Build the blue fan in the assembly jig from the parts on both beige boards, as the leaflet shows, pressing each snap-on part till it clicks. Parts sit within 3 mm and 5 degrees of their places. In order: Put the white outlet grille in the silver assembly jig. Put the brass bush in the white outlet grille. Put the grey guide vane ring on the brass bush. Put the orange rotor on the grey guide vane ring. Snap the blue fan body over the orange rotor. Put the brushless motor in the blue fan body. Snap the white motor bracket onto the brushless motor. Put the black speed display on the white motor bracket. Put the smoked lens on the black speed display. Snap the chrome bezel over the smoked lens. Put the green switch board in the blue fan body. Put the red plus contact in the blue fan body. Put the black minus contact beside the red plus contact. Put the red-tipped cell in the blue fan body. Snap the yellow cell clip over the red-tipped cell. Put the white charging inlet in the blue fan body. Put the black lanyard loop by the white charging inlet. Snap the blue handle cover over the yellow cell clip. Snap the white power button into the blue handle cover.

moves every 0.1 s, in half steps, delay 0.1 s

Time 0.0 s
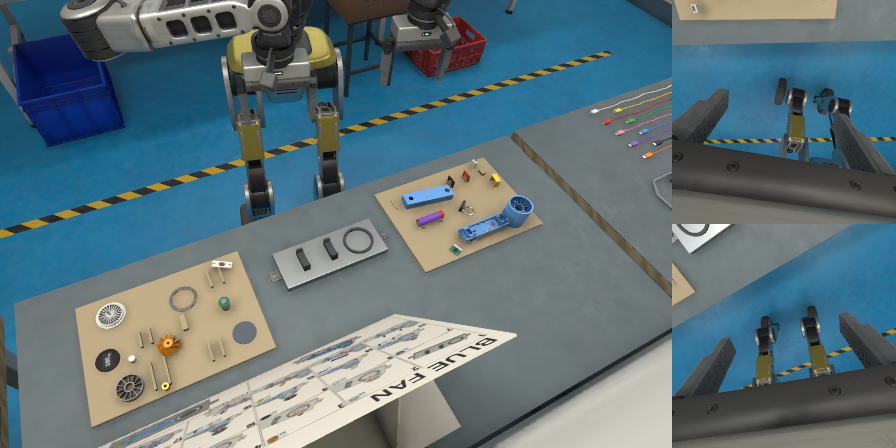C554 R479639413500600500402500481110e409598417 L546637444500600500402500480110e590557496

hold
B501500496
B503500486
B505500472
B507500457
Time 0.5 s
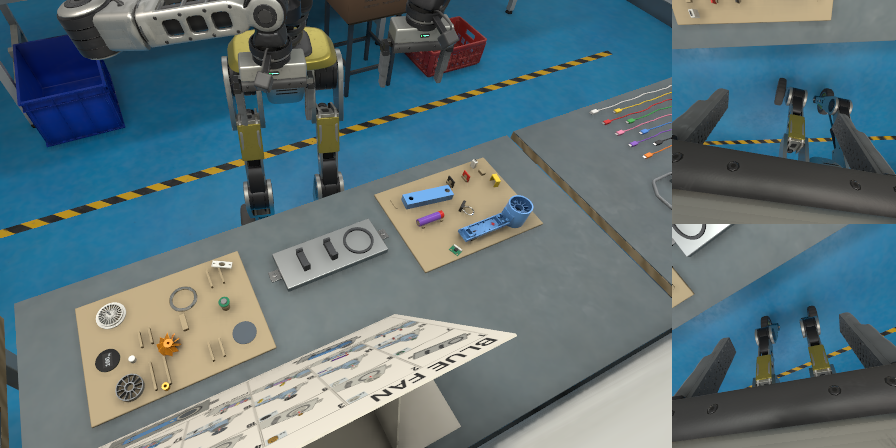C554 R477638412500600500401500483110e407598417 L544637442500600500401500483110e590557493

R497500499 L499500498 B510499445
R497500499 B512499436
L496500498 B513499430
B513499426
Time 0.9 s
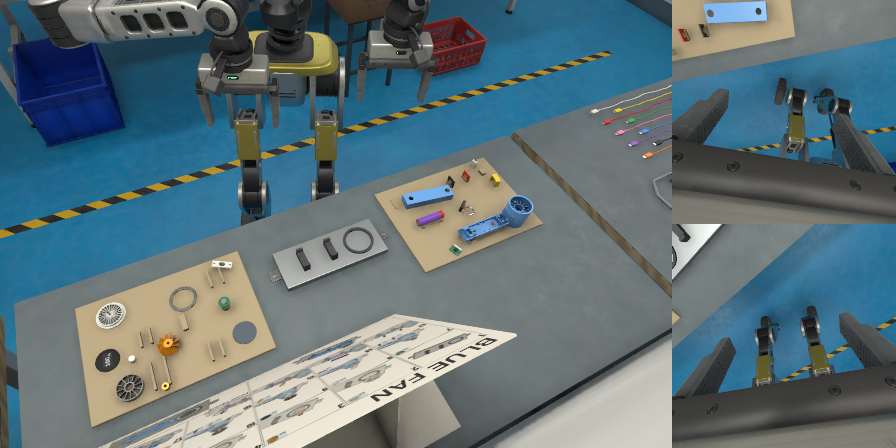C554 R460639408500600500400500500110e393598424 L531637426500600500400500500110e586557472

B513499425
L500500500 B513499427
B512500432
B511500440
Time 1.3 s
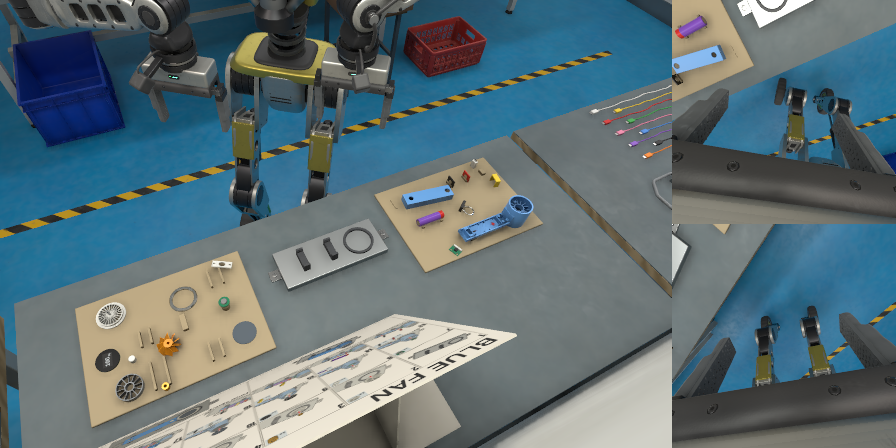C554 R438639408500600500402500522110e376598438 L511637409500600500402500522110e574557442

B509500450
B507499462
L503500501 B504499476
B503500490
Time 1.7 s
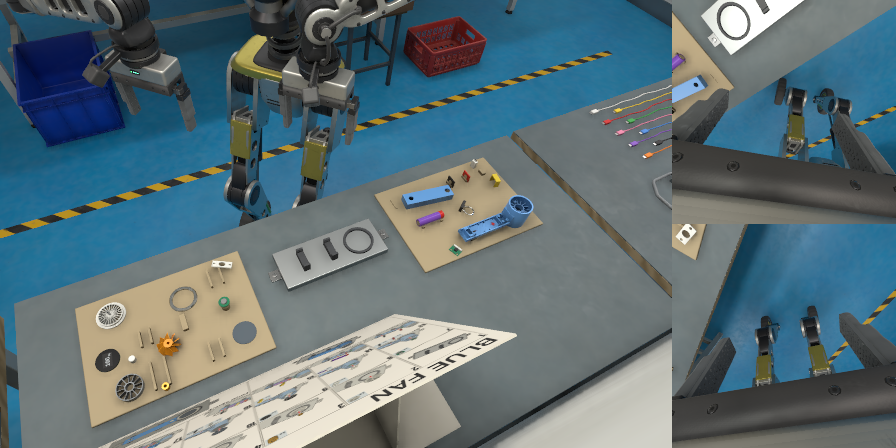C554 R424639410500600500406500535110e366598450 L497637401500600500406500535110e562557423

R503500501 B509500500
B523500504
R499502496 B539500506
B550501506
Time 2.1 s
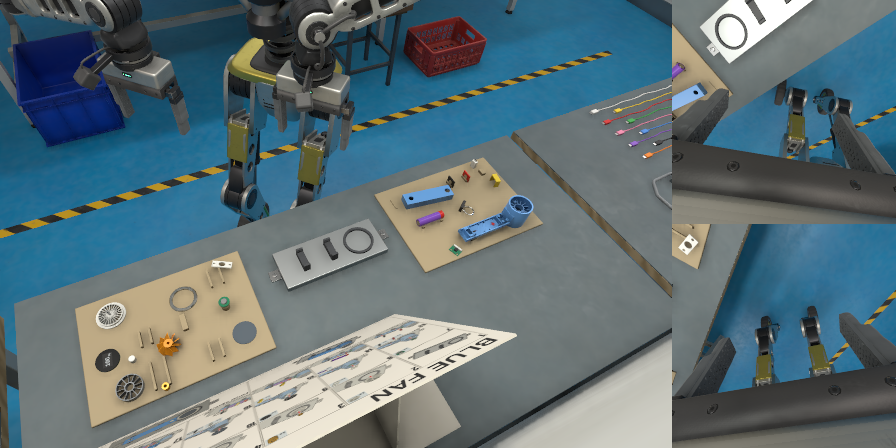C554 R422638405500600499406500535110e364598447 L495637396500600500406500535110e560557418

B553501506
B549500506
B538500505
B522500503
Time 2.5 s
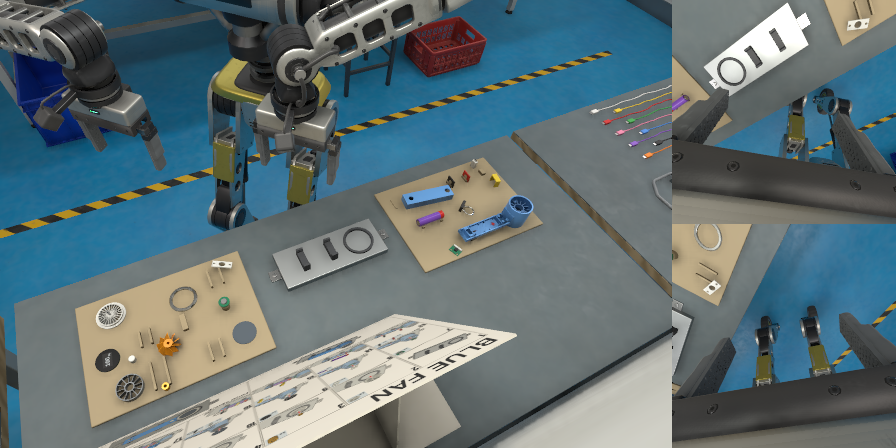C554 R416639383500600500406500534110e358598425 L489637376500600500406500533110e554557399

B507500503
B499500509
B498500520
L502500499 B499500531
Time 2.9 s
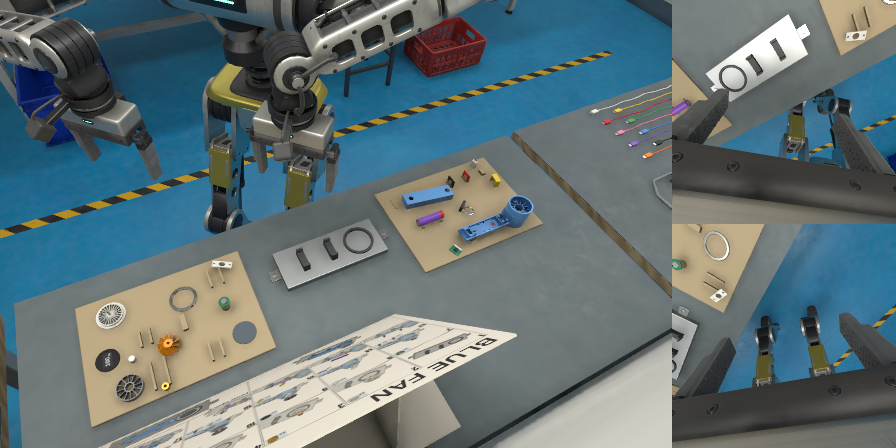C554 R417638379500600500405500532110e357598418 L490637373500600500405500531110e553557395

B501500542
R502500499 L501500502 B501500551
L501500502 B501500560
R503500501 B501500567
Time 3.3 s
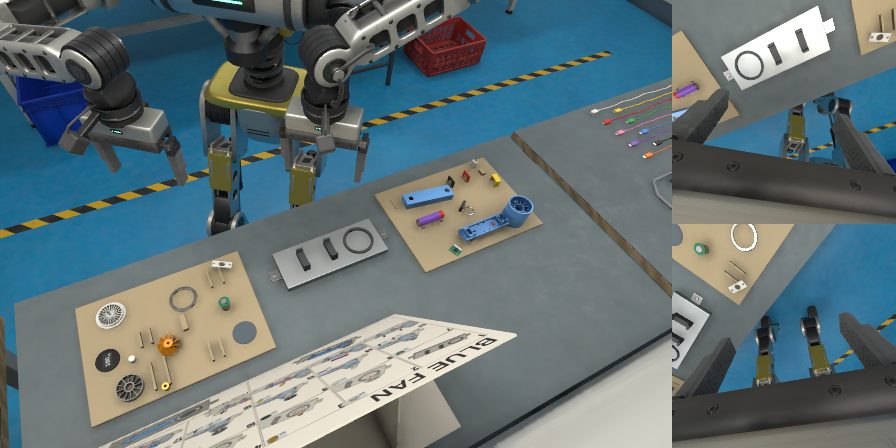C554 R429639374500600500402500519110e364598406 L503637378500600500402500519110e561557407

B501500573
B501500577
L501500502 B501500579
B501500580
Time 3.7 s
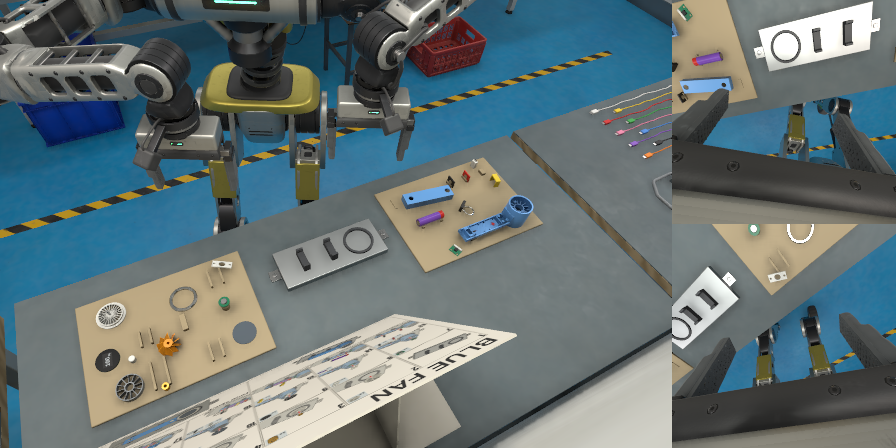C554 R451639369500600500400500497110e379598387 L522637389500600500400500497110e573557430

B500500580
B500500578
B500500573
B501500567
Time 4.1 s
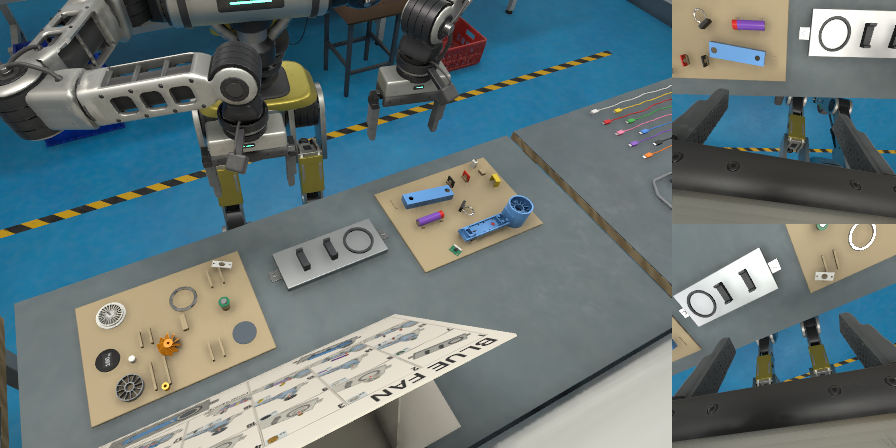C554 R475639370500600500404500474110e401598370 L539637406500600500404500473110e579558458

B501500561
B501500553
L499500498 B500500543
B500500533
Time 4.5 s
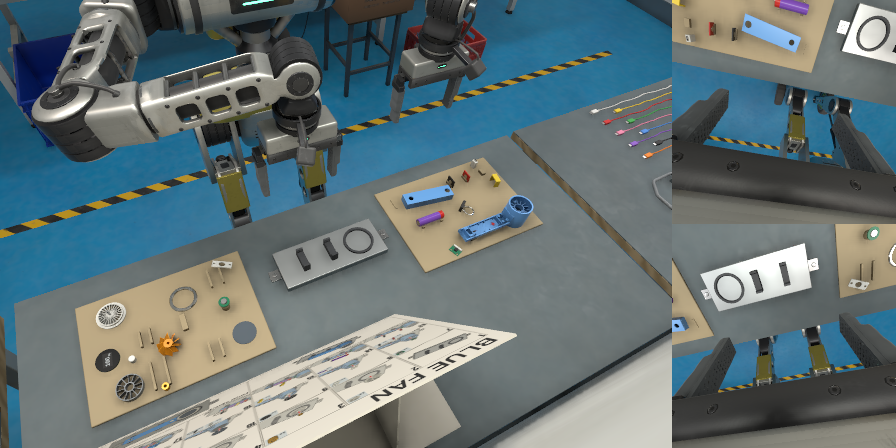C554 R492639373500600500410500457110e421598360 L549637420500600500410500457110e579558479

R499500498 B500500522
R499500498 B500500511
L499500498
R497500499
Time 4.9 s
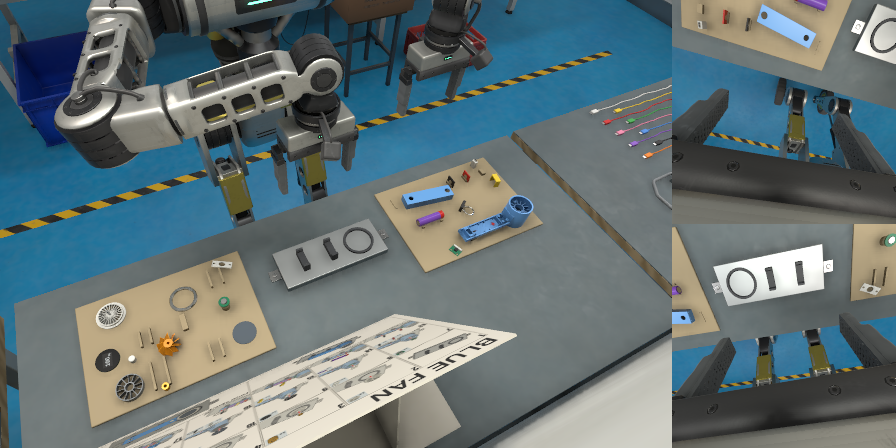C554 R497639375500600500412500452110e429598358 L551637425500600500412500452110e578557487

hold
hold
R483506492500504500500 L508512512
R459514482500508500480 L516526520
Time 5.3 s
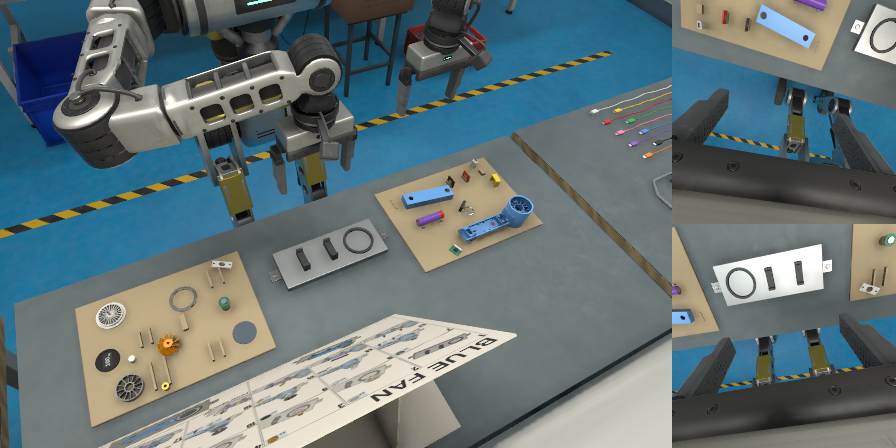C554 R497639375500600500412500453110e428598358 L551637425500600500412500452110e578557487

R428526469500514500500 L519532524
R405536460500518500500 L517528522
R391542453500522500500 L510518515
R385542452500524500500 L505506507
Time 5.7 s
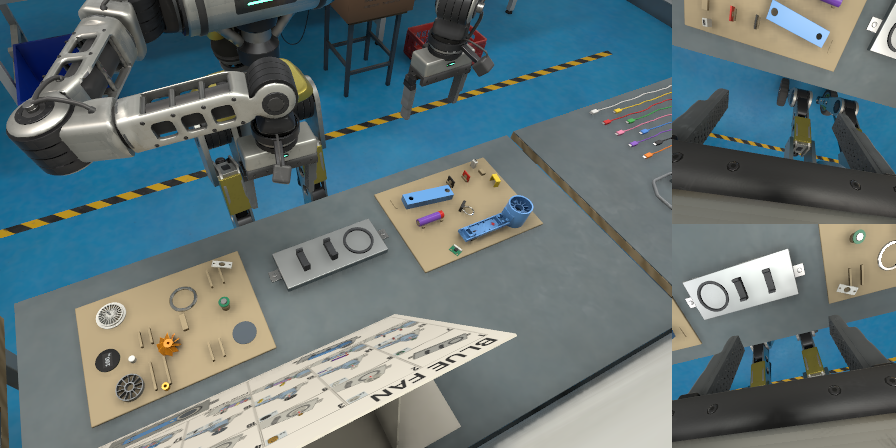C554 R480645368500600500407500463090e413601357 L555643430500600500412500452110e580562492

R382542452501524502500
R384542451501522502500
R384542451500522500500
R384542451500524500500
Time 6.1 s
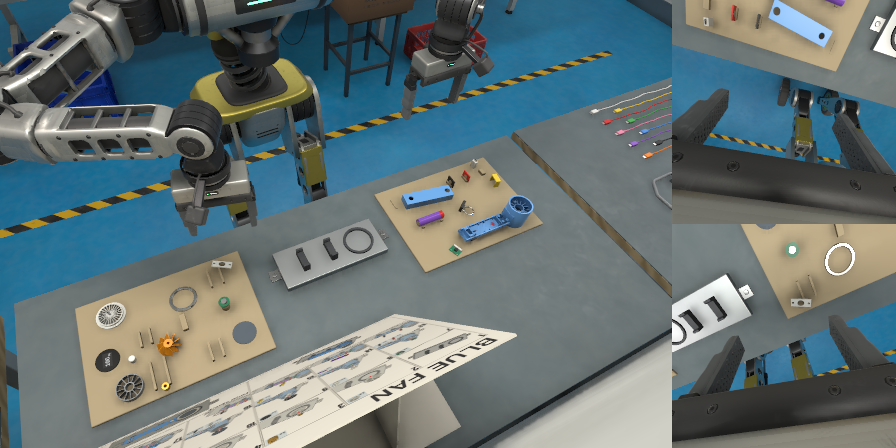C554 R455654357500600500402500479090e387604364 L555643430500600500412500452110e581563493

R384542451500524500500
R383544449498522501500
R381544450499522503500
R384542451501524502500
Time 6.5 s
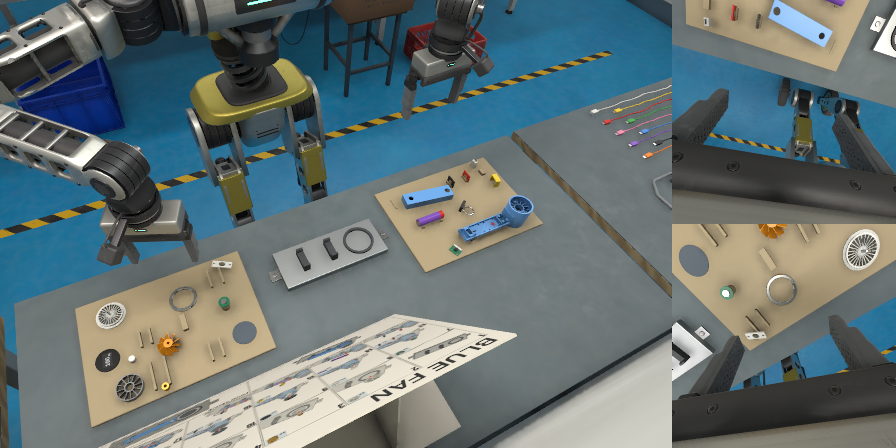C554 R430663346500600500400500496090e367604377 L555643430500600500412500452110e581563493

R388540453500524500500
R396538457498520501500
R419530466498516501500
R445520477500510500500
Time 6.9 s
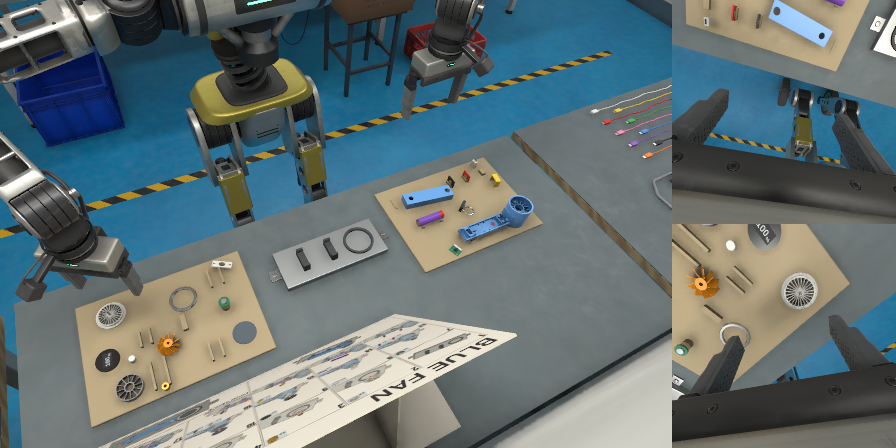C554 R407672337500600500401500512090e358601386 L555643430500600500412500452110e581563493

R473510489500506500500
hold
hold
hold
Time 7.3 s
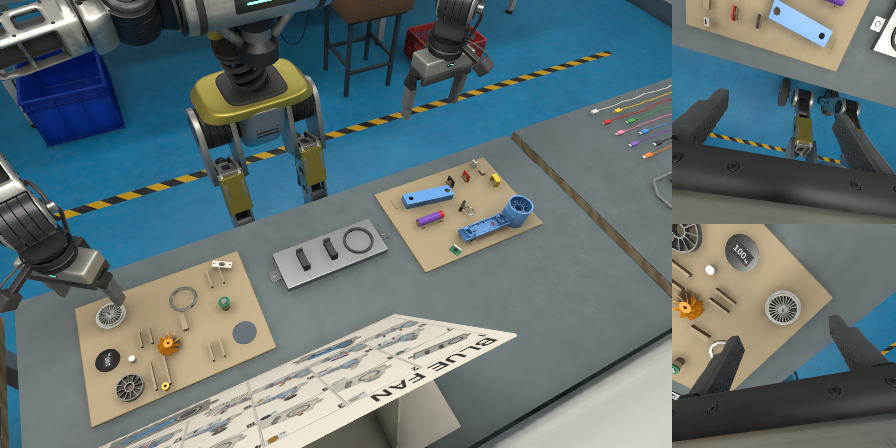C554 R402674335500600500401500516090e357601388 L555643430500600500412500452110e581563493

hold
R502516499500500500460
R503536498500500500460
R502556499500500500460
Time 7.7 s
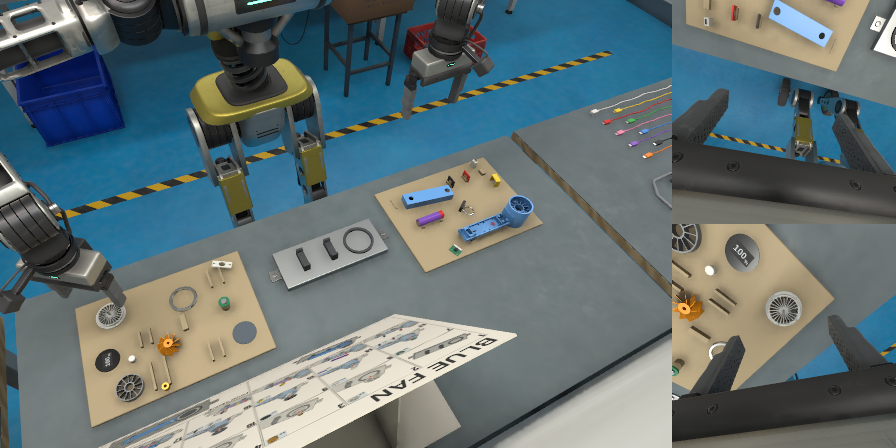C554 R402676335500600500401500516073e357601388 L555643430500600500412500452110e580563493

R502566499500500500466
R500560500
R500546500
R500526500
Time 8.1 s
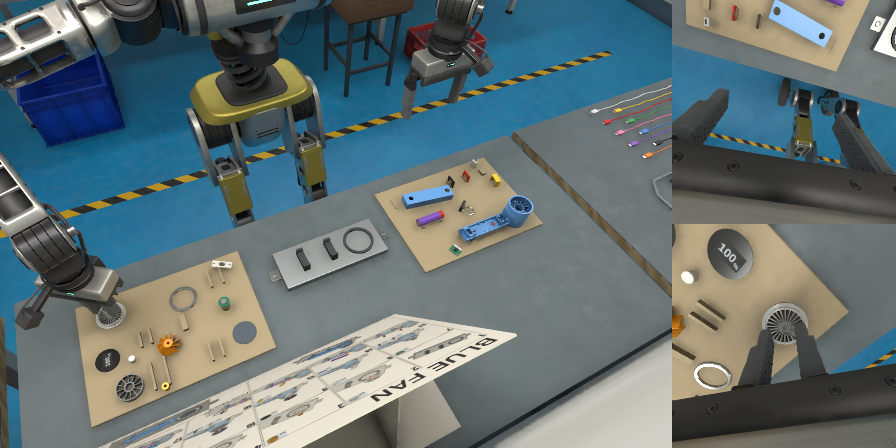C554 R403688334500600500401500516023e360604385 L555643430500600500412500452110e580563493

R500512500
R500502500
hold
R500498500500500500476
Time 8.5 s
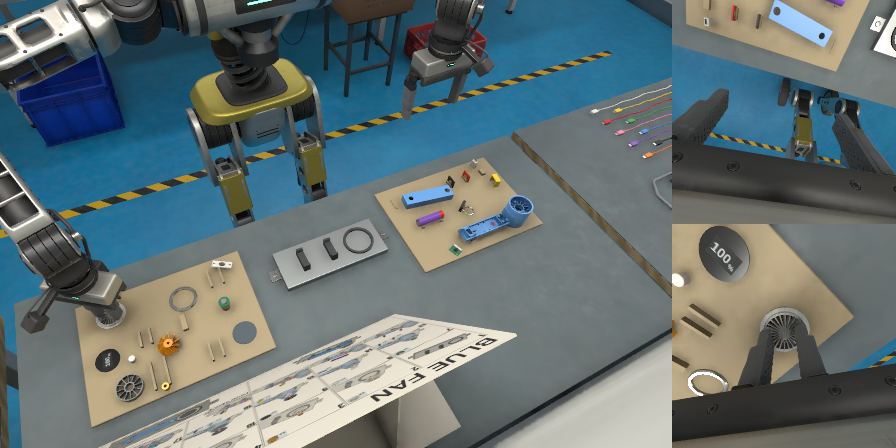C554 R403691334500600500401500516023e360606384 L555643430500600500412500452110e580563493

hold
hold
hold
hold
hold
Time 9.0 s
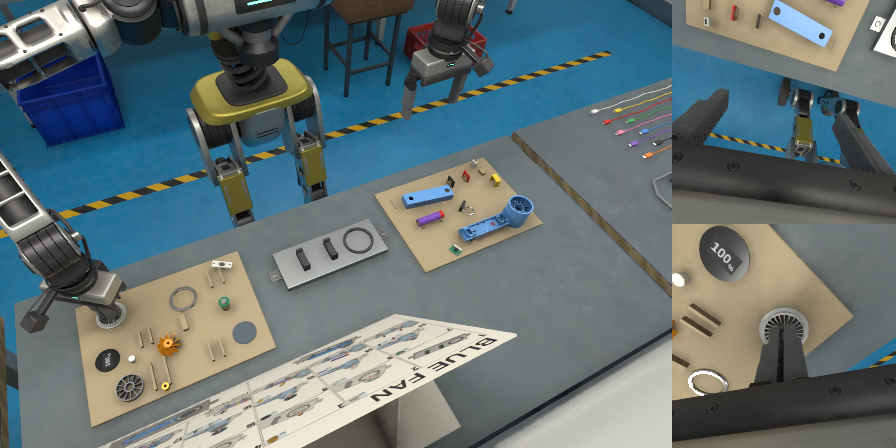C554 R403691334500600500401500516003e360606384 L555643430500600500412500452110e580563493

R500482500
R501460502
R504436502500498500500
R511426505500496500500
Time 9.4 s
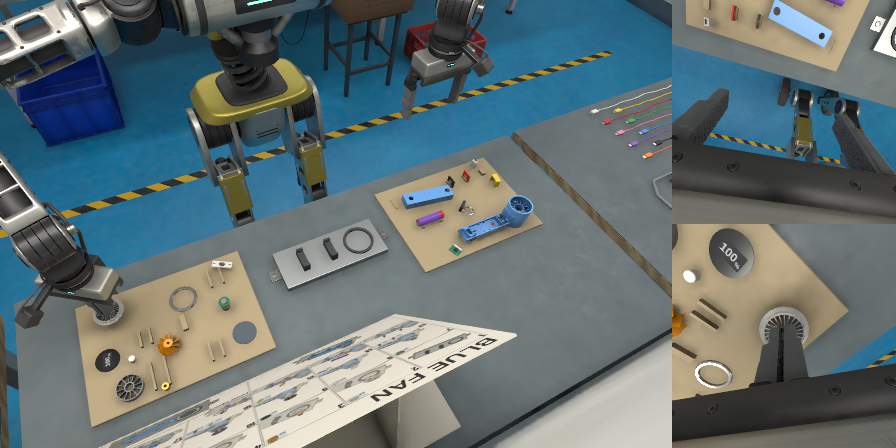C554 R403685335500600500401500516003e359604385 L555643430500600500412500452110e580563493

R535438512500492500500
R561462522500486500500
R589486531501478502500e525508469
R609502539500474500500e538514457
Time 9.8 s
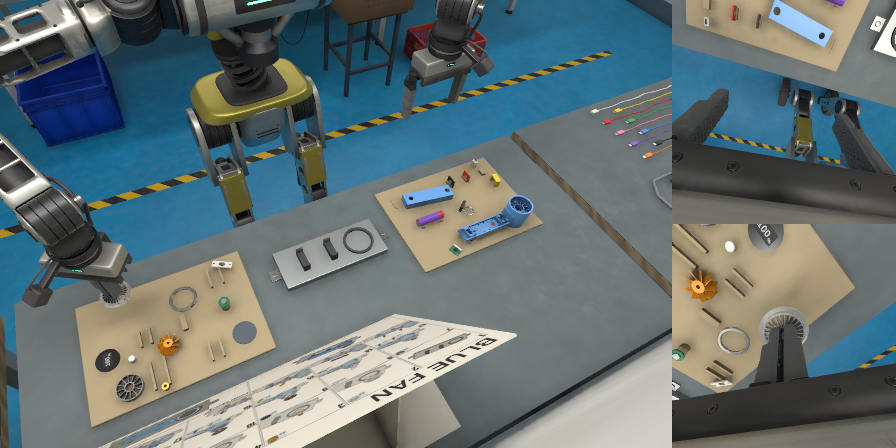C554 R412674338500600500400500508003e359602386 L555643430500600500412500452110e580563493

R619508543500472500500e552520448
R618510545500470500500
R620508544500470500500
R620508544502470499500
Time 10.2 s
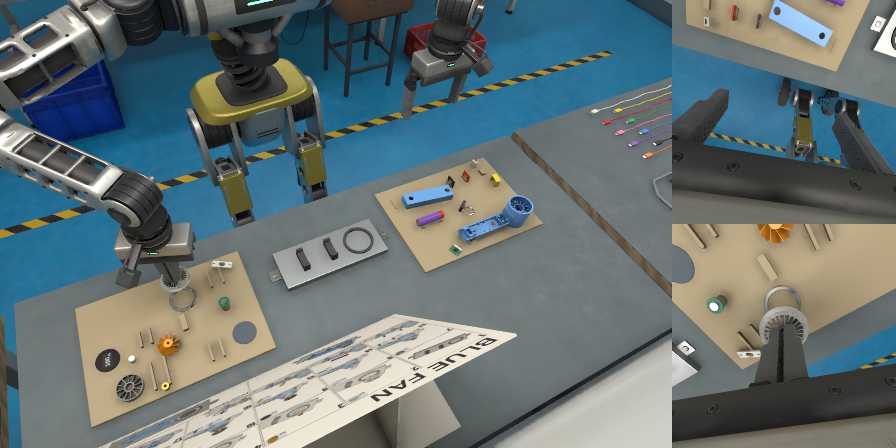C554 R437675347500600500401500486003e369607375 L555644430500600500412500452110e580563493

R620508544502470499500
R620508544500472500500
R619508543500472500500
R617508544499470498500e610516469
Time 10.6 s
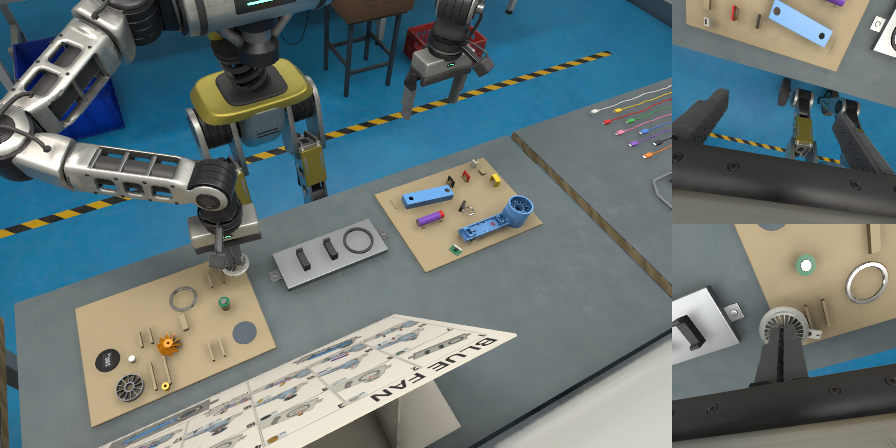C554 R463677357499600500406499465003e389613364 L555643430500600500412500452110e580563493

R619508543499470498500
R620506544499472498500
R620508544502472499500
R619508543502470499500
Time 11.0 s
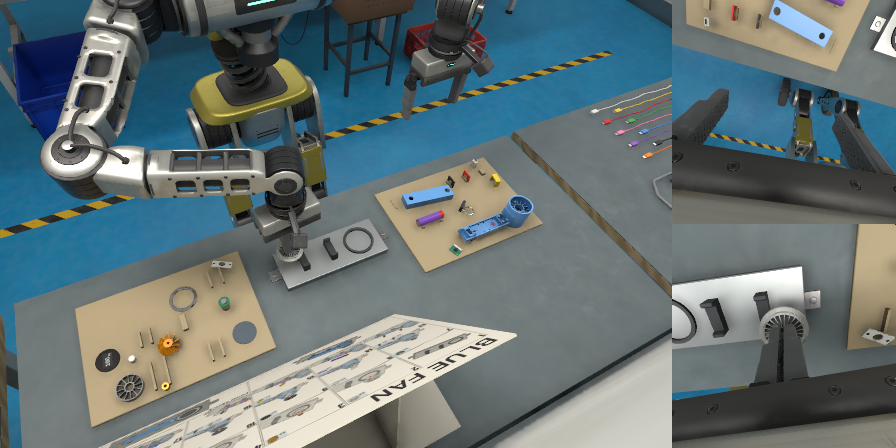C554 R488679366500600500416500446003e414617359 L555643430500600500412500452110e580563493

R617508544499470498500
R613508542499472498500
R594510535499478498500
R570514525499484498500
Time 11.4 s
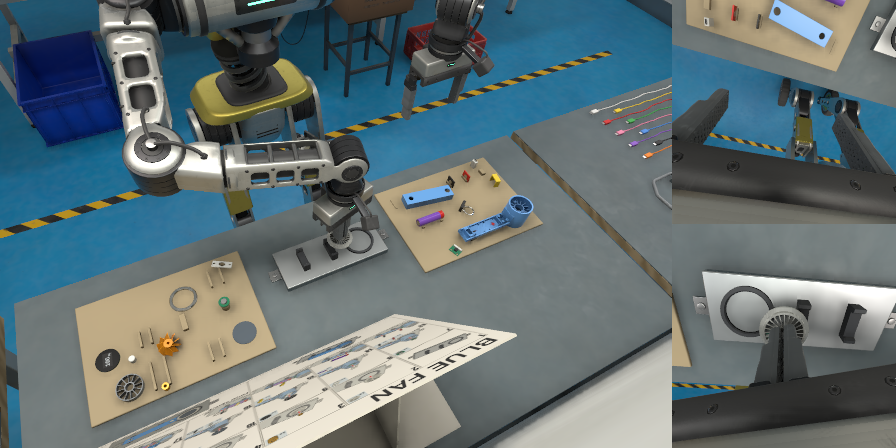C554 R513681375500600500429500430003e439619363 L555643430500600500412500452110e580563493

R538524513499490498500
R512530504
R502522499
hold
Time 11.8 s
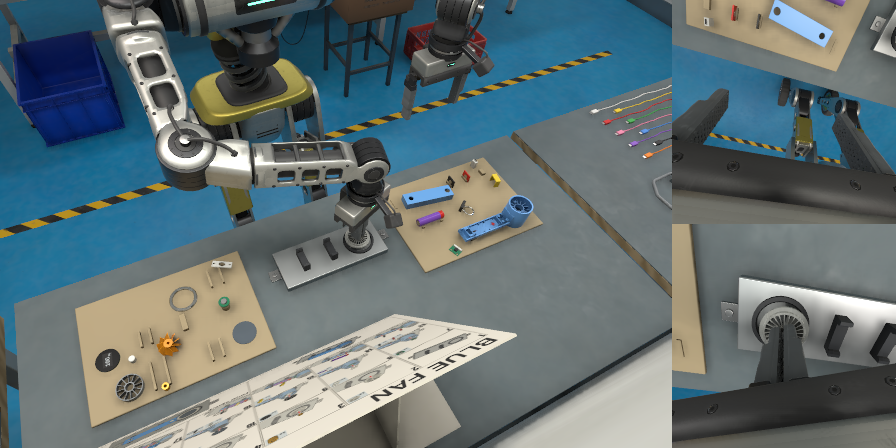C554 R520686378500600500433500425003e449620368 L555643430500600500412500452110e580563493

R500500500
hold
hold
R502502503501500502500
R505504504
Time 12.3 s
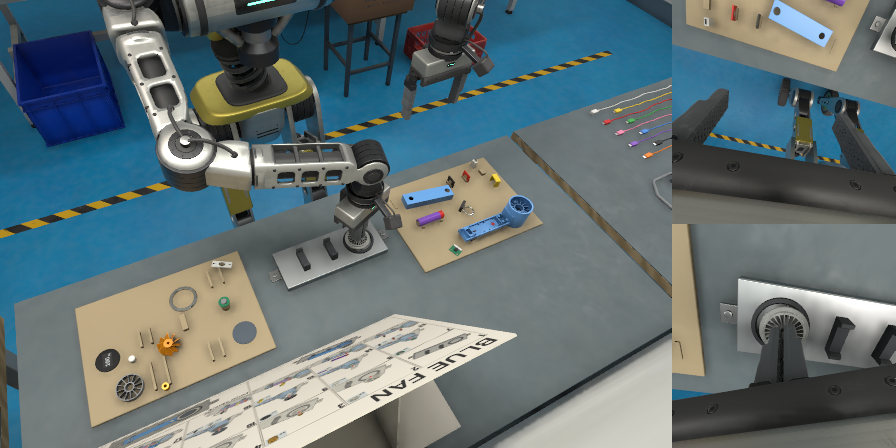C554 R520686378500600500433500425003e449621368 L555643430500600500412500452110e580563493

R505508504
R501510502
R500512500
R499510498
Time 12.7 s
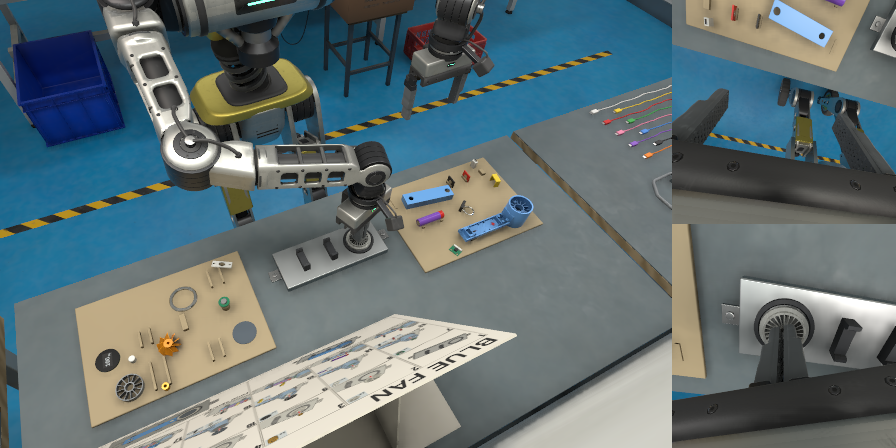C554 R520688379500600500433500425003e450622369 L555643430500600500412500452110e580563493

R500506500
hold
hold
R500502500500500500513
hold
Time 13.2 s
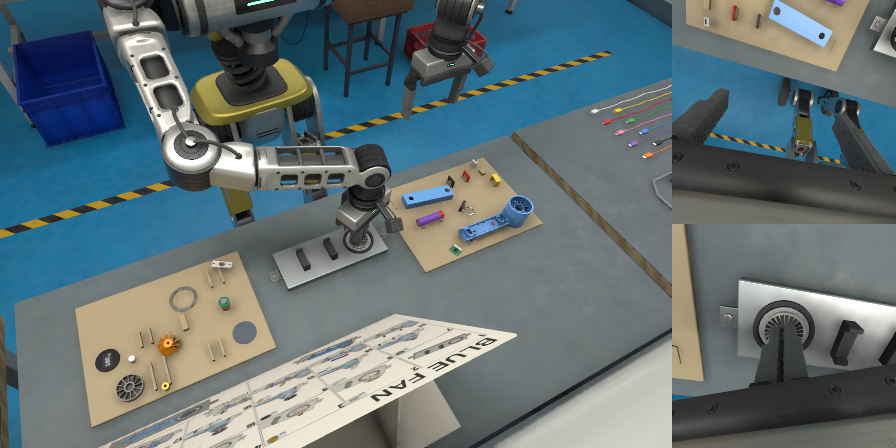C554 R520689378500600500433500425003e450622369 L555643430500600500412500452110e580563493

hold
hold
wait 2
R495482496
R488468489500502500508
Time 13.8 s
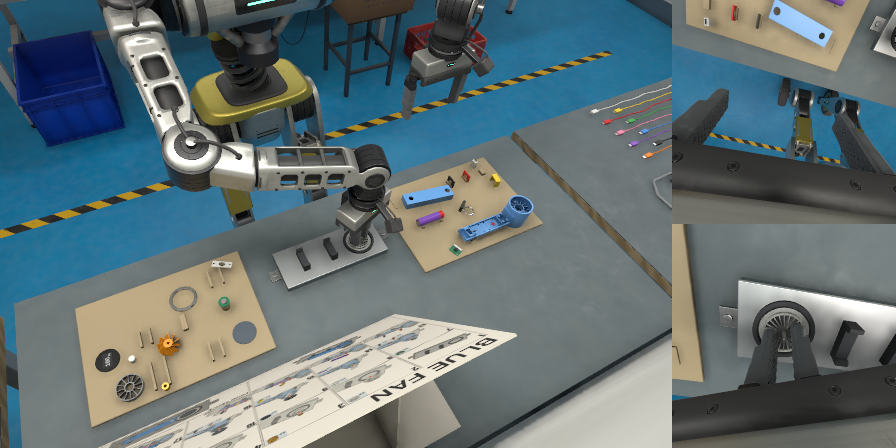C554 R520689378500600500433500425016e450622369 L555643430500600500412500452110e580563493

R467470469500510500500
R445484451500516500500
R423494429500520500500
R408498418500524500500
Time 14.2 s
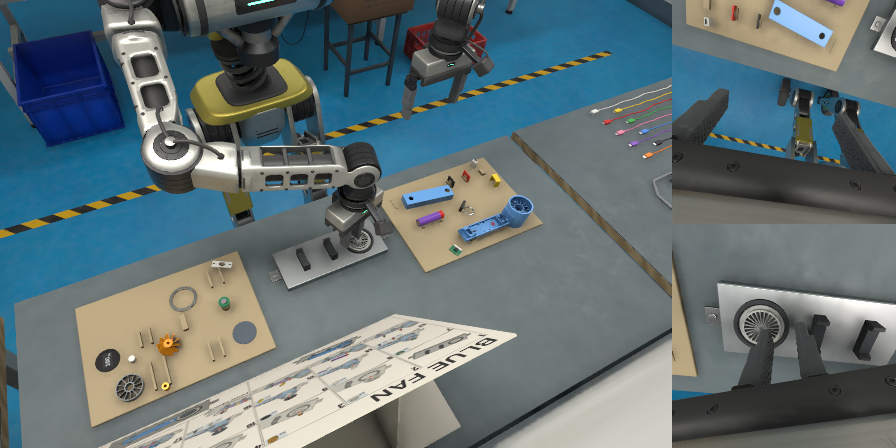C554 R514684372500600500429500430024e443619365 L555644430500600500412500452110e580563493

R402500412500526500500
R402500412500526500500
R403500411501526502500
R403500411501526502500
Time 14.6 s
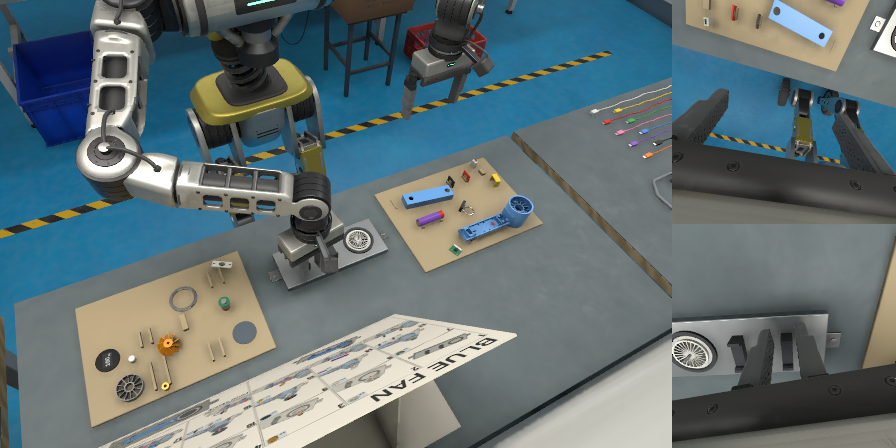C554 R493683354500600500417500444024e422617360 L555643430500600500412500452110e580563493

R402500412500526500500
R402500412500526500500
R402500412500526500500
R402500412498526501500
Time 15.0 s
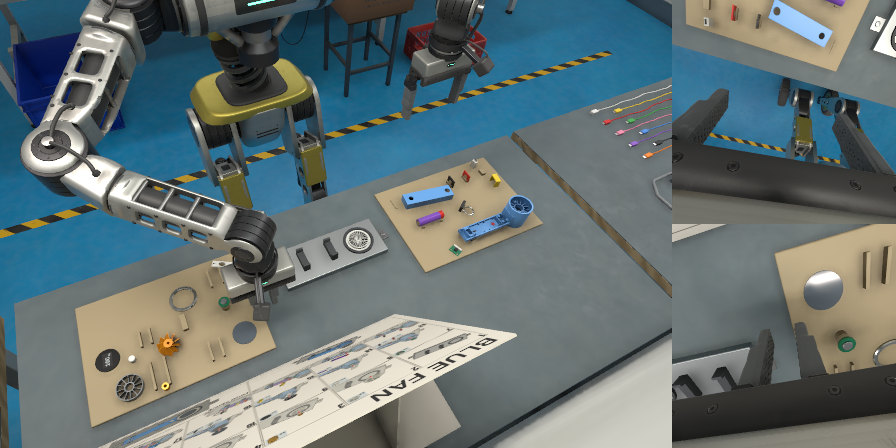C554 R472683335500600500408500461024e406615360 L555643430500600500412500452110e580563493

R402500412498526501500
R403500411500526500500
R405500414500526500500
R413500422500524500500
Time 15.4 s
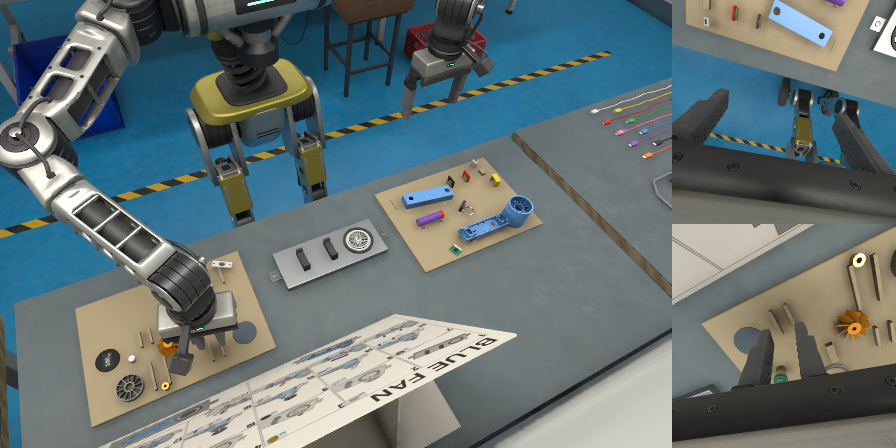C554 R451683316500600500402500480024e397614361 L555643430500600500412500452110e580563493

R432500440498518501500
R456498460498512501500
R479498480
hold
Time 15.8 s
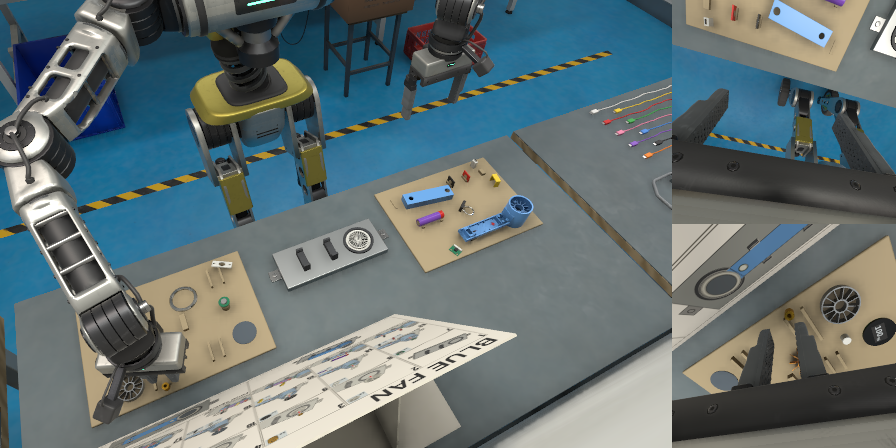C554 R437683303500600501400500494024e397613361 L555643430500600500412500452110e580563493

hold
R500518500
R497534499
R498542501
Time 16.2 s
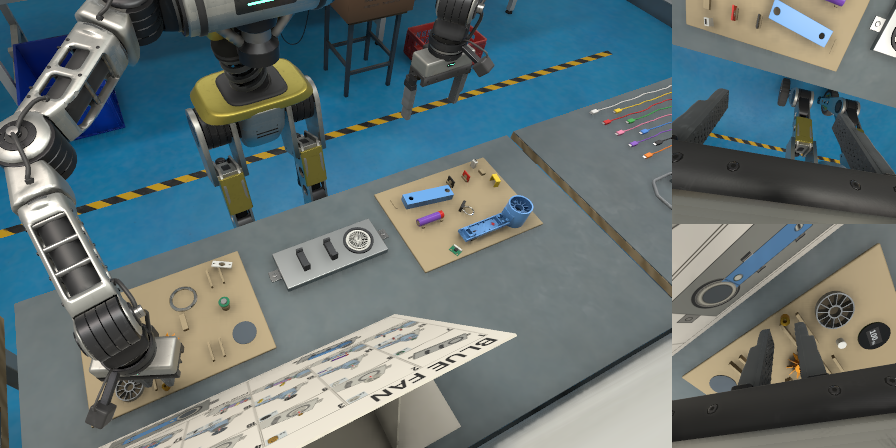C554 R436684302500600500400500494024e398614361 L555643430500600500412500452110e580563493

R500536500
R500524500
hold
hold
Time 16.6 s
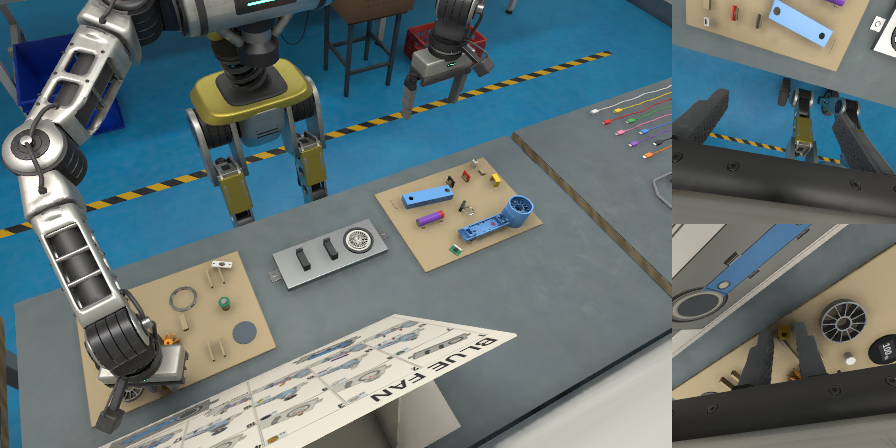C554 R436691302500600500400500494024e400617362 L555643430500600500412500452110e580563493

hold
R500502500500500500497
hold
hold
R502502499500500500497
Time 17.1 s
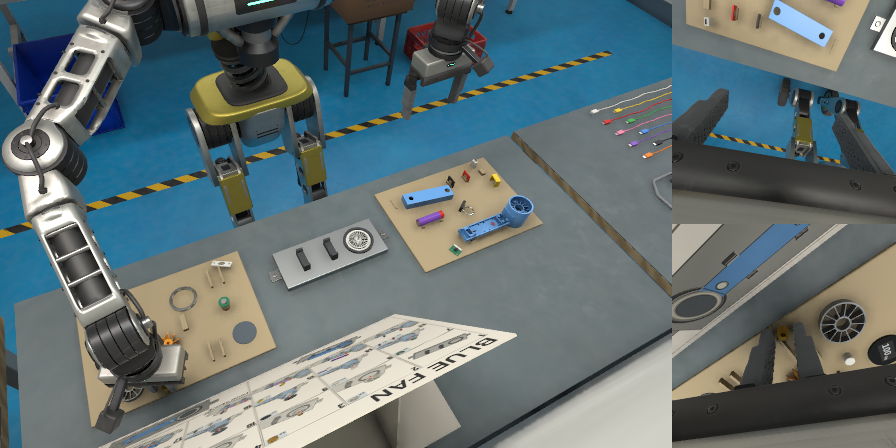C554 R435691302499600500400499494021e400617362 L555643430500600500412500452110e580563493

hold
R502502499500500500497
hold
R500502500501500497497
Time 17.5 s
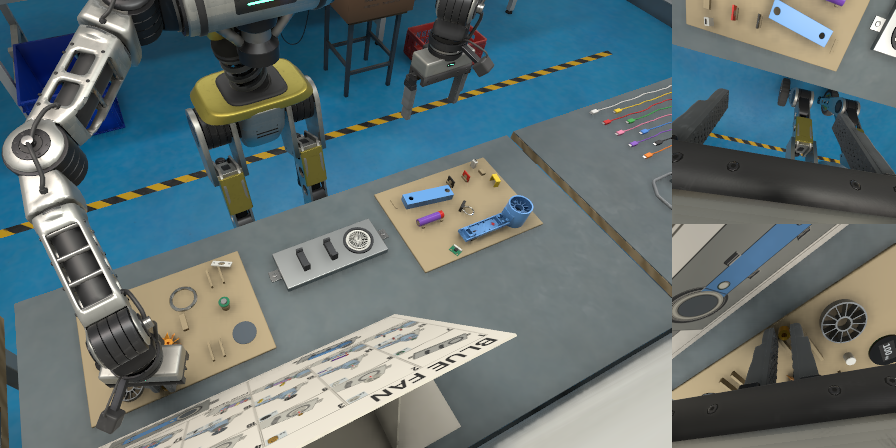C554 R436691302499600500400499494015e400617362 L555643430500600500412500452110e580563493

hold
R500502500500500500497
hold
hold
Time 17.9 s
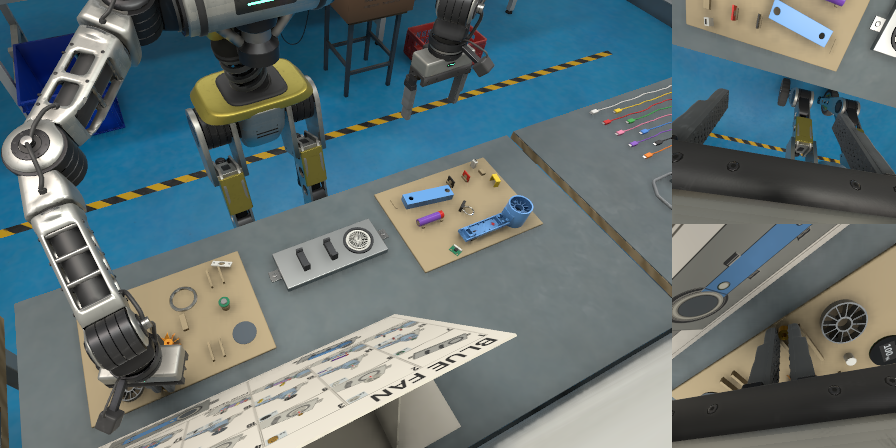C554 R436691302500600500400500494011e400617362 L555643430500600500412500452110e580563493

hold
hold
R500482500500500500495
R501460502500500500495
R505436504500500500495
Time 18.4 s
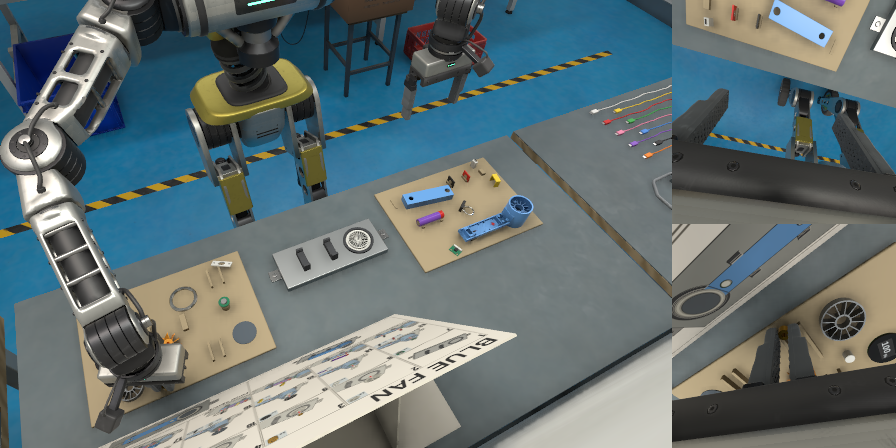C554 R436689302500600500400500494010e400616362 L555644430500600500412500452110e580563493

R512426511500498500500
R532440529500492500500
R555466549500484500500
R578488568502480499500
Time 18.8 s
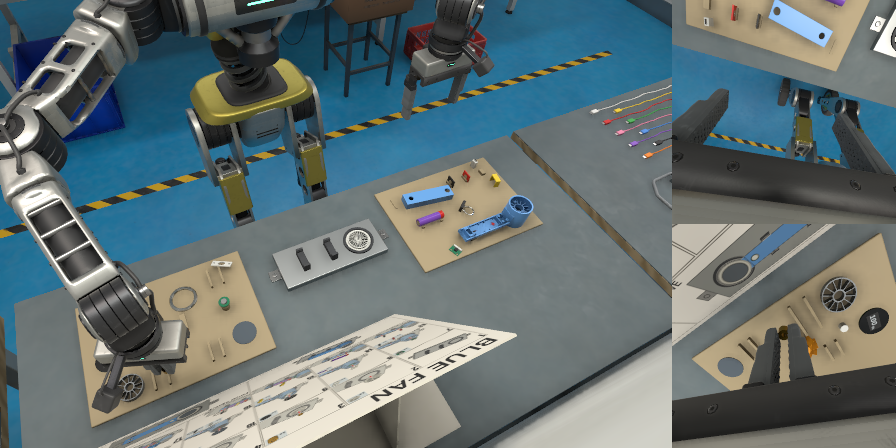C554 R441676307500600500401500490010e395611362 L555643430500600500412500452110e580563493

R590498579502476499500
R595504586501474502500
R596504587500474500500
R596502587502476499500
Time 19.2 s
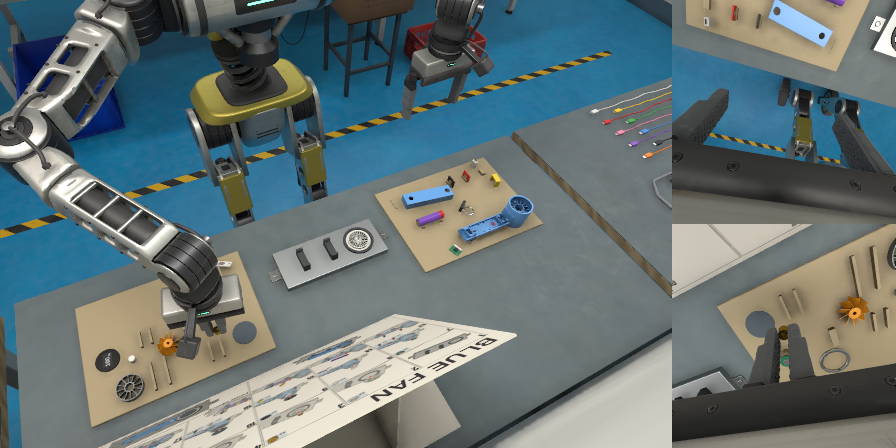C554 R460676324499600500404499472010e398611361 L555643430500600500412500452110e580563493

R595502586502476499500
R596504584500474500500
R596504584500474500500
R595504586502474499500
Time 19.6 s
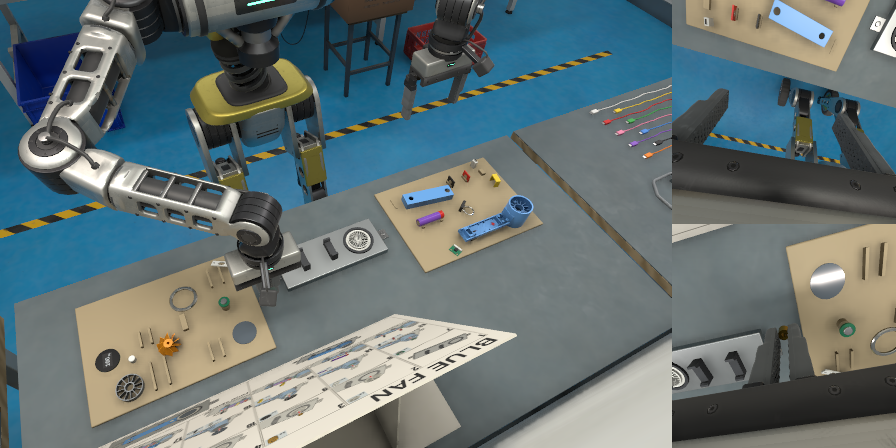C554 R480676342500600500411499455010e408614359 L555643430500600500412500452110e580563493

R595502586502474499500
R595502586500476500500
R596502584500476500500
R595504583500474500500
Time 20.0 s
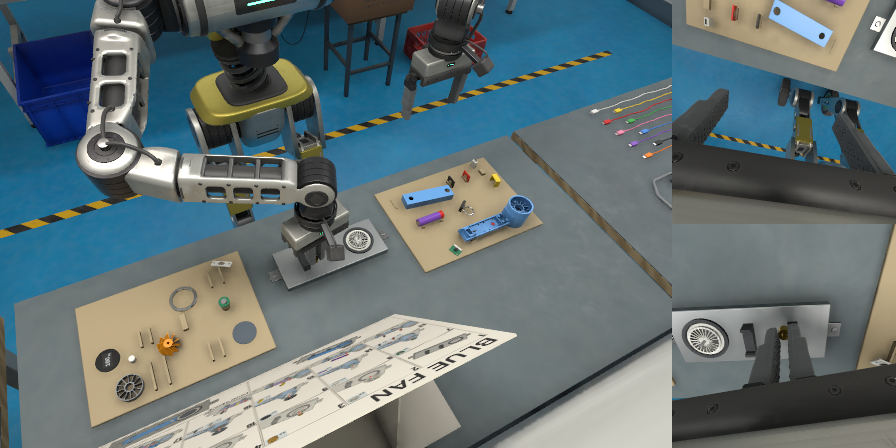C554 R500677360500600500421500439010e426616360 L555643430500600500412500452110e580563493

R591504581500476500500
R575506568499480498500
R557510551501486497500
R531522527502492499500
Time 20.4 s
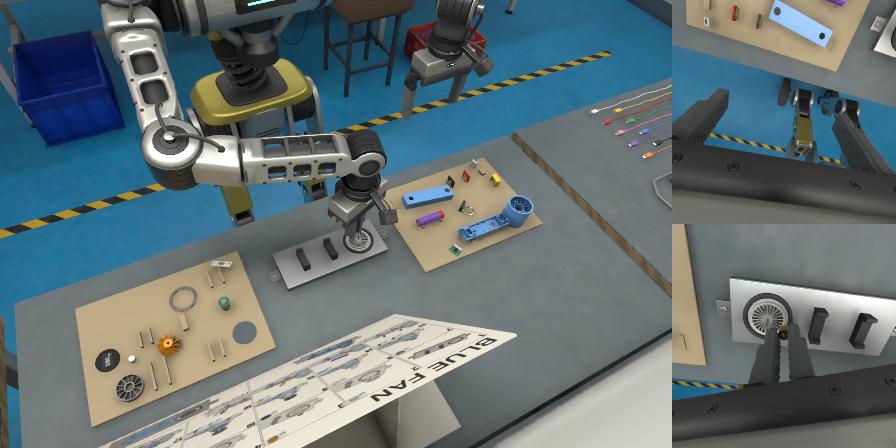C554 R518678376500600500432499427010e446617365 L555643430500600500412500452110e580563493

R511530509
R501522502
hold
hold
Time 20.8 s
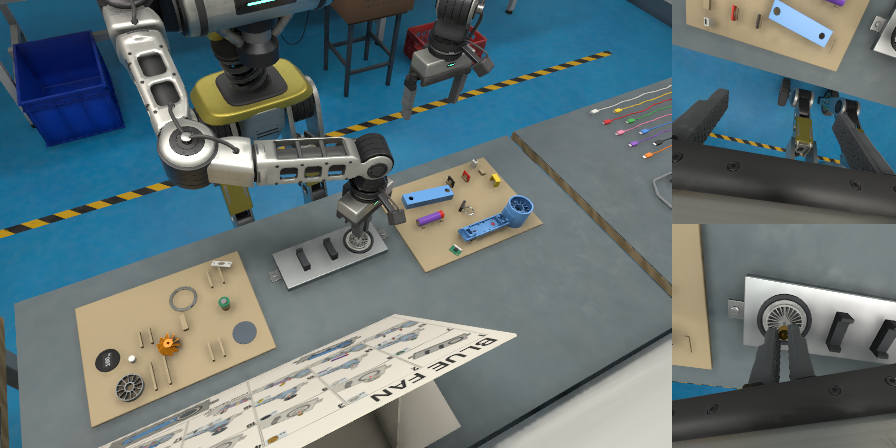C554 R521683379500600500433500426010e450619368 L555643430500600500412500452110e580563493

R499500498
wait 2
R500502500
R498504501
R498508501
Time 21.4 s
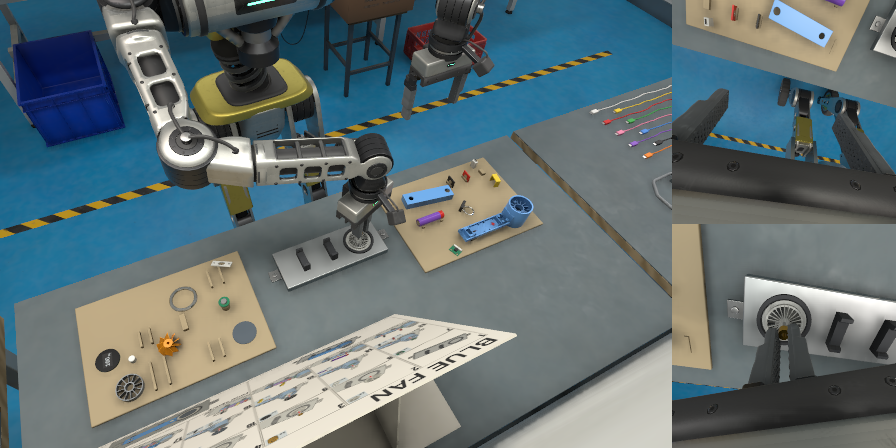C554 R520683378500600500433500426010e450619368 L555643430500600500412500452110e580563493

R500512500
hold
R500504500
hold
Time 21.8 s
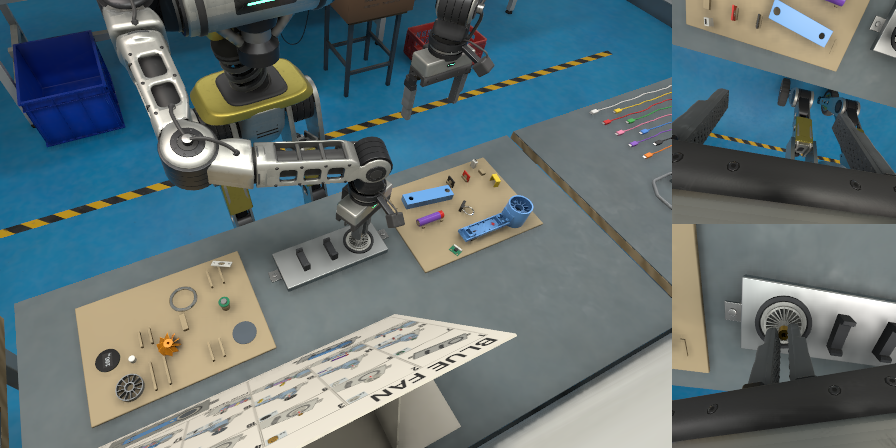C554 R520685378500600500433500426010e450620368 L555643430500600500412500452110e580563493

hold
R500506500
R500512500
R500514500
R500514500
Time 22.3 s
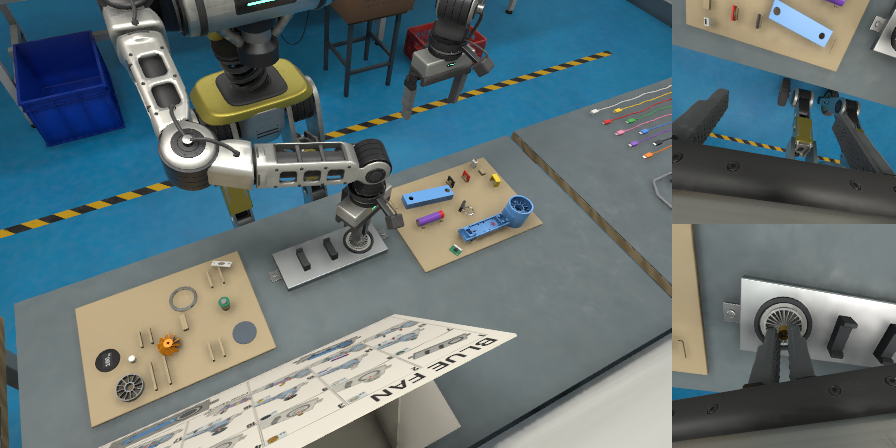C554 R520686378500600500433500426010e450621368 L555643430500600500412500452110e580563493

hold
hold
R500504500500500500510
R500502500500500500509
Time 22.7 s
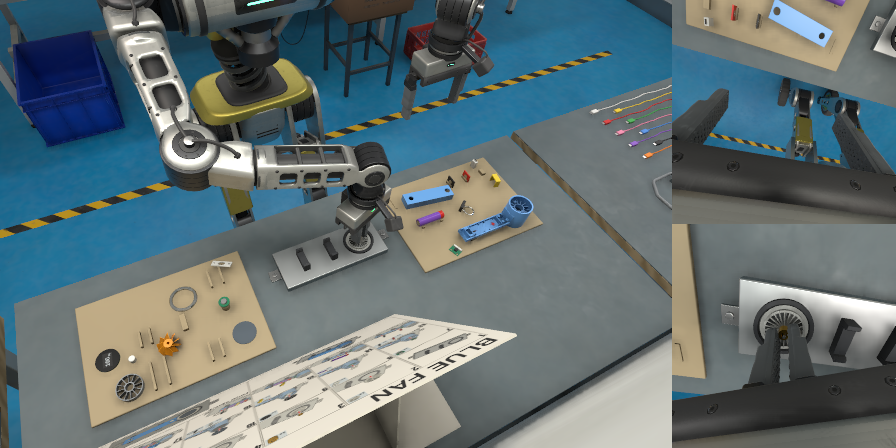C554 R520687378500600500433500426010e450622369 L555643430500600500412500452110e580563493

hold
hold
hold
hold
R495486496500502500500
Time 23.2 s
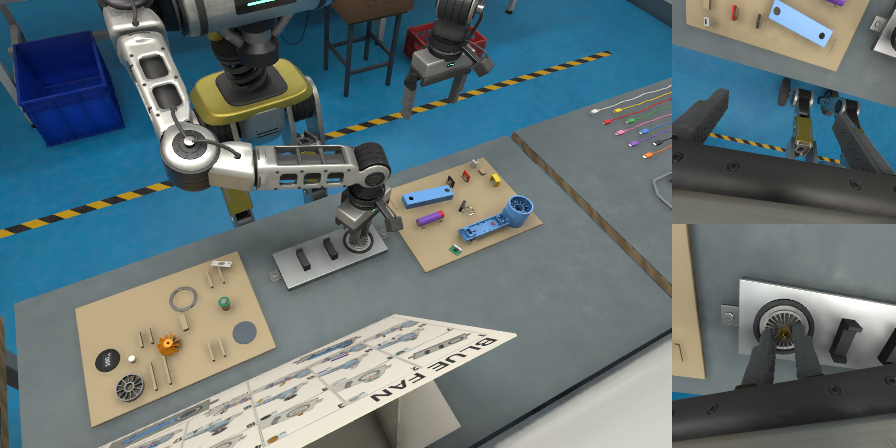C554 R520688379500600500433500426019e450622369 L555643430500600500412500452110e580563493

R485474488500506500537
R464476472500514500500
R440490454500522500500
R417496435500530500500
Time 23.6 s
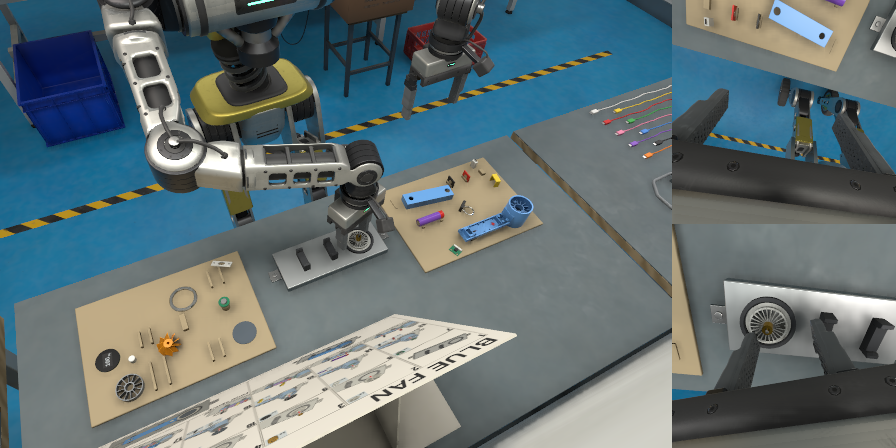C554 R515684374500600500428500431056e446620366 L555644430500600500412500452110e580563493

R403498425500536500500
R398500422500538500500
R397502423501538502500
R397500423501540502500
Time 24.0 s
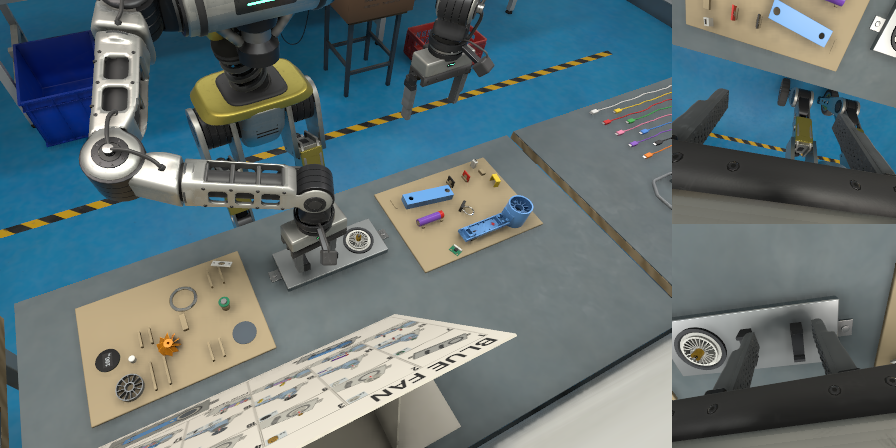C554 R495683358500600500412500452056e426618360 L555643430500600500412500452110e580563493

R398500422500540500500
R397500420500538500500
R397500420500538500500
R397500420498538501500
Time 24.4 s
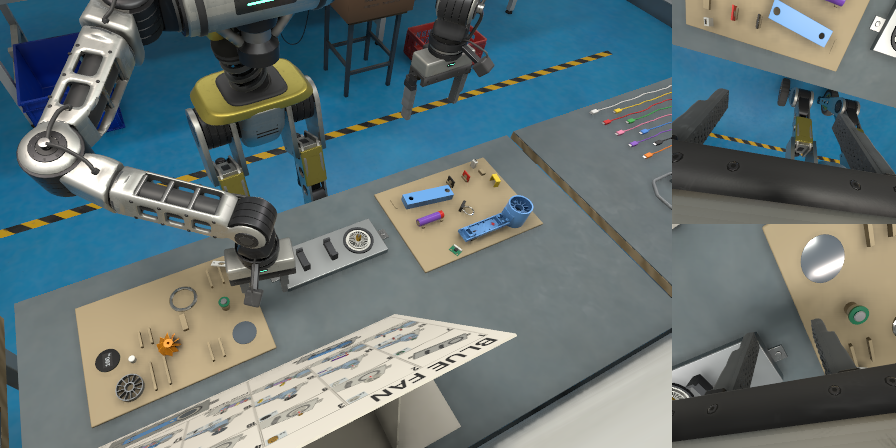C554 R473683341501600500402501479056e406616360 L555643430500600500412500452110e580563493

R398500422499538503500
R398500422500538500500
R398500422500540500500
R396500421500540500500
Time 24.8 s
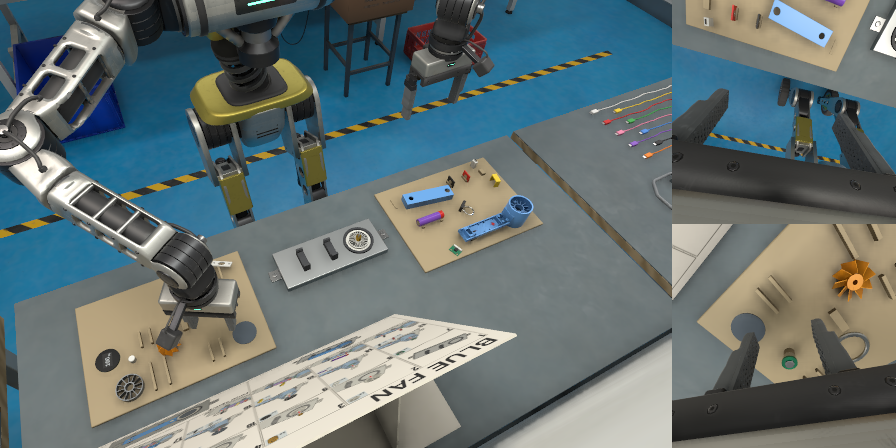C554 R451683324500600500400500508056e393614363 L555643430500600500412500452110e580563493

R398500422500538500500
R401500425498536501500
R409500431498534501500
R430500446500526500500
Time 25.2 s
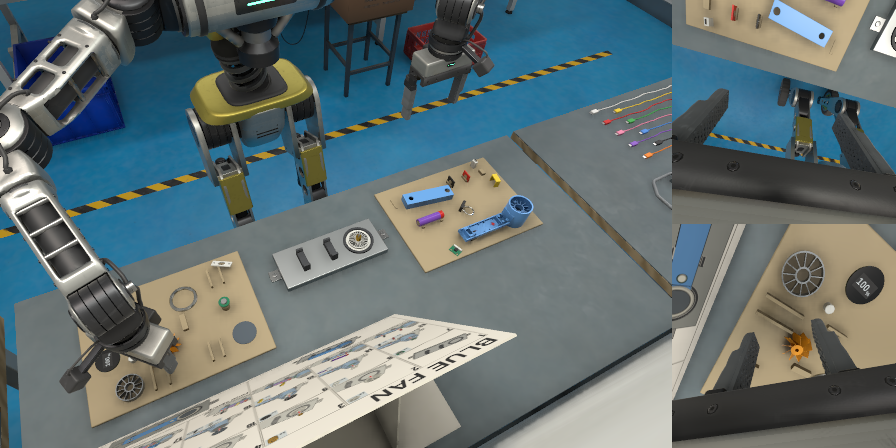C554 R429683308500600500406500535056e387613365 L555643430500600500412500452110e580563493

R455500463500518500500
R480498482
R494498495498502501500
R500500500
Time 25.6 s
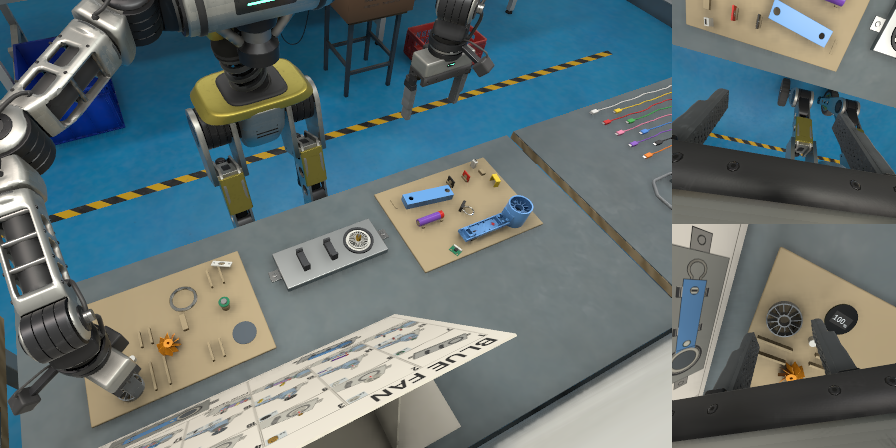C554 R421683302501600501411500545056e389613364 L555643430500600500412500452110e580563493

hold
hold
hold
R500518500
R500536500
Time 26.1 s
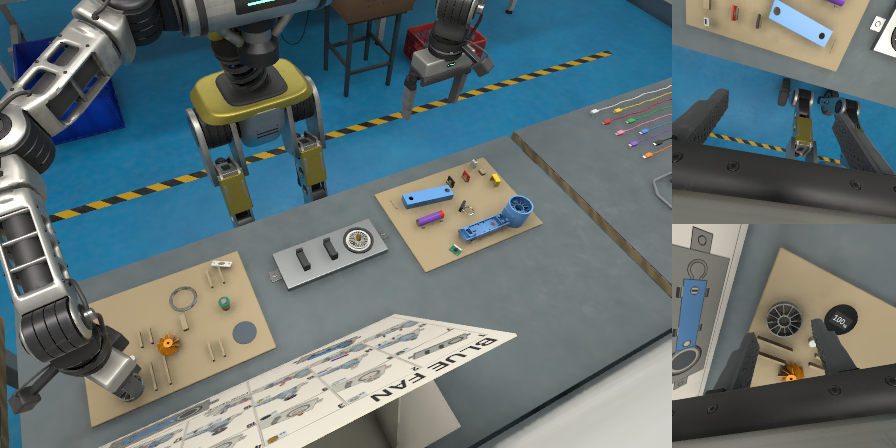C554 R421683301500600500411500545056e389613364 L555643430500600500412500452110e580563493

R500544500
R500538500
R501526502
R500512500
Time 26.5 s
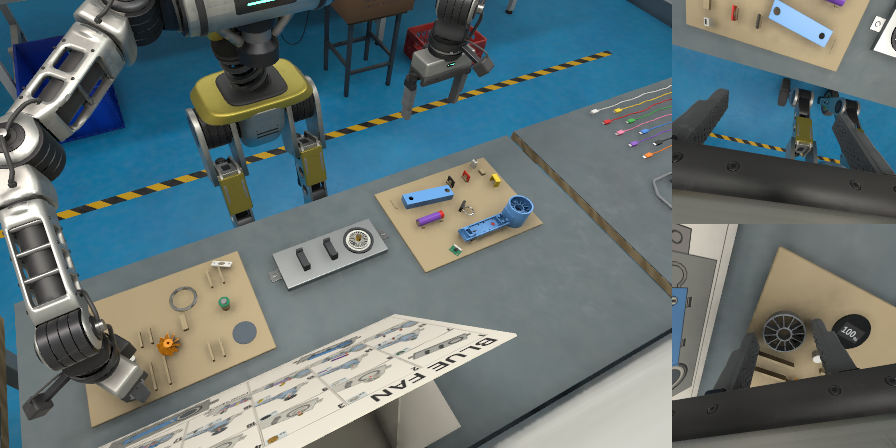C554 R421692302500600500411500545056e391616364 L555643430500600500412500452110e580563493

hold
hold
R500500500500500500460
R500500500500500500460
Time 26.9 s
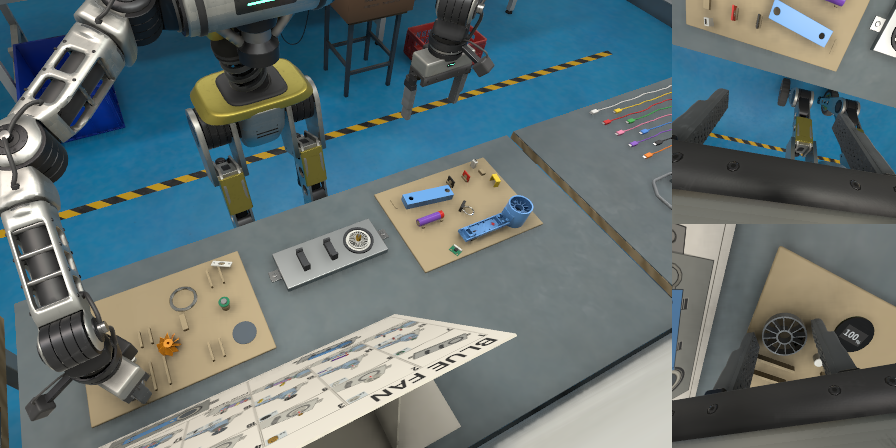C554 R421693302500600500411500545055e392617364 L555643430500600500412500452110e580563493

R500500500500500500460
R500500500500500500490
R500500500500500500490
R500500500500500500490
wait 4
R500478500
R501454502
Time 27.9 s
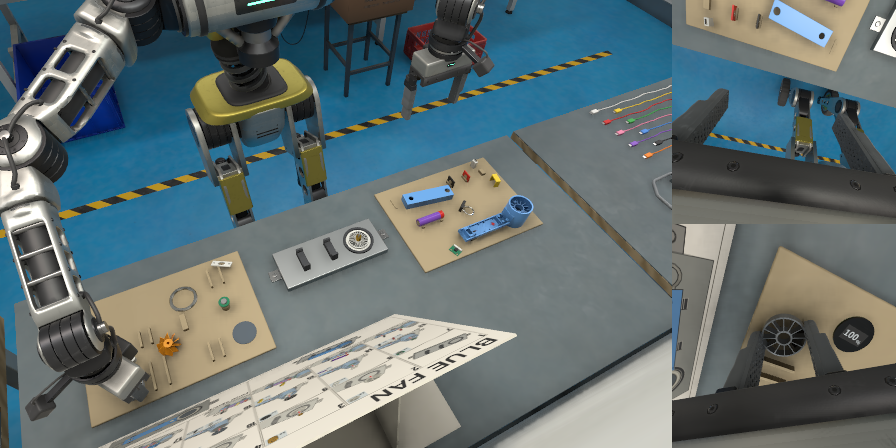C554 R421693302500600500411500545042e392617364 L555643430500600500412500452110e580563493

R510434508500496500500
R525430519500490500500
R551450540500480500500
R578476561501472502500
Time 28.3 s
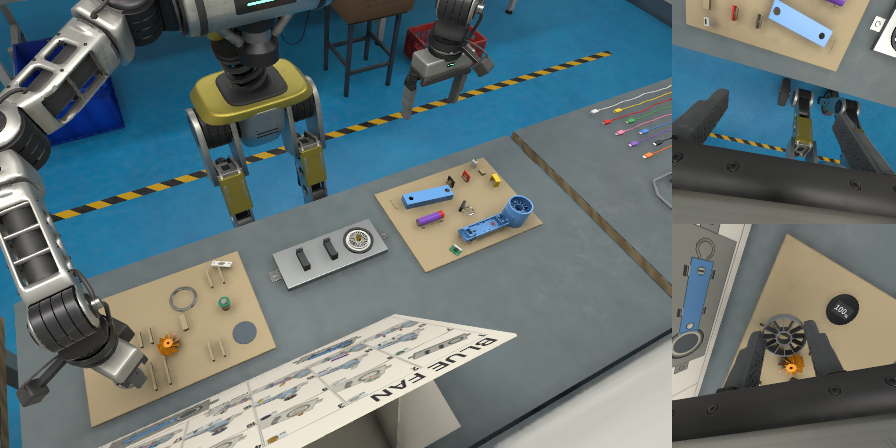C554 R424679304500600499409500541042e387612365 L555643430500600500412500452110e580563493

R598494573503464501500
R604500579502460499500
R608504584502460499500
R608504584500460500500e540502485
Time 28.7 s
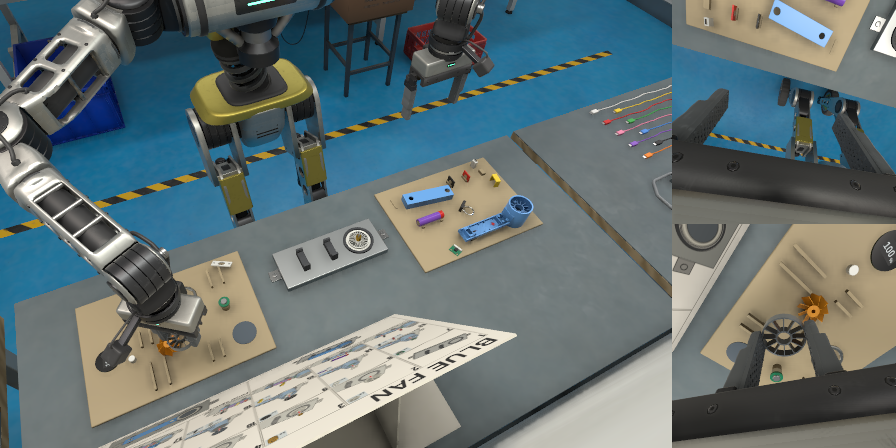C554 R445678320500600500401500515042e388612364 L555643430500600500412500452110e580563493

R608502584500458500500
R608500581502460499500
R607502582502460499500
R607502582500460500500
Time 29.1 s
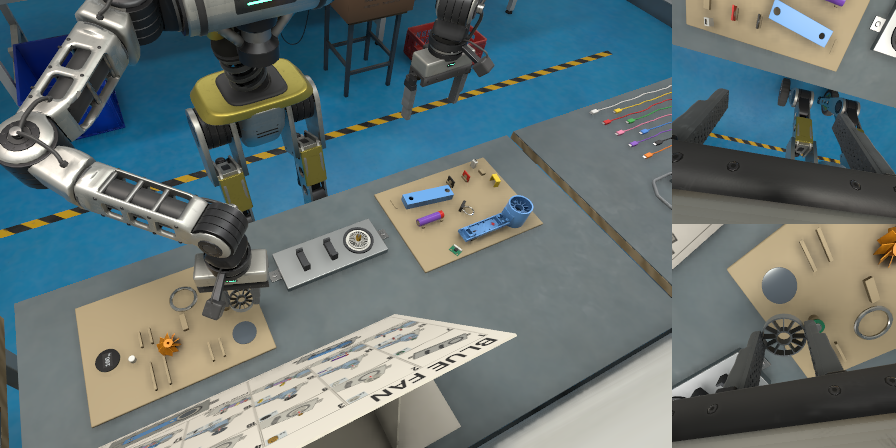C554 R468678338500600500401500485042e398613361 L555643430500600500412500452110e580563493

R608502584500460500500
R608500581500460500500
R608502581500458500500
R607502582502460499500
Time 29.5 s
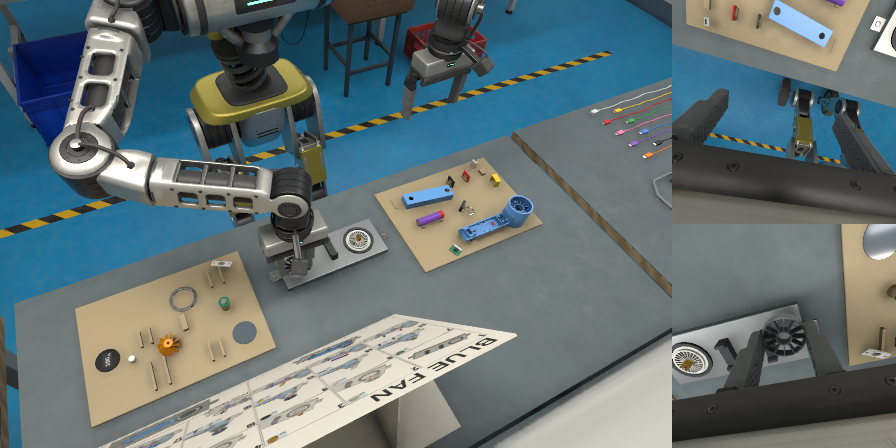C554 R491678356499600500410499456042e417616359 L555643430500600500412500452110e580563493

R607502582502460499500
R603502580500460500500
R588506568499466498500
R567510551501476497500
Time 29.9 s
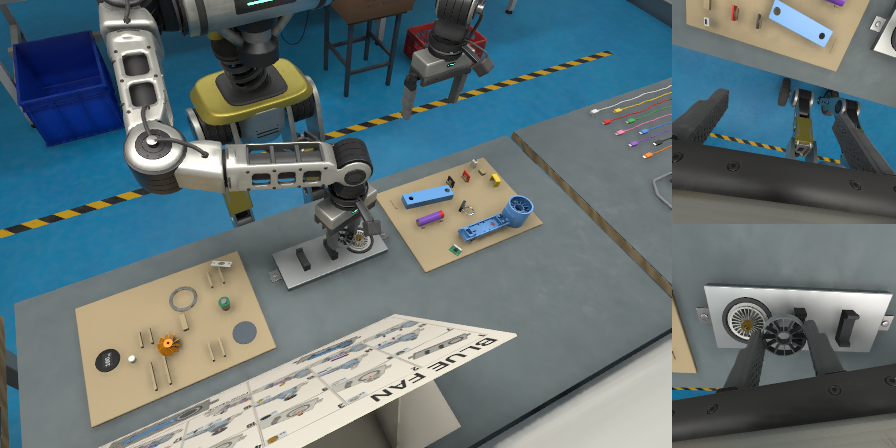C554 R513679373499600500427499432042e440617363 L555643430500600500412500452110e580563493

R536522528502486499500
R514532510
R503524501
hold
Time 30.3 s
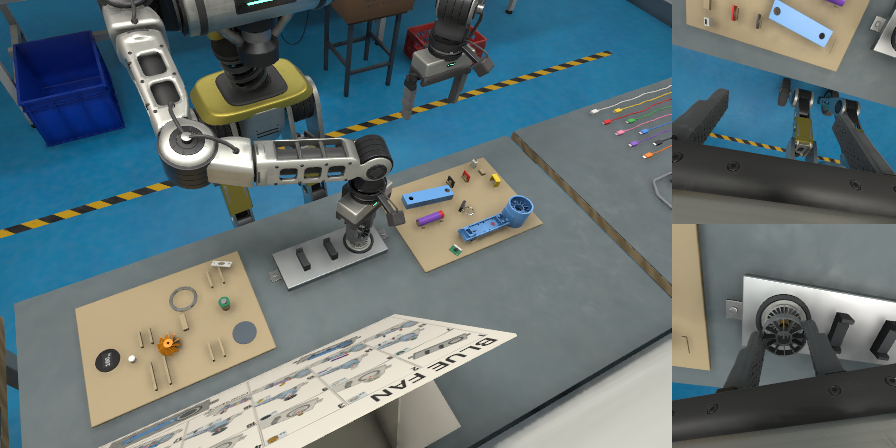C554 R520684378499600501433500425042e450619368 L555643430500600500412500452110e580563493

hold
R500502500
R500504500
R498508501502500499500
R498510501
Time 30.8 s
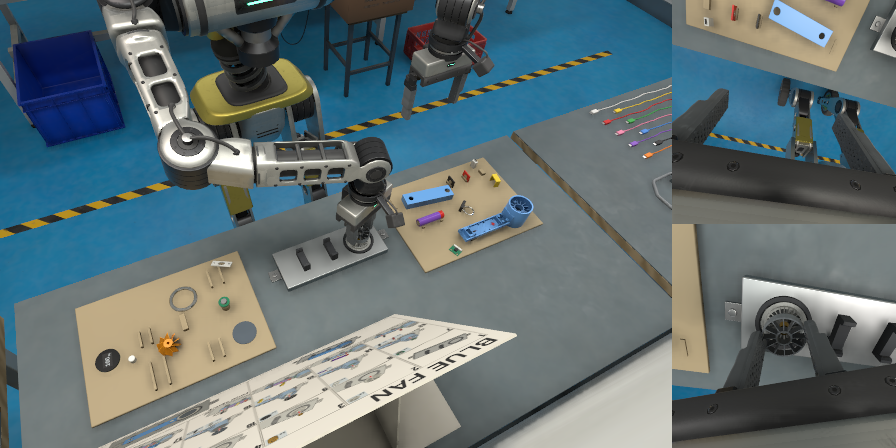C554 R520685378500600500433500426042e450620368 L555643430500600500412500452110e580563493

R500512500
R500512500
hold
R500502500
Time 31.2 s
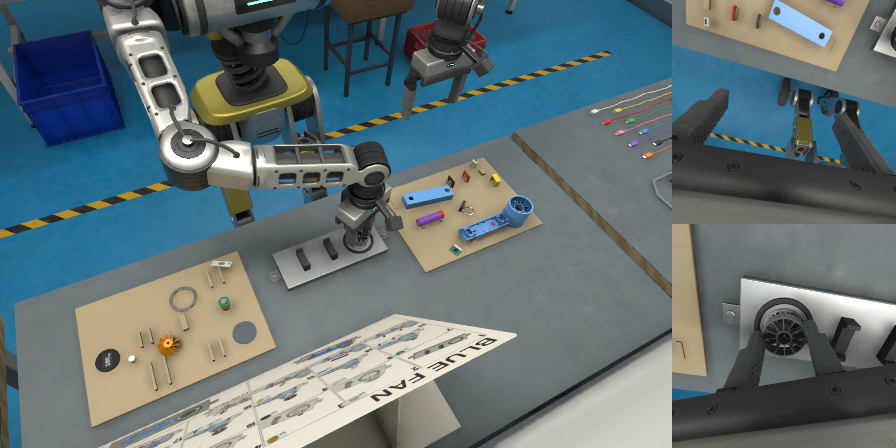C554 R520687379500600501433501426042e449621368 L555643430500600500412500452110e580563493

hold
hold
R500506500
R500514500
R500512500
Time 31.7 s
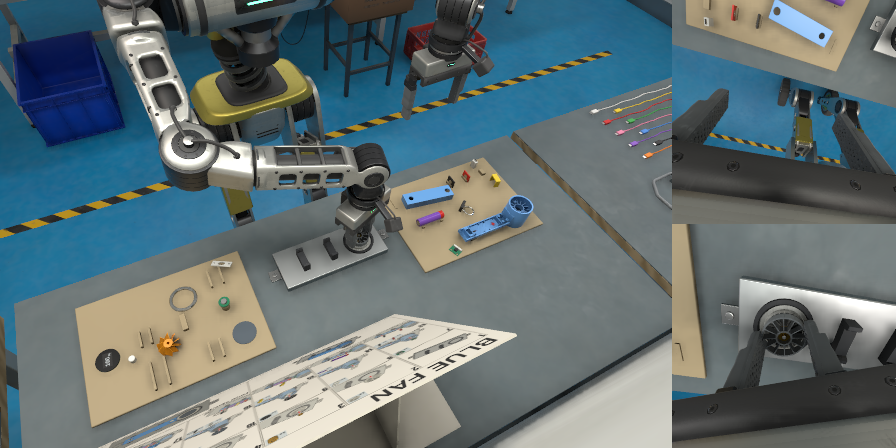C554 R520688379500600501433501426042e449621369 L555643430500600500412500452110e580563493

hold
hold
R500502500500500500510
R500502500500500500509
hold
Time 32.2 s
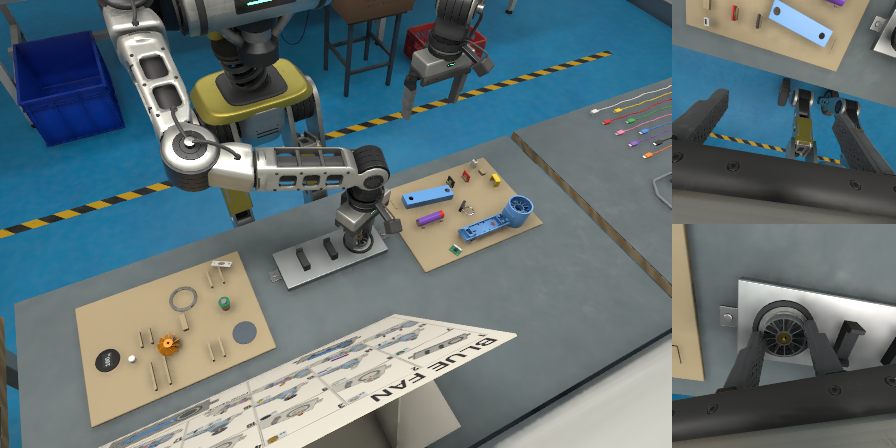C554 R520689379500600501433501426042e450622369 L555643430500600500412500452110e580563493

hold
hold
hold
R499480498
R492464496500502500500
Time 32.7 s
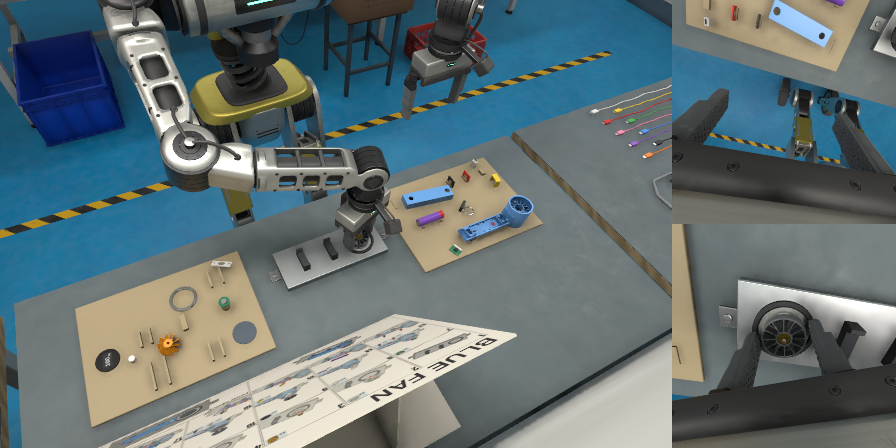C554 R520689379500600501433501426051e450622369 L555643430500600500412500452110e580563493

R473458482500508500500
R451466468500514500500
R427480450500522500500
R408496439500528500500
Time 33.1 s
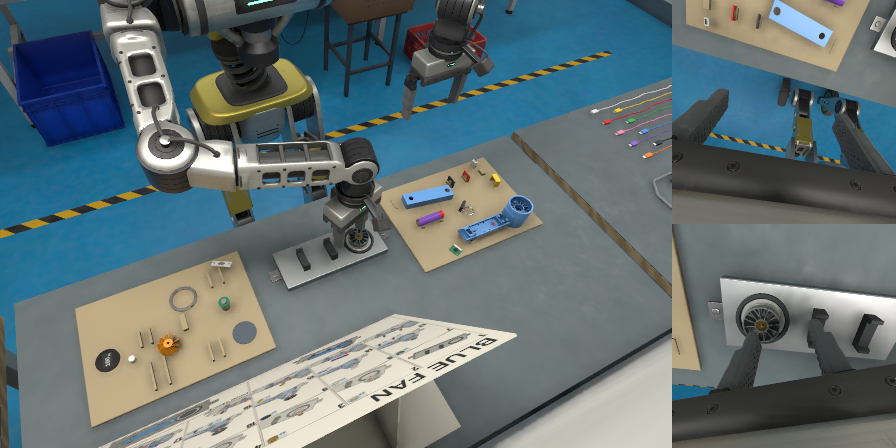C554 R513681374501600501428501431051e443618365 L555643430500600500412500452110e580563493

R398504432501532502500
R395504431501532502500
R395504431499532503500
R395504431498530501500
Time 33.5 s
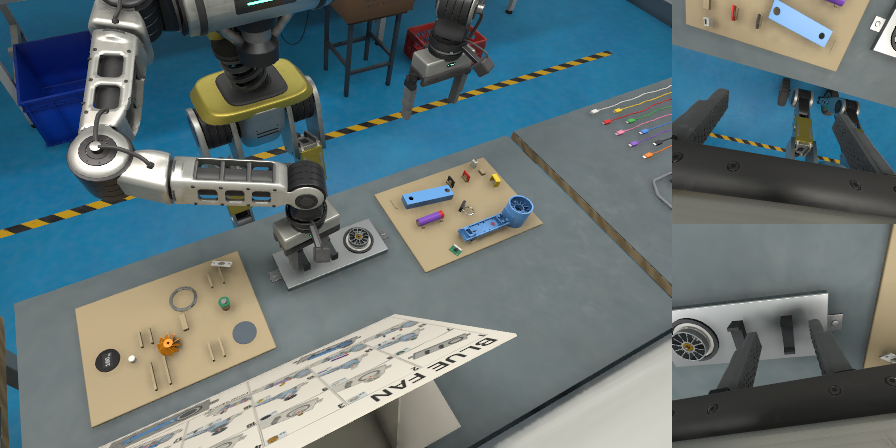C554 R491681359501600501414501449051e422617360 L555643430500600500412500452110e581563493

R395502431500530500500
R395502431500532500500
R395504431501532502500
R397504430501532502500
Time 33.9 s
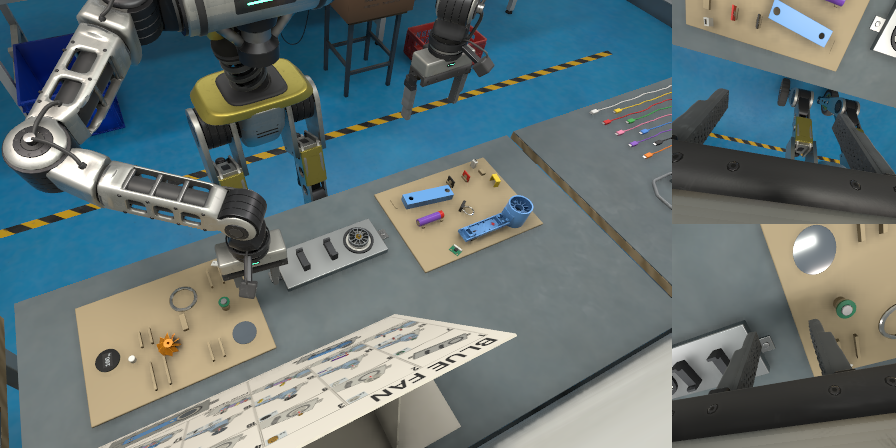C554 R469682344501600500404501471051e402615361 L555643430500600500412500452110e581563493

R397504430498532501500
R395504431498530501500
R399502433498530501500
R408502439500528500500
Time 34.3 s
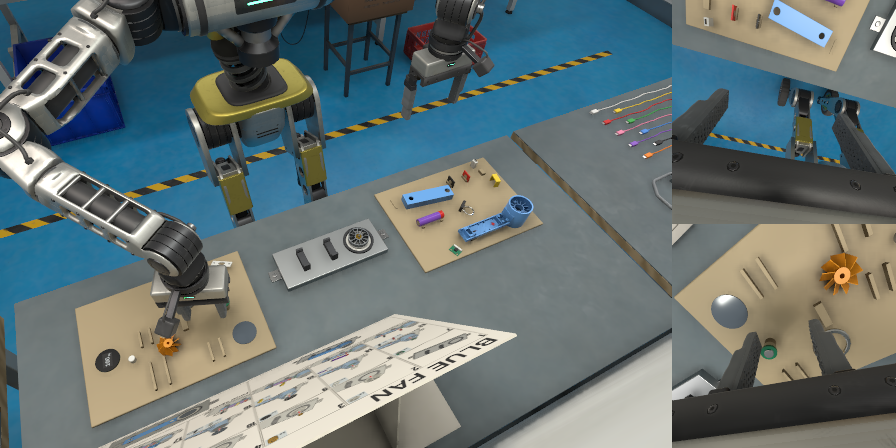C554 R446683329500600500400500493051e387613365 L555643430500600500412500452110e581563493

R430502454500522500500
R454502468500514500500
R480500485
R492500496
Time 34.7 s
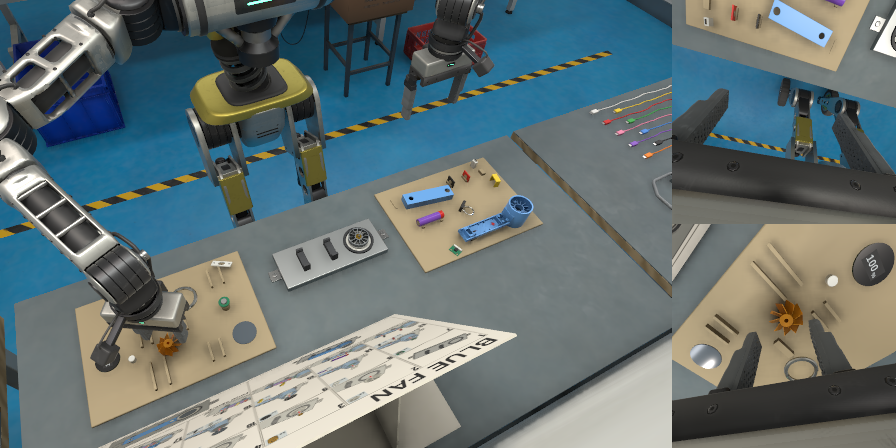C554 R433683320501600500400501508051e381611368 L555643430500600500412500452110e580563493

hold
hold
R502516499
R502530499
R502538499
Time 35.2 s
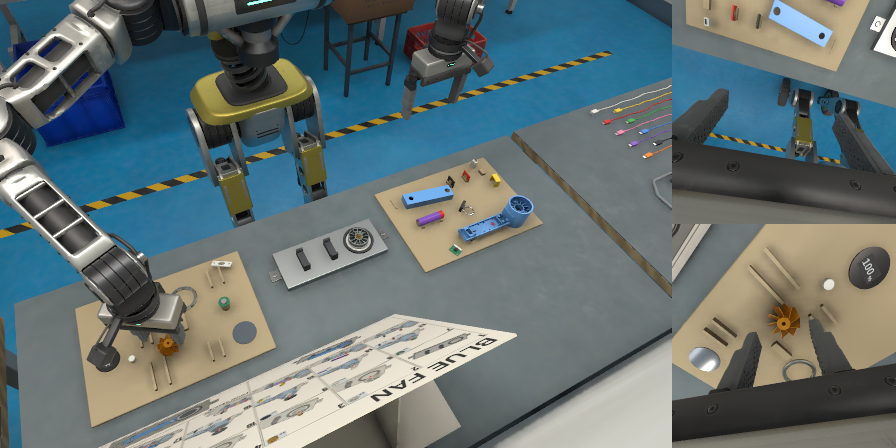C554 R433684320500600500400500507051e381612368 L555643430500600500412500452110e580563493

R500534500
R500522500
hold
hold
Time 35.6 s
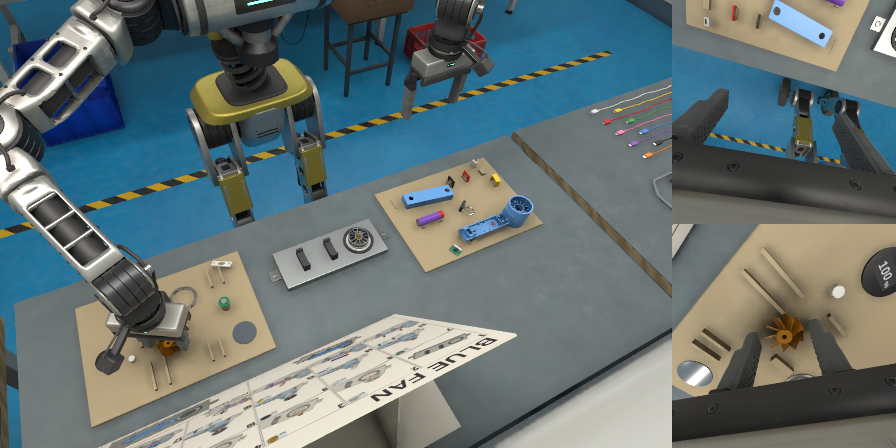C554 R433691320500600500400500507051e383614367 L555643430500600500412500452110e580563493

R501500502500500500460
R500500500500500500460
R500500500500500500460
R500500500500500500490
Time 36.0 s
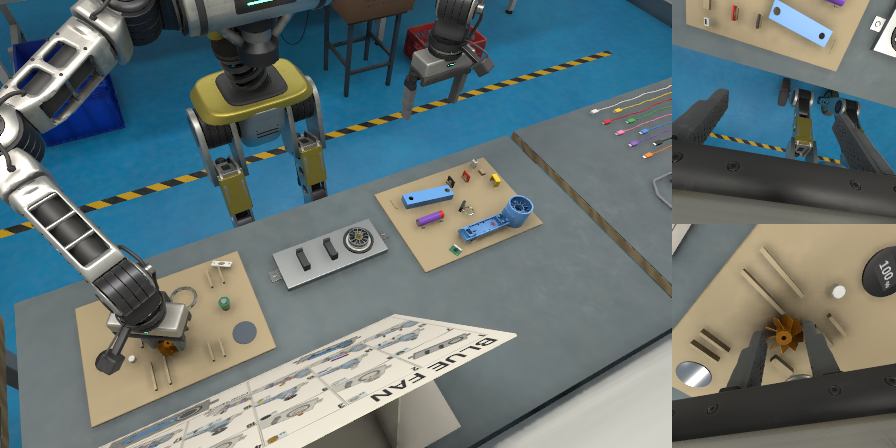C554 R433691320500600500400500507039e383614367 L555643430500600500412500452110e580563493

R500500500500500500490
R500500500500500500490
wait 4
R500480500
R501456502
R505432504
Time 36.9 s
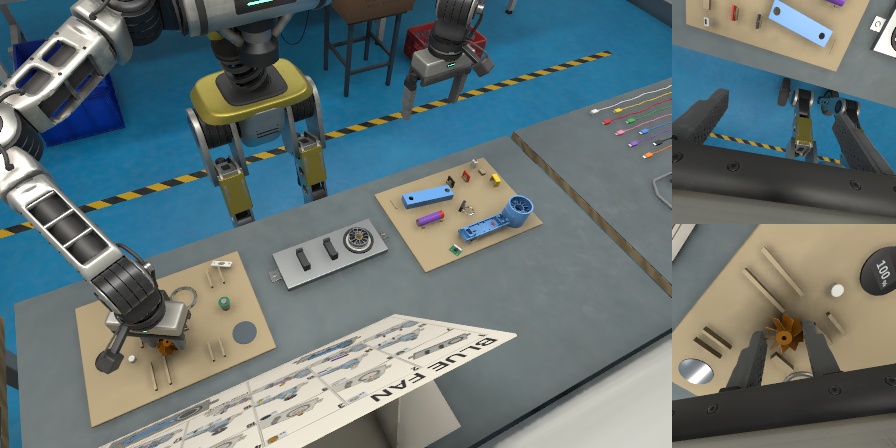C554 R433688320500600500400500507039e383614368 L555643430500600500412500452110e580563493

R516424509500496500500
R539440525500488500500
R564464544501480502500
R588486558501474502500
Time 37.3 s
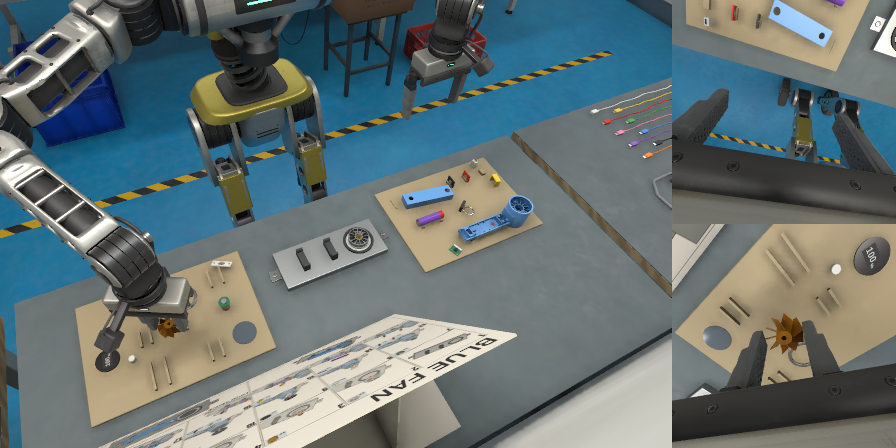C554 R439675324500600500400500502039e381609367 L555643430500600500412500452110e580563493

R604500567500470500500
R610506573500466500500
R611506574500466500500e572508475
R611504574500466500500
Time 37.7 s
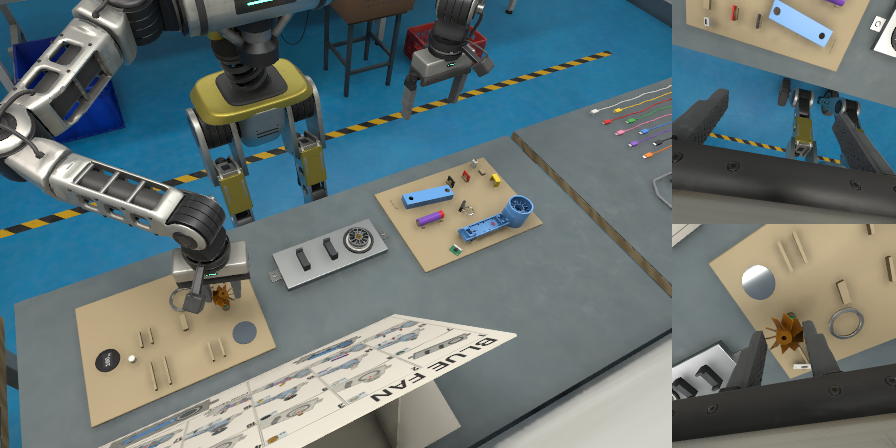C554 R461675339499600500402499479039e391612363 L555643430500600500412500452110e580563493

R613502573502466499500
R611504574502466499500
R610504573500468500500
R610504573500468500500
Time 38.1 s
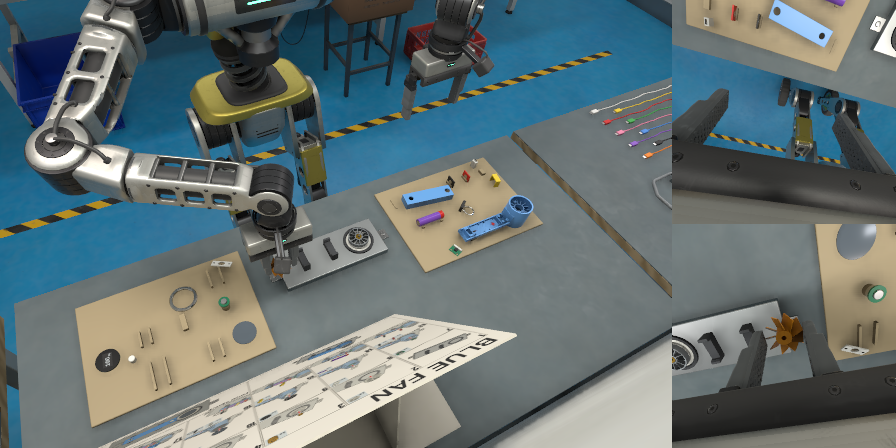C554 R485675355500600500411500455039e410614359 L555644430500600500412500452110e580562492

R610504573499466498500
R610504573501466497500
R606504571502468499500
R589508560500474500500
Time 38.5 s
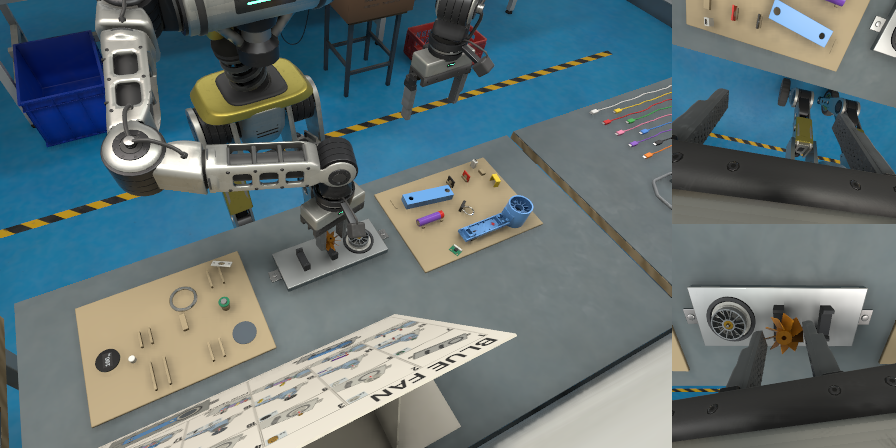C554 R508676370500600500424500435039e434616361 L555643430500600500412500452110e580562492

R569512545499480498500
R539522525499488498500
R514530510
R501524502
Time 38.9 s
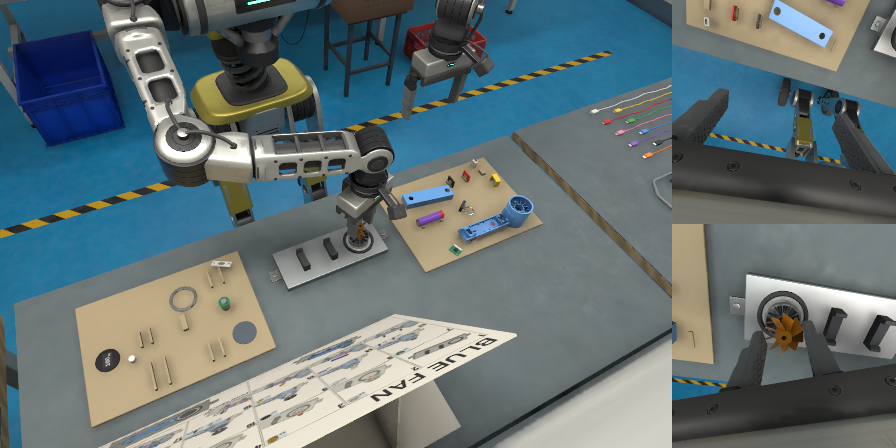C554 R520680378499600500433499426039e449617367 L555643430500600500412500452110e580562492

hold
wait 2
R500500500
R500504500
R500512500
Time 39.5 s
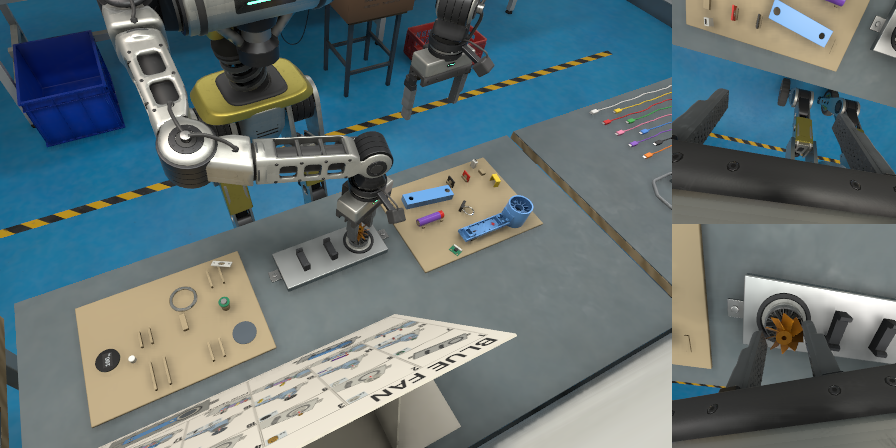C554 R520682379500600500433500426039e450619368 L555643430500600500412500452110e581562493

R500518500
R500512500
R500504500
hold
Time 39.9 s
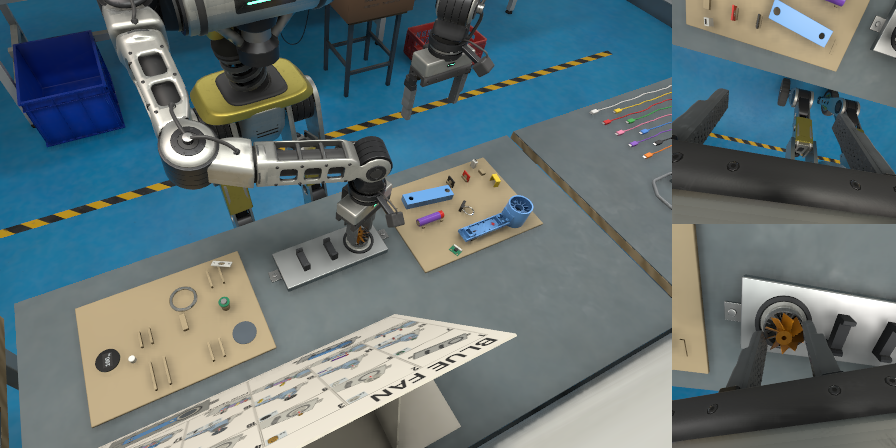C554 R520685378500600500433500426039e450620368 L555643430500600500412500452110e581562493

hold
R500500500502500499510
R500500500502500499509
R500500500500500500500
hold
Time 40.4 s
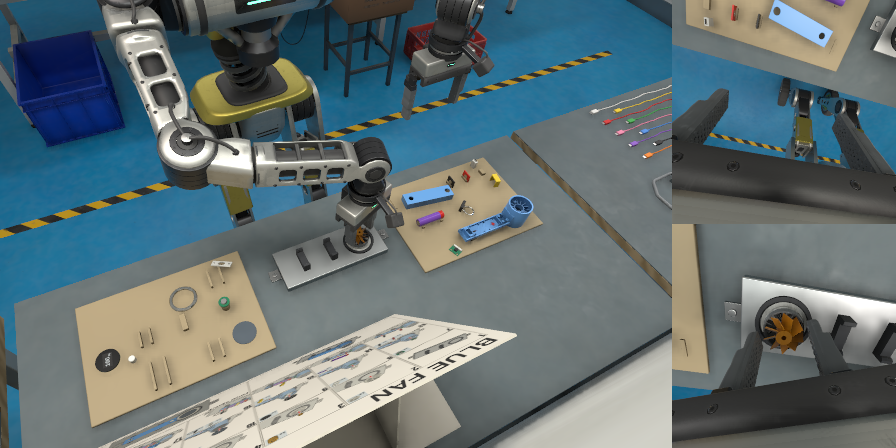C554 R520685378500600500433500426048e449620368 L555643430500600500412500452110e581562493

hold
hold
R497482499
R492464496500502500500
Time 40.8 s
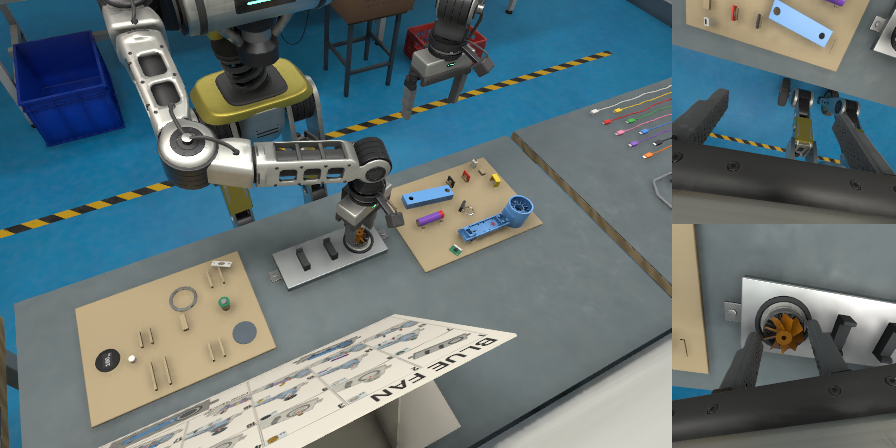C554 R520685378500600500433500426048e450620368 L555643430500600500412500452110e581562493

R472456483500508500500
R447460468500514500500
R420470453500522500500
R401480444501526502500
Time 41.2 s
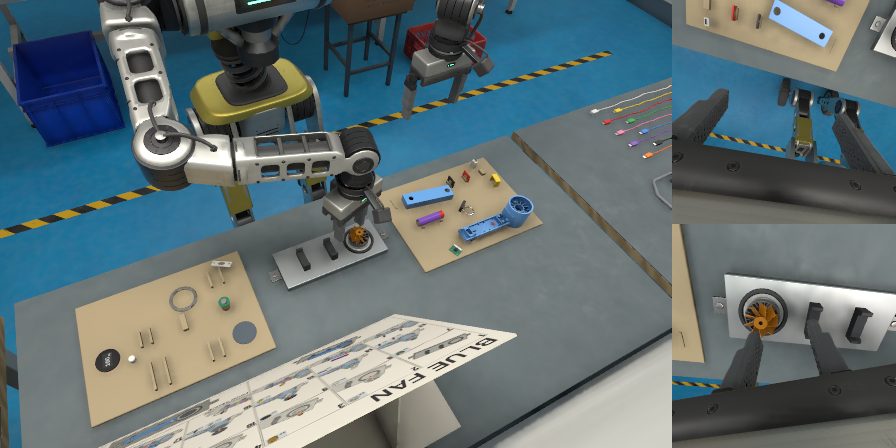C554 R512676374500600500428500431048e443616364 L555644430500600500412500452110e581562493

R392484441501528502500
R391484439500528500500
R391484439500530500500
R393484439501530502500
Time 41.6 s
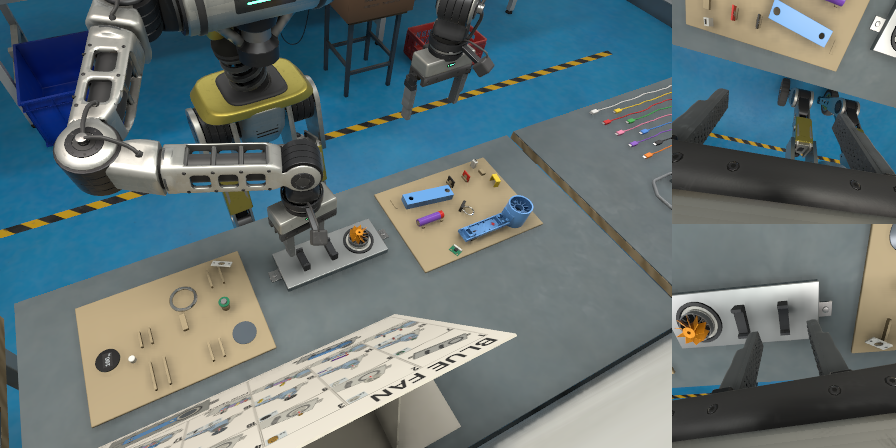C554 R489672361500600500415500447048e420613359 L555643430500600500412500452110e581563493

R397484442501528502500
R406486448500524500500
R427490460500518500500
R453494474501512502500
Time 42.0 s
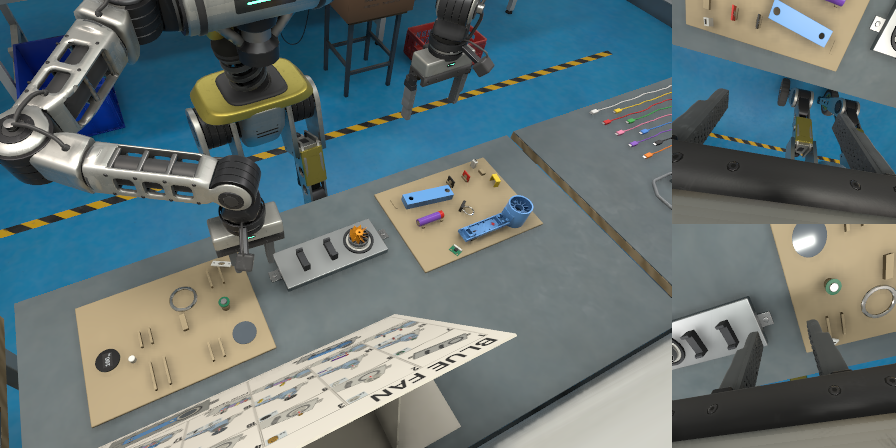C554 R468669349501600500406501465048e399610360 L555643430500600500412500452110e581563493

R477498487499506503500
hold
hold
R502500499500500500500
hold
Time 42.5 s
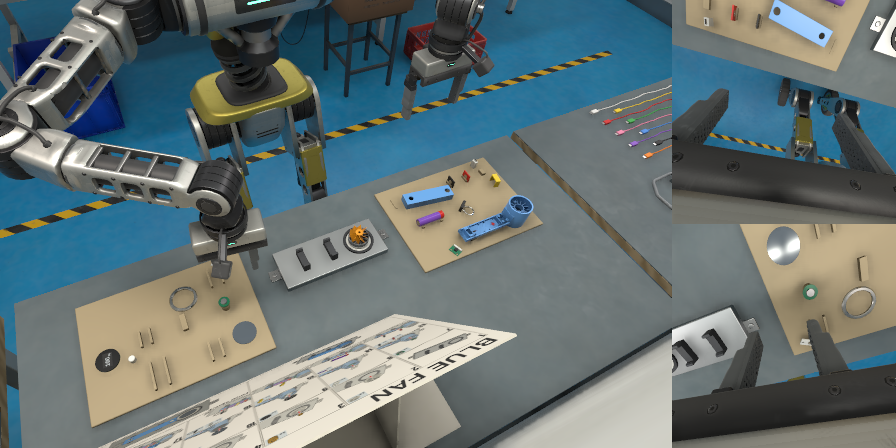C554 R464668347500600500405500469048e394609362 L555643430500600500412500452110e581562493

L503500498
L510500490494502499500
L522498483488502496500
L535494474483502492500e499504520
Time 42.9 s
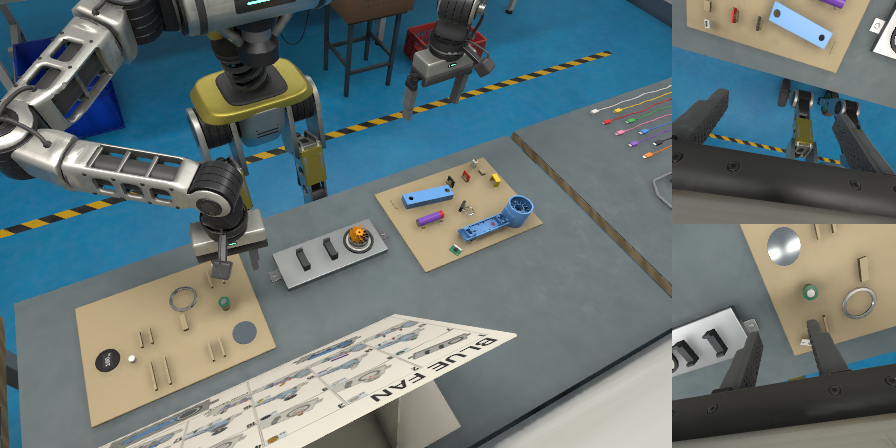C554 R464668346500600500405500469048e394609362 L556643429500600499412500453110e581563493

L551492465479504490500e497502521
L563486457472508488500e499508530
L577482453467510484500e499514534
L589476454465510478500e500520536
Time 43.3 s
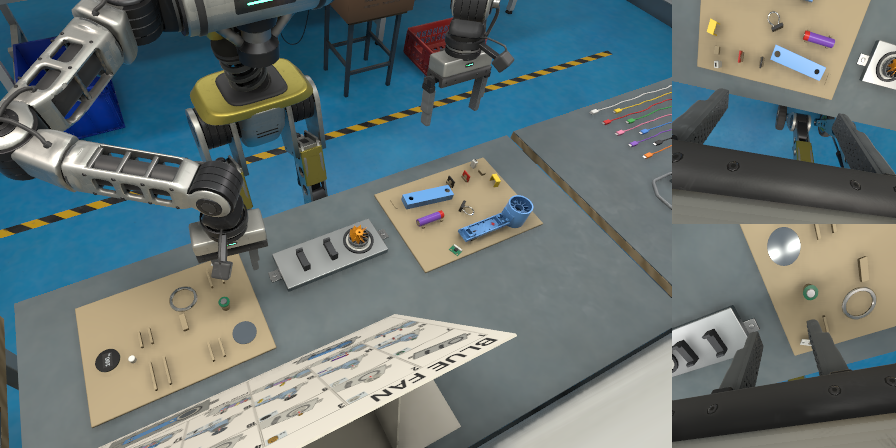C554 R464668346500600500405500469048e394609362 L566642422506598483410498456110e581564498

L601470453465512473500e501522540
L611464456461516468500e499526542
L617460462461518461500e499532544
L618458468464522454500e500540543
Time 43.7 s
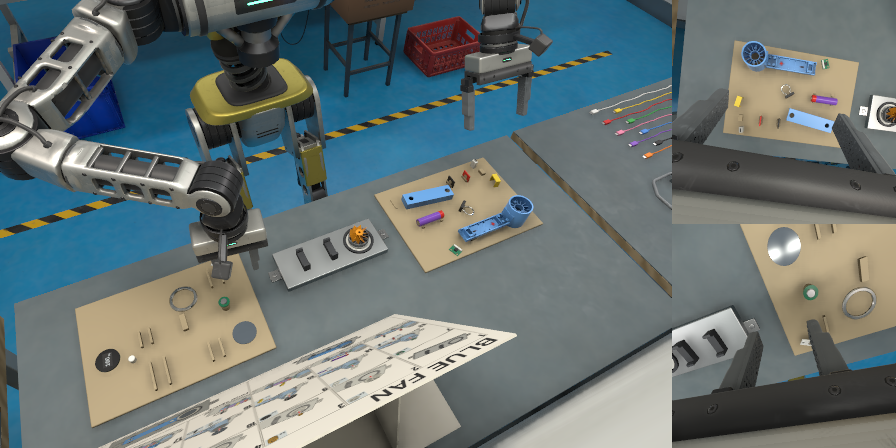C554 R464668346500600500405500469048e394609362 L587636412521588456407505465110e581569506

L616456474468524449500e501546538
L612458479472526444500e502550535
L604462485474528438500e503558529
L589470485481532433500e504564524
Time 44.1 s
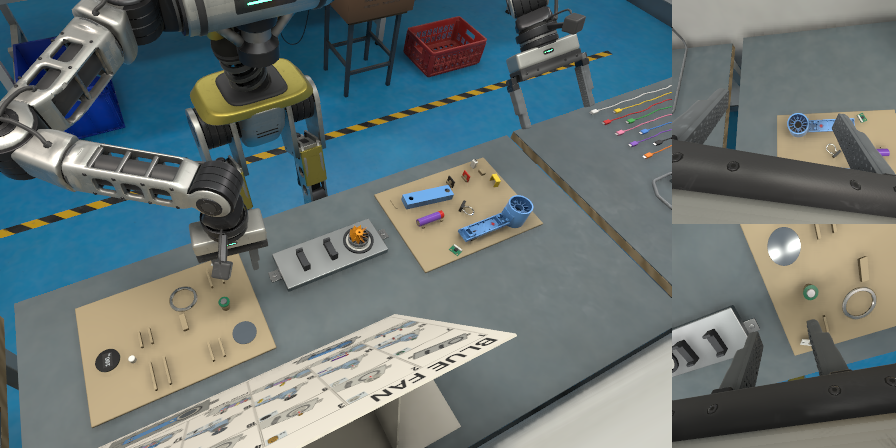C554 R464668346500600500405500469048e394609362 L612627407538563433408531477110e581578514

L568478483488536429500e506568513
L547492477493538425500e508570504
L526504468498542422500e509568492
L502518457504546420500e511568480
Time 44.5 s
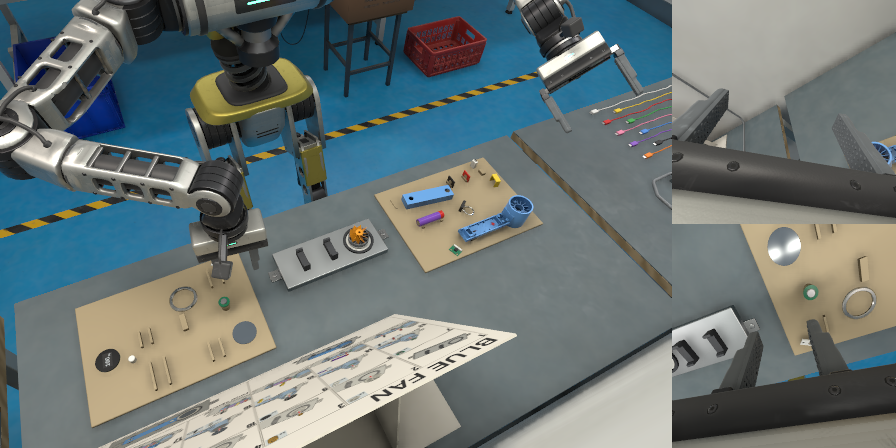C554 R464668346500600500405500469048e394609362 L627622403543534416432573494110e582592517

L477530448507550418500
L452538441509556414500
L432552435511560413500
L414566435514564413500
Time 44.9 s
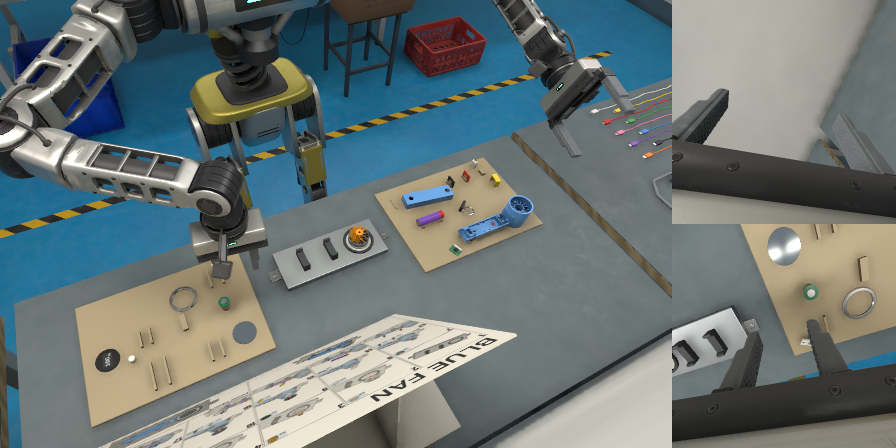C554 R464668347500600500405500469048e394608362 L623628393523516404488598514110e584604511

L402576441516568414500
L397582452518574413500e512520436
L401590465518576413500e511510434
L412590480517578416500e510500430
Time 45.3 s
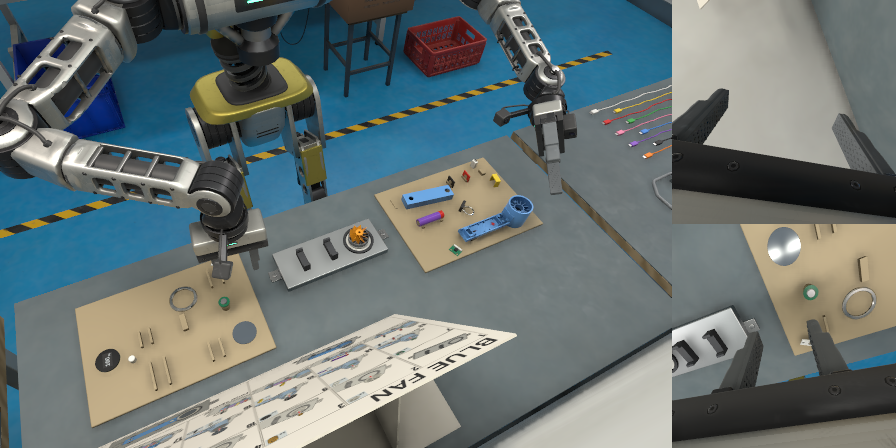C554 R464669347500600500405500469048e394609362 L603644380485525404557581512110e587612498

L427592496521578420500e507492432
L449588510522576422500e505484433
L474582522524574425500e504478435
L497570531526572432500e500474440
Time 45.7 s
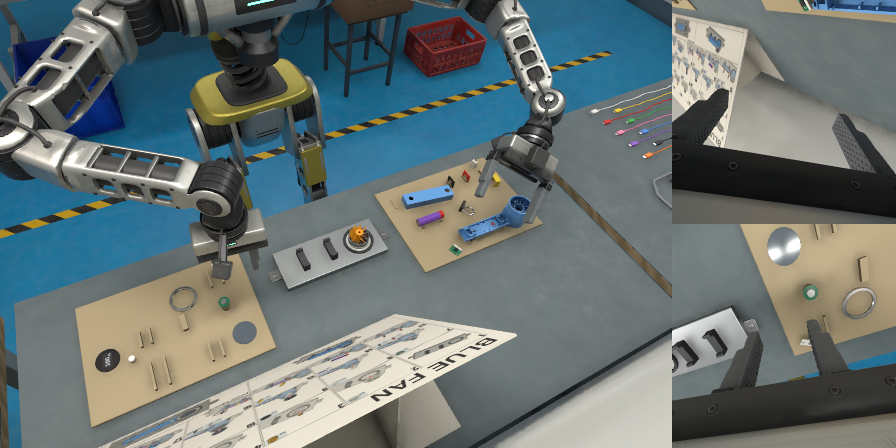C554 R464668346500600500405500469048e394609362 L587663378459555427591535476110e588611484

L519556538528566438500e499472445
L535540541530560441500e497470449
L550526541531554445500e495468453
L558512538529546454500e493466458
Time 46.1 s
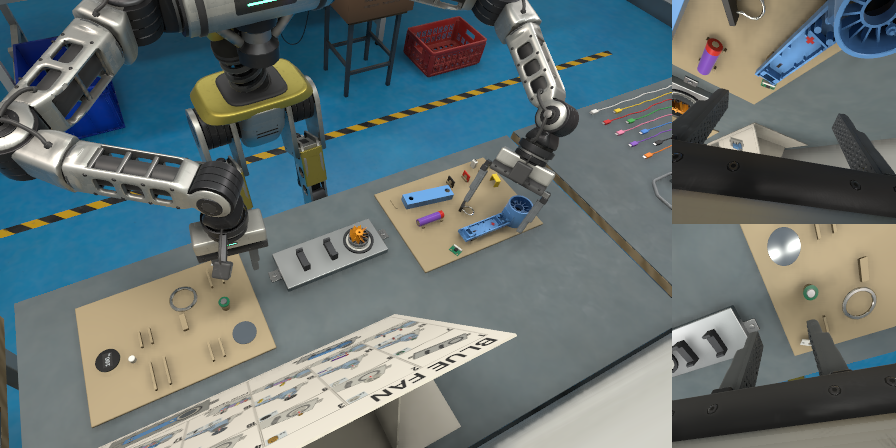C554 R464668346500600500405500469048e394609362 L590675386465585462576502435110e588606472

L559500537528540459500
L557490531526532463500
L552486527523526470500
L542486522518520476500
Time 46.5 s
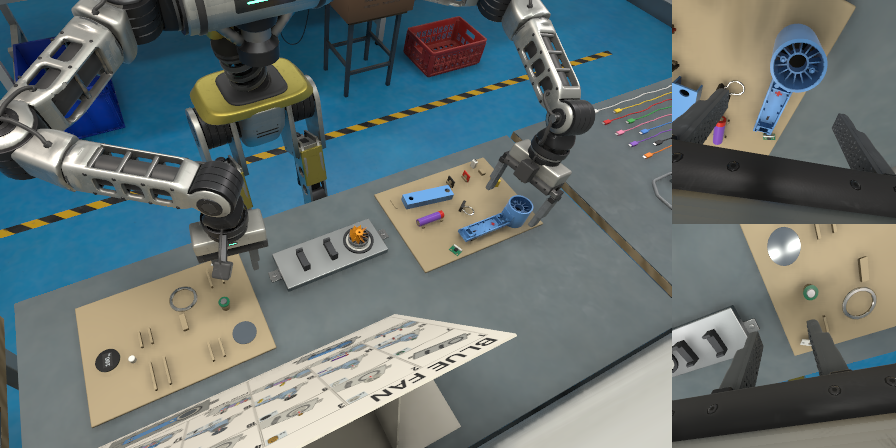C554 R464669346500600500405500469048e394609362 L603676394487598488553497415110e587599465

L532486515513514484500
L520490508508508490500
L509496503504504495500
L502500503
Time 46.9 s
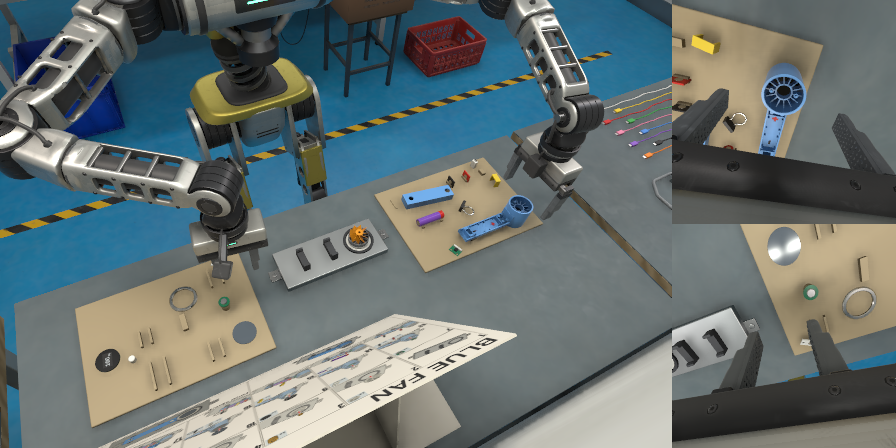C554 R464668347500600500405500469048e394609362 L610673397499600499542500409110e586597462

hold
hold
L500502500500498500460
L498514501500498500460
L497524502500500500468
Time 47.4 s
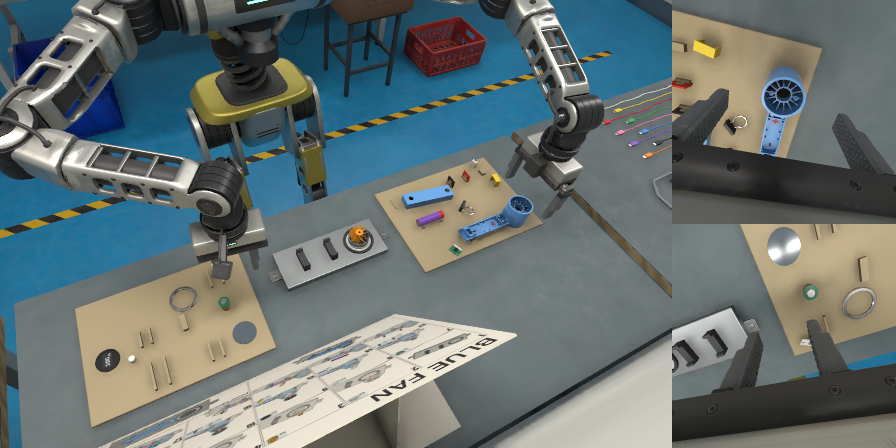C554 R464668346500600500405500469048e394609362 L610673398500600500542500409099e586597462

L498518501500500500500
L500506500
hold
hold
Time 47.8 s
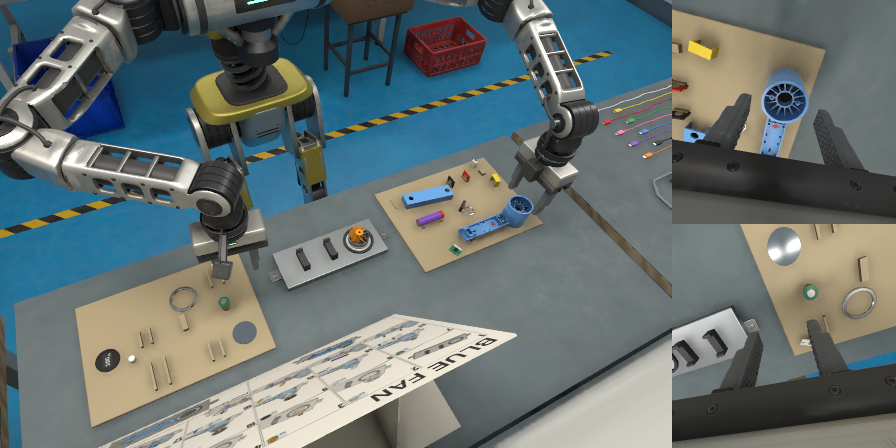C554 R464668346500600500405500469048e394609362 L610676398500600500543500410067e586598462

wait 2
L501516497
L501530497
R500500500 L499538498
L502534499e496510483
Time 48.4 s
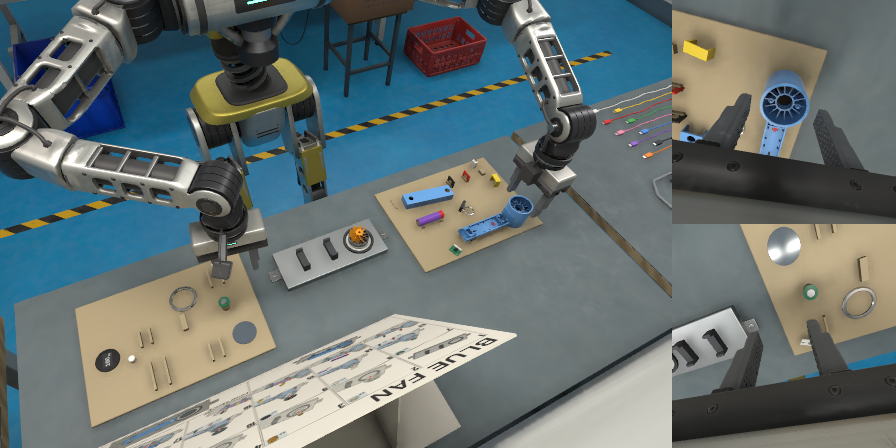C554 R464668346500600500405500469048e394609362 L610680398500600500543500410067e586600461

L500524500e496504491
L502510499
hold
hold
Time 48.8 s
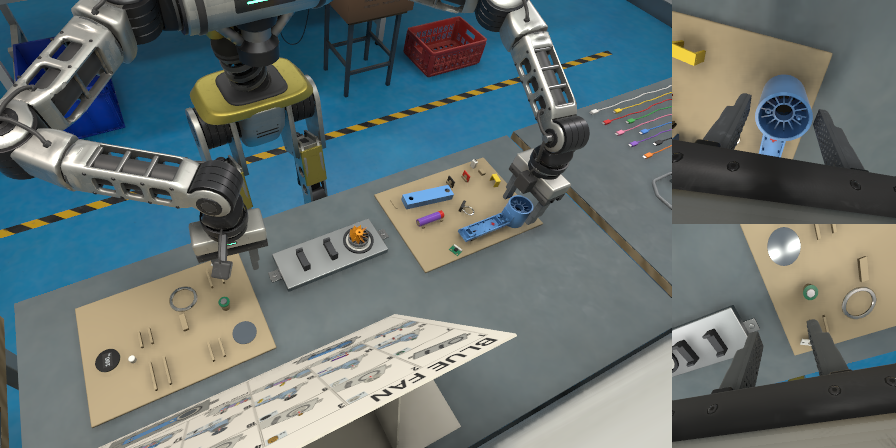C554 R464668346500600500405500469048e394609362 L610685398500600500543500410067e585602459

L499500498500500500460
L499500498500500500460
L500500500500500500460
L500500500500500500490
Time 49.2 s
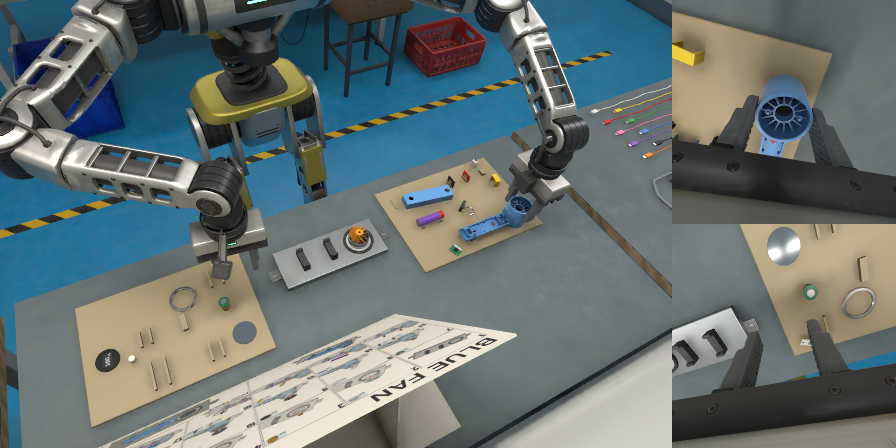C554 R464668347500600500405500469048e394609362 L610685397500600500543500410052e585602459

L500500500500500500490
L500500500500500500490
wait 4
L500478500
L498456501
L494432499
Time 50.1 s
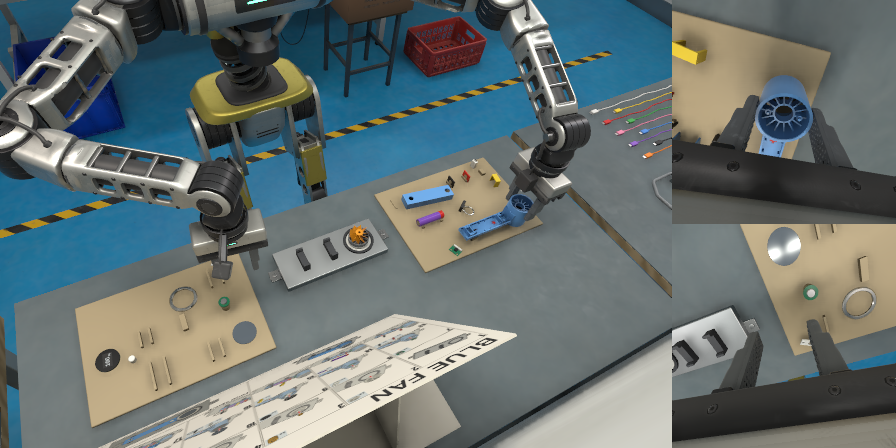C554 R464668346500600500405500469048e394609362 L610682397500600500543500409052e585601459

L483422497
L453436491
L421462484
L395486477
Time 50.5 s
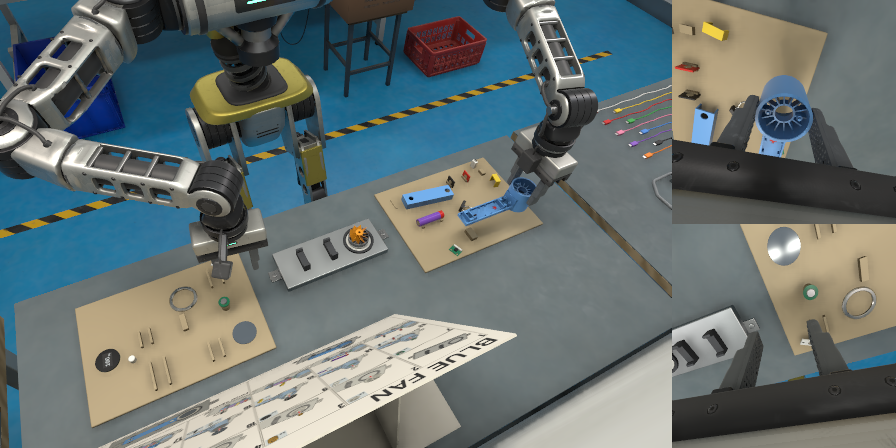C554 R464668347500600500405500469048e394609362 L603668396500600500543500410052e587594463

L377496472
L367502472e486482466
L367502472
L368502474
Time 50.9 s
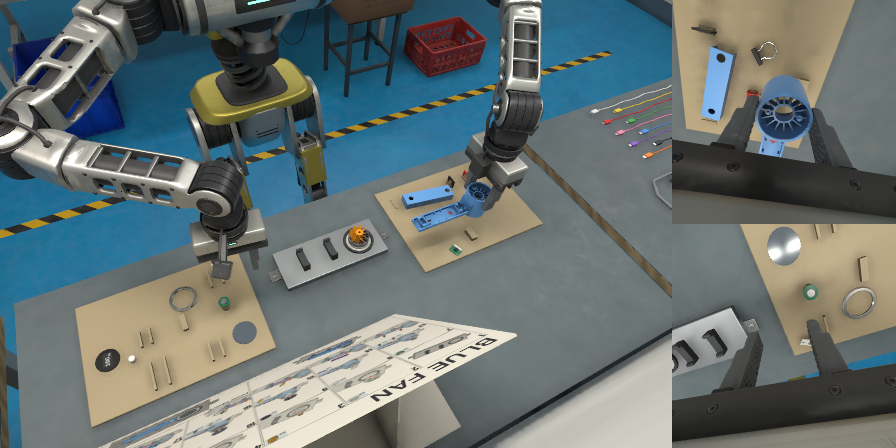C554 R464669347500600500405500469048e394609362 L577668390501600500543500409052e585590460

L370500472
L370502472
L368500474
L368502474500498500500
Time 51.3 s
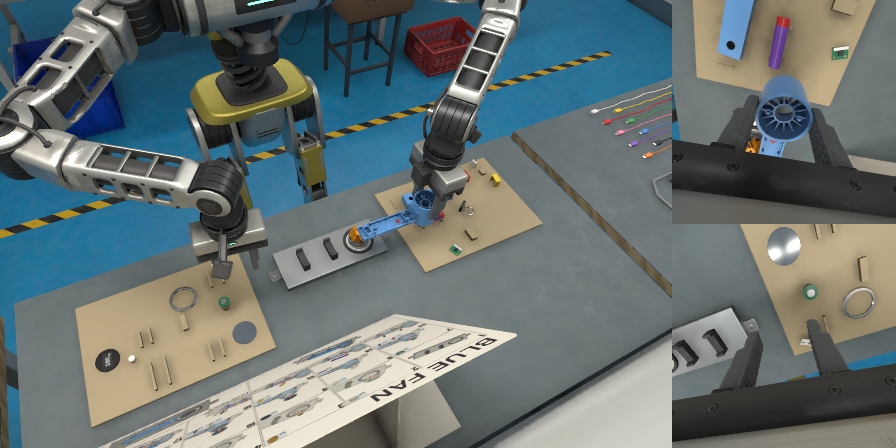C554 R464668347500600500405500469048e394609362 L549668384500600500543500410052e579589447

L374502475e443496427
L393506478e446498438
L420510482e457506454
L456522489e475516474
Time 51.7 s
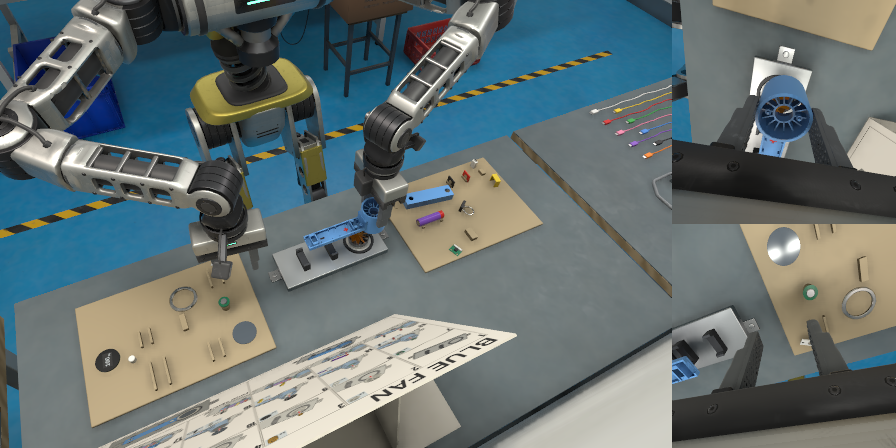C554 R464668346500600500405500469048e394609362 L524669379501600500543500410052e568588433

L485528496e489518488
L497522499e499510498
L500508500
hold
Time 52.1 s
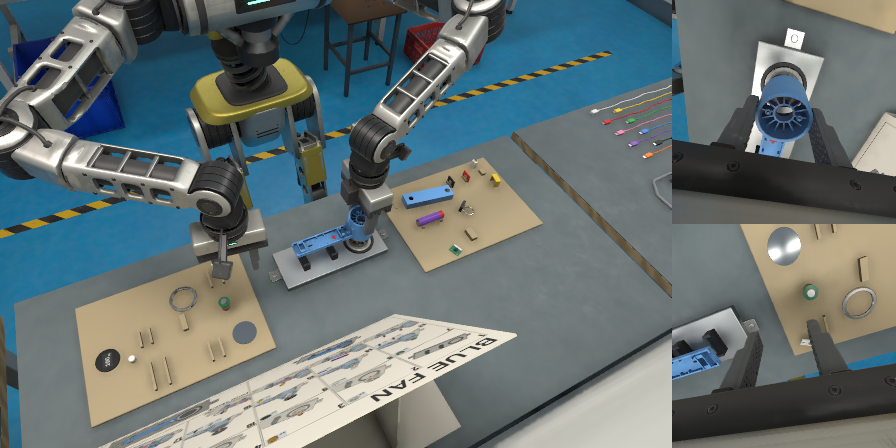C554 R464669347500600500405500469048e394609362 L520673378500600500543500410052e564591429

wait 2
L500502500
L500504500
L500506500501498502500
L500508500
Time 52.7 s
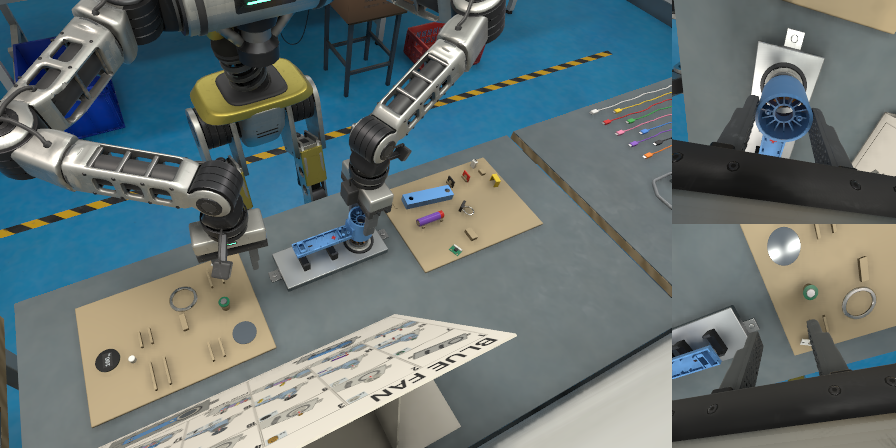C554 R464668347500600500405500469048e394609362 L520674378500600500543500410052e564591429

L500510500
L498512501
L498510501
L500510500
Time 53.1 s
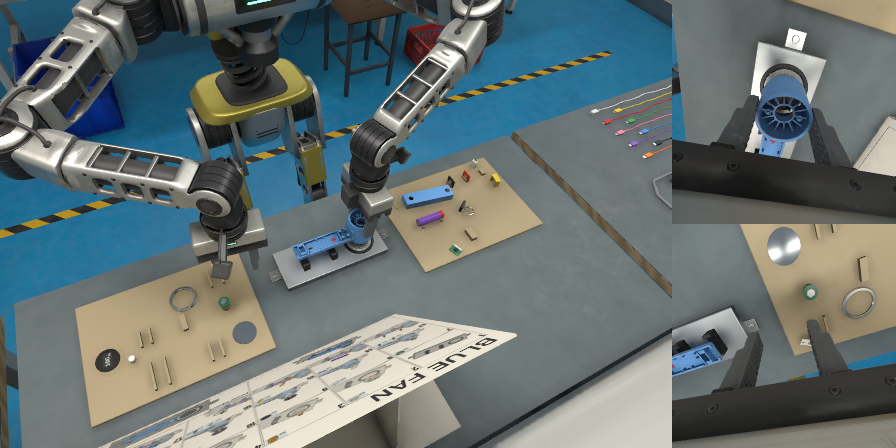C554 R464668347500600500405500469048e394609362 L520676378500600501544501410052e564593428

L502510499
L500510500
L500510500
L500510500
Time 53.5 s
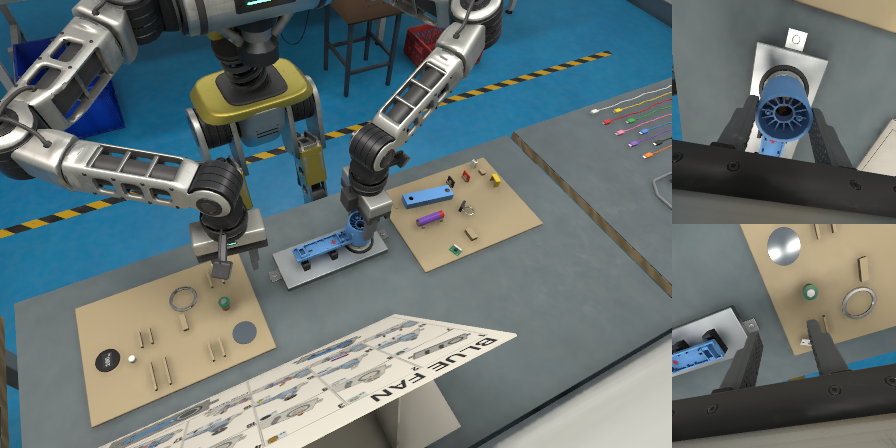C554 R464668347500600500405500469048e394609362 L520678378500600500544501410052e564594428

hold
hold
hold
L500508500
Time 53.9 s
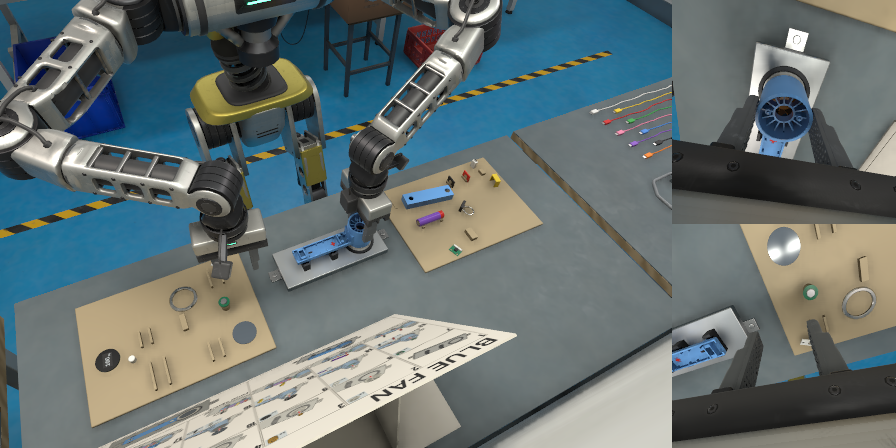C554 R464668347500600500405500469048e394609362 L520679378500600500544501410052e564595428

L500518500
hold
L500504500
hold
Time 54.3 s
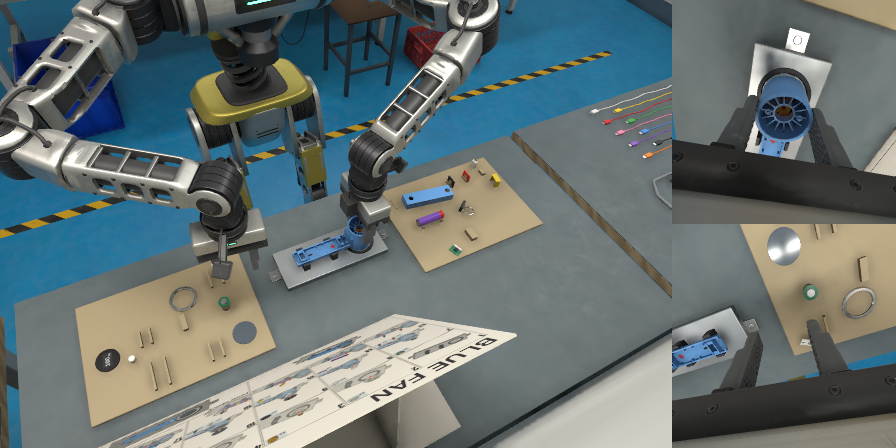C554 R464668347500600500405500469048e394609362 L520682378500600500544500410052e563596428

hold
L500508500
L500516500
L500524500
L501530502
L501530502
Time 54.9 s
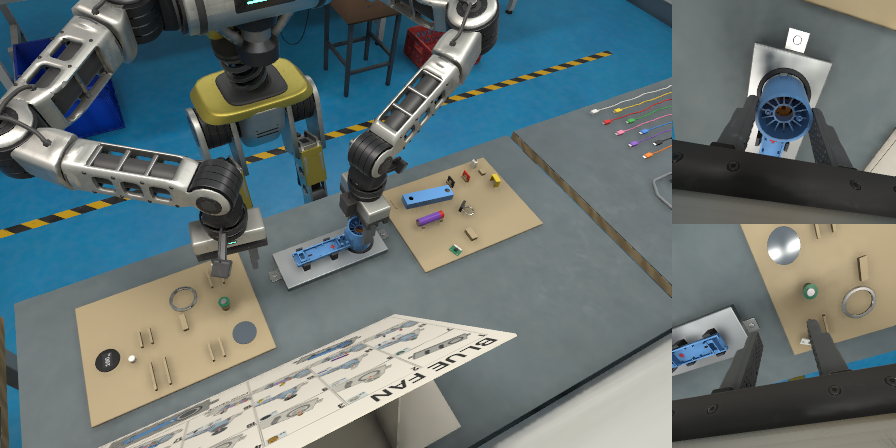C554 R464668347500600500405500469048e394609362 L520682378500600500544500410052e563597427

L500528500500500500500
hold
hold
L500518500
L500508500
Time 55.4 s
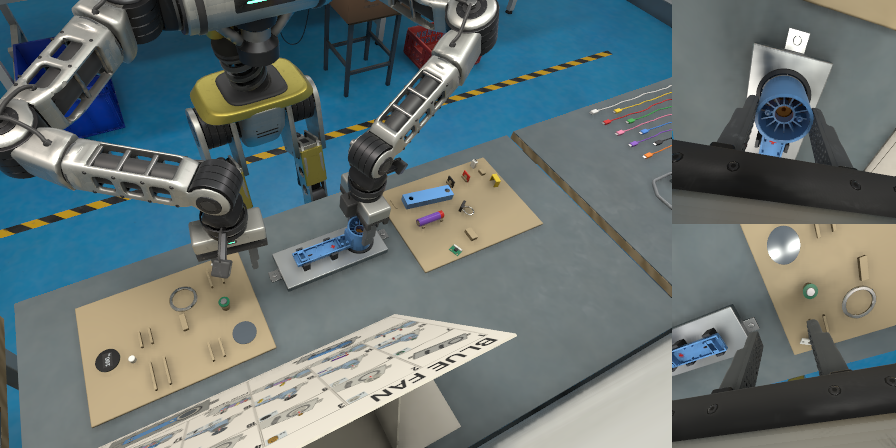C554 R464668347500600500405500469048e394609362 L520683378500600500544500410052e563597427

L500500500
L500494500
L500492500
hold
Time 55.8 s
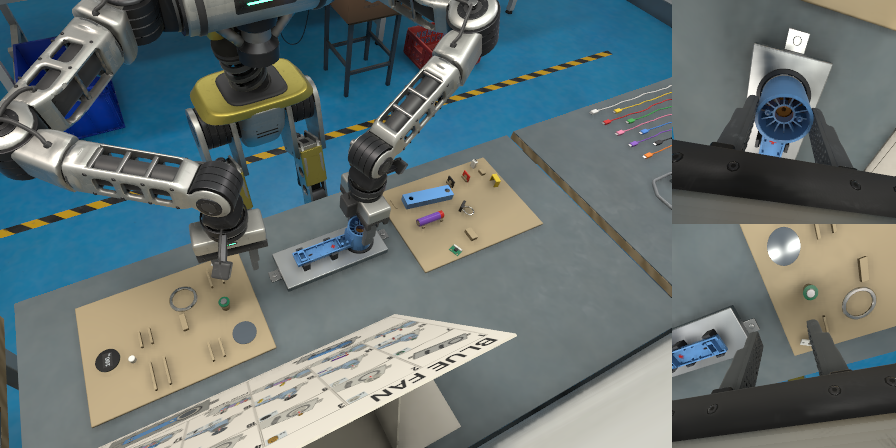C554 R464669346500600500405500469048e394609362 L520682378500600500544500410052e563597428

hold
hold
L500504500
L500506500500500500510
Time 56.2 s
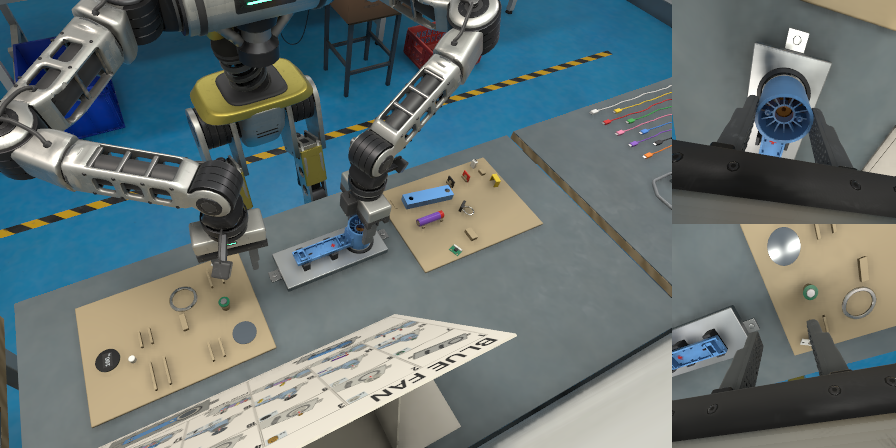C554 R464668347500600500405500469048e394609362 L520681378500600500544500410052e564596428

L500506500
hold
hold
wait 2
R491514494 L500480500
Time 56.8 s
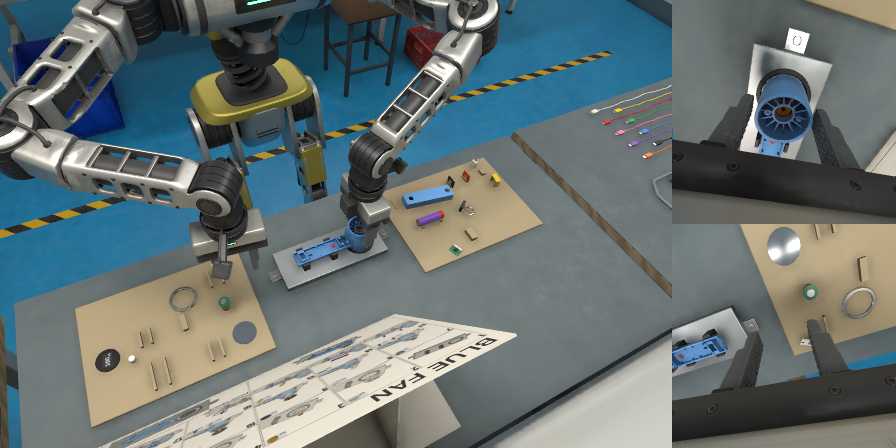C554 R464668347500600500405500469048e394609362 L520682378500600500544500410062e563597428

R482530488500500500470 L503460501500498500500
R469550480 L510448500500484500500
R462562473 L521448498500468500500
R466556475 L535464498500444500500e514470517
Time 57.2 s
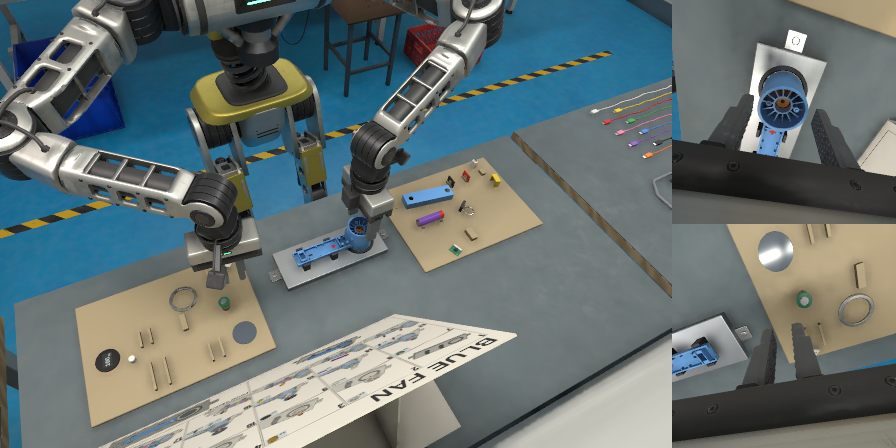C554 R461674344500600500405500469018e391611363 L521675378500600500548500412062e565593429

R476538482 L548484499500424500500
R487520492 L558494499500410500500
L562496499500404500500
L564500498502402499500
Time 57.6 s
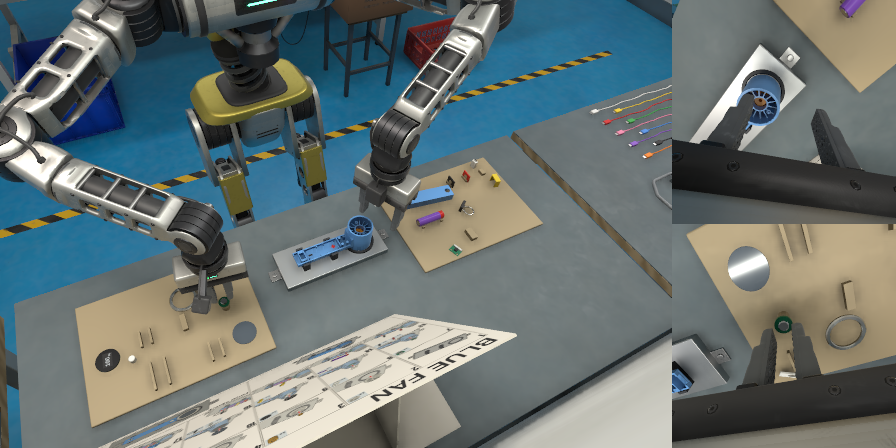C554 R455683340500600500405500469018e389614364 L530670378500600499585500448062e569589434

L562500499501402502500
L562498499500402500500
L562498499500402500500
L562498499502402499500e511492517
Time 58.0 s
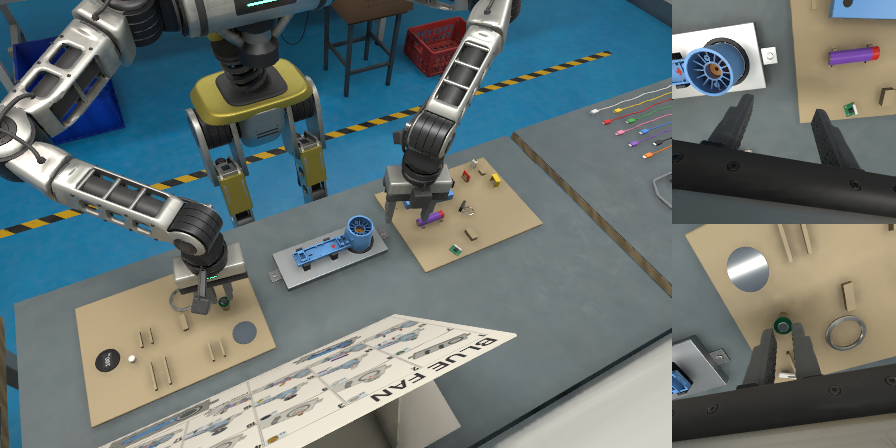C554 R455683340500600500405500469018e389614364 L544670378499600500598501518062e573589439

L562498499502402499500e509492513
L561496497500402500500e509492513
L562498499500402500500
L562498499499402498500
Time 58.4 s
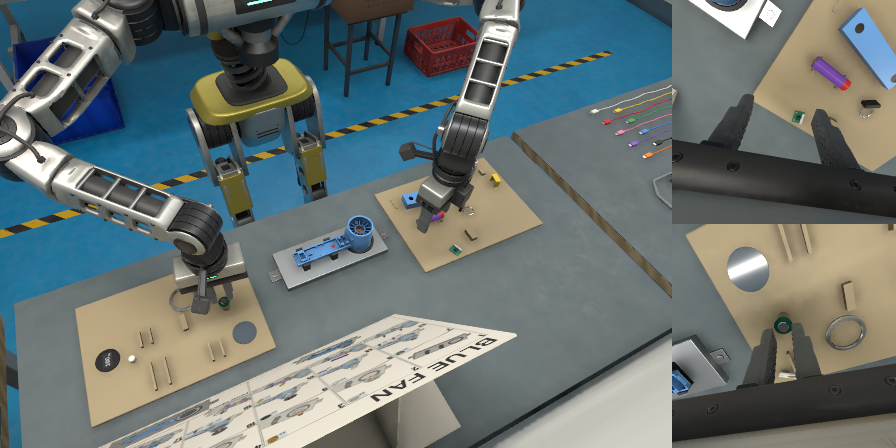C554 R455683340500600500405500469018e389613364 L557669378499600500561500579062e576587442

L562500499502402499500
L562498499500402500500
L562498499500404500500
L559498498500406500500
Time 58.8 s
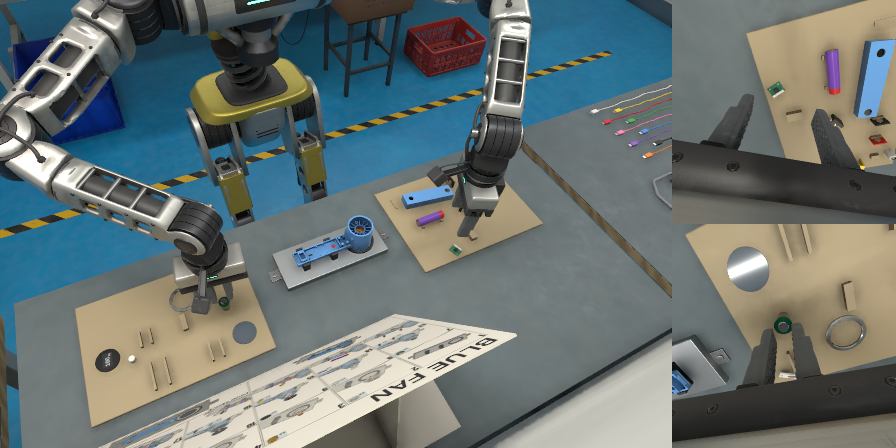C554 R455683340500600500405500469018e389613364 L571669377500600500493500600062e577588444

L555498499502414499500
L542498501502434499500
L526498499500456500500
L514500500500476500500
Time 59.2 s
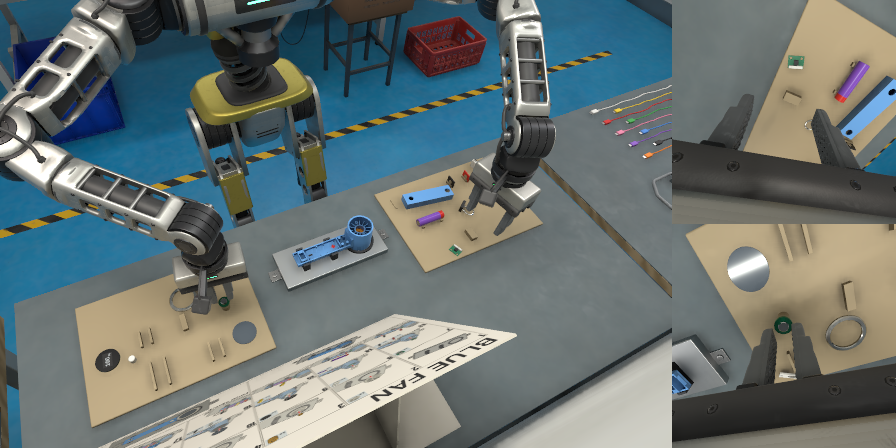C554 R455683340500600500405500469018e389613364 L582669377500600500437499578062e578588445

hold
hold
hold
hold
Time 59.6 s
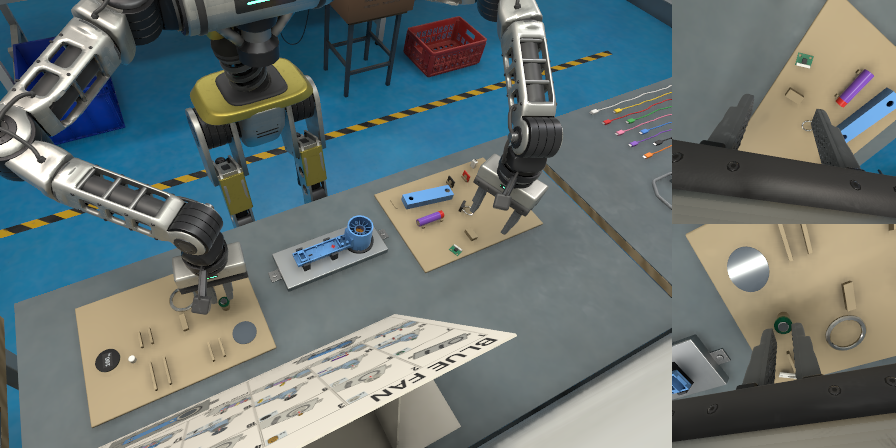C554 R455683340500600500405500469018e389613364 L584669377500600500429499570062e578589445

R500516500
R502530499
R502526499
hold
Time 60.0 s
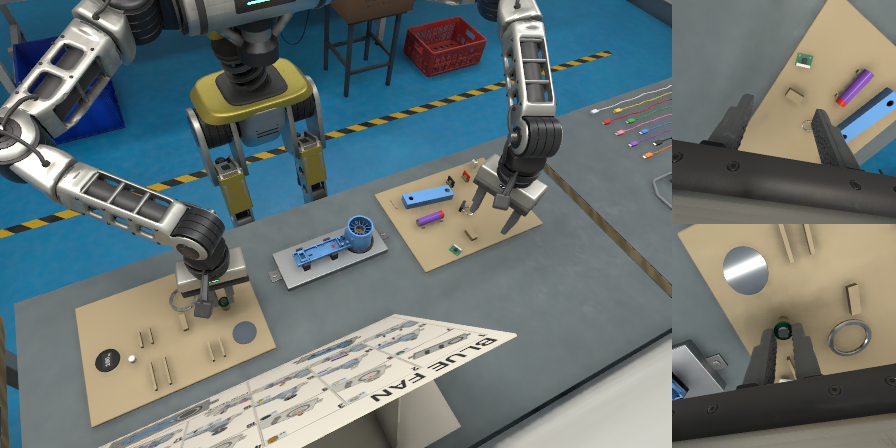C554 R455687340500600500405500469018e390615364 L584669377500600500429499571062e577589445

R500502500
R500502500500500500497
hold
R500502500502500499497
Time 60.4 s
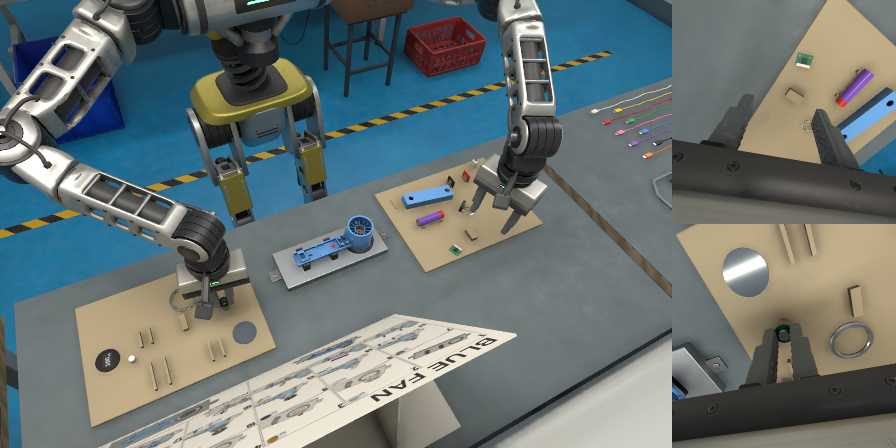C554 R455687340500600500405500469014e390615364 L584668377500600500429499571062e578589444

hold
R500502500500500500497
hold
hold
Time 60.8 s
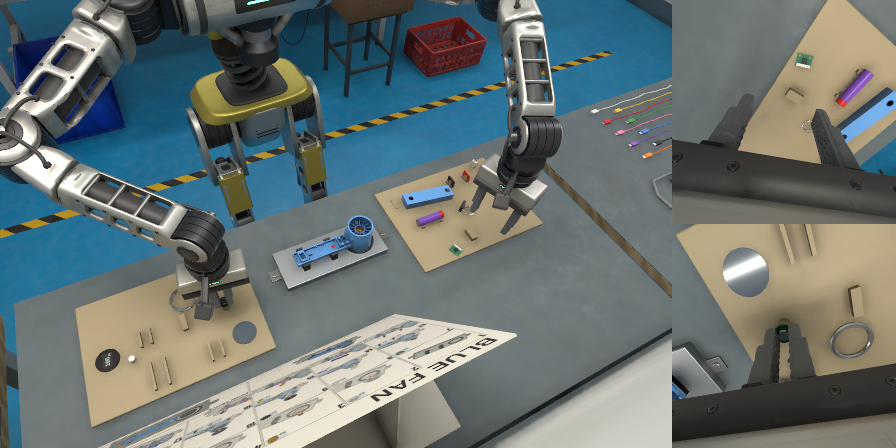C554 R455687340500600500405500469011e390615364 L584668377500600500429499571062e578589444

hold
R500480500500500500494
R501458502500500500494
R508432504499500498495
R520424511
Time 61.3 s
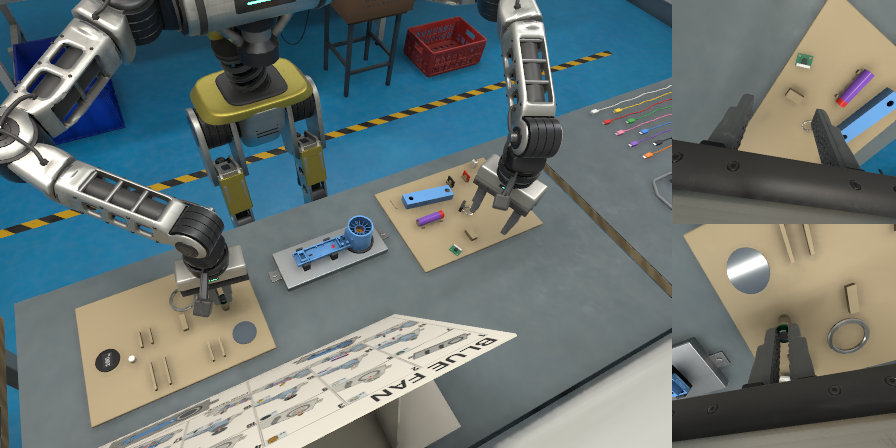C554 R455683340500600500405500469011e389613364 L584669377500600500429499571062e578589444

R548438528500498500500
R578462546501496502500
R601478559501494502500
R612486564500494500500
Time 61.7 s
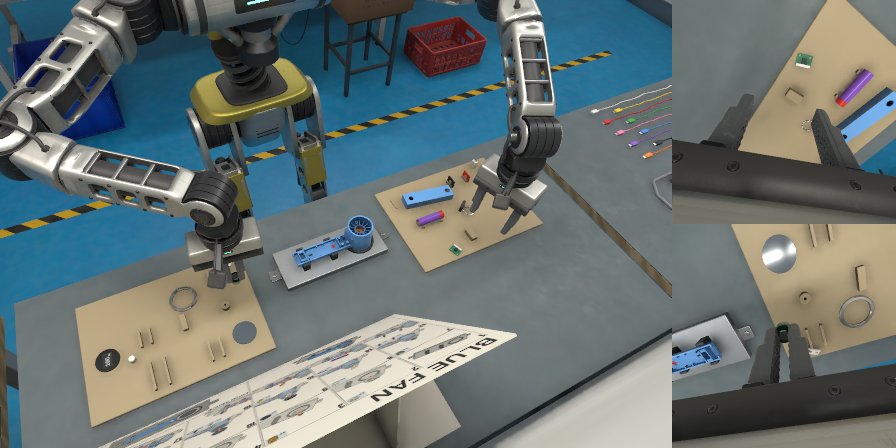C554 R465671346500600500406500467011e395610362 L584668377500600500429499571062e577589445

R615490567500494500500
R615490567502492499500
R615490567502492499500
R614490568499494498500
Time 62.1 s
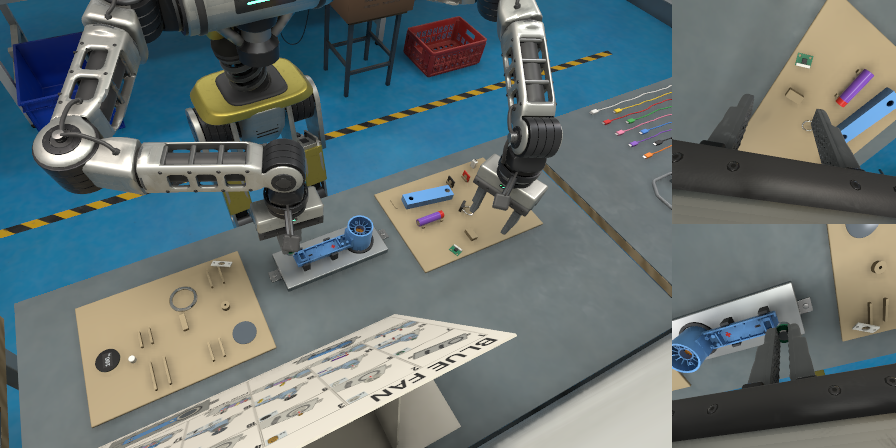C554 R489668360500600500407500463011e417612358 L584668377500600500429499571062e577589444

R613490566499494498500
R605492562499494498500
R581506549500494500500
R556524532
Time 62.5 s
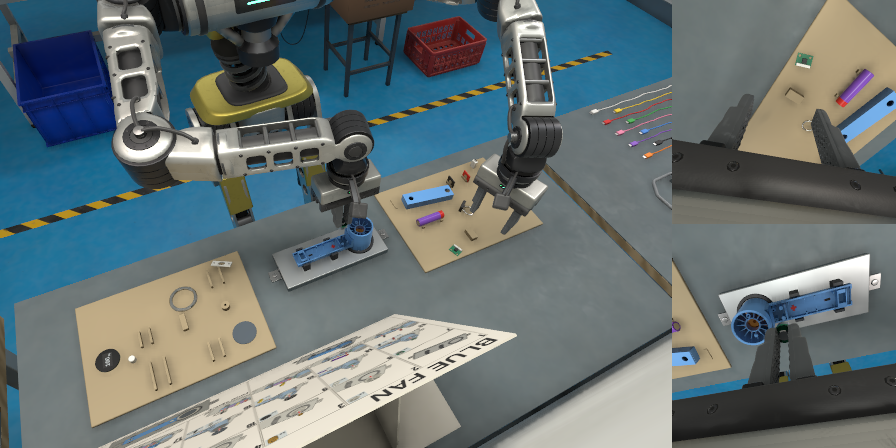C554 R513666374500600500409500458011e442612363 L584668377500600500429499571062e578589444

R527538515
R508542504
R499528498
R499510498
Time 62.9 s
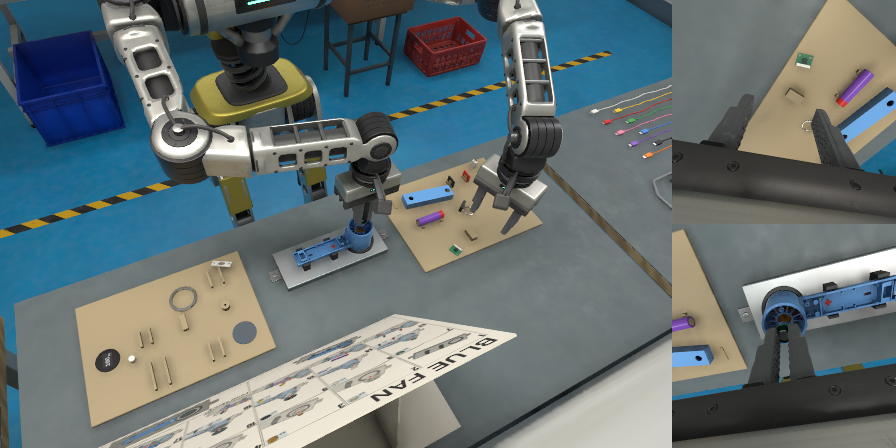C554 R520673378500600500410500457011e449615367 L584669377500600500429499571062e578589444

hold
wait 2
R500502500
R500504500
R499510503
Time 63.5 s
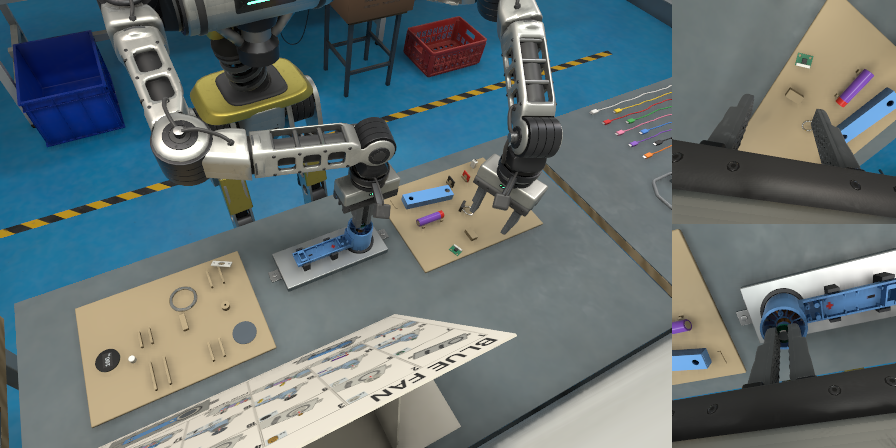C554 R520674378500600500410500457011e449616367 L584669377500600500429499571062e578589444

R499514503
R500516500
R501514497
R500510500
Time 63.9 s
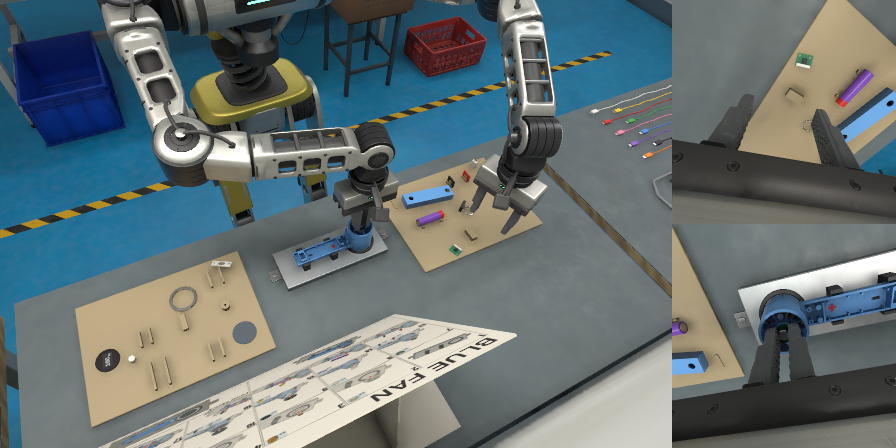C554 R520677378500600500410500457011e449617367 L584669377500600500429499571062e577589445

hold
hold
hold
R500506500
R500512500
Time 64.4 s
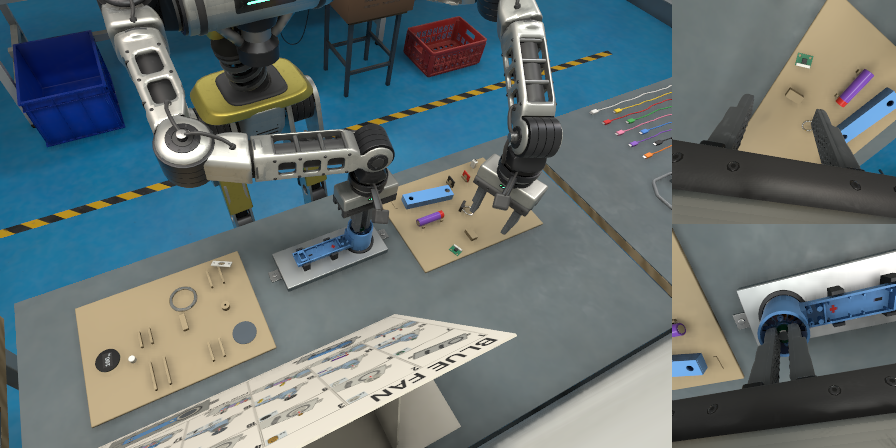C554 R520678378500600500410500457011e449618367 L584668377500600500429499571062e577589445

hold
hold
R500502500500500500510
R500502500500500500504
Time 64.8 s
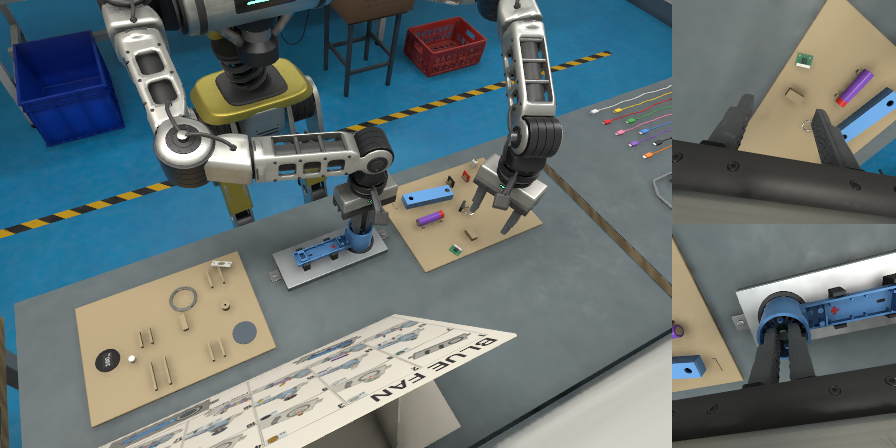C554 R520679378500600500410500457011e449618367 L584668377500600500429499571062e577589445

hold
hold
hold
hold
R493486497500504500500
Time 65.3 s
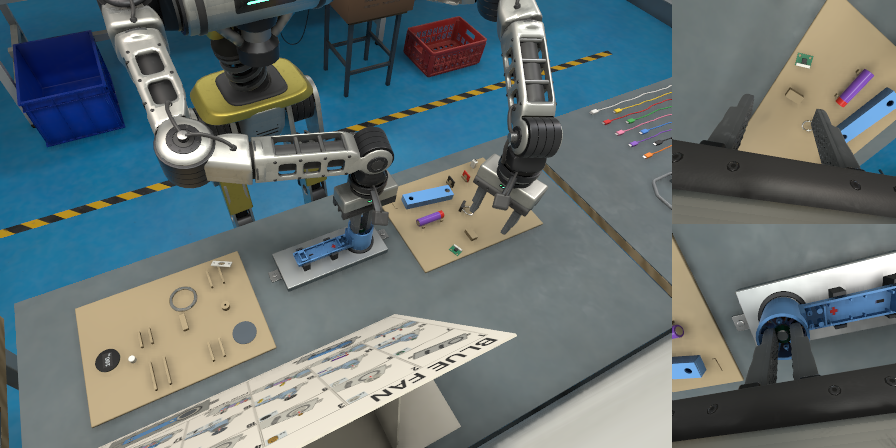C554 R520679378500600500410500457015e449618367 L584668377500600500429499571062e578589444

R481472496500514500540
R451474488500540500540
R410490479501566502540
R388494474500588500540
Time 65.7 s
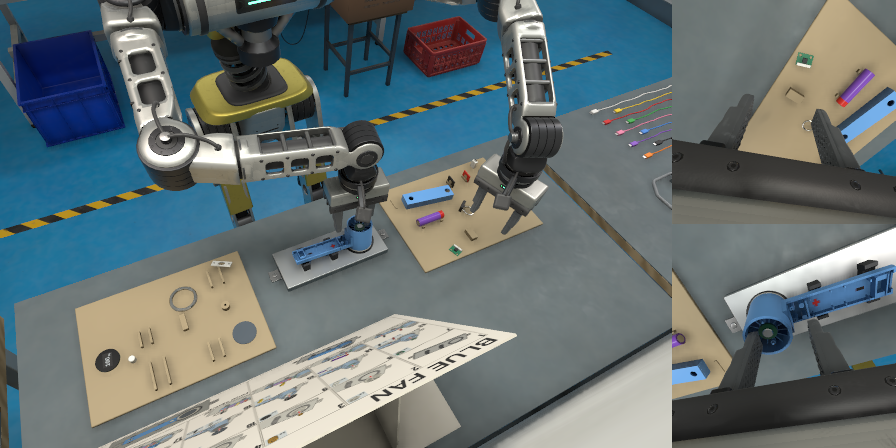C554 R513675377500600500403500476063e444617365 L584669377500600500429499571062e578589445

R377496472500600500526
R369498471501606502500
R366496470503606501500
R366498470501606502500
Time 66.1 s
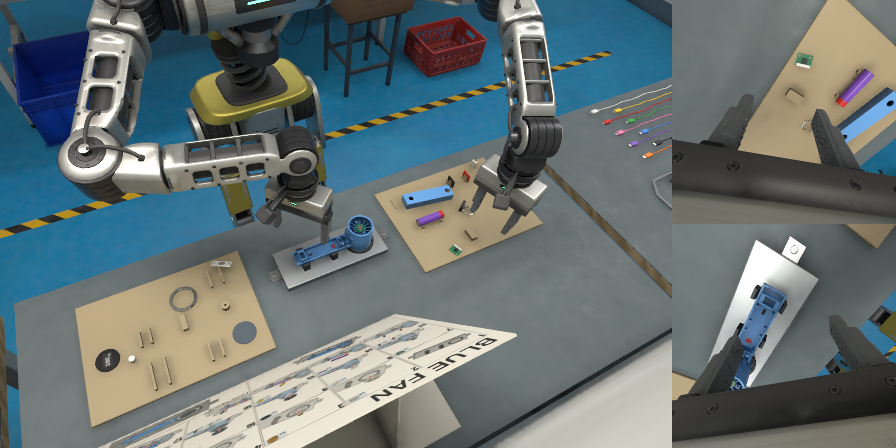C554 R487674371501600500411501546090e419618360 L584669377500600500429499571062e577589445

R369498471501606502500
R374498472501602502500
R384498475501592502500
R414498481501568502500
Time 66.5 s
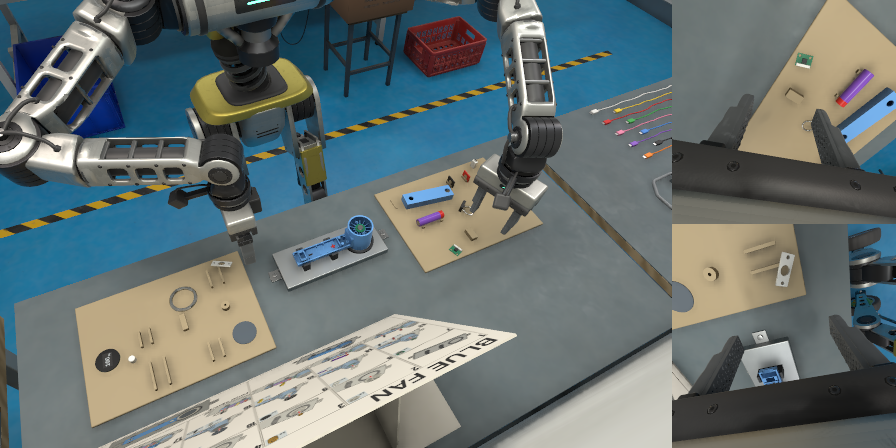C554 R459674365501600500468500595090e390617365 L584668377500600500429499571062e578589445

R449500489500542500500
R477502494500520500500
hold
hold
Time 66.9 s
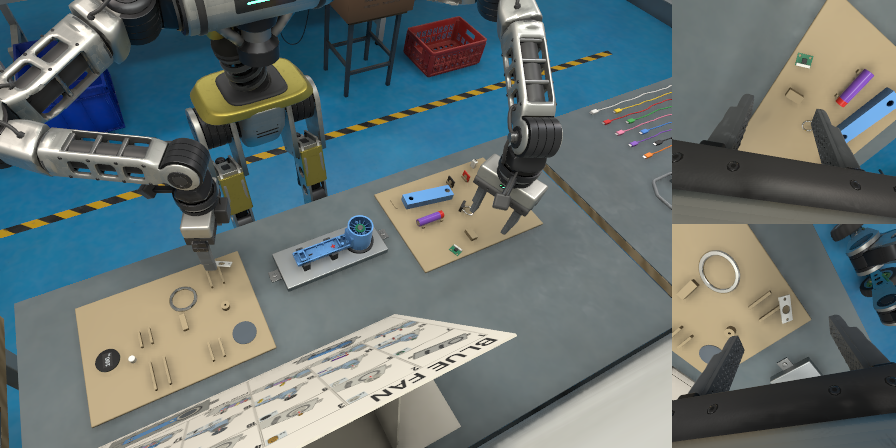C554 R449674362501600500495500600090e378614371 L584669377500600500429499571062e578589445

hold
R501504502496486501460
R499508503491470501460
R501512504486452505478
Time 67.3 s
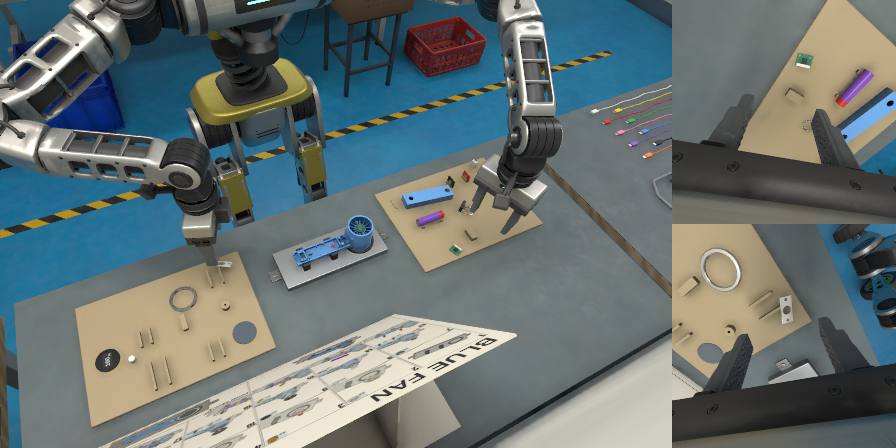C554 R450674362501600498488502599055e378614371 L584669377500600500429499571062e577589445

R501516504483442507500
R501516504481436508500
R501516504481434508500
R501516504482436510500
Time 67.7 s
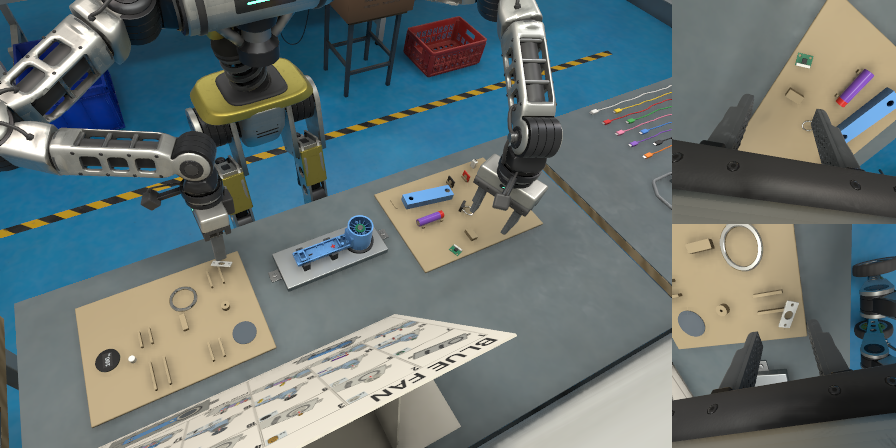C554 R450677363499599485447512584048e378615370 L584669377500600500429499571062e577589445

R501516504483438514500
R501516504482438517500
R501516504484436518500e510502493
R499518506483438521500e513500491
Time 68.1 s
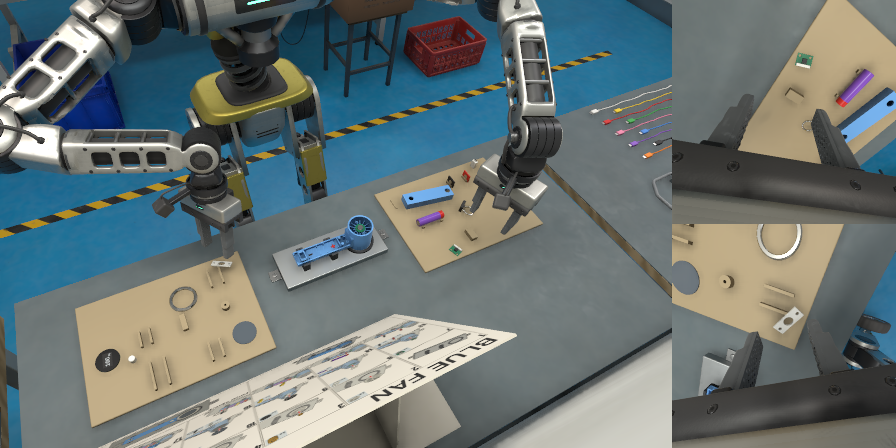C554 R450681364499596472414513549048e380616370 L584669377500600500429499571062e578589444

R501516504483442521500
R501512504488452518500
R501508504493464514500
R501504502496480508500
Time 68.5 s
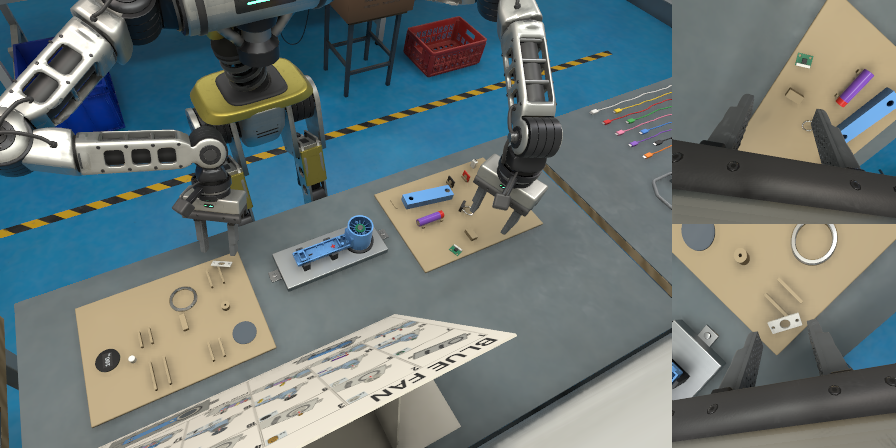C554 R450684365499592462401503511048e382617369 L584668377500600500429499571062e577589445

hold
R500500500
hold
R499502498
R500516493
R499530488
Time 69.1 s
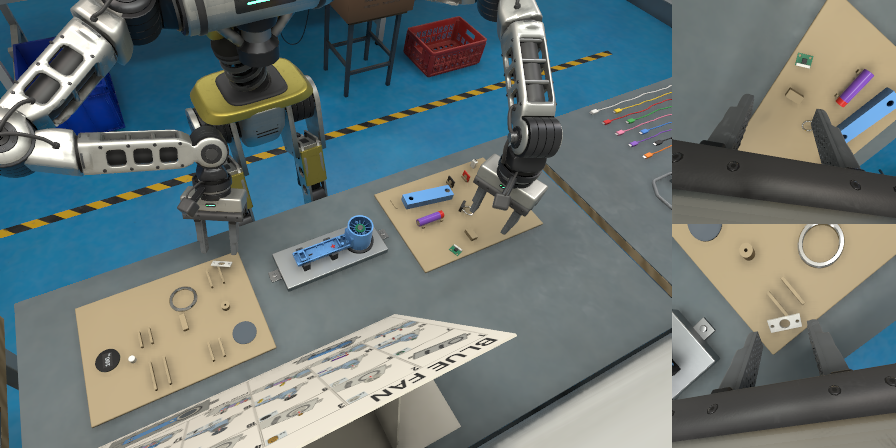C554 R450684365499592460400501505048e383617368 L584669377500600500429499571062e577589445

R500536486
R500534486
R499520491
R499508496
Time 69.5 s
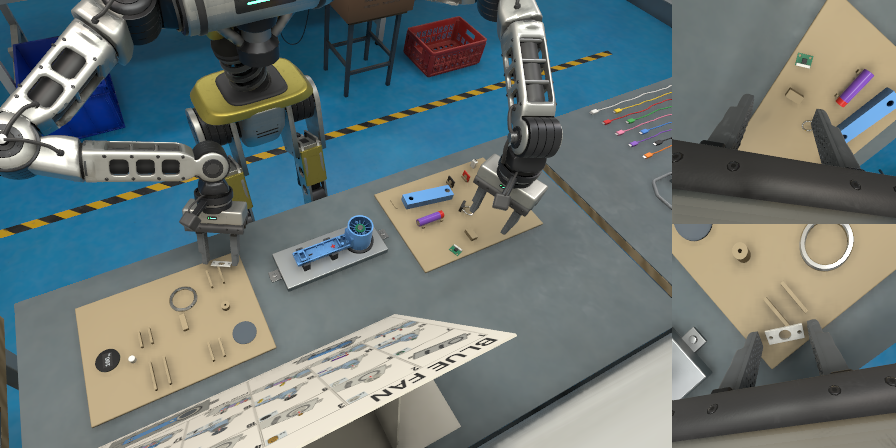C554 R450691362499592461400501505048e383619369 L584669377500600500429499571062e577589445

hold
R500500500
R501500502498500501497
hold
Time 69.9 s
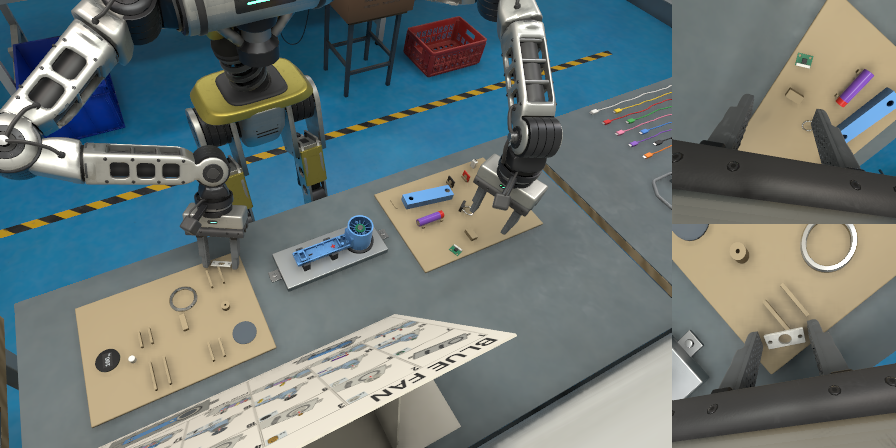C554 R450692362499592461400501505048e383619369 L584668377500600500429499571062e577589445

R498500501500500500497
hold
R500500500500500500497
hold
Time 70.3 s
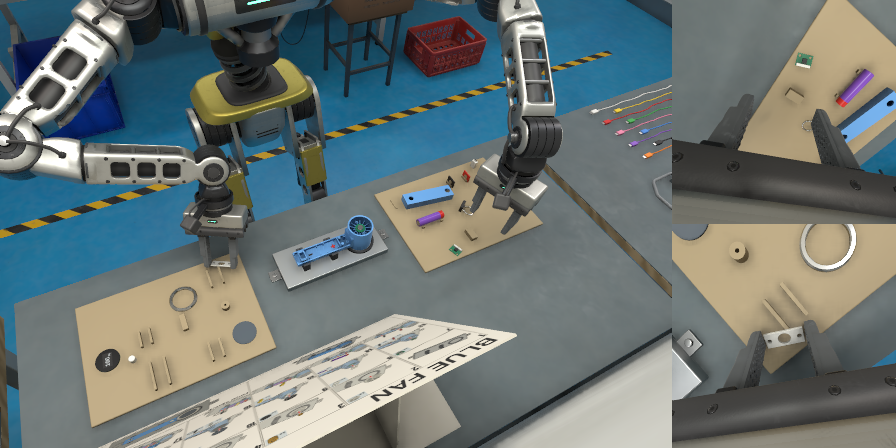C554 R450692362499592460400501505042e383620369 L584668377500600500429499571062e577589445

R500500500500500500497
hold
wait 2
R502486499500500500490
R502476496503498501490
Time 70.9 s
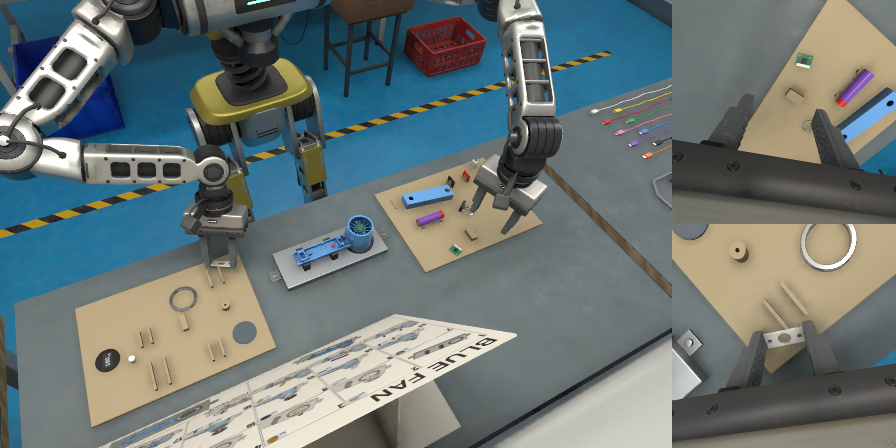C554 R450692362499592460400501505039e383620369 L584669377500600500429499571062e577589445

R509480484511494502490
R517494472524490503500
R527502458535484505500
R529504451541480503500
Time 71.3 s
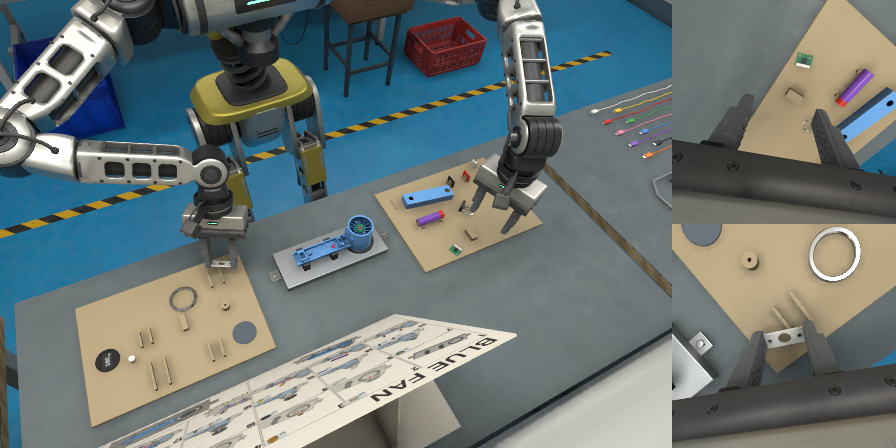C554 R452689359499595468400499501039e384616368 L584668377500600500429499571062e577589445

R529502454542482501500
R525504461535484498500
R516514477521490498500
R506522491509496499500
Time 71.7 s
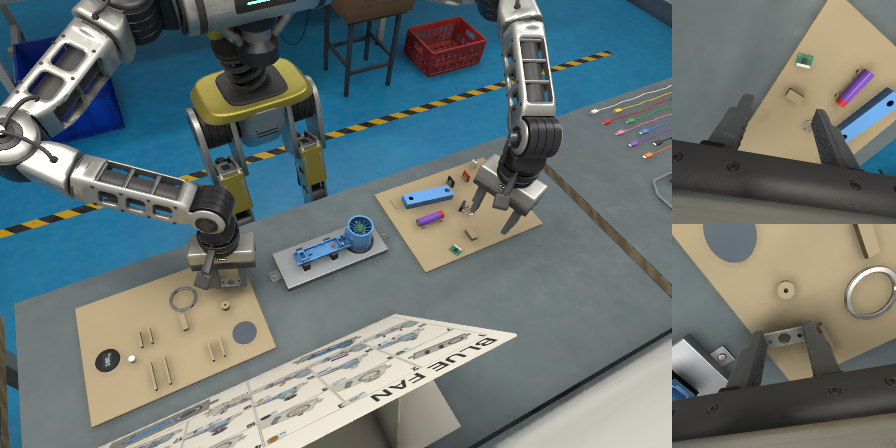C554 R457690350500600496401499487039e390615364 L584669377500600500429499571062e577589445

R502520499
R500510500500500500510
hold
hold
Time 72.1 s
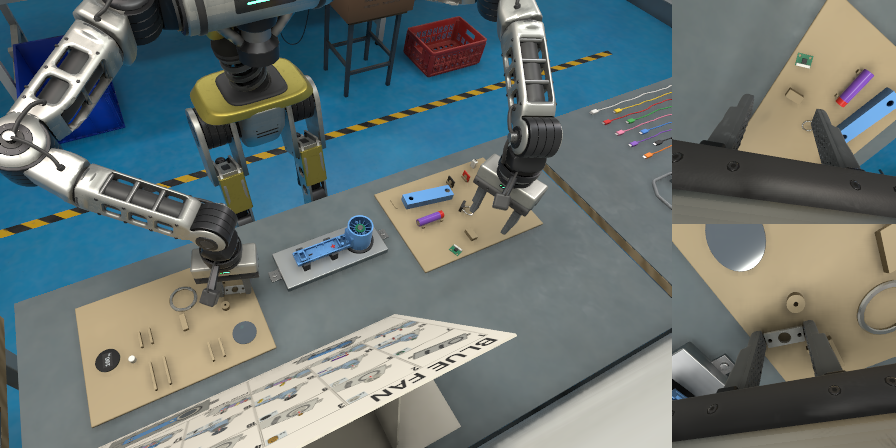C554 R459693348500600500401500486049e392616364 L584668377500600500429499571062e577589445

hold
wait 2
R500482500
R500462500500502500478
R500448500500512500500
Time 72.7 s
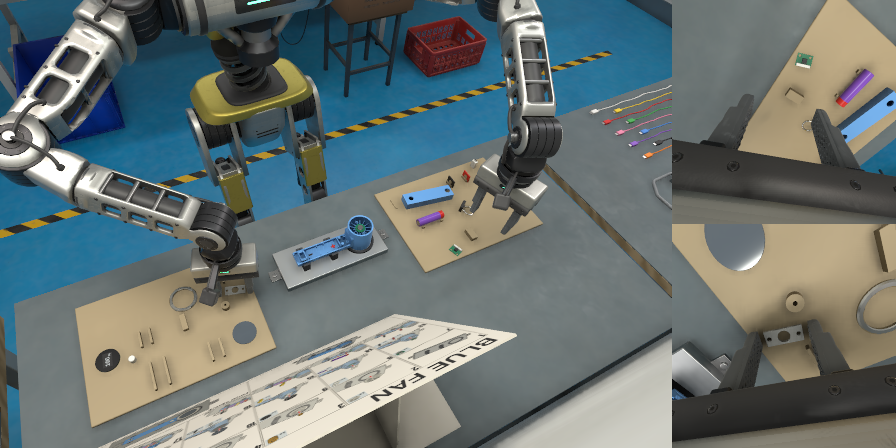C554 R458692348500600500401500486049e391616364 L584669377500600500429499571062e577589445

R501448502500526500500
R501464502500548500500
R500484500500568500500
R498500501501584502500
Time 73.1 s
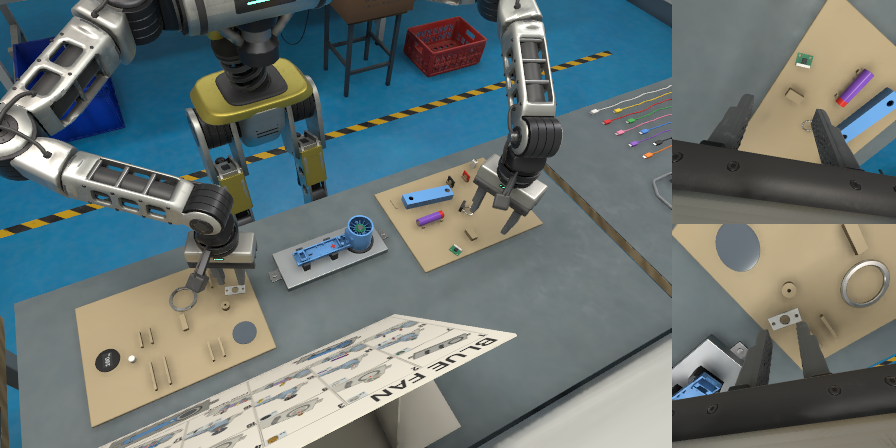C554 R459682348500600500400500506027e389612364 L584668377500600500429499571062e577589445

R498504501501592502500e500502500
R499504503500596500500
R501504502500596500500
R501504502500594500500
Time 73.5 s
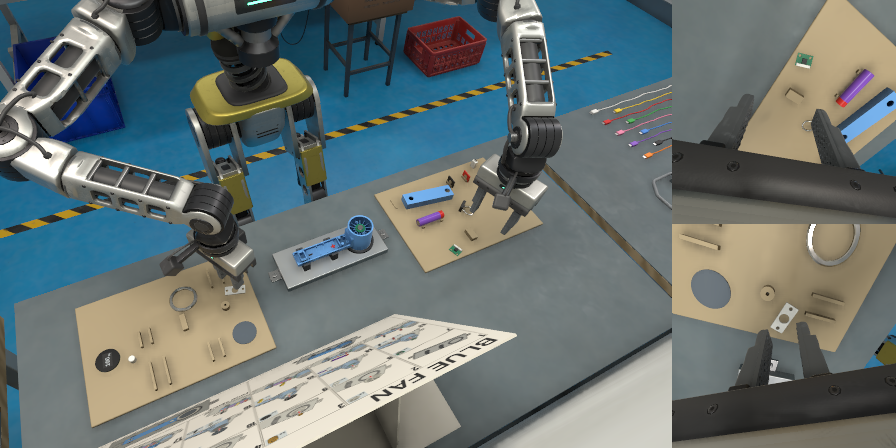C554 R458682349500600500424500565027e389613364 L584669377500600500429499571062e577589445

R500504500500586500500
R498502501500566500500
R498502501500544500500
R500502500500522500500
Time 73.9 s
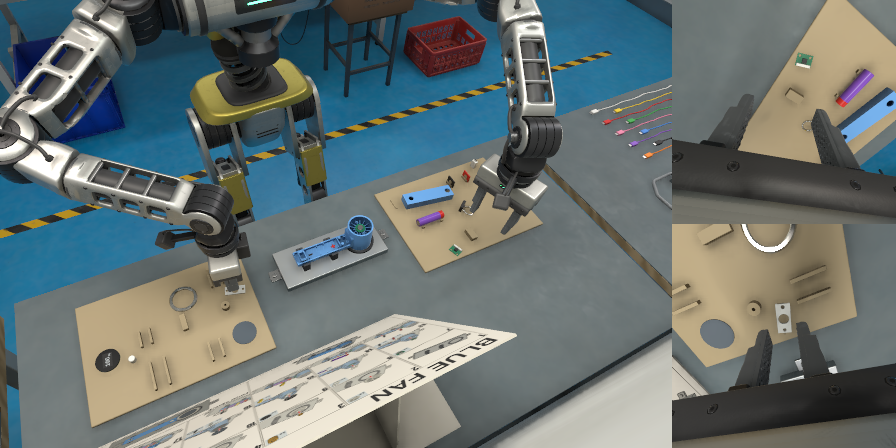C554 R458683349500600500475500597027e389615365 L584668377500600500429499571062e578589445

hold
hold
hold
R500518500
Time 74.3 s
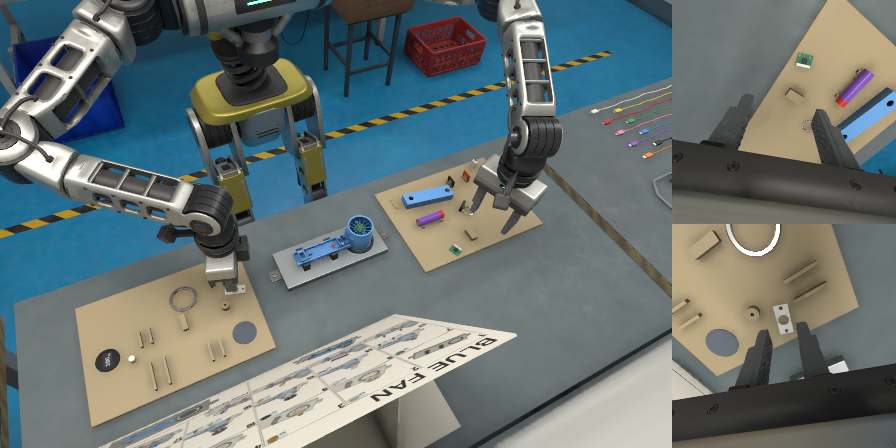C554 R458683349500600500485500599027e389615365 L584668377500600500429499571062e578589445

R502538499
R501548502
R500544500
R500528500
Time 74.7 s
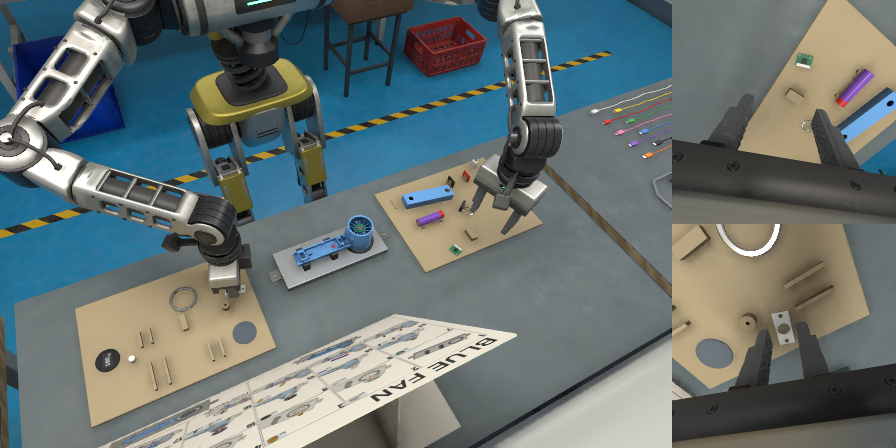C554 R458691349500600501485499599027e390618365 L584669377500600500429499571062e578589445

hold
hold
R500500500498502501497
hold
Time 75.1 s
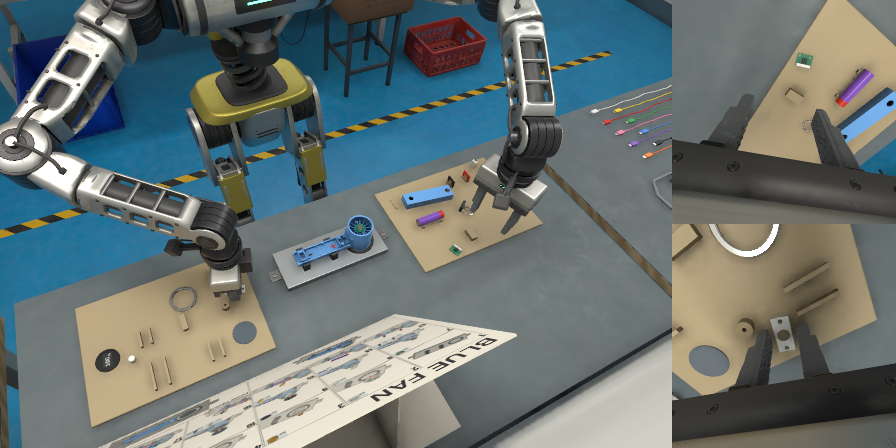C554 R458693349500600500485500599026e391619365 L584668377500600500429499571062e578589445

R501500502500500500497
hold
R500500500500500500497
hold
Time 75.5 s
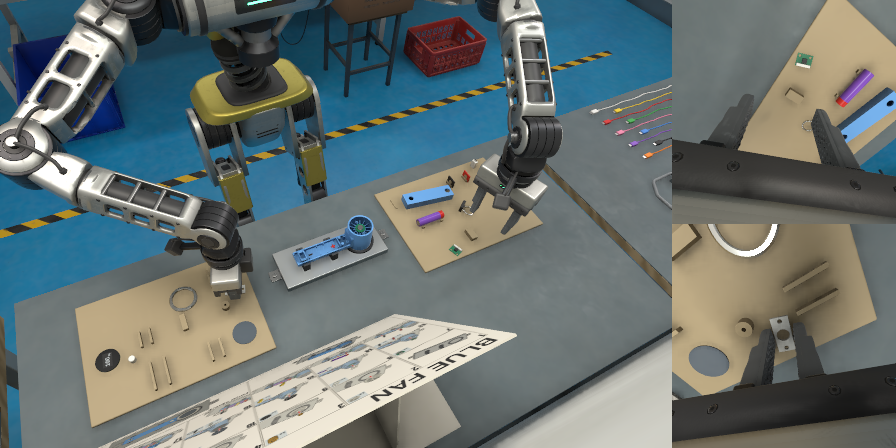C554 R458693349500600500485500599018e391619365 L584668377500600500429499571062e578589445

R500500500500500500497
hold
hold
hold
R500478500500500500491
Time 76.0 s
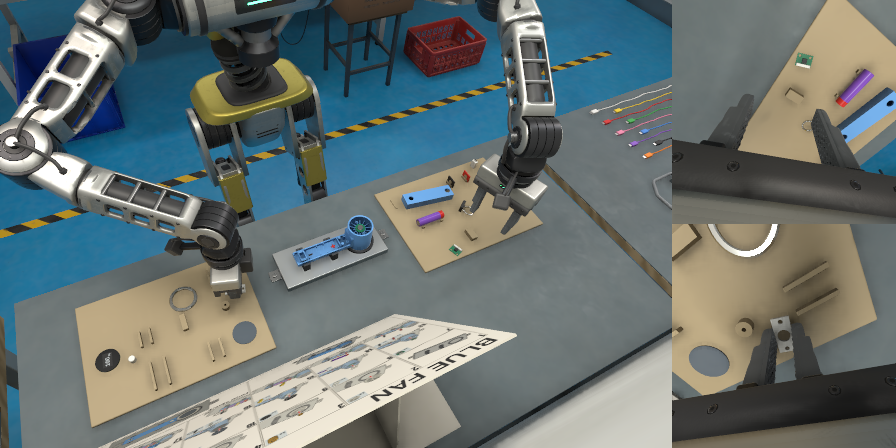C554 R458693349500600500485500599017e391619365 L584669377500600500429499571062e578589445

R503454501500502500491
R515434504500508500492
R533430516500518500500e519472485
R567444532500538500500e553488478
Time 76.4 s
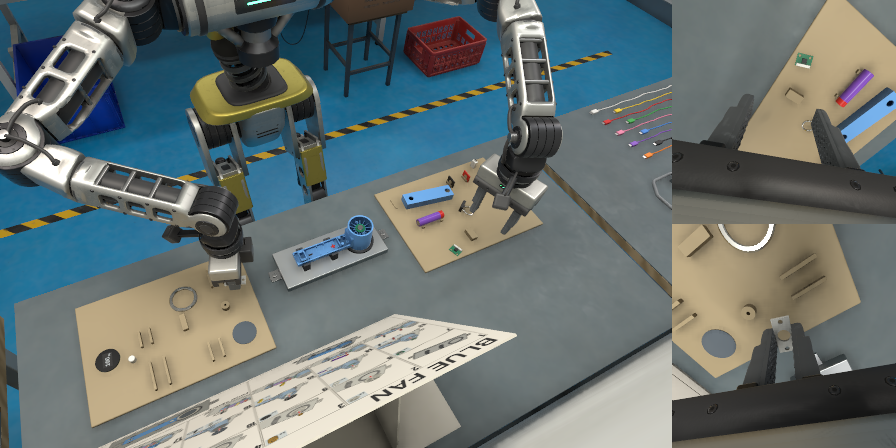C554 R461683350500600500490500599017e390617365 L584668377500600500429499571062e578589445

R596466546500556500500
R614482553498568501500
R620484556498572501500
R623484559500572500500
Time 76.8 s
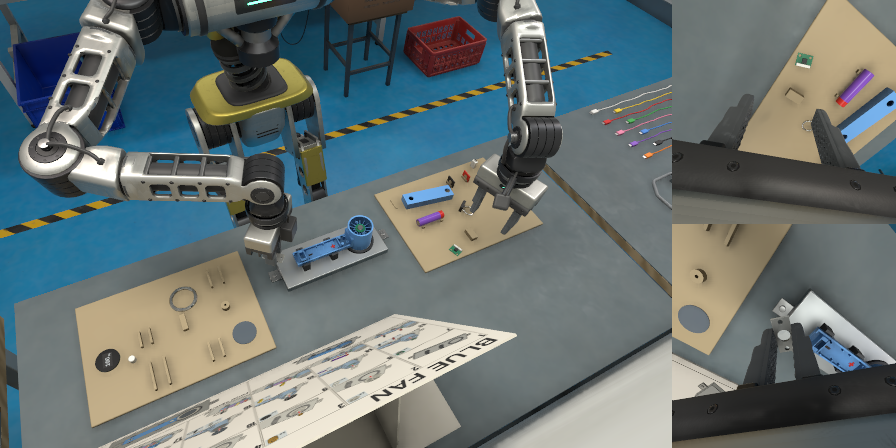C554 R481676360499600499531501595017e406617360 L584669377500600500429499571062e578589445

R623484559499572498500
R621486558497572499500
R618486555497570499500
R598492547497558499500
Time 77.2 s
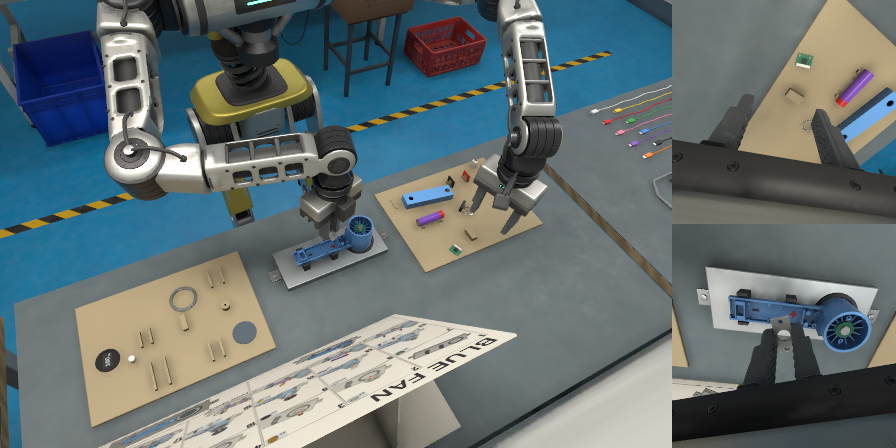C554 R507673372498600499575502566017e433620362 L584668377500600500429499571062e577589445

R572500535499544498500
R541516518499526498500
R516530506
R503524501500502500500
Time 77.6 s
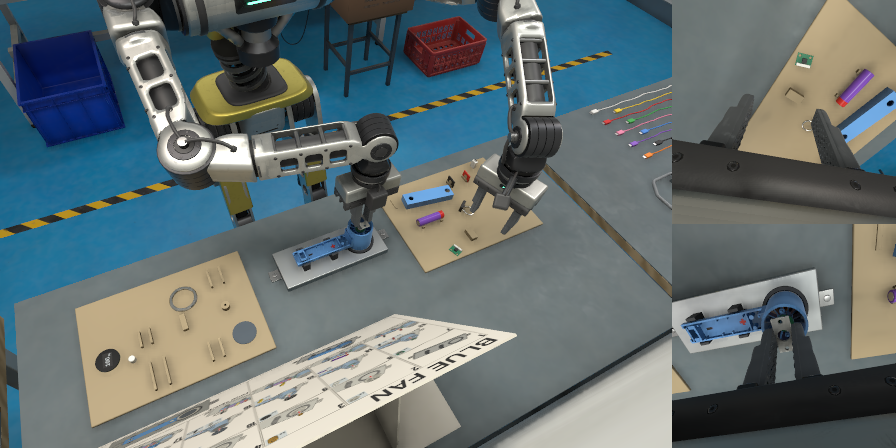C554 R521674379498600498590502543017e450621369 L584668377500600500429499571062e578589445

hold
hold
R497502499
R497506499501500502500
R498514501
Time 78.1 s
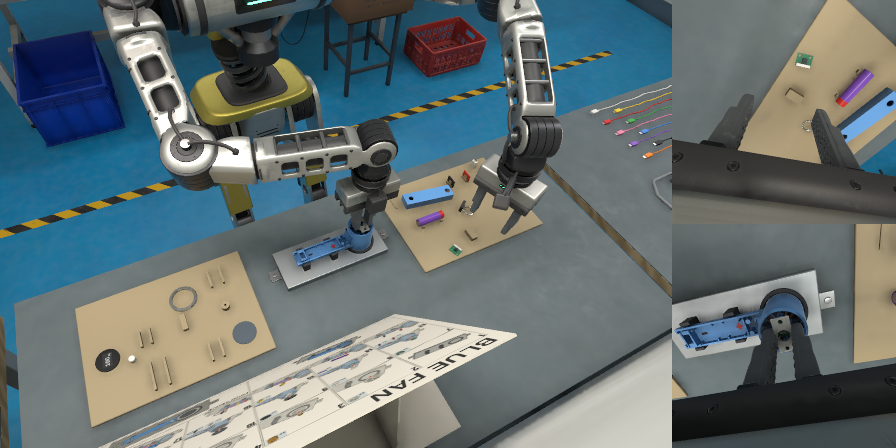C554 R521676379498600499590502543017e450622369 L584668377500600500429499571062e578589445

R498518501
R500514500
hold
R500502500
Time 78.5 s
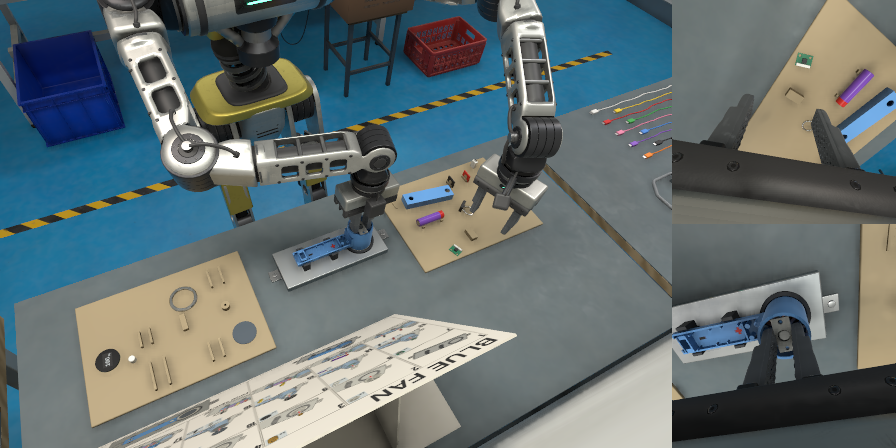C554 R520679379498600499590503543017e450624370 L584669377500600500429499571062e578589445

hold
R500502500500500500510
R500502500501500502504
R500500500
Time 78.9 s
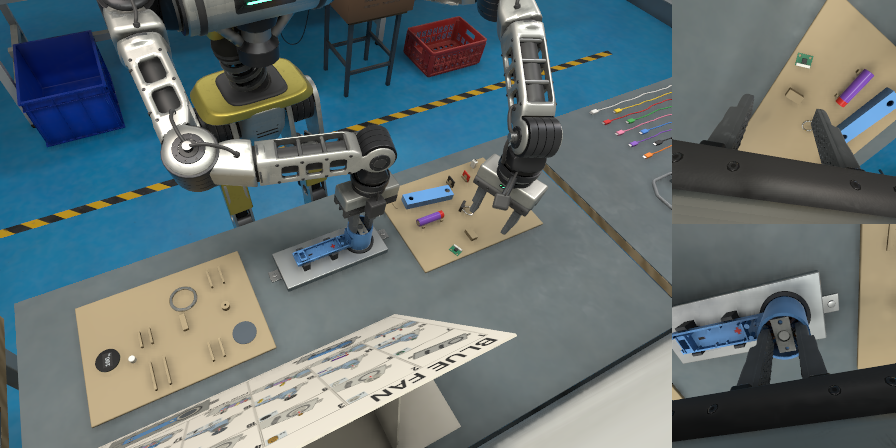C554 R520679379497600499590503543024e450624370 L584668377500600500429499571062e578589445

R500494500501500497500
R501486502501500494500
R502488499501500494500
hold
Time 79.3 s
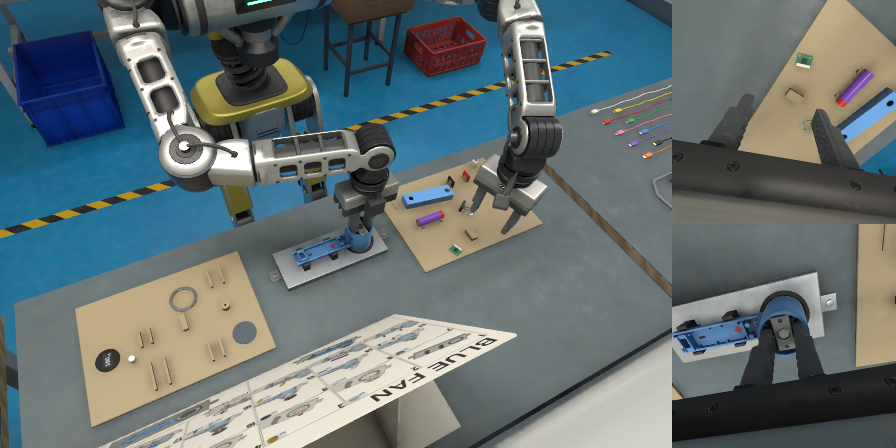C554 R520678379499600500590501543021e449623369 L584668377500600500429499571062e578589445

hold
hold
R501500502500500500479
hold
R500500500
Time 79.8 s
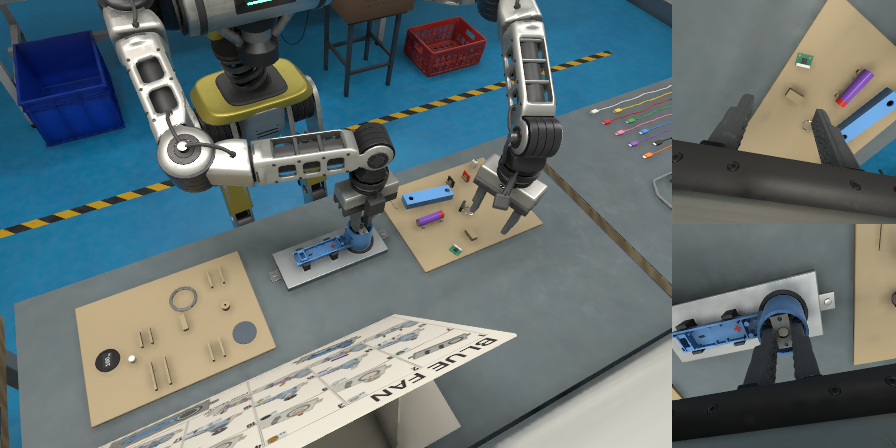C554 R521677379500600500590500543001e449623369 L584668377500600500429499571062e578589445

hold
R500506500
R500516500
R498522501
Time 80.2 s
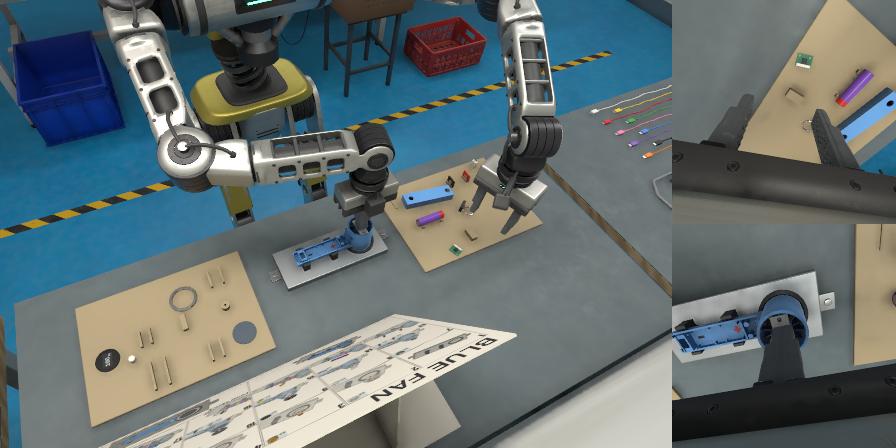C554 R521678379500600500590500543000e449623369 L584668377500600500429499571062e578589445

R498528501
R497532499
R497532499
L502502496500500500500
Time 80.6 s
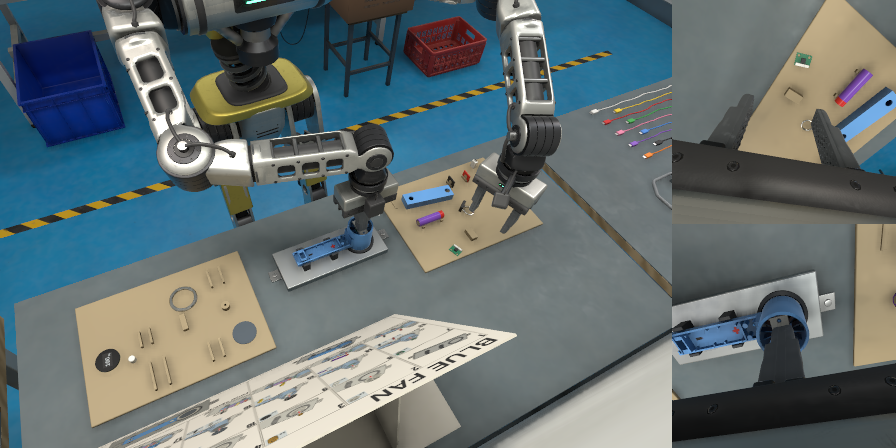C554 R521679379501600499590499543000e449624369 L583668378500600500429500571062e577589444

hold
L502502499
L502502499
hold
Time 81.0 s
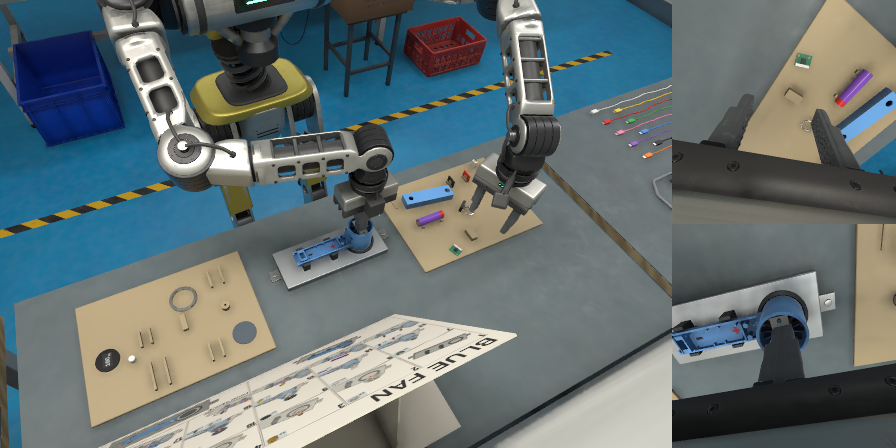C554 R521679379501600499590500543000e449624369 L583668378500600500429500571062e578589445

R497526499
R498518501
R498508501
R498498501
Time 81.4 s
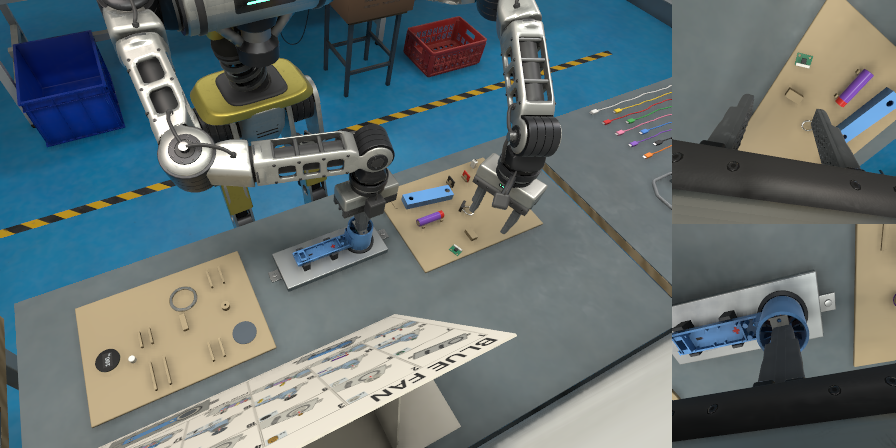C554 R521679379500600500590500543000e449624369 L584668377500600500429500571062e578589445

R498494501500500500520
R500494500
hold
hold
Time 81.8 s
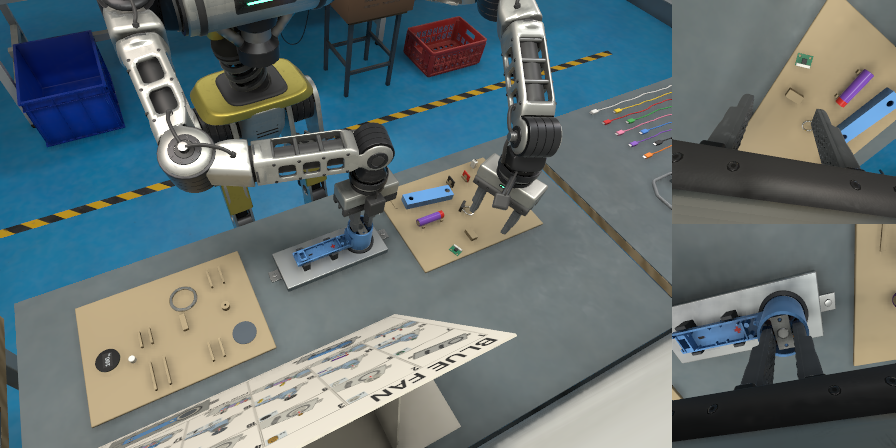C554 R520678379500600500590500543020e449623369 L584668377500600500429500571062e578589445

R500502500
R500508500
R500510500
R500506500
hold
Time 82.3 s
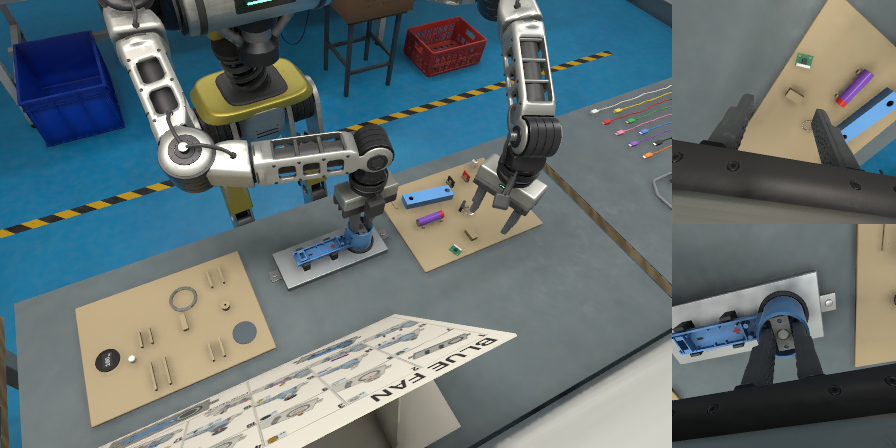C554 R521679379500600500590500543020e449624369 L584668377500600500429500571062e578589445

R500502500500500500480
hold
R500500500
hold
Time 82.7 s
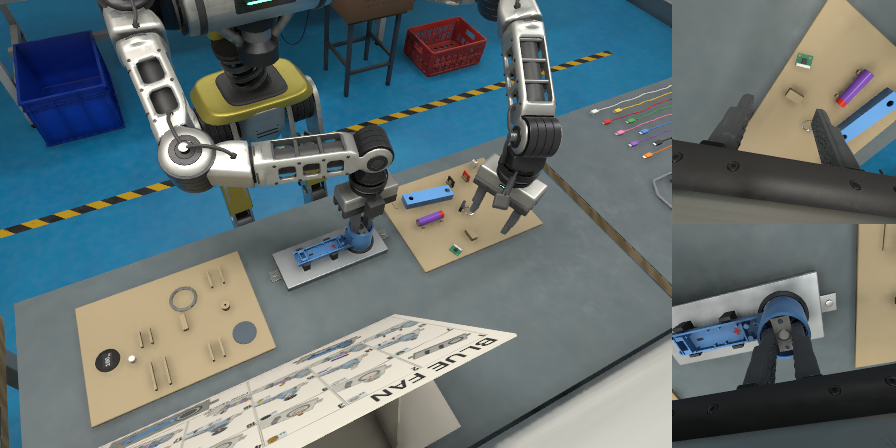C554 R521679379500600500590500543017e449624369 L584668377500600500429500571062e578589445

hold
hold
R500498500
R500494500
R500494500
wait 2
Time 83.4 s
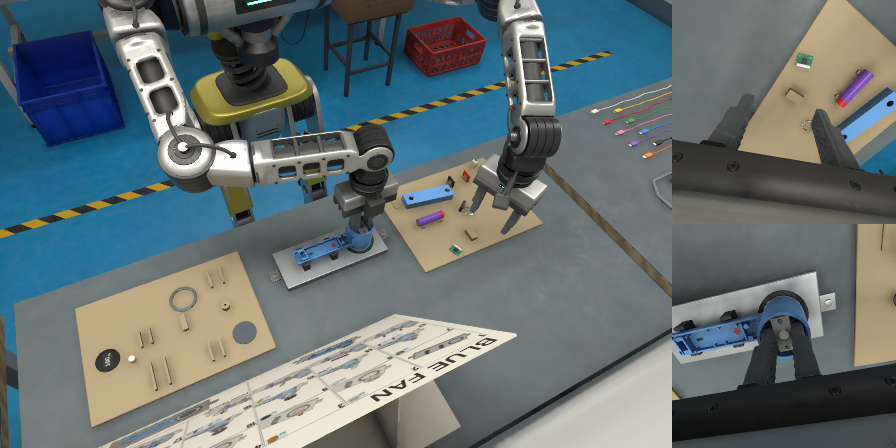C554 R521678379500600500590500543017e449624369 L584668377500600500429500571062e578589445

R500502500
R500506500500500500510
R500506500500500500504
hold
hold
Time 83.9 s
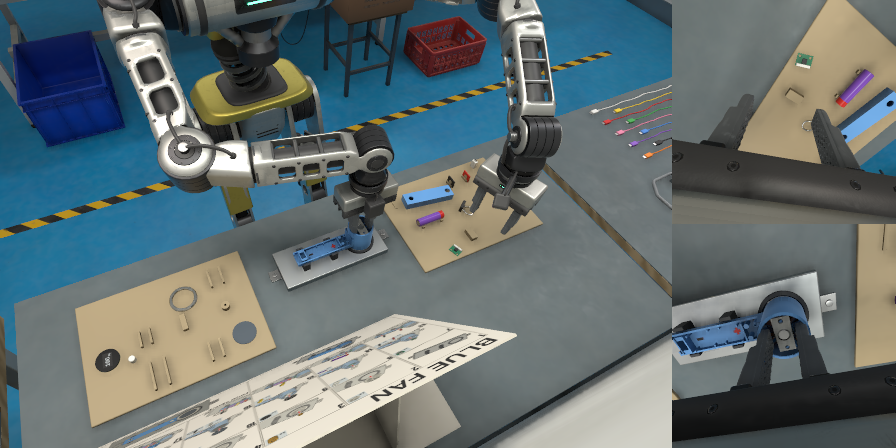C554 R521679379500600500590500543020e449624369 L584668377500600500429500571062e578589445

hold
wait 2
R497482499
R493464497500496500532
R475456485500488500500
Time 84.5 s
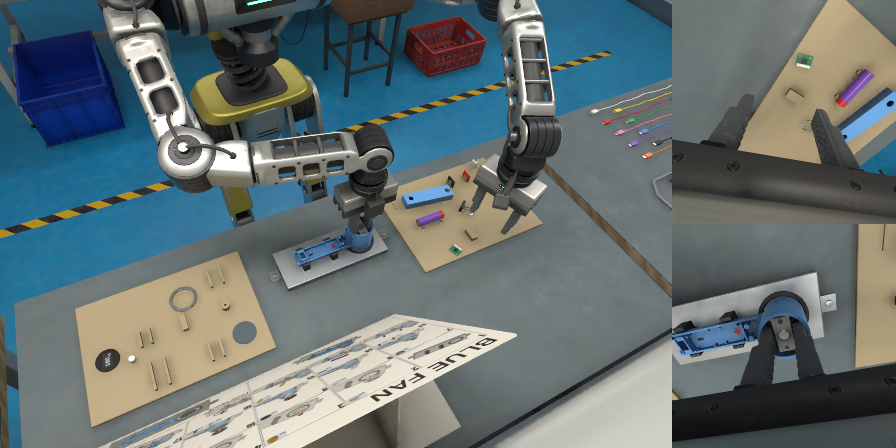C554 R520678379500600500590500543021e449623369 L584668377500600500429500571062e578589445

R455462473500480500500
R427482457501468502500
R407500445501456502500
R393512439500450500500
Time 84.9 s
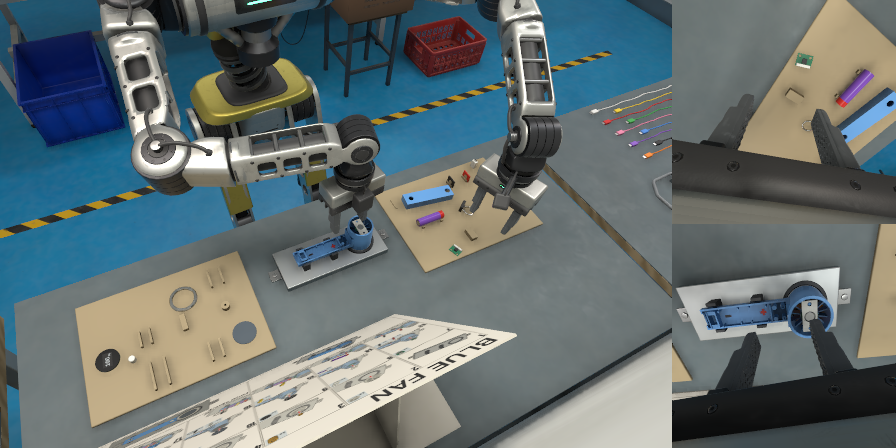C554 R511671373500600500583500556053e440620364 L584668377500600500429500571062e578589445

R392514438500448500500
R392514438501448502500
R392514438501448502500
R390516437500448500500
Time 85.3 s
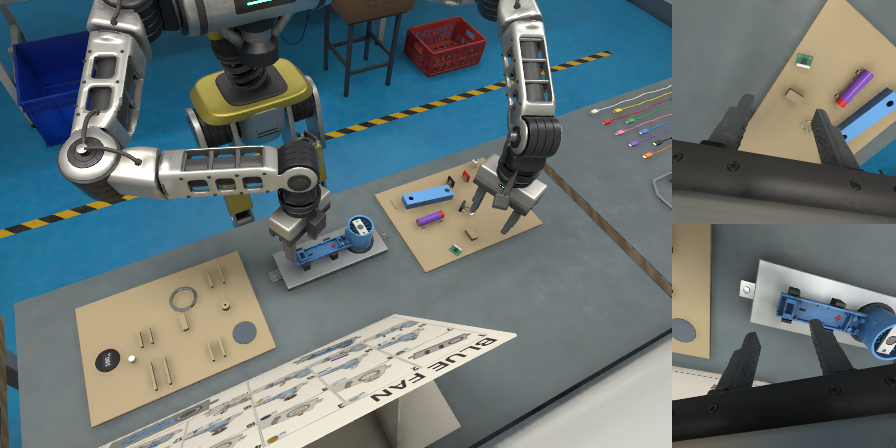C554 R488673360500600500556500583053e416618360 L584668377500600500429500571062e578589445

R390514437500450500500
R391514439500450500500
R392514438500448500500
R391514436501448502500
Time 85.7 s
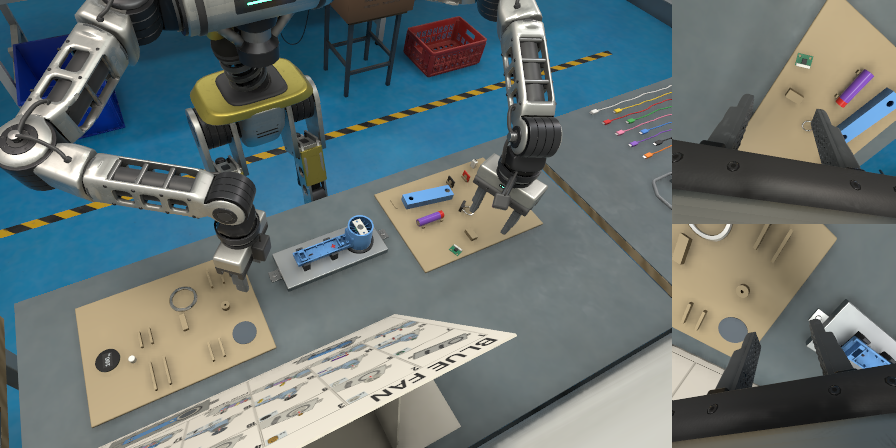C554 R465676347501600500522500598053e395615363 L584668377500600500429500571062e578589445

R391512436500448500500
R392514438500448500500
R391514439498448501500
R392514438498448501500
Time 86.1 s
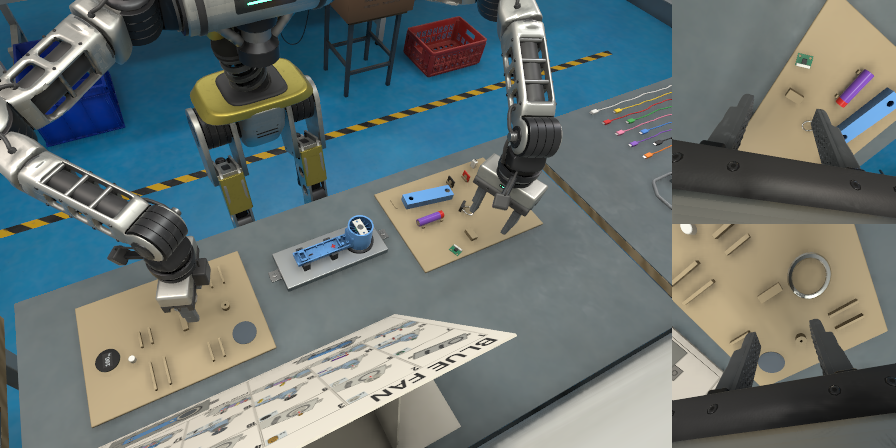C554 R442679333500600500484500599053e380612369 L584668377500600500429500571062e578589445

R392512438500448500500
R396512440500450500500
R404512444500454500500
R426510459498464501500
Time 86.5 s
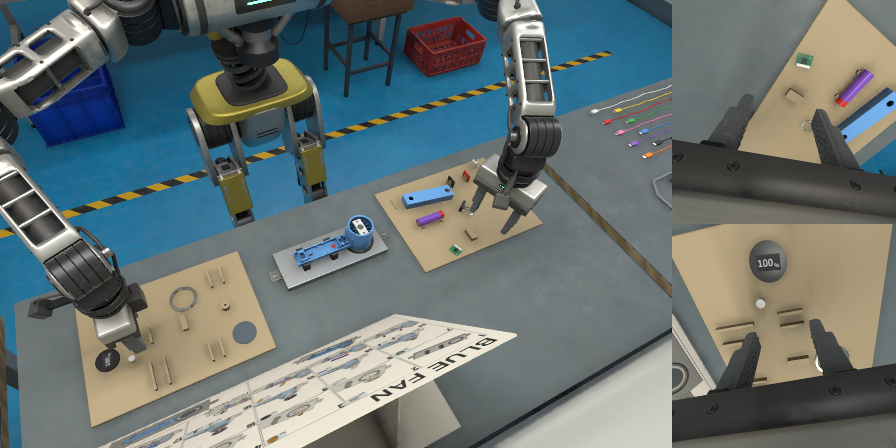C554 R419682320500600500449500586053e373610373 L584668377500600500429500571062e578589445

R452506472498476501500
R478502486500486500500
hold
R500500500
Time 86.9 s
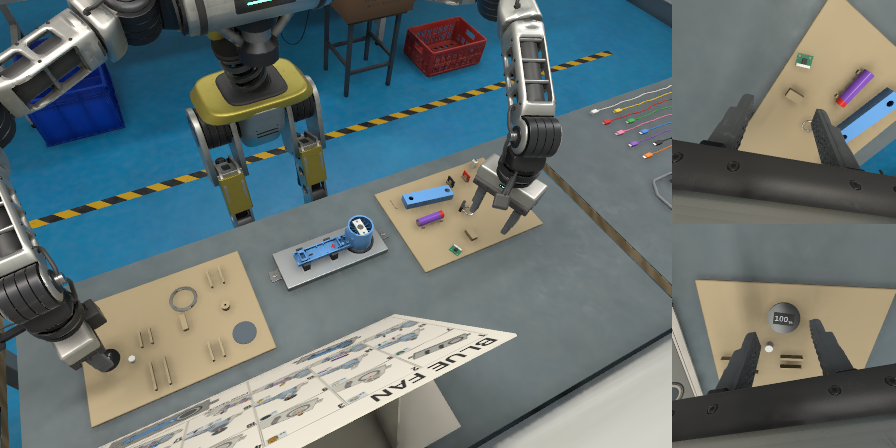C554 R407683313500600500433500575053e372610373 L584668377500600500429500571062e578589445

hold
R500502500
R501518502
R501536502
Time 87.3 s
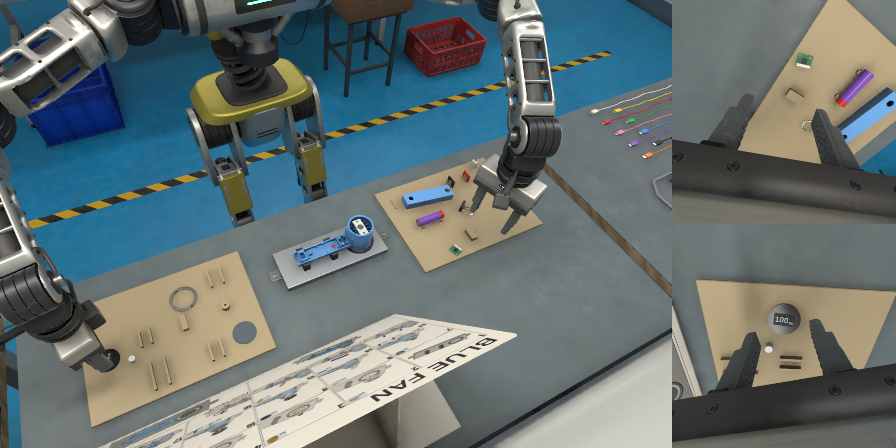C554 R407684313500600500433500574053e372610373 L584668377500600500429500571062e578589445

R501546502
R500544500
R500528500
hold
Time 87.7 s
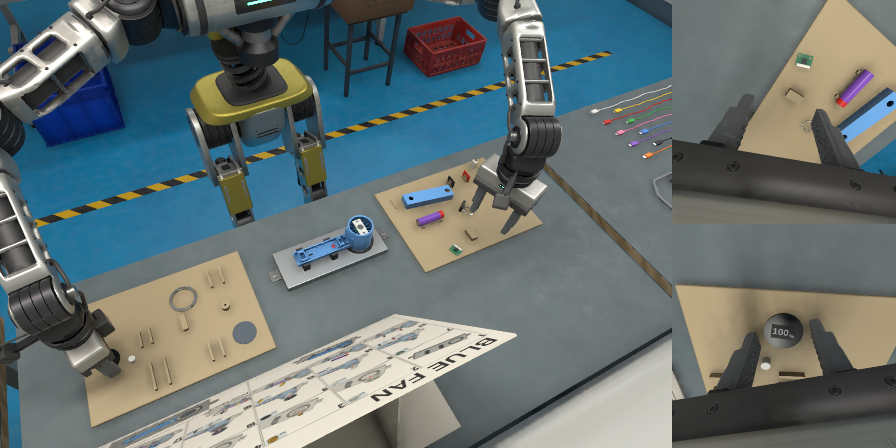C554 R407693314500600501433500574053e374613373 L584668377500600500429500571062e578589445

hold
R500500500498500501497
hold
R500500500500500500497
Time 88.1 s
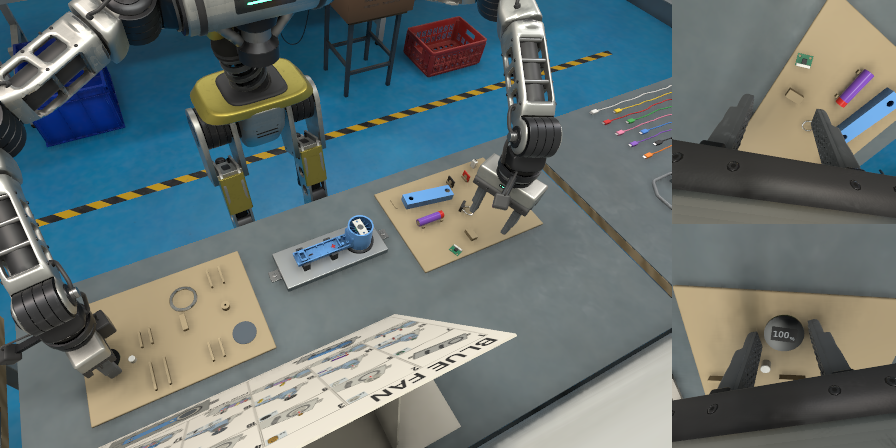C554 R407693313500600500433500574050e374613373 L584668377500600500429500571062e578589445

hold
R500500500500500500497
hold
R500500500500500500497
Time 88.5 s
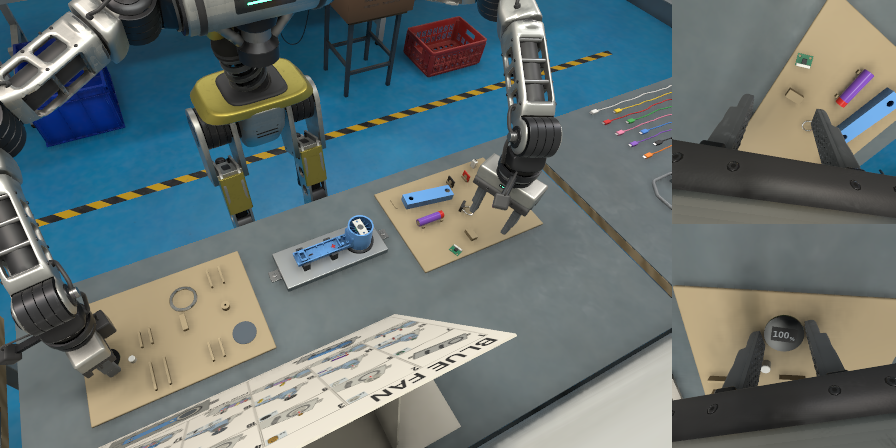C554 R407693313500600500433500574044e374613373 L584668377500600500429500571062e578589445

hold
R500500500500500500497
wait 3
R498480501500500500490e494484499
R501456502500500500490 Le498496497
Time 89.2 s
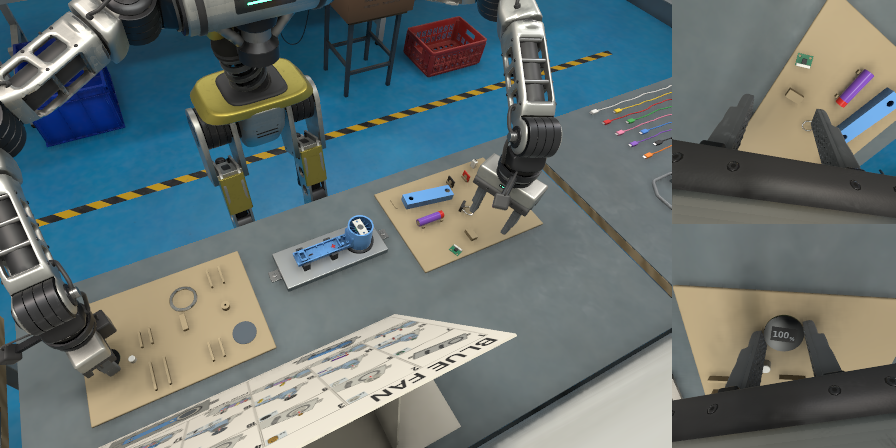C554 R407693313500600500433500574040e374613373 L584668377500600500429500571062e578589445

R504432502500498500490
R513422508500494500500
R538434520500484500500
R564458537501474502500
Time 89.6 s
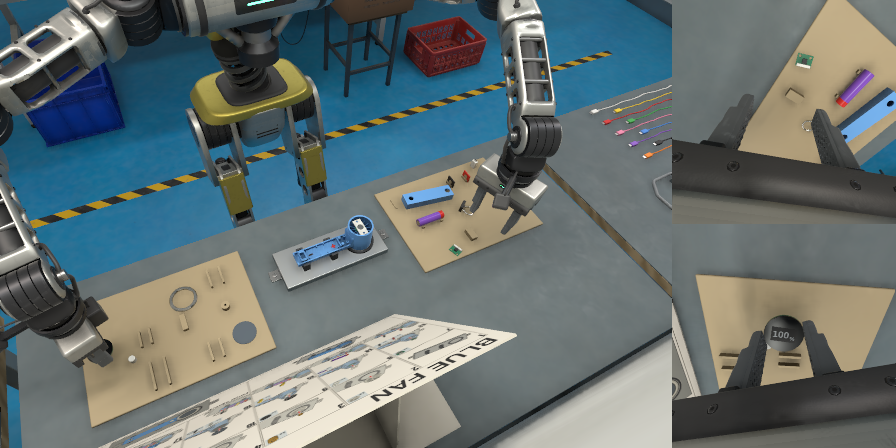C554 R409680314500600499432500573039e371608374 L584668377500600500429500571062e577588444

R591480552503462501500
R607490561502454499500
R613494563500452500500
R614496565500452500500
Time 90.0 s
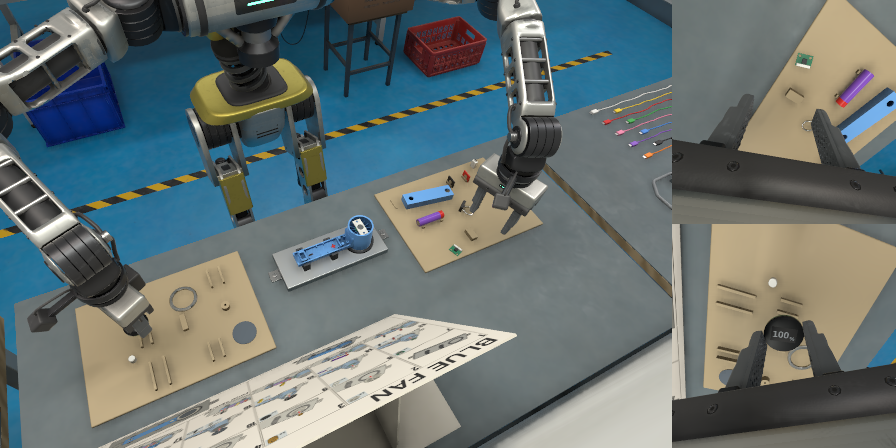C554 R426674324500600500415500553039e373607372 L584668377500600500429500571062e577588444

R614496565502452499500
R614496565502452499500
R614496565500452500500e574510467
R613496566500452500500e582508468
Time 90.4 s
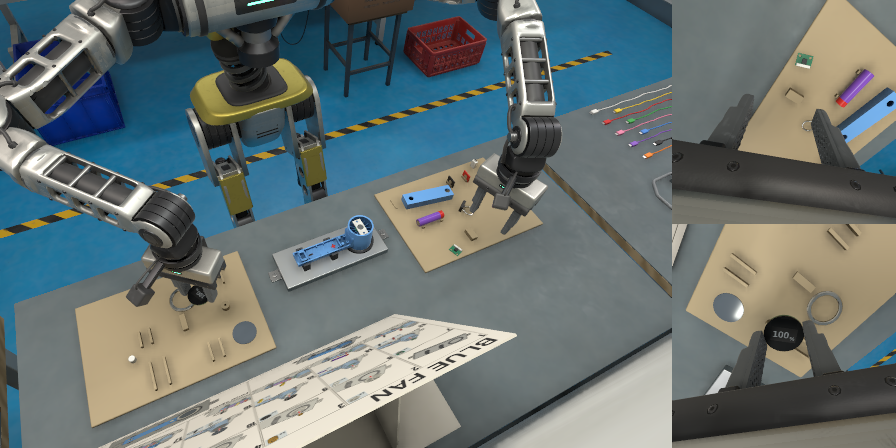C554 R451673338500600500402500520039e384610366 L584668377500600500429500571062e577588444

R614496565502452499500e587508472
R614496565502452499500
R613496566500452500500
R614496565499452498500
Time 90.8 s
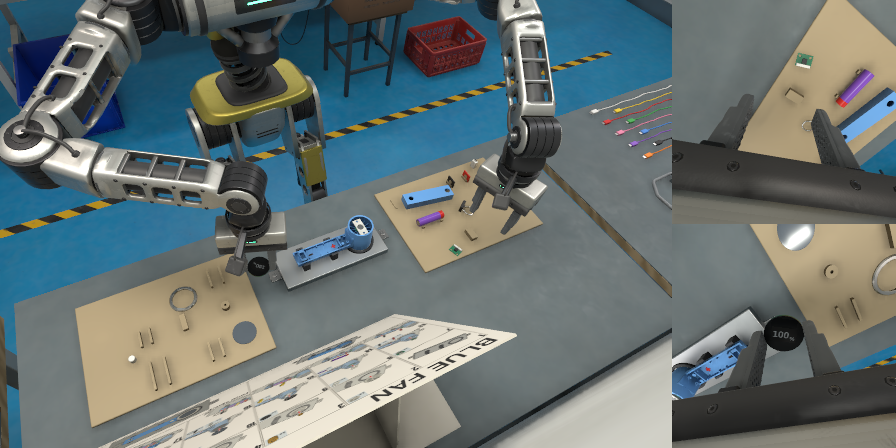C554 R475672352500600500401500484039e404612360 L584668377500600500429500571062e577588444

R614494565502452499500
R613494566502452499500
R612496564499452498500
R609496561499454498500
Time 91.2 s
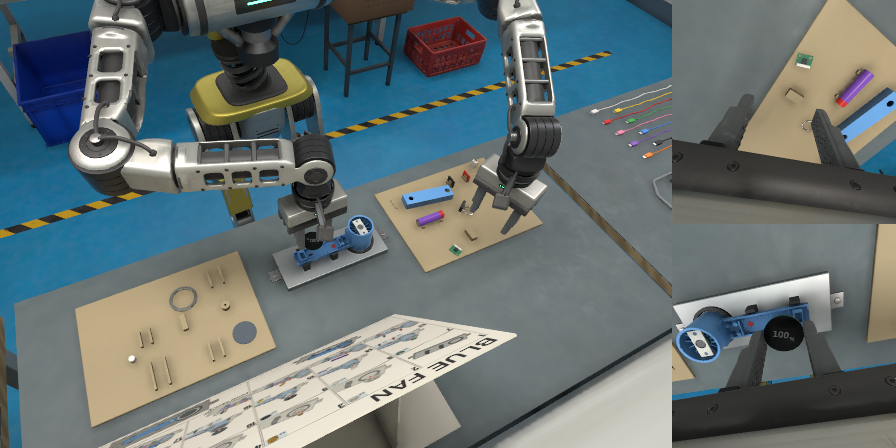C554 R499671367499600501413500450039e428614359 L584668377500600500429500571062e577588444

R591500552500462500500
R567506539500472500500
R536520521499484498500
R513530508
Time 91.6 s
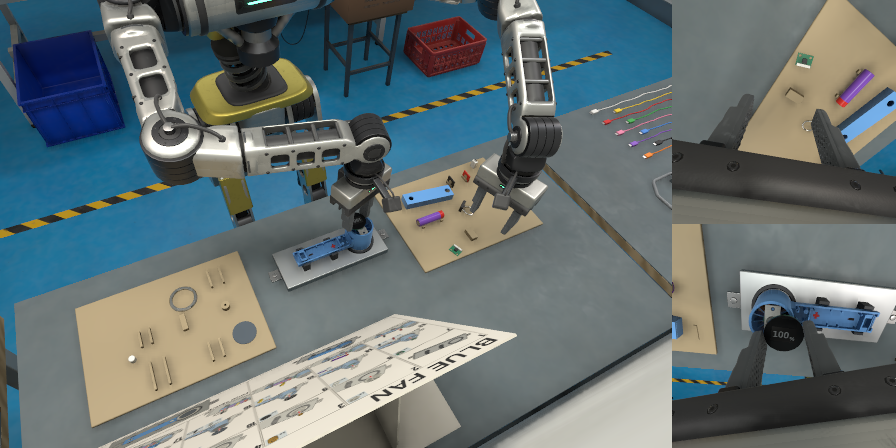C554 R519672378499600500431499428039e448613365 L584668377500600500429500571062e577588444

R500524500
R500508500502500499500
hold
R500500500500500500500
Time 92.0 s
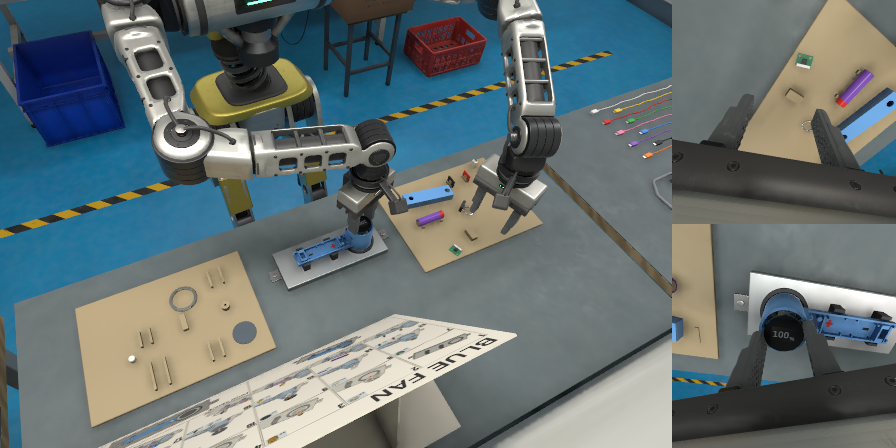C554 R520676379500600500433500426039e450615367 L584668377500600500429500571062e577588444

R499500498
hold
R499502498499500498500
R500506500
R500510500
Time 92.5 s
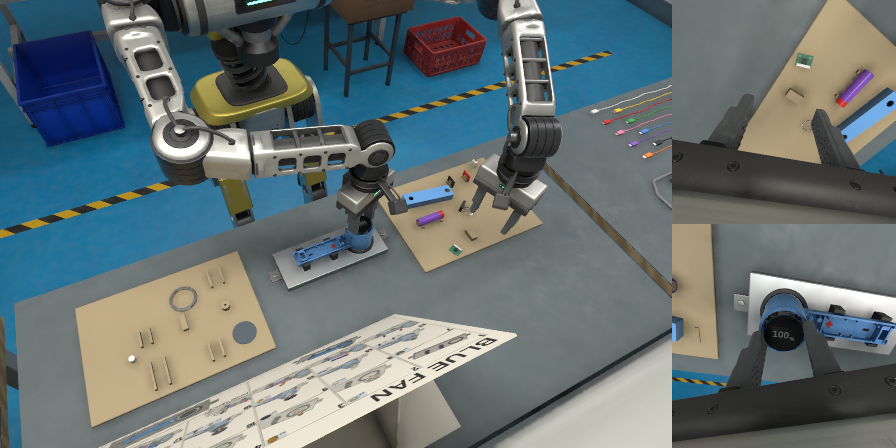C554 R520676379501600500433500426039e449615366 L584668377500600500429500571062e577588444

hold
hold
hold
R500500500500500500510
R500500500500500500507
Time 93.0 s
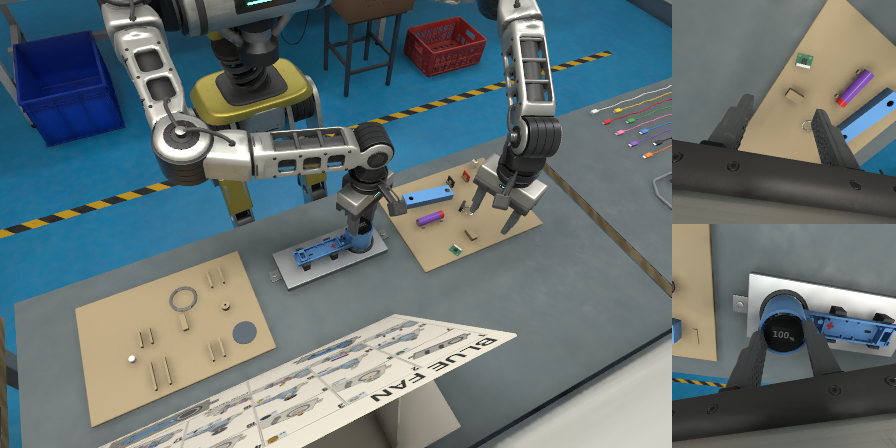C554 R520677379501600500433500426039e449616367 L584668377500600500429500571062e577588444

hold
hold
hold
hold
R496484498
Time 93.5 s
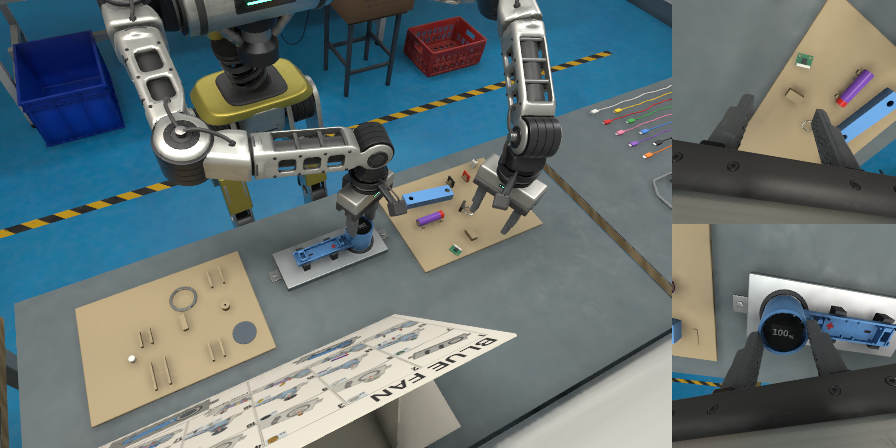C554 R520677379501600499433500426046e449616367 L584668377500600500429500571062e577588444

R493470493500502500510
R477474477500506500500
R459488460500508500500
R436502442500512500500
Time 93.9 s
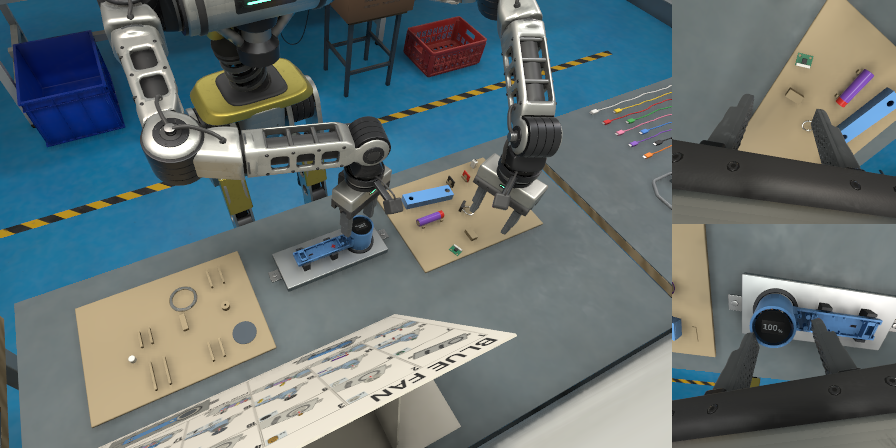C554 R517673375501600499431500428056e447614365 L584668377500600500429500571062e577588444

R422514428501516502500
R414520420501518502500
R413520419500518500500
R412520417500518500500
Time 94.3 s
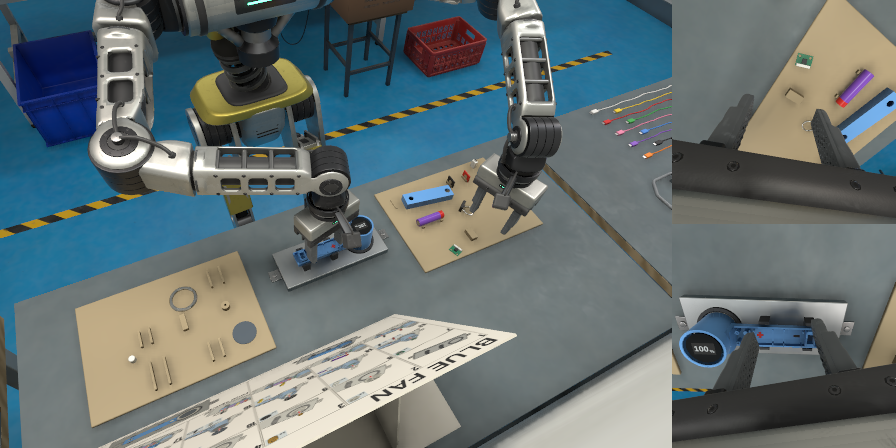C554 R500675360500600500423500436056e431614360 L584668377500600500429500571062e577588444

R412520417500518500500
R412520417501518502500
R413520419501518502500
R415518422500518500500
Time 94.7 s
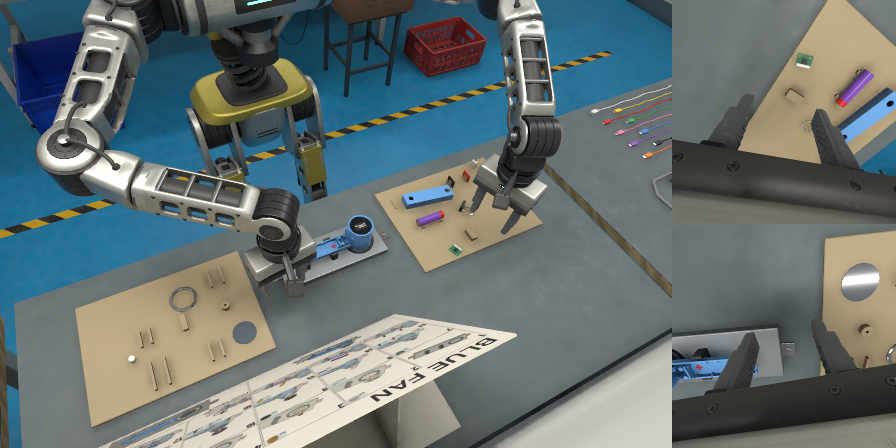C554 R482680342500600500415500447056e414614359 L584668377500600500429500571062e577588444

R423518429500516500500
R441514446498512501500
R464508464498508501500
R483502482
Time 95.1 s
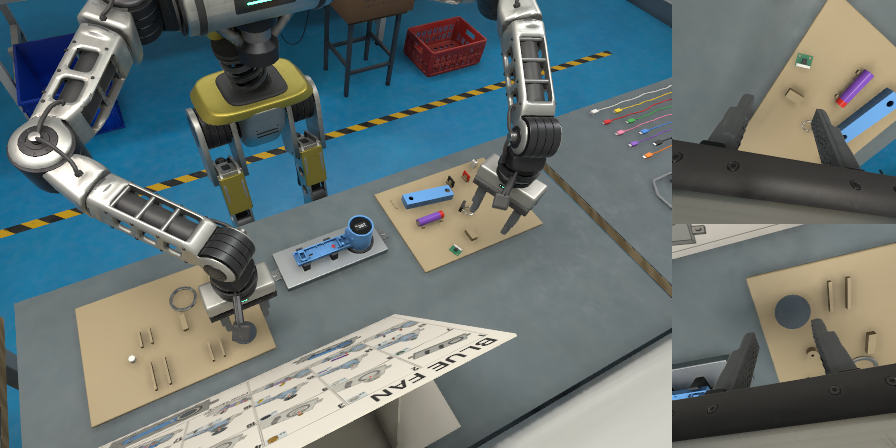C554 R467683329500600500410500456056e404614360 L584668377500600500429500571062e577588444

hold
hold
hold
R500520500
R500540500
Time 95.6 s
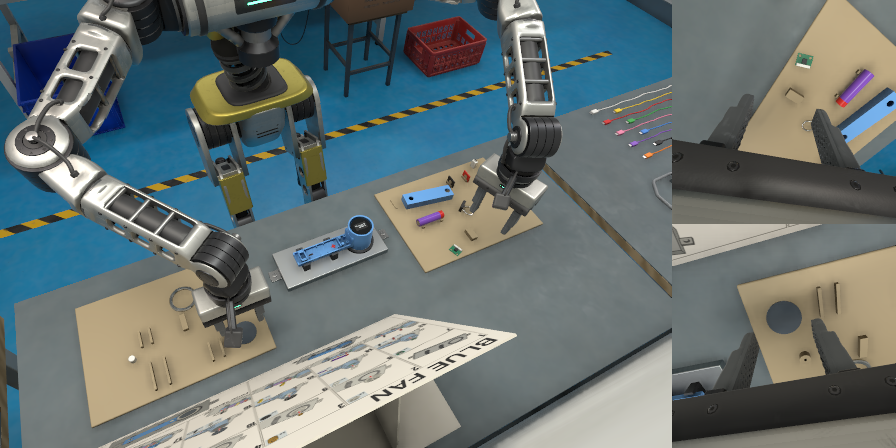C554 R466683327500600500410500457056e403614360 L584668377500600500429500571062e577588444

R498550501
R500546500
R500530500
hold
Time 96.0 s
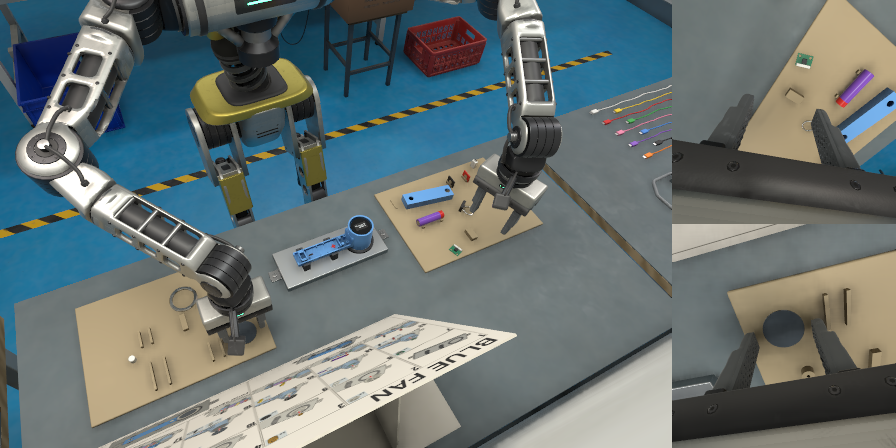C554 R466692327500600500410500457056e405618361 L584668377500600500429500571062e577588444

hold
hold
R500502500500500500497
hold
R500502500500500500497
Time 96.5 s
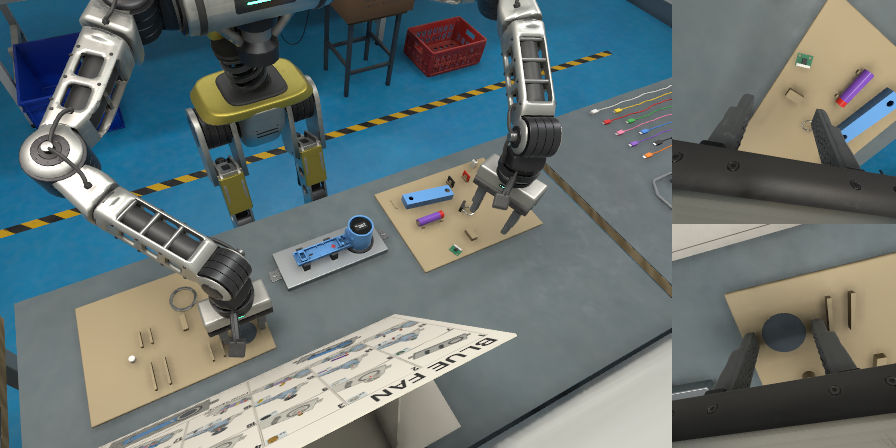C554 R466693327500600500410500457054e405618361 L584668377500600500429500571062e577588444

hold
R499502498500500500497
hold
R500502500500500500497
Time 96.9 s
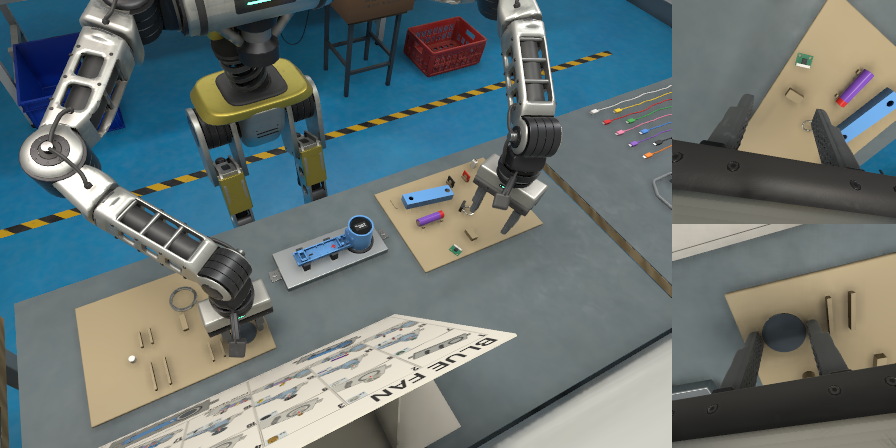C554 R466693327500600500410500457047e405618361 L584668377500600500429500571062e577588444

hold
R500502500500500500497
hold
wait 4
R500482500500500500490
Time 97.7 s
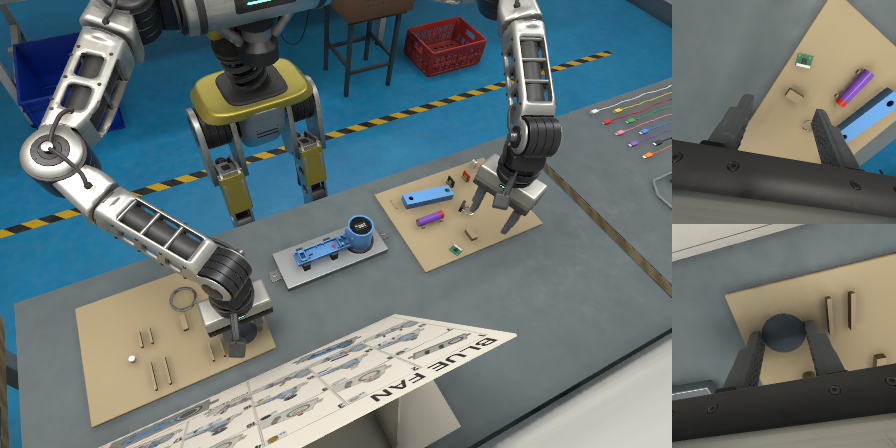C554 R466693327500600500410500457044e405618361 L584668377500600500429500571062e577588444

R500458500500500500490
R504432502500500500490
R512422511500498500500
R534432532500494500500
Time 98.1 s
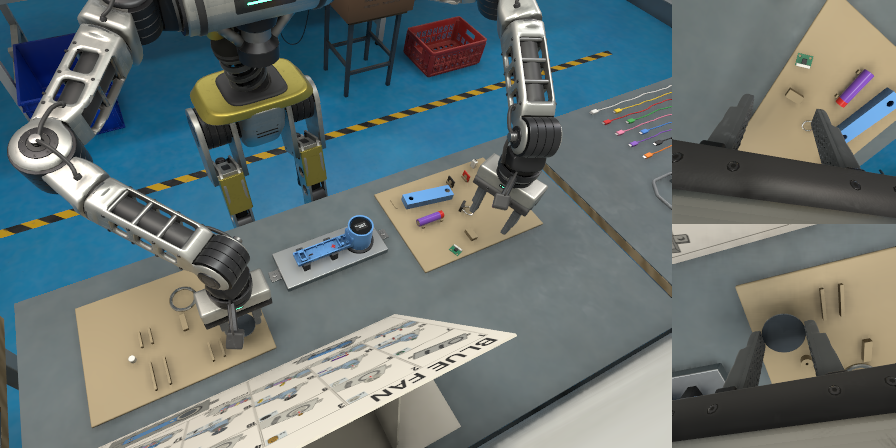C554 R466683328500600500410500457043e403615360 L584668377500600500429500571062e577588444

R558454553500488500500
R578474572501484502500
R591486583501482502500
R595492590500480500500
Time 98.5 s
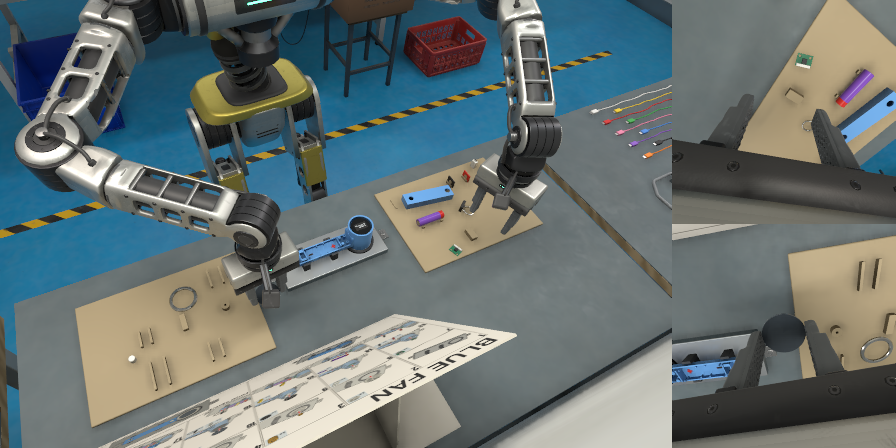C554 R479674340500600500414500448043e408612359 L584668377500600500429500571062e577588444

R598492591502480499500
R598490591502480499500
R597490589500480500500
R594490588499480498500
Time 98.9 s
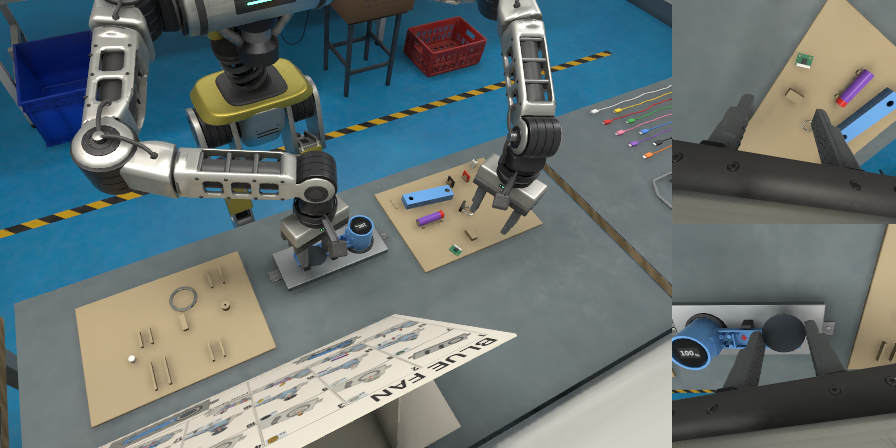C554 R500672359500600500423500436043e426613359 L584668377500600500429500571062e577588444

R592492585500480500500
R576496572500484500500
R556504554502488499500
R531518527501494497500
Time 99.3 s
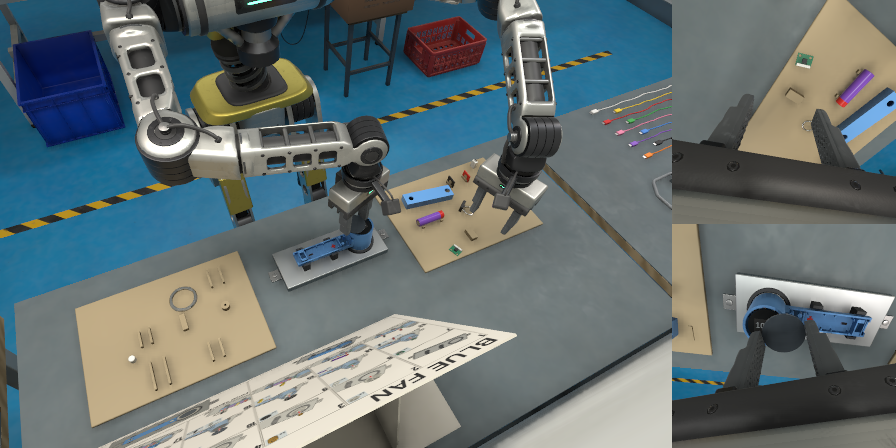C554 R518671376499600500432499427043e446613364 L584668377500600500429500571062e577588444

R511530509
R501522502
R500508500
hold
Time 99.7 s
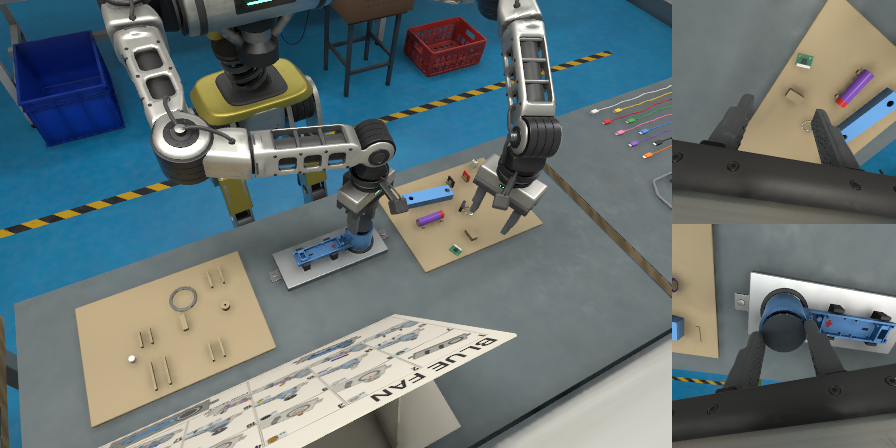C554 R521676379500600500433500426043e449615366 L584668377500600500429500571062e577588444

hold
R500502500
R500504500498500501500
R500508500
R500510500
hold
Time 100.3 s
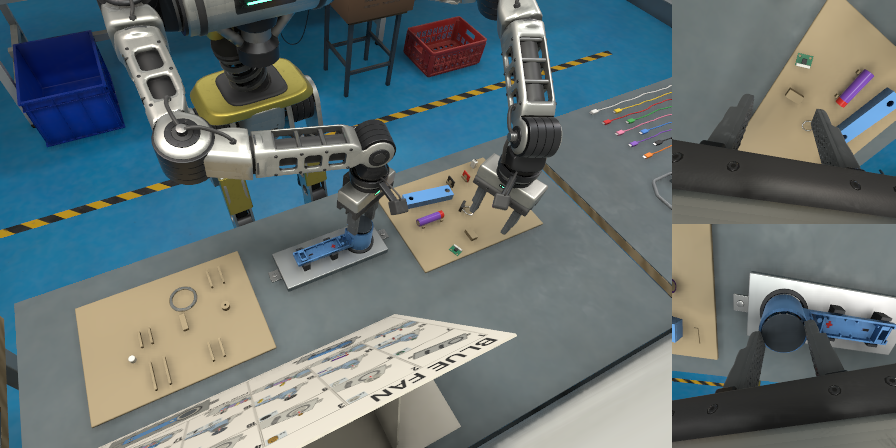C554 R520676379500600499433499426043e450615367 L584668377500600500429500571062e577588444

hold
hold
R500500500500500500510
R500500500500500500506
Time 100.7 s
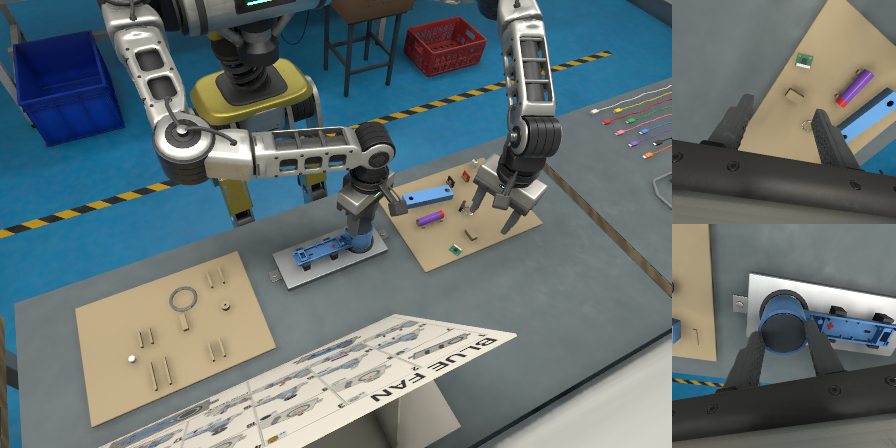C554 R520677379500600499433499426043e450616367 L584668377500600500429500571062e577588444

hold
hold
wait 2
R493488497
R483476492500504500516
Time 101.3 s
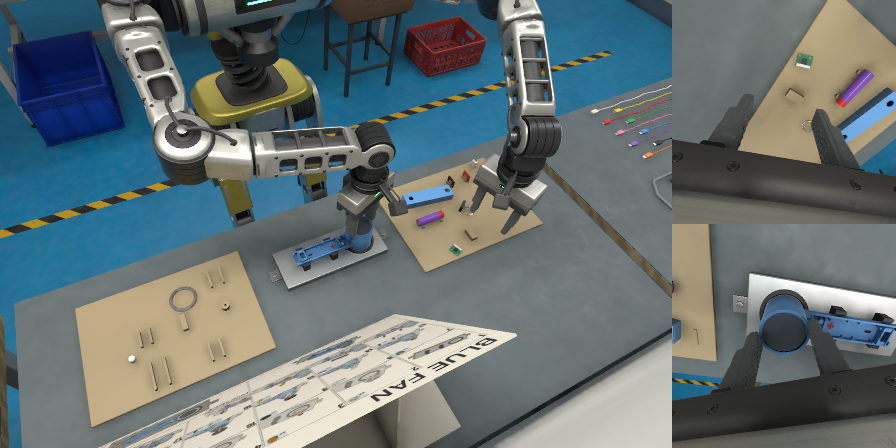C554 R520677379500600499433499426049e450616367 L584668377500600500429500571062e577588444

R459482482500510500500
R433498473500514500500
R406508462500520500500
R388512456500524500500
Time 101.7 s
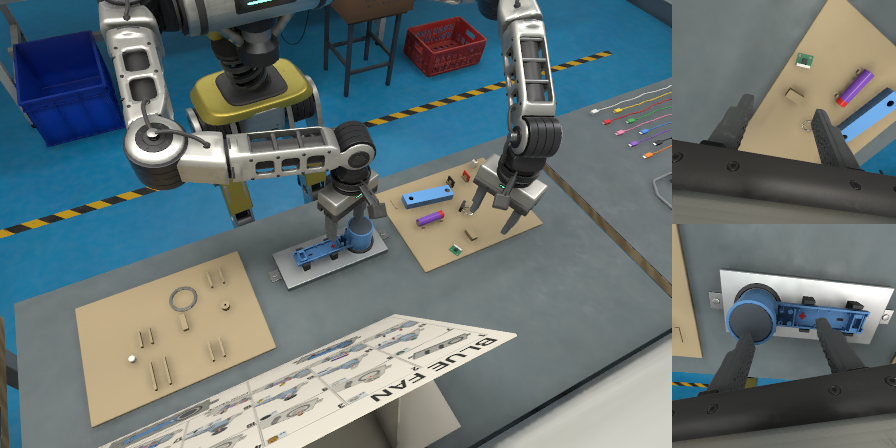C554 R510674374500600499427499431065e441614363 L584668377500600500429500571062e577588444

R381512453500526500500
R381514453503526501500
R382514455503526501500
R381512453501526502500
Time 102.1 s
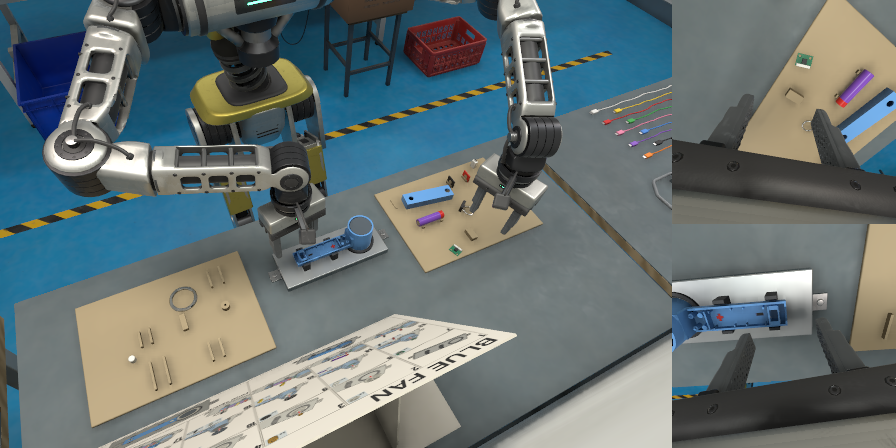C554 R484677364501600500416500446065e416614359 L584668377500600500429500571062e577588444

R382512452501526502500
R382512452500526500500
R381512453500526500500
R384512453500524500500
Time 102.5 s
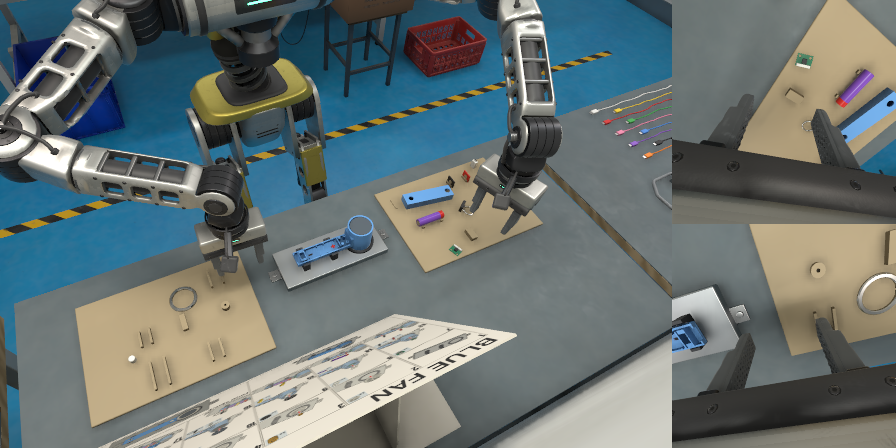C554 R459680354501600500407500464065e391612363 L584668377500600500429500571062e577588444

R391512458501522502500
R405510463501520502500
R433512473498516501500
R462512483498510501500
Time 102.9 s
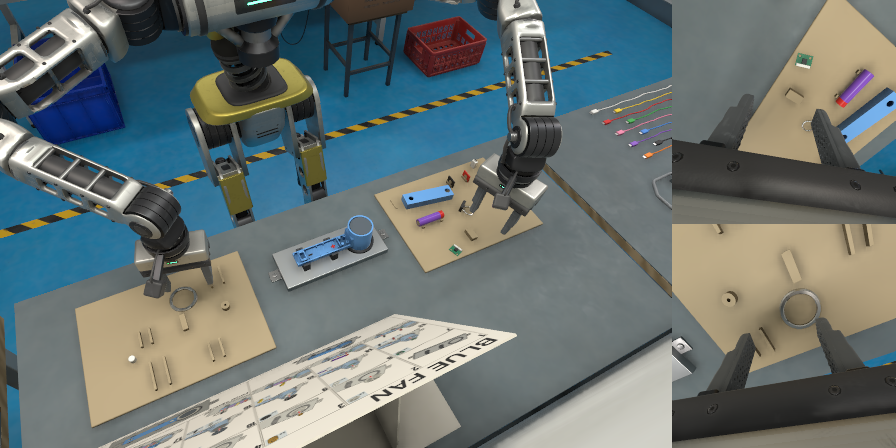C554 R437682345500600500402500479065e374609372 L584668377500600500429500571062e577588444

R484506494
R494502499
hold
hold
R503520501
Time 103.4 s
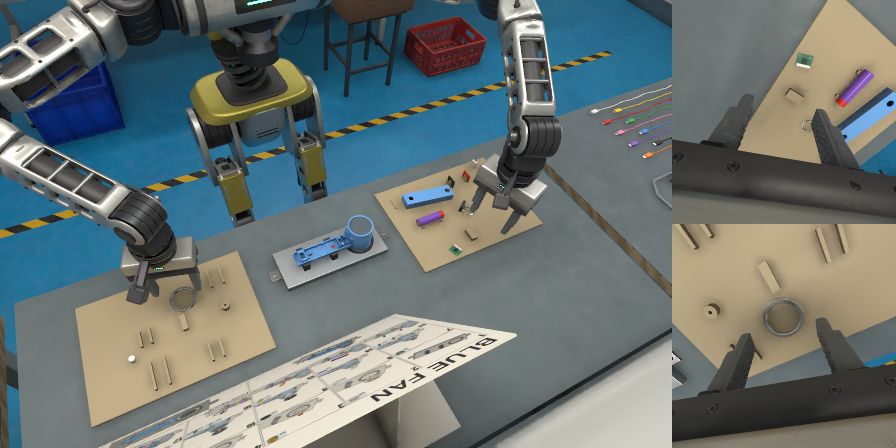C554 R434683344500600500402500482065e371609374 L584668377500600500429500571062e577588444

R503538501
R500548500
R500542500
R500526500
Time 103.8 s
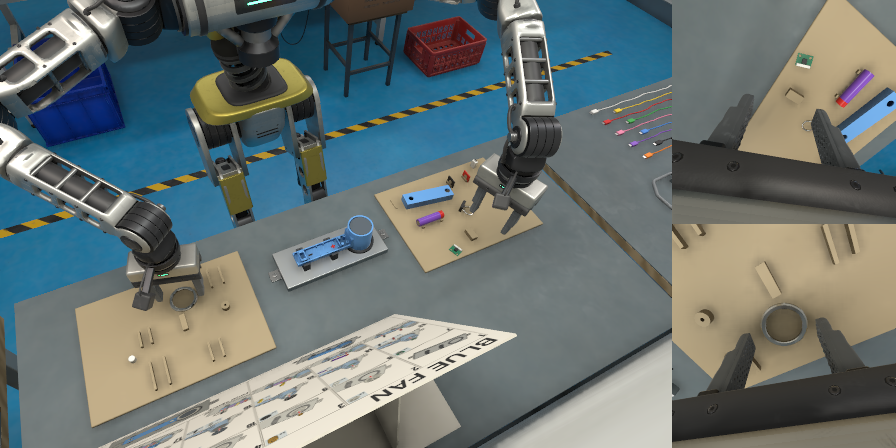C554 R434690344500600500402500482065e373611373 L584668377500600500429500571062e577588444

R500510500
R500502500
hold
R500500500500500500497
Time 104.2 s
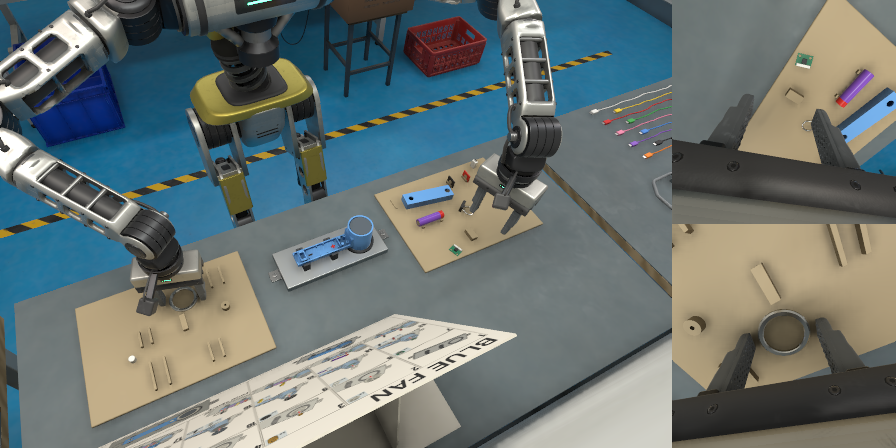C554 R434693344500600500402500482065e374612373 L584668377500600500429500571062e577588444

hold
R500500500500500500497
hold
R500500500500500500497
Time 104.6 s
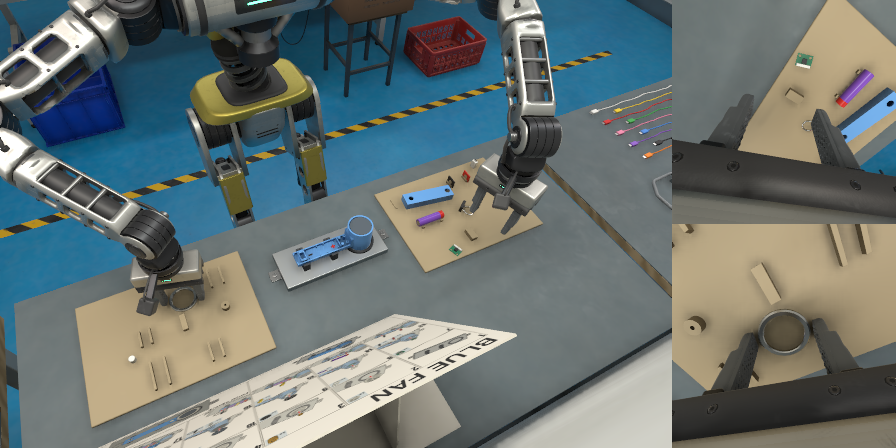C554 R434693344500600500402500482059e374612373 L584668377500600500429500571062e577588444

hold
R500500500500500500497
hold
R500500500500500500497
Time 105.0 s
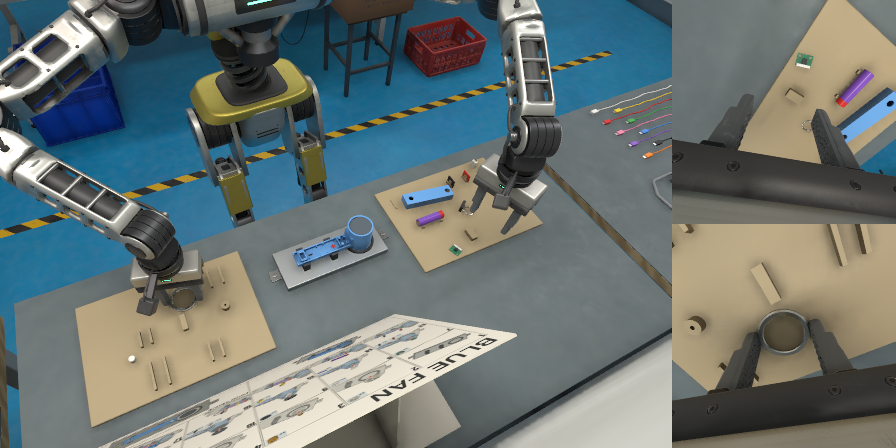C554 R434693344500600500402500482053e374612373 L584668377500600500429500571062e577588444

hold
hold
hold
R500478500500500500490
R503454501500500500490
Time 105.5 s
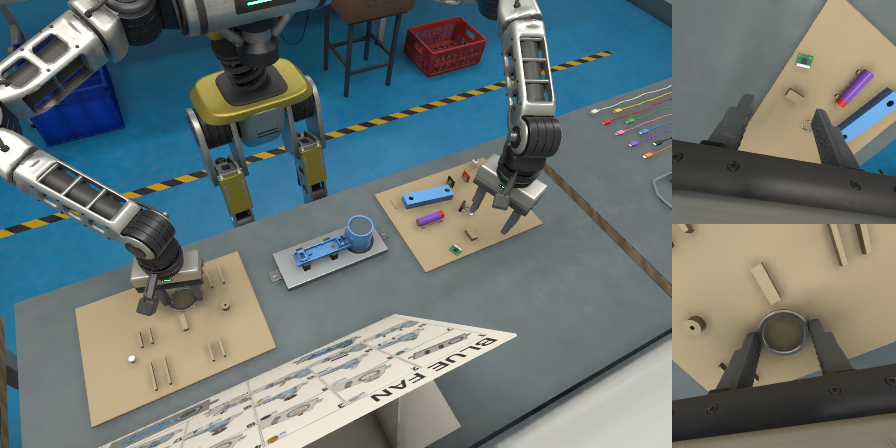C554 R434693344500600500402500482052e374612373 L584668377500600500429500571062e577588444

R508432502500498500490
R519424506500496500500
R548438521500490500500
R580460533501482502500e547498466
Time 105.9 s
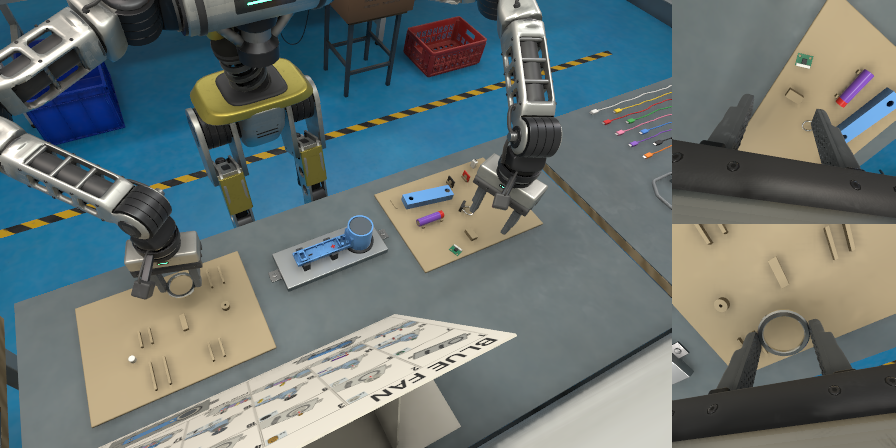C554 R437679345500600499402500480051e372608373 L584668377500600500429500571062e577588444

R607478543501476502500e577508453
R619488547500474500500e593510451
R626492550502474499500e603516456
R626490550502474499500 L500500500
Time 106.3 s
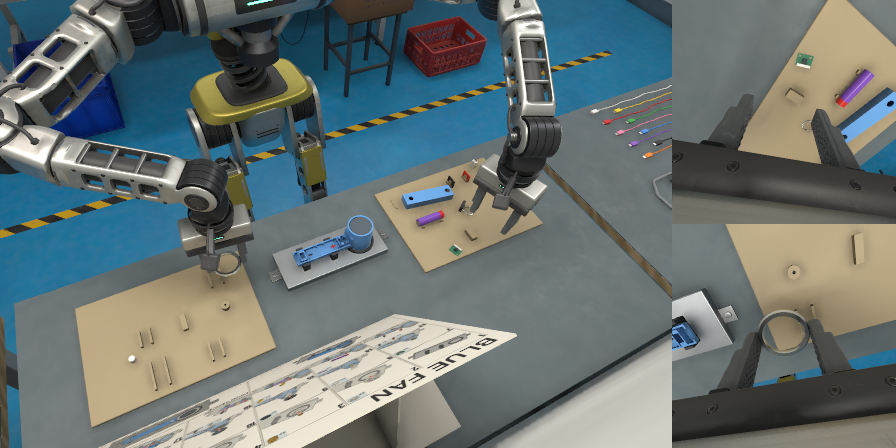C554 R460674354500600500407499463051e386610365 L584668377500600500429500571062e577588444

R626490550500472500500
R625490548499472498500
R624492551499474498500
R624492551499474498500
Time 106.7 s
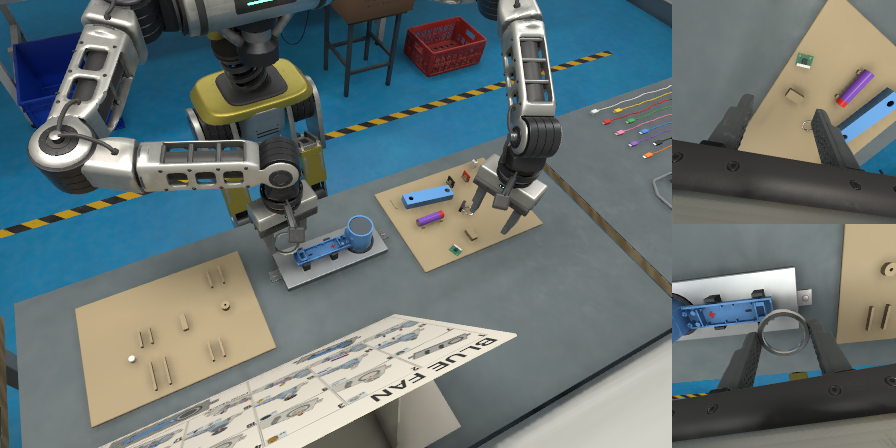C554 R487672365499600500417500445051e412612359 L584668377500600500429500571062e577588444

R623490549500472500500
R619490547502474499500
R600496541501478497500
R576504530499484498500
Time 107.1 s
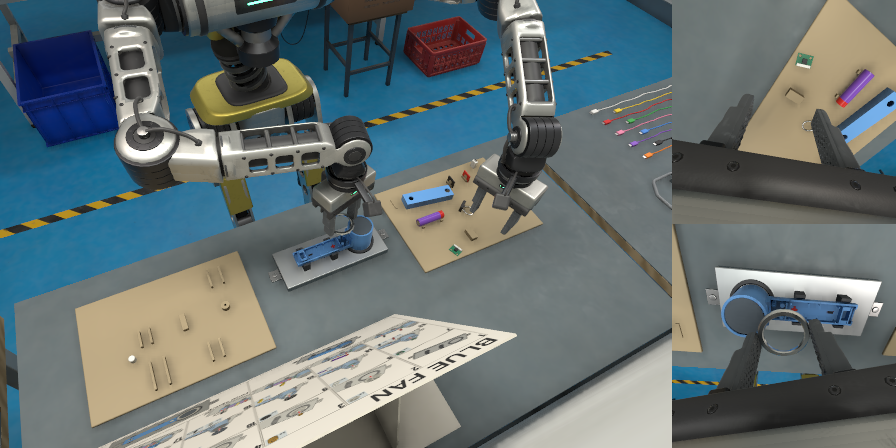C554 R513670376499600501429500430051e439613362 L584669377500600500429500571062e577588444

R542518515499490498500
R516530506
R502524499
hold
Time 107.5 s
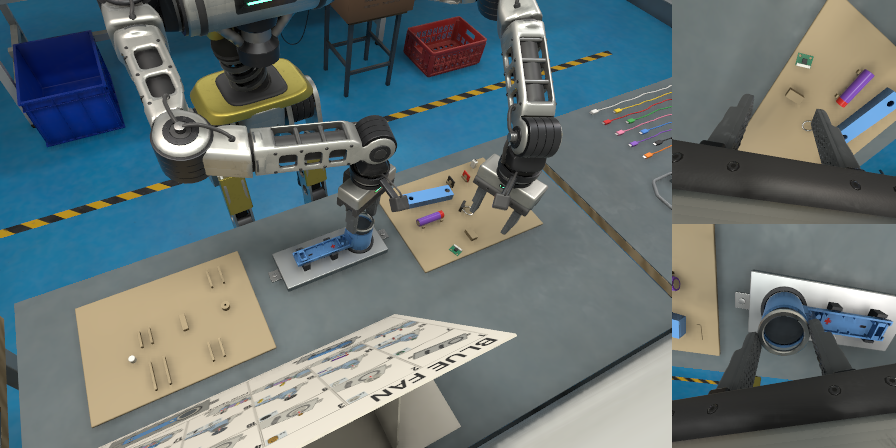C554 R520675379500600500433500426051e450614366 L584668377500600500429500571062e577588444

hold
hold
R498502501
R498504501499500498500
R498510501
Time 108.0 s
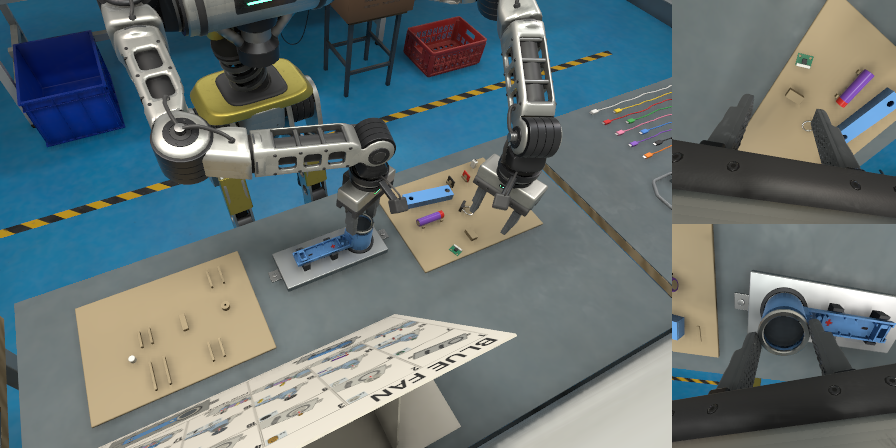C554 R520675379500600500433500426051e449615366 L584668377500600500429500571062e577588444

R500512500
R500510500
hold
hold
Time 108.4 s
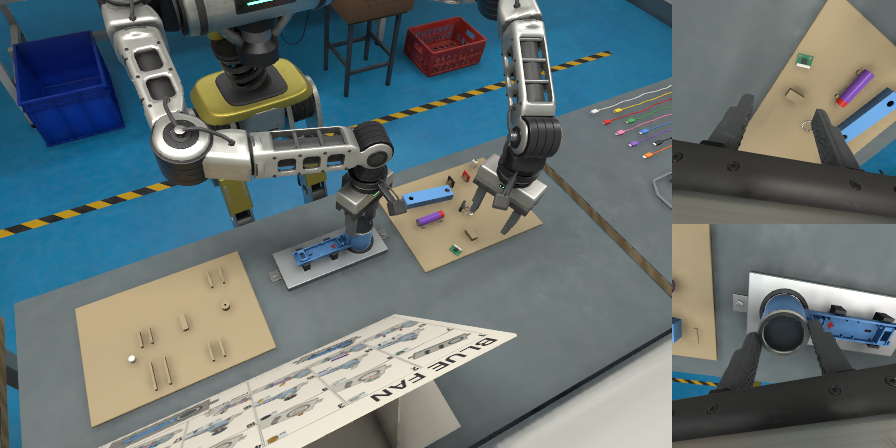C554 R520677379501600499433500426051e449615366 L584668377500600500429500571062e577588444

hold
R500508500
R500516500
R500524500
R498530501
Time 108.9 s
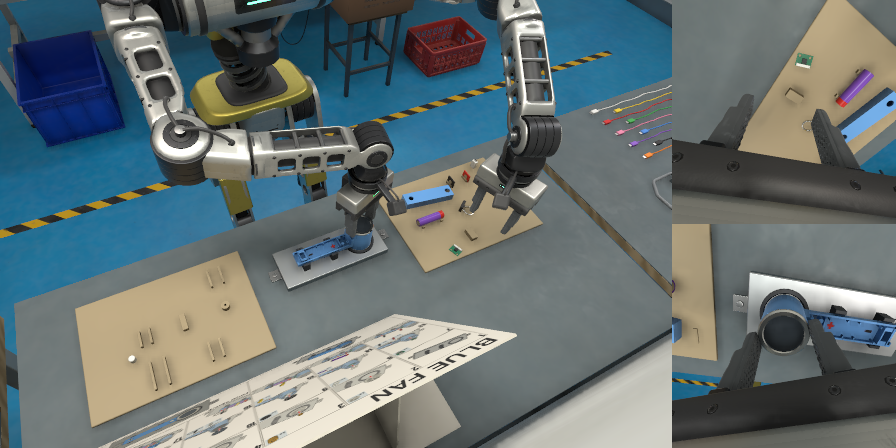C554 R520677379501600499433500426051e449616367 L584668377500600500429500571062e577588444

R498530501
hold
hold
R498522501
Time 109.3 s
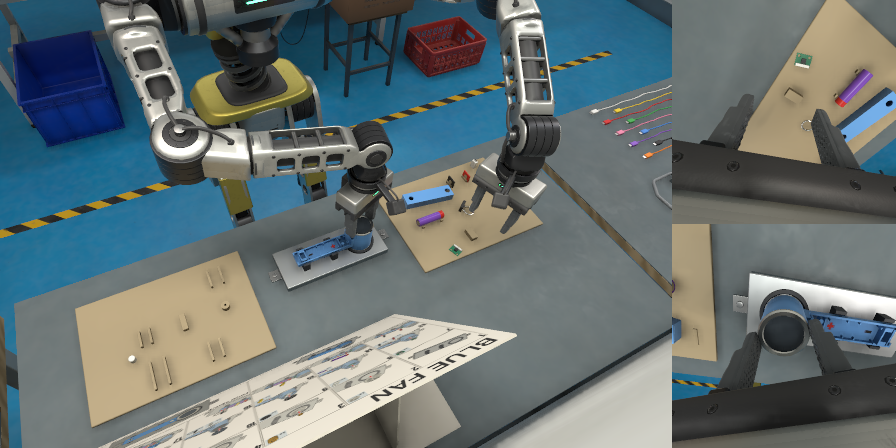C554 R520677379501600499433500426051e449616367 L583668377500600500429500571062e577588444

R498512501
R500502500
R500494500
hold
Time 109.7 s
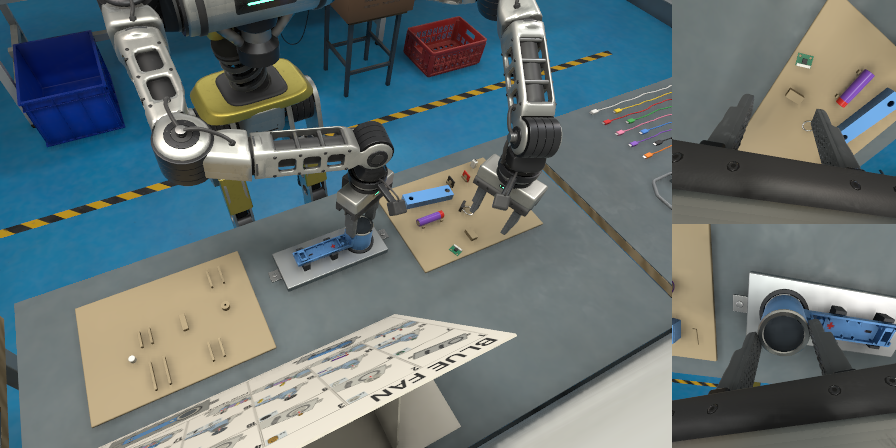C554 R520677379501600499433500426051e449616366 L584669377500600500429500571062e577588444

R500494500
hold
hold
R500502500
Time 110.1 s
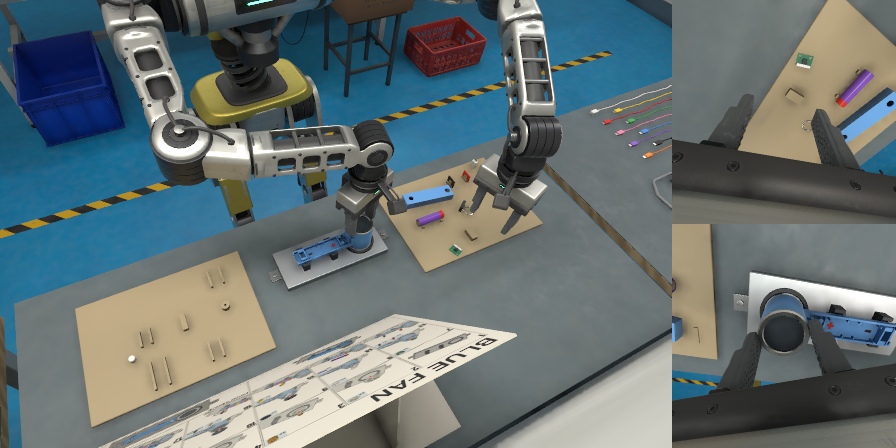C554 R520676379501600499433500426051e449615366 L584668377500600500429500571062e577588444

R500506500500500500510
R500506500500500500507
hold
hold
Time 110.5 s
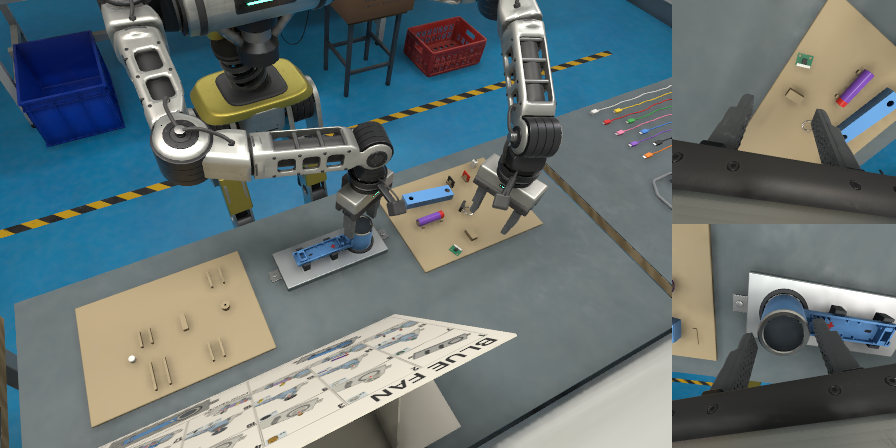C554 R520677379501600499433500426058e449615366 L584668377500600500429500571062e577588444

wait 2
R497482499500502500500 L490514500
R492464496500510500500 L479530497500500500474
R477462484500528500500 L465550495
R460472474502548499500 L459562494
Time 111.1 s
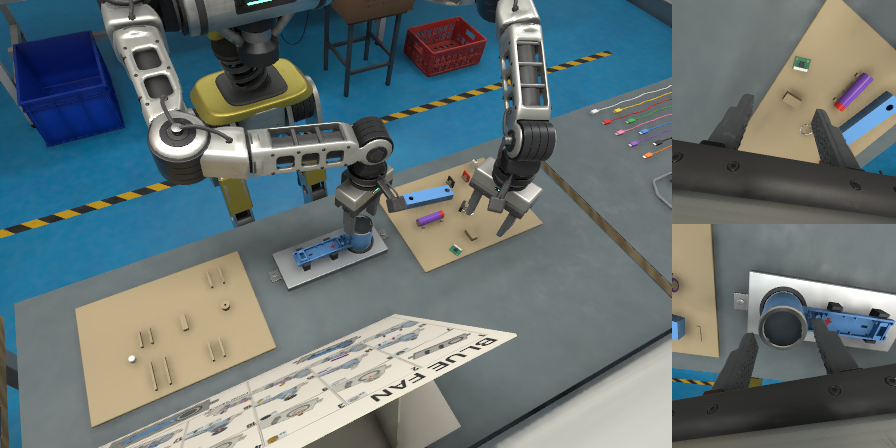C554 R520673378501600499431500428058e448614366 L582671377500600500429500571061e577589444

R441484463502572499500 L462556494
R428494455501590502500 L473538496
R421500452501598502500 L484518498
R420500450500600500500 L496508501
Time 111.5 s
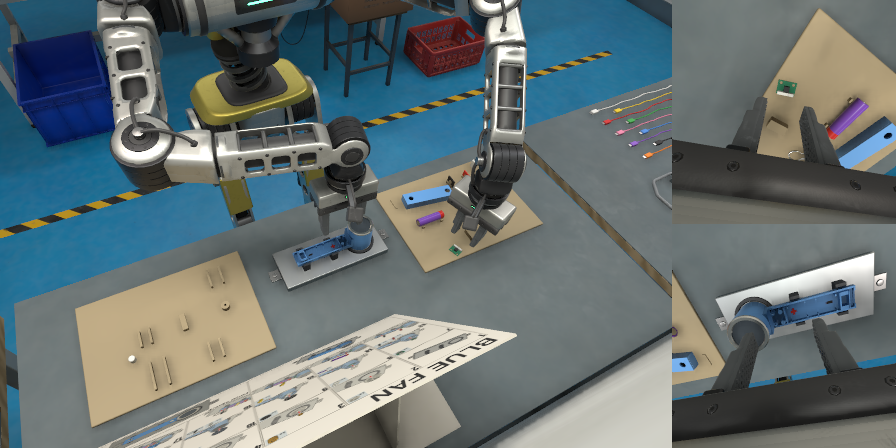C554 R508669371501600499405501469058e436613361 L574682376500600500429500571036e575594440

R420500450500600500500
R420500450503600501500
R420500450503600501500
R420500450501600502500
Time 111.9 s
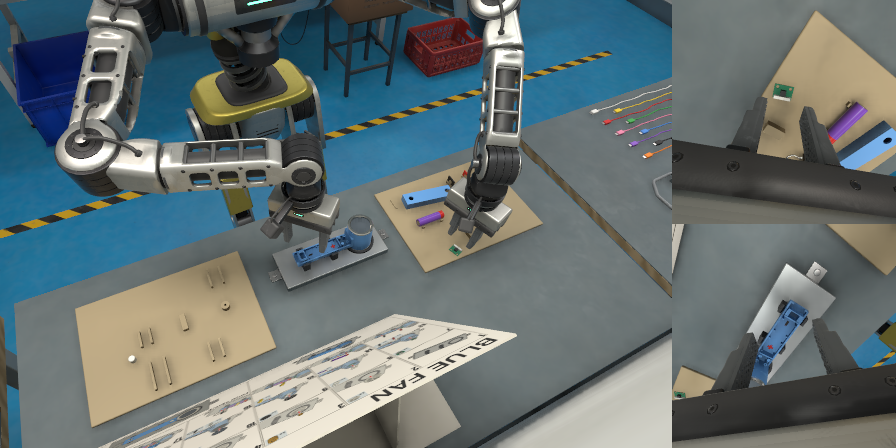C554 R491669360501600500409501541058e418614359 L574683376500600500429500571036e575595440

R420498450500600500500
R420498450500600500500
R420500450501598502500
R420500450501598502500
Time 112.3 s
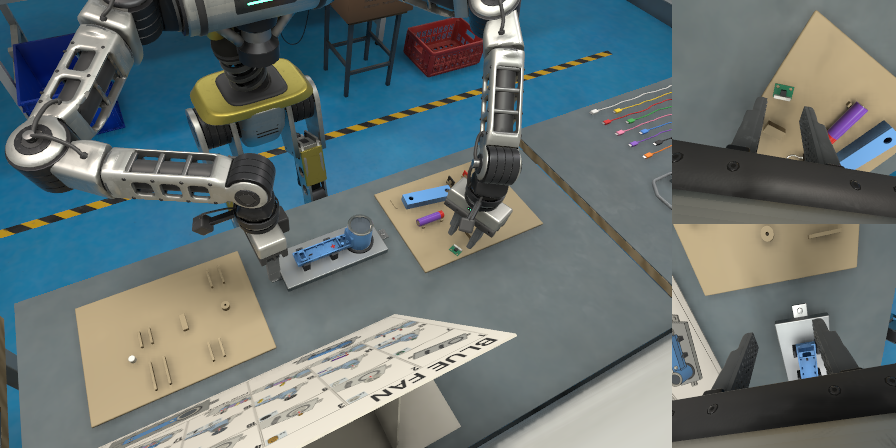C554 R474669350501600500461501592058e402614360 L574683376500600500429500571036e575595440

R420500450500600500500
R420498450500600500500
R420498450501600502500
R420500450501600502500
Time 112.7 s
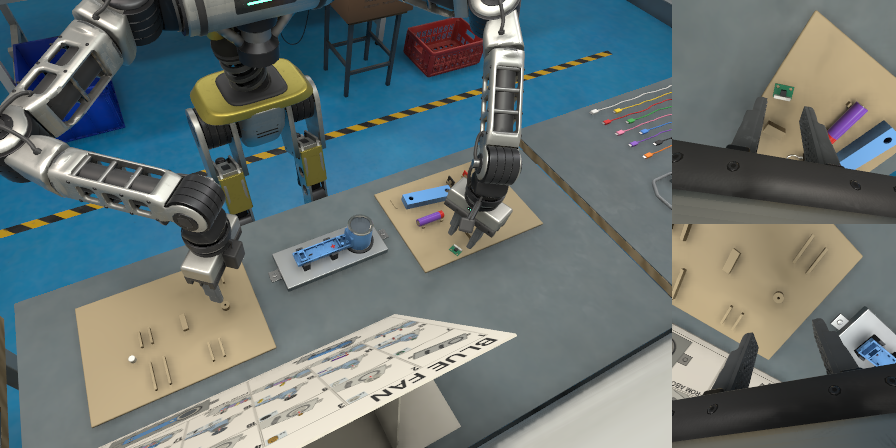C554 R457669339501600500533500594058e389613364 L574683376500600500429500571036e575595440

R424500452500596500500
R429500456498588501500
R445498465498568501500
R464498476500546500500
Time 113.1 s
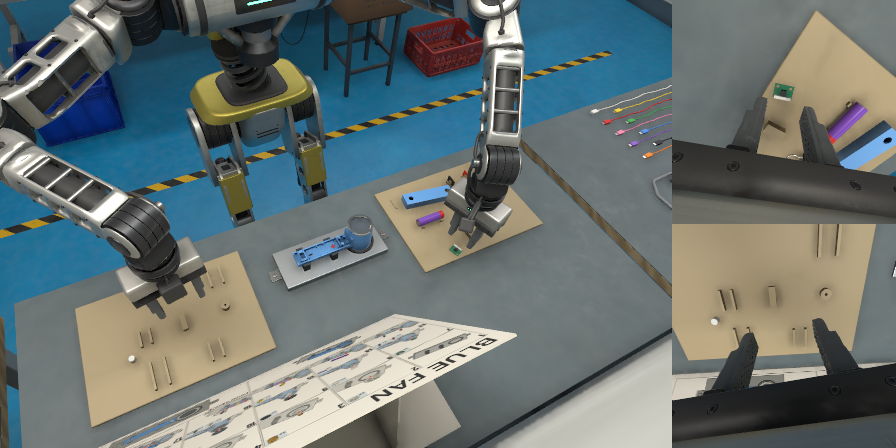C554 R440669329500600500586500551058e380611368 L574683376500600500429500571036e575595440

R482500488500522500500
hold
hold
R501500502500500500500
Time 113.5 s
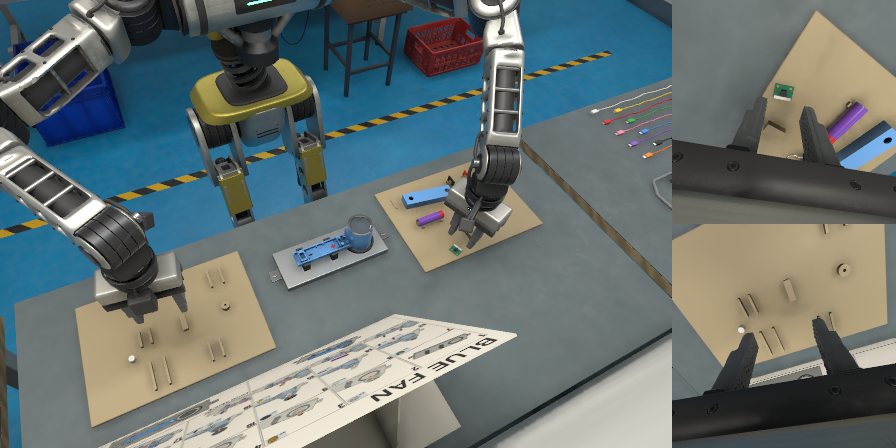C554 R435669325500600500595500531058e378611370 L574683376500600500429500571036e575595440

hold
hold
L502520499
L502540499500498500500
L500550500
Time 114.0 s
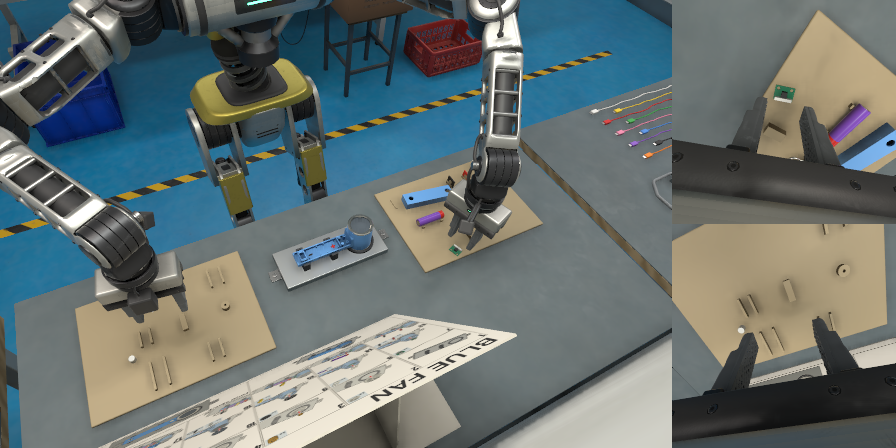C554 R435669326500600500595500531058e378611370 L574686376500600500429500571036e574595439

L500544500
L500528500
L500512500
hold
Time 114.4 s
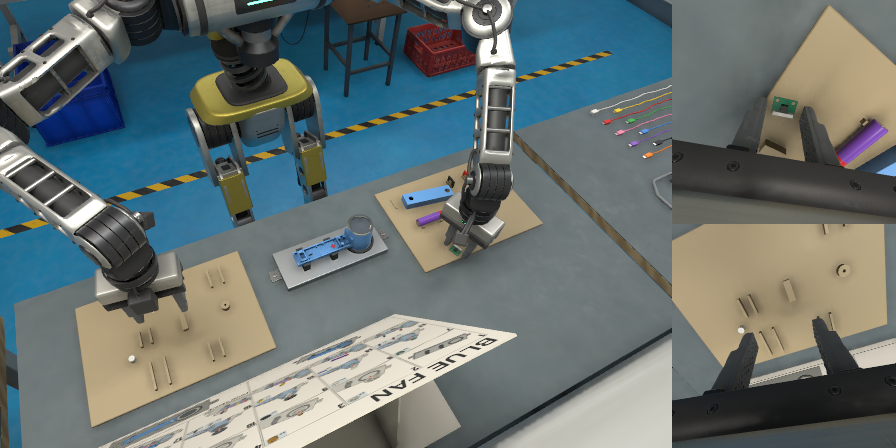C554 R435669326500600500595500531058e378611370 L574693376500600500429500570036e573601437

L500502500
L500502500500500500497
hold
hold
L500502500500500500497
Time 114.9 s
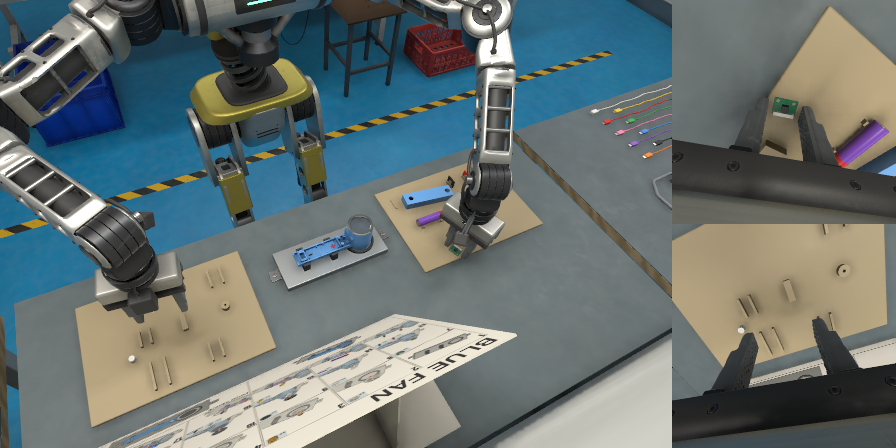C554 R435669326500600500595500531058e378611370 L574693376500600500429500570033e573601437

hold
L500502500500500500497
hold
L500502500500500500497
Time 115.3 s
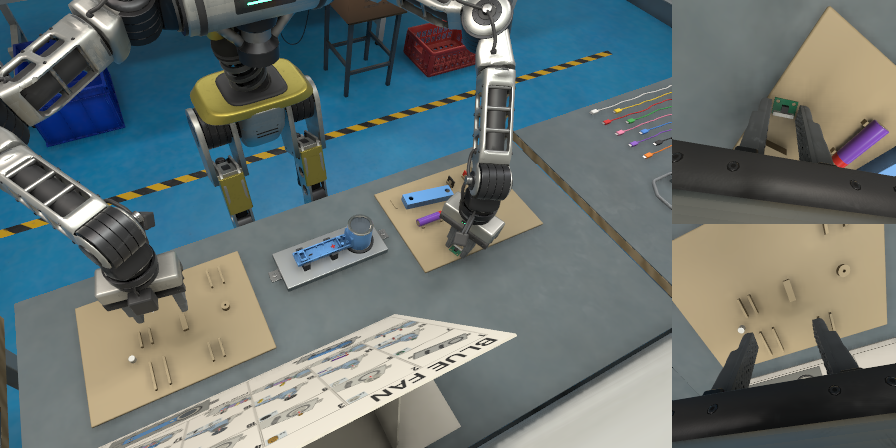C554 R435669326500600500595500531058e378611370 L574693376500600500429500570027e573601437

hold
L501502502500500500497
hold
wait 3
L500482500500500500490
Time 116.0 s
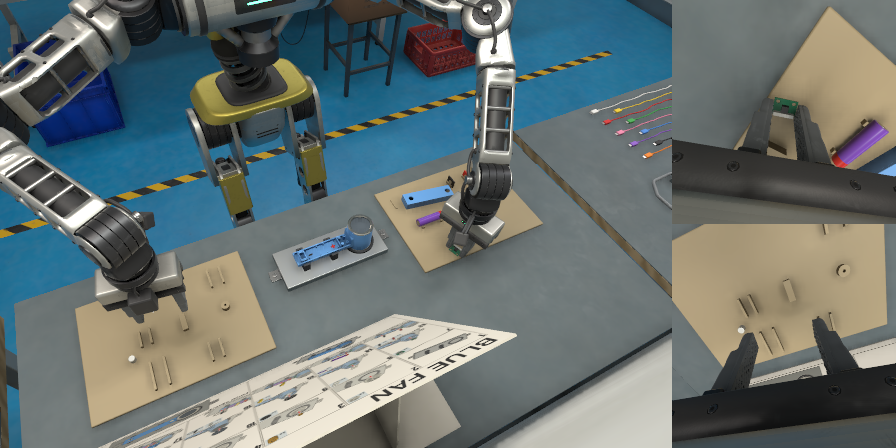C554 R435669326500600500595500531058e378611370 L574693376500600500429500570024e573601438

L500460500500500500490
L497434499500504500490
L493424500500512500500
L480436499500530500500
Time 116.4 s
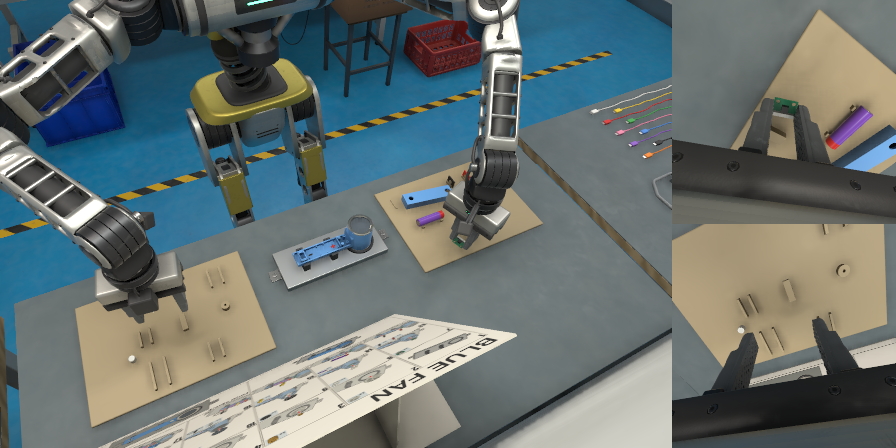C554 R435669326500600500595500531058e378611370 L574684376500600500430500572023e574596439

L468460500501550502500
L456478499501570502500
L446488498500586500500
L440494497500596500500
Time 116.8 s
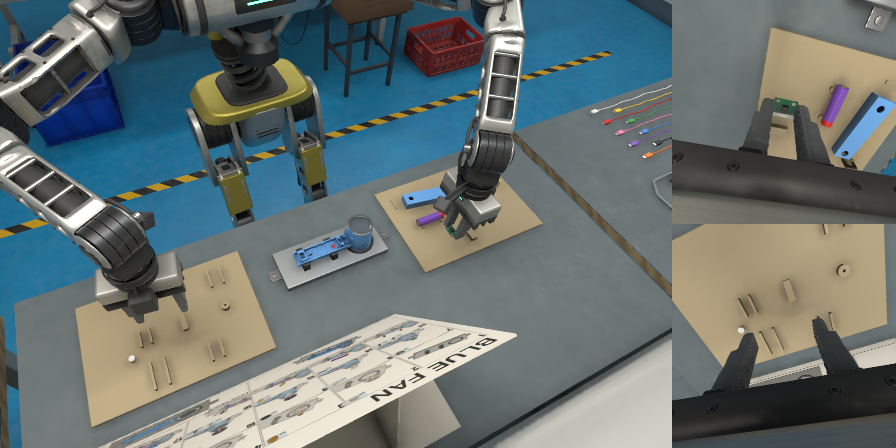C554 R435669326500600500595500531058e378611370 L566676376500600500465500594023e575591441

L438494498500598500500
L438494498498596501500
L438494498498596501500
L440494500501596502500
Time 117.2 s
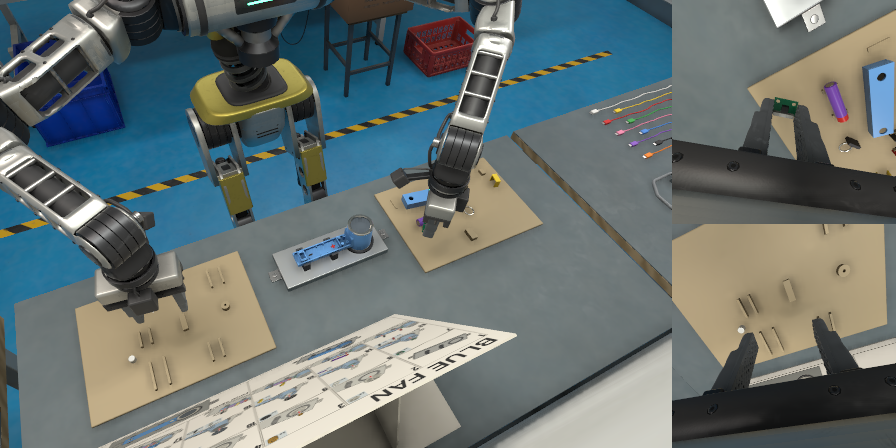C554 R435669326500600500595500531058e378611370 L553674375499600500536501593023e574590439

L438494498500596500500
L438494498498598501500
L440494500498598501500e482494481
L441494499498596501500
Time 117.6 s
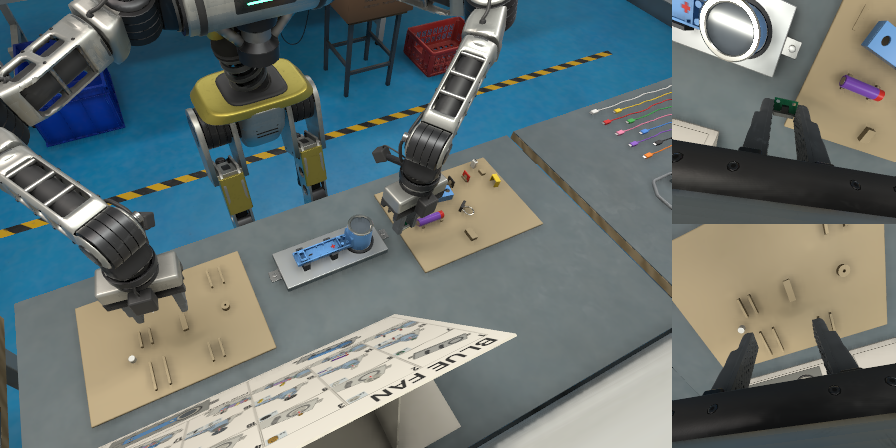C554 R435669326500600500595500531058e378611370 L540673375499600500588501547023e571591435

L440492497498596501500
L438494498498598501500
L438494498498598501500
L438494498498596501500
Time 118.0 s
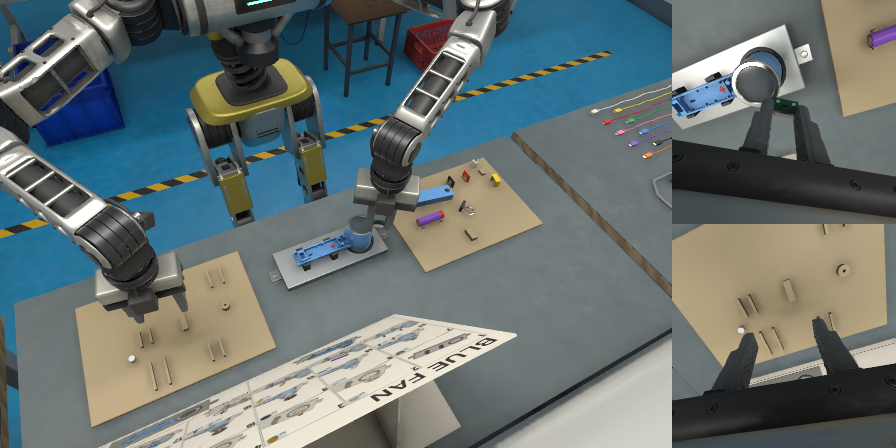C554 R435669326500600500595500531058e378611370 L527671375498600500597502477023e566590431

L441494499498594501500
L446498498498588501500
L453506498498576501500
L466528499500554500500
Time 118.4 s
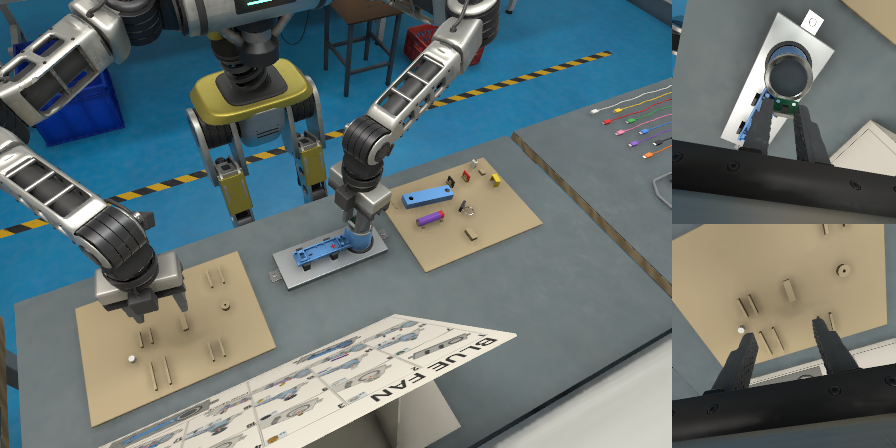C554 R435669326500600500595500531058e378611370 L515671374498600500562501421023e561592426

L481546501500532500500
L493552500498514501500
L497546499
L500528500e495508496
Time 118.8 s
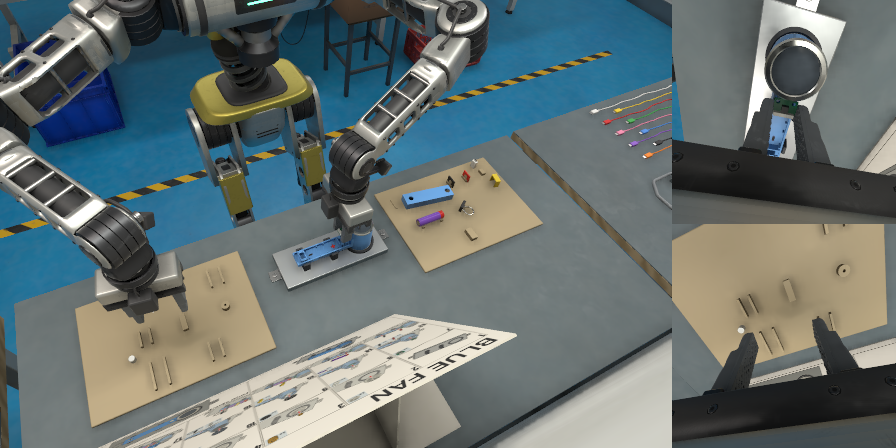C554 R435669326500600500595500531058e378611370 L511680374497600500544501410023e558597423

hold
L502500499
hold
hold
hold
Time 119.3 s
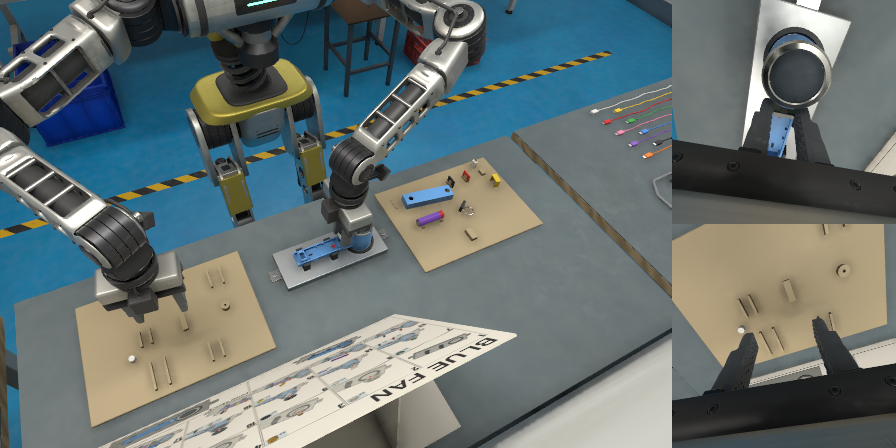C554 R435669326500600500595500531058e378611370 L511682374497600500544501410023e557598423

L501502502502500499500
L501504502
L500510500
L500514500
L500512500
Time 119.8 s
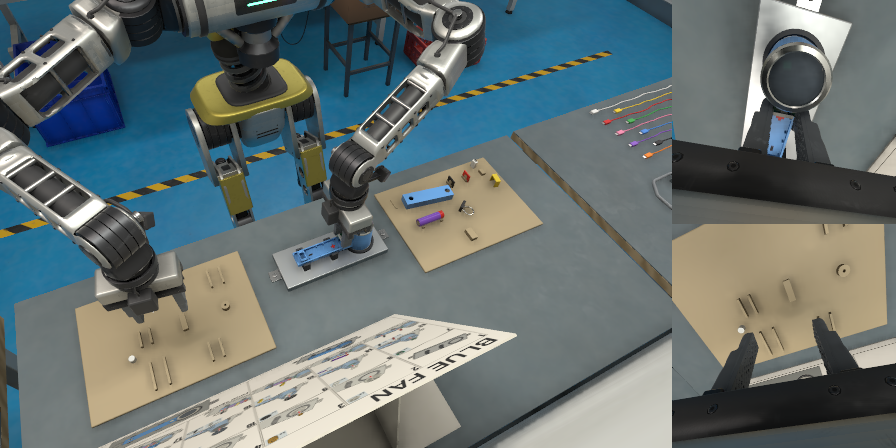C554 R435669326500600500595500531058e378611370 L511684374498600501544501410023e557599423

hold
hold
L498502501500500500510
L498502501500500500506
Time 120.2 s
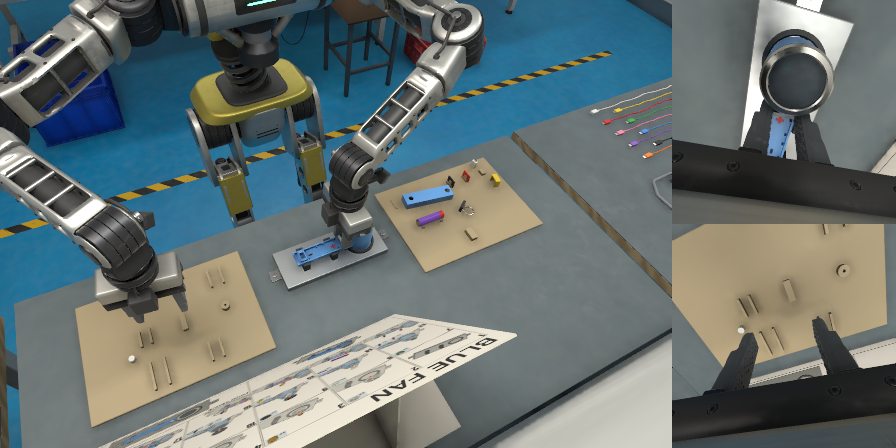C554 R435669326500600500595500531058e378611370 L511684374498600500544501410023e557600423

hold
hold
hold
hold
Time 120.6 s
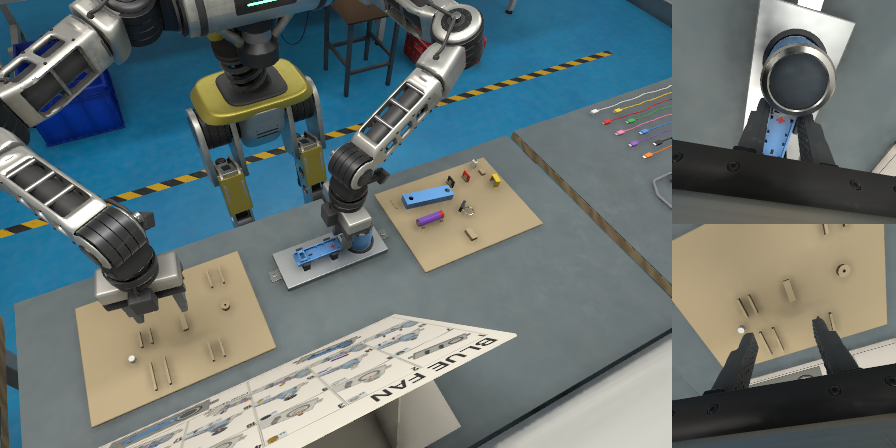C554 R435669326500600500595500531058e378611370 L511685374498600500544501410029e557600422

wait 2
L502482499
L503460501500500500507
L508442504
L519438514
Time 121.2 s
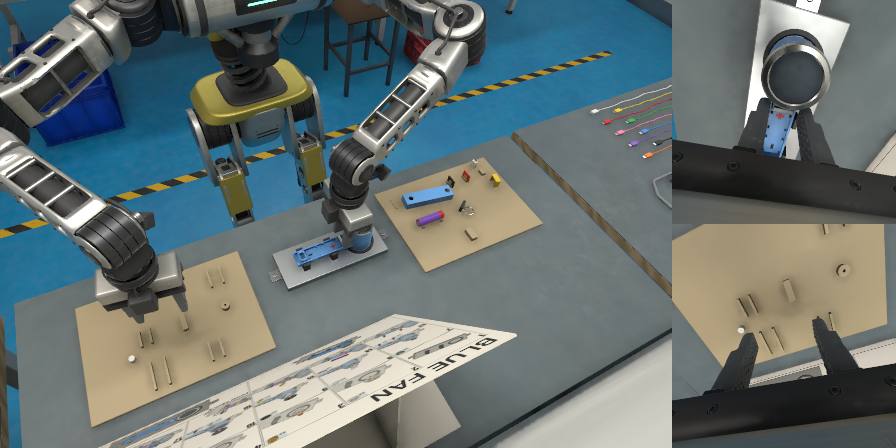C554 R435669326500600500595500531058e378611370 L511681374498600500544501410029e557598423

L542456530
L566482544
L587504557500502500500
L597514567
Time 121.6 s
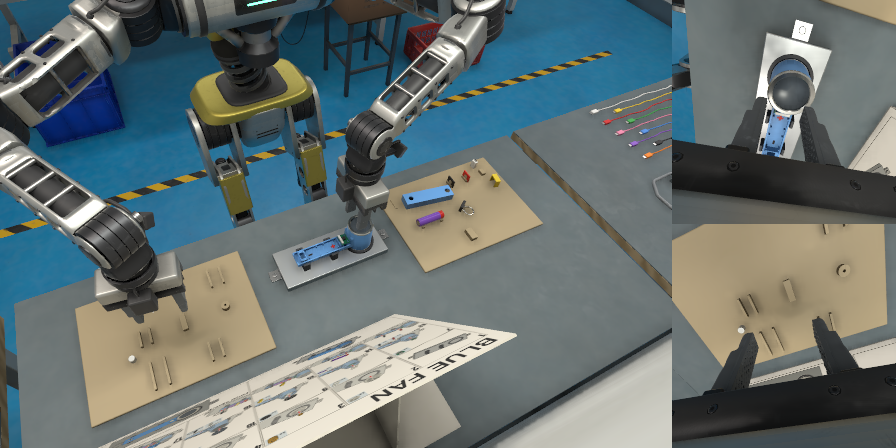C554 R435669326500600500595500531058e378611370 L520672380498600500544501410036e566592430

L602518571e566498586
L602518571502500499500e558498589
L601518569e549498593
Re502504499 L601520569501502497500e540504594
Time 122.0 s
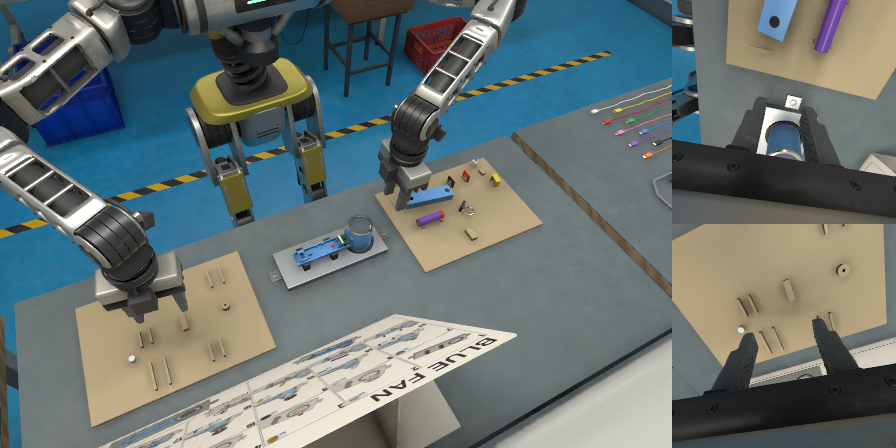C554 R435668326500600500595500531058e378610370 L541675395498600500543501410036e580591449

L601516569e535508597
L603516570e526506596
L602520571
L601518567
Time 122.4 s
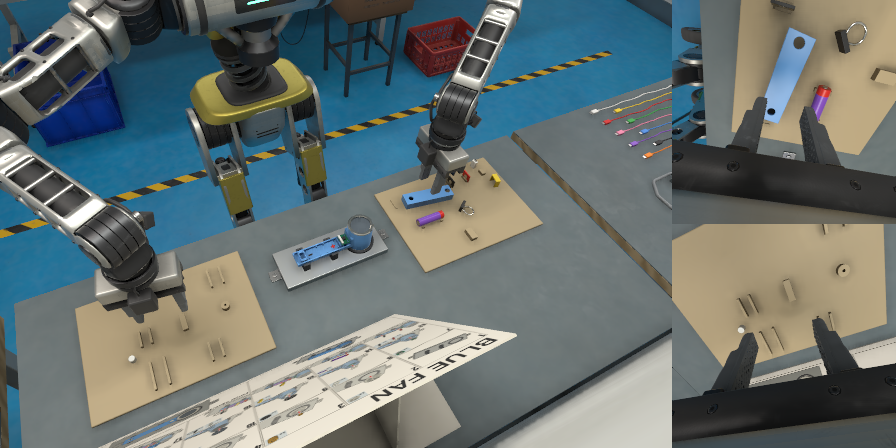C554 R435669326500600500595500531058e378611370 L563679410499600500543500409036e588592470

L595516566e506526588
L585516561501500497500e500520575
L564512544
L539506525
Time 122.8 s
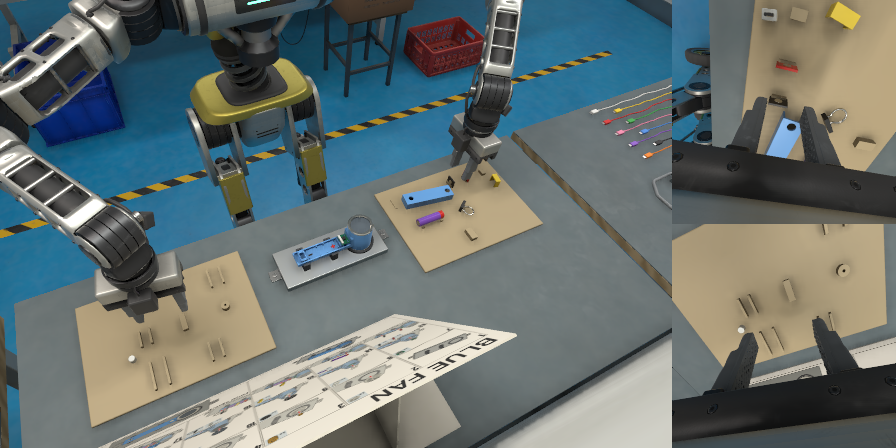C554 R435668326500600500595500531058e378611370 L583682424499600500542500409036e590596489

L518504512
hold
hold
hold
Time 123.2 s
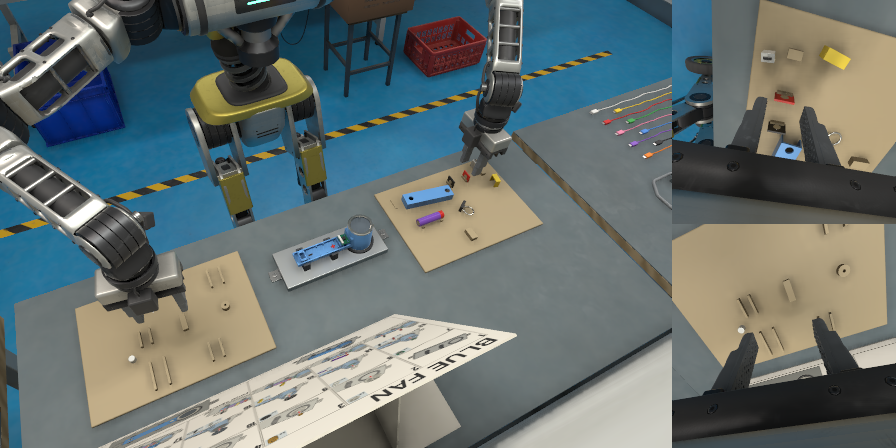C554 R435669326500600500595500531058e378611370 L588683427500600500542500409036e589597492

hold
L499510498
L502522499
L502530499
L500528500
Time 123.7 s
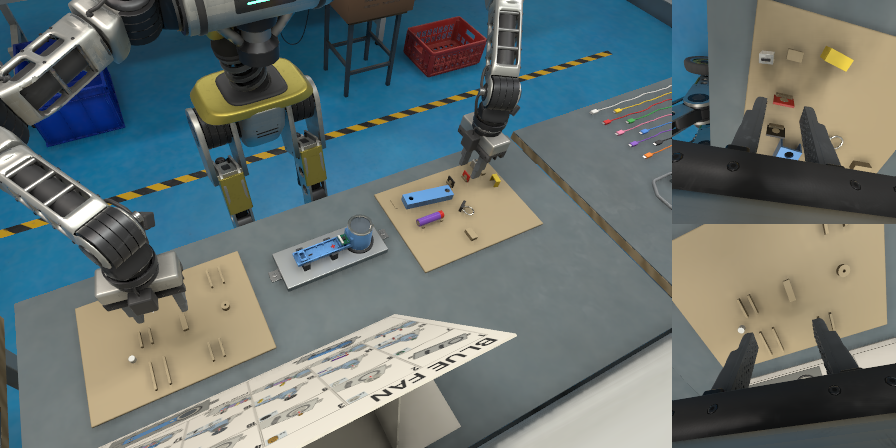C554 R435669326500600500595500531058e378611370 L588686427500600500542500409036e589597491

L498518501
L500510500
hold
hold
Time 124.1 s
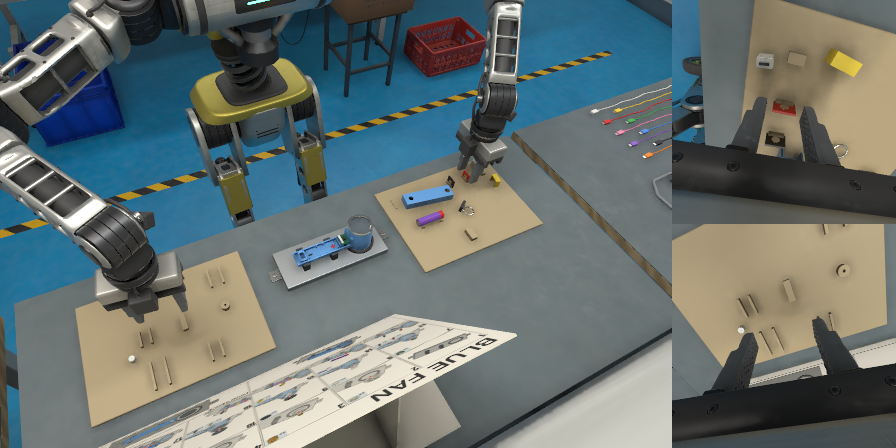C554 R435669326500600500595500531058e378611370 L588690427500600500542500409036e589598490

L500500500500500500497
hold
L500500500500500500497
hold
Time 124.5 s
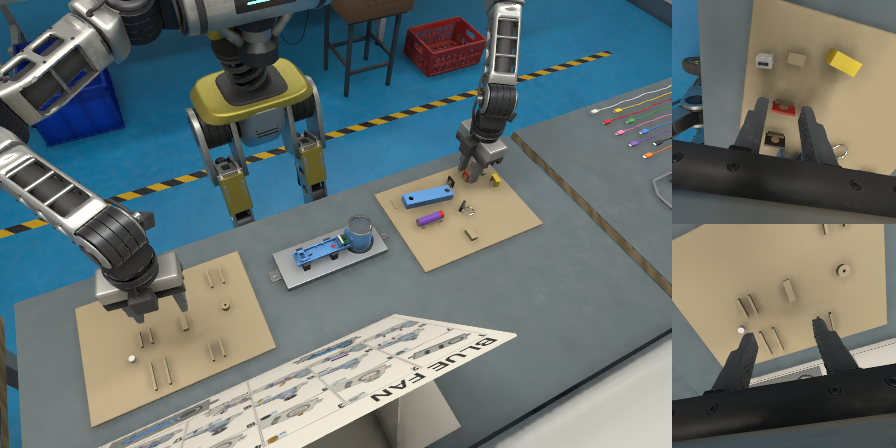C554 R435669326500600500595500531058e378611370 L588690427500600500542500409030e589599489

L500500500500500500497
hold
L500500500500500500497
hold
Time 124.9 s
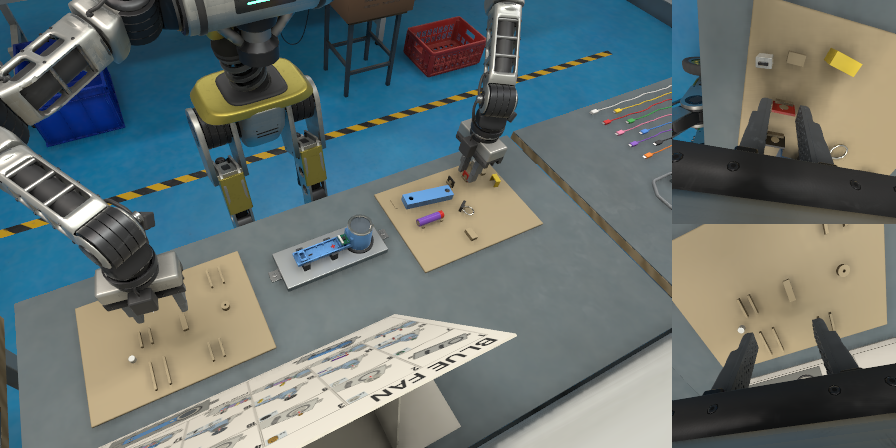C554 R435669326500600500595500531058e378611370 L588690427500600500542500409024e589599489

L500500500500500500497
hold
hold
hold
L500478500500500500490
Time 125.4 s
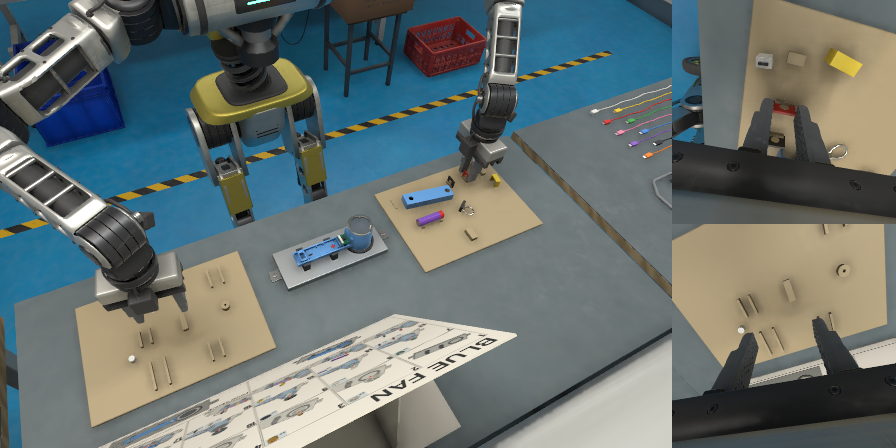C554 R435669326500600500595500531058e378611370 L588690427500600500542500409024e589599489

L497454499500500500490
L486434490500500500490
L468430478
L437448458
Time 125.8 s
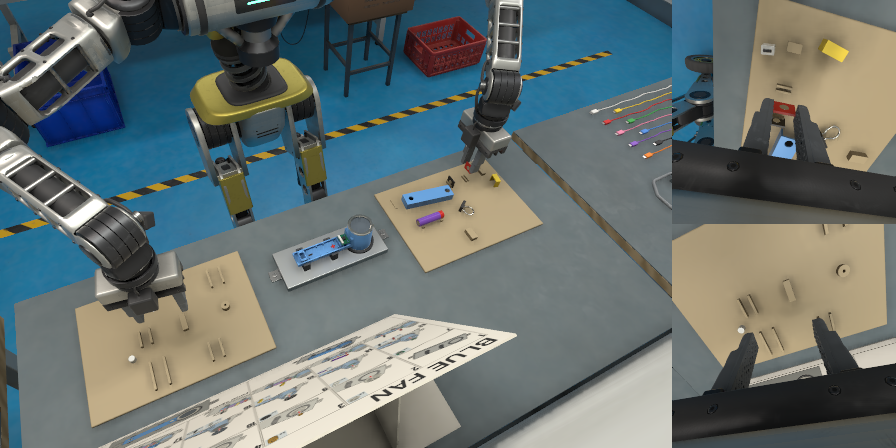C554 R435668326500600500595500531058e378611370 L586680426500600500542500409023e589597492

L410474438e501482424
L393488428e497482400
L388490424e489486391
L385492423e479490388
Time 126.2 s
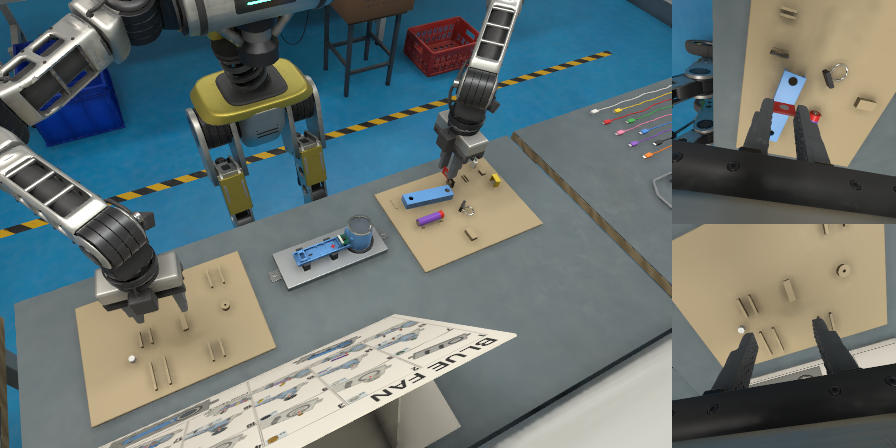C554 R435669326500600500595500531058e378611370 L567674413501600500542500409023e589593479

L387492422
L387490422
L387490422
L387490422498498501500
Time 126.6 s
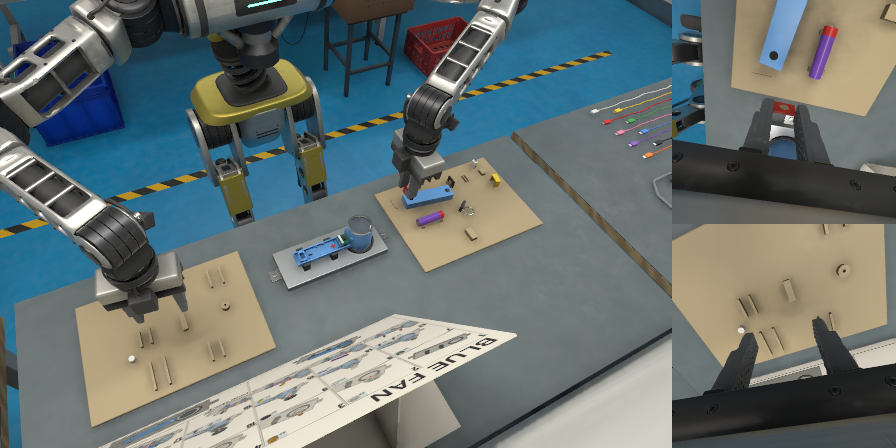C554 R435668326500600500595500531058e378611370 L542672396500600501543500409023e583592454

L387490422
L389492426e418502404
L397496430
L420514446
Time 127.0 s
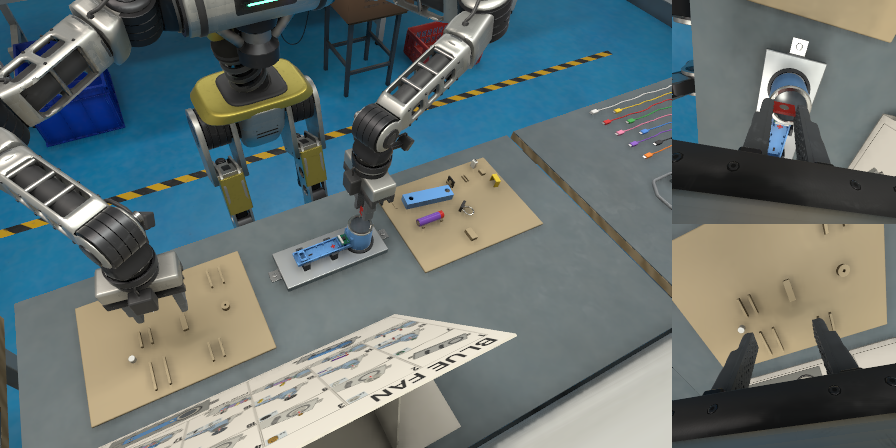C554 R435668326500600500595500531058e378611370 L518670380500600500543500410023e568592432

L449534464
L478546481
L494548495
L500532500
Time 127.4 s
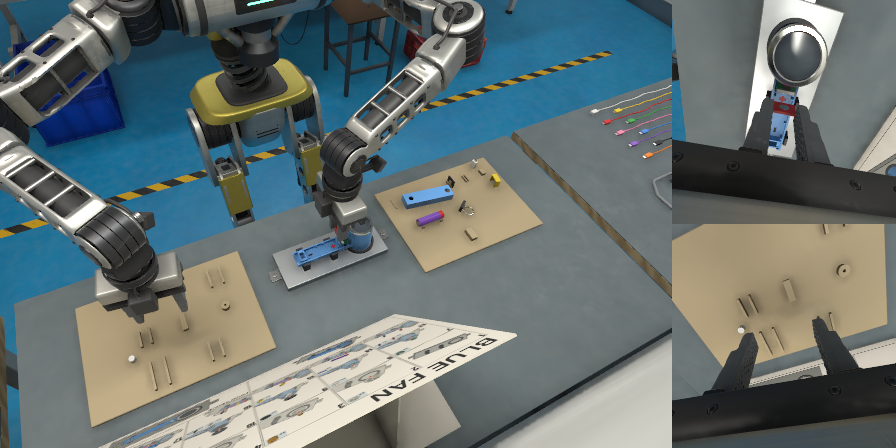C554 R435669326500600500595500531058e378611370 L508677373500600500543500410023e556597422

hold
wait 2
L503500501
L503502501
L500506500
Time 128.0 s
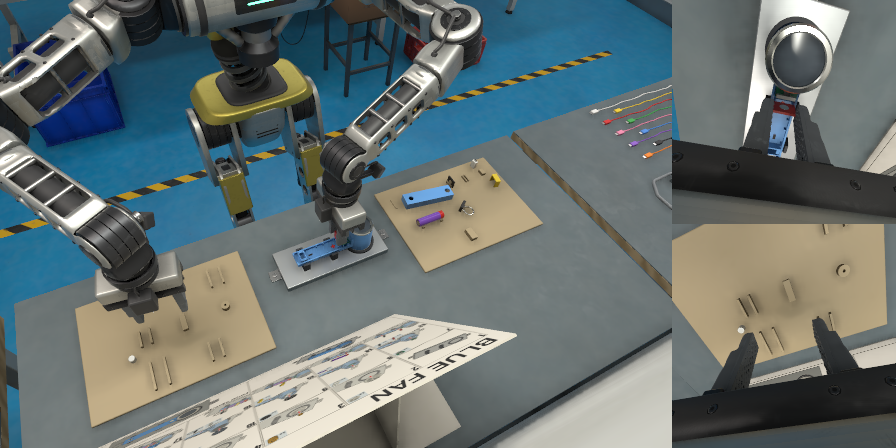C554 R435669326500600500595500531058e378611370 L509680373500600500543500410023e556600422

L500508500
L500508500
L500506500
L500506500
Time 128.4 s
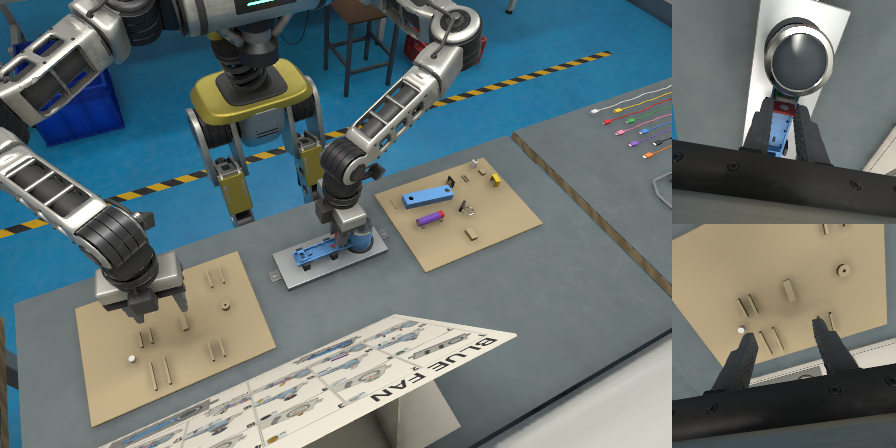C554 R435669326500600500595500531058e378611370 L509681373500600500543500410023e556600422

L500506500502500499500
hold
hold
L500500500
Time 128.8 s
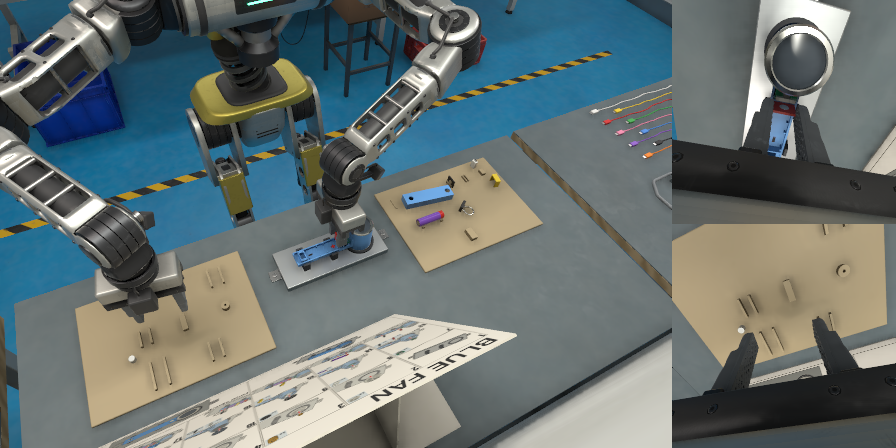C554 R435669326500600500595500531058e378611370 L509681373501600500543500410023e555600422

L500494500
hold
hold
L500502500
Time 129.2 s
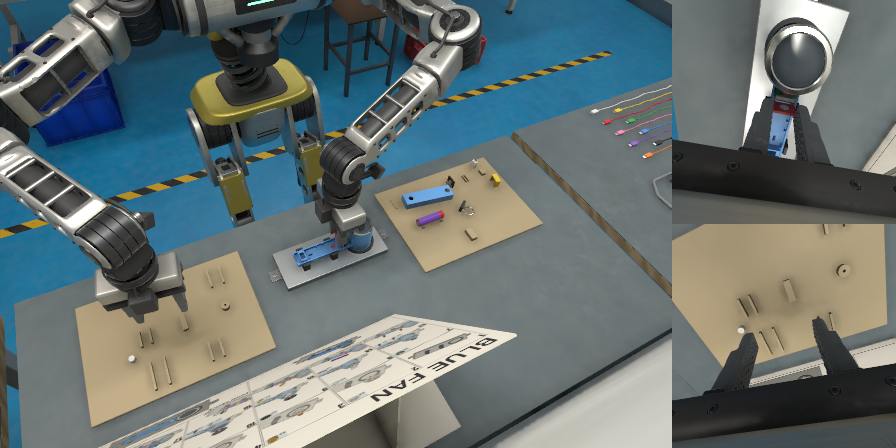C554 R435669326500600500595500531058e378611370 L509680373501600500543500410023e555600422

L500506500
L498508501
L500506500
L500506500
hold
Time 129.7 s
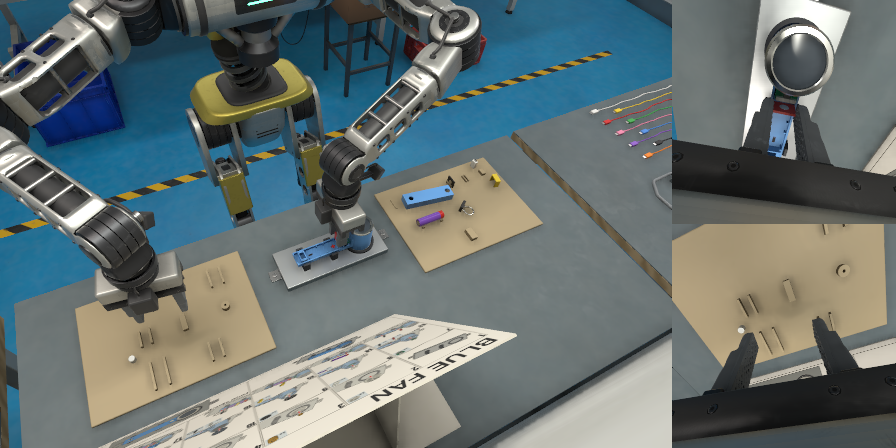C554 R435668326500600500595500531058e378611370 L509681373501600500543500410023e555600422

hold
L500500500
L500494500
L499494498
hold
L497502499
L498506501
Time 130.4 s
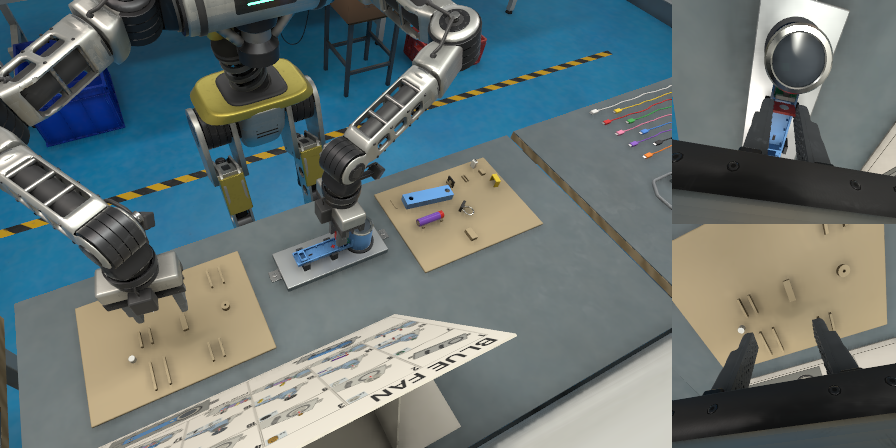C554 R435669326500600500595500531058e378611370 L509680373501600500543500410023e555600422

L500508500
L500506500
L500506500
hold
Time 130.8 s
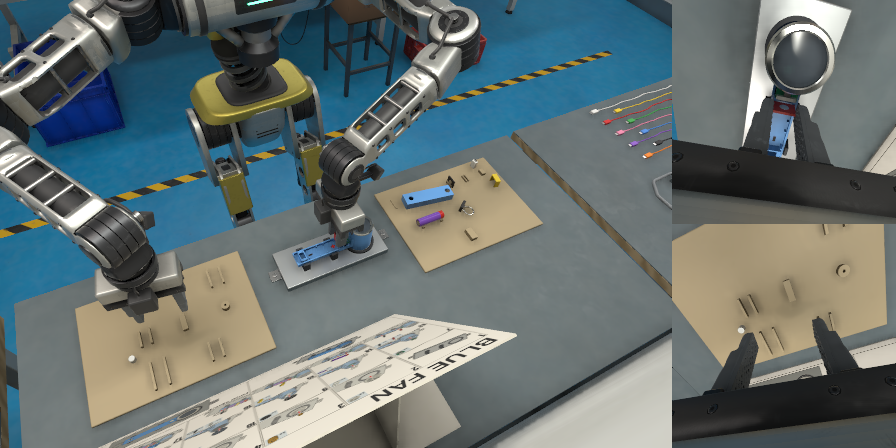C554 R435668326500600500595500531058e378611370 L508681373501600500543500410023e555600421

hold
L500500500
L500494500
L502494499
hold
L503502501
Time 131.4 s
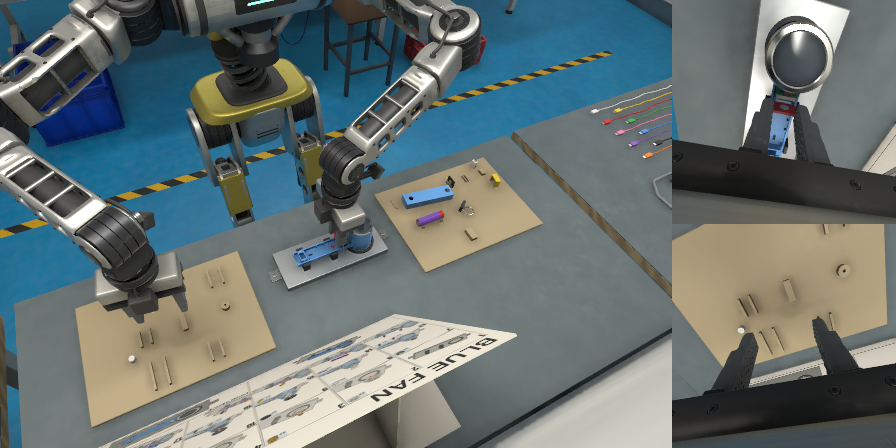C554 R435669326500600500595500531058e378611370 L509680373501600500543500410023e555600422

L502506499
L500508500
L500506500
L500504500
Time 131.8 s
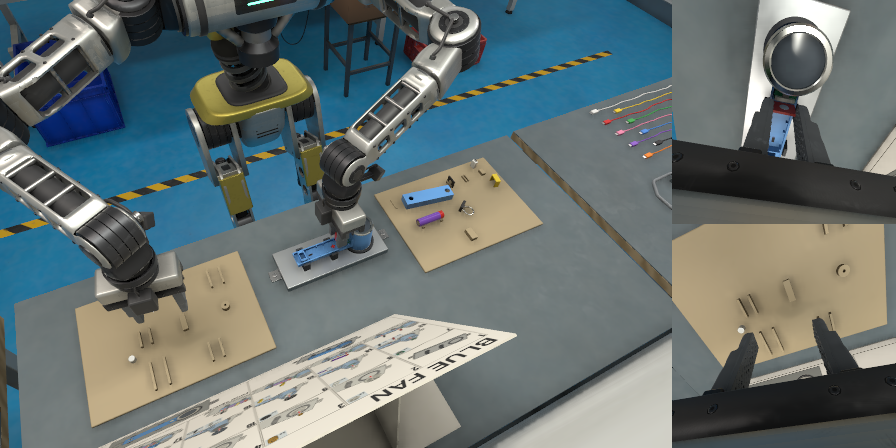C554 R435669326500600500595500531058e378611370 L509681373501600500543500410023e555601422

hold
hold
hold
L500508500
L500516500
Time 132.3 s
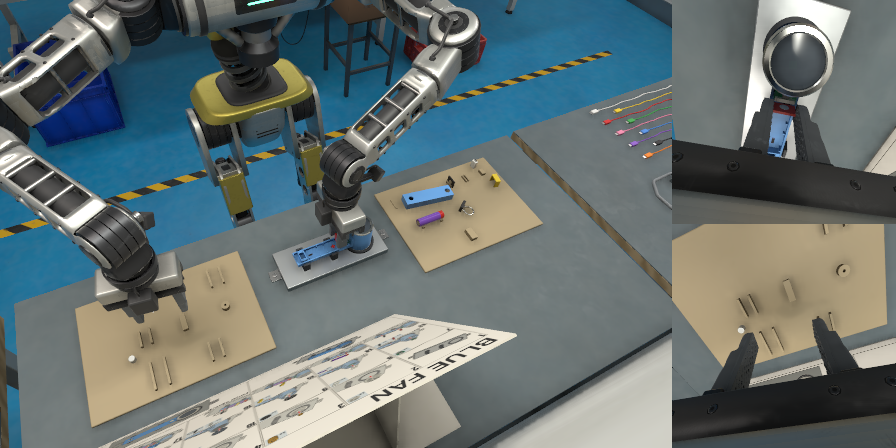C554 R435669326500600500595500531058e378611370 L509682373501600500543500410023e555601421

L498514501
hold
hold
L500502500
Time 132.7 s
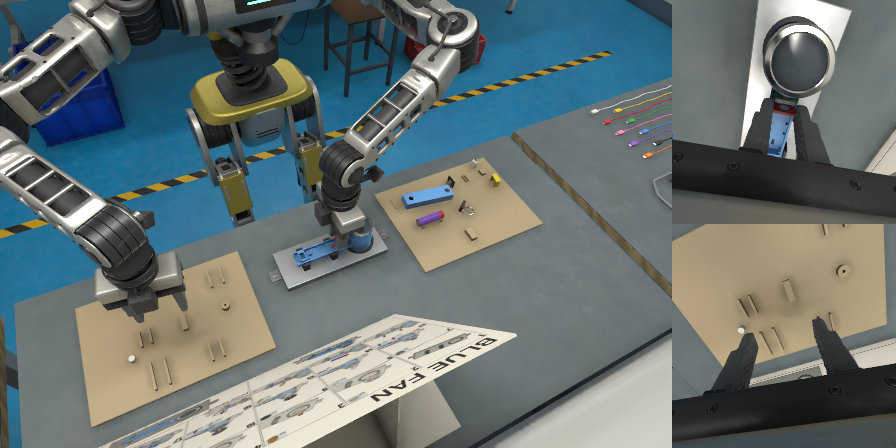C554 R435668326500600500595500531058e378611370 L509682373501600500543499410023e555601421

L501494502
L501494502
L502494503
L501498502
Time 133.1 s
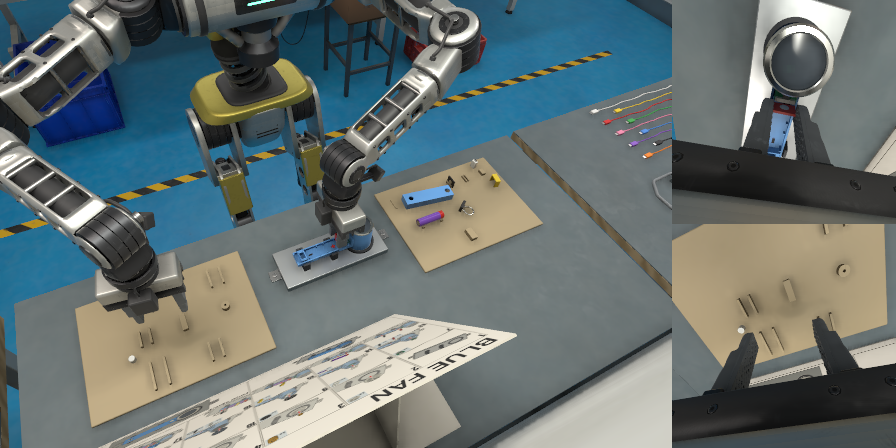C554 R435669326500600500595500531058e378611370 L509682373500600500543500410023e555601422

L500502500
hold
hold
hold
L500504500
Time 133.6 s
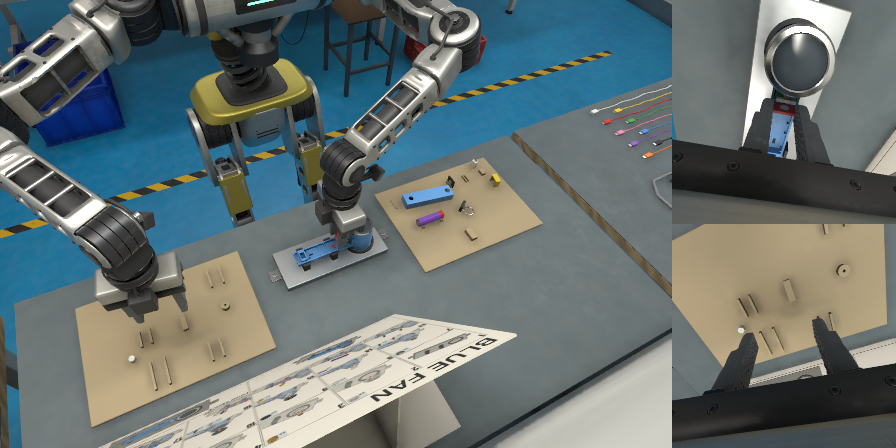C554 R435669326500600500595500531058e378611370 L509682373500600500543500410023e555601422

L500508500
L501508502
hold
hold
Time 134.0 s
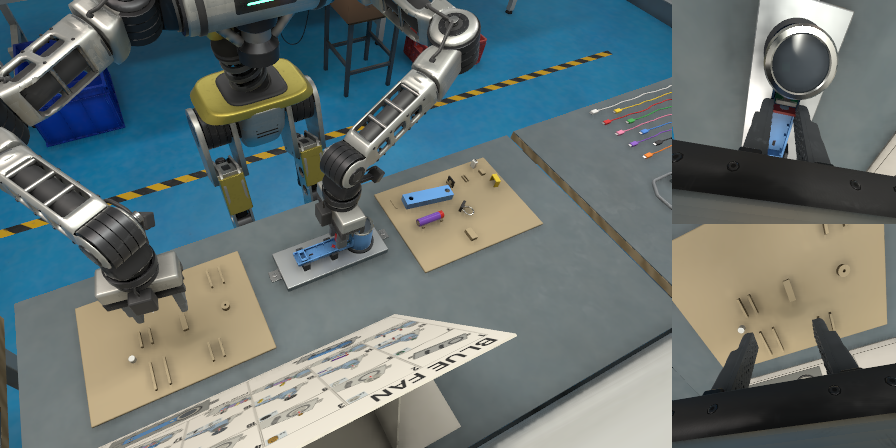C554 R435669326500600500595500531058e378611370 L509683373500600500543500410023e555602422

hold
L502504499
L502508499
hold
hold
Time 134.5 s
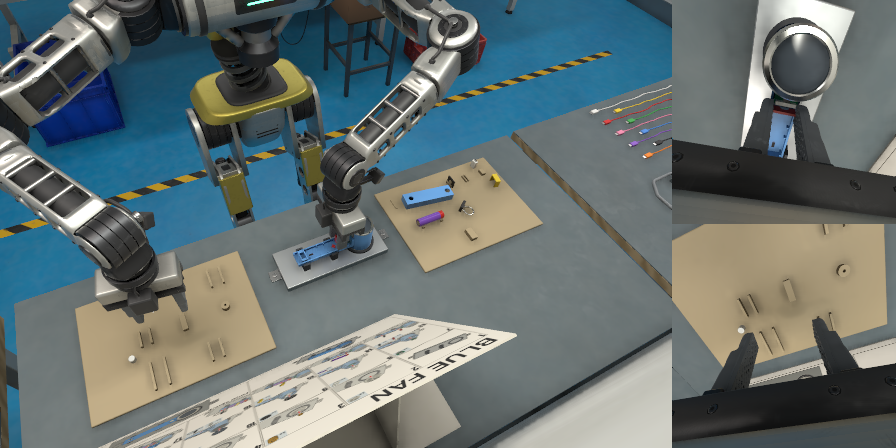C554 R435669326500600500595500531058e378611370 L509684373500600500543500410023e555602422

hold
L501500502500500500510
L501500502500500500507
L500500500
hold
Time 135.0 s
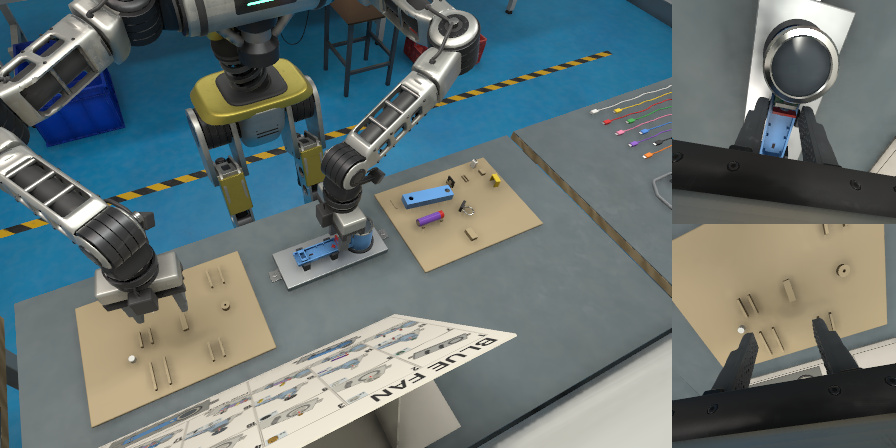C554 R435669326500600500595500531058e378611370 L509684373500600500543500410030e555602422

hold
hold
L500480500
L501460502500500500506
L513446508
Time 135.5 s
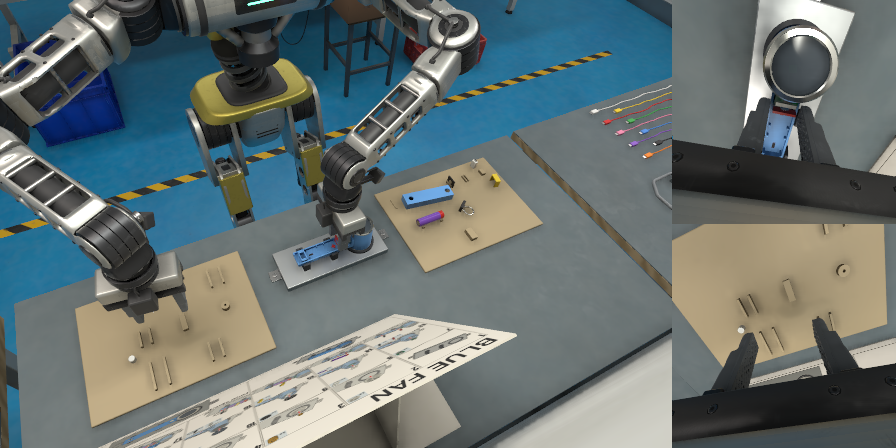C554 R435669326500600500595500531058e378611370 L509683373500600500543500410030e555601422

L528446520
L553466539e553466542
L576492555
L594510567
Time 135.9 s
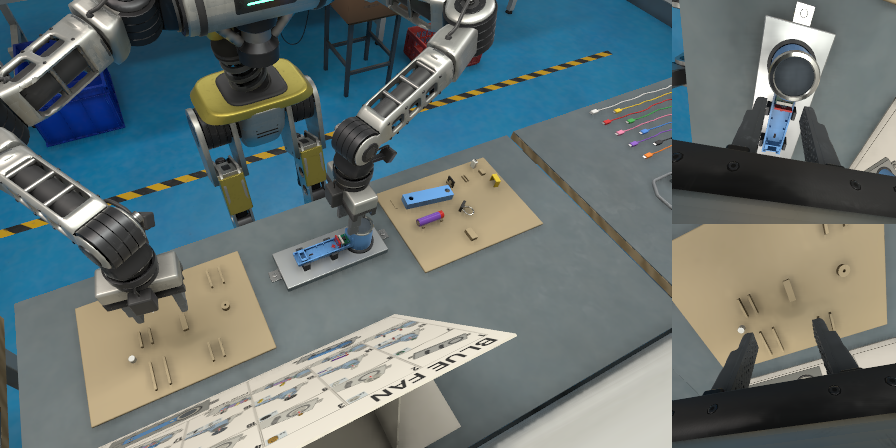C554 R435669326500600500595500531058e378611370 L515672378500600500543500410036e563594427

L602518571
L604518574
L604518574
L604518574e550496599
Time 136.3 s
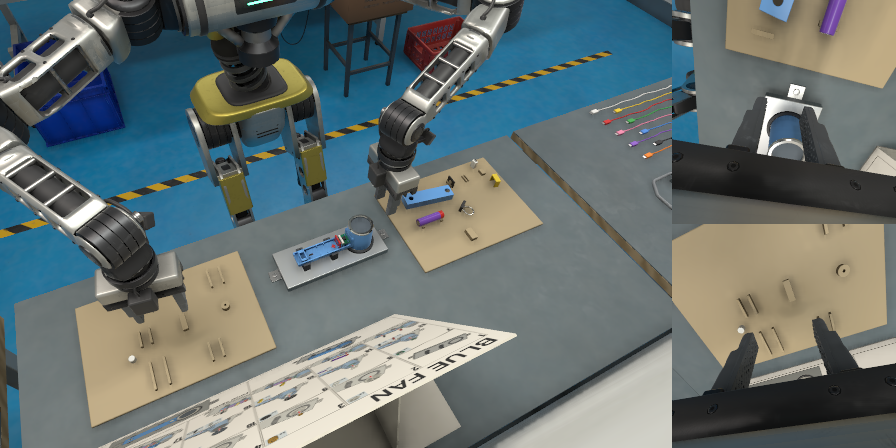C554 R435669326500600500595500531058e378611370 L536675393500600500543500410036e578594445

L603518573
L603518573
R500502500 L601520574
L595516568500502500500
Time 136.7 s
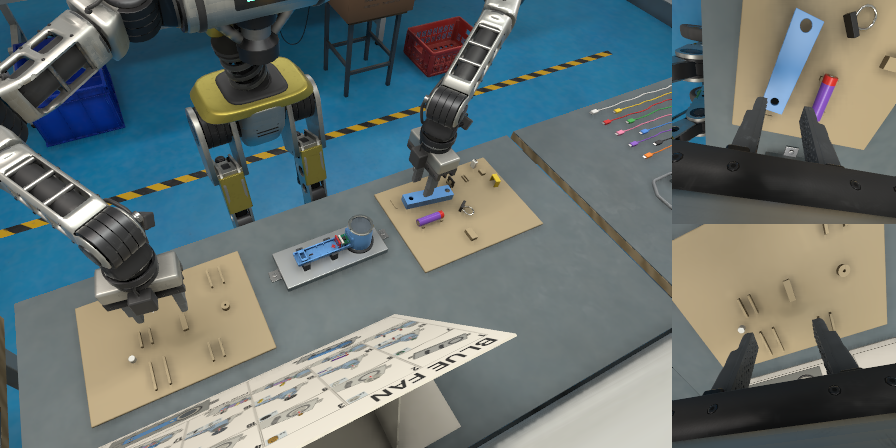C554 R435669326500600500595500531058e378610370 L558679409500600500543500410036e588594467

L585514561
L561512543
L536512524
L517506510
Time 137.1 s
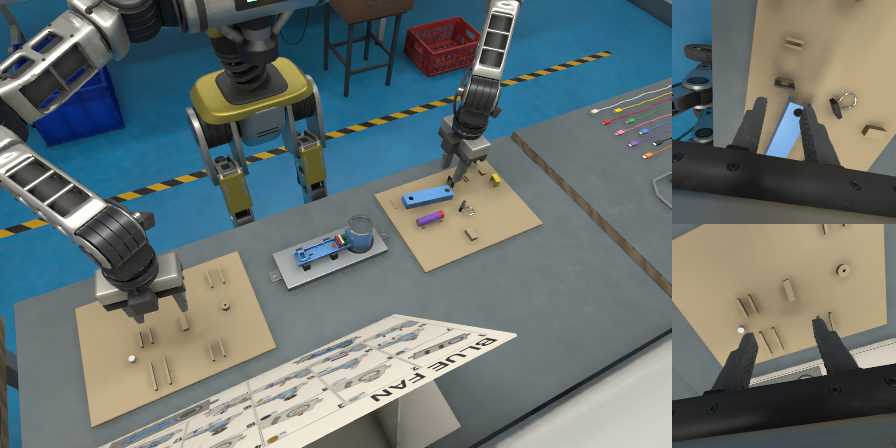C554 R435668326500600500595500531058e378610370 L576682421500600500542500409036e590596485

L505502504
hold
hold
hold
L500512500
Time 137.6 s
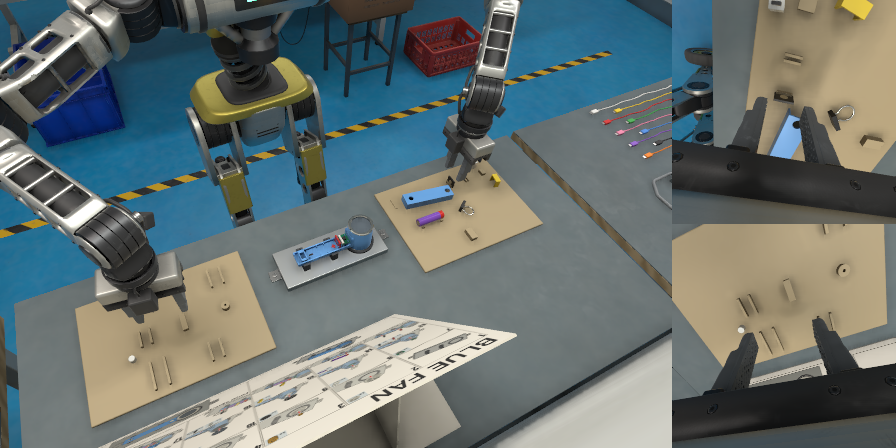C554 R435669326500600500595500531058e378610370 L578683423500600500543500409036e590596486

L500524500
L500530500
L500528500
L500518500
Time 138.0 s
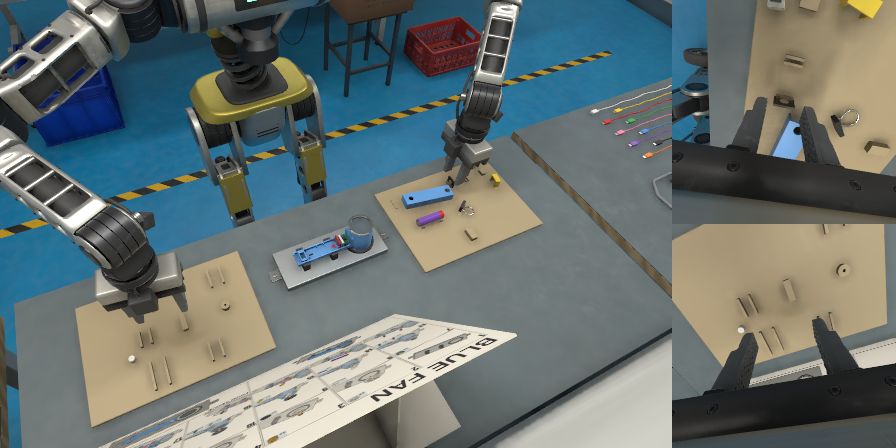C554 R435669326500600500595500531058e378610370 L578687423500600500542500409036e590597485

L500508500
hold
hold
L499500498500500500497
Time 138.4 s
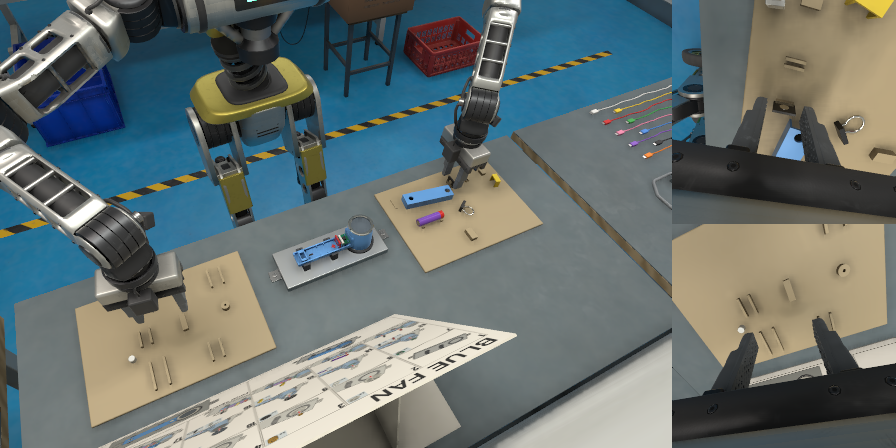C554 R435669326500600500595500531058e378610370 L578690423500600500542500409036e590598484

hold
L500500500
hold
hold
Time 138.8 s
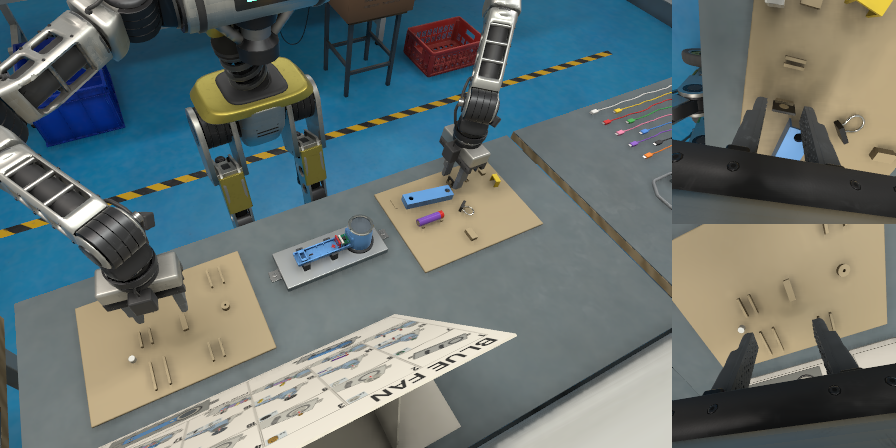C554 R435669326500600500595500531058e378610370 L578690422500600500542500409036e590598484

L500500500500500500497
hold
L500500500500500500497
hold
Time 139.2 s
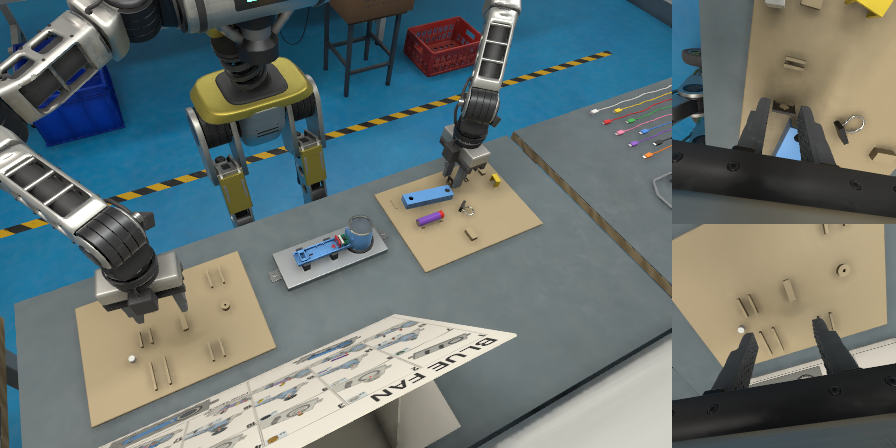C554 R435669326500600500595500531058e378610370 L578690422500600500542500409027e590598484

L500500500500500500497
hold
L500500500500500500497
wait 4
L500480500500500500490
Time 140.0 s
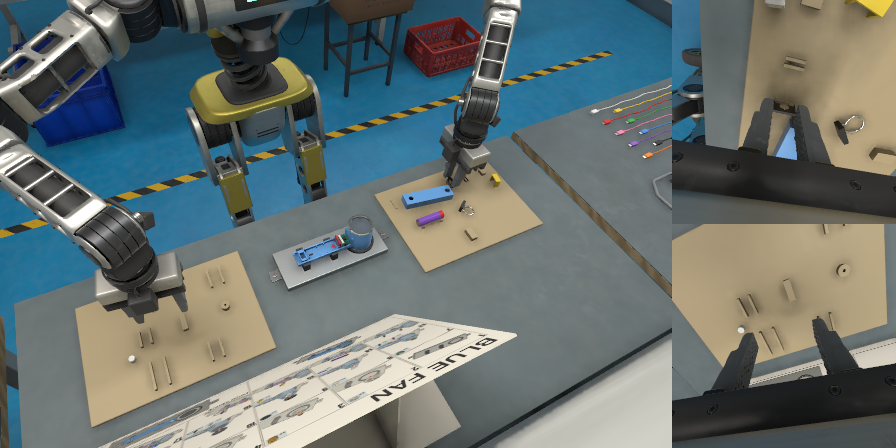C554 R435669326500600500595500531058e378610370 L578690423500600500542500409024e590598484

L499456498500500500490
L495432496500500500490
L486422490
L459436472
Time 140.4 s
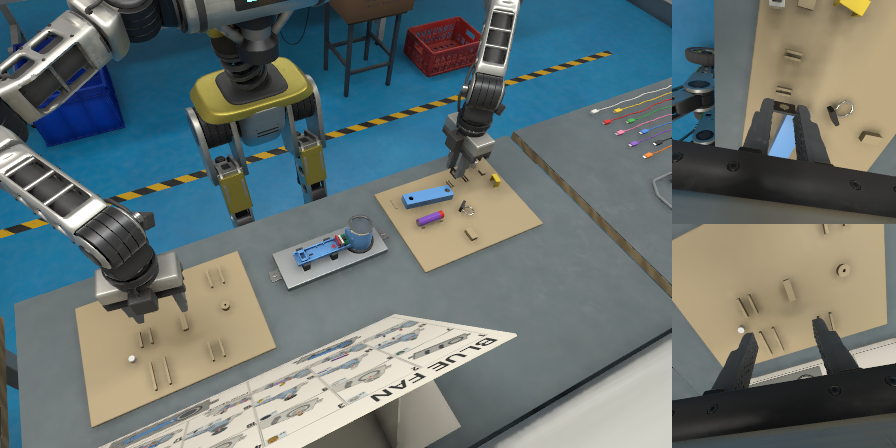C554 R435669326500600500595500531058e378610370 L577679422500600500543500409023e590596487

L432460454e499480445
L408480439e493482408
L394490429e486488394
L387496427e476496386
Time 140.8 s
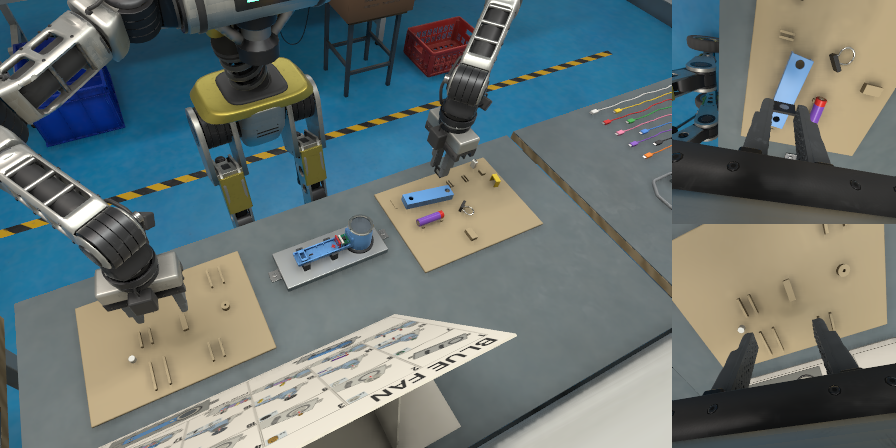C554 R435668326500600500595500531058e378610370 L561671411500600500542500409023e589592476

L388496424e466498386
L388494424e452498383
L389496426
L389496426
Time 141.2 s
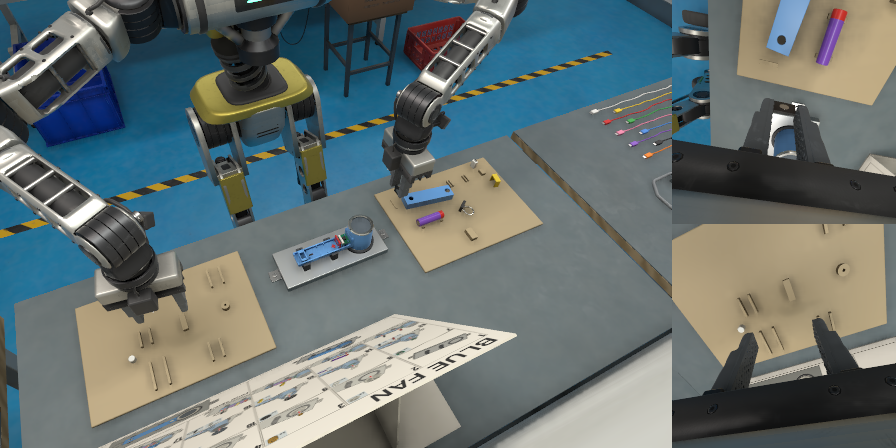C554 R435669326500600500595500531058e378610370 L537670395500600501543500409023e582591451

L388494424
L387496427
L390496427
L393498428
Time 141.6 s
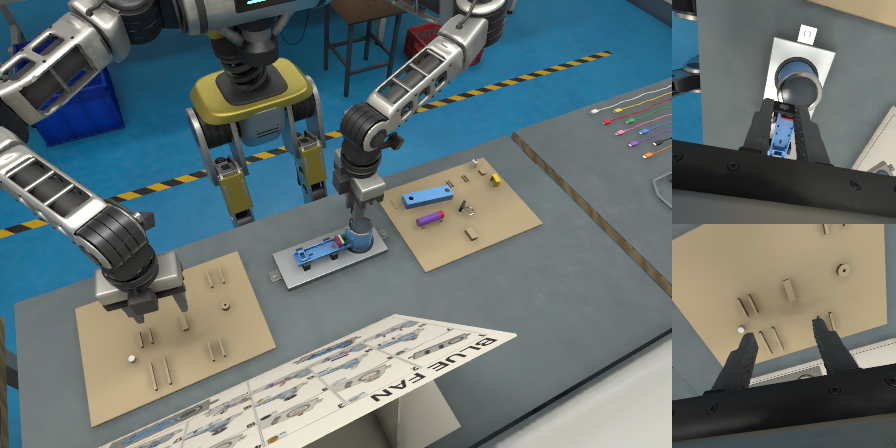C554 R435669326500600500595500531058e378610370 L513669379500600501543501410023e565593429

L399502431
L423518448
L453536467
L482548484
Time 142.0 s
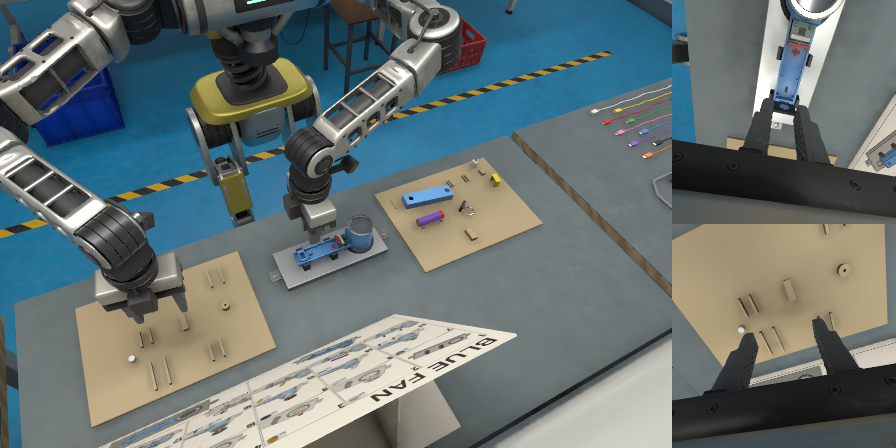C554 R435669326500600500595500531058e378610370 L494672367500600501543501410023e545597416

L497548495
L502532499
hold
hold
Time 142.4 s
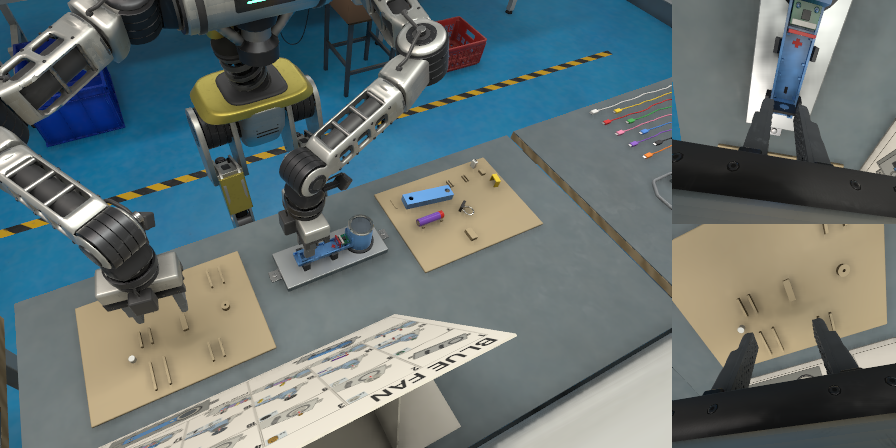C554 R435669326500600500595500531058e378610370 L493680365500600500542500409023e541603415

L501498502500498500500
hold
hold
L500502500
L500504500
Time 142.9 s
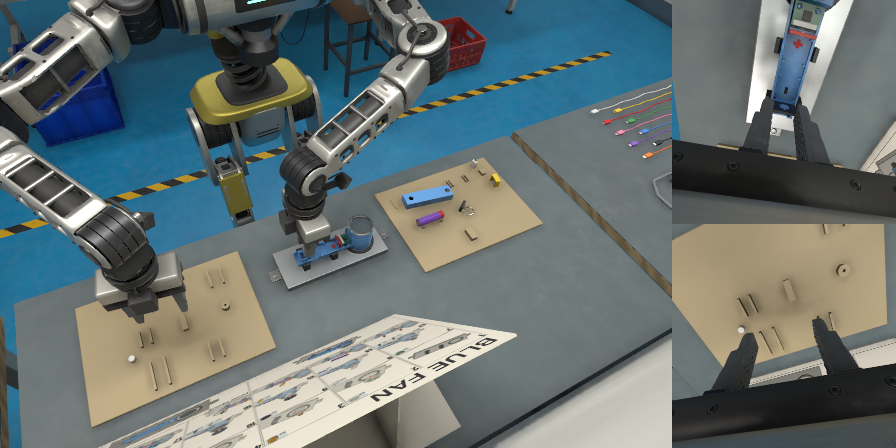C554 R435669326500600500595500531058e378610370 L493679366500600500543500410023e541603415

L500506500
L500508500
L500508500
L500506500
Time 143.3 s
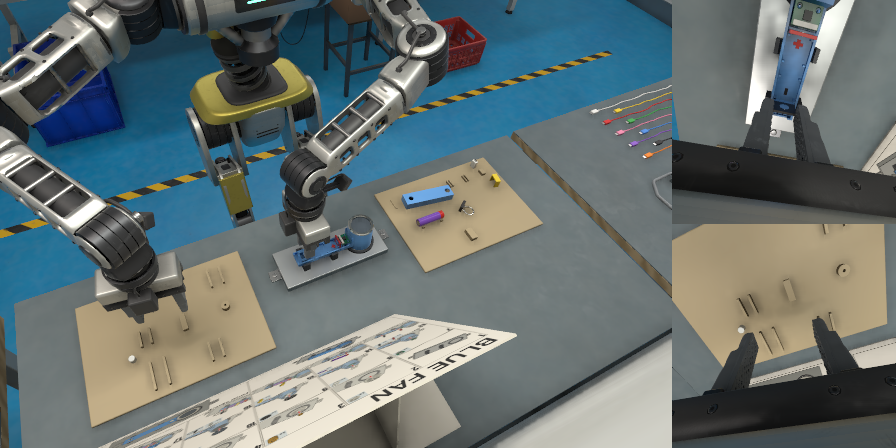C554 R435669326500600500595500531058e378610370 L493681366500600500543500410023e541604415

L500504500
hold
hold
hold
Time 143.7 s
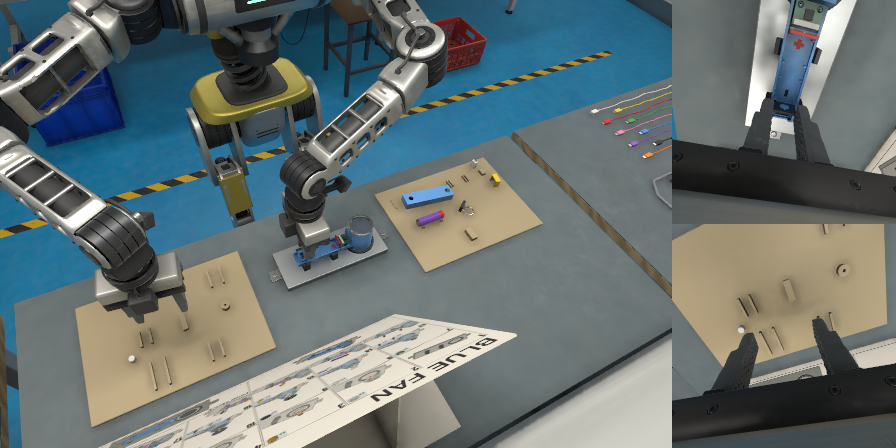C554 R435669326500600500595500531058e378610370 L493682366500600500543500410023e541604415

L500508500
L500516500
hold
L500504500
hold
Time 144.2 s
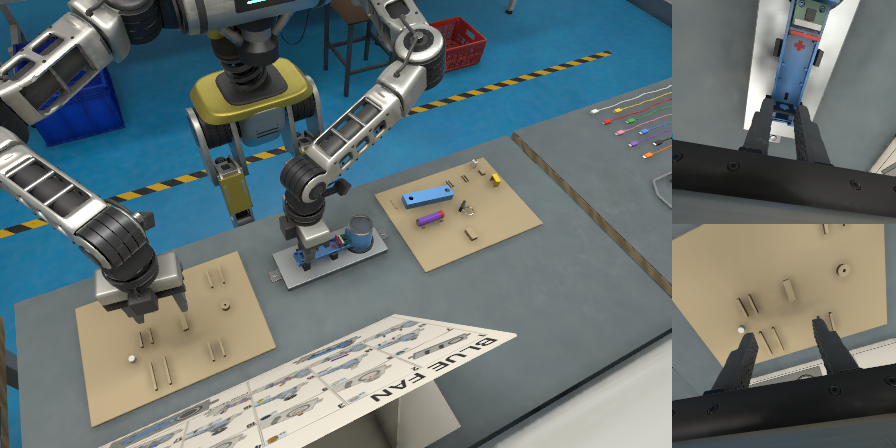C554 R435669326500600500595500531058e378610370 L493684366500600500543500410023e540605415

hold
L500500500500500500510
L500500500500500500507
hold
hold
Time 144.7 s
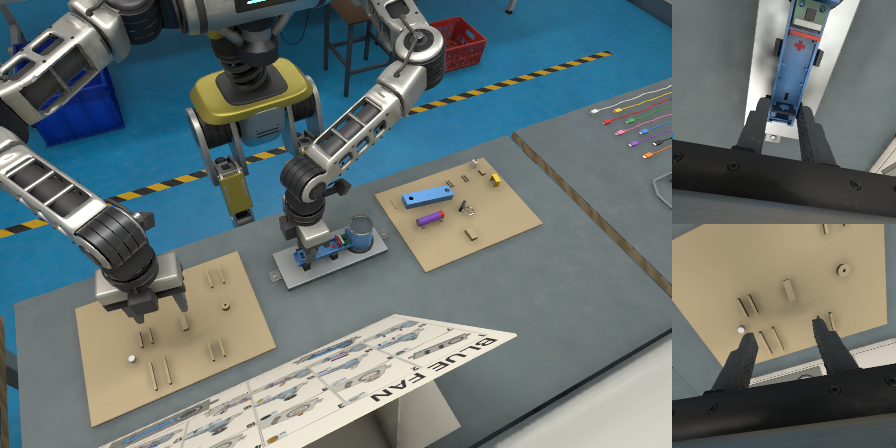C554 R435669326500600500595500531058e378610370 L493684366500600500543500410030e541605415

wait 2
L502480499
L506458501
L524446510e531456510
L548450521e555456523
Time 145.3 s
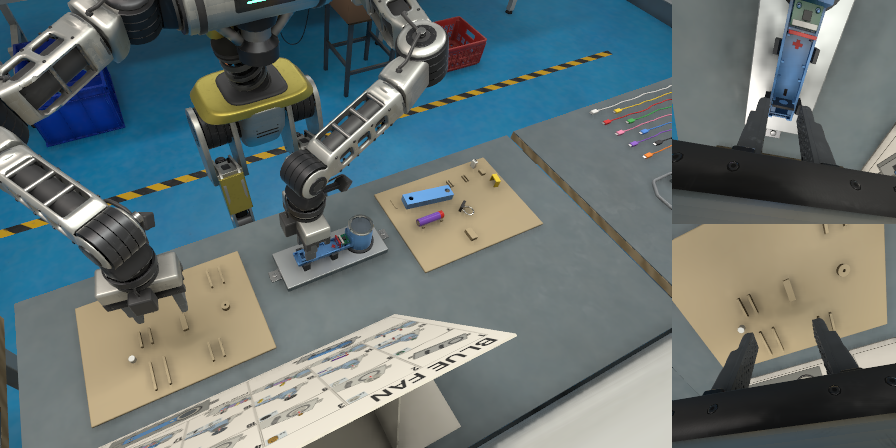C554 R435669326500600500595500531058e378610370 L494679366500600500543500410030e542603415

L583470533
L609494547
L623506552
L625508553
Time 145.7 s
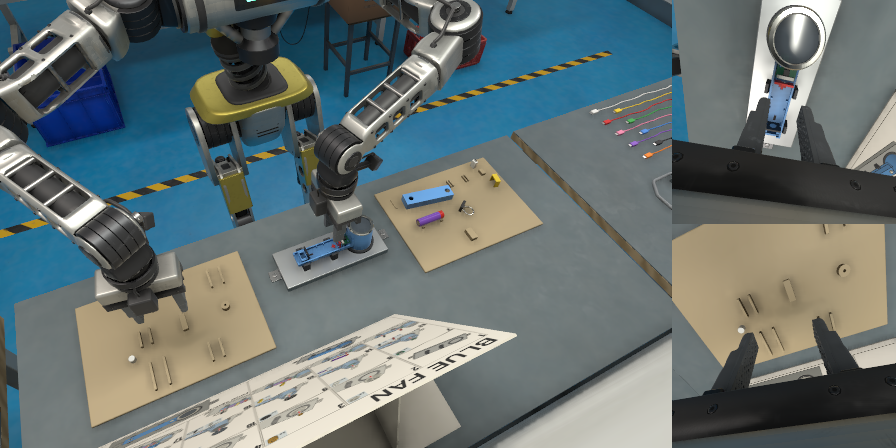C554 R435669326500600500595500531058e378610370 L510673372500600500543500410030e557596423

L625506553500502500500
L625506553
L626508554
Re498500501 L623510552e552494583
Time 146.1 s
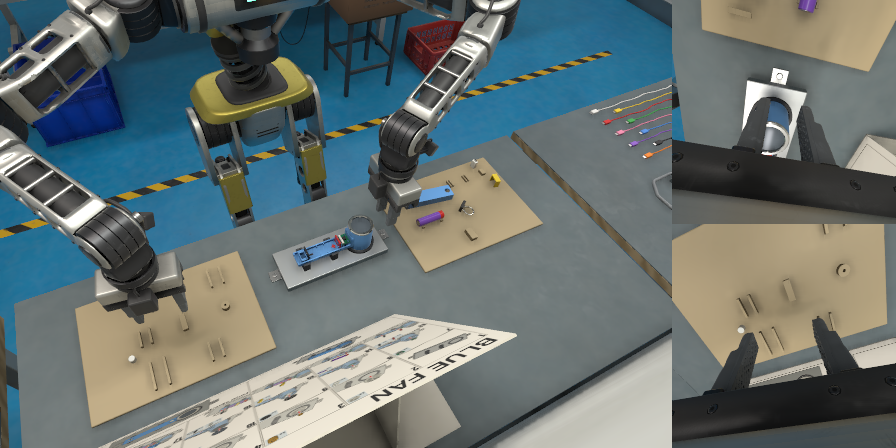C554 R435669326500600500595500531058e378610370 L536674384500600499542499409030e575595440

L605514544502500499500
L581522534
L550536519
L523542509
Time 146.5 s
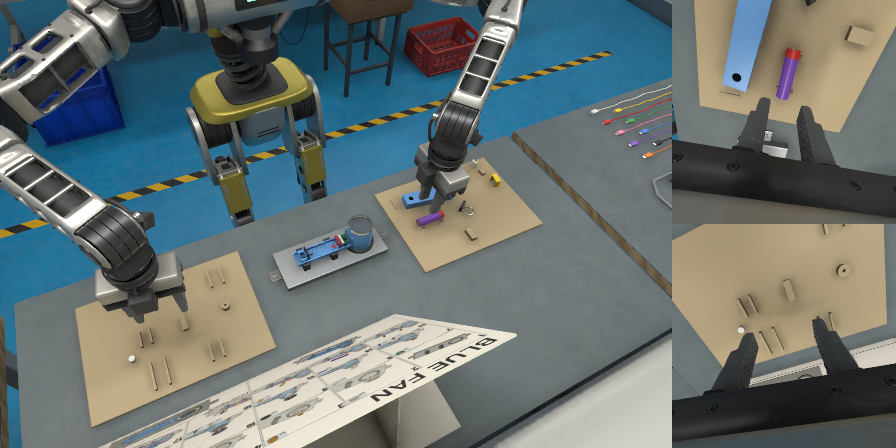C554 R435668326500600500595500531058e378610370 L559677393500600500542500409030e584595456

L504530502
L500510500
hold
hold
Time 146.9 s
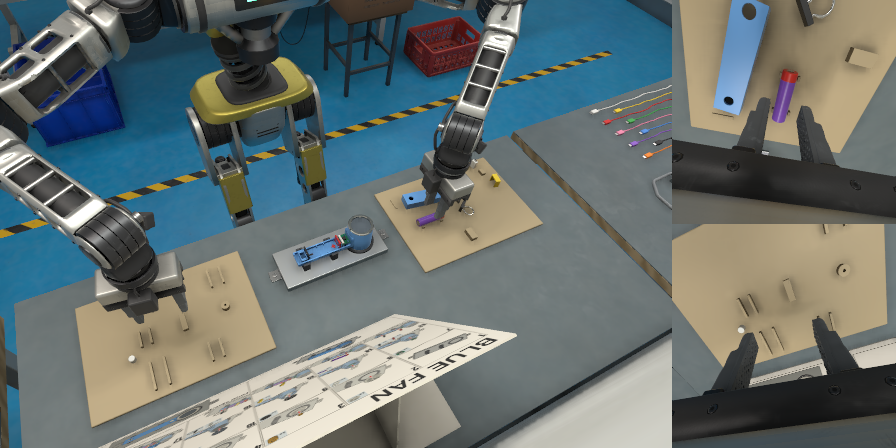C554 R435669326500600500595500531058e378610370 L562683395500600500542500409030e584598456

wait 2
L500514500
L498530501
L498538501
L500536500
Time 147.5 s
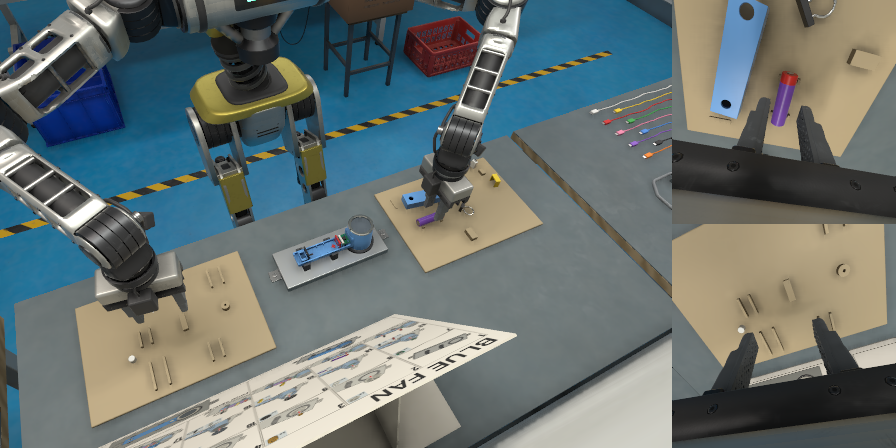C554 R435669326500600500595500531058e378610370 L562686395500600500542500409030e584600456

L500524500
L500512500
hold
hold
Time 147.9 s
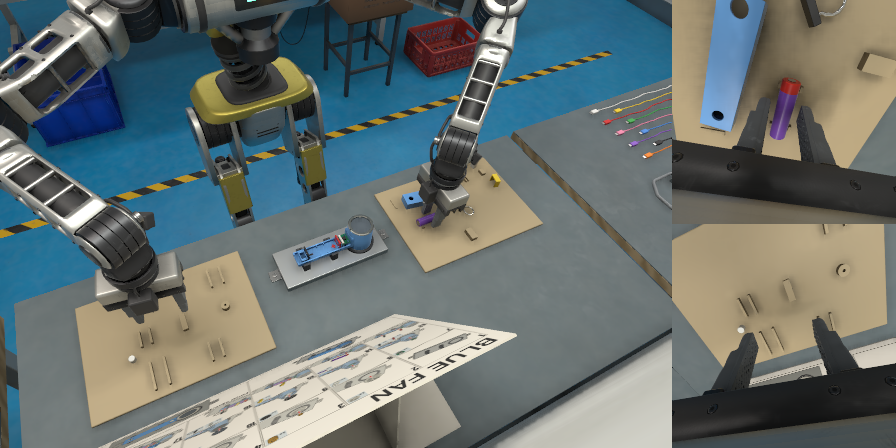C554 R435669326500600500595500531058e378610370 L562691395500600500542500409030e583602455

L500500500500500500470
hold
hold
hold
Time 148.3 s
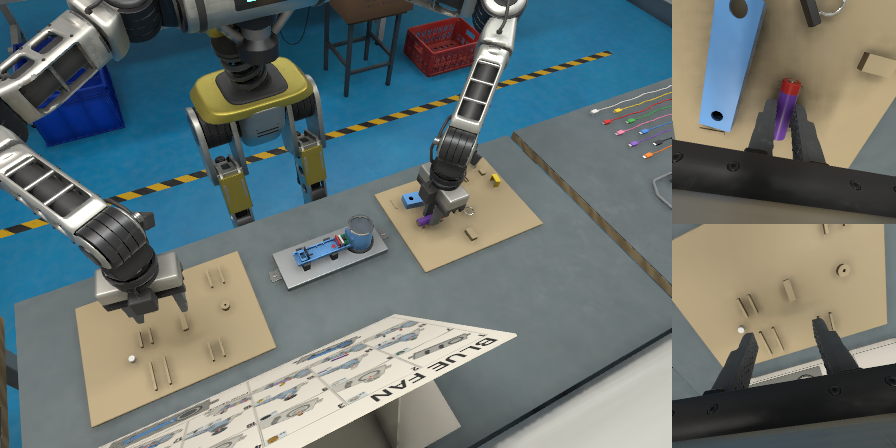C554 R435669326500600500595500531058e378610370 L562692395500600500542500409017e583602455

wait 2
L500480500
L500460500
L497436499
Re498500501 L488424496e505458507
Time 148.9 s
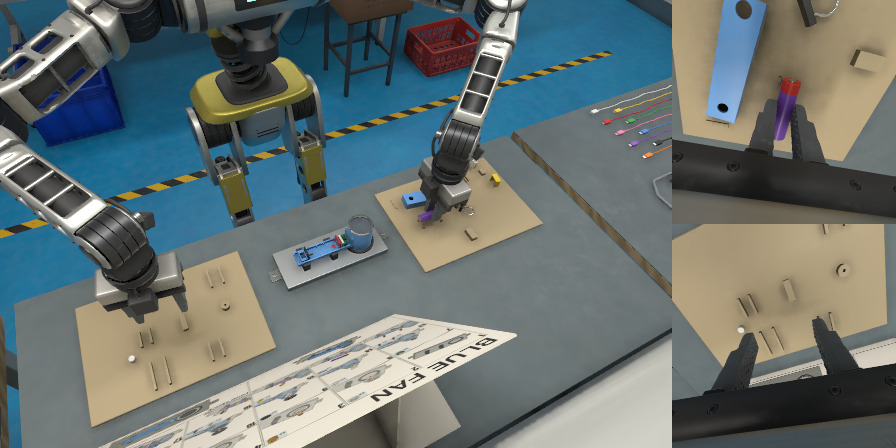C554 R435669326500600500595500531058e378610370 L562686395500600500542500409017e584601456

L467430486
L443452476
L415474464
L393488457
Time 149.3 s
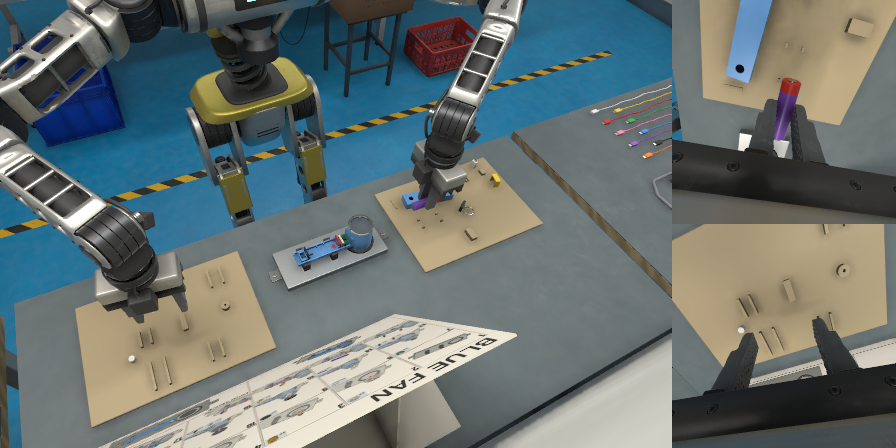C554 R435669326500600500595500531058e378610370 L553673391500600500542500409017e583594454

L384494453
L382494452
L384494451e430500419
L385494452e425498425
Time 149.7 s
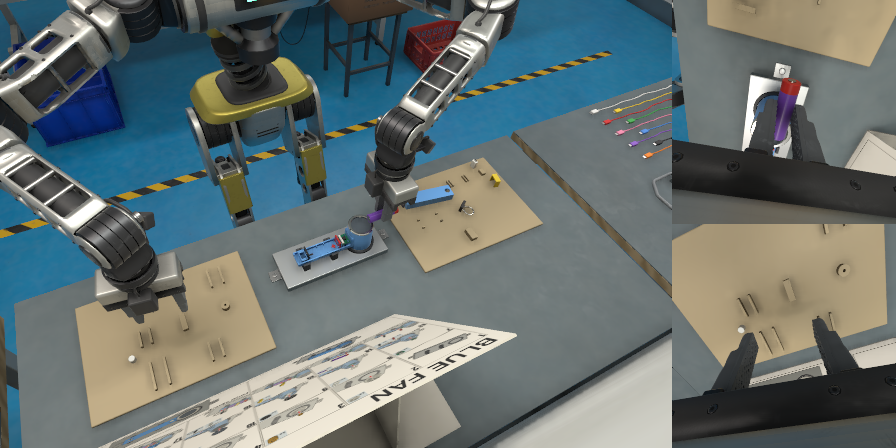C554 R435668326500600500595500531058e378610370 L528672381500600500543500409017e572594437

L388494453
L396496457498498501500
L423512468
L450528481
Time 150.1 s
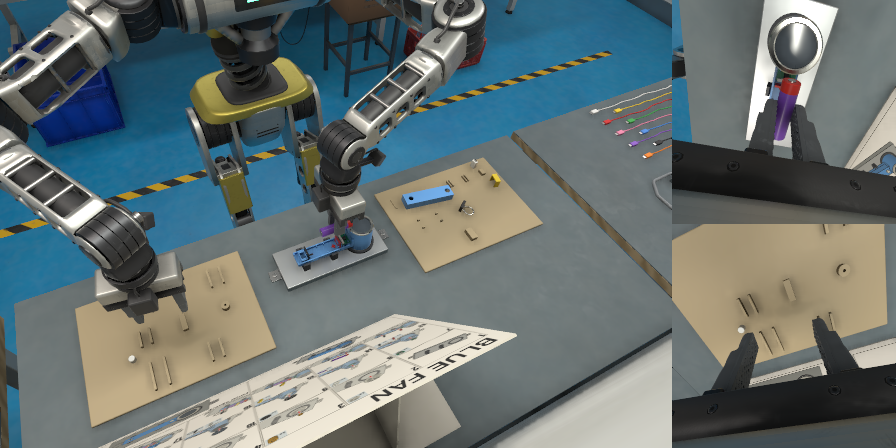C554 R435669326500600500595500531058e378610370 L505671371500600500543500410017e556595422

L479538490
L493540497
L500526500
L500510500
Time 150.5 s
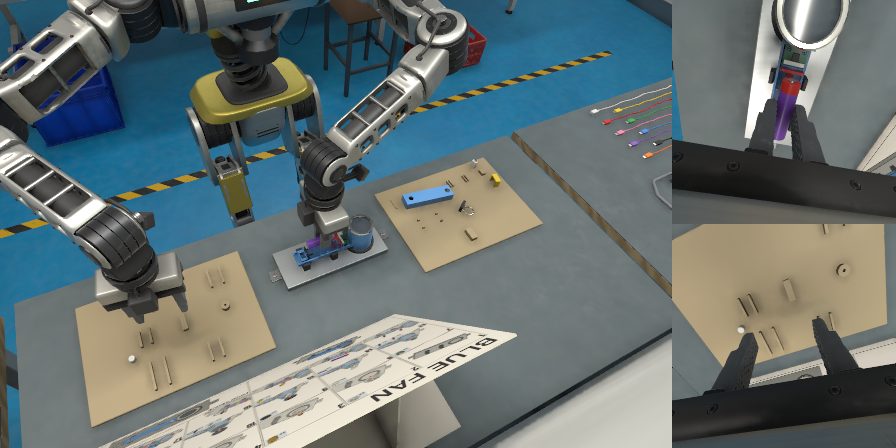C554 R435669326500600500595500531058e378610370 L501679370500600500543500410017e549600418

hold
hold
L501500502
L503502501499502503500
L503508501
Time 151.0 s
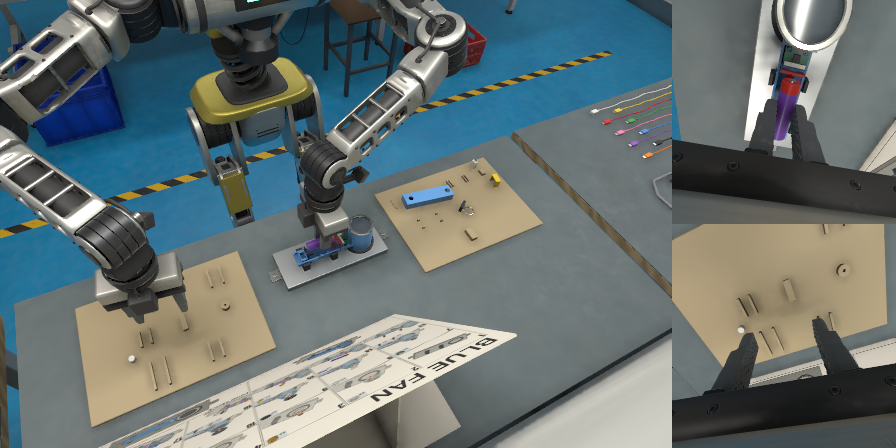C554 R435669326500600500595500531058e378610370 L501679370500600500543500410017e549601418

L500512500
hold
L500504500
hold
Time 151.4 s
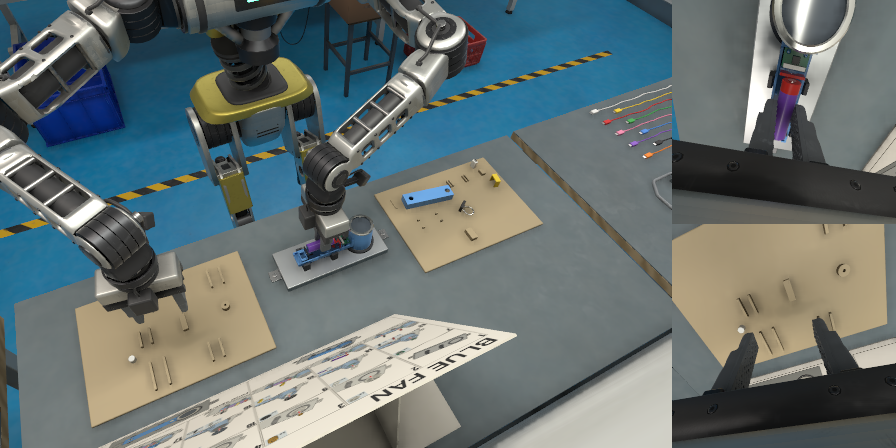C554 R435669326500600500595500531058e378610370 L501681369499600499542500409017e549602418

hold
L500508500
L500516500
L500520500
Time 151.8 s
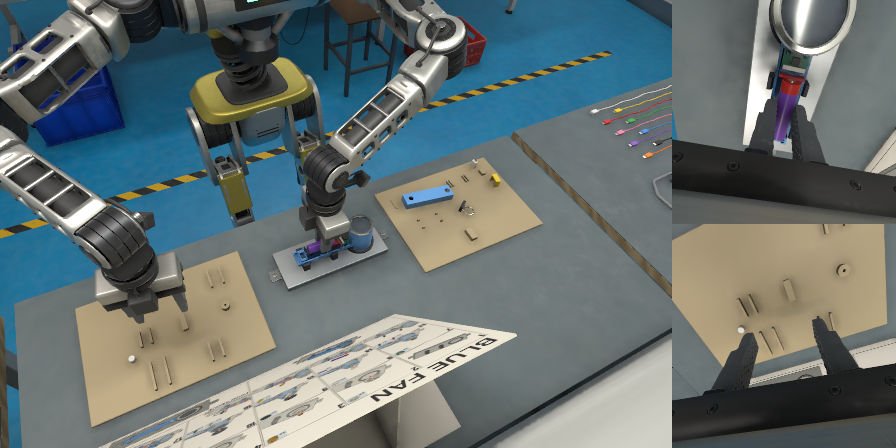C554 R435669326500600500595500531058e378610370 L501682370499600500543500409017e549602418

L500518500
L500512500
hold
hold
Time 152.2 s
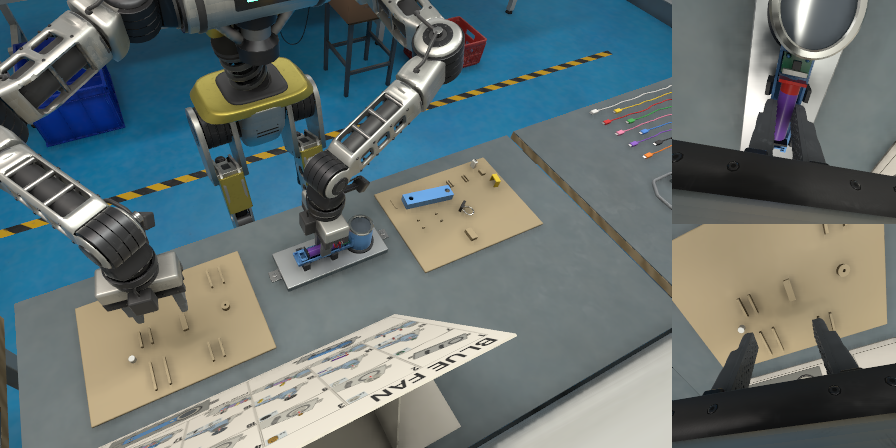C554 R435668326500600500595500531058e378610370 L501685369499600500543500410017e549604418

L500502500500500500510
L500502500500500500507
hold
hold
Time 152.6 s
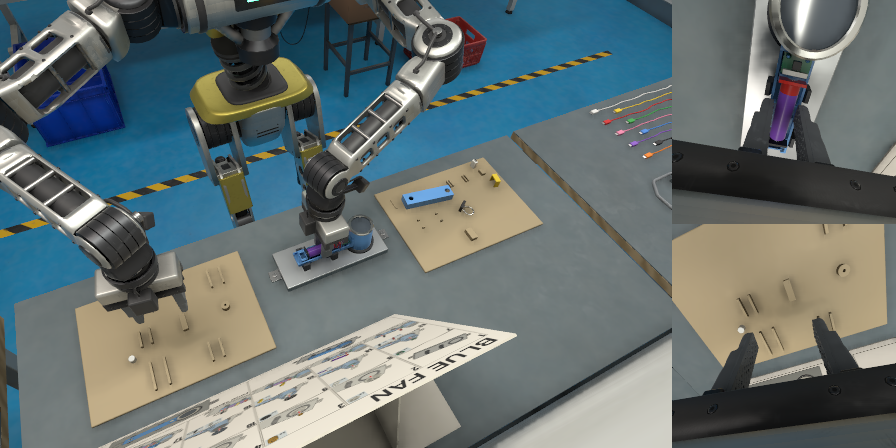C554 R435669326500600500595500531058e378610370 L501686369499600500543500410024e549605418

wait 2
L500478500
L501456502500500500513
L514438507
L533438516500502500500
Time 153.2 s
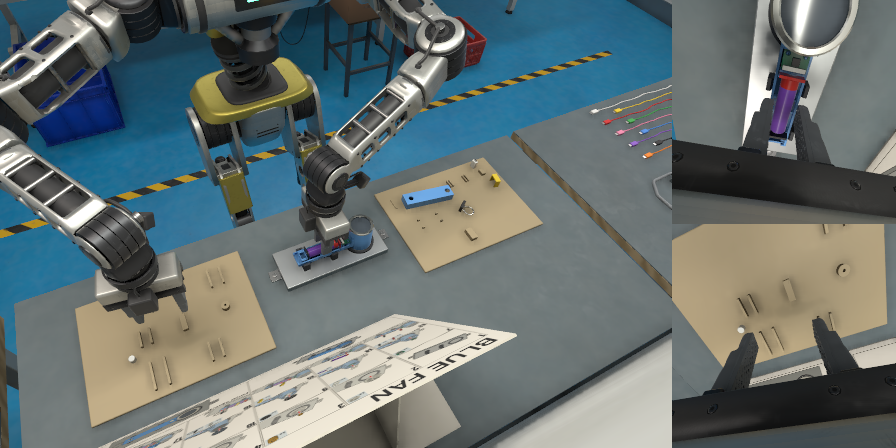C554 R435669326500600500595500531058e378610370 L501681370499600499542500409025e550602419

L566460533500504500500
L591488549500506500500
L611504560502506499500
L618510563502506499500e582486582
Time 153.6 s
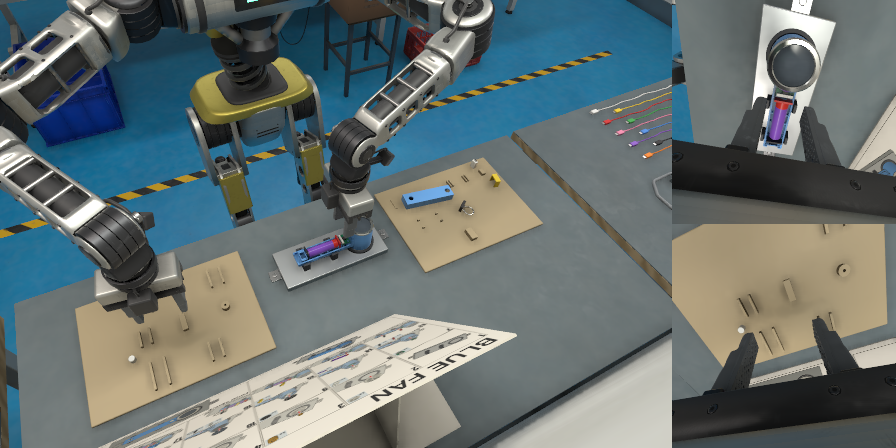C554 R435669326500600500595500531058e378610370 L514673376499600499540500408037e562596427

L620512563502508499500
L620510563502508499500
L620510563500506500500
L620510563500506500500
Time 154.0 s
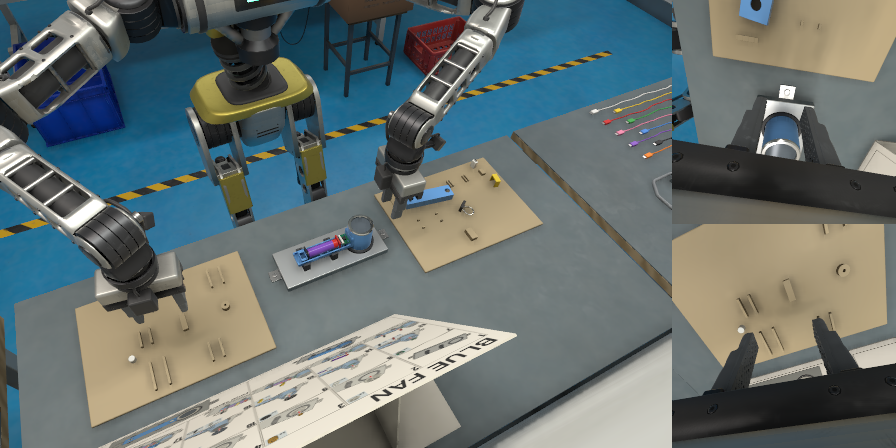C554 R435669326500600500595500531058e378610370 L540675390499600499535500406037e579594445

L620512563502508499500
L619512562502508499500e529498592
L619510562502506499500e521496587
L619510562502506499500e515500582
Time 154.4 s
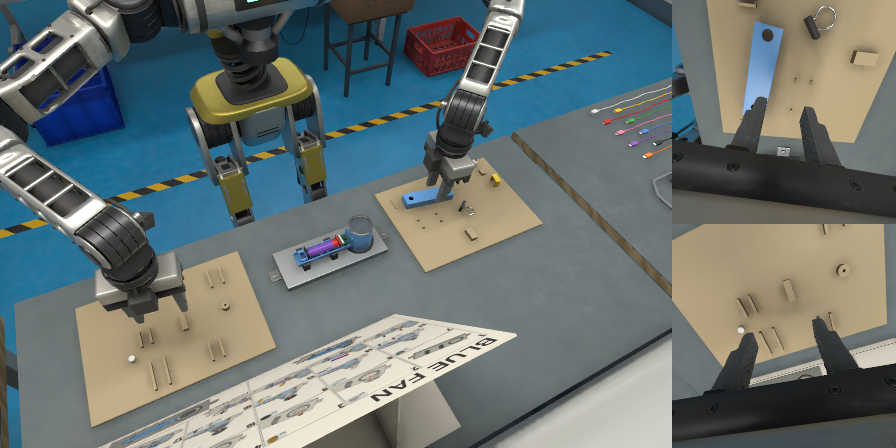C554 R435668326500600500595500531058e378610370 L565677403499600499530500405037e587595467

L620510563502508499500e510508578
L618510563502508499500e503504568
L609510557501506497500
L593510548499506498500
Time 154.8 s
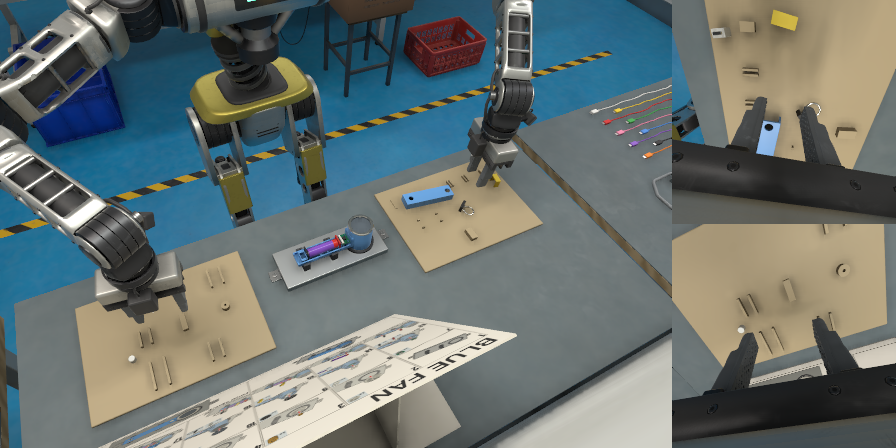C554 R435669326500600500595500531058e378610370 L591679417499600500525500403037e590595483

L561516533500504500500
L533522516
L512516504
hold
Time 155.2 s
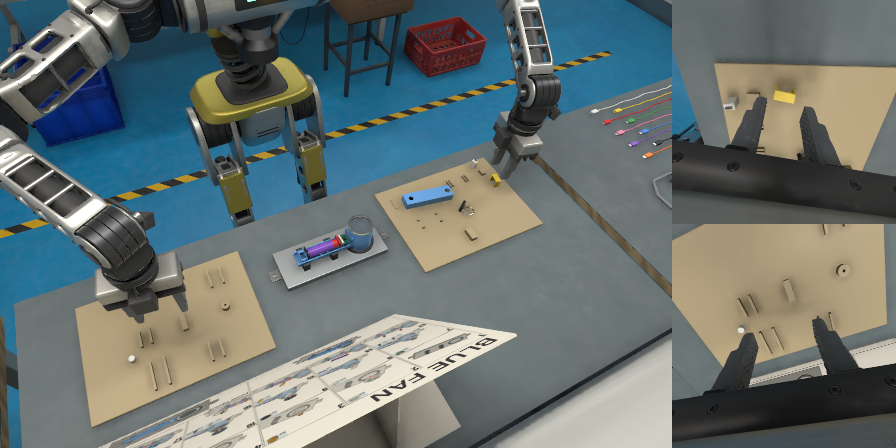C554 R435668326500600500595500531058e378610370 L605682424499600500523500403037e590597488

hold
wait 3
L499500498
hold
hold
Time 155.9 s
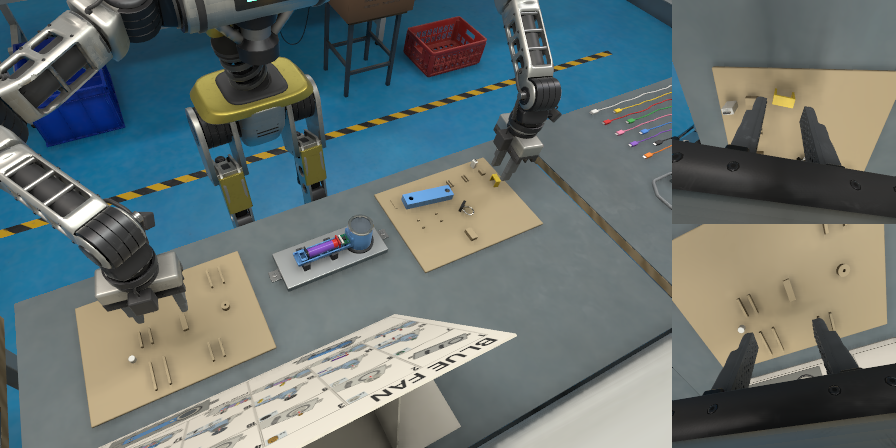C554 R435669326500600500595500531058e378610370 L605683424500600500523500403037e590597488

hold
L498512501
L498526501500498500500
L500534500
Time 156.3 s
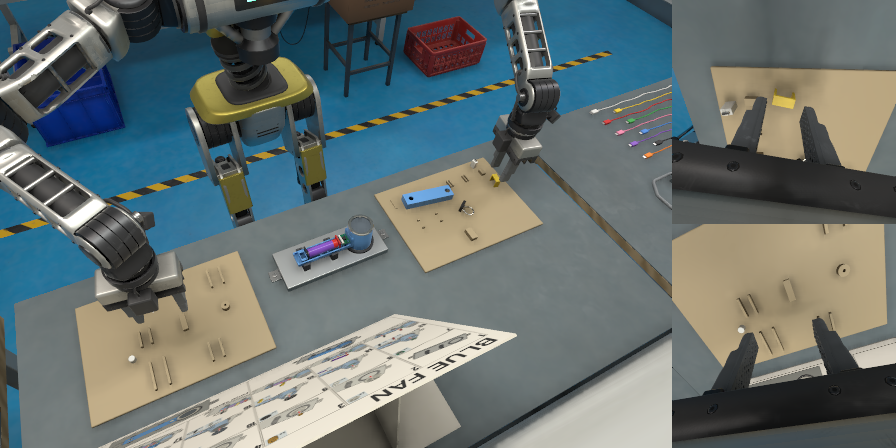C554 R435669326500600500595500531058e378610370 L605685424500600500523500403037e590597487

L500532500
L500520500
L500508500
L502502499
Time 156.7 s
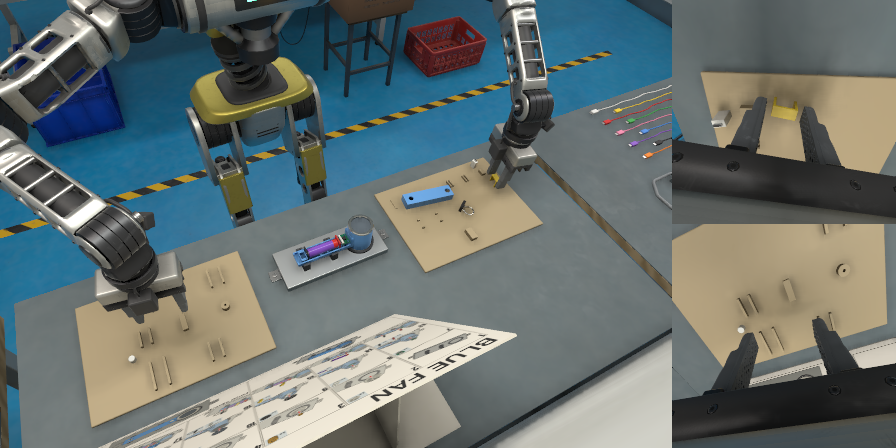C554 R435669326500600500595500531058e378610370 L605690424500600500524500403037e590600485

hold
hold
L500500500500500500497
hold
hold
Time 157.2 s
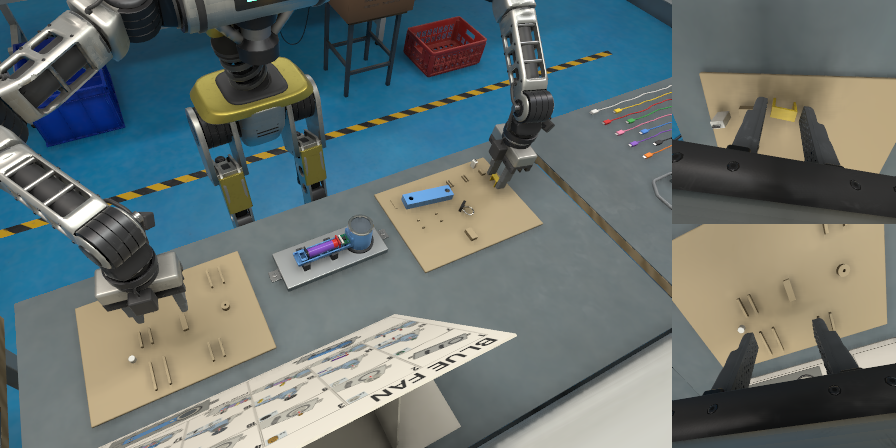C554 R435669326500600500595500531058e378610370 L605691424500600500524500403034e590600485

L500500500500500500497
hold
L500500500500500500497
hold
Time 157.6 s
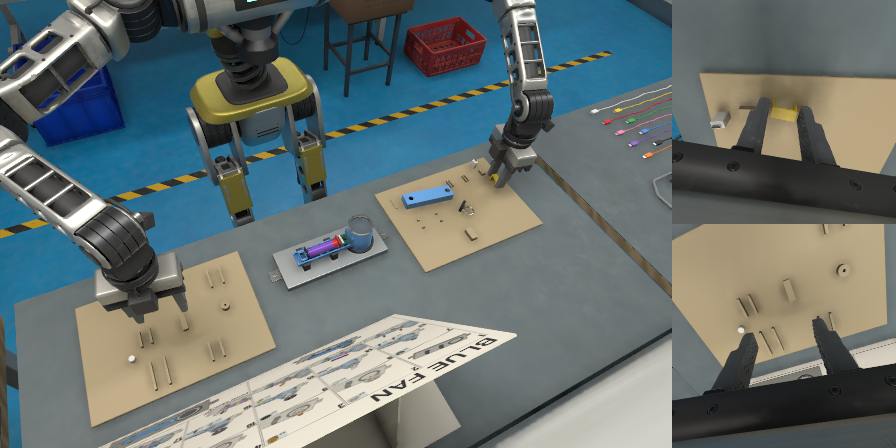C554 R435669326500600500595500531058e378610370 L605691424500600500524500403028e590600485

L500500500500500500497
hold
L500500500500500500497
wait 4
L500478500500500500490
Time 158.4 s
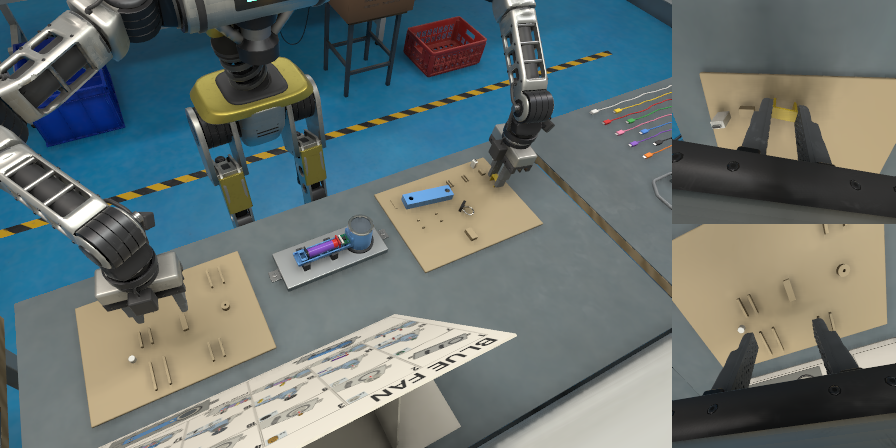C554 R435669326500600500595500531058e378610370 L605691424500600500524500403025e590600485

L499454498500500500490
L493432497500500500490
L483424492
L458436478500498500500e498476501
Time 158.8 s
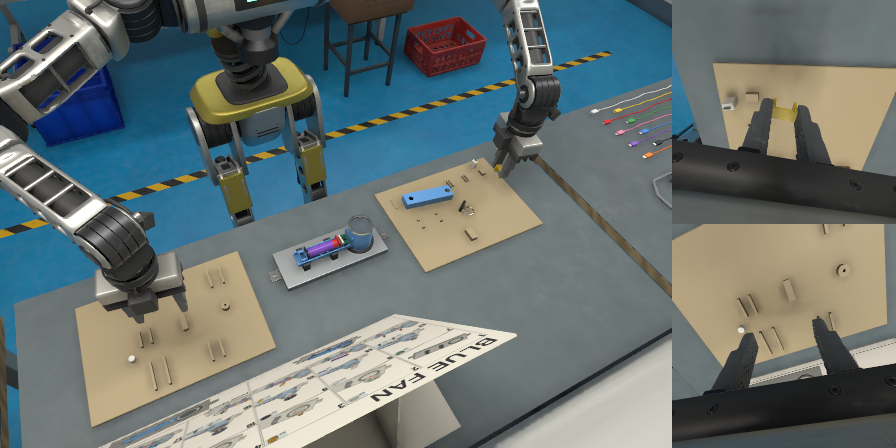C554 R435669326500600500595500531058e378610370 L604680424500600500523500403024e590597488

L428460462500496500500e500478476
L402482448502494499500
L387494441501494502500
L382496437501494502500
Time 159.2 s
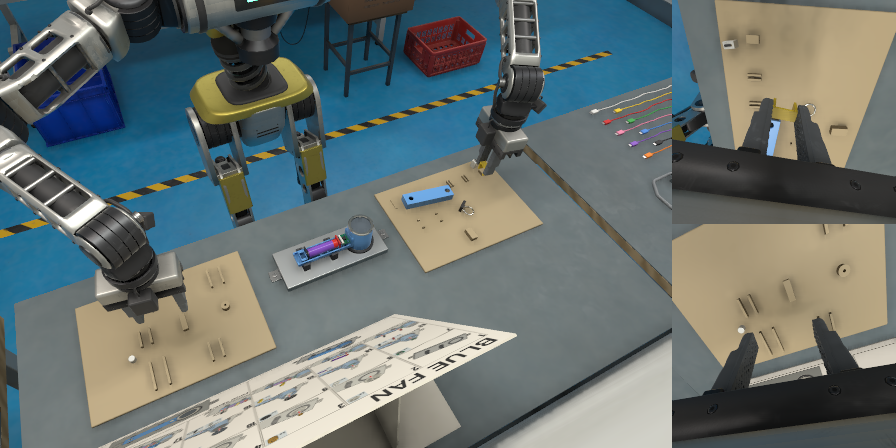C554 R435669326500600500595500531058e378610370 L588672415501600500527500404024e590593485

L381496438500492500500
L380496437498492501500e484494412
L381498438498494501500e476490408
L382496437498494501500
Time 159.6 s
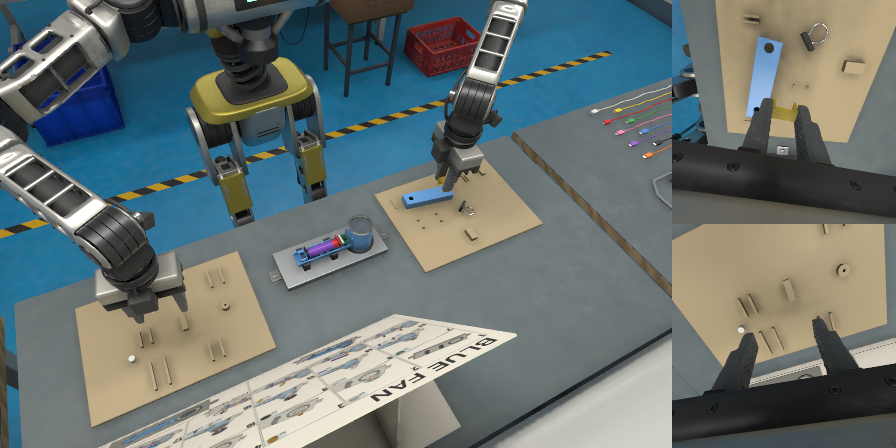C554 R435668326500600500595500531058e378610370 L562671401500600500532500405024e588592467

L381496438500492500500
L381496438500492500500
L382496437500494500500
L381496436498494501500
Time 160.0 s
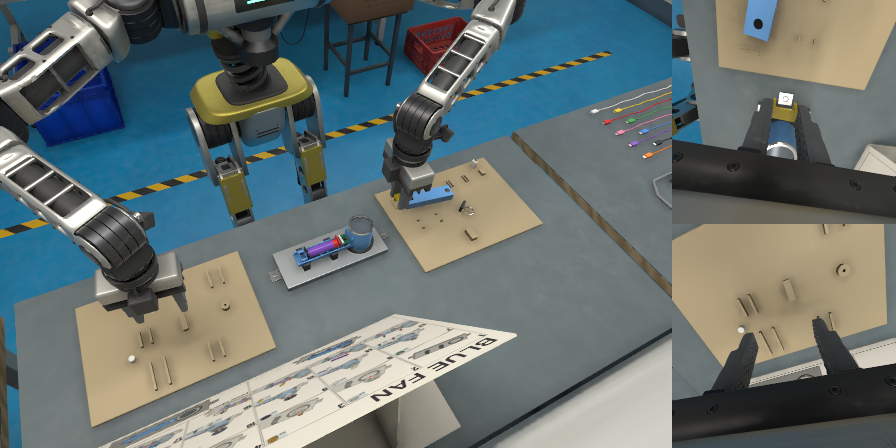C554 R435668326500600500595500531058e378610370 L537671388501600500537500407024e578592445

L381496438498492501500
L383496439498492501500e413504419
L390500442498494501500
L414512455498496501500
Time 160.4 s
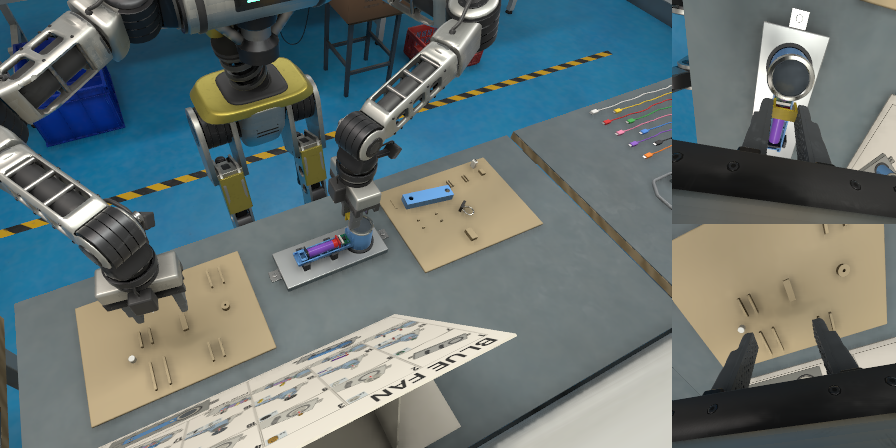C554 R435668326500600500595500531058e378610370 L512670375500600500541500409024e562593426

L441528470
L473538485498498501500
L494542495
L502528499
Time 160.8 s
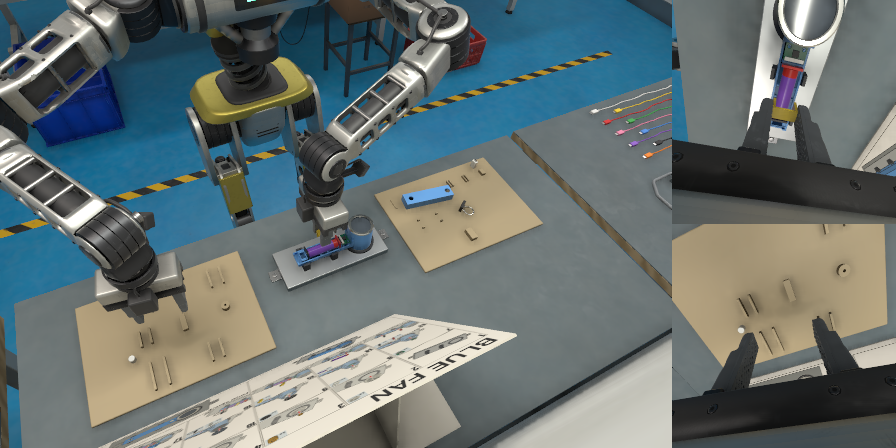C554 R435669326500600500595500531058e378610370 L501676369500600500543500410024e549598418

hold
L500500500
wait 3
L501502502
L501506502
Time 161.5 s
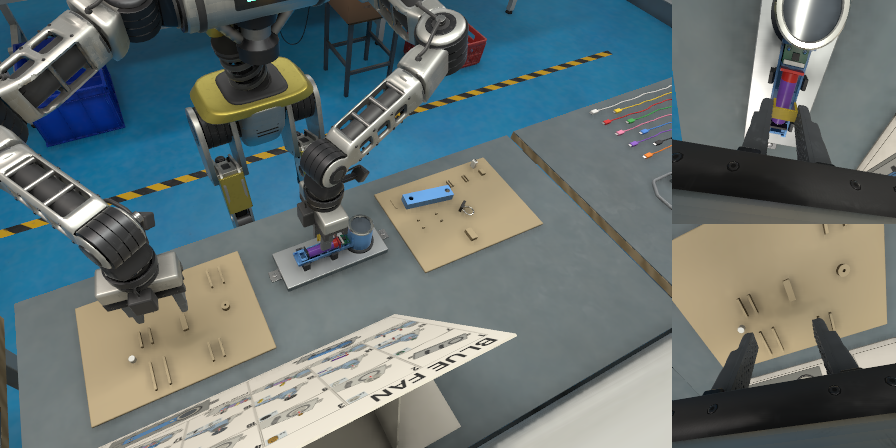C554 R435669326500600500595500531058e378610370 L501678369500600500543500410024e549600418

L500514500
L500520500
L500524500
L500524500
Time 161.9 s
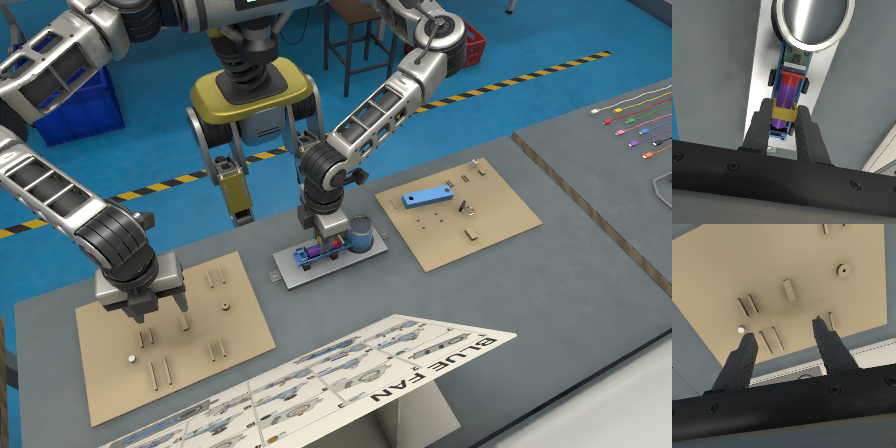C554 R435669326500600500595500531058e378610370 L501681369500600500543500410024e549601418

L500516500
hold
hold
Re500510500 L500510500
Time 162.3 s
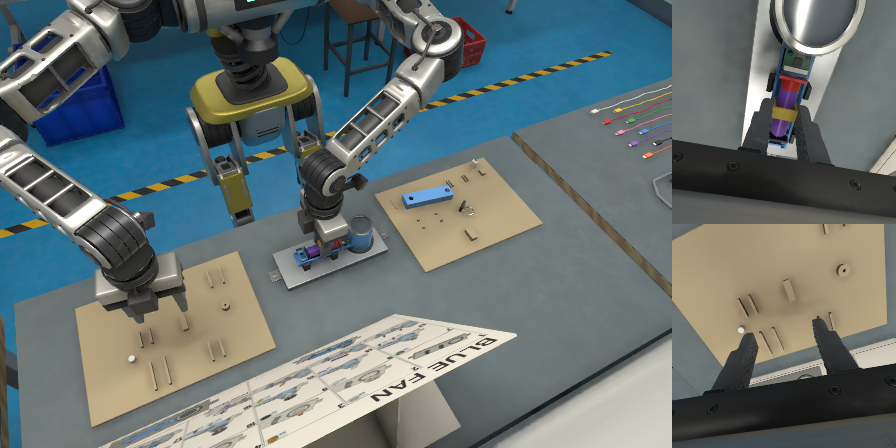C554 R435668326500600500595500531058e378610370 L501684369500600500543500410024e548603418

L500518500
L500524500
L500530500
hold
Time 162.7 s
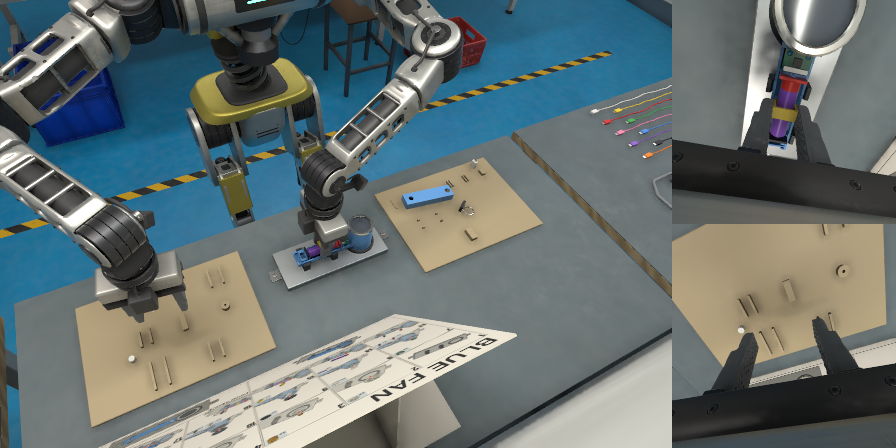C554 R435668326500600500595500531058e378611370 L501684369500600500543500410024e548604418

R501504497501500502500
hold
hold
L500522500
L500512500
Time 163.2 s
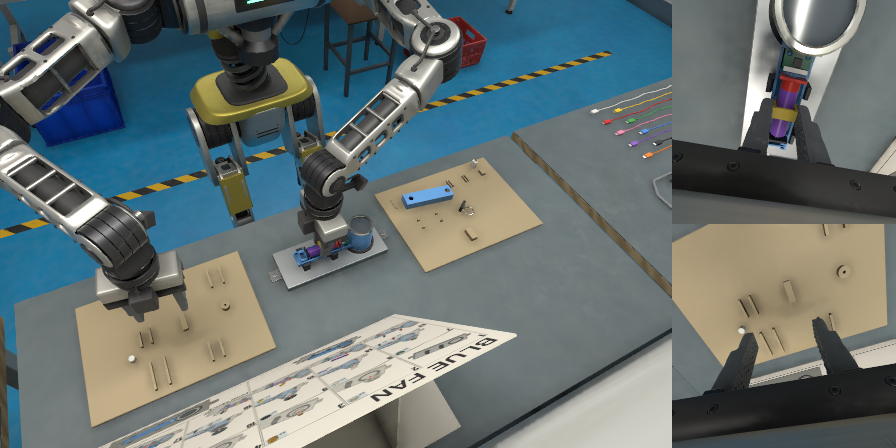C554 R435668326500600500595500531058e378611369 L501684369500600499543499410024e548604418

L500502500
L500494500
L500492500
hold
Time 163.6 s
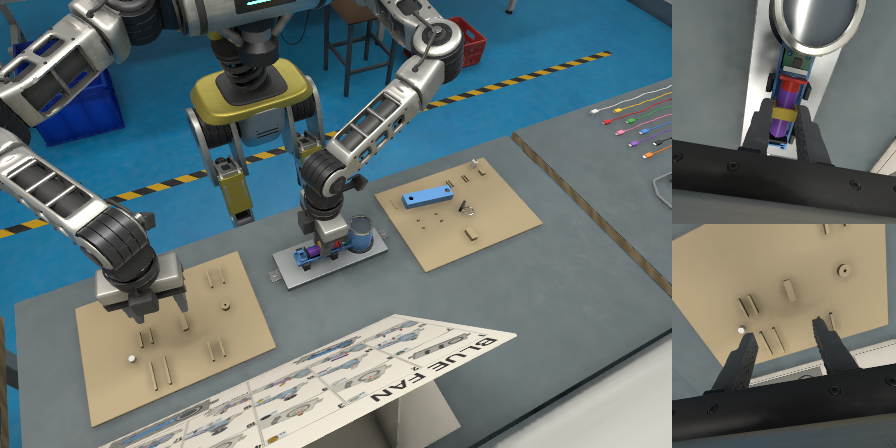C554 R435669326500600500595500531058e378611369 L501684369500600500543500410024e548604418

hold
hold
L500504500
L500506500500500500510
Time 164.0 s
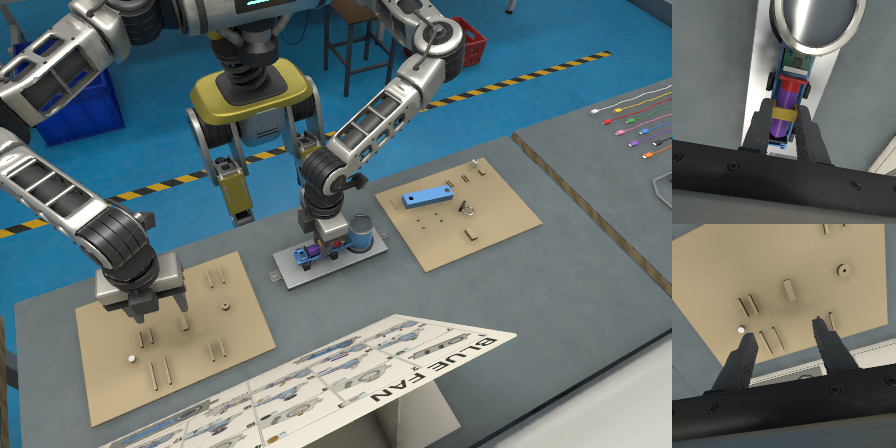C554 R435668326500600500595500531058e378611369 L501684369500600500543500410024e549604418

L500504500500500500509
hold
hold
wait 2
L500480500
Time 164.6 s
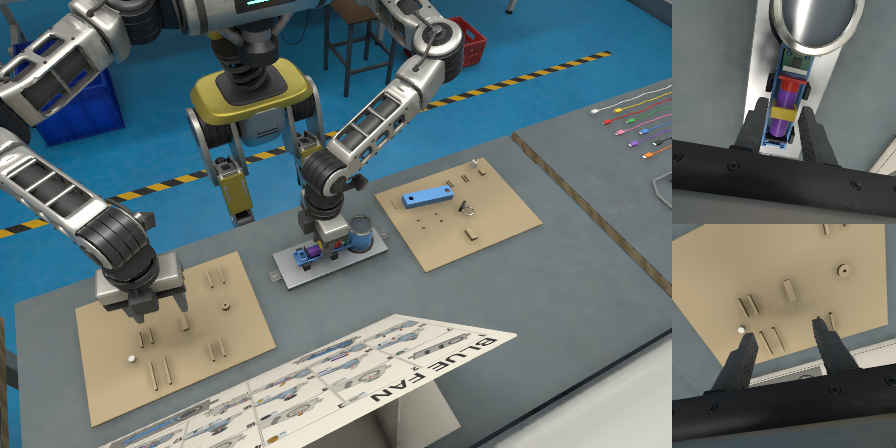C554 R435669326500600500595500531058e378611369 L501684369500600500543500410033e548604418

L501460502500500500494
L514444510
L532444522502498499500
L560464542502496499500
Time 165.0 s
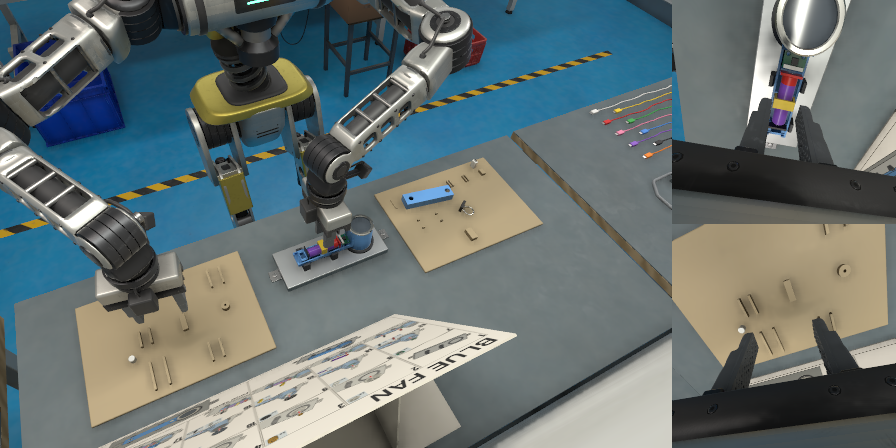C554 R435669326500600500595500531058e378611369 L503675371500600499543500410027e551600419

L582492560500496500500
L597508572500494500500
L605512576501494502500
L606512578501494502500
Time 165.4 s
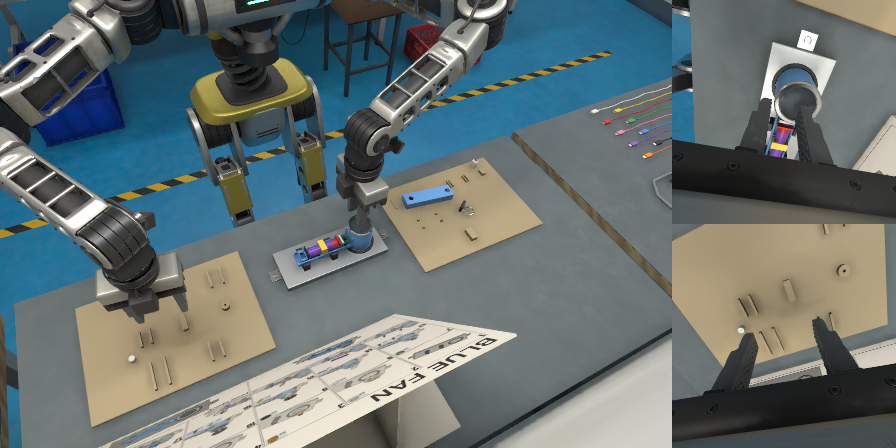C554 R436669326500600500595500531058e378611369 L521673384500600499547499412027e566595430

L606512578502494499500e567492595
L606512578502492499500e559490600
L605512576502492499500
L606514578502494499500
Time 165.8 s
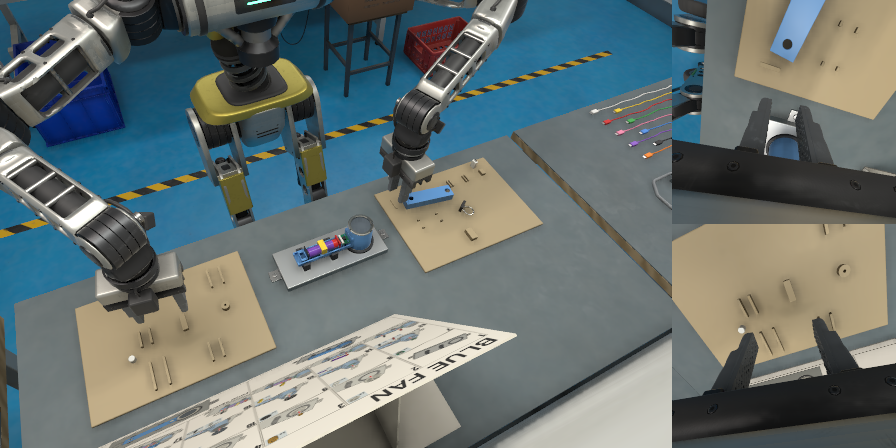C554 R435668325500600500595500531058e378611369 L544676400500600500551500414027e582594452

L606516578502494499500
L605512576500494500500
L605512576500494500500
L606512578502494499500
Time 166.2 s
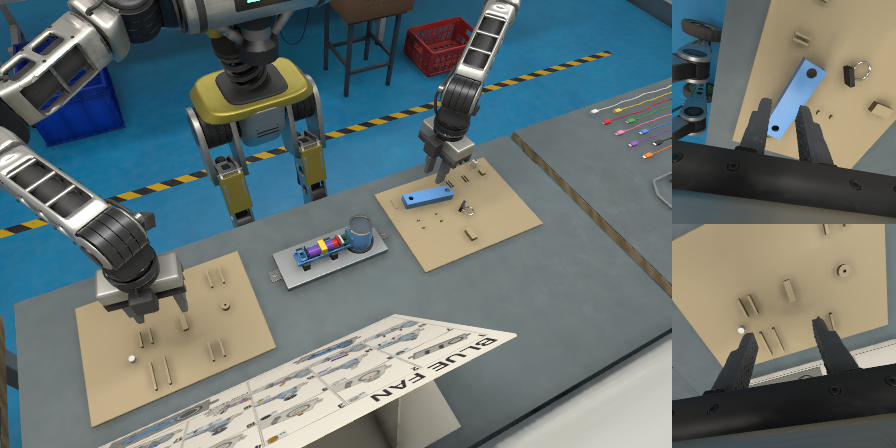C554 R435669326500600500595500531058e378610369 L566679417499600499555500417027e589595476

L605512576502494499500
L596512570502494499500
L585510561500494500500
L558512543500496500500
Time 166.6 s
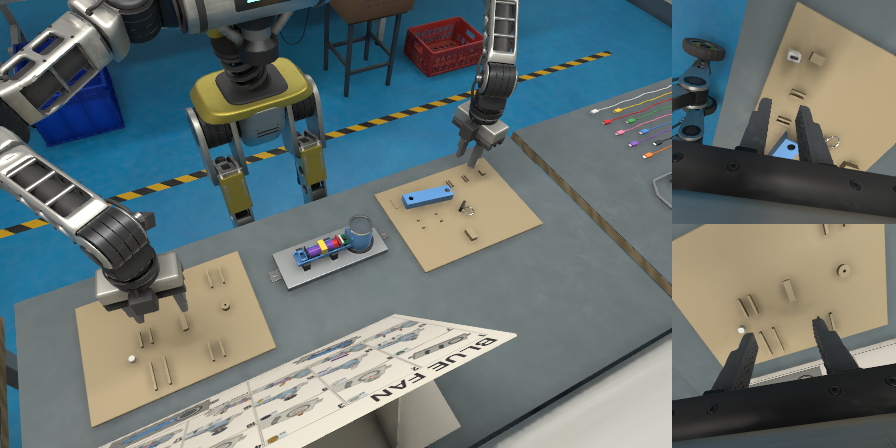C554 R435669326500600500595500531058e378610369 L587681433500600500559500419027e589597497

L533514524
L513510508
hold
hold
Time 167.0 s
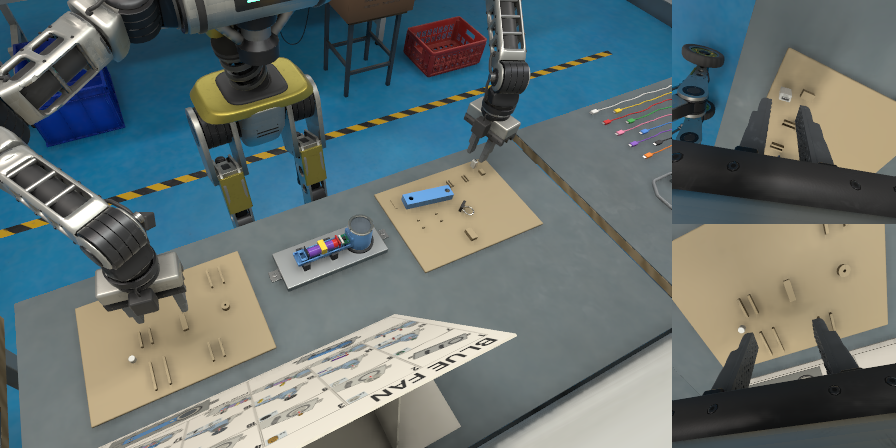C554 R435669326500600500595500531058e378610369 L594683437500600500560500420027e587598502

L500504500500510500500
L500512500500520500500
L500528500500516500500
L500538500
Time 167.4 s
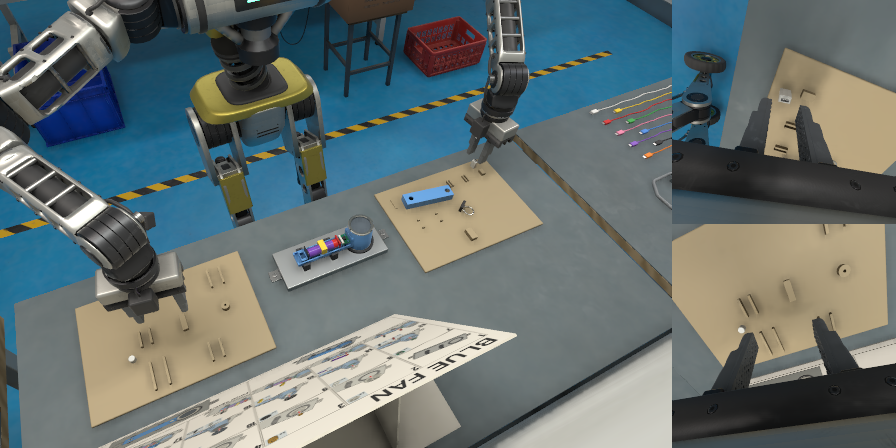C554 R435669326500600500595500531058e378610369 L594685437500600500552500415027e587598502

L500528500
L500514500
hold
hold
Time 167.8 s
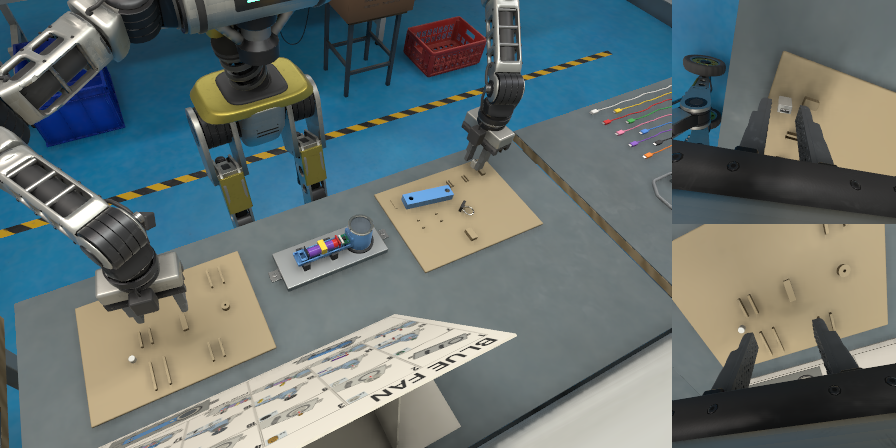C554 R435669326500600500595500531058e378610369 L594690437500600500551500414027e588599500

L500500500500500500497
hold
L500500500500500500497
hold
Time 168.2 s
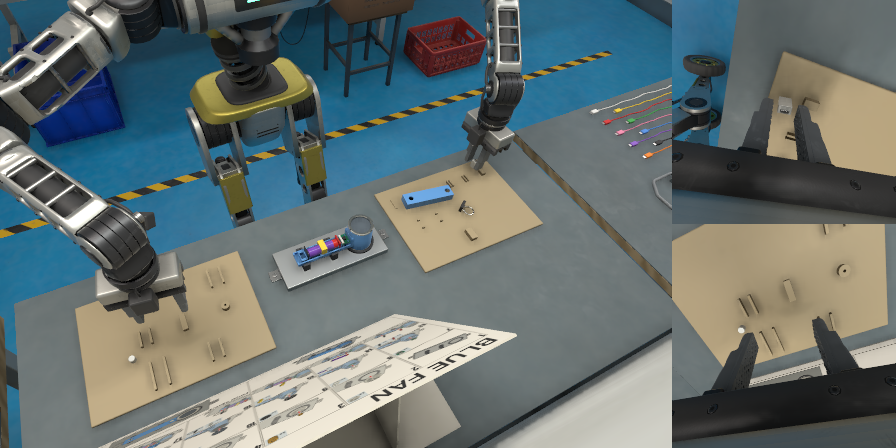C554 R435669326500600500595500531058e378610369 L594690437500600500551500414021e588599500

L500500500500500500497
hold
L500500500500500500497
hold
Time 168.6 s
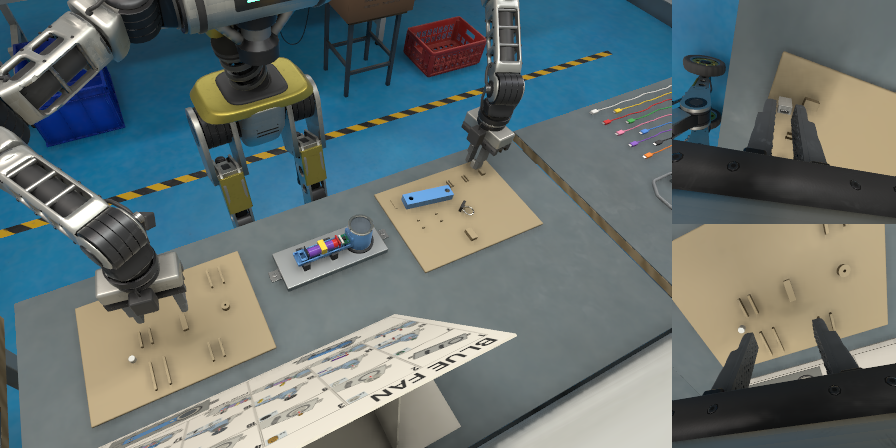C554 R435669326500600500595500531058e378610369 L594690437500600500551500414015e588599500

L500500500500500500497
hold
L500500500500500500497
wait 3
L500480500500500500493
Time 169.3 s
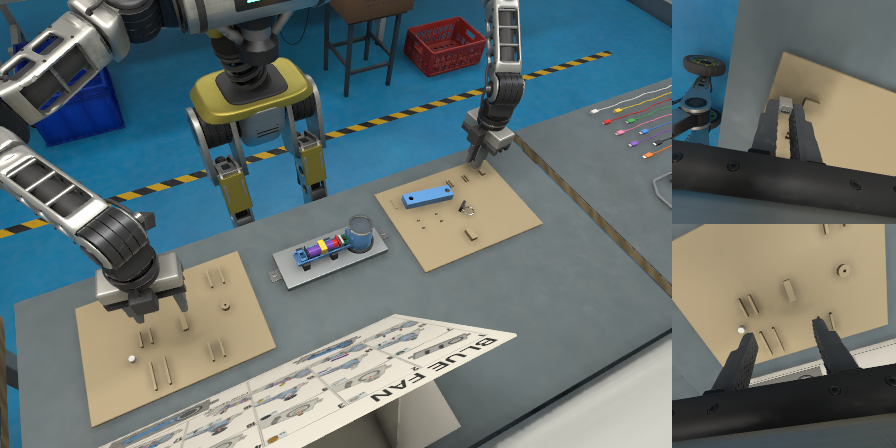C554 R435669326500600500595500531058e378610369 L594690437500600500551500414013e588599500

L499456498500500500493
L495432496500500500494
L486422490
L463436474
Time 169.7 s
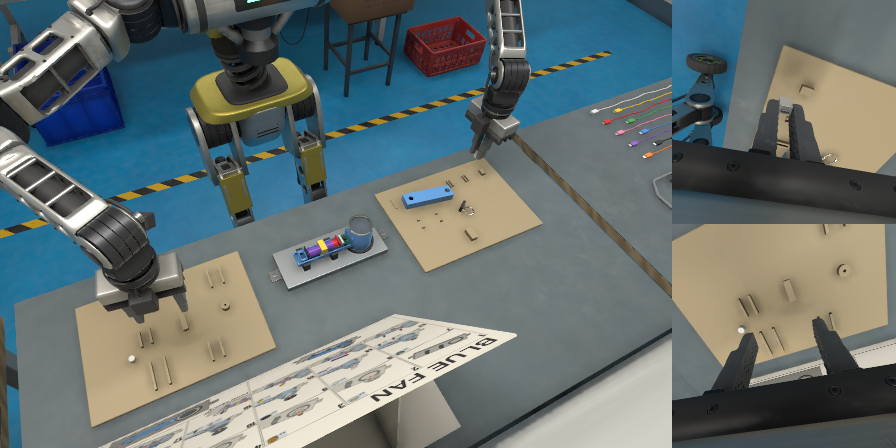C554 R435669326500600500595500531058e378610369 L593680437500600500551500414013e587598503

L436460456502502499500
L412482439e511488434
L399492426500504500500e512486412
L392496423e508488398
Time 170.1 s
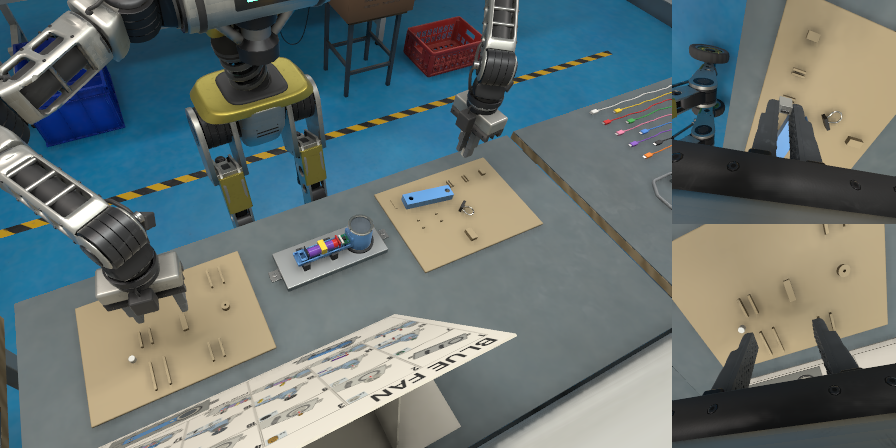C554 R435668326500600500595500531058e378610369 L578672426501600500550500414013e589596497

L391496425e499492389
L391496425498502501500
L391496425498504501500
L393498425
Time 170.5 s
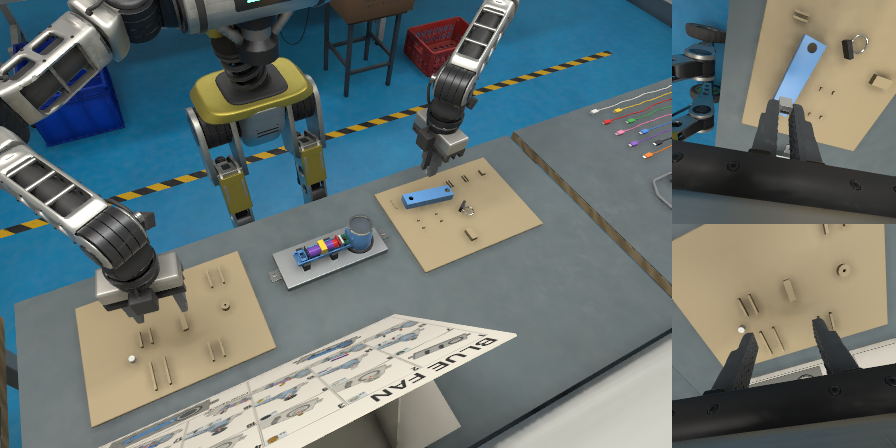C554 R435668326500600500595500531058e378610369 L555671410501600500549500413013e589594473

L393496425501502502500e460502384
Re500500500 L393496425498504501500e447498386
L392496423498504501500
L393496425
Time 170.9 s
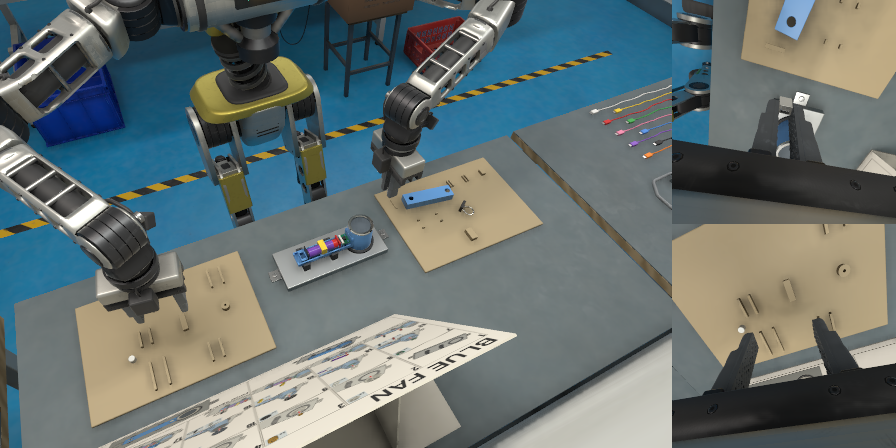C554 R436669326500600500595500531058e378610369 L532671394500600500546500411013e580594448

L392494423498502501500
L393496425498504501500
L393496425
L396498426499504498500
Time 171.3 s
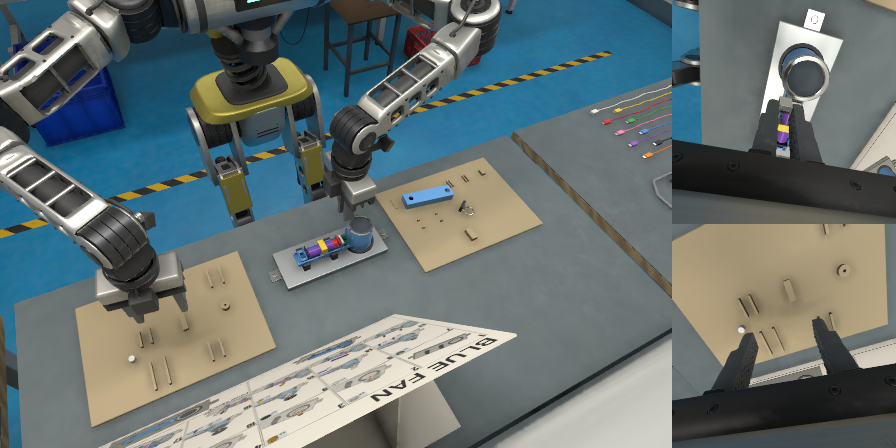C554 R435669326500600500595500531058e378610369 L509669378500600500545501411013e563596427

L403504433
L429520449498502501500
L459538468
L484550484
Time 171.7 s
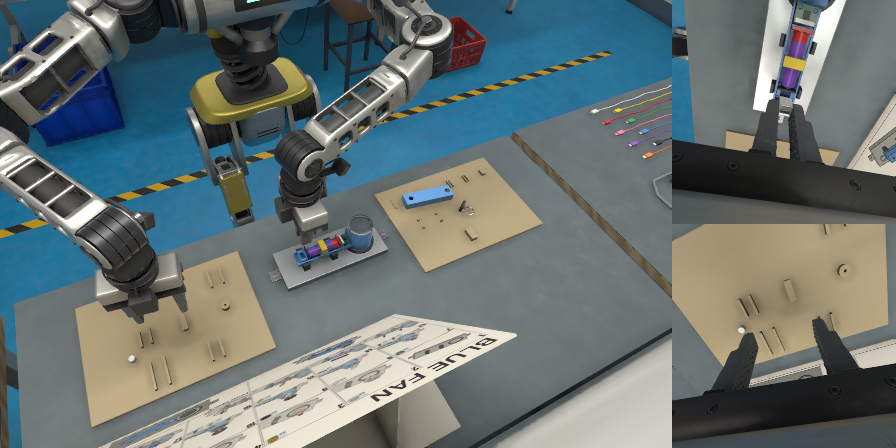C554 R435669326500600500595500531058e378610369 L491672365500600501543501410013e542600415

L497548495
L502530499
hold
hold
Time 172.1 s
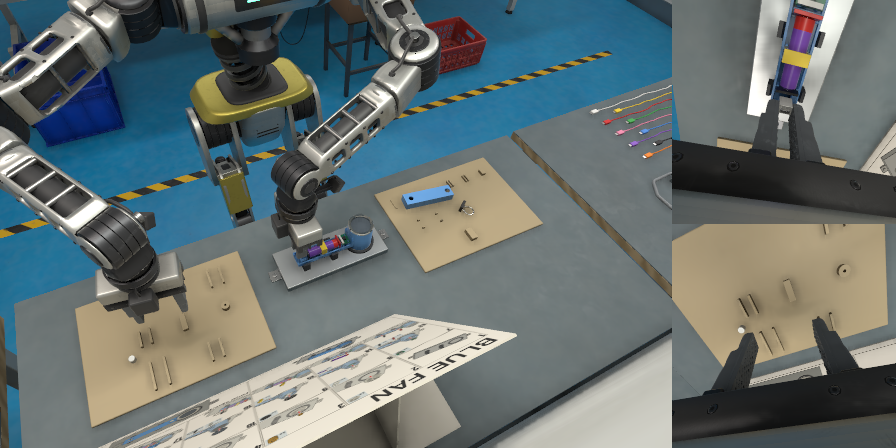C554 R436669326500600500595500531058e378610369 L490680364500600500543500410013e538605414

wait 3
L501500502
hold
hold
L502500499
hold
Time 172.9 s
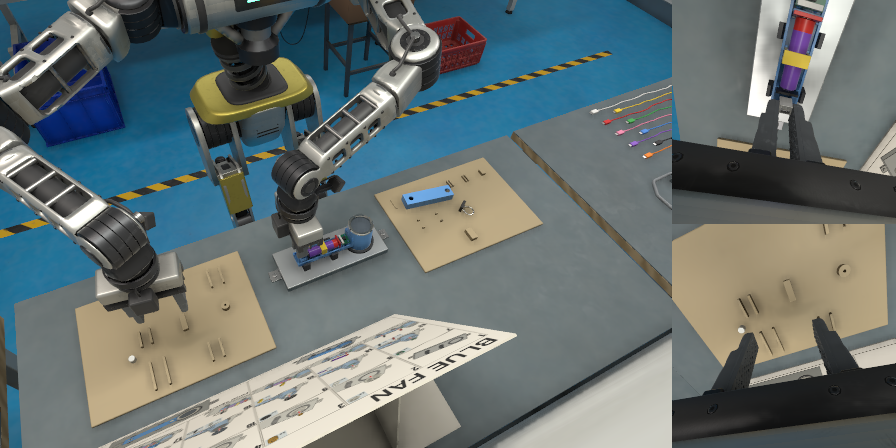C554 R435669326500600500595500531058e378610369 L490680364500600500543500410013e538605414

hold
hold
L500504500
L500508500
L500510500
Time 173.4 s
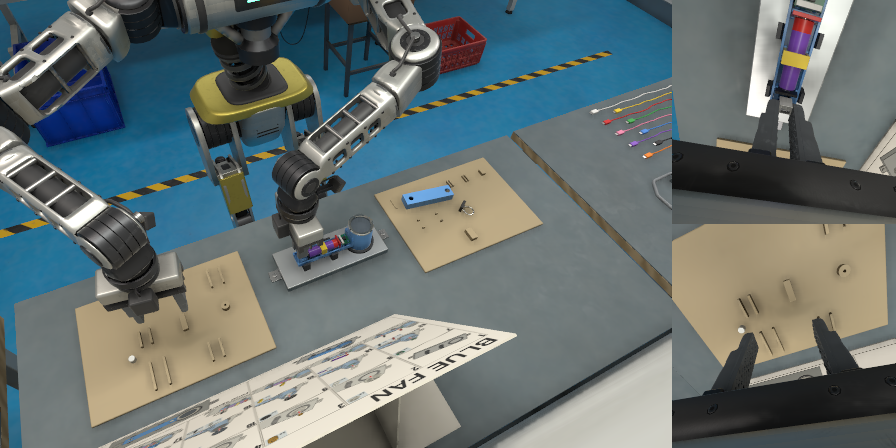C554 R435669326500600500595500531058e378610369 L490680364500600500543500410013e538605414

L500510500
L500510500
hold
hold
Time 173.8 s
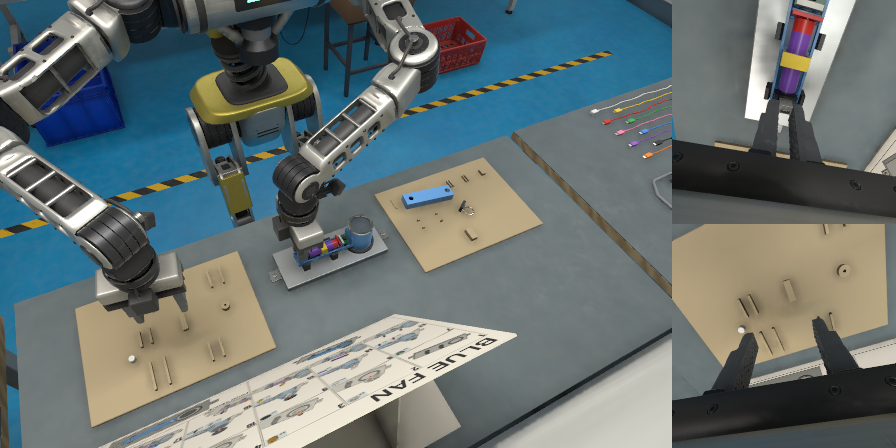C554 R435668326500600500595500531058e378610369 L490682364500600500543500410013e538606414

hold
L500500500
L501494502
L499494503
L498496501
L500502500
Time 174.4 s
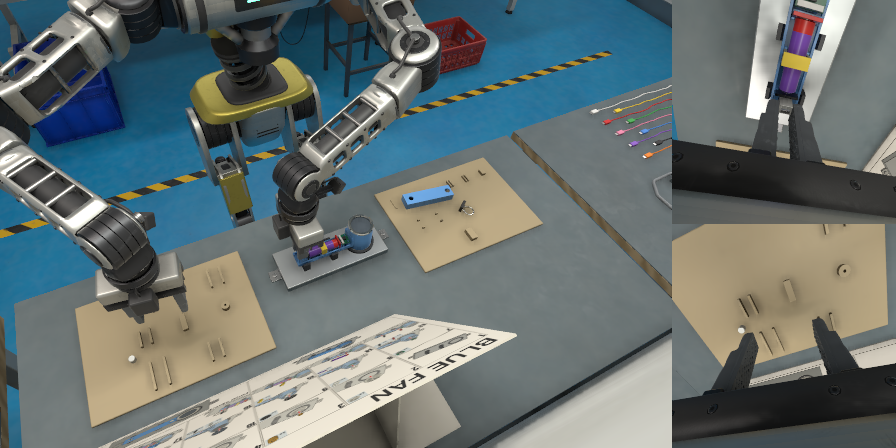C554 R435669326500600500595500531058e378610369 L490681364500600500543500410013e538606414

L500506500
L500508500
L500506500
hold
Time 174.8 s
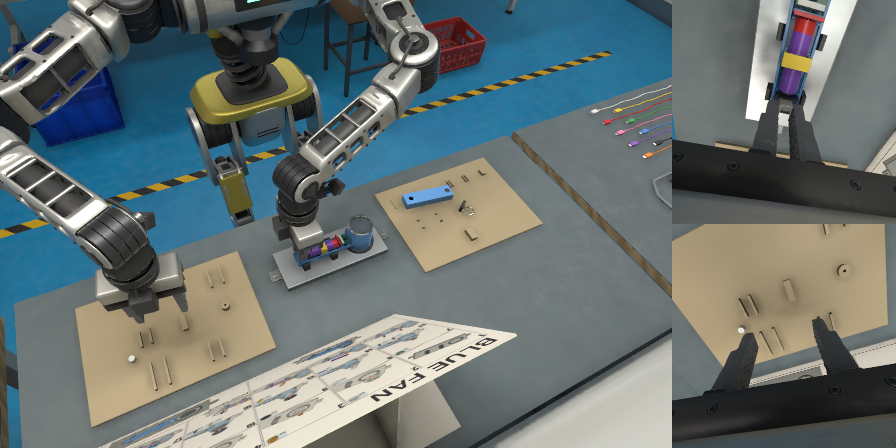C554 R435669326500600500595500531058e378610369 L490682364500600500543500410013e538607414

hold
hold
L500508500
L500514500
hold
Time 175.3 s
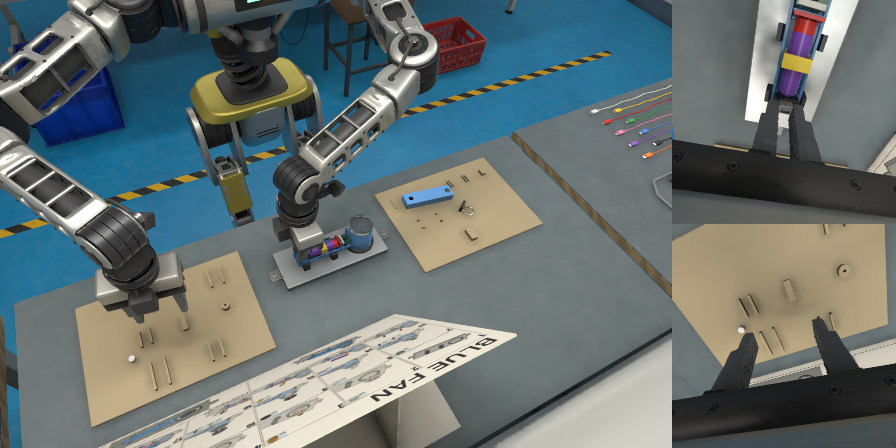C554 R435669326500600500595500531058e378610369 L490683364500600500543500410013e538607414

hold
hold
L500500500500500500510
L500500500500500500509
hold
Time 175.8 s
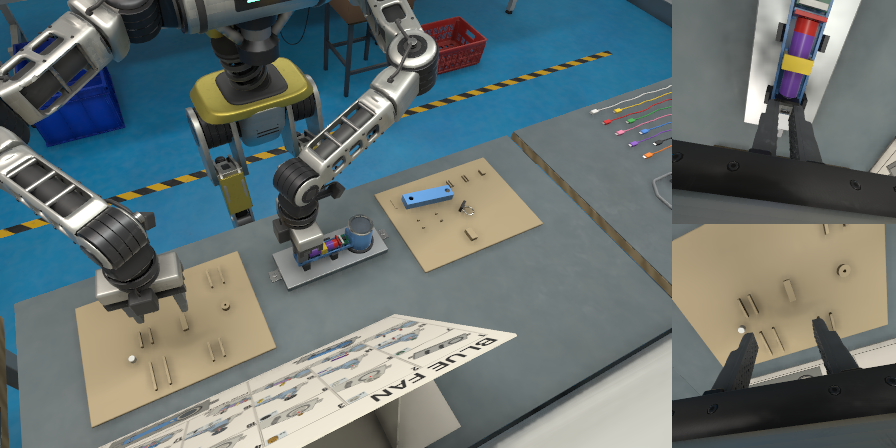C554 R435669326500600500595500531058e378610369 L490684364500600500543500410020e538608414

hold
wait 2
L500480500
L503456501500498500516
L513438505499490498500
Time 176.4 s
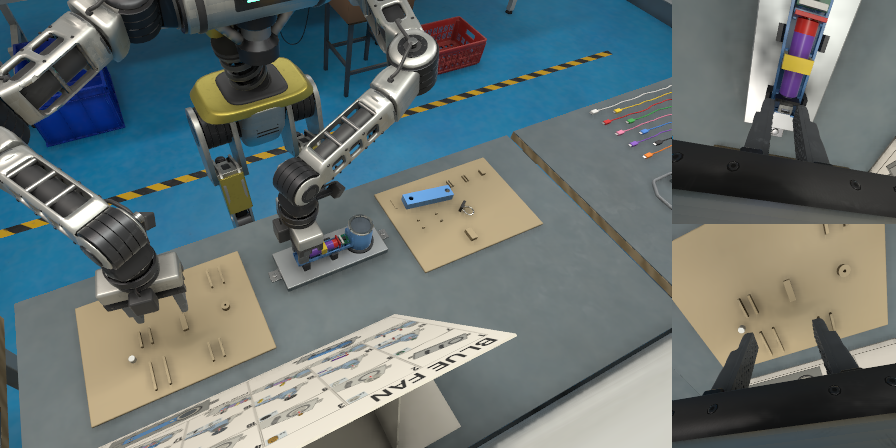C554 R435669326500600500595500531058e378610369 L490683364500600500543500410022e538607414

L533438514500478500500
L565460528500456500500
L595488540500434500500e587478542
L615506548502422499500e593482555
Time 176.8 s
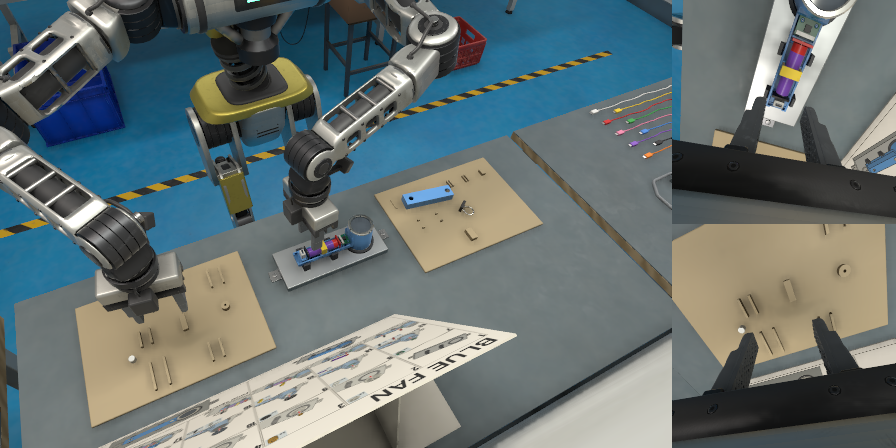C554 R435669326500600500595500531058e378610369 L497671367500600499559499419038e547600417

L623510552503416501500
L624512554501414502500
L624512554500414500500
L624510554500414500500
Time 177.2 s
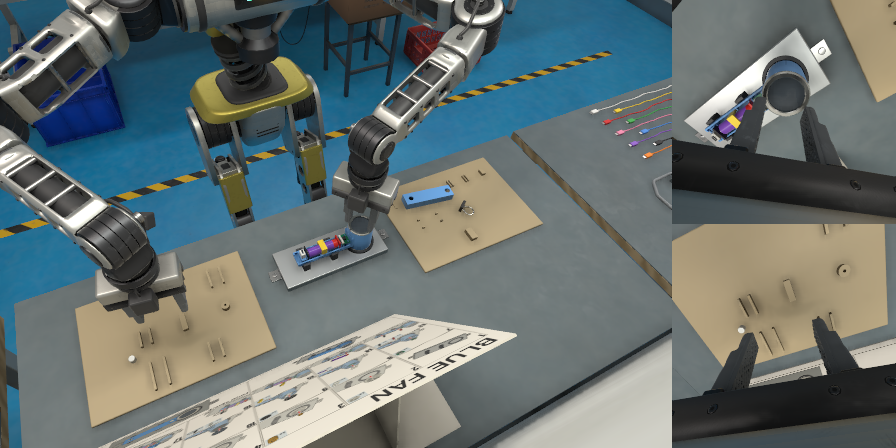C554 R435669326500600500595500531058e378610369 L523673378500600500594500467038e567597431

L624510554502414499500
L624512554502416499500
L624514551502416499500e544498586
L625512553500414500500e535496580
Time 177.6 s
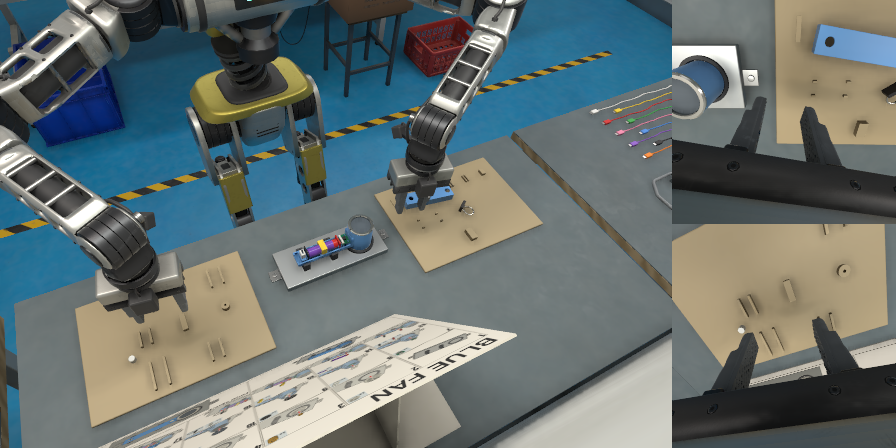C554 R435669326500600500595500531058e378610370 L549675390500600500596500529038e581597450

L621510550500416500500
L606512546500426500500
L588516537500440500500
L555526523502462499500
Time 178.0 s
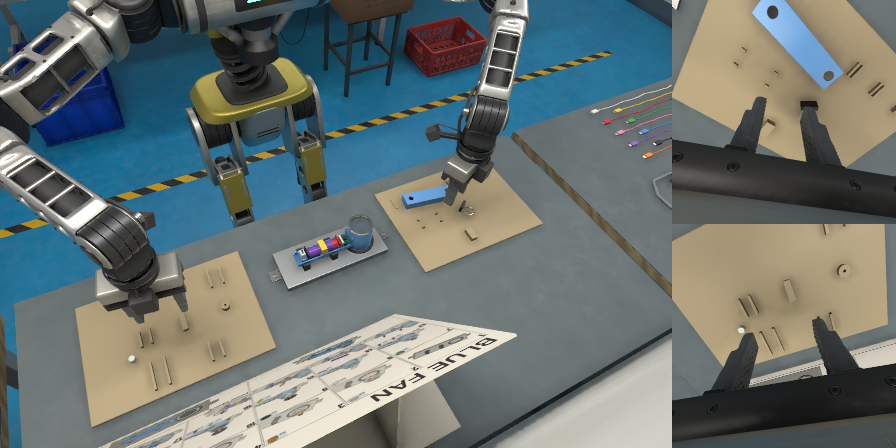C554 R435668326500600500595500531058e378610369 L575678400500600500562501579038e588597467

L527532511502482499500
L507522503
L501508502
hold
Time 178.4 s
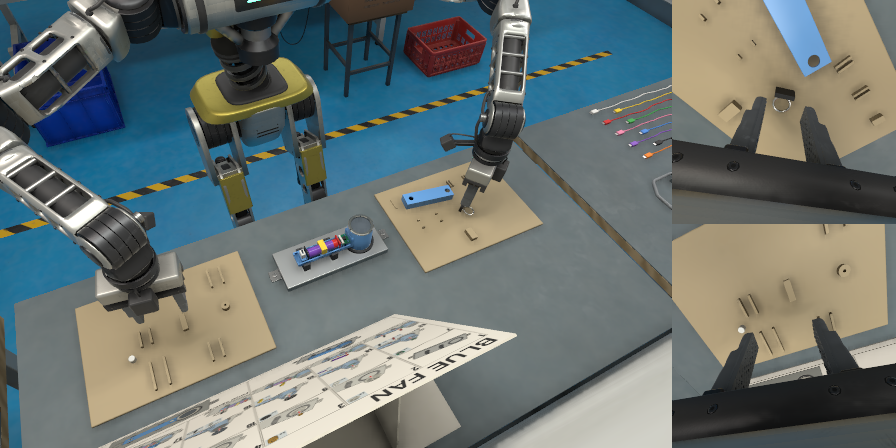C554 R435669326500600500595500531058e378610369 L582683404500600500546500589038e588600470

L500500500500500500500
L499502498501500502500
L499508498504500509500
L498516501508500516500
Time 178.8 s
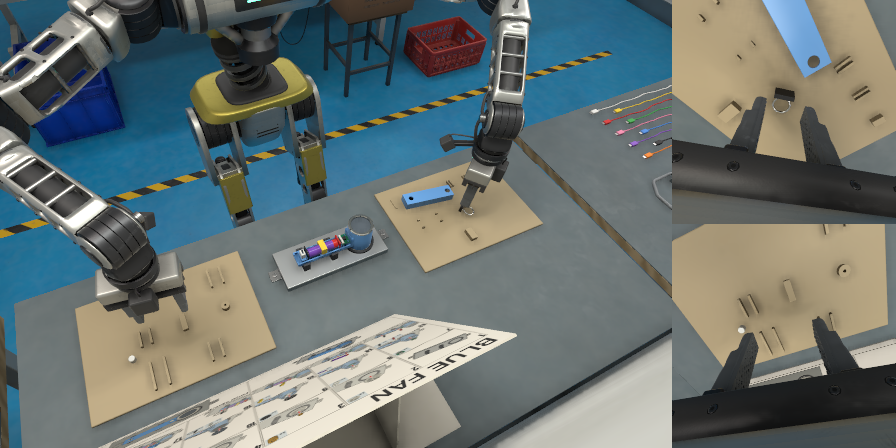C554 R435669326500600500595500531058e378610369 L582683404500600500546500589038e588600470

L499530503506500513500
L497540502
L497528502
L500510500
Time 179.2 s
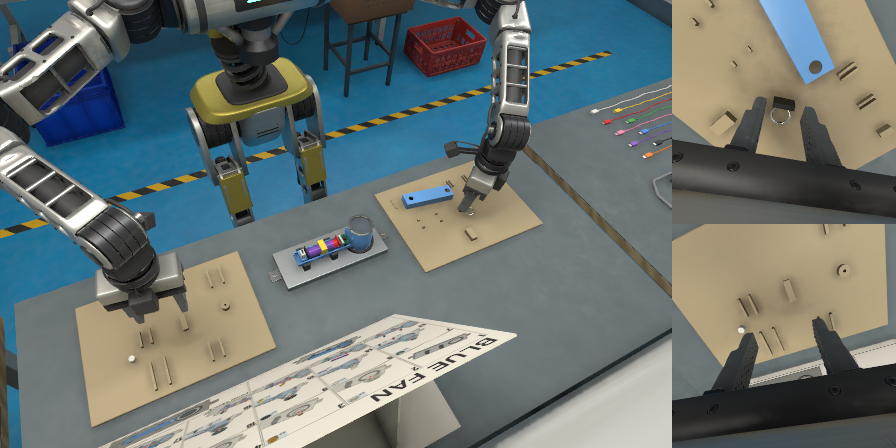C554 R436669326500600500595500531058e378610369 L582689404491600504546500589038e587603467

L500502500
L500500500500500500497
hold
L500500500500500500497
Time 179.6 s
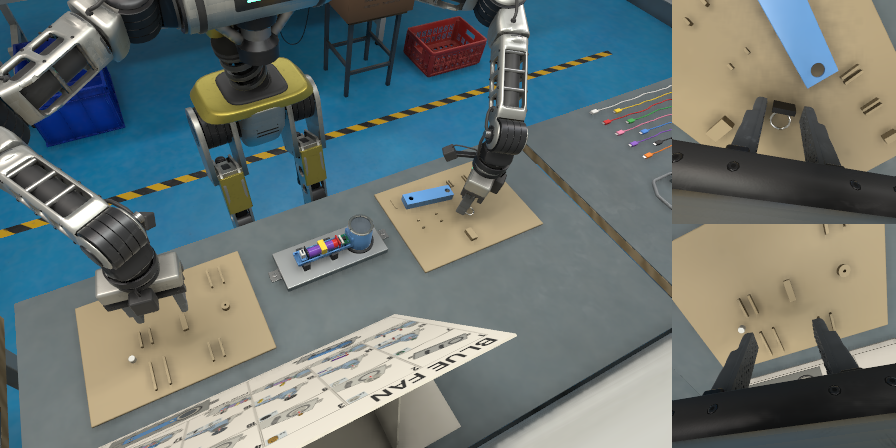C554 R435669326500600500595500531058e378610369 L582690404492600504546500589035e587604467

hold
L500500500500500500497
hold
L500500500500500500497
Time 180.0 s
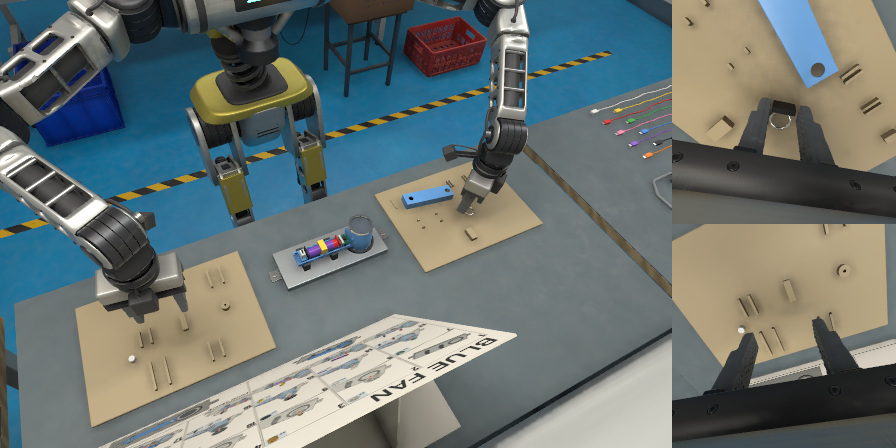C554 R435669326500600500595500531058e378610369 L582690404492600504546500589029e587604467

hold
L500500500500500500497
hold
L500500500500500500497
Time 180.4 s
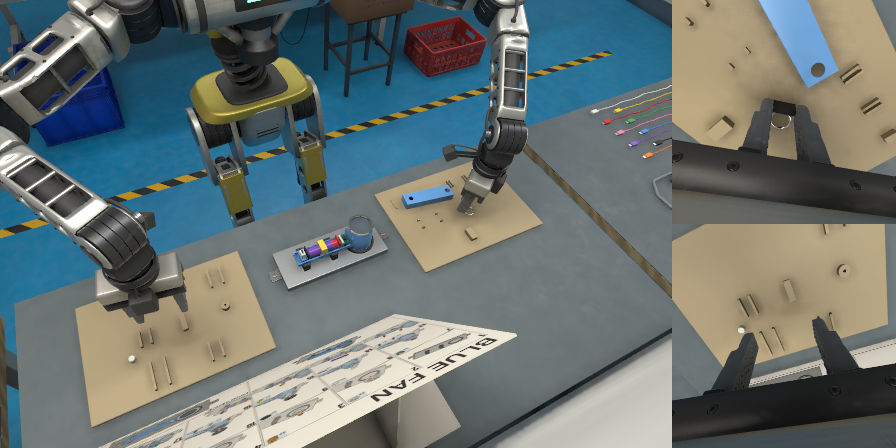C554 R435669326500600500595500531058e378610369 L582690404492600504546500589024e587604467

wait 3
L500478500500500500490
L498454501500502500490
L496430498500504500490
L487420495500508500500e504462509
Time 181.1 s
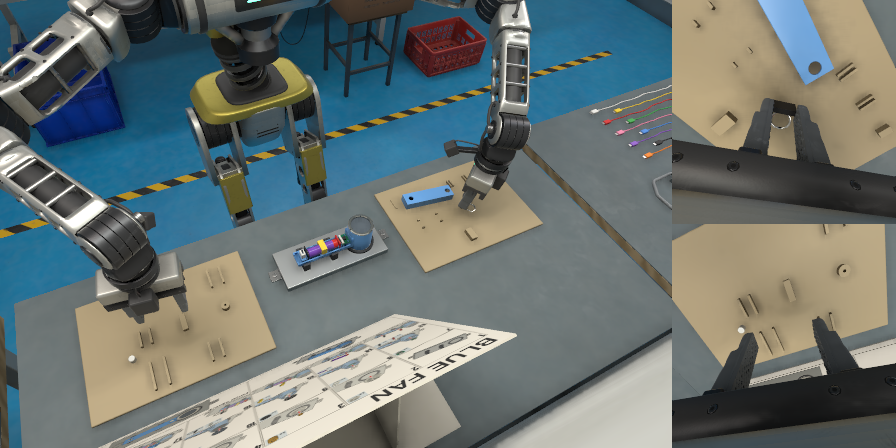C554 R435669326500600500595500531058e378610369 L582686404492600504547500588023e588602468

L462430483497526499500
L432454471496546501500
L403478457496566501500
L385492448494578499500
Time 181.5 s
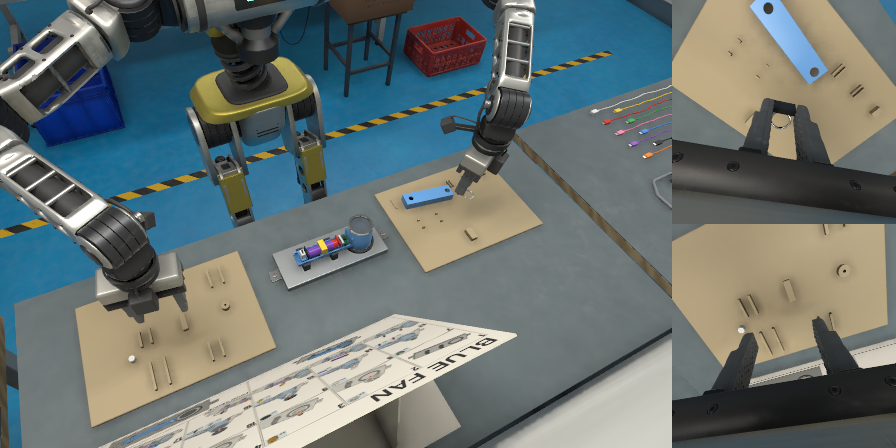C554 R435669326500600500595500531058e378610369 L574672401493600504563502578023e588596467

L374498446493584500500e470498417
L374496446493584500500e460496413
L376496446493584500500e454502411
L376496446496584501500e441502410
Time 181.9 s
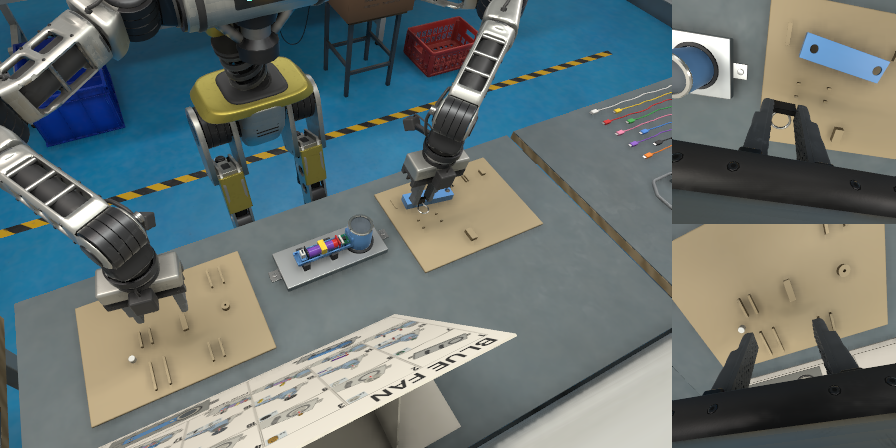C554 R435669326500600500595500531058e378610369 L548670389495600503596504528023e581595450

L376496446496584501500
L376496446494586499500
L376496446494586499500
L378496445494584499500
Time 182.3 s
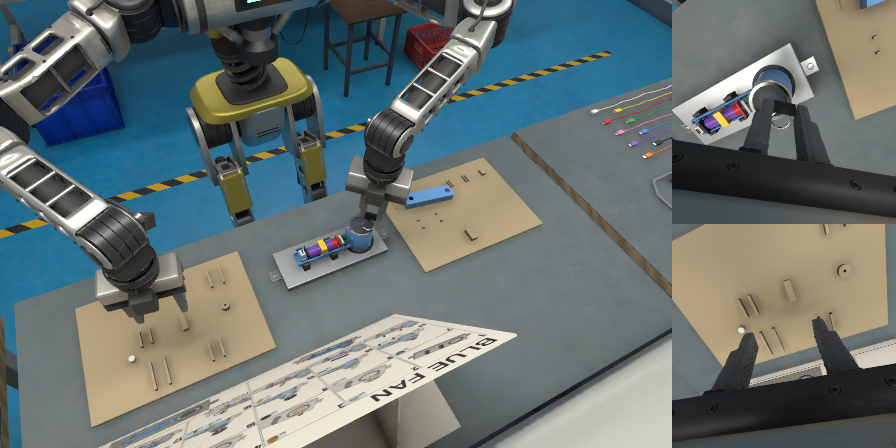C554 R435669326500600500595500531058e378610369 L522670378497600502594503466023e567596431

L380498448496582498500
R500500500 L387502451497576499500
L414520462497558499500
L447540476497536499500
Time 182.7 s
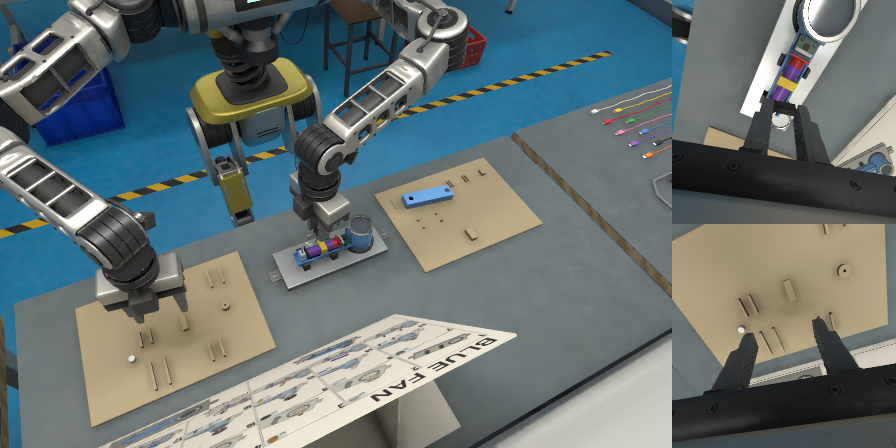C554 R435669326500600500595500531058e378610369 L496669367500600501558501419023e546599416

L479552490497518499500
L495548496
L502530499
hold
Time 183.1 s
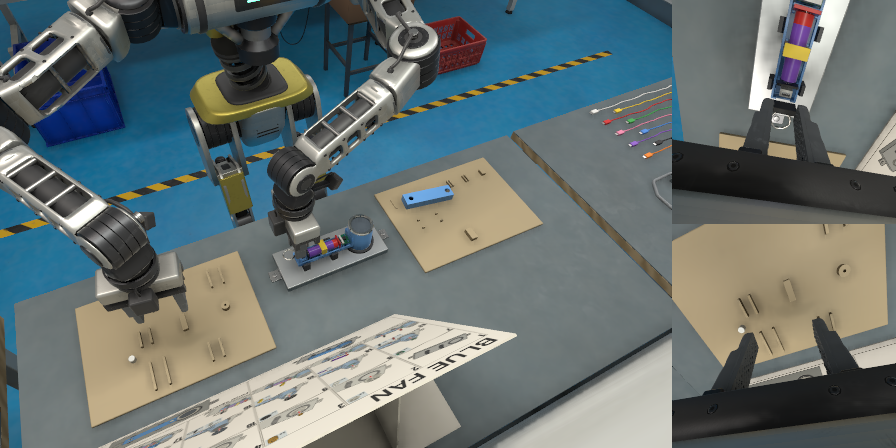C554 R436669326500600500595500531058e378610369 L489679363500600500543500410023e537605414

hold
hold
L500502500
L500504500
L500506500
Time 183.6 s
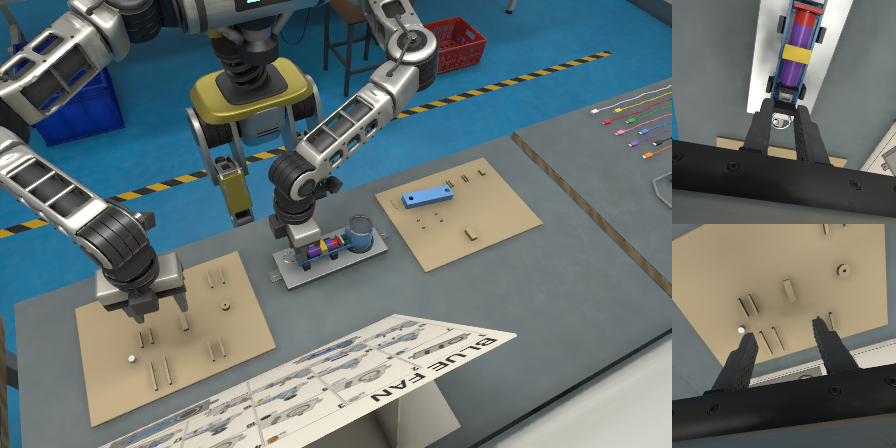C554 R435669326500600500595500531058e378610369 L489680363500600500543500410023e537605414

L500508500
L500508500
L500508500
hold
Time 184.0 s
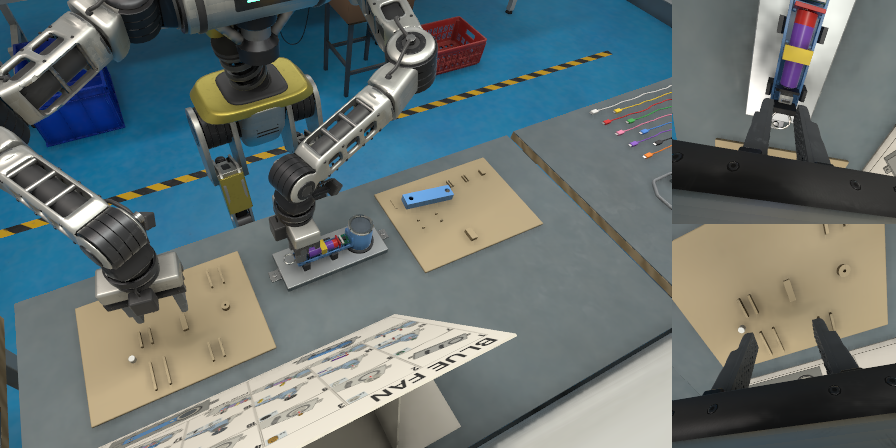C554 R435669326500600500595500531058e378610369 L489682363500600500543500410023e537606414

hold
hold
L500506500
L500510500
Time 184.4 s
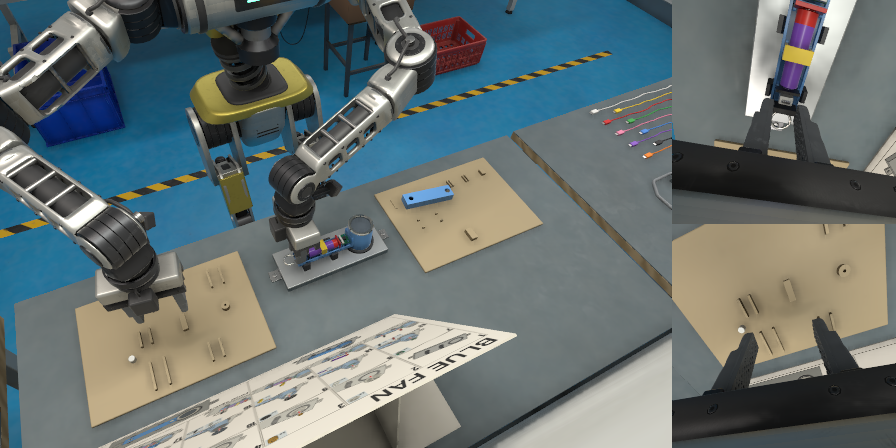C554 R435669326500600500595500531058e378610369 L489682363500600500543500410023e537607414

hold
hold
hold
L500504500
L500506500
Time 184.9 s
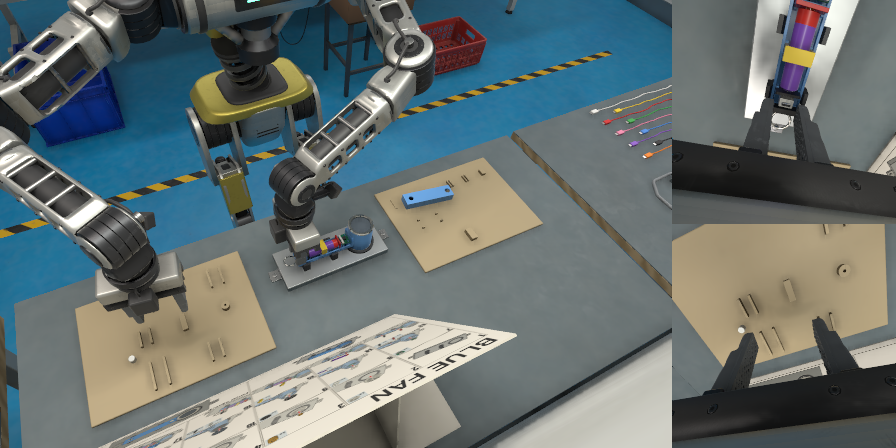C554 R435669326500600500595500531058e378610369 L489684364500600500543500410023e536607414

L500506500
hold
hold
L500502500501500502510
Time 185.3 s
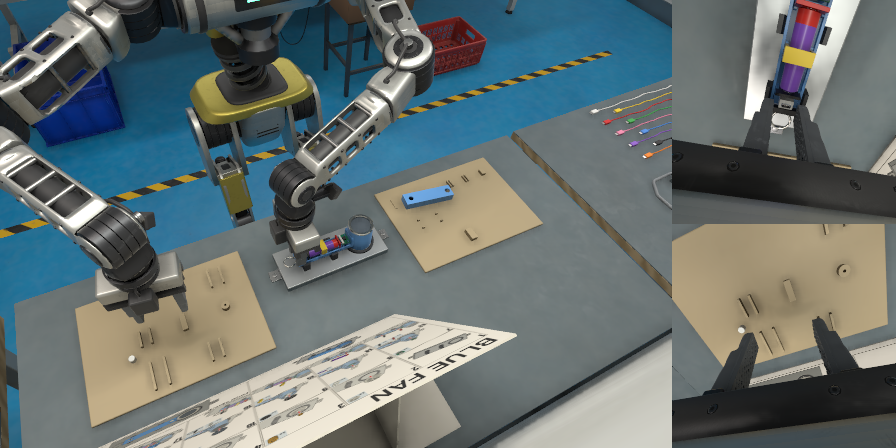C554 R435668326500600500595500531058e378610369 L489684363500600500543500410023e536608414

L500502500500500500508
hold
L500500500500500500500
hold
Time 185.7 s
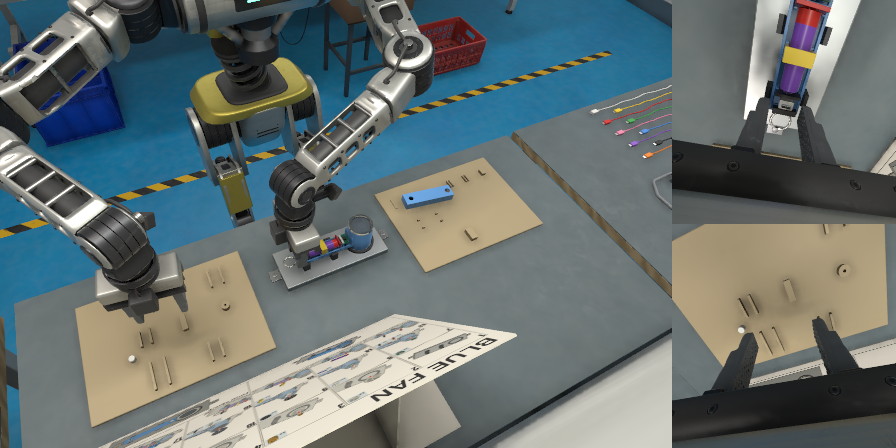C554 R435669326500600500595500531058e378610369 L489685364500600500543500410031e536608414

hold
L501478502
L504456502500500500514
L520444511
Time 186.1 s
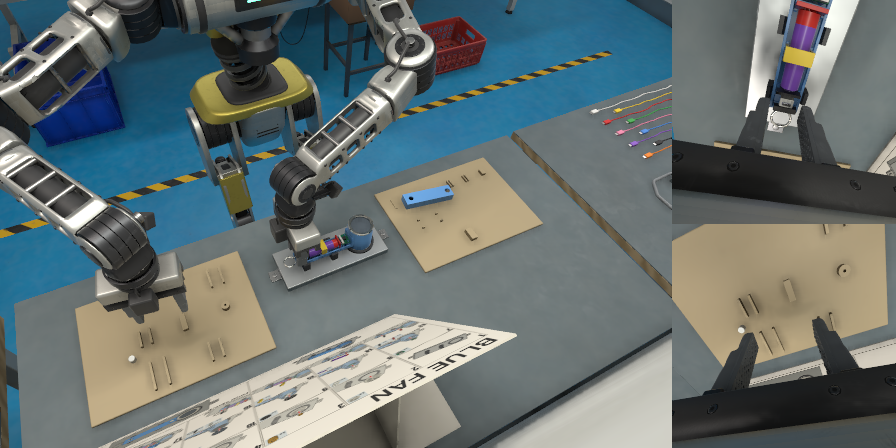C554 R435669326500600500595500531058e378610369 L489682364500600500543500410031e537607414

L540446526500502500500
L572466545500504500500
L596490563500506500500
L609504571502508499500
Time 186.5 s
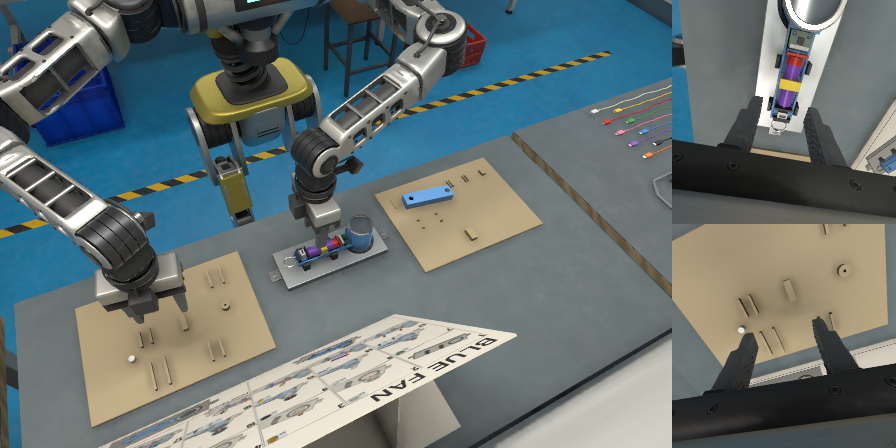C554 R435669326500600500595500531058e378610369 L500673371500600499541499409045e548600418

L613506573502508499500
L614506575503506501500e595484586
L617506575503506501500e586484594
L617506575502508499500e578492600
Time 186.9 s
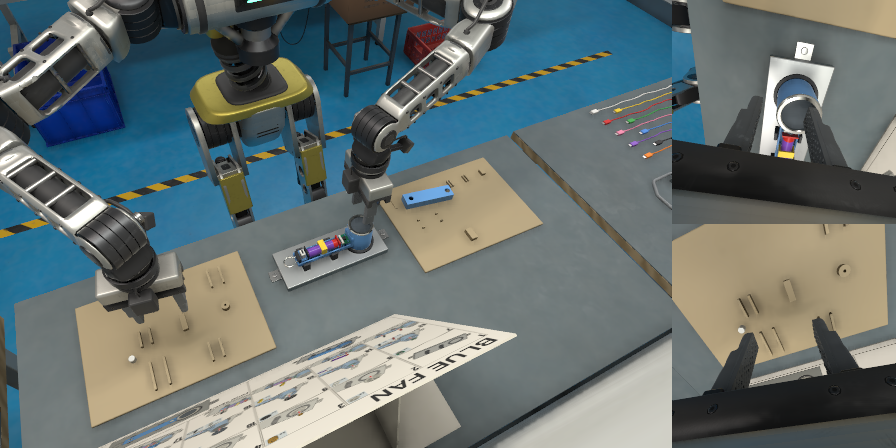C554 R435669326500600500595500531058e378611369 L524674386500600500537500407045e570597434

L616506574500508500500e568494606
L613506573500508500500e555494610
Re499496498 L610508573502506499500e543496609
L593516562502506499500e530502593
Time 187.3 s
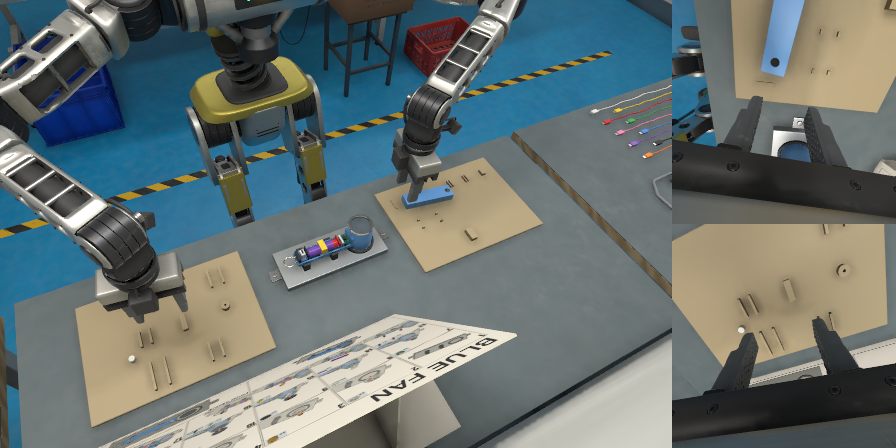C554 R436669326500600500595500531058e378610369 L548675402500600499531499405045e584595457

Re500504500 L571524548e518508565
L542534527
L520542511
L506530501
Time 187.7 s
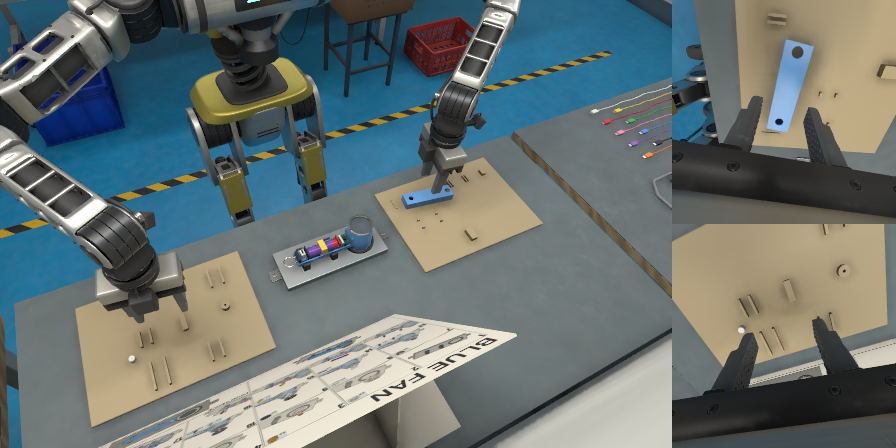C554 R435668326500600500595500531058e378610369 L561681411500600500529500404045e589597472

hold
hold
hold
L501516497
L501532494
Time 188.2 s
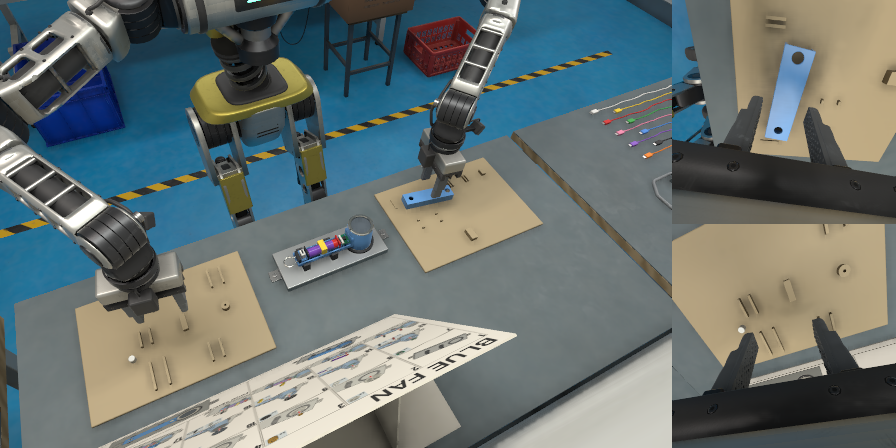C554 R435669326500600500595500531058e378610369 L562683411500600500529500404045e588598471

L501540497
L500536500
L500524500
L500512500
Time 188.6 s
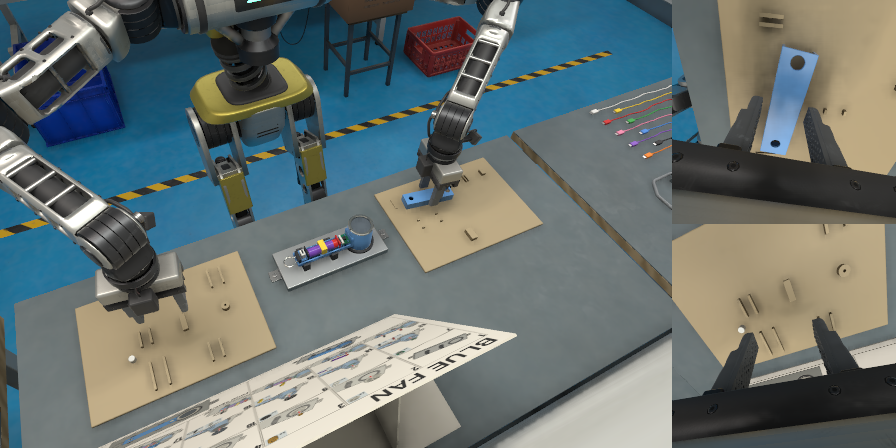C554 R435669326500600500595500531058e378610369 L562691410500600500529500404045e588602469

hold
hold
L500500500500502500460
L500500500500502500460
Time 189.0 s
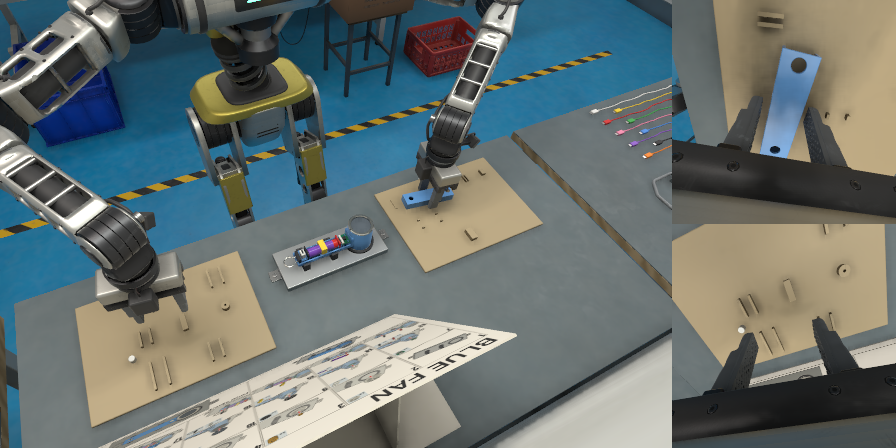C554 R435669326500600500595500531058e378610369 L562692410500600500529500404045e588602468

L500500500500500500463
hold
hold
hold
L500480500
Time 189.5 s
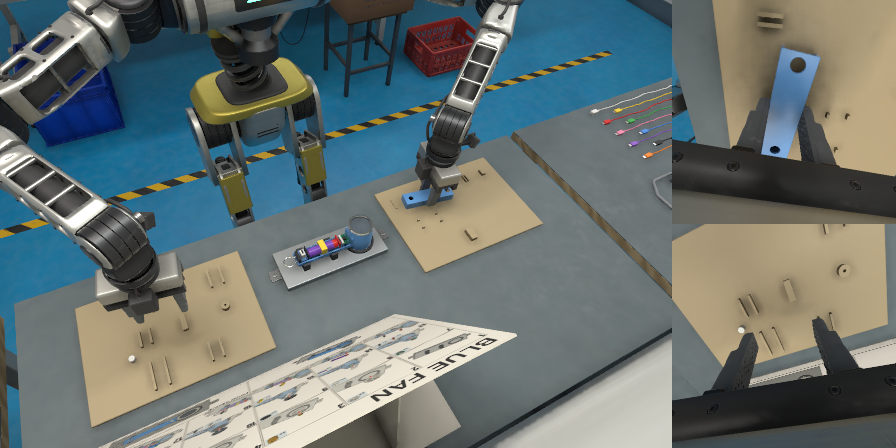C554 R435669326500600500595500531058e378610369 L562692410500600500529500404030e588602468

L499456498
L494430495
L484422491
Re502500499 L460436474500496500500e494470473
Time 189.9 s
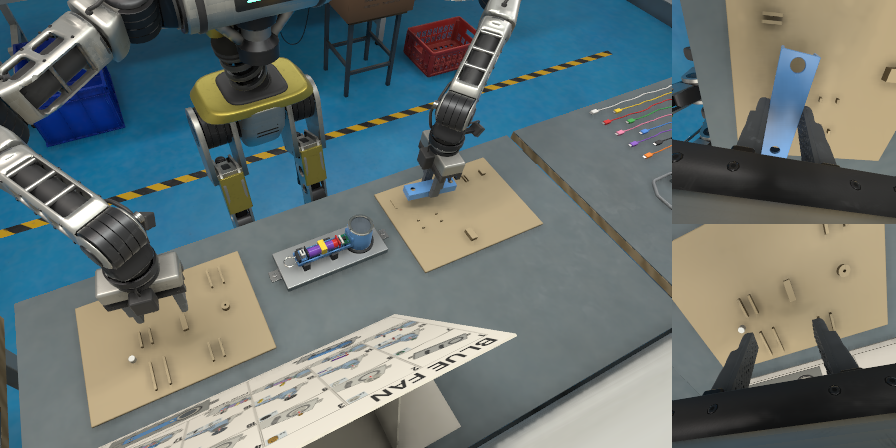C554 R435669326500600500595500531058e378610369 L561681410500600500529500404030e588599470

L434458456500494500500e484478438
L410478438502494499500e473492407
Re498502501 L397488430501494502500e460500392
L390494427498492501500
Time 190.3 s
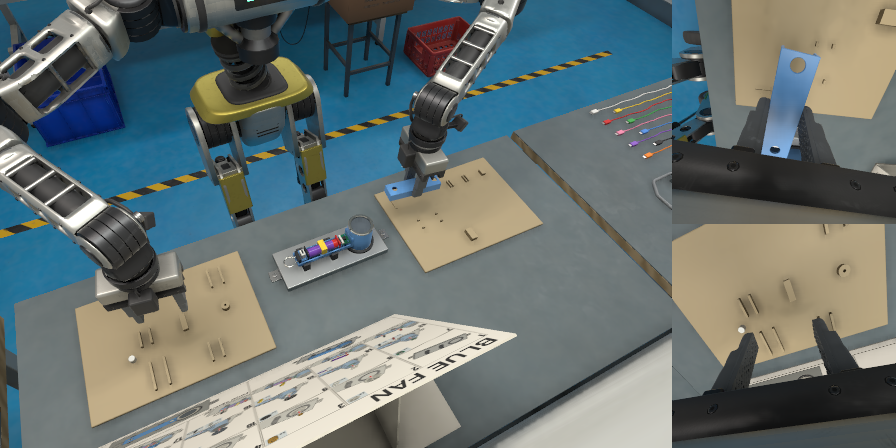C554 R435668326500600500595500531058e378610369 L546673399500600500533500405030e585595459

L389492426498492501500
L387490427500492500500
L390492427500492500500
L391494429498492501500
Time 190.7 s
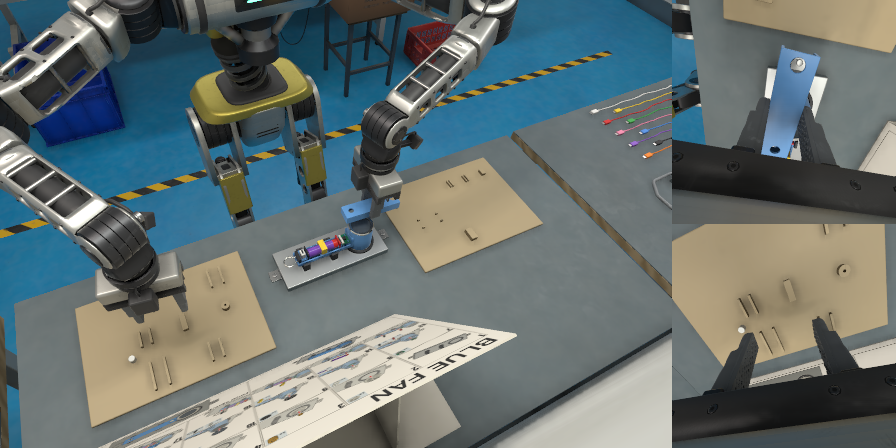C554 R435668326500600500595500531058e378610369 L522672384500600501538501408030e572596436

L398494432498494501500
L418506447498496501500
L445522462498496501500
L474536479
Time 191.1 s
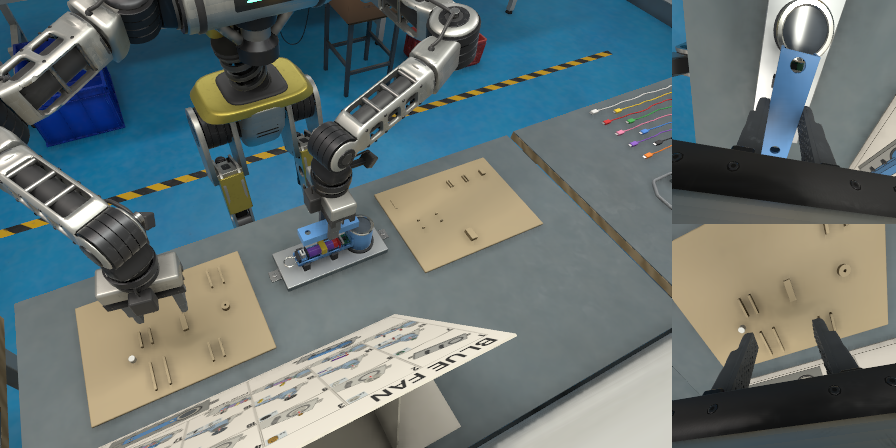C554 R435669326500600500595500531058e378610369 L502672371500600501542501409030e554599421

L493540493
L500526500
L501510502
hold
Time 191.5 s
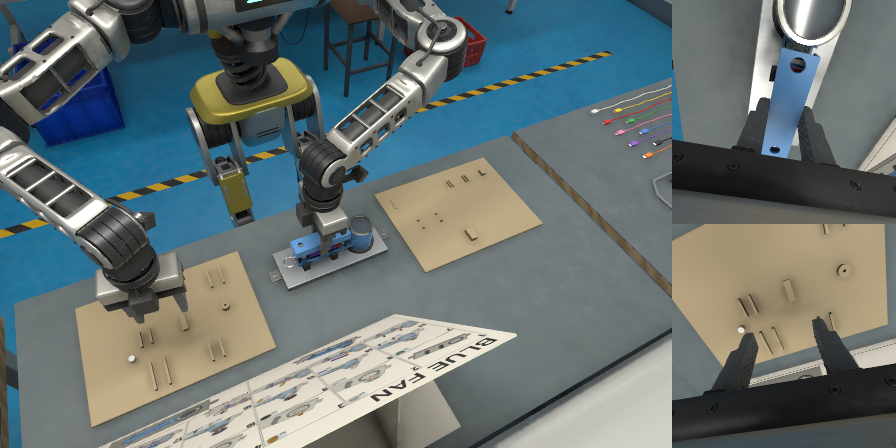C554 R436669326500600500595500531058e378610369 L500678369499600500543500410030e549603418

hold
L503502501501500497500
L506504501
L503508501
L503512501
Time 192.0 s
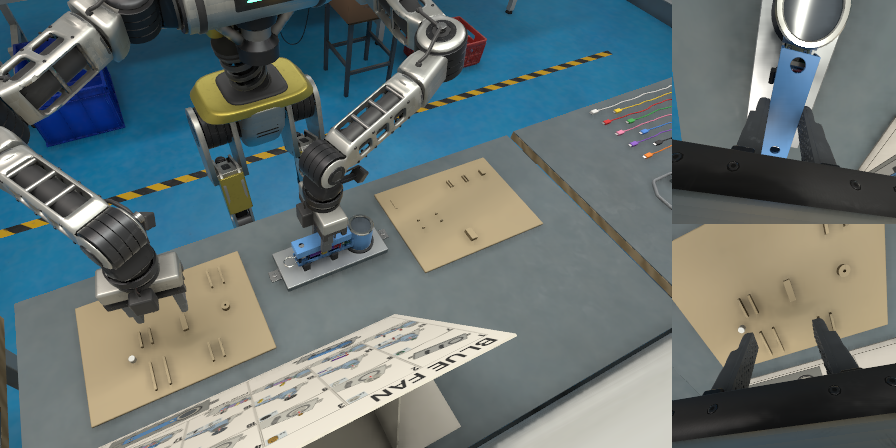C554 R435669326500600500595500531058e378610369 L501679369501600500543500410030e549603418

L500510500
hold
hold
hold
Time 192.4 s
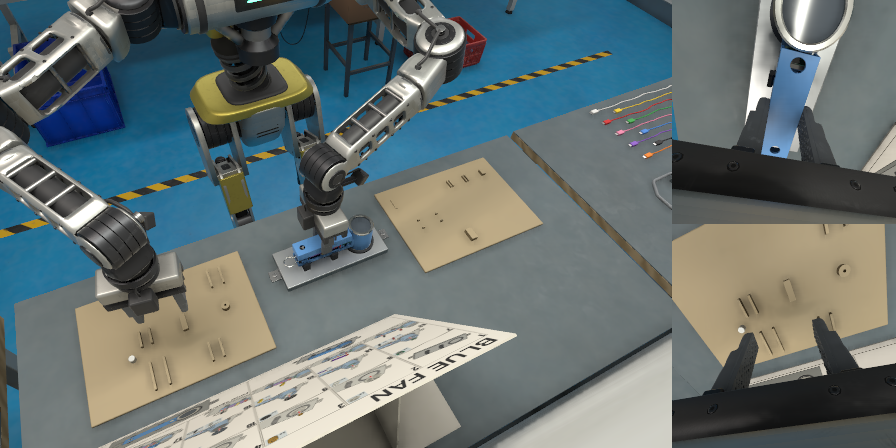C554 R435669326500600500595500531058e378610369 L501681369501600500543500410030e549604418

L500504500
L500506500
hold
hold
hold
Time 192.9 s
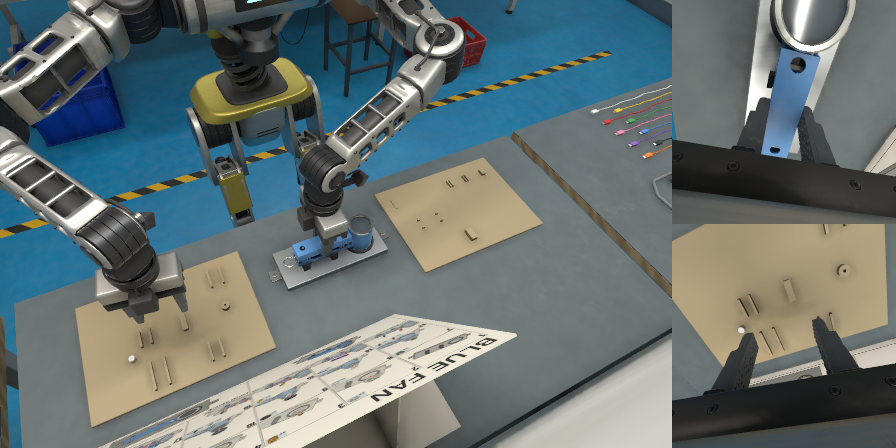C554 R435669326500600500595500531058e378610369 L501681369501600500543500410030e549605418

L500508500
L500518500
L500522500
L500522500
L500524500
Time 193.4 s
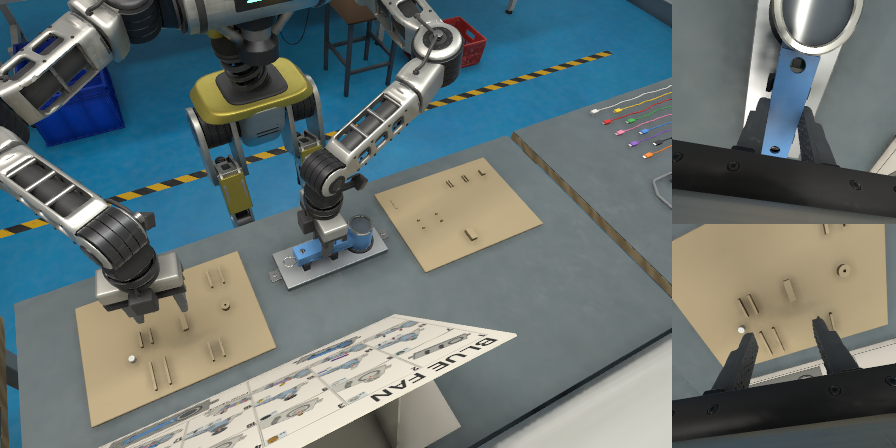C554 R435669326500600500595500531058e378610369 L501684369500600500543500410030e548606418

L501532502
L501532502
hold
hold
L500522500
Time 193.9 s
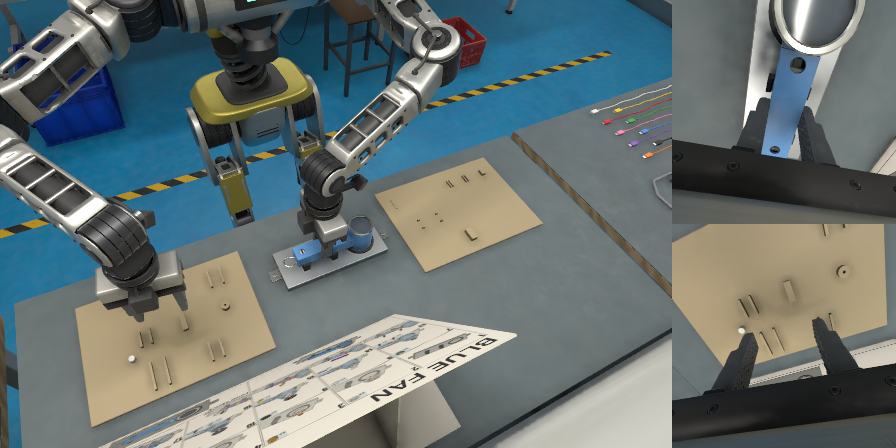C554 R435668326500600500595500531058e378610369 L501684369500600500543500410030e548607418

L500512500e496500498
L500502500e499492498
L500494500
L500492500
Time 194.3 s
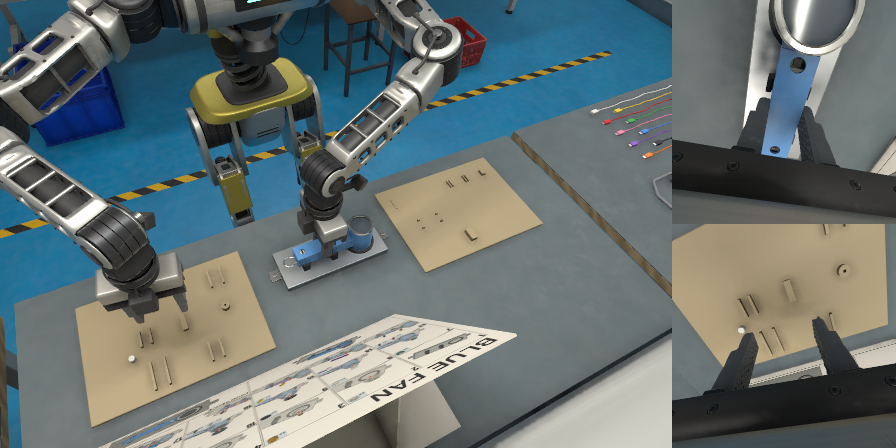C554 R435669326500600500595500531058e378610369 L501684369500600500543500410030e548606418

hold
hold
hold
L500502500
L500506500500500500510
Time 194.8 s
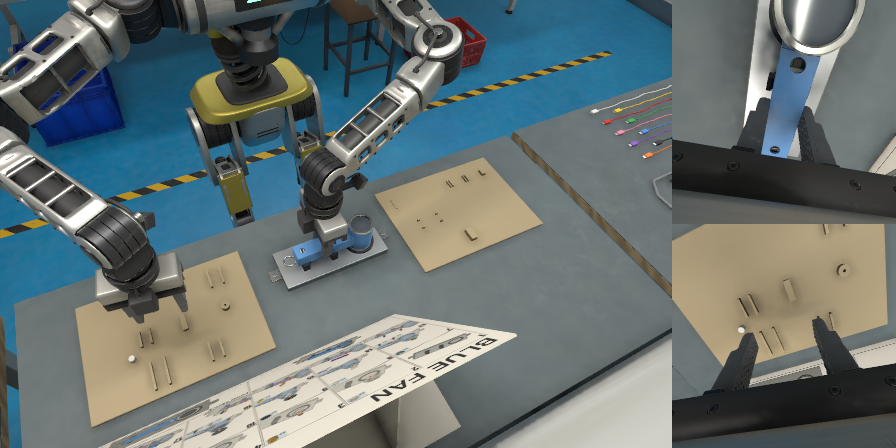C554 R435668326500600500595500531058e378610369 L501683369500600500543500410030e548605418

hold
hold
hold
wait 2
R485514488 L502478503
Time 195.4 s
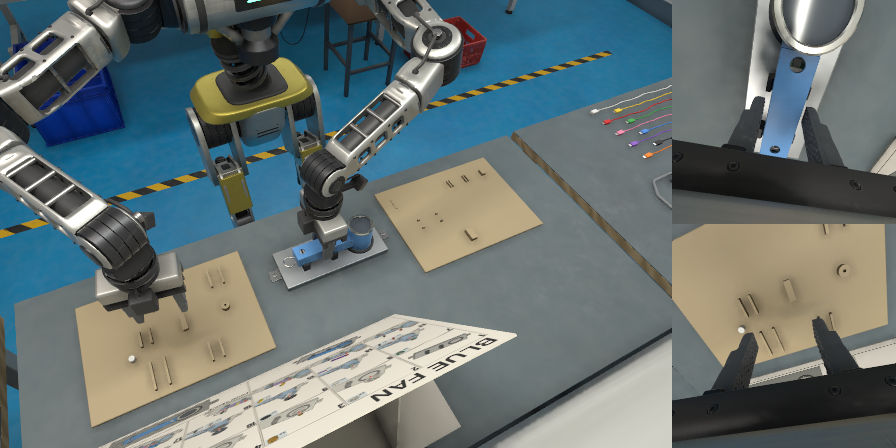C554 R435669326500600500595500531058e378610369 L501684369500600500543500410040e548605418

R466530475500500500466 L508458509
R442550457 L530450526
R430562446 L554456548
R439554452 L579468570
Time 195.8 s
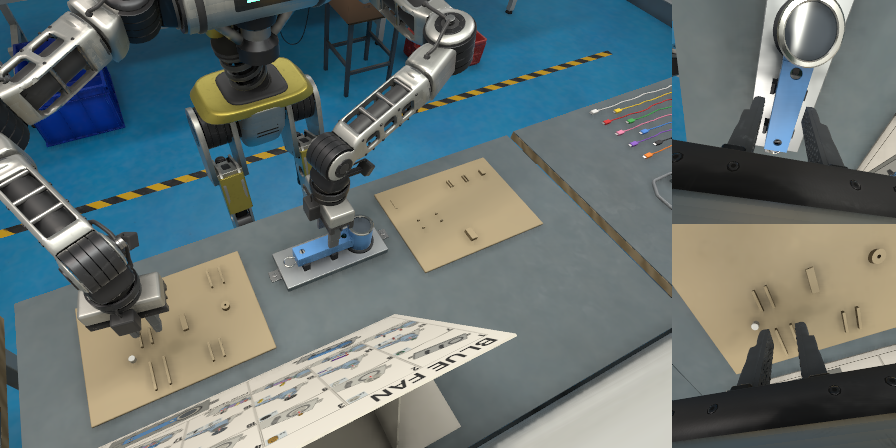C554 R427676319500600500595500531024e377611370 L505676373500600500543500410040e553601420

R456538467 L595482586
R479518483 L605490593
R493506493 L605490593
L603490594e577480617
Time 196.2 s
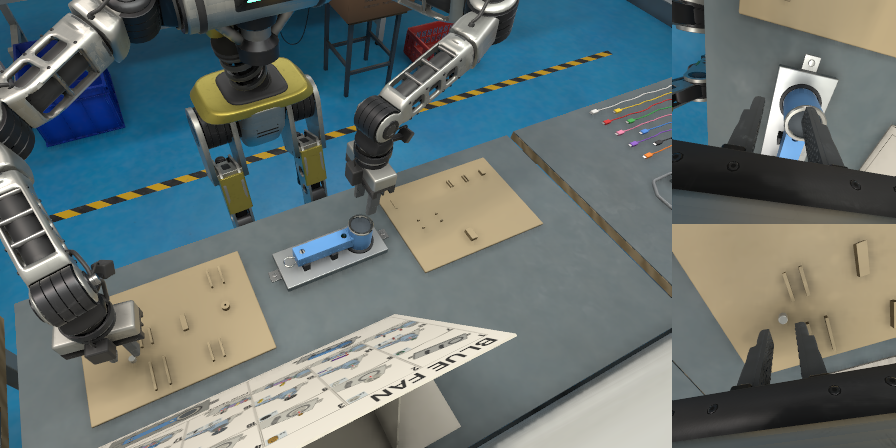C554 R419683313500600500595500531024e378614370 L525672391500600499543499410040e572596436

R500500500 L603490594e566480625
L601490591
L595492586
L573496569
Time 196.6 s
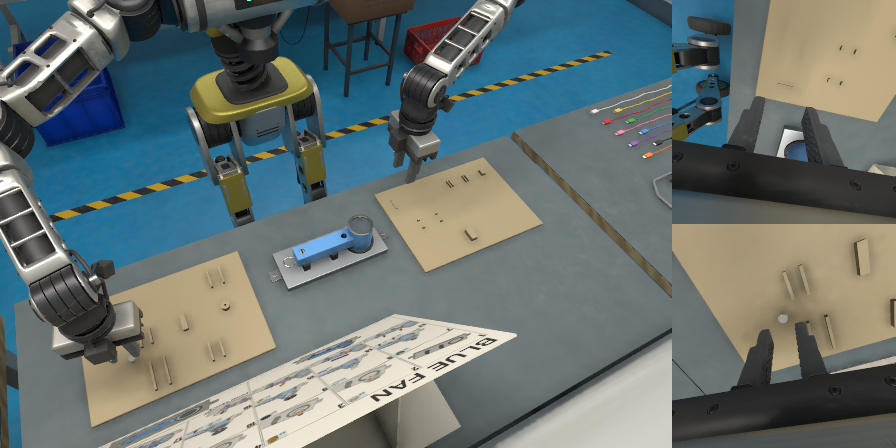C554 R419683313500600500595500531024e378613370 L546669411500600499543499410040e586592463

L550496546
L525498522
hold
hold
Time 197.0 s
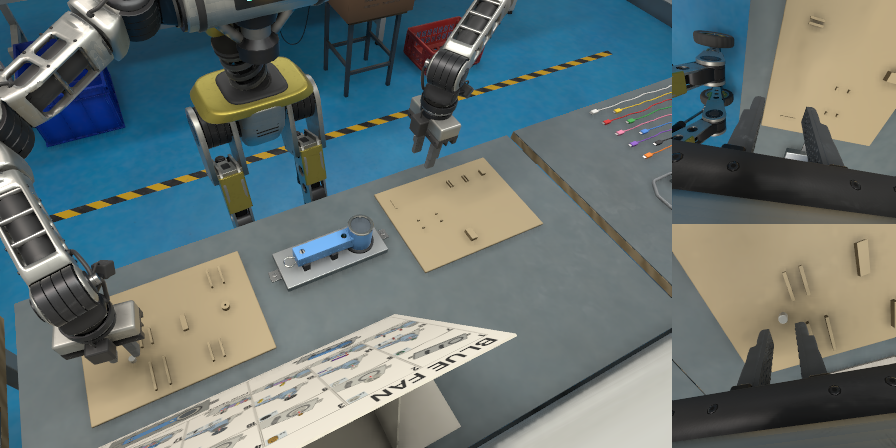C554 R419683313500600500595500531024e378613370 L555668419500600500543500410040e589593479

L500500500
R500500500500502500500
R500504500500510500500
R498510501500516500500
R498520501500518500500
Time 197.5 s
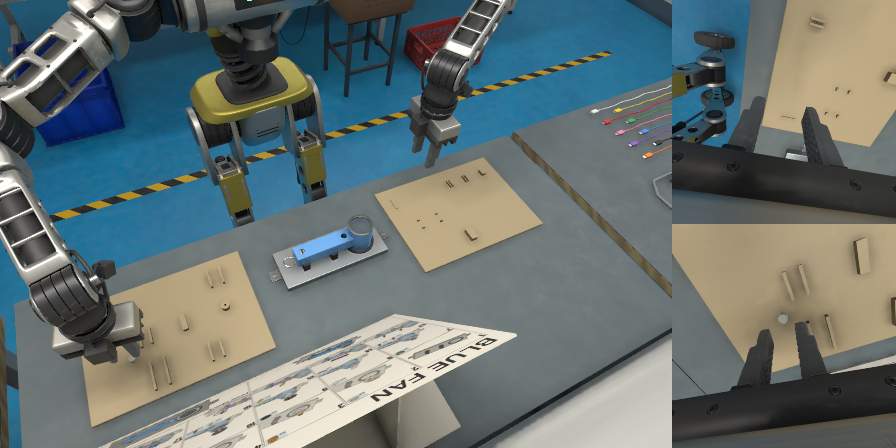C554 R419683313500600500596500528024e378613370 L555668419500600500543500410040e589593479

R500528500500514500500
R500532500500508500500
R500530500
R500520500
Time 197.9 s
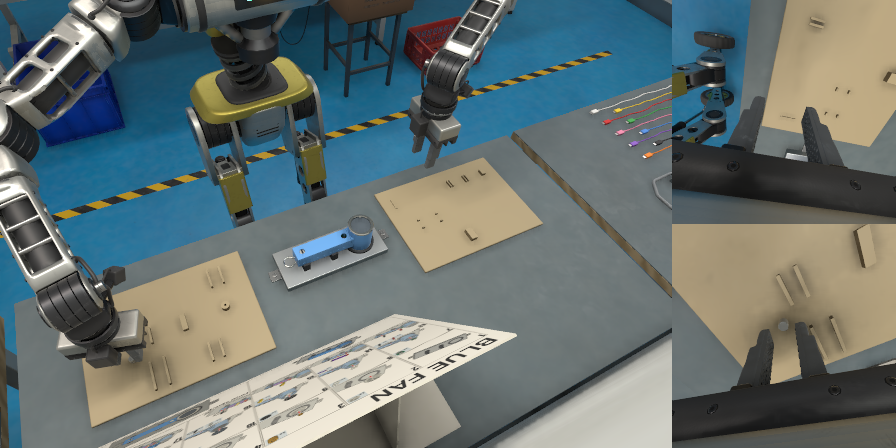C554 R419689313500600500598500518024e379615370 L555668419500600500543500410040e589593479

hold
hold
R500500500500500500497
hold
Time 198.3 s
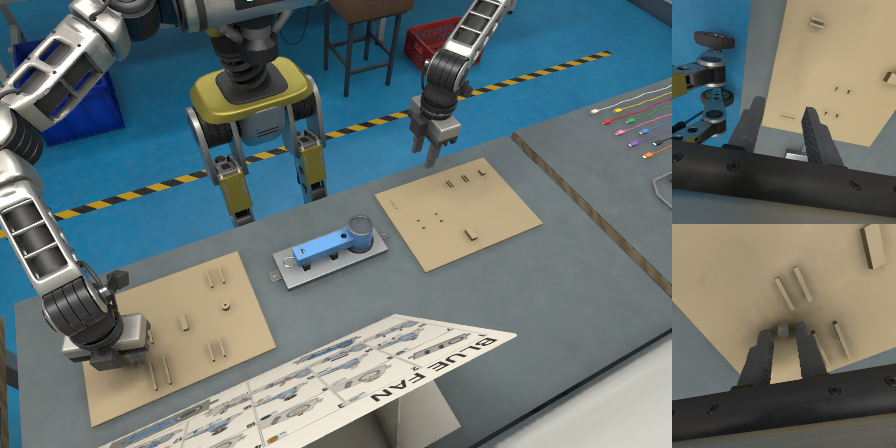C554 R419691313500600500598500518024e380616370 L555668419500600500543500410040e589593479

R500500500500500500497
hold
R500500500500500500497
hold
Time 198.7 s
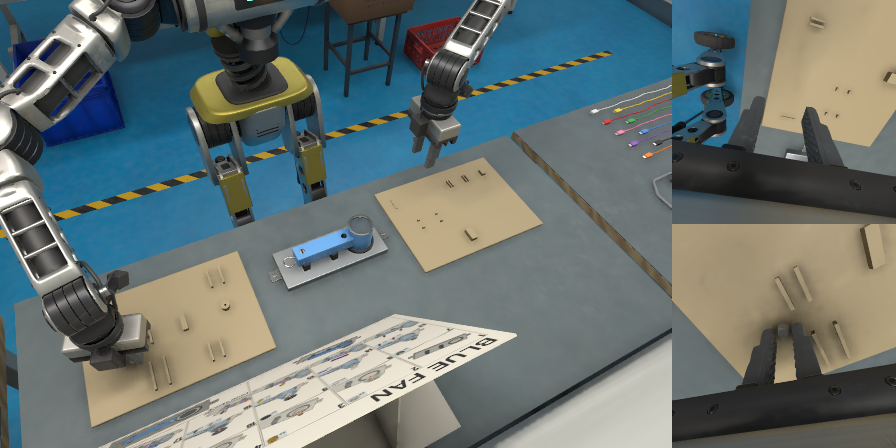C554 R419691313500600500598500518018e380616370 L555668419500600500543500410040e589593479

R500500500500500500497
hold
R500500500500500500497
hold
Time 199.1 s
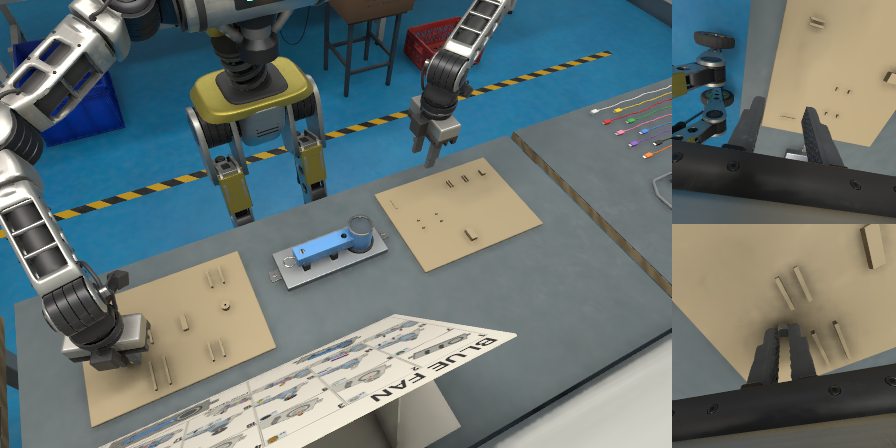C554 R419691313500600500598500518012e380616370 L555668419500600500543500410040e589593479

hold
hold
R500478500500500500495
R503454501500500500495
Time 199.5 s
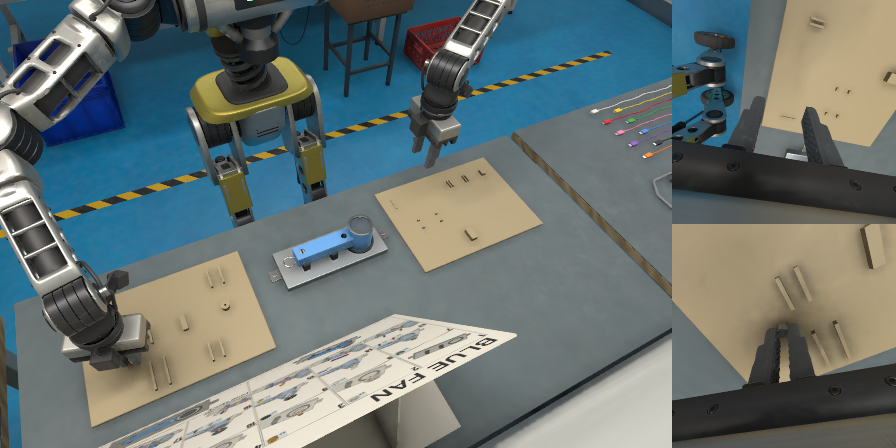C554 R418691313500600500598500518010e380616370 L555668419500600500543500410040e589593479

R514434510500506500495
R532430522500512500500
R563446539500524500500
R591470559500536500500
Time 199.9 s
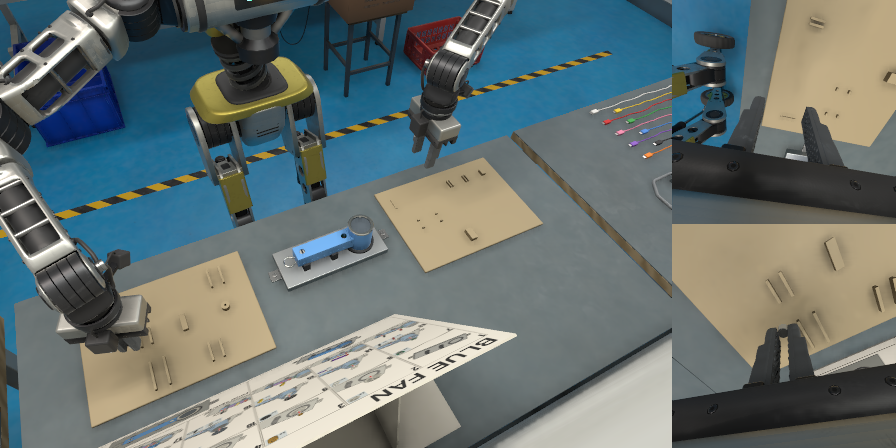C554 R423677316500600499599500512010e377612371 L555668419500600500543500410040e589593479

R609486571500544500500
R613490573502546499500
R614490575502546499500
R615488577502548499500
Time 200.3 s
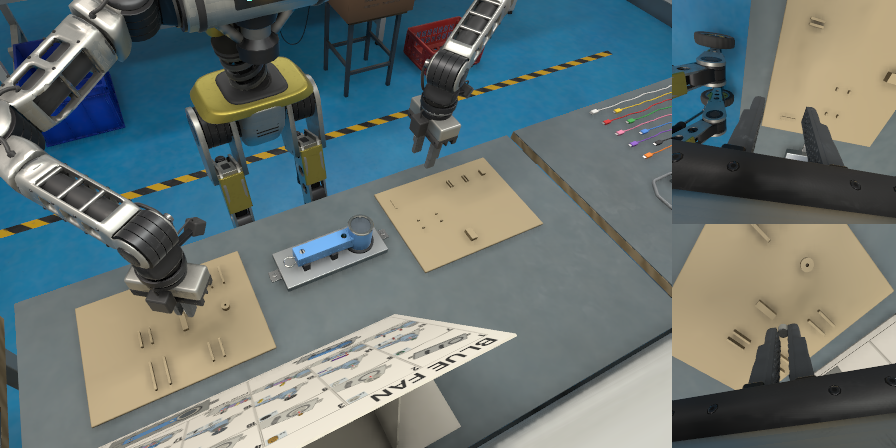C554 R446674331500600500598500480010e383614368 L555668419500600500543500410040e589593479

R615488577500548500500
R614490575500548500500
R614490575500548500500e592518479
R614490575502548499500
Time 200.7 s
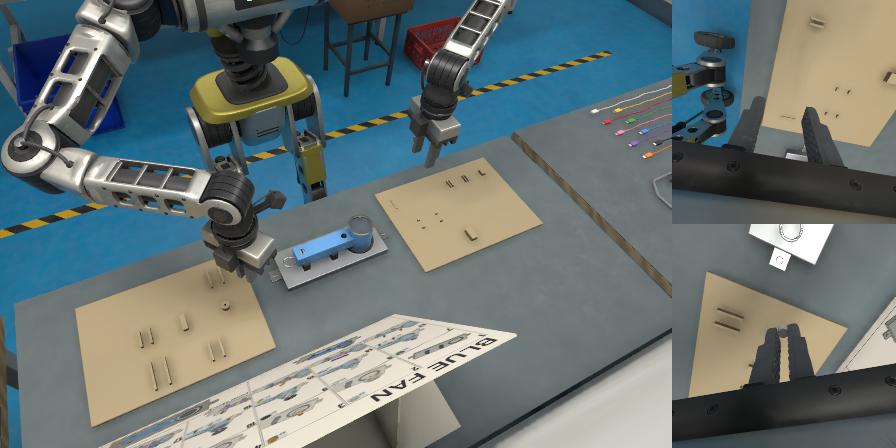C554 R471672347500600499585500448010e398619364 L555668419500600500543500410040e589593479

R614488575502546499500
R614488575500546500500
R613490573500546500500
R606494571500544500500
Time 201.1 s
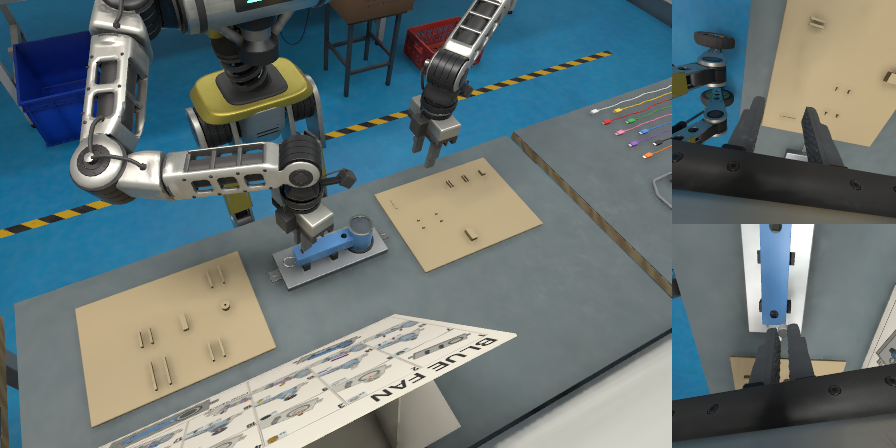C554 R495669363500600500563500422010e420623362 L555668419500600500543500410040e589593479

R583506555500536500500
R556522537500524500500
R527538518501512497500
R509544506
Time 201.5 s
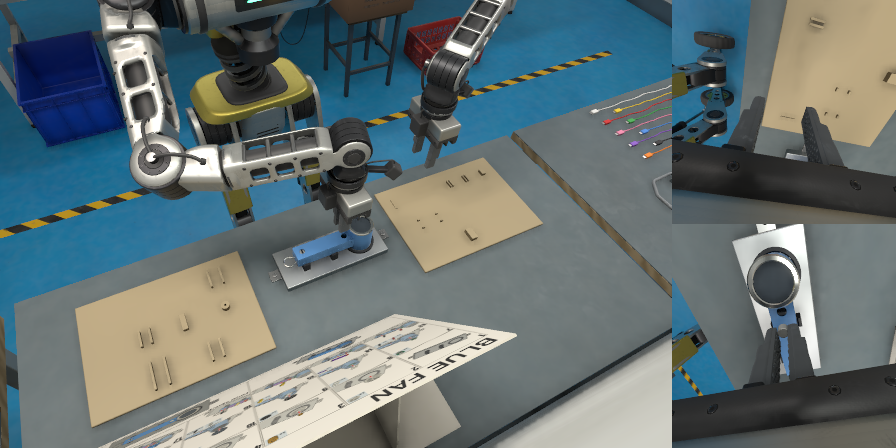C554 R511672374499600500544500410010e439625366 L555668419500600500543500410040e589593479

R500530500
R499510498500500500500
hold
hold
R500500500
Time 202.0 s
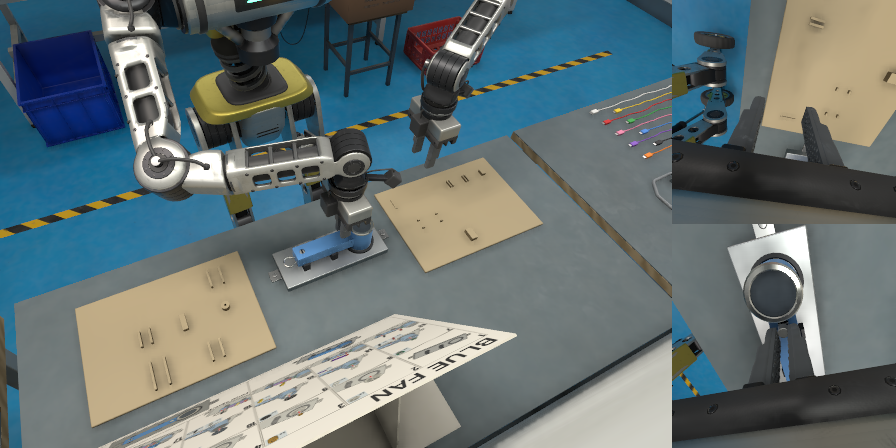C554 R511677374500600500543500410010e439628368 L555668419500600500543500410040e589593479

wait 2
R501502502
R503504501
R503512501
R500518500
R498514501
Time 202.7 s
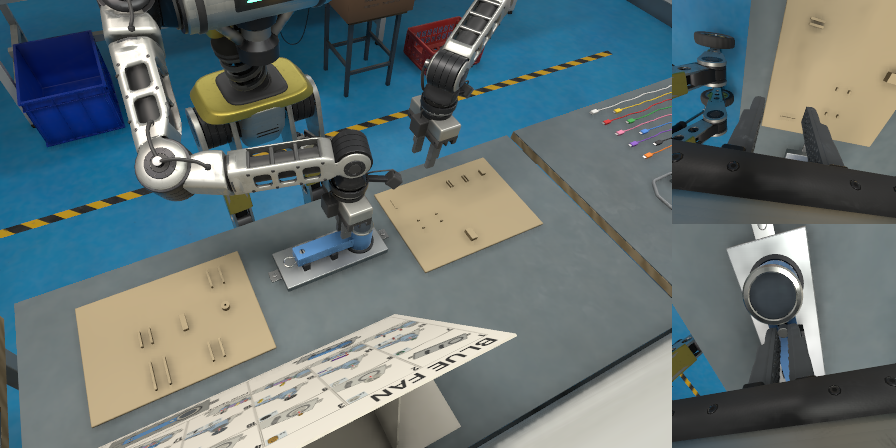C554 R512678374500600500543500410010e440629368 L555668419500600500543500410040e589593479

hold
hold
hold
R500506500
R500512500
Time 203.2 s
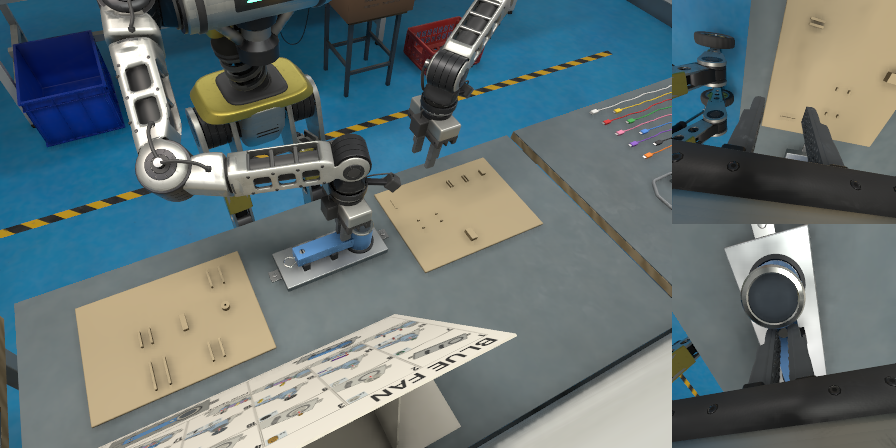C554 R511680374500600500543500410010e440629368 L555668419500600500543500410040e589593479

R500516500
R500518500
R500524500
R500528500
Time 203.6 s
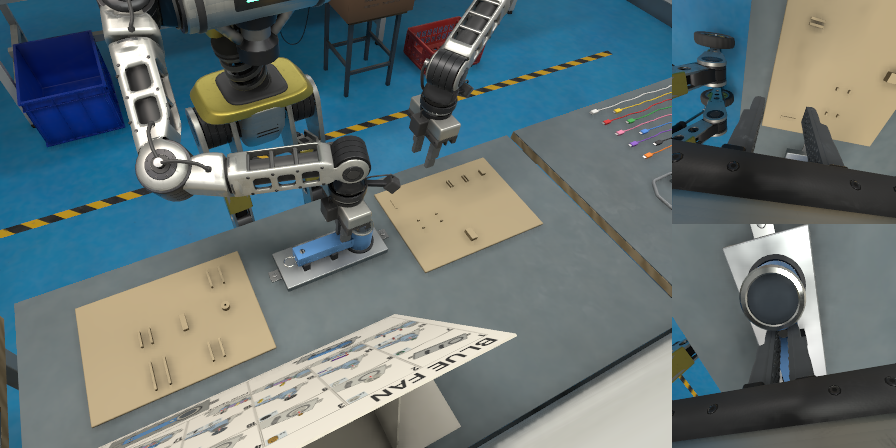C554 R511681374500600500543500410010e439630369 L555668419500600500543500410040e589593479

R500530500
hold
hold
R500520500
R500512500
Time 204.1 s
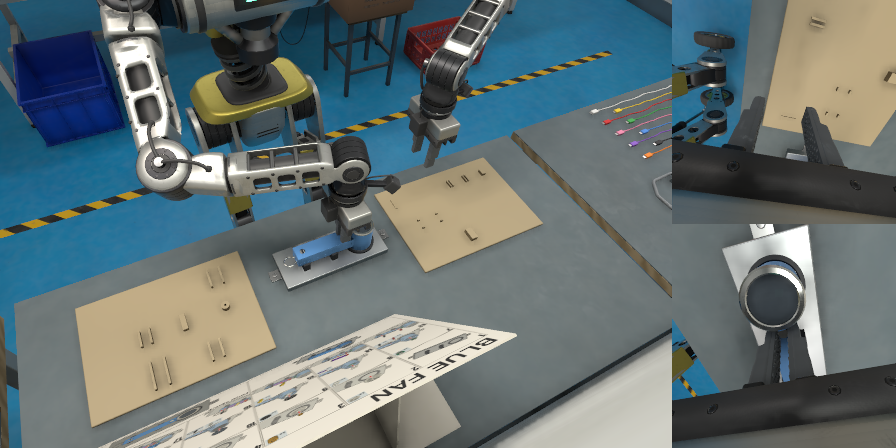C554 R512681374500600500543500410010e440630369 L555668419501600500543500410040e589593479

R500502500
R500494500
R500494500
R500494500
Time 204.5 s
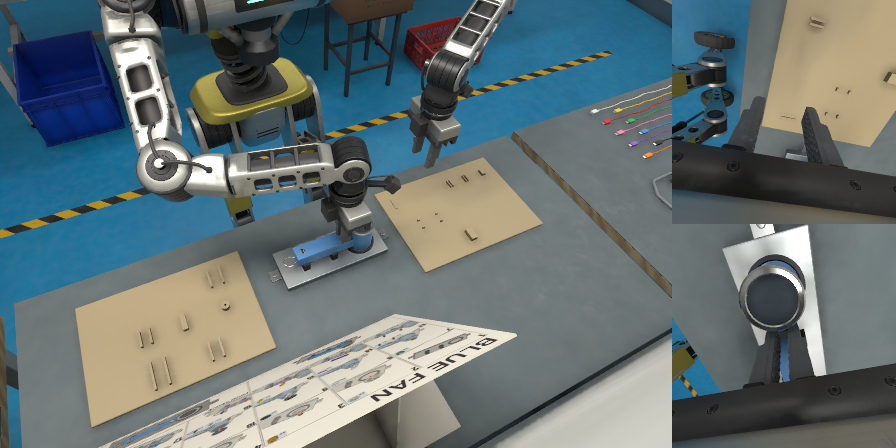C554 R512681374500600500543500410010e440630369 L555669419500600500543500410040e589593479

hold
hold
R500502500
R500506500500500500510
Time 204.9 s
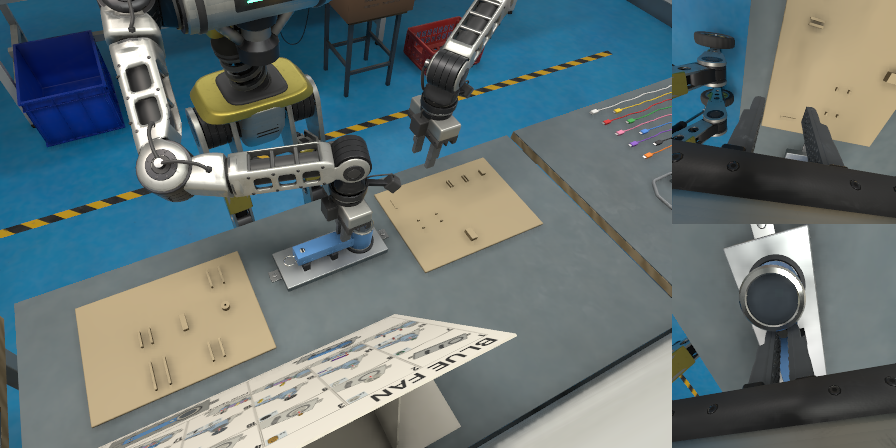C554 R512680374500600500543500410010e440630368 L555668419500600500543500410040e589593479

R500506500500500500508
R500502500
hold
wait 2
R500478500
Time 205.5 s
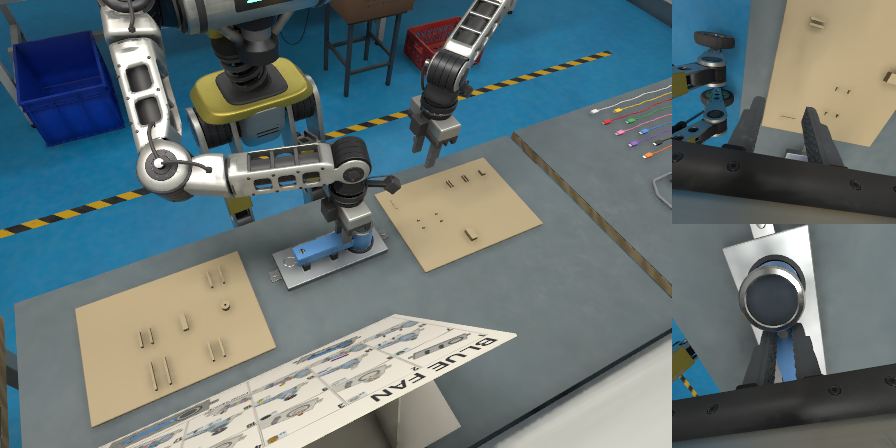C554 R512681374500600500543500410018e440630369 L555668419500600500543500410040e589593479

R498454501500498500540
R491430516500492500540
R482420534500484500540
R469422557500470500522
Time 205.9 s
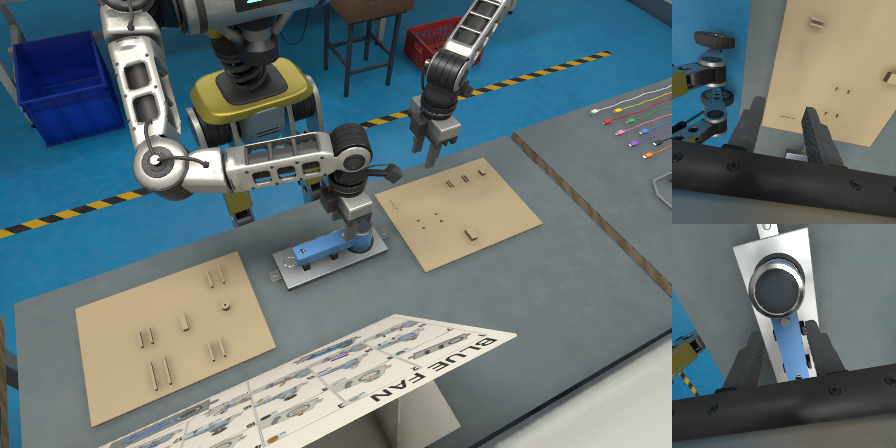C554 R511672376500600500545500411058e439627367 L555668419500600500543500410040e589593479

R460434573501460502500e490470485
R463452566501464502500e494462485
R474468547501476502500e497460485
R486486526501488502500e499476491
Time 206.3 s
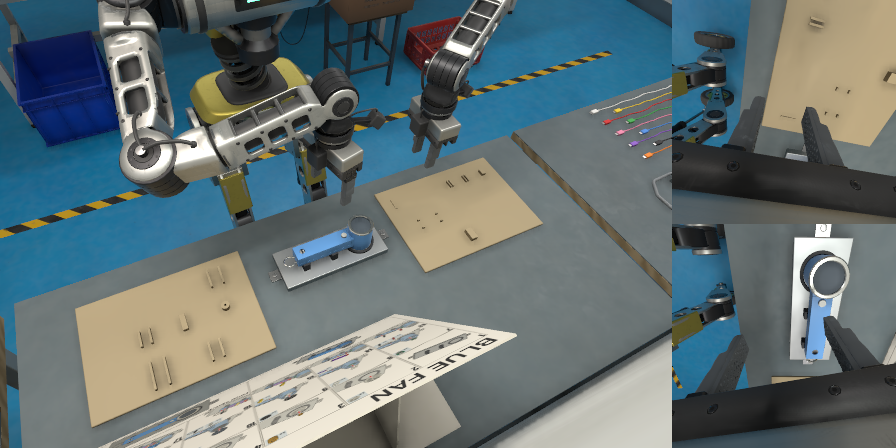C554 R504658389501600500565499424080e438620364 L555668419500600500543500410040e589593479

hold
hold
hold
hold
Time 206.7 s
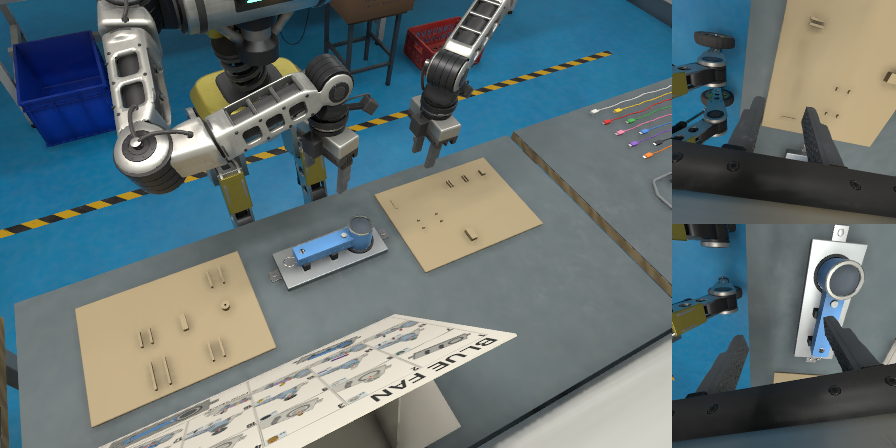C554 R502656392500600500569500428080e438617363 L555668419500600500543500410040e589593479

hold
hold
hold
hold
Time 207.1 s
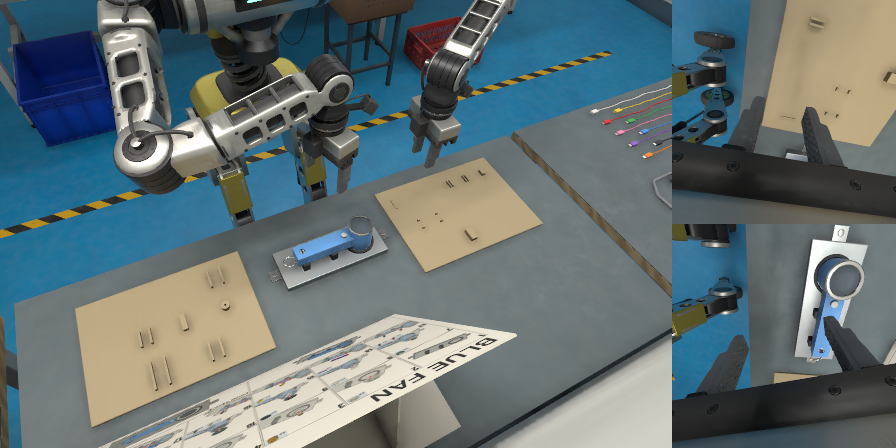C554 R502656392500600500569500428080e438617363 L555668419500600500543500410040e589593479

hold
hold
hold
hold
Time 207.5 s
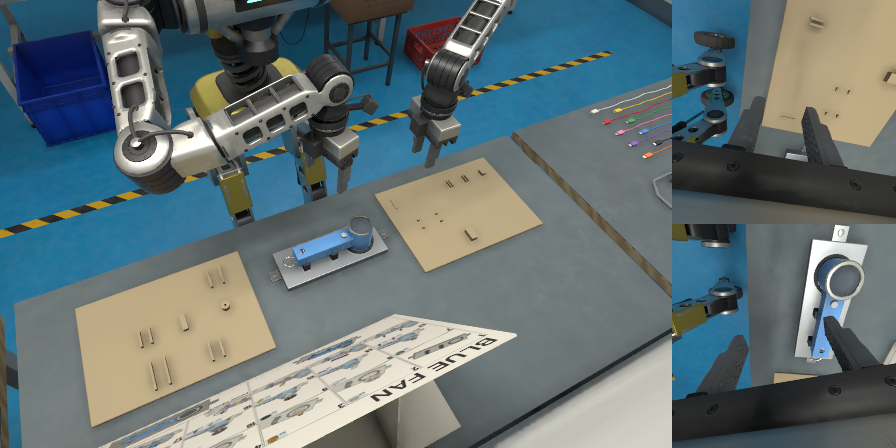C554 R502656392500600500569500428080e438617363 L555668419500600500543500410040e589593479

done
